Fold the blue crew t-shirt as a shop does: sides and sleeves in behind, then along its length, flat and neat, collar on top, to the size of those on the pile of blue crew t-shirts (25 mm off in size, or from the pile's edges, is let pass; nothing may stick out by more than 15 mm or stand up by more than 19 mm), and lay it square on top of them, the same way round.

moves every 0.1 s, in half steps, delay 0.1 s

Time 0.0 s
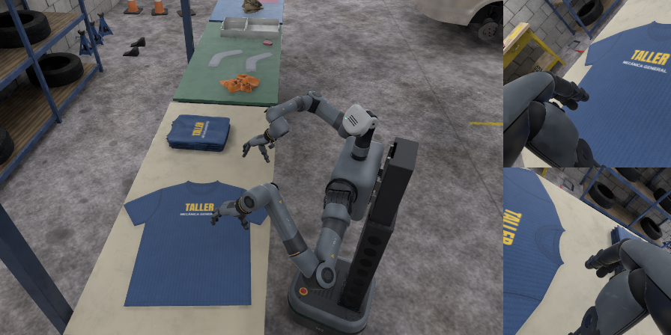C542 R507781580500600499409501541096t517487622i529606624m506607625r482607621e579746644 L482771472501600500591499459096t517513622i529394623m506393625r482393621e559780420

hold
R499494511500504500500
R496484524501508502500
R492472538502514501500
R490466546502518501500
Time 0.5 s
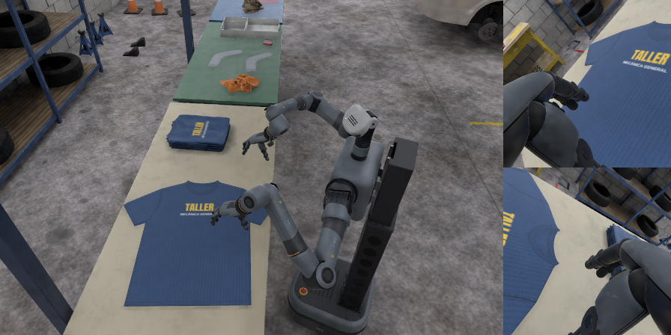C542 R506778584500600500412500547096t517487622i529606624m506607625r482607621e580744645 L482771472501600500591499459096t517513622i529394623m506393625r482393621e559780420

R491462555503520503500
R488458560503520503500
R488456566503522503500
R486452568503524503500
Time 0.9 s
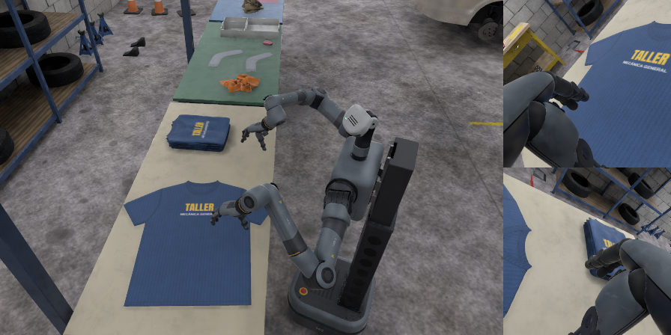C542 R503770597498600502420497560096t517487622i529606624m506607625r482607621e584740647 L482771472501600500591499459096t517513622i529394623m506393625r482393621e559780420

R487452570504526505500
R487452570504526505500
R488452568505526503500
R488454566505524503500
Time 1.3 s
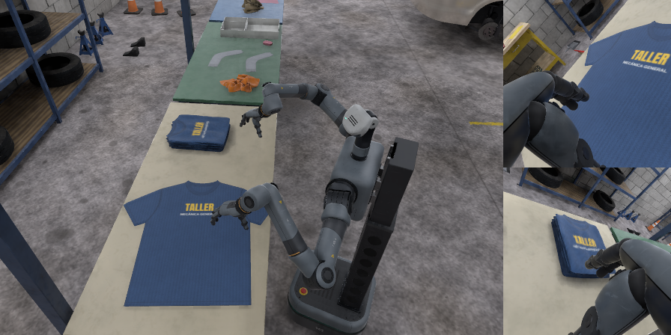C542 R500760612496600505433494574096t517487622i529606623m506607625r482607621e586735647 L482771472501600500591499459096t517513622i529394623m506393625r482393621e559780420

R488458560503522503500
R489462555503520503500
R491466548503518503500
R493470541503514503500
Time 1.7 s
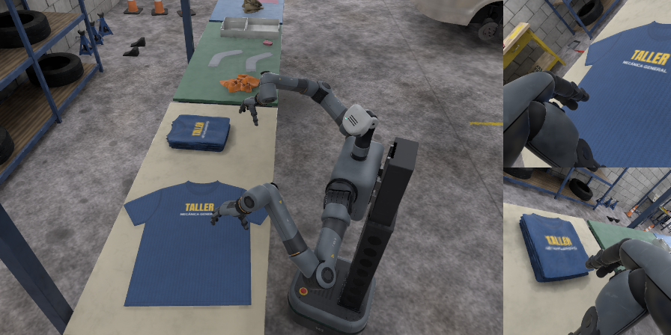C542 R498751624495600507445491583096t517487622i529606623m506607625r482607621e587732646 L482771472501600500591499459096t517513622i529394623m506393625r482393621e559780420

R496480528502510501500
R498492513
hold
hold
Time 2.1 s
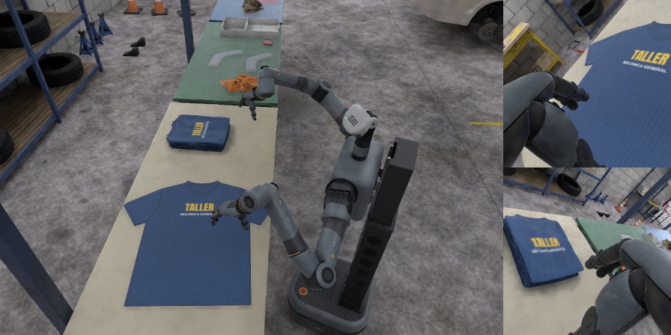C542 R497749628495600508449490585096t517487622i529606623m506607625r482607621e586731645 L482771472501600500591499459096t517513622i529394623m506393625r482393621e559780420

R502502499 L501500502
R509508508503494503500 L501500510498504499500
R516516520504490505500 L502500520497510497500
R525524528506488507500 L502500529495514495500
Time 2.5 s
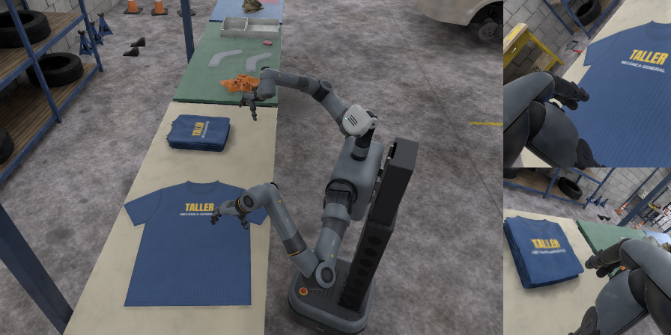C542 R498751629493599510446487583096t517487622i529606623m506607625r482607621e590732648 L482772474502600498589497455096t517513622i529394623m506393625r482393621e558779420

R528528533507486509500 L502500535494514493500
R531532535509482510500 L500502537493516491500
R534534538509480510500 L499502540493518491500
R537536541510480512500 L500502544493520491500
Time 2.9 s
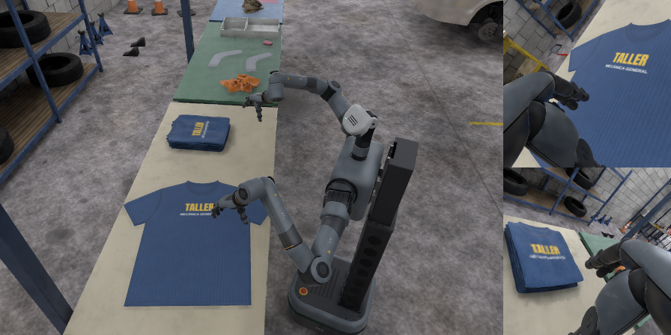C542 R504757637484597515437478574096t517487622i529606623m506607625r482607621e604736655 L483772481508599493583490445096t517513622i529394623m506393625r482393621e553771421

R538538545510480512500 L501502548491522492500
R540540547510478512500 L502502549491522492500
R540540547510478512500 L502504549491522492500
R542542546510478512500 L500504550493522491500
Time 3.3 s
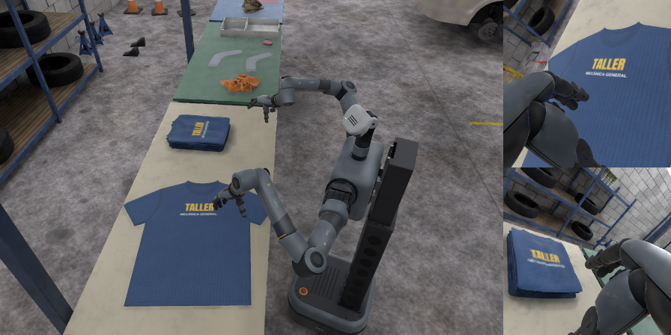C542 R512765648472594520429466561096t517487622i529606623m506607625r482607621e626738659 L483773492512598484572480433096t517513622i529394623m506393625r482393621e548760422

R540538545510478512500 L501502546493522491500
R534534538507482510500 L501502539494518493500
R528528532507486509500 L502502535494516493500e493430519
R525526530507486509500 L498502530496514495500e485458519
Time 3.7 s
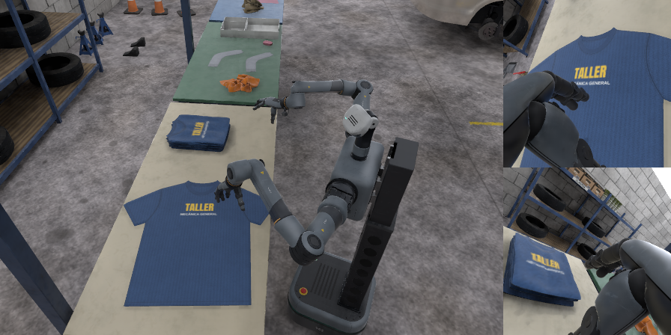C542 R519772656462590522424456549096t517487622i529606623m506607625r482607621e643736656 L483773500516596477560472425096t517513622i529394623m506393625r482393621e545743426

R526526532507484509500 L498502528496512495500
R528526532507486509500 L499504532496514493500
R524524526507488509500 L498504530496514495500
R519520522504490507500 L501502525497510497500
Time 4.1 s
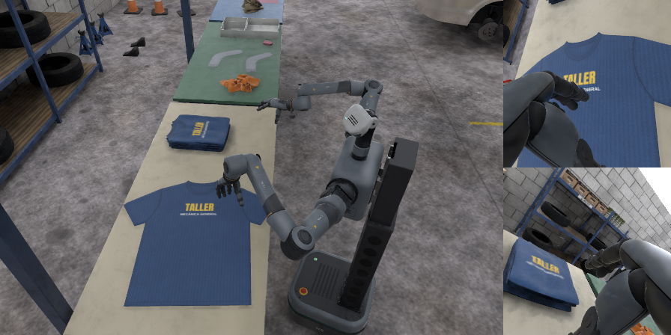C542 R524778663454586522423449538096t517487622i529606623m506607625r482607621e652732651 L483774506518594472551467420096t517513622i529394623m506393625r482393621e536748431

R512510513 L502500514498506499500
R505502505500498500500
L499500498500500500500
hold
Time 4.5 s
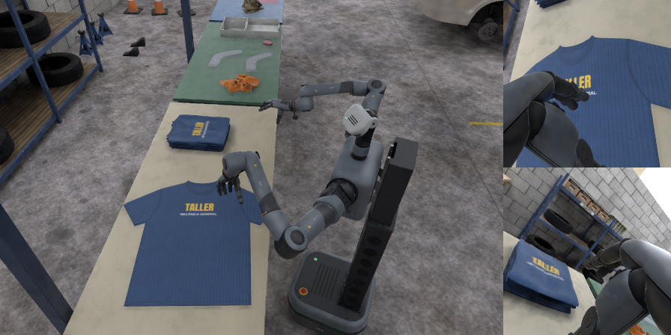C542 R525779664452585521422448535096t517487622i529606623m506607625r482607621e654731650 L483774508517594471549466420096t517513622i529394623m506393625r482393621e534750433

hold
hold
B500500503
B500500510
B500500520
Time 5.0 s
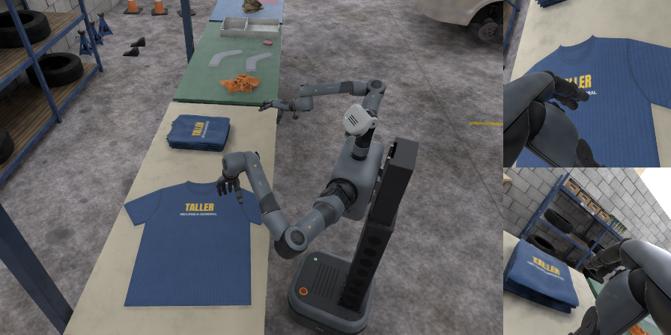C542 R525779664452585521422448535096t517487622i529606623m506607625r482607621e653731650 L483774507518594471549466420096t517513622i529394623m506393625r482393621e534750432

R498498499 L499500498 B500500530
R497498497 B500500539
B500500547
R499500498 L501500498 B500500553
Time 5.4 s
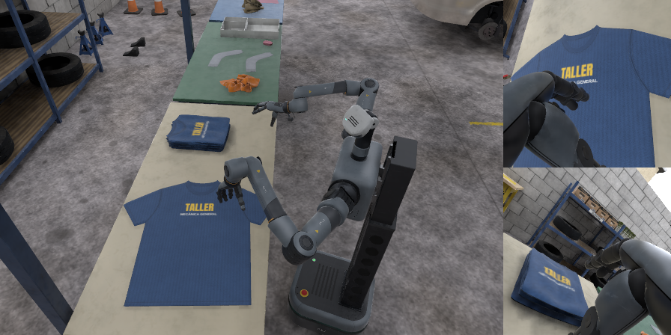C542 R512779654451585517419448528096t517487622i529606623m506607625r482607621e640732653 L486774494520594472556466425096t517513622i529394623m506393625r482393621e546750423

R499500498 L501500498 B500500560
L501500498 B500500566
B500500572
R499498498 B500500576
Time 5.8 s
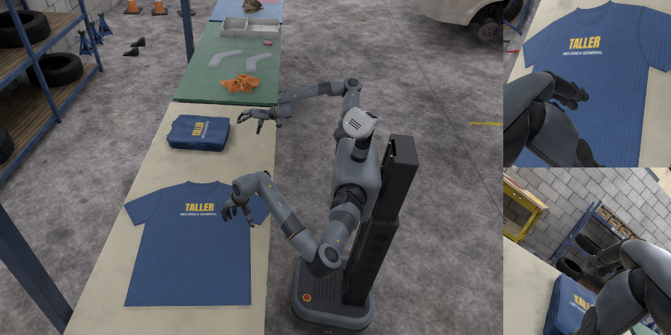C542 R491779632449585507415448512096t517487622i529606623m506607625r482607621e616732654 L495774470525594477569466436096t517513622i529394623m506393625r482393621e568750410

B500500580
B500500582
R500500500 B500500584
B500500584
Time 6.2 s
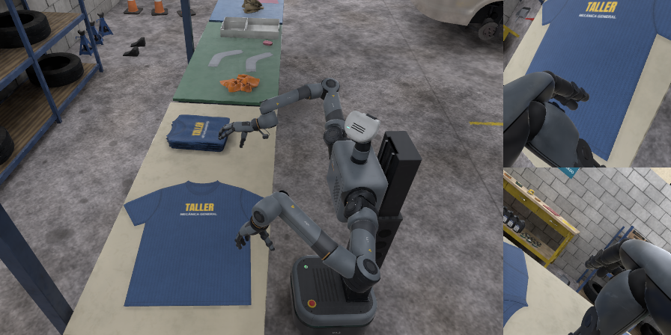C542 R471779598448585495415448492096t517487622i529606623m506607625r482607621e586732649 L512774441530594483582466454096t517513622i529394623m506393625r482393621e598750401

L502500499 B500500584
B500500583
B500500580
B500500575
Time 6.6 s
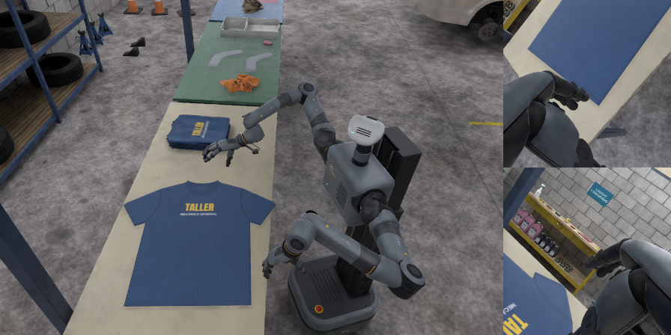C542 R458779559451585483419448472096t517487622i529606623m506607625r482607621e558732636 L537774417533594491591466476096t517513622i529394623m506393625r482393621e630750399

B500500570
B500500564
B500500557
R501500502 L498498501 B500500550
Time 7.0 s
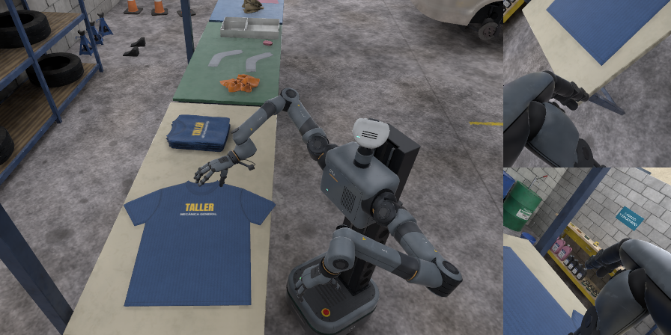C542 R456779525456585473427448456096t517487622i529606623m506607625r482607621e538732622 L562774402534594498594466495096t517513622i529394623m506393625r482393621e655750403

B500500542
B500500534
R499500502 L499500502 B500500525
R499500504 B500500516
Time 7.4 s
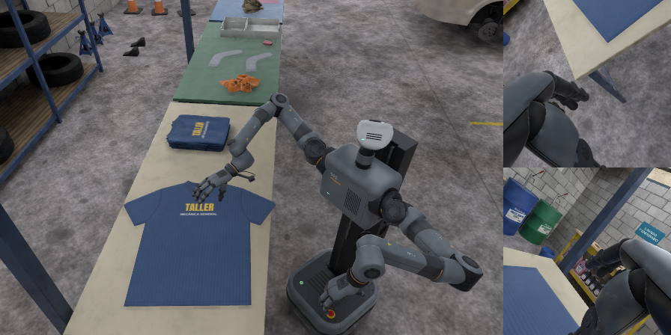C542 R458779505459585468433448447096t517487622i529606623m506607625r482607621e529732612 L577774396534594502594466506096t517513622i529394623m506393625r482393621e668750407

L499500502
L498500501 B508500501
R501500502 B522500499
B537500500
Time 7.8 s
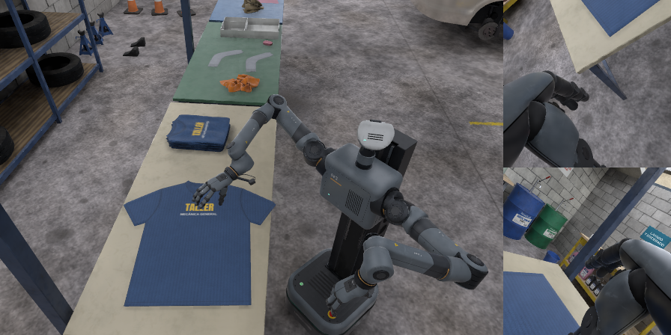C542 R457778502459585467434448446096t517487622i529606623m506607625r482607621e525731609 L579773395534594502594466508096t517513622i529394623m506393625r482393621e666750404

B548500500
B555500500
B554500500
B548500500
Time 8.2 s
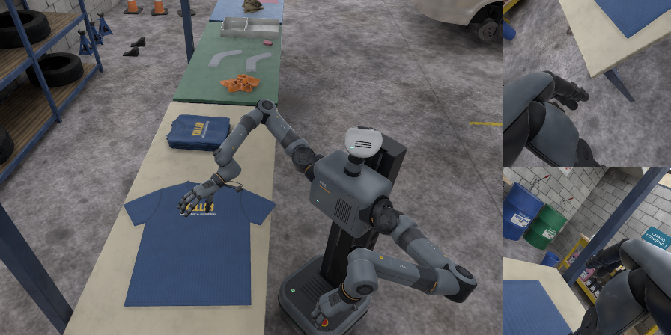C542 R440779488460586467434448446096t517487622i529606623m506607625r482607621e509731595 L561774380534594503594466508096t517513622i529394623m506393625r482393621e649750391

B536500500
B520500500
B506500497
B500500488
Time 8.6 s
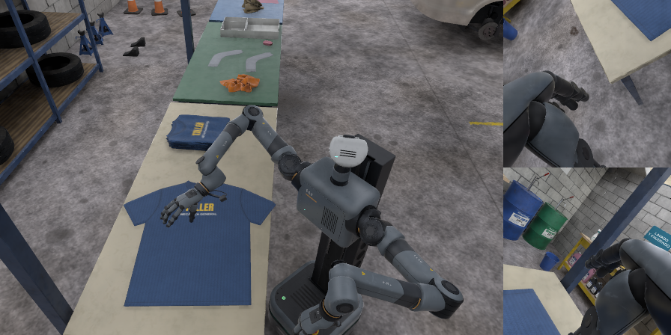C542 R429780479460586467434449446096t517487622i529606623m506607625r482607621e501731589 L551775372535594503594465508096t517513622i529394623m506393625r482393621e641750384

B499500475
R499500502 L497500503 B500500461
R492504502 L492502500 B500500450
B500500441
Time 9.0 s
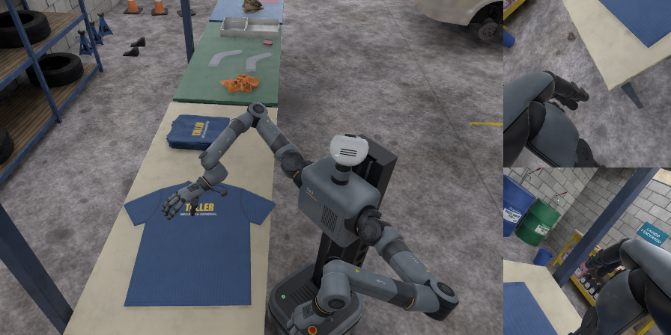C542 R429779493457585471430448452096t517487622i529606623m506607625r482607621e510731598 L541774377534594500594466500096t517513622i529394623m506393625r482393621e629750380

B500500433
L503498503 B500500427
B500500423
R501500502 L498500501 B500500422
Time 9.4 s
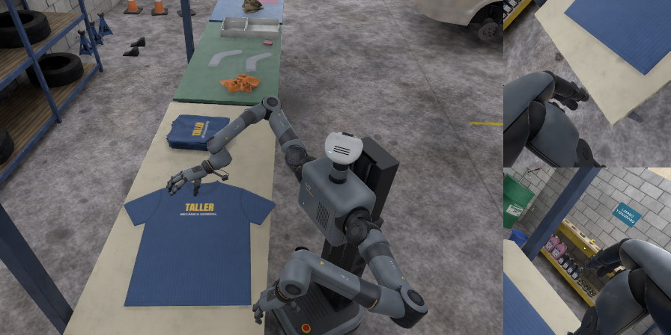C542 R430779527452585480421448467096t517487622i529606623m506607625r482607621e531731614 L516774390533594493592466481096t517513622i529394623m506393625r482393621e601750376

B500500423
B500500425
B500500429
B500500437
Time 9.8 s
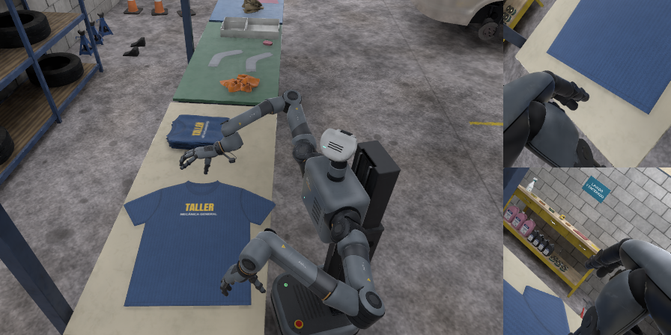C542 R438779564449585491416448485096t517487622i529606623m506607625r482607621e557731625 L491774411531594486586466461096t517513622i529394623m506393625r482393621e572750378

R499500498 B500500446
B500500457
R499500496 B500500469
L501500498 B500500482
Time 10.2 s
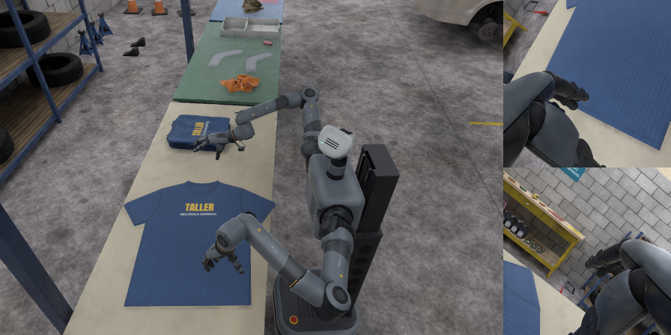C542 R449779587448585499415448498096t517487622i529606623m506607625r482607621e573731629 L478774428529594481579466448096t517513622i529394623m506393625r482393621e554750382

R499498496
R499498496 L501500496
hold
hold
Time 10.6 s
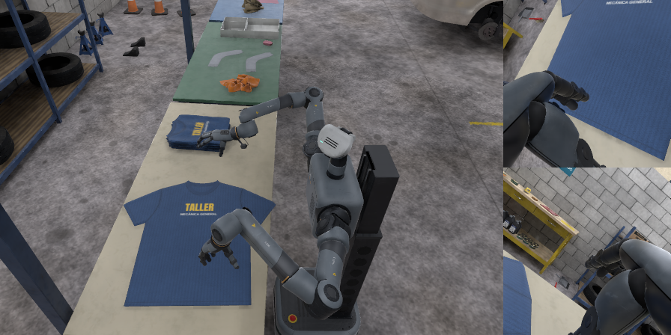C542 R450779590448585500415448500096t517487622i529606623m506607625r482607621e574731630 L476774430528594480577466447096t517513622i529394623m506393625r482393621e553750382

hold
R506512500501500496500t500501500i500499500m500499500r500499500 L501514502501496502500t500499500i500501500m500501500r500501500
R512526497500500492500t500506502i499494501m500493500r501493500 L498528501502490506500t500494502i499506501m500507500r501507500
R515534496499500488500t500511502i499489501m500488500r501488500 L498540501502486508500t500489502i499511501m500512500r501512500
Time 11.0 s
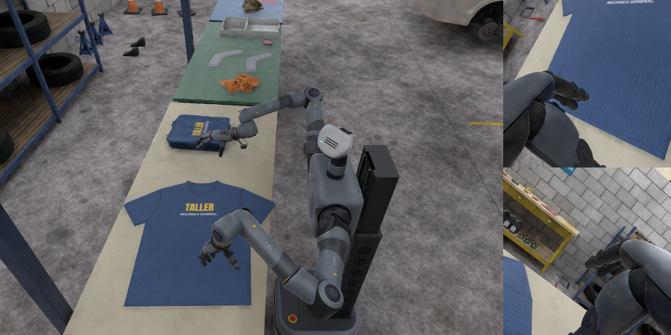C542 R451781589450587500413450500096t517488622i529605624m506606625r482606621e574731630 L476776430527594481579467448096t517512622i529395624m506394625r482394621e556750382

R519538494500500485500t500514501i499486501m500488500r501489500 L499544502503486510500t500486501i499514501m500512500r501512500
R522544496499500484500t500513500i499487500m500488500r501489500 L497550503503484510500t500487500i499513500m500512500r501512500
R522550496499500484500t500510499i499488500m500488500r501488500 L497556503503480512500t500491499i499512500m500512500r501512500
R524554495501500481500t500505500i500496500m500489500r501489500 L495560504505480511500t500495500i500504500m500511500r501510500
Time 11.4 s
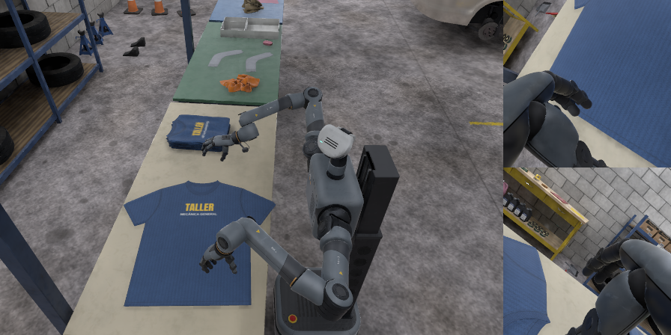C542 R456790588460591500409460500070t517503624i527589625m506591625r483592621e573732630 L476786430523596486587473458070t517497624i527411625m506409625r483409621e563747381

R526556495501500481500t500506500i500495500m500495500r500495500 L495564504506480513500t500494500i500505500m500505500r500505500
R526558495500500479500t500506500i500498500m500501500r500497500 L495566504504478513500t500494500i500502500m500499500r500503500
R527560492500500479500t500516499i499492500m500499500 L497566503504478513500t500483499i499508500m500501500
R526560495500500479500t500501500i500499500m500499500 L495566504504478513500t500499500i500501500m500501500
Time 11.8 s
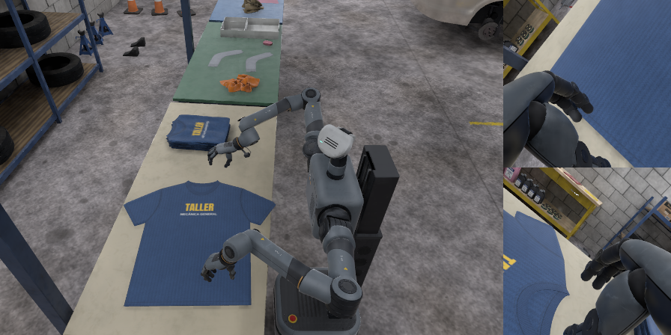C542 R461802587473596500404473500057t517511624i527583625m506585625r484584621e570734631 L475800431516598492594483472057t517489624i527417625m506415625r484417621e568742381

R526558495500500479500t500510499i500493499m500494499 L495566504504478513500t500490499i499507499m500506499
R523554493499500482500t500494500i500503500m500499500 L497564503506478513500t500507500i500497500m500501500
R524552495499500482500 L499560502505480511500t500505500
R522548496499500484500 L497554503503482510500
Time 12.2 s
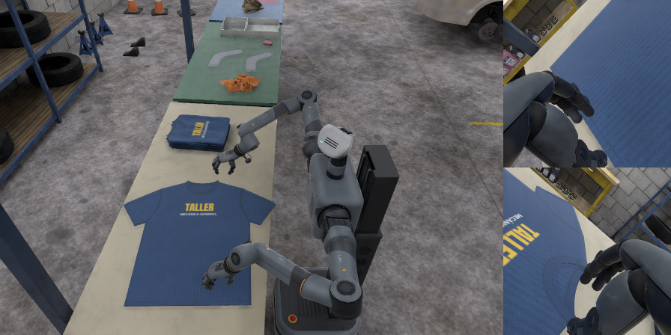C542 R467815586488599500401488500048t517516623i527580625m506582624r484583621e567737631 L474814432508600498599492487048t517484623i527420625m506418624r484417621e569749380

R520542496500500485500 L497548503503484510500
R517538495501500487500 L499542502503486510500
R513530496501500489500 L498536501502490508500
R508518498 L498520501501494504500
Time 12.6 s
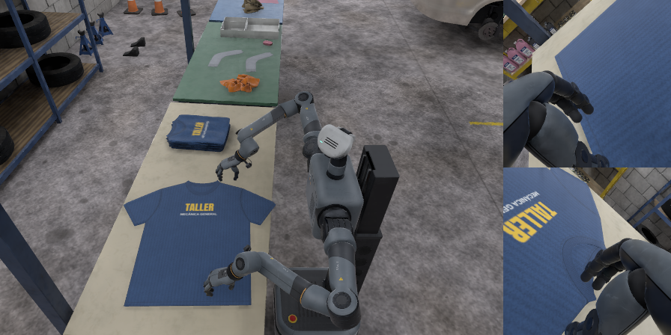C542 R472824585498600500400498500054t517512623i527583625m506583625r484583621e564740632 L473823433501600500600499498055t517489623i527417625m506417625r484417621e569760379

hold
hold
hold
R499506498 L501508498
R497514497 L503516495
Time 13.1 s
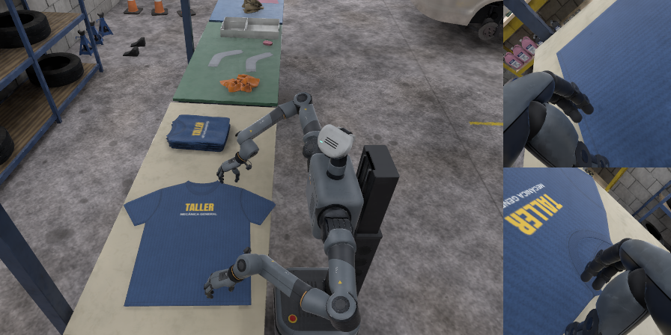C542 R472825585500600500400500500054t517512623i527583625m506583625r484583621e564741632 L473825433500600500600500500055t517489623i527417625m506417625r484417621e570762379

R496522495500498500500 L504524493500498500500
R496526493 L504526493
R496528493500498500500 L504528493
R496526493 L504526491500498500500
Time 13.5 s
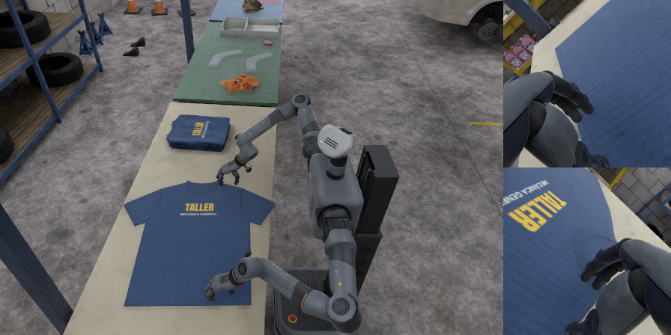C542 R472830584500600500400500499054t517512623i527583625m506583625r484583621e561744632 L474830432500600500600500501055t517489623i527417625m506417625r484417621e571765379

R496522495 L504524491
R499518496 L503518495
R499510498 L501510498
R500504500500498500500
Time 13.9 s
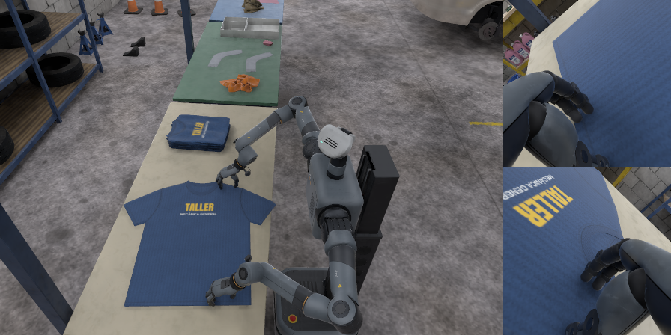C542 R471835583500600500400500499054t517512623i527583625m506583625r484583621e559746632 L474835430500600500600500502055t517489623i527417625m506417625r484417621e571767379

R500500500
hold
hold
R500502500 L500502500
R500506500 L500506500
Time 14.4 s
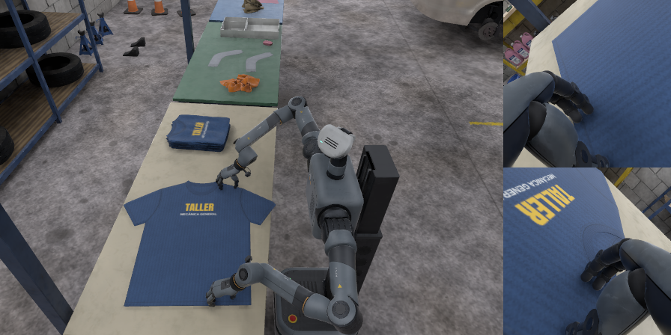C542 R471835583500600500400500498054t517512623i527583625m506583625r484583621e559746632 L474835430500600500600500502055t517489623i527417625m506417625r484417621e572767379

hold
hold
hold
L498504501
L500506500
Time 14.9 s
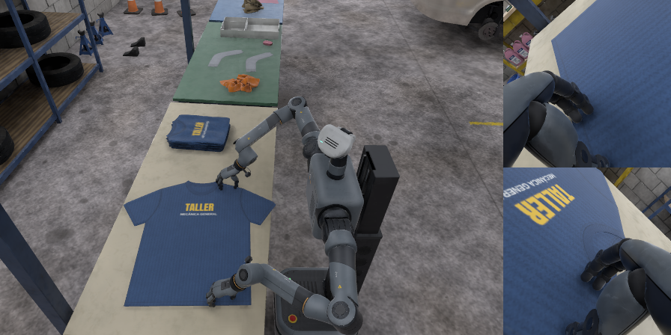C542 R471835583499600500400499498054t517511623i527583625m506583624r484583621e559746632 L474836430500600500600500502055t517489623i527417625m506417625r484417621e571768379

Rt499499501 L500504500
hold
hold
hold
R500506500t500501500i500497500m500497500r500497500 L500504500t500496500i500503500m500503500r500503500
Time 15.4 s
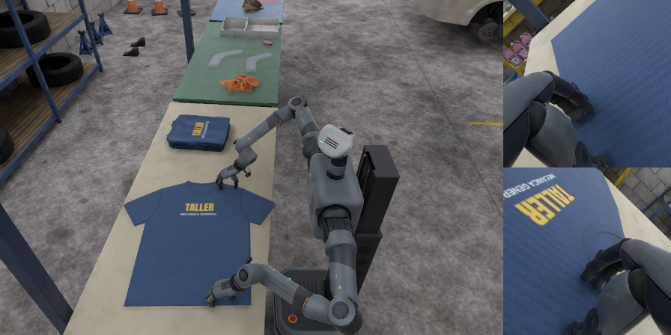C542 R471835583500600500400500498054t517511624i527583625m506583624r484583621e558746632 L474836430500600500600500502055t517489623i527417625m506417625r484417621e571768379

Rt500503500i500495500m500495500r500495500 Lt500494500i500505500m500505500r500505500
hold
Ri500495500m500495500r500495500 Lt500495500i500505500m500505500r500505500
Rt500503500i500495500m500495500r500495500 Lt500496500i500505500m500505500r500505500
Rt500504500i500495500m500495500r500495500 Lt500496500i500505500m500505500r500505500
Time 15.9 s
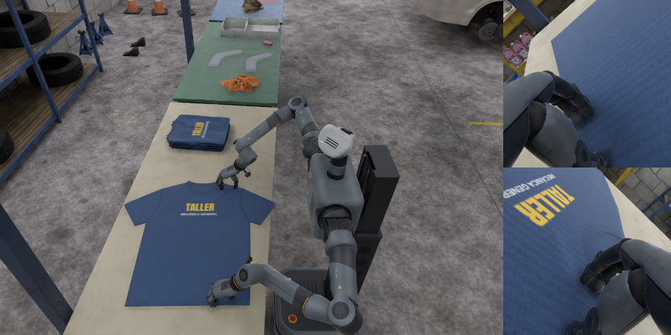C542 R471835583500600500400500498049t517512624i526578625m506577624r485577621e558747632 L474836430500600500600500502045t517484623i526422625m506423625r485423621e571768379

Ri499494500m500495500r500495500 Lt500496500i499506500m500505500r500505500
Rt500504500i499494500m500495500r500495500 Lt500496500i499506500m500505500r500505500
Rt500505500i499494500m500495500r500495500 Lt500496500i499506500m500505500r500505500
Rt500505499i499494499m500495500r500495500 L499506498t500496500i499506500m500505500r500505500
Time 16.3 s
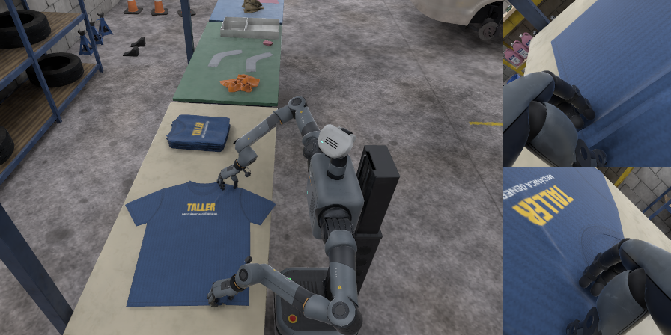C542 R471835583500600500400500498041t516514624i526571625m506571624r485571621e558747632 L474836430500600500600500502036t517481624i526428625m506429625r485429621e571768379

Rt500506499i499494499m500495500r500495500 Lt500496500i499506500m500505500r500505500
Rt500507500i499494500m500495500r500495500 Lt500495500i499507500m500505500r500505500
Rm500495500r500495500 L500506500t500495500i499507499m500505500r500505500
Rt500506500i500496500m500495500r500494500 Lt500495500i499507499m500505500r500505500
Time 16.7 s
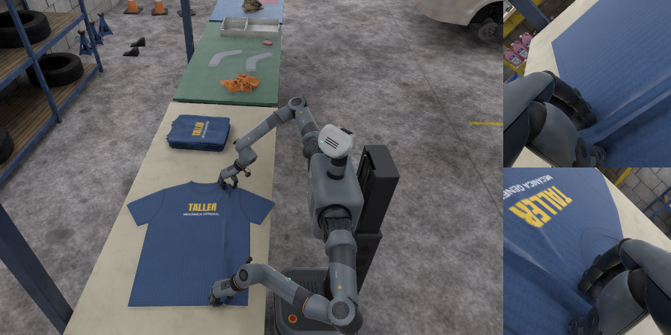C542 R471835583500600500400500498029t516519624i525565625m506565624r486565621e558747632 L474836430500600500600500502026t517477624i525435625m506434625r486435621e571769379

Rt500507500i499494500m500495500r500494500 Lt500495500i499507500m500505500r500505500
Rt501507500i499494500m500495500r501494500 Lt500494500m500505500r500505500
Rt500507500i499495500m500495500r501494500 Lt500494500i499506500m500505500r500505500
Rt500507500i499494500m500495500r501494500 Lt500494500i499507499m500505500r500505500
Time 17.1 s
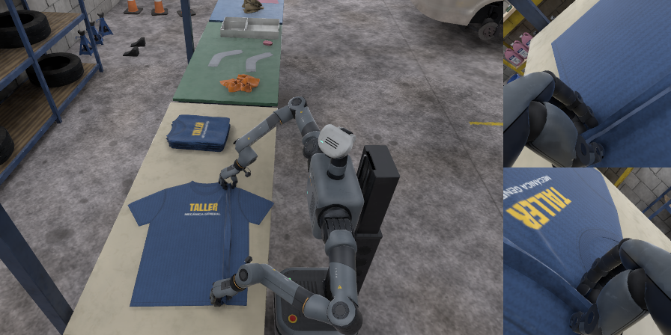C542 R471835583499600500400499498017t517525624i525559625m506559625r486558621e558747632 L474836430500600500600500502015t517472624i525442625m506440625r486441621e571769379

Rt500507500i499494500m500495500r501494500 Lt500494500i499507499m500505500r500506500
Rt500507500i499493500m500495500r501494500 Lt500493500i499507500m500505500r501506500
Rt500507500i499493499m500495500r500494499 Lt500493499i499506499m500505500r501506500
Rt500507499i499493498m500495499 Lt500492500m500506500r500505500
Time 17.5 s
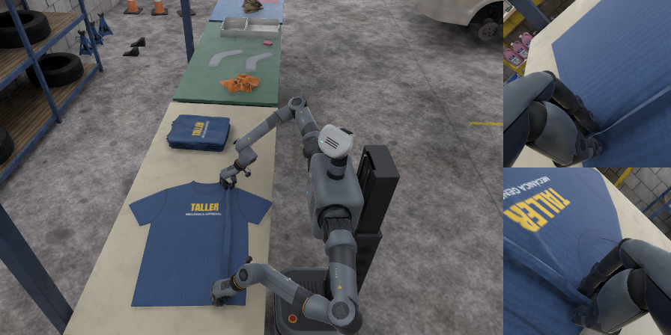C542 R471835583499600500400499498005t517532624i524553626m506554625r487550622e558747632 L474836430500600501600500502005t516468624i524448625m506446625r487448621e571769379

Rt500508499m500494499 Lt500496499m500506499
Rt501512497i499493498m500497499 Lt501487497i499507498m500504498
Rt503528489i499484493m500493496 Lt503470488i499516493m500509495
Rt506542478i498475487m500488493 Lt506456478i498524487m500512493
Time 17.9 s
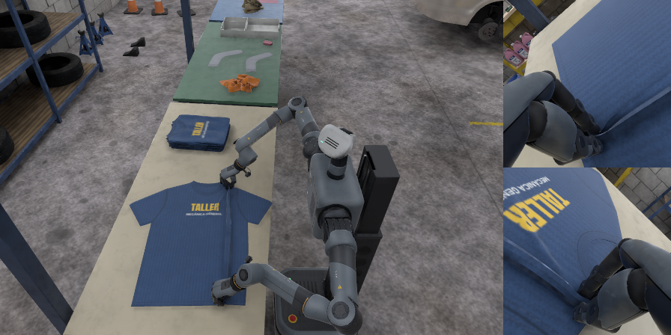C542 R471835583499600500400499498001t516534625i524551625m506552625r487547621e558747632 L474836430500600500600500502001t516467625i524450625m506449625r487452621e571769379

Rt507546474i498473485m500486492 Lt507454474i498527485m500514492
hold
hold
R501496502 L499496498e498484499
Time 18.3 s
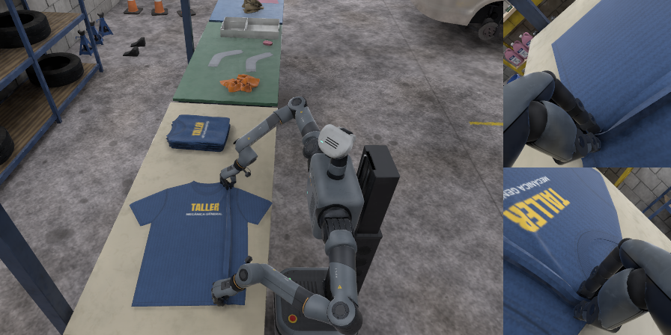C542 R471835583499600500400499498000t516535624i524551625m506552625r487547621e558747632 L474836430500600500600500502000t516464624i524449625m506450625r487452621e571769379

R501484502 L499484498
R494474502t507544475 L496474499
R490466503 L493466498
R486460502 L487458498
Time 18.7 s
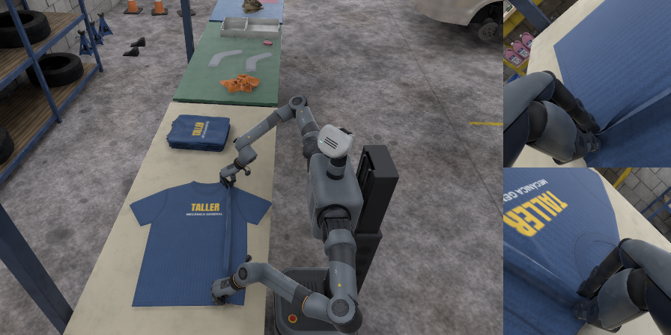C542 R470831583500600500400500498000t516535624i524551625m506553625r487547621e560745632 L473832430500600500600500502000t516464624i524449625m506450625r487452621e571763379

R482456501 L481456499
R475452501 L475450499
R473452501 L474450497
R471450500 L472448498
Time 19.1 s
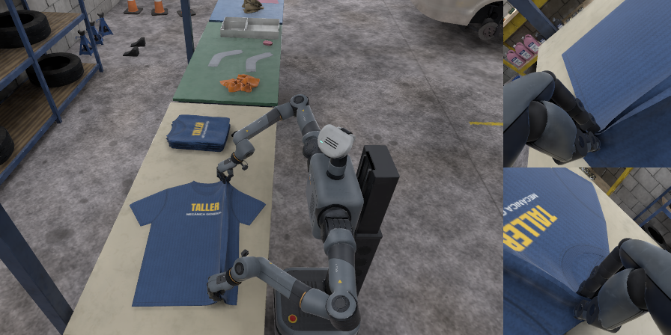C542 R466822583500600500400500498000t516535624i524551625m506553625r487547621e559743632 L469822430500600500600500502000t516464624i524449625m506450625r487452621e568759379

R475454499 L475452499
R484470501 L484470501
hold
hold
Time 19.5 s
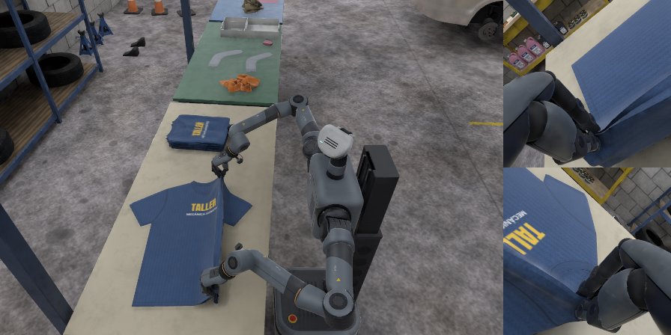C542 R462814583500600500400500498000t516535624i524551625m506553625r487547621e558743632 L465815429500600500600500502000t516464624i524449625m506450625r487452621e565759379

hold
hold
hold
hold
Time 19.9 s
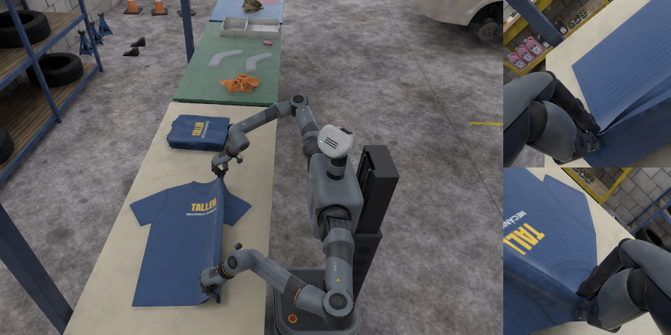C542 R462814583500600500400500498000t516535624i524551625m506553625r487547621e558743632 L465815429500600500600500502000t516464624i524449625m506450625r487452621e565759379

R501500502
hold
hold
hold
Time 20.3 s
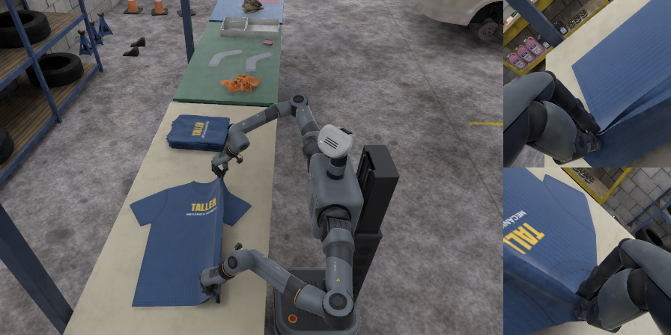C542 R462814583500600500400500498000t516535624i524551625m506553625r487547621e558743632 L465815429500600500600500502000t516464624i524449625m506450625r487452621e565759379

hold
hold
R500500500
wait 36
R496482501 L496482499
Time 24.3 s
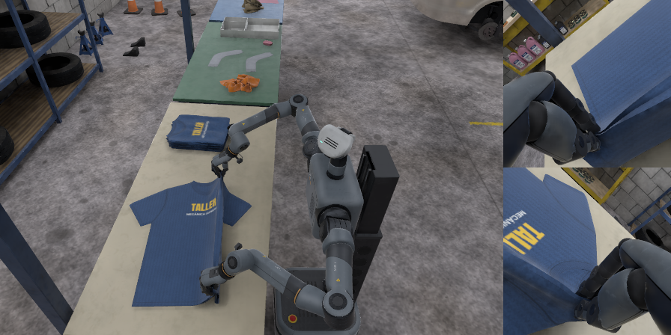C542 R462814583500600500400500498000t516535624i524551625m506553625r487547621e558743632 L465815429500600500600500502000t516464624i524449625m506450625r487452621e565759379

R492464500 L491464498
R488454501 L489454499
R487454499 L490454501
R489456499e497488497 L489454499
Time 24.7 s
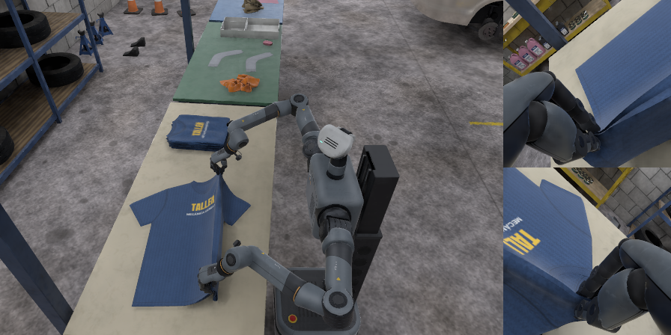C542 R460807583500600500400500498000t516535624i524551625m506553625r487547621e558742631 L463807429500600500600500502000t516464624i524449625m506450625r487452621e564756380

R489456499 L489454499
R488454501 L489456499
R490456501500502500500 L489454499
R490456501 L490454501
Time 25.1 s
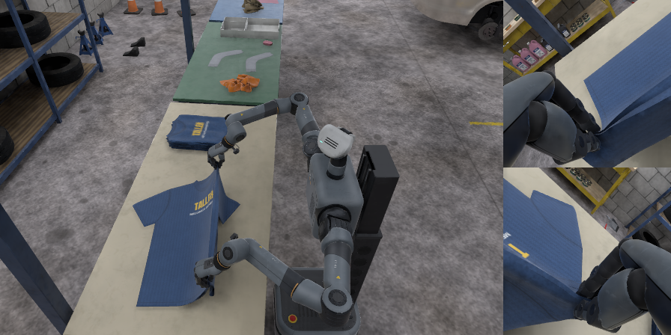C542 R457797583500600500400500498000t516535624i524551625m506553625r487547621e557740631 L461798429500600500600500502000t516464624i524449625m506450625r487452621e562755380

R488456501 L490456501
R487456499 L489456499
R489454499 L489456499
R490456501 L490456501
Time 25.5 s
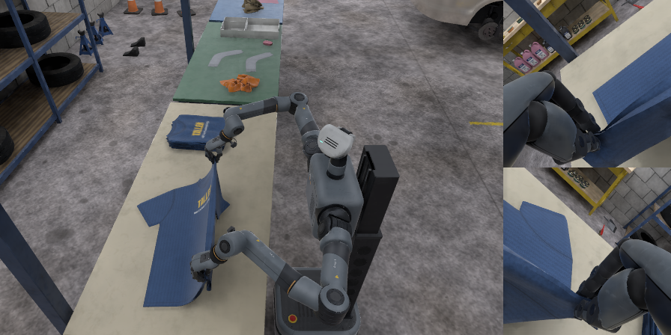C542 R455788583500600500400500499000t516535624i524551625m506553625r487547621e556739630 L458788429500600500600500502000t516464624i524449625m506450625r487452621e558754381

R490456501 L489454499
R490456501 L489454499
R488454501 L489456499
R487456499 L492456500
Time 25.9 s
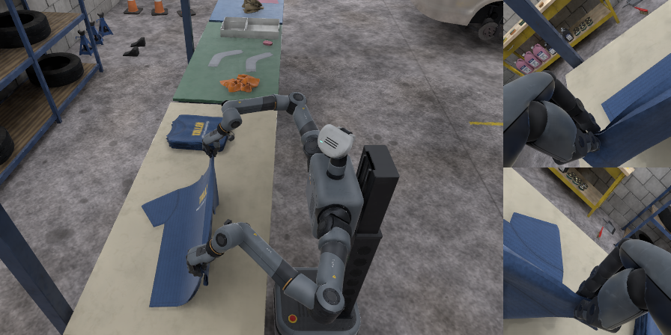C542 R453778583500600500400500498000t516535624i524551625m506553625r487547621e553739629 L456779429500600500600500502000t516464624i524449625m506450625r487452621e554754382

R489458499 L492458500
R496472499 L494474500
hold
R500500500
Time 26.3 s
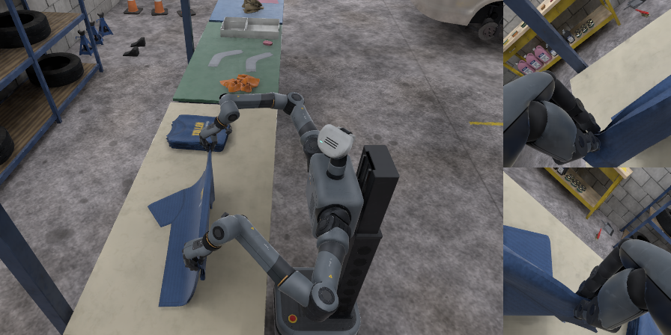C542 R451772583500600500400500498000t516535624i524551625m506553625r487547621e551739629 L454772429500600500600500502000t516464624i524449625m506450625r487452621e551754383

hold
hold
hold
hold
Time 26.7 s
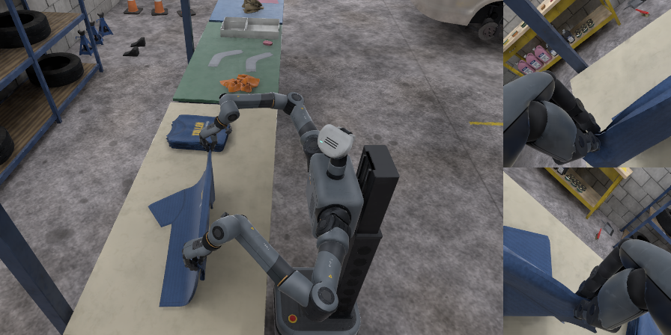C542 R451772583500600500400500498000t516535624i524551625m506553625r487547621e551739629 L454772429500600500600500502000t516464624i524449625m506450625r487452621e551754383

hold
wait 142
R496498501 L496498499 B498500500
R492498500 L492498500 B496500500
R488500501 L489500499 B494500500
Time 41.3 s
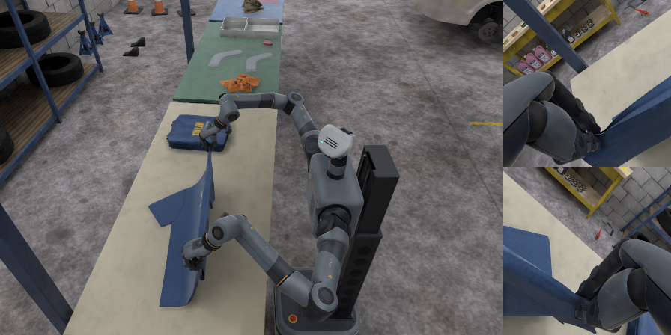C542 R451772583500600500400500498000t516535624i524551625m506553625r487547621e551739629 L454772429500600500600500502000t516464624i524450625m506450625r487452621e551755383

R484500502 L485498498 B491500500
R480498502 L479500500 B489500500
R477498500 L477498500 B488500500
R475498501 L475498499 B487500500
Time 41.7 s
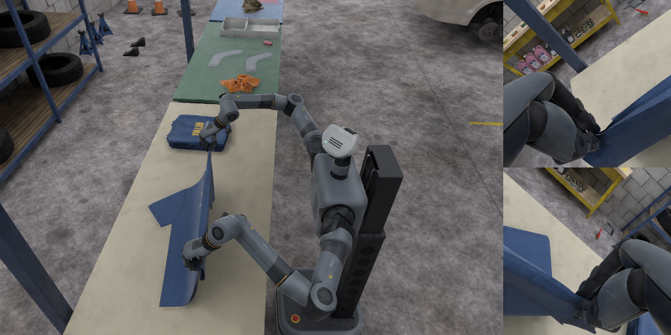C542 R451772583500600499400500498000t516535624i524551625m506553625r487547621e551740627 L454772429501600500600499502000t516464624i524450625m506450625r487452621e550757384

R471500500e476500490 L471500500 B485500500
R471498500502500501500 L471500500 B484500500
R471498502 L473498499 B484500500
R471498502 L473498499 B484500500
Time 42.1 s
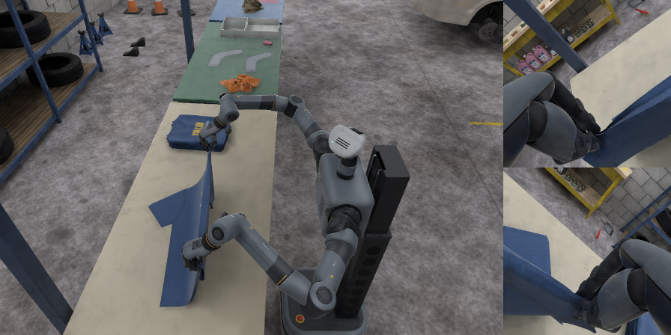C542 R451772583500600500400500498000t516535624i524551625m506553625r487547621e552741625 L454772429501600500600499501000t516464624i524450625m506450625r487452621e551759387

R471500502 L471500500 B485500500
R473500499 L471500500 B486500500
R473500499 L473498499 B487500500
R477498500 L479500500 B488500500
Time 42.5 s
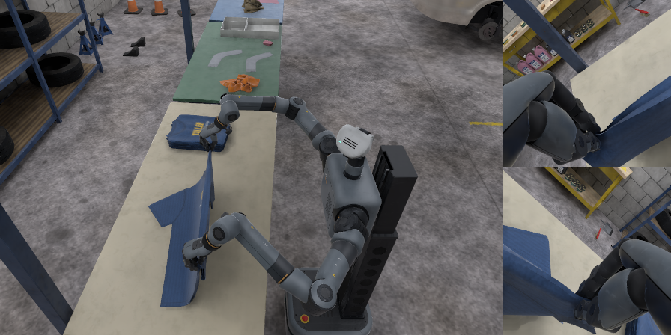C542 R451772583500600500400500498000t516535624i524551625m506553625r487547621e553742623 L454772429501600500600499501000t516464624i524450625m506450625r487452621e552760390

R484498501 L484498501 B490500500
R488498501 L487500499 B493500500
R488500501 L489500499 B495500500
hold
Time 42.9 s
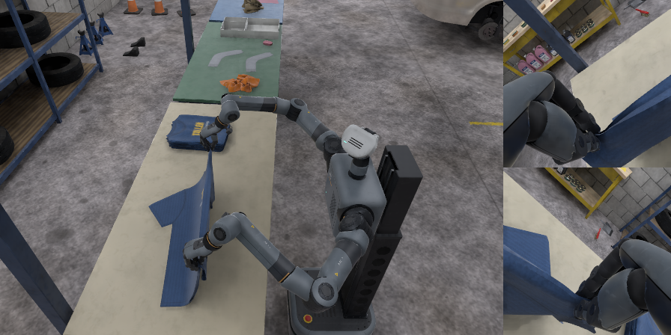C542 R451772583500600500400500498000t516535624i524551625m506553625r487547621e554742621 L454772429500600500600500502000t516464624i524450625m506450625r487452621e553760392

L496500499
L500500500500498500500
hold
Lt508456475
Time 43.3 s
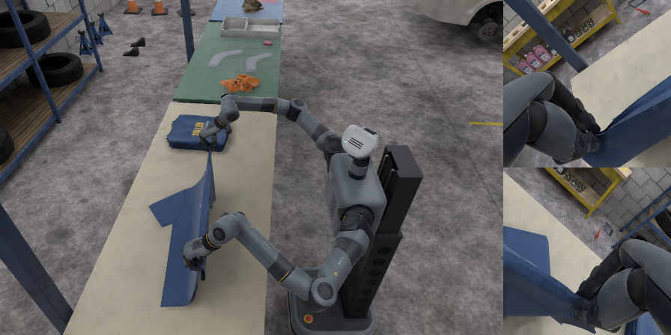C542 R451772583500600500400500498000t516535624i524551625m506553625r487547621e554742621 L454772429500600500600500502000t516464624i524450625m506450625r487452621e553760392

hold
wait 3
R482498497499500504500 L485500498499500504500
R463498496500498508500 L469500494500500508500
R451504495501498510500m500485492 L459506495501500510500
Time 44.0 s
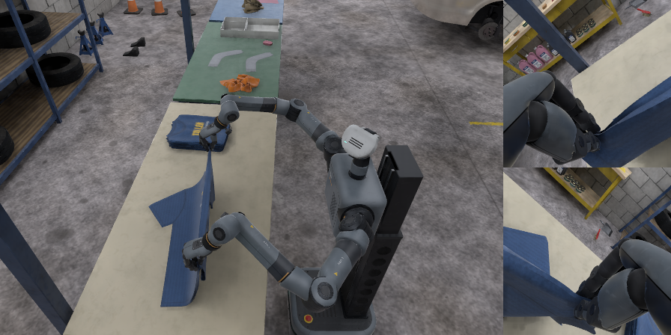C542 R449771583498600500400498498000t516535624i524551625m506553625r487547621e552743620 L452772429498600500600502502000t516464624i524450625m506450625r487452621e552761393

R448510498501500510500 L456512498499500513500
R454514501501500510500 L460516499499500513500
R463518500499500513500 L469520501499500511500
R475526501499500513500 L483526499499500511500
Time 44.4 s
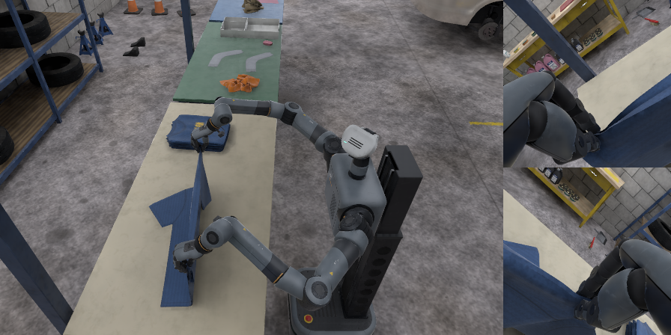C542 R438774582491600500400491498000t516535624i524551625m506553625r487547621e547746616 L443775428490600500600510502000t516464624i524449625m506450625r487452621e549764395

R490530501499500511500 L496530499499500511500
R508534500499500511500 L510534499501500512500
R523536500501500512500 L525534499501500512500
R538534502501500510500 L539532499499500511500
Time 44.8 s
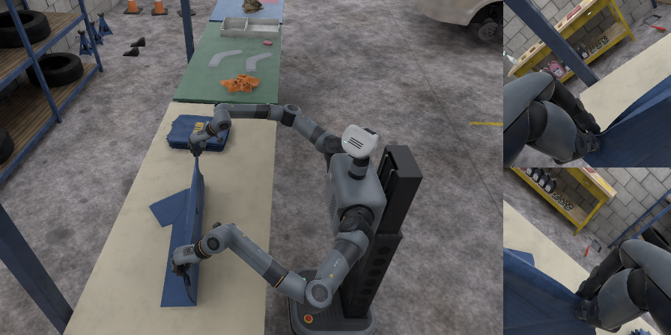C542 R436781582483598500402483498000t516535624i524551625m506553626r487547621e551748620 L442782428482598500598518502000t516464624i524449625m506450625r487452621e555768392

R550532500499500511500 L548530499499500511500
R554534501499500511500 L552534500501500510500
R554536501498498509500 L552536502501500510500
R554540501498498509500 L552540500499500511500e561496474
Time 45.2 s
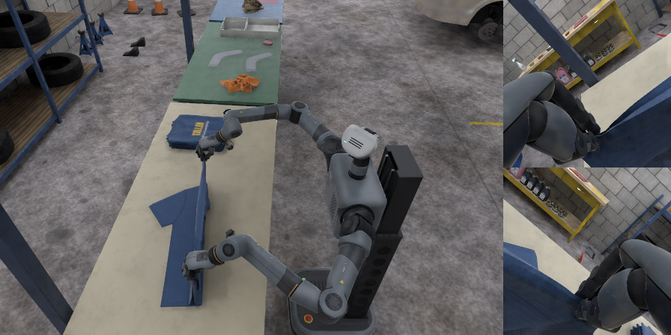C542 R446788582474597500403474498000t516536624i524551625m506553626r487547621e562748626 L452789429474597500597526502000t516464624i524449625m506450625r487452621e567770385

R554544501500500508500 L552544500498500509500
R552548500500500508500 L551548502500502508500
R550550500498500509500 L549550503500502508500
R548550501 L548550499500500506500
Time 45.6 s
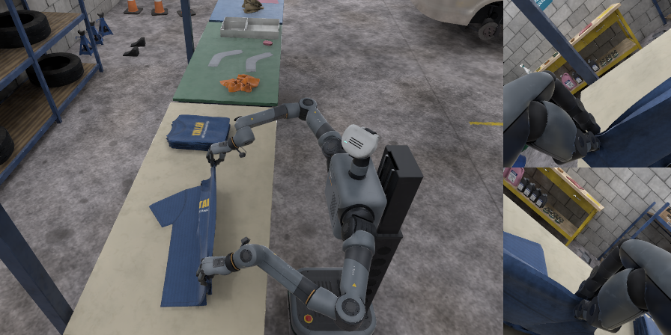C542 R457798582467594500406467498000t516536624i524551625m506553626r487547621e572746630 L463798429467594499594533502000t516464624i524449625m506450625r487452621e580770381

R548548501 L546550499
R546548501 L544548502
R548548501 L546548501
R548544499 L546544499
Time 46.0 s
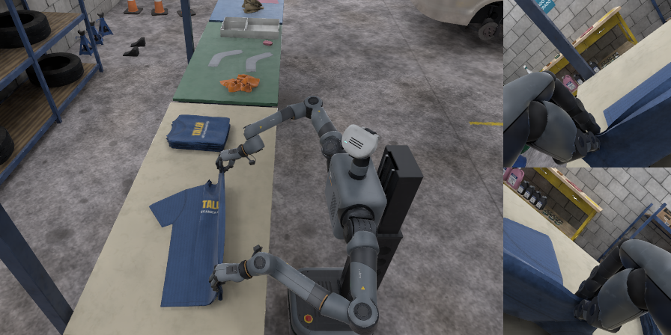C542 R467808583465594499406465498000t516536624i524551625m506553626r487547621e578744632 L473809429465594499594535502000t516464624i524449625m506450625r487452621e590773380

R544536500 L544538500499500498500
R527522501 L527524501
hold
R500502500
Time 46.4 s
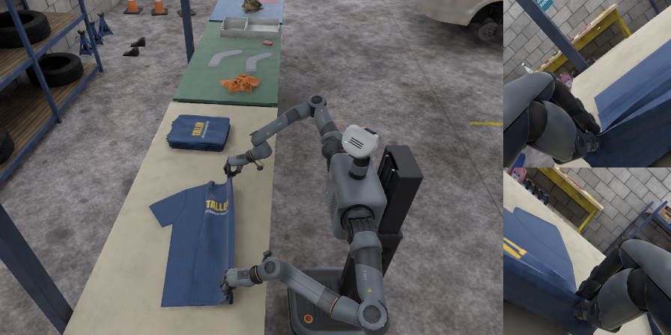C542 R474814583465594499406465498000t516536624i524551625m506553626r487547621e581744632 L480815429466594499594534502000t516464624i524449625m506450625r487452621e595774380

hold
hold
L502498499
hold
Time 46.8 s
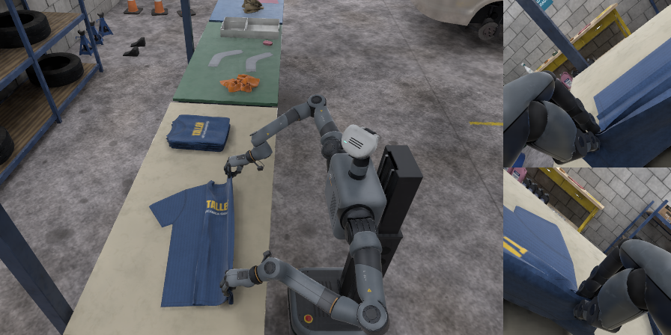C542 R474815583466594499406466498000t516536624i524551625m506553626r487547621e581744632 L480815429466594499594534502000t516464624i524449625m506450625r487452621e595774380

hold
hold
hold
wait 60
R521510500 L521512500e518498499
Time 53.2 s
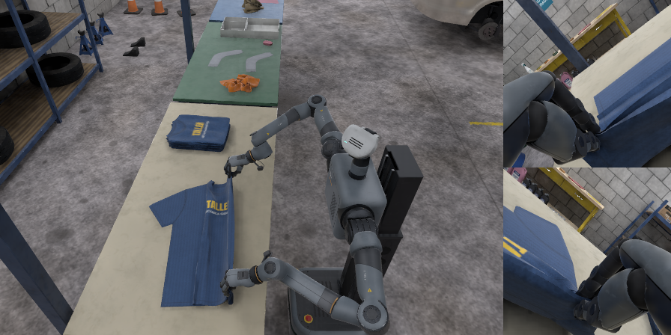C542 R474815583466594499406466498000t516536624i524551625m506553626r487547621e581744632 L480815429466594499594534502000t516464624i524449625m506450625r487452621e595774380

R540522501 L544524500e539498499
R550528500 L554528501e550504500
R554528499 L554528501e551510504
R552530502 L550532500e552514506
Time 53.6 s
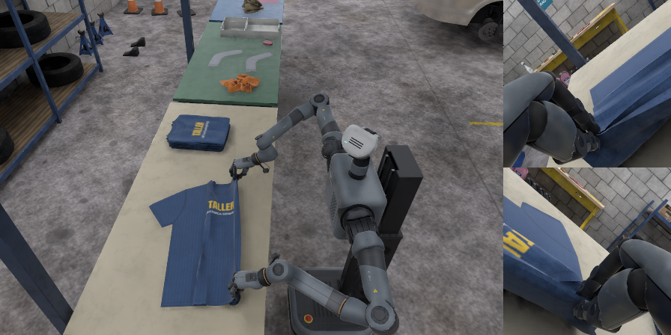C542 R483820583465594499406465498000t516536624i524551625m506553626r487547621e586741632 L490821430466594499594534502000t516464624i524449625m506450625r487452621e604775380

R551532502 L550534500
R550534500499500498500 L548536499
R546534501 L546534499
R531526499 L532526501
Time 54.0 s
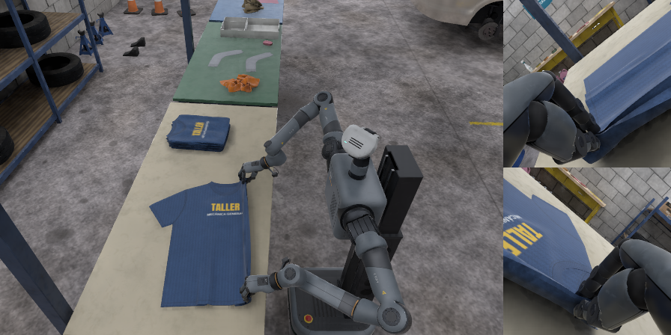C542 R494827583465594499406465498000t516536624i524551625m506553626r487547621e589739632 L500828430465594499594535502000t516464624i524449625m506450625r487452621e616779383

R517516501502500499500 L517516501
R510510499 L510510499
R510510497501498498500e507506504 L510510499
R512510497e509512504 L510508499
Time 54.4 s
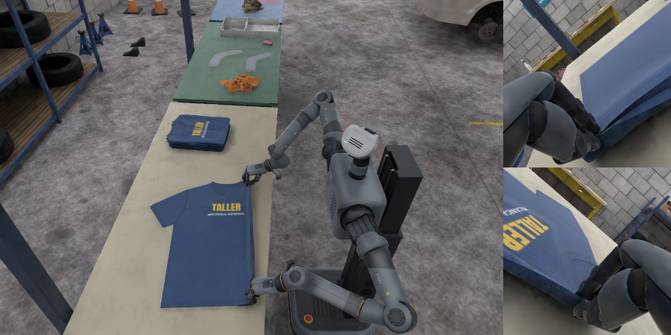C542 R496829583466594500406466498000t516536624i524551625m506553626r487547621e590739632 L503831430466594499594534502000t516464624i524449625m506450625r487452621e619781384

R514512498500498500500e514518504 L510508499
R513512496e521528507 L513510501
R515512494498498501500e527536509 L515512500
R515508500e529532506 L513508501
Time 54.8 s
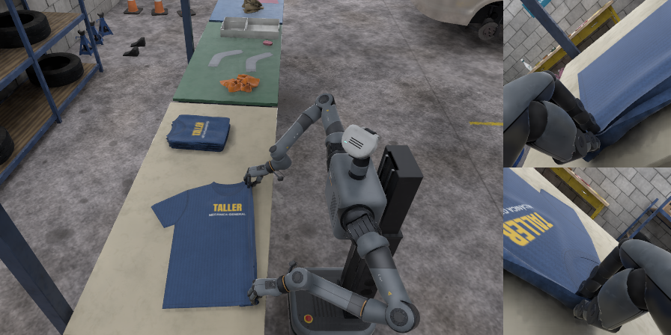C542 R499832583466594499406466498000t516536624i524551625m506553626r487547621e594744633 L506833430466594499594534503000t516464624i524449625m506450625r487452621e622782385

L506504500
hold
hold
hold
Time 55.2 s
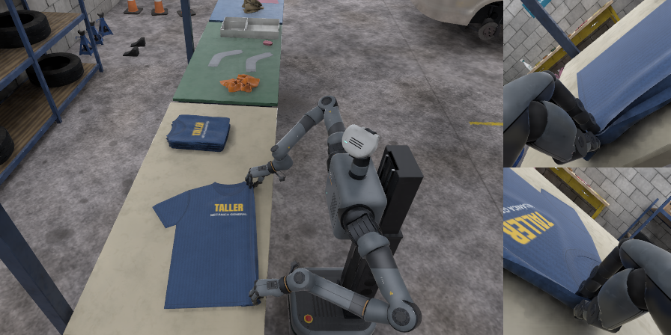C542 R500832583466594499406466498000t516536624i524551625m506553626r487547621e596746634 L507833430466594499594534502000t516464624i524450625m506450625r487452621e623782386

hold
hold
hold
hold
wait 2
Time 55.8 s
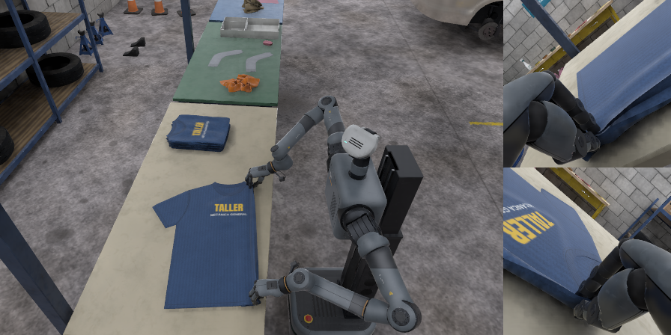C542 R500832583466594499406466498000t516536624i524551625m506553626r487547621e596746634 L507833430466594499594534502000t516464624i524450625m506450625r487452621e623782386

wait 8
Rt507544476i498472485
Rt506536482i498480490m500490494r500505501 Lt506464482i498520490m500507495r500496500
Rt502511495i500502499m500507498r499516502 Lt503489495i500498499m500490500r498482502
Rt501485500i502521501m500519500r498526502 Lt501516500i502476500m500473501r498473501
Rt501476500i503528500m500524500r498527500 Lt501525500i502474500m500477500r497471500
Rt501471500i503527498m500521499r498517499 Lt501530500i502476498m500482499r498484498
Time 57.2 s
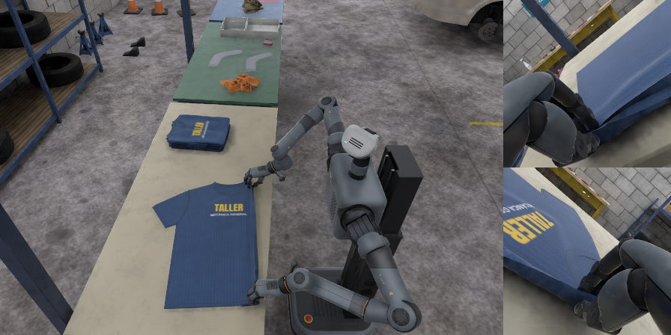C542 R500832583466594499406466498025t517527624i525568626m506569626r485571623e596746634 L507833430466594499594534502026t517473624i525432625m506429625r485428623e623782386

Rt500485500i501514498m500511499r499510498 Lt500515500i501487499m500490499r499492498
Rt500496500i500504499 Lt500504500i500495500m500495500r500498499
hold
Lt500499500i500501500
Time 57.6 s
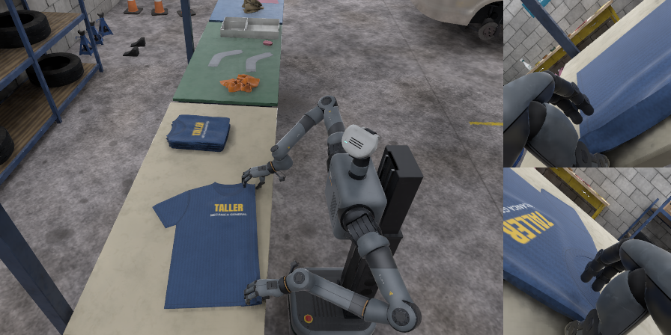C542 R500832583466594499406466498051t517513624i527581624m506580624r484581621e596746634 L507833430466594499594534502050t517487624i527420625m506420625r484420621e623782386

Ri500499500 Li500501500
Rt499501500 L500500500
Re507510502
R500498500 L500498500
L500496500
R500494500 L502494499
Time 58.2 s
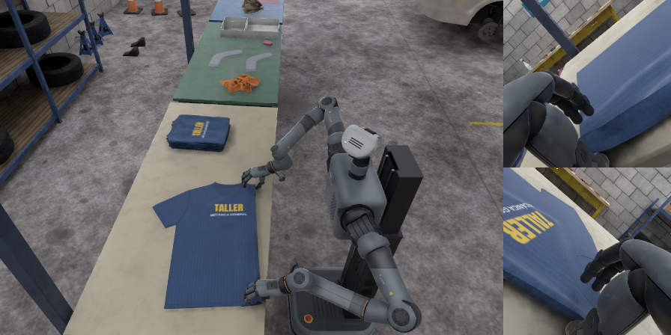C542 R500832583466594499406466498050t516514624i527580624m506580624r484581621e596746634 L507833430466594499594534502050t517487623i527420625m506420625r484420621e623782386

R502492499500502500500 L502492499
R503488497501502496500t501500500e506496500 L502486499499500496500
R503478497502500491500e524514504 L504476499500500492500
R504470501499498490500e527506501 L504470501501500487500
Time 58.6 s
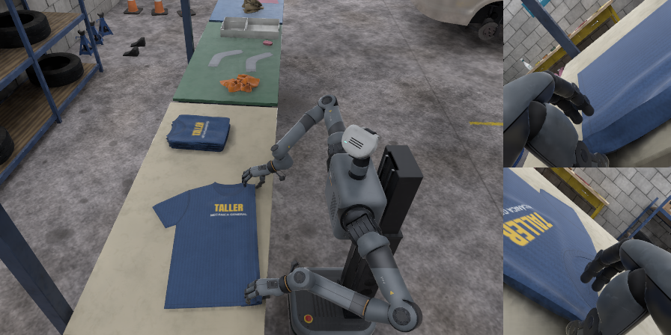C542 R501830583468595500405468498050t517514624i527580624m506580624r484581621e598746634 L507830430467595499595533502050t517487623i527420625m506420625r484420621e622777384

R504468501499500488500e520496498 L505466496501500487500e466398476
R500466500501500487500e508496498 L503466497499500488500e445348476
R495462497501500487500e508498500 L497466503501500487500e439350490
R494470500499500490500 L493472510501502489500e455400503
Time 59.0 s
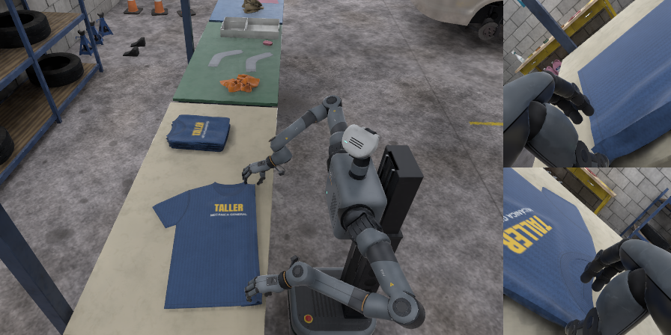C542 R502823583477597500403477498050t517514624i527580624m506580624r484581621e601745634 L509823429476597499597524502050t517487623i527420625m506420625r484420621e612751380

R496486501 L496484509500502494500e478458504
hold
hold
hold
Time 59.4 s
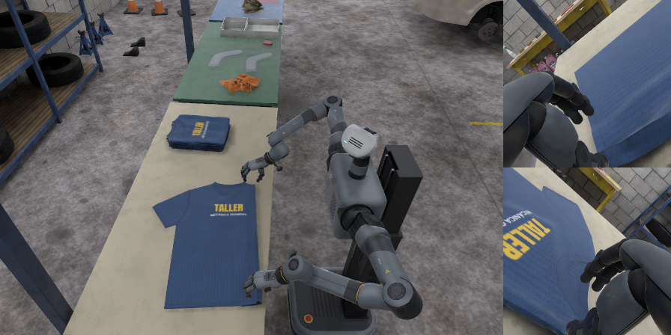C542 R501820583480598499402480498050t517514624i527580624m506580624r484581621e601745634 L508821430480598500598520502050t517487623i527420625m506420625r484420621e610746381

R500500500
hold
hold
hold
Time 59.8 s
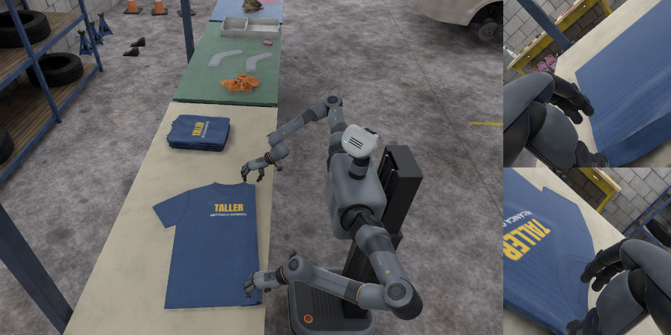C542 R501820583480598499402480498050t517514624i527580624m506580624r484581621e601745634 L508821430480598500598520502050t517487623i527420625m506420625r484420621e610746381

hold
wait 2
L497498497
L492496488499496502500
L489492476495494504500
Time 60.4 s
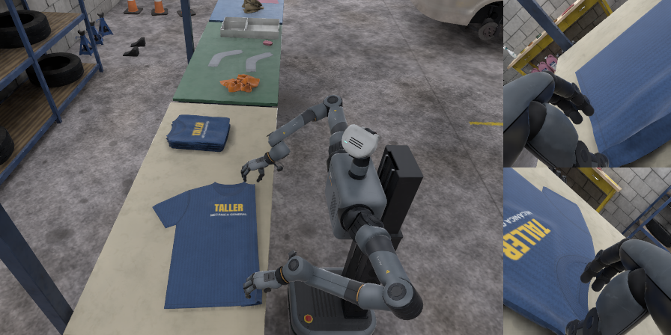C542 R501820583480598499402480498050t517514624i527580624m506580624r484581621e601745634 L507820429480598499598520503050t517487623i527420625m506420625r484420621e610746381

L483486463493490504500e510520499
L476482451493488506500e514528498
L472478439492484509500e516532498
L472478431491482507500e512536499
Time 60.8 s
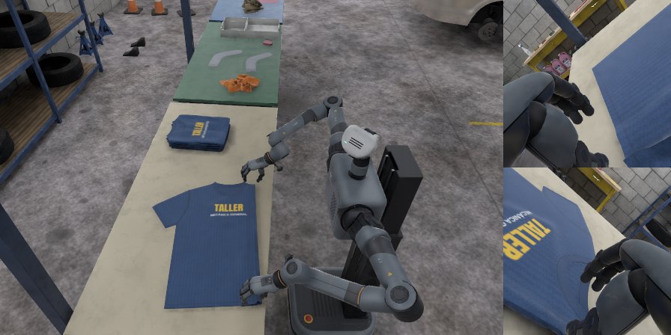C542 R501820583480598499402480498050t517514624i527580624m506580624r484581621e602745634 L502817418476597492596525510050t517487623i527420625m506420625r484420621e612751380

L473478429493480506500e514546498
L473478429493480506500e509556502
L472482431495480504500e500560500
L472490439498480501500e490564501
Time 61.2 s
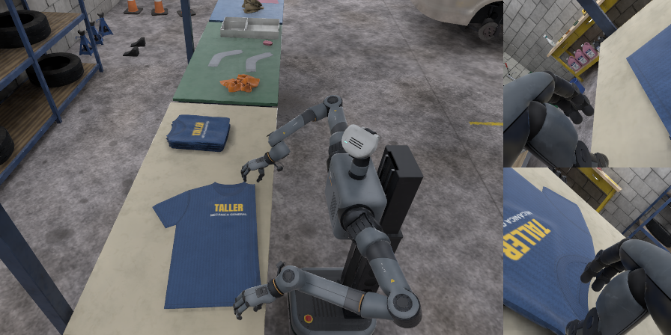C542 R501820583480598499402480498050t517514624i527580624m506580624r484581621e601745634 L497812403474595484593529523050t517487623i527420625m506420625r484420621e614762380

L473496449501482498500e487576504
L471502465503486495500e475580507
L468508482506492492500e463578510
L465512500508498491500e452572514
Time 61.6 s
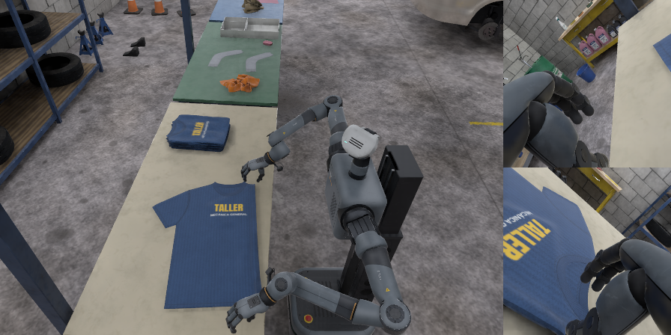C542 R501820583480598499402480498050t517514624i527580624m506580624r484581621e601745634 L490813395480597484591525533050t517487623i527420625m506420625r484420621e609778381

L461514517509502489500e445570518
L457514533511506488500e436566523
L454510549511512487500e428556525
L457508560509516487500e426544525
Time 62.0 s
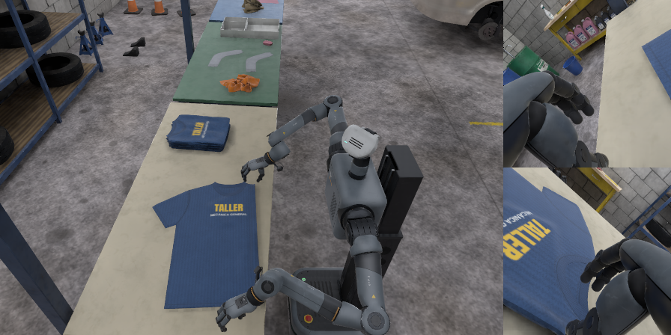C542 R501820583480598500402480498050t517514624i527580624m506580624r484581621e601745634 L482816402488599493595513530050t517487623i527420625m506420625r484420621e595792386

L459502568507518490500e429534527
L462498571505520490500e432530530
L465492568505520490500e435522529
L470492563504518493500e443516527
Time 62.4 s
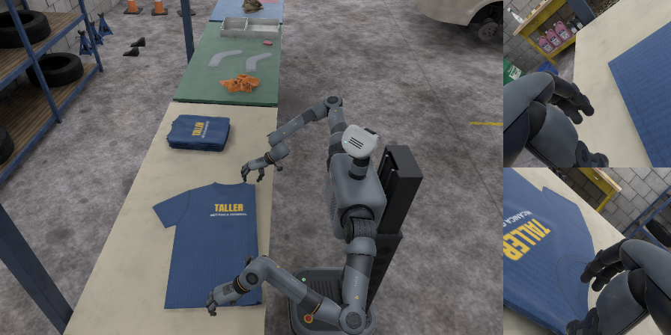C542 R501820583480598500402480498050t517514624i527580624m506580624r484581621e601745634 L473816417496600498599504516050t517487623i527420625m506420625r484420621e580798392

L477490557502516493500e452510522
L484490544503514495500e464506519
L490492532501512498500e477504513
L495496518
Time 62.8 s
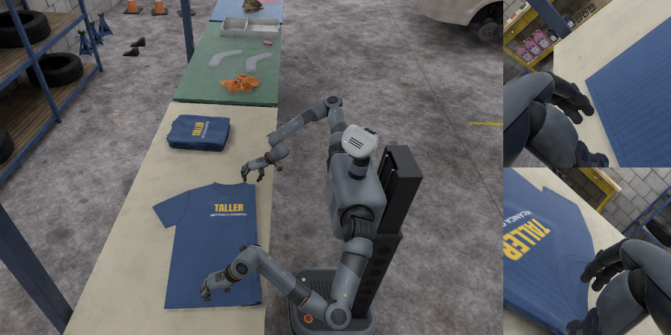C542 R501820583480598499402480498050t517514624i527580624m506580624r484581621e601745634 L470814427500600500600500505050t517487623i527420625m506420625r484420621e572799396

L498498507500502500500
hold
hold
hold
Re507520504
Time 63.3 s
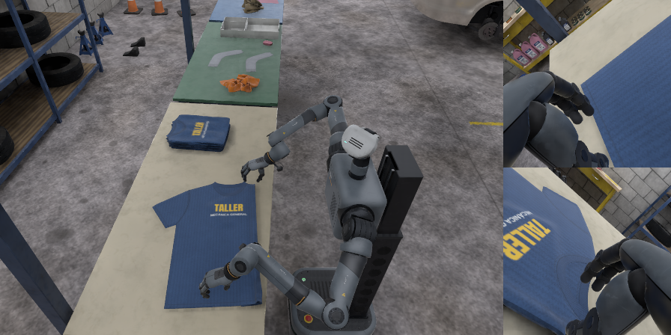C542 R501820583480598499402480498050t517514624i527580624m506580624r484581621e601745634 L469814428500600500600500504050t517487623i527420625m506420625r484420621e571799396

R500498500e514538506
Re519548507
Re518554505 L500500500
Re518562503
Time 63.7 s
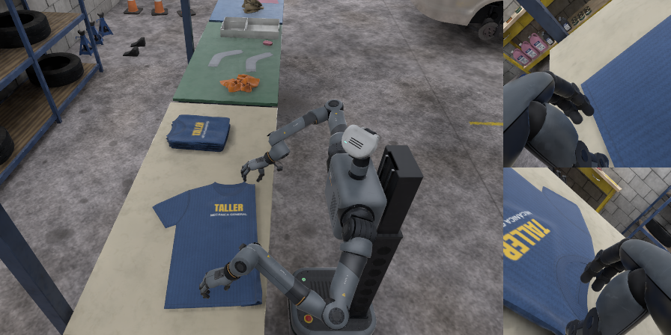C542 R501820584480598499402480498050t517514624i527580624m506580624r484581621e605755635 L469814428500600500600500505050t517487623i527420625m506420625r484420621e571799396

R493500498t500497500i500502500m500502500r500502500e506554500 L498502499t500502500i500497500m500498500r500497500e502502499
R474498497501500498500e474520503 L491504498
R455496496 L483508499t500502500i500498500m500498500r500498500
R439496499501502496500 L475512499
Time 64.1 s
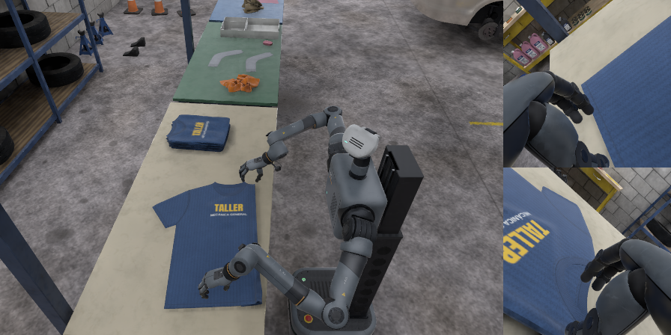C542 R497819583481598500402481498054t517512624i527582624m506582624r484582621e600760635 L468815428500600500600500505053t517488623i527418625m506418625r484417621e570799396

R429496500500504494500 L471512500
R418494498500504494500 L469512501
R413496494500502494500 L466514499
R408498491500502494500 L466516499
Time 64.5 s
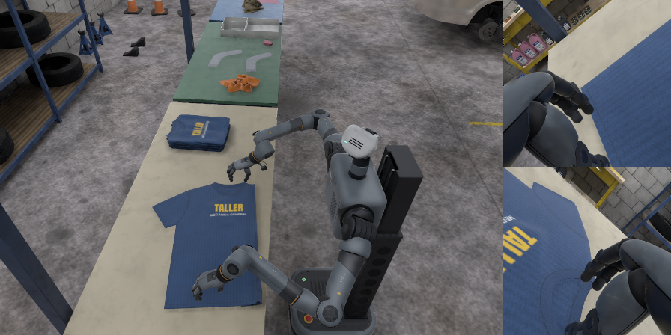C542 R480819582487599500401487500054t517511624i527582624m506582624r484582621e583769633 L461818427500600500600500505054t517488623i527418625m506418625r484417621e565799399

R404502490500502494500 L464516498
R404504490500502494500 L464516498
R404508490501502496500 L464516498
R406510492501502496500 L464514498
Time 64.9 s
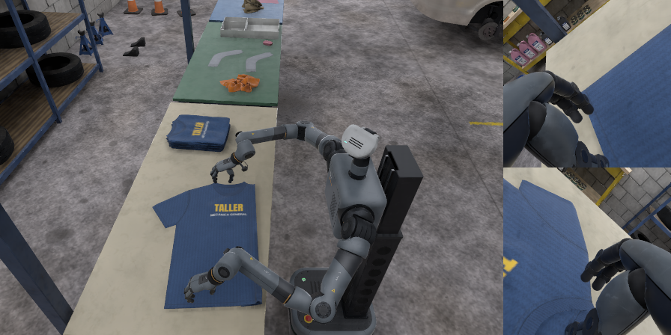C542 R460821579494600500400494501054t517511624i527582624m506582624r484582621e564779625 L453821427500600500600500504054t517489623i527418625m506418625r484417621e560799402

R413512494501502496500 L466514499
R420512496501504496500 L470514498
R429510498 L475512499
R439508497499502498500 L479510500
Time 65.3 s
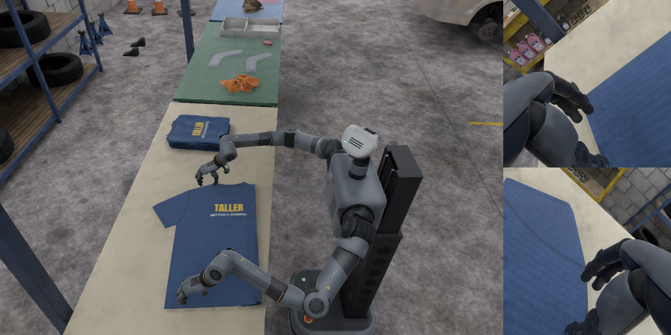C542 R443824577499600500400499502054t517511624i527582624m506582624r484582621e549781614 L446824427500600500600500504054t517489623i527418625m506418625r484417621e555798405

R454508499499502498500 L483506499
R475504501
R492502502 L498500501
hold
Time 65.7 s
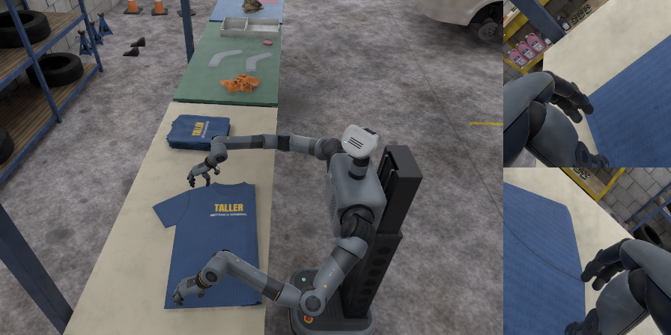C542 R437825576500600500400500503054t517511624i527582624m506582624r484582621e544781609 L444825426500600500600500504054t517489623i527418625m506418625r484417621e554798406

hold
R501508502 L501508502
R501516502 L499518502
R503524503 L499526502
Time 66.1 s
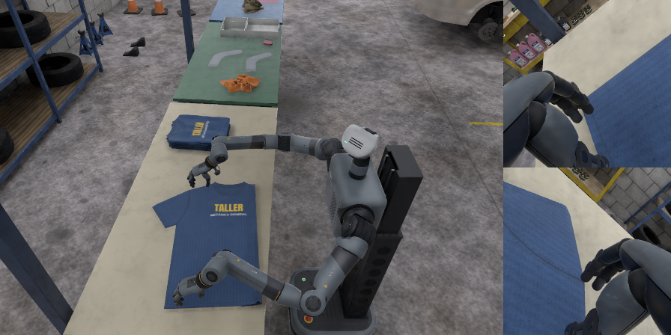C542 R437827577500600500400500503054t517511624i527582624m506582624r484582621e544782609 L444827427500600500600500504054t517489623i527418625m506418625r484417621e554798407

R503526503 L499528504
R501528504 L501528504
R501528504 L501528502
R503524503500502500500 L499526502
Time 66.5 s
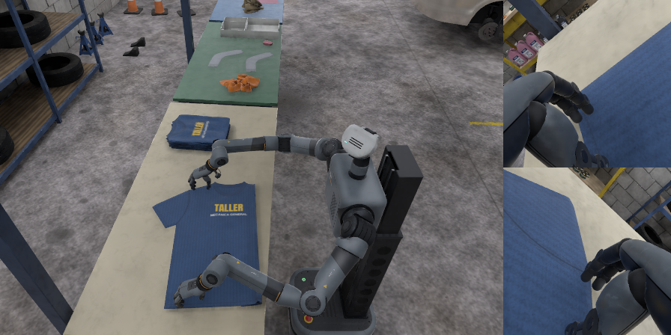C542 R437833578500600500400500503054t517511624i527582624m506582624r484582621e545784609 L444833427500600500600500504054t517489623i527418625m506418625r484417621e555800408

R502518501 L499522504
R500510500e501510496
R500504500
L500500500
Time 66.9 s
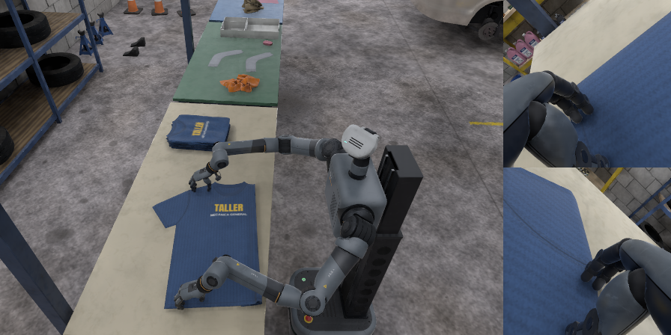C542 R438835578500600500400500504054t517511624i527582624m506582624r484582621e545786608 L444836428500600500600500504054t517489623i527418625m506418625r484417621e555801408

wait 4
R500498500
hold
hold
hold
R499502498 L500502500
R499506498 L500504500
hold
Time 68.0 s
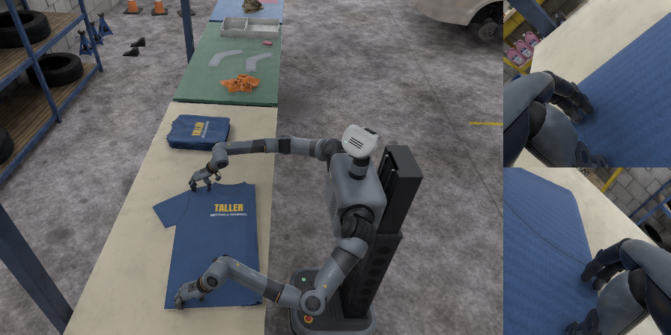C542 R438836578500600500400500504054t517511624i527582624m506582624r484582621e545786608 L444836428500600500600500504054t517489623i527418625m506418625r484417621e555802408

L500504500
Lm500499500
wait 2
R500504500
R500506500t499500500 Lt500501501
hold
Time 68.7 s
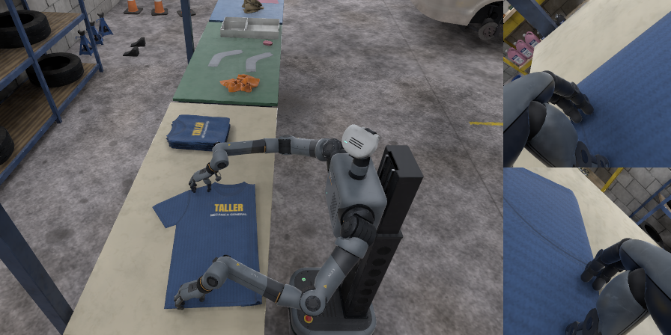C542 R438836577500600500400500504054t517511624i527582624m506582624r484582621e545786608 L444836428500600500600500504054t517489624i527418625m506418624r484417621e555802408

hold
Rt500499500 Lt500501500
hold
Rt500503500i500497500m500497500r500497500 Lt500499499i500503500m500502500r500503500
R502504501t500505500i499495500m500495500r500495500 L502506499t500496500i500505500m500505500r500505500
R504504501 L504506499
R504504501t500505500i500495500m500495500r500495500 L506506498t500495500i500505500m500505500r500505500
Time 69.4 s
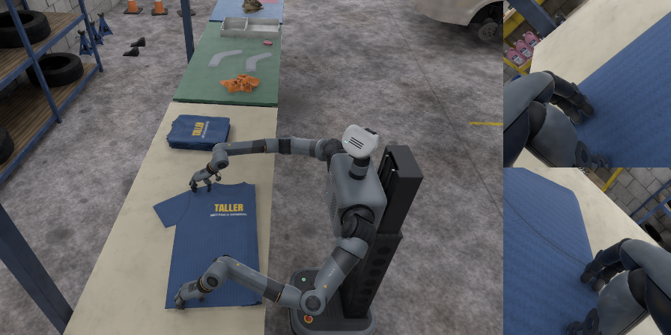C542 R438836578500600500400500504048t517514624i526578624m506578624r485578621e546786608 L444836428500600500600500504049t517487624i526421625m506421624r485421621e555802408

R504506501t500504500i500496500m500495500r500496500 L504506499i500505500m500505500r500505500
R504506501t500504500i500496500m500495500r500495500 L504506499t500496500i500505500m500505500r500505500
R504506501t500504500i500496500m500495500r500496500 L504506501t500496500i499505500m500505500r500505500
R504506501t500504500i500496500m500495500r500496500 L506506500t500495500i499506500m500505500r500505500
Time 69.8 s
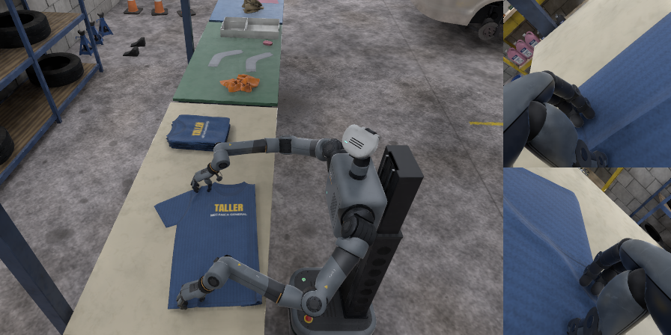C542 R439836578500600500400500504039t517518624i526574624m506573624r485573621e546786609 L445836428500600500600500504040t517483624i526426625m506427624r485427621e556802408

R504506501t500504500i500496500m500495500r500496500 Lt500495500i499506500m500505500r500505500
R504506501t500504500i500496500m500495500r500496500 L504506499t500495500i499506500m500505500r500505500
R504506501t500504500i500496500m500495500r500496500 L504506499t500495500i499506500m500505500r500505500
R505506503t500504500i500496500m500495500r500496500 L504506499t500495500i499506500m500505500r500505500
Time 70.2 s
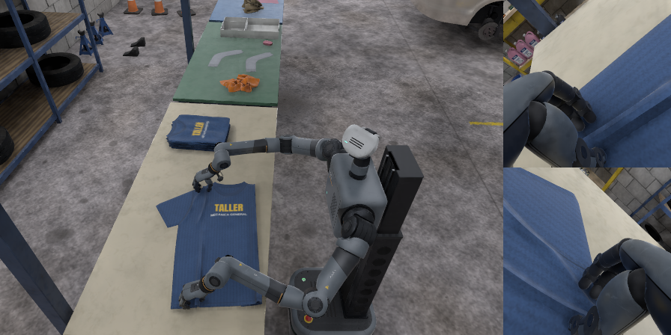C542 R440836577500600500400500504030t517521624i526569624m506567625r485568621e547786610 L446836428500600500600500504029t517479624i525433625m506433624r486433621e557802407

Rt500505500i500496500m500495500r500496500 L504506501t500495500i499506500m500505500r500505500
R502506501i500496500m500495500r500496500 L504506501t500494499i499507499m500505500r500505500
R504506501t500505500i500496500m500495500r500496500 L504506499t500494499i499507499m500505500r500505500
R504506501t500505500i500496500m500495500r500496500 L504506499t500494500i499506500m500505500r500505500
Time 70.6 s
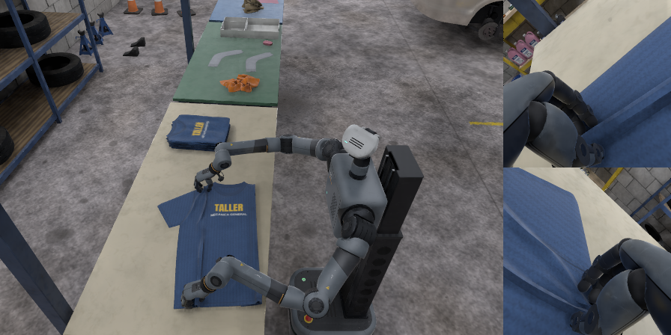C542 R441836578500600500400500504021t517525624i525565625m506561625r486564621e548786610 L447836428500600500600500504016t517473623i525441625m506439624r486439621e558803407

R504506501t500505500i500496500m500495500r500496500 L506506498i500505500m500505500r500505500
R504506501t500505500i500495500m500495500r500496500 L506506500t500496500i500505500m500505500r500505500
R505506503t500506500i500495500m500495500r500496500 Lt500495500i499506500m500505500r500505500
Rt500506500i500495500m500494500r500496500 L502506499t500495500i499506500m500505500r500505500
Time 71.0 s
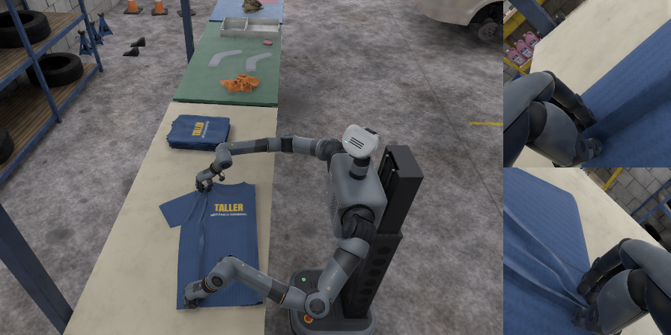C542 R442836578500600500400500504011t517530624i525560625m506555625r486559621e548786611 L448836428499600500600501504006t517468623i524446625m506445624r487445621e558803407

R501506502t500506500i500495500m500494500r500496500 Lt500495500i499506499m500505500r500505500
Rt500506500i499494500m500494500r500496500 Lt500494500m500505500r500505500
Rt500507499i499494500m500495499r500496500 Lt500493500m500505500r500504500
Rt500503499i499493500r500496500 Lt501489497i499507498m500503499
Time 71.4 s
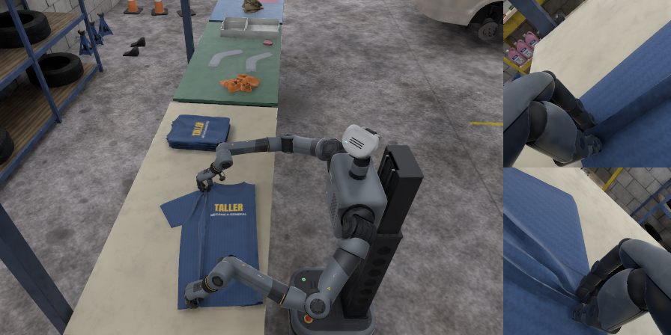C542 R442836578500600500400500504004t516533625i524555626m506551626r487554621e549786611 L448836428499600500600501504000t516466625i524449625m506449625r487451621e559803406

Ri499492499r500496500 Lt503472489i499517493m500508496
Rt501514496i499493497m500494497r501495500 Lt506459478i498526487m500513492
Rt504530489i499486493m500490495 Lt507456475i498528485m500514492
Rt506544478i498479488m500486492
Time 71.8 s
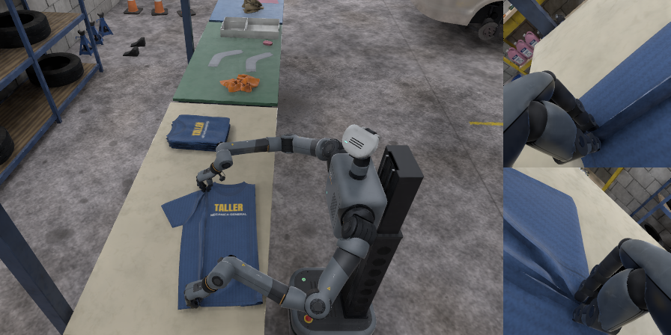C542 R442836578500600500400500504001t516533624i524552625m506550626r487549621e549786611 L448836428499600500600501504000t516464624i524450625m506450625r487452621e559803406

Rt507546475i498476487m500484491
hold
hold
R501496502501500496500i498475487m500483490 L502496499501500496500
R505484503500500494500t507545475 L506484498500500494500
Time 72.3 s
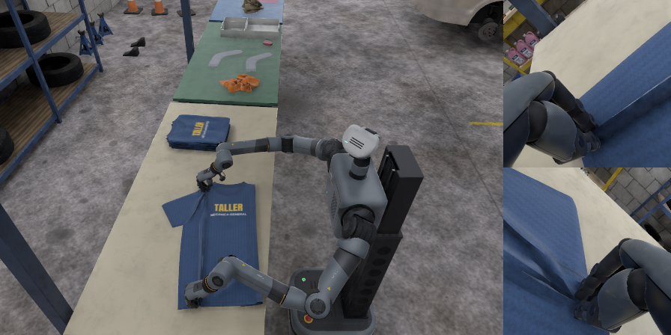C542 R443835578501600500400501504000t516535624i524552625m506551627r487548621e548786611 L449836428501600500600499504000t516464624i524449625m506450625r487452621e558803406

R511468503500500494500 L512468499500500494500
R521454502498500494500i498474487 L520454498500500494500
R532444503498500494500 L531444499500500494500
R538442504500500494500i498474486 L537440500500500494500
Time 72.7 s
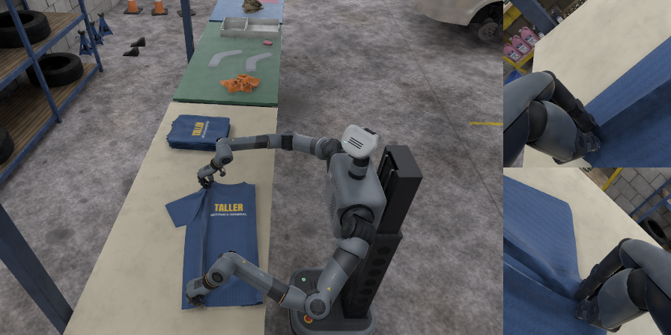C542 R447827578505600499400505504000t516535624i524552625m506552627r487548621e550782614 L453827428505600500600495504000t516464624i524449625m506450625r487452621e558800404

R542438502500500494500e517478522 L543438498500500494500
R548436501500500492500e521480523 L548436501500502494500
R552436502500500492500t508545475 L552434502500502492500
R552440502500500494500 L552438502500500492500e510478478
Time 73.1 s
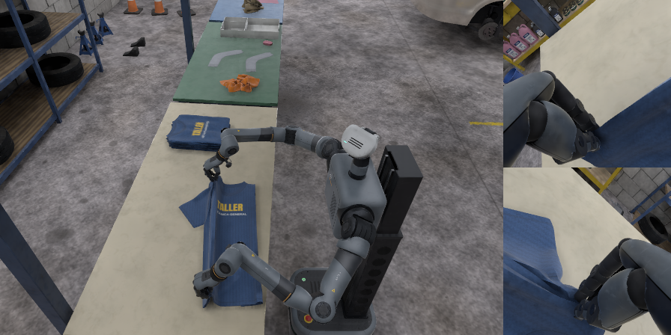C542 R457813579509600500401509504000t516535624i524551625m506552627r487548621e554777620 L463814428509600500600491504000t516464624i524449625m506450625r487452621e561797400

R534462503 L534460501
R513486501499500496500
hold
hold
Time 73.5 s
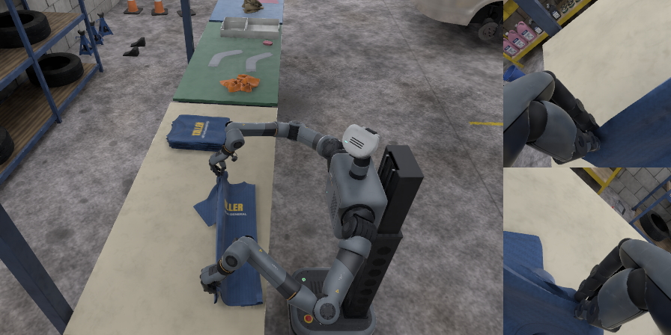C542 R461808579511599499401511504000t516535624i524551625m506552627r487548621e556774622 L467809428511599500599489504000t516464624i524449625m506450625r487452621e562795398

hold
hold
R502498501 L504498499
L502498499
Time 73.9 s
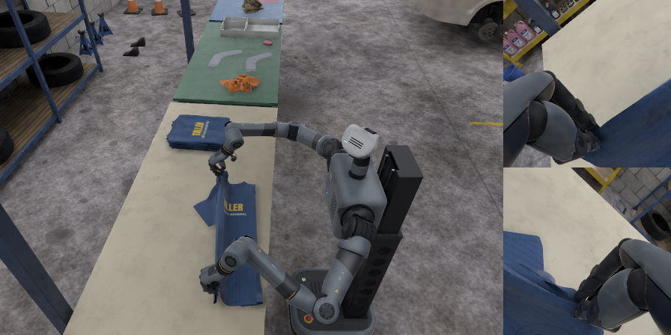C542 R461808579512599499401512504000t516535624i524551625m506552627r487548621e556774622 L467809428511599500599489504000t516464624i524449625m506450625r487452621e562795398

hold
hold
hold
Lt508457475
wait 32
R523474502499500498500 L523474502501500498500
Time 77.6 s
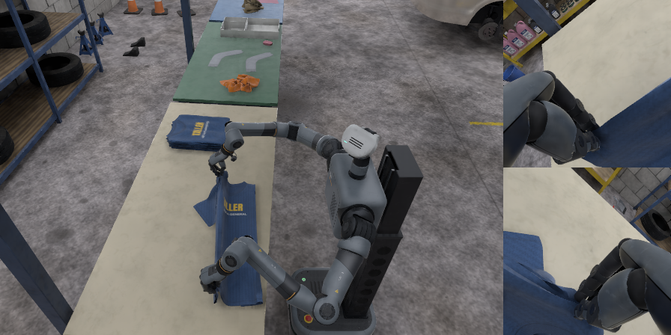C542 R461808579512599499401512504000t516535624i524551625m506552627r487548621e556774622 L467808428511599500599489504000t516464624i524449625m506450625r487452621e562795398

R547448503501500496500 L548448501501500496500
R561434501500500494500 L561434501500500494500
R563436501498500494500 L563434503500500494500
R559442502498500492500 L559438502500500494500m500514492e513464471
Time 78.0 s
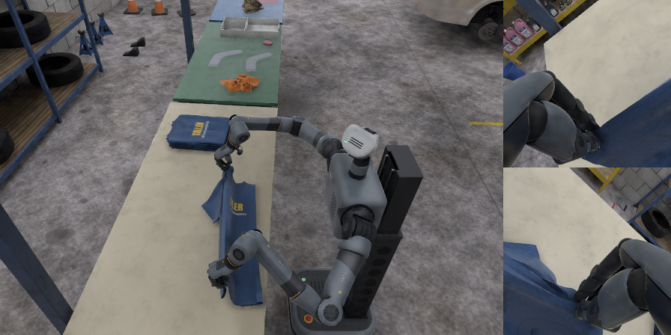C542 R472796580514599499401514504000t516535624i524551625m506552627r487548621e561768626 L479796429515599501599485504000t516464624i524449625m506450625r487452621e564792395

R555446503500500492500 L554444501500500492500e521442458
R554450501500500492500 L554448501500500492500e524434460
R554454501500500492500 L554454501500502492500e531434462
R552464502500498492500 L552462502500502494500e534440467
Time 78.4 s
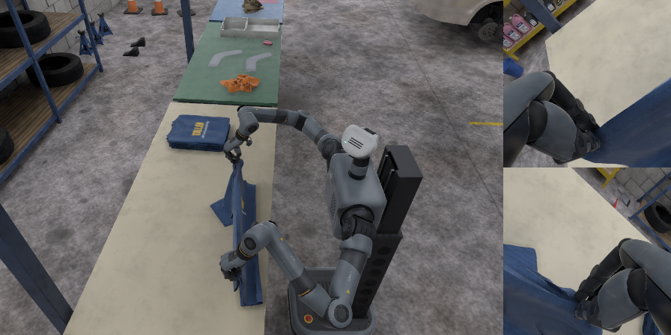C542 R484785580519598499402519504000t516535624i524551625m506552627r487548621e567762629 L490786429520598500598480504000t516464624i524449625m506450625r487452621e570780386

R548472501500498492500 L549470503500500494500e533452476
R544484502500500492500e521490508 L544482502502500491500e534456480
R538492502500500494500 L540492501e533462484
R523498500 L525496501501500496500e522478490
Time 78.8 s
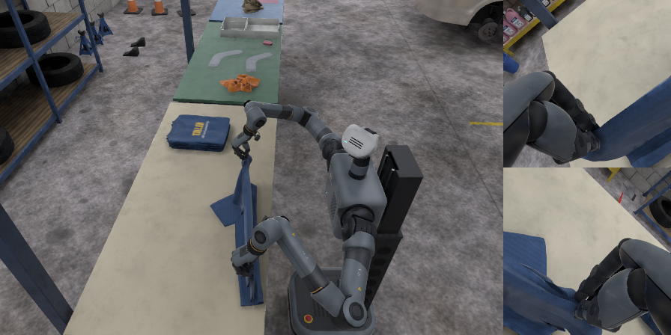C542 R494781580524597499403524504000t516535624i524551625m506552627r487548621e572759631 L500782430524597501597476504000t516464624i524449625m506450625r487452621e577771382

R509498502499500498500 L508498500
hold
R498500501
hold
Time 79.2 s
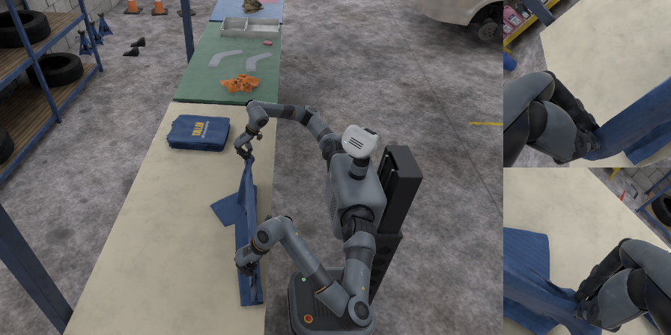C542 R495781581524597499403524504000t516535624i524551625m506552627r487548621e573759631 L501782430525597501597475504000t516464624i524449625m506450625r487452621e578770382

hold
hold
hold
hold
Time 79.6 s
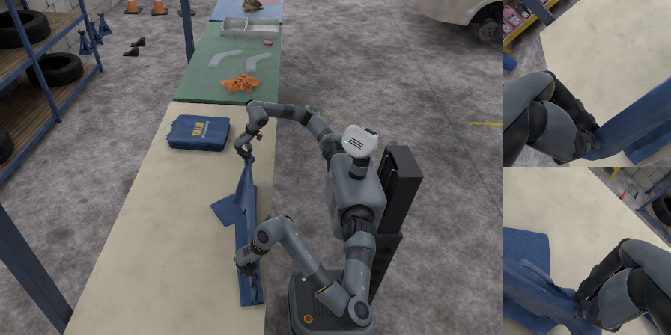C542 R495781580524597499403524504000t516535624i524551625m506552627r487548621e573759631 L501781430525597501597475504000t516464624i524449625m506450625r487452621e578770382

hold
hold
hold
hold
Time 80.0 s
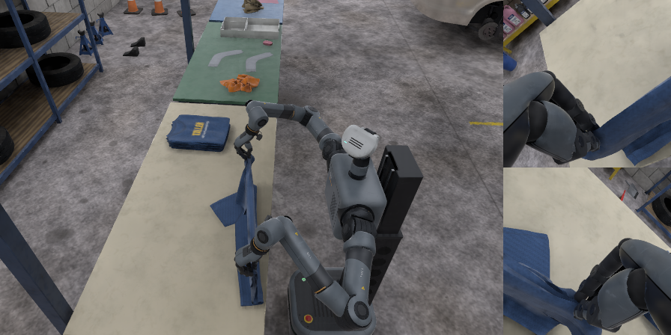C542 R495781580524597499403524504000t516535624i524551625m506552627r487548621e573759631 L501781430525597501597475504000t516464624i524449625m506450625r487452621e578770382

hold
hold
hold
hold
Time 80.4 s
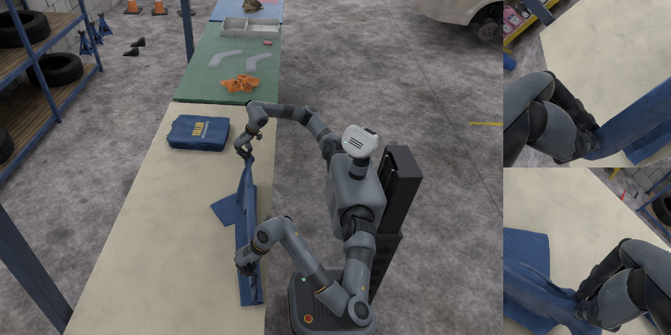C542 R495781580524597499403524504000t516535624i524551625m506552627r487548621e573759631 L501781430525597501597475504000t516464624i524449625m506450625r487452621e578770382

hold
hold
hold
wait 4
R506490500 L506490500e502488499
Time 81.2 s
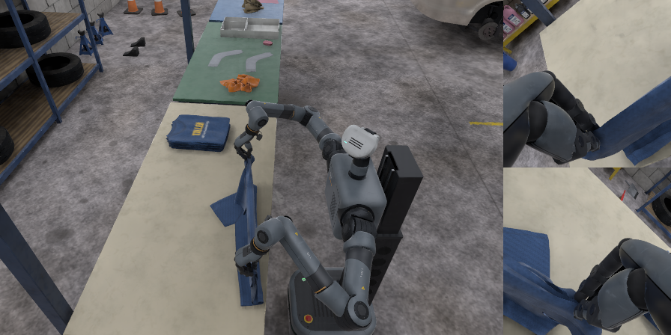C542 R495781580524597499403524504000t516535624i524551625m506552627r487548621e573759631 L501781430525597501597475504000t516464624i524449625m506450625r487452621e578770382

R513480501 L513480501e509478495
R515476502 L517476501e511472495
R515476502 L516476499e513476494
R511480501 L510480499e508474498
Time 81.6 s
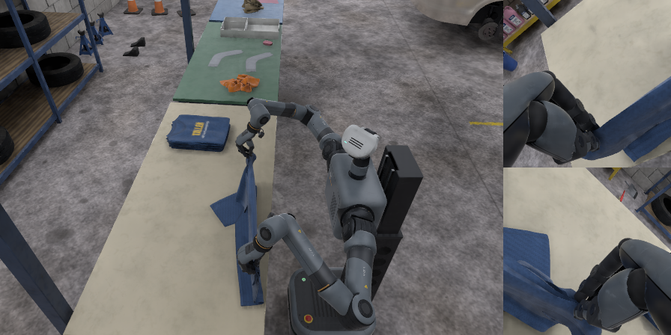C542 R498776581524597499403524504000t516535624i524551625m506552627r487548621e574757632 L504777430524597501597476504000t516464624i524449625m506450625r487452621e581765380

R508486500 L506486500e508476498
hold
L502498499
hold
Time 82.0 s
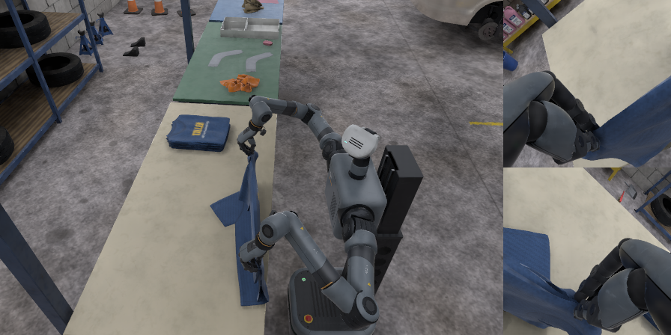C542 R499775581524597499403524504000t516535624i524551625m506552627r487548621e574756632 L505775430525597501597475504000t516464624i524449625m506450625r487452621e582762380

hold
hold
hold
R500500500
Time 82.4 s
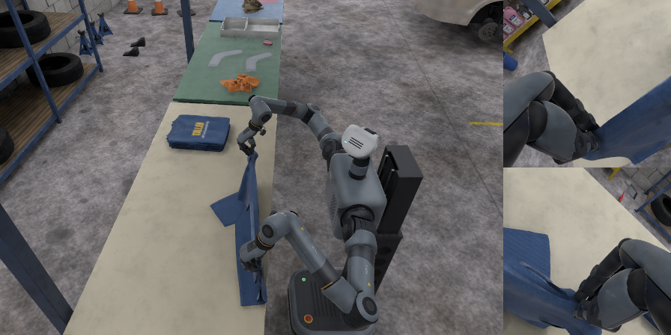C542 R499775581524597499403524504000t516535624i524551625m506552627r487548621e574756632 L505775430525597501597475504000t516464624i524449625m506450625r487452621e582762380

L498500501
hold
hold
R500500500
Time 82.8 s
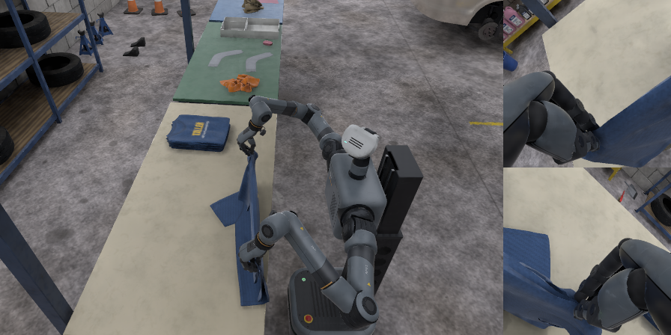C542 R498775581524597499403524504000t516535624i524551625m506552627r487548621e574756632 L504775430525597501597475504000t516464624i524449625m506450625r487452621e582762380

hold
hold
hold
hold
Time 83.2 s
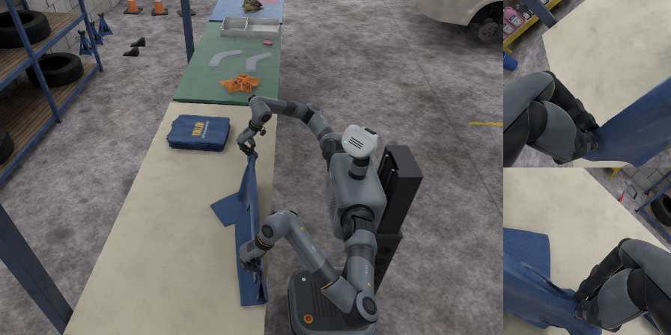C542 R498775581524597499403524504000t516535624i524551625m506552627r487548621e574756632 L504775430525597501597475504000t516464624i524449625m506450625r487452621e582762380

hold
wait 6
R502500499 L504500499
R516502499501500496500 L516502499501500496500e517490495
R532506501500500492500 L529506500500500492500e523482493
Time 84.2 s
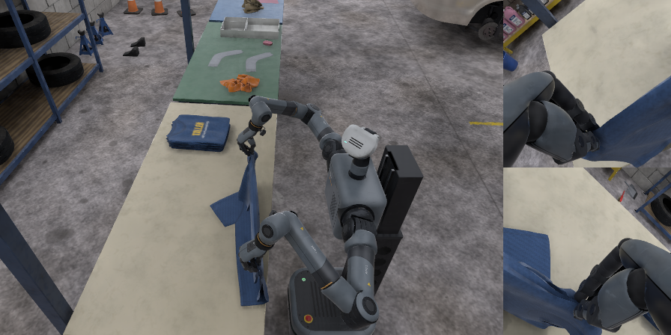C542 R499775581525597499403525504000t516535624i524551625m506552627r487548621e575756632 L505775430525597501597475504000t516464624i524449625m506450625r487452621e583761380

R536514502499500490500 L535514500500500492500e524494495
R530522502500500492500e508502500 L532522501500500492500e516512498
R515530500500500492500e509502502 L515530502499500490500
R498536501500500492500e500504500 L498534501499500490500
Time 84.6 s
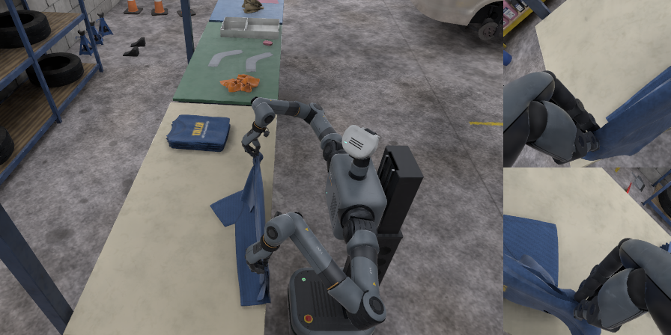C542 R506778581531595499405531504000t516535624i524551625m506552627r487548621e579756633 L512779430531595501595469504000t516464624i524449625m506450625r487452621e586762379

R479538500500500494500 L479536498500500494500
R463530500 L462532498
R450528500 L449530498
R444530500 L443530498
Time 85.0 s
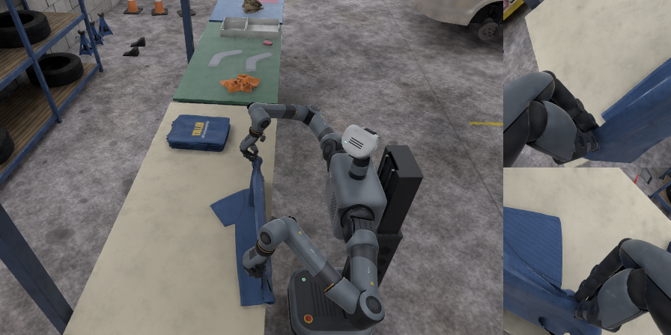C542 R500786581534594499406534504000t516535624i524551625m506552627r487548621e573760631 L507786430535594501594465504000t516464624i524449625m506450625r487452621e583759380

R443532498 L441532498
R444534500 L443536498
R446538499 L445538497
R446540499 L443540498
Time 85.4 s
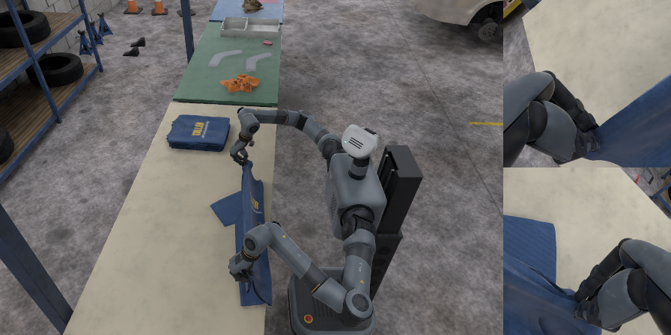C542 R488793580535594499406535504000t516535624i524551625m506552627r487548621e564765628 L495794429535594501594465504000t516464624i524449625m506450625r487452621e574763382

R446542499 L443542498
R444542500 L444544500
R446544499 L446544499
R448542498 L447544496
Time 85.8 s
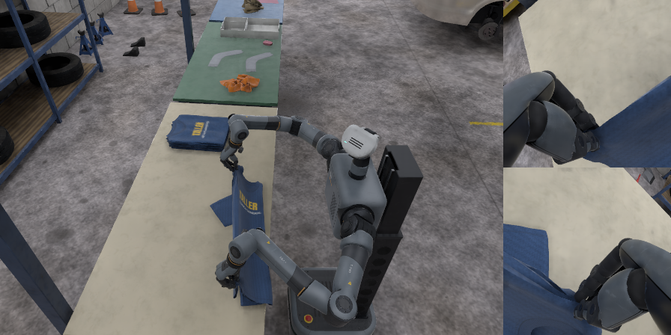C542 R476802580535594499406535503000t516535624i524551625m506552627r487548621e556770623 L483803429535594501594465504000t516464624i524449625m506450625r487452621e565770386

R450540500 L447542496
R454534501 L454536499
R471522500 L473522499
hold
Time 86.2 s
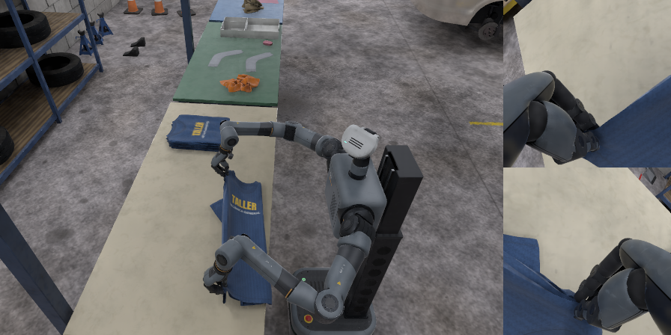C542 R466811579535594498406535503000t516535624i524551625m506552627r487548621e550773618 L472811429535594501594465504000t515464624i524449625m506450625r487452621e559775390

R502500501
L502498499
hold
hold
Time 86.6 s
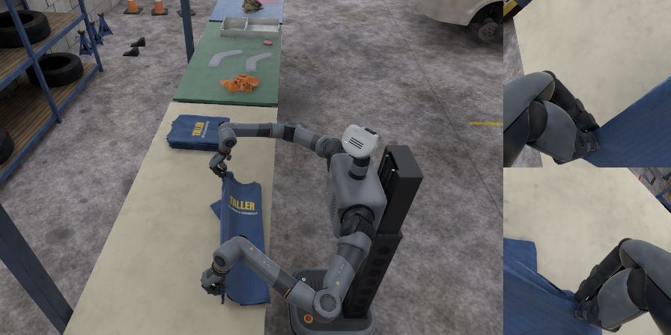C542 R466811579534594499406534503000t516535624i524551625m506552627r487548621e550773618 L472811429534594501594466504000t515464624i524449625m506450625r487452621e559775390

hold
R500500500 L500500500
hold
hold
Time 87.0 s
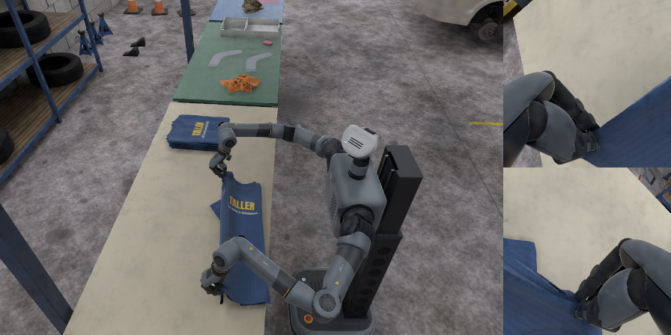C542 R466811579534594499406535504000t516535624i524551625m506552627r487548621e550773618 L472812429534594501594466504000t515464624i524449625m506450625r487452621e559775390

hold
hold
hold
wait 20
R479514500 L479514498
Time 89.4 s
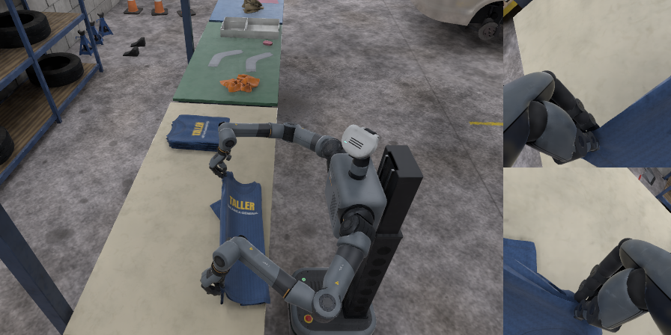C542 R465811579534594499406535504000t516535624i524551625m506552627r487548621e550773618 L472812429534594501594466504000t515464624i524449625m506450625r487452621e559775390

R458526499501500502500 L460528497
R448534498 L448536498501500502500
R448532500501500504500 L448534498499500504500
R450530500500500506500 L449530498500500506500
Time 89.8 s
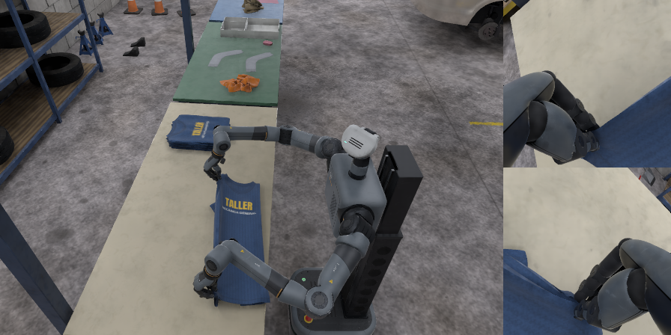C542 R456818579534594499406534504000t516535624i524551625m506552627r487548621e544775612 L462819428533594501594467504000t515463624i524449625m506450625r487452621e552778396

R452524499500500508500 L454526499500500506500
R470516498 L470516498
R490506501 L489506499
hold
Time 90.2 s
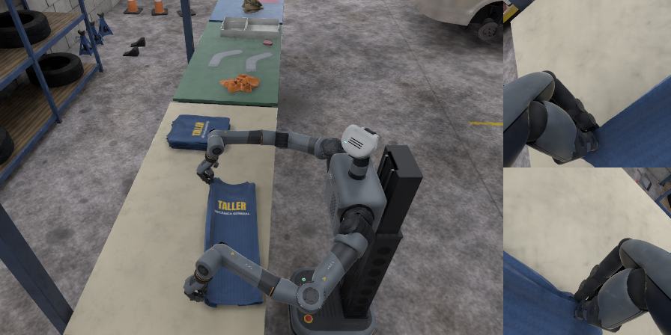C542 R449822578531595499405531503000t516535624i524551625m506552627r487548621e541776608 L455822428531595501595469504000t515463624i524449625m506450625r487452621e549780399

hold
hold
hold
hold
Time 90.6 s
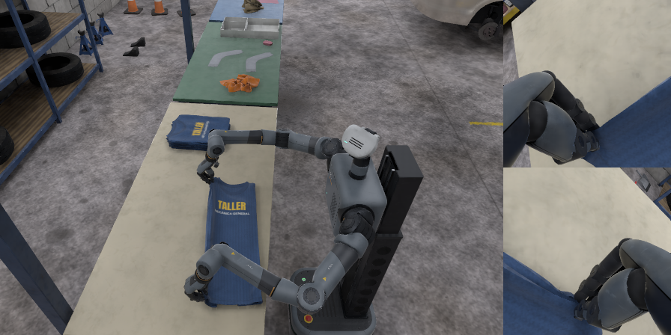C542 R449822579530595499405531504000t516535624i524551625m506552627r487548621e541776608 L455822428531595501595469504000t515463624i524449625m506450625r487452621e549780399

hold
hold
hold
hold
hold
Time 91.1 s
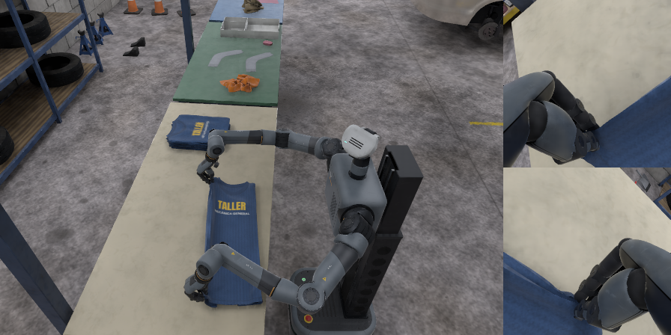C542 R449822579530595499405531504000t516535624i524551625m506552627r487548621e541776608 L455822428531595501595469504000t515463624i524449625m506450625r487452621e549780399

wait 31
R496502499 L498502499
R481512499501500502500 L481512499501500502500
R463522500 L464524498
R456528500501500504500 L456530498499500504500
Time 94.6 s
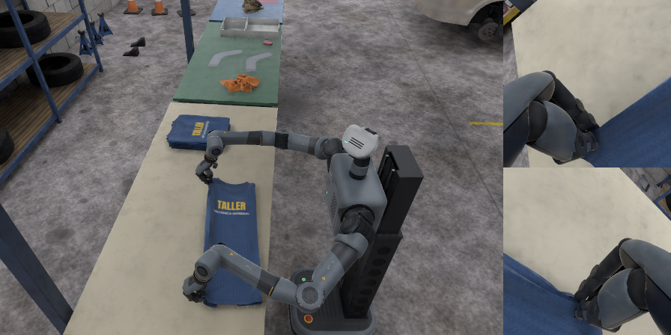C542 R445824578530595499405530504000t516535624i524551625m506552627r487548621e538776605 L451825428530595502595470504000t515463624i524449625m506450625r487452621e546780402

R458532499502500506500 L458532498
R465530500502500506500 L466530499500500506500
R471526500500500506500 L473526499500500506500
R484514501 L485516498499500504500
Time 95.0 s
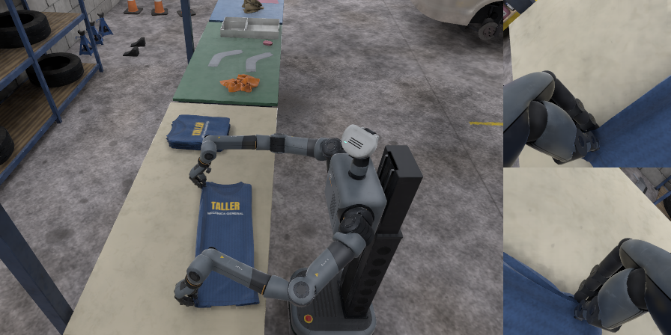C542 R437831578527596499404527504000t516535624i524551625m506552627r487548621e534776598 L443831428527596501596473504000t515463624i524449625m506450625r487452621e542782407

hold
hold
hold
hold
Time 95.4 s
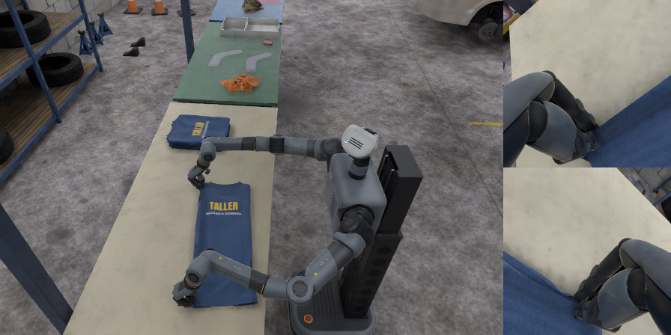C542 R437832578526597499403526504000t516535624i524551625m506552627r487548621e534777598 L443832427526597501596474504000t515463624i524449625m506450625r487452621e542783408

hold
hold
R500500500
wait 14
R498504501t507544475i498476487m500484490 L499504498t508458476i498526486m500513492
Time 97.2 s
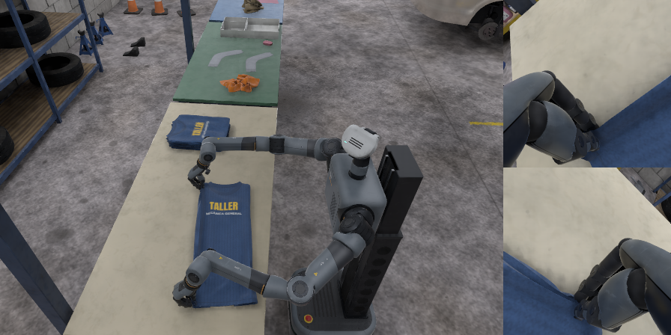C542 R437832578526597499403526504000t516535624i524551625m506552627r487548621e534777598 L443832427526597501596474504000t515463624i524449625m506450625r487452621e542783407

R496506501t504529487i499489494m500495495r499509502e500490500 L498506499t505473487i499512494m500502496r499491501
R498506501t501500498i501513500m500512498r498522502 L498506501t502502498i501487501m500488499r498480501
Rt501479500i503527501m500526498r497533501 Lt501522500i502476500m500476500r497471500
R500498500t501473500i502522499m500525498r498523499 L500498500t501527501i502474500m500472500r498479499
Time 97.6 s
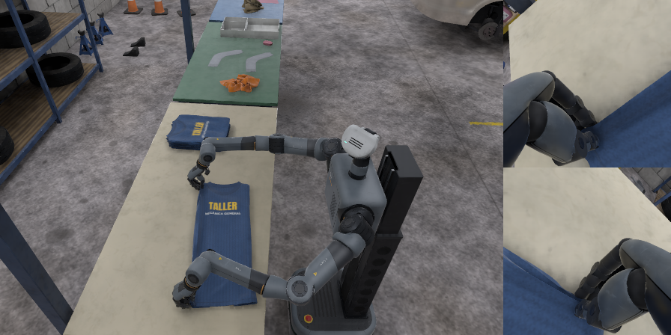C542 R436833578526597499403526504011t517535623i525562625m506563625r486567623e533776598 L442833427526597501596474504009t517465622i525439626m506439624r486434622e542783408

Rt500476500i502520499m500519499 Lt500524501i502478498r499489499
Rt500491500i501508499m500507500r500503499 L500496500t500510500i501490499m500491500r499494499
R500496500t500499500 Lt500502500i500498500
R500492500501500502500 L500494500501500502500t500499500i500501500
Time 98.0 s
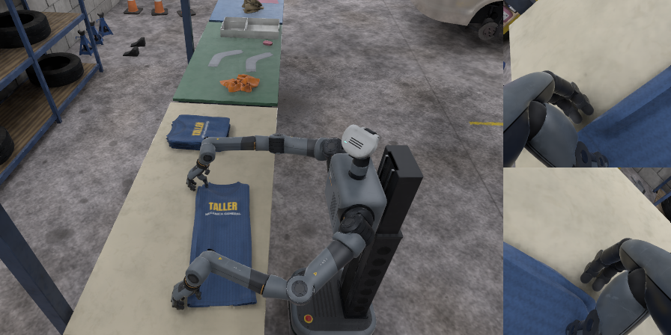C542 R436832578526597499404526504051t517512624i527581624m506581624r484580621e533775598 L442833427526597501596474504052t517488624i527419625m506419625r485421621e542783408

R500488500501500504500i500499500 L500488500499500504500i500501500
R499480498500500508500 L500478500500500508500
R499470498499500511500 L498470501499500511500
R502462499500500515500 L500462500500500515500
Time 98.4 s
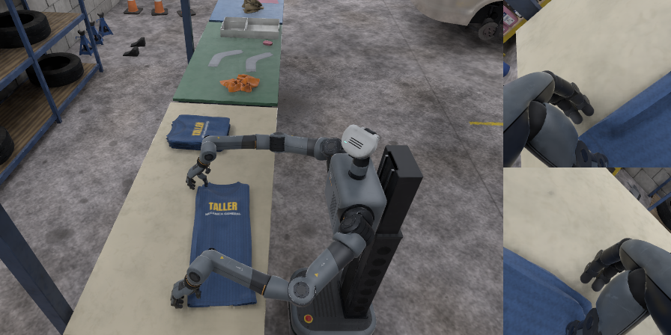C542 R435828578521598499402521504050t517513624i527580625m506581625r484580621e535775601 L442829427521598501598479504050t517487624i527420625m506420625r484420621e543782406

R504458499501500518500 L502456499499500519500
R508454500501500518500 L508452500499500519500
R512454499501500518500 L513452501499500519500e532488466
R510472499499500513500 L511470501499500513500e521490477
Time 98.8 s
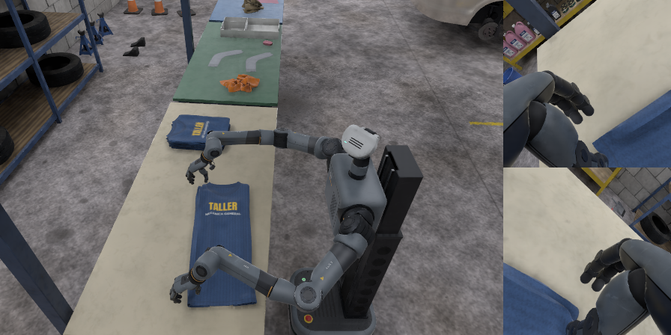C542 R436818578507600500400507504050t517513624i527580625m506581625r484580621e540773609 L442819427507600500600493504050t517487624i527420625m506420625r484420621e549781399

L504490501
R500500500
hold
hold
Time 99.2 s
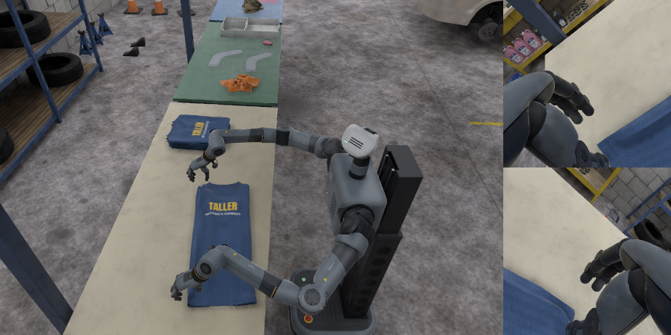C542 R437817578505600500400505504050t517513624i527580625m506581625r484580621e542773610 L443818427505600500600495504050t517487624i527420625m506420625r484420621e550781399

hold
R502498499
R502498499 L502498501
hold
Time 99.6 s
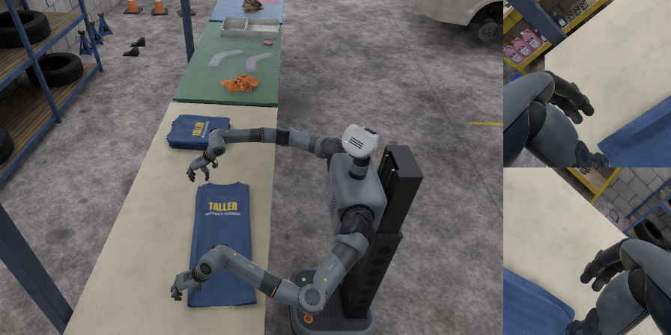C542 R437817578505600500400505504050t517513624i527580625m506581625r484580621e542773610 L443817428505600500600495504050t517487624i527420625m506420625r484420621e550780399

R502500499
hold
hold
B503500500
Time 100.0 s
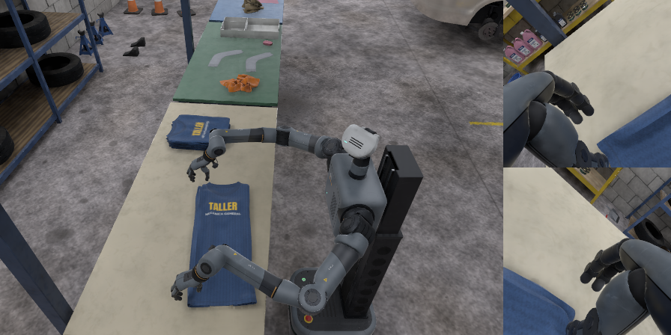C542 R437817578505600500400505504050t517513624i527580625m506581625r484580621e542773610 L443817428505600500600495504050t517487624i527420625m506420625r484420621e550780399

B515500500
B530500500
B540500501
B541500501
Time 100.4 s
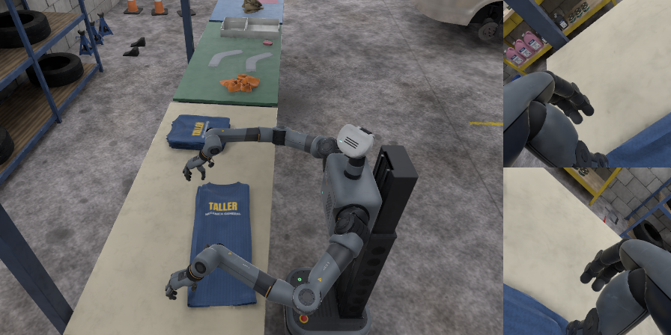C542 R427817578504600500400504504050t517513624i527580625m506581625r484580621e531773610 L433817428505600500600495504050t517487624i527420625m506420625r484420621e539780398

B534500501
B518500500
hold
hold
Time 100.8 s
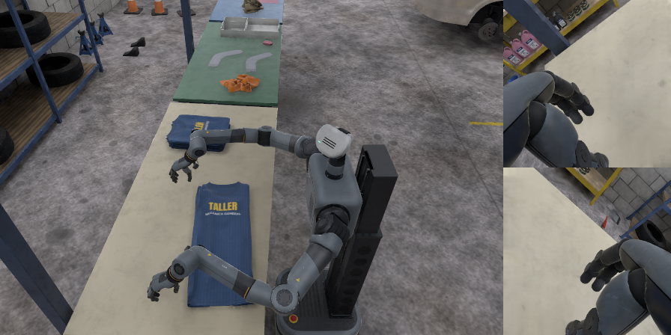C542 R415818578506600500400506504050t517513624i527580625m506581625r484580621e522773610 L422819427506600500600494504050t517487624i527420625m506420625r484420621e531780398

hold
hold
hold
hold
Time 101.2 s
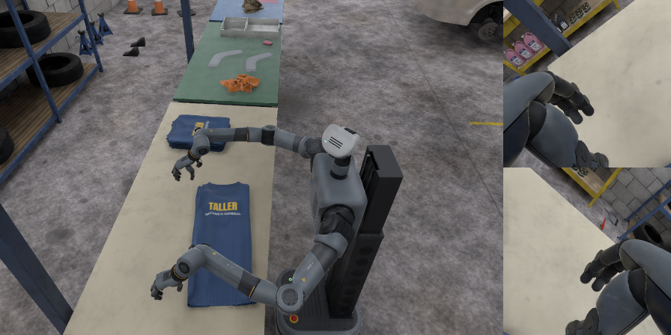C542 R417817578505600500400505504050t517513624i527580625m506581625r484580621e522773610 L424817427505600500600495504050t517487624i527420625m506420625r484420621e531780398

hold
hold
L504496499
Rt500499500i500501500m500501500r500502500 L498502501t500501500i500499500m500499500r500499500
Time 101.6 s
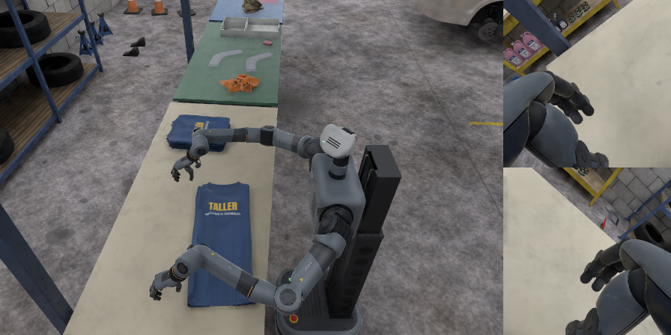C542 R418816578505600500400505504050t517513624i527580625m506581625r484580621e522773610 L424817427505600500600495504050t517487624i527420625m506420625r484420621e530780399

R507502494500504500500t500493500i501507500m500506500r499507500 L498502509500506500500t500507500i501493500m500493500r499493500
R523498485500510500500 L506496521500512500500
R535494477500516500500m500505500 L511492530500518500500
R540492474500518500500 L512492536500522500500
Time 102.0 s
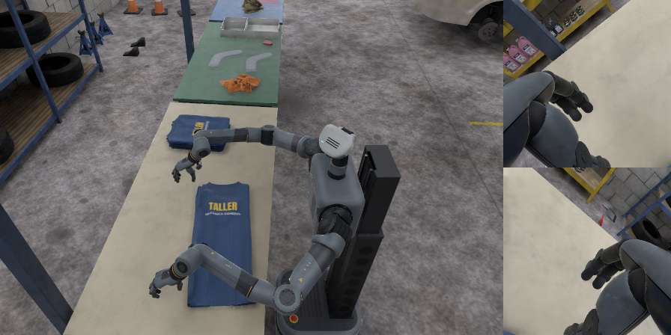C542 R421816575504600500401504511062t517507624i527586625m506586625r484586621e524772612 L425817431505600499600495496062t517493624i527414625m506413625r484414621e530780399

R543494469500520500500 L510494541501524502500
R545494468500522500500 L509494545502526501500
R550494465500524500500 L512492549502528499500
R556492463500526500500 L515490552500530500500
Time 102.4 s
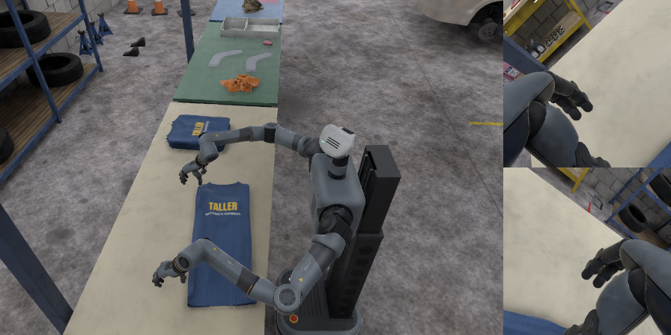C542 R431815569503600499404503527063t517507624i527587624m506587625r484587621e526771615 L427815441504600499597496477063t517493624i527413625m506413625r484413621e530781399

R559494458500526500500 L516494556500532500500
R559494458502528499500 L514496556502534501500
R560496456501530498500 L513496559502536501500
R564496455499530498500e488508487 L515496560501536502500
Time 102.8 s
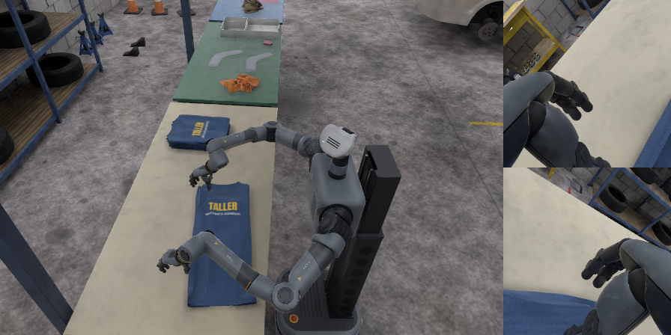C542 R444813560503600499412503547063t517507624i527587624m506587625r484587621e526770615 L430814453503600499588497453063t517493624i527413625m506413625r484413621e528781401

R567498452500532500500 L516498564500536500500
R568498454502532499500e477496479 L516498564502538499500
R568500454502532499500e473478479 L516500564502538499500
R567504452500532500500e469472473 L516504564501538502500
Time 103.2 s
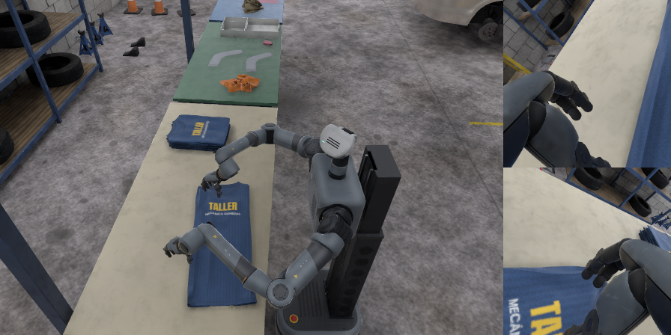C542 R458813550501600499426502567063t517507624i527587624m506587625r484587621e522770611 L433814467503600499572497431063t517493624i527413625m506413625r484413621e524781405

R567506452499532498500e465472466 L516506564501538502500
R566506454501532498500e465478466 L516506562502536499500
R564508455501532498500e464472460 L515508560502536499500
R562510455499530498500e463450459 L515510560501536502500
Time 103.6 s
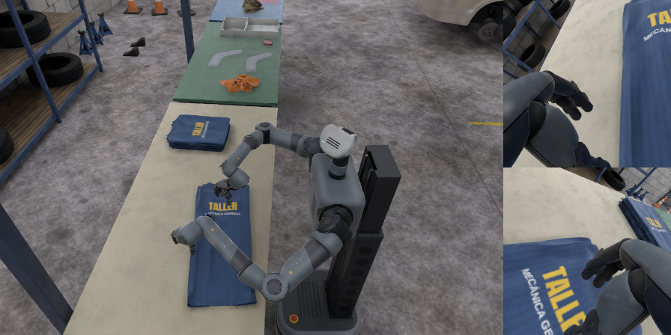C542 R473814540501600499444501583063t517507624i527587624m506587625r484587621e515764604 L436815480502600499550498413063t517493624i527413625m506413625r484413621e519782411

R559508458499530498500e464444454 L514510556501534502500e480502531
R557508461502528499500e469452451 L514510554502532499500e480498533
R554508464502526499500e471462450 L513508552502530499500e490496522
R550510465499526498500e476474453 L514512550500528500500e482500532
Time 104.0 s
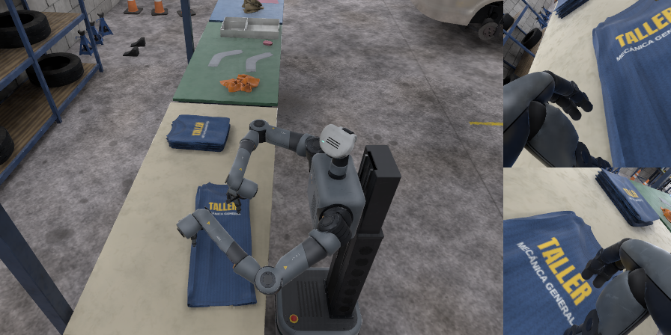C542 R485816532500600500461500592063t517507624i527587624m506587625r484587621e509754594 L439818492501600500527499404063t517493624i527413625m506413625r484413621e515782418

R545508468499524498500e479482456 L510508543501526502500e485504534
R541508469499520498500e483488457 L510508541501524502500
R538510472500518500500e486490465 L508510535500520500500
R533508476500516500500e488490466 L509508531500518500500
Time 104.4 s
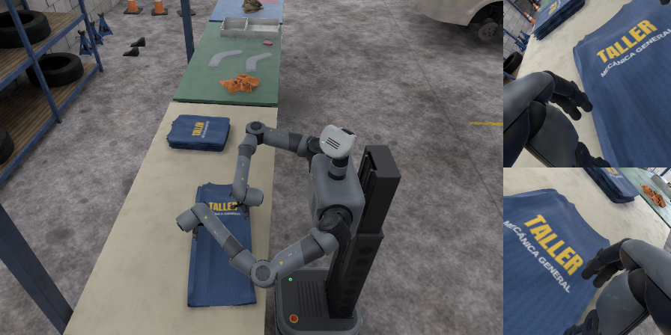C542 R494818525500600500476500597063t517507624i527587624m506587625r484587621e505751585 L441820501500600500510499400063t517493624i527413625m506413625r484413621e511783425

R523504485499510498500e493490475 L506502521501512502500
R510502493499504498500e498494492 L503504510
hold
hold
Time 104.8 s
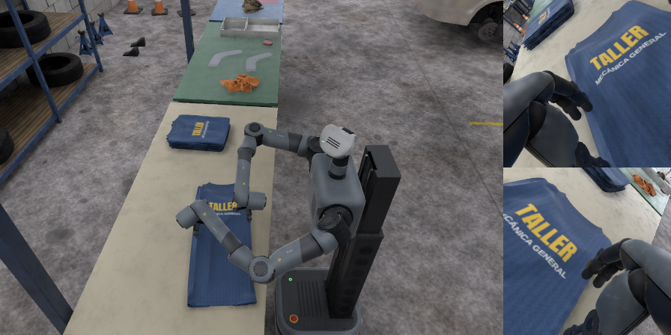C542 R497819523500600500481500598063t517507624i527587624m506587625r484587621e504750582 L442820504500600500504500400063t517493624i527413625m506413625r484413621e511783427

hold
hold
hold
R498502501 L499502498
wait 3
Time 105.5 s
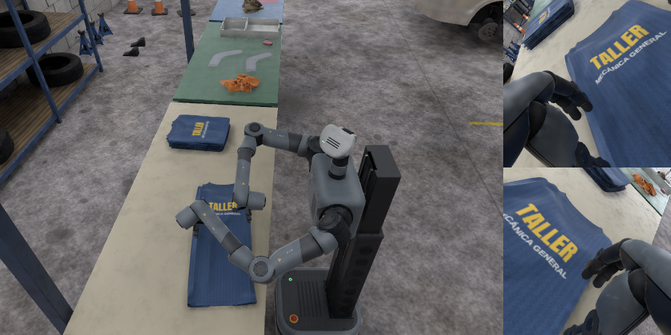C542 R497819523500600500481500598063t517507624i527587624m506587625r484587621e504750582 L442821503500600500504500400063t517493624i527413625m506413625r484413621e511783427

R496504478500506500500e493496475 L501504502
R490508457500512500500e487490448 L502508501
R486510444500514500500e487478433 L502512499
R485512442500512500500e491474424 L499512498
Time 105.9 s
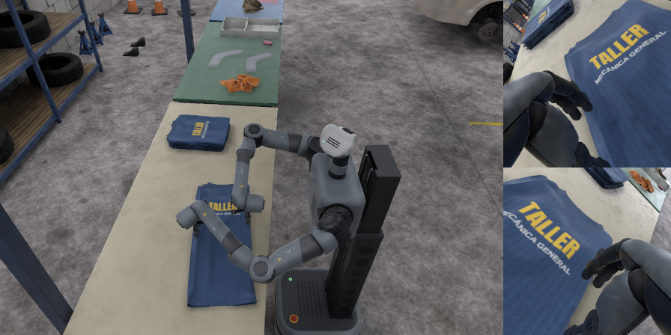C542 R496820518500600500487500599063t517507624i527587624m506587625r484587621e502747573 L442822504500600500504500400063t517493624i527413625m506413625r484413621e511783427

R488516443501512502500e494478429 L500514500
R493518452499510502500e497488440 L502516499
R495522468498508501500e501488452 L502518499
R497526482e502488464 L500522500
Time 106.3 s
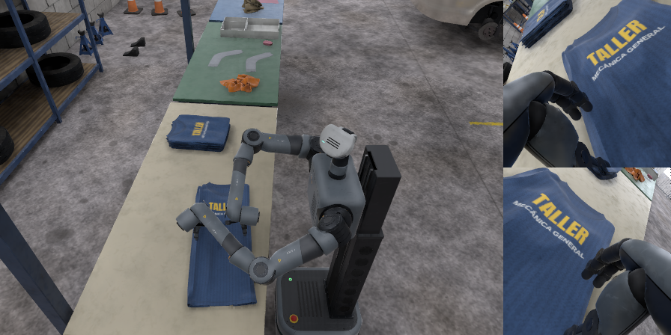C542 R494824506500600500495500600063t517507624i527587624m506587625r484587621e502744559 L442825503500600500504500400063t517493624i527413625m506413625r484413621e511785427

R500528492e502490472 L501526502
R501528498e501500487 L501528502
R500528500e499510496 L500528500
R501528502 L500528500
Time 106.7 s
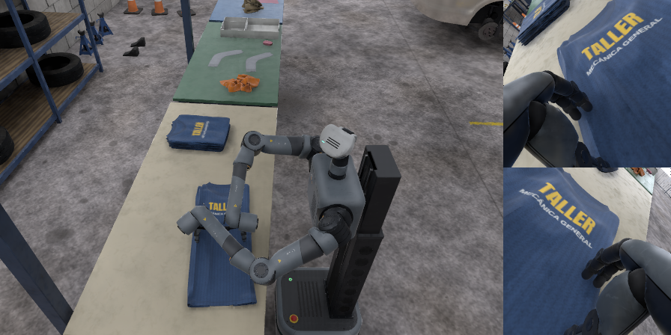C542 R494830504500600500496500600063t517507624i527587624m506587625r484587621e502744556 L442831504500600500504500400063t517493624i527413625m506413625r484413621e512787428

R500524500 L500526500
R500520500 L500520500
R500512500 L500512500
hold
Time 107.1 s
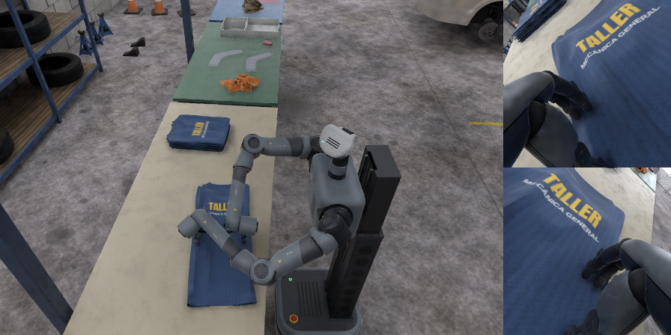C542 R494835504500600500496500600064t517507624i527587624m506587624r484587621e502746555 L442835504500600500504500400064t517493624i527413625m506413625r484413621e513788429

hold
hold
R500508500 L499504498
R500510500 L500508500
hold
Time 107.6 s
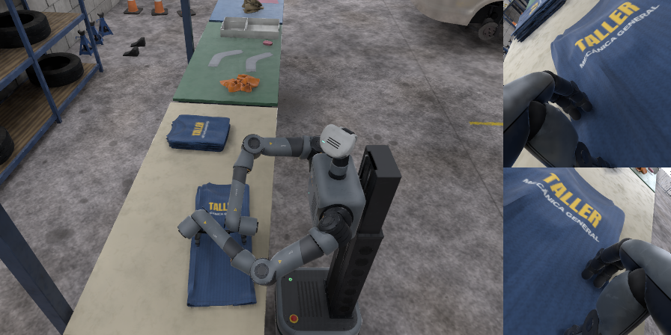C542 R494835504500600500496500600064t517506624i527587624m506587624r484587621e502746555 L442836504499600500504500400064t517493624i527413625m506413625r484413621e513789429

R498510501
Rm500500501
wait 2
L498508499
L498512499
Ri500500501
Rm500501502 L499512498499500498500
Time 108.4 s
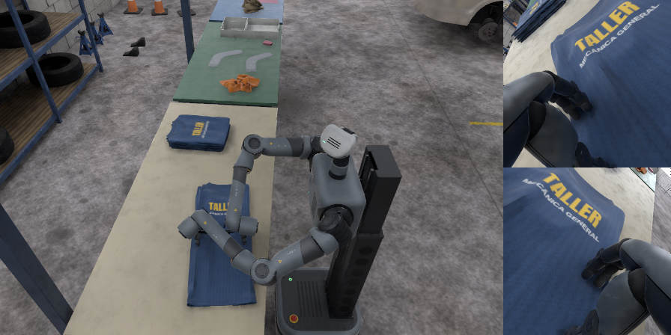C542 R494835504500600500496500600064t517506623i527587624m506587624r484587621e502746555 L442836504499600500504500400064t517494624i527413625m506413624r484413621e513789429

hold
Ri500501500
Rt500503500m500497500r500498500 Lt500496500i500503500m500503500r500503500
Rt500505500i500498499m500495500r500496500 Lt500494500i499505500m500505500r500505500
R498512501r500495500 Li499506500r500505500
Rt500506500i500496500m500495500r500495500 Lt500494500m500505500r500505500
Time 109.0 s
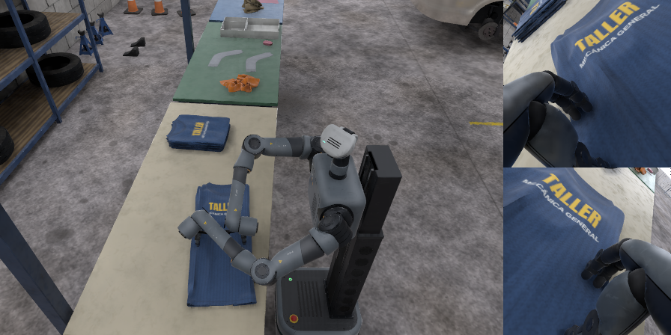C542 R494835504500600501496499600061t516508623i527586625m506586624r484584621e502746555 L442836504499600501504501400060t516492623i527416625m506415624r484417621e513789429

R500512500i499495500m500495500r500495500 Li499505500m500505500r500505500
Ri499495500m500495500r500495500 Lt501495500i500505500m500505500r500505500
Rt500505500i500495500m500495500r500495500 Lt501495500i500505500m500505500r500505500
Rt500505500i500495500r500495500 Lt501495500i500505500m500505500r500505500
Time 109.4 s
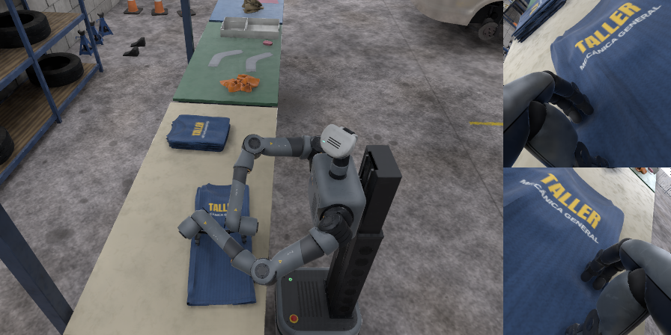C542 R494835504500600500496500600055t516510623i527582625m506582624r485578621e502746555 L442836504499600500504501400053t516489623i527420625m506420624r485422621e513789429

Rt500505500i500495500m500496501r501494500 Lt500495500i500505500m500505500r500505500
Rt501505500i500495500m500496501r501494500 Lt500495500i500505500r500505500
Rt501505500i500495500m500496501r501494500 Lt500495500i500505500m500504500r500504500
Rt501505500i500495500m500496500r501494500 Lt501495500i500505500m500504500r500504500
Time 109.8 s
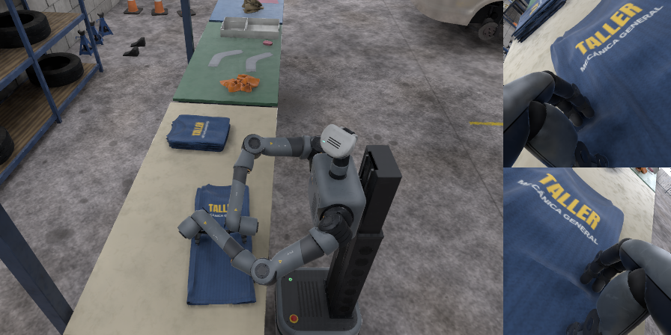C542 R494835505500600500496500600049t516512623i526577625m506578624r485571621e502746555 L442836504499600500504500400046t516487623i526424625m506425624r485428621e513789429

Rt500505500i500495500m500496500r501494500 L498512499t501495500i500505500m500504500r500504500
Rt500505500i500495500m500496500r501494499 Lt501495500i500505500m500504500r500504500
Rt500506500i500495500m500496501r501494499 Lt500494500i500505500m500504500r500504500
Ri500495500m500496501r501494500 Li500505500m500504500r500504500
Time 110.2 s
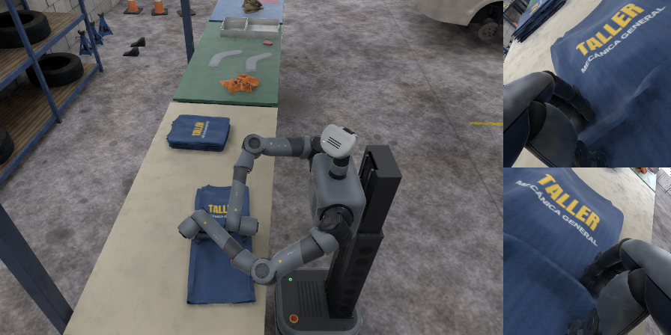C542 R494835504500600500496500600042t516515623i526573625m506574624r486564621e502746555 L442836504499600500504500400038t517484623i526429625m506429624r486433621e513789429

Rt500506500i500495500m500496501 Lt500494500i500505500m500504500r500504500
R498512501t501506500i500495500m500496500r500495500 Lt500494500i500505500m500504500r500504500
Rt501506500i500495500m500496500r501494500 Lt501494500i500505500m500504500r500504500
Rt501506500i499495500m500496500 Lt501494500i500505500m500504500r500504500
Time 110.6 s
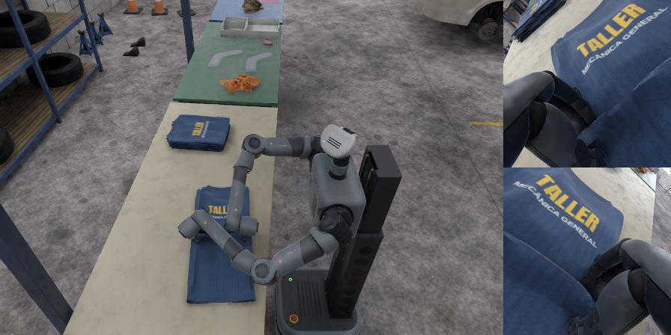C542 R494835504500600500496500600033t516519624i525568625m506569624r486558621e502746555 L442836504499600500504500400030t516480624i525434625m506433624r486438621e513789429

Rt500506500i499494500m500496501r500495500 Lt501493500i499505500m500504500r500504500
Rt500507500i499494500m500496501r501494500 Lt501493500i499506500m500504500r500504500
Rt500507500i499494500m500496501r501494500 Lt500493500i499506500m500504501r500504500
Rt500508499i499494499m500495500 Lt500493499i499507499m500504500r500504500
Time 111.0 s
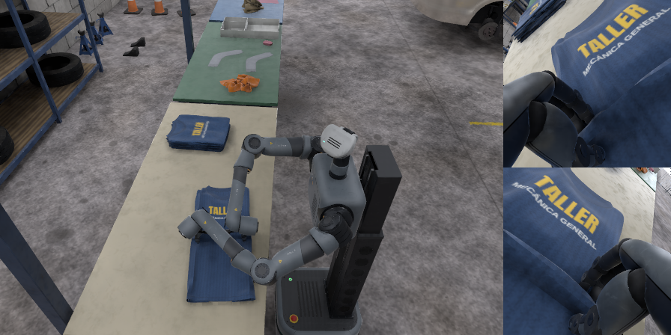C542 R494835504500600500496500600024t516523624i525563625m506564624r487551622e502746555 L442836504499600500504500400021t517476624i525438625m506438624r486443621e513789429

Rt501508499i499493499m500495500r500497499 Lt500492499i499507499m500505500r500504500
Rt501508499i499494499m500495500 Lt501492500i499507500m500505500r500505500
Rt501502500m500496501 Lm500505500r500505500
Ri500495500m500496501 Lt501499500i500502499m500505500r500505500
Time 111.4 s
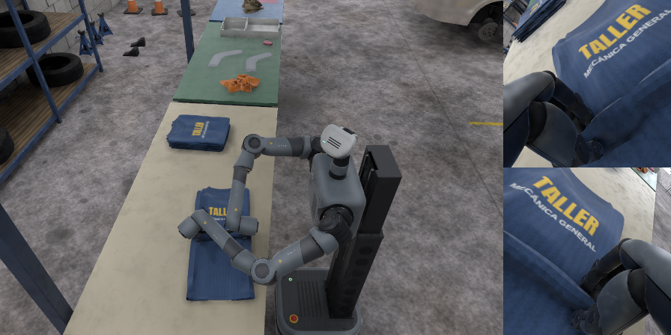C542 R494835504500600500496500600013t516527624i524557625m506558624r487548621e502746555 L442836504499600500504500400011t516471624i524444626m506443625r487448621e513789429

Rm500496500 Lm500506500r500504500
Ri500495500m500495500 Li500500499m500506500
Ri499494499m500495500 Lm500506499
Ri499494499 Lt501488497i500505498m500503498
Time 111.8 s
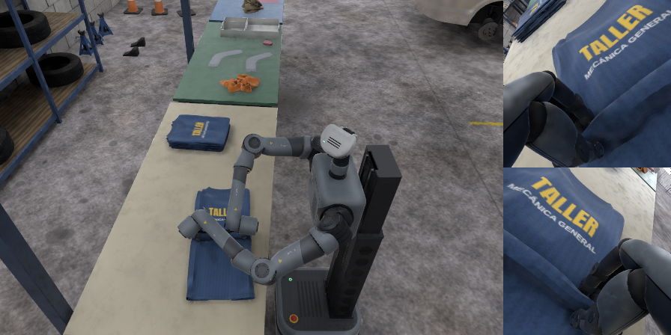C542 R494835505500600500496500600010t516526624i524553625m506553624r487548621e502746555 L442836504499600500504500400010t516473624i524445625m506448625r487452621e513789429

Rm500495500 Lt503471491i499514495m500507496
Rt502520495i499491496m500497498 Lt506458481i498521489m500511493
Rt504536487i499482491m500492495 Lt507456478i498523488m500512493
Rt506547478i498476487m500489493 Lt507457477i498524487m500513492
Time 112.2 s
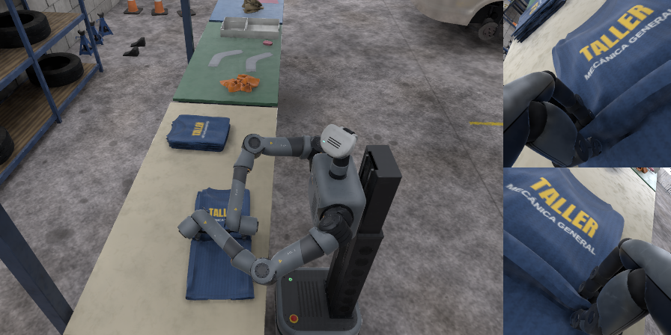C542 R494835505500600499496501600006t516527624i524549624m506550624r487548621e502746555 L442836504499600500504500400004t516468624i524446624m506448625r487452621e513789429

Lm500514493
Ri498475487
Rt507544478i498474486m500487493 Li498525487m500515492
Rm500486493 Lt507457477
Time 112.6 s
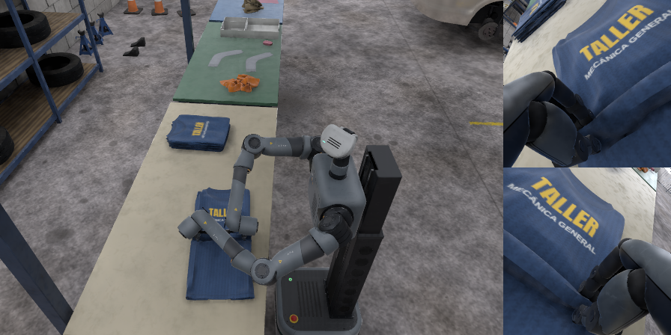C542 R494835504500600499496501600003t516530624i524549625m506550624r487549621e501746555 L442836504499600500504500400003t516467623i524446624m506448625r487452621e513789429

Rt507545477
hold
Li498526487m500516492
Rm500485492
hold
Lt507456477
hold
Rt507546477 Li498526487
Lm500516491
Li498527486
Lt508455476m500517491
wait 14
R499502502 L498504499
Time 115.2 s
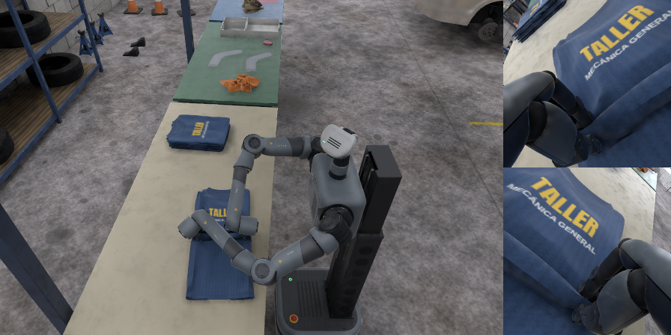C542 R494835504500600499496501600003t516530624i524549625m506550625r487549621e502746555 L442836504499600501504501400003t516468624i524448625m506449626r487452621e513789429

R499492502 L498492499
R500482500 L498482499
R502472499 L499472498i498527486
R504466499 L500464500
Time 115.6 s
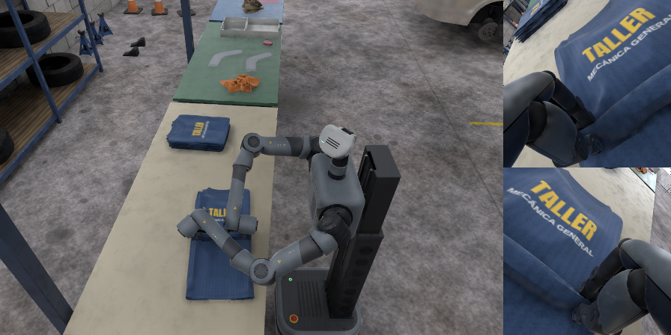C542 R494831504500600500496500600003t516531624i524549625m506551625r487549621e502744556 L442832503500600500505500400003t516467624i524448625m506448626r487452621e512787428

R502460499 L501460502
R500456500 L501456502t508454476
R500454500e507462504 L500454500
R502454499e512452497 L500452500
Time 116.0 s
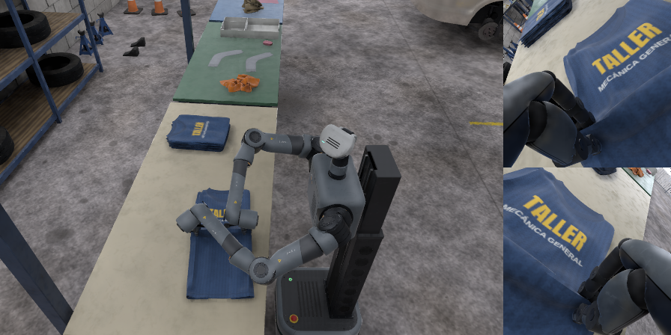C542 R494822504500600500496500600003t516531624i524549625m506551625r487549621e503738557 L442823504500600500504500400003t516467624i524448625m506448626r487452621e511784427

R502454499e511458501 L502454499t508454475i498527486
R500454500e509468504 L500454500
R500458500e511466501 L500458500
R500476500e508476500 L501476502
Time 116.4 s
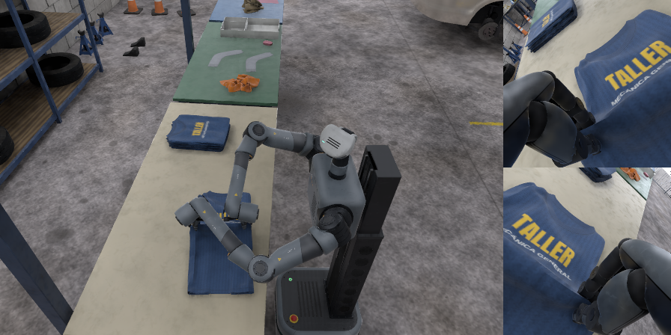C542 R494812505500600500495500600003t516531624i524549625m506551625r487549621e505729558 L442813503500600500505500400003t516467624i524448625m506448626r487452621e510780427

L500492500
L500500500
hold
hold
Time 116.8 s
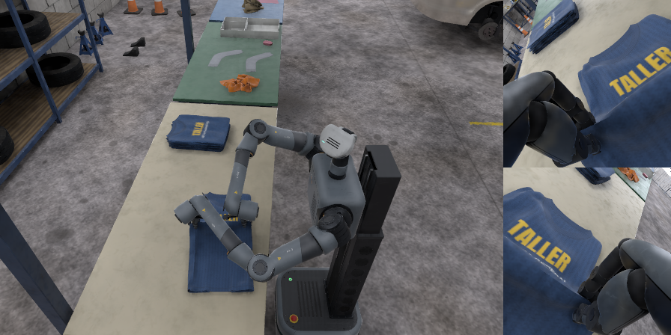C542 R494811504500600500495500600003t516531624i524549625m506551625r487549621e506728557 L442812504500600500505500400003t516467624i524448625m506448626r487452621e510780427

hold
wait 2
R500494500 L500494500
R500484500e500484500 L500484500e500482500
R501472502e500470500 L500472500e499468498
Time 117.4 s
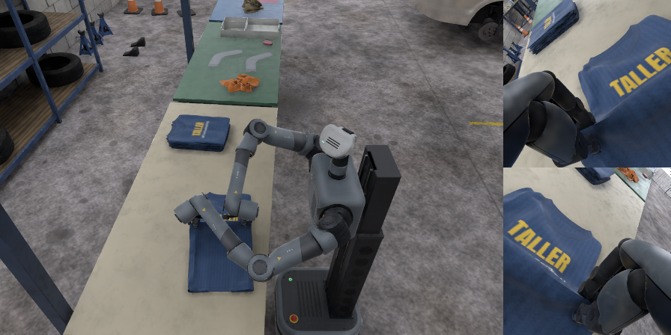C542 R494810504500600500495500600003t516531624i524549625m506551625r487549621e506727558 L442811504500600500504500400003t516467624i524448625m506448626r487452621e509778427

R502464501e500462500 L502462499e500460500
R502454499e500458500 L502456499e500456500
R500444500e502450501 L500446500e498450501
R500448500e502452501 L500448500e498454501
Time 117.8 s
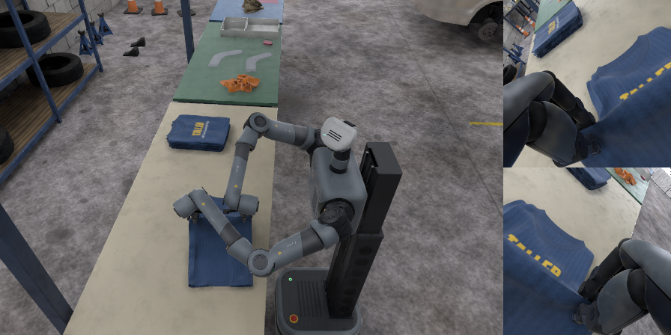C542 R494800505500600500495500600003t516531624i524549625m506551625r487549621e506718558 L442801504500600500504500400003t516467624i524448625m506448626r487452621e509769427

R502456499e500458500 L500454500e498458501
R502462499e500462500 L500460500e501460502
R500460500e500460500 L500460500e500458500
R500458500e500458500 L500458500e500458500
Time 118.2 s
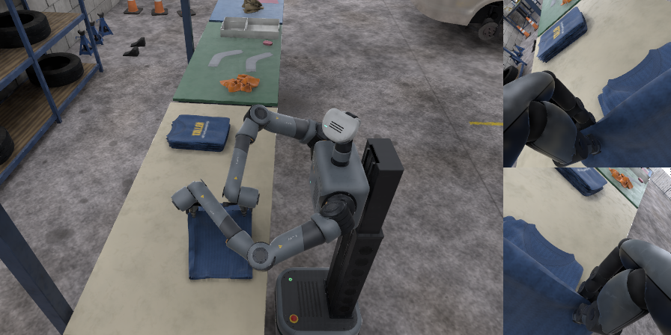C542 R494791504500600500495500600003t516531624i524549625m506551625r487549621e506709558 L442792503500600500504500400003t516467624i524448625m506448626r487452621e509760427

R500460500e500458500 L500460500e500458500
R502460499e500460500 L502460499e500458500
R502458499e500458500 L502458499e500458500
R500456500e500456500 L500456500e499458502
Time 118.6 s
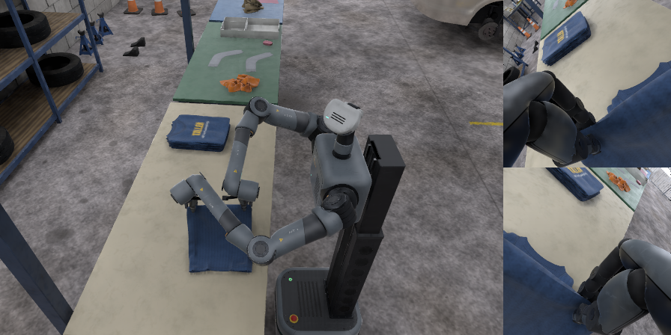C542 R494782504500600500495500600003t516531624i524549625m506551625r487549621e506700558 L442783503500600500504500400003t516467624i524448625m506448626r487452621e509751427

R500456500e500456500 L501456502e499456502
R501456502e501456502 L501456502e498456501
R501458502e500460500 L500458500e500458500
R500460500e500460500 L502458499e500458500
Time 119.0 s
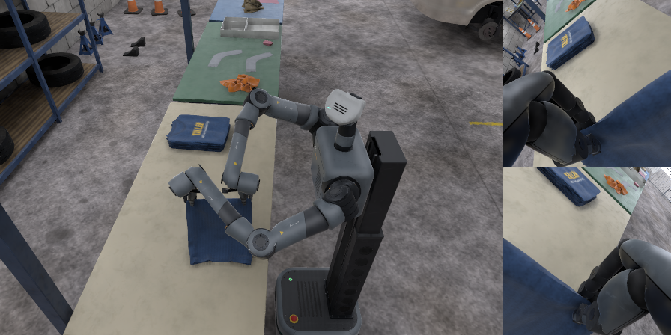C542 R494773505500600500495500600003t516531624i524549625m506551625r487549621e506691558 L442774504500600500504500400003t516467624i524448625m506448626r487452621e509742427

R502460499e499458498 L502458499e500458500
R502458499e500456500 L500458500e501458502
R500460500e500458500 L500460500e501458502
R500468500e498464499 L500468500e500460500
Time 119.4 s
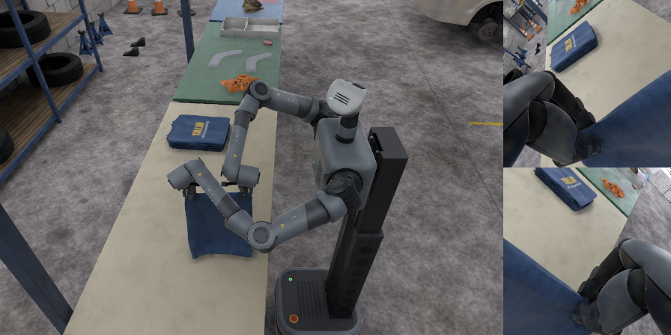C542 R494764504500600500495500600003t516531624i524549625m506551625r487549621e506681558 L442765504500600500504500400003t516467624i524448625m506448626r487452621e509733427

R500480500e498476499 L500480500e500474500
R500492500
hold
hold
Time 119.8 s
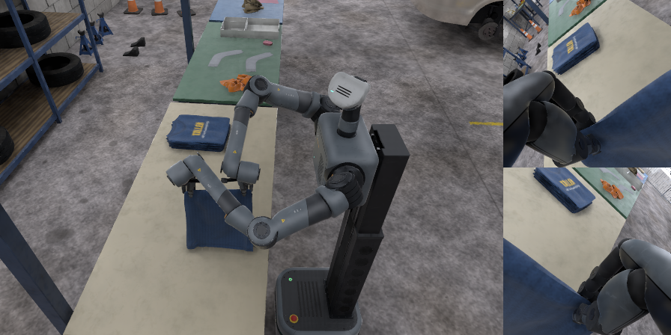C542 R494762504500600500495500600003t516531624i524549625m506551625r487549621e505679557 L442763504500600500505500400003t516467624i524448625m506448626r487452621e509730427

hold
hold
hold
hold
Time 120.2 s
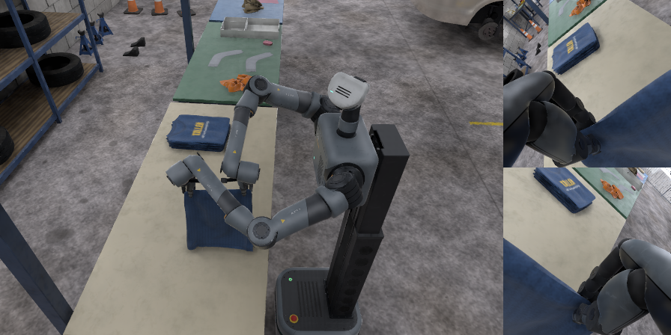C542 R494762505500600500495500600003t516531624i524549625m506551625r487549621e506679558 L442762504500600500504500400003t516467624i524448625m506448626r487452621e509729427

R500480500 L502480499
R500460500e513466502 L502460499
R502448499e520452498 L502448501
R504446499500502500500e519458501 L502446501
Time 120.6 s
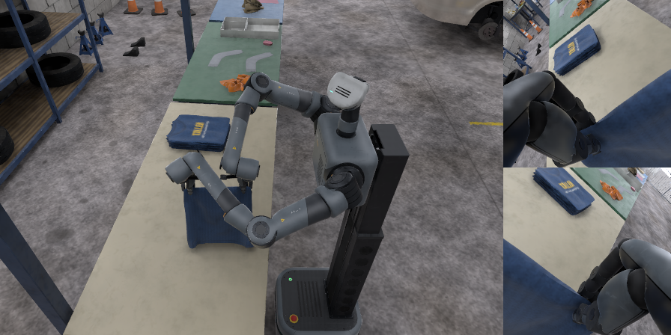C542 R494755505500600500495500600003t516531624i524549625m506551625r487549621e508673558 L442756504500600500505500400003t516467624i524448625m506448626r487452621e509727427

R502448499e520460503 L502448499
R500452500e523456500 L500452500
R500458500e521464500 L500458500
R500462500 L501462502
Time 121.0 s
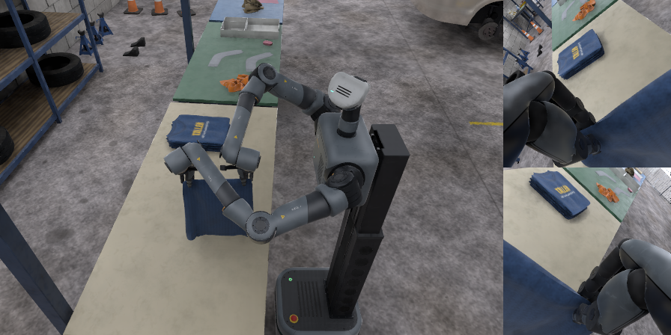C542 R494745504500600500496500600003t516531624i524549625m506551625r487549621e512665558 L442746503500600500505500400003t516467624i524448625m506448626r487452621e507722427

R500476500 L501476502
hold
hold
hold
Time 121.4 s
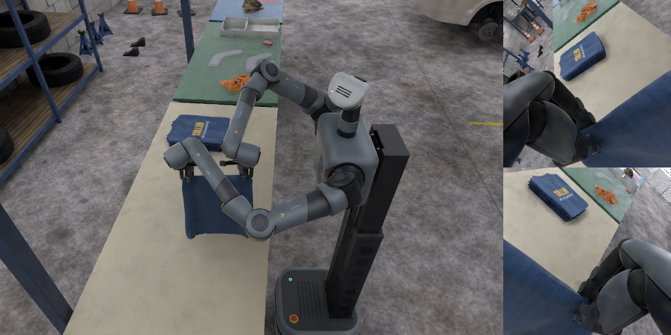C542 R494742505500600500496500600003t516531624i524549625m506551625r487549621e513663558 L442743504500600500505500400003t516467624i524448625m506448626r487452621e507721428

hold
hold
hold
hold
hold
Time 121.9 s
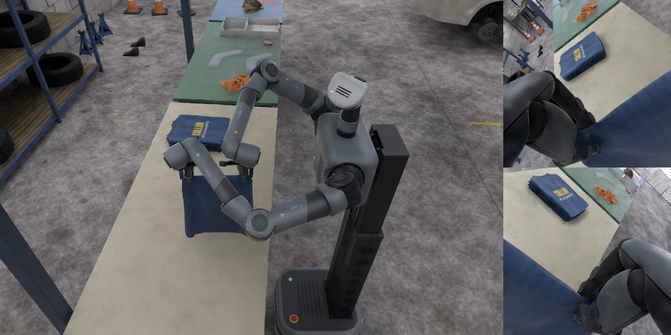C542 R494742504500600500496500600003t516531624i524549625m506551625r487549621e513663558 L442743504500600500505500400003t516467624i524448625m506448626r487452621e507721428

hold
hold
hold
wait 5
R502496506500494500500 L502496493500496500500
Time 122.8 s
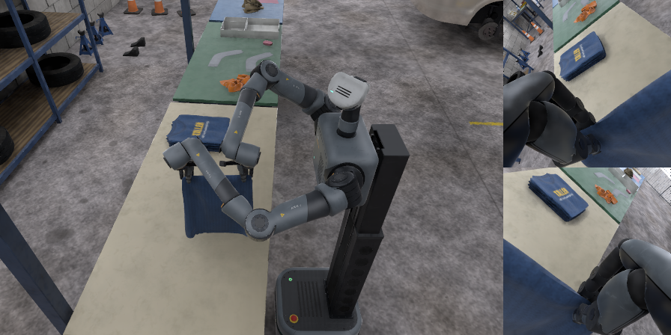C542 R494742504500600500496500600003t516531624i524549625m506551625r487549621e513663558 L442743504500600500505500400003t516467624i524448625m506448626r487452621e507721428

R501494512500486500500 L503494489500488500500
R501494516500482500500 L502492487500484500500
R501494518500482500500 L504492484500482500500
R502492520500480500500 L506492484500480500500
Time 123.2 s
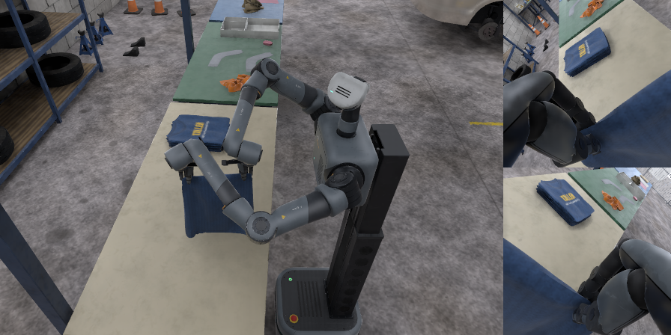C542 R494741507501600500486500599003t516531624i524549625m506551625r487549621e514662562 L442742501500600500513500401003t515467624i524448625m506448626r487452621e508721424

R500490523500478500500 L505492482500478500500
R498492523500476500500 L507492481500476500500
R496492524500476500500 L508492479499476498500
R495490524500474500500 L508490479500474500500
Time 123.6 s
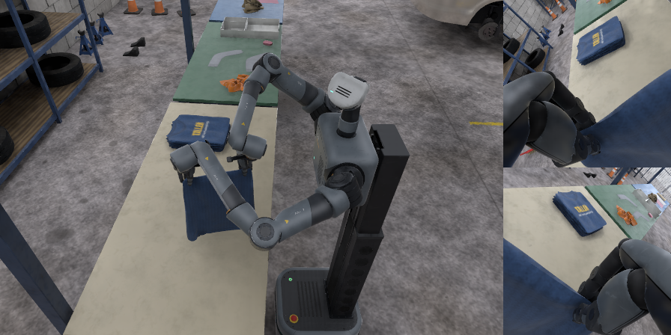C542 R493740512501600500470500595003t516531624i524549625m506551625r487549621e516660569 L443740497500600500530500405002t515467624i524448625m506448626r487452621e512722418

R495490526500472500500 L510490478500472500500
R493490527500470500500 L514490477500470500500i498527486
R491490527500470500500 L515488479500470500500
R489490528500470500500 L517488479500470500500
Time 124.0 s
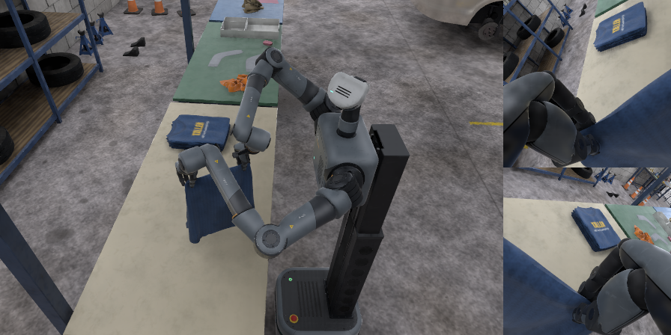C542 R491738518500600500451500587002t517531624i524549625m506551625r487549621e519658578 L446738493500600500549500413002t514467624i524448625m506448626r487451621e516723411

R487490529501468502500 L519488478500470500500
R485488527501468502500 L521488479499468498500i498527486e519490472
R484488525500468500500 L522488481499468498500
R484488523500466500500 L522488481500468500500
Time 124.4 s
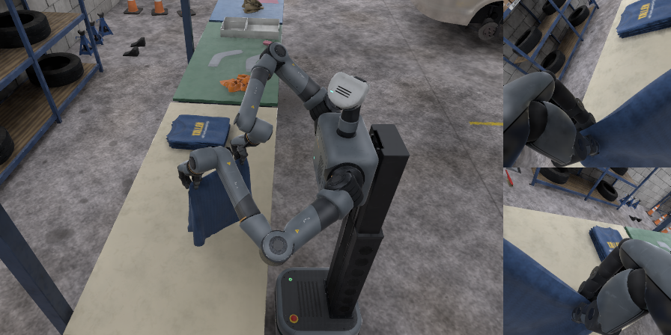C542 R488735523500600500432500573002t517531624i524550625m506551625r487548621e524658588 L450736488500600500568500427002t513467624i524449625m506448626r487451621e520721406

R481488522500466500500 L524488483500468500500t510453475
R481490520500468500500e527502542 L527488484500468500500
R479490521500468500500 L527488486499468498500
R478490519500468500500 L526490488499468498500
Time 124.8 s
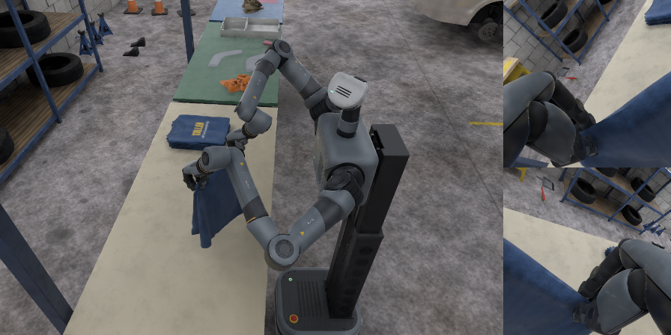C542 R484733528500600500416500555002t518531624i524550625m506550625r487548621e529659598 L455733485500600500584500445002t512468624i524449625m506448626r487451622e523720402

R478490517500470500500 L526490490500470500500
R477490515501470502500 L526490490500470500500
R479490512501472502500 L527490492499472498500
R480490510500472500500i498473485 L526490495499474498500
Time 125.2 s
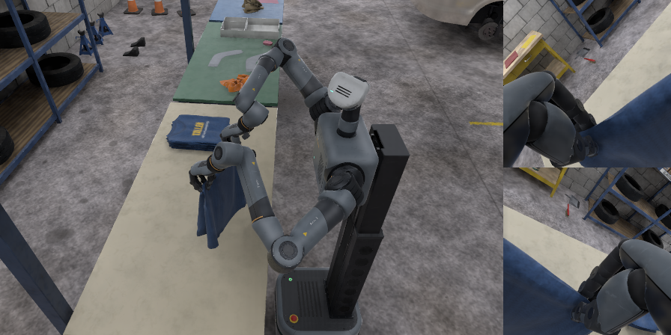C542 R478731531500600500406500534002t518531624i524550625m506550625r487548621e534662605 L461731482500600501594500466002t511468624i524450625m506448626r487450622e525719400

R479490508500474500500 L524490495498474501500
R481492507498476501500 L522492496498476501500
R481492507498478501500m500485492 L522492498499478498500
R483492505500480500500 L520492498499480498500m500518490
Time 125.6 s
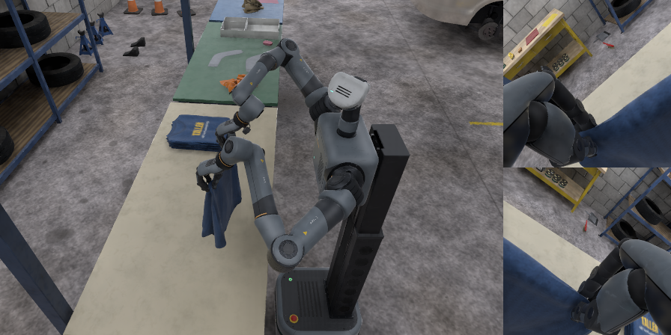C542 R474729533500600500401500516002t519531624i524550625m506550625r487548621e537665610 L466730481500600500599500484002t510468624i524451625m506448626r487450622e524718400

R485494504500480500500 L518492499500482500500
R486494502500482500500 L516494499500484500500r501508496
R486494502499486502500 L516494499500486500500
R492496502499492502500 L511496501500490500500
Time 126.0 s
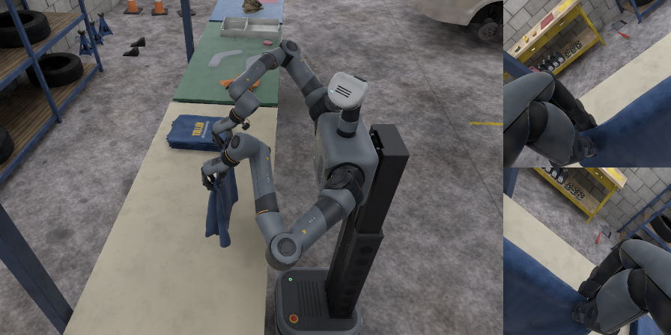C542 R471728534500600500400500503002t519531624i524550625m506549625r487548621e538667612 L469728481500600500600500497002t510468624i524451624m506448627r487452621e523717401

hold
hold
hold
hold
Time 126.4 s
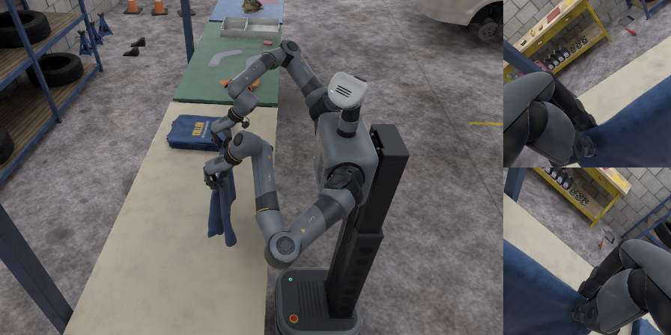C542 R470728534500600500400500500002t519531624i524550625m506549625r487548621e538667613 L470728482500600500600500500002t510468624i524451624m506447627r487453621e522717402

hold
hold
hold
hold
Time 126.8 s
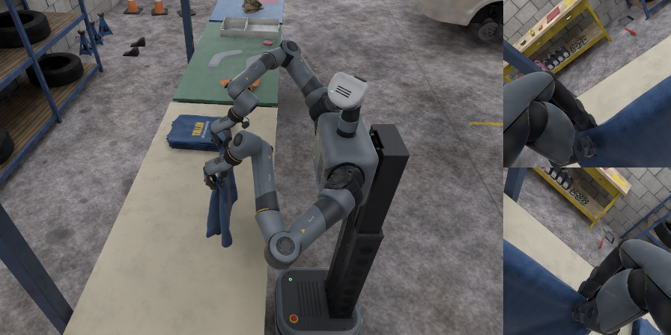C542 R470728534500600500400500500002t519531624i524550625m506549625r487548621e538667613 L470728482500600500600500500002t510468624i524451624m506447627r487453621e522717402

hold
hold
hold
hold
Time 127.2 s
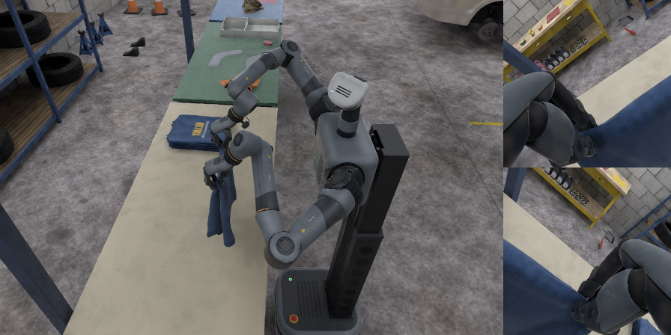C542 R470728534500600500400500500002t519531624i524550625m506549625r487548621e538667613 L470728482500600500600500500002t510468624i524451624m506447627r487453621e522717402

hold
hold
hold
hold
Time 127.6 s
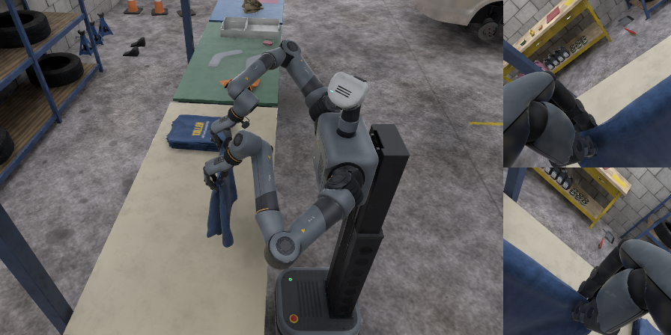C542 R470728534500600500400500500002t519531624i524550625m506549625r487548621e538667613 L470728482500600500600500500002t510468624i524451624m506447627r487453621e522717402

hold
hold
hold
hold
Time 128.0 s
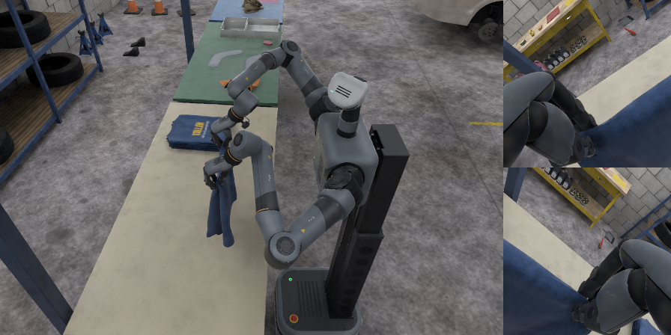C542 R470728534500600500400500500002t519531624i524550625m506549625r487548621e538667613 L470728482500600500600500500002t510468624i524451624m506447627r487453621e522717402

hold
R501498502491500498500 L501500498508500500500
R501498504481500499500 L501500496518500499500
R501500504477500500500t504545476 L501500496523500500500
R502500506477498500500 L501498496523500500500
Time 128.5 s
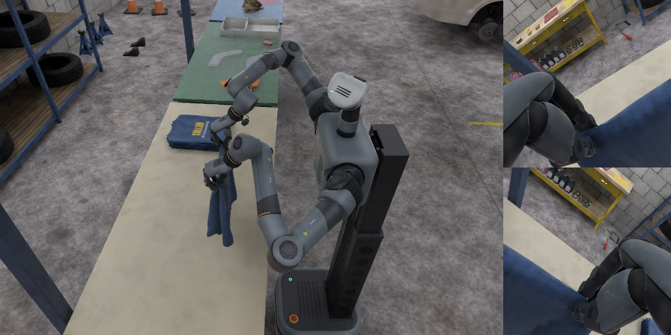C542 R470728534500599489400500501002t519531624i524550625m506549625r487548621e541670616 L470728481500599511600500500002t510468624i524451624m506447627r487453620e526720399

R502500506477498500500 L500498494523500500500
R502500506477500500500 L500500494523500500500
R501500504477500500500 L501500496523500500500
R499500504477500500500 L501500496523500500500
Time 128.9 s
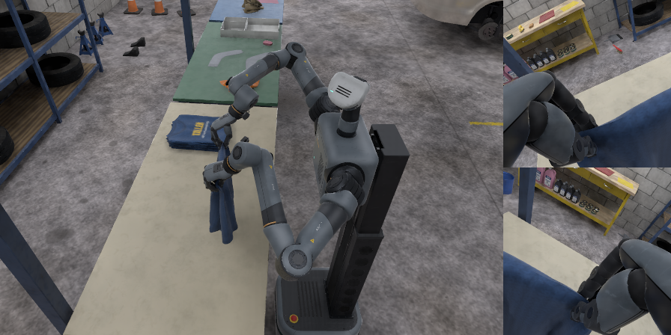C542 R470728534500596473400500500002t519531624i524550625m506549625r487548621e546674621 L470728481500596527600500500002t510467624i524451625m506447627r488454620e532724395

R499500504477500500500 L500500494523500500500i498525486e534518480
R502500506477500500500 L500502494521500500500
L501500496513500501500
R501498502494500502500
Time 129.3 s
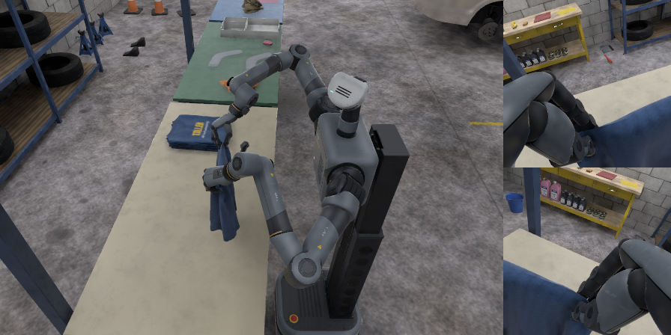C542 R470728535500592460400500500002t519531624i524550625m506549625r487548621e551677624 L470728481500591540600500500001t510467624i524451624m506447627r488454620e538728392

R500500500498500501500
R498500501
L500500500
hold
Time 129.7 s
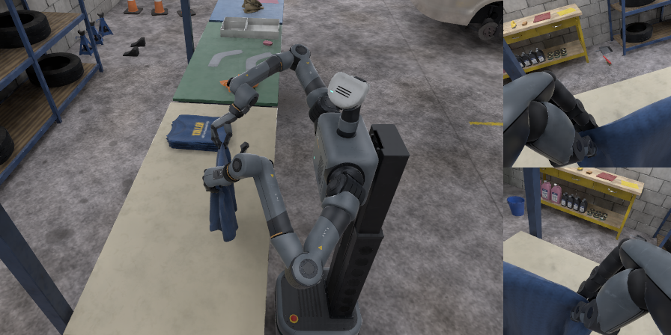C542 R470728535500591459400500500002t519531624i524550625m506549625r487548621e551677624 L470728481500591541600500500001t510467624i524451624m506447627r488455620e538728392

hold
hold
hold
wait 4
R504500515508500500500 L504500520492500500500
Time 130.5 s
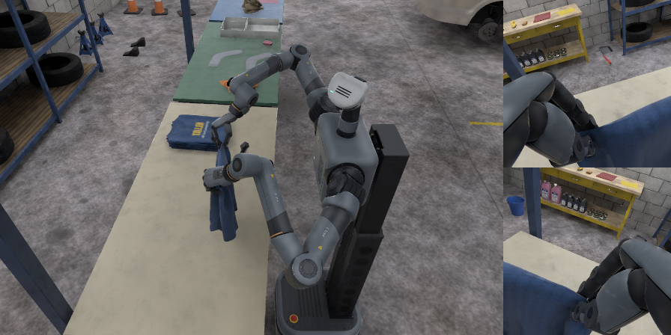C542 R470728535500591459400500500002t519531624i524550625m506549625r487548621e551677624 L470728481500591541600500500001t510467624i524451624m506447627r488455620e538728392

R507502531518500499500 L505502538482500501500
R505504540523500500500 L506502548477500500500
R504504543523500500500e511492501 L506502548477500500500
R505502540523500500500e510492499 L506502548477500500500
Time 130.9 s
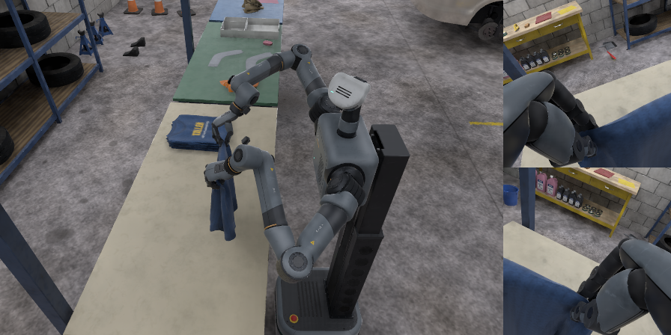C542 R471729541500596471400500500002t519531624i524550625m506549625r487548621e553676625 L471729488500596528600500500001t510467624i524451624m506447627r488455620e526723399

R507502538523500500500e511496501 L506504544477500500500
R506504536523500500500 L506504544479500500500
R507504538523498500500 L507502546479500500500
R507504538523500500500 L505502546477502500500e458460549
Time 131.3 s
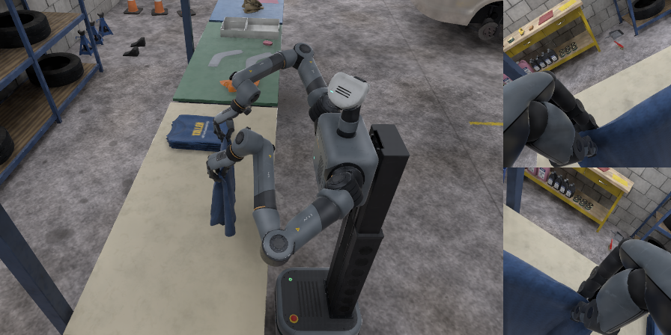C542 R472730550500599488400500500002t519531624i524550625m506549625r487548621e555676625 L472730497500599512600500500001t510467624i524452624m506447627r488455620e515718411

R504504536520500498500 L506502544479502500500e465450545
R504502522514500498500 L503502526487500499500e481466526
R502500508 L502500508
R501498498
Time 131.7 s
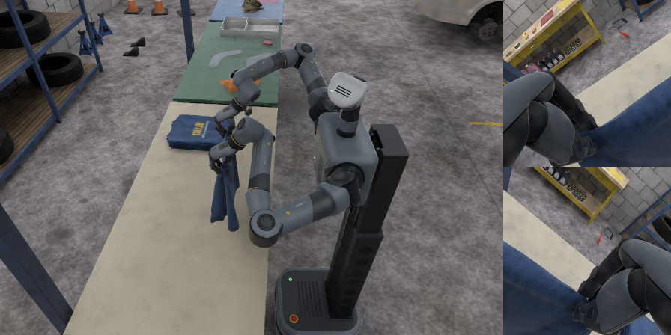C542 R473731557500600500400500501002t519531624i524550625m506549625r487548621e556676625 L473731504500600499600500500001t510467624i524452624m506447627r488455620e510711418

hold
hold
hold
hold
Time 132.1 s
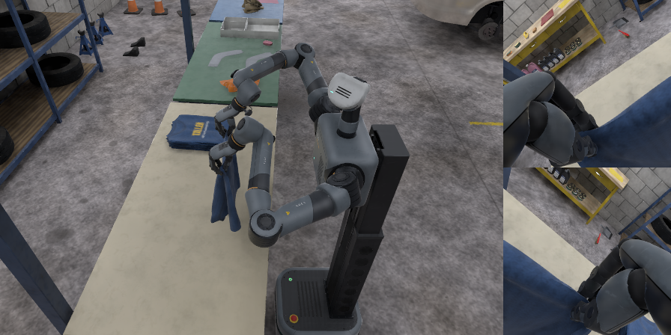C542 R473730556500600500400500500002t519531624i524550625m506549625r487548621e555676625 L473730504500600500600500500001t510467624i524452624m506447627r488455620e510711417

L501500502
L500500500
hold
hold
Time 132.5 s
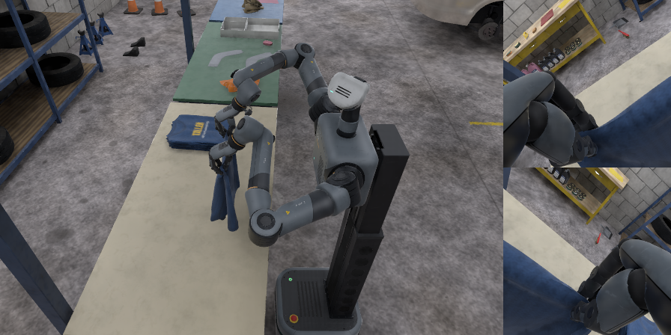C542 R473730557501600500400500501002t519531624i524550625m506549625r487548621e555676625 L473730504500600500600500500001t510467624i524452624m506447627r488455620e510711418

hold
hold
R500510500e502508499 L500508500e500508500
R500524500e502524499 L500524500e500526500
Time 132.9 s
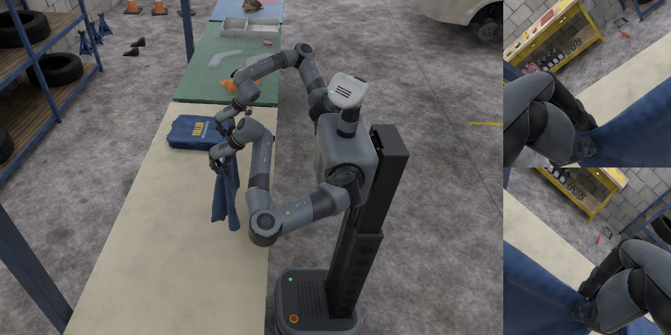C542 R473731557500600500400500501002t519531624i524550625m506549625r487548621e555676625 L473730504500600500600500500001t510467624i524452624m506447627r488455620e510712417

R500540500e502542501 L499540498e500542500
R500550500e501548502 L499550498e501550498
R500556500e501548502 L500556500e501552498
R500554500e501548502 L502554499e501550498
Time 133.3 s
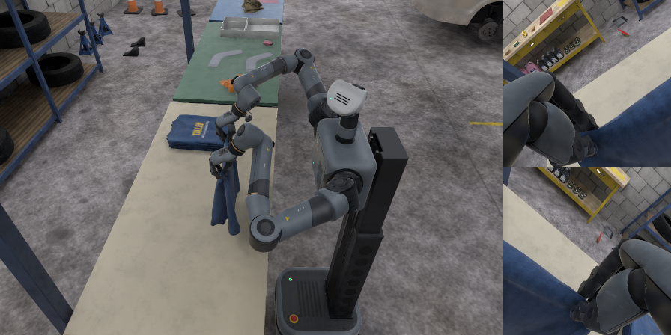C542 R473740557500600500400500501002t519531624i524550625m506549625r487548621e555686625 L473740504500600500600500500001t510467624i524452624m506447627r488455620e510722417

R502546499e501546502 L502546499e501546498
R502532499e502542501 L502534499e500538500
R500516500e504528501 L500516500e501524504
hold
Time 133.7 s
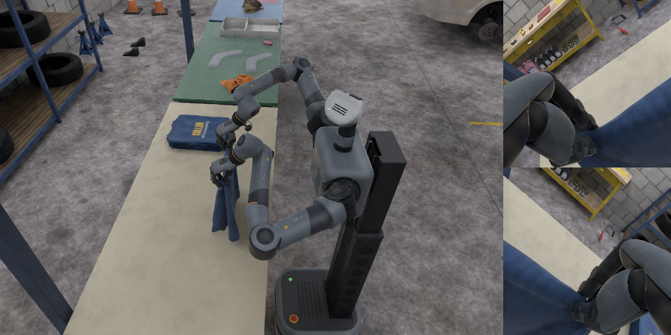C542 R473749557501600500400501500002t519531624i524550625m506549625r487548621e556694625 L473749504500600500600500500001t510467624i524452624m506447627r488455620e510730417

hold
L502500499
hold
hold
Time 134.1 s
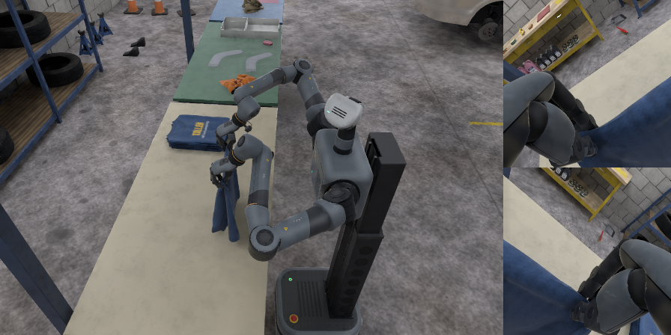C542 R473749557500600500400500500002t519531624i524550625m506549625r487548621e555694625 L473749504500600500600500500001t510467624i524452624m506447627r488455620e510730418

R494512500 L494512500
R485524500 L485524500
R473532501501500502500 L473532499501500502500
R463534502500500506500 L462534498499500504500
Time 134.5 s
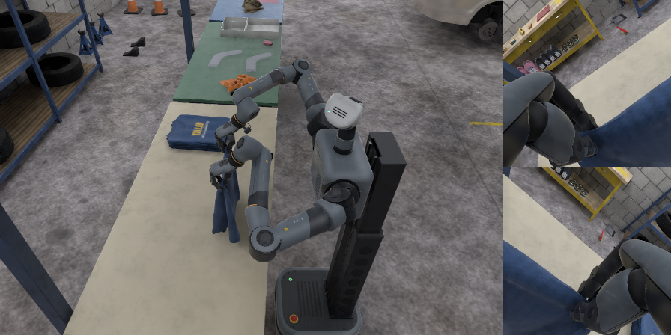C542 R471752557500600500400500501002t519531624i524550625m506549625r487548621e553694624 L471752504500600500600500500001t510467624i524452624m506447627r488455620e510732417

R452538501500498506500 L452538499500500506500
R447540503500500506500 L446542499
R442546502502500506500 L440546501502500506500
R438552503502500506500 L437552499500500506500
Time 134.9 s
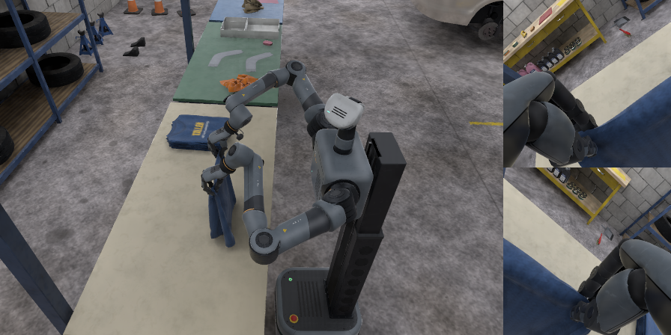C542 R460761557497600500400497500002t519531624i524550625m506549625r487548621e544695621 L460761504497600500600503500001t510467624i524452624m506447627r488455620e510736418

R437556504500500506500 L437558499500500506500e500518506
R438560503500500506500 L437562499500500506500e500520508
R440564503500500506500 L439566499502500506500e501526510
R440568503500500506500 L441568498502500506500e499526513
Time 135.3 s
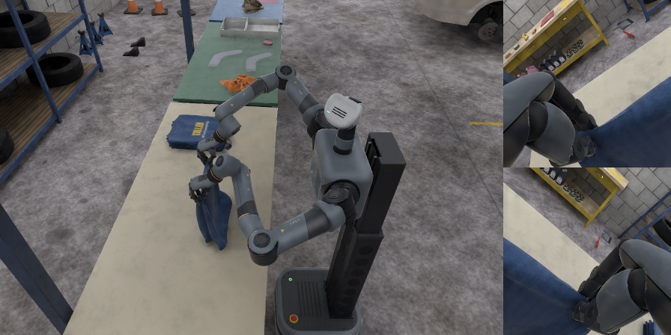C542 R446773557493600500400493500002t519532624i524551625m506549625r487548621e533699616 L446773504493600499600507500001t510467624i524452624m506447627r488455620e510740420

R440572503502500506500 L442572500500500506500e499526517
R443572504502500508500 L442574500500500506500e499526519
R445574503500500508500 L444576500502500508500t513453475
R447574503500500506500 L446576499502500508500
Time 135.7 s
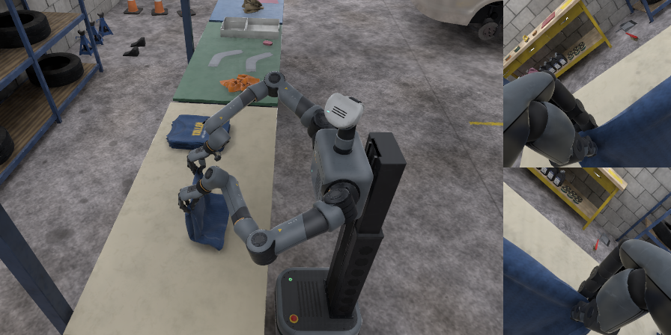C542 R434789557490599500401490500002t519532624i524551625m506549625r487548621e523706610 L434789504490599500599510500001t510467624i524452624m506447627r488455620e509746425

R449574502500500506500m500485491e457542465 L450576500500500506500
R451574504500500508500e460542463 L452578499500500506500
R453576503502500506500 L454576499
R457574504 L458576498
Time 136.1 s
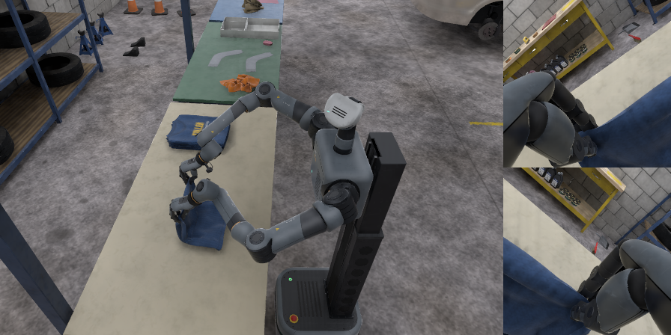C542 R423805557486599500401486500002t519532624i524551625m506549625r487548621e514715602 L423805504486599500599514500001t510467624i524452624m506447627r488455620e509752433

R461568503 L464570498
R468562503 L470564498
R474554503 L477556498e502516535
R480544504 L483548499e502512529
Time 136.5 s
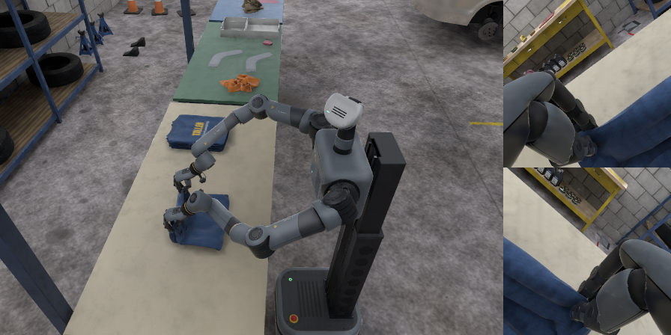C542 R416820556486599500401486500002t519532624i524551625m506549625r487548621e509726594 L415820504486599500599514500001t510467624i524452624m506447627r488455620e509757441

R490526503501500502500 L491528498
L498510499
R499498502
hold
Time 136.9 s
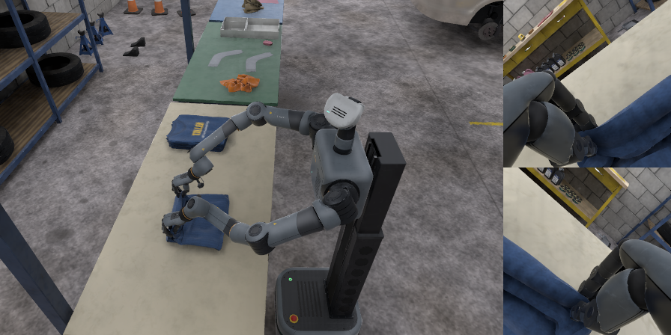C542 R414825557486599500401486500002t519532624i524551625m506549625r487548621e508729593 L414825504485599500599515500001t510467624i524452624m506447627r488455620e509758443

Rt504543478i498473486m500486492 Lt513454477i498523487
Rt501531487i499486493m500497496r499509502 Lt510468487i499511495m500507494r499493501
Rt498502498i501513501m500514500r498521502 Lt507497498i502483502m500488498r498475503
Rt497480500i503531501m500532501r497530501 Lt507521500i503467501m500476498r497464502
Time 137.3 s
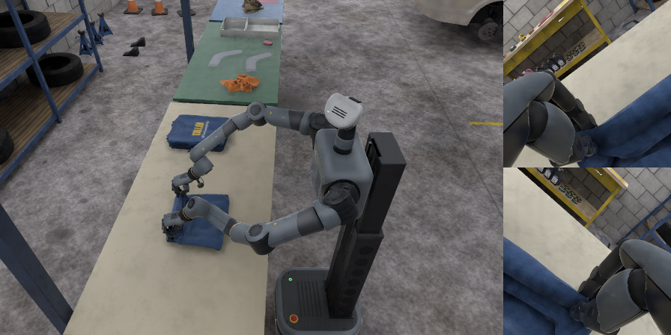C542 R414825557486599500401486500003t519532624i524552625m506552625r487552622e508729593 L414825504485599500599515500002t510466624i524449625m506445627r487451620e509758443

Rt497473500i503530499m500528500r498524500 Lt506528500i503469499m500472498r498473500
Rt498474500i502525497m500518498r499513499 Lt503528500i502476497r499487499
Rt500489499i501509498m500509498r499509499 Lt500512500i501491499m500490499r499493499
Rt500498500i500502500 Lt500503500i500498500
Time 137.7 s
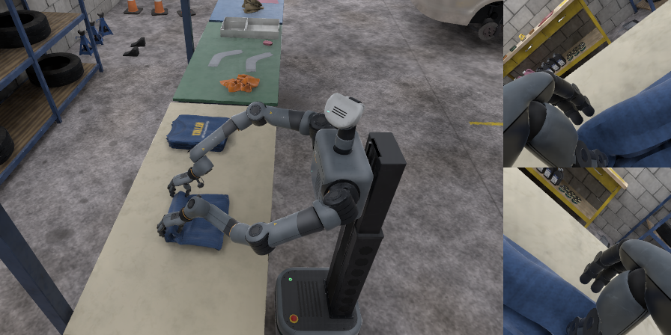C542 R414825557485599500401485500057t516509623i527584624m506581624r485579622e508729593 L414825504485599500599515500058t518491623i527416624m506416625r484420622e509758443

Rt500502500 Lt499499500
Rr500502499
Rt500501500
hold
hold
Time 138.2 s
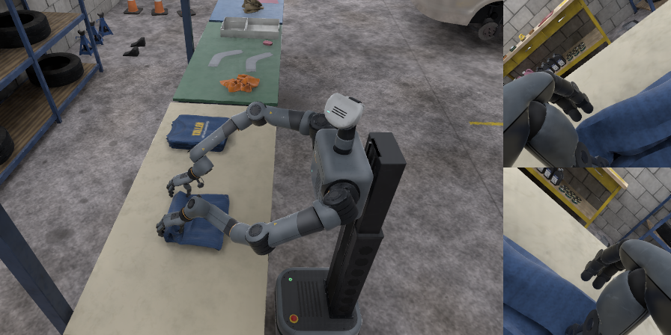C542 R414825557485599500401485500058t517509623i527584625m506584624r484584621e508729593 L414825504485599500599515500059t517491623i527416625m506415624r484416621e509758443

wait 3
R500496500 L500496500
R500480500499500498500 L500482500499500498500
R500464500 L500464500
R500456500501500496500 L500454500501500496500
R500456500 L500454500501500496500
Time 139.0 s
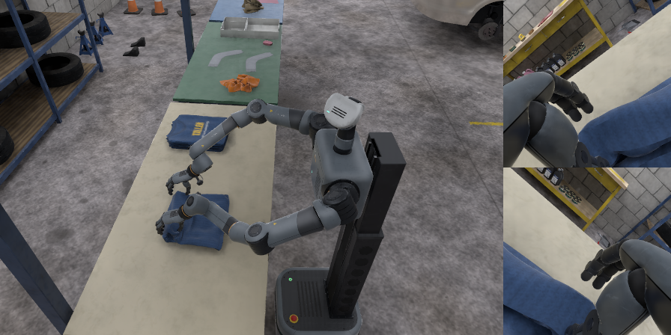C542 R414819557487599500401487500058t517509623i527584625m506584624r484584621e509725594 L414818504487599500599513500059t517491623i527416625m506415624r484416621e508755441

R500454500499500496500 L500456500501500496500
R500458500498500494500 L501458498500500494500m500501500
R504468501 L508468483
R510478499 L515480466e504486457
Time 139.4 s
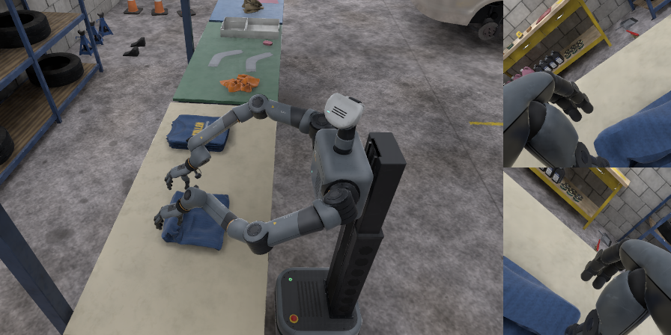C542 R414810557490600500400490500058t517509623i527584625m506584624r484584621e510721597 L414810503490600500600510500058t517491623i527416625m506416624r484416621e507752438

R515480500501502498500 L523488450499500498500e511488443
R516478498501502496500 L527486442e515488435
R517476501499502496500 L531484435499500496500
R518474503499504496500 L534482430
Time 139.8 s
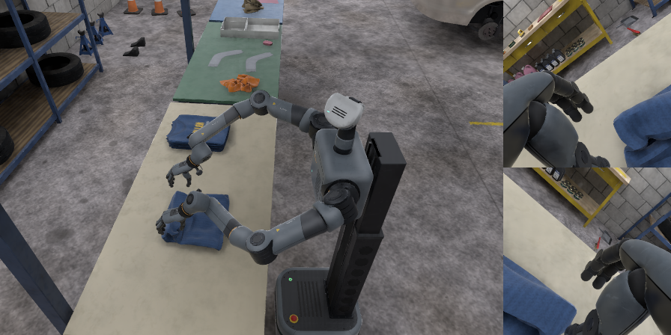C542 R417806557492600500400492501058t517509623i527584625m506584624r484584621e512717599 L420807491491600500600509500058t517491623i527416625m506416624r484416621e511749424

R519472501 L537480425501500496500
R523472500499502496500 L539480420500500494500
R523470500501504496500 L540478416
R521468500501504496500 L542478415499500496500e546468429
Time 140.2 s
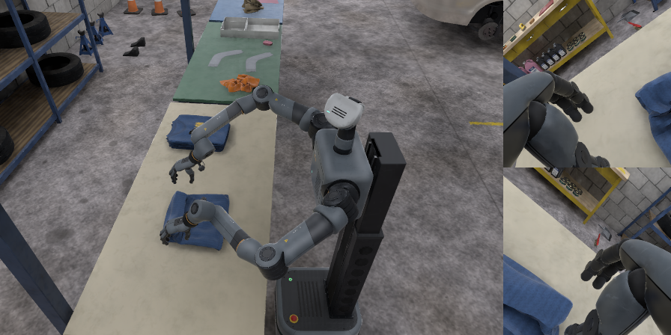C542 R421799557495600500400495504058t517509623i527584625m506584624r484584621e515713602 L428803474494600500600506500058t517491623i527416625m506416624r484416621e519746408

R521468502499504496500 L540478416500500494500e549460432
R521470500499502496500 L539480418
R521472500499502496500 L538480422499500496500
R519472501499502496500 L535482427499500496500
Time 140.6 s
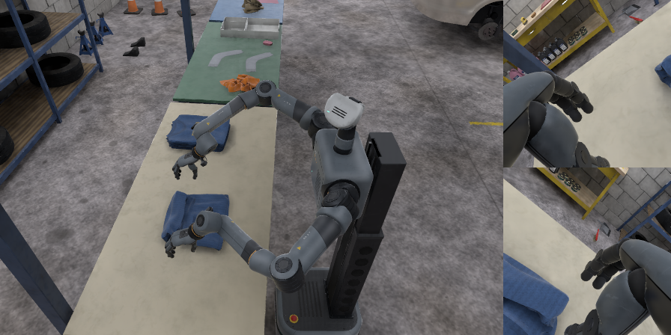C542 R426793558497600500400497506058t517509623i527584625m506584624r484584621e518708605 L437798457497600500600503500058t517491623i527416625m506416624r484416621e530738395

R517474501501502496500 L531484433501500496500
R516478499501502496500 L528484438501500496500
R513482501 L524486447
R511486501499502498500 L521488457499500496500
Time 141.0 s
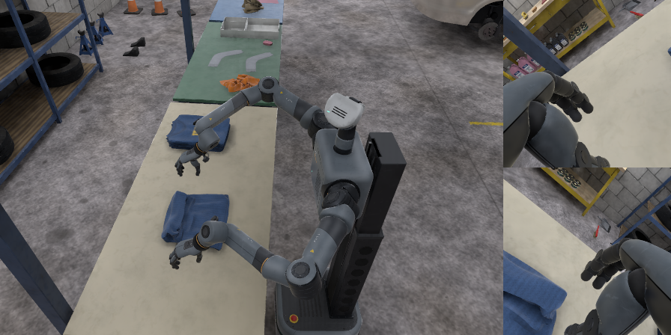C542 R429788558499600500400499507058t517509623i527584625m506584624r484584621e520705607 L444795443499600500600501500058t517491623i527416625m506416624r484416621e540732388

R507492502 L512494478
L504498493
hold
hold
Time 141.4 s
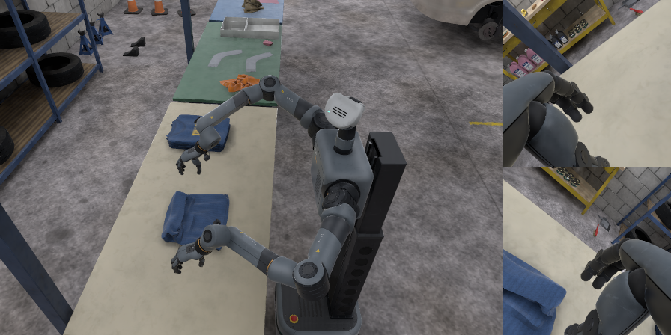C542 R430787558500600500400500508058t517509623i527584625m506584624r484584621e521705607 L445794440500600500600500500058t517491623i527416625m506416624r484416621e542730387

hold
hold
L502500499
hold
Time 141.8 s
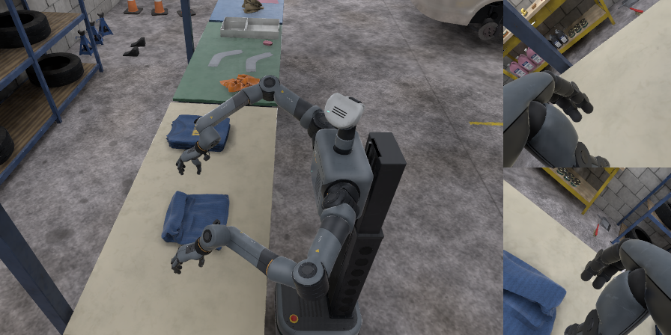C542 R430787558500600500400500508058t517509623i527584625m506584624r484584621e521705607 L445794440500600500600500500058t517491623i527416625m506416624r484416621e542730387

hold
L499500498
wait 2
R501498498
R500500494496502499500
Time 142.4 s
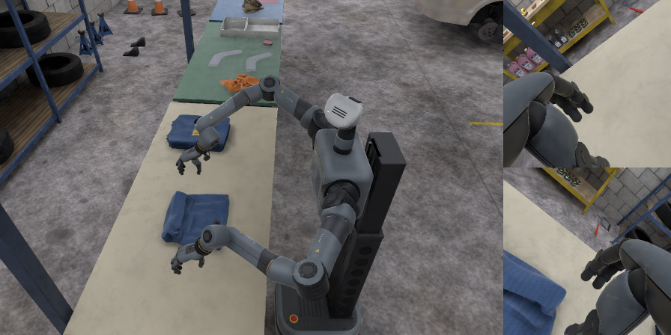C542 R430787558500600500400500508058t517509623i527584625m506584624r484584621e521705607 L445794440500600500600500500058t517491623i527416625m506416624r484416621e542730387

R501502483489504499500
R502504472483508499500e494500493
R503506460475512499500e494500493
R504504447466514497500e495506495
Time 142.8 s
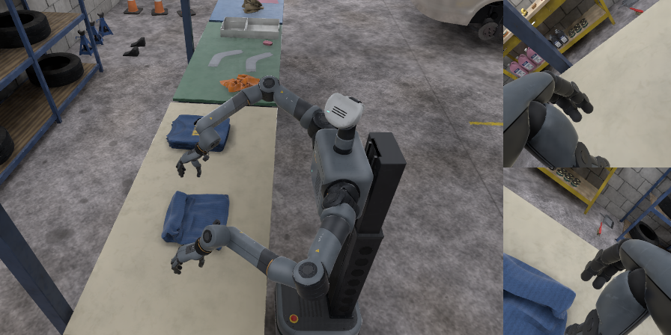C542 R431787552501599488401502514058t517509623i527584625m506584624r484584621e520705606 L445794440500600500600500500058t517491623i527416625m506416624r484416621e542730387

R505504436459518495500e493512496
R505500430452524493500e490512493
R505496422445528491500e490512493
R503492418438532489500e490516493
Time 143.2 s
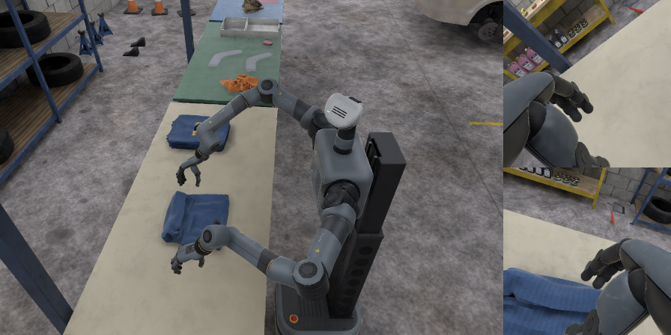C542 R432787535501589455405515527058t517509623i527584625m506584624r484584621e518708605 L445794440500600500600500500058t517491623i527416625m506416624r484416621e542730387

R502486412433538484500e489516491
R498482413427542479500e487522489
R493474417423548476500e487522489
R489470426417552472500e486524487
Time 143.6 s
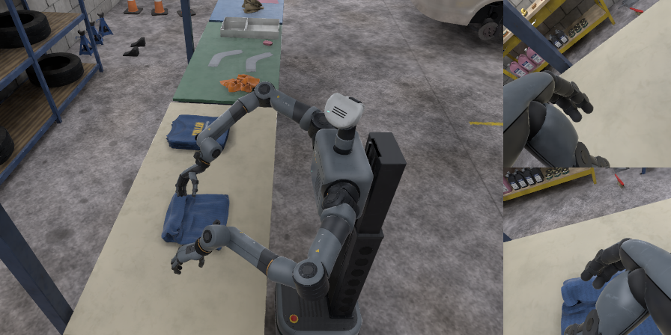C542 R431782515492555417421547539058t517509623i527584625m506584624r484584621e515712603 L445794440500600500600500500058t517491623i527416625m506416624r484416621e542730387

R483468434413556465500e489526491
R476470446409560459500e485530485
R469470459406564456500
R466480474405566452500
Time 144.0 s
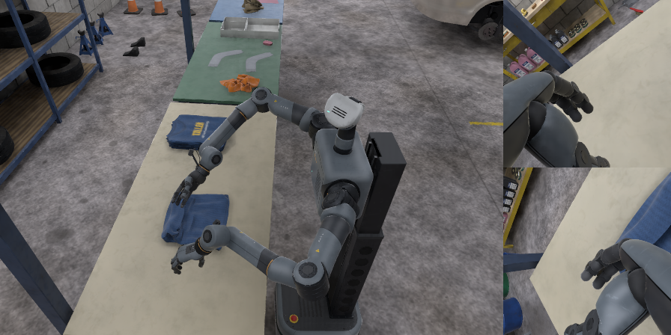C542 R425773503459502409457588521058t517509623i527584625m506584624r484584621e512717599 L445794440500600500600500500058t517491623i527416625m506416624r484416621e542730387

R464490492404568448500
R466500504401570445500e490530486
R470504511400570443500e489524484
R482502509400568443500e490518486
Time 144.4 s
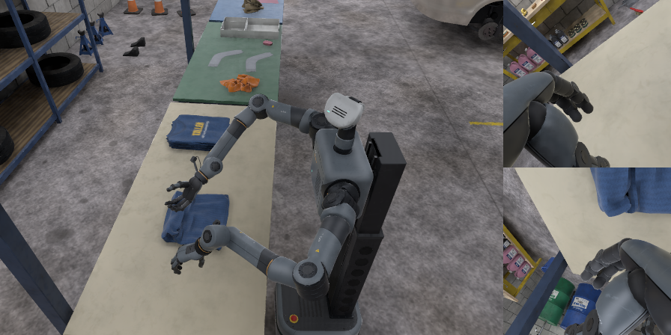C542 R416771504415476452494593464058t517509623i527584625m506585624r484584621e510723596 L445794440500600500600500500058t517491623i527416625m506416624r484416621e542730387

R495500505401564445500e494506487
R508500500404560447500e492498488
R516504499406558448500e493496490
R523514500408560449500e493500490
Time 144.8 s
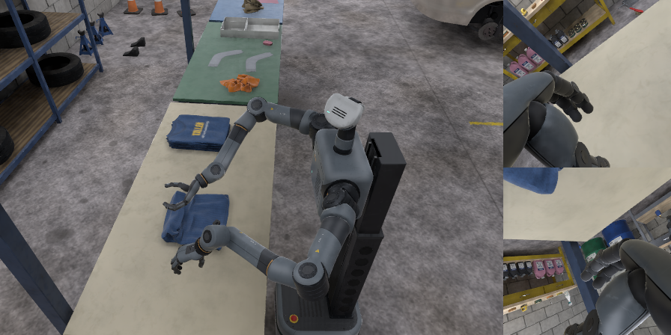C542 R416772506400503506496547412058t517509623i527584625m506585624r484584621e508724593 L445794440500600500600500500058t517491623i527416625m506416624r484416621e542730387

R529522500411562451500e492498488
R534526496413562452500e494496487
R538528495418562455500e492494488
R545534496423562457500e495498489
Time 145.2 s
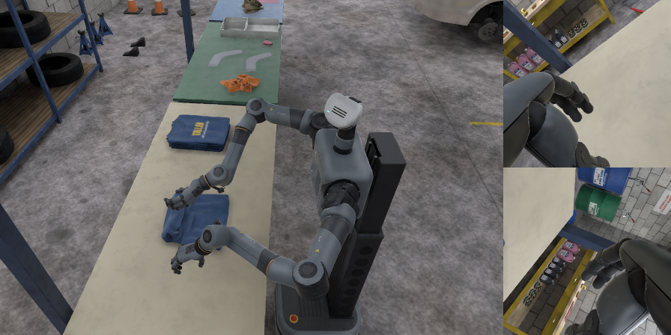C542 R424780507420552531461495408058t517509623i527584625m506585624r484584621e507724591 L445794440500600500600500500058t517491623i527416625m506416624r484416621e542730387

R549532496429564462500e497498488
R551534498438564464500e494496487
R552532500443564467500e494494487 Le498502501
R554532501450564471500e495498489
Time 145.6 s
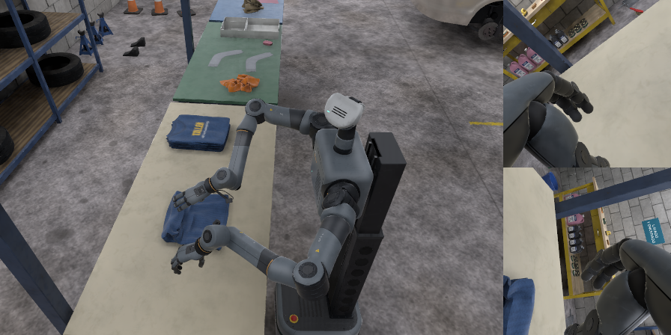C542 R436789506456586527420476446058t517509623i527584625m506585624r484585621e506723589 L445794440500600500600500500058t517491623i527416625m506416624r484416621e542730387

R554528501457562475500e495498489 Le502494499
R555526503462558478500e495496489 Le498494501
R552522506467556480500e497494490
R550520507474552482500e496494487
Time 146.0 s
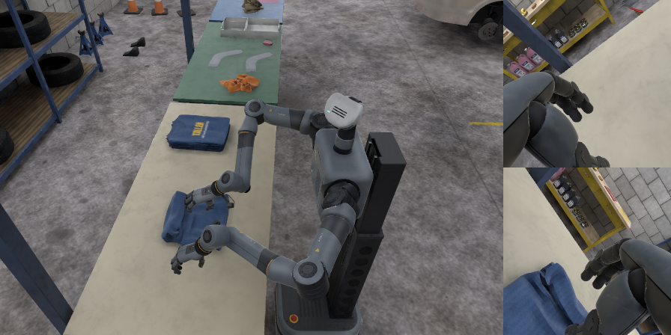C542 R448795507483598513402483492058t517509623i527584625m506585624r484585621e505723587 L445794440500600500600500500058t517491623i527416625m506416624r484416621e542730387

R548518507479548485500e497498488
R544512508485544490500e497500490
R540512509487540491500e497498490
R536510510490534493500e498496494
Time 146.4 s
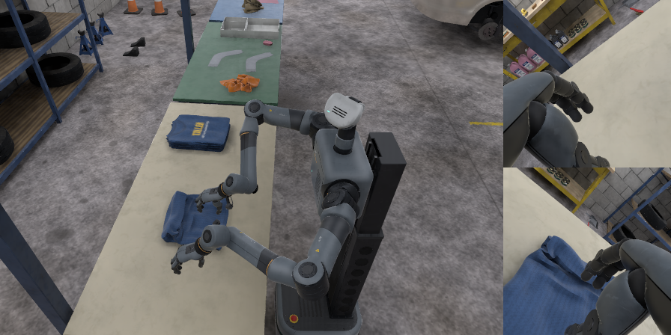C542 R459798508495600504404494527058t517509623i527584625m506585624r484584621e505722585 L445794440500600500600500500058t517491623i527416625m506416624r484416621e542730387

R530508510494530493500e498498492
R526508509496524495500e498500494
R520504505497520497500e498498492
R514502504499514498500
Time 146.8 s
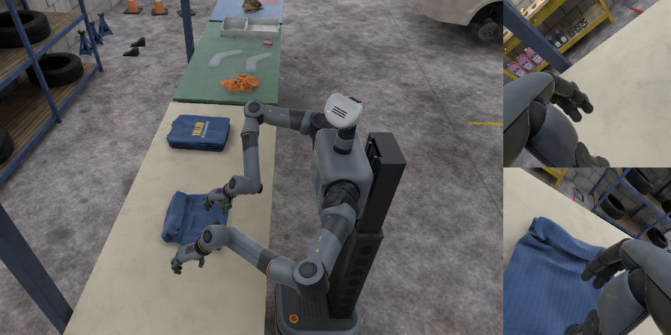C542 R464800510500600500411500545058t517509623i527584625m506585624r484585621e504722584 L445794440500600500600500500058t517491623i527416625m506416624r484416621e542730387

R509502504500508500500
hold
hold
hold
hold
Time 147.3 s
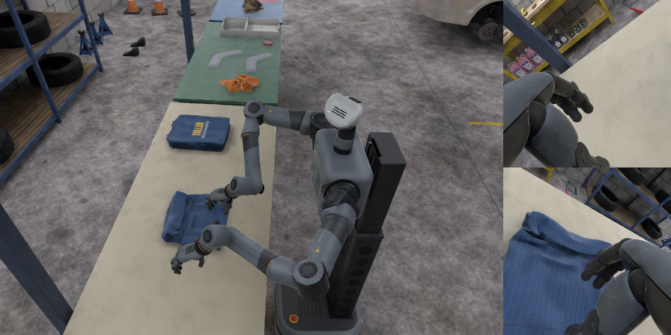C542 R465800510500600500412500548058t517509623i527584625m506585624r484585621e504722584 L445794440500600500600500500058t517491623i527416625m506416624r484416621e542730387

R498504492500502500500 L503502495500498500500
R496510485 L505502488
R494516479500502500500 L507502479500496500500
R495520474500504500500 L505502476500494500500
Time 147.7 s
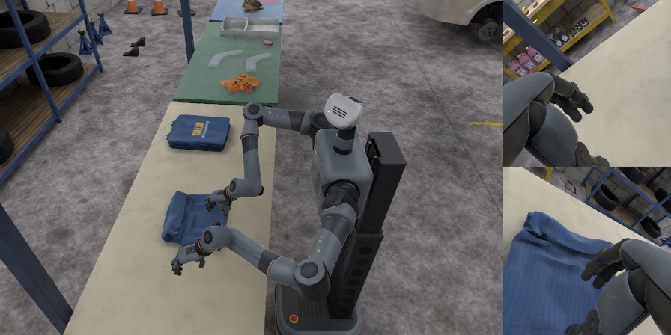C542 R465802508500600500413500549058t517509623i527584625m506585624r484585621e503724581 L446794438500600500600500502058t517491623i527416625m506416624r484416621e544729386

R492524471500504500500 L507504475500494500500
R491530469500504500500 L507504473500494500500
R491534467500504500500e492518457 L509504473500492500500
R491538467501504502500 L508504471500492500500e512488492
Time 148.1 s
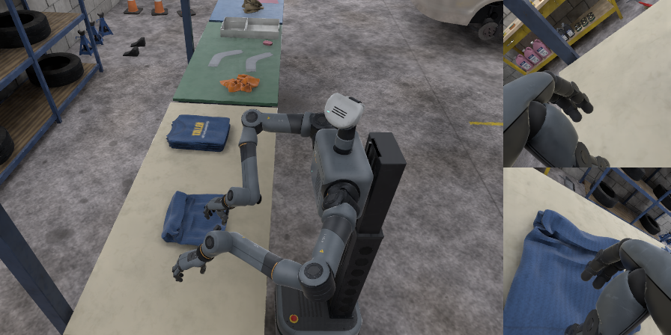C542 R463809501501600500415500552058t517509623i527584625m506585624r484584621e502728572 L448795432500600500600500507058t517491623i527416625m506416624r484416621e547728384

R491540467499504502500 L508504471500492500500
R491544467498504501500 L506502471500494500500
R492548473500504500500 L509506474500494500500
R491540476501504502500 L506502477500494500500
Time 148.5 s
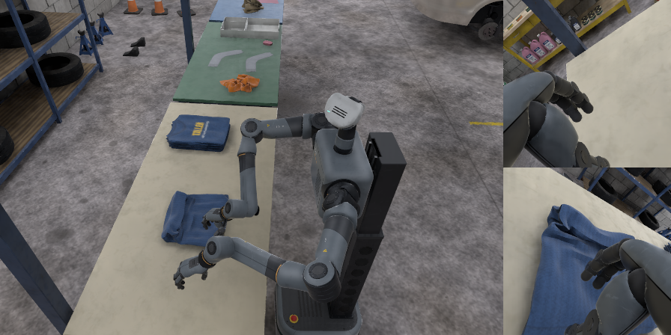C542 R461818494500600500416500555058t517509623i527584625m506585624r484584621e502734563 L449796426500600500599500512058t517491623i527416625m506416624r484416621e550726383

R494536479 L505502482500496500500
R495530483498502501500 L504500484500496500500
R497516490498502501500 L504500491
hold
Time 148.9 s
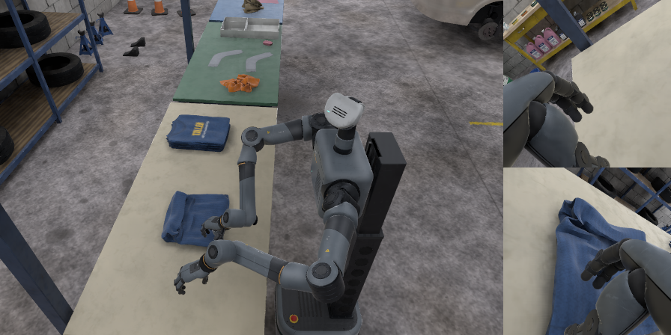C542 R460824490500600500418500557058t517509623i527584625m506585624r484584621e502739558 L450797423500600500599500515058t517491623i527416625m506416624r484416621e552725383

R500500500
hold
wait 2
R502508499
R502516499
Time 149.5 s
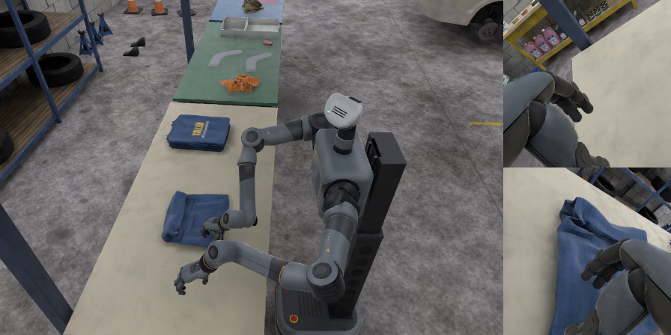C542 R460825490500600500418500557058t517509623i527584625m506585624r484585621e503740557 L450797423500600500599500515058t517491623i527416625m506416624r484416621e552725383

R502526499
R501530498
R501532498
R501530498
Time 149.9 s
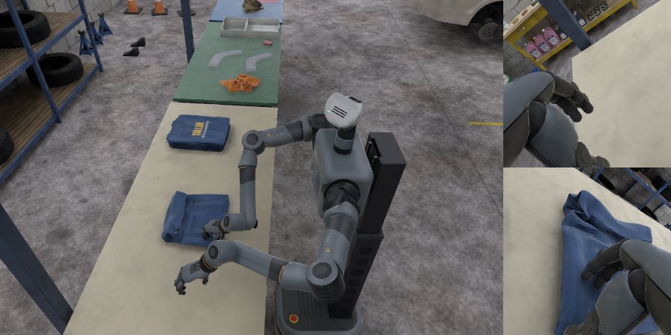C542 R461830490500600500418500557058t517509623i527584625m506585624r484584621e504744556 L450797423500600500599500515058t517491623i527416625m506416624r484416621e552725383

R503526497
R502520499
R502512499m500499500
Rm500499501
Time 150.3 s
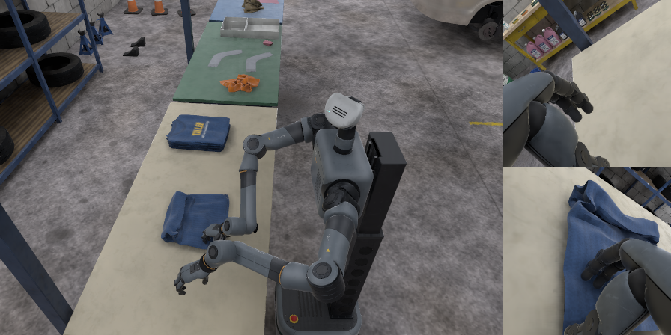C542 R461835489499600500418499557059t517509623i527584625m506585624r484585621e504746554 L450797423500600500599500515058t517491623i527416625m506416624r484416621e552725383

Ri500499500
hold
Rt500504500i500498499m500497500r500497500
Rt500506500i500495500m500495500r500495500
R502506499
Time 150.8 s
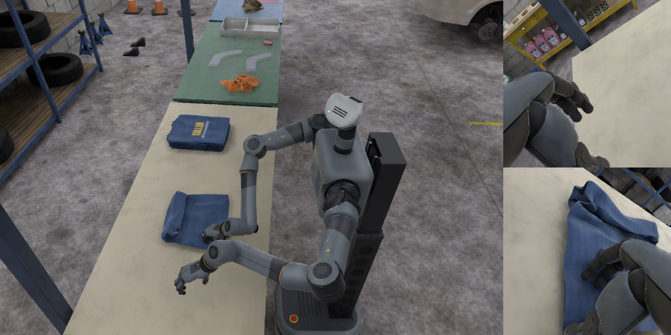C542 R461835489499600500418499557055t517512623i527583624m506584624r484582621e505746554 L450797423500600500599500515058t517491623i527416625m506416624r484416621e552725383

Rt500505500i499494500m500495500r500495500
Rt500504500m500495500r500495500
Ri500495500r500495500
Rt500503500i500495500m500496500r500495500
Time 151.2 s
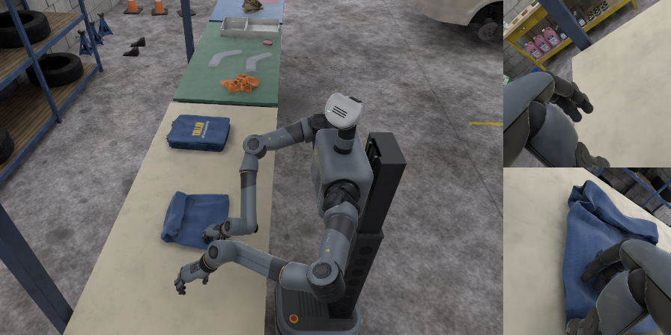C542 R461835489499600500418499557046t517517623i527579624m506579624r485576621e504746554 L450797423500600500599500515058t517491623i527416625m506416624r484416621e552725383

Rt500503500m500496500r500495500
Rt500503500i500495500m500496500r500495500
Rt500503500m500496500r500495500
Rt500503500i500495500m500496500r500496500
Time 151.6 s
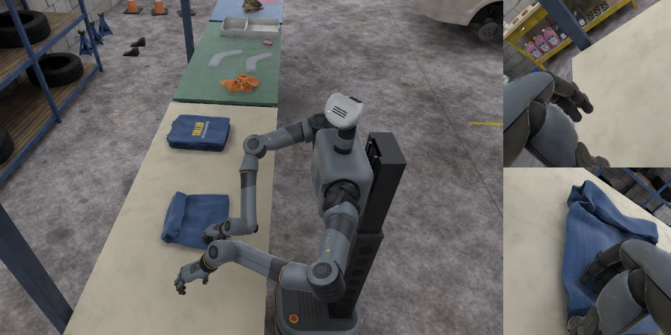C542 R461835489499600500418499557040t517520623i526576625m506576624r485570621e504746554 L450797423500600500599500515058t517491623i527416625m506416624r484416621e552725383

Rt500504500m500496500r500496500
Ri500495500m500496500r500496500
Rt500504500m500496501r500496500
Rt500504500i500495500m500496501r500496500
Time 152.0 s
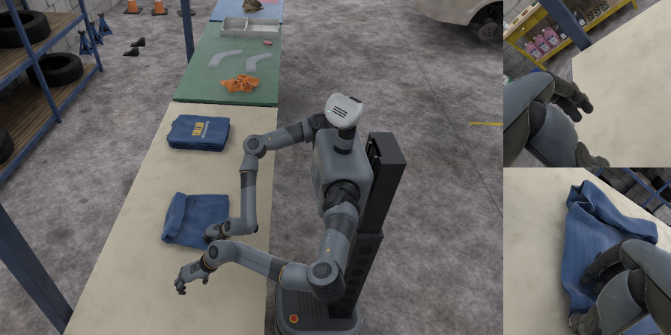C542 R461835489499600500418499557033t517523623i526573625m506573624r486566621e504746554 L450797423500600500599500515058t517491623i527416625m506416624r484416621e552725383

Rt500504500i500495500m500496500r500496500
Rt500504500i500495500m500495500r500496500
Rt500504500i500495500m500495500r500495500
Rt500504500i499495500m500495500r500495500
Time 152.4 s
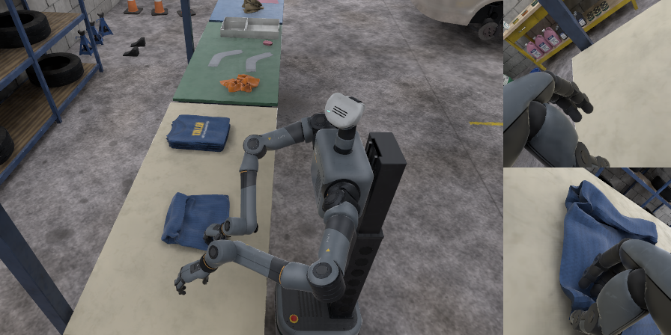C542 R461834489499600500418499557025t517528624i526570625m506568624r486561621e504746554 L450797423500600500599500515058t517491623i527416625m506416624r484416621e552725383

Rt500504500i499494500m500495500r500495500
Rt500504500i499494500m500495500r500495500
Rt500505500i499494500m500495500r500495500
Rt500505500i499493499m500495500r500495500
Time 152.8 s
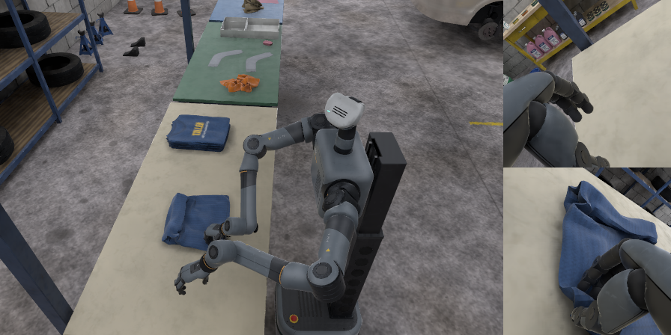C542 R461834489499600500418499557016t517531624i525565625m506563625r487555621e504746554 L450797423500600500599500515058t517491623i527416625m506416624r484416621e552725383

Rt500505500i499493499m500495500r500495500
Rt500506500i499493499m500495500r500495500
Rt500506500i499494500m500495500r500496500
Rt501507500i500499500m500494500
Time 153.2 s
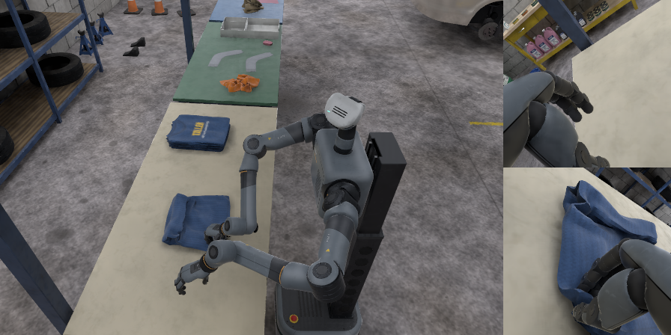C542 R461834489499600500418499557008t516535625i525560625m506559625r487549621e504746554 L450797423500600500599500515058t517491623i527416625m506416624r484416621e552725383

Rt501508499m500494499
Rt501504499m500494499
Rt502514496i499492498m500496498r500502500
R500506500t504530488i499483494m500492496
R499494504499498498500t507543477i498475489m500488493e495488505
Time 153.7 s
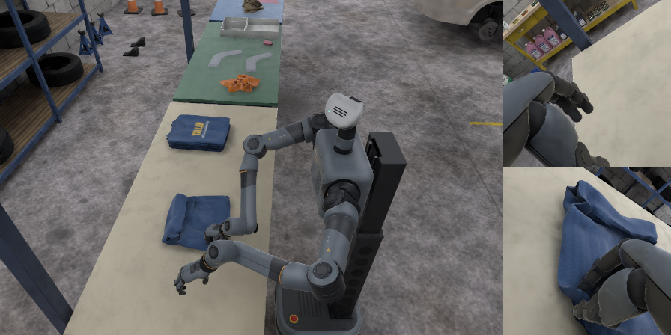C542 R461834489499600500418499557004t516537625i525560625m506556625r487549621e504746554 L450797423500600500599500515058t517491623i527416625m506416624r484416621e552725383

R496480509499496498500t508545474i498474488m500486493
R494466514500494500500
R492456517500494500500
R491452519500492500500
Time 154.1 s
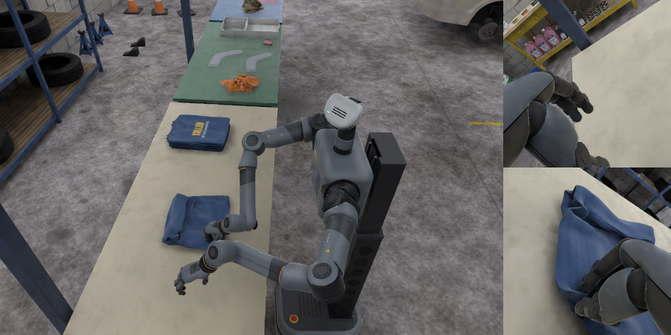C542 R460829491500600500416500554001t516540624i524557625m506558626r487551622e503741559 L450797423500600500599500515058t517491623i527416625m506416624r484416621e552725383

R491454519499492498500m500484492
R490458517499492498500e495466526
R490464517502492499500
R490468517502492499500
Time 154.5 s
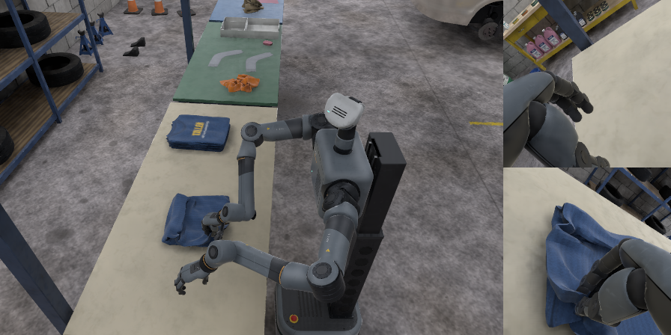C542 R458820495500600500413500549001t516540624i524557625m506558626r487551622e502734565 L450796423500600500599500515058t517491623i527416625m506416624r484416621e552725383

R492474517499494498500
R494480514499494498500
R495486512
R495490505500498500500
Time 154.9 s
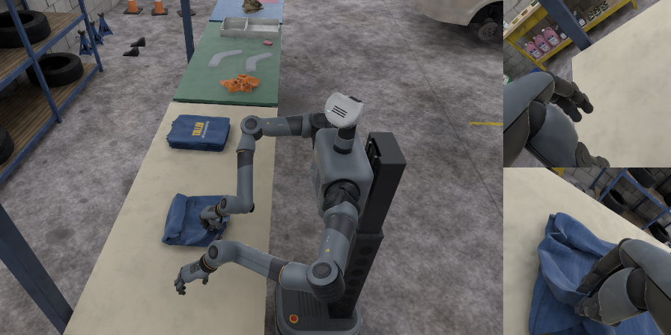C542 R456815499500600500410500544001t516540624i524557625m506558626r487551622e502731570 L450797423500600500599500515058t517491623i527416625m506416624r484416621e551725383

hold
R500500500
hold
hold
hold
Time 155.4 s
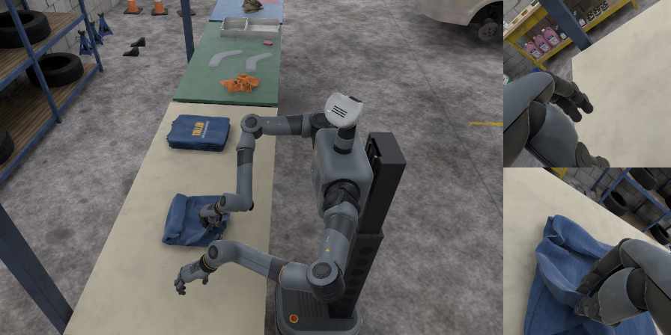C542 R455814499500600500410500544001t516540624i524557625m506558626r487551622e502730570 L450797423500600500599500515058t517491623i527416625m506416624r484416621e552725383

hold
R495488512500496500500
R488476524500492500500
R485468534500488500500
R484466538500488500500 L501500504
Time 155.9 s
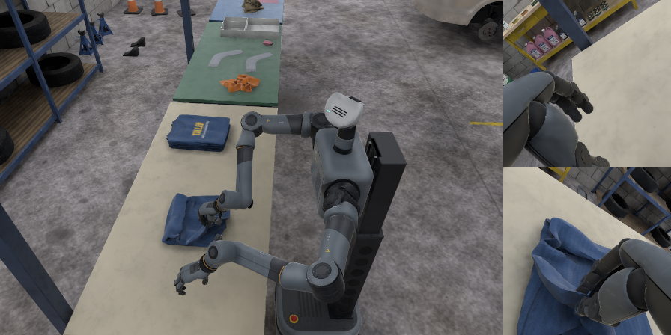C542 R454811502500600500409500540001t516540624i524557625m506558626r487551622e502727575 L450797423500600500599500515058t517491623i527416625m506416624r484416621e552725383

R483462542499486498500 L502502516500498500500
R480460545499486498500e514460550 L504506528500494500500
R477458550500484500500 L505508540500492500500
R478458552500484500500 L507510546500490500500
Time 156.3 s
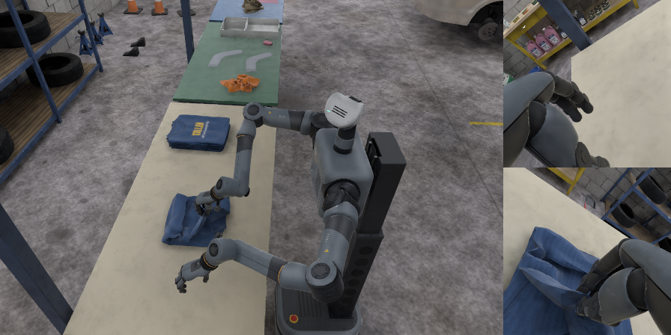C542 R449802511500600500405500531001t516540624i524557625m506558626r487551622e505720586 L451798427500600500598500518058t517491623i527416625m506416624r484416621e549727383

R476458555499482498500 L507510552500490500500
R475460557499480498500 L508512558500490500500
R471462560499480498500 L510514564500488500500
R471466560499482498500e532474545 L509514566500488500500e461532524
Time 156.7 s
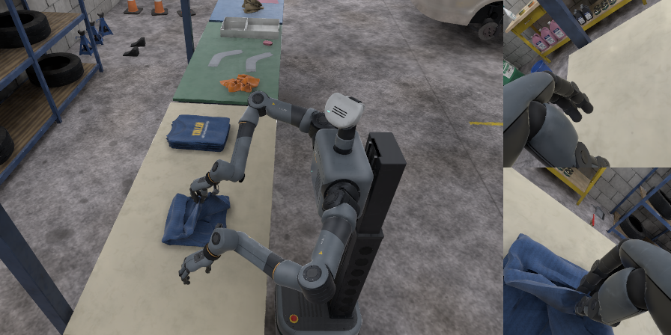C542 R444794523500600500401500517001t516540624i524557625m506558626r487551622e511715597 L452800438500600500597500525058t517491623i527416625m506416624r484416621e544734386

R472472562500482500500e531476541 L509514568500488500500e458532527
R474478562500480500500 L510514570500486500500e457534531
R473482560499480498500 L510516572500486500500
R473486560499480498500 L508514573500488500500
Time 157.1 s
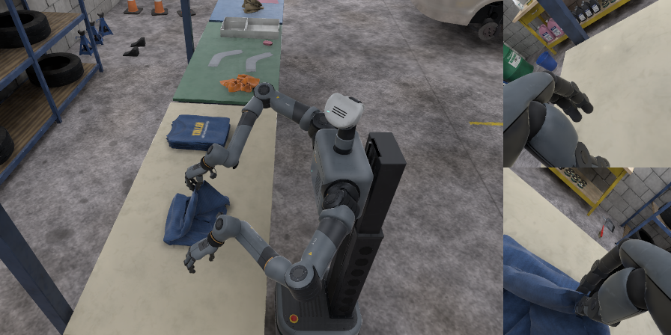C542 R437788537500600500400500502001t516540624i524557625m506558626r487551621e517711606 L454803453500600500594500535058t517491623i527416625m506416624r484416621e535741393

R474490555498482501500 L510516570500488500500
R476494553500484500500 L509514566500486500500
R477498550500484500500 L508514564500488500500
R478500548500484500500 L509514560500490500500
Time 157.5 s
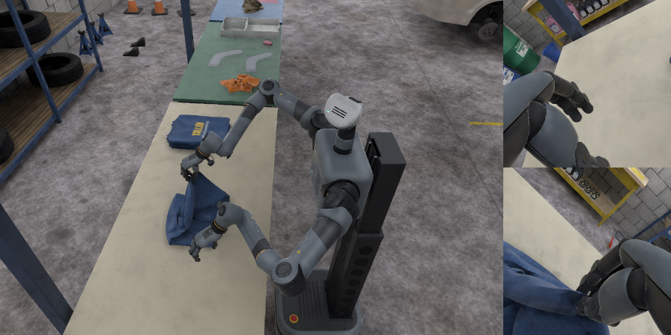C542 R431786548500600500401500489001t516540624i524557625m506558626r487551621e522710610 L456806468500600500590500544058t517491623i527416625m506416624r484416621e526749402

R480500545500486500500t507543474e509492508 L509512554500490500500e469520544
R482500538500488500500 L507510548500490500500e472514541
R485500534500488500500 L506508542500492500500
R489502528500490500500 L506508536500494500500
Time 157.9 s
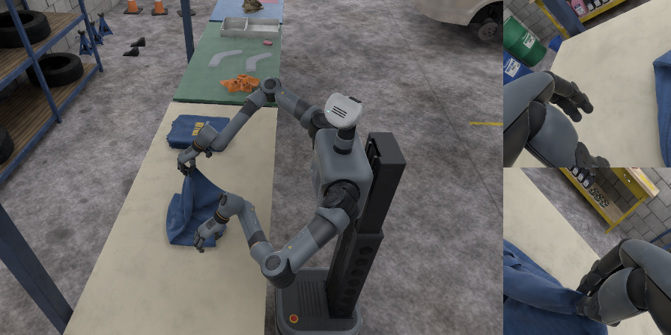C542 R427786557500600500402500479001t517540624i524557625m506558626r487551621e523709612 L457809479500600500587500550058t517491623i527416625m506416624r484416621e521753411

R494500516 L502504520
hold
R500498500
L502500499
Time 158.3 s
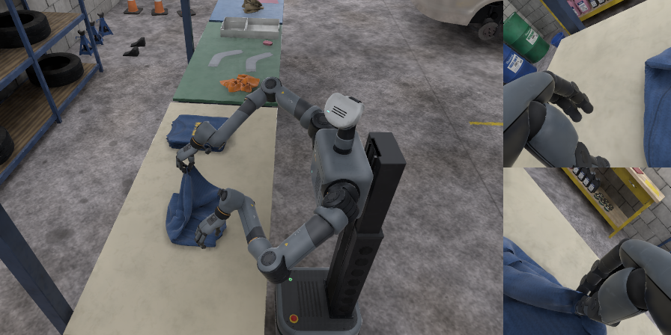C542 R426786560500600500403500476001t517540624i524557625m506558626r487551621e524709612 L458809483500600500585500552058t517491623i527416625m506416624r484416621e519755413

hold
hold
hold
hold
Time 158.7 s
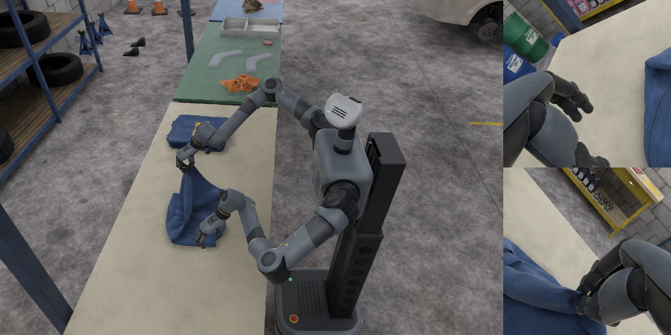C542 R426786560500600500403500476001t517540624i524557625m506558626r487551621e524709612 L458809483500600500586500552058t517491623i527416625m506416624r484416621e519755413

hold
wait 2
L496510509500496500500
L493522521500492500500
L492532529500490500500
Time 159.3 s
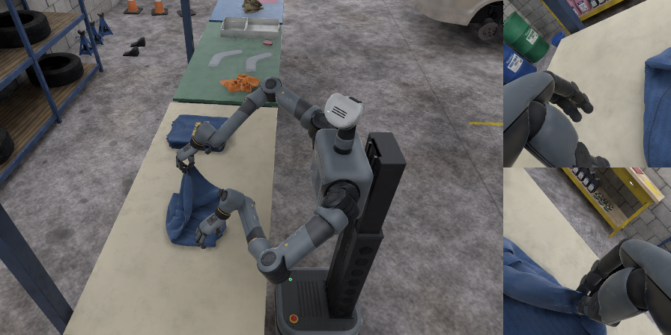C542 R426786560500600500403500476001t517540624i524557625m506558626r487551621e524709612 L457811484500600500584500554058t517491623i527416625m506416624r484416621e518756416

L489536534500488500500
L488540539500488500500
L487542541500488500500
L488542539500488500500e488516553
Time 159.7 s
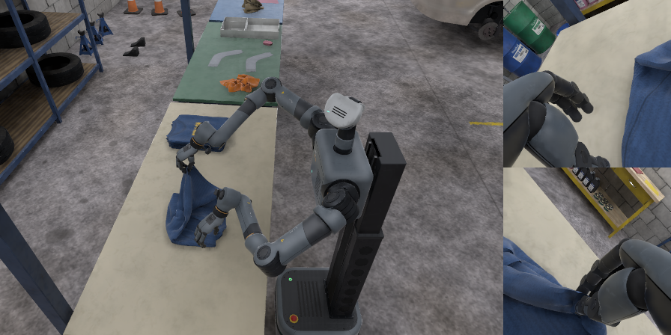C542 R426786560500600500403500476001t517540624i524557625m506558626r487551621e524709612 L455819492500600500580500561058t517491623i527416625m506416624r484416621e516762427

L490538536501488502500
L492532529501490502500
L495526524500492500500
L496514514
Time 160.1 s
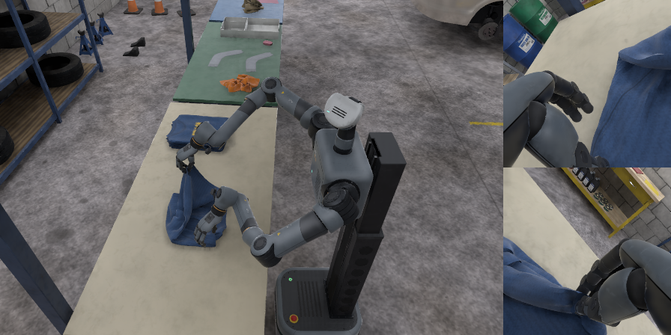C542 R426786560500600500403500476001t517540624i524557625m506558626r487551621e524709612 L453827499500600499574500567058t517491623i527416625m506416624r484416621e514764437

hold
hold
hold
L500508500
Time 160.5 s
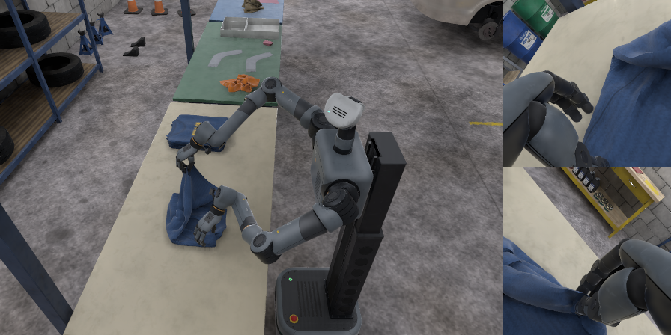C542 R426786560500600500403500476001t517540624i524557625m506558626r487551621e524709612 L452828500500600499574500568058t517491623i527416625m506416624r484416621e514765438

L500518500
L500526500
L500528500
L502526499
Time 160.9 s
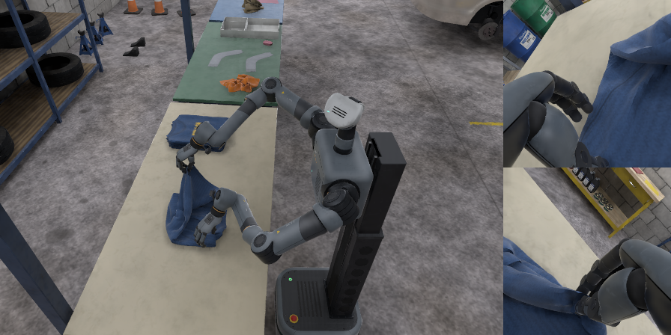C542 R426786560500600500403500476001t517540624i524557625m506558626r487551621e524709612 L452832500500600499574500568058t517491623i527416625m506416624r484416621e515766439

L502522499
hold
L500504500
hold
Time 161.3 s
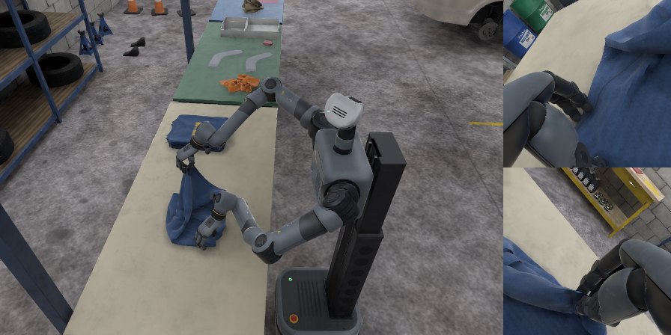C542 R426786560500600500403500476001t517540624i524557625m506558626r487551621e524709612 L452835500500600500574500568058t517491623i527416625m506416624r484416621e515767440

Lt500499501i500501500
hold
L499506498
L501508498500498500500
L501508498t501499500
L499508498500500500500t501498500i500502500m500501500r500504500
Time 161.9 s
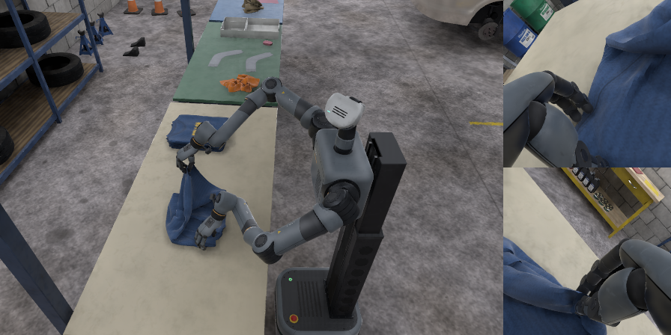C542 R426786560499600500403500476001t517540624i524557625m506558626r487551621e524709612 L452835500500600500573500568058t516491624i527416625m506416624r484416621e515767440

Lt501493500i500505500m500502500r501506500
Lt501489499i499507500m500504500
hold
Lt501493500m500503500r500504500
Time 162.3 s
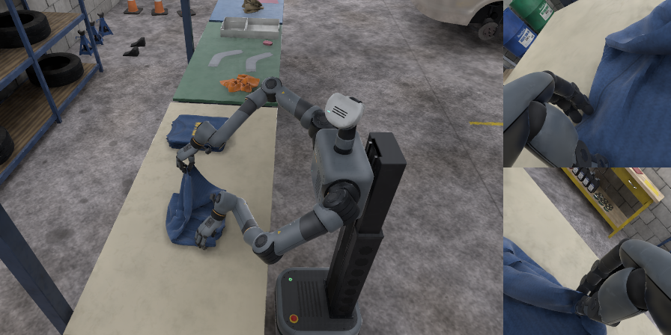C542 R426786560500600500403500476001t517540624i524557625m506558626r487551621e524709612 L452835500500600500573500568048t517485623i527421625m506420624r485422621e515767440

L501508498t500496500i500504500m500504500r500505500
Lt500498500r500505500
Lr500504500
Lt500499500m500502500r500503500
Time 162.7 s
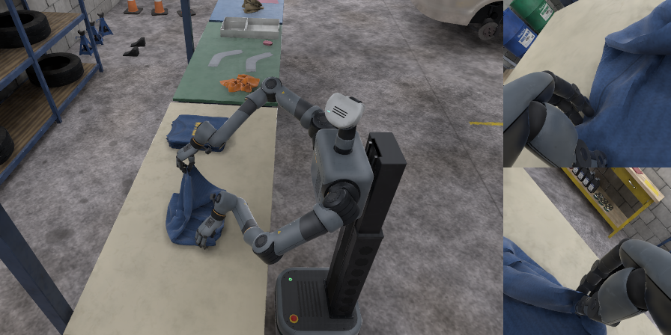C542 R426786560500600500403500476001t517540624i524557625m506558626r487551621e524709612 L452835500500600500573500568044t517483623i526423625m506423624r485427621e516767440

Lt501489499i499508499m500504500r500503500
L500508500t502474494i499516497m500508498
Lt504459486i498524493m500513496r500502500
Lt504462484i498523493m500514496r500504500
Lt503475488i499517494m500512497r501506500
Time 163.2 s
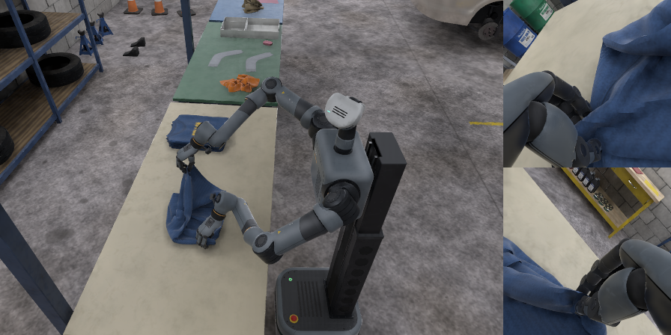C542 R426786560500600500403500476001t517540624i524557625m506558626r487551621e524709612 L452836500500600500573500568003t519456617i525439621m506434622r485430621e516768440

Lt503482491i499516495m500509498r501507500
Lt503481491i499517495m500509499r501506500
Lt503480490i498518494m500509498r500505500
Lt503478488i498520492m500510497r500505500
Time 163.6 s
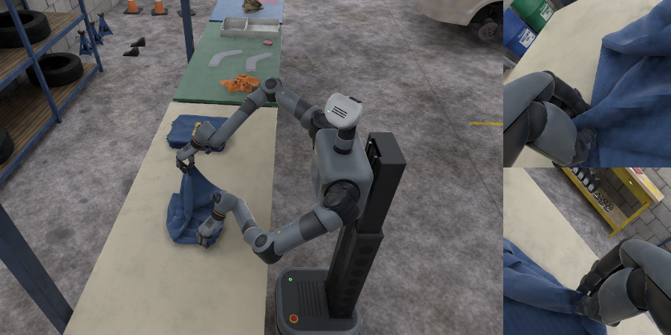C542 R426786560500600500403500476001t517540624i524557625m506558626r487551621e524709612 L452836500499600500573500568000t519455618i525440623m506439623r486438621e516768440

Lt503476487i498521491m500511496r500505500
Lm500511496
Li498522492m500511496r500503499
Li498522491
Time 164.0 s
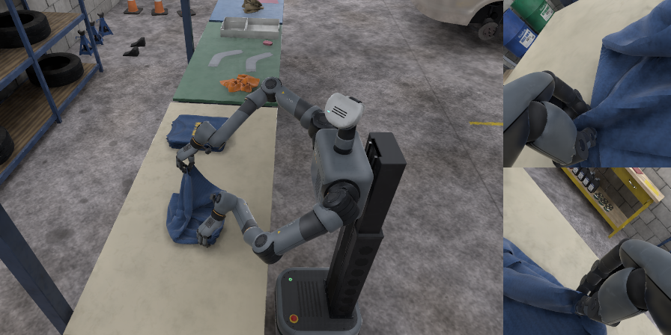C542 R426786560500600500403500476001t517540624i524557625m506558626r487551621e524709612 L452836500499600500573501568000t518456619i525440624m506441624r487444621e516768440

Lt504475486i498523491m500512495
Lt504473485i498523490m500512495r500502500
hold
Lt504472485i498524490m500512495r500502500
Li498524489
Lt504472484m500513494r500501500
Lt504471484i498525489r500502500
hold
Lt504471483m500513494
Lt504470483i498526488m500514494
Lr500501500
hold
Lm500514493
Li498527488r500501500
hold
Lt504469482
Lm500515493r500501500
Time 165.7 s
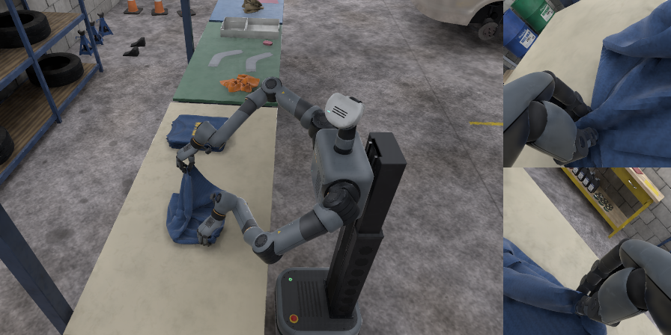C542 R426786560500600500403500476001t517540624i524557625m506558626r487551621e524709612 L452835500499600500573501568000t519456620i525441625m506442625r487449621e515768440

Li498527487
R498498501 L502504499e498492499
R498488501e499484498 L502494499e498482501
R498472499e499470498 L499478498e500470500
R499456498e500458500 L500460500e500460500
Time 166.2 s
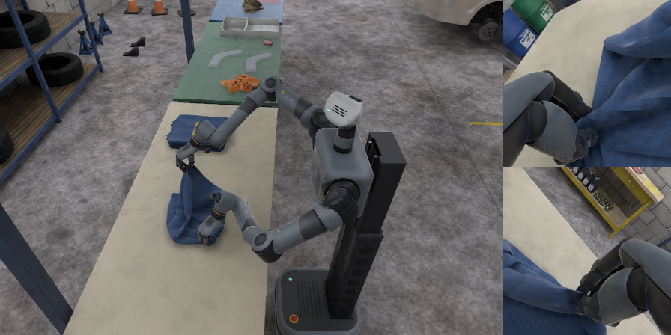C542 R425783560500600500403500476001t517540624i524557625m506558626r487551621e523706612 L452833500500600500573500568000t519456621i525440625m506443625r487449621e515764440

R504446499e502454499 L502446499r500501500e499454498
R504444501e502452501 L502444499e499454496
R500452500e500456500 L500452500e499456498
R498460501e498458499 L498458501e500458500
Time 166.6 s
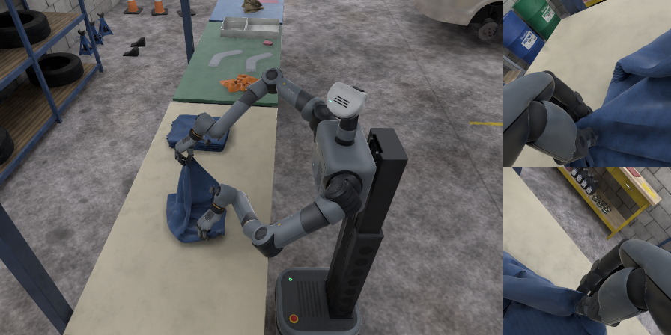C542 R426772560499600500403499476001t517540624i524557625m506558626r487551621e524696612 L452822500500600500573500568000t519456621i525440625m506443625r487450621e515754440

R500460500e500458500 L500460500e500458500
R500460500e500458500 L500460500e500458500
R502460499e500460500 L502460499t504468481e500458500
R502458499e500460500 L502458499e500458500
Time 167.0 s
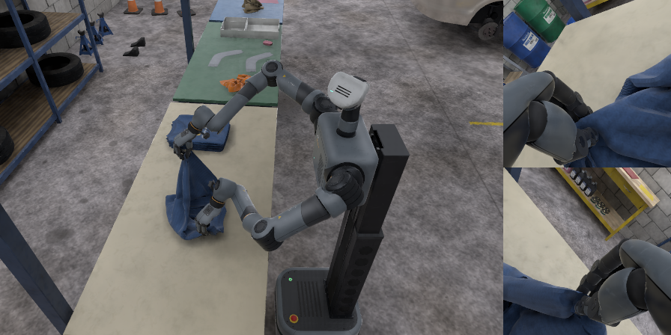C542 R425764560500600500403500476001t517540624i524557625m506558626r487551621e524687612 L452814500500600500573500568000t519456621i525440625m506443625r487450621e515745440

R502458499e500460500 L500458500e500460500
R500466500e498462499 L500466500e501462502
R499478498e498470499 L500480500e503470503
L500492500
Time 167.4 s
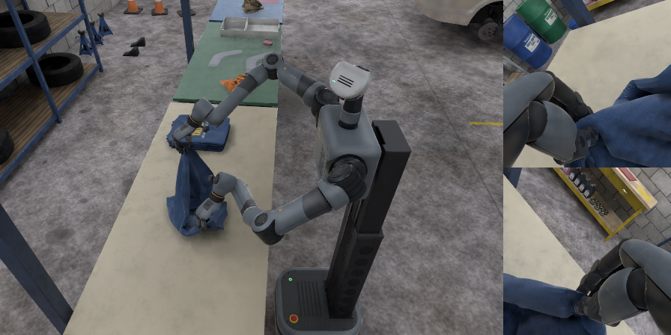C542 R426756560500600500403500476001t517540624i524557625m506558626r487551621e523679612 L452807500500600500573500568000t519456621i525440625m506443625r487450621e515737440

hold
R501500502
hold
hold
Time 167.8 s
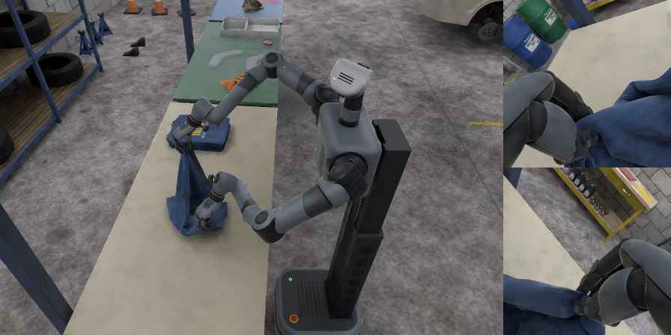C542 R425757560500600500403500476001t517540624i524557625m506558626r487551621e523679612 L452807500500600500573500568000t519456621i525440625m506443625r487450621e515737440

hold
hold
R502492501 L492478479500508500500
R504486505 L485456461499516502500
R504480507499500502500 L480444452499520502500
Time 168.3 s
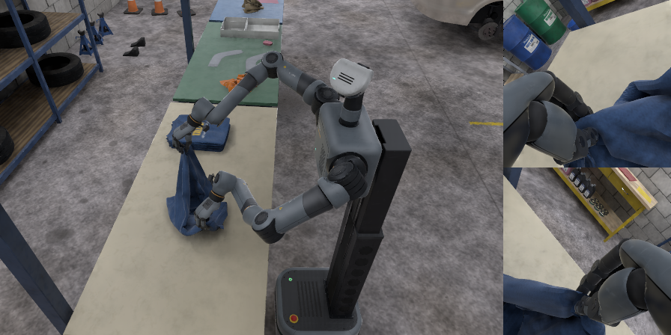C542 R426756561500600500403500476001t517540624i524557625m506558626r487551621e524679612 L451804497500600500576501565000t519456621i525440625m506443625r487450621e515735435

R505478505499500504500 L481444449499522502500
R504478507499500504500 L479442450497522503500e501458437
R505478509499500504500 L479440450497522505500e503456439
R503476510497500505500 L477438448497522505500e510456439
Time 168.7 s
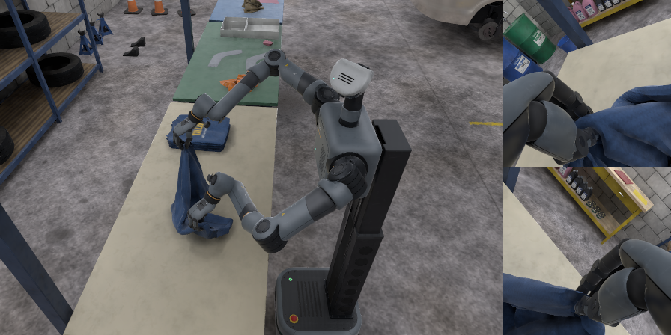C542 R426751562497600499403497476001t517540624i524557625m506558626r487551621e527677614 L446792487497600498585504552000t519456621i525440625m506443625r487450621e516727421

R503474510497500505500 L478438446499522504500e516458439
R504474507499500504500 L478434446499522504500e518454441
R505472509500502506500 L478434446497522505500
R502470508498502507500 L476432446498522507500
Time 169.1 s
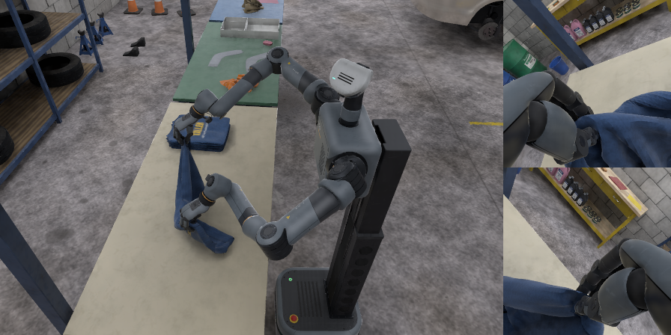C542 R427746564493600498403493477001t516540624i524557625m506558626r487551621e530676617 L441778475493600498592507537000t519456621i525440625m506443625r487450621e519717409

R501470510498502507500 L477432448498522507500
R501468510498500507500 L479430448498522507500
R500468508498500509500 L479432448498522509500
R500466506498502509500 L479432450498520509500e529450463
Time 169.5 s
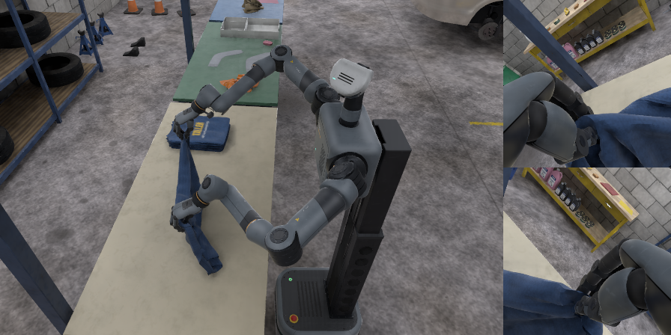C542 R427739567488599497403487478001t516540624i524557625m506558626r487551621e534675619 L436764464487599498597513522000t519456620i525440625m506443625r487450621e526708399

R498466507498502509500 L479430450498518509500
R498464507498500509500 L480428454498518509500
R498464507498500509500 L483432455499516511500
R495462505499502511500 L484430459499514511500
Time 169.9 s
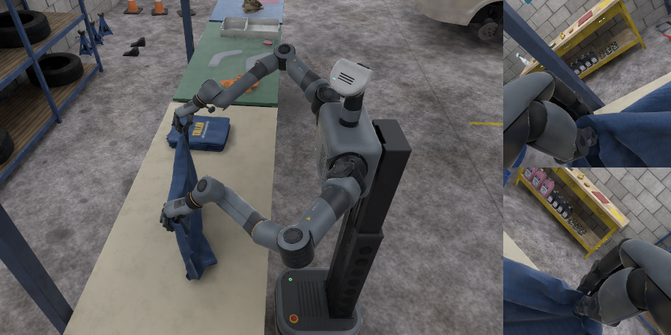C542 R426732568481598496404480479001t516541624i524557625m506558626r487551621e537674621 L432749454481598499598519508000t519456620i525440625m506443625r487450621e532699392

R495462504499502511500 L483432461499514511500
R493462506499502511500 L479432464499512511500
R490462507497500511500 L478434467501512510500i498528487
R484462509497500511500 L471436473501512512500
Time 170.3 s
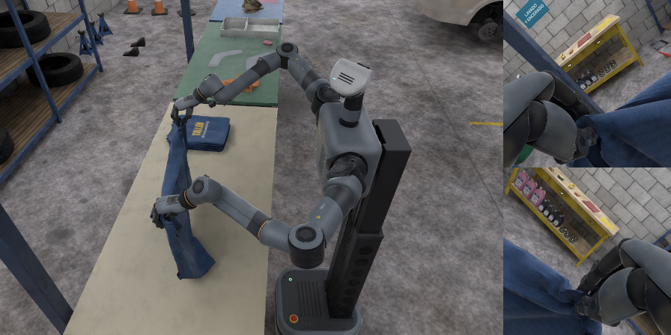C542 R424724569473596495406473481001t516541624i524558625m506558626r487551621e539673622 L427735446473596500596527498000t519456620i525440625m506443625r487450621e537693389

R481460512498502513500e504490499 L464436477499510513500
R476460511498502513500e499490496 L457438481499510513500
R472458512498502513500e498500499 L454440484502510514500
R469460515498502515500e493504498 L451444487502510514500
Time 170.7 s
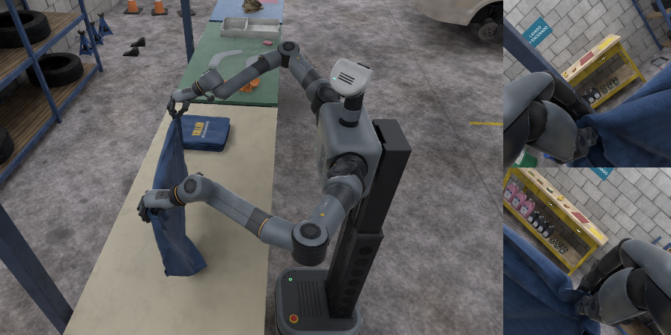C542 R419715571465593493408464482001t516541624i524557625m506559626r487551621e539672621 L419721441464593503593536490000t519456620i525440626m506443625r487450621e536690390

R467460516498502515500 L448444492502508514500
R466460518498502515500 L446444495502508516500
R464460519498502515500 L445448497502508516500e469490523
R464460519498502515500 L443450498502506514500e468492526
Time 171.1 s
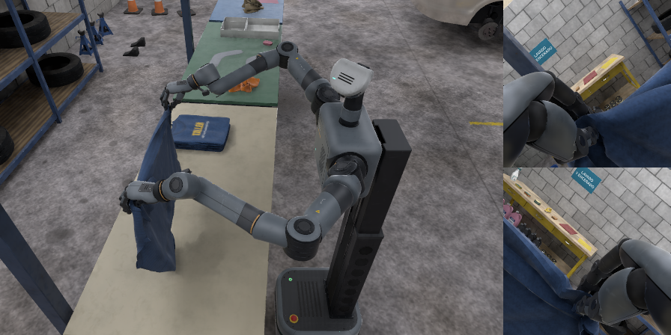C542 R412706574455589491413454484001t516541624i524558625m506559626r487551621e537673620 L407709440455589508588546485000t519456620i525440626m506443625r487450621e530689394

R464462519500502515500 L444452500502504514500e467498528
R462462519500502515500 L444456501502504516500
R462464519498502515500 L447458503502504516500
R463464517498502515500 L447458505502502514500
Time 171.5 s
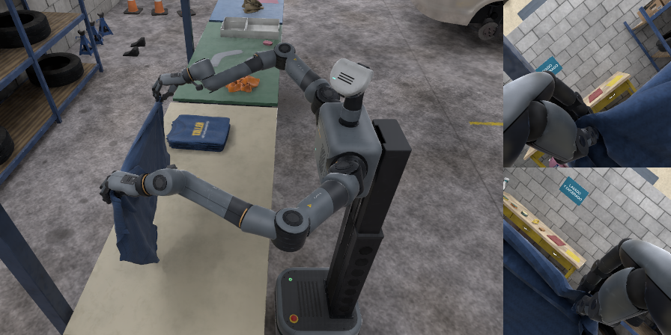C542 R403698577446584490418445485000t516541624i524558625m506559627r487551621e533674618 L394699441447584512582555482000t519456620i525440626m506443625r487450621e522689401

R466466518498502513500 L450462506504502513500
R465466516499502513500 L452464506504502513500
R469470515499504513500 L457468504503502512500
R482480511 L475480501500500508500
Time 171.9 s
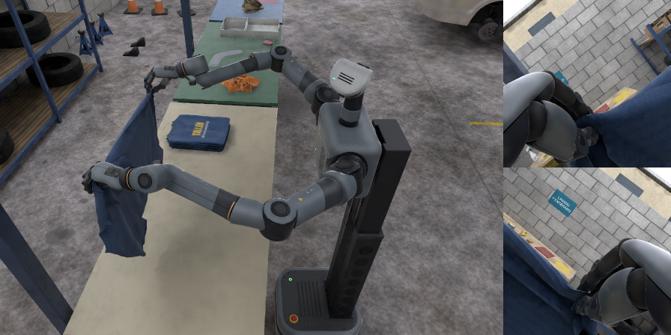C542 R395691579438578489423437487000t516541624i524558625m506559627r487551621e529676616 L383691443439578516576563481000t519456620i525440626m506443625r487450621e515688410

R494492508 L491494498
L501500496
hold
hold
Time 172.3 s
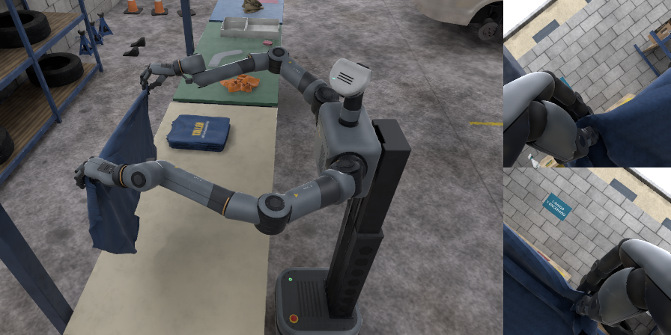C542 R394689580437577489424436488000t516541624i524558625m506559627r487551621e528676615 L381689444437576516574565481000t519456620i525440626m506443625r487450621e514688411

hold
hold
hold
hold
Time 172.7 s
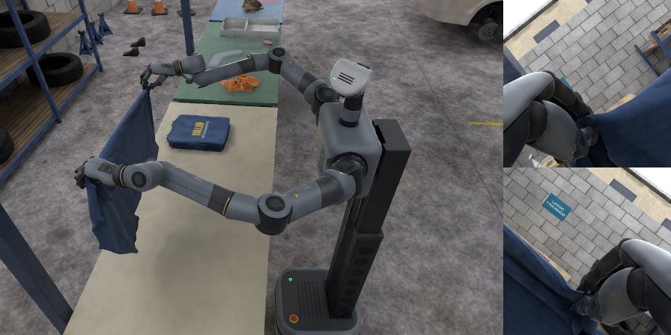C542 R394689580437577489424436488000t516541624i524558625m506559627r487551621e528676615 L381689444437576516574565481000t519456620i525440626m506443625r487450621e514688411

hold
hold
hold
hold
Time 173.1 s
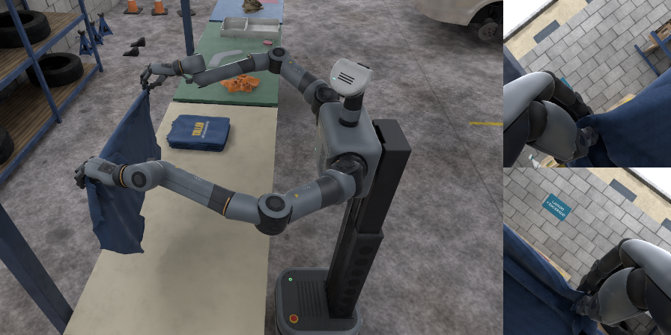C542 R394689580437577489424436488000t516541624i524558625m506559627r487551621e528676615 L381689444437576516574565481000t519456620i525440626m506443625r487450621e514688411

hold
hold
hold
hold
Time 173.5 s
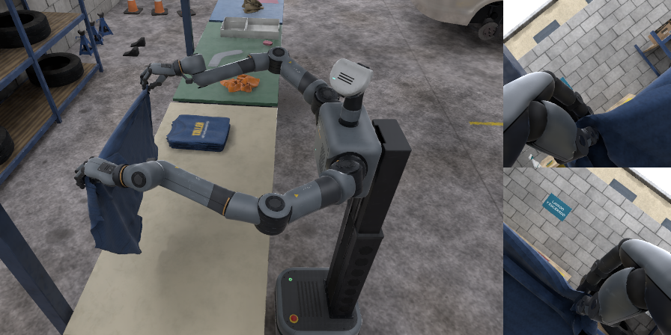C542 R394689580437577489424436488000t516541624i524558625m506559627r487551621e528676615 L381689444437576516574565481000t519456620i525440626m506443625r487450621e514688411

hold
hold
hold
hold
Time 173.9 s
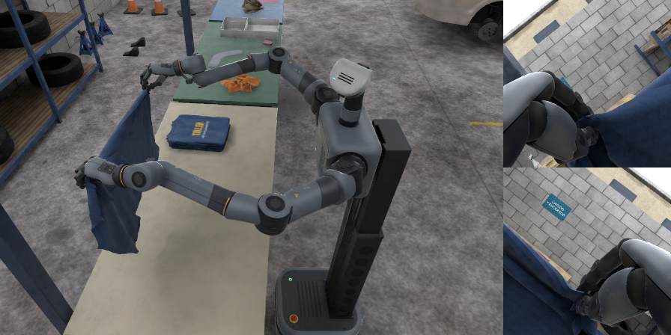C542 R394689580437577489424436488000t516541624i524558625m506559627r487551621e528676615 L381689444437576516574565481000t519456620i525440626m506443625r487450621e514688411

hold
hold
hold
hold
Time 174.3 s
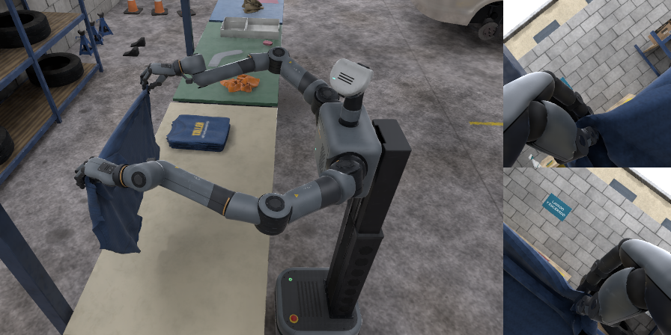C542 R394689580437577489424436488000t516541624i524558625m506559627r487551621e528676615 L381689444437576516574565481000t519456620i525440626m506443625r487450621e514688411

hold
hold
hold
hold
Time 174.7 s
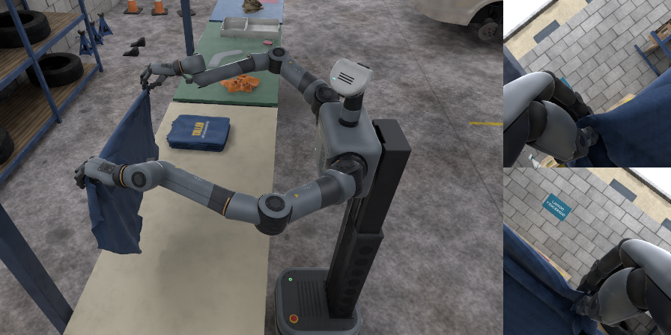C542 R394689580437577489424436488000t516541624i524558625m506559627r487551621e528676615 L381689444437576516574565481000t519456620i525440626m506443625r487450621e514688411

hold
hold
hold
hold
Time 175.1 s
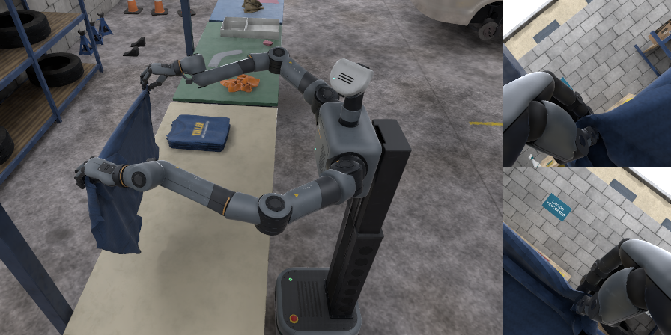C542 R394689580437577489424436488000t516541624i524558625m506559627r487551621e528676615 L381689444437576516574565481000t519456620i525440626m506443625r487450621e514688411

hold
hold
hold
hold
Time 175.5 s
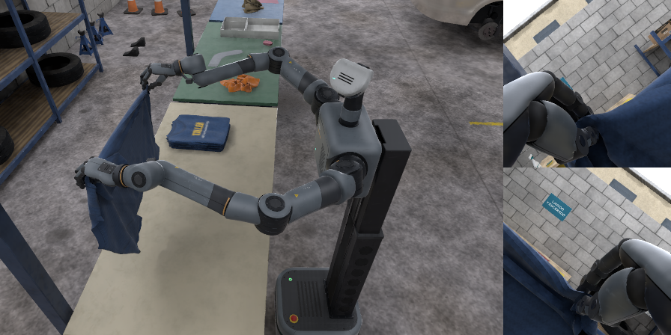C542 R394689580437577489424436488000t516541624i524558625m506559627r487551621e528676615 L381689444437576516574565481000t519456620i525440626m506443625r487450621e514688411

hold
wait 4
R483502505500500508500 L483506499502498506500
R466504506499500517500 L466510499504498513500
R458512506499500519500 L459516501505500517500
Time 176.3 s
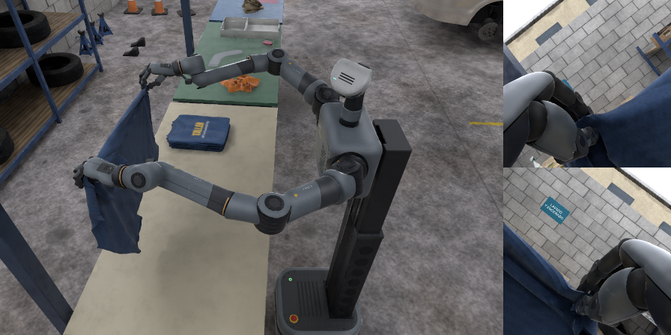C542 R391689579432573489428431488000t516542624i524558625m506559627r487551621e526681614 L378689444434573516571568482000t519456620i525440626m506443625r487450621e512690414

R459516508499500517500 L459518501505500517500
R466518506498500515500 L466520499504498515500
R474516503498500515500 L475520499504498513500
R482516501498500515500 L481520499501498512500
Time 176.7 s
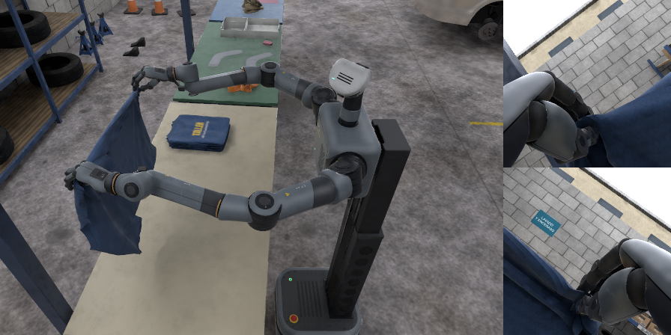C542 R382692580425565487436424489000t516542623i524558625m506559627r487551621e520694610 L370693445426564519563576485000t519456620i525440626m506443625r487450621e508695421

R484520502499502513500 L485522498501500510500
R486524502499502511500 L487530499502500508500
R488528503 L489530499502498508500
R493532504499500504500 L493534498
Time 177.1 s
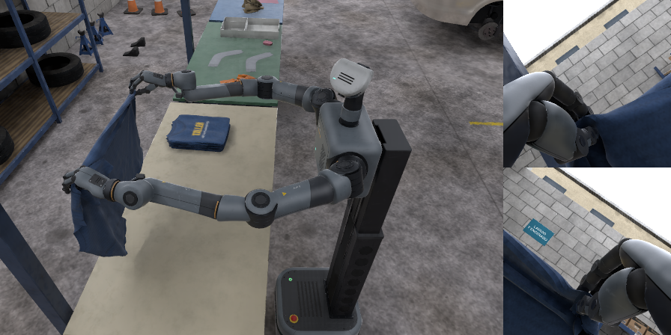C542 R379698581421559487441420491000t516542623i524558625m506559627r487551621e517706606 L367698445422559519557581486000t519456620i525440626m506443625r487450621e506700426

R501530502 L498534499501500502500
R512536499500500500500 L510536497499500498500
R523538500501502496500 L522542498498500494500
R537548498502502491500 L536546496497500490500
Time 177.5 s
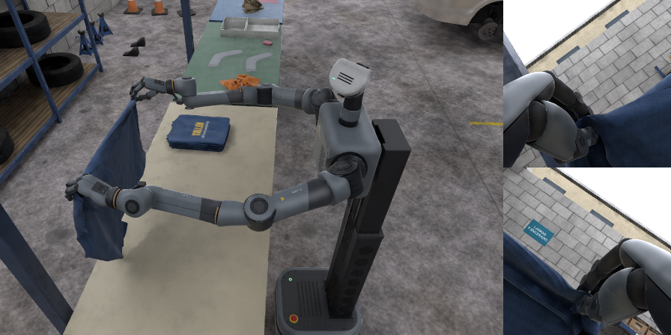C542 R381705581421560487441420491000t516542623i524558625m506559627r487551621e519712606 L368706445422560519558580486000t519456620i525440626m506443625r487450621e507707425

R549554496502500487500 L548552493496500487500
R560562497503500482500 L558558492496500485500
R563564496503500480500 L565560494495500483500
R565566496503500480500e546480545 L565560494495500483500
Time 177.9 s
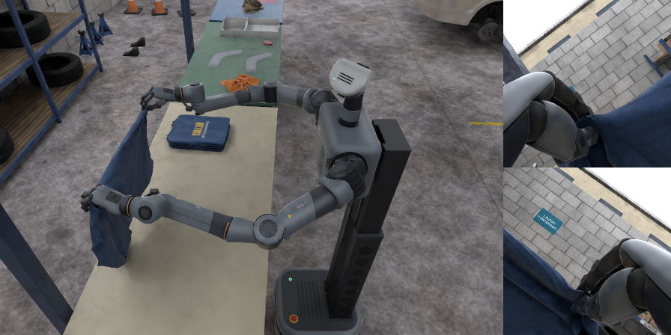C542 R392718580428568488433427489000t516542623i524558625m506559627r487551621e528713615 L380718444429569517567573484000t519456620i525440626m506443625r487450621e516718415

R563564496503502482500 L562560493495500483500
R560564497503502482500 L559564494497500482500
R560564497503500482500 L559564494498502484500e544514456
R560564497502498485500 L559564494496502485500e544510458
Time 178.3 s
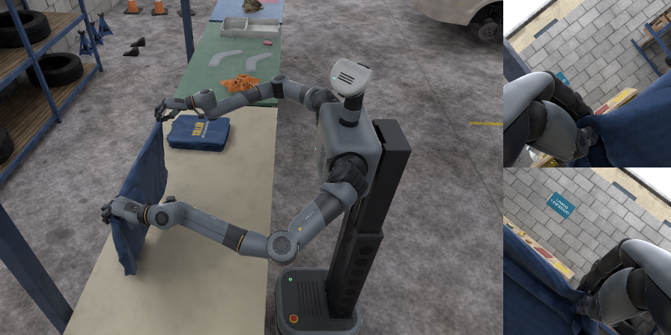C542 R405731579437577490424436488000t516542623i524558625m506559627r487551621e536710622 L392731443438577516574564482000t519456620i525440626m506443625r487450621e525724406

R563566496502498485500 L560564493496502485500e543510463
R563566496504500484500 L563564494496502485500e544510466
R565566496503500482500 L565566494496502485500e543510469
R565566496501498483500 L565566494496502485500e545506468
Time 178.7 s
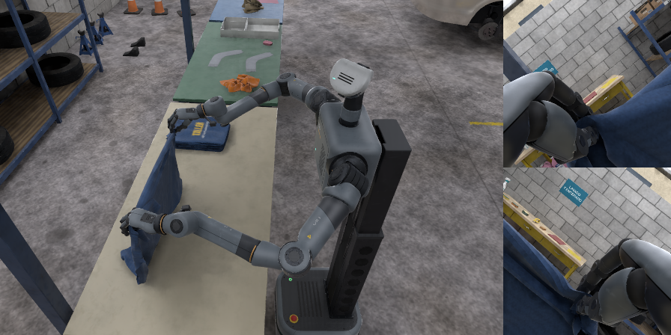C542 R418745577445583491418444486000t516542623i524558625m506559627r487551621e544710627 L406745441446583514580556479000t519456620i525440626m506443625r487450621e535727399

R565566496502498485500 L565568494498502484500
R565568496504498484500 L565568494496502485500
R565566496504498484500 L565568494496502485500
R567566495502498485500 L567566493496502485500
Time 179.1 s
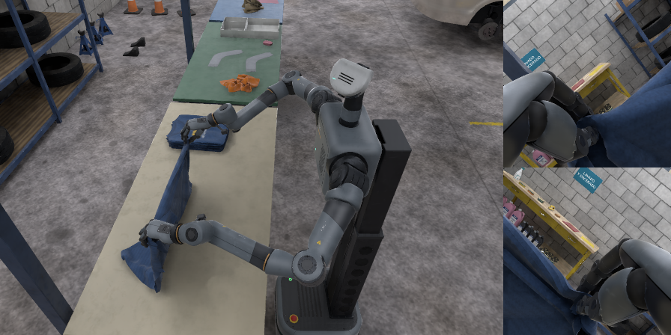C542 R432759576454589491413453484000t515542623i524558625m506559627r487551621e551710630 L419759440455588512585547477000t519456620i525440626m506443625r487450621e544728393

R567566495502498487500 L566568491496502485500
R565566494504498486500 L564566492496504487500
R563564494504498486500e521496507 L565566494496504487500
R563564496502498487500 L563566494496502487500
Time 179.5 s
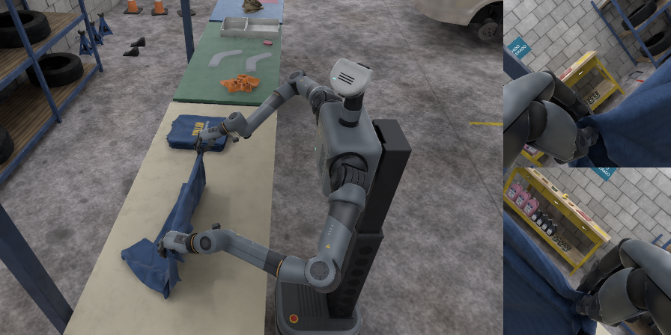C542 R446772575463592492409462481000t515542623i524558625m506559627r487551621e557711631 L433773439463592511589538474000t519456620i525440626m506443625r487450621e553729390

R563566496502498487500 L563566494496502487500
R563566496502498487500 L563566494496502487500
R563566494503496489500 L562568493497502488500
R563568494503496489500 L563568494497502488500
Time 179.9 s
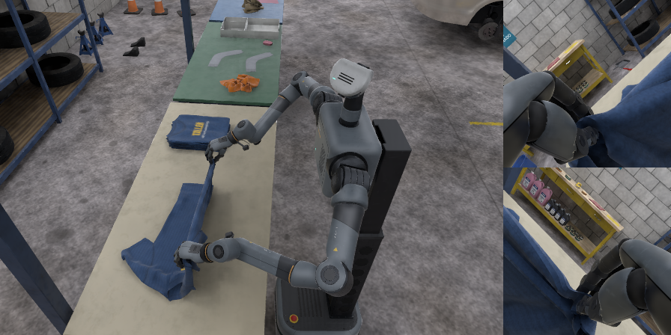C542 R459786574471595493407470479000t515542623i524558625m506559626r487551621e562713632 L446787438471595509591530472000t519456621i525440626m506443625r487450621e561731388

R563568494503496489500 L563570494497502488500m500514493
R562566497503496489500 L560568493497502488500
R560566497503494489500 L560566493497502488500
R559564496503494489500 L559566496497502488500
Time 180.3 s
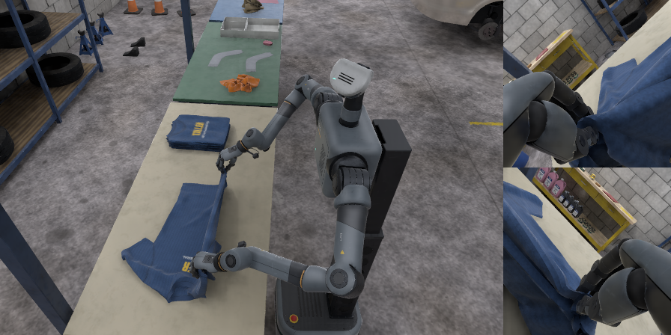C542 R472800572478597494406477475000t515542623i524558625m506559626r487551621e567718632 L459801436479597507593522470000t519456621i525440626m506443625r487450621e569734388

R559560496504496491500e516516498 L557562496497502490500
R557556496504496491500 L557558494497502490500
R555554495504496491500 L555556495497502490500
R551550496502496493500 L553552495496502493500
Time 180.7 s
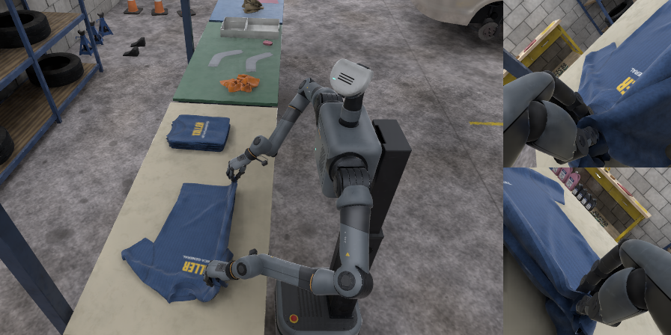C542 R483812571485599495406484471000t515542623i524558625m506559626r487551621e571722631 L471813435485599506593516468000t519456621i525440626m506443625r487450621e575736389

R549546498502498493500 L550546494496502493500
R547540497502498493500 L548540494498500492500
R545534497502498493500 L545536496498500492500
R543530496502500493500 L541532497498500494500
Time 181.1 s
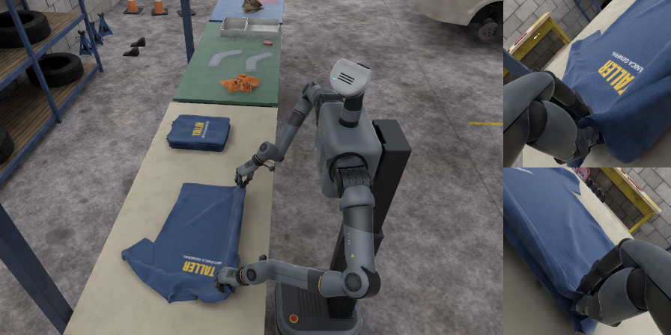C542 R493821570489599496405488470000t515542623i524558625m506559626r487551621e575725630 L481821435489599504594511467000t519456621i525440626m506443625r487450621e581738390

R539528497502500493500 L540528495498500494500r500501500
R537524498 L538524495498500494500
R537522500503500495500 L535520498
R533518499 L533518499499500496500
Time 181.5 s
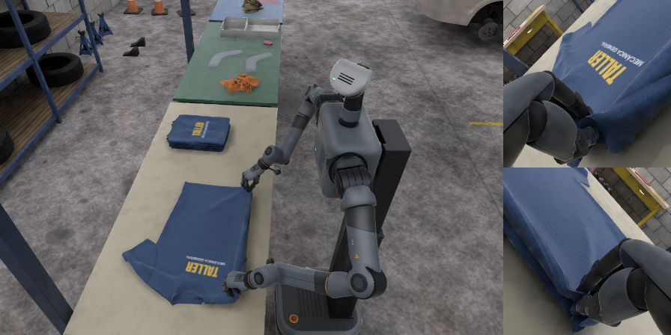C542 R501826570492600497405492469000t515542623i524557625m506559626r487551621e579727630 L488826434492600503594508467000t519456621i525440626m506443625r487451621e586738391

R530516497501500496500 L532516497498500494500
R529514498e506498500 L530514496
R527510499501500498500e504496501 L526512497499500496500
R517506501e504498501 L518508497
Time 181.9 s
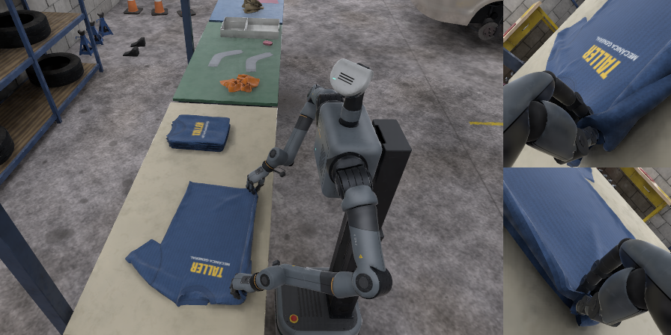C542 R507829569494600498405494469000t515542623i524557625m506559626r487551621e580728629 L494829433495600502594506467000t519456621i525440626m506443625r487451621e589738391

Re502500499
hold
hold
hold
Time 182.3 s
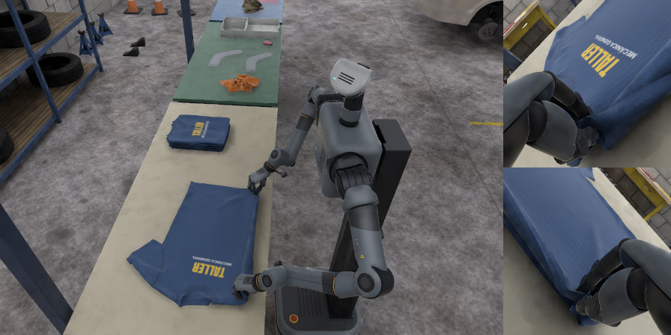C542 R508829569494600498405494469000t515542623i524557625m506559626r487551621e581728629 L495830433495600502594505467000t519456621i525440626m506443625r487451621e590738391

hold
Rt508539477i498477489m500484492r500501500 Lt503470482i498527487m500513493r500499500
Rt504521490i499491495m500496496r499510501 Lt500487493i499512494m500501497r499490501
Rt502488500i501513500m500513499r498524501 Lt498517503i501489500m500483500r498479501
Rt501469500i502525500m500519498r498527500 Lt497534503i502478499m500477499r497470500
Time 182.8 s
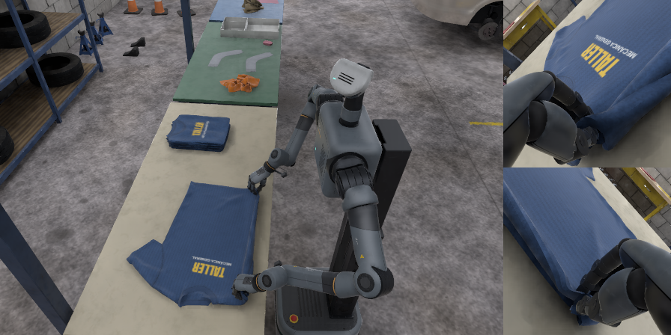C542 R508829569495600498405494469003t516542623i525560624m506562625r486560622e581728629 L495830433495600502594505467001t519457620i525439625m506439625r486442622e589738391

Rt501464500i502526500m500518499r498519499 Lt498538503i502474500m500479500r498478499
Rt500474500m500516500r499511499 Lt499525501i502483500m500485500
Rt500490500i501506500m500509500r499508499 Lt500509500i501494500m500493500r499493499
Rt500499500i500499500m500504500 L501500502t500501500
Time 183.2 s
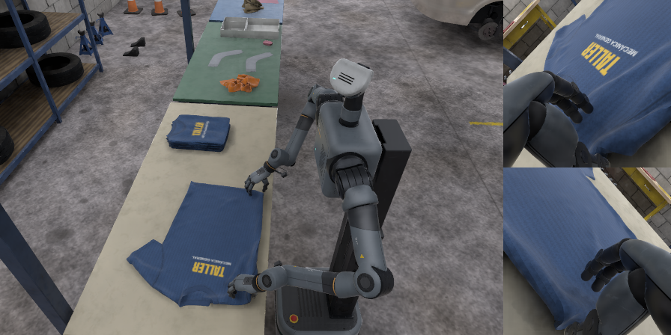C542 R508829569495600498405494469059t517508623i527585625m506583625r484581621e581727629 L495830433495600502594505467060t517492624i527415625m506416625r484419621e589738391

Ri500498500r500503500 Lt500499500
Ri500499500 Lt500499500i500501500
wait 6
R500498500 L500498500
R498488501501502498500 L500486500499498498500e491486490
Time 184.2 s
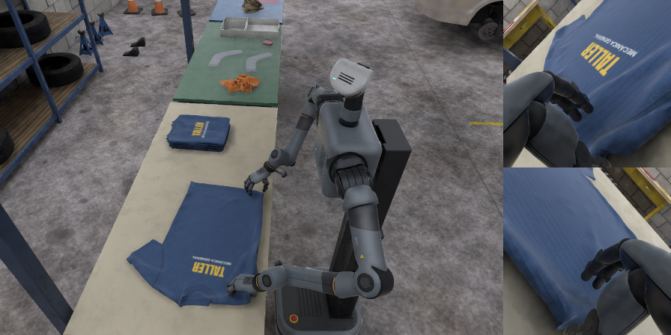C542 R508829569495600498405494469058t517509623i527584625m506584625r484584621e581727629 L495829433495600502594505467058t517491624i527416625m506416625r484416621e589738391

R498476501503502495500 L498476501497498497500
R498470499502504493500 L496470501498496494500
R498468501500504494500 L496468501498496494500
R494466502501506496500 L494466502499496496500
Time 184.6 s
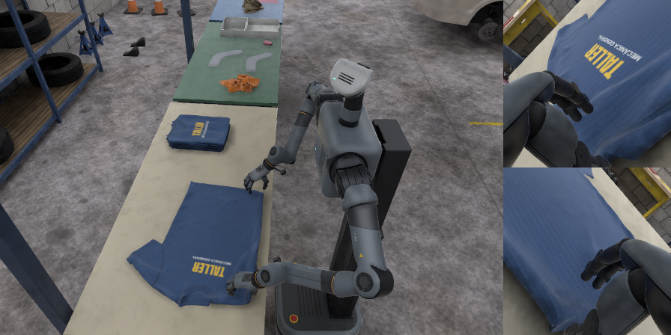C542 R507823569499600499404498472058t517509623i527584625m506584625r484584621e577722632 L495824433499600501595501469058t517491624i527416625m506416625r484416621e587733387

R493466504501508498500 L492464502499494498500
R490464507501510498500 L485464500499494498500
R485464513502514499500 L477464498499494498500
R476466519500520500500 L463464496500494500500
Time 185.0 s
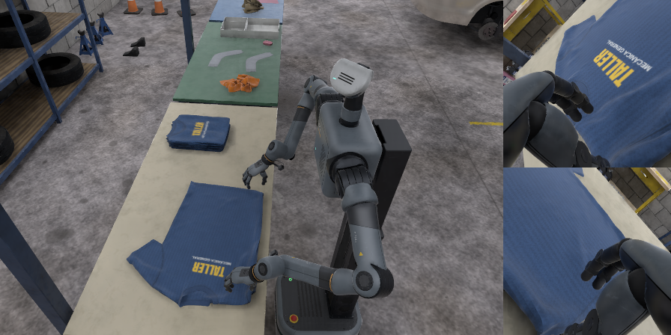C542 R505816571500600500402500479058t517509623i527584625m506584625r484584621e576716633 L492816433500600500596500473058t517491624i527416625m506416625r484416621e585729385

R469468523500524500500 L455466496500492500500
R464470527500526500500 L448470494500492500500
R465472531500528500500 L446472493500494500500
R465474531501528502500 L446474493500494500500
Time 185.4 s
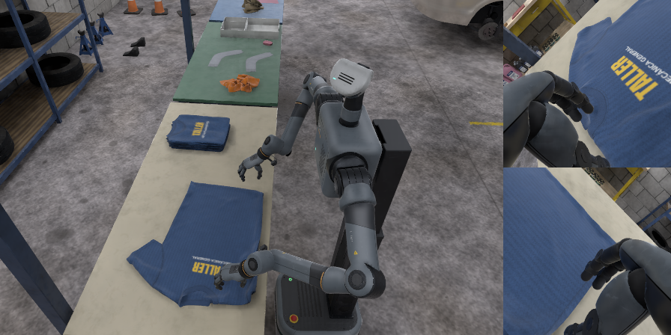C542 R498809576500600499400500498058t517509623i527584625m506584625r484584621e574713634 L481810432500600500598500478058t517491624i527416625m506416625r484416621e578728385

R470480525502524501500 L452478493500494500500
R481488514 L474488497
R495496504500504500500 L494496500
hold
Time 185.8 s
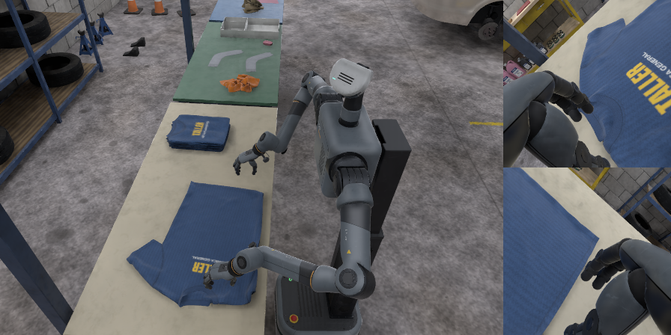C542 R493806580500600500400500509058t517509623i527584625m506584625r484584621e573713634 L475807431501600500598499481058t517491624i527416625m506416625r484416621e573729385

hold
hold
hold
L498500501
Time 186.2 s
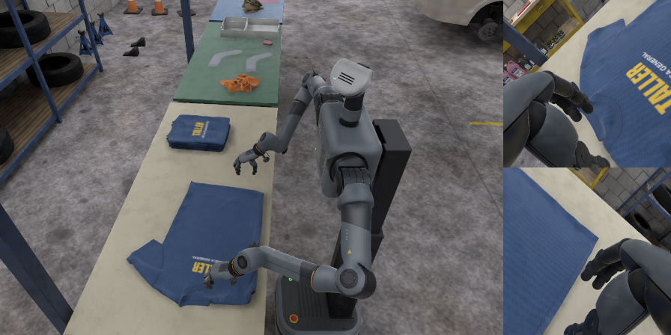C542 R494806580500600500400500510058t517509623i527584625m506584625r484584621e573713634 L475807431500600500598500481058t517491624i527416625m506416625r484416621e573729385

L498500501
hold
hold
R486500502e485500498 L482500503
R468500503500502500500 L462500507
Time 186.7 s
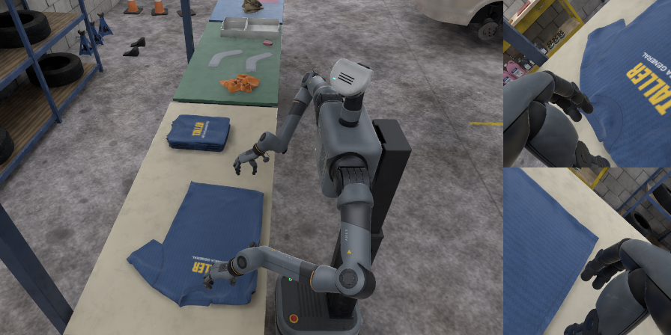C542 R494806580500600500400500509058t517509623i527584625m506584625r484584621e572713634 L475807431500600500598500481058t517491624i527416625m506416625r484416621e572729386

R453500503 L447500511
R449500502500502500500 L439500511
R443500504500504500500 L434500515
R439500505 L429498514
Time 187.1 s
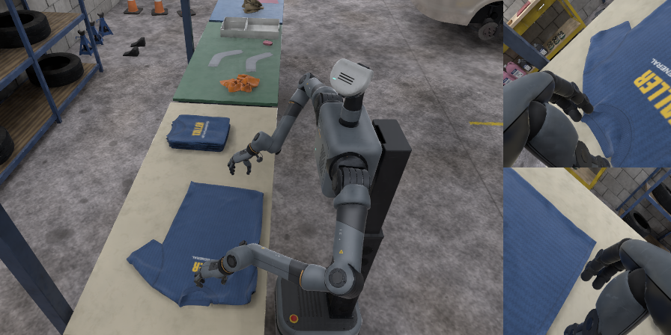C542 R484806580500600500401500511058t517509623i527584625m506584625r484584621e567717632 L463807433501600500598499481058t517491624i527416625m506416625r484416621e562734389

R435498504500504500500 L423498516
R433498505501506502500 L418498517
R430500503 L416500518
R431500505502504499500e455518482 L418498517
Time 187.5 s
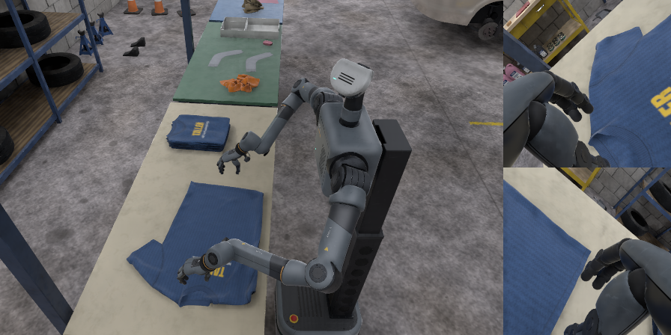C542 R470806581500600500401500515058t517509623i527584625m506584625r484584621e559723629 L446807437501600500598499480058t517491624i527416625m506416625r484416621e547737397

R433498505502504499500e455516480 L423498516
R437498504501504502500e458516479 L425498515
R443498504501504502500 L433498513
R449498502500504500500 L439498511
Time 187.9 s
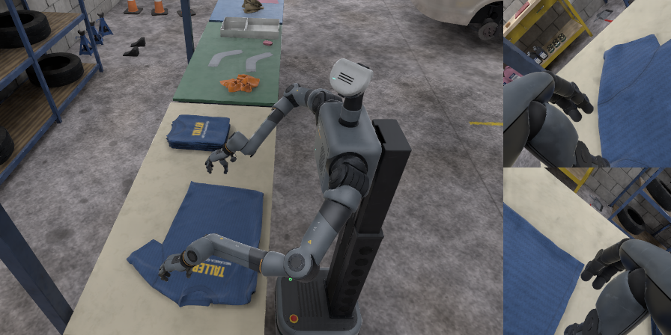C542 R455807582500600500402500517058t517509623i527584625m506584625r484584621e550726624 L429807440501600500598499480058t517491624i527416625m506416625r484416621e534738407

R455498503 L447500511
R463498502501502502500 L457498510
R480498502 L476498505
R494498502
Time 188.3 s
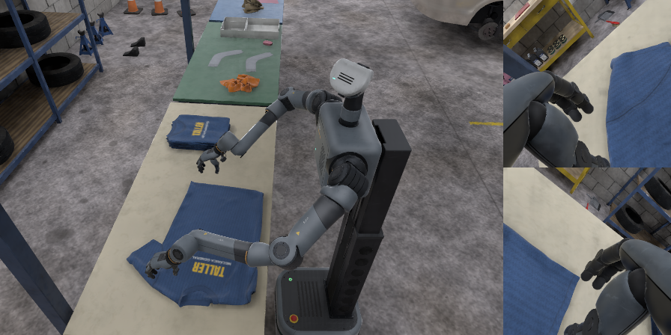C542 R446806582500600500402500519058t517509623i527584625m506584625r484584621e545728621 L418807442501600500598499480058t517491624i527416625m506416625r484416621e526737415

hold
L502498499501500502500
hold
hold
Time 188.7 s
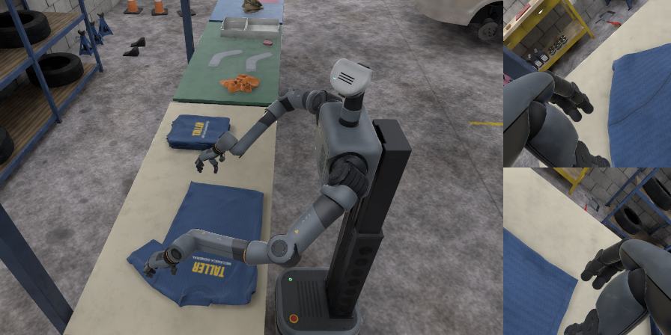C542 R446806582500600500402500519058t517509623i527584625m506584625r484584621e545728621 L418807442500600500598500480058t517491624i527416625m506416625r484416621e526737415

R500502500 L500502500
R500510500e498506501 L500510500e499506496
R502524499e498522501 L502524499e499522496
R500540500e500540500 L500540500e500538500
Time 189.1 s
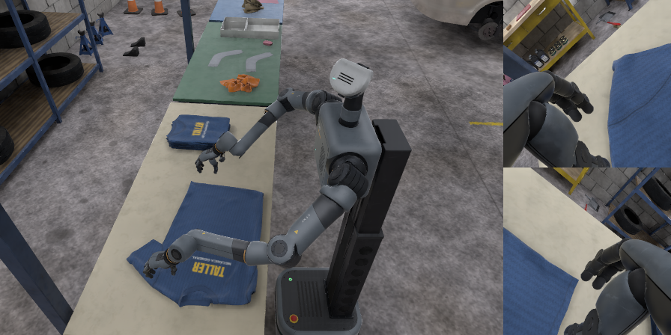C542 R446808582500600500402500519058t517509623i527584625m506584625r484584621e545730621 L418809442500600500598500480058t517491624i527416625m506416625r484416621e526739415

R500552500e499548498 L500550500e499544502
R500554500e499550496 L500554500e499546504
R500544500e499544498 L500544500e501542502
R500538500e500540500 L500538500e500540500
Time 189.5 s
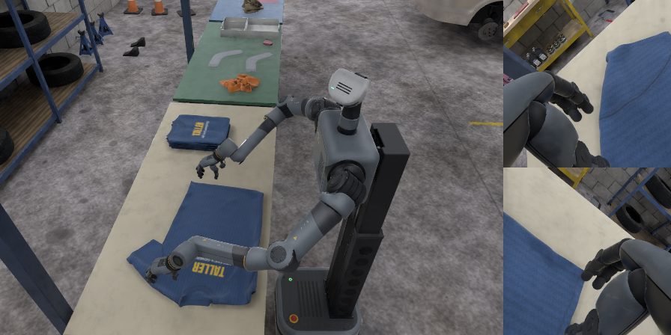C542 R446819582500600500402500519058t517509623i527584625m506584625r484584621e545740620 L418819442500600500598500480058t517491624i527416625m506416625r484416621e526748415

R500530500e499536502 L500530500e501538496
R500516500e499522504 L502518499e500528494
hold
hold
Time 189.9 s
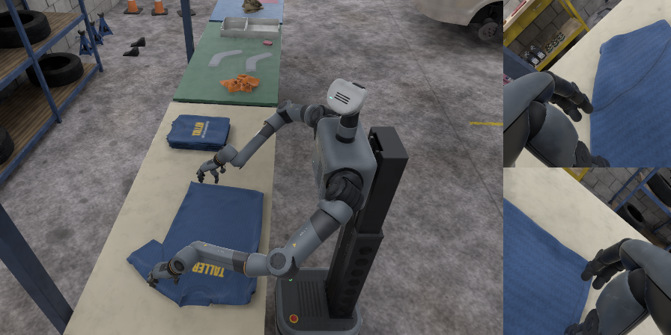C542 R446824582500600500402500519058t517509623i527584625m506584625r484584621e545745621 L418824442500600500598500480058t517491624i527416625m506416625r484416621e526754414

hold
R502502499
L500502500
R500508500 L500508500
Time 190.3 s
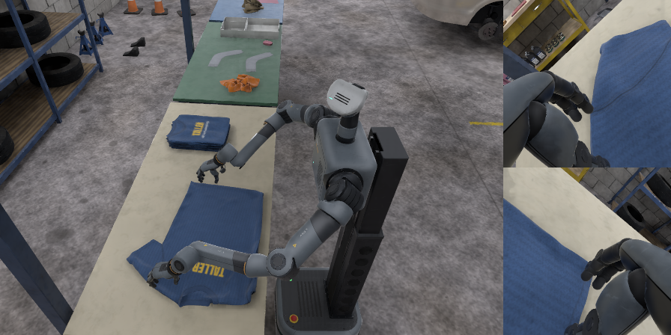C542 R446824582500600500402500519058t517509623i527584625m506584625r484584621e545745621 L418824442500600500598500480058t517491624i527416625m506416625r484416621e526754414

R500516500 L500518500
R500526500 L500526500
R500530500 L500530500
R500532500 L500534500
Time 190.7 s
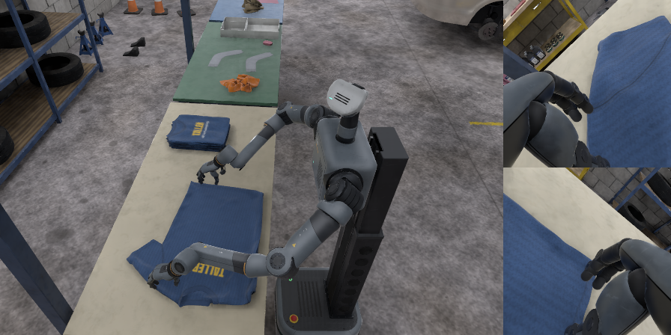C542 R446828582500600500402500519058t517509623i527584625m506584625r484584621e544748619 L418828442500600500598500480058t517491624i527416625m506416625r484416621e526755417

R498532501 L500534500
R498528501 L500530500
R500524500 L500524500
R500514500 L502516499
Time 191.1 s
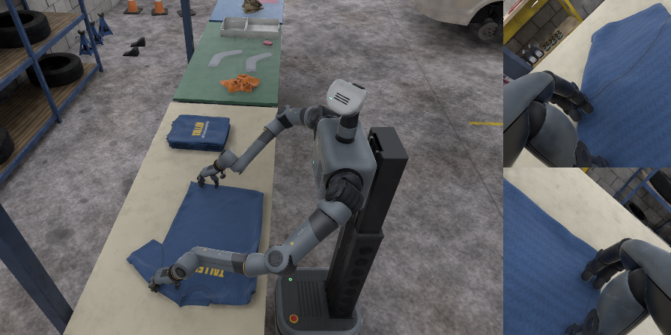C542 R446834582500600500402500520058t517509623i527584625m506584625r484584621e544751617 L418835442500600500598500480058t517491624i527416625m506416625r484416621e525757421

hold
hold
hold
Lm500501500
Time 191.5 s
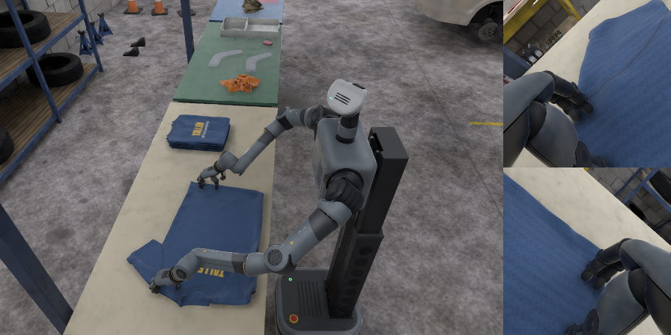C542 R446835582500600500402500520058t517509623i527584625m506584625r484584621e544751617 L418836442500600500598500480058t517491624i527416625m506416625r484416621e525757421

Rm500501500
hold
L500506500
hold
L500506500
R500502500 Lt500499500
Ri500499500
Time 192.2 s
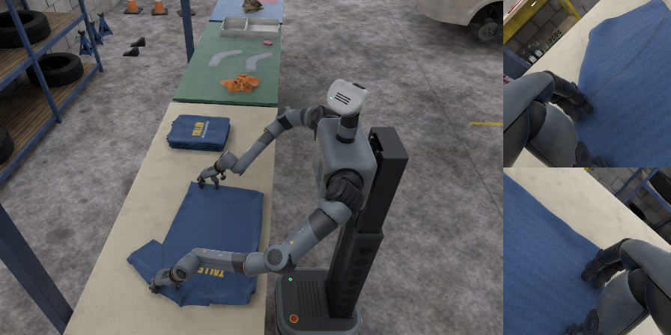C542 R446835582500600500402500520058t517509623i527584625m506585624r484584621e544751617 L418836442500600500598500480058t517491624i527416625m506416625r484416621e524757421

hold
Rt500505500i500496500m500496500r500496500 Lt500496500i500504500m500505500r500504500
Ri500495500m500495500r500495500 Lt500495500r500505500
Rt500505500m500495500 Li500504500m500505500
Rt500504500i500495500m500495500r500495500 Lt500495500i500505500m500505500r500505500
Rt500504500i500495500m500495500r500495500 Li500505500m500505500r500505500
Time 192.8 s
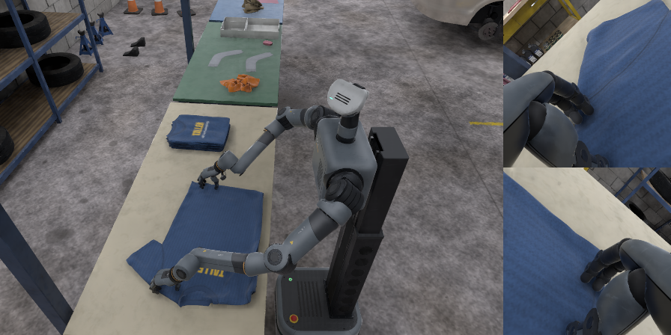C542 R446835582500600500402500520050t517514624i527580625m506580624r484580621e544751617 L418836442500600500598500480051t517488624i527420625m506421625r484420621e524757421

Rt500504500i500495500m500495500r500495500 Lt500496500i500505500m500505500r500505500
Rt500504500i500495500m500495500r500495500 Lt500496500i499506500m500505500r500505500
Rt500504500i500495500m500495500r500494500 Lt500495500i499506500m500505500r500505500
Rt500504500i500495500m500495500r500494500 Li499506500m500505500r500505500
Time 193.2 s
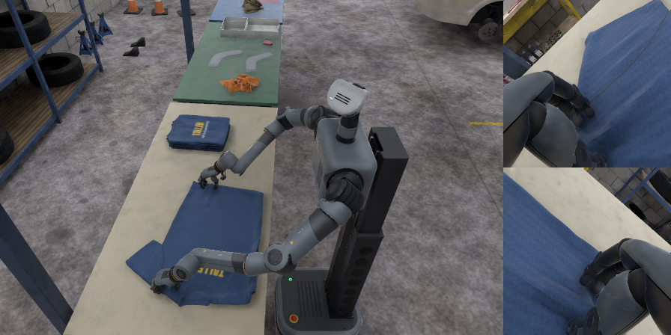C542 R446835582500600500402500520040t517517624i526575625m506574624r485573621e544751617 L418836442500600500598500480043t516486624i526426625m506427625r485427621e524757421

Rt500504500i499495500m500495500r500494500 Lt500495500i499506500m500505500r500505500
Rt500504500i499494500m500495500r501494500 Lt501495500i499507500m500505500r500505500
Rt500505500i499494500m500495500r501494500 Lt501494500i499507500m500505500r500505500
Rt500505500i499494500m500495500r501494500 Lt501494500i499507500m500505500r500505500
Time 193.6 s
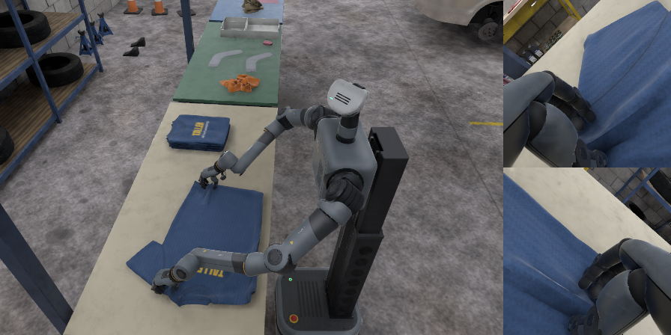C542 R446835582500600500402500520031t517521624i525569625m506568624r486566621e544751617 L418836442500600500598500480033t516482624i525433625m506433625r486433621e524757421

Rt500505500i499494500m500495500r501494500 L500508500t500494500i499507499m500505500r500505500
Rt500506500i499494500m500495500r501494500 Lt500494500i499507499m500505500r500505500
Rt500506500i499494500m500495500r501494500 Lt500493500i499507500m500505500r500505500
Rt500506500i499493500m500495500r501494500 Lt500493500m500505500r500505500
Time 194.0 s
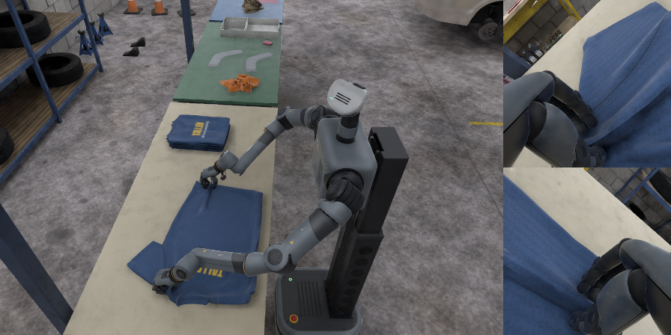C542 R446835582500600500402500520019t517526624i525562625m506562624r486559621e544751617 L418836442500600500598500480022t517478624i525441625m506439625r486439621e524757421

Rt500506499i499493499m500495500r501494499 Lt500492500i499506500m500505500r500505500
Rt500507499i499493499m500495500r501494499 Lt500492499i499508499m500505500r500505500
Rt500506500i499493500m500495500r501494500 Lt500492499i499507499m500505500r500505500
Rt500505500m500495500 Lt501492500i499507499m500505500r500505500
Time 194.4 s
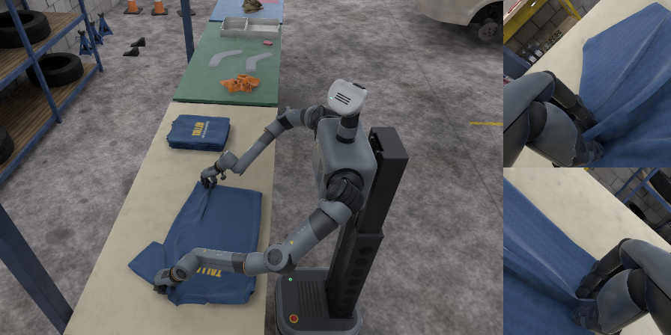C542 R446835582500600500402500520007t517532624i524555625m506556625r487551621e544751617 L418836442500600500598500480008t516471624i524447625m506445625r487445621e524757421

Rt500506500i499494499m500495500 Lt501493500m500506500r500505500
Rt500508500i500494499m500495500 Lt501498500m500506500r500505500
Rt500506499m500495499 Lt501490497i500505498m500503498r500504500
Rt502518494i499489496m500495497 Lt503473490i499514494m500508495
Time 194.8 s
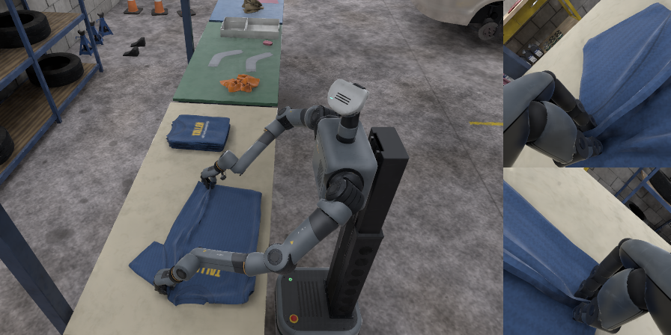C542 R446835582500600500402500520002t516533625i524552625m506552626r487548621e544751617 L418836442500600500598500480002t516469625i524451624m506449626r487451621e524757421

Rt504534485i498480491m500489494 Lt506459481i498521489m500511493
Rt507547474i498472485m500485491 Lt507454475i498525486m500514492
Rm500485492
hold
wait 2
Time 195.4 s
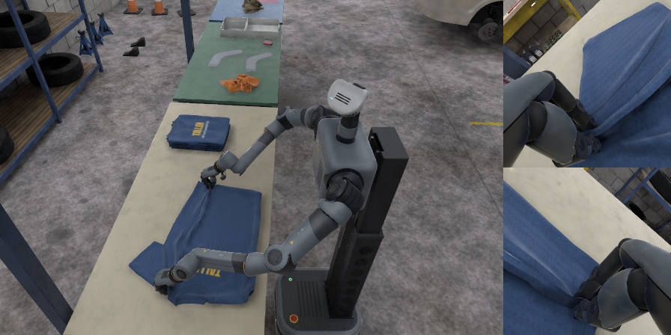C542 R446835582500600500402500520000t516535624i524551625m506552625r487549622e544751617 L418836442500600500598500480000t516466624i524451625m506449625r487452621e524757421

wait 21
R498502501 L500504500
R498490501e498484501 L500494500e498486501
R498472501e498468501 L498476499e499468502
R498454501e500456500 L498456499e499456498
R500446500e501452502 L501444502e502454493
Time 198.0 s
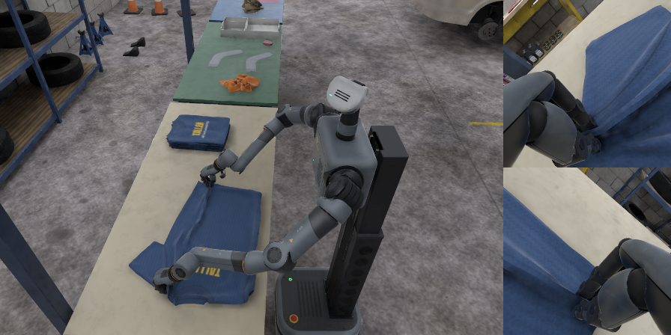C542 R446830582500600500402500520000t516535624i524550625m506552626r487549622e544746617 L418832442500600500598500480000t516466624i524451624m506449625r487452621e524752421

R502450499e501454502 L502448501e501456496
R500456500e500458500 L502456499e500458500
R500462500e499460498 L500462500e499458504
R498472501e498464494 L498472501e496462509
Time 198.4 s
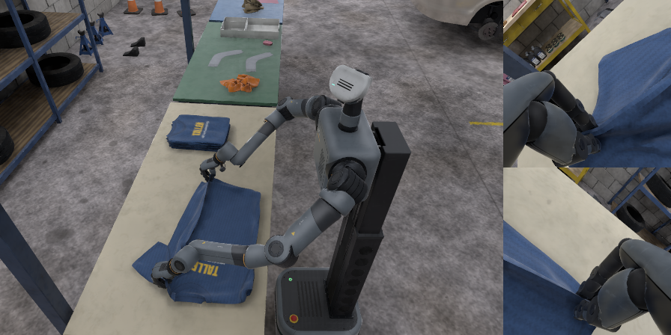C542 R446820582500600500402500520000t516535624i524550625m506552626r487549622e544736617 L418821442500600500598500480000t516466624i524451624m506448625r487452621e525742421

R500488500
hold
hold
hold
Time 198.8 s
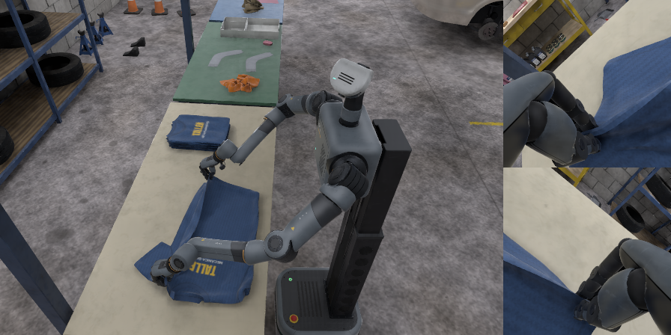C542 R446818582500600500402500520000t516535624i524550625m506552626r487549622e544734617 L418820442500600500598500480000t516466624i524451625m506448625r487452621e524740422

hold
R500498500
R500494500 L502494499
R500476500 L502476499
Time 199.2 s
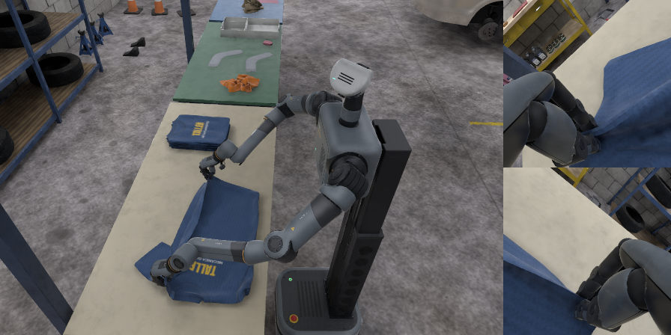C542 R446818582500600500402500520000t516535624i524550625m506552626r487549622e544734617 L418819442500600500598500480000t516466624i524451625m506448625r487452621e524740421

R500456500 L502454499
R500444500 L502442499500498500500
R500442500 L502438499
R499440502501498502500 L502438499501498502500
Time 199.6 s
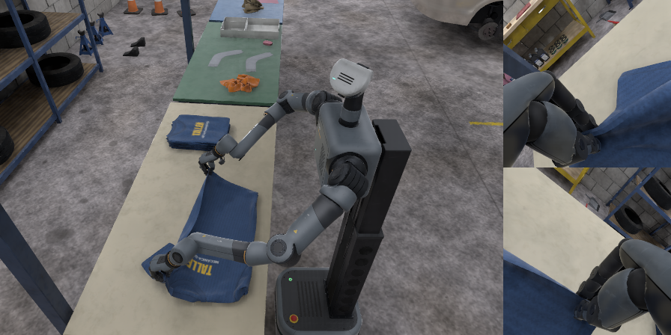C542 R446807582499600500402499520000t516535624i524550625m506552626r487549622e545729620 L419809442500600500598500481000t516466624i524451625m506448625r487452621e526737415

R497438503 L500434500
R496436501501498502500e501462516 L502434499501500502500
R494432502e501460516 L500430500501500504500
R494430502501498504500e502460516 L502430499501498504500
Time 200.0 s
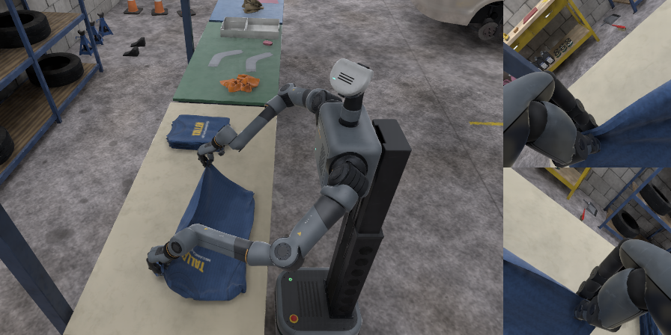C542 R445793583497600500402497518000t516535624i524550625m506552626r487549622e545721624 L419794442497600500598503482000t516466624i524451625m506448625r487452621e528734409

R494430502501498504500 L502428499501498504500
R493428504501498504500 L502424499501498504500
R493426504501498504500 L502424499501498504500e504470476
R490424503500498506500 L500422500502498506500
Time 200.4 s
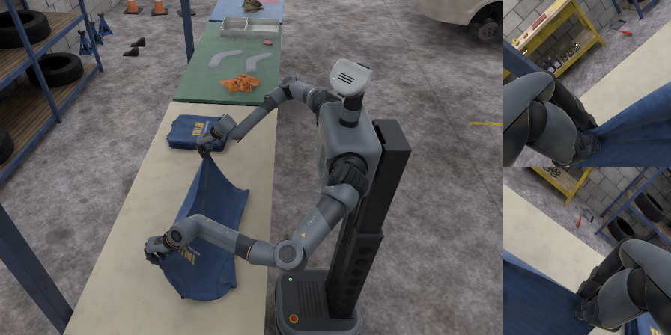C542 R443778583494600501402494516000t516535624i524550625m506552626r487549622e546713627 L419779442494600501598506484000t516466624i524451625m506448625r487452621e530729404

R490424503500498506500 L502422499502498506500t508456476
R489422505502498506500 L502420499502498506500
R487418504502498506500 L499416498502498506500
R483414505500498508500 L496412499502498508500
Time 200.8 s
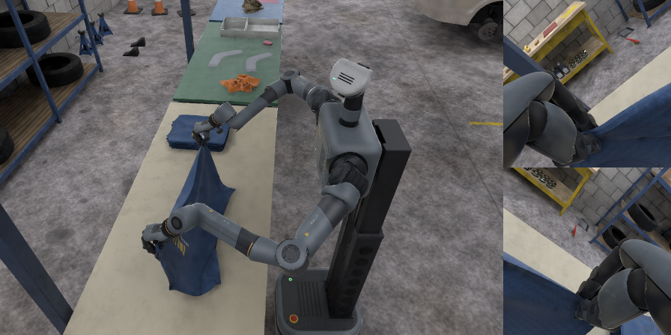C542 R440761584489599502402489515000t516535624i524550625m506552626r487549622e547706629 L419761442489599502598511486000t516466624i524451625m506448625r487452621e530723401

R476408505501496512500 L492408500501498512500
R471404506502496514500e499464502 L490404503502498516500
R467402507502496516500 L486402502502496516500e494472493
R464402506504496520500 L482400503501496518500
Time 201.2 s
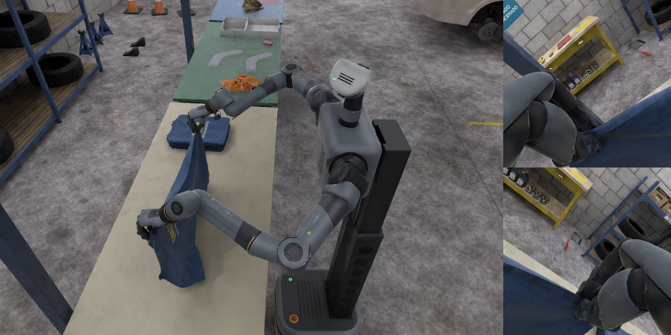C542 R434741585479598502403479512000t516535624i524550625m506552626r487549622e546699629 L416741442479598503597521488000t516466624i524450625m506448625r487452621e529718399

R460404505502496522500 L478404504502496520500
R456410506502496520500 L479412506504496522500
R454418507502496520500 L477418507502496522500
R454428507502496522500 L474430505502496520500
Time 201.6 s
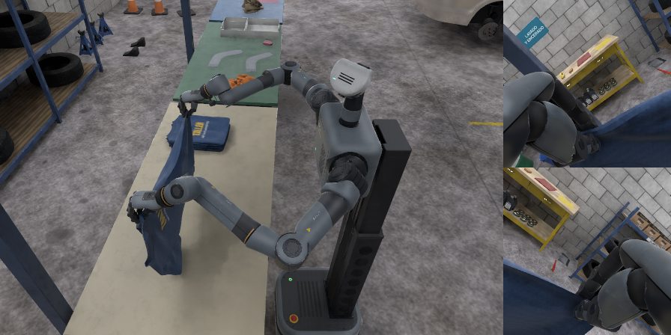C542 R424721587464593503407464509000t516535624i524550625m506552626r487549622e543697628 L410722443464593503593536491000t516465624i524450625m506448626r487452621e527715400

R456440506502496520500 L474440503502496520500
R458456506503496518500 L474454505501498518500
R460466505503498518500 L476466505501498518500
R460474505501498518500 L476474505503498518500
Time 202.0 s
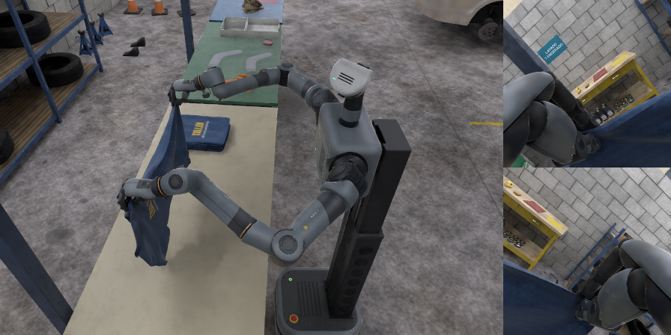C542 R415711588452588504413452506000t515535624i524550625m506552626r487549622e539699625 L404711444451587503587549494000t516465623i524450625m506448626r487452621e524714402

R460478507501498518500 L474482503502498516500
R460480507502498516500 L472482504500498515500
R462482505502498514500 L473484506500498515500
R462484505500498515500 L473484506500498515500
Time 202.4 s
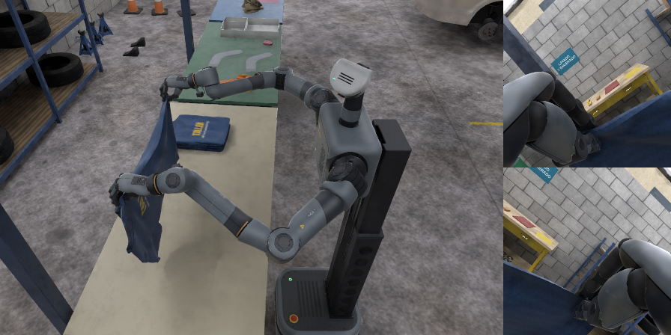C542 R406706589442582504419442504000t515535624i524550625m506552626r487549622e534702622 L398707445442581503581558495000t516465623i524450625m506448626r487452621e521716406

R462486505501498516500 L472486504502498514500
R462486505502498514500 L472486504502498514500
R462488505502498514500 L472490504500498515500
R464490504500498515500 L470490504500498515500
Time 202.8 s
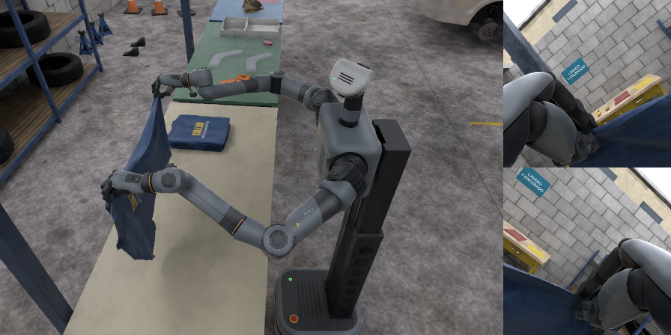C542 R397704590434575503425434503000t515535624i524550625m506552626r487549622e529706618 L391704446434575503575566497000t515465623i524450625m506447626r487452621e518718411

R464490504499498513500e478510481 L470492504501498512500e486500523
R464490506501498512500 L473492506501498510500
R466492506501498512500 L472494504499498511500
R468496503501498510500 L472496504501498510500
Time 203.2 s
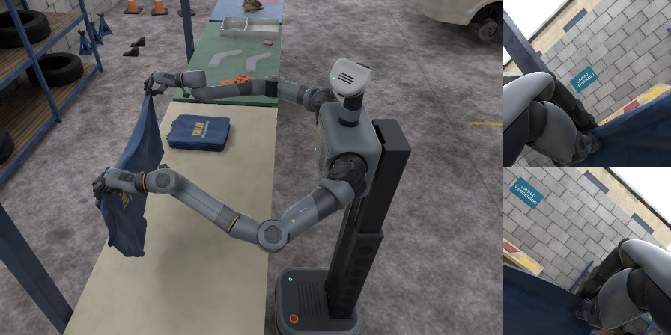C542 R389702591428569502431428502000t515535624i524550625m506552626r487549622e524708613 L384703447428570502570572498000t515465623i524450625m506447626r487452621e515718416

R468494503499500511500 L472496504501500512500
R470494503499500511500 L474498503501500510500
R472496504501498510500 L476500503500498508500
R484498502 L486498502500498506500
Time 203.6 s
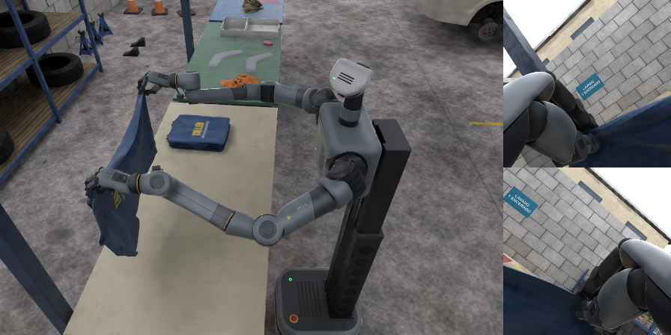C542 R382701592424564502436423501000t515535624i524550625m506552626r487549622e519711607 L378702448424565502565576499000t515465623i524450625m506447626r487452621e512719422

hold
R502496501
hold
hold
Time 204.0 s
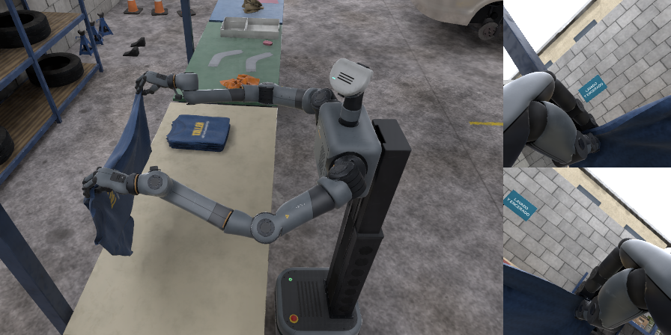C542 R381701592423564501436423501000t515535624i524550625m506552626r487549622e519711607 L378702448423564502564577499000t515465623i524450625m506447626r487452621e511719423

hold
hold
hold
hold
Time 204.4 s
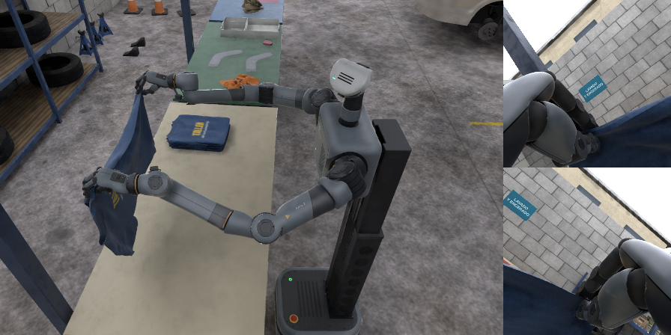C542 R381702592423564502436423501000t515535624i524550625m506552626r487549622e519711607 L378702448423564502564577499000t515465623i524450625m506447626r487452621e511719423

hold
hold
hold
hold
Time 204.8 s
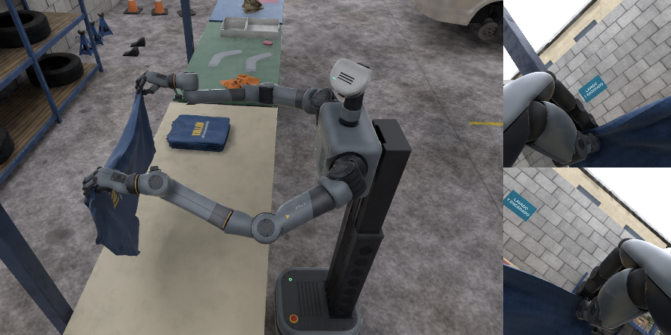C542 R381701592423564502436423501000t515535624i524550625m506552626r487549622e519711607 L378702448423564502564577499000t515465623i524450625m506447626r487452621e511719423

hold
hold
hold
hold
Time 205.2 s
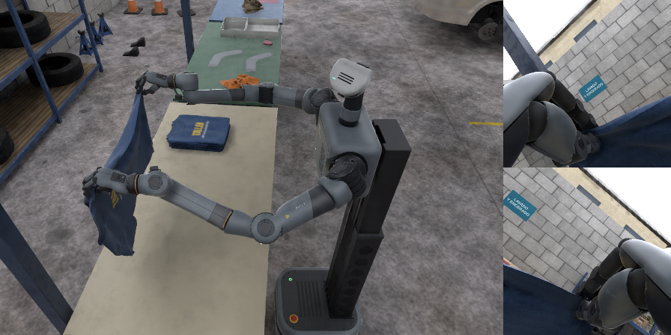C542 R381701592423564502436423501000t515535624i524550625m506552626r487549622e519711607 L378702448423564502564577499000t515465623i524450625m506447626r487452621e511719423

hold
hold
hold
hold
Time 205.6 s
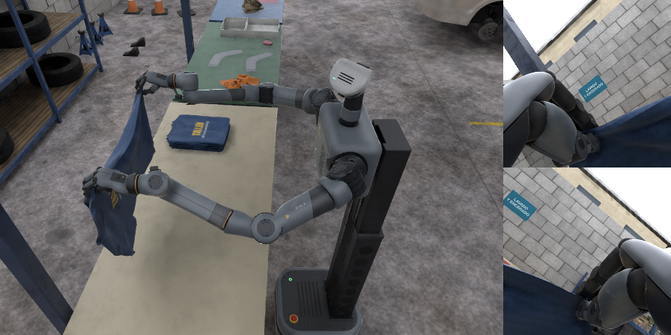C542 R381701592423564502436423501000t515535624i524550625m506552626r487549622e519711607 L378702448423564502564577499000t515465623i524450625m506447626r487452621e511719423

hold
hold
hold
hold
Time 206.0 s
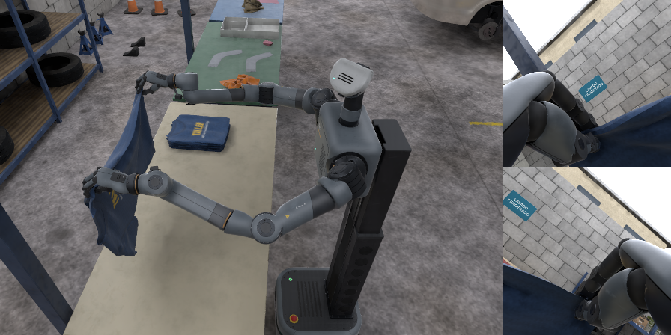C542 R381701592423564502436423501000t515535624i524550625m506552626r487549622e519711607 L378702448423564502564577499000t515465623i524450625m506447626r487452621e511719423

hold
hold
hold
hold
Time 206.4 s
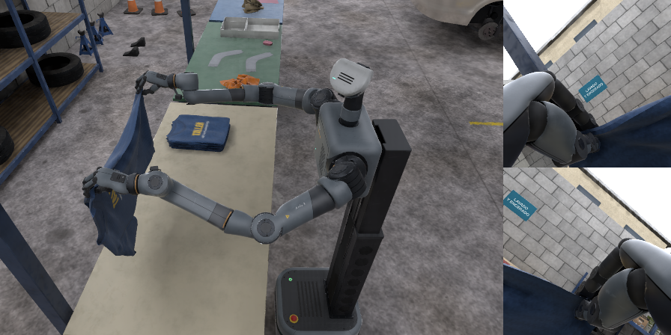C542 R381701592423564502436423501000t515535624i524550625m506552626r487549622e519711607 L378702448423564502564577499000t515465623i524450625m506447626r487452621e511719423

hold
R498506501 L498506499
R495512504 L495512497
R491518505 L491518496
R491518505 L491518496
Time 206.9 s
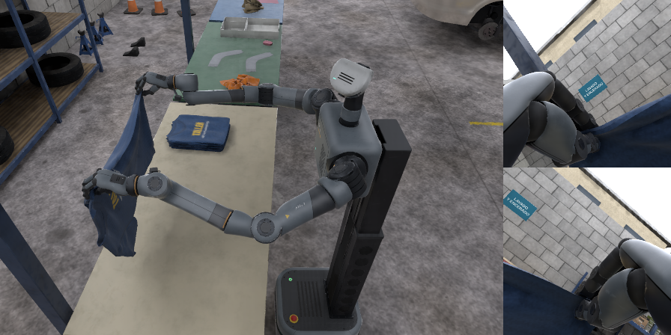C542 R380704593423564502436423501000t515535624i524550625m506552626r487549622e518712605 L376704447423564502564577499000t515465623i524450625m506447626r487452621e511720424

R491520505 L491520496
R491518507 L491520496
R491518507 L491520496
R491518507 L493518496
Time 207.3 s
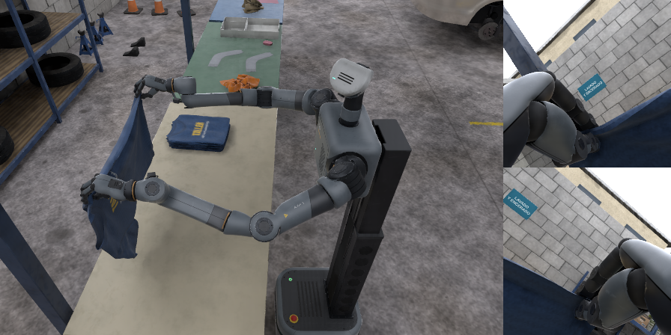C542 R378708594423564502436423501000t515535624i524550625m506552626r487549622e517714603 L374709447423564502564577499000t515465623i524450625m506447626r487452621e510721427

R493516504 L493516496
R493514504 L493516498
R497508503
hold
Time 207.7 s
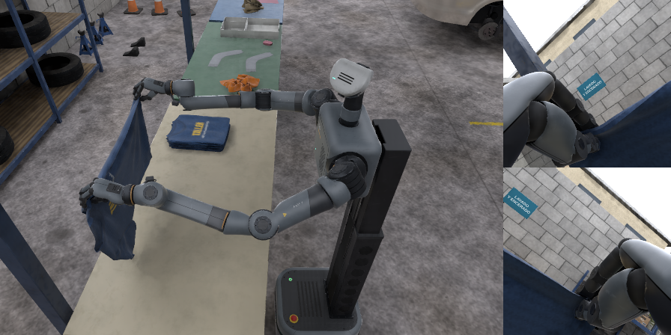C542 R376711595423564501436423501000t515535624i524550625m506552626r487549622e516716600 L373712446423564502564577499000t515465623i524450625m506447626r487452621e510722429

hold
hold
L501498498
hold
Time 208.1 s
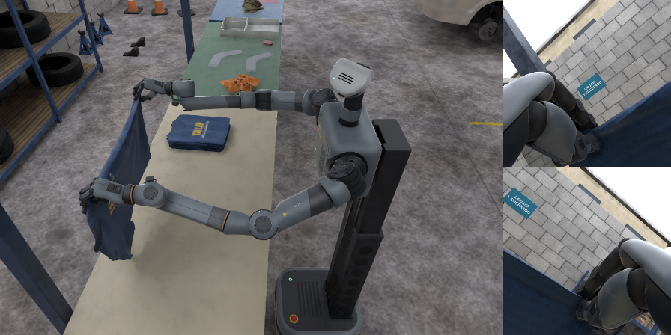C542 R376711595423564502436423501000t515536624i524550625m506552626r487549622e516716600 L373712446423564502564577499000t515465623i524450625m506447626r487452621e510722429

R501498502
hold
hold
hold
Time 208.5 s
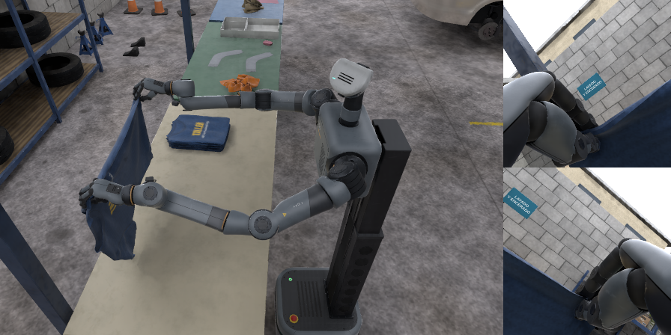C542 R376711595423564502436423501000t515536624i524550625m506552626r487549622e516716600 L373712446423564502564577499000t515465623i524450625m506447626r487452621e510722429

R502498499
hold
hold
hold
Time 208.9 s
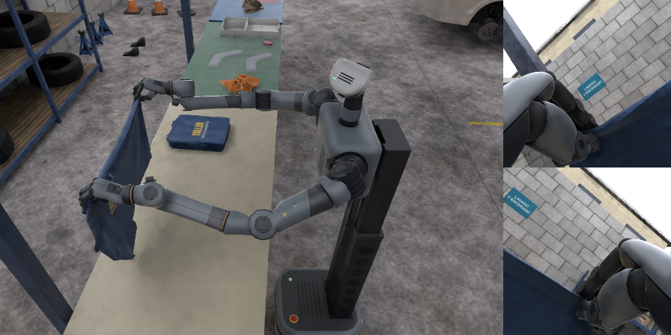C542 R376711595423564502436423501000t515536624i524550625m506552626r487549622e516716600 L373712446423564502564577499000t515465623i524450625m506447626r487452621e510721429

hold
hold
hold
hold
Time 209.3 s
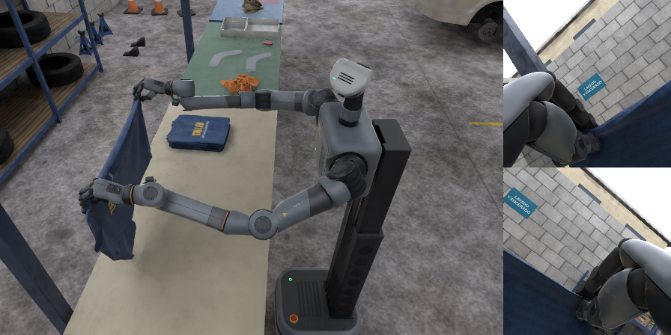C542 R376711595423564502436423501000t515536624i524550625m506552626r487549622e516716600 L373712446423564502564577499000t515465623i524450625m506447626r487452621e510721429

hold
R510506499 L510508499499500498500
R518516499499500498500 L518516497499500496500
R523522500499500496500 L522520498499500496500
R524520497500500494500 L524520497501500496500
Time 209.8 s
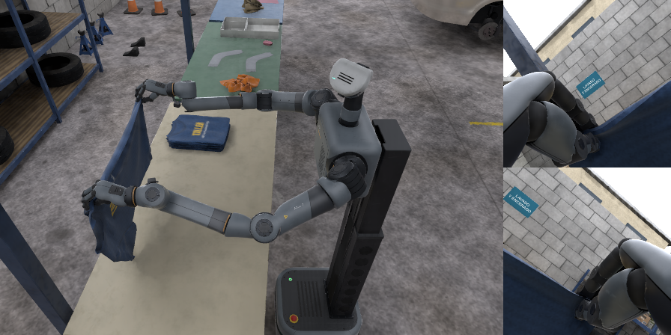C542 R379714595424565501435424501000t515536624i524550625m506552626r487549622e518718603 L375715446424565501565576499000t515465623i524450625m506447626r487452621e512724426

R526522497500500494500 L526522497500500494500
R526526497500500494500 L526524497500500494500
R529528498500500494500 L529528498500502494500
R530530497500500494500 L528528496498502494500
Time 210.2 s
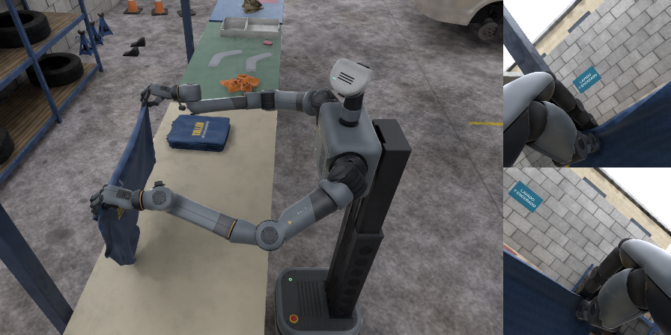C542 R385720594427568502432427501000t515536624i524550625m506552626r487549622e523720608 L381720445427568502568573499000t515465623i524450625m506447626r487452621e516728421

R532532497500500494500e526506526 L532530495498500494500e523512471
R534532496498500494500 L534532496500500494500
R537534498500500492500 L536534496500500492500
R538538495500500492500 L539536497500500492500
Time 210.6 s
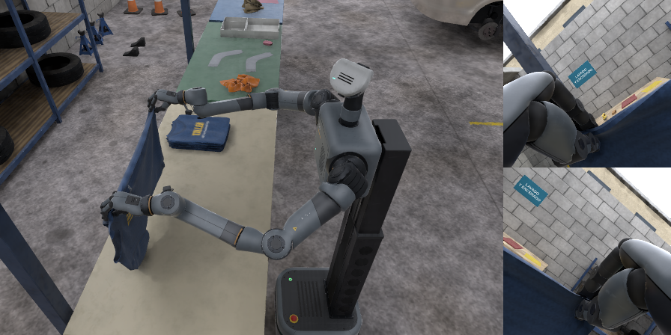C542 R392727594430572502428430502000t515535624i524550625m506552626r487549622e529722613 L388728445431572502572569498000t515465623i524450625m506447626r487452621e522731415

R543542496500500492500 L541540497500500492500
R545546496499500490500 L542544494500500492500
R547546497499500490500 L546546495499500490500
R548548494499500490500 L550548494499500490500
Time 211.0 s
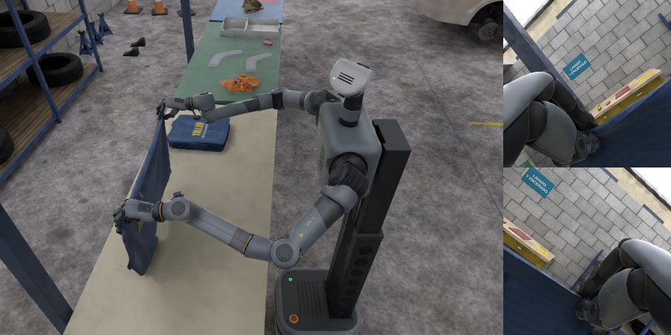C542 R401736593435576501424435502000t515535624i524550625m506552626r487549622e536724617 L398737444435576501576565498000t515465623i524450625m506447626r487452621e529735410

R551550496501500489500 L550550494499500490500
R555554495501500489500 L552552493499500490500
R555556495499500490500e542502521 L555554495501500489500
R557556494499500490500e539500520 L555556495501500489500e542510473
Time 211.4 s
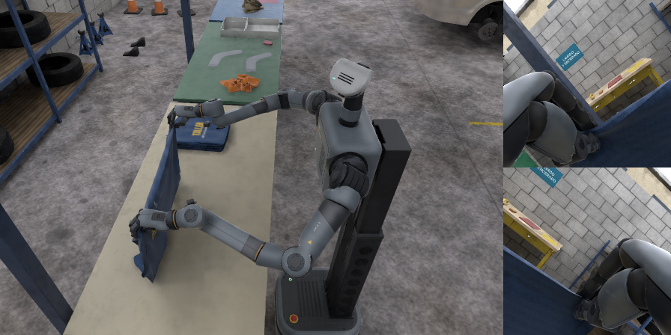C542 R413748592441581502419441502000t515535624i524550625m506552626r487549622e545726622 L409749443441581501581559499000t515465623i524450625m506447626r487452621e538740406

R557558494499498488500e540504518 L557558494499500488500
R559560494499498488500e541508513 L559558494499500488500
R559558496501500487500 L559560494499500490500
R560560493501500489500 L559560494499502490500
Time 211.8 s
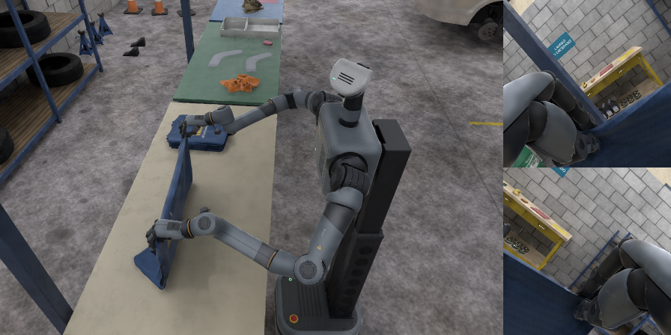C542 R425761591448585501415448502000t515535624i524550625m506552626r487549622e554728625 L422761442448585501585552499000t515465623i524450625m506447626r487452621e548742401

R559560494499500490500 L559558494501502489500
R559558494499500490500 L559556494501500489500
R559556494499500490500 L557558494499500490500
R557556494499500490500 L557558494499500490500
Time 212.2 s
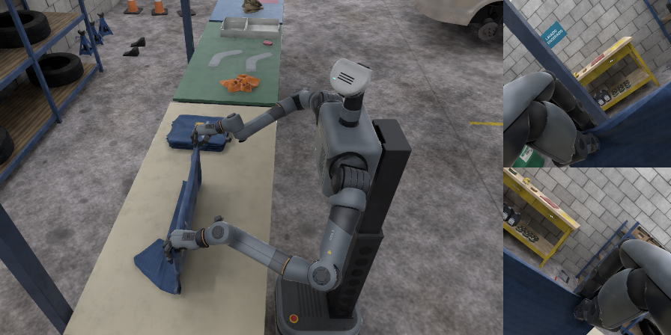C542 R438773589454589501411454502000t515535624i524550625m506552626r487549622e563731626 L435774440454589501589546498000t515465623i524450625m506447626r487452621e558745399

R557556494499500490500 L557556494499500490500
R557556494500500492500e534504503 L557556494499500490500
R557558494500500492500e534506503 L557558494500500492500
R557558494500500492500e535510498 L557560494500500492500
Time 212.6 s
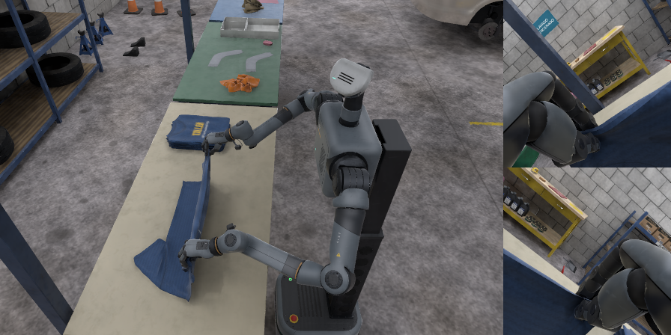C542 R451786588460592501408460502000t515535624i524550625m506552626r487549622e571732627 L447786439460592501592540498000t515465623i524450625m506447626r487452621e569747398

R559558494500500492500e538514495 L557560494500500492500
R557558494500498492500e538514493 L557558494500500492500
R556558492500498492500 L557558494500500492500
R555556495500500492500 L555554495500500492500
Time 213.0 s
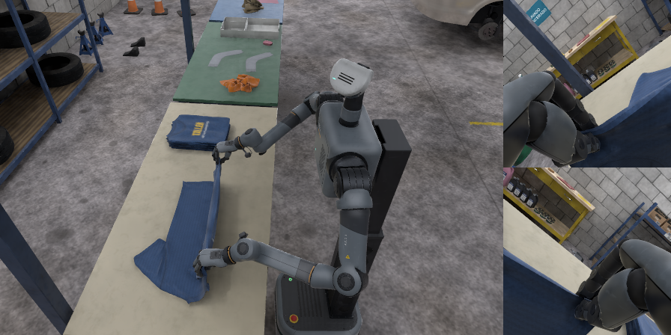C542 R463798587465594501406465502000t515536624i524550625m506552626r487549622e579736625 L459799438465594501594535498000t515465623i524450625m506447626r487452621e579749399

R555554495500500492500 L552554493500500492500e535498500
R553550495500500492500 L552552493500502492500
R550548494500500494500 L552550493500502492500
R548546494498500494500 L548546494500500494500
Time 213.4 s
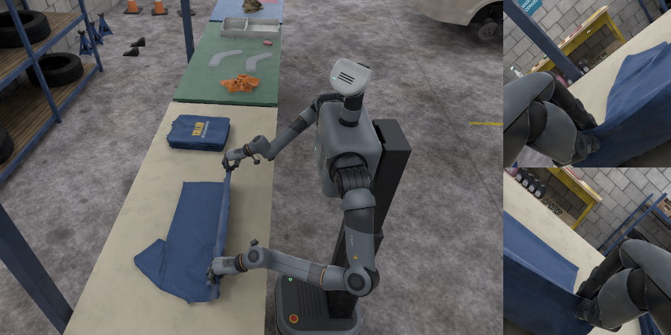C542 R475809586470595501405470502000t515536624i524550625m506552626r487548622e587739623 L471810437471596501596529498000t515465623i524450625m506447626r487452621e587749399

R546542495498500494500 L546544495
R545538496500500494500 L545540496499500496500
R542536494 L543536496498500494500
R538532495499500496500 L541530497
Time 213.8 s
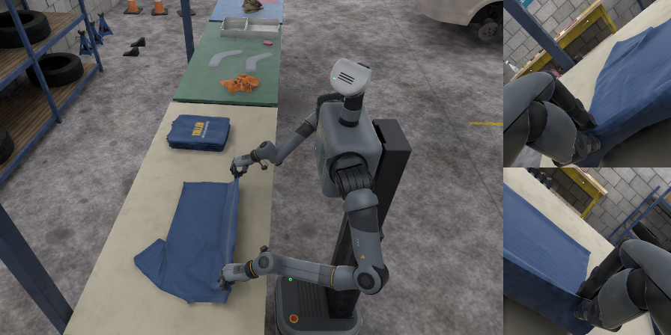C542 R484818585474597501403474502000t515536624i524550625m506552626r487548622e594742619 L481819436474597500596526498000t515465623i524450625m506447626r487452621e594750403

R536526496499500496500 L538528495501500496500
R536524496 L536526496501500496500
R534522494499500498500e523502491 L532522497
R530520496 L530520497499500498500
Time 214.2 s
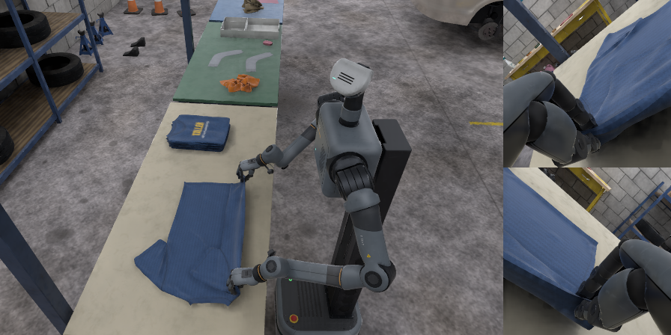C542 R492823584476597501403476502000t515536624i524550625m506552626r487548622e599743617 L488824436476597501597524498000t515465623i524450625m506447626r487452621e601751405

R529518498499500498500 L529518498
R526516497 L528518496499500498500
R526514497499498498500 L526516497
R524514497 L524514497501500498500
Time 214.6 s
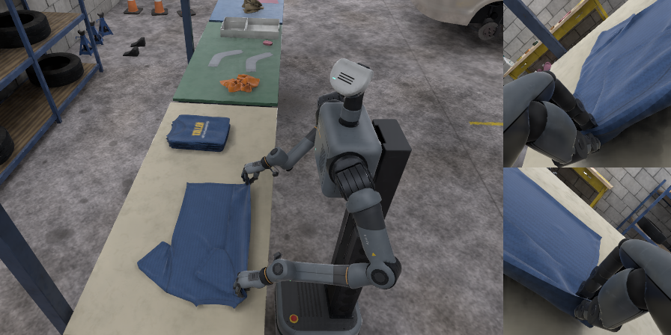C542 R498827583477597500403477502000t515536624i524550625m506552626r487548622e604743614 L494828435477597500597523498000t515465623i524450625m506447626r487452621e606751408

R522512498499500498500 L524512497e513494501
R520508496 L520508498499500498500
R512506499 L512506499
L504502499
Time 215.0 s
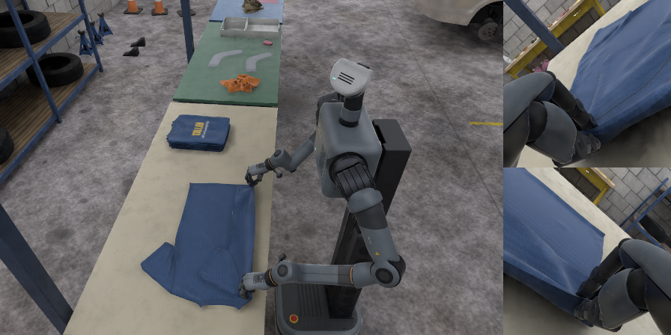C542 R502829583478598500403478502000t515536624i524550625m506552626r487548622e607744612 L499830435478598501598522498000t515465623i524450625m506447626r487452621e608750408

R500500500
hold
hold
hold
R500500500
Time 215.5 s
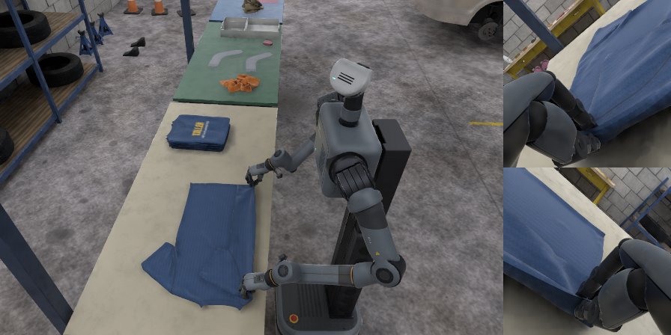C542 R502829583478598500402478502000t515536624i524550625m506552626r487548622e607744612 L499830435478598501598522498000t515465623i524450625m506447626r487452621e608750408

R500502500
hold
hold
hold
R506502498501500502500 L506502500501500502500
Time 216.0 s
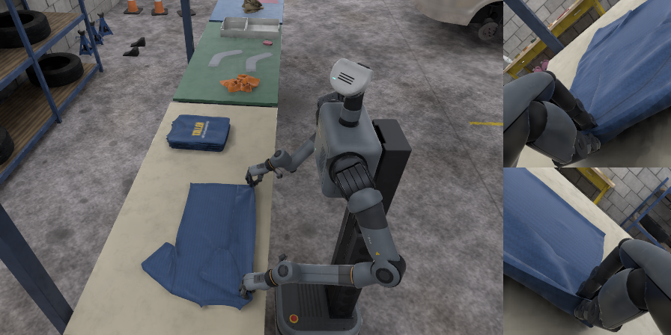C542 R502830583478598500402478502000t515536624i524550625m506552626r487548622e607744612 L499830435478598501598522498000t515465623i524450625m506447626r487452621e608750408

R510504497501500504500 L512506499499500504500
R513506496500500506500 L516510499500500506500
R516508498500500506500 L518510499502500506500
R518508497500500506500 L520510498502500506500
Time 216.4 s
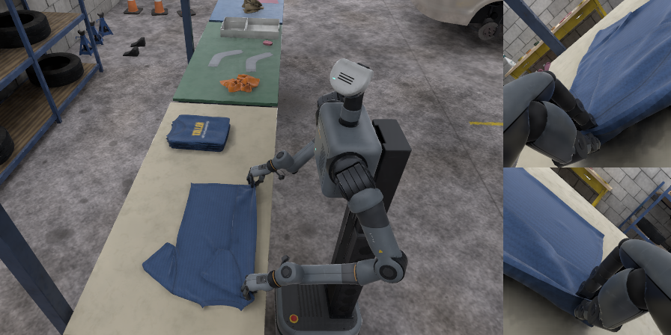C542 R505831583474597501403474502000t515536624i524550625m506552626r487548622e613747606 L501831435475597501597525498000t515465623i524450625m506447626r487452621e614752415

R515508496500500506500 L518510499500500506500
R513508496500500506500 L516510499499500504500
R512508499499500504500 L514508498499500504500
R508504500 L510504497
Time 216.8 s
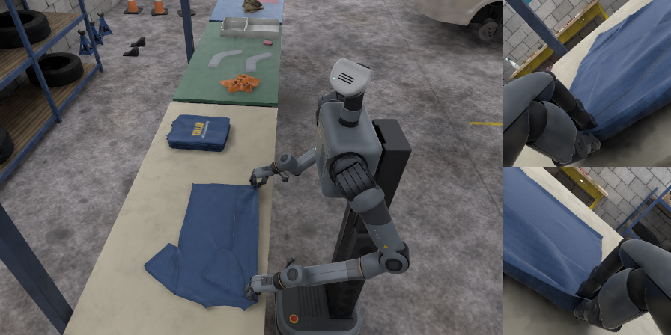C542 R508833582471596501404471502000t514536624i524550625m506552626r487548622e620751594 L505833434471596500596529498000t515465623i524450625m506447626r487452621e619754425

R504502499 L504502499
hold
hold
hold
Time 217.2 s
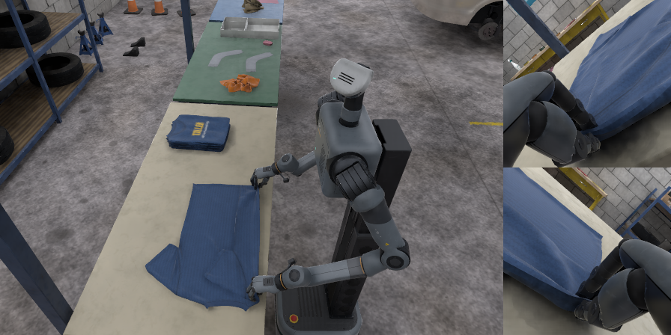C542 R509833582471596501404471502000t514536624i524550625m506552626r487548622e621751593 L505833434470596500595530498000t515465623i524450625m506447626r487452621e619754426

Rt508540479i498477488m500487492r500502500 Lt507462480i498523488m500512493r500498500
Rt504519492i500496497m500501497r499512501 Lt504482492i500502498m500499497r499492500
Rt502492499i502517500m500516499r498521501 Lt502507499i502483500m500488498r498481501
Rt502481500i502522500m500520499r498522501 Lt501517500i502477500m500483499r498478500
Rt502478500i502522499m500520499r499514499 Lt501522502i502477499m500482500r499484500
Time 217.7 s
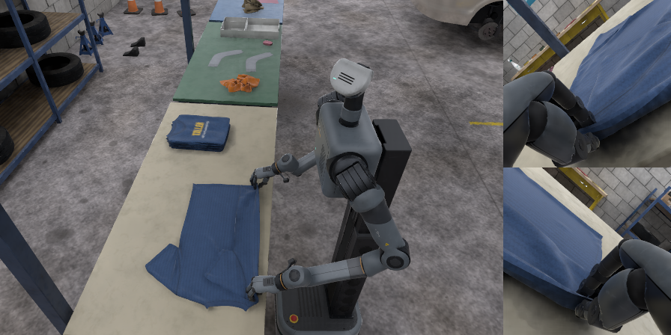C542 R509833582471596500404471502006t516536623i524558625m506561625r486563622e621751593 L505833434470596500596530498006t517464622i524442625m506441624r486440622e619754426

Rt501485501i501515500m500511500r499509498 Lt500515501i501487499m500486500r499490499
Rt500495500i501505500 Lt500505500m500493500r499494500
Rt500500501 Li500500501m500498500
Rt500501500r500501500 Lr500498500
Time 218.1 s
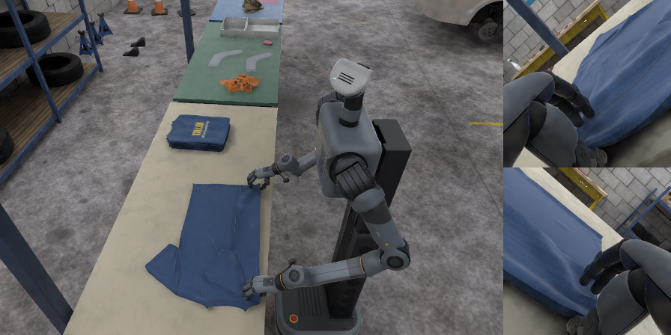C542 R509833582471596500404471502042t517517624i526576625m506576624r485575621e621751593 L505833434470596500596530498041t517482623i526424624m506424624r485426621e619754426

Rt500501500m500499500 Li500501500
hold
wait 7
R500492500 L500492500
R501482502501500498500e485472558 L500480500501500496500
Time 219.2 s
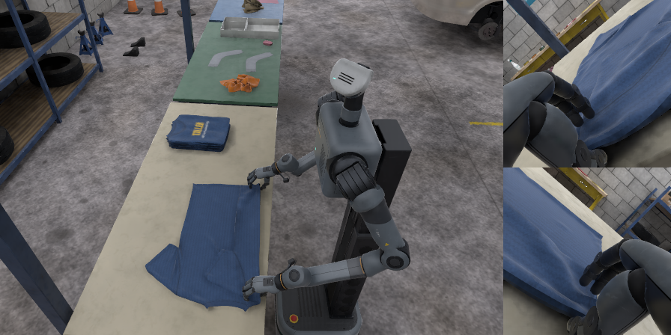C542 R509833582471596500404471502040t517518624i526575625m506575625r485575621e620750594 L505833434470596500596530498040t517482623i526425624m506425624r485425621e620754425

R502472501500500494500e474458584 L498470501500500494500
R502468501500500492500e471454581 L496466501500500494500
R502466501500500492500e472454568 L498464501500500494500
R501462502500500492500e473456560 L498460501500500492500
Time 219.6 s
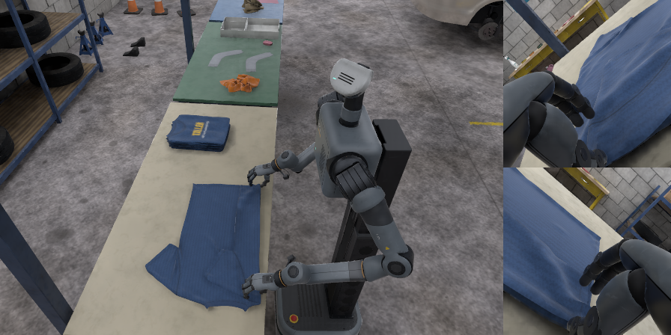C542 R508827582474597500403474502040t517518624i526575625m506575624r485575621e615741610 L505827434474597501597526498040t517482623i526425624m506425624r485425621e617747412

R501464502500500492500 L498462501500500492500
R502468499502500491500 L500468500500502494500
R502478499 L500476500499502496500
R500490500 L500488500499500498500
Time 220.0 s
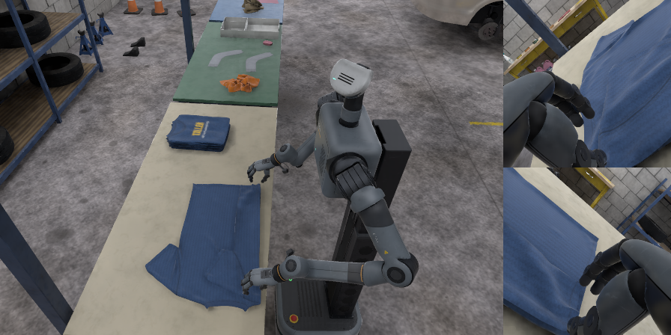C542 R509819582480598501402480502040t517518624i526575625m506575625r485575621e611734619 L505820434479598501598521498040t517482623i526425624m506425624r485425621e614741402

hold
hold
hold
R486492502499500498500 L481494506499500498500t500504500i500496500m500496500r500496500
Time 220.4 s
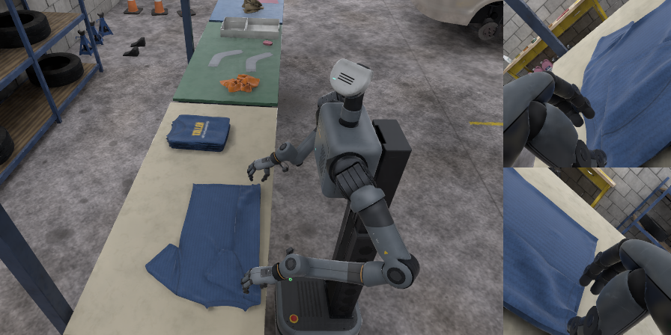C542 R509818582480598501402480502040t517518624i526575625m506575625r485575621e611734619 L505819434480598501598520498040t517482623i526425624m506425624r485425621e613741402

R471486502 L460486513
R461482501501500496500 L445480518499500498500e438504472
R457480502 L438478518499500496500e430504474
R452476501501500496500 L435476521e426508480
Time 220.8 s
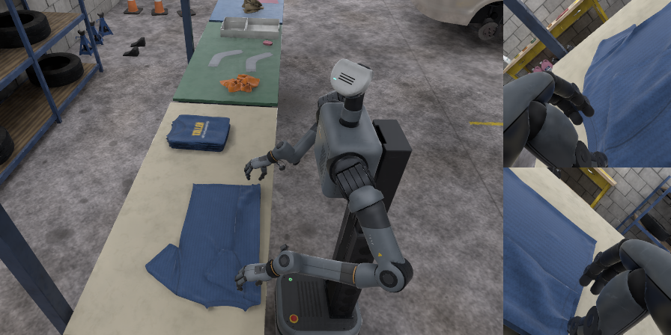C542 R502815582482598501402482502040t517518624i526575625m506575624r485575621e602732623 L497816437481598500598519498047t517485623i526421624m506421624r485421621e601742397

R452474501 L432472524501500496500e423510487
R447472503501500496500e440486523 L426470523501500496500e419512492
R443470504501500496500e435484521 L418468528501500496500e414514498
R437468504500500494500e434486517 L413468529499500496500e408514506
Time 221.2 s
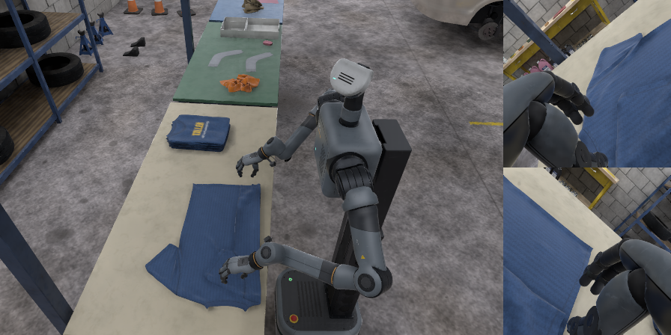C542 R491810582484599501401484502040t517518624i526575625m506575624r485575621e590730628 L481810442485599501599515498048t517486623i526421624m506421624r485421621e584744395

R434468502e437488512 L409466530499500496500
R432466501499500496500 L407464531501500496500
R432464503500500494500 L405462531501500496500
R432462503500500494500 L403460532501500496500
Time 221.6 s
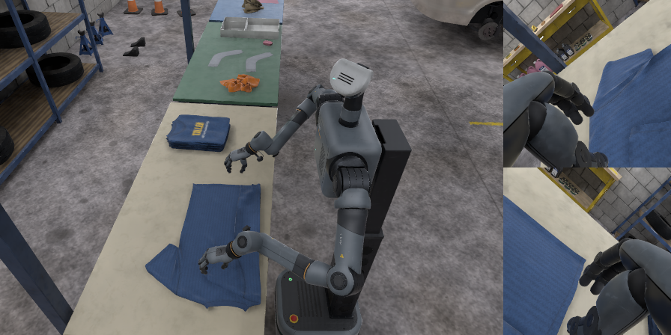C542 R477803582488599500401488502040t517518624i526575625m506575624r485575621e576727629 L462803448488599500599512498048t517486623i526421624m506421624r485421621e564747398

R430464501501500496500 L403462532500500494500
R428464502501502496500 L403462532
R430464501501502496500 L403462532499500496500
R434464502501500496500e441488492 L407464531501500496500
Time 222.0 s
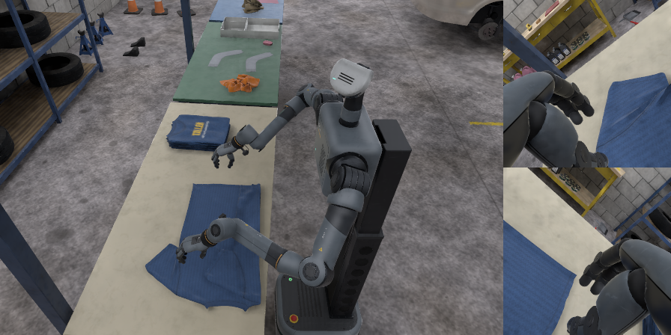C542 R462795583492600500400492503040t517518624i526575625m506575624r485575621e563727628 L441796455492600500600508498048t517486623i526421624m506421624r485421621e543746407

R436464502499500496500 L411464530501500496500
R436466502499500496500 L415466529
R440470501501500496500 L418468528499498498500
R444470501501500496500 L424470524499498496500
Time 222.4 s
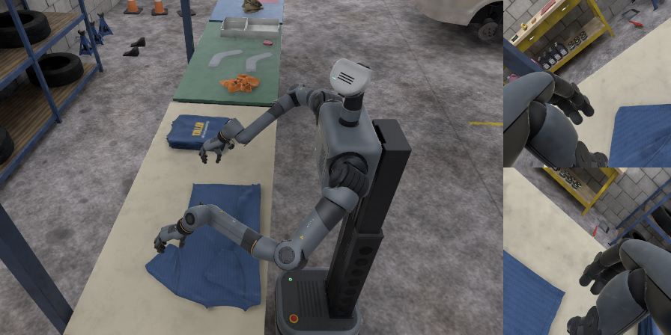C542 R448788582496600500400496502040t517518624i526575625m506575624r485575621e552725625 L422789461496600500600504498048t517486623i526421624m506421624r485421621e526740419

R448470500 L427472523499500496500
R452474501499500498500 L433476521
R456476500501500498500 L442476521502500499500
R461478501501500498500 L449480517501500498500
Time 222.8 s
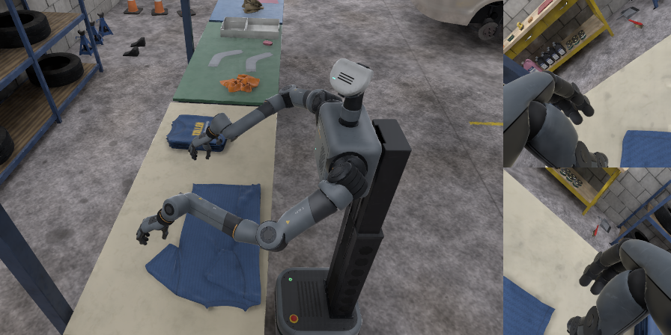C542 R437783583498600500400498502040t517518624i526575625m506575624r485575621e543724621 L406783466499600500600501498048t517486623i526421624m506421624r485421621e514732433

R467482501499500498500 L456482513
R481490499499500498500 L475490507
L492496502
hold
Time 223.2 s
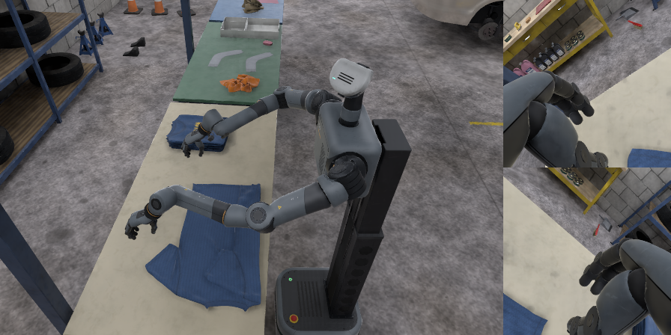C542 R431780583500600500400500502040t517518624i526575625m506575624r485575621e539724619 L399780469501600500600499497048t517486623i526421624m506421624r485421621e509727441

R504498499
hold
hold
R498504501 L498504501
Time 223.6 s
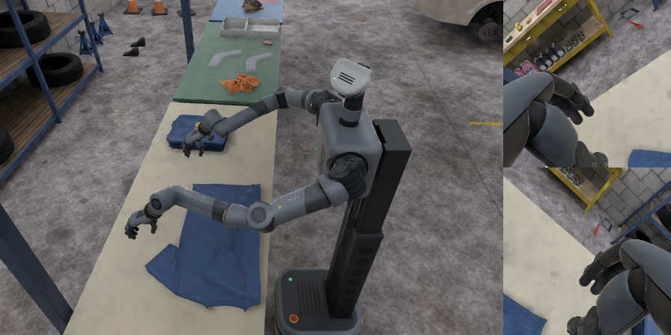C542 R432780582500600500400500502040t517518624i526575625m506575624r485575621e539724619 L399780468500600500600500498048t517486623i526421624m506421624r485421621e509727441

R500512500e499506502 L500512500e499508496
R502522499e499518502 L500522500e498520494
R502532499e501534502 L502534499e499534496
R500542500e500542500 L500544500e501540502
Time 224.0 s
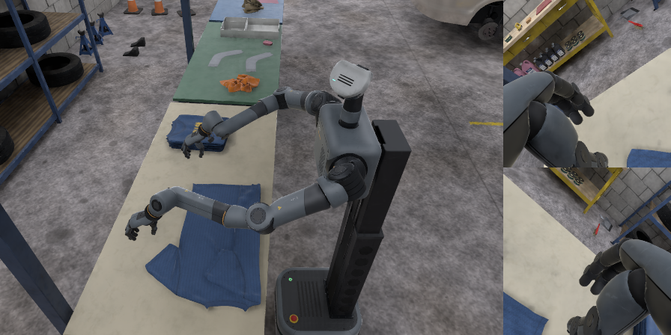C542 R432783582500600500400500502040t517518624i526575625m506575624r485575621e539728620 L399784469500600500600500498048t517486623i526421624m506421624r485421621e509731440

R498552501e499546498 L500552500e501544504
R498550501e499544498 L500550500e499544504
R500544500e500542500 L500544500e501542502
R502540499e502542501 L500538500e500540500
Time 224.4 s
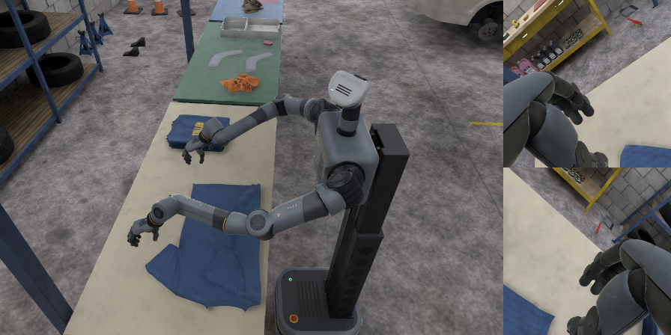C542 R432794583500600500400500502040t517518624i526575625m506575624r485575621e539737619 L399794469500600500600500498048t517486623i526421624m506421624r485421621e509740441

R502538499e501540502 L502536499e499540498
R502538499e500540500 L502538499e500540500
R500538500e500538500 L500538500e501538502
R500538500e500538500 L500536500e498536501
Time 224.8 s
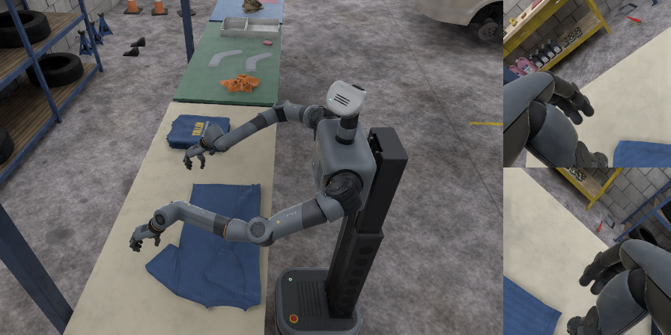C542 R432802583500600500400500502040t517518624i526575625m506575624r485575621e539746619 L399803469500600500600500498048t517486623i526421624m506421624r485421621e509749441

R500534500e500536500 L500534500e499536498
R500536500e500538500 L500538500e500538500
R500538500e500538500 L500538500e498538501
R499538498e500538500 L500538500e500538500
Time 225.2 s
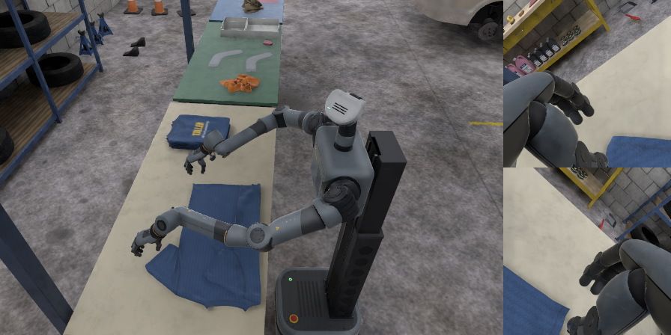C542 R432810583500600500400500502040t517518624i526575625m506575624r485575621e539754619 L399811469500600500600500498048t517486623i526421624m506421624r485421621e509757441

R500538500e500538500 L500538500e500538500
R502536499e501538502 L500538500e500538500
R502536499e501538502 L500536500e500540500
R500534500e501538502 L500534500e499540498
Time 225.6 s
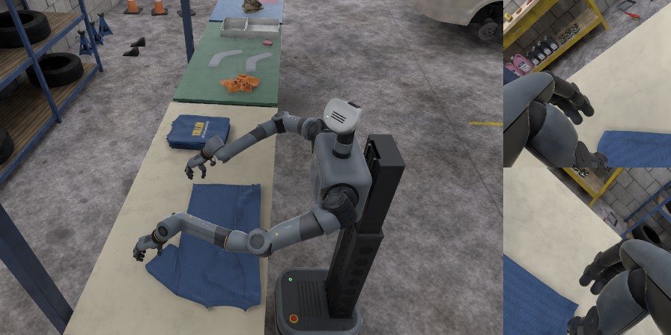C542 R432818583500600500400500502040t517518624i526575625m506575624r485575621e539762619 L399819469500600500600500498048t517486623i526421624m506421624r485421621e509765441

R500528500e499536502 L502528499e498538494
R500516500e501522502 L502516499e499524496
Le498510501
hold
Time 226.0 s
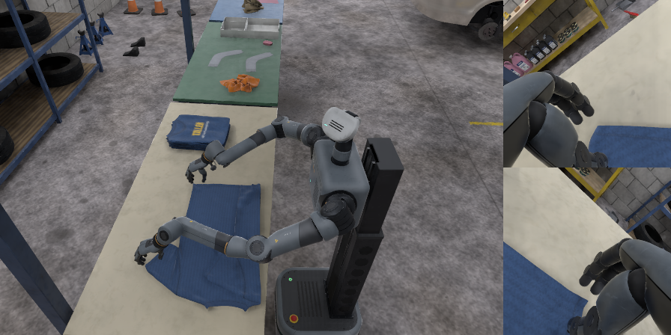C542 R432823582500600500400500502040t517518624i526575625m506575624r485575621e539767620 L399824469500600500600500498048t517486623i526421624m506421624r485421621e509770440

hold
L500500500
hold
R500506500 L500506500
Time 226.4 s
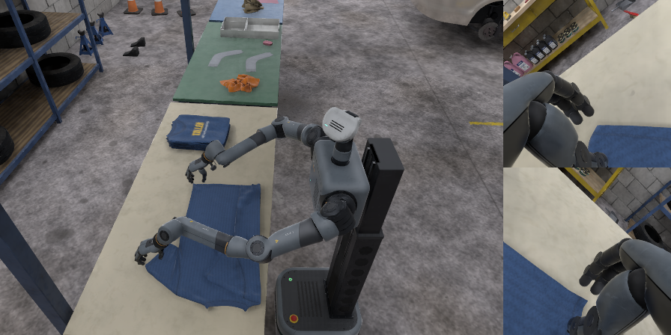C542 R432823583500600500400500502040t517518624i526575625m506575624r485575621e539767620 L399824469500600500600500498048t517486623i526421624m506421624r485421621e509770440

R500512500 L500514500
R500522500 L500524500
R499530498 L499530498
R499534498 L500534500
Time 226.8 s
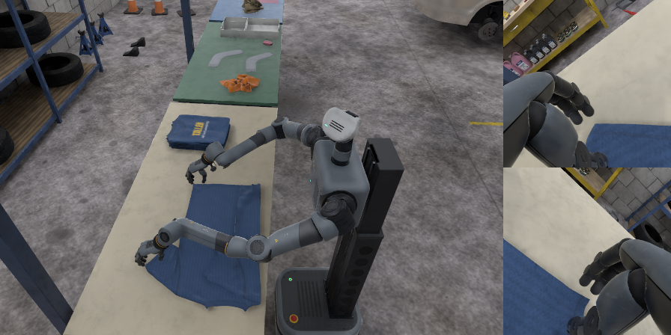C542 R432827583500600500400500502040t517518624i526575625m506575624r485575621e539769619 L399827469500600500600500498048t517486623i526421624m506421624r485421621e509771442

R499534498 L500536500
R500532500 L500534500
R500528500 L500528500
R500520500 L500520500
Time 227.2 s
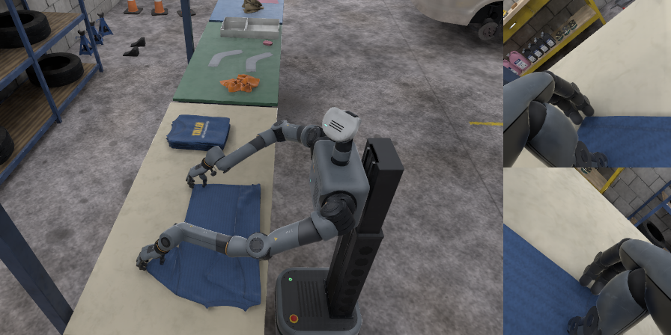C542 R432834582500600500400500502040t517518624i526575625m506575624r485575621e539772617 L399835469500600500600500498048t517486623i526421624m506421624r485421621e509772446

hold
L500502500
Rm500501500
Lm500500501
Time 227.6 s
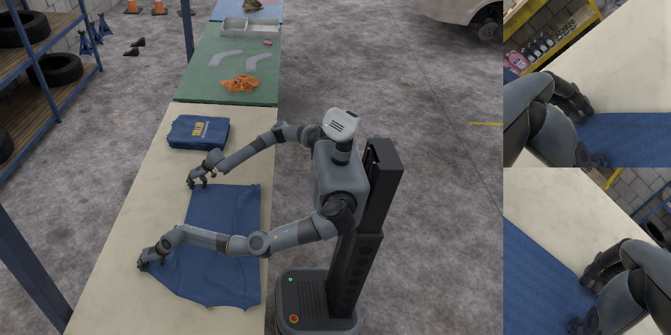C542 R432835582500600500400500502040t517518624i526575625m506575624r485575621e539773617 L399836469500600500600500498048t517486623i526421624m506421624r485421621e509772447

Lt500500501
hold
L500506500
L500508500
L500510500
Rm500500501
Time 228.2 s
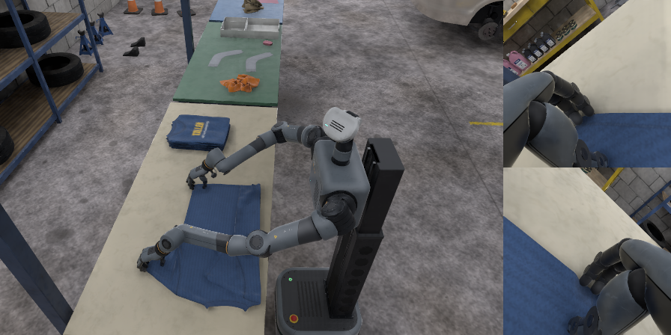C542 R432835582500600500400500502040t517519624i526575625m506575624r485575621e539773617 L398836469500600500600500498048t517486624i526421624m506421625r485421621e509772448

Lm500499500
hold
Rt500503500i500498500m500498500r500498500 Lt500498499i500502500m500502500r500502500
Rt500505500i500495500m500494500r500495500 Lt500495499i500505500m500505500r500505500
Lt500495500
Rt500505500i500495500m500494500r500495500 Li500504500m500505500r500505500
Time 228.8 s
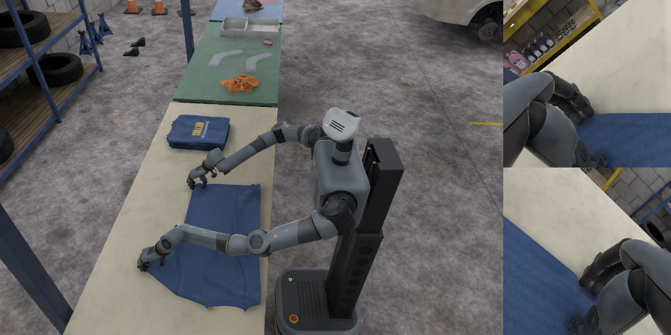C542 R432835582500600500400500502033t517522624i526571625m506571625r485572621e539773617 L398836469500600500600500498042t516483623i526425624m506425624r485425621e509772448

Rt500505500i500495500m500494500r500496500 Lt500496500i500504500m500505500r500505500
Ri500495500m500494500r500496500 Lt501495500i500504500m500505500r500505500
Rt500505500i499495500m500494500r500496500 Li500504500m500504500r500505500
Rt500505500i499495500m500494500r500496500 Lt501495500i500504500m500504500r500505500
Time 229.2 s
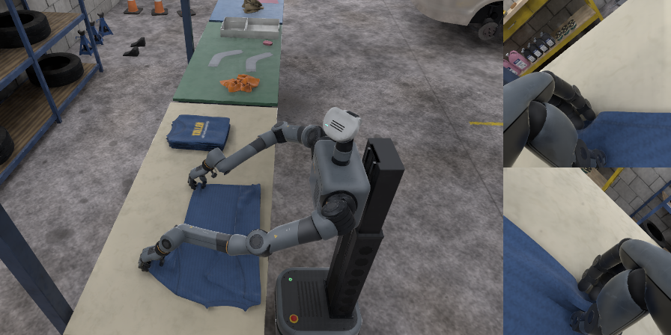C542 R432835582500600500400500502022t517525624i525566625m506564625r486567621e539773617 L399836469500600500600500498034t516481624i526430624m506430624r485431621e509772448

Rt500505500i499495500m500494500r500496500 Lt500495500i500504500m500504500r500505500
Rt500506500i499494500m500494500r500496500 Lt500495500i500504500m500504500r500505500
Rt500506500i499494500m500494500r500496500 Lt500494500i500504501m500504501r500505500
Rt500507500i499494500m500494500r500496500 Lt501494500i500504501m500504501r500505500
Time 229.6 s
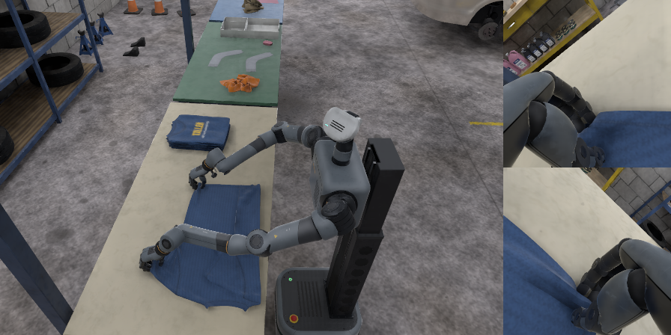C542 R432835582500600500400500502011t516530624i525559625m506557625r486562621e539773617 L399836469500600500600500498026t516478624i525434625m506435624r486437621e509772448

Rt500507499i499494499m500494499r500496500 Lt501494500i500505500m500504500r500505500
Rt501508499i499493499m500494499r500495500 Lt501493500i499507500m500505500r500506500
Rt501508499m500494499r500495500 Lt500493500i499507500m500505500r500506500
Rt501504500i500495500m500495500r500495500 Lt500493499i499506499m500505500r501506500
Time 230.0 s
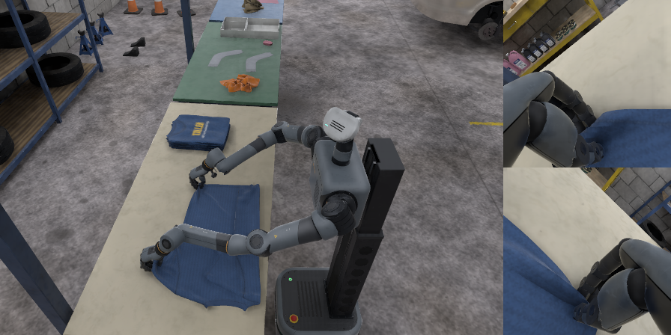C542 R432835582500600500400500502002t516534625i524553625m506551625r487556621e539773617 L399836469500600500600500497014t516472624i525441625m506441625r487443621e509772448

Rt501502499i499494499r500495500 Lt500493499i499507499m500505500r501506500
Rt501511497i500495498m500496498r501493500 Lt501493499i499506499m500505500r501506500
Rt503529489i499486494m500492495 Lm500504500r501506500
Rt506543479i498479489m500488493 L499508498t501495500i500505500m500504500
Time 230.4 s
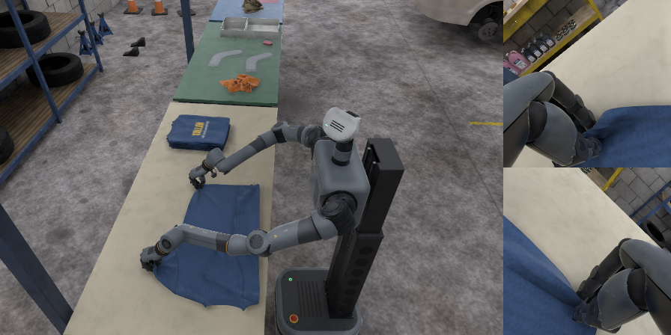C542 R432835582500600500400500502000t516534625i524552625m506550625r487549621e539773617 L399836469500600500600500498003t516467624i524448625m506447624r487450622e509772448

Rt507547474i498475486m500485491r500498500 Lt501499500m500504500
Li500505499m500505500
Lt501492498m500501499
Lt503475491i499513495m500505497
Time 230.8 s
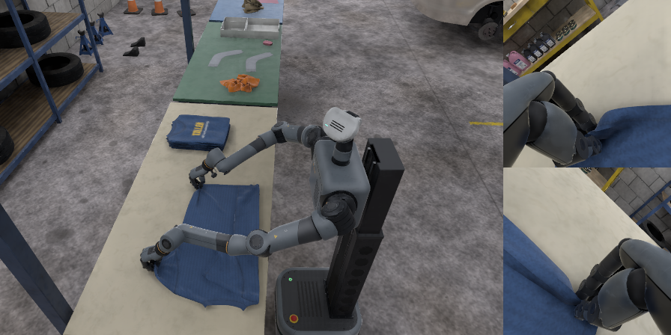C542 R432835582500600500400500502000t515536624i524551625m506551626r487548621e539773617 L398836469500600500600500497001t516468624i524450625m506450625r487453621e509772448

Lt506461481i498521489m500509494
Lt507456476i498525486m500512493
hold
R500506500
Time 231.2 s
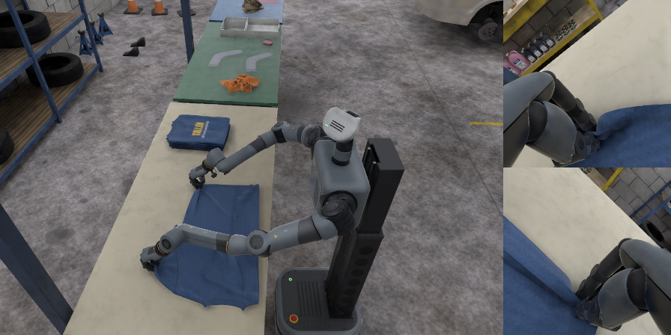C542 R432835582500600500400500502000t515536624i524551625m506551626r487548621e539773617 L399836469500600500600500498000t515464623i524450625m506449624r487453621e509772448

R502506499
R502506501 Lm500513493
R502506501
R504506501
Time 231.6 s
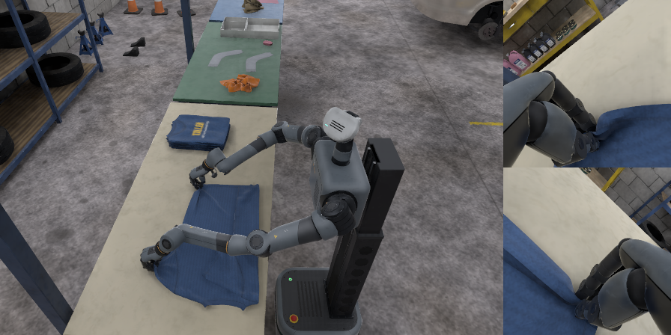C542 R432835582500600500400500502000t515537624i524551625m506551626r487548621e539773617 L399836469500600500600500498000t515464623i524450625m506449624r487453621e509772448

R504506501 Li498526486
R504506501
hold
R504506501
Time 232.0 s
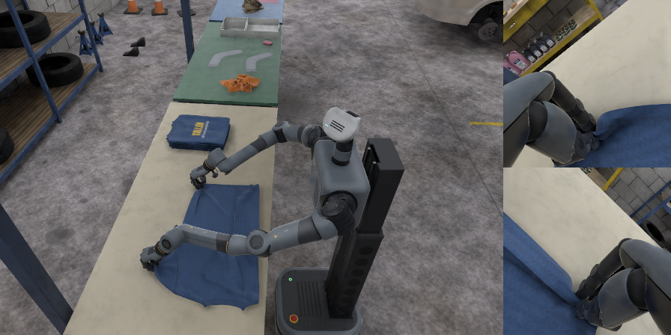C542 R433835582500600500400500502000t515537624i524551625m506551626r487548621e540773617 L399836469500600500600500498000t515464623i524450625m506449624r487453621e509772448

hold
R504506501
R504506501
hold
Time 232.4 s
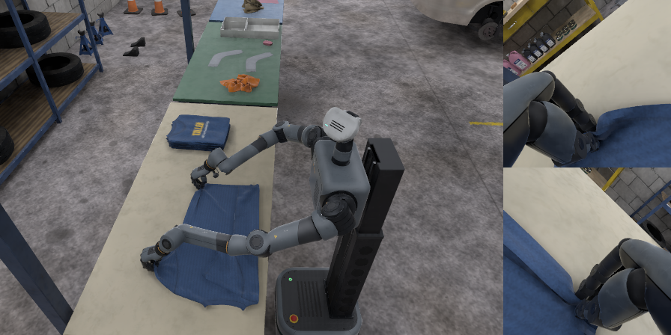C542 R434835582500600500400500502000t515537624i524551625m506551626r487548621e541772618 L399836469500600500600500498000t515464623i524450625m506449624r487453621e509772448

R502506501
R502506501
hold
hold
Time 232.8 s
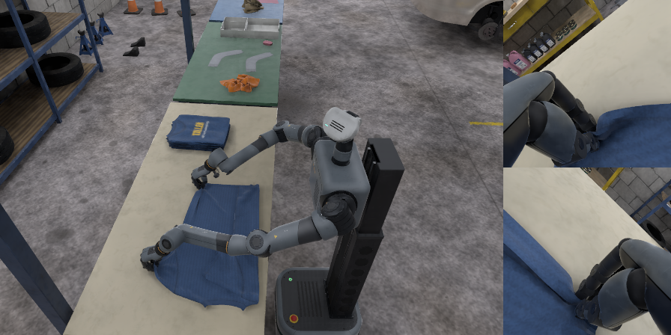C542 R435835582500600500400500502000t515537624i524551625m506551626r487548621e541772618 L399836469500600500600500498000t515464623i524450625m506449624r487453621e509772448

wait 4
R500502500500500500500 L499494498
R502498501501500502500 L501480498499500502500
R504494501501500504500 L501470498499500504500t508458477
R504490501 L506464498502500506500
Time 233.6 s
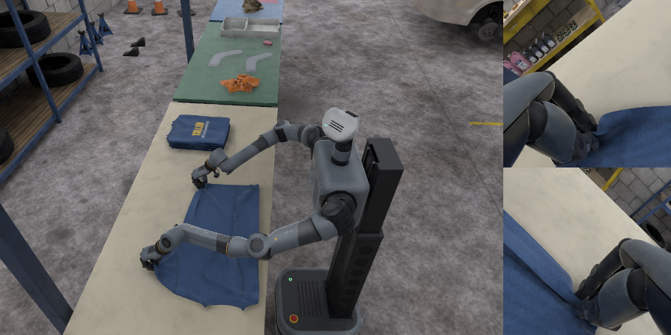C542 R435834582498600500400498502000t515537624i524551625m506551626r487548621e542772619 L399833468498600500600502498000t515463623i524450625m506449624r487453621e510773443

R504486501499500504500 L508462500502500506500
R504488501499500504500 L508464498499500504500m500514493
R506490500499500504500 L510464499499500504500e507498465
R506488500500500506500 L512462499501500504500t508458476e508500464
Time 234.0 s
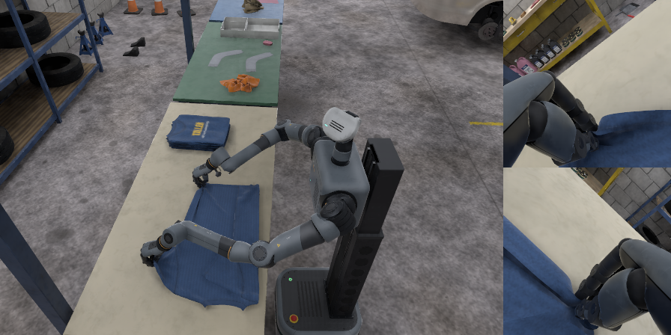C542 R436832582496600500400496502000t515537624i524551625m506551626r487548621e544772620 L400825468494600500600506498000t515463623i524450625m506449625r487453621e512774436

R508486500502500506500 L514462498501500504500e510502468
R509488502502500506500 L516462498501500504500
R511490501500500506500 L516462498500500506500
R510490499500500506500 L520462498
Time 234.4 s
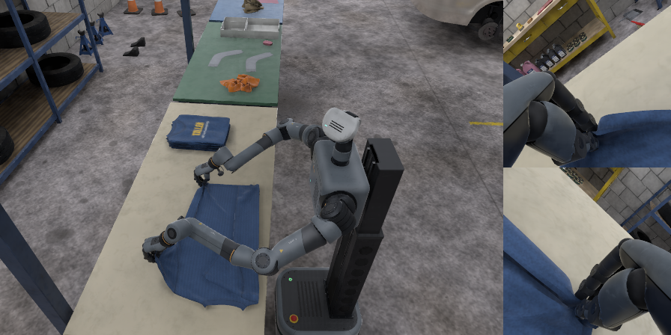C542 R438829583491600500400491502000t515537624i524551625m506551626r487548621e547771622 L403817468490600500599510498000t515463623i524450625m506449625r487453621e515775429

R512488499500500508500 L530462497499500504500
R515486500500500508500 L541458497502500506500
R519486501500500508500 L553456495502500506500
R521486500501500510500 L563454496499500504500
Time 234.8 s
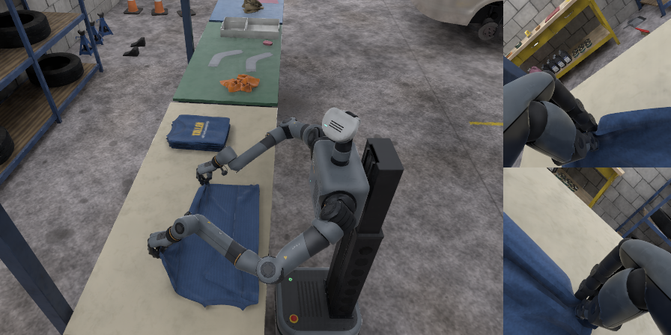C542 R440826583485599501401485502000t515537624i524551625m506551626r487548621e551771624 L412808467486599501599514498000t515463623i524450625m506449625r487453621e520777420

R521488500499500511500 L572456498499500504500
R521488500499500511500 L577458499501500504500
R522490498501500510500 L579464498501500504500e541504453
R522492498501500510500 L579472498499502502500
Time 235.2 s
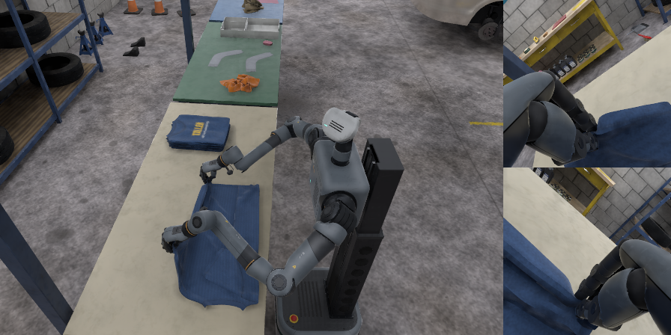C542 R445824583477597501403477502000t514537624i524551625m506551626r487548621e558771626 L428799467482598501598518498000t515463623i524450625m506449625r487453621e529779410

R520494498499500513500 L577480499499502502500
R518496499499498513500e526502505 L570488499501500502500
R516500499501498510500 L565498500501500502500
R516502498501500510500 L558504500
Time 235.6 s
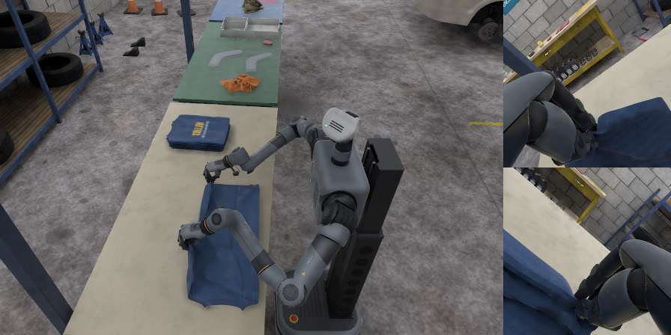C542 R449823583469595501405469502000t514537624i524551625m506551626r487548621e564772628 L443796467479598501598521498000t515463623i524450625m506449625r487453621e538781403

R514502498499500511500 L556512499501500502500
R512502499499500511500 L556516499
R512504499501500510500 L556520499499500502500
R512506499501500510500 L552524500499500502500
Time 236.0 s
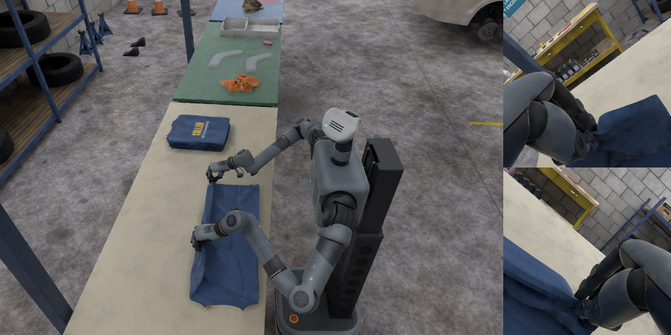C542 R451823583462592501408462502000t514537624i524551625m506551626r487548621e569775627 L455798466477597501597523498000t515463623i524450625m506449625r487453621e547784400

R512506499499500511500 L550526500
R510504499499500511500 L548526499501500502500e541502484
R510504499501500510500 L544526500
R510504499501500510500 L541526499
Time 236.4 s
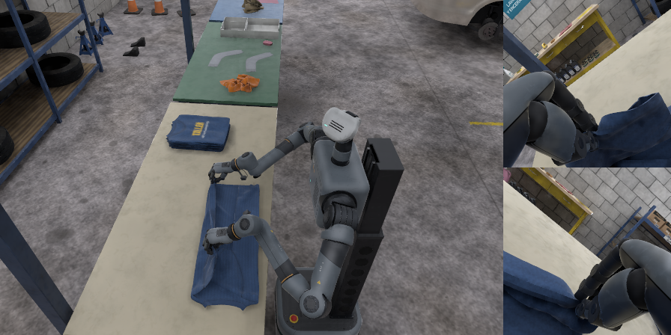C542 R453824583455589501411455502000t514538624i524551625m506551626r487548621e574780625 L465804466475597501597525498000t515463623i524450625m506449625r487453621e556785396

R510506497500500508500 L537528500
R508504498500500506500 L535528500
R508506498500500506500 L531528499
R508508500500500508500 L529530500
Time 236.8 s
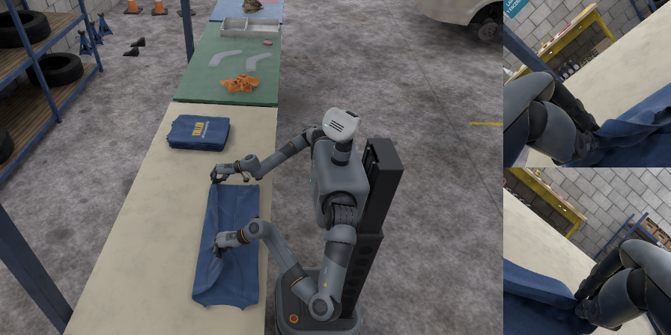C542 R455825582450587501413450502000t514538624i524551625m506551626r487548621e579784622 L473810466475597501597525498000t515463623i524450625m506449625r487453621e563786395

R506506500500500508500 L529534500
R506506500500500506500 L527536501
R506506498500500506500 L525536499
R506508498499500504500 L523534500
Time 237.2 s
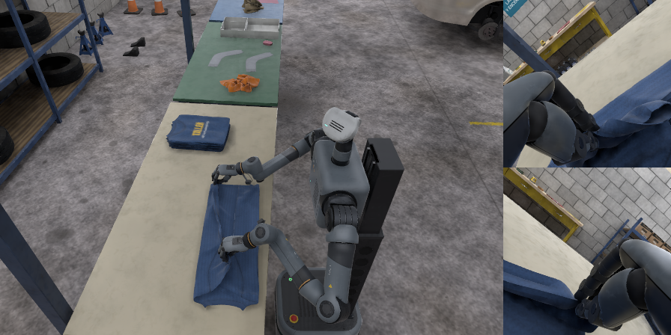C542 R457826583446584502416446502000t514538624i524551625m506551626r487548621e583788619 L478817466475597501597525498000t515463623i524450625m506449625r487453621e570788395

R506508498499500504500 L518534499
R506508500499500504500 L516532499e518498497
L510520499
L504506499
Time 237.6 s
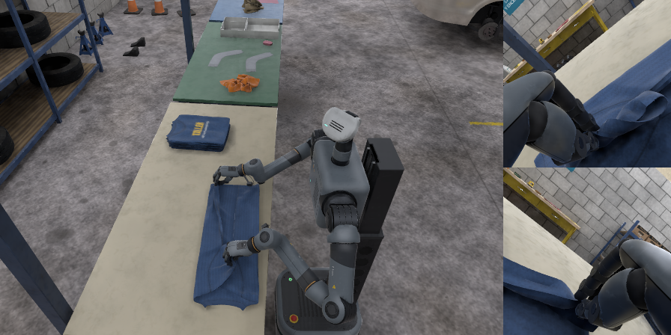C542 R458828583444583501417444502000t514538624i524551625m506551626r487548621e586791616 L482823466475597501597525498000t515463623i524450625m506449625r487453621e574788395

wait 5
L500498500
hold
hold
hold
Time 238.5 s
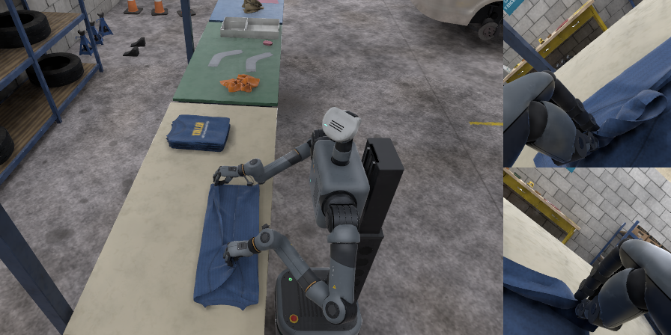C542 R458828583444583501417444502000t514538624i524551625m506551626r487548621e585791616 L482823466475597501597525498000t515463623i524450625m506449625r487453621e574788395

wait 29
R502502499501500502500 L502508499
R504506499501500504500 L502518501
R504508499500500506500 L504524501
R504508499500500506500 L504526501
R506508498500498506500 L504524501
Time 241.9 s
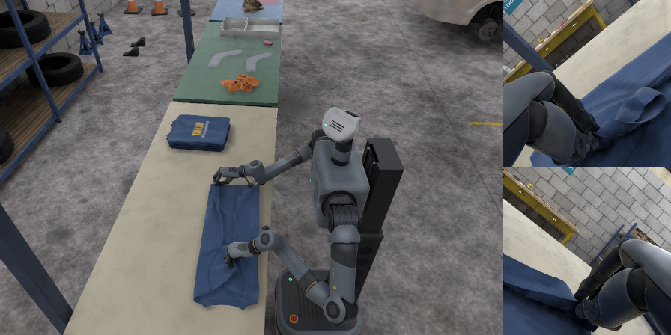C542 R458829583441581501419441502000t514538624i524551625m506551626r487548621e588794613 L482827466475597501597525498000t515463623i524450625m506449625r487453621e576789395

R504506499 L504520501
R502504501501500502500 L502512499
hold
hold
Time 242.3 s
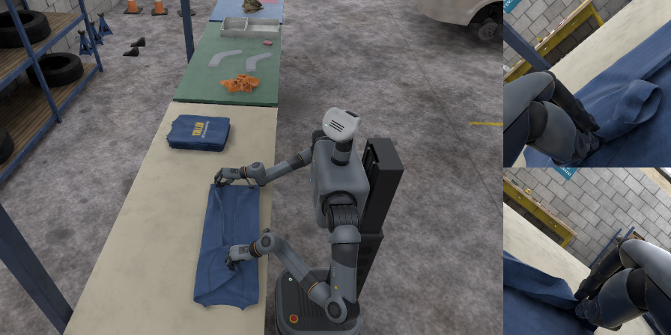C542 R459830583439580501420439502000t514538624i524551625m506551626r487548621e590796610 L483830466475597501597525498000t515463623i524450625m506449625r487453621e577790396

hold
Ri498475487m500484491 Lt508458477
Rt507533484i499484492m500491494r500505501 Lt506468484i499517491m500507495r500495500
Rt504508496i500503498m500507498r499511500 Lt503492496i500497499m500492499r498482502
Rt502487500i501513499m500517499r498520501 Lt502512500i502482501m500485500r498480501
Rt502482500i502520500m500515499r498522501 Lt502518501i502479500m500481500r498480500
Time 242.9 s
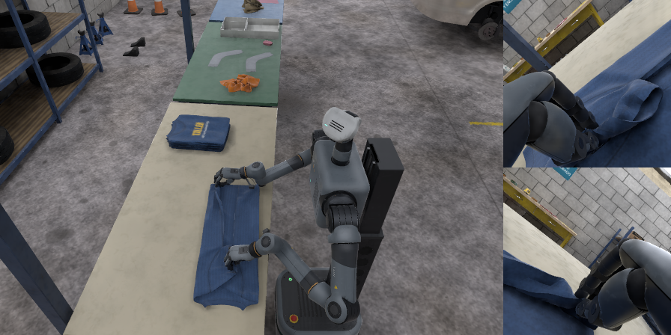C542 R459830583439580501420439502002t516539622i524556624m506559625r486558621e590796610 L483830466475597501597525498002t516462622i524444625m506442624r486439623e577790396

Rt502478501i502520500m500516500r499514500 Lt502521501i502479499m500484500r499489498
Rt501490501i501511501m500508500 Lt500510501i501491499m500492500
Rt500498500i500502500m500504500r500501499 Lt500502500i500498500m500498500
Li500502500
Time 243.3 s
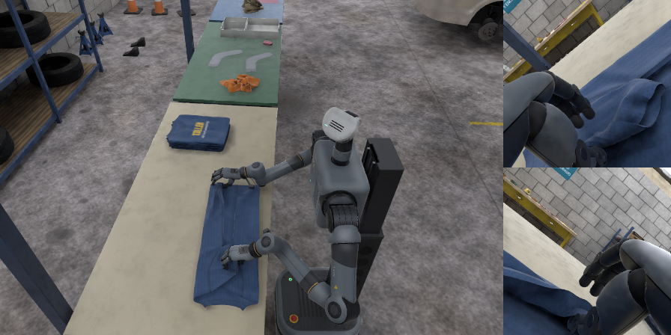C542 R459830583439580501421439502035t517521624i526573625m506573625r485572621e590796610 L483830466475597501597525498035t517479624i526427625m506427624r485428621e577790396

Rm500499500 Li500502500
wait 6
R502500499
R508500498 L504498501499500498500
R516498498 L511498501498500494500
R521496500499500498500 L515494500500502492500
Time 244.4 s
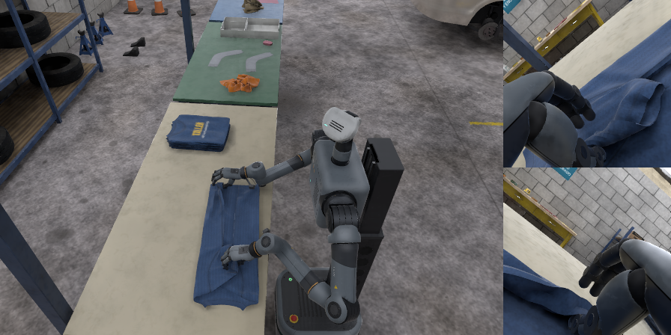C542 R460830582439580501421439502034t517521623i526572625m506572625r485572621e592796610 L484830467476597501597524498034t517479623i526428624m506428624r485428621e577789396

R523496502 L514492498500500492500
R525494499499500496500 L515488500499500490500
R527494499501500496500 L515486500499500490500
R527490499501500496500 L513484501501500487500
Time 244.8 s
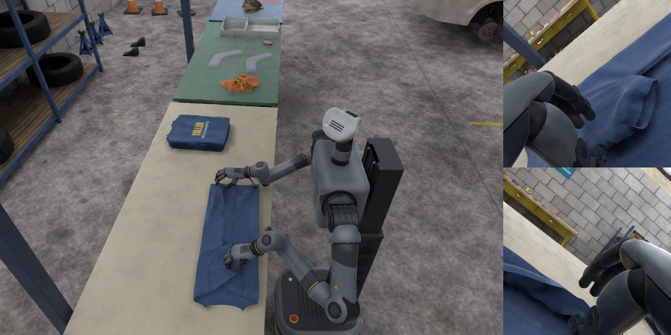C542 R465829582441581501419441502034t517521623i526572625m506572625r485572621e596793612 L487828466483599500599517498034t517479623i526428624m506428624r485428621e576788395

R527488501500500494500 L512482499501500487500
R527484501500500492500e506460534 L510478499499500488500
R527482501499500490500 L510476499498500486500
R525474501499500488500 L511470501500500485500
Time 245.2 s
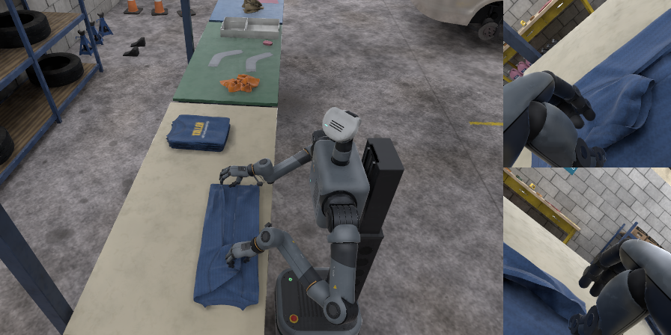C542 R471826582445583501417445502034t517521623i526572625m506572625r485572621e598785618 L490824466492600500600508498034t517479623i526428624m506428624r485428621e573786394

R525470501500500485500 L509466502500500485500e491522519
R523466500500502485500 L506464500498500486500e512574565
R521464500500502485500 L506466500498500486500e522598600
R520466503502500485500 L506468498498498486500e510582599
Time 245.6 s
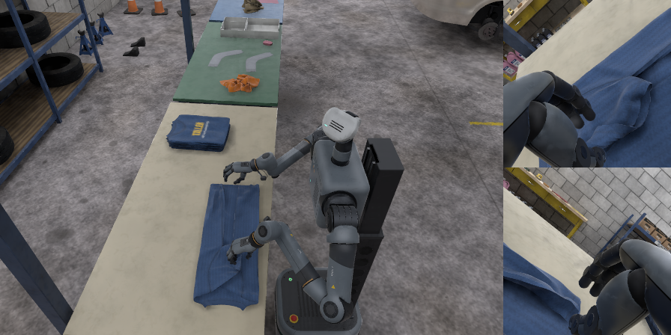C542 R476819582453588501412453502034t517521623i526572625m506572625r485572621e596772627 L492817466503600500600497497034t517479623i526428624m506428624r485428621e574798405

R517468501502500485500 L504470499499498488500e492554579
R510480499499500490500 L502480499500500492500e488528545
hold
hold
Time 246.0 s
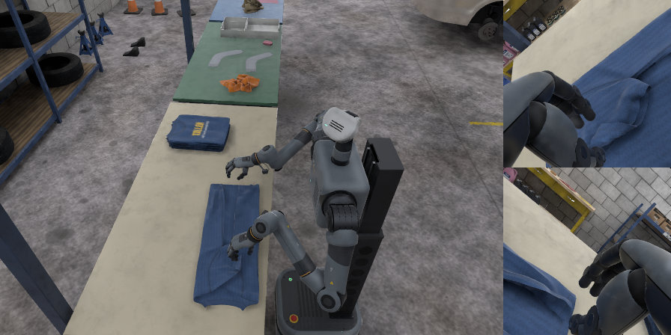C542 R479814582461592500408461502034t517521623i526572625m506572625r485572621e594763631 L493812466510599500599490498034t517479623i526428624m506428624r485428621e573806416

hold
R480500497501500489500 L485504500499500496500
R463502494500500479500 L471508500500500492500
R453504495501500473500e409464516 L461510501499500490500
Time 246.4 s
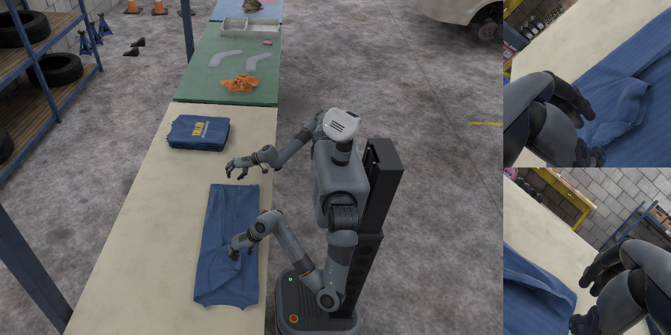C542 R477814581465594500406465502034t517521623i526572625m506572625r485572621e586760633 L492812466512599500599488498034t517479623i526428624m506428624r485428621e569806417

R453506497501502473500e415470510 L463512500499500490500
R457504496501502473500 L469512501500500492500
R463506494501500473500 L473512499500500492500
R463508494499500473500 L473512501500500492500
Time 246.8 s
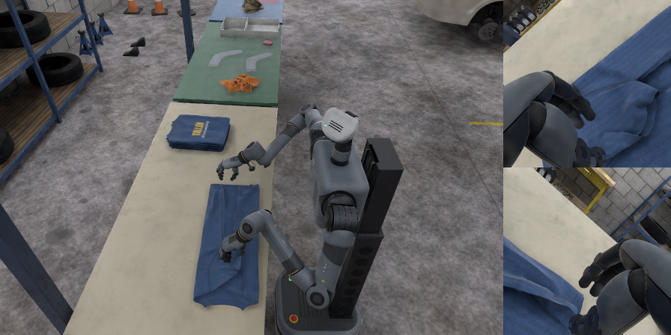C542 R468816580485599500401485503034t517521623i526572625m506572625r485572621e569757633 L484815466519598499598481498034t517479623i526428624m506428624r485428621e562806419

R462510492499500475500 L473514501500500492500
R467512493499500475500 L475518501500500492500
R471512494499500475500 L479520500502498493500
R477512494500500477500 L485520500500498494500
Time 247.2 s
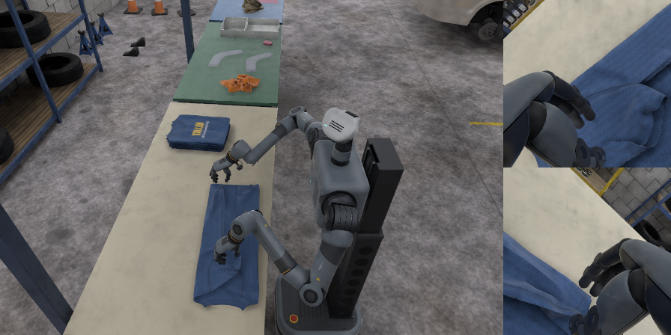C542 R461819578504600500400504502034t517521623i526572625m506572625r485572621e556761630 L479818467526597499597474498034t517479623i526428624m506428624r485428621e557805421

R484514494500500479500e456506484 L491520498500500494500
R489518497500500479500 L496522499
R494520500500500479500 L498526501501500496500
R500526500499500482500 L504532501499500496500
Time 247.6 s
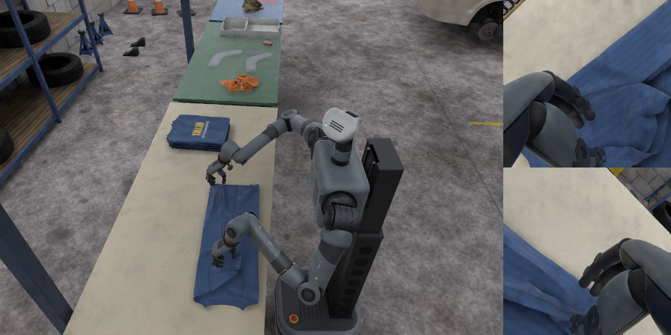C542 R458822577521598500402521502034t517521623i526572625m506572625r485572621e548763626 L477823466530596500596470498034t517479623i526428624m506428624r485428621e556805422

R504530501499500482500 L508534500499500496500
R509526502500500485500 L512532499
R512522499501500489500 L516524499
R516518499 L523514500500500500500
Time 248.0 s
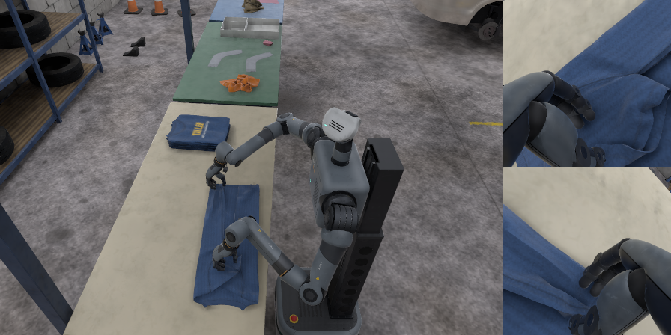C542 R460828577533594499406533502034t517521623i526572625m506572625r485572621e545765624 L479830466532595499595468498034t517479623i526428624m506428624r485428621e560806421

R521510500 L529506500
R527506501 L535502498
R531504499 L541500499
R532504497 L543500498
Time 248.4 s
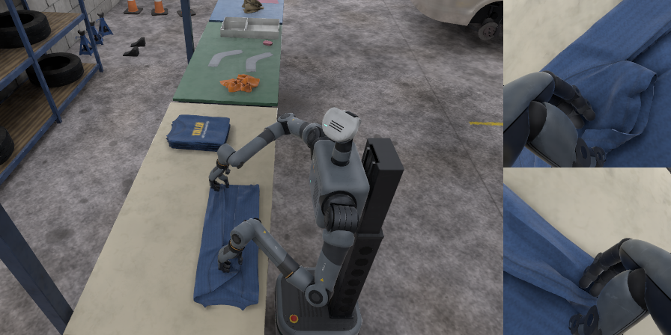C542 R465830577534594500406534502034t517521623i526572625m506572625r485572621e549765626 L486831466532595499595468498034t517479623i526428624m506428624r485428621e566807420

R533504499 L543500498
R533502499 L544500500
R531500499 L544500500
R529502500 L539500499
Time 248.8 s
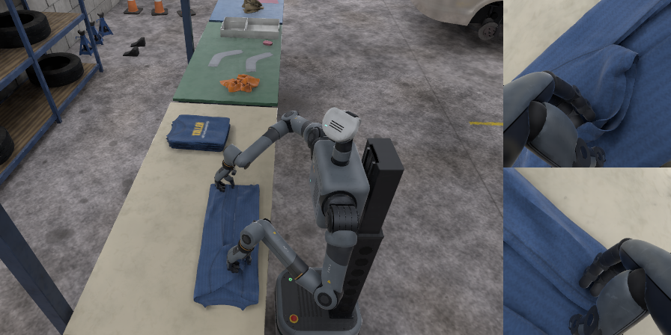C542 R472831577534594500406534502034t517521623i526572625m506572625r485572621e553763628 L495831466532595500595468498034t517479623i526428624m506428624r485428621e574807418

R527500499 L533498499
R520498498 L523498500
R512496499 L513496501
R510490499499500502500 L506488500501500502500
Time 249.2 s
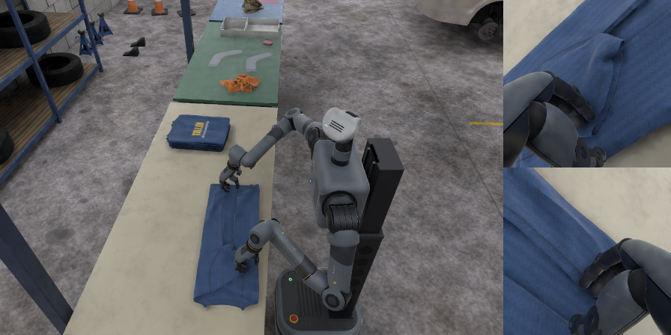C542 R477831576534594500406534502034t517521623i526572625m506572625r485572621e556761630 L501831466532595499595468498034t517479623i526428624m506428624r485428621e579807417

R508482500499500504500 L504482499499500504500
R508474500500500508500 L506474498500500506500
R508468500501500510500 L506470498500500508500
R508466498501500510500 L504466499500500508500
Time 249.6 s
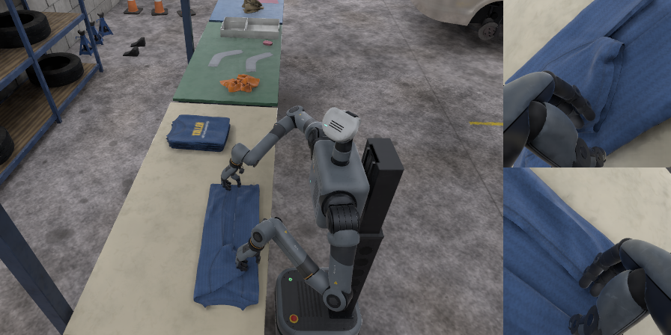C542 R478827576529596500404529502034t517521623i526572625m506572625r485572621e560757632 L502826466528596500596472498034t517479623i526428624m506428624r485428621e580806416

R504464499499500511500 L502464501500502508500
R502464499499500511500 L501462502501502510500e517526558
R502464499501500510500 L501466502501500510500e534546619
R502478501 L504480501e526534597
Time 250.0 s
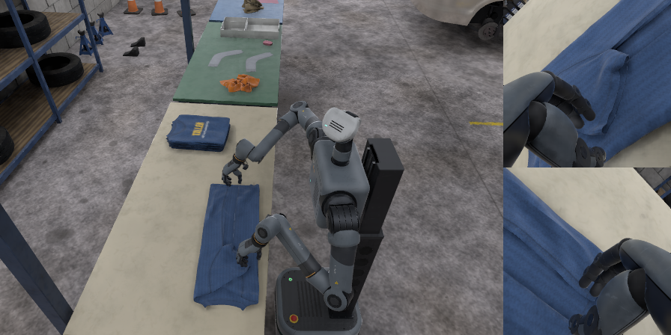C542 R479819576521598500402521502034t517521623i526572625m506572625r485572621e563751633 L502818466521598500598479497034t517479623i526428624m506428624r485428621e583811428

Le509510539
hold
hold
hold
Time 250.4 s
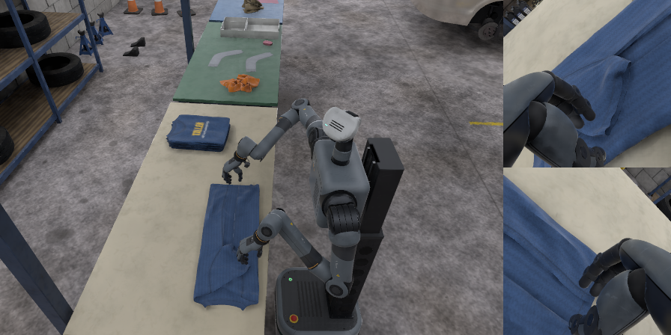C542 R479817576520598500402520502034t517521623i526572625m506572625r485572621e563750633 L502817466520598500598480498034t517479623i526428624m506428624r485428621e585812433

R502498501
hold
R500500500 L501500502
hold
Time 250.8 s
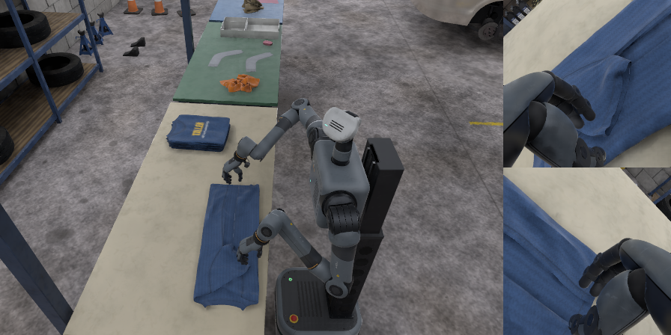C542 R479817576520598500402520502034t517521623i526572625m506572625r485572621e563750633 L503817466520598500598480498034t517479623i526428624m506428624r485428621e585812433

hold
hold
R493494490501502502500t500497500i500503500m500503500r500504500 L484494501501504502500t500503500i500496500m500497500r500497500
R485488475501506502500t500494500i501506500m500506500r499506500 L467488501501506502500t500506500i501494500m500494500r499494500
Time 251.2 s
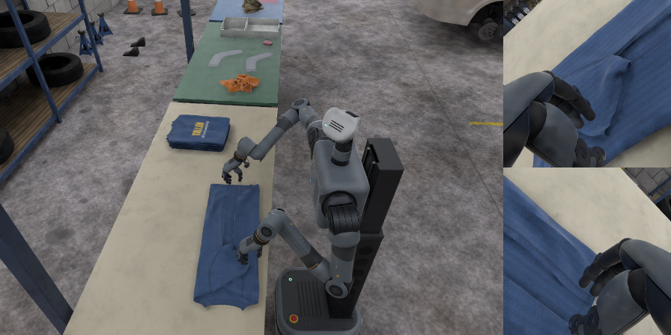C542 R479817576520598500402520502034t517521623i526572625m506572625r485572621e563751633 L502817466520598500598480497034t517479623i526428624m506428624r485428621e583813433

R480484466501508502500 L454484501501508502500
R477484463501508504500i500503500 L448484500501510502500m500497500
R476482459501508504500 L444482501501512504500
R477480457501508504500 L440478503502512506500
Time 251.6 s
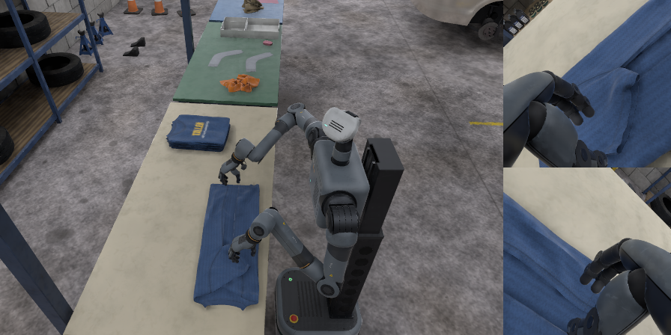C542 R474813569518598499402518508045t517516623i526578625m506578625r485578621e555758630 L492814466518598499598482491045t517484623i526422625m506422624r485422621e572813434

R472478454502510506500 L436478502502514506500
R469478449502512506500e444526470 L432478501501514504500
R468478445502512506500 L425478501503514503500
R468478445502512506500 L421478502504516505500
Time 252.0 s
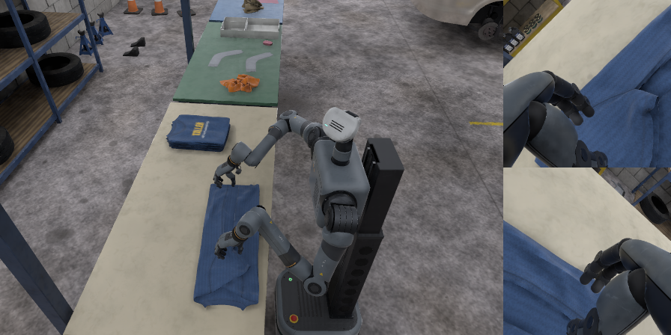C542 R468809558514599499402514516045t517516623i526578625m506578625r485578621e544764624 L478809467515599498597485480046t517485623i526422625m506422624r485422621e557810434

R465480443502512506500 L421480502502518508500
R465480442502512506500 L421480502502516508500
R466482439502512506500 L417482501502516506500
R463484438502512506500 L415484501502518506500
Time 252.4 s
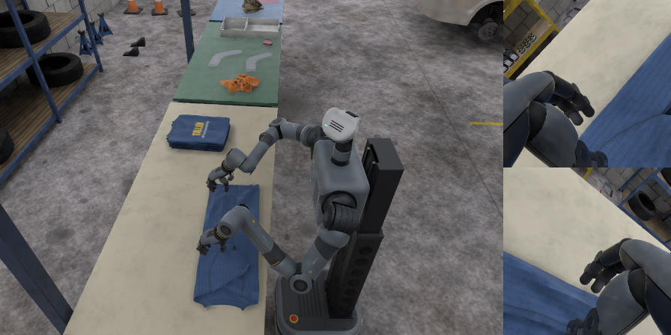C542 R461804546511599498404511525045t517516623i526578625m506578625r485578621e531769613 L461805467511599498594489468046t517485623i526422625m506422624r485422621e543804434

R464486440502514506500 L415486501502518508500
R465488442502514506500 L418488503502516508500
R466492441502512506500e452496443 L421492502502516506500
R467492443502510506500 L423494501502516506500
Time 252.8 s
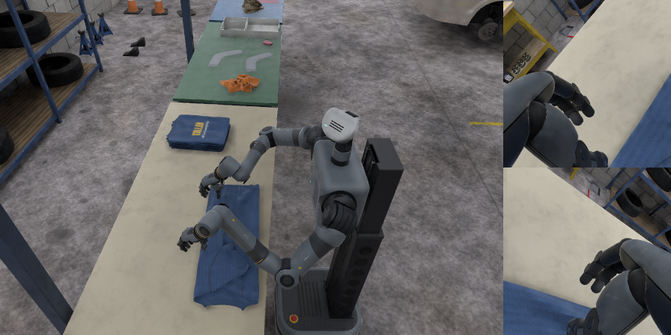C542 R453802533507600499407507535045t517516623i526578625m506578625r485578621e520770600 L442802468508600498589492456046t517485623i526422625m506422624r485422621e531796435

R468494447502512506500 L425496501502516508500
R469496449502512506500 L428496502502514508500
R472498452502510506500 L434498502502514506500
R475496455500508506500 L438498501502512506500
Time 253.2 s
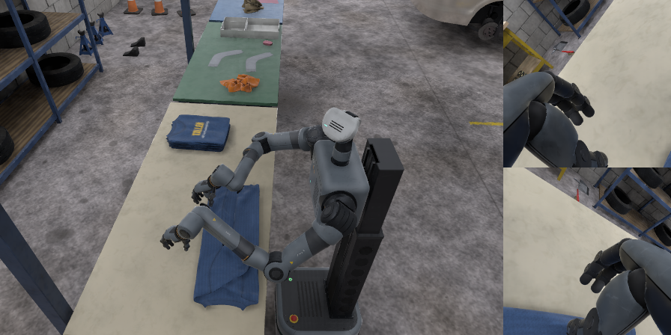C542 R446801521504600500410504543045t517516623i526578625m506578625r485578621e512769587 L426801468504600499584496446046t517485623i526422625m506422624r485422621e521787436

R476496459500508506500 L444500500502510506500
R477500463501508504500 L450500500501510504500
R480500468501508504500 L454500501501510504500
R484498473501506504500 L461500501501508504500
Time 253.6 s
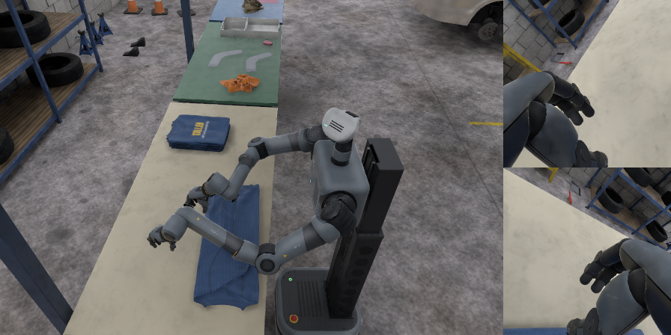C542 R441801513502600500412501548045t517516623i526578625m506578625r485578621e509768577 L414801468502600500579499439046t517485623i526422625m506422624r485422621e513778439

R491498484 L479500500
hold
hold
L500500500
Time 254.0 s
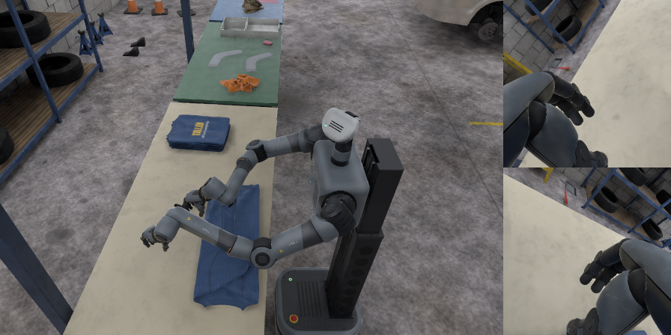C542 R440801510500600500413500550045t517516623i526578625m506578625r485578621e508768574 L410801468501600500577500437046t517485623i526422625m506422624r485422621e512775440

hold
hold
hold
hold
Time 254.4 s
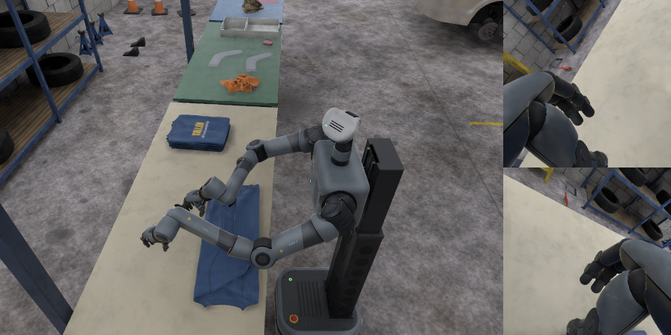C542 R440801510500600500413500550045t517516623i526578625m506578625r485578621e508768574 L410801468500600500577500437046t517485623i526422625m506422624r485422621e512775440

B500500499
R500500500 B500500494
B500500487
B500500479
R501500504498502501500 L501498504 B500500473
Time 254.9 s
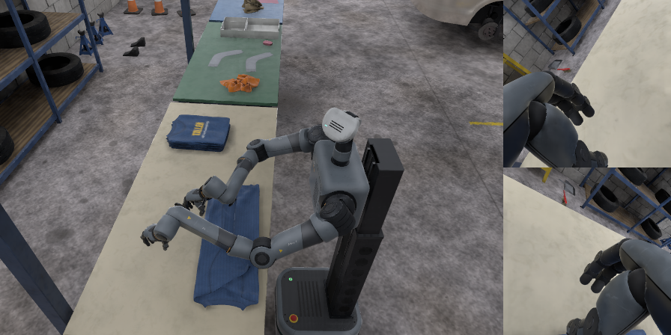C542 R440801513500600501414500552045t517516623i526578625m506578625r485578621e510768577 L409801472500600500576500435046t517485623i526422625m506422624r485422621e510775443

B500500466
L501500504 B500500460
B500500455
R501500502 B500500450
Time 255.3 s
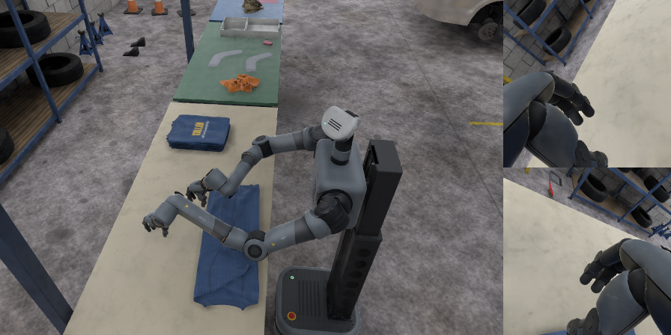C542 R441801530500600500421500561045t517516623i526578625m506578625r485578621e519768587 L407801492500600500569500427046t517485623i526422625m506422624r485422621e503775453

B500500445
L501498502 B500500439
R501498502 B500500434
L501500504500502500500 B500500430
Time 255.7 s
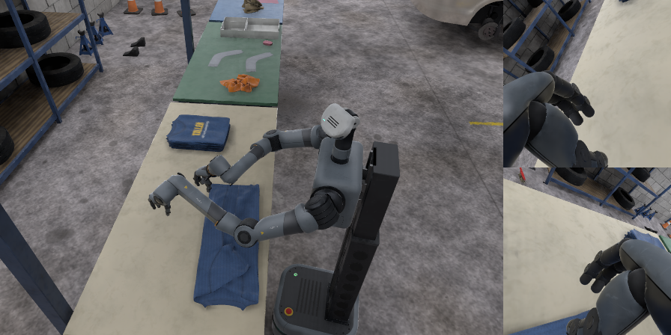C542 R447801556500600500432500574045t517516623i526578625m506578625r485578621e534768599 L407801525500600500555500417046t517485623i526422625m506422624r485422621e495775471

B500500427
B500500423
R502500501 B500500420
B500500417
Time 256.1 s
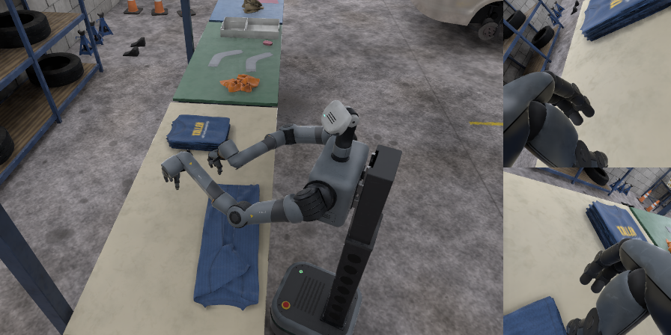C542 R462801587500600500450500587045t517516623i526578625m506578625r485578621e557768611 L415801566501600500535500406046t517485623i526422625m506422624r485422621e489775494

B500500415
B500500414
L502498499 B500500413
B500500412
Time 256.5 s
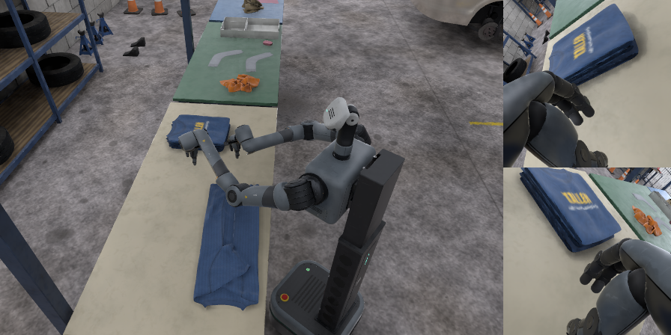C542 R486801618500600500473500596045t517516623i526578625m506578625r485578621e584768617 L436801609501600500511500401046t517485623i526422625m506422624r485422621e490775522

B500500413
B500500413
B500500415
B500500417
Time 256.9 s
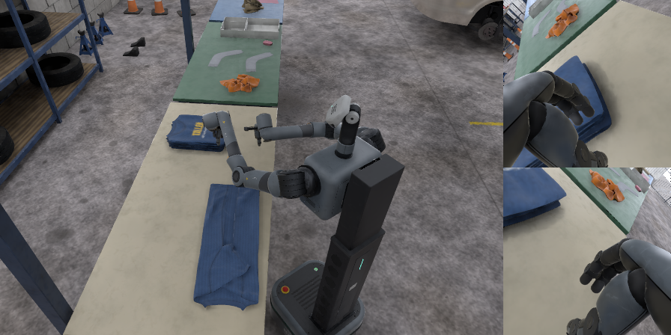C542 R518801643500600500499500600045t517516623i526578625m506578625r485578621e613768617 L467801647501600500485500401046t517485623i526422625m506422624r485422621e497775548

B500500420
B500500422
B500500425
B500500429
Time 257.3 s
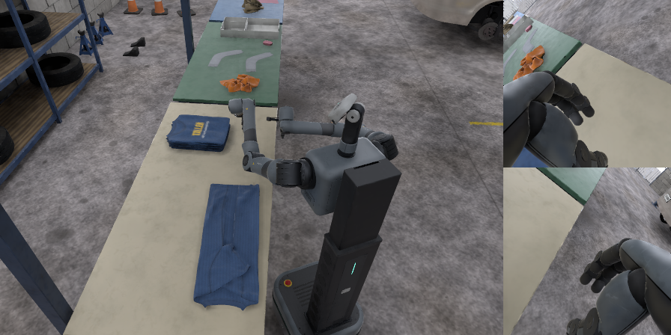C542 R552801657500600500522500597045t517516623i526578625m506578625r485578621e638768610 L504801673500600499462500407046t517485623i526422625m506422624r485422621e509775570

B500500434
R498498499 L498500499 B500500439
B500500444
B500500449
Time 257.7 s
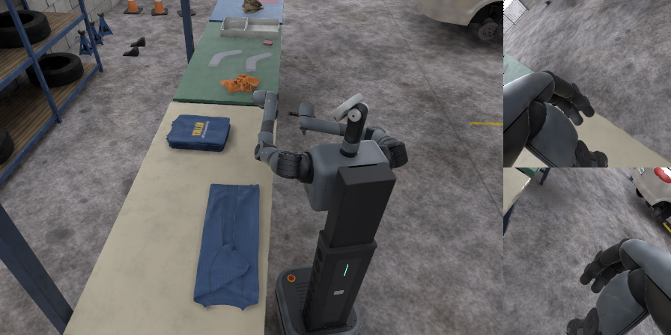C542 R582801663500600500541500591045t517516623i526578625m506578625r485578621e656768601 L538801688500600499445500416046t517485623i526422625m506422624r485422621e522775585

L498498499 B500500454
B500500461
R498500499 L498500499 B500500467
B500500473
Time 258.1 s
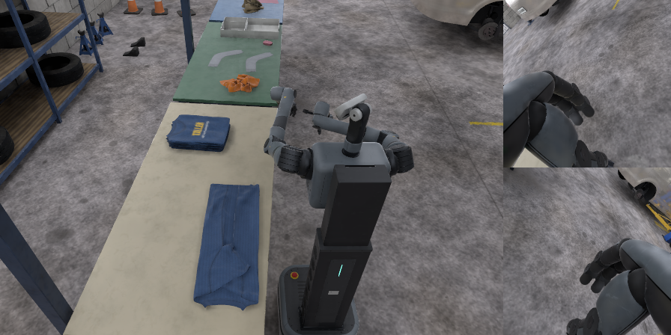C542 R602801663500600500552500585045t517516623i526578625m506578625r485578621e667768593 L561801694500600499435500424046t517485623i526422625m506422624r485422621e532775593

B500500480
B500500487
R498500501 L496498499 B500500493
B496500498
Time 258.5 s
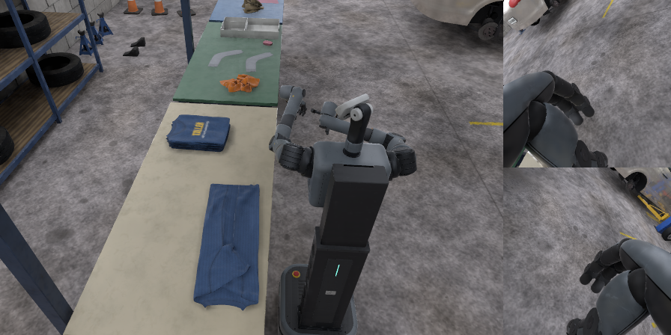C542 R611801663500600500557500582045t517516623i526578625m506578625r485578621e670768589 L571801695500600499431500428046t517485623i526422625m506422624r485422621e536775596

B487500500
B474500501
B462500501
L501492489 B451500500
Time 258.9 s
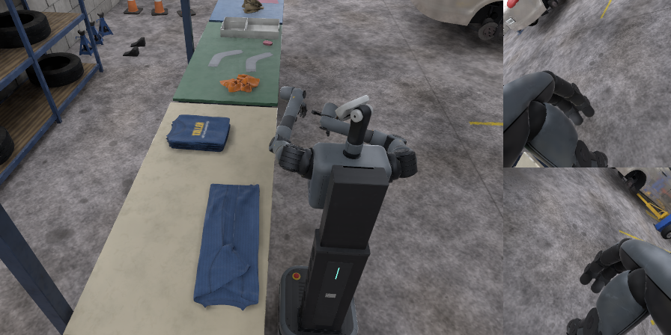C542 R610802656500600499557501582045t517516623i526578625m506578625r485578621e669768579 L571802689500600499431499428046t517485623i526422625m506422624r485422621e535775586

R499492488 B443500500
B438500499
B435500499
B436500499
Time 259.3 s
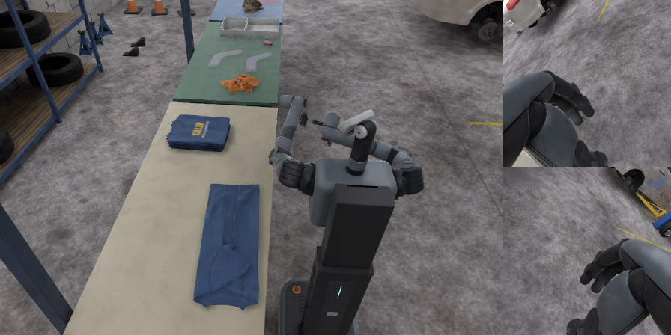C542 R608801630500600500557500582045t517516623i526578625m506578625r485578621e667768554 L569801663500600500430500428046t517485623i526422625m506422624r485422621e533775560

B440500499
B447500500
L501502502500498500500 B455500500
B466500500
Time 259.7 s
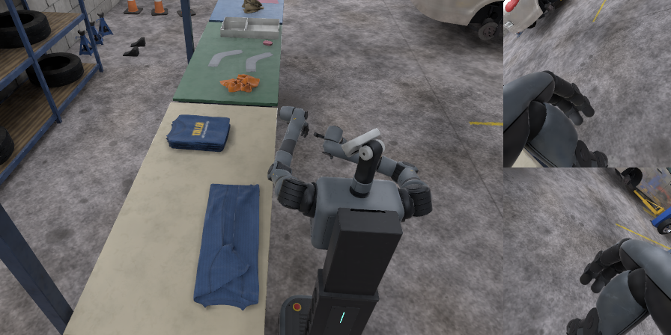C542 R607800605500600500557500582045t517516623i526578625m506578625r485578621e666768530 L567801638500600500430500428046t517485623i526422625m506422624r485422621e531776537

L500504506500500500500 B479500500
hold
B499500507
B501500519
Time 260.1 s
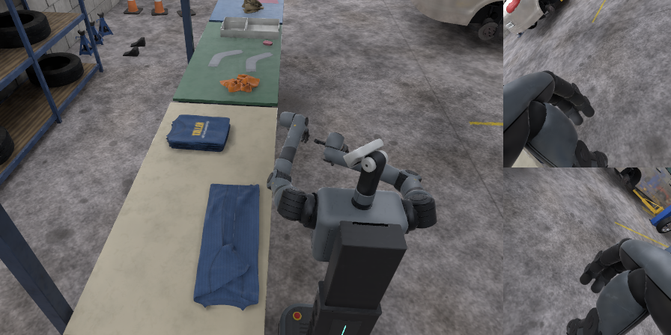C542 R606800598500600500557500582045t517516623i526578625m506578625r485578621e665768525 L567801630500600500431501428046t517485623i526422625m506422624r485422621e531776532

L498502501 B500500535
R493496496 L495496495 B500500548
R493496496501498498500 B500500558
L495500497 B500500565
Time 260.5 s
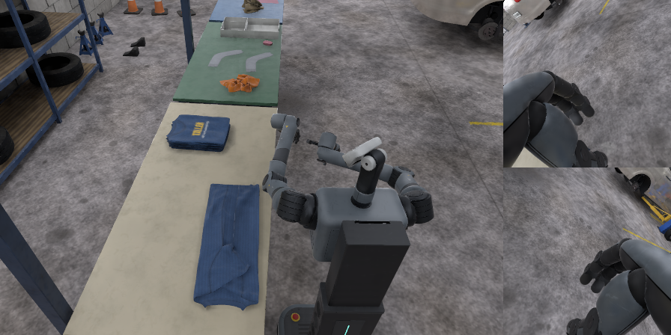C542 R589801599500600500548500588045t517516623i526578625m506578625r485578621e654768534 L547801627500600500439500421046t517485623i526422625m506422624r485422621e520776523

R499502502 L498502501 B500500571
B500500576
B500500578
L497498497 B500500578
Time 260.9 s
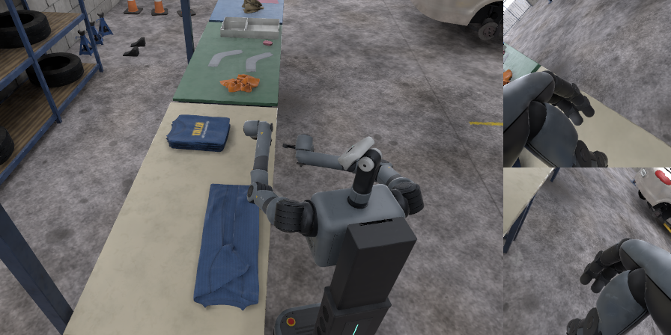C542 R556801595500600500528500596045t517516623i526578625m506578625r485578621e632768546 L508801614500600500457500410046t517485623i526422625m506422624r485422621e504776506

B500500575
B500500570
L504500501 B500500563
B500500554
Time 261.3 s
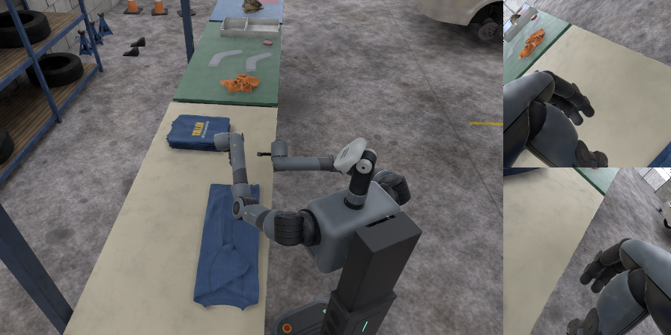C542 R523801584500600500506500600045t517516623i526578625m506578625r485578621e609768552 L473801591500600500478500403046t517485623i526422625m506422624r485422621e492776486

B500500542
R504500501 L502498501 B500500530
B500500518
L505500503
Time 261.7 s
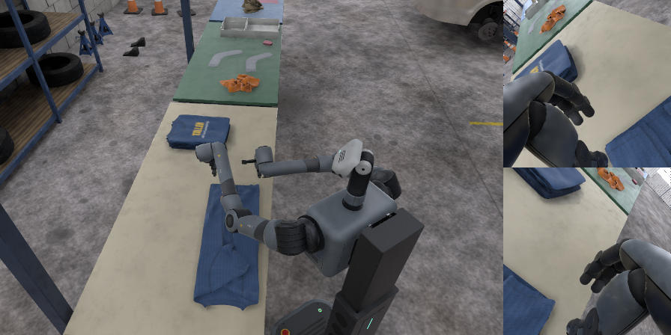C542 R507801575500600501494499600045t517516623i526578625m506578625r485578621e599768553 L456801576500600500489500401046t517485623i526422625m506422624r485422621e489776476

R503498503 L505500505
R502498501
hold
hold
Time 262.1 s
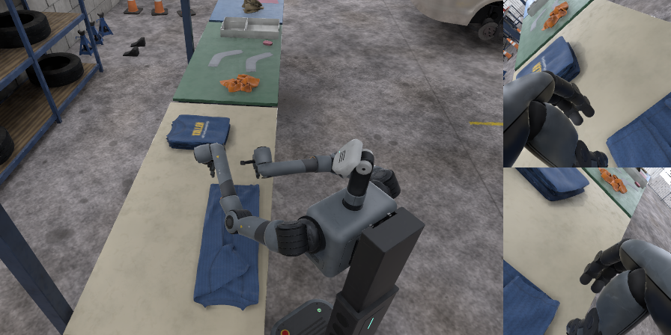C542 R507801575500600500494500600045t517516623i526578625m506578625r485578621e599768553 L457801577500600500490500401046t517485623i526422625m506422624r485422621e489776476

hold
R499514502 L499516502
R495530505 L500532506
R494542508500502500500 L500542508500498500500
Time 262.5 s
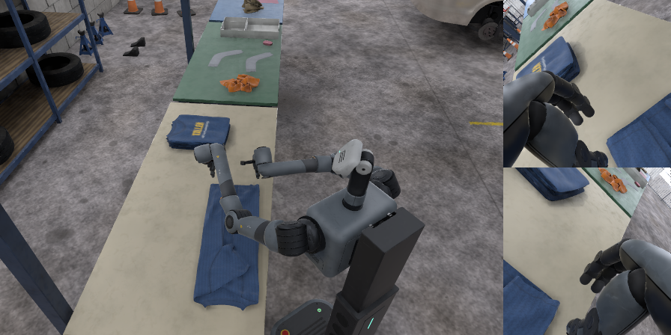C542 R507803575500600500494500600045t517516623i526578625m506578625r485578621e599769553 L456803577500600500490500401046t517485623i526422625m506422624r485422621e490776476

R493546510 L498546509
R492550509 L498550509
R492550509 L498550509
R492548509501502502500 L499548511500498500500
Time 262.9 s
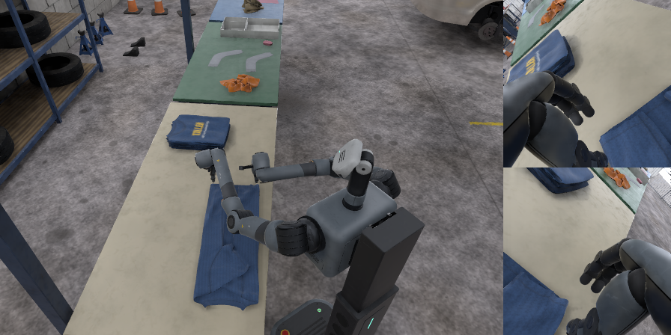C542 R505813577501600500495500600045t517516623i526578625m506578625r485578621e598772551 L456814579500600500490500400046t517485623i526422625m506422624r485422621e491777477

R495546510 L499546511
R494542508 L498544509
R495534505e495504495 L500538506
R497520503 L499522502
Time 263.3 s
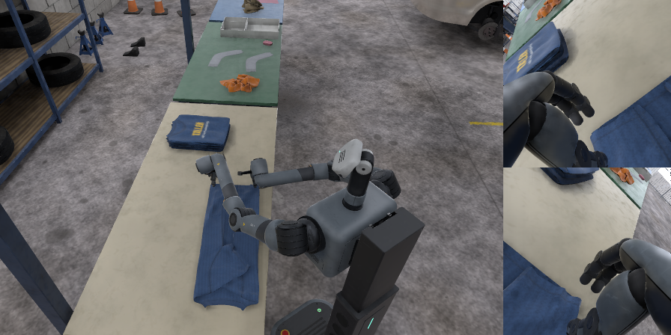C542 R504823579500600500496500600045t517516623i526578625m506578625r485578621e596774549 L456823581501600500491500400046t517485623i526422625m506422624r485422621e493776480

L500506500
hold
hold
R502508499 L500508500
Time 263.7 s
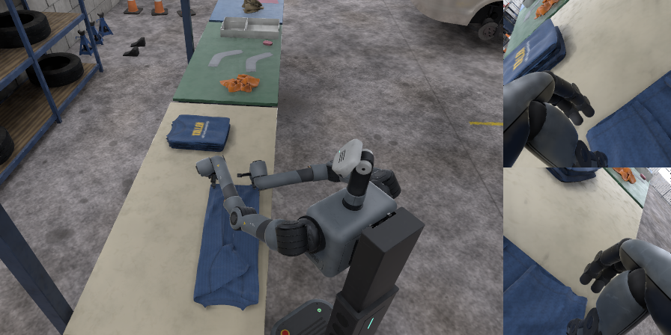C542 R503824579500600500496500600045t517516623i526578625m506578625r485578621e596774549 L456825581500600500491500400046t517485623i526422625m506422624r485422621e493776480

R501518498 L500518500
R499526498 L500524500
R499528496 L499528498
R501530496 L501530498
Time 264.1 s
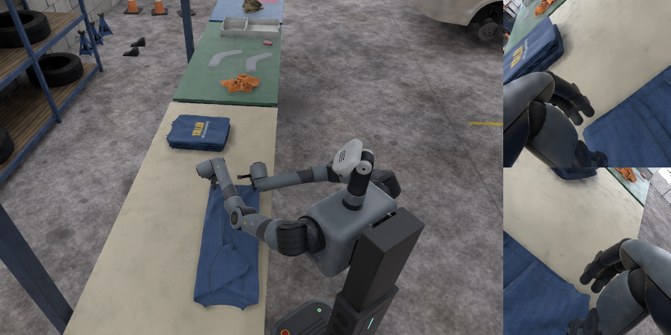C542 R503828579500600500496500600045t517516623i526578625m506578625r485578621e596776547 L455829581500600500491500400046t517485623i526422625m506422624r485422621e494776480

R501530496 L501530498
R499526498 L499526498
R499520498 L499520498
R501512498 L500510500
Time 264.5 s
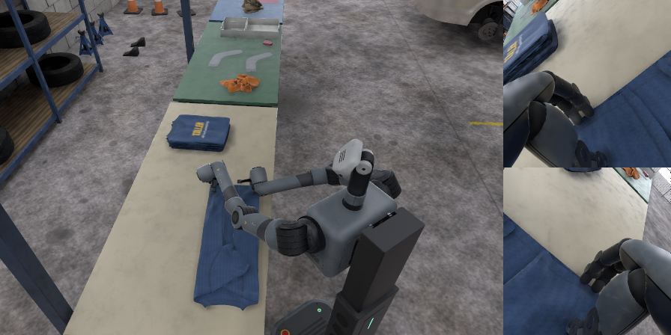C542 R503834578500600500496500600046t517516623i526578625m506578625r485578621e596778546 L456835581501600500491500400046t517485623i526422625m506422624r485422621e495776481

hold
R500502500 L499506498
hold
L499506498498498501500
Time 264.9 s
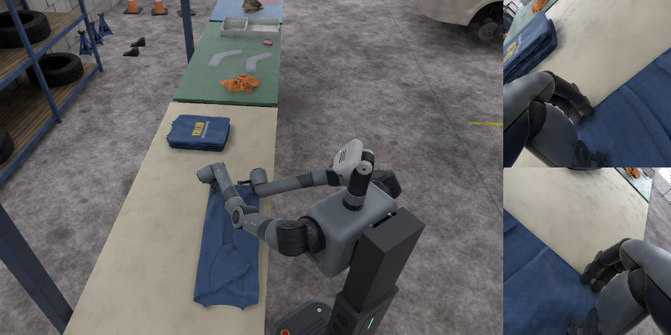C542 R504835578500600500496500600045t517516623i526578625m506578625r485578621e596778546 L456835581500600501491501400046t517485623i526422624m506422624r485422621e495776481

R500506500
R500508500
Lm500499501
Li500500501
hold
Rt500499501 Lt500499500
Rt500503500i500497500m500497500r500497500 Lt500497500i500503500m500503500r500503500
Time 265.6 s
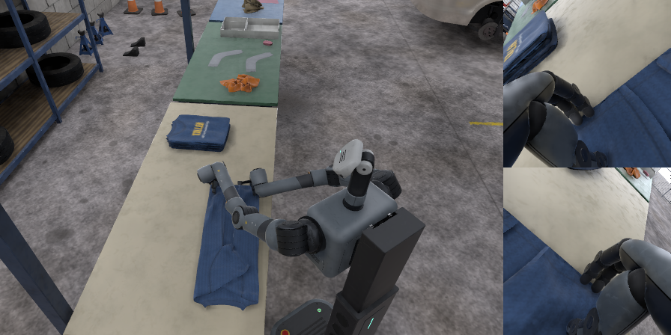C542 R504835577500600500496500600045t517516623i526578625m506578625r485578621e596778546 L456835581500600501492501400046t517485623i526422625m506422625r485422621e495776481

Rt500505500i500495500m500495500r500495500 Lt500495500i499507499m500505499r500505500
Rt500505500m500495500r500495500
Rt500505500i500495500m500495500r501494500 Lt500496500i499506500m500505500r500505500
Ri500495500m500495500r501494500 Lt500496500i500505500m500504500r500505500
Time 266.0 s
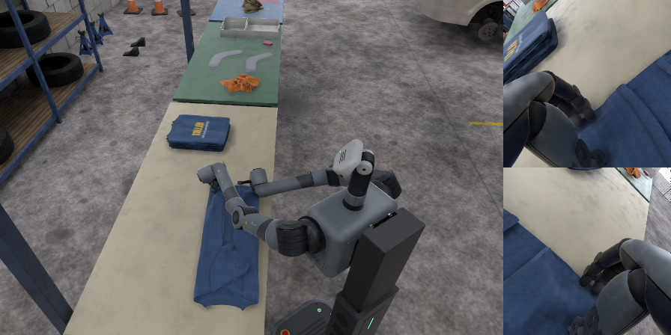C542 R504835577500600500496500600038t517519624i526573625m506573625r485572621e596778546 L456835581500600500492500400037t517481624i526428625m506427624r485427621e495776481

Rt500505500i500495500m500495500r501494500 Lt500496500i500505500m500504501r500505500
Ri500495500m500495500r501494500 Lt500496500i499506500m500504500r500505500
Rt500505500i500495500m500495500r501494500 Lt500495500i499506500m500504500r500505500
Rt500506500i500495500m500495500r501494500 Lt500495500i499506500m500505500r500505500
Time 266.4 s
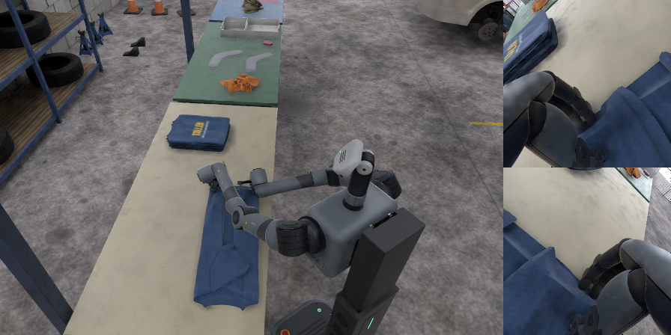C542 R504835577500600500496500600029t516521624i525567625m506567625r486565621e596778546 L456835581500600500492500400028t517478624i525434625m506432624r486433621e495776481

Rt501506500i500495500m500495500r501494500 Lt500495500i499506500m500505500r500505500
Rt501507500i500495500m500495500r501494500 Lt500495500i499506500m500504500r500505500
Rt501507500i500495500m500495500r501494500 Lt500494500i499507500m500505500r500505500
Rt500508500i499495500m500495500r501494499 Lt500494499i499507499m500505500r500505500
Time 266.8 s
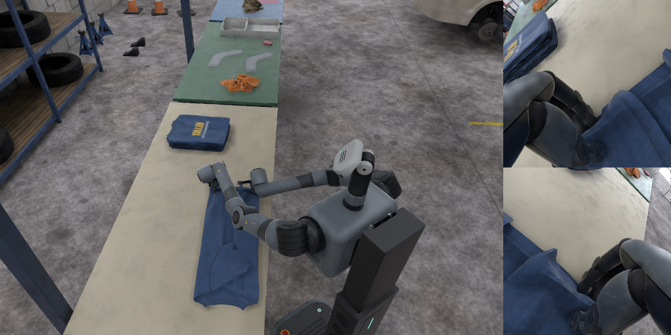C542 R504835577500600500496500600020t517525624i525562625m506561625r487557622e596778546 L456835581500600500492500400017t516473624i525440625m506438624r486439621e495776481

Rt500508500i499494500m500494500r501494499 Lt500494499i499508499r500505500
Rt500504499i499494500m500494500r501494500 Lt500494500i499507499m500505500r500505500
Ri499493500m500493500 Li499506500m500505500r500505500
Ri499493499m500493499r500495500 Lt501494500i499507499m500505500r500505500
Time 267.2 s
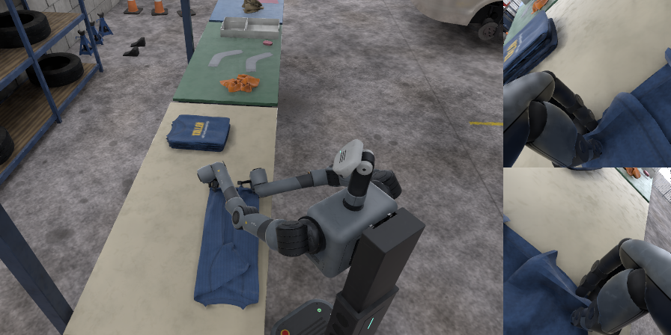C542 R504835577500600500496500600012t516527624i524556626m506556626r487551621e596778546 L456835581500600500492500400008t516469624i524446626m506443625r487445621e495776481

Ri499492499m500492499 Lt501492499i499507498m500505500r500505500
Rt501505500i500495499m500497499 Lt501497499m500505500r500505500
Rt502521495i499489496m500494497 Li500503499m500505500r500505500
Rt504537486i498481491m500490494 Lm500506499
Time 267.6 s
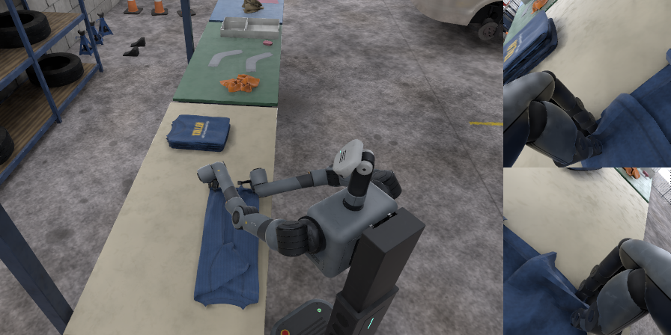C542 R504835577500600501496499600006t516528624i524551625m506552625r487547621e596778546 L456835581500600500492500400005t516470624i524449625m506447625r487451621e495776481

Rt507546476i498474486m500486492 Lt501487497i500506498m500503498
Lt503471490i499515494m500506496
Ri498474486m500485492 Lt506457479i498523488m500510493
Rt507542477 Lt507455476i498526486m500512493
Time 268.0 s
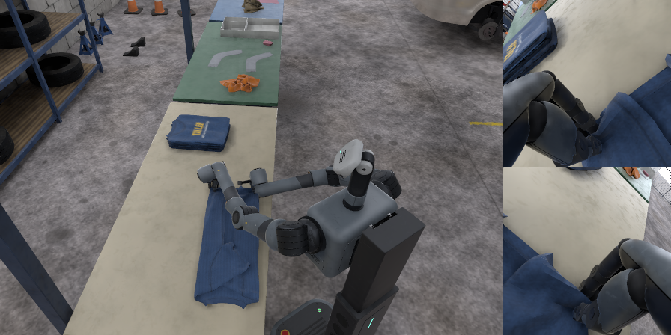C542 R504835577500600501496499600002t516533623i524551625m506552625r487547621e596778546 L456835581500600500492500400001t516467624i524449625m506449624r487452621e495776481

Ri498473486m500484492
R499508498t507543477 Lt507455476m500513493
Ri498472485 L499508496
R499510496m500484491 Li498527486
Rt507544477 L499508496m500514492
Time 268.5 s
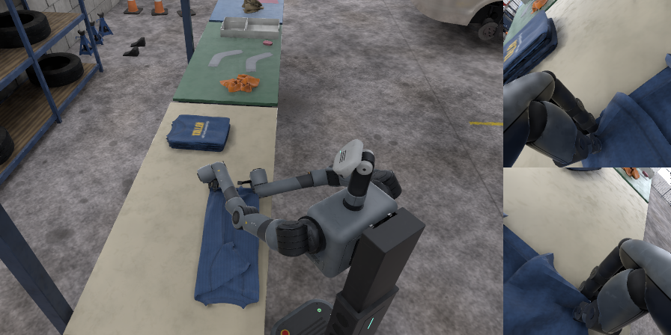C542 R504835577500600501496499600001t516533623i524551625m506551626r487547621e596779546 L456835580500600500492500400001t516466624i524449625m506448625r487452621e495777481

R501510496498500499500 L498508494i498528485
R501508496 Lt507455475
R500510494 L498508494
L498508494
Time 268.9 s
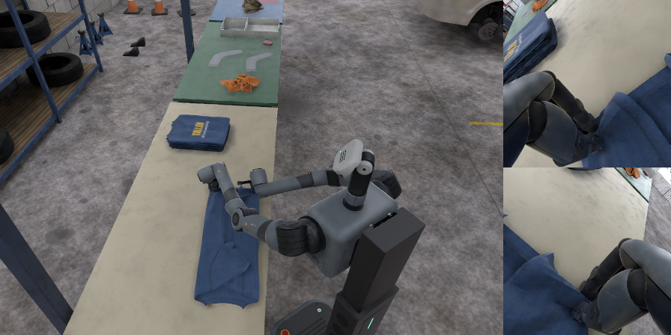C542 R504835577500600500496500600001t516533624i524551625m506551626r487547621e596779545 L456835580500600500492500400001t516466624i524449625m506448625r487452621e495778480

R501510496m500483491
R501510496 L496508495
R501510496 L498508494
R501510496 L498508494
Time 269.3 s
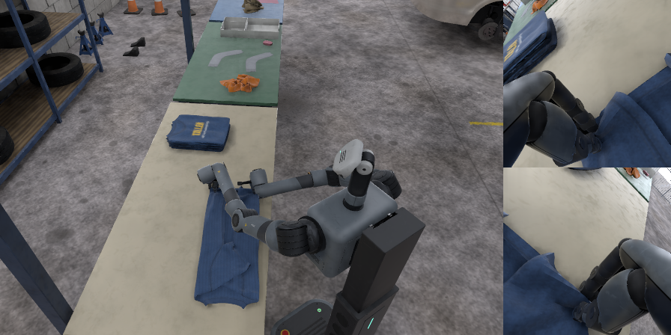C542 R504835576500600500496500600001t516533624i524551625m506551626r487547621e596779545 L456835579500600500492500400001t516466624i524449625m506448625r487452621e495778479

R500510494 L498508494
L498508494
R499510496 L496508495
L496508495
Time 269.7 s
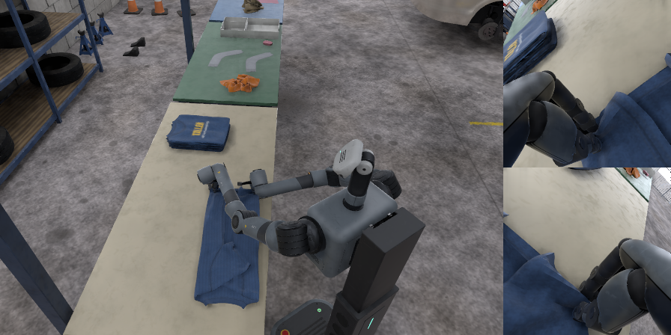C542 R504835575500600500496500600001t516533624i524551625m506551626r487547621e596779545 L456835579500600500492500400001t516466624i524449625m506448625r487452621e495779478

hold
hold
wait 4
R500498500500500500500 L498496501500500500500
R501484502502500499500e503490510 L498484501502500499500
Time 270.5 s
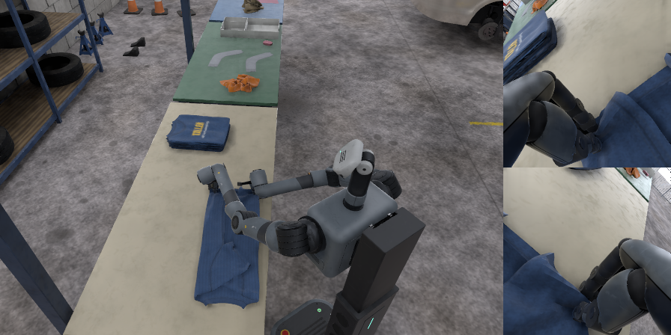C542 R504835575500600500496500600001t516533624i524551625m506551626r487547621e596779545 L456835578500600500492500400001t516466624i524449625m506448625r487452621e494780478

R501474504 L499474502
R501464504504500499500 L499466504504500499500
R501460504504500501500 L499462504
R501462504504500501500 L499464504504500501500
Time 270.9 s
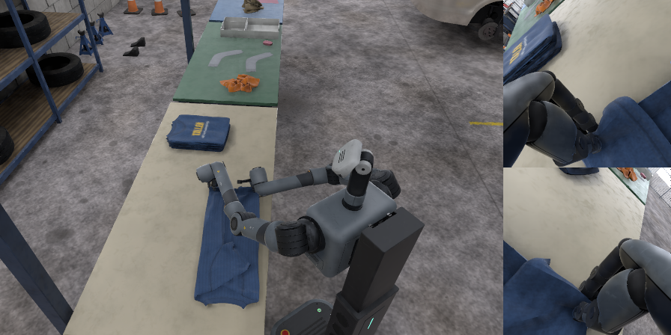C542 R503829576500600503496497600001t516533624i524551625m506551626r487547621e596776547 L455829579501600503492503400001t516466624i524449625m506448625r487452621e493780477

R502466506 L499466504504500501500
R501472504502500499500 L501474502
R501482504 L501484502
hold
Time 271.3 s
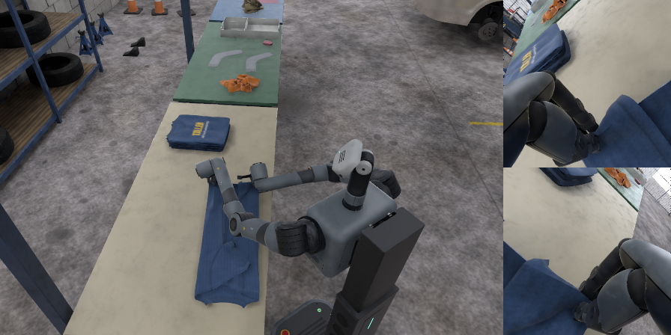C542 R504822577500600505496495600001t516533624i524551625m506551626r487547621e597775549 L455823580500600505492505400001t516466624i524449625m506448625r487452621e493780476

L500500500
hold
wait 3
L498500501
hold
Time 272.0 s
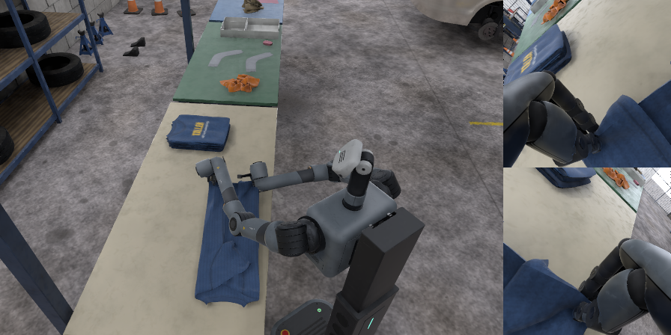C542 R504822577500600505496495600001t516533624i524551625m506551626r487547621e597775549 L455823580500600504492504400001t516466624i524449625m506448625r487452621e493780476

hold
hold
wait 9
R501488510502500499500 L501488510502502499500
R502476520 L502476520504502499500
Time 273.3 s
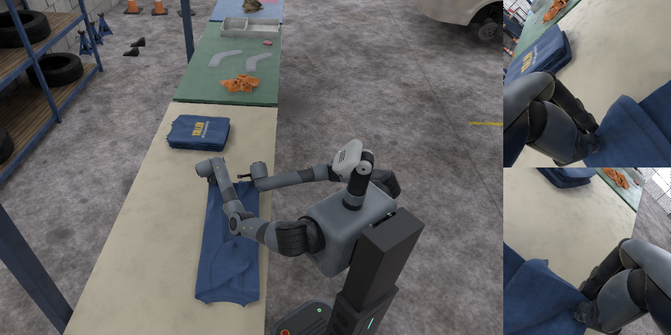C542 R504821578500600505496495600001t516533624i524551625m506551626r487547621e597774549 L455822581501600505492505400001t516466624i524449625m506448625r487452621e493779477

R502468529504500501500 L502468529504500501500
R503468530504500501500 L502468529504498501500
R501464531504500501500e499476513 L503464530504500499500
R500460529504500501500 L501460531506500498500
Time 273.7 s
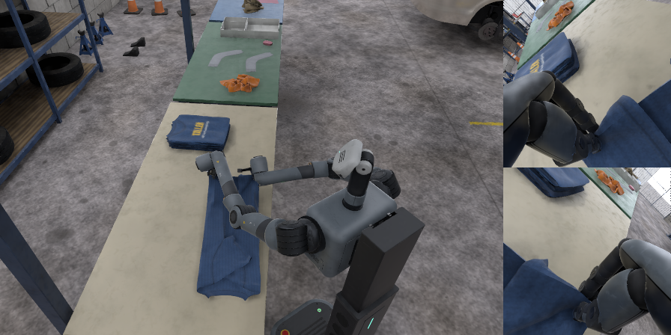C542 R504814584500600508496492600001t516533624i524551625m506551626r487547621e597771551 L455815587501600508492508401001t516466624i524449625m506448625r487452621e493772482

R502458529506500500500 L501456531506500500500
R502456529506500500500 L502456529506500500500
R502454529506500500500 L502452529508500500500
R502450529508500500500 L501452527508500500500
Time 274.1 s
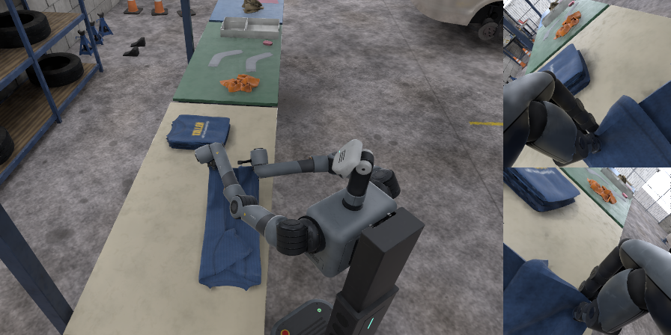C542 R504805591499599513496487599001t516533624i524551625m506551626r487547621e597766553 L455806594501599513492513401001t516466624i524448625m506448625r487452621e494764487

R501448527508500500500t507544476 L501448527508500500500
R501448525508500500500 L501446525508500500500
R502446522508500500500e498472509 L500444523508500500500
R502446520508500500500e498470509 L500446521510500499500
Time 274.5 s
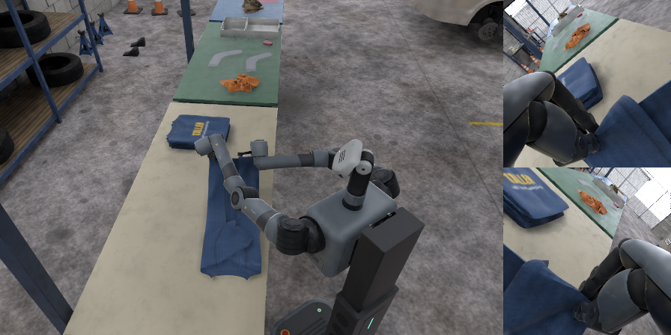C542 R504794597500598519496481598001t516533624i524551625m506551626r487547621e596761555 L456794599502598518492518402001t516466624i524448625m506448625r487452621e495755491

R501444518511500501500e498472509 L502444520510500499500
R501446518511500501500 L501446518510500499500
R501444516511500501500 L501444516510500499500
R502446514508500500500 L500448515510500499500
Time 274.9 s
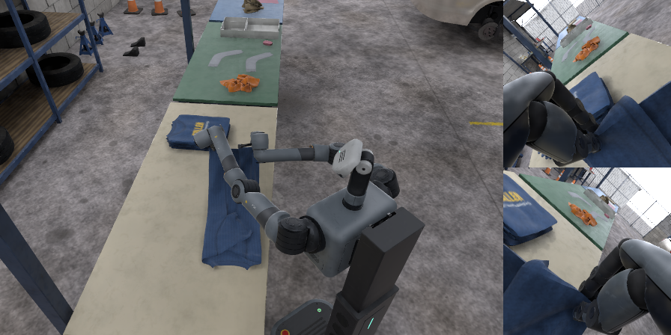C542 R504782601499597526496474597001t516533624i524551625m506551626r487547621e596756556 L456783604502597526492526404001t516466624i524448625m506448625r487452621e495749492

R501448512508500500500 L499448513510500499500
R501452510511500501500 L501450510510500499500
R500454508511500501500 L501454510508500500500
R500460506508500500500 L500460508508500500500
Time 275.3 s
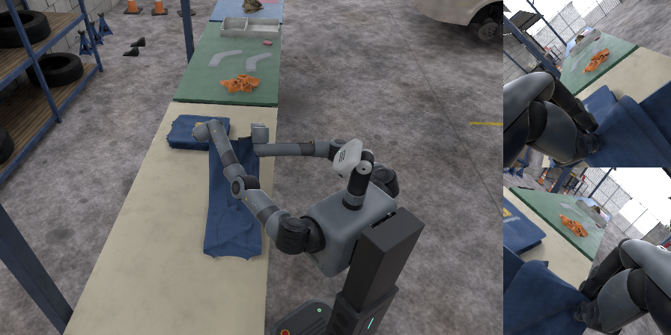C542 R504771604499595533496467594001t516533624i524551625m506551626r487547621e596752557 L456772607503595532492532406001t516465624i524448625m506448625r487452621e495744493

R501476504 L501474504
R501490502
hold
hold
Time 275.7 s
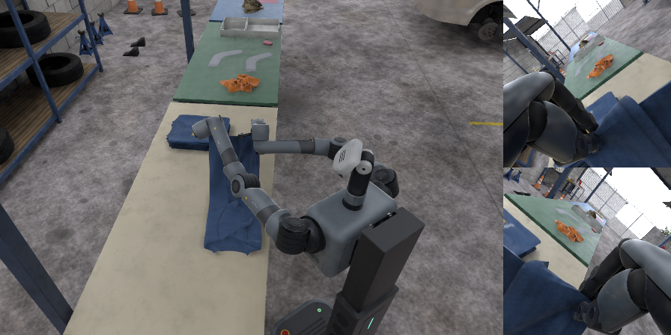C542 R504768605499594534496466594001t516533624i524551625m506551626r487547621e595750557 L456769607503594534492534406001t516465624i524448625m506448625r487452621e495744493

hold
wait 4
R501500496 L499500498
R500498479 L499498482
R500496463498500501500e502498501 L500496463498500501500
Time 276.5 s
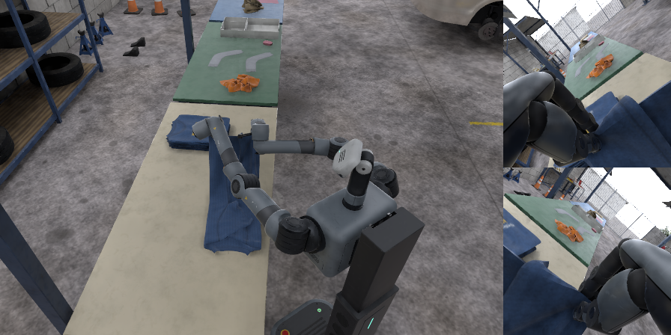C542 R504768604499594534496466594001t516533624i524551625m506551626r487548621e595751557 L456769607503594534492534406001t516465624i524448625m506448625r487452621e494748492

R498494451 L498496449
R500494448 L499494446498500501500
R501498446498500499500 L499496446
R501498446 L500498444498500499500
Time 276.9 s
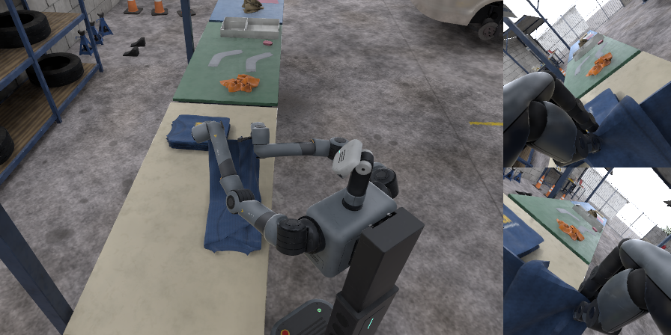C542 R504767594498594533496467594001t516533624i524551625m506551626r487548621e595752557 L456768596502594533492533406001t516465624i524448625m506448625r487452621e489763484

R500498444496500499500 L500498442496502499500
R499498440 L499500440
R499498438 L501498437496500499500
R498500436498502499500e485502492 L500500435
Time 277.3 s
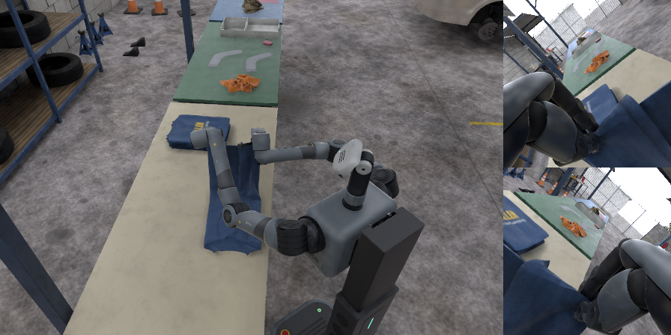C542 R504767581499595531496469595001t516533624i524551625m506551626r487548621e593754555 L456768584502595532492532405001t516465624i524448625m506448625r487452621e486772476

R500500435e489478499 L500500435
R500502434496500501500e494440508 L500504434496502499500
R502506433e501422510 L500508429
R504514432496500499500e492426502 L502514427496500499500e497522474
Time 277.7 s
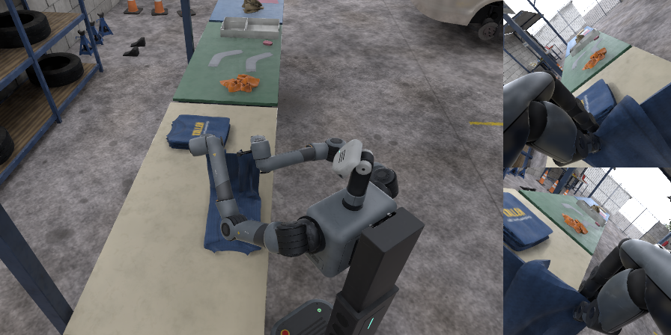C542 R504767567498596530497470595001t516533624i524551625m506551626r487548621e591744556 L456768570502596529492530405001t516465624i524448625m506448625r487452621e485780467

R502522429e484440494 L501524425496500499500e498540449
R500528427496500499500e478454488 L501530425
R500534427e475466484 L499538425496502499500
R500534429496500499500e472472481 L500538427
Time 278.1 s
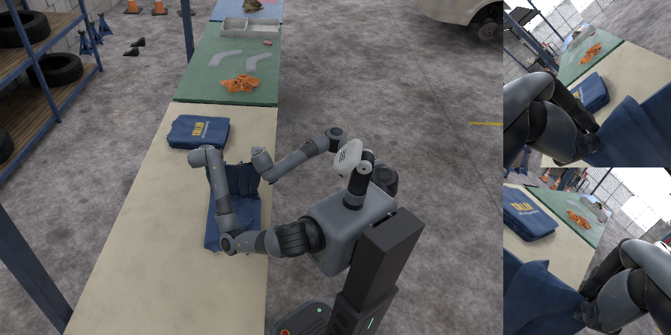C542 R504773551499596527496473596001t516533624i524551625m506551626r487548621e587733554 L456773554502596528492528404001t516465624i524448625m506448625r487452621e485789456

R502538433e472484481 L501542431496500499500
R501538437496500499500e469496480 L500540435496500499500
R499542440496500499500e469490478 L501544439494502500500
R500546444496500501500e470478475 L500548442
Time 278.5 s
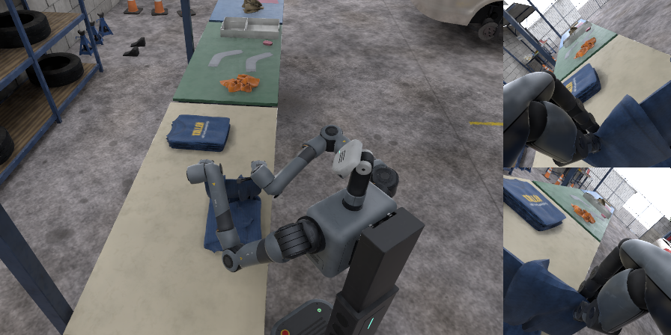C542 R505781536499597525496475597001t516533624i524551625m506551626r487548621e581731550 L456782539502597525492525404001t516465624i524448625m506448625r487452621e488796444

R499552446496500501500e469472471 L500554444496500501500
R500554448496500499500e465472466 L499556446496500501500
R501556452496500499500e465478464 L500558450494500500500
R500556456496500501500e466476462 L501560454
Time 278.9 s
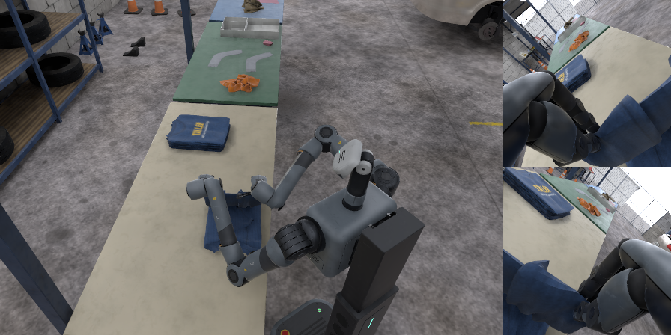C542 R505793524499597522496478597001t516533624i524551625m506551626r487548621e574725543 L456793527501597522492523403001t516465624i524448625m506448625r487452621e494803433

R499556461496500501500e469488465 L501558460
R500554465e473508472 L500556465498500501500
R501550468e477524479 L501550468
R501546473e480528483 L500546471498500501500
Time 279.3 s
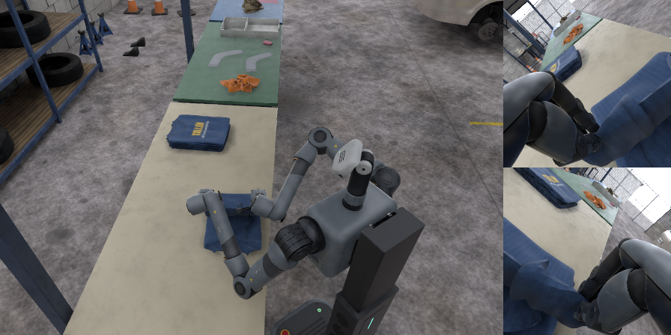C542 R505805516499598521496479598001t516533624i524551625m506551626r487547621e568726536 L456806519501598521492521402001t516465624i524448625m506448625r487452621e500807425

R499542475e483528484 L501544475
R500540477e485524484 L500542477
R501538481 L500538479
R501536483 L501536481
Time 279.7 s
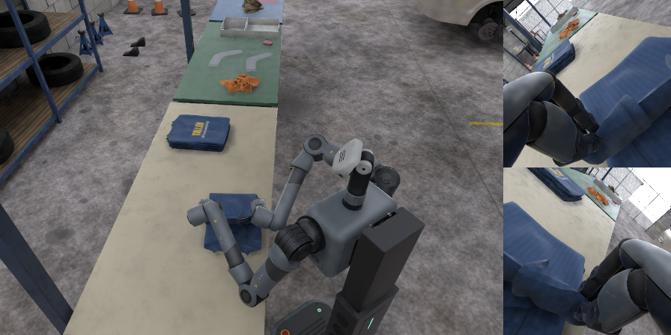C542 R505814510499598520497480598001t516533624i524551625m506551626r487547621e564732532 L456815513501598520492520402001t516465624i524448625m506448625r487452621e505809419

R500534485 L500534485
R501532487 L501532487
R501530487 L501530489
R500526492 L502526491
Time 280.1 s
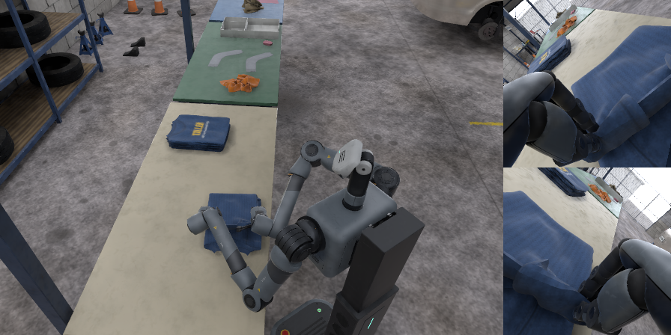C542 R505822507500598520497480598001t516533624i524551625m506551626r487547621e562737529 L456822510501598520492520402001t516465624i524448625m506448625r487452621e508809416

R501516496 L500516494
L499506498
hold
hold
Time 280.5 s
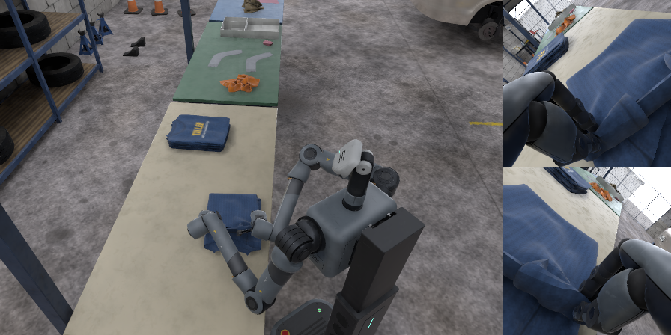C542 R505824506499598520497480598001t516533624i524551625m506551626r487548621e562738529 L456825509501598520492520402001t516465624i524448625m506448625r487452621e509810415

hold
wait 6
R500506500498500501500 L500506500498500501500
R500514500496500501500 L500514500496500499500
R500518500496500499500 L500518500496500499500
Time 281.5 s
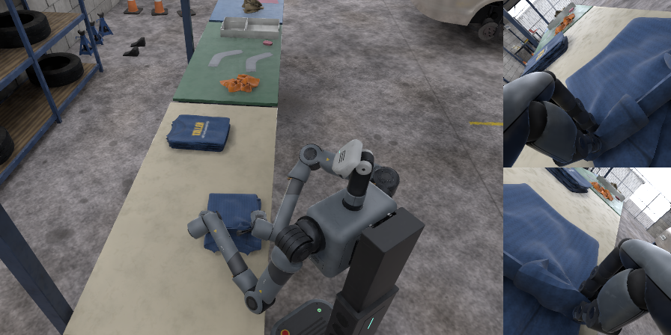C542 R505826506499598519497481598001t516533624i524551625m506551626r487547621e562739529 L456827509502598519492519402001t516466624i524448625m506448625r487452621e509810416

R500518500496500499500 L500518500496500501500
R502518499496500499500 L502518499494500502500
R502516499496498501500 L502516499
R500508500496498501500
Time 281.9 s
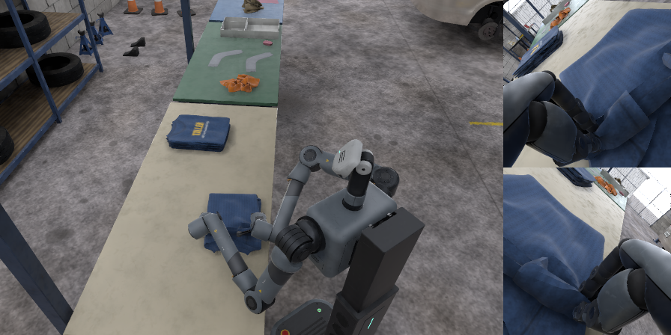C542 R505829506499599516496484599001t516533624i524551625m506551626r487547621e562741529 L456830509501599516492516402001t516466624i524448625m506448625r487452621e509810415

R500502500498500501500
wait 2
Rt507543477m500484490 Lt507457477m500514492r500500499
Rt505533486i499483492m500492494r499506501 Lt504468486i499517492m500506496r499494500
Rt502508497i500504499m500510499r499514501 Lt501493497i500497499m500491499r499486501
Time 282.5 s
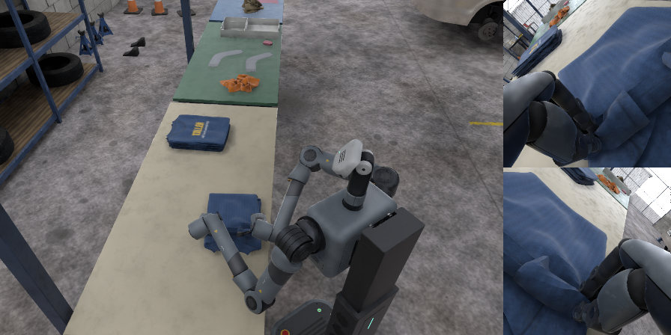C542 R505830506499599515496485599001t516533624i524551625m506551626r487548621e562741530 L456830509501599516492516402001t516466624i524448625m506448625r487452621e509810415

Rt501490500i502518500m500521500r498525502 Lt500511500i502483501m500484500r498478500
Rt500486500i502520499m500517499r498518499 Lt501515500i502480499m500485499r499484500
Rt500483500i502520498m500515498 Lt501518500i502481498m500484500r499491499
Rt500492500i501509499m500505498r500504498 Lt500508500i501491499m500492500r500495500
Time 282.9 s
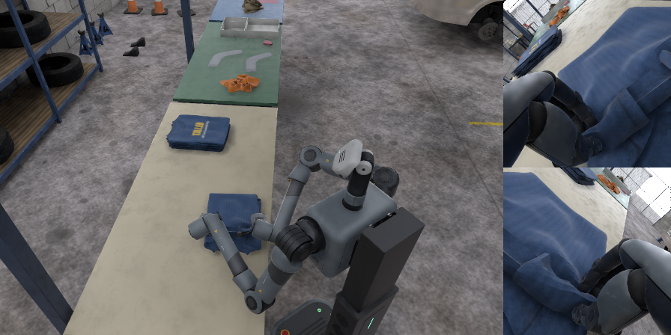C542 R505830506499599515496485599027t517525623i525568625m506570625r485570622e562741530 L456831509501599515492515402026t517475624i525432625m506433624r485431621e509810415

Rt500498500i500501500m500501499 L500500500t500502500i500498500m500497501
Rt500501501m500499501 Lt500498500
Rm500499501 Li500502500m500501500
Rt500501500
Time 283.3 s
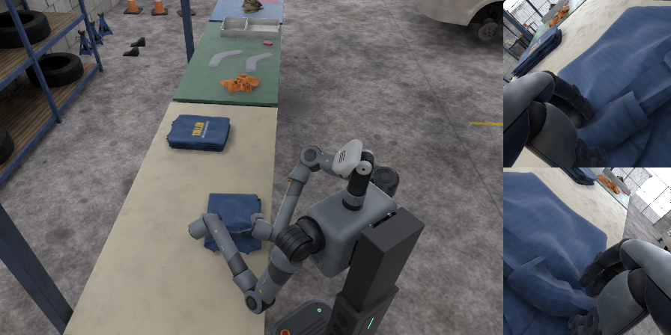C542 R505830506499599515496485599036t517520624i526573624m506573624r485572621e562741530 L456831509501599515492516402035t517479623i526427625m506427625r485428621e509810415

hold
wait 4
L500500500498500501500
R501500502491500498500e507492510 L500498500490500501500
R501500502481500499500 L501498502482500501500
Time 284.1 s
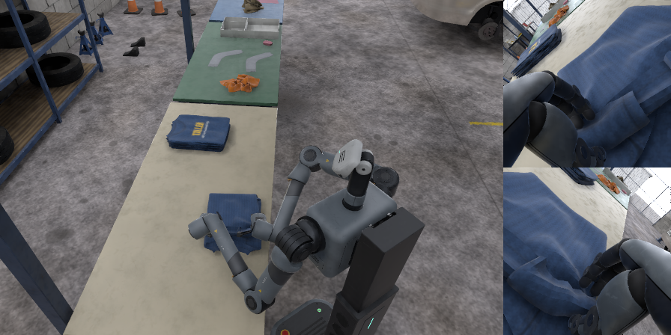C542 R505830506500599513496487599034t517521623i526572624m506572625r485572621e563740530 L456831509501599513492513401034t517478623i526428625m506428624r485428621e508809416

R502500501477500498500 L501496502478500502500
R502502501477500498500 L500496500476500503500
R501500498477500500500 L499498496476500503500
R501500496477500500500 L498498492478500502500
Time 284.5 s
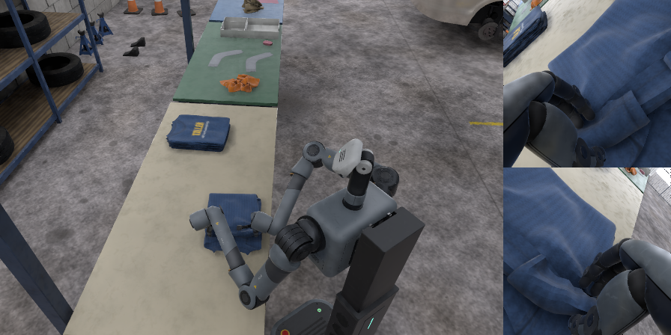C542 R505830505500600496496504600034t517521623i526572624m506572625r485572621e567740537 L456830508499600495492495400034t517478623i526428625m506428624r485428621e502807419

R499500490477500498500 L501498487477500500500
R499502484475500499500 L501500483477500500500
R498502478479500500500 L503500480480500502500
R497500476485500500500 L504500476484500502500
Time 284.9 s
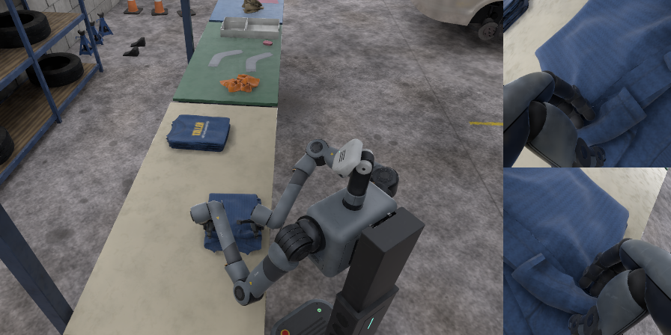C542 R505830502501598479496521598034t517521623i526572624m506572625r485572621e571742541 L456830504498598479492479403034t517478623i526428625m506428624r485428621e498804420

R497500470491500498500 L502500472
R496500466 L501500466m500501500
R496502464e482500480 L500502463498500501500e512506478
R497502461 L501502460
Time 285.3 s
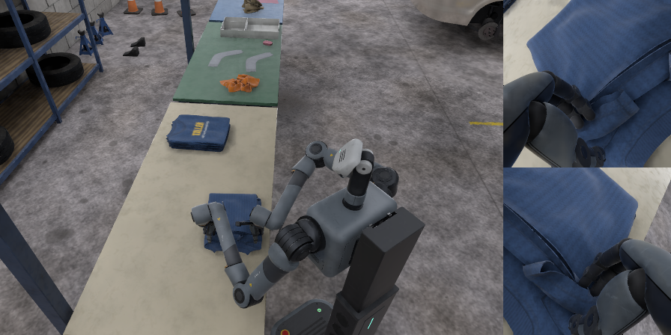C542 R504830495501597475496525597034t517521623i526572624m506572625r485572621e568743538 L457830497498597476492475403034t517478623i526428625m506428624r485428621e499805416

R498502463 L502502462
R496500466 L501502466
R499500473501500502500 L501500473
R499498482 L501496481502500499500m500499500
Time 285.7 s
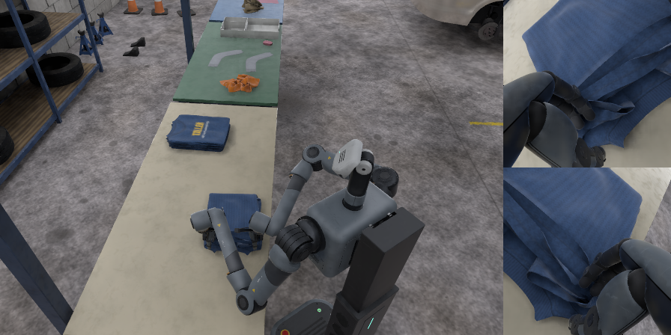C542 R504830487501597476496525597034t517521623i526572624m506572625r485572621e565744534 L457830490498597475492475403033t517478623i526428625m506429624r485428621e502805411

R501488487502500501500 L501488487504500499500
R499476490506500500500 L500476492506500498500
R500468492508500500500 L500468492506500498500
R500462494508500500500 L500462492508500500500
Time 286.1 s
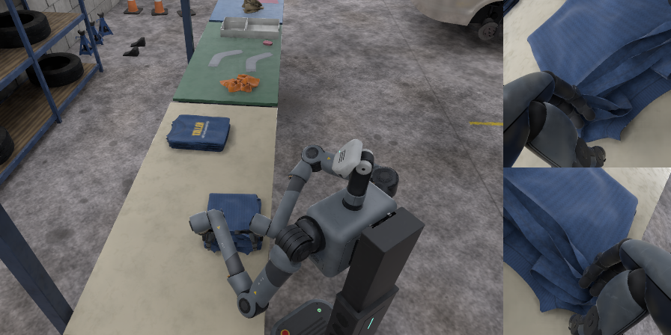C542 R504826485501598479496521598034t517521623i526572624m506572625r485572621e564742532 L457826488498598479492479403034t517478623i526428625m506428624r485428621e502805409

R499460496508500500500 L500460494510500499500
R499462498510500499500 L501464498508500498500
R499476498506500500500 L500476500506500498500
R501492498
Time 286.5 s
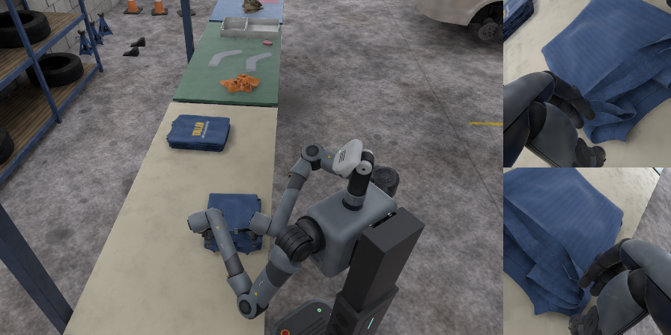C542 R504818485501599485496515599034t517521623i526572624m506572625r485572621e563739531 L457819487499599485492485401034t517478623i526428625m506428624r485428621e502805409

L500500500500500500500
R500500500
R499500504 L501500502
R497500518498492501500 L505500517498508501500
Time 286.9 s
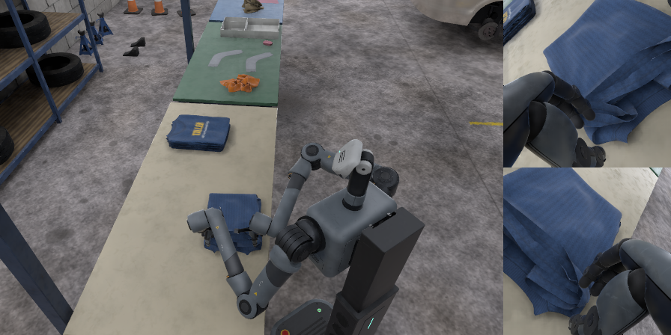C542 R504818485501599485496515599034t517521623i526572624m506572625r485572621e563739531 L457819487499599485492485401034t517478623i526428625m506428624r485428621e502805409

R494500531496484499500e515488525 L510500535496516501500
R495500539495482497500e518484528 L511500545496520501500
R495502541495482497500 L511500547496518501500
R495502539496482499500 L512500542496518501500
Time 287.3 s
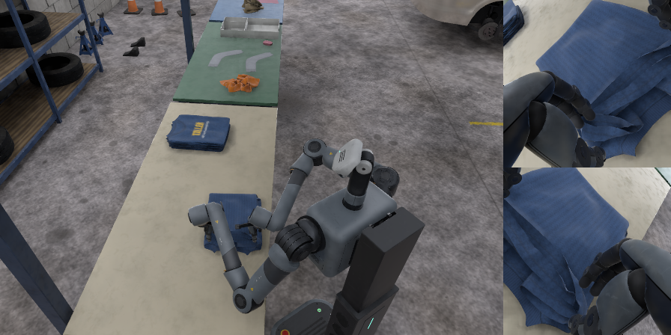C542 R502818492504598482484518597034t517521623i526572624m506572625r485572621e567736536 L459819496496598483480482404034t517478623i526428625m506428624r485428621e497803414

R495502539496482499500 L512502540496518501500
R494502537496484499500 L510502541496516501500e481498537
R494502537493486498500 L509502539494516502500
R495504535493488498500 L510502537494514502500
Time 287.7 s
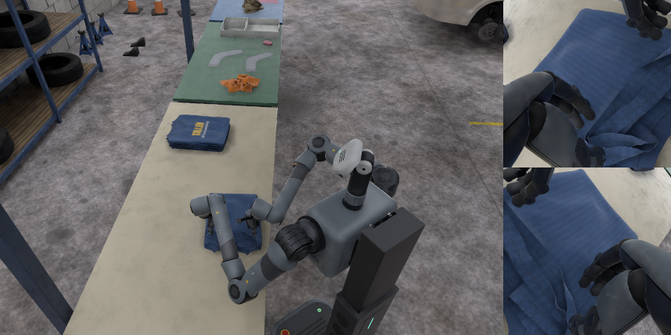C542 R501819500507598480472522594034t517521623i526572624m506572625r485572621e572736542 L461819504493598480468478408034t517478623i526428625m506428624r485428621e493802422

R496504530496488499500 L507502533497510503500
R497506526496492499500 L506506529497508503500
R499508525496494499500e511500509 L505508526496506501500
R498520523493496498500e512504511 L505520524496504501500
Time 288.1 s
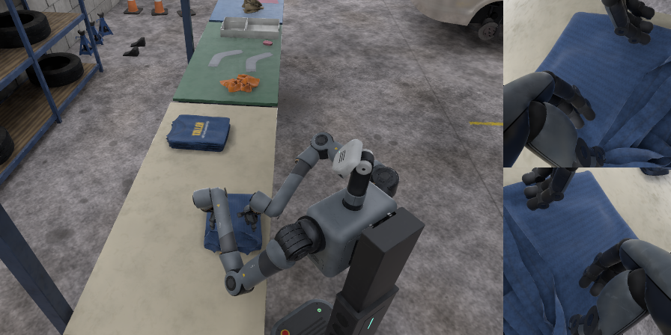C542 R500820506509597477466525591034t517521623i526572624m506572625r485572621e575736545 L462821510490597477462475411034t517478623i526428625m506428624r485428621e490800428

R498532523493498498500e507512509 L503532524495502504500
R500538521495498497500 L504538520495502504500
R501534516 L502534514496502501500
R499524504498500501500 L501524504
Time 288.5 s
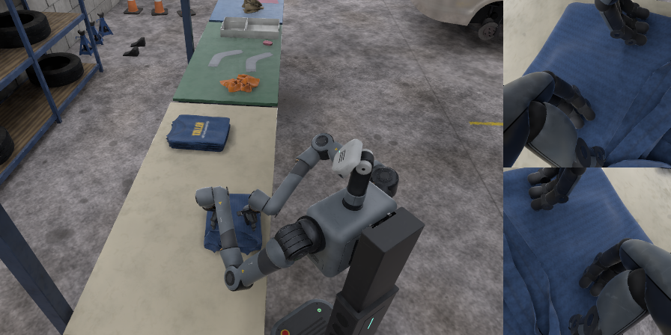C542 R500827511511596473465529589034t517521623i526572624m506572625r485572621e576739546 L463828515488596473461471413034t517478623i526428625m506428624r485428621e490800431

R498514494498500501500 L501514496
R501506481 L501506481501500502500
R499502469 L499502469
R499502459 L499502459
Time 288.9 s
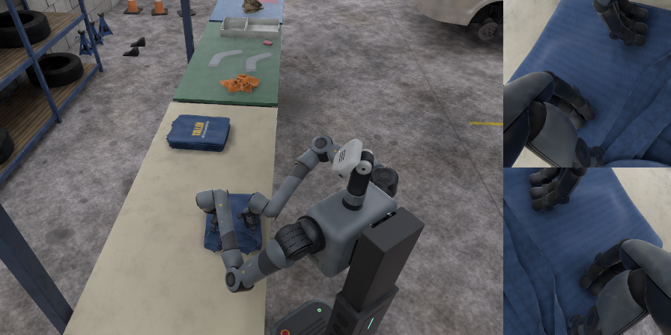C542 R500829507511595472465530589034t517521623i526572624m506572625r485572621e575741545 L463830511488596473461470413034t517478623i526428625m506428624r485428621e491801427

R497502455 L497502455
R498502457 L498502457
R499502461 L501502458
R497502461 L501502460
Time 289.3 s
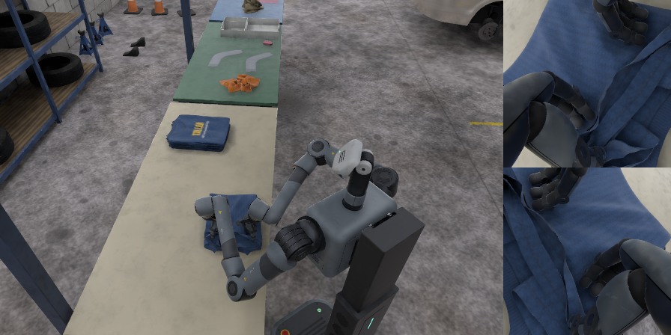C542 R499830498511595472465530589034t517521623i526572624m506572625r485572621e571743541 L462830502488596473461471413034t517478623i526428625m506427624r485428621e493802419

R495502462e479500477 L500502463
R495504460 L500504463e513504473
R495504460 L500504463
R498502463 L500504463
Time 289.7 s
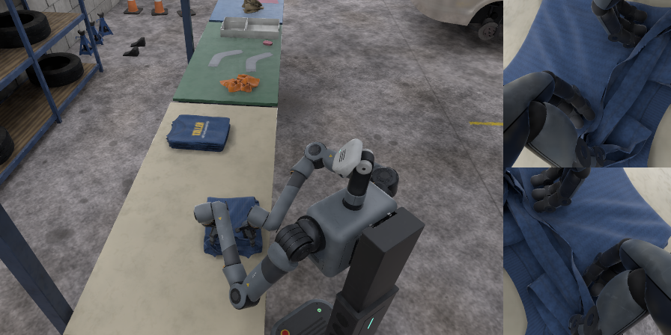C542 R498831489511595472465530589034t517521623i526572624m506572625r485572621e567744537 L462831494488596473461471413034t517478623i526428625m506427624r485428621e496802413

R499500467 L499502467
R501502473 L501502473i500501500
R502502479501500502500 L500502477
R504500486 L497500482
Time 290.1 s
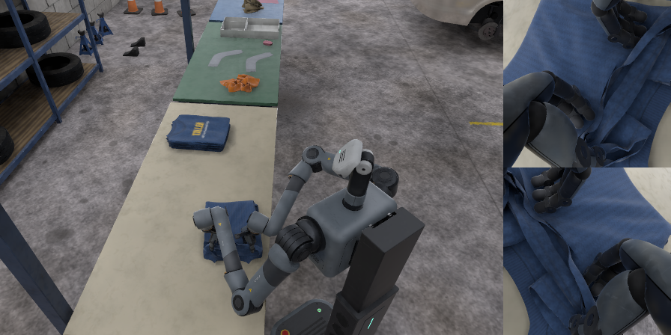C542 R499831483511596472465530589034t517521623i526572624m506572625r485572621e565745534 L462831488488596473461471413034t517478623i526428625m506427624r485428621e498802408

R508496491502502499500 L494496487502498499500
R511488495504506501500 L493490490504494499500
R511482495507508502500 L491484490505492496500
R509476495509510504500 L491476492509490495500
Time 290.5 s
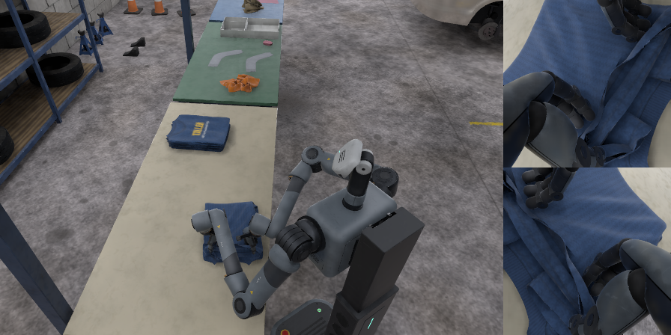C542 R501829482509596475468527591034t517521623i526572624m506572625r485572621e565744533 L461829485490596475464473411034t517478623i526428625m506427624r485428621e499802406

R509472493511512503500 L490472495512488497500
R509468495513514502500 L491470496512486497500
R509468495514514504500e490476486 L489468497512486497500
R509468493514514504500 L487468499512486497500
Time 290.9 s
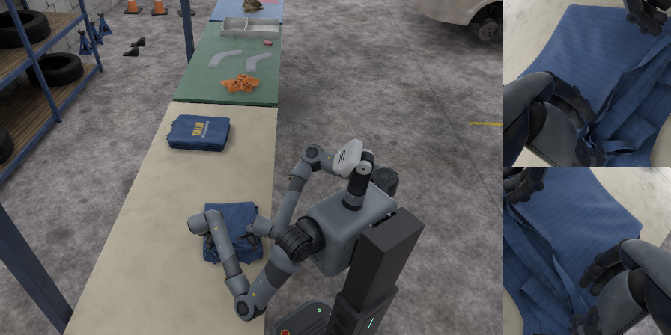C542 R502822481504598483477518596034t517521623i526572624m506572625r485572621e563740531 L459823485495598483472482406034t517478623i526429625m506427624r485428621e500803405

R509470493511512503500 L490470501512486497500
R505482496507508502500 L494482502507492496500
L498494501
L500500500500500500500
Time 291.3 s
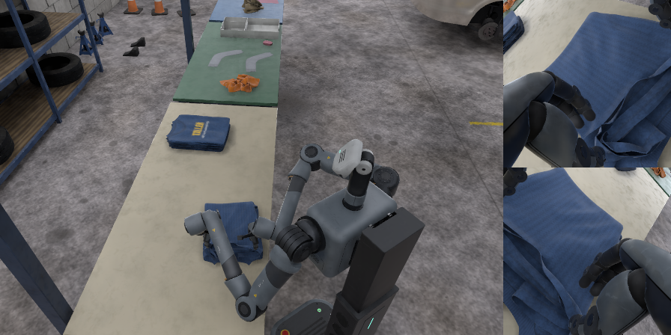C542 R504818481502599488483512598034t517521623i526572624m506572625r485572621e562738529 L457819485498599488478488403034t517478623i526429625m506427624r485428621e501803406

L500500500
R502500501t500497500i500503500m500503500r500503500 Lt500498500i500502500m500503500r500504500
R509496510502498499500t500491500i501509500m500509500r499509500 L508500506500496500500t500493500i499508500m500508500r501506500
R514492521502496499500t500486500i501514500m500514499r499514500 L518504512498492501500t500497500i500502500m500501500
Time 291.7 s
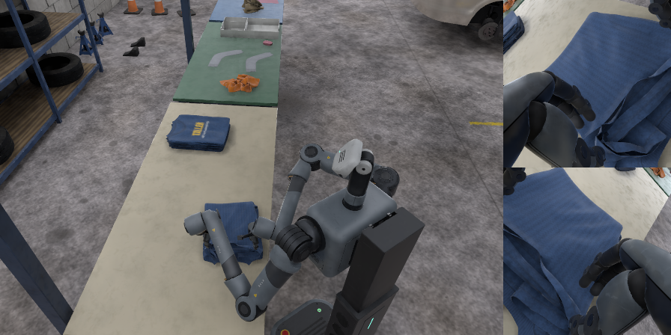C542 R504818482502599489482511598040t517518623i526575624m506576625r485576621e562738530 L458819485498599488479488403029t517476623i526431625m506430625r485431621e501803406

R519488530502496499500t500485500i501515500m500515499r499515500 L526506518496490501500t501483496i499509498m500504499r500505500
R524486535504496501500m500510500 L531506520496490501500t499498500i500503500m500503500r500505500
R528484540504494501500 L533508522498488501500t499499500i500503500
R529482544504494501500i500501500 L536508523498488501500t499503502i500501501m500504501
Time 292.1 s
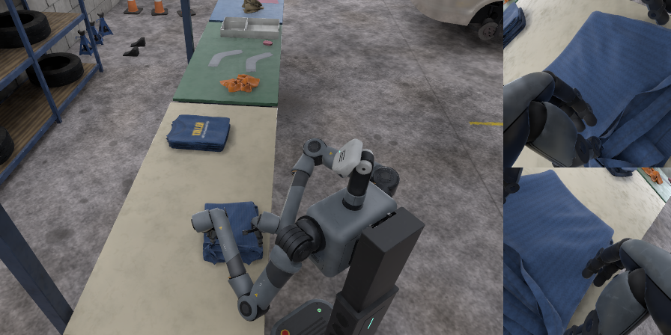C542 R509815489502600491478509597069t517504623i527590625m506590625r484590621e567735536 L464820489498599486487486402017t517469623i525437624m506435624r486437621e504805406

R530480547506492500500 L536508525496486499500t501494499i500504499m500502499e516512514
R532482547506492500500 L537508527496486499500t503477492i499513496m500506497e515514516
R530482547504494501500 L537508527496486501500t500501500i500499500m500501500
R530482546504494501500 L536508525496486501500t500493498i500504499m500503500
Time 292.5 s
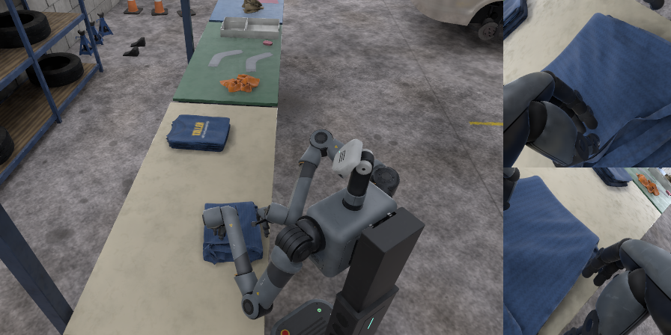C542 R515811499501600495473505596070t517503623i527590625m506590625r484590621e575729544 L472822495500598483497483402000t518457620i524444622m506439623r486438621e507807409

R528482540506494500500e534470524 L533506522498488501500t499511504i501494502m500498502
R525486537506494500500 L531506520498488501500m500499501
R520488532 L526506518498490501500
R518490526502496499500 L521506515498492499500
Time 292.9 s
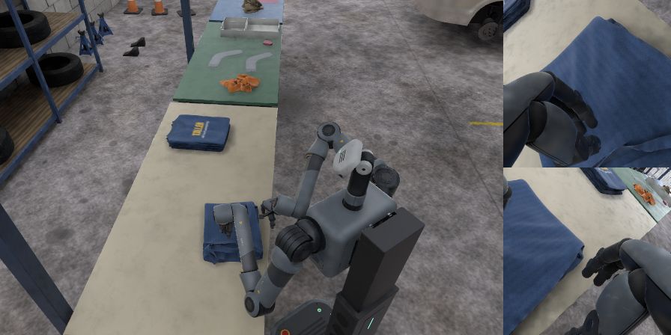C542 R520808508500600499469501595070t517503623i527590625m506590625r484590621e582724549 L478824499501598481506481402012t517467623i525439624m506438625r486438621e509809411

R510494514 L513502509
hold
L499500498
hold
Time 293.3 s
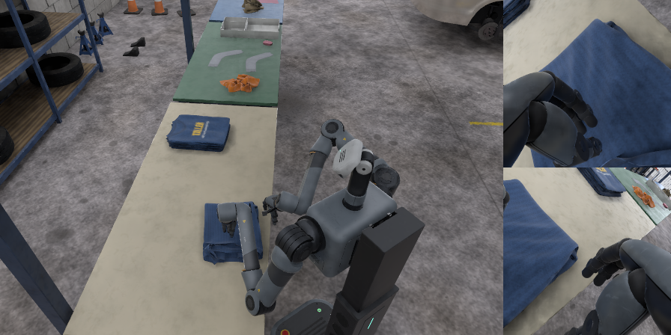C542 R521807510500600500468500595070t517503623i527590625m506590625r484590621e584724551 L480824500502598480508480402013t517468623i525438624m506438625r486438621e509809412

R500500500
hold
L500506500
L500514500
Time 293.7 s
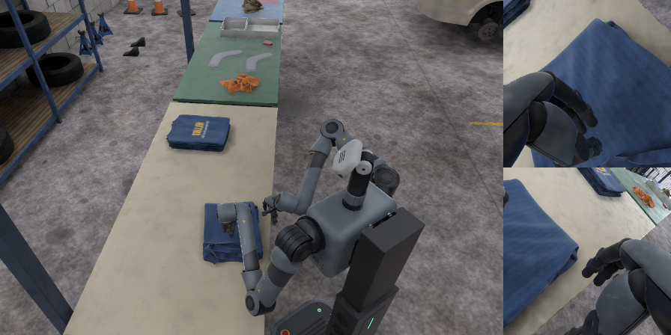C542 R521808510500600500468500595070t517503623i527590625m506590625r484590621e584724551 L480824500502598480508480402013t517468623i525438624m506438625r486438621e509809412

L500524500
L500530500
L500530500
L502526499
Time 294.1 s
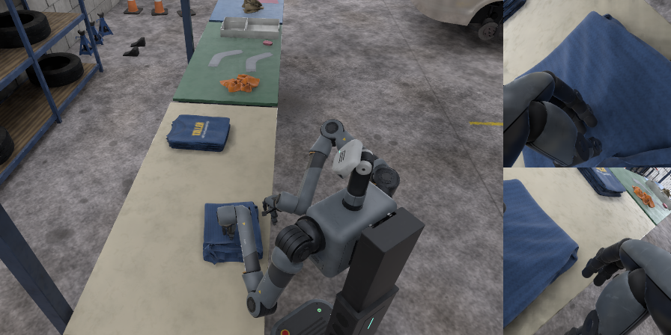C542 R521808510500600500468500595070t517503623i527590625m506590625r484590621e584724551 L480830500502598480508480402013t517468623i525438624m506438625r486438621e511809410

L502518499
L500508500
hold
L500500500
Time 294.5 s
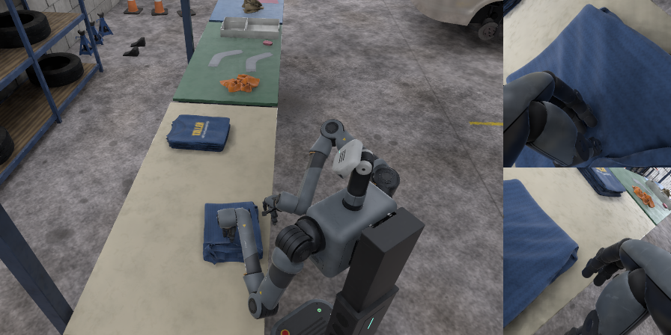C542 R521808510500600500468500595070t517503623i527590625m506590625r484590621e584724551 L480832500502598480508480402013t517468623i525438624m506438625r486438621e512809410

hold
hold
L500502500
L500504500i500499501
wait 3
L500504500
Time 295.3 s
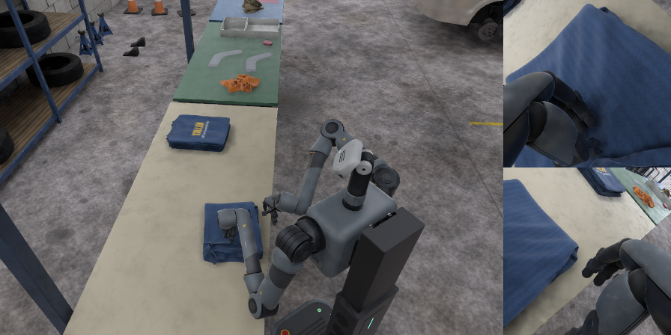C542 R521807510500600500468500595070t517503623i527590625m506590625r484590621e584724551 L480833500502598480508480402013t517468623i525438625m506438625r486438621e512809409

Li500499500
L500504500
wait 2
L498502501502500501500t500503500i500496500m500497500r500497500
L499502502507500502500t500509500i501489500m500490500r499490499
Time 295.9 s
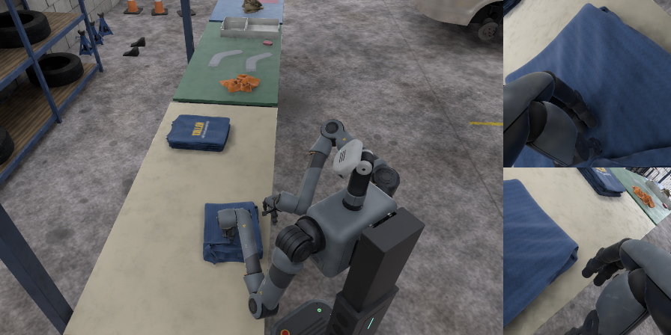C542 R521807510500600500468500595070t517503623i527590625m506590625r484590621e584724551 L480833500502598481508481402013t517468623i525439625m506438625r486438621e512809409

L497502505509500502500t500514500i502481499m500483499r498483499
L497502505508500500500t500518500i502475499m500476499r498482499
L498502507506500500500t500519500i503471498m500472498r498476498
L498502507504500501500t500519500i503469497m500471497r497472497
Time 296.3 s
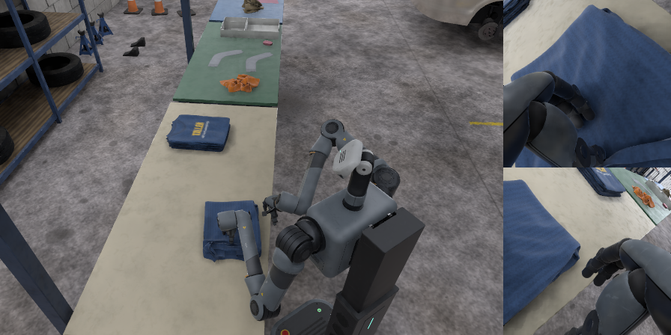C542 R521807510500600500468500595070t517503623i527590625m506590625r484590621e584724551 L479833501501599486508486401047t517483624i527420624m506419623r484421620e514810408

L500504506504500499500t500518500i503471496m500471496r497473495
L500504506504500499500t500518499i503474494m500472495r497472494
L498502507504500499500t500515498i502482493m500477495r498477495
L498502507502500501500i501489494m500485497r499488499
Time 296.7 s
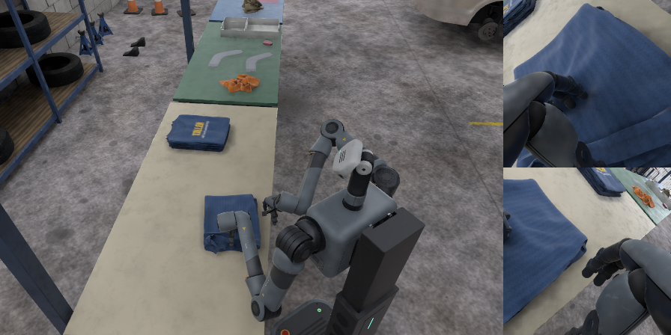C542 R521807510500600500468500595070t517503623i527590625m506590625r484590621e584724551 L479833503501599490508490401096t517507623i530385619m506384619r481386615e514810408

L498502507502500501500i500498499m500495501r501505504
L498500507i499510506m500502503r501513507
L498500507502500499500i498514508m500508505r501514506
L497500505502500499500i499513506m500510504r501511504
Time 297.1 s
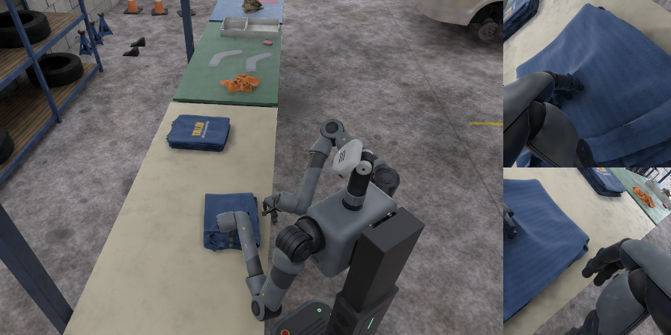C542 R521807510500600500468500595070t517503623i527590625m506590625r484590621e584724551 L478833504501600492508492401096t517513622i530383619m506377619r481386619e514810408

L497502505502500499500i499509504m500511504r501508503
L497502505i499506502m500510503r501506502
L497502505502500499500m500510503
L497502505i500503501m500509502
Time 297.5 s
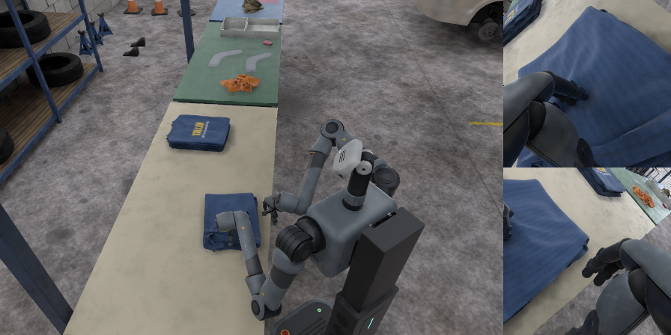C542 R521807510500600500468500595070t517503623i527590625m506590625r484590621e584724551 L478833506501600494508494400096t517513622i529395624m506387624r482395622e514810409

L497502505m500508502r500501500
L497502505501500502500r500499499
L497504505i500499500m500505501r500498499
L497504505m500504500r500497499
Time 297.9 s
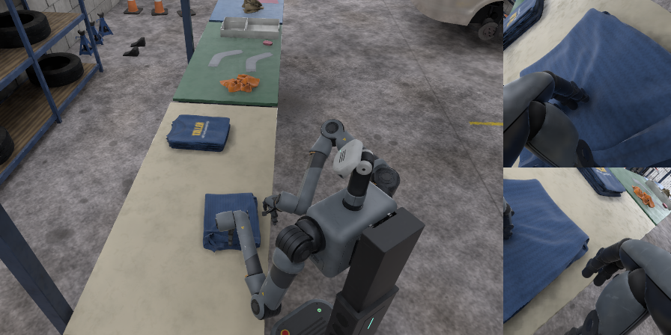C542 R521807510500600500468500595070t517503623i527590625m506590625r484590621e584724551 L477833507500600495507495400096t517513622i529397624m506394625r482397622e514810409

L498502507i500498499m500503500r500497499
L498502507r500497499
L497504505500500500500i500498499m500501500r500497499
L497504505m500499500
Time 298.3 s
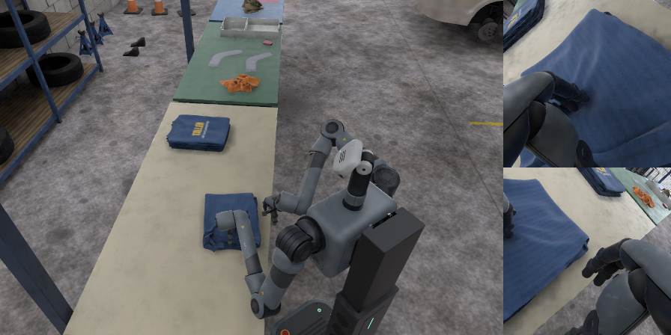C542 R521807510500600500468500595070t517503623i527590625m506590625r484590621e584724551 L477833508500600496507496400096t517513622i529398625m506396625r482394621e514810410

L498502507i501494498m500498500r500498500
L498502507r500498500
L498502507500500500500i501494498m500498500r500498500
L498502509m500497499
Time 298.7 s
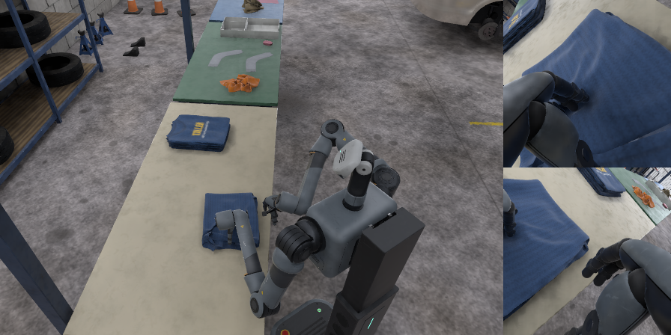C542 R521807510500600500468500595070t517503623i527590625m506590625r484590621e584724550 L477833509500600496507496400096t517513622i529393623m506396625r482392621e513810411

L498502509i500498499
L498502507
L497502505i500500499m500498500r500501500
hold
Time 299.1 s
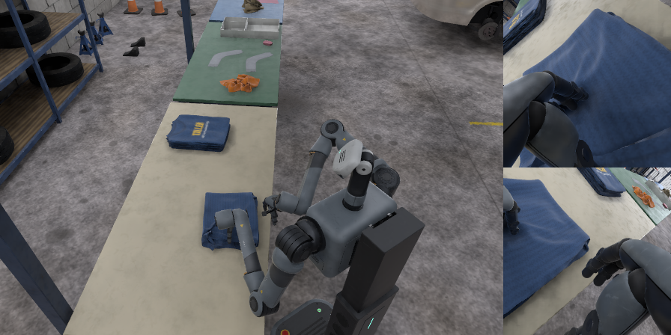C542 R521807510500600500468500595070t517503623i527590625m506590625r484590621e584724551 L476834511500600496507496400096t517513622i529393623m506393624r482392621e512810412

L500502500500500500500
Lm500498500
hold
hold
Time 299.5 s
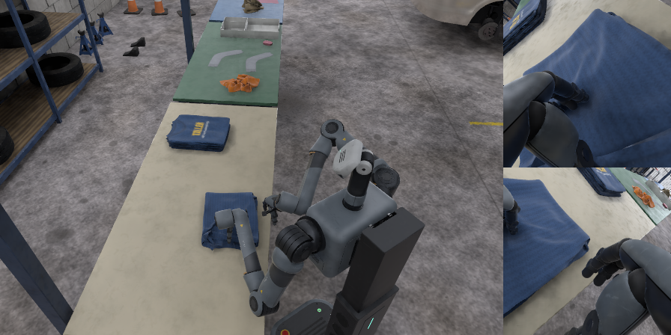C542 R521807510500600500468500595070t517503623i527590625m506590625r484590621e584724551 L476834511500600497507497400096t517513622i529395624m506393625r482393621e513810412

Lr500501501
hold
Lm500499500
Lr500501500
hold
Li500496498
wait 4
Li500496498
hold
Li500495498
hold
hold
hold
Li500498499
Lr500500499
Li500499499
hold
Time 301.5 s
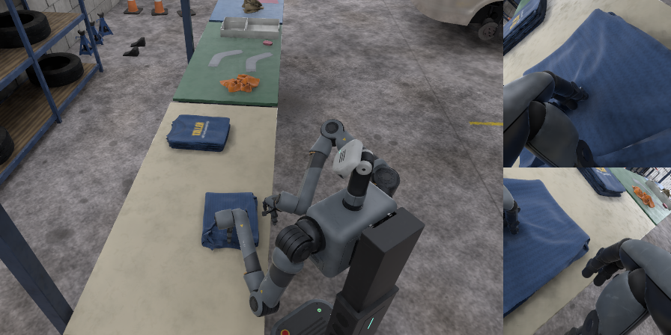C542 R521807510500600500468500595070t517503623i527590625m506590625r484590621e584724551 L476834511500600497507497400096t517513622i529394623m506393625r482393620e513810412

hold
Lr500500501
Lm500499500
Lm500500501r500501501
L498500501t500491502i500502501m500503500r500504500
L498492501t500486502i499509501m500509500r501509500
L500482500t500485502i499512501m500511500r501512500
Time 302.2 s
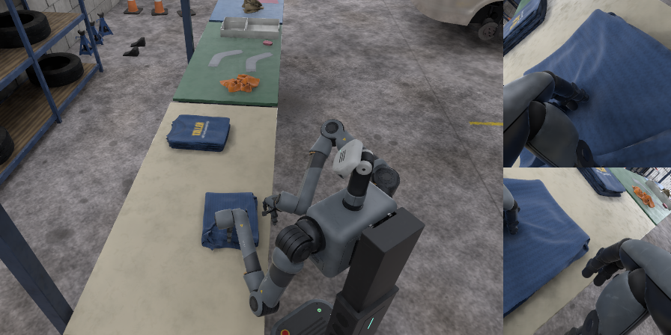C542 R521807510500600500468500595070t517503623i527590625m506590625r484590621e584724551 L476833511500600497507497400092t517506624i529397625m506396625r482397621e512810412

L500476500t500495500i499512500m500512500r501512500
L500472500t500497500i500504500m500510500r500505500
L500470500t500498500i500503500m500504500r500505500
L500472500t500493500i500504500r501506500
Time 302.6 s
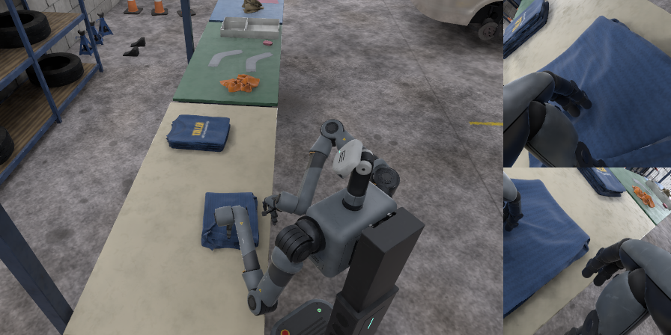C542 R521807510500600500468500595070t517503623i527590625m506590625r484590621e584724551 L476827511500600497507497400073t517498624i528408625m506409625r483407621e510810414

L495474497t501477499i499514500m500505499
L488474495t500499500i500501500m500501500r500501500
L474474491500502500500t500506500m500501500r500498500e488496510
L460476484500504500500t499512500
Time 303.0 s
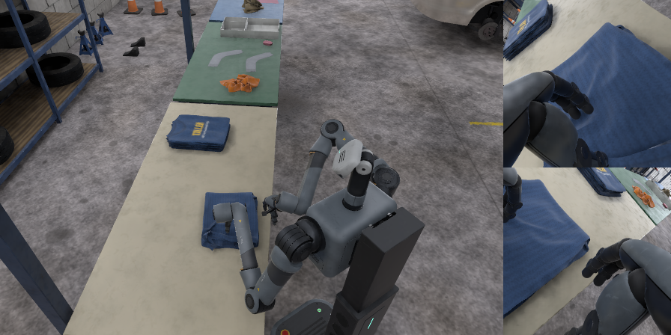C542 R521807510500600500468500595070t517503623i527590625m506590625r484590621e584723551 L473822510500600497507497400062t517491624i527413625m506410625r484411621e508809415

L448478479499506498500
L441480475499508498500i500499500
L434480473498508501500
L432482472498506501500
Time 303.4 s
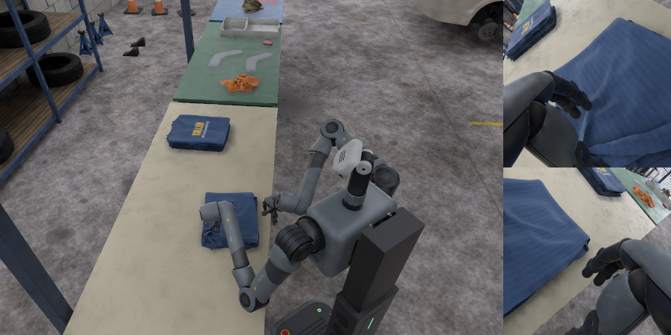C542 R521808510500600500468500595070t517503623i527590625m506590625r484590621e584723551 L461818505500600496501496400069t517496624i527411625m506410625r484410621e501806415

L434484473498506501500
L441488477500506500500
L465494485500504500500
L488498495
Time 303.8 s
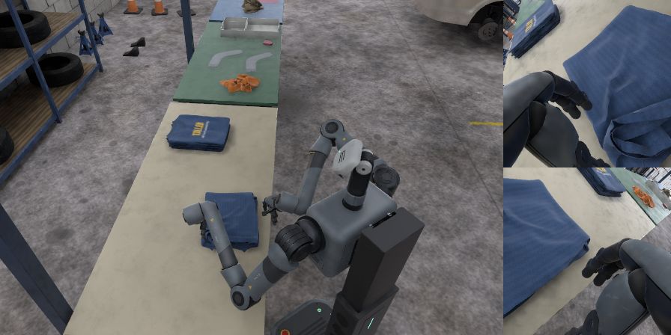C542 R521808510500600500468500595070t517503623i527590625m506590625r484590621e584723551 L449815500500600495497495400069t517496624i527410625m506410625r484410621e496803415

hold
hold
L504502505498500501500t500499500i500502500m500503500r500503500
L503504510496500501500t500493500i499507500m500508500r501508500
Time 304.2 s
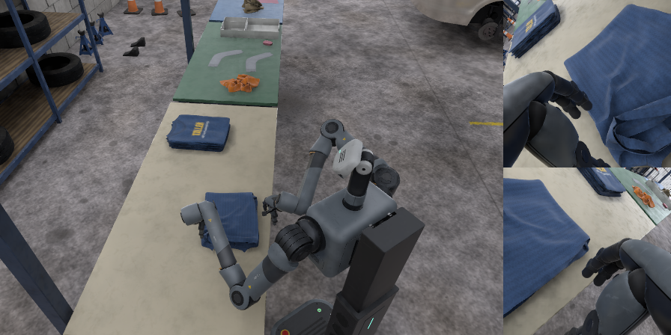C542 R521807510500600500468500595070t517503623i527590625m506590625r484590621e584723551 L449815500500600495497495400069t517496624i527411625m506411625r484411621e495803416

L504504515496502501500t500490500i499511500m500512500r501512500
L507506519496502499500t500490500i499511500m500512500r501512500
L508506521494502500500t500491500i499511500m500512500r501512500
L509506523494502502500t500491500i499512500m500512500r501512500
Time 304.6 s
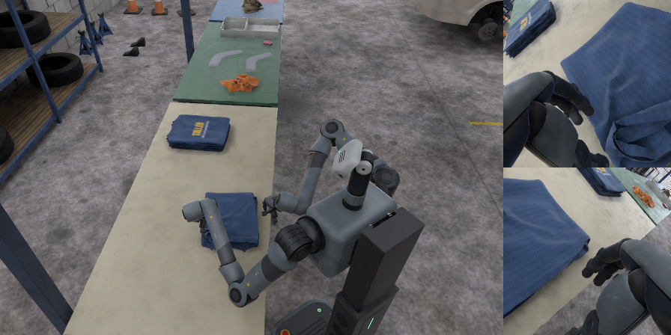C542 R521808510500600500468500595070t517503623i527590625m506590625r484590621e584723550 L450817504500600491496491401045t517486624i526423625m506425625r485425621e493802418

L509506524494502502500t500491500i499513500m500512500r501512500
L509508524494502500500t500490500i499506500m500506500r500505500
L510508526494502500500t500489500i499507500m500506500r500505500
L510508526494502500500t500495499i500505499m500503499r500503500
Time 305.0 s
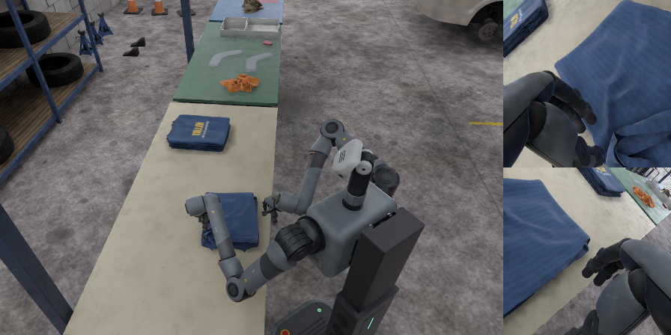C542 R521808510500600500468500595070t517503623i527590625m506590625r484590621e584723550 L452818509499599486494486401023t517474624i525434625m506435625r486435621e491801423

L510508526494502502500t502483495i499514497m500508498
L509508524494502502500t500497500i500501500m500501500
L511506524494502500500t501489497i500505498m500502499
L509506523494502500500t499505502i501494501m500497501
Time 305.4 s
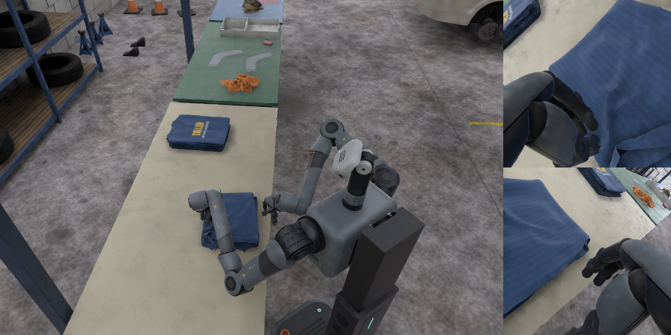C542 R521807510500600500468500595070t517503623i527590625m506590625r484590621e584723550 L454820514499598481493481402008t518465622i525442624m506440624r486437621e490800428

L508506521494502502500
L507506519496502501500t499506502
L507504517496502501500
L506504513
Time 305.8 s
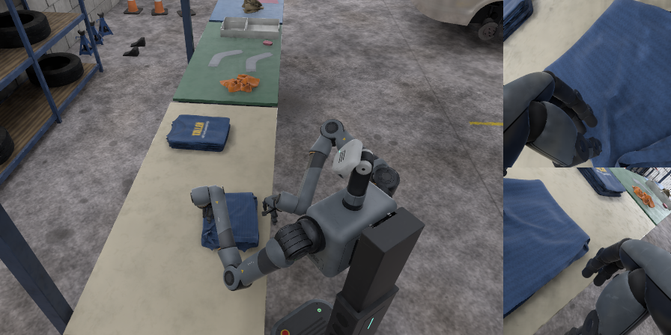C542 R521808510500600500468500595070t517503623i527590625m506590625r484590621e584723550 L456821518498597477492477403014t517468624i525438624m506438625r486437621e489799432

L502502508
L501500504500500500500
hold
hold
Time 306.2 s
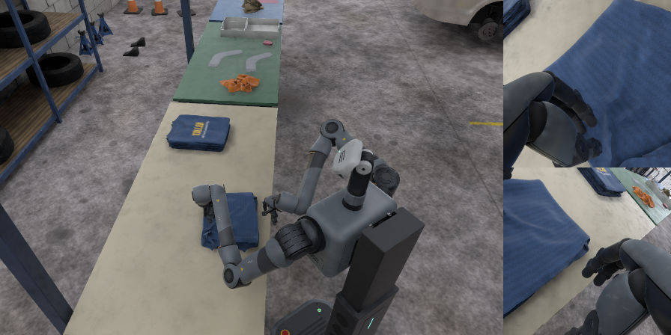C542 R521808510500600500468500595070t517503623i527590625m506590625r484590621e584723550 L456821519498597477491477403014t517469624i525438624m506438625r486437621e489799433

L500510500
L500520500
L499528498
L499530498
L500532500
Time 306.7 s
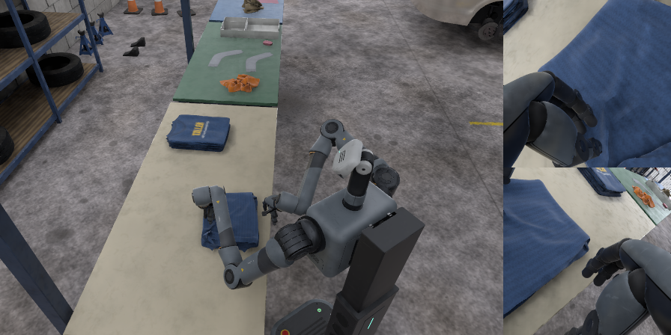C542 R521808510500600500468500595070t517503623i527590625m506590625r484590621e584723551 L456826519498597477491477403014t517469624i525438624m506438625r486438621e490800432

L500532500
L500530500
L502524499
L502514499
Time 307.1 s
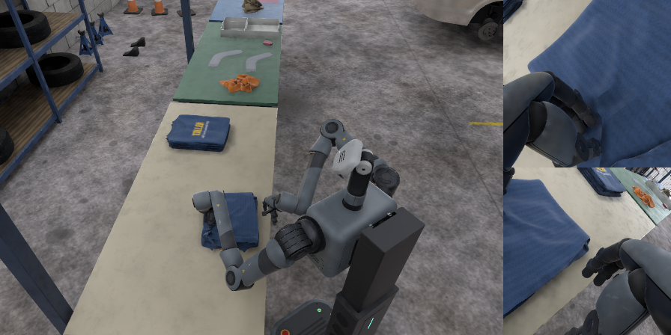C542 R521808510500600500468500595070t517503623i527590625m506590625r484590621e584723551 L456832519498597477492477403014t517469624i525438624m506438625r486438621e491801431

hold
hold
L500506500i500499501
hold
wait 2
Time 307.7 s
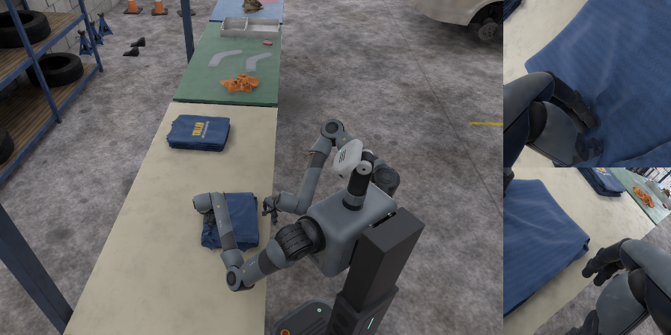C542 R521807510500600500468500595070t517503623i527590625m506590625r484590621e584723551 L456833519498597477492477403013t517469624i525439625m506438624r486438621e491801431

L500506494504500499500t500505500i501492501m500494501r499494500
L500506492506500498500t500510500i501485500m500486500r499487500
L499506490508500498500t500515500i502477500m500479500r498481499
L500506492508500498500t500518500i503471499m500473499r498479499
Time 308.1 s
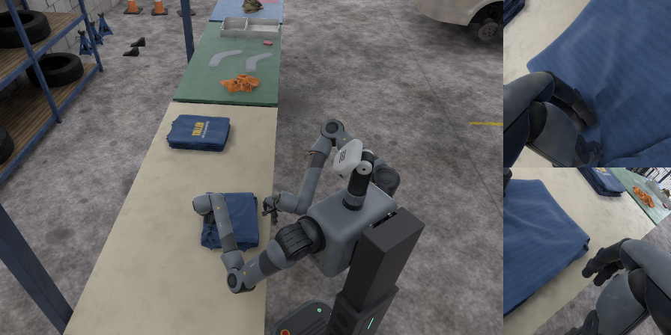C542 R521807510500600500468500595070t517503623i527590625m506590625r484590621e584724550 L456833518498598482492482402031t517477624i526430624m506428624r485427621e492802428

L500508492506500498500t500519500i503467497m500470498r498474497
L500510494504500499500t500519500i503466495m500469496r497471496e514508492
L500510494504500499500t500519500i503466493m500469495r497471495
L500510494502500499500t500518498i503471490m500472494r497473494
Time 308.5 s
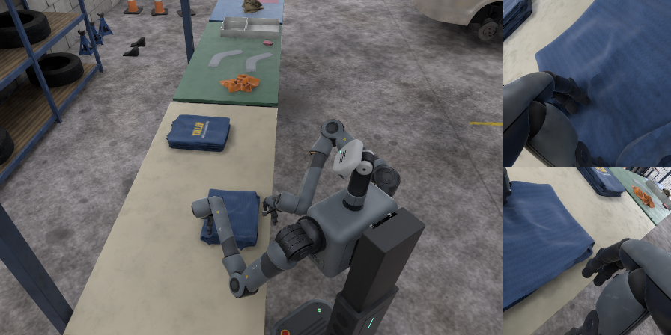C542 R521807510500600500468500595070t517503623i527590625m506590625r484590621e584723550 L456833517499599487492487401091t516500624i529391621m506393621r482393617e495803426

L500508494502500499500t500513498m500479496r498482496
L500506494i501495496m500489498
L500504494501500498500i500502500m500498501r501505504
L498502494i499506503m500505504r501514507
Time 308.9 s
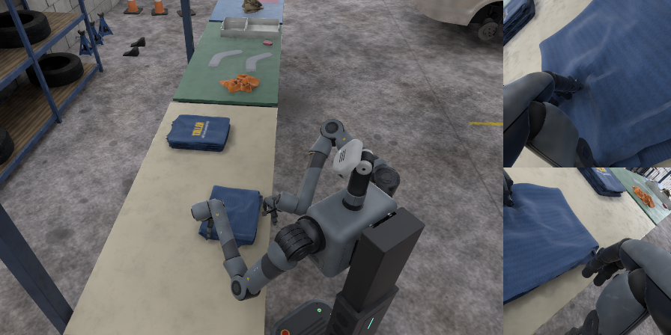C542 R521807510500600500468500595070t517503623i527590625m506590625r484590621e584723550 L456834516499599490492490401096t516513622i531379616m506374617r480376614e496804424

L498502494502500499500i499507503m500509505r502517507
L500502492i499507503m500512506r501513505
L500504492500500500500i499506502m500513505r501509503
R500500500 L500506492i500505501m500513504r501506502
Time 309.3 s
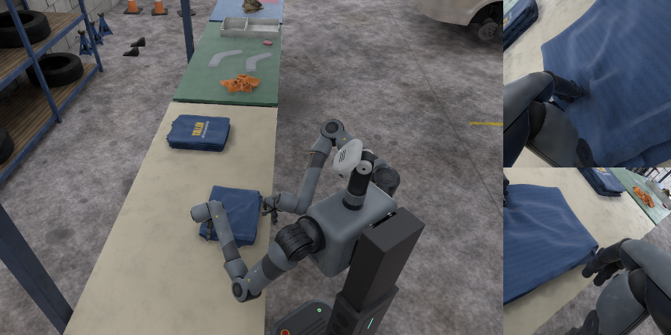C542 R522807510500600500468500595070t517503623i527590625m506590625r484590621e584723551 L456833515499600493492492401096t516513622i529390622m506382622r482393621e497804422

L499506490499500498500i500503501m500513504
L499506490i500501500m500512503
L499508490498500501500m500511502r500499500
L499508490498500501500m500510502r500498499
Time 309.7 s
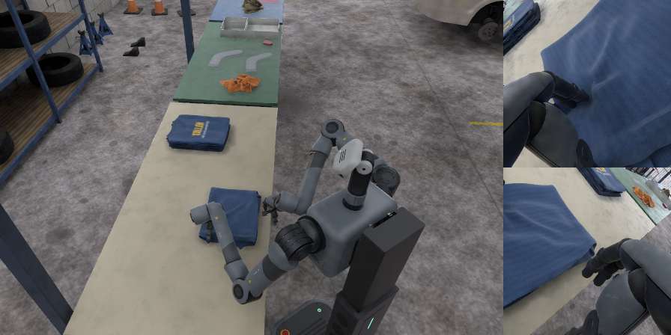C542 R522807510500600500468500595070t517503623i527590625m506590625r484590621e584723551 L456833514499600495491494401096t516513622i529396624m506391625r482397622e498805421

L499508490m500509502r500497499
L497508490498500499500m500508501
L497508490i500496498r500498499
L499508490498500499500i501495498m500507501r500498499
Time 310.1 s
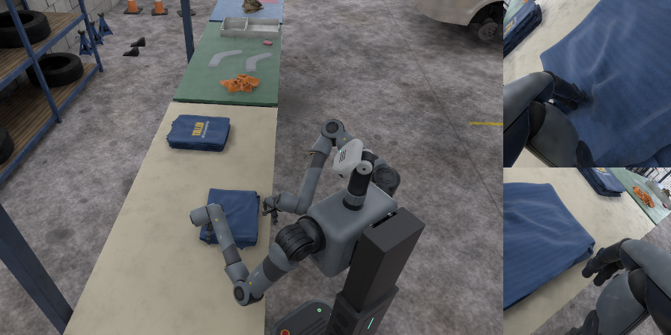C542 R522807510500600500468500595070t517503623i527590625m506590625r484590621e584723551 L455833512499600496491496400096t516513622i529397624m506394625r482394621e498805419

L499508490
L499506490i501494498r500498500
L497506490m500505501
L497508490498500499500
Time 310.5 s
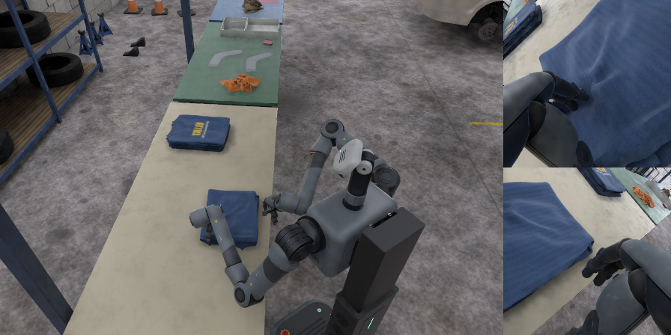C542 R522807510500600500468500595070t517503623i527590625m506590625r484590621e584723551 L455833511499600496491496400096t516513622i529392623m506395625r482392621e499805418

L499508490
L499506490m500504501
L500506492
L500506492498500501500i500501500r500501500
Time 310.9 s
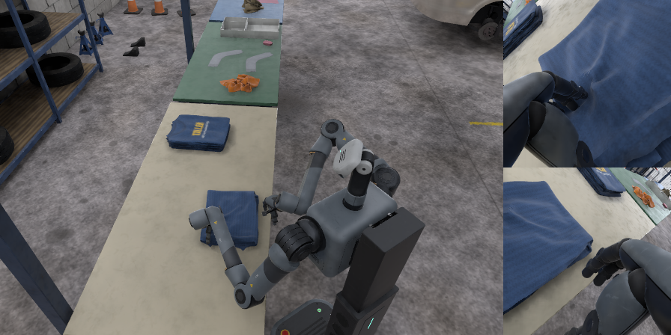C542 R522807510500600500468500595070t517503623i527590625m506590625r484590621e584723551 L455834510500600497491497400096t516513622i529391622m506394625r482392621e499805417

L500506492i500502501m500504501
L499506490498500499500
L499506490i500502501
L498506492m500503500
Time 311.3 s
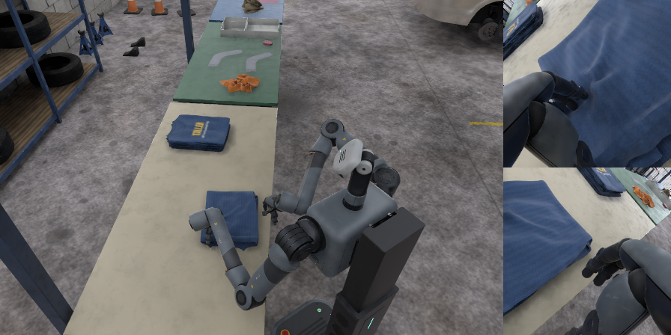C542 R522807510500600500468500595070t517503623i527590625m506590625r484590621e584723551 L455834508500600498491498400096t516513622i529392623m506394625r482393621e500805416

L498506494i500502501
hold
L499506496i500502501
Lm500503501
Li500502501
hold
Li500502501m500503501
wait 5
Li500501500
hold
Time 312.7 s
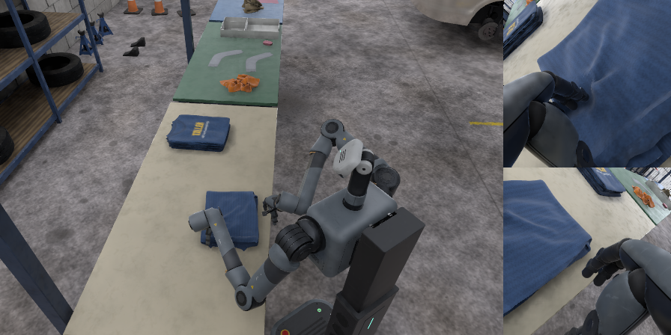C542 R522807510500600500468500595070t517503623i527590625m506590625r484590621e584723551 L455834508500600498491498400096t516513622i529394624m506393624r482393621e500805415

hold
hold
Lm500503501r500500501
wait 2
Lr500501500
Li500502500
Li500503500
Li500504501
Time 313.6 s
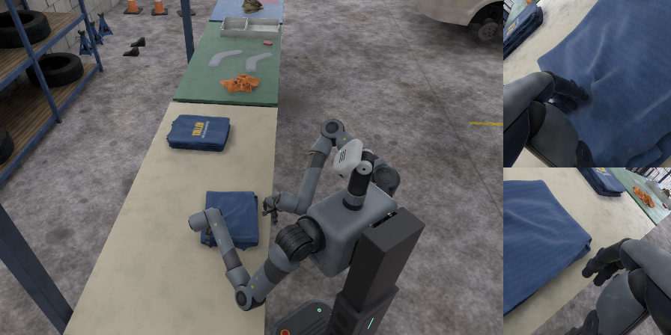C542 R522807510500600500468500595070t517503623i527590625m506590625r484590621e584723551 L455834508500600498491498400096t516513622i529395623m506393625r482393621e500805415

Li500504501
Li499506502
Li499506502r500500499
Li499507502m500502501
Li499507502
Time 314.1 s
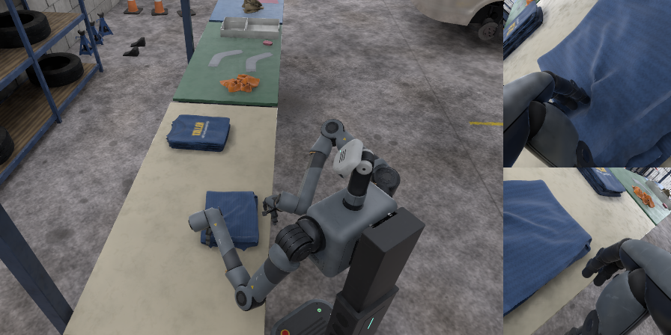C542 R522807510500600500468500595070t517503623i527590625m506590625r484590621e584723551 L455834508500600498491498400096t516513622i528400625m506393625r482393621e500805415

hold
Li499505501
hold
Lr500500501
hold
R495502504500502500500t500496500i500504500m500504500r500504500 L499502496t500493502i500501501m500505500r501506500
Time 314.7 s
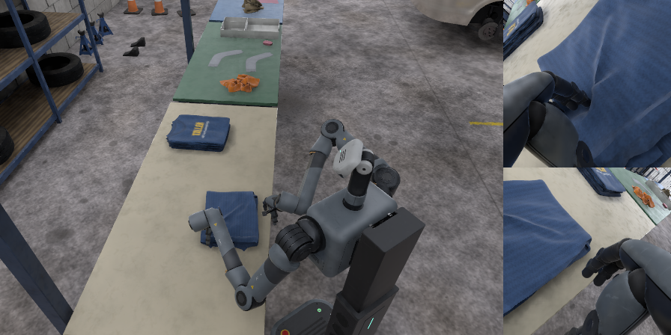C542 R522807510500600500468500595070t517503623i527590625m506590625r484590621e584723551 L455834508500600498491498400096t516513622i528404626m506393625r482393621e500805415

R488508510t500490500i501510500m500510500r499510500 L499490496i500498500r500505500
R482514516500504500500 L499478498i500497499r500504500
R476516519500506500500 L500470500m500499500r500503500
R473518522500506500500 L500470500500500500500t500491502i500499500m500501500r500505500
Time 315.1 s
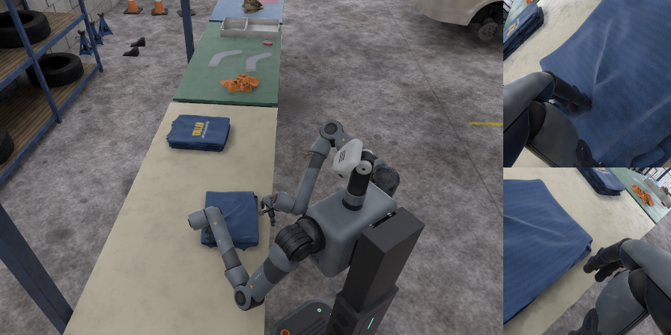C542 R518810513500600500470500596089t517494623i528600625m506600625r483600621e583725550 L455830507500600497491497400089t516507624i528404627m506398625r483399621e499804416

R470520525500506500500 L500474500t501483502i500503500m500503500
R466522526500508500500 L501482502t500501500i501495498m500501500r500499500
R464524527501508502500 L500490506500502500500t500503499i501495499r500501500
R463524529501508502500e485512490 L500494515500506500500t500511498i501495498m500501499r500498500
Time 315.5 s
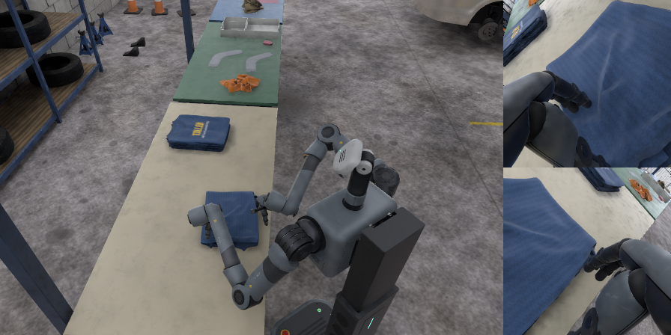C542 R511815518500600500476500597090t517493623i528600625m506600625r483600621e580729549 L455826508500600497491497400085t517501625i528401625m506398625r483401621e497804416

R463524531500508500500 L501496527500510500500t500505499m500502500
R465522531500508500500 L502498537502514499500
R467522528501506502500 L505498546502518499500
R468522526501506502500 L505498553502518499500
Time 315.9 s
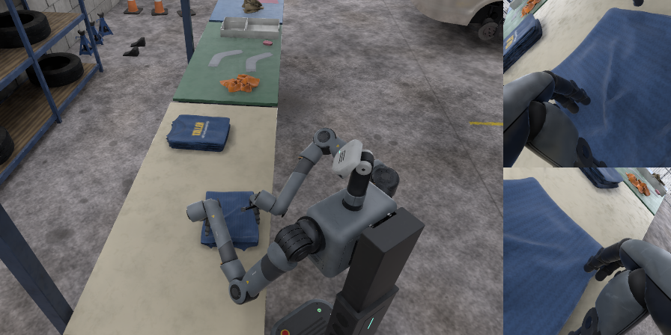C542 R503820524500600500481501598090t517493623i528600625m506600625r483600621e577733546 L455825515500600498481498402089t517506624i528401624m506400625r483400621e493802423

R469520523501506502500 L503498555504520499500
R473516520502506501500 L503500555504520499500
R478514519502506499500 L505500555502520499500
R485510513 L504498543502516501500
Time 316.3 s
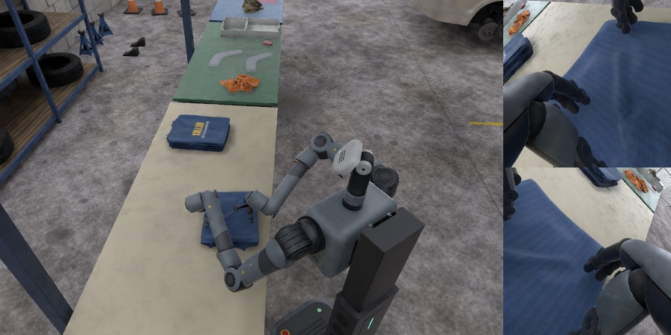C542 R497824529501600500486500599090t517493623i528600625m506600625r483600621e574737544 L456825527500600499466499406089t517506624i528400624m506400625r483400621e489799433

R493504506 L502498522502508501500
hold
hold
hold
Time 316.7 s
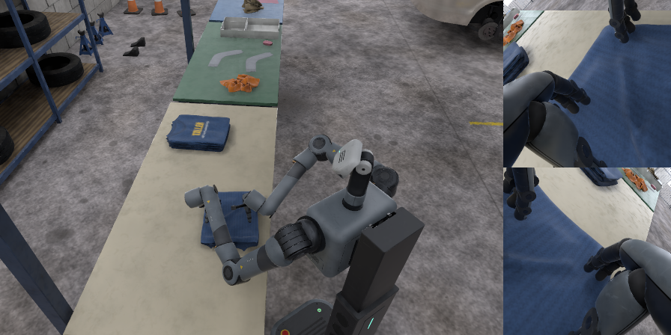C542 R496824530501600500486500599090t517493623i528600625m506600625r483600621e573738543 L456825530500600500463500407089t517506624i528400624m506400625r483400621e488798435

R500508500 L500508500
R501516502 L500516500
R500522500e494506493 L500522500
R500524500 L500524500e509504502
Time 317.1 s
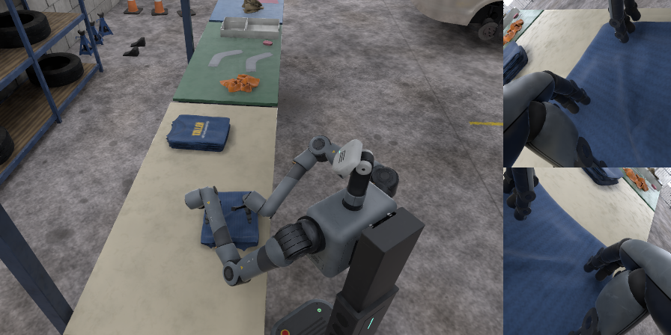C542 R496827530501600500486500599090t517493623i528600625m506600625r483600621e573739543 L456828530500600500463500407089t517506624i528400624m506400625r483400621e489798435

R500524500 L500526500
R502526499 L499526498
R501520502 L500520500
R500518500 L500518500
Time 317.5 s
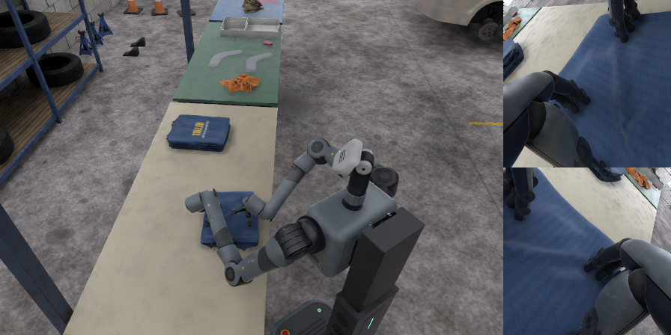C542 R496832530501600500486500599090t517493623i528600625m506600625r483600621e572742542 L456833530500600500463500407089t517506624i528400624m506400625r483400621e490800435

R500510500 L500510500
R500504500
hold
Li500500501
Lm500499500
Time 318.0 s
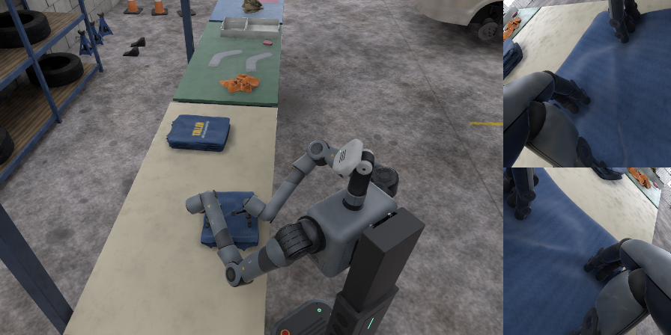C542 R496834530500600500486500599090t517494623i528600625m506600625r483600621e572743542 L456834530500600501463500407090t516507624i528400625m506400625r483400621e490800435

R500502508498496501500 L500504500498496499500
R500502515498492501500 L501504502499492498500
R502502520500488500500 L503504503500490500500
R502502520500488500500i500500501 L503504503498488501500t501500499m500500499
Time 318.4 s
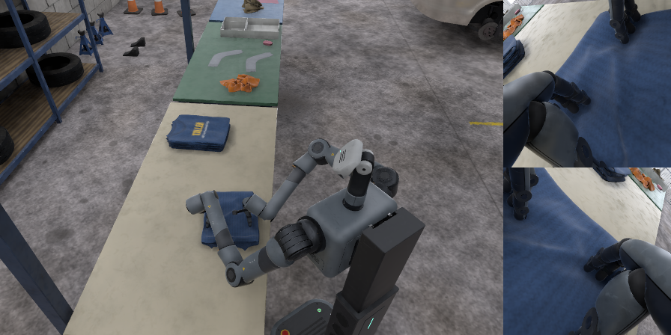C542 R496833532500600500481500598090t517493623i528600625m506600625r483600621e574742544 L457834530500600501467501406090t516507624i528401625m506400625r483400621e491800435

R500502523500488500500e509486510 L503504503498486501500i500500499
R501502525500486500500 L503504503500484500500
R499502525499484498500t500501501m500499500 L503504503500484500500
R499502527499484498500 L503504503500484500500i500499499
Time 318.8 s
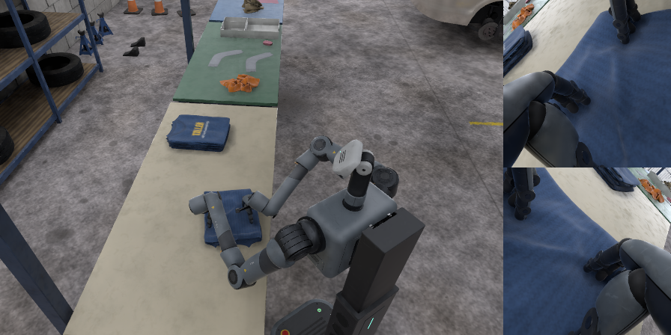C542 R496834537500600500471500596090t517493623i528599626m506600625r483600621e576740546 L457834531500600501477501403090t517507623i528401624m506400624r483400621e493802434

R500502529498484501500i500500499 L504504505498484501500t501499501m500500501
R501502531498484501500 L505504505498482501500
R501502531500482500500i500501498 L508502506500480500500
R499502532500482500500m500501499 L508504506500480500500t500499501i500500501
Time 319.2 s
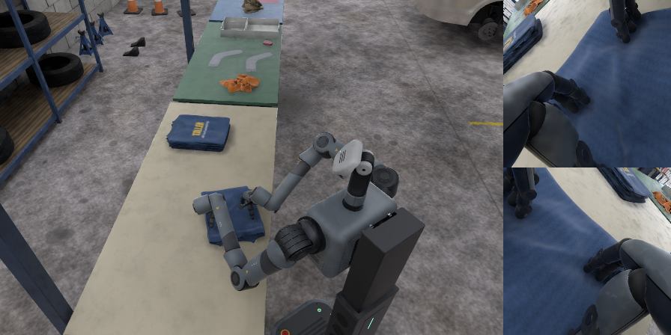C542 R496833543500600500459500591089t517493624i528599625m506599625r483600621e580738549 L458834532500600501490501401090t517507623i528400624m506400625r483400621e496804433

R499502532500482500500 L508504506498480499500
R499502534498480501500i500501500 L510504505498480499500
R500502535498478499500m500501500 L510504507500478500500
R499502534499478498500e515488510 L512504507500478500500t500499500
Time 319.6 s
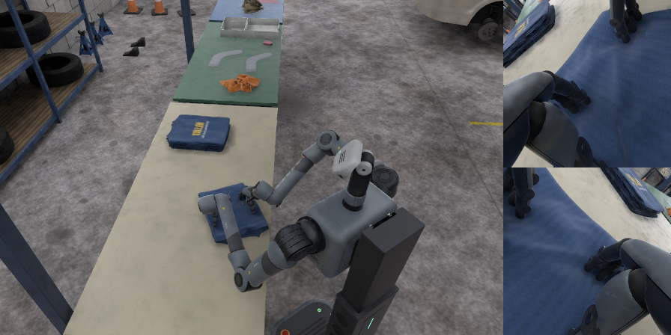C542 R496833550500600500446500584090t517493624i529600624m506600624r483600621e584737552 L460834533500600501505501400090t517507624i528400625m506400625r483400621e499806433

R497502534500480500500 L514504506498478501500
R495502535500478500500i500500501m500501501 L515506508498478501500
R498504536498478501500 L515506508500476500500
R498502536498478501500t499501500 L517504510499476498500
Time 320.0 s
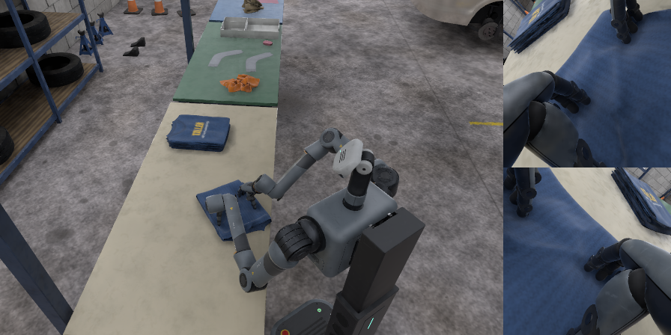C542 R495833557500600500433500574090t517494624i529600625m506600625r483600621e588736554 L463834535500600501521501402089t516506624i528400625m506400625r483400621e504808434

R498502536500478500500i500499500 L519504509498476499500
R496502537500476500500t499500500 L522506510498476501500t501499500
R497504534498476499500 L522506510500476500500
R498502536498476499500e502494501 L524506510500476500500t501500500
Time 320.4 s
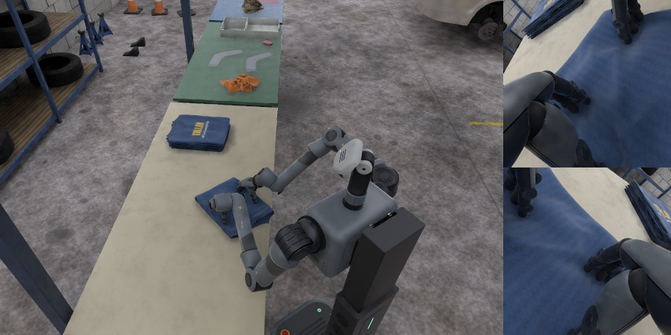C542 R494833564500600500421500561089t517494624i528600625m506600625r483600621e591736556 L467834537500600501538501408089t516506624i528400625m506400625r483400621e510810436

R495502535500476500500e500492500 L524504510498476499500e515508508
R495502535500476500500 L524504512498476499500e504502505
R497502532499478498500 L525506514500476500500e506500507
R496502530499478498500 L525506514500476500500e504500507
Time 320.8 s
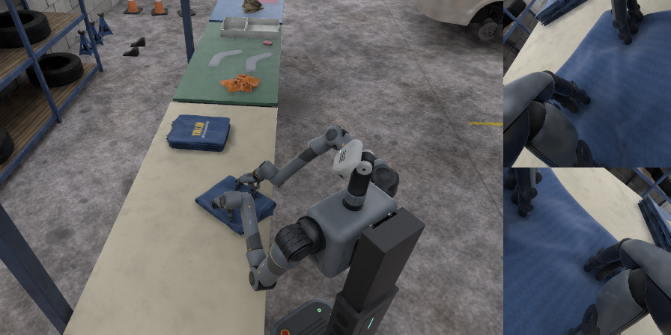C542 R493833571500600500411500546089t517494624i528600625m506600625r483600621e590734556 L472834539499600501554501416090t517506623i528400625m506400625r483400621e512811437

R496502530499476498500 L527504513498476499500e498498509
R496502530498476501500t500499499 L527506513498476499500e501498512
R498504528498478499500e472486483 L527506515499476498500t501500500e501498512
R498502528499480498500e450474464 L527504515499478498500m500501500e498496513
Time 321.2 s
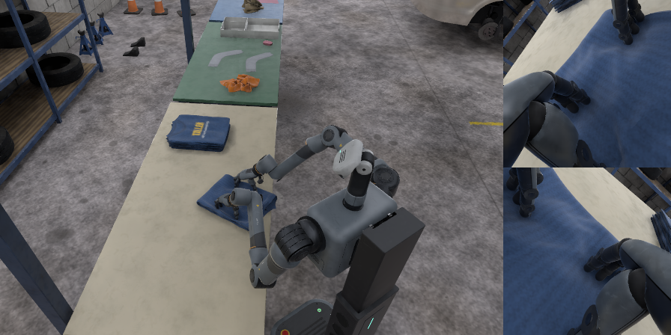C542 R493834577500600500405500530090t517494623i528600625m506600625r483600621e586731553 L477834542500600501568501426090t517506623i528400625m506399625r483400621e512811439

R496500528502482499500m500500499e439474453 L525504514500480500500e500498515
R491494527502482501500e463496471 L522506512500482500500e502498516
R493498521500482500500e499522502 L525506514499482498500e496496516
R502504520498482501500e515536516 L527504515498482499500e488492518
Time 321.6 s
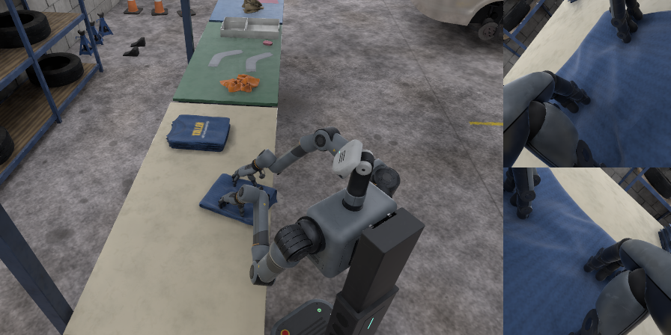C542 R491833582500600501401500516090t517493623i528600625m506600624r483600621e579730548 L482834545500600501577501437090t517506623i528400625m506399624r483400621e512810442

R504504522498482501500e514538513 L529504515498480499500e487490520
R500502521499482498500t500500501m500500501e509538508 L527504515499480498500m500502500e492492523
R498502515499482498500e503536503 L526506511499480498500e502496522
R498502507500482500500 L525506507499482498500e506498519
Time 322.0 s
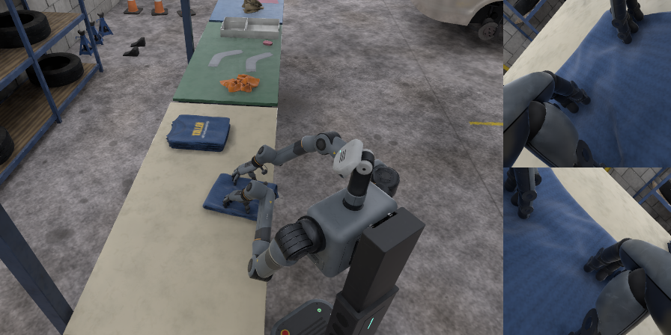C542 R492834586500600500400500502090t517493623i528600625m506600625r483600621e581738550 L488834547500600501586501448090t517506623i528400625m506400624r483400621e511808447

R499502504500484500500t500501500 L523504502499484498500e503496512
R502502501500488500500 L520504498499488498500i500501500m500502501e498496507
R504502499498492501500 L516504499498492499500e495496504
R508502498e511504509 L512504499e490496503
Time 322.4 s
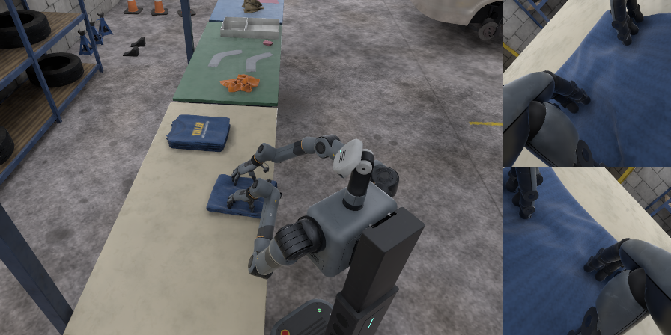C542 R492834586500600500400500493089t517494624i528600625m506600625r483600621e581741550 L492834548499600501590501456090t517506623i528400625m506400625r483400621e510808449

R508500500e515500510 L512506499e491498498
R510502499e513500511 L510506499i500501500
R510502497e510496507 L510504499
R508502498m500501499e510498505 L510504499m500502500e493498498
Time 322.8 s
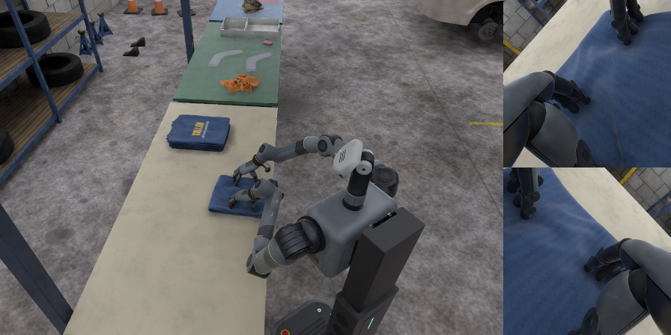C542 R494834586499600500400499493090t517494623i528600625m506600625r483600621e584740552 L494834548499600500590501457090t517506623i528400624m506400625r483400621e509807449

R506502500e507500504 L508506500e489496497
Re503502503 Li500502500
L502504499499500498500
Rm500499500 Lt500499500
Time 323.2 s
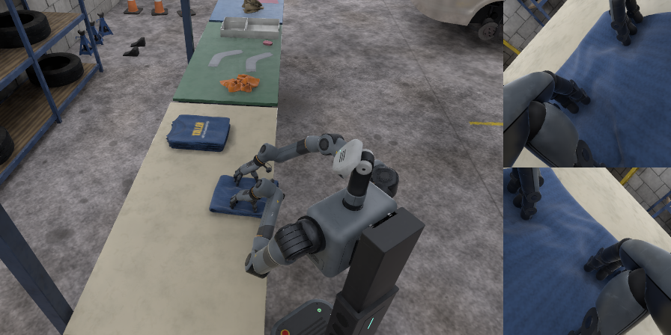C542 R495834586499600500400499493090t517494623i528600625m506601624r483600621e585740553 L495834548500600500590501457089t517506623i528401624m506400625r483400621e508807449

R500500500i500499501m500499501 Lt500498500
Li500501501
R506502500 L506504498t500498501
R512502499i500498500 L514504498t501497501i500501501
R516502498500498500500e515494510 L520506498500498500500
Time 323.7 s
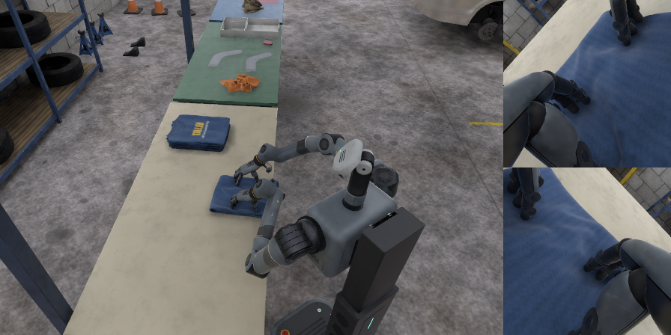C542 R495834586500600500400500493090t517494623i528600625m506600625r483600621e586739554 L495834547500600500590501457088t517505624i528400625m506400625r483400621e508807449

R518502499e522496510 L524506497
R520502498499498498500e520500513 L526506497499498498500m500501500
R522502498499496498500 L527504499499496498500
R520502498i500499500 L525504499
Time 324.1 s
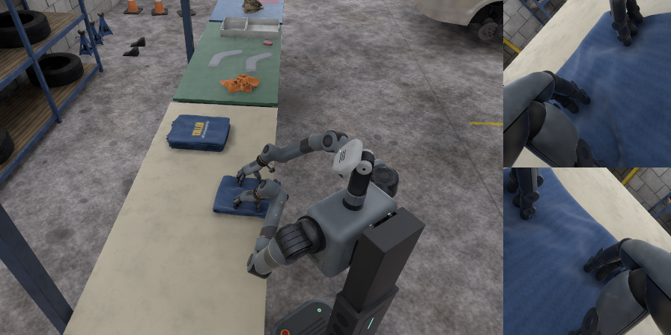C542 R499833585500600500400500491089t517494623i528599625m506600625r483600621e591739556 L500834547499600501591501458085t517502624i528400625m506400625r483400621e511808449

R520502496 L524506497498498499500e497498505
R518502499500498500500m500500499 L524506497498498499500e491496505
R516502499i500499500 L520504498e491496505
R510502499499498498500 L512506499e494498502
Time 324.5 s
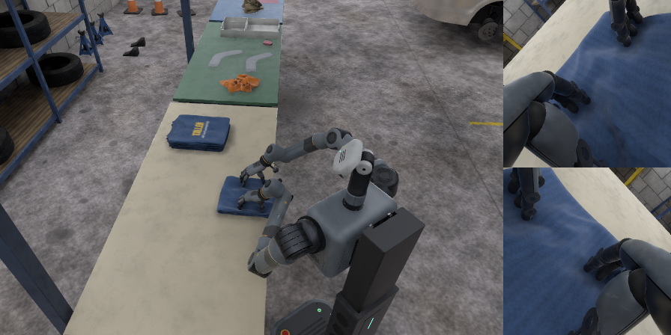C542 R503833585499600500401499489089t517494623i528600625m506600624r483600621e595737558 L505834547499600500592501460086t517502624i528400625m506400624r483400621e510807450

hold
R500502500
hold
Rm500500501
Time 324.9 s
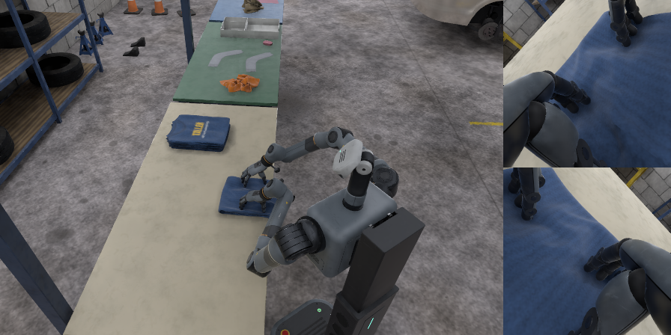C542 R504833585500600500401500489090t517494623i528600624m506600624r483600621e595737558 L506834547499600500592501460086t518502624i528400625m506400624r483400621e510807451

R500496500 L502498499
R500478500 L502480499
R500458500 L502460499
R501442502 L502446499t499502500
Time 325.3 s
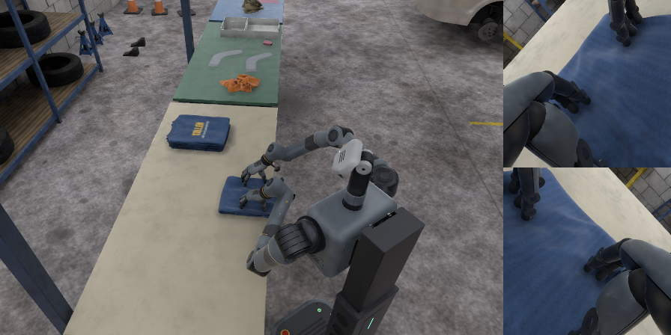C542 R504829585500600500401500489089t517494623i528599625m506600625r483600621e595733558 L506830547500600500592500460085t518502624i528401625m506401625r483400621e510807452

R500440500i500501500e515460500 L500440500t499504500i500499500m500499500
R499438498498500501500e520468503 L500438500
R500442500e517470501 L500442500
R500446500e516470499 L500448500
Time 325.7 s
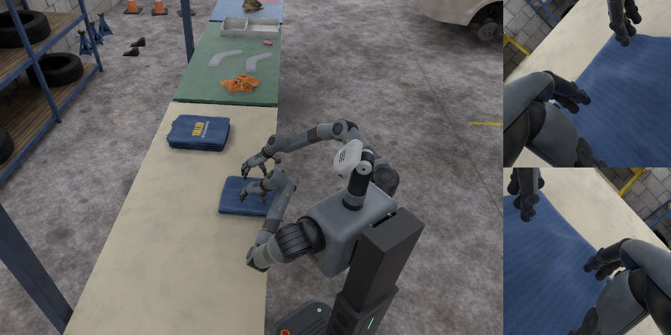C542 R504816585500600500401500489090t517494623i528600625m506600625r483600621e599725558 L506817546500600500592500460089t517506624i528400625m506400625r483400621e509805456

R499460498e510480499 L500458500
R498478501 L500478500
R500494500 L500494500
R500500500500500500500
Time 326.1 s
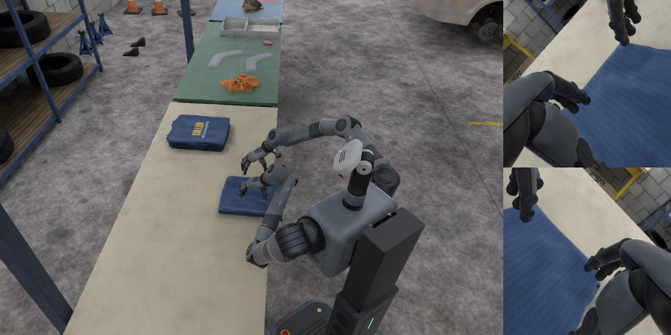C542 R504811585500600500401500489090t517494623i528600625m506600625r483600621e600722558 L506811546500600500592500460089t517506624i528400625m506400625r483400621e509803458

hold
hold
hold
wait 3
R510496497501506504500t500498500i500501500m500501500r500501500 L499496496503502503500t500503500i500498500m500498500r500498500
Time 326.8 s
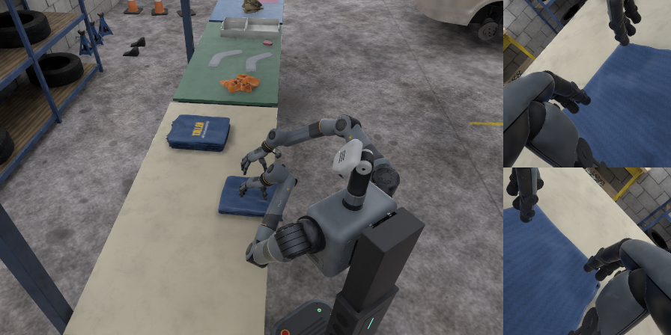C542 R504811585500600500401500489090t517494623i528600625m506600625r483600621e600722558 L506811547500600500592500460089t517506624i528400625m506400625r483400621e509803458

R519490493505512509500t500495499i500505500m500505500r500505500 L498490492506506507500t500505499i500496499m500495500r500495500
R526484488505516511500 L499484490509510508500
R529482485506516513500 L499482488509510510500i500498499
R531482485506518515500i500501500 L498482486510512512500
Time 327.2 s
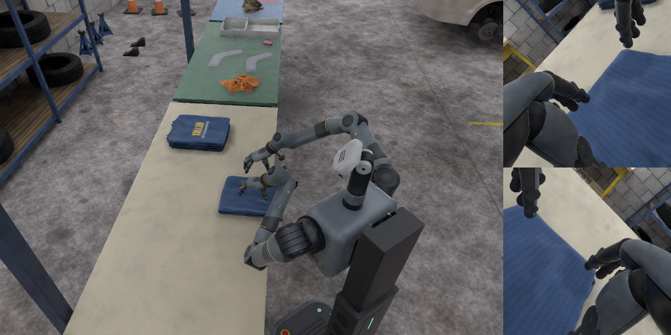C542 R509808583493600504400493499096t517489623i529604624m506605625r482605621e610718560 L505808545494600505589508455096t517510623i529396624m506395625r482395621e506804455

R533484484506520515500 L496480487512512511500i500499500
R535482484507524517500 L496480485512514513500
R538482481507524517500 L496480485513514515500
R540482480507524519500 L496480485513516515500e469496463
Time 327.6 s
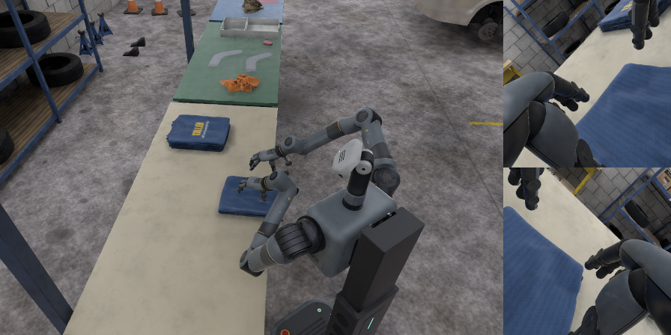C542 R516804581482598511403480515096t517489622i529605624m506605625r482605621e624715561 L504804542485598515583521447096t517511623i529395624m506395625r482395621e502804448

R542484480507526519500 L495482483513516515500e467494457
R542486480507528519500 L495486483513516515500
R541488478510528520500 L494486481515516515500
R544492479510528520500 L494488481515518516500
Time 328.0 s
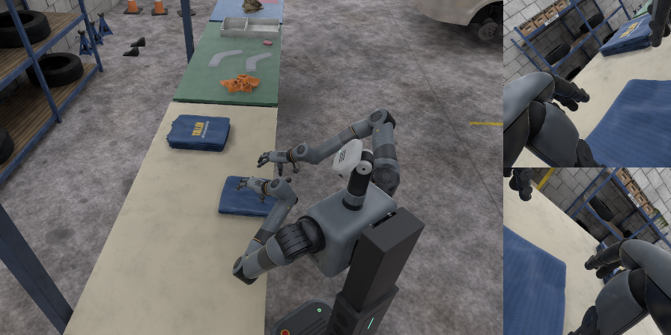C542 R525800577471593522412465533096t517489622i529605624m506605625r482605621e638718560 L503800539477593527572535441096t517511623i529395624m506395625r482395621e495803438

R542494480510526520500 L493490481515518516500
R540496480510526520500e532518497 L493494483515516515500
R540498480507526519500 L495498483513516515500
R538502481507526517500 L495500483513516515500
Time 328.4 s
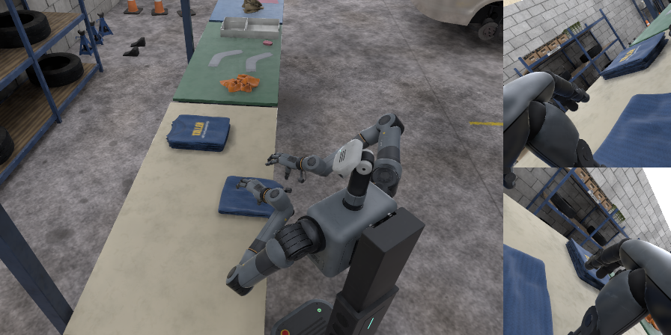C542 R534798573463586535427450546096t517489622i529605624m506605625r482605621e646723559 L501799535470587540560549437096t517511623i529395624m506395625r482395621e490800426

R538504481509526516500 L493500483513516515500
R535504484509524516500 L494502485512514513500
R533504484509522516500 L494502487512514511500
R529504485508520514500 L495504489512512511500
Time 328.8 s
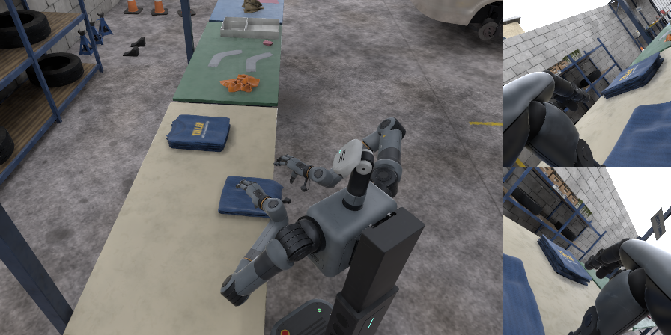C542 R541798570460579547443439555096t517489622i529605624m506605625r482605621e648729560 L500798533467579551547561436096t517511623i529395624m506395625r482395621e487796414

R525504487506518513500e491518507 L495504489509510510500
R522504490505516511500 L495504489509510508500
R518504491504512507500 L495502491506508507500e487478475
R511502495503508503500 L498502494504506505500
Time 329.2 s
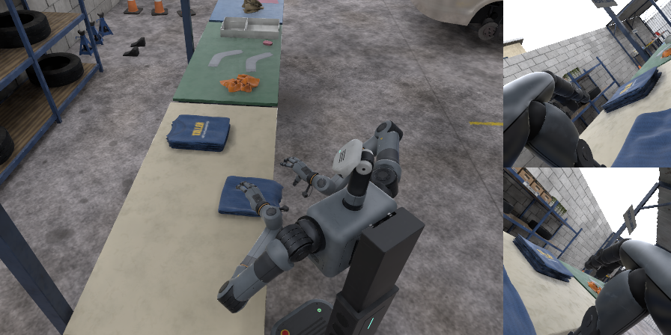C542 R546799568459574554456432559096t517489622i529605624m506605625r482605621e646733561 L499799531465574558538567437096t517511623i529395624m506395625r482395621e485791407

hold
hold
R500500500
hold
B500500496
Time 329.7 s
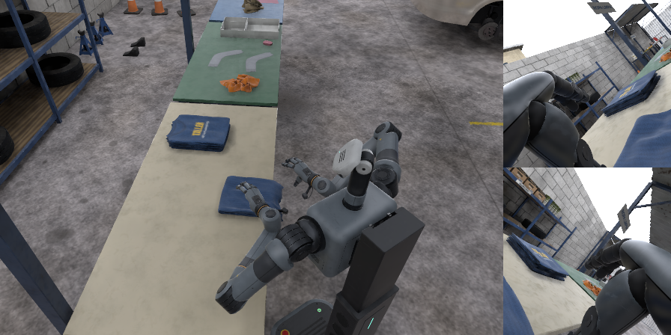C542 R547799568460573555457432559096t517489622i529605624m506605625r482605621e646733561 L499799530465573559537568437096t517511623i529395624m506395625r482395621e484790406

B500500489
B500500479
R502500501 L502500501 B500500470
B500500463
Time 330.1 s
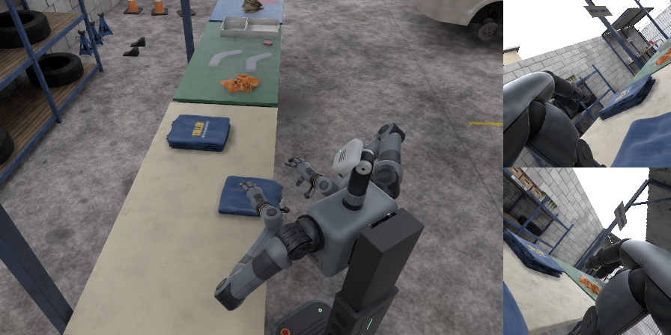C542 R553799570463573557460432561096t517489622i529605624m506605625r482605621e652733558 L504799535469573561533568435096t517511623i529395624m506395625r482395621e482791412

B500500456
R502500499 B500500449
L501500502 B500500443
B500500438
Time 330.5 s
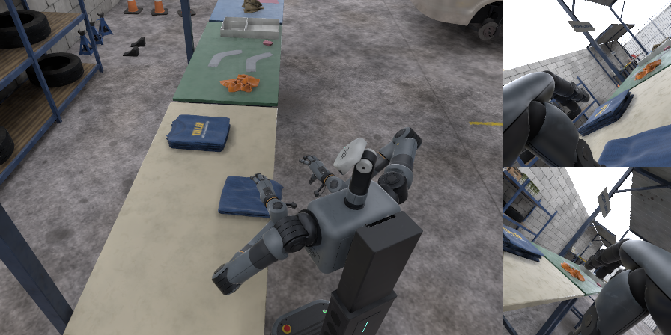C542 R572799574472573562469432566096t517489622i529605624m506605625r482605621e668733548 L518799547478573565524568431096t517511623i529395624m506395625r482395621e479791429

B500500432
L502498499 B500500426
R502500499 B500500423
B500500420
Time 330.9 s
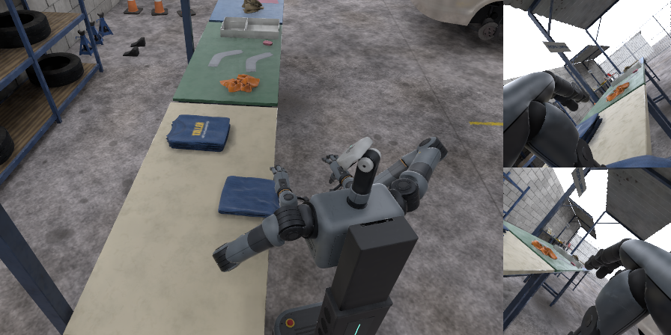C542 R601799575485573567484432571096t517489622i529605624m506605625r482605621e689733529 L542799560492573568508568427096t517511623i529395624m506395625r482395621e479791453

B500500417
B500500415
B500500414
B500500415
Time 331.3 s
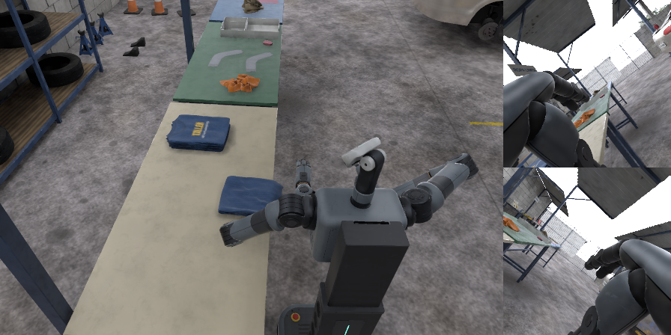C542 R633799569502573568502432573096t517489622i529605624m506605625r482605621e707733502 L573799569509573568490568427096t517511623i529395624m506395625r482395621e485791480

B500500416
B500500417
B500500420
B500500423
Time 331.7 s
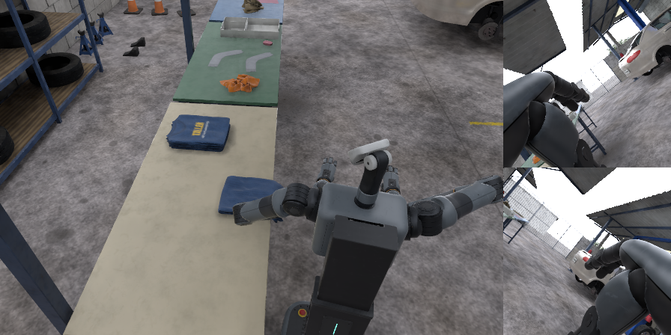C542 R663799555519573565520432571096t517489622i529605624m506605625r482605621e718733472 L604799569525573563473568432096t517511623i529395624m506395625r482395621e497791505

B500500427
B500500433
B500500438
B500500444
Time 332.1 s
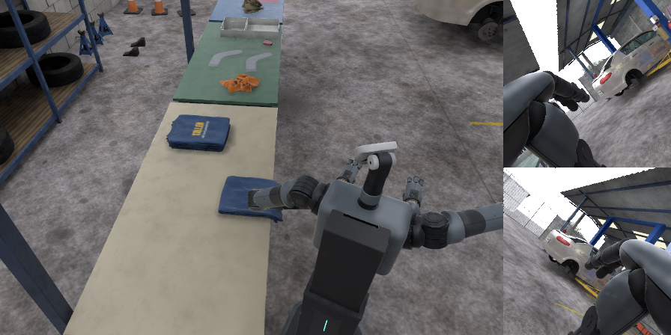C542 R684799538532573560533432565096t517489622i529605624m506605625r482605621e721733446 L629799564537573557460568439096t517511623i529395624m506395625r482395621e512791523

L498500501 B500500451
B500500458
R499500502 B500500466
L498500501 B500500473
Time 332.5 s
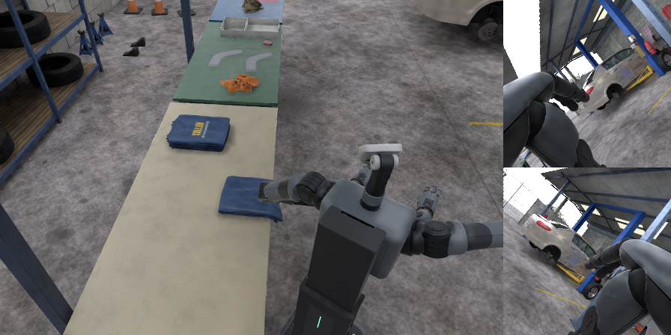C542 R696799525539573556542432560096t517489622i529605624m506605625r482605621e721733429 L645799558544573552452568445096t517511623i529395624m506395625r482395621e523791532

B500500482
R498498501 L496500501 B500500491
B501500497
B506500500
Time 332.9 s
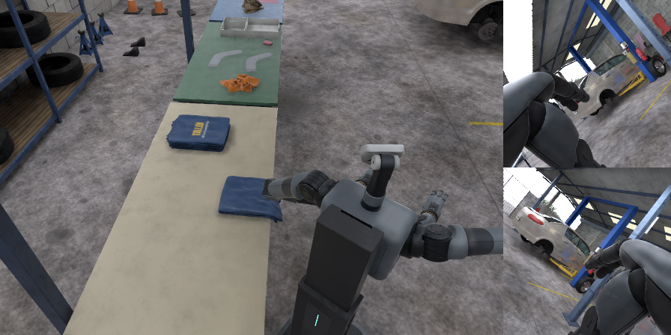C542 R698799521541573554544432559096t517489622i529605624m506605625r482605621e720733425 L648799556546573550450568447096t517511623i529395624m506395625r482395621e526791535

B514500501
B522500501
L505504505 B530500500
R504504505 B537500500
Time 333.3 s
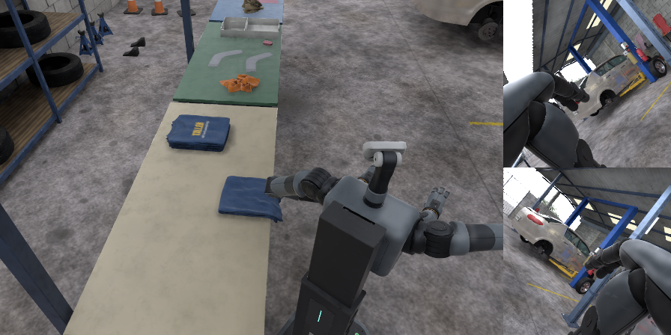C542 R704799528541573554544432559096t517489622i529605624m506605625r482605621e726733431 L654799563546573550450568447096t517511623i529395624m506395625r482395621e531791541

B544500500
B549500500
B555500500
B560500500
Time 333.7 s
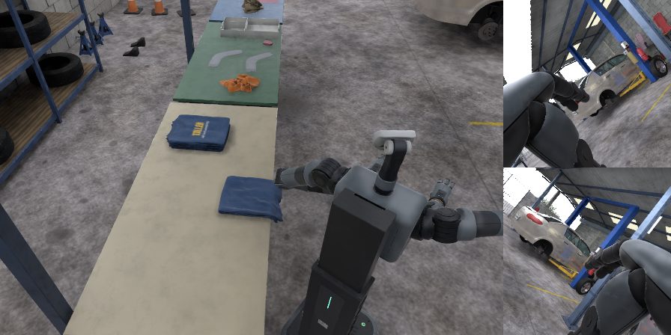C542 R717799544541573554544432559096t517489622i529605624m506605625r482605621e739734448 L667799579546573550450568447096t517511623i529395624m506395625r482395621e544791557

B565500500
B568500500
B570500500
B572500500
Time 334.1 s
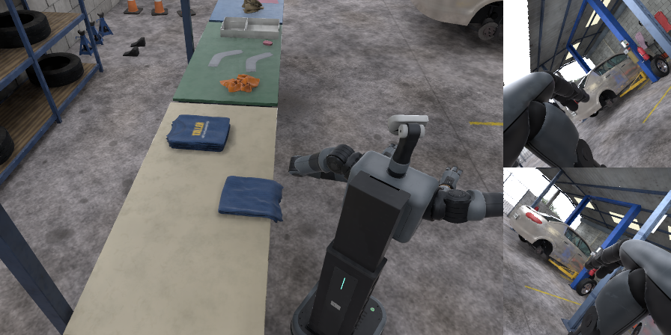C542 R735799567541573554544432559096t517489622i529605624m506605625r482605621e757734470 L686799601546573550450568446096t517511623i529395624m506395625r482395621e563791579

B573500500
B572500500
B571500500
B570500500
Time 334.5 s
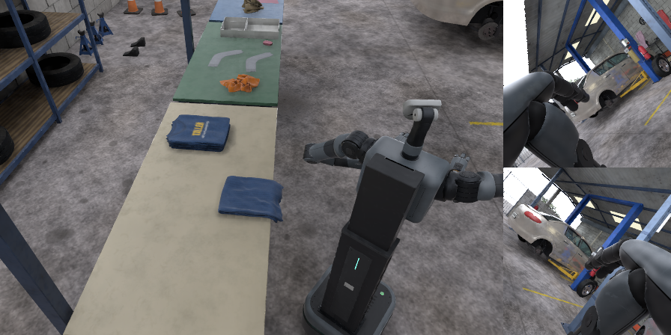C542 R755799590541573554544432559096t517489622i529605624m506605625r482605621e777734494 L705799625546573550450568446096t517511623i529395624m506395625r482395621e582791603

B568500500
B563500500
B559500500
B554500500
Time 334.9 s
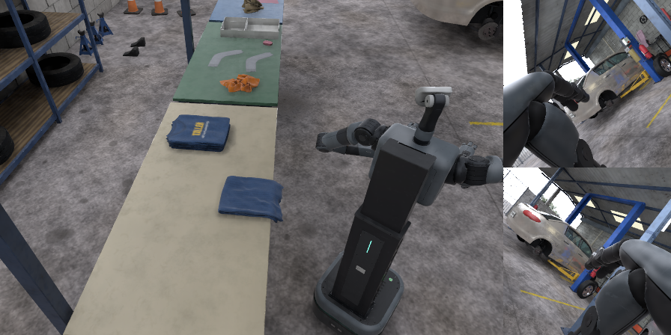C542 R773799612541573554544432559096t517489622i529605624m506605625r482605621e795734515 L723799647546573550450568446096t517511623i529395624m506395625r482395621e600791624

B548500500
B541500500
B535500500
B528500500
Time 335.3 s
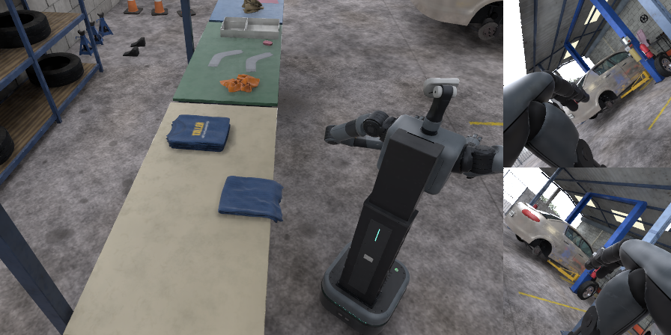C542 R785799626541573554544432559096t517489622i529605624m506605625r482605621e806734529 L735799661546573550450568446096t517511623i529395624m506395625r482395621e612791639

B520500500
B512500500
B504500501
B500500503
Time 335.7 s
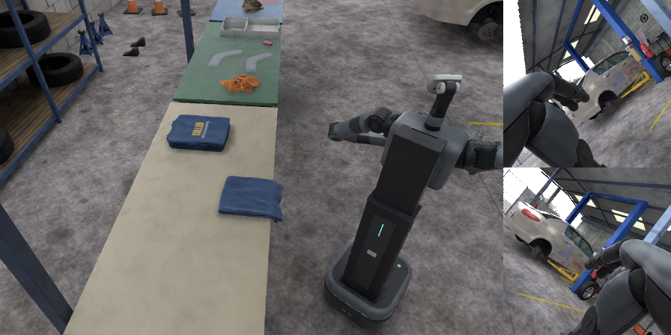C542 R789799631541573554544432559096t517489622i529605624m506605625r482605621e810734534 L739799665546573550450568446096t517511623i529395624m506395625r482395621e616791643

B500500508
B500500514
B500500520
B500500525
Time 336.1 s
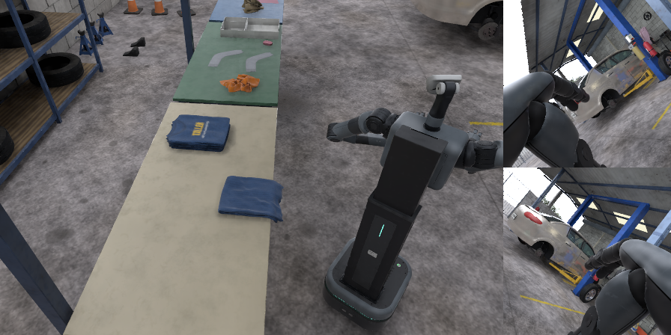C542 R786799634539573556542432560096t517489622i529605624m506605625r482605621e811734538 L735799667544573552452568445096t517511623i529395624m506395625r482395621e612791641

B500500530
L498498499 B500500535
R498500501 B500500539
L499500502 B500500544
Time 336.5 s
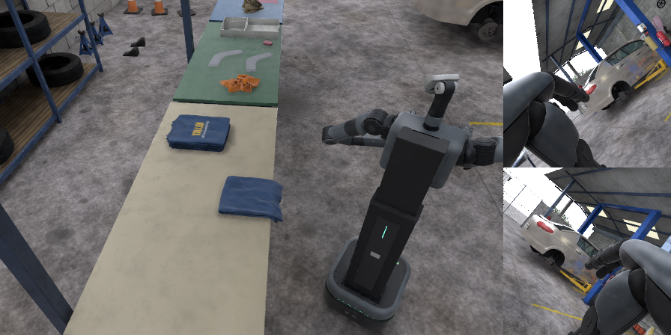C542 R777799644533573559535432564096t517489622i529605624m506605625r482605621e811734551 L723799671539573556458568440096t517511623i529395624m506395625r482395621e604790633

L499500502500498500500 B500500548
R498498501 B500500553
L499500498 B500500557
B500500561
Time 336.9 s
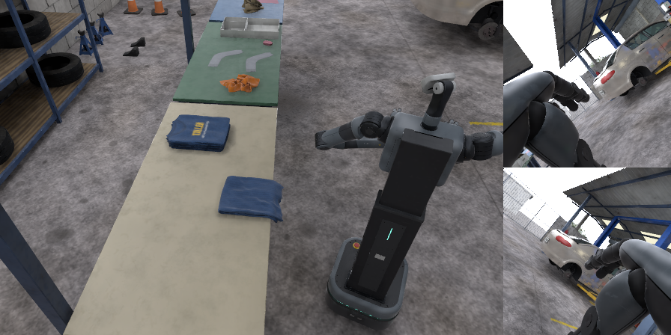C542 R761799658524573564525432569096t517489622i529605624m506605625r482605621e810734571 L703799677529573562468568434096t517511623i529395624m506395625r482395621e592791620

B500500565
B500500568
B500500572
L498500501 B500500575
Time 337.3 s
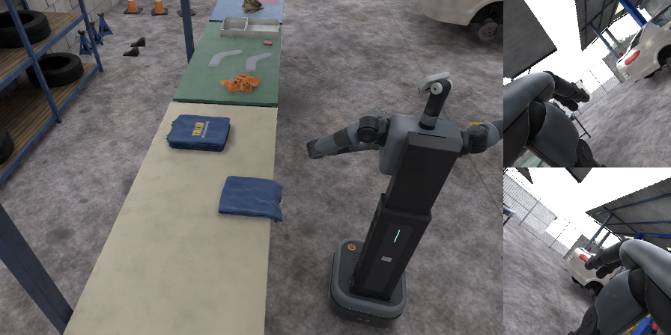C542 R738799672511573567511432572096t517489622i529605624m506605625r482605621e803734597 L678799679517573566482568429096t517511623i529395624m506395625r482395621e580791601

B500500578
R498500501 B500500580
B500500582
B500500584
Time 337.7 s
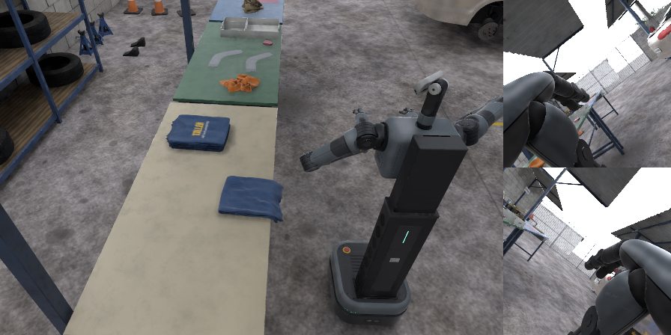C542 R708799682495573568494432573096t517489622i529605624m506605625r482605621e789734624 L648799674501573568499568427096t517511623i529395624m506395625r482395621e571791576

B500500587
B500500588
B500500589
B500500588
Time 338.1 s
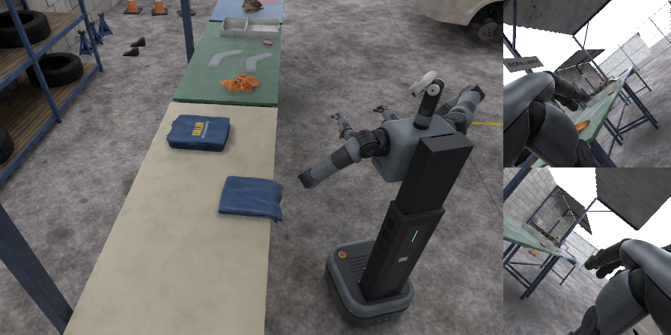C542 R674799684478573564475432569096t517489622i529605624m506605625r482605621e767734649 L618799662483573566518568429096t517511623i529395624m506395625r482395621e569791547

B500500589
B500500588
B500500588
B500500588
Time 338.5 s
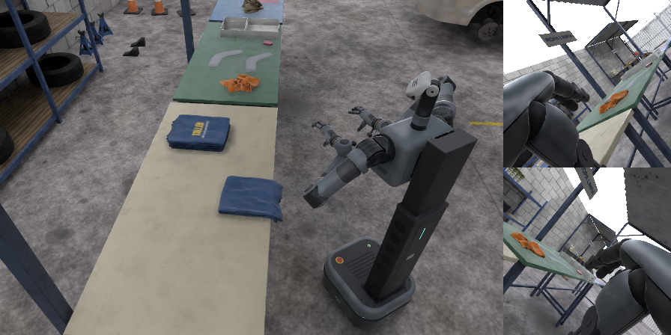C542 R640799678462573556458432560096t517489622i529605624m506605625r482605621e739734668 L591799642467573560535568436096t517511623i529395624m506395625r482395621e574791518

B500500587
B500500586
B500500584
B500500582
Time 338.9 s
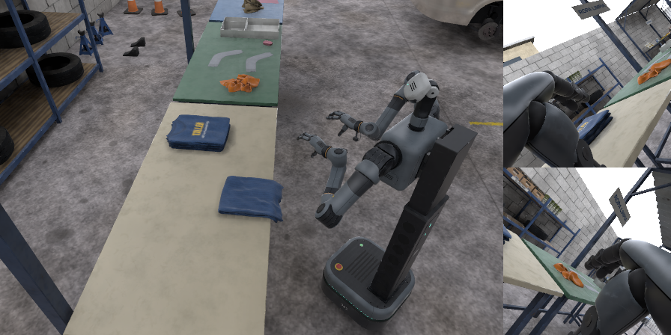C542 R609799663449573545445432548096t517489622i529605624m506605625r482605621e707734679 L572799616453573549550568447096t517511623i529395624m506395625r482395621e585791492

B500500579
B500500575
B500500573
B500500570
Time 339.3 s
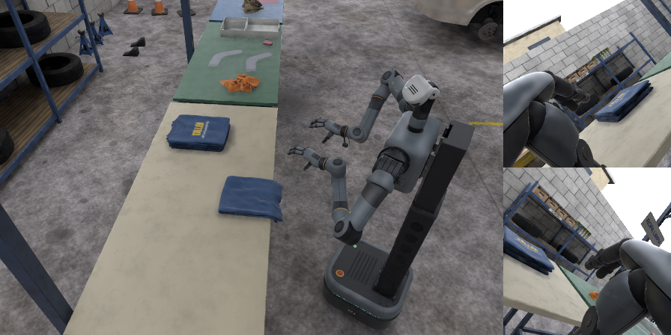C542 R586799644440573532435432534096t517489622i529605624m506605625r482605621e678734681 L560799589443573537561568460096t517511623i529395624m506395625r482395621e601791472

B500500566
B500500562
R502500501 B500500558
B500500554
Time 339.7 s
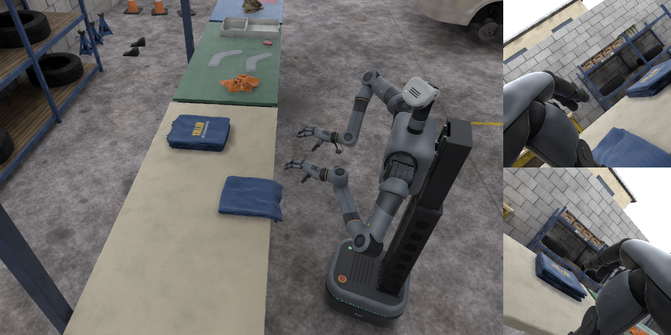C542 R570799624435573520430432521096t517489622i529605624m506605625r482605621e654734678 L555799566437573526568568472096t517511623i529395624m506395625r482395621e618791458

B500500549
B500500545
L501500502 B500500541
B500500536
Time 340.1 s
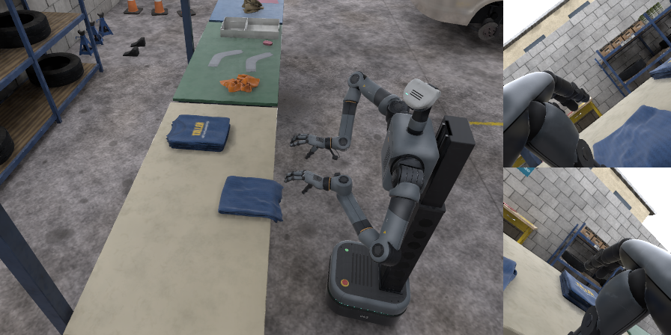C542 R561799609433573511428432511096t517489622i529605624m506605625r482605621e637734673 L554799548434573517571568482096t517511623i529395624m506395625r482395621e631791450

R501500502 B500500531
B500500525
B500500520
L501498502 B500500515
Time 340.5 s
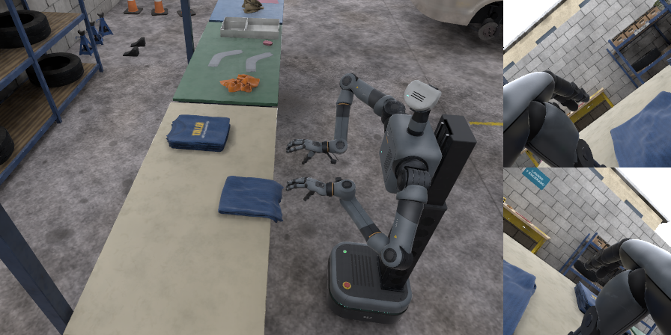C542 R557799599432573506427432505096t517489622i529605624m506605625r482605621e627734670 L555799538433573512572568487096t517511623i529395624m506395625r482395621e639791447

R501498502 B500500510
L501500502
hold
hold
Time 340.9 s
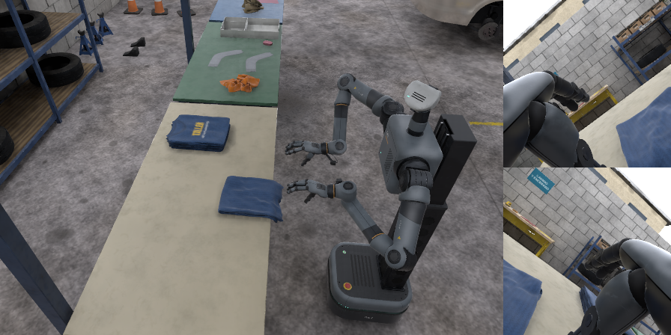C542 R556799597432573504427432504096t517489622i529605624m506605625r482605621e625734669 L555799536433573510572568489096t517511623i529395624m506395625r482395621e641791446

hold
R503516495499500504500 L502516499501500504500 B500500500
R506532492501500510500 L504534499501500510500
R507542490502498514500 L504544501502500514500
R507546488502498514500 L504548501502500514500
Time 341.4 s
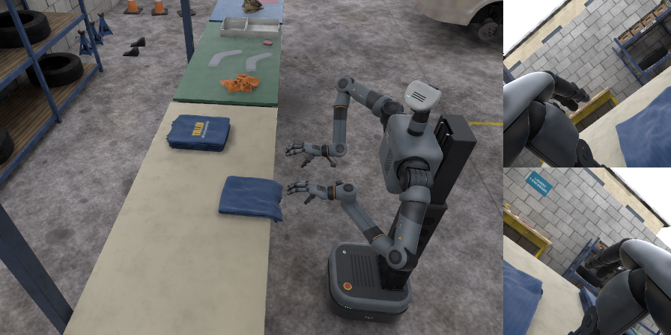C542 R557803596428570505430428504096t517489622i529605624m506605625r482605621e622740667 L555803536429570510569572489096t517511623i529395624m506395625r482395621e644793447

R507550488500498515500 L504552501502500514500e512508505
R509554487501498516500e486570481 L506554500502500516500e508508506
R508556485501498516500e499580484 L504556501502500516500e505510511
R510556485501498516500e503580480 L505558503502500516500e502512514
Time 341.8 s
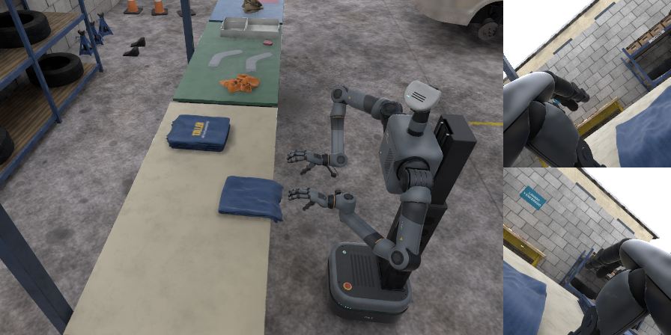C542 R558814593421561504439421503096t517489622i529605624m506605625r482605621e619754662 L556814536421561511560579491096t517511623i529395624m506395625r482395621e647795448

R509556487501498518500e499572475 L505558503505500517500e498514515
R508558485501498518500e505572474 L506558500503500518500e495516518
R508556483501498516500e513572473 L504556499502498516500e493516521
R510554485501498516500e518568476 L504554501502500514500
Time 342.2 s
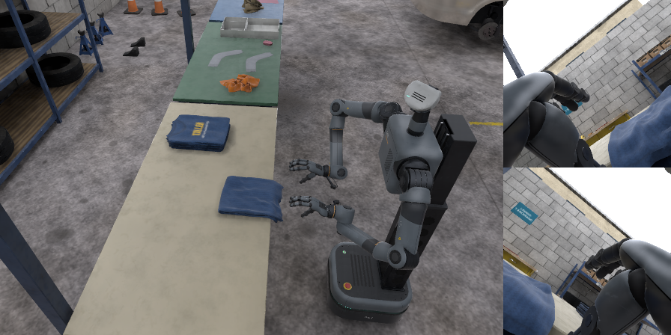C542 R560826590413550504450413502096t517489622i529605624m506605625r482605621e620770657 L557826537414550512549587493096t517511623i529395624m506395625r482395621e646798452

R509550487502498514500e520564476 L505552503502500514500
R507548488502498514500e517556472 L504550501502500514500
R507544488499498513500e517550472 L504544501503500512500
R507536490499498511500e521544477 L504538501503500510500
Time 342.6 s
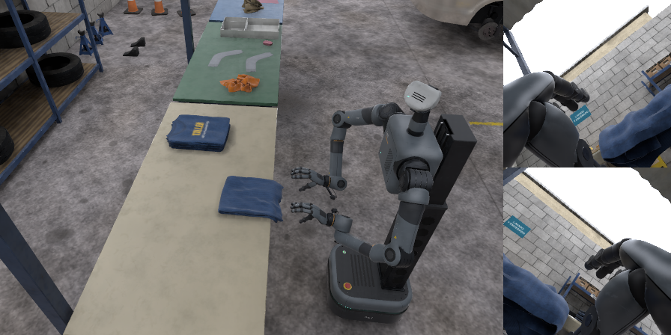C542 R561836587408540503460408501096t517489622i529605624m506605625r482605621e624782651 L558837537409540513539592494096t517511623i529395624m506395625r482395621e644802458

R505522495500500506500e515528487 L502522499500500506500
Re507510494 L502508499
hold
L500500500
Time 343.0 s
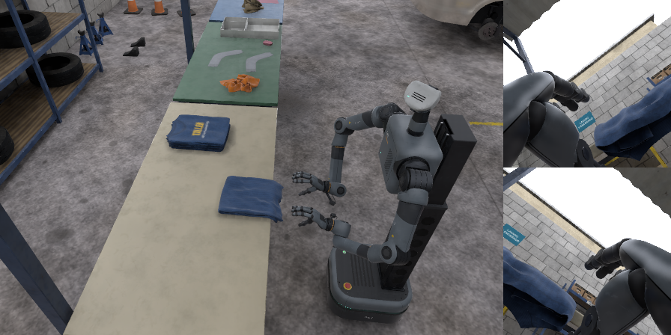C542 R562840586407536504464407502096t517489622i529605624m506605625r482605621e626786649 L558841537408536513536593495096t517511623i529395624m506395625r482395621e643802460

R500502500t500498500i500502500m500502500r500502500 L498500501500500500500t500501500m500499500r500499500
R490504501502500506500 L490502501502500506500t500502499i500498499m500498500r500498500
R480508502502498514500 L479504500501500512500
R473510501501498516500 L473504501502500516500
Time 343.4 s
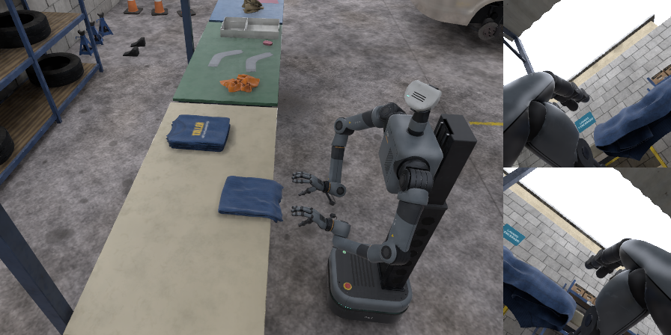C542 R561840586406533504467406501096t517487622i529605624m506607625r482607621e626787647 L557841537407533513533594495096t517513622i529395624m506394625r482394621e641803462

R471510500501500516500 L470504503503500518500
R467508501501500516500e507528473 L470502503502500516500
R467508501501500516500 L467502501502500514500
R466506504499500513500 L463502500501498512500
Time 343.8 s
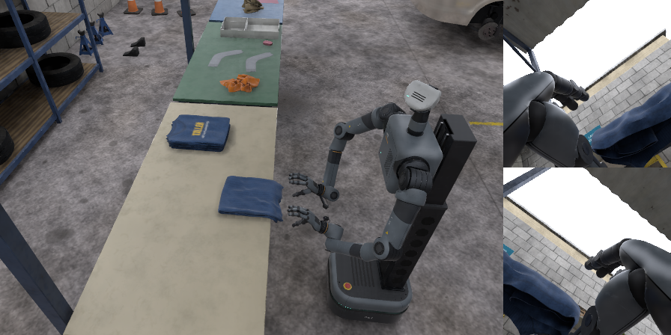C542 R554842587402521504479402500096t517487622i529605624m506607625r482607621e626792641 L550841538403521514521598497096t517513621i529394623m506393625r482393621e635805468

R463504502501498510500 L461502503501500510500
R459502503500500506500 L461500503502500506500
R459500503499500504500 L459500503501500504500
R461500503 L459500503
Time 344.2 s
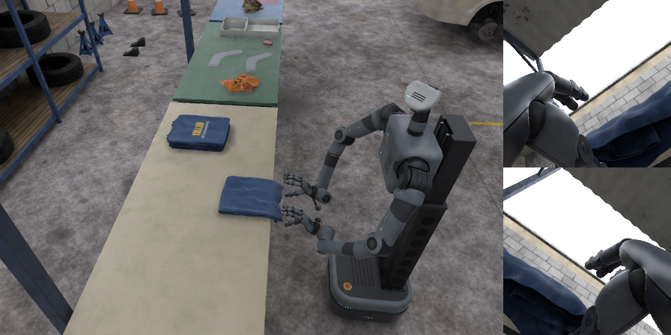C542 R546843587401514504486401501096t517487622i529605624m506607625r482607621e624794635 L542841538402514514514599498096t517513621i529394623m506393625r482393621e630805474

R461500503501500502500 L461500503501500502500
R463500502501500502500 L461500503
R463498502 L461500503
R466498504 L463498502501500502500
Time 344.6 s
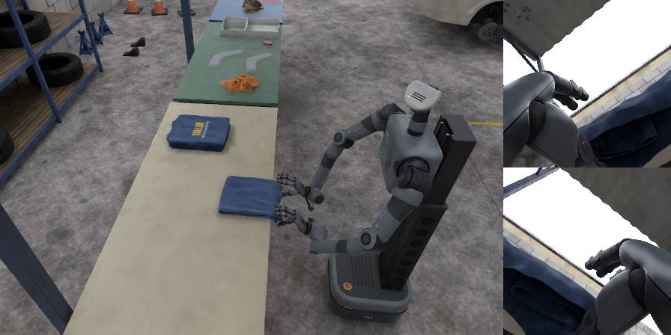C542 R538843588401512503488401501096t517487622i529605624m506607625r482607621e623795631 L533841539402513514513599498096t517513621i529394623m506393625r482393621e624805479

R466498504501500502500 L468500503
R470498503 L468500503
R473498501 L472500504
R484500502 L484500502
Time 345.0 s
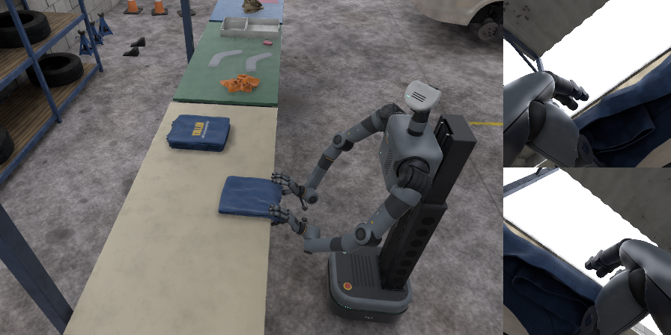C542 R530843589401512503488401500096t517487622i529605624m506607625r482607621e621795626 L526841539402512514511599499096t517513621i529394623m506393625r482393621e620804484

hold
hold
hold
hold
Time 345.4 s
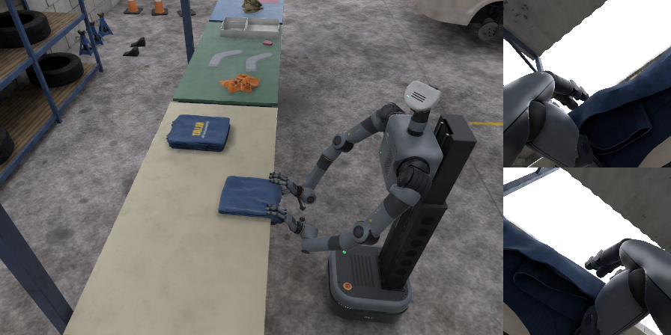C542 R529843589401512503488401500096t517487622i529605624m506607625r482607621e621795626 L525841540402512514512599499096t517513621i529394623m506393625r482393621e620804484

hold
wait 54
R496496499501500504500t500504501i500497501m500497500r500496500 L496496499501498504500t500494502i499508502m500503500r500503500
R492494500500500508500t500506502i500495501m500495500r501494500 L492494500500498508500t500492502i499509502m500505500r500505500
R492492500500500508500t500507502 L490492501500500508500m500505500
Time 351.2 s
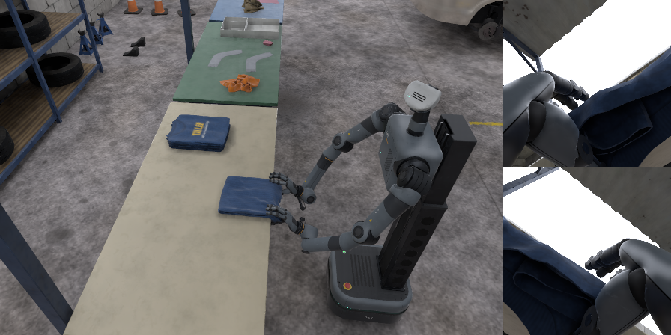C542 R529842589401510503490400500096t517489622i529603625m506606625r482605621e621796624 L524841540401510513510600499096t517510622i529398624m506395625r482395621e619804486

R496492499500500508500t500506501i500497500m500496500r500495500 L492492500502502508500m500505500r500505500
R498490501500500506500t500503500i500500499m500496500 L498492499502500506500t500499501i500501500m500501500r501507500
R502492499499500504500t500503501i500503499m500498500r500495500 L502492499499500504500t500486503i499509501m500504500r501507500
R506492500t500516502i500496500m500495500r500496500 L506492500499500504500t500499500i500500499m500502500r500501500
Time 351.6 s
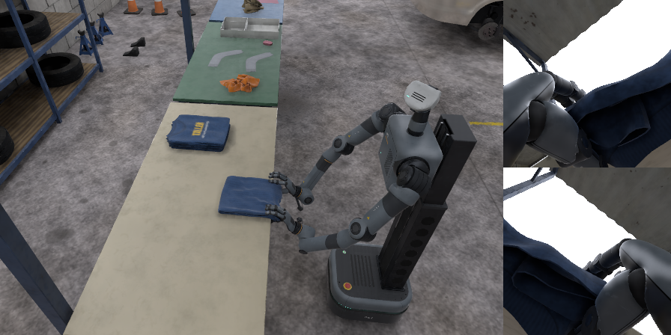C542 R528841589400505503495400500085t517496624i528594627m506600625r483599621e621796622 L523839540401505514505600500087t517505624i528403625m506400625r483402621e617803488

R512494499501500502500t500500499i500504498m500498500r500500501 L510492499t500493501i500505501m500504500r500503500
R516494499501500502500t500507501i501504499m500498500r500499500 L516496498t500508498i501495499m500501500r500498500
R519496501t500491498i501511497m500501500r500502500 L520498498t500505499
R520498498i501506498 L523498500m500499500
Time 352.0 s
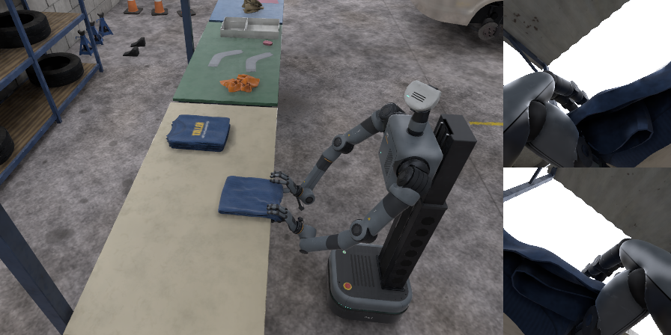C542 R530839589400503503497400500077t517502625i528593627m506597625r483597621e621796625 L526838539401503514503600499080t517501625i528405625m506403625r483404621e619804485

R522498498i500504498 L522496498t500502499
R520494498i500503498 L522494498
R518490499499500498500i500503498 L518492499
R515488500i500504498 L516490498499500498500
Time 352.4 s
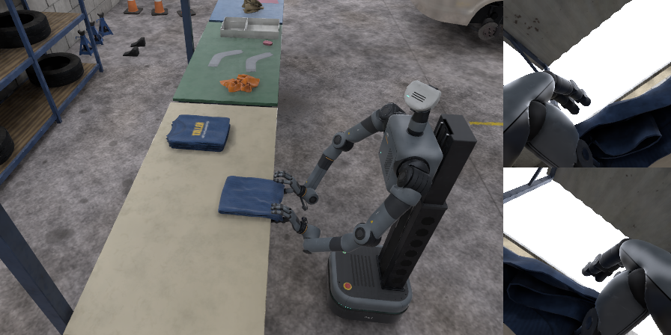C542 R535838589400504503496400500084t517496624i528594627m506598625r483598621e622794630 L530837539401503514503600499085t517504624i528403625m506402625r483403621e622804481

R513488501499500498500i500504498 L515488500
R508492500i500504498 L508492500501500498500
Ri500504498
R499500498500500500500i500504498 L500500500500500500500
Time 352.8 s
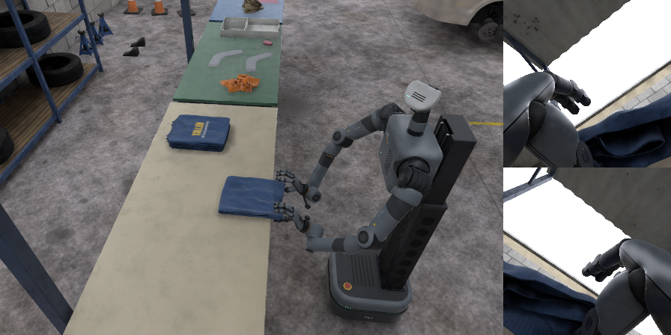C542 R537836588400505503495400500084t517495623i528594627m506598625r483598621e622793633 L533835539401505513505600500086t517505623i528403625m506402625r483403621e624804478

Ri500504498
Ri500504498
Rt500502500i501507498m500499500r500499500 Lt500498500i500502500m500501500r500501500
R504496501t500507500i500503498m500494500r501493500 L502496499t500493500i499508500m500507500r501506500
R506494500t500512500i500497498m500488500r501488500 L506494498t500488500i499512500m500512500r501512500
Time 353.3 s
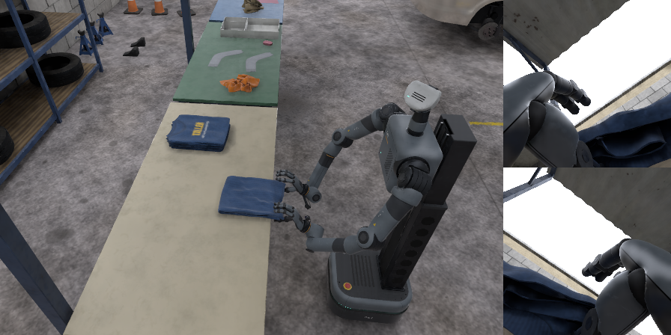C542 R537836588400505503495400500083t517496624i528594627m506598625r483598621e622793633 L533835539401505514505600499084t517503623i528404625m506402625r483403621e624804477

R506492500501500498500t500511500m500488500r501489500 L508494498499500498500t500494500i500501500m500503500r501506500
R506490500t500505500m500495500r500495500e493488512 L508494498t500486500i499508500m500504500r501506500
R504490501499500498500t500503500i500496499m500497500r500497500 L506492500499500498500t500498500i500503500m500503500r500502500
R502492499t500506500i500501500m500498500r500498500 L504492501t500491500i500506500m500504500r500505500
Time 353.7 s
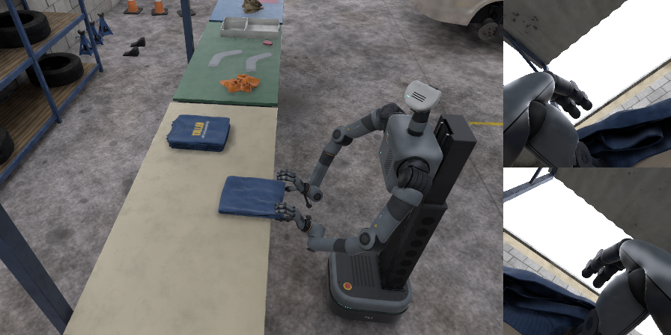C542 R538834588400506503494400500064t517507624i528590625m506586625r484586621e621791636 L534834539401506513506600499063t517491624i527413625m506410625r484412621e625803475

R502492499499500498500t500499500i500501500m500499500r500499500 L502492499499500498500t500502500i500501500m500501500r500502500
R500490500499500498500t499500500i500497500 L499492498m500502500
R498492501499500498500t500498500i500498500 L498492501499500498500
R496494499499500498500i500497500 L496494501
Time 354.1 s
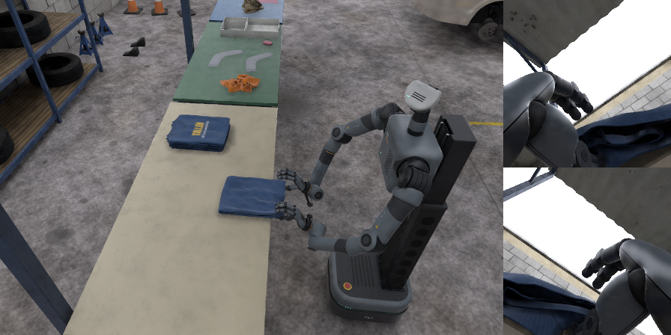C542 R538833588400508503492400500062t517508624i527588625m506585625r484585621e620790637 L534832539401508513507600499059t517491624i527416625m506413625r484415621e625803473

R494494502t500504500i500500499m500499500r500498500 L496496501
R494494502501500498500t501516499i500493500m500495499r500497500 L496494501501500498500
Rt500500499i500499500m500500499r500501500
Rt500496500i500499500m500501500r500501500 L499498498500500500500
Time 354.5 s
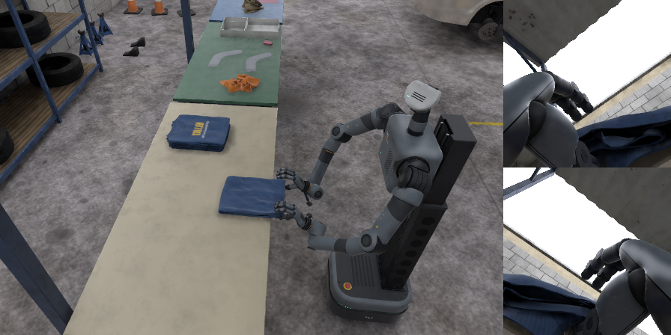C542 R537832588400509503491400500051t517516623i527584625m506583624r484583621e620788638 L533831539401509513509600499060t517491624i527416625m506415625r484415621e625803473

Rr500502500
hold
hold
R500498500
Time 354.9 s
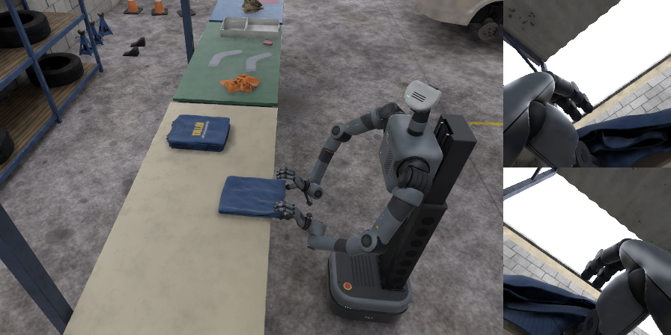C542 R537832588400509503491400500059t517509624i527585625m506585625r484585621e620788638 L533831539401509513509600499060t517491624i527416625m506415625r484415621e625803472

hold
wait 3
R498500501t500506500i500495500m500495500r500495500 L498500501t500496500i500505500m500505500r500505500
R498502501 L498502501499500498500
R498504501i500495500m500495500r500495500 L498504501t500496500i500505500m500505500r500505500
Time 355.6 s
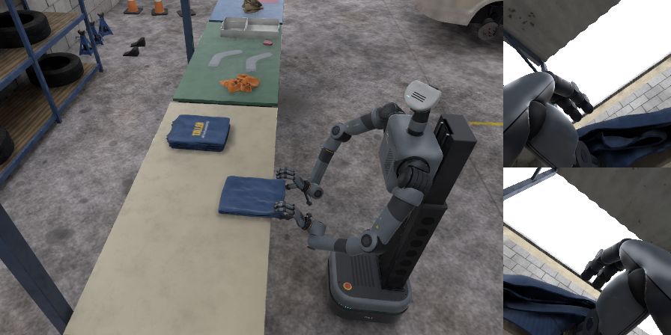C542 R537831588400509503491400500052t517512624i527581625m506582625r484582621e620788638 L533831539401509513509600499054t517489624i527419625m506418625r484419621e625803473

R498506501499500498500t500504500i500495500m500495500r500495500 L498506501t500496500i500505500m500505500r500505500
R498506499t500504500i500495500m500495500r500495500 L498506501t500496500i500505500m500505500r500505500
R498504499499500498500i500495500m500495500r500495500 L498504501499500498500t500496500i500505500m500505500r500505500
R498504501t500504500i500495500m500495500r500495500 L496504501t500496500i500505500m500505500r500505500
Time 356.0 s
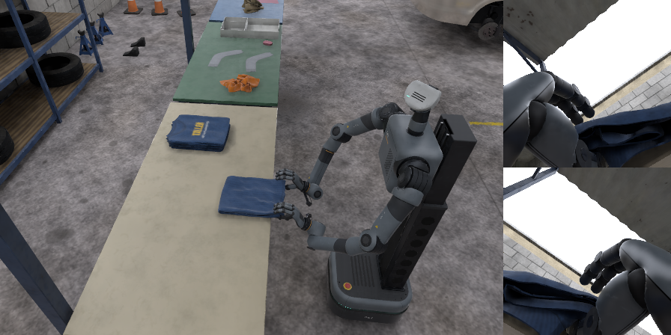C542 R536833588401510503490401500042t517517624i526576625m506576625r485576621e620789638 L533833539401510513510599499044t517485624i526425625m506424625r485424621e625803473

R497506503t500504500i500495500m500495500r500495500 L498506501t500496500i500505500m500505500r500505500
R498506501499500498500t500504500i500495500m500495500r500495500 L500506500t500496500i500505500m500505500r500505500
R500506500t500504500i500495500m500495500r500495500 L500506500499500498500t500495500i500505500m500505500r500505500
R502506499t500504500i500495500m500495500r500495500 L500506500t500495500i500505500m500505500r500505500
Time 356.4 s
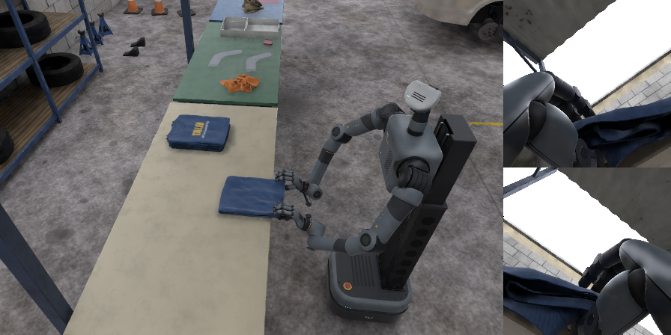C542 R536834588401511503489401501032t517521624i526570625m506570625r485570621e620790637 L532834539402511513511599498034t517480624i526431625m506430625r485430621e625803474

R502506499t500505500i500495500m500495500r500495500 L500506500t500495500i500505500m500505500r500505500
R500506500501500498500t500505500i500495500m500495500r500495500 L501506502499500498500t500495500i500505500m500505500r500505500
R500506500t500505500i500495500m500495500r500495500 L501506502t500495500i500505500m500505500r500505500
R500506500t500505500i499495500m500495500r500495500 L502506499t500495500i500505500m500505500r500505500
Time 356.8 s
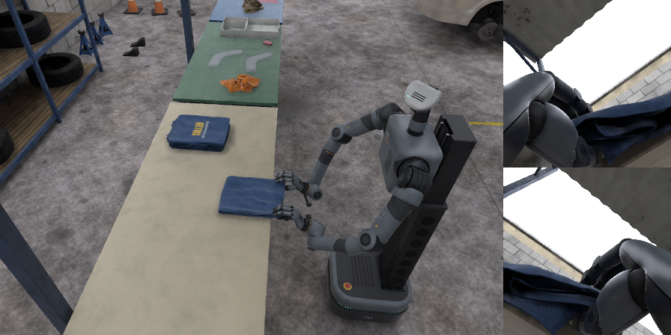C542 R536835588401512503488401500021t517526624i525564625m506564625r486564621e620790637 L532835539402512513512599498022t517475624i525437625m506436625r486436621e625803474

R502506499499500498500t500505500i499495500m500495500r500495500 L501506498t500495500i499505500m500505500r500505500
R502506499t500505500i499494500m500495500r500495500 L502506499501500498500t500494500i499505500m500506500r500505500
R500506500t500505500i499494500m500495500r500495500 L500506500t500494500i499506500m500506500r500506500
R500506500t500506500i499494500m500495500r500495500 L500504500499500498500t500494500i499506500m500506500r500506500
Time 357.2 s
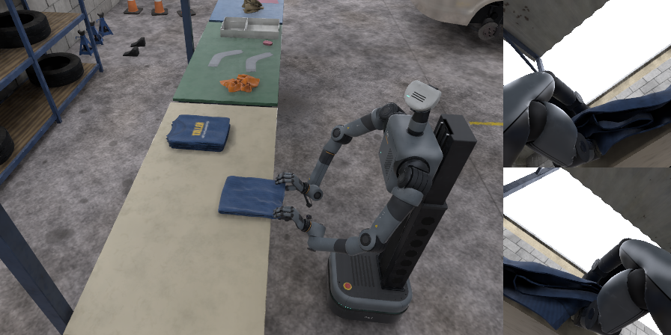C542 R536837588401513503487401500010t517531624i524557625m506558625r486558621e621791636 L533837539402513513513599499010t517469624i524442625m506442625r486443621e625804475

R502504499499500498500t500506500i499494500m500494500r500495500 L500504500t500494500i499506500m500506500r501506500
R502504499t500507499i499493499m500494499r500495500 L502504499t500493499i499507499m500506499r501506500
Ri499492498m500493499r500495500 L502504499499500498500t500491499i499508498m500507499r501506500
R500502500499500498500t500504499i499494499m500493499r500495500 L500502500t500494499i500504499m500503499
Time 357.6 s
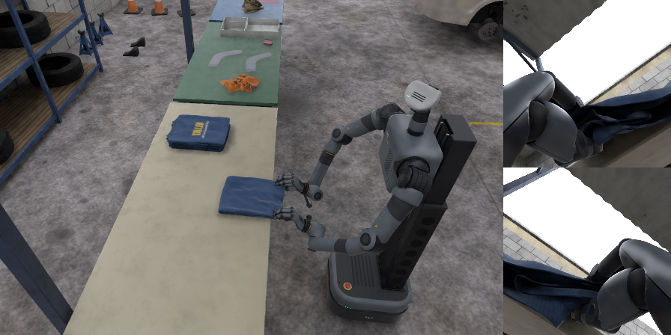C542 R536838588401514503486401500005t517532625i524554626m506554626r487552621e621791636 L533837539402514513514599498005t517468625i524446626m506446626r487450621e625804475

Rt501513496i499492497m500496498r500495500 Lt502477492i499513495m500507496
Rt503531489i499483493m500492495 Lt505461483i498523490m500512493
R498500501t506545478i498475488m500488492 Lt507452473i498529485m500516491
Rt507549474i498474486m500486492 Lt507454474
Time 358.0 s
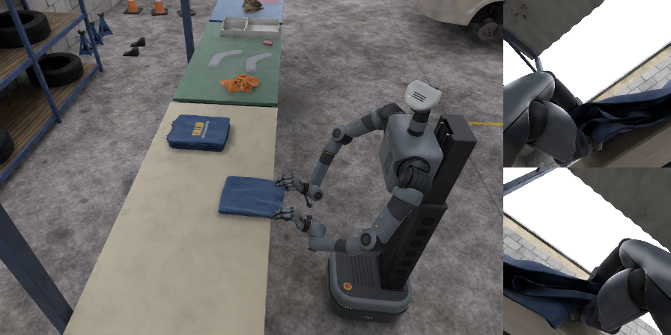C542 R536838588401515503485401501003t517532625i524551625m506552625r487547621e621791636 L533837539402514513514599498003t517466625i524447626m506446626r487452621e625804475

hold
Ri498473486
Rm500485492 Lt507454474
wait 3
Li498529485
R500502500 L500502500499500498500
R500494500501500498500 L500494500499500496500
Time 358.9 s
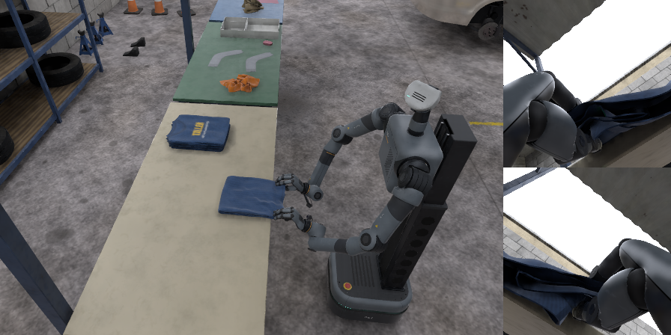C542 R536837588401514503486401501002t517534624i524553626m506553626r487547621e621791636 L533837539402514513514599498002t517466625i524447626m506446626r487452621e625804475

R501484502501500496500 L501486498
R502478501500500494500 L501478498500500494500
R502474501500500492500 L502472499500500494500
R502468499500500492500 L502468499498500492500
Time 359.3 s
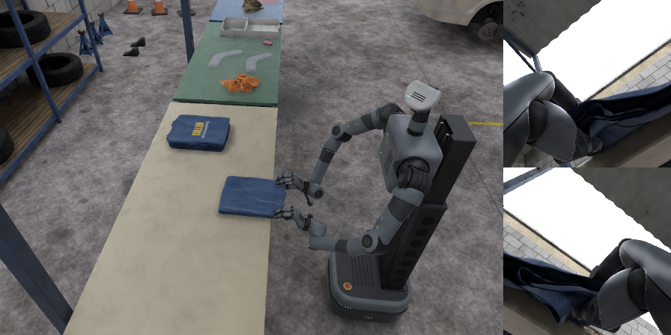C542 R537834588402518503482402500002t517534624i524552626m506553626r487547621e621787641 L533834539403518513518598498002t517466625i524447626m506446626r487452621e627802470

R502464501500500492500 L502466499498500492500
R502464501499500490500e494468531 L502462499499500490500
R501462502499502490500e494466529 L500460500499500490500
R498458501501502487500 L498458501499500488500
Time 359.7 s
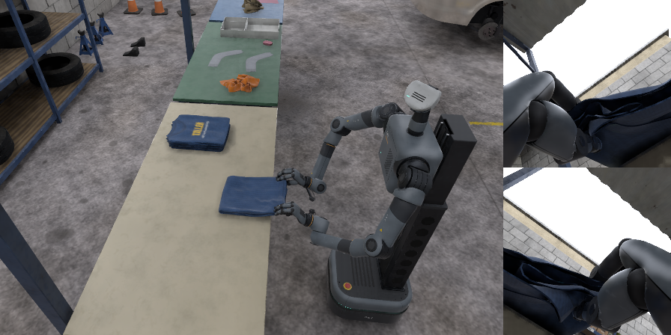C542 R537827589403525503475403501002t517534624i524552626m506553626r487547621e620781648 L533827539404525513525597497002t517466625i524447626m506446626r487452621e629800464

R498456501501500487500 L498456499499500488500
R494454502500500485500 L496454499498500486500
R492454502499500484500 L492452500498500484500
R490452501499500484500 L492452502498500484500
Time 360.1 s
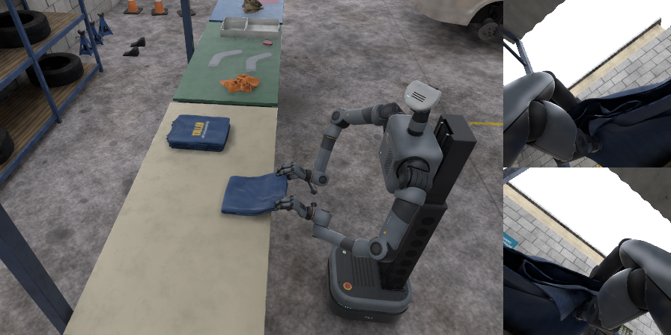C542 R536818589406535503465406501002t516534624i524552625m506554626r487547621e620773655 L532818538407535513534594496002t517466625i524447626m506447626r487452621e631798459

R490452501499500484500e501460525 L490452501498500484500
R488452501499500484500i498472485e498458521 L488452501498500484500
R488456501499500482500 L488452501498500484500
R488458501499502484500 L488456501498500484500
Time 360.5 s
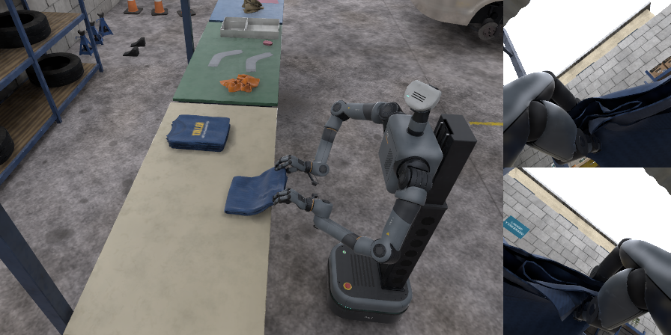C542 R534808589411546503454411501002t516534624i524552625m506554626r487547621e620764660 L530808539412546512546589494002t517466625i524447626m506447625r487452621e631797457

R488462501500502485500 L490462501498500486500
R494478502500500492500 L494476502497500490500m500516492
R498492501 L498490501499500496500
hold
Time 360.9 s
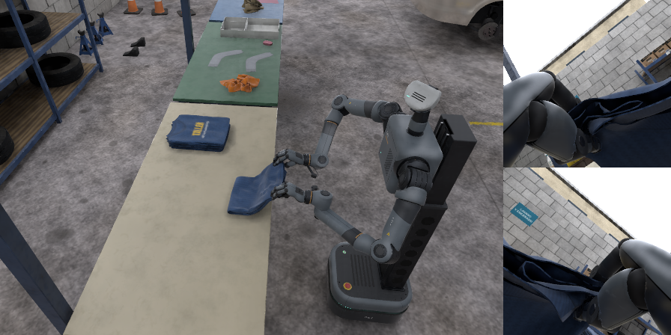C542 R532802589416554503446416501002t516534624i524552625m506554626r487547621e621761662 L528802539417554511554584493002t517466625i524447626m506447626r487452621e631796457

hold
hold
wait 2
R500500500499500498500
hold
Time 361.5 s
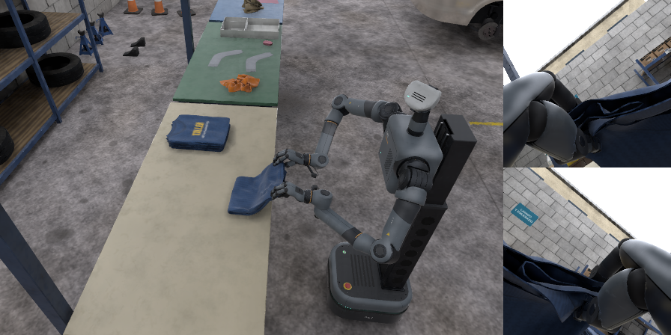C542 R532802589416554503446416502002t516534624i524552625m506554626r487547621e621761662 L528802539417554512553584493002t517466625i524447626m506447626r487452621e631796457

hold
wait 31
R492484500501500496500 L492484500499500496500
R482468501500500492500 L482468501499500490500
R476460503499500490500e495470505 L476460503499500488500
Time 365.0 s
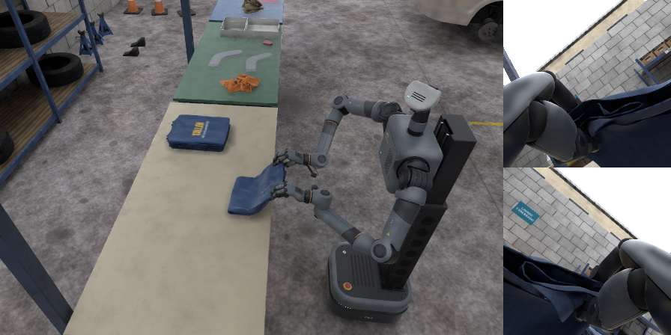C542 R531800589417556503444417502002t516534624i524552625m506554626r487547621e621759663 L527800539418555511555583493002t517466625i524447626m506447626r487452621e629796457

R476460503499500488500e493466504 L476458503499500488500
R474456503501502487500m500484491e493464504 L476454503499500488500
R476454503501502487500 L475452501499498488500
R474450503500500485500 L473450501497500488500
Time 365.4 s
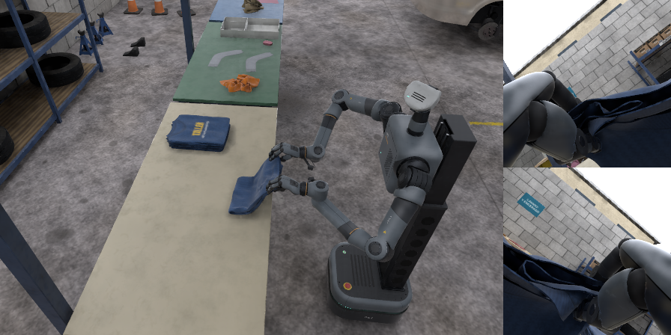C542 R525791590422563503437422502002t516534624i524552625m506554626r487547621e619752663 L522791540423563511562578492002t517466625i524447626m506447626r487452621e622793458

R474448503500500485500 L474448503498500486500
R473446501500500485500 L476446503498500486500
R476448503500500485500e494456500 L476446503498500486500
R476444503498500486500 L476444503498500484500
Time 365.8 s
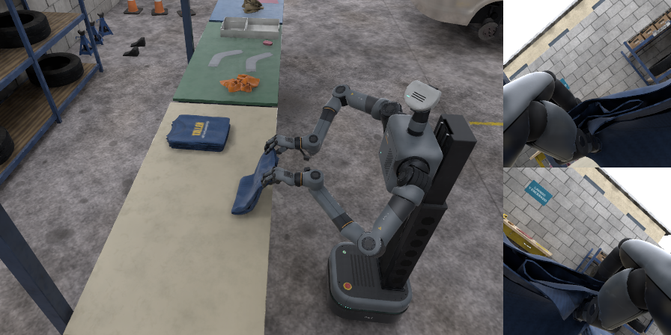C542 R520781590429571503429429502002t516534624i524552625m506554626r487547621e618744664 L516781540430570510570571491002t517466625i524447626m506447626r487452621e613787460

R474444503499500484500 L474442503498500484500e451456510
R472442504499502484500 L474440503498500484500
R474440503499502484500 L473440501497500482500
R478442502499500484500 L477442500497500482500
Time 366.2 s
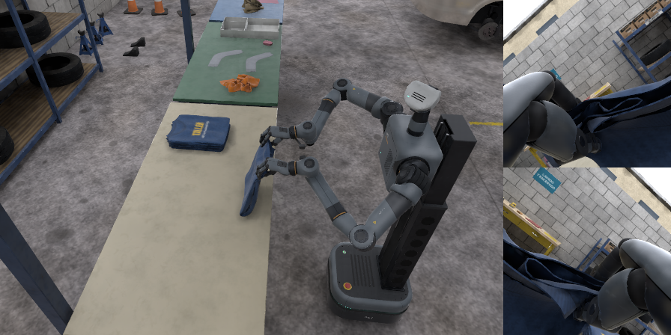C542 R514769591438578502422438503002t516534624i524552625m506554626r487547621e617735662 L511769541439578509578562489002t517466625i524447626m506447626r487452621e603778463

R480442502499500484500 L480442502498498484500
R486446502500500485500e495456489 L488446501499500488500
R492448502499500488500e497458488 L494446502499500490500
R499450502499500490500e500466492 L500448500499500490500
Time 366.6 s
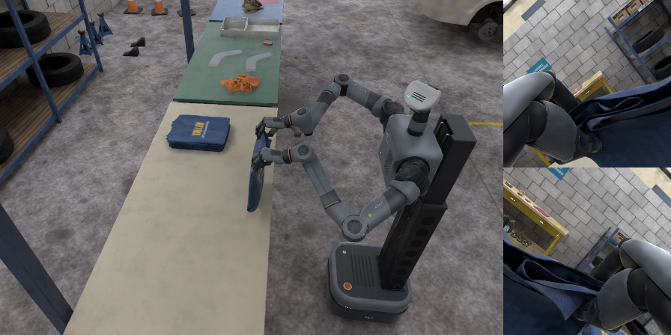C542 R511758591447585502415447503002t516534624i524552625m506554626r487547621e616726660 L507758541447585507584553489002t517466625i524448626m506447626r487452621e596770466

R502452499500500492500e500474494 L502452499499500490500
R502454499500500492500e500472492 L502456499498500492500
R504460501500502492500e503474495 L502458501498500494500
R506462500500500494500e503478495 L504460499500500494500
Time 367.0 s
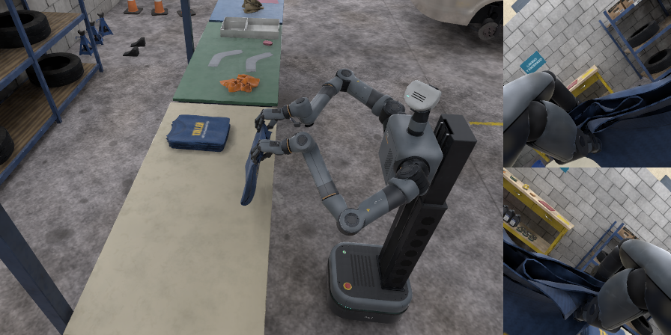C542 R511748591453588501412453503002t516534624i524552625m506554626r487547621e616721659 L507748541453588506587547488002t517466625i524448626m506447626r487452621e592764469

R508464498501500496500e503482497 L508464498500500494500
R508466500501500496500e503482497 L510466499499500496500
R510470499e506482498 L510470499499500496500
R506482500 L508482500
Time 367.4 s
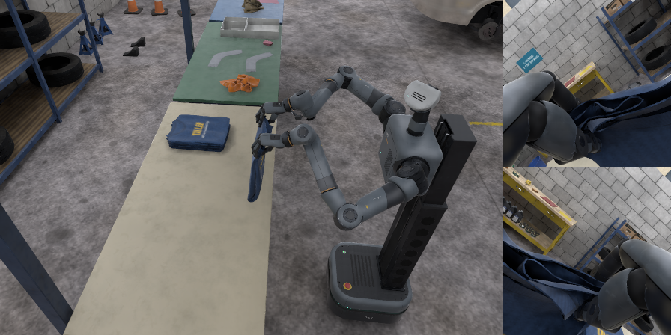C542 R512741591456590501410456503002t516534624i524552625m506554626r487547621e617717658 L509741541456590506589544488002t517466625i524448626m506447626r487452621e590759470

hold
hold
R500500500
hold
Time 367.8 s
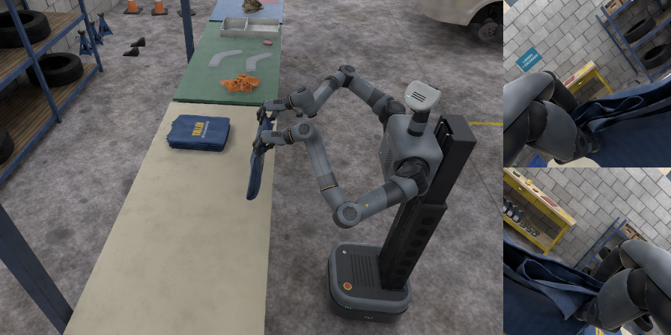C542 R513739591456590502410456503002t516534624i524552625m506554626r487547621e617716658 L509739541457590506589543488002t517466625i524448626m506447626r487452621e589759471

hold
hold
hold
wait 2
B500500497
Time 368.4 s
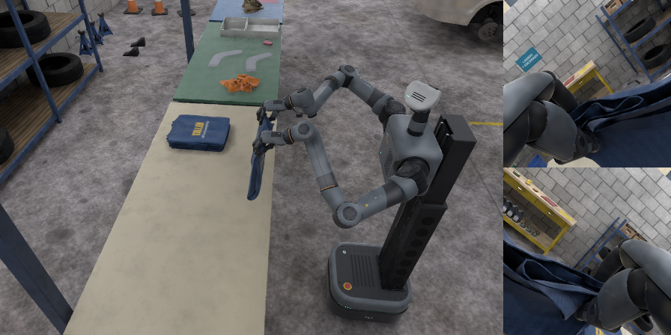C542 R513739591456590502410456503002t516534624i524552625m506554626r487547621e617716658 L509739541457590506589543488002t517466625i524448626m506447626r487452621e589759471

B500500490
B500500479
L501498502 B500500468
R502500506 L502498506 B500500459
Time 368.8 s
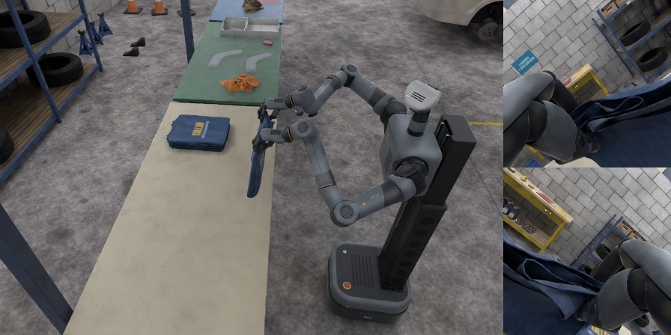C542 R515739599456590504410456507002t516534624i524552625m506554626r487547621e623716661 L509739549457590508589543484002t517466625i524448626m506447626r487452621e585759475

L502498506 B500500451
R503498503 B500500444
B500500438
R502498501 L502498501 B500500432
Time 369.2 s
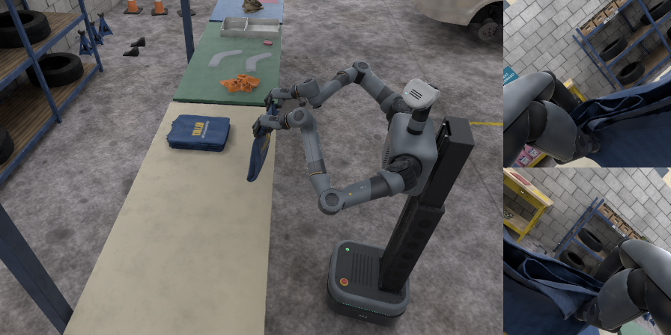C542 R525739626458590511413456522002t515534624i524552625m506554626r487547621e641716670 L511739578459590515585543469002t517466625i524447626m506447626r487452621e574759492

B500500427
B500500422
B500500419
R504500501500502500500 B500500417
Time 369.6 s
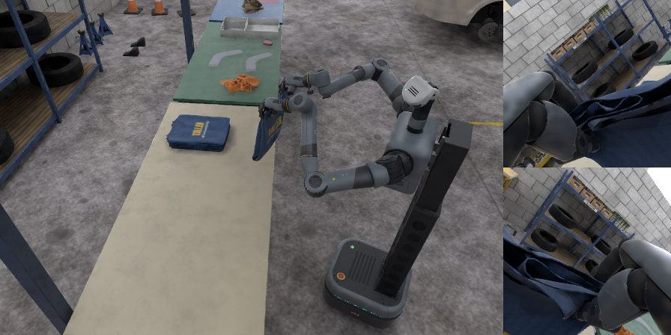C542 R546739659461590520420456541002t515534624i524551625m506554626r487547621e669716676 L521739615464590524576543451002t517466625i524447626m506447626r487452621e564759518

R504498499 L502498499 B500500416
B500500417
B500500418
B500500421
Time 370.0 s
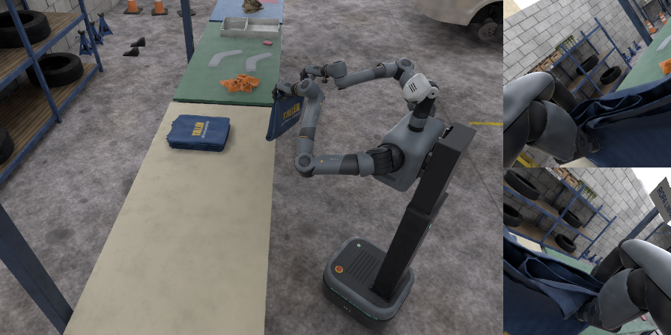C542 R577739689467590529433456559002t515534624i524551625m506554626r487547621e700716675 L542739653471590532562543434002t517466625i524447626m506447626r487452621e559759548

B500500425
B500500431
B500500438
B500500445
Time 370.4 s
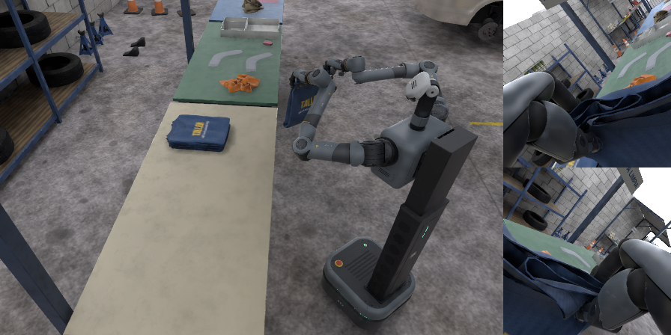C542 R608739708474590535446456572002t514534624i524551625m506554626r487547621e725716668 L566739680478590537547543423002t517466625i524447626m506447626r487452621e561759573

R497500497 L497500497m500516491 B500500453
B500500461
R498500499 L497498497 B500500470
R498498499 L497498497 B500500479
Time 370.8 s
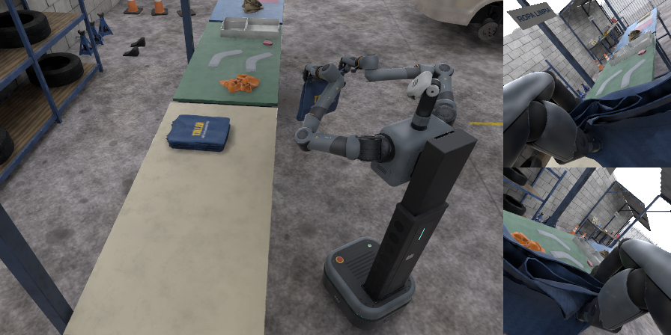C542 R627739715478590538456456578002t514534624i524551625m506554626r487548621e739716662 L582739692482590539537543418002t518466625i524447626m506447626r487452621e565759587

B500500489
R497498497 L497500497 B502500497
B506500501
B513500501
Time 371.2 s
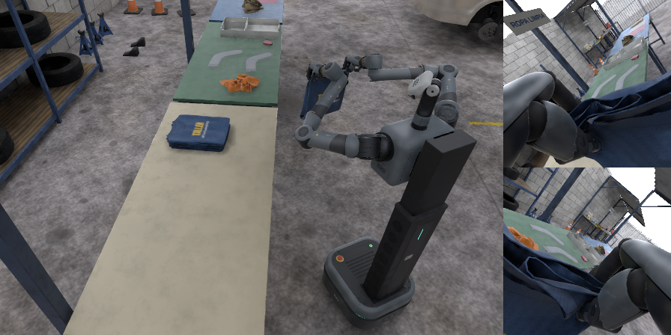C542 R629739717479590539457456579002t514534624i524551625m506554626r487548621e740716662 L585739695483590540535543417002t518466625i524447626m506447626r487452621e565759591

B521500501
B528500500
R498504507498498499500 B535500500
B541500500
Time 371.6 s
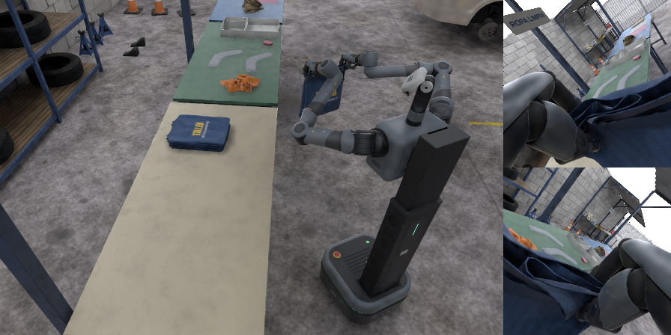C542 R625739727479590538457456579002t514534624i524551625m506554626r487548621e735716673 L580739705483590540535543417002t518466625i524447626m506447626r487452621e560759601

R499500502500500500500 B546500500
B551500500
B556500500
B560500500
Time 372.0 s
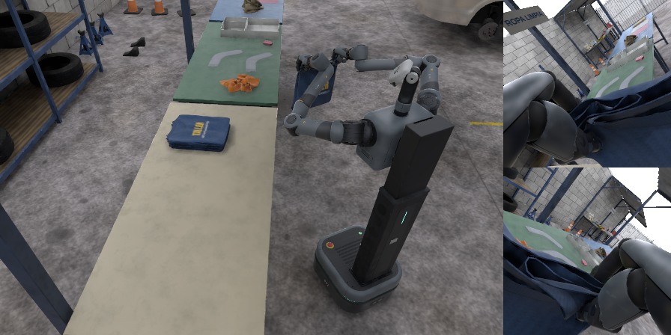C542 R616739747479590539457456579002t514534624i524551625m506554626r487548621e726716692 L571739724483590540535543417002t518466625i524447626m506447626r487452621e551759620

B563500500
B565500499
B567500499
B568500500
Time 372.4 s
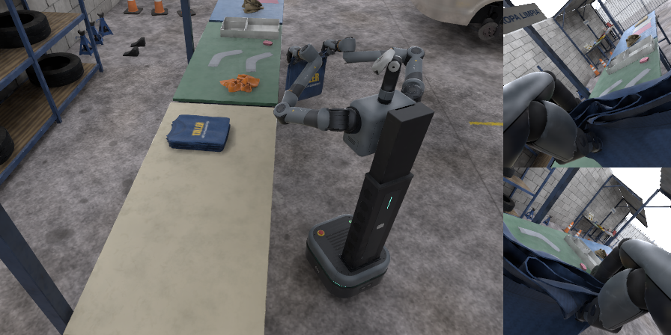C542 R604739772479590538457456579002t514534624i524551625m506554626r487548621e715716717 L559739750483590540535543417002t518466625i524447626m506447626r487452621e540759646

B568500500
B568500500
B565500500
B563500500
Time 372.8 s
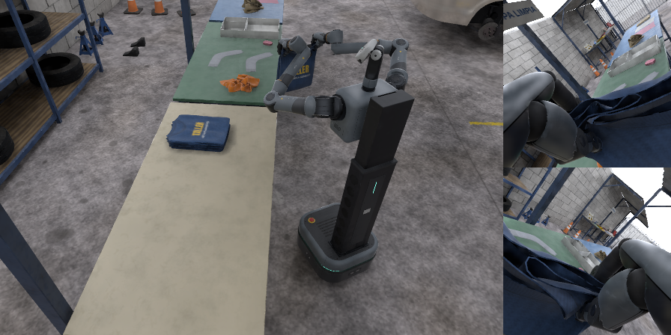C542 R592739799479590538457457579002t514534624i524551625m506554626r487548621e703716744 L547739777483590540535543417002t518466625i524447626m506447626r487452621e528759672

B560500500
B556500499
B552500499
B547500500
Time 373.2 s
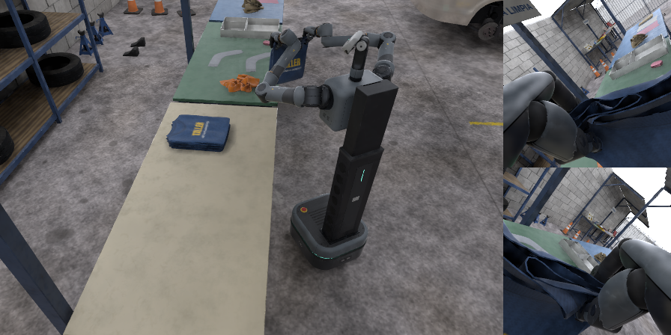C542 R582739821479590538457457579002t514534624i524551625m506554626r487548621e693716766 L537739799483590540535543417002t518466625i524447626m506447626r487452621e518759695

B542500500
B535500500
B529500500
B522500500
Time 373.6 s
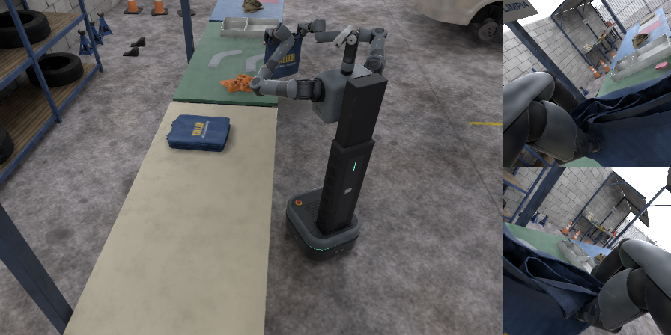C542 R576740836479590538457457579002t514534624i524551625m506554626r487548621e687716780 L531740814483590540535543417002t518466625i524447626m506447626r487452621e511759709

B515500500
B507500500
B502500503
B500500509
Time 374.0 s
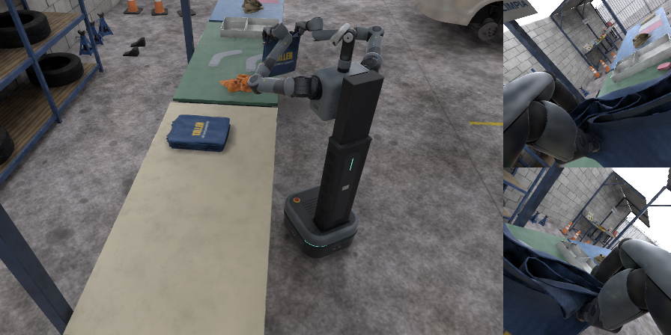C542 R574739840479590538457457579002t514534624i524551625m506554626r487548621e685716784 L529740817483590540535543417002t518466625i524447626m506447626r487452621e509759713

B500500520
R498500499 L498500499 B500500531
R494502500 L494502500 B500500540
L493500498 B500500548
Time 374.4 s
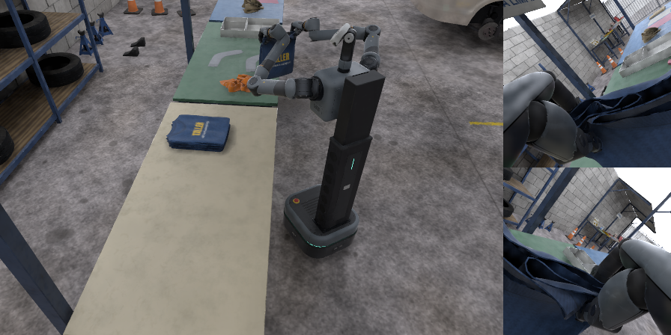C542 R561739835476590536451457575002t514534624i524551625m506554626r487548621e676716789 L518739809480590538542543420002t518466625i524447626m506447626r487452621e507759703

R497498497 B500500556
L501496496 B499500563
B499500568
L499500496 B500500573
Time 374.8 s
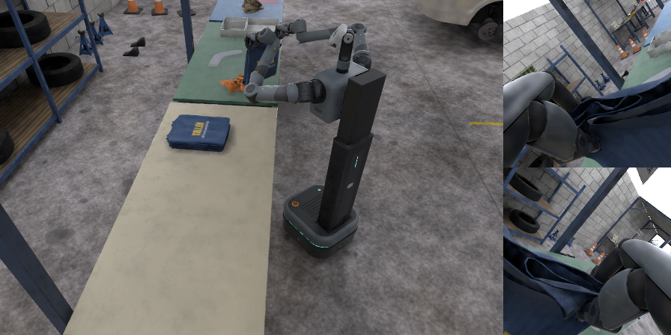C542 R533739820470590532438457565002t514534624i524551625m506554626r487548621e654716795 L495739787474590534555543429002t517466625i524447626m506447626r487452621e504759681

R499498498 B500500577
B500500581
R499498498 B500500583
R501498496 B500500584
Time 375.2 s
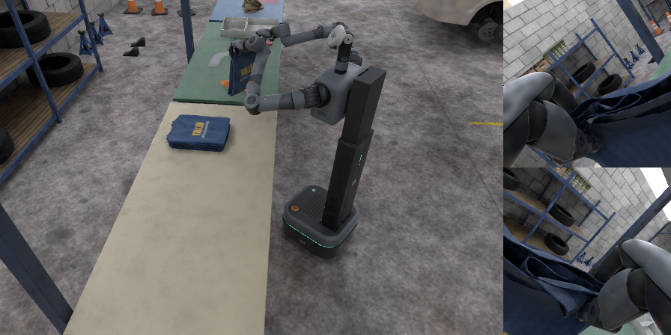C542 R501739794464590524424457549002t515534624i524551625m506554626r487547621e625716799 L472739753466590527570543444002t517466625i524447626m506447626r487452621e505759652

R501498498500498500500 B500500583
B500500582
L502498499 B500500579
B500500574
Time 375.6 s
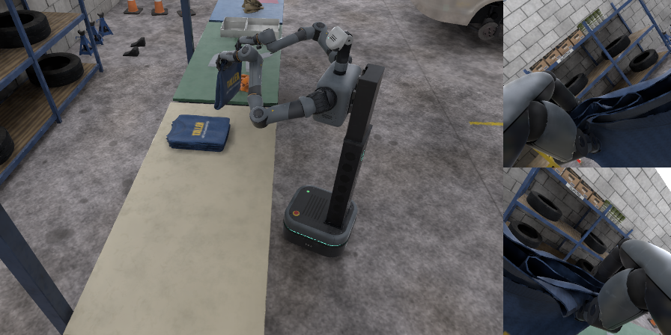C542 R476739761459590514415457529002t515534624i524551625m506554626r487547621e595716795 L458739714461590518582543462002t516466625i524447626m506447626r487452621e514759624

B500500568
B500500562
B500500555
L503498503 B500500547
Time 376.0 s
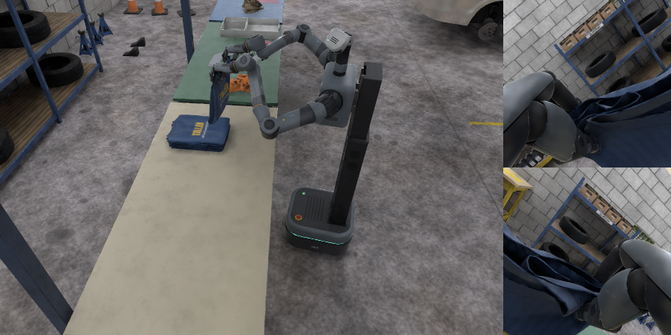C542 R462739731457590506411457512002t515534624i524551625m506554626r487547621e573716787 L453739682458590511588543478002t515466624i524447626m506447626r487452621e526759604

R503500503 B500500538
L501498504 B500500530
B500500520
R501498504 B500500510
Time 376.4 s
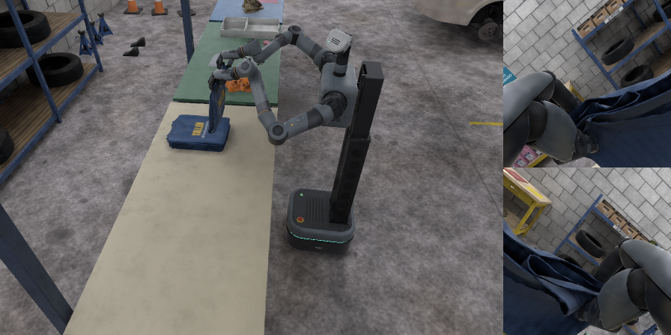C542 R458739715457590502410457504002t515534624i524551625m506554626r487547621e563717782 L453739666457590507589543487002t515466624i524447626m506447626r487452621e533759595

L501500504
hold
hold
R502500501
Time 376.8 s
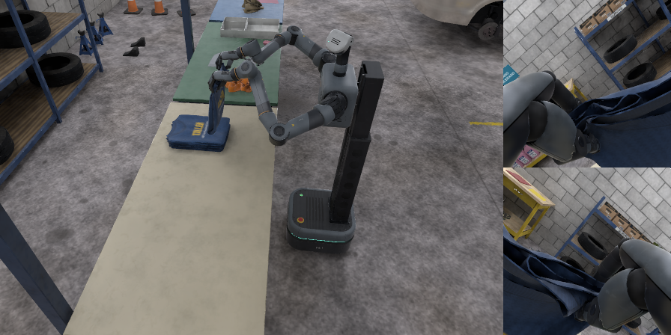C542 R458739715457590502410457503002t515534624i524551625m506554626r487547621e562717782 L454739665457590506589543487002t515466624i524448626m506447626r487452621e533759594

hold
hold
hold
hold
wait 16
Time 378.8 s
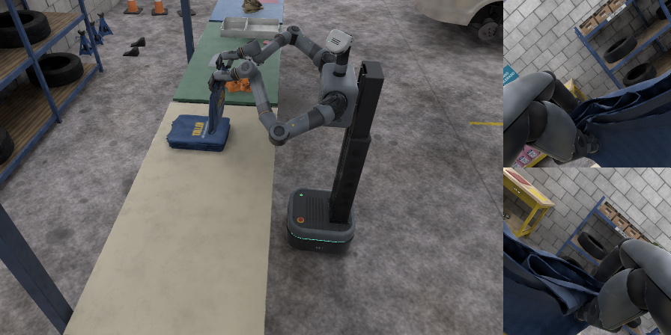C542 R458739715457590502410457503002t515534624i524551625m506554626r487547621e563717782 L454739665457590506589543487002t515466624i524448626m506447626r487452621e533759595

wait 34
R508498500 L508500500
R515498500 L516500499
R521498500 L520498498
R523498500 L523496500
R523498500 L525498499500498500500
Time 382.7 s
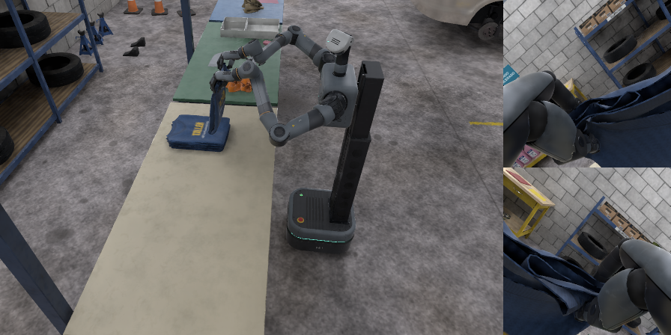C542 R461739715456590502410456503002t515534624i524551625m506554626r487547621e565716784 L457739665457590507589543487002t515466624i524448626m506447626r487452621e534760593

R522498498 L525500499
R524498497 L525500499
R525498499500498500500 L527500499
R525498499 L527498499
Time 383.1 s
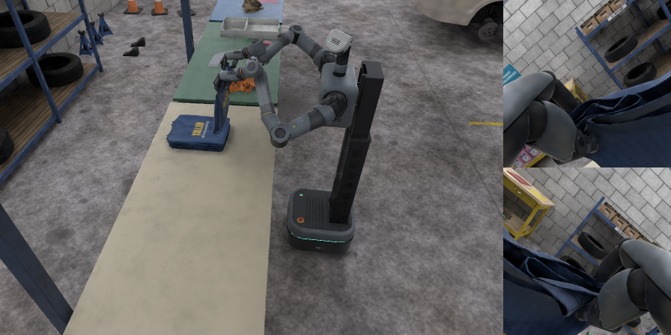C542 R466739715456590502410456503002t515534624i524551625m506554626r487547621e567716786 L462739665457590506589544488002t515466624i524448626m506447626r487452621e535761592

R525498499 L527498499
R523498500 L525498499
R520498498 L522500498500498500500
R520500498 L520500498
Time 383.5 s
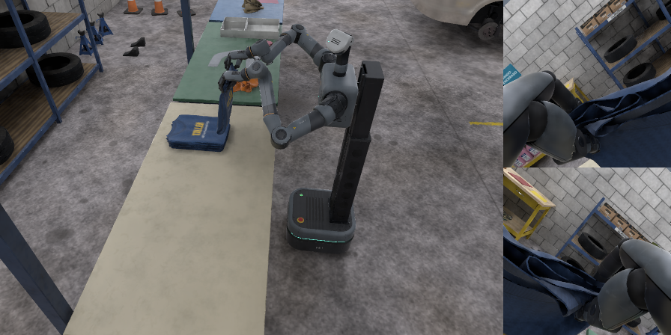C542 R471739715456590501410456503002t515534624i524551625m506554626r487547621e570716787 L467739665457590506589544488002t515466624i524448626m506447626r487452621e535762591

R516500499 L516500499
R511500501 L511498501
hold
hold
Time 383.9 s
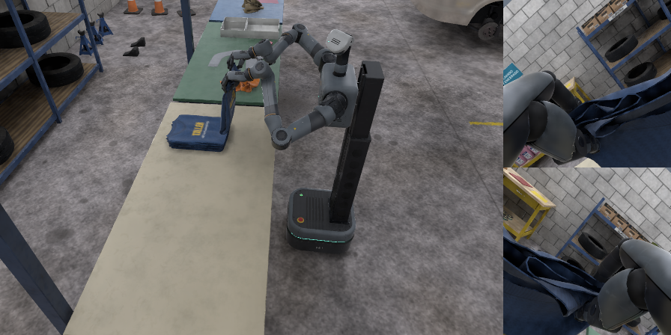C542 R474739715456590501410456503002t515534624i524551625m506554626r487547621e571716788 L470739665457590506589544489002t515466624i524448626m506447626r487452621e536763591

hold
hold
R502502499 L502502499
R502514499e502510499 L502514499e499510496
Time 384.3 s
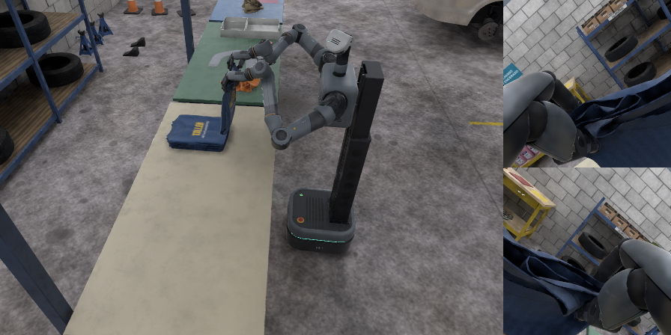C542 R474739715456590501410456503002t515534624i524551625m506554626r487547621e571716788 L470739665457590506589544489002t515466624i524448626m506447626r487452621e536763591

R500532500e502528499 L502532499e499528496
R500546500e502542499 L499546498e500544500
R498550501e501546502 L498552499e502550499
R500550500e501548502 L500552500e502548499
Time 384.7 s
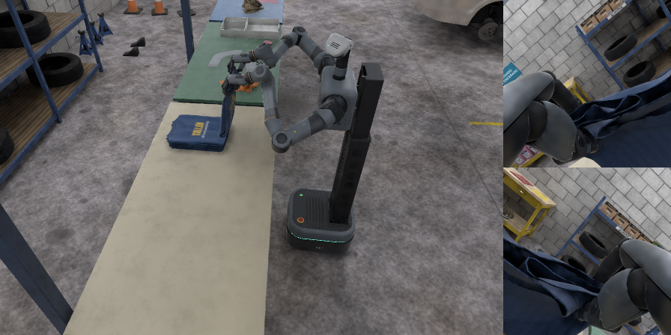C542 R474747715456590501410456503002t515534624i524551625m506554626r487547621e571724788 L470747665457590506589544489002t515466624i524448626m506447626r487452621e536771590

R502544499e500546500 L502544501e500544500
R502530499e502538499 L502530499e495536504
Re502518499
hold
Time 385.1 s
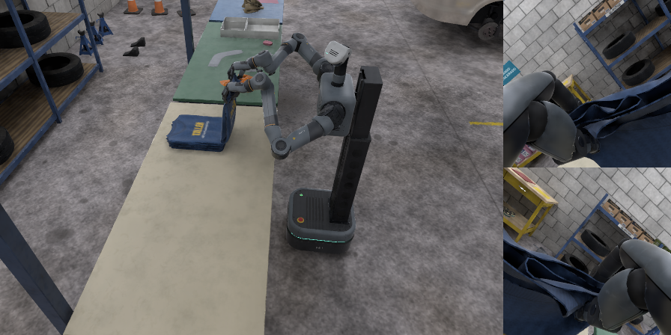C542 R474755715456590501410456503002t515534624i524551625m506554626r487547621e571731788 L470756665457590506589544489002t515466624i524448626m506447626r487452621e536779591

R502498499
hold
hold
hold
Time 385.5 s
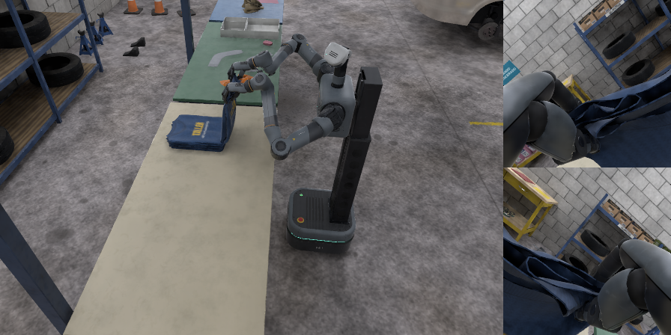C542 R474755715456590501410456503002t515534624i524551625m506554626r487547621e571731788 L470755665457590506589544489002t515466624i524448626m506447626r487452621e536778591

hold
hold
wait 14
R498500501 L500500500
R490502501499498498500 L490502501499500498500
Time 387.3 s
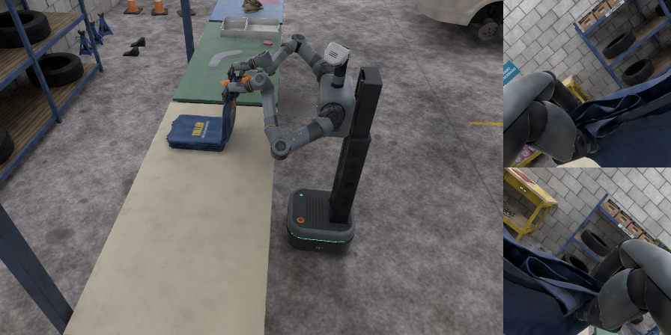C542 R473755715456590501410456503002t515534624i524551625m506554626r487547621e571731788 L470755665457590506589544489002t515466624i524448626m506447626r487452621e536778591

R480504502499498496500 L480504502499500496500
R472506504500500494500 L471506502498500494500
R470506503500500494500 L470508503498500494500
R468506503500500494500 L468508503498500494500
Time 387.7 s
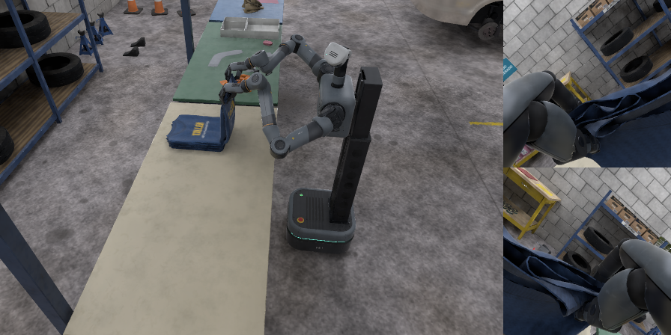C542 R468756715460592501408460502002t515534624i524551625m506554626r487547621e568732786 L465757665460592505591540488002t515466624i524448626m506447626r487452621e534777593

R468508503500500494500 L468506503500500494500
R466510504500500494500 L465508502500500494500
R462510505500500494500 L461512503500500494500
R459512503500500494500 L459512503498500494500
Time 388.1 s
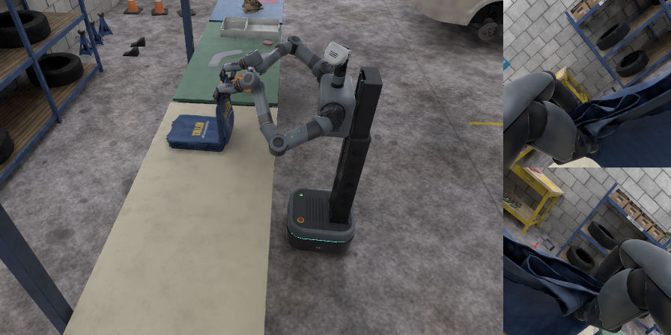C542 R461758716465594501406465503002t515534624i524551625m506554626r487547621e563733782 L457759666465593505593536488002t515466624i524448625m506447626r487452621e532776596

R459514503500500492500 L459514503498500492500
R457516504500500492500e476498476 L457514504500500492500
R455516504500500492500 L455516503500500492500
R455516504500500492500 L455518503500500492500
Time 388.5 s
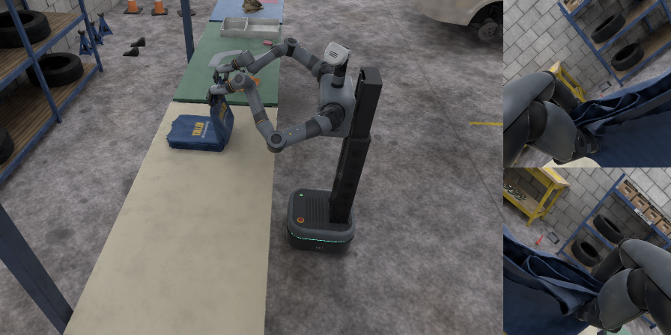C542 R451762717471596501404471503002t515534624i524551625m506554626r487547621e557733777 L448762667471596504595529488002t515466624i524448625m506447626r487452621e530773600

R455518504500500492500 L455520503500500492500
R457518504500498494500 L455520503498500492500
R459518503500498494500 L459520503498500494500
R461518503500500494500 L461520503500500494500
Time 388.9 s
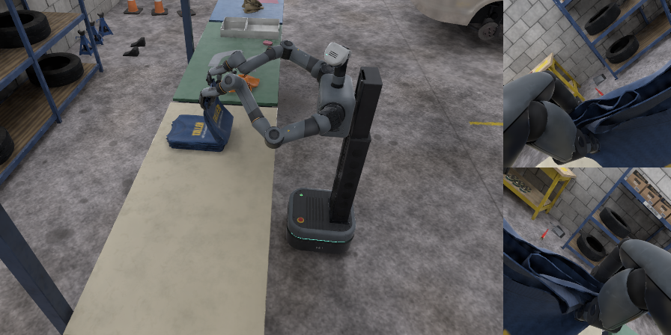C542 R442766717477597501403477502002t515534624i524551625m506554626r487547621e552735770 L438767667477597503596523488002t515466624i524448625m506447626r487452621e528771606

R463518502500500494500 L464520504500500494500
R466518504498500494500 L466518504498500494500
R468518503498500494500 L470520503498500494500
R470518503500500494500 L471518502500500494500
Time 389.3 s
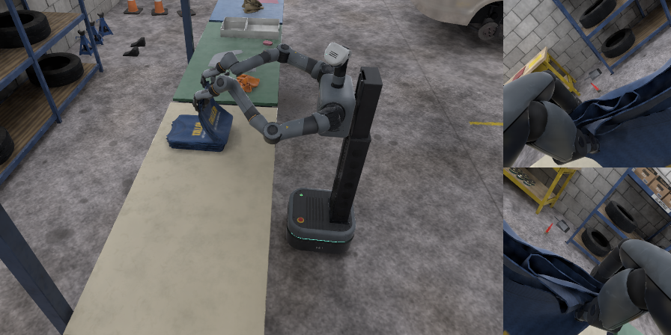C542 R434771718482598500402482503002t515534624i524551625m506554626r487547621e547738763 L431771668482598502598518487002t515466624i524448625m506447626r487452621e526768611

R473516501501500496500 L473518501500500494500
R475514501501500496500 L475516501499500496500
R480514502501500496500 L478514502499500496500
R488508501 L486508502
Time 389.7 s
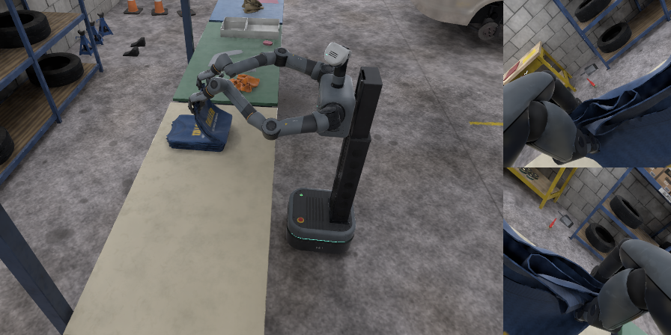C542 R429775718486599500401486503002t515534624i524551625m506554626r487547621e543740756 L426775668486599502598514487002t515466624i524448625m506447626r487452621e525766616

hold
L502500499
R502498501
hold
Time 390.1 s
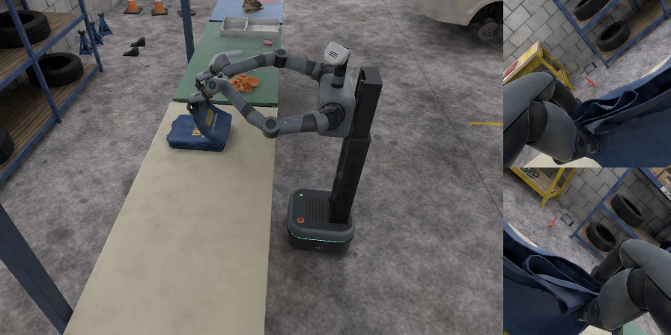C542 R429775718486599501401486503002t515534624i524551625m506554626r487547621e543740755 L425776668486599502598514487002t515466624i524448625m506447626r487452621e525765617

hold
hold
hold
hold
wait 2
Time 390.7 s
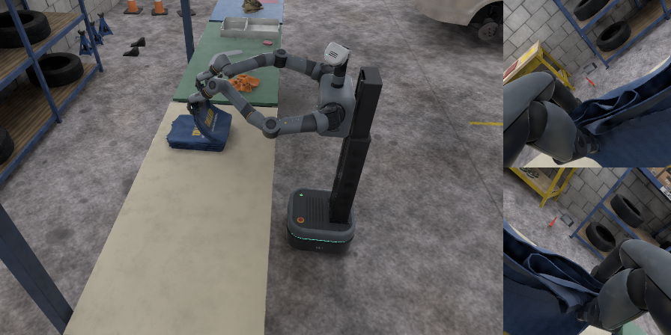C542 R428775718486599501401486503002t515534624i524551625m506554626r487547621e543740755 L425776668486599502598514487002t515466624i524448625m506447626r487452621e525765617

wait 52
L502498499
R504500501 L506498500 B502500500
R508500500e504490507 L508500500 B504500501
R511500501 L508500500 B505500501
R512500499 L512500499 B506500501
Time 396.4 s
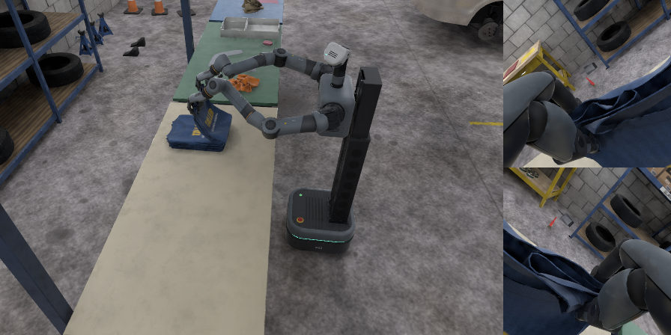C542 R428775718486599501401486503002t515534624i524551625m506554626r487547621e542739757 L425776668486599502598514487002t515466624i524448625m506447626r487452621e524766616

R516500499 L516498498 B507500501
R520498498 L518498499 B509500501
R523500500499500498500 L521500500 B510500502
R523502502 L521500502e505504480 B511500502
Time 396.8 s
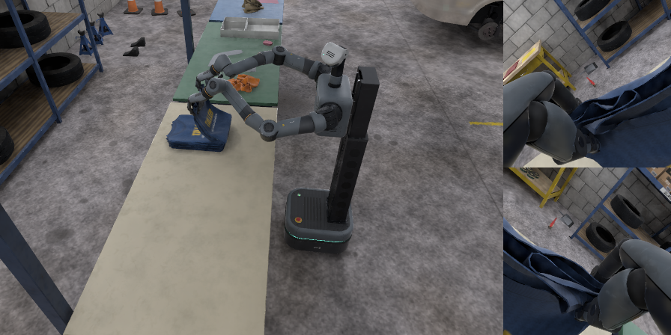C542 R429775718486599500401486502002t515534624i524551625m506554626r487547621e540738761 L425775668486599502598514488002t515466624i524448625m506447626r487452621e521769613

R523502502 L523502500e505506480 B512500502
R527500501500502500500 L527500501 B514500502
R530500502 L530498502500502500500 B515500502
R532500501 L530500502 B515500502
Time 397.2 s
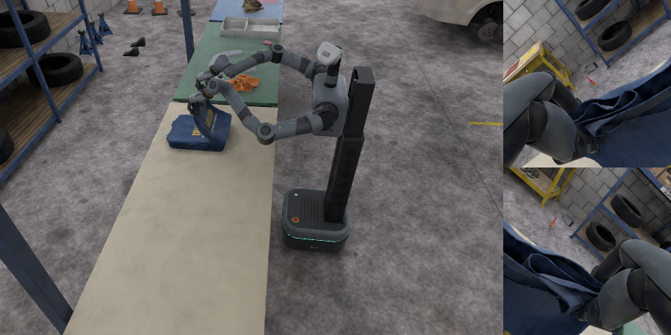C542 R429775718486599501401486503002t515534624i524551625m506554626r487547621e537737767 L425776668486599502598515488002t515466624i524448625m506447626r487452621e517771609

R532500501 L530502502 B515500502
R534500503 L532498501 B516500502
R536500502 L534498501499502498500 B516500503
R535500500499502498500 L534500501 B517500503
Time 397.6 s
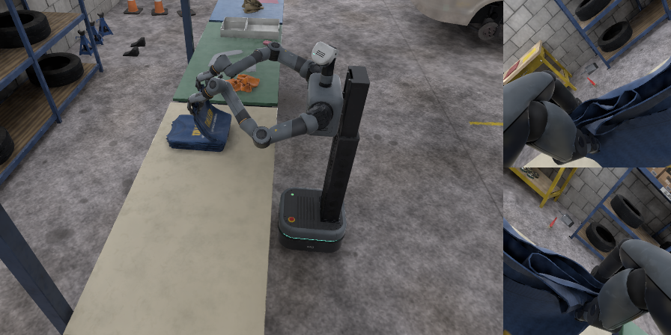C542 R429775718485599500401485502002t515534624i524551625m506554626r487547621e534737773 L426776668486599502598514488002t515466624i524448625m506447626r487452621e513774606

R535500500 L534500501 B517500503
R536500502 L534498503 B517500502
R537500504e521490521 L533500505 B517500502
R537500504 L535500505500502500500 B517500502
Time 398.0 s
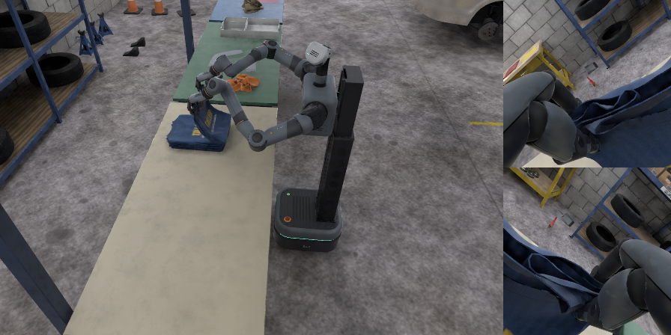C542 R429775718486599500401486502002t515534624i524551625m506554626r487547621e530736778 L425776668486599502598514488002t515466624i524448625m506447626r487452621e507776603

R534500503 L532498503 B516500502
R532500501499502498500 L531500499 B516500502
R532498501 L531498499 B515500502
R532500501 L530500502499502498500 B515500502
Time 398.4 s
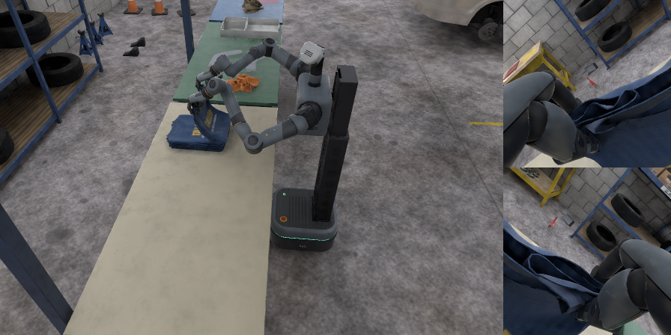C542 R429775718486599500401486503002t515534624i524551625m506554626r487547621e526735782 L425776668486599502598515488002t515466624i524448625m506447626r487452621e502779601

R530500502 L528500502 B514500502
R527500501500500500500 L526498503 B513500502
R523500502 L523500502 B512500502
R523498502 L521500502e504500491 B511500502
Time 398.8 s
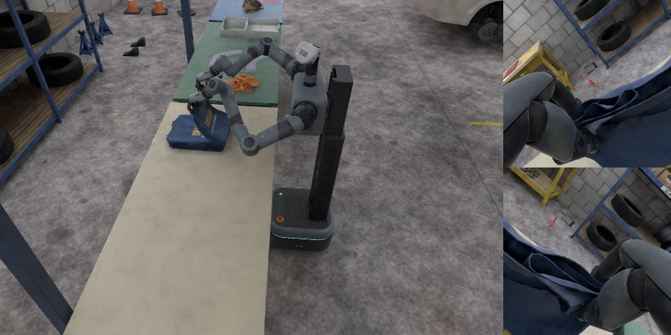C542 R429775718486599500401486502002t515534624i524551625m506554626r487547621e523735785 L425776668486599502598514488002t515466624i524448625m506447626r487452621e498780600

R521498502 L520500503 B509500501
R520500503499502498500 L518498503 B508500501
R518500503 L515498502500502500500 B507500501
R513500502 L511498501 B506500501
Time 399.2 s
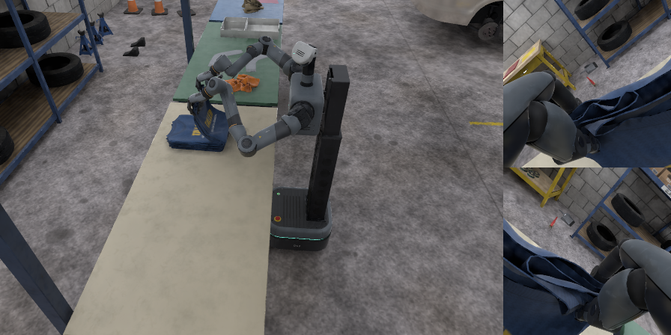C542 R429775719486599500401486503002t515534624i524551625m506554626r487547621e521734787 L425776668486599502598514488002t515466624i524448625m506447626r487452621e496781598

R508498500 L509500502 B504500500
R507498502 L507500502 B503500500
hold
L502498501
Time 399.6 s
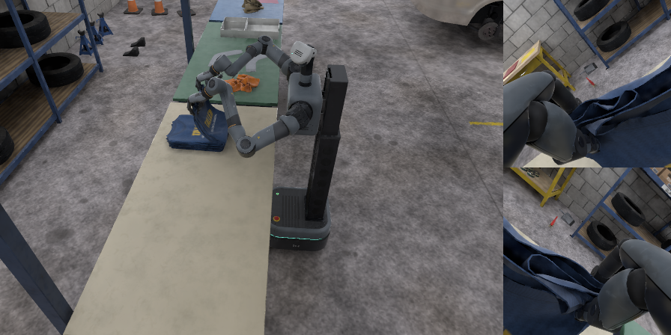C542 R429775719486599500401486503002t515534624i524551625m506554626r487547621e521734788 L425776668486599502598514487002t515466624i524448625m506447626r487452621e495781598

hold
hold
hold
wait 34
R487508499499500498500 L487508499499500498500
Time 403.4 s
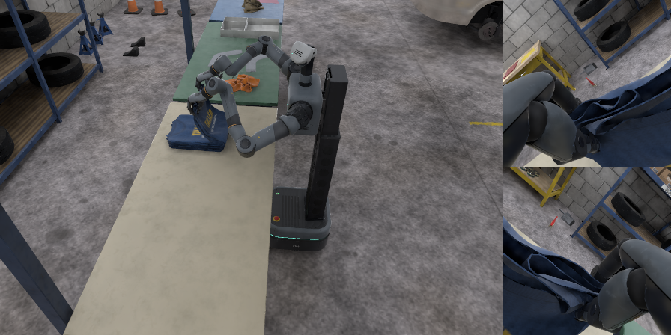C542 R429775719487599500401487503002t514534624i524551625m506554626r487547621e521734788 L425776669486599502598514487002t515466624i524448625m506447626r487452621e495781598

R473518501500500494500 L473518501498500494500
R463524502500500494500 L463524502500500492500
R461526503500500494500 L461526501500500492500
R463528502500500492500 L463528500498500494500
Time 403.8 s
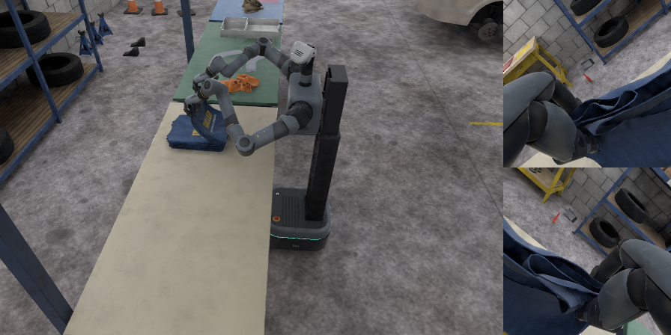C542 R422780719491600500400491503002t514534624i524551625m506554626r487547621e516737785 L419781669491600501599509488002t515466624i524448625m506447626r487452621e493780601

R463528500500500492500 L465528502498500494500
R463528500500500494500 L465530502500500492500
R463532502500500494500 L463532502500500492500
R463534502500500492500 L461534501498500492500
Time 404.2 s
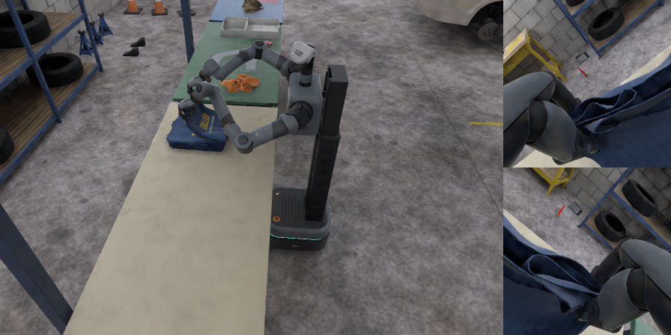C542 R414786719497600500400497503002t514534624i524551625m506554626r487547621e510740779 L411787669497600501599503488002t515466624i524448625m506447626r487452621e492779605

R464534504500500492500e475510472 L463536502498500492500
R464536504500500492500 L465538502500500492500
R466536504500500492500 L465538502500500492500
R468540503500500492500 L468538503500500492500
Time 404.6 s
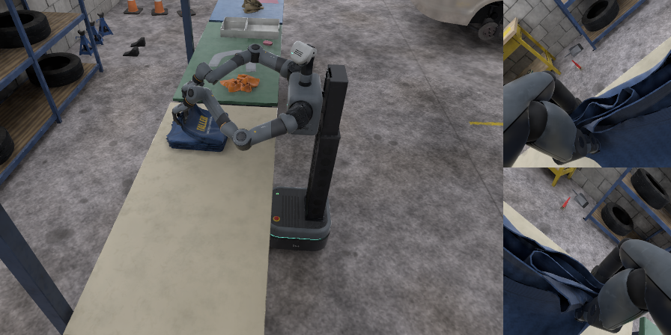C542 R407795720504600500400504503002t514534624i524551625m506554626r487547621e505743773 L403795670504600500599496487002t515466624i524448625m506447626r487452621e490778610

R470538503500500494500 L470538503498500492500
R474536503500500494500 L474538503498500494500
R480532502500500494500 L480534502499500496500
R484530501500500494500 L485532500500500494500
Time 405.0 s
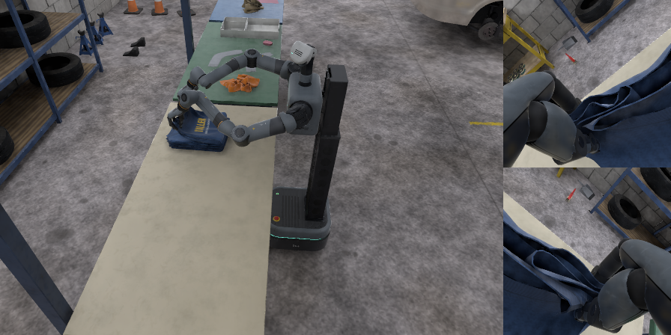C542 R401803720510600500401510503002t514534624i524551625m506554626r487547621e500747766 L398804670509600499599491488002t515466624i524448625m506447626r487452621e488777616

R485528500501500496500 L485528500500500494500
R488526501499500496500 L488526501499500496500
R490524503499498496500 L490526501499500496500
R492522502501500496500 L492524500499500496500
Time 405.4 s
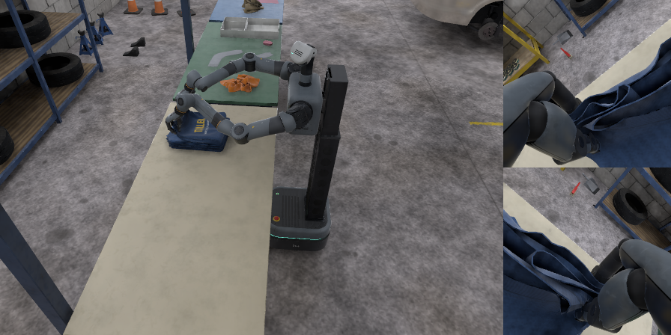C542 R398809720513599499401513503002t514534624i524551625m506554626r487547621e498751762 L395810670513599498598487487002t515466624i524448625m506447626r487452621e488776620

R494520500501500496500 L494520500
R496518499 L496518499499500498500
R498516501499500498500 L498516501
L498510501499500498500
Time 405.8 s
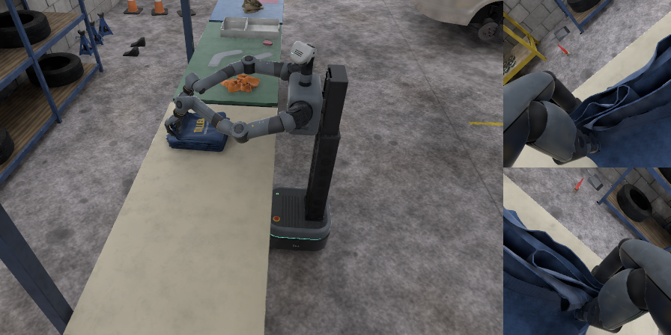C542 R397813720516599499401516503002t514534624i524551625m506554625r487547621e497753759 L394814670515599498598485488002t515466624i524448625m506447626r487452621e488777622

R500502500 L500504500
hold
hold
hold
hold
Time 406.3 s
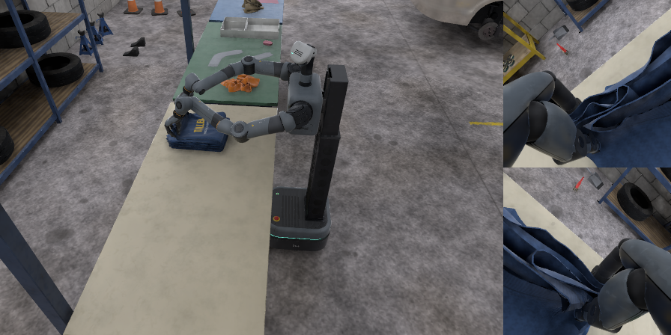C542 R397814720516599499401516503002t514534624i524551625m506554625r487547621e497753759 L394814670516599498598484488002t515466624i524448625m506447626r487452621e488777623

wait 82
R501500504 L501500504
R502500506 L502500506
R502502508e501492502 L502502508
R500504508 L502502508
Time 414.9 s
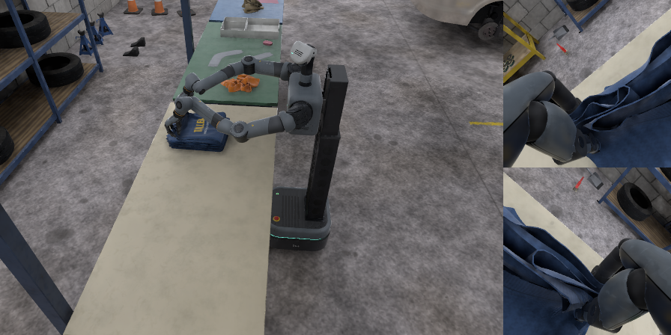C542 R398814721516599499401516503002t514534624i524551625m506554625r487547621e497753759 L394814671516599498598484488002t515466624i524448625m506447626r487452621e488777623

R500504508 L500504508
R500504508 L498504507
R500506506 L499508504
R497510503 L499510502
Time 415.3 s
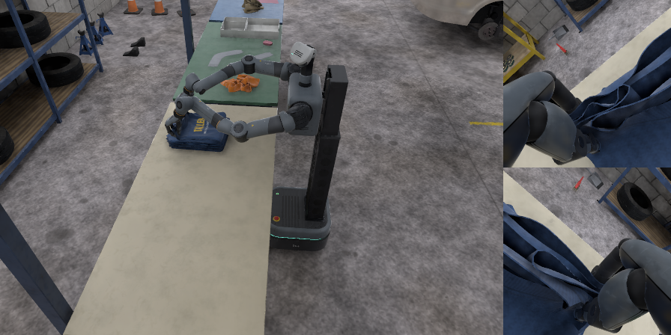C542 R398815722516599499401516503002t514534624i524551625m506554625r487547621e497753760 L394815672516599498598484488002t515466624i524448625m506447626r487452621e487777624

R496512501 L498512501
R496514501 L496514501
R497514503 L496516501
R498514501 L498514501
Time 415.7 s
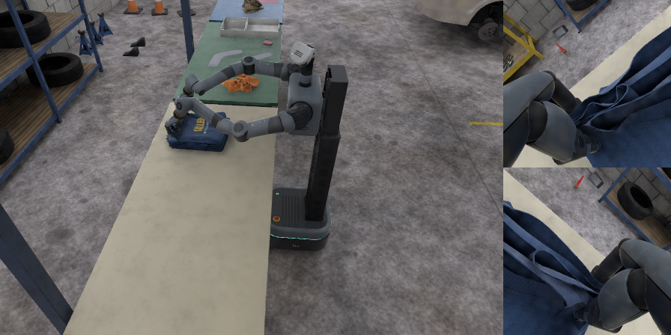C542 R397817723516599499401516503002t514534624i524551625m506554625r487547621e497754759 L393818673516599498598484488002t515466624i524448625m506446626r487452621e488777626

R498510501 L498510501
hold
hold
L500508500
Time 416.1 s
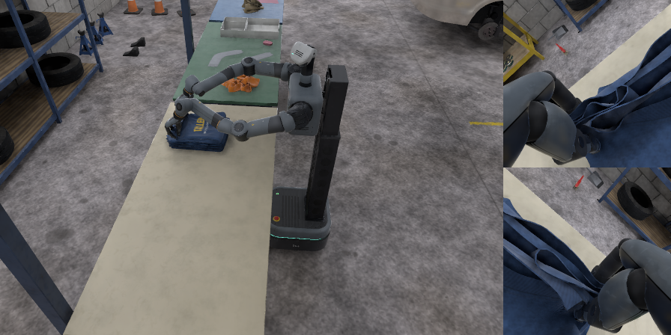C542 R397818723516599499401516503002t514534624i524551625m506554626r487547621e497755758 L393818673515599498598484488002t515466624i524448625m506446626r487452621e488777626

hold
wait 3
R501502502501500502500t509545476i498474486m500485492r500501500 L499504498501500504500t508455476i498527486m500516492e502502485
R501500504500500506500t505529489i499490496m500498498r499511502 L501500496502500506500t505471488i499511495m500502497r499488502
R501500504500500508500t502491501i502522503m500525502r497531504 L501500496502500508500t502509501i502479502m500475501r497469503
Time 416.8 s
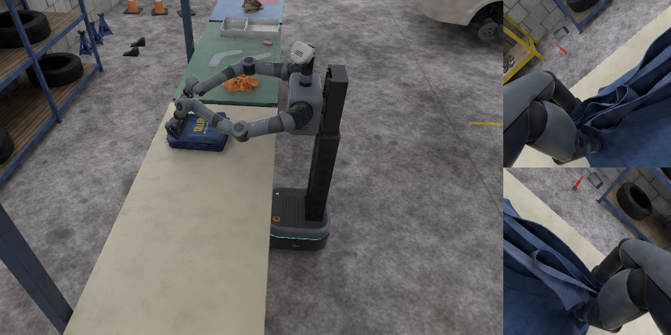C542 R397817723513599499401513503002t514534624i524552625m506555626r487550622e497754760 L393818673513599498598487488002t515466624i524448625m506446626r487450622e488778624

R501502502500500508500t502463500i504539501m500537500r496548500 L499500498502500508500t502537500i504462501m500458499r496453500
R496500501500500508500t502455499i504544498m500541498 L496498501500500508500t502545499i504456498m500461498
R496498499500498508500m500525497 L496496501501500510500t501537497i503467496m500477497
R498494499501498510500t501486497r499508498 L496496501501500510500t500514497i501486497m500491498r499491498
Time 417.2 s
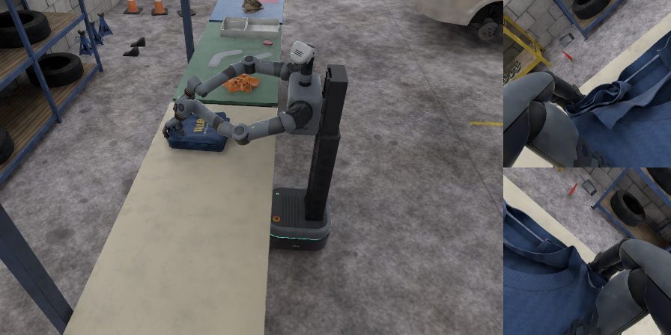C542 R396818723507600500400507503083t517496624i528596625m506597625r483596622e499754763 L393818673507600499599493487083t517503624i528404625m506404625r483405622e489780621

R498496499501500510500t500498499i500503499r500503499 L496498499500500508500t500502499
R496498499500500508500 L496496501502500508500
R494498502500500508500 L496498501502500508500i500501501
R494498502 L494498500
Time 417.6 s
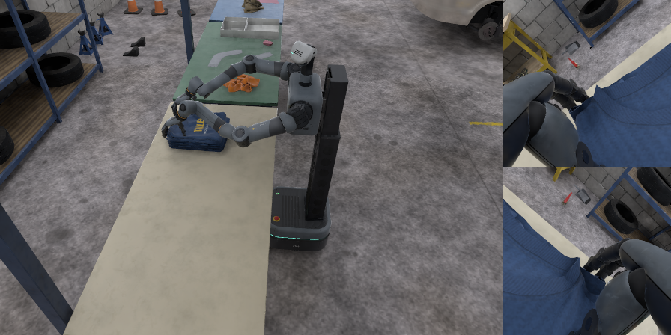C542 R395817723501600500400501502088t517494623i528599625m506599624r483599621e499754765 L391817673501600500599499488088t517506623i528400624m506401624r483401621e490782619

R496498499 L494498500501500502500
R494498500 L494498502501500502500
R494498500499500502500 L494500502
R494498500 L494500500
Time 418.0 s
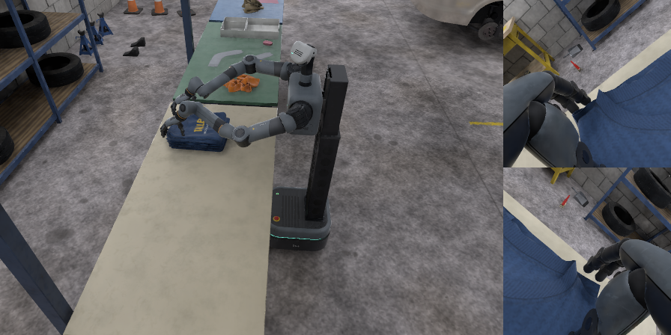C542 R393816723499600500400499503088t517494623i528599625m506599624r483599621e499755764 L390817673500600500599500488088t517506623i528401625m506401624r483401621e489781620

R494500502 L494498502501500502500
R494500500 L496498501
R496500499 L496500499
R494498500501500502500 L494500500
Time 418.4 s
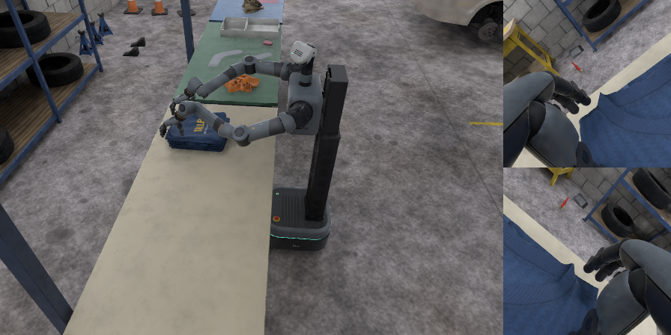C542 R392817723499600500400499503088t517494623i528599625m506599624r483599621e499755763 L389817673499600500599501488088t517506623i528401625m506401624r483401621e489781620

R494498500 L494498502
R494500500 L495498504501500502500
R494500502 L494500500
R494500500501500502500 L494502500
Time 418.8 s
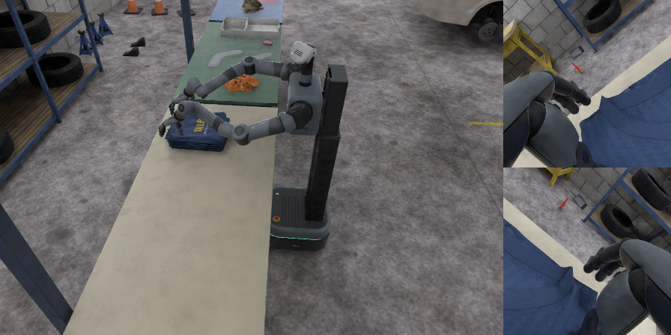C542 R391817724498600500400498503088t517494623i528599625m506599624r483599621e498756762 L387817673498600501599502488088t517506623i528401625m506401624r483401621e489780622

R496500499 L494502500
R496500499 L494500502499500502500
R494500502 L494500502
R494500500501500502500 L494500502
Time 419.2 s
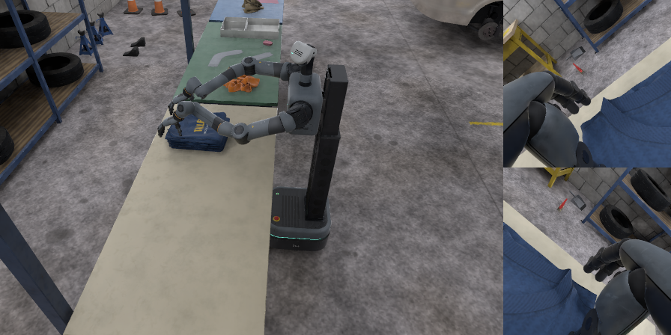C542 R389817724498600500400498503088t517494623i528599625m506599624r483599621e498756761 L386817673497600500599503488088t517506623i528401625m506401624r483401621e488779623

R494500500 L494500500
R494502500 L494500500501500502500
R494502502 L494502502
R494500500 L496502501
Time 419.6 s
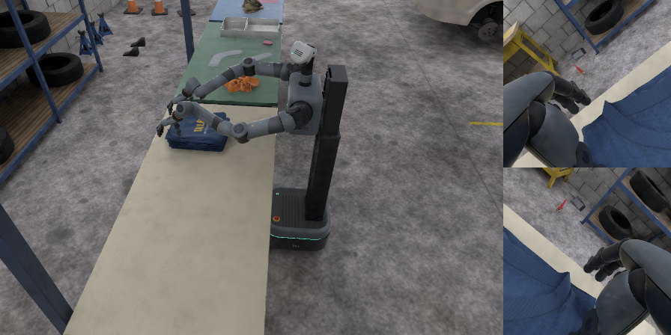C542 R388817724497600500400497503088t517494623i528599625m506599624r483599621e497757759 L384817673496600500599504488088t517506623i528401625m506401624r483401621e488779624

R496500499501500502500 L496500501
hold
hold
hold
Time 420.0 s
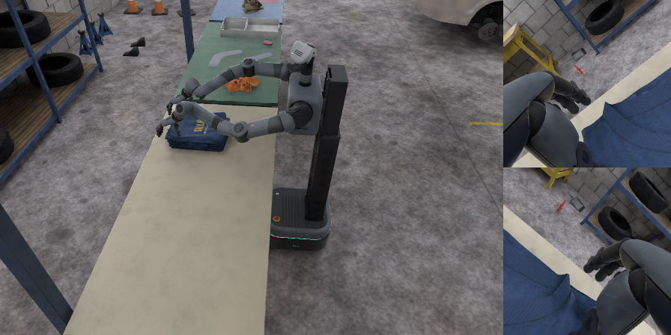C542 R387817724496600501400496503088t517494623i528599625m506599624r483599621e497757759 L384817674496600500599504488088t517506623i528401625m506401624r483401621e488778625

R500488500 L502490499
R502476499 L501478498
R502468499 L502470499
R504468499 L504468499
R506468500 L504468501
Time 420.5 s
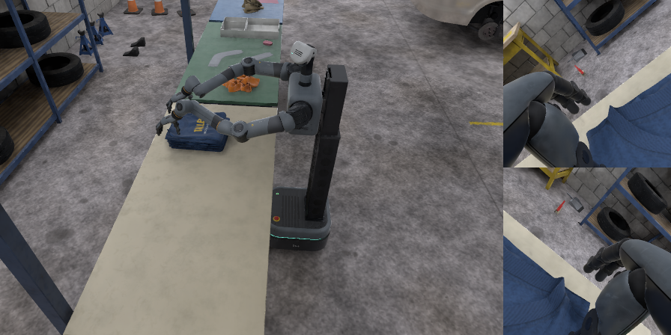C542 R387812724496600501400496503088t517494623i528599625m506599624r483599621e497754760 L384813673496600500599504488088t517506623i528401625m506401624r483401621e488777624

R507470502 L506468500
R511468501 L512468499
R516468499 L516468498
R525468501e514476527 L525470493
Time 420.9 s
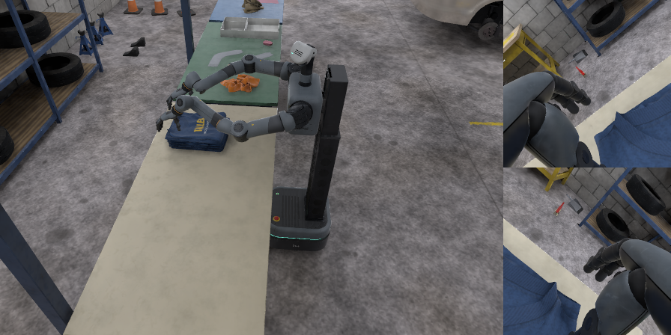C542 R389806724496600501400496503088t517494623i528599625m506599624r483599621e499751763 L386806673496600500599504488088t517506623i528401625m506401624r483401621e487776622

R534472501e520472534 L533470491
R543474504499500498500 L540472488
R549476505 L547476489e510510455
R554478505 L551476488
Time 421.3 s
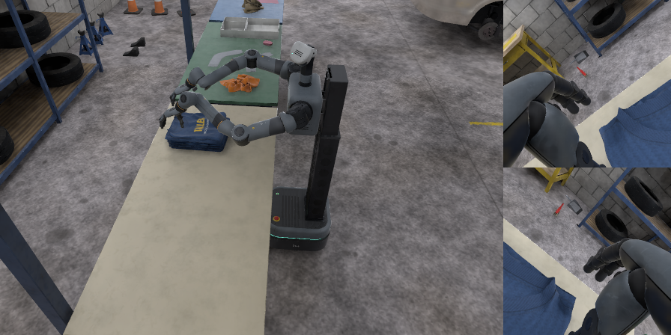C542 R397799724496600501400496502088t517494623i528599625m506599624r483599621e504746771 L393800671496600500599504488088t517506623i528401625m506401624r483401621e489778613

R554480505499502498500 L552478485
R551482504 L550482486
R547486503 L545486489
R530494502 L527492494
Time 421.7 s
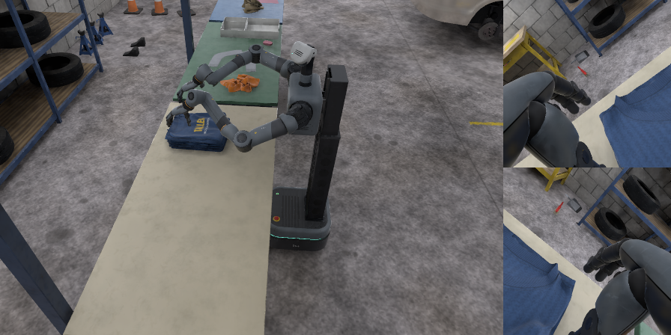C542 R408795726496600501400496503088t517494623i528599625m506599624r483599621e510743780 L404796669496600500599504488088t517506623i528401625m506401624r483401621e492781605

L510498497
R500500500499498498500
hold
L500500500499500498500
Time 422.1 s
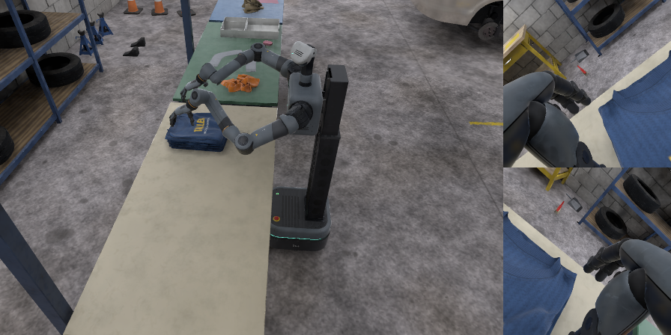C542 R410794726497600500400497502088t517494623i528599625m506599624r483599621e511743781 L406795668496600500599504488088t517506623i528401625m506401624r483401621e492782605

hold
hold
hold
L490510509499502498500
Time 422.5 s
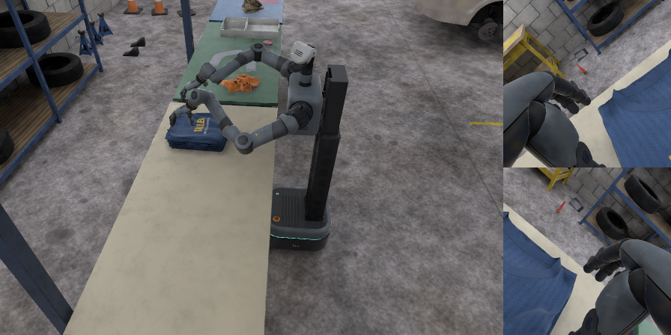C542 R411794726497600500400497502088t517494623i528599625m506599624r483599621e511743781 L407795668497600500599503488088t517506623i528401625m506401624r483401621e492781605

L480522518501500496500
L475528522500500494500
R500502500 L473530522498500494500
L474532520499500496500
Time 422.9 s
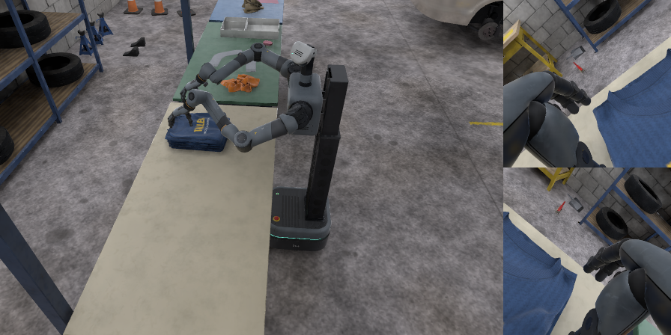C542 R411794726497600500400497502088t517494623i528599625m506599624r483599621e511743781 L402800671501600500599499487088t517506623i528401625m506401624r483401621e490780611

L476536519499500496500
L478534519501500496500
L480534518501500496500
L484532515499500496500
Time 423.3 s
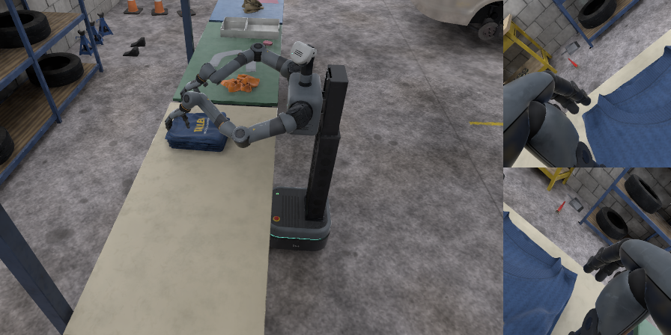C542 R411794726497600500400497502088t517494623i528599625m506599624r483599621e511743780 L398807676505600500599495487088t517506623i528401625m506401624r483401621e489779619

L487530512499500496500
L490528509
L491524507499500498500
L495520504
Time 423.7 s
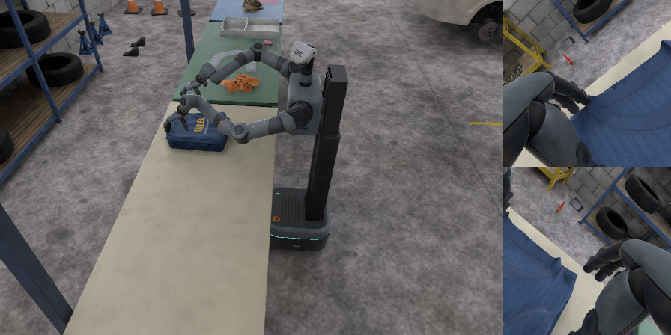C542 R411794726497600500400497502088t517494623i528599625m506599624r483599621e511743780 L395814678508600499599492487088t517506623i528401625m506401624r483401621e488779624

L499516502
L502514499
L501512498
L499508498
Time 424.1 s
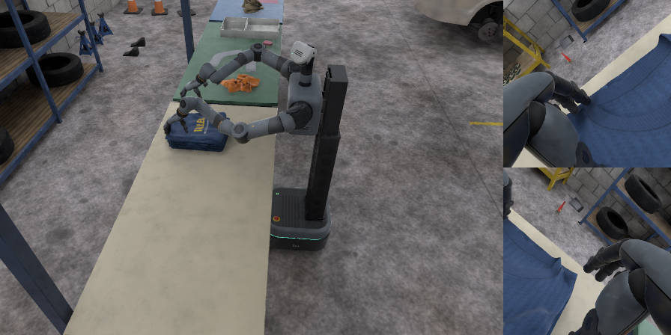C542 R411794726497600500400497502088t517494623i528599625m506599624r483599621e511743780 L395817678508600499599492487088t517506623i528401625m506401624r483401621e489780624

L500506500
L501504502
hold
hold
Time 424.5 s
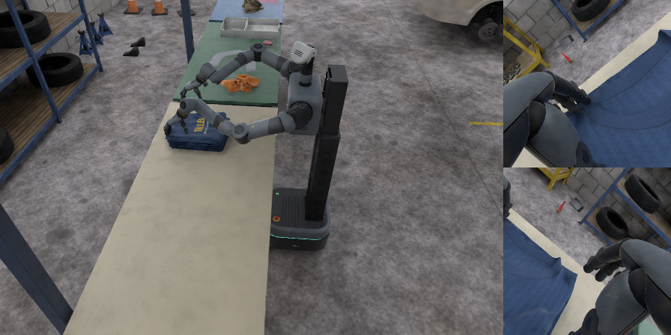C542 R411794726497600500400497502088t517494623i528599625m506599624r483599621e511743780 L394818678508600499599492487088t517506623i528401625m506401624r483401621e489780624

hold
L500502500499500498500
L500506500501500496500
L500506500500500494500
L498504501
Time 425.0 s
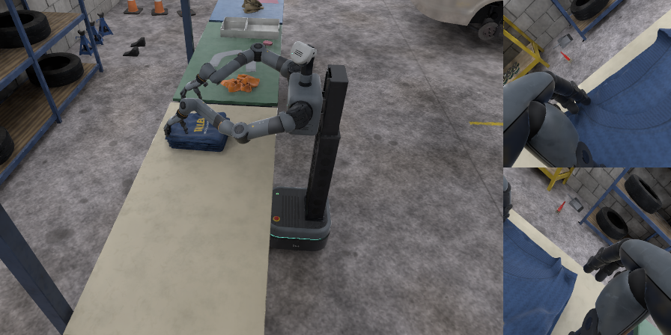C542 R411794726497600500400497502088t517494623i528599625m506599624r483599621e511743780 L394819678510599499599490487088t517506623i528401625m506401624r483401621e488780626

L500504500499500496500
Li500500499
hold
hold
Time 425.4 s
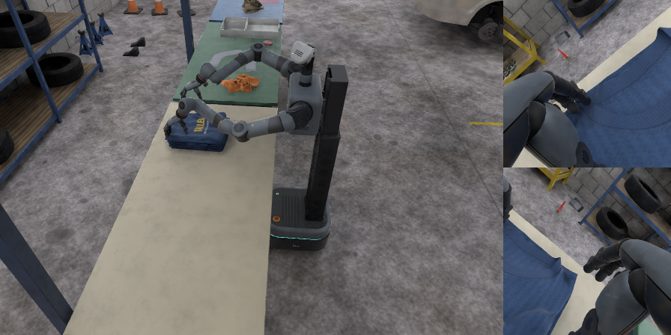C542 R411794726497600500400497502088t517494623i528599625m506599624r483599621e511743780 L394819679512599499599488487088t517506623i528401625m506401624r483401621e488779626

Li500501500
L500502500500500500500m500500501
L499494498i500501501
L501484498500500500500
L502476499501500502500i500501501
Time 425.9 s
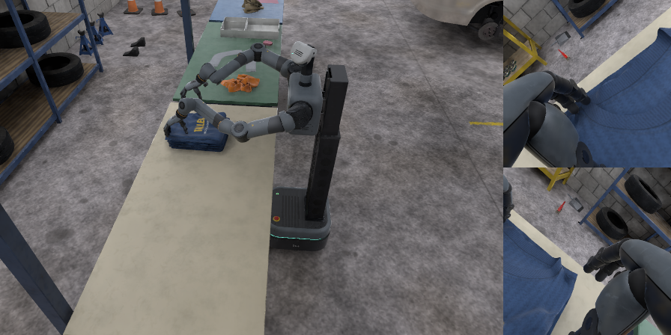C542 R411794726497600500400497502088t517494623i528599625m506599624r483599621e511743780 L394818678511599499599489488088t517506623i528401624m506401625r483401621e488779626

L502474499
L500472500499500504500
L502468499499500504500
L505466496501500504500e497492482
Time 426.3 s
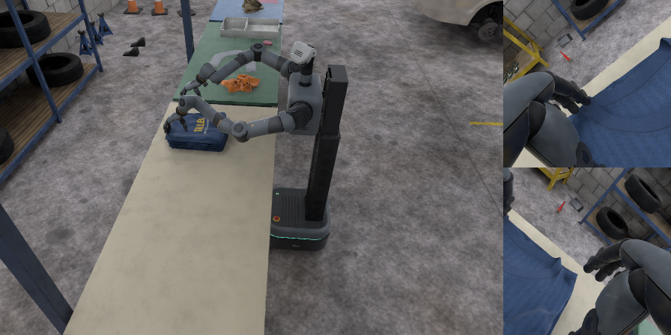C542 R411794726497600500400497502088t517494623i528599625m506599624r483599621e511743780 L394813678509600499599491487088t517506623i528402625m506401625r483401621e488778624

R502500499 L510464493502500506500m500500499e499496473
R512498499 L523464485502500506500e504504462
R523498500 L535462477500500506500
R532498501 L546462472500500506500
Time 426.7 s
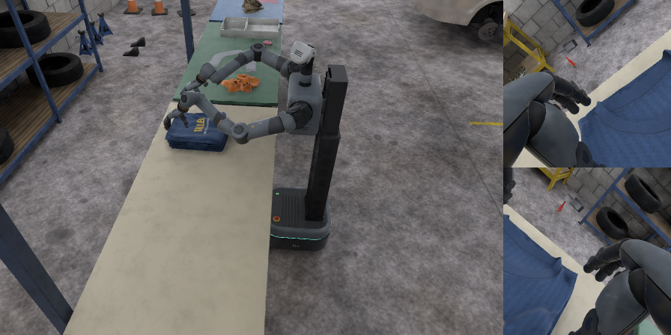C542 R412794726497600500400497502088t517494623i528599625m506599624r483599621e512742782 L398805676505600500599495488087t517506623i528402625m506401624r483401621e489778616

R537498500499500502500 L552464471501500504500
R542498501 L552470471501500504500
R544498500501500502500 L552476472502500506500
R546498499501500502500 L554482476499500504500
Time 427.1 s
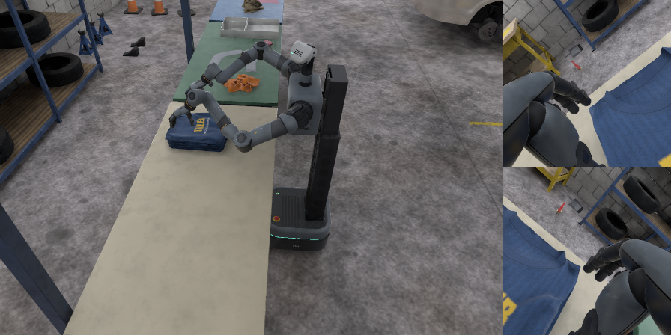C542 R420794726495600500400495502088t517494623i528599625m506599624r483599621e517742787 L408798670500600500599500488088t517506623i528402625m506401624r483401621e493783605

R548498501501500502500e529488521 L557486480499500504500
R546498501 L558488483501500504500
R544498500501500502500 L558490485501500504500
R541500499 L556492486501500504500
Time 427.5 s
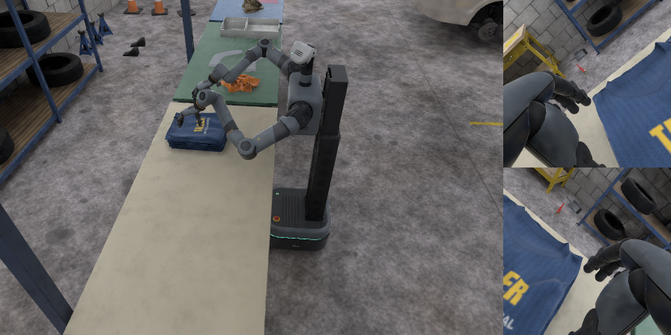C542 R430793726493600500400493503088t517494623i528599625m506599624r483599621e523740792 L420795666495600501599505488088t517506623i528402625m506401624r483401621e498787597

R537500500 L555496488
R529498500498500501500 L554498491499500502500e521510471
R523498500 L546498493499500502500
R513498501500500500500 L527500494
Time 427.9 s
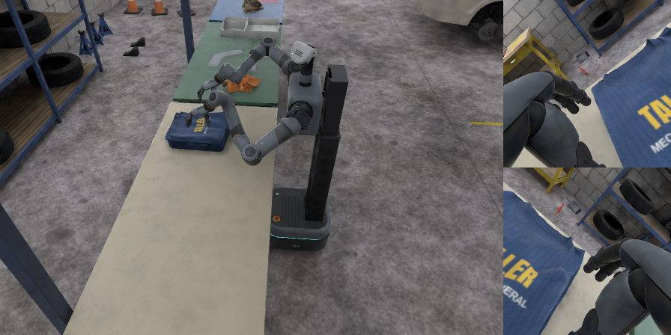C542 R437793726492600500400492503088t517494623i528599625m506599624r483599621e528739795 L432794664492600501599508488088t517506623i528402625m506401624r483401621e503790591

hold
hold
hold
L501500502
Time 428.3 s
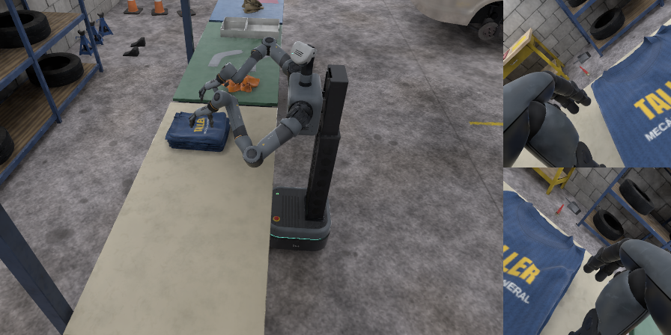C542 R438793726492600500400492503088t517494623i528599625m506599624r483599621e528739795 L434794663492600501599508488088t517506623i528402625m506401624r483401621e503790590

hold
hold
hold
hold
Re497524503
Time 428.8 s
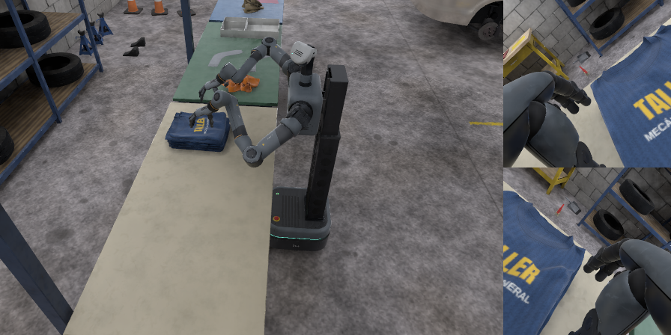C542 R438793726492600500400492503088t517494623i528599625m506599624r483599621e528739795 L434794663492600501599508488088t517506623i528402625m506401624r483401621e503790591

R501500498e496546507
Re496556507
R500502500e492562500 L501500502
R499502498e491564498
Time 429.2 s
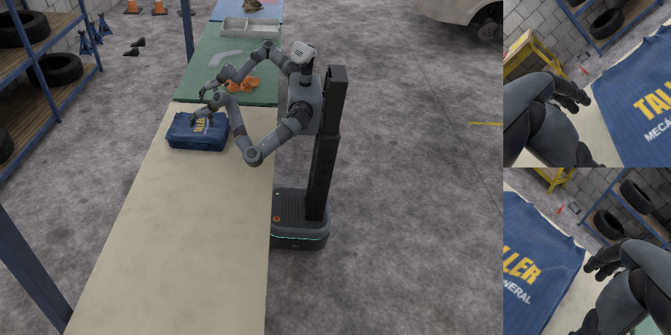C542 R438793726492600500400492503088t517494623i528599625m506599624r483599621e527750796 L434794664492600501599508488088t517506623i528402625m506401624r483401621e503790591

R499500498502498499500e493564496 Le500500500
R501500498e491566492
R501500498e490572486
R499500496e494574485
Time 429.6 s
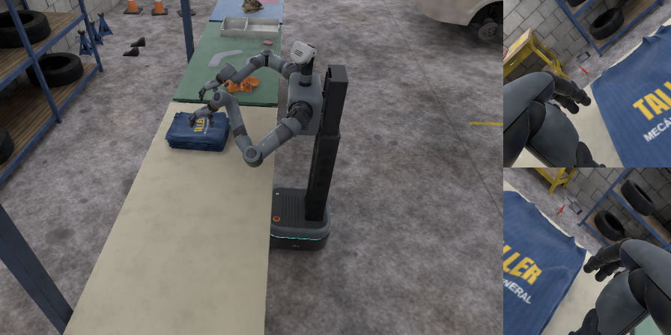C542 R438793726492600500400492502088t517494623i528599625m506599624r483599621e525765794 L434794664492600501599508488088t517506623i528402625m506401624r483401621e503790591

Re491576477
R501500496e492578471
Re491580463
R512500497e501562473 L512500499
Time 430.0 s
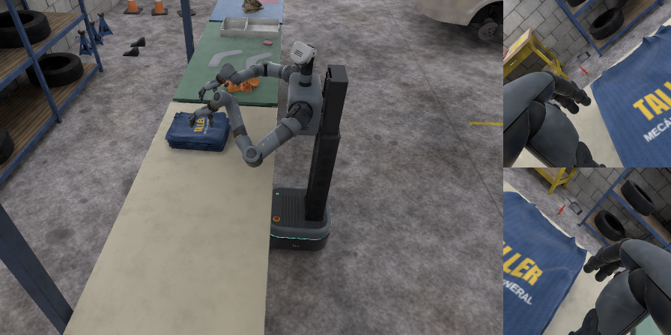C542 R438793726492600500400492503088t517494623i528599625m506599624r483599621e523781788 L434794664492600501599508488088t517506623i528402625m506401624r483401621e503790591

R530502497501500502500e515534494 L530502497
R548502494 L548502494501500502500
R561504495 L559502496
R565506494 L563504494
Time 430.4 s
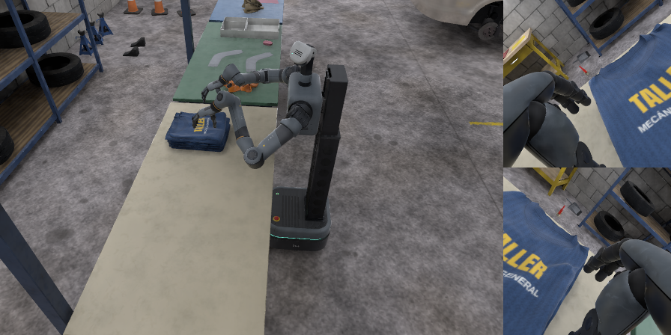C542 R445794726491600500400491503088t517494623i528599625m506599624r483599621e528787789 L441794663491600501599509488088t517506623i528402625m506401624r483401621e507792588

R565506494500498500500 L565506494
R565506494 L565506496500500500500
R565504494500500500500 L565506496
R555502490501498502500e522540490 L557504496498500501500
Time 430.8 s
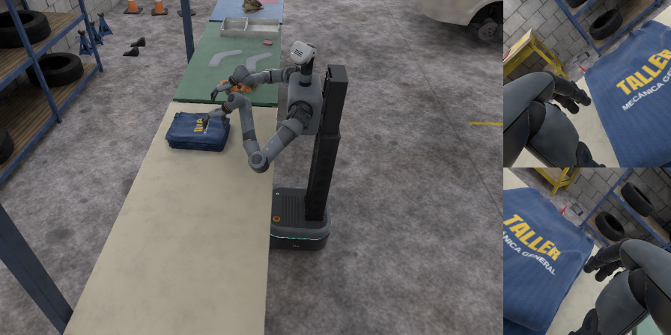C542 R459795725490600500400490503088t517494623i528599625m506599624r483599621e536789792 L455795662490600502599510488088t517506623i528402625m506401624r483401621e512796584

R541502490e511602437 L543504496
R531500491e506644377 L531504499500502500500e518538520
R524502495e509628364 L524506497e525562543
R514502498e507566417 Le516544533
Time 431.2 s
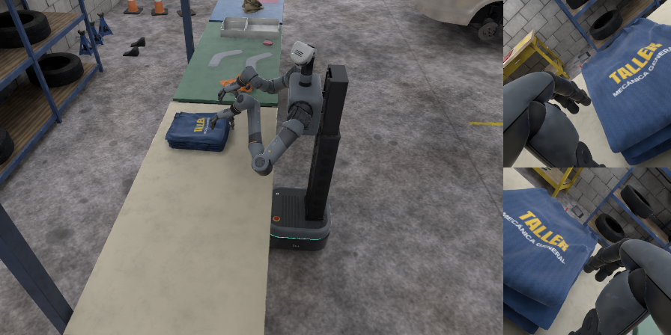C542 R468795724489599499401489502088t517494623i528599625m506599624r483599621e539813773 L464796662490599502599510487088t517506623i528402625m506401624r483401621e517804587

R506502500e500518471
hold
hold
hold
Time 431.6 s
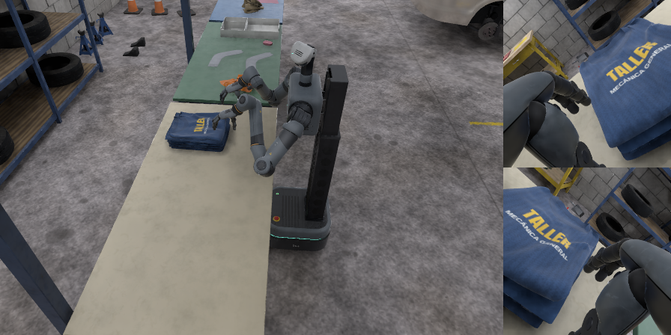C542 R469796724490599500401490502088t517494623i528599625m506599624r483599621e539816769 L465796661490599502599510487088t517506623i528402625m506401624r483401621e517805589

L501498498500498500500
L501498498
L499500498
hold
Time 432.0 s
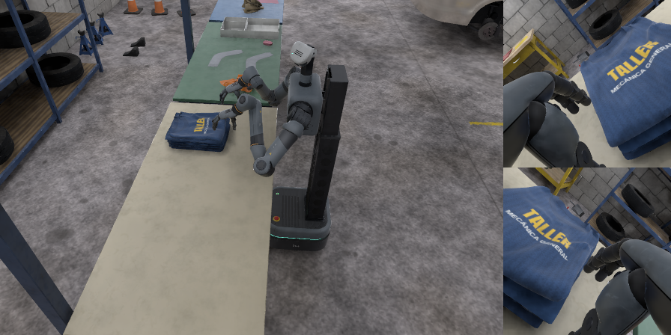C542 R469796724490600500401490502088t517494623i528599625m506599624r483599621e539816769 L465796661490599501599510488088t517506623i528402625m506401624r483401621e517805588

hold
hold
Lt502499501i500498499
Lt524486502i501492497m500493500r500498499
Lt551458493i503473488m500482498r499488497
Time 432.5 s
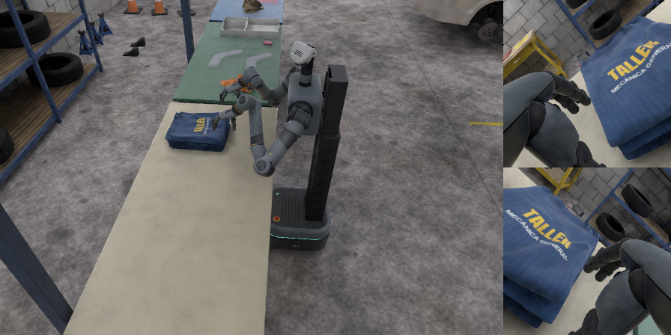C542 R469796724490600500401490502088t517494623i528599625m506599624r483599621e539816769 L465796661490599501599510488087t523503624i529400624m506400624r483401621e517805588

Lt556431474i504464479m500459487r498478493
Lt530416456i504467477m500460484r496462480
Lt494427456i502481483m500470484r497468480
Lt479455472m500485488
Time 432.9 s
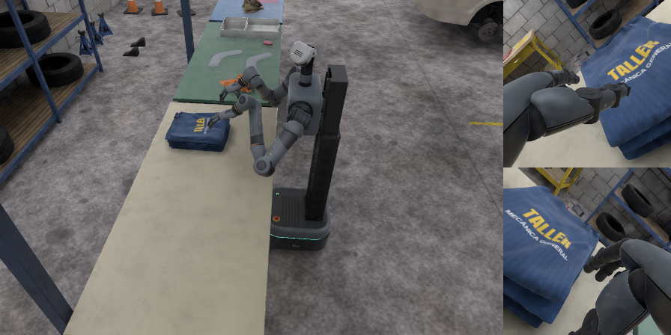C542 R469796724490600500401490502088t517494623i528599625m506599624r483599621e539816769 L465796661490599501599510488042t578417585i533361601m506355610r479364605e517805588

Li500496495m500492492r499492492
hold
Rt502501501i500502500 Lt496498500r500498498
Rt527517502i501511497m500507500r500502500 Lt498499500
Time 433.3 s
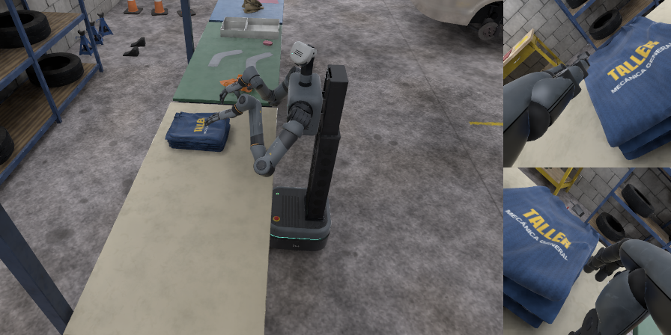C542 R469796724490600500401490502088t517494623i528599624m506599624r483599621e539816769 L465796661490599501599510488028t559397574i533357596m506347602r478356597e517805588

Rt553545492i503524490m500524497r499513497
Rt556571472i504533481m500539489r497527491
Rt527584455i503530478m500543480r497533485
Rt491571457m500526484r497528483
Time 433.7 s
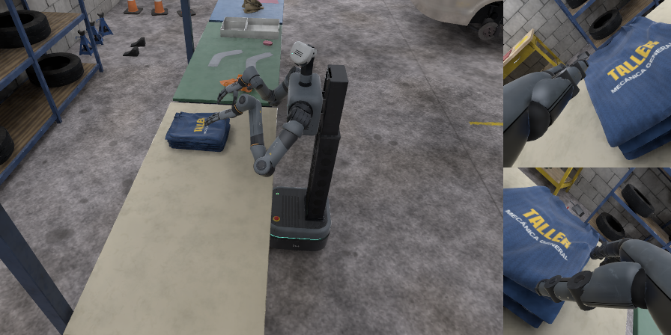C542 R469796724490600500401490502058t581560600i532632608m506637615r480624613e539816769 L465796661490599501599510488028t558397574i533357596m506347602r478356597e517805588

hold
Ri501505494m500506493r499510491
Rr499506494
Rt497502499m500504496
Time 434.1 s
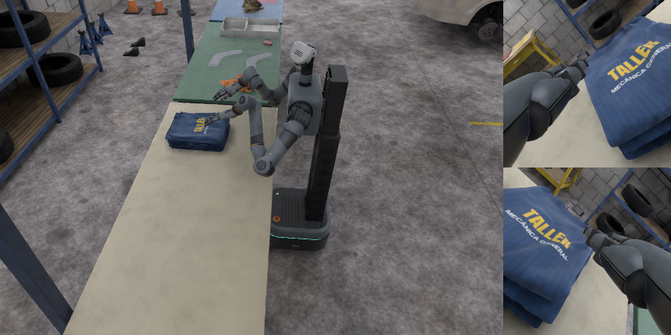C542 R469796724490600500401490502027t560602574i533641597m506651603r478642599e539816769 L465796661490599501599510488028t558397574i533357596m506347602r478356597e517805588

Ri500501499e506496500 Le504496499
Rt498501500r500501499e513492502 L500502500e509490495
R500502500t499500500e520486505 Le514484492
Re525480507 Le518480491
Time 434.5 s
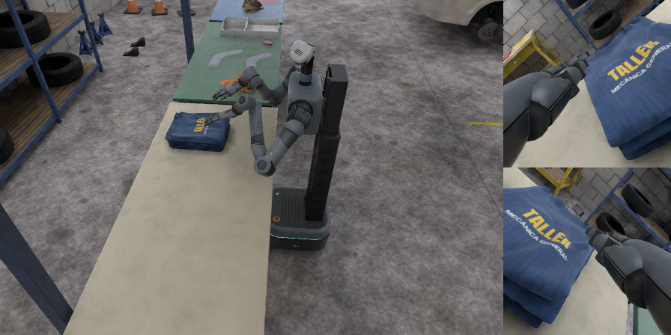C542 R469796724490599500401490502027t558603574i533642596m506653601r478644597e541814770 L465796661490599501599510488028t558397574i533357596m506347602r478356597e519804587

Re531476506 Le522476490
Re533472507 Le523472487
Re535470507 Le523468487
Re535468507 Le524468489
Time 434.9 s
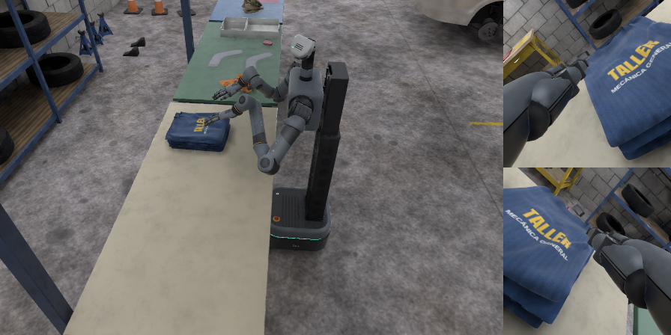C542 R469796724490599501401490503028t558603574i533642596m506653601r478644597e547808771 L465796661490600501599510488028t558397574i533357596m506347602r478356597e524798585

Re533466505 Le524466489
Re531466506 Le522468490
R502500499e528468504 Le521470492
Re523472502 Le517474493
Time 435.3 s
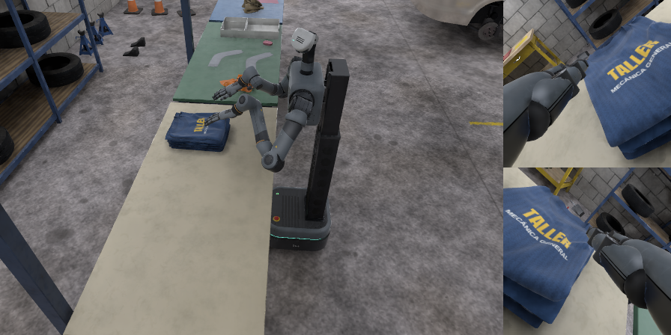C542 R469796724490599501401490502028t558603574i533642596m506653601r478644597e554801772 L465796661490599501599510488028t558397574i533357596m506347602r478356597e528791583

R500498500e517478501 L500498500e513478494
Re511484501 Le508484498
hold
hold
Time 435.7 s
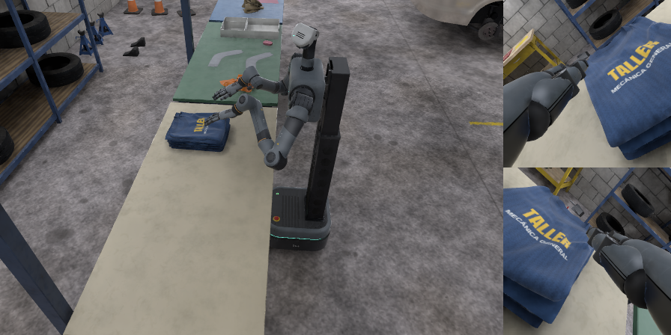C542 R469796724490599501401490503028t558603574i533642596m506653601r478644597e557798773 L465796661490599502599510488028t558397574i533357596m506347602r478356597e530787582

hold
R499498498498500501500
hold
hold
R496514493500498508500 L495514505500502508500
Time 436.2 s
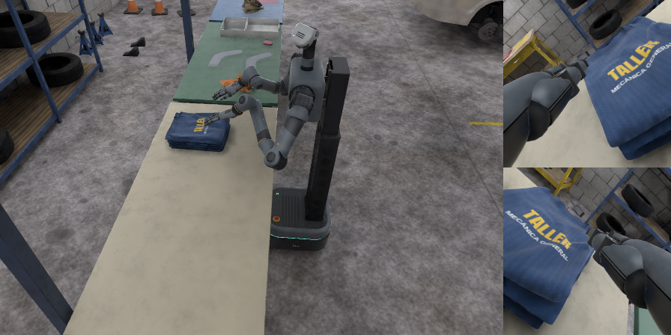C542 R469796724490599500401490503028t558603574i533642596m506653601r478644597e557798772 L465796661490599502599510488028t558397574i533357596m506347602r478356597e530787582

R491530484501496516500 L493530510502504516500
R491540477500496521500 L492538515504504520500
R491542476498496521500 L492538515502504522500
R490544478498496523500 L492542515503506524500
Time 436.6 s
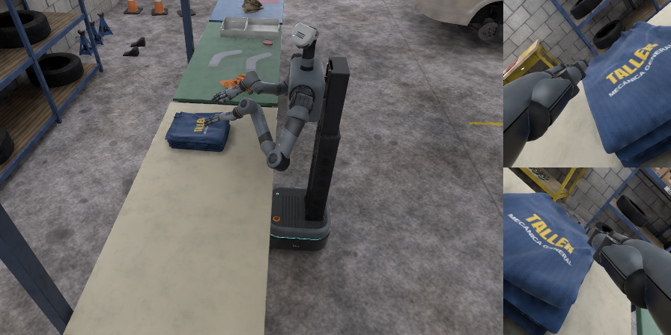C542 R467802720478598500402478500028t558603574i533642596m506653601r478644597e565799773 L463802663479598503597521486028t558397574i533357596m506347602r478356597e536789581

R488544479500496523500 L492544515504506522500
R490546478500496521500 L491544513504504520500
R490546480499496519500 L493544512503504518500
R494546485498496515500 L495546510502504516500e523506500
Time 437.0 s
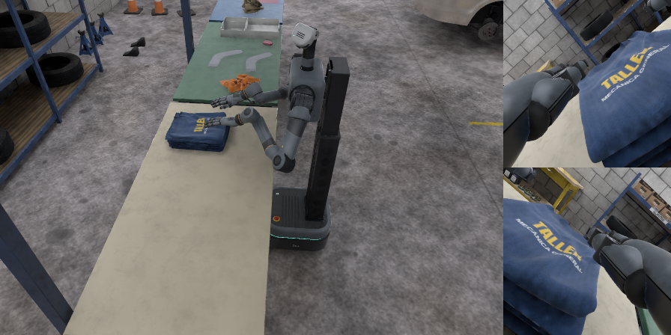C542 R464811716463593499407463498028t558603574i533642596m506653601r478644597e573800771 L460811666464593506592537483028t558397574i533357596m506347602r478356597e542791580

R494544487499496513500 L496544507503502512500e519504501
R496542493498498509500 L497542505502502508500e515506502
R499542496 L499540502e514508504
R499536498 L498538501501500502500e509506504
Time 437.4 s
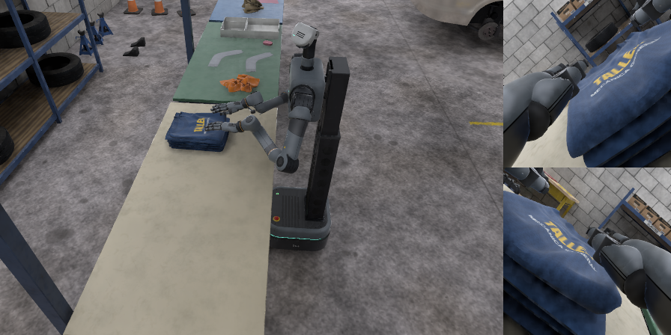C542 R463820713456590498410456496028t558603574i533642596m506653601r478644597e577801769 L459820668457590508588544482028t558397574i533357596m506347602r478356597e545792581

R499534498 L500536500
R500532500 L500532500
R500528500501500502500 L500528500
R500524500 L500526500
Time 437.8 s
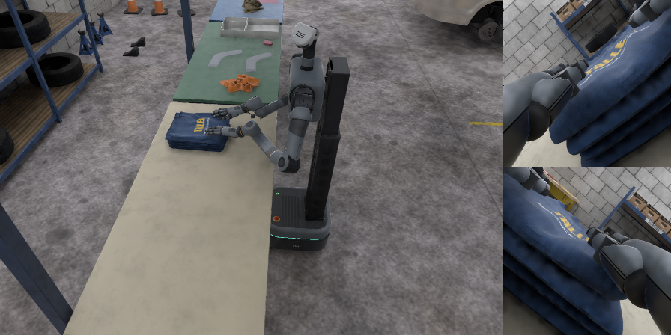C542 R463828713456590498410456496028t558603574i533642596m506653601r478644597e579801767 L459828668456590508588544482028t558397574i533357596m506347602r478356597e547794582

R500522500 L502522499
R501514502 L500512500
L500504500
hold
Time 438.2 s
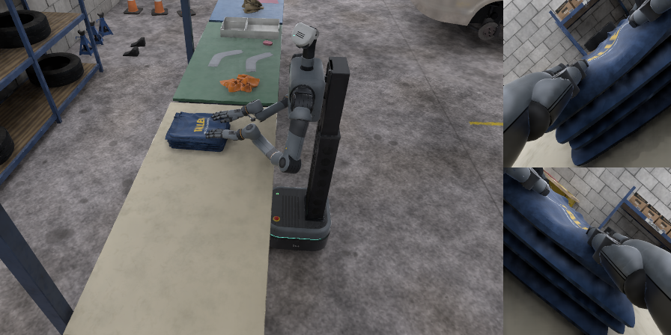C542 R463832713456590498411456496028t558603574i533642596m506653601r478644597e580802766 L459832668456590508588544482028t558397574i533357596m506347602r478356597e548794582

hold
R500504500 L500504500
R500510500 L500510500
R500512500 L500514500
R498512501 L500512500
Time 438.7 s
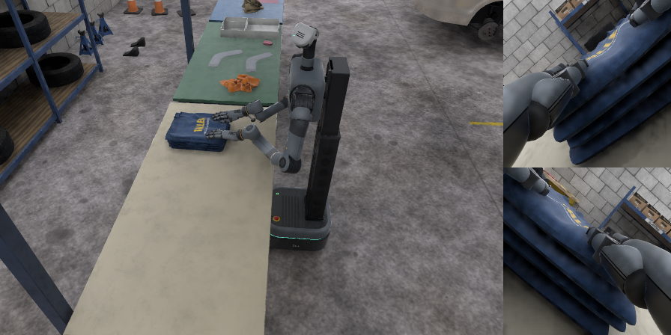C542 R463833713456590498411456496028t558603574i533642596m506653601r478644597e580802765 L460833668456590508588544482028t558397574i533357596m506347602r478356597e548795583

hold
R500502500
hold
hold
hold
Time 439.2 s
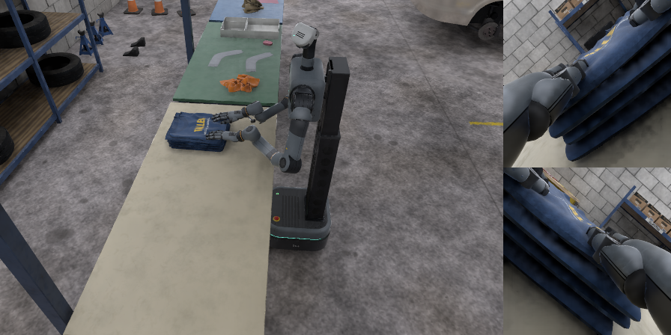C542 R463834713455590498411455496028t558603574i533642596m506653601r478644597e580802765 L460834668456590508588545482028t558397574i533357596m506347602r478356596e548795583

R500504500 L500504500r500501501
R500506500 L500506500
L500506500
hold
Lr500500501
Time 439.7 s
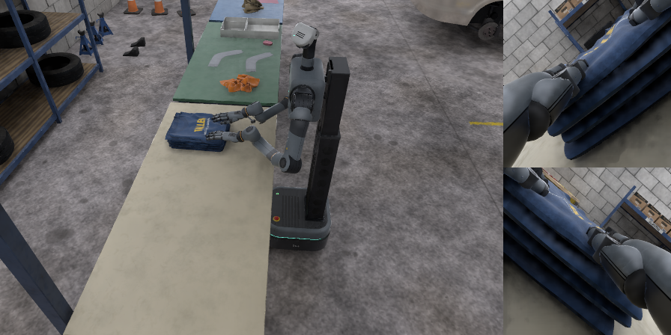C542 R463835713455589498411455496028t558603574i533643596m506653601r478645597e580802765 L460835668456590508588545482028t558397574i533357596m506347602r478356597e549795583

Rr500499501
hold
R500504500 Lr500501501
R498506501 L500504500
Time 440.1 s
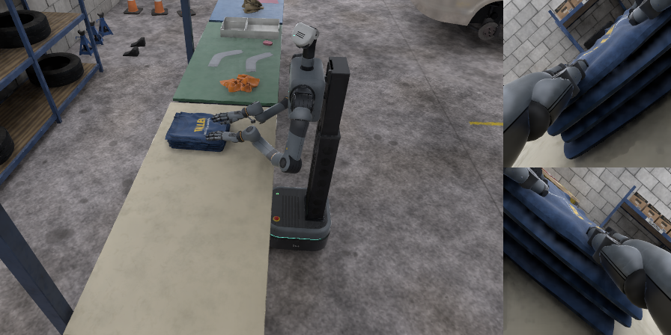C542 R463835713455589498411455496028t558603574i533643596m506653601r478644597e581802765 L460835668456590508588545482028t558397574i533357596m506347602r478355597e549795583

R498506501 L500506500
hold
hold
R500502500 Lr500501501
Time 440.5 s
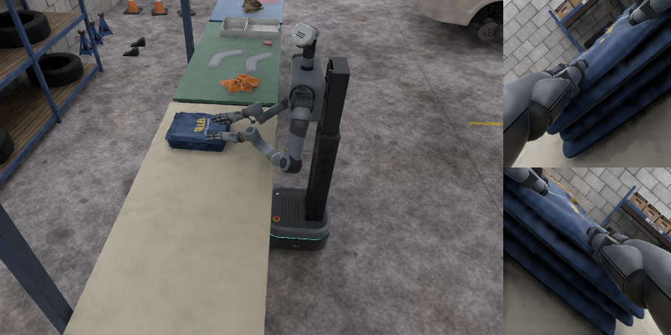C542 R463835713455589498411455496028t558603574i533643596m506653601r478644597e581802765 L460836668456589508588545482028t558397574i533357596m506347601r478355597e549795583

Rt499500500
R500504500t498500500 L498502501
R500506500e495498505 L498506501r500501501
R500506500t497501500i500500501
Rt496502501 L500504500i500500501r500502501
Rt495502500
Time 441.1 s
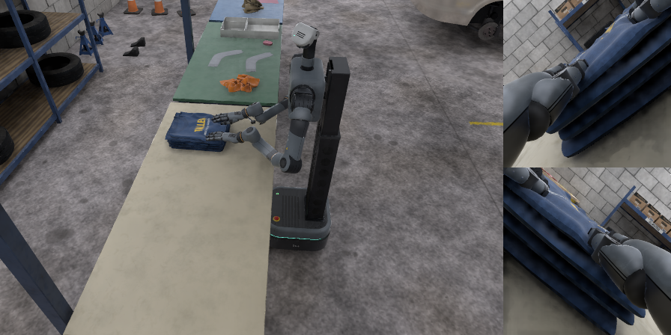C542 R463836713455589498411455496028t555604574i533644596m506653601r478644597e580802765 L459836668456589508588545482028t558397574i533357596m506347601r478355597e549795584

R498504501t498500500 Li500501501
Rm500499501 Lt499500500
Lr500501502
Rm500499502
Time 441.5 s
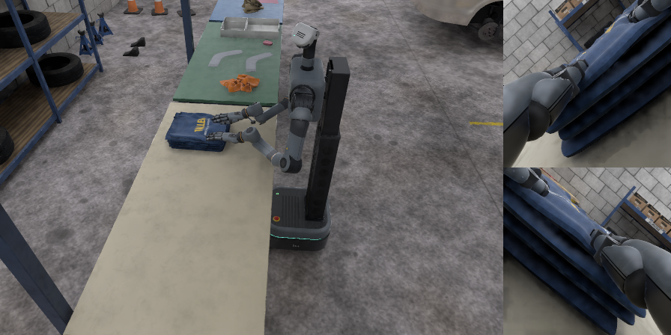C542 R463836713455589498411455496027t553604574i533643596m506653601r478644597e580802765 L460836668456589508588545482028t558397574i533357596m506347601r478356597e549795584

R500502500 L500500500i500501501
R500490500i500499500 L500490500t501500500
R498480501 L498478499r500501501
R498472501 L496472499e487490491
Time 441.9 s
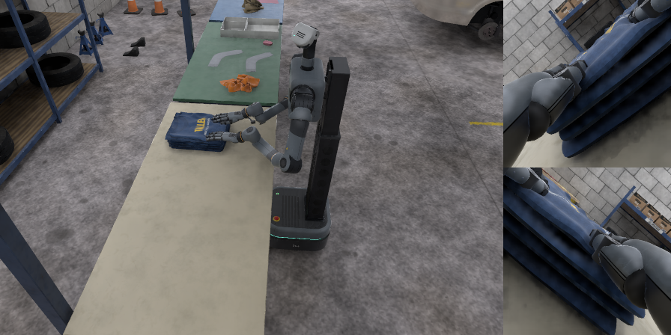C542 R463834713455589498411455496027t553604574i533642597m506653602r478644597e580802766 L460835668456590508588545482028t558397574i533358597m506347601r478357598e549795583

R498470501t503500500m500500499 L496470501r500499500
R496474499t505500500 L496472501r500499499
R492476500 L494474502i500499500
R484482501t501500500m500501499r500500499 L484480501
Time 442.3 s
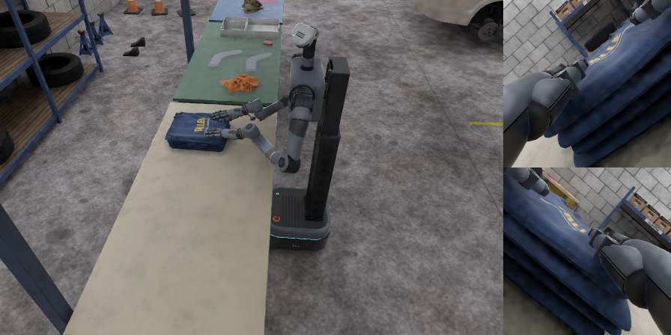C542 R462829713456590498411456496027t557604574i533642596m506652602r478644597e578801767 L459829668456590508588544482028t558397574i533358597m506347601r478356598e546794582

R471486502499500498500 L470486503
R447488503t496501500i500499501 L447490505499500498500i500500499
R429490506501500496500t498501500i500501500r500501500e428500502 L431490505501500496500i500499498
R429494506t501499500e428498502 L429492506499500496500i500500499
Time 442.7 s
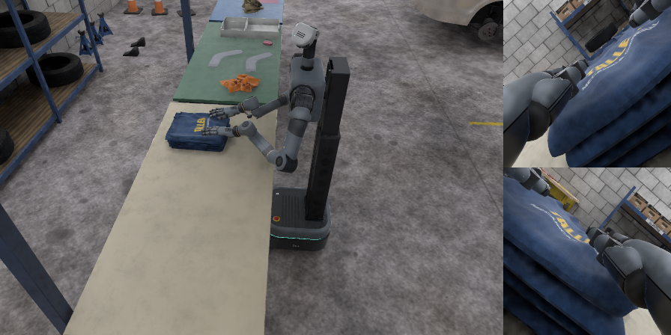C542 R454826714457590498410457496027t557604574i533642597m506653601r478644597e567802767 L450826669457590508588543482028t558397574i533357597m506347601r478356597e539793585

R440498503501500498500t502499500e443496496 L439498505499500496500
R459508501e462498492 L457508504i500501501
R475518501499500498500i500499500 L475516501
R487524499 L487524499500500500500
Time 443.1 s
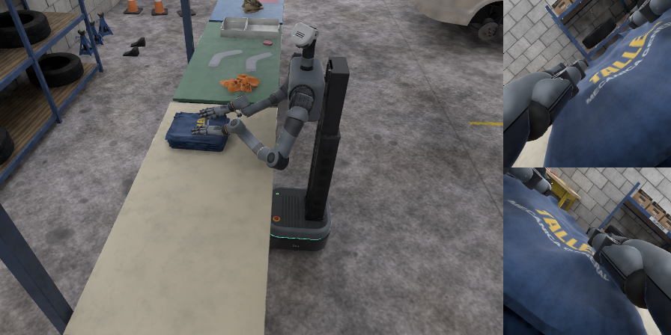C542 R442827714459591498409459496028t558603574i533643596m506653601r478645597e558801766 L439827670460591507589541482028t558397574i533357596m506347601r478356597e532793588

R494522500 L494522500
R498520501 L498520501
R500516500 L500518500
R500514500 L500514500e498500501
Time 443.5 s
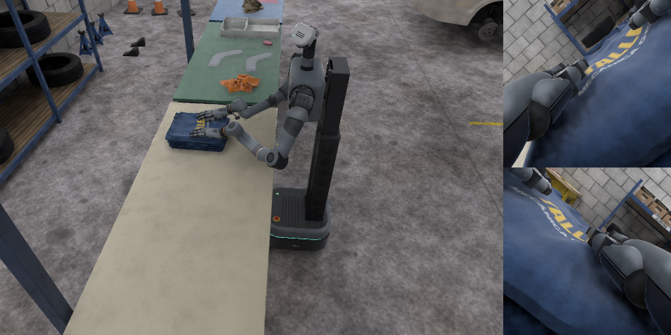C542 R441831714459591498409459496028t558603574i533642596m506653601r478644597e558802764 L437831670460591507589541482028t558397574i533357596m506347601r478356597e533794590

R500512500 L500512500
R500508500 L500508500
R500508500 L500508500
hold
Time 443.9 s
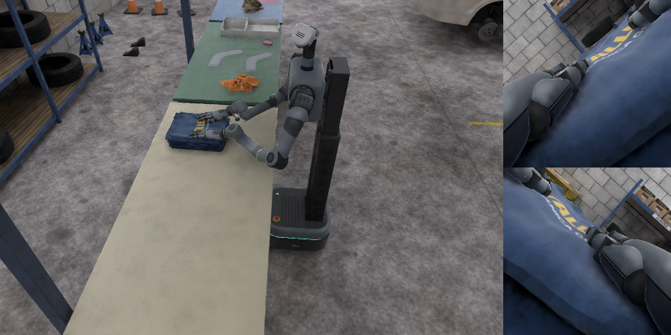C542 R441834714459591498409459496028t558603574i533643596m506653601r478645597e558802764 L437834670460591507589541482028t558397574i533357596m506347601r478356597e533794590

hold
hold
R500504500 L500504500
R500508500 L500508500
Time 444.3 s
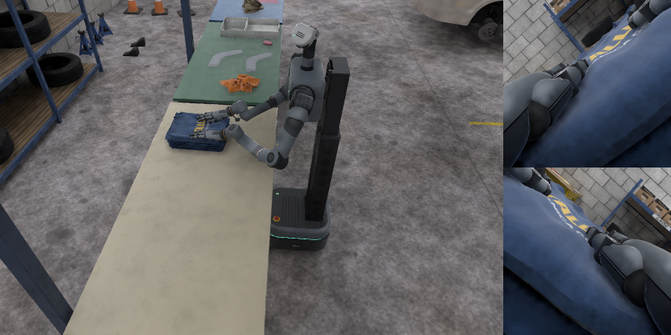C542 R441834714459591498409459496028t558603574i533643596m506653601r478645597e559802764 L437834670460591507589541482028t558397574i533357596m506347601r478356597e533794590

Rr500499500
Ri500500501
hold
hold
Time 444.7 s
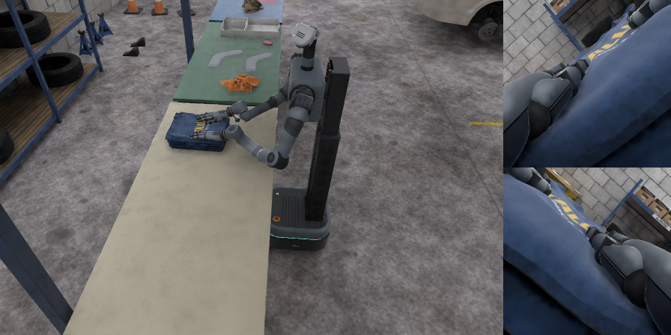C542 R441835714459591498409459496029t558603574i533644596m506653601r478644597e559803763 L437835670459591508589541482028t558397574i533357596m506347601r478356597e533794590

hold
R500492500m500499501 L500492500t499500500i500500501
R500482500i500499501 L500480500
R500474500i500499501 L500472500
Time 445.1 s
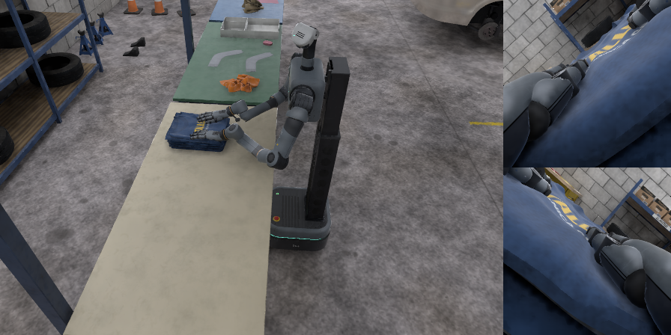C542 R441833714459591498409459496028t558603574i533643597m506653602r478644597e559802764 L437833670460591508589541482028t557397574i533357596m506347601r478356597e533794590

R500470500 L501470502
R500468500 L500468500i500499499
R500466500i500500499 L500466500
R501464502 L502464499499500498500e487486491
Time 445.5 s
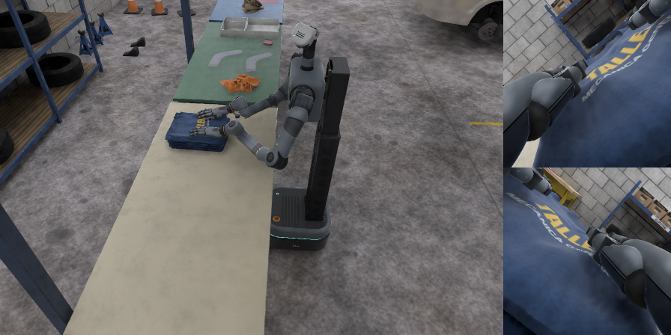C542 R441827714459591498409459496027t558603574i533642597m506652602r478644597e557801765 L438826670460591508589541482028t557397574i533356596m506347601r478356597e532793588

R503462503501500498500 L504462499i500499499e487486489
R511458509500502494500 L510458499500498494500e487488491
R517454516501502489500 L516456498499498490500e487488491
R522452519501502487500r500501500 L522454496497498488500e487486491
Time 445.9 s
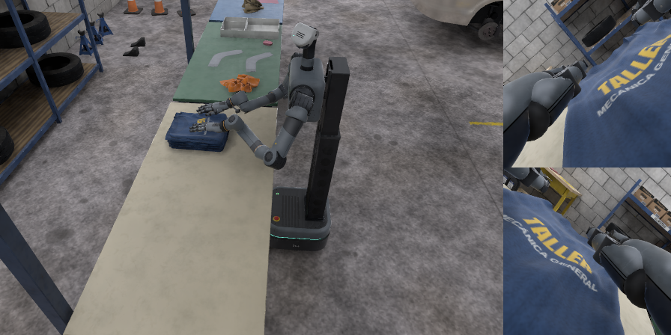C542 R443818716463593499407463496027t558603574i533642596m506652602r478644597e556800769 L440818669464593507591537483029t557397574i534356595m506347601r478356597e529790586

R526454519500504485500 L525458493496496487500e488486493
R526456519502504485500 L524458491496496487500
R526460518502502485500e487484520 L524460491498498486500
R523462514501502487500 L523464491498498486500
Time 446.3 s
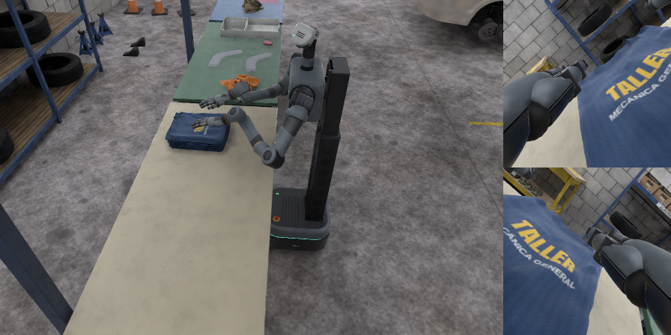C542 R449808720473596500404473498027t558603574i533642596m506652602r478645597e554797773 L445809668473596505595528484029t557397574i534356595m506347601r478356597e527787584

R522464512501502487500 L521466492496498487500
R522468510501502487500 L520468490497498488500
R522470510501504487500 L520468490499498490500
R521472508501504489500 L520472490499498490500
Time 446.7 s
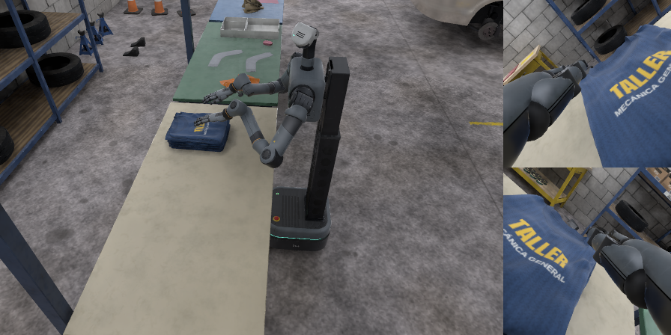C542 R454801723481598500402481500027t558603574i533642596m506652602r478645597e551795774 L450802665481598503597519485029t557397574i534356595m506347601r478356597e525785584

R519474507501502489500 L518474491497498490500
R518476505499502490500 L518476489497496490500
R518480505500502492500 L516480489499498490500
R518480505500502492500 L516482489499498490500
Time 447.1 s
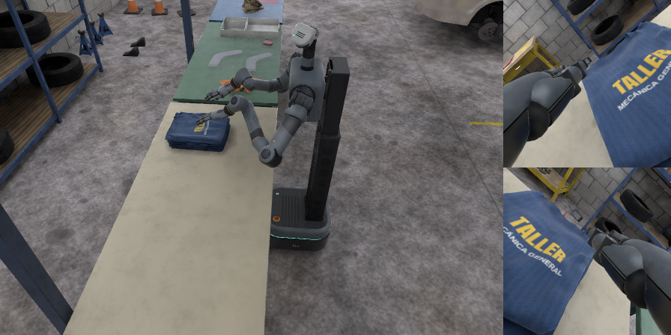C542 R458796724488599500401488502027t558603574i533642596m506652602r478645597e549794774 L454797663488599502598512486029t557397574i534356595m506347601r478356597e524784583

R516484504502502491500 L514484492498498492500
R509490502 L509490495
L504496499499500498500
R500500500
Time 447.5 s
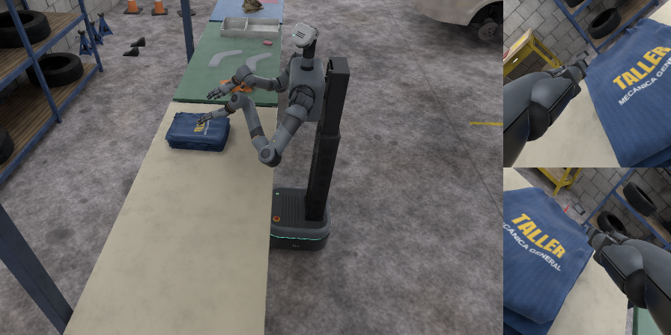C542 R461794724492600501400492503027t558603574i533642596m506652602r478645597e548794774 L456795662492600501599508487029t557397574i534356595m506347601r478356597e523783583

hold
R502502499 L500502500
R507512496499498502500 L505512503501502504500
R512526492500496506500 L514526504502502506500
R518536491500496508500 L520534505500504508500
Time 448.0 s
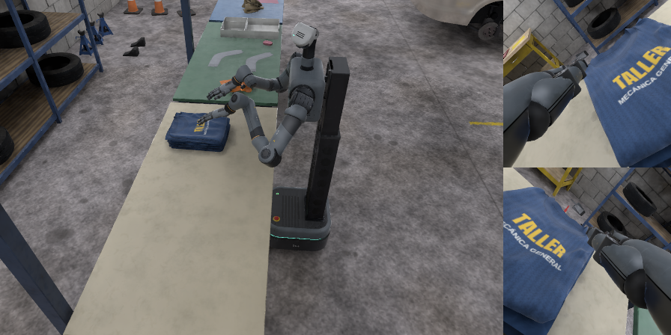C542 R461796724491600500400491502027t558603574i533642596m506652602r478645597e551795775 L457797662491600501599510486029t557397574i534356595m506347601r478356597e525784583

R521538488498496509500 L520538505501504510500
R521542488499496511500 L520540505501504510500e532506482
R519544488499496511500 L521542507503504510500e533504484
R519544488499496511500 L521542507503504510500
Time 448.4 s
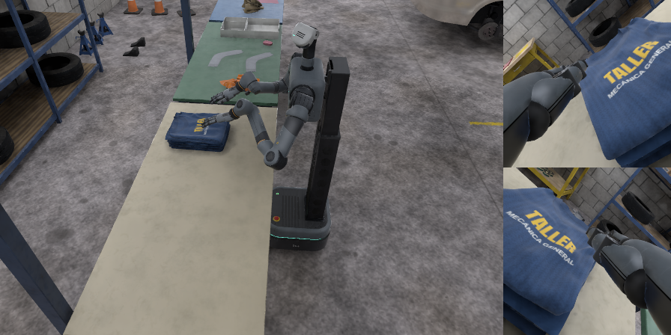C542 R465805721483599500401483499027t558603574i533642596m506652602r478645597e562796776 L461805664483599502597517484029t557397574i534356595m506347601r478356597e532786579

R519540488498496509500 L521540507501504510500
R520538490500496508500 L521536507500504508500
R516532491500496508500 L516532506502504508500
R509518493 L509520504
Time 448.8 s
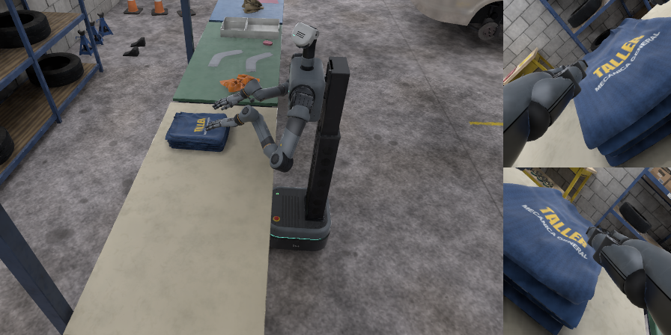C542 R469813719477597500403477496027t558603574i533642596m506652602r478645597e572796776 L465813665477597504595523481029t557397574i534356595m506347601r478356597e539788578

R503506497
hold
hold
R500510500499500504500 L501508498501500504500
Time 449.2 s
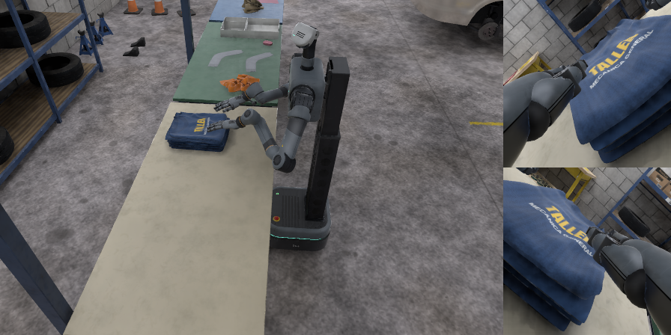C542 R470814719475597499403475495028t558603574i533642596m506652602r478645597e572796776 L466814665476597505595525481029t557397574i534356595m506347601r478356597e540788578

R502518499499500511500 L503518495503500510500
R504522499499500513500 L505524495501500512500
R503522497499500513500 L503524497501500512500
R503526497499500511500 L503526497503500512500
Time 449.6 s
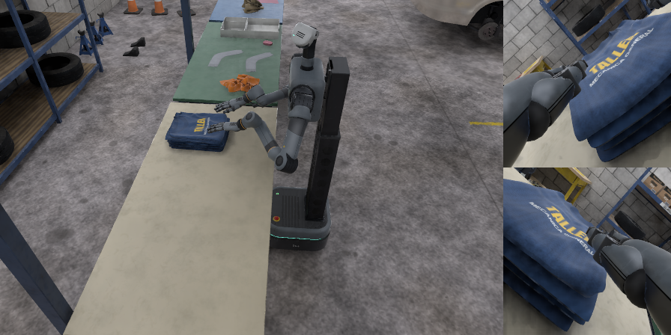C542 R470818719469595499405469496028t558603574i533642596m506652602r478645597e578797775 L466818665469595506593531481029t557397574i534356595m506347601r478356597e545789577

R503528497499500511500 L503528497503500512500e521502494
R503528497499500511500 L503530497501500510500
R503528497499500511500e523500491 L503530497500500508500
R504530499498500509500 L503528497502500508500
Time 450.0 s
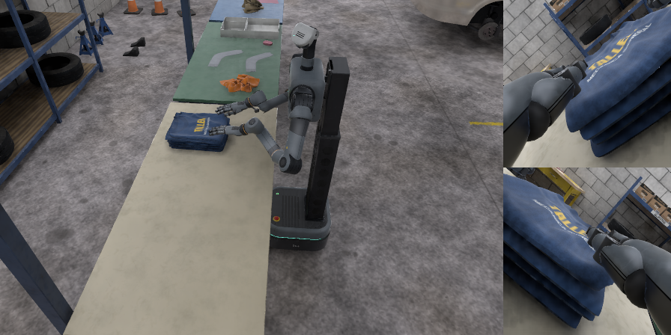C542 R470824718461592499408461496028t558603574i533642596m506652602r478645597e584797773 L466824664462592507590539482029t557397574i534356595m506347601r478356597e549789576

R502530499498500509500 L501530498502500508500
R500528500500500506500 L502530499502500508500
R500526500500500506500 L502528499502500506500
R502524499 L502524499
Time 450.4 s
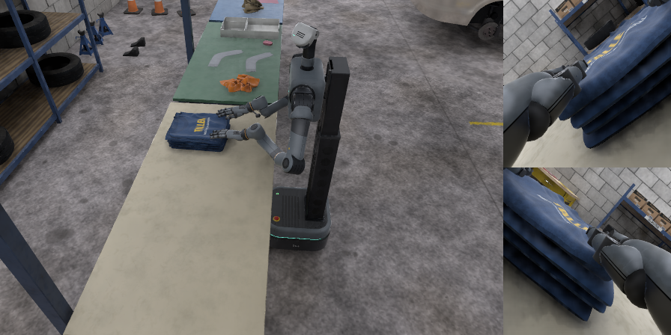C542 R471830718456590498410456496028t558603574i533642596m506652602r478645597e588798770 L467830664457590508588544482029t557397574i534356595m506347601r478356597e553791577

R501522498 L500520500501500502500
R500518500 L500518500
R498514501 L499514498
R500512500 L500512500
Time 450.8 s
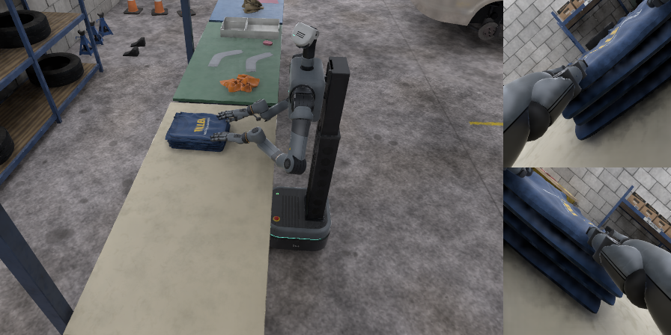C542 R471834718455589498411455496028t558603574i533642596m506652602r478645597e589799768 L467834664455589508587545483029t557397574i534356595m506347601r478356597e554792578

R500508500 L500510500
R501508502 L500508500
R500508500500500500500m500501500 L500506500
R500508500i500500501 L500506500
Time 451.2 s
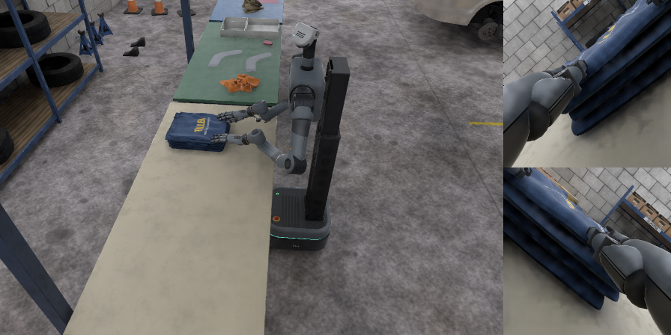C542 R471836718455589498411455496028t558603574i533643596m506653601r478645597e589799767 L467836664455589508587546483029t557397574i534356595m506347601r478356597e554792578

R498508501500500500500m500499501 L500508500
R498508501m500499501 L500510500m500501501
R500510500m500499501 L500508500
Ri500498502m500498502 L500506500i500501501m500502502
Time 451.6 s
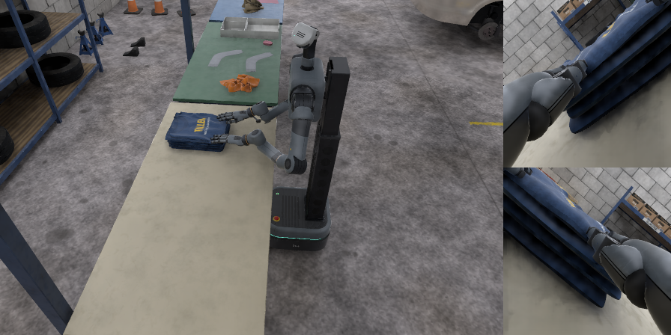C542 R471837718454589498411454496029t558603574i533644595m506655600r478645597e590799766 L467837664455589508587546483030t557397574i534355594m506346600r478356597e554792579

Ri500498503m500497503 Lt501500500
Li500502502m500503503
Ri500497504m500497504 Li499504504m500503504
Rm500497504 Li499505504
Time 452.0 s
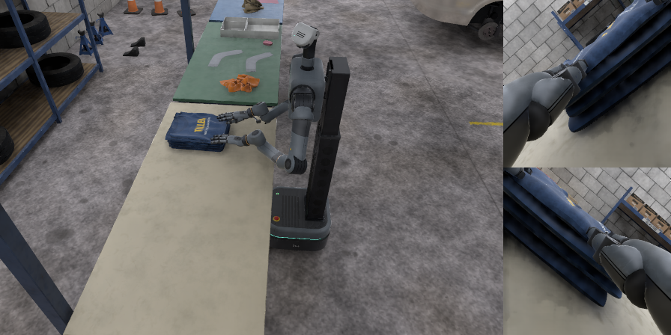C542 R471837718454589498411454496030t558603574i534644595m506654600r478645597e590799766 L467838664455589508587546483030t558397574i534355594m506346599r478356597e554792579

Rm500496504 Lm500504504
Ri500497503m500496504 Li499504504m500504504
hold
Lm500503504
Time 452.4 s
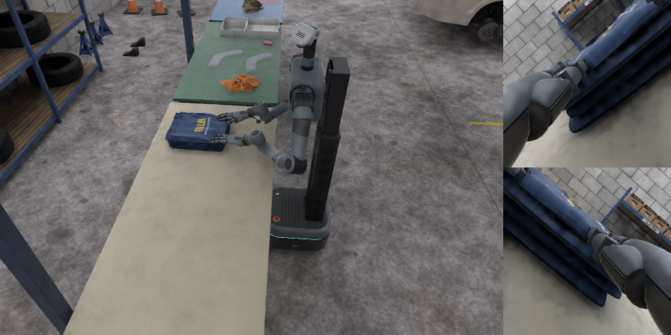C542 R471837718454589498412454496029t558603574i533644596m506653600r478645597e590799766 L467837664455589508587546483028t559397574i533357595m506347600r478356597e554792579

Ri500497503m500496504 Li500504505
Ri500496504 Lm500504504
R500508500 L500508500m500504504
R500512500m500497505 L500510500
hold
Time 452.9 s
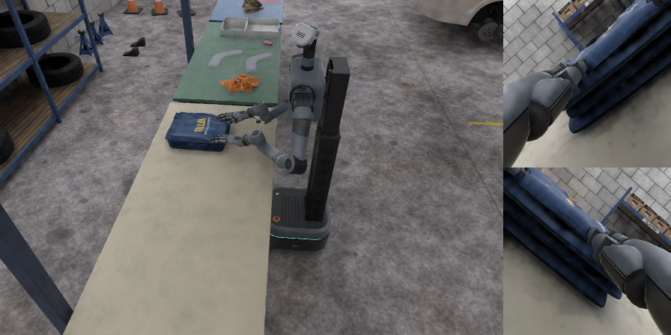C542 R471837718453588498412453496029t558603574i533643595m506654600r478645597e590799766 L467837664454588509587547483028t559397574i533357596m506347601r478356597e554793579

Rm500496505 L499510498
Ri499496505m500495505
Li499504505m500504505
Ri499496505m500496504
Rm500496504
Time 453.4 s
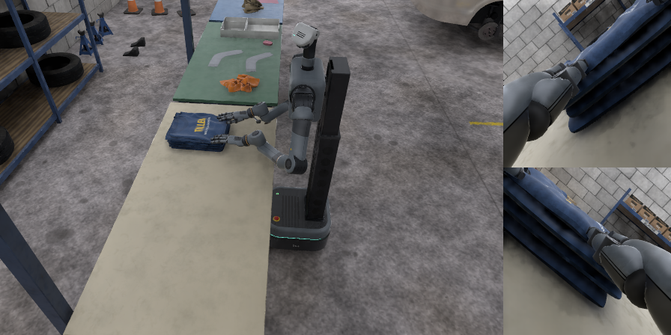C542 R471837718453588498412453496028t558603574i533643597m506652603r478645597e590799766 L467838664454588509587547483028t559397574i533357596m506347601r478356597e555793579

Rm500496503
Rm500496503
Rm500496502
hold
Rm500498499 Li499504505
Rm500498500
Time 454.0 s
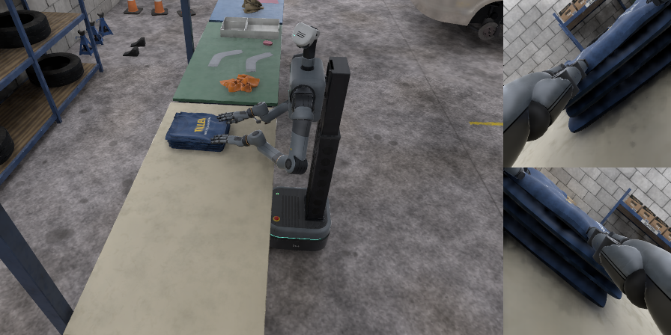C542 R471837718453588498412453496028t558603574i533643596m506652601r478645597e590799766 L467838664454588509586547483028t559397574i533357596m506347601r478356597e555793579

Rm500497502
Rm500496504 Lm500505505
Ri499495505 Li499505505
hold
Rm500496505
Rm500496506
Ri499495506
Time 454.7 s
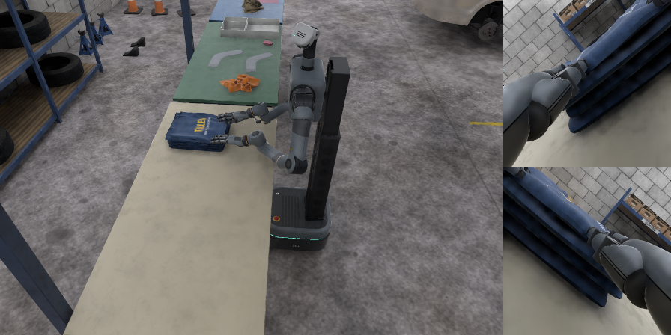C542 R471837718453588498412453496028t558603574i533643595m506652600r478645597e590799766 L467837664454588509586547483028t559397574i533357597m506347601r478356597e555793579

R501504502m500495507 L500504500e490496495
R501496502m500496505 L500494500
R500488500i499495505m500497504 L500488500
R500484500 L500482500
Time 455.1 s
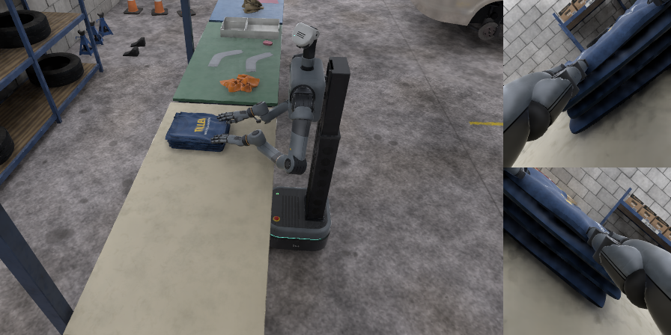C542 R471836718454589498412454496026t558603574i533641598m506651603r478645597e590799767 L467836664454589509587546483026t559397574i533359598m506349603r478356597e553792578

R500478500m500499501 L500476500i500501502m500501502
R502472499i500499500m500501500e490492517 L500470500
R500470500i500502498m500502498 L500470500i500498497m500498498
R500468500i500504496m500502497 L500468500i500498497m500497497
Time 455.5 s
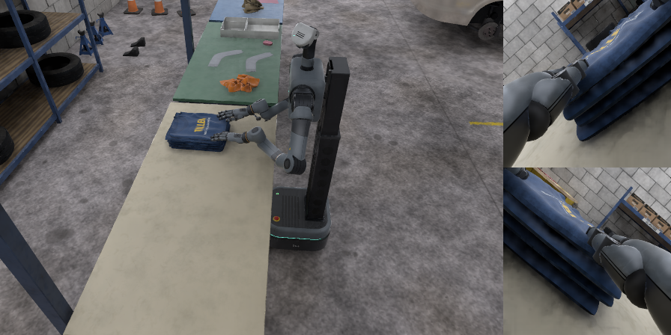C542 R471831718455589498411455496025t558603574i533638601m506651604r478645597e588798770 L467831664455589508587545483025t559397574i533360601m506350605r478356597e553791577

R500468500499500498500i500504496m500503496 L498466501499500498500i500497496m500497496
R498466501500500494500m500503496 L498466501498500494500
R497466503501500489500 L497466503497500490500
R497468503502500487500 L495466504499500488500m500501500e470492498
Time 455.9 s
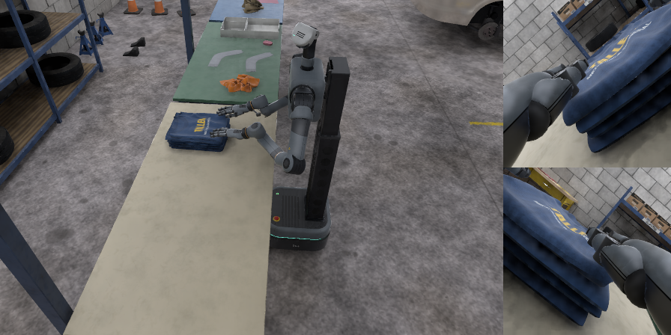C542 R471824718457590498410457496027t558603574i533642597m506651604r478645597e585797773 L467824664458590508589543482027t559397574i533358597m506349604r478356597e550790576

R495468504501500483500 L495466505498500484500m500501500
R495468504501500481500 L495468505497500482500m500497496
R495470504501500481500 L493470506497500482500
R497474503501500483500e455496511 L495472505495500483500
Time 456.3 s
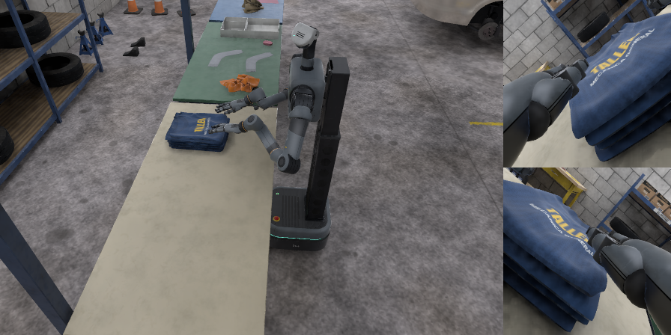C542 R470817719469595498405469496026t558603574i533642596m506650605r478645597e576797775 L466817665469595506593531481025t559397574i533357597m506352607r478356597e543788577

R499482502501500489500 L497482503497500488500
R498492501501500496500 L501492502
hold
R502500499
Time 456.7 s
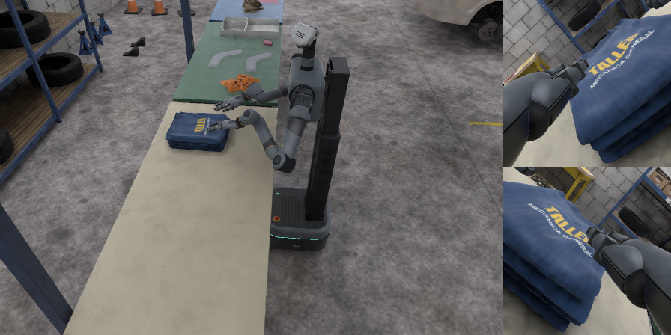C542 R469814719475597499403475495026t558603574i533642596m506650605r478645597e572796777 L466814665476597505595525481026t559397574i533357597m506351606r478356597e540788578

R501500502
R495490510501500498500 L494490493499502498500
R489478520501498496500 L485478484499502496500
R484468525500496494500 L479468477498504494500
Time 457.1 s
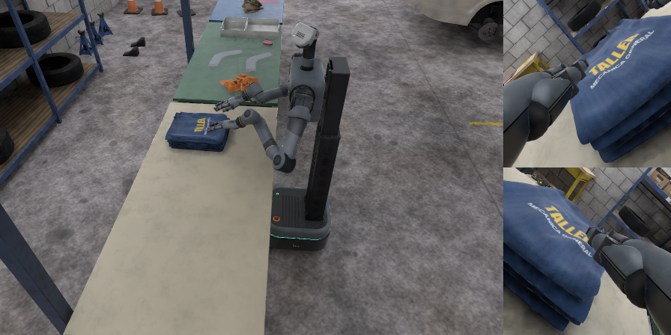C542 R469813720476597499403476495026t558603574i533642596m506650605r478645597e571795778 L465813664477597505595524480026t559397574i533357597m506351606r478356597e539787576

R484464530500496494500 L478464473498504494500
R482460532500494494500 L477460471498504494500
R481456537502494493500 L477458469498506494500
R479454537502494493500 L477456469498506492500
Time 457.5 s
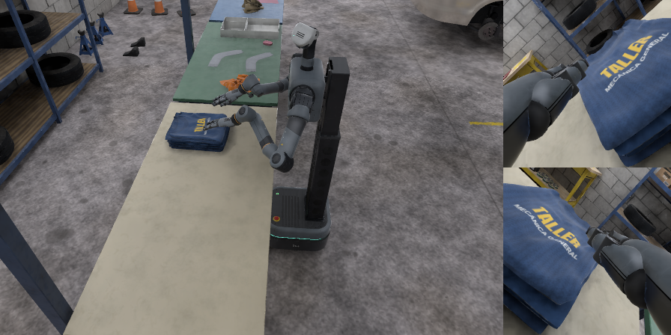C542 R465805727481598498402481491026t558603574i533642596m506650605r478645597e565792783 L460805658481598504595519477026t559397574i533357597m506351606r478356597e536781572

R479456537500494492500 L476454467498506492500e481458478
R479456537500496492500 L474456468498504492500e481458478
R479456537502496493500 L474456468498504494500
R481458535502496493500 L477460469498506494500
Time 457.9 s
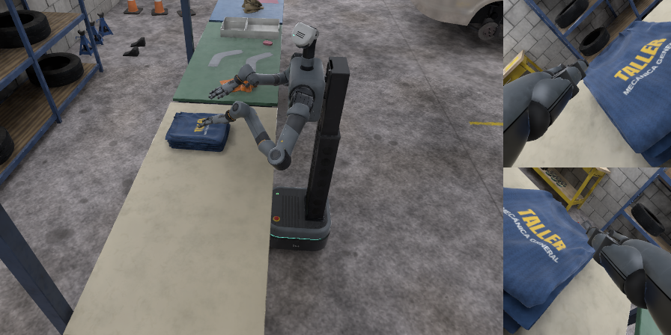C542 R461795734487599498402486487026t558603574i533642596m506650605r478645597e558786787 L455796651487599503595513472026t559397574i533357597m506350606r478356597e532772568

R482460532502496493500 L478460473498506494500
R484464530500496494500e476474517 L480462474498504494500
R485468527501496496500 L483468478498502494500
R491478519 L489480484499502496500
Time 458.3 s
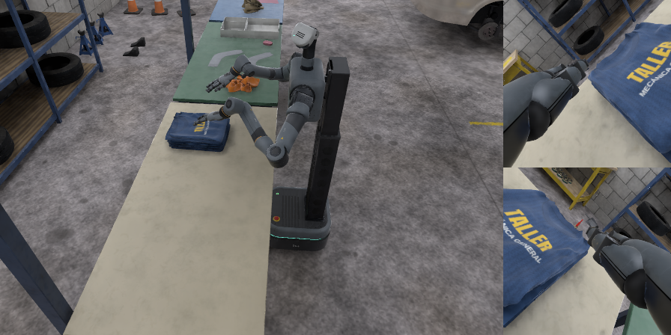C542 R458787741491600498402491484026t558603574i533642596m506650605r478645597e553781790 L451788646492600503594509468026t559397574i533357597m506350606r478356597e530766566

hold
R500498500500500500500 L499498498
hold
R500500500
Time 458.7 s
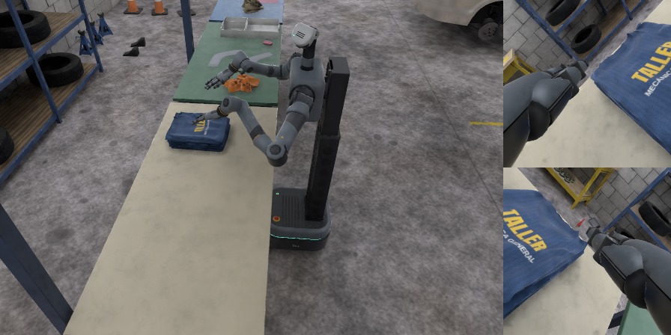C542 R457785743492600499402492483026t558603574i533642596m506650605r478645597e552781790 L450786644493600502594508468026t559397574i533357597m506350606r478356597e529765565

Lt506505503i500503504m500497497
Lt520522514i498513513m500506505r500504504
Lt519551532i497526521m500522514r501513512
Lt494578544i497528520m500537518r503525519
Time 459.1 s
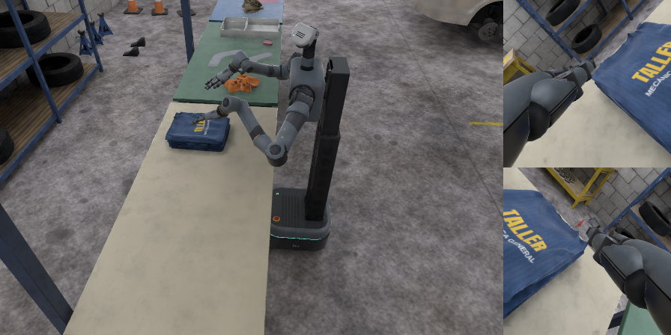C542 R457785743492600499402492483026t558603574i533642596m506650605r478645597e552781790 L450786644493600502594508468036t576416587i532370609m506357613r479360602e529765565

Lt451591537i498519512m500535512r503528518
Lt445568520i498514507m500521504r502519510
Lt456538504r501514506
Lt480518496
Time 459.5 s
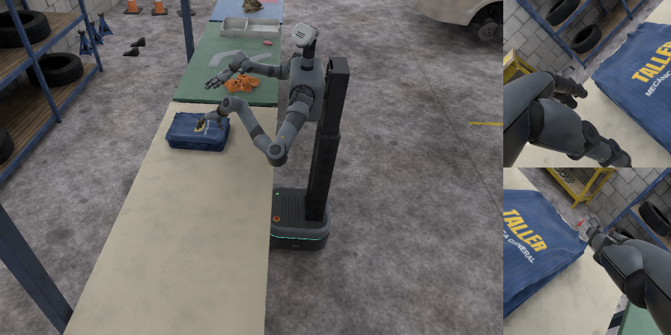C542 R457785743492600499402492483026t558603574i533642596m506650605r478645597e552781790 L450786644493600502594508468096t527505625i529392622m506392624r482388619e529766565

Lt490508497m500501500
Rt501500500i500500501m500501498
Rt514488507i499494507m500497503r500499501
Rt522462524i498483516m500485511r501492508
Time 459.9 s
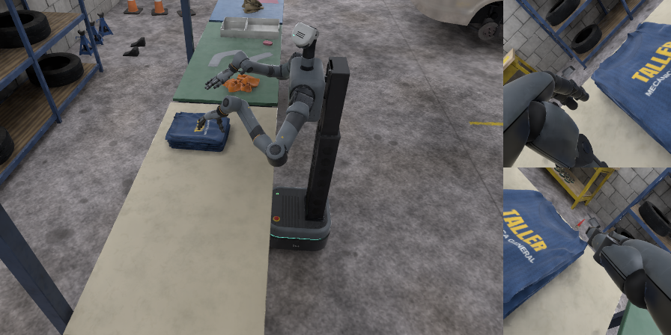C542 R457785743492600499402492483027t561601575i533642598m506648607r478644597e552781790 L450786644493600502594508468096t517512622i529394623m506393624r482393621e529766565

Rt509432541i497475521m500471515r502482515
Rt472411544i497475518m500467514r503476517
Rt445419528m500473507r502477514
Rt448450511i498486507r502483509
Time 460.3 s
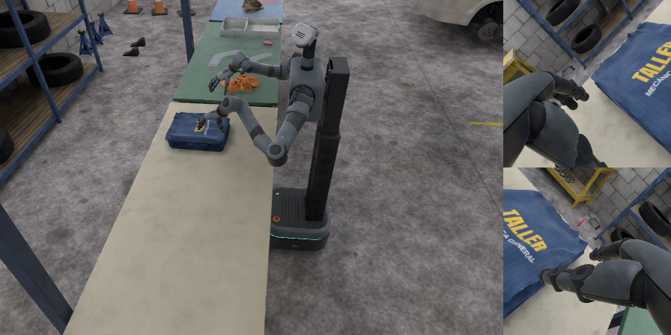C542 R457785743492600499402492483083t551515624i530614620m506614624r481621615e552781790 L450786644493600502594508468096t517513622i529394623m506393624r482393621e529766565

Rt469472498r501486506
Rt487488497
Rt494494498
hold
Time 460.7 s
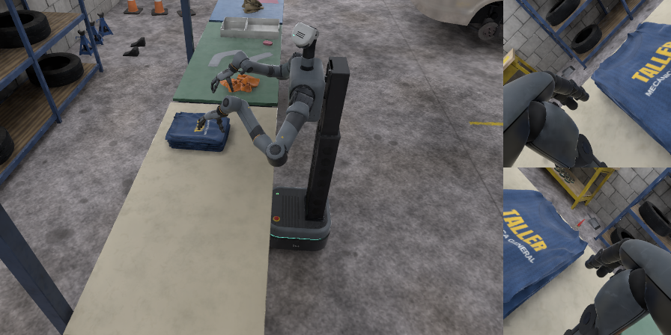C542 R457785743492600499402492483096t519488622i529606623m506607624r482607621e552781790 L450786644493600502594508468096t517513622i529394623m506393624r482393621e529766565

hold
hold
hold
hold
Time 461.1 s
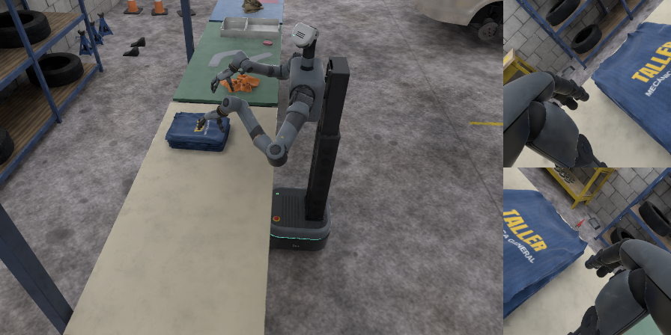C542 R457785743492600499402492483096t517487622i529606623m506607624r482607621e552781790 L450786644493600502594508468096t517513622i529394623m506393624r482393621e529766565

hold
hold
hold
hold
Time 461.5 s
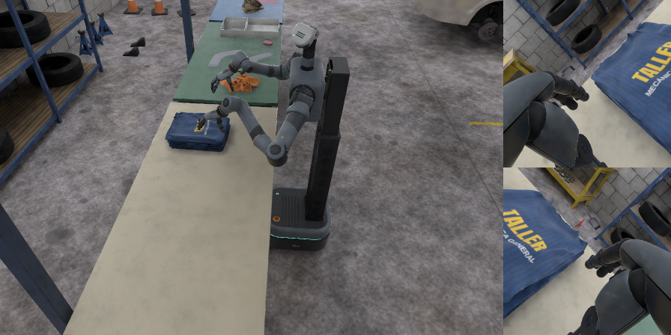C542 R457785743492600499402492483096t517487622i529606623m506607624r482607621e552781790 L450786644493600502594508468096t517513622i529394623m506393624r482393621e529766565

done
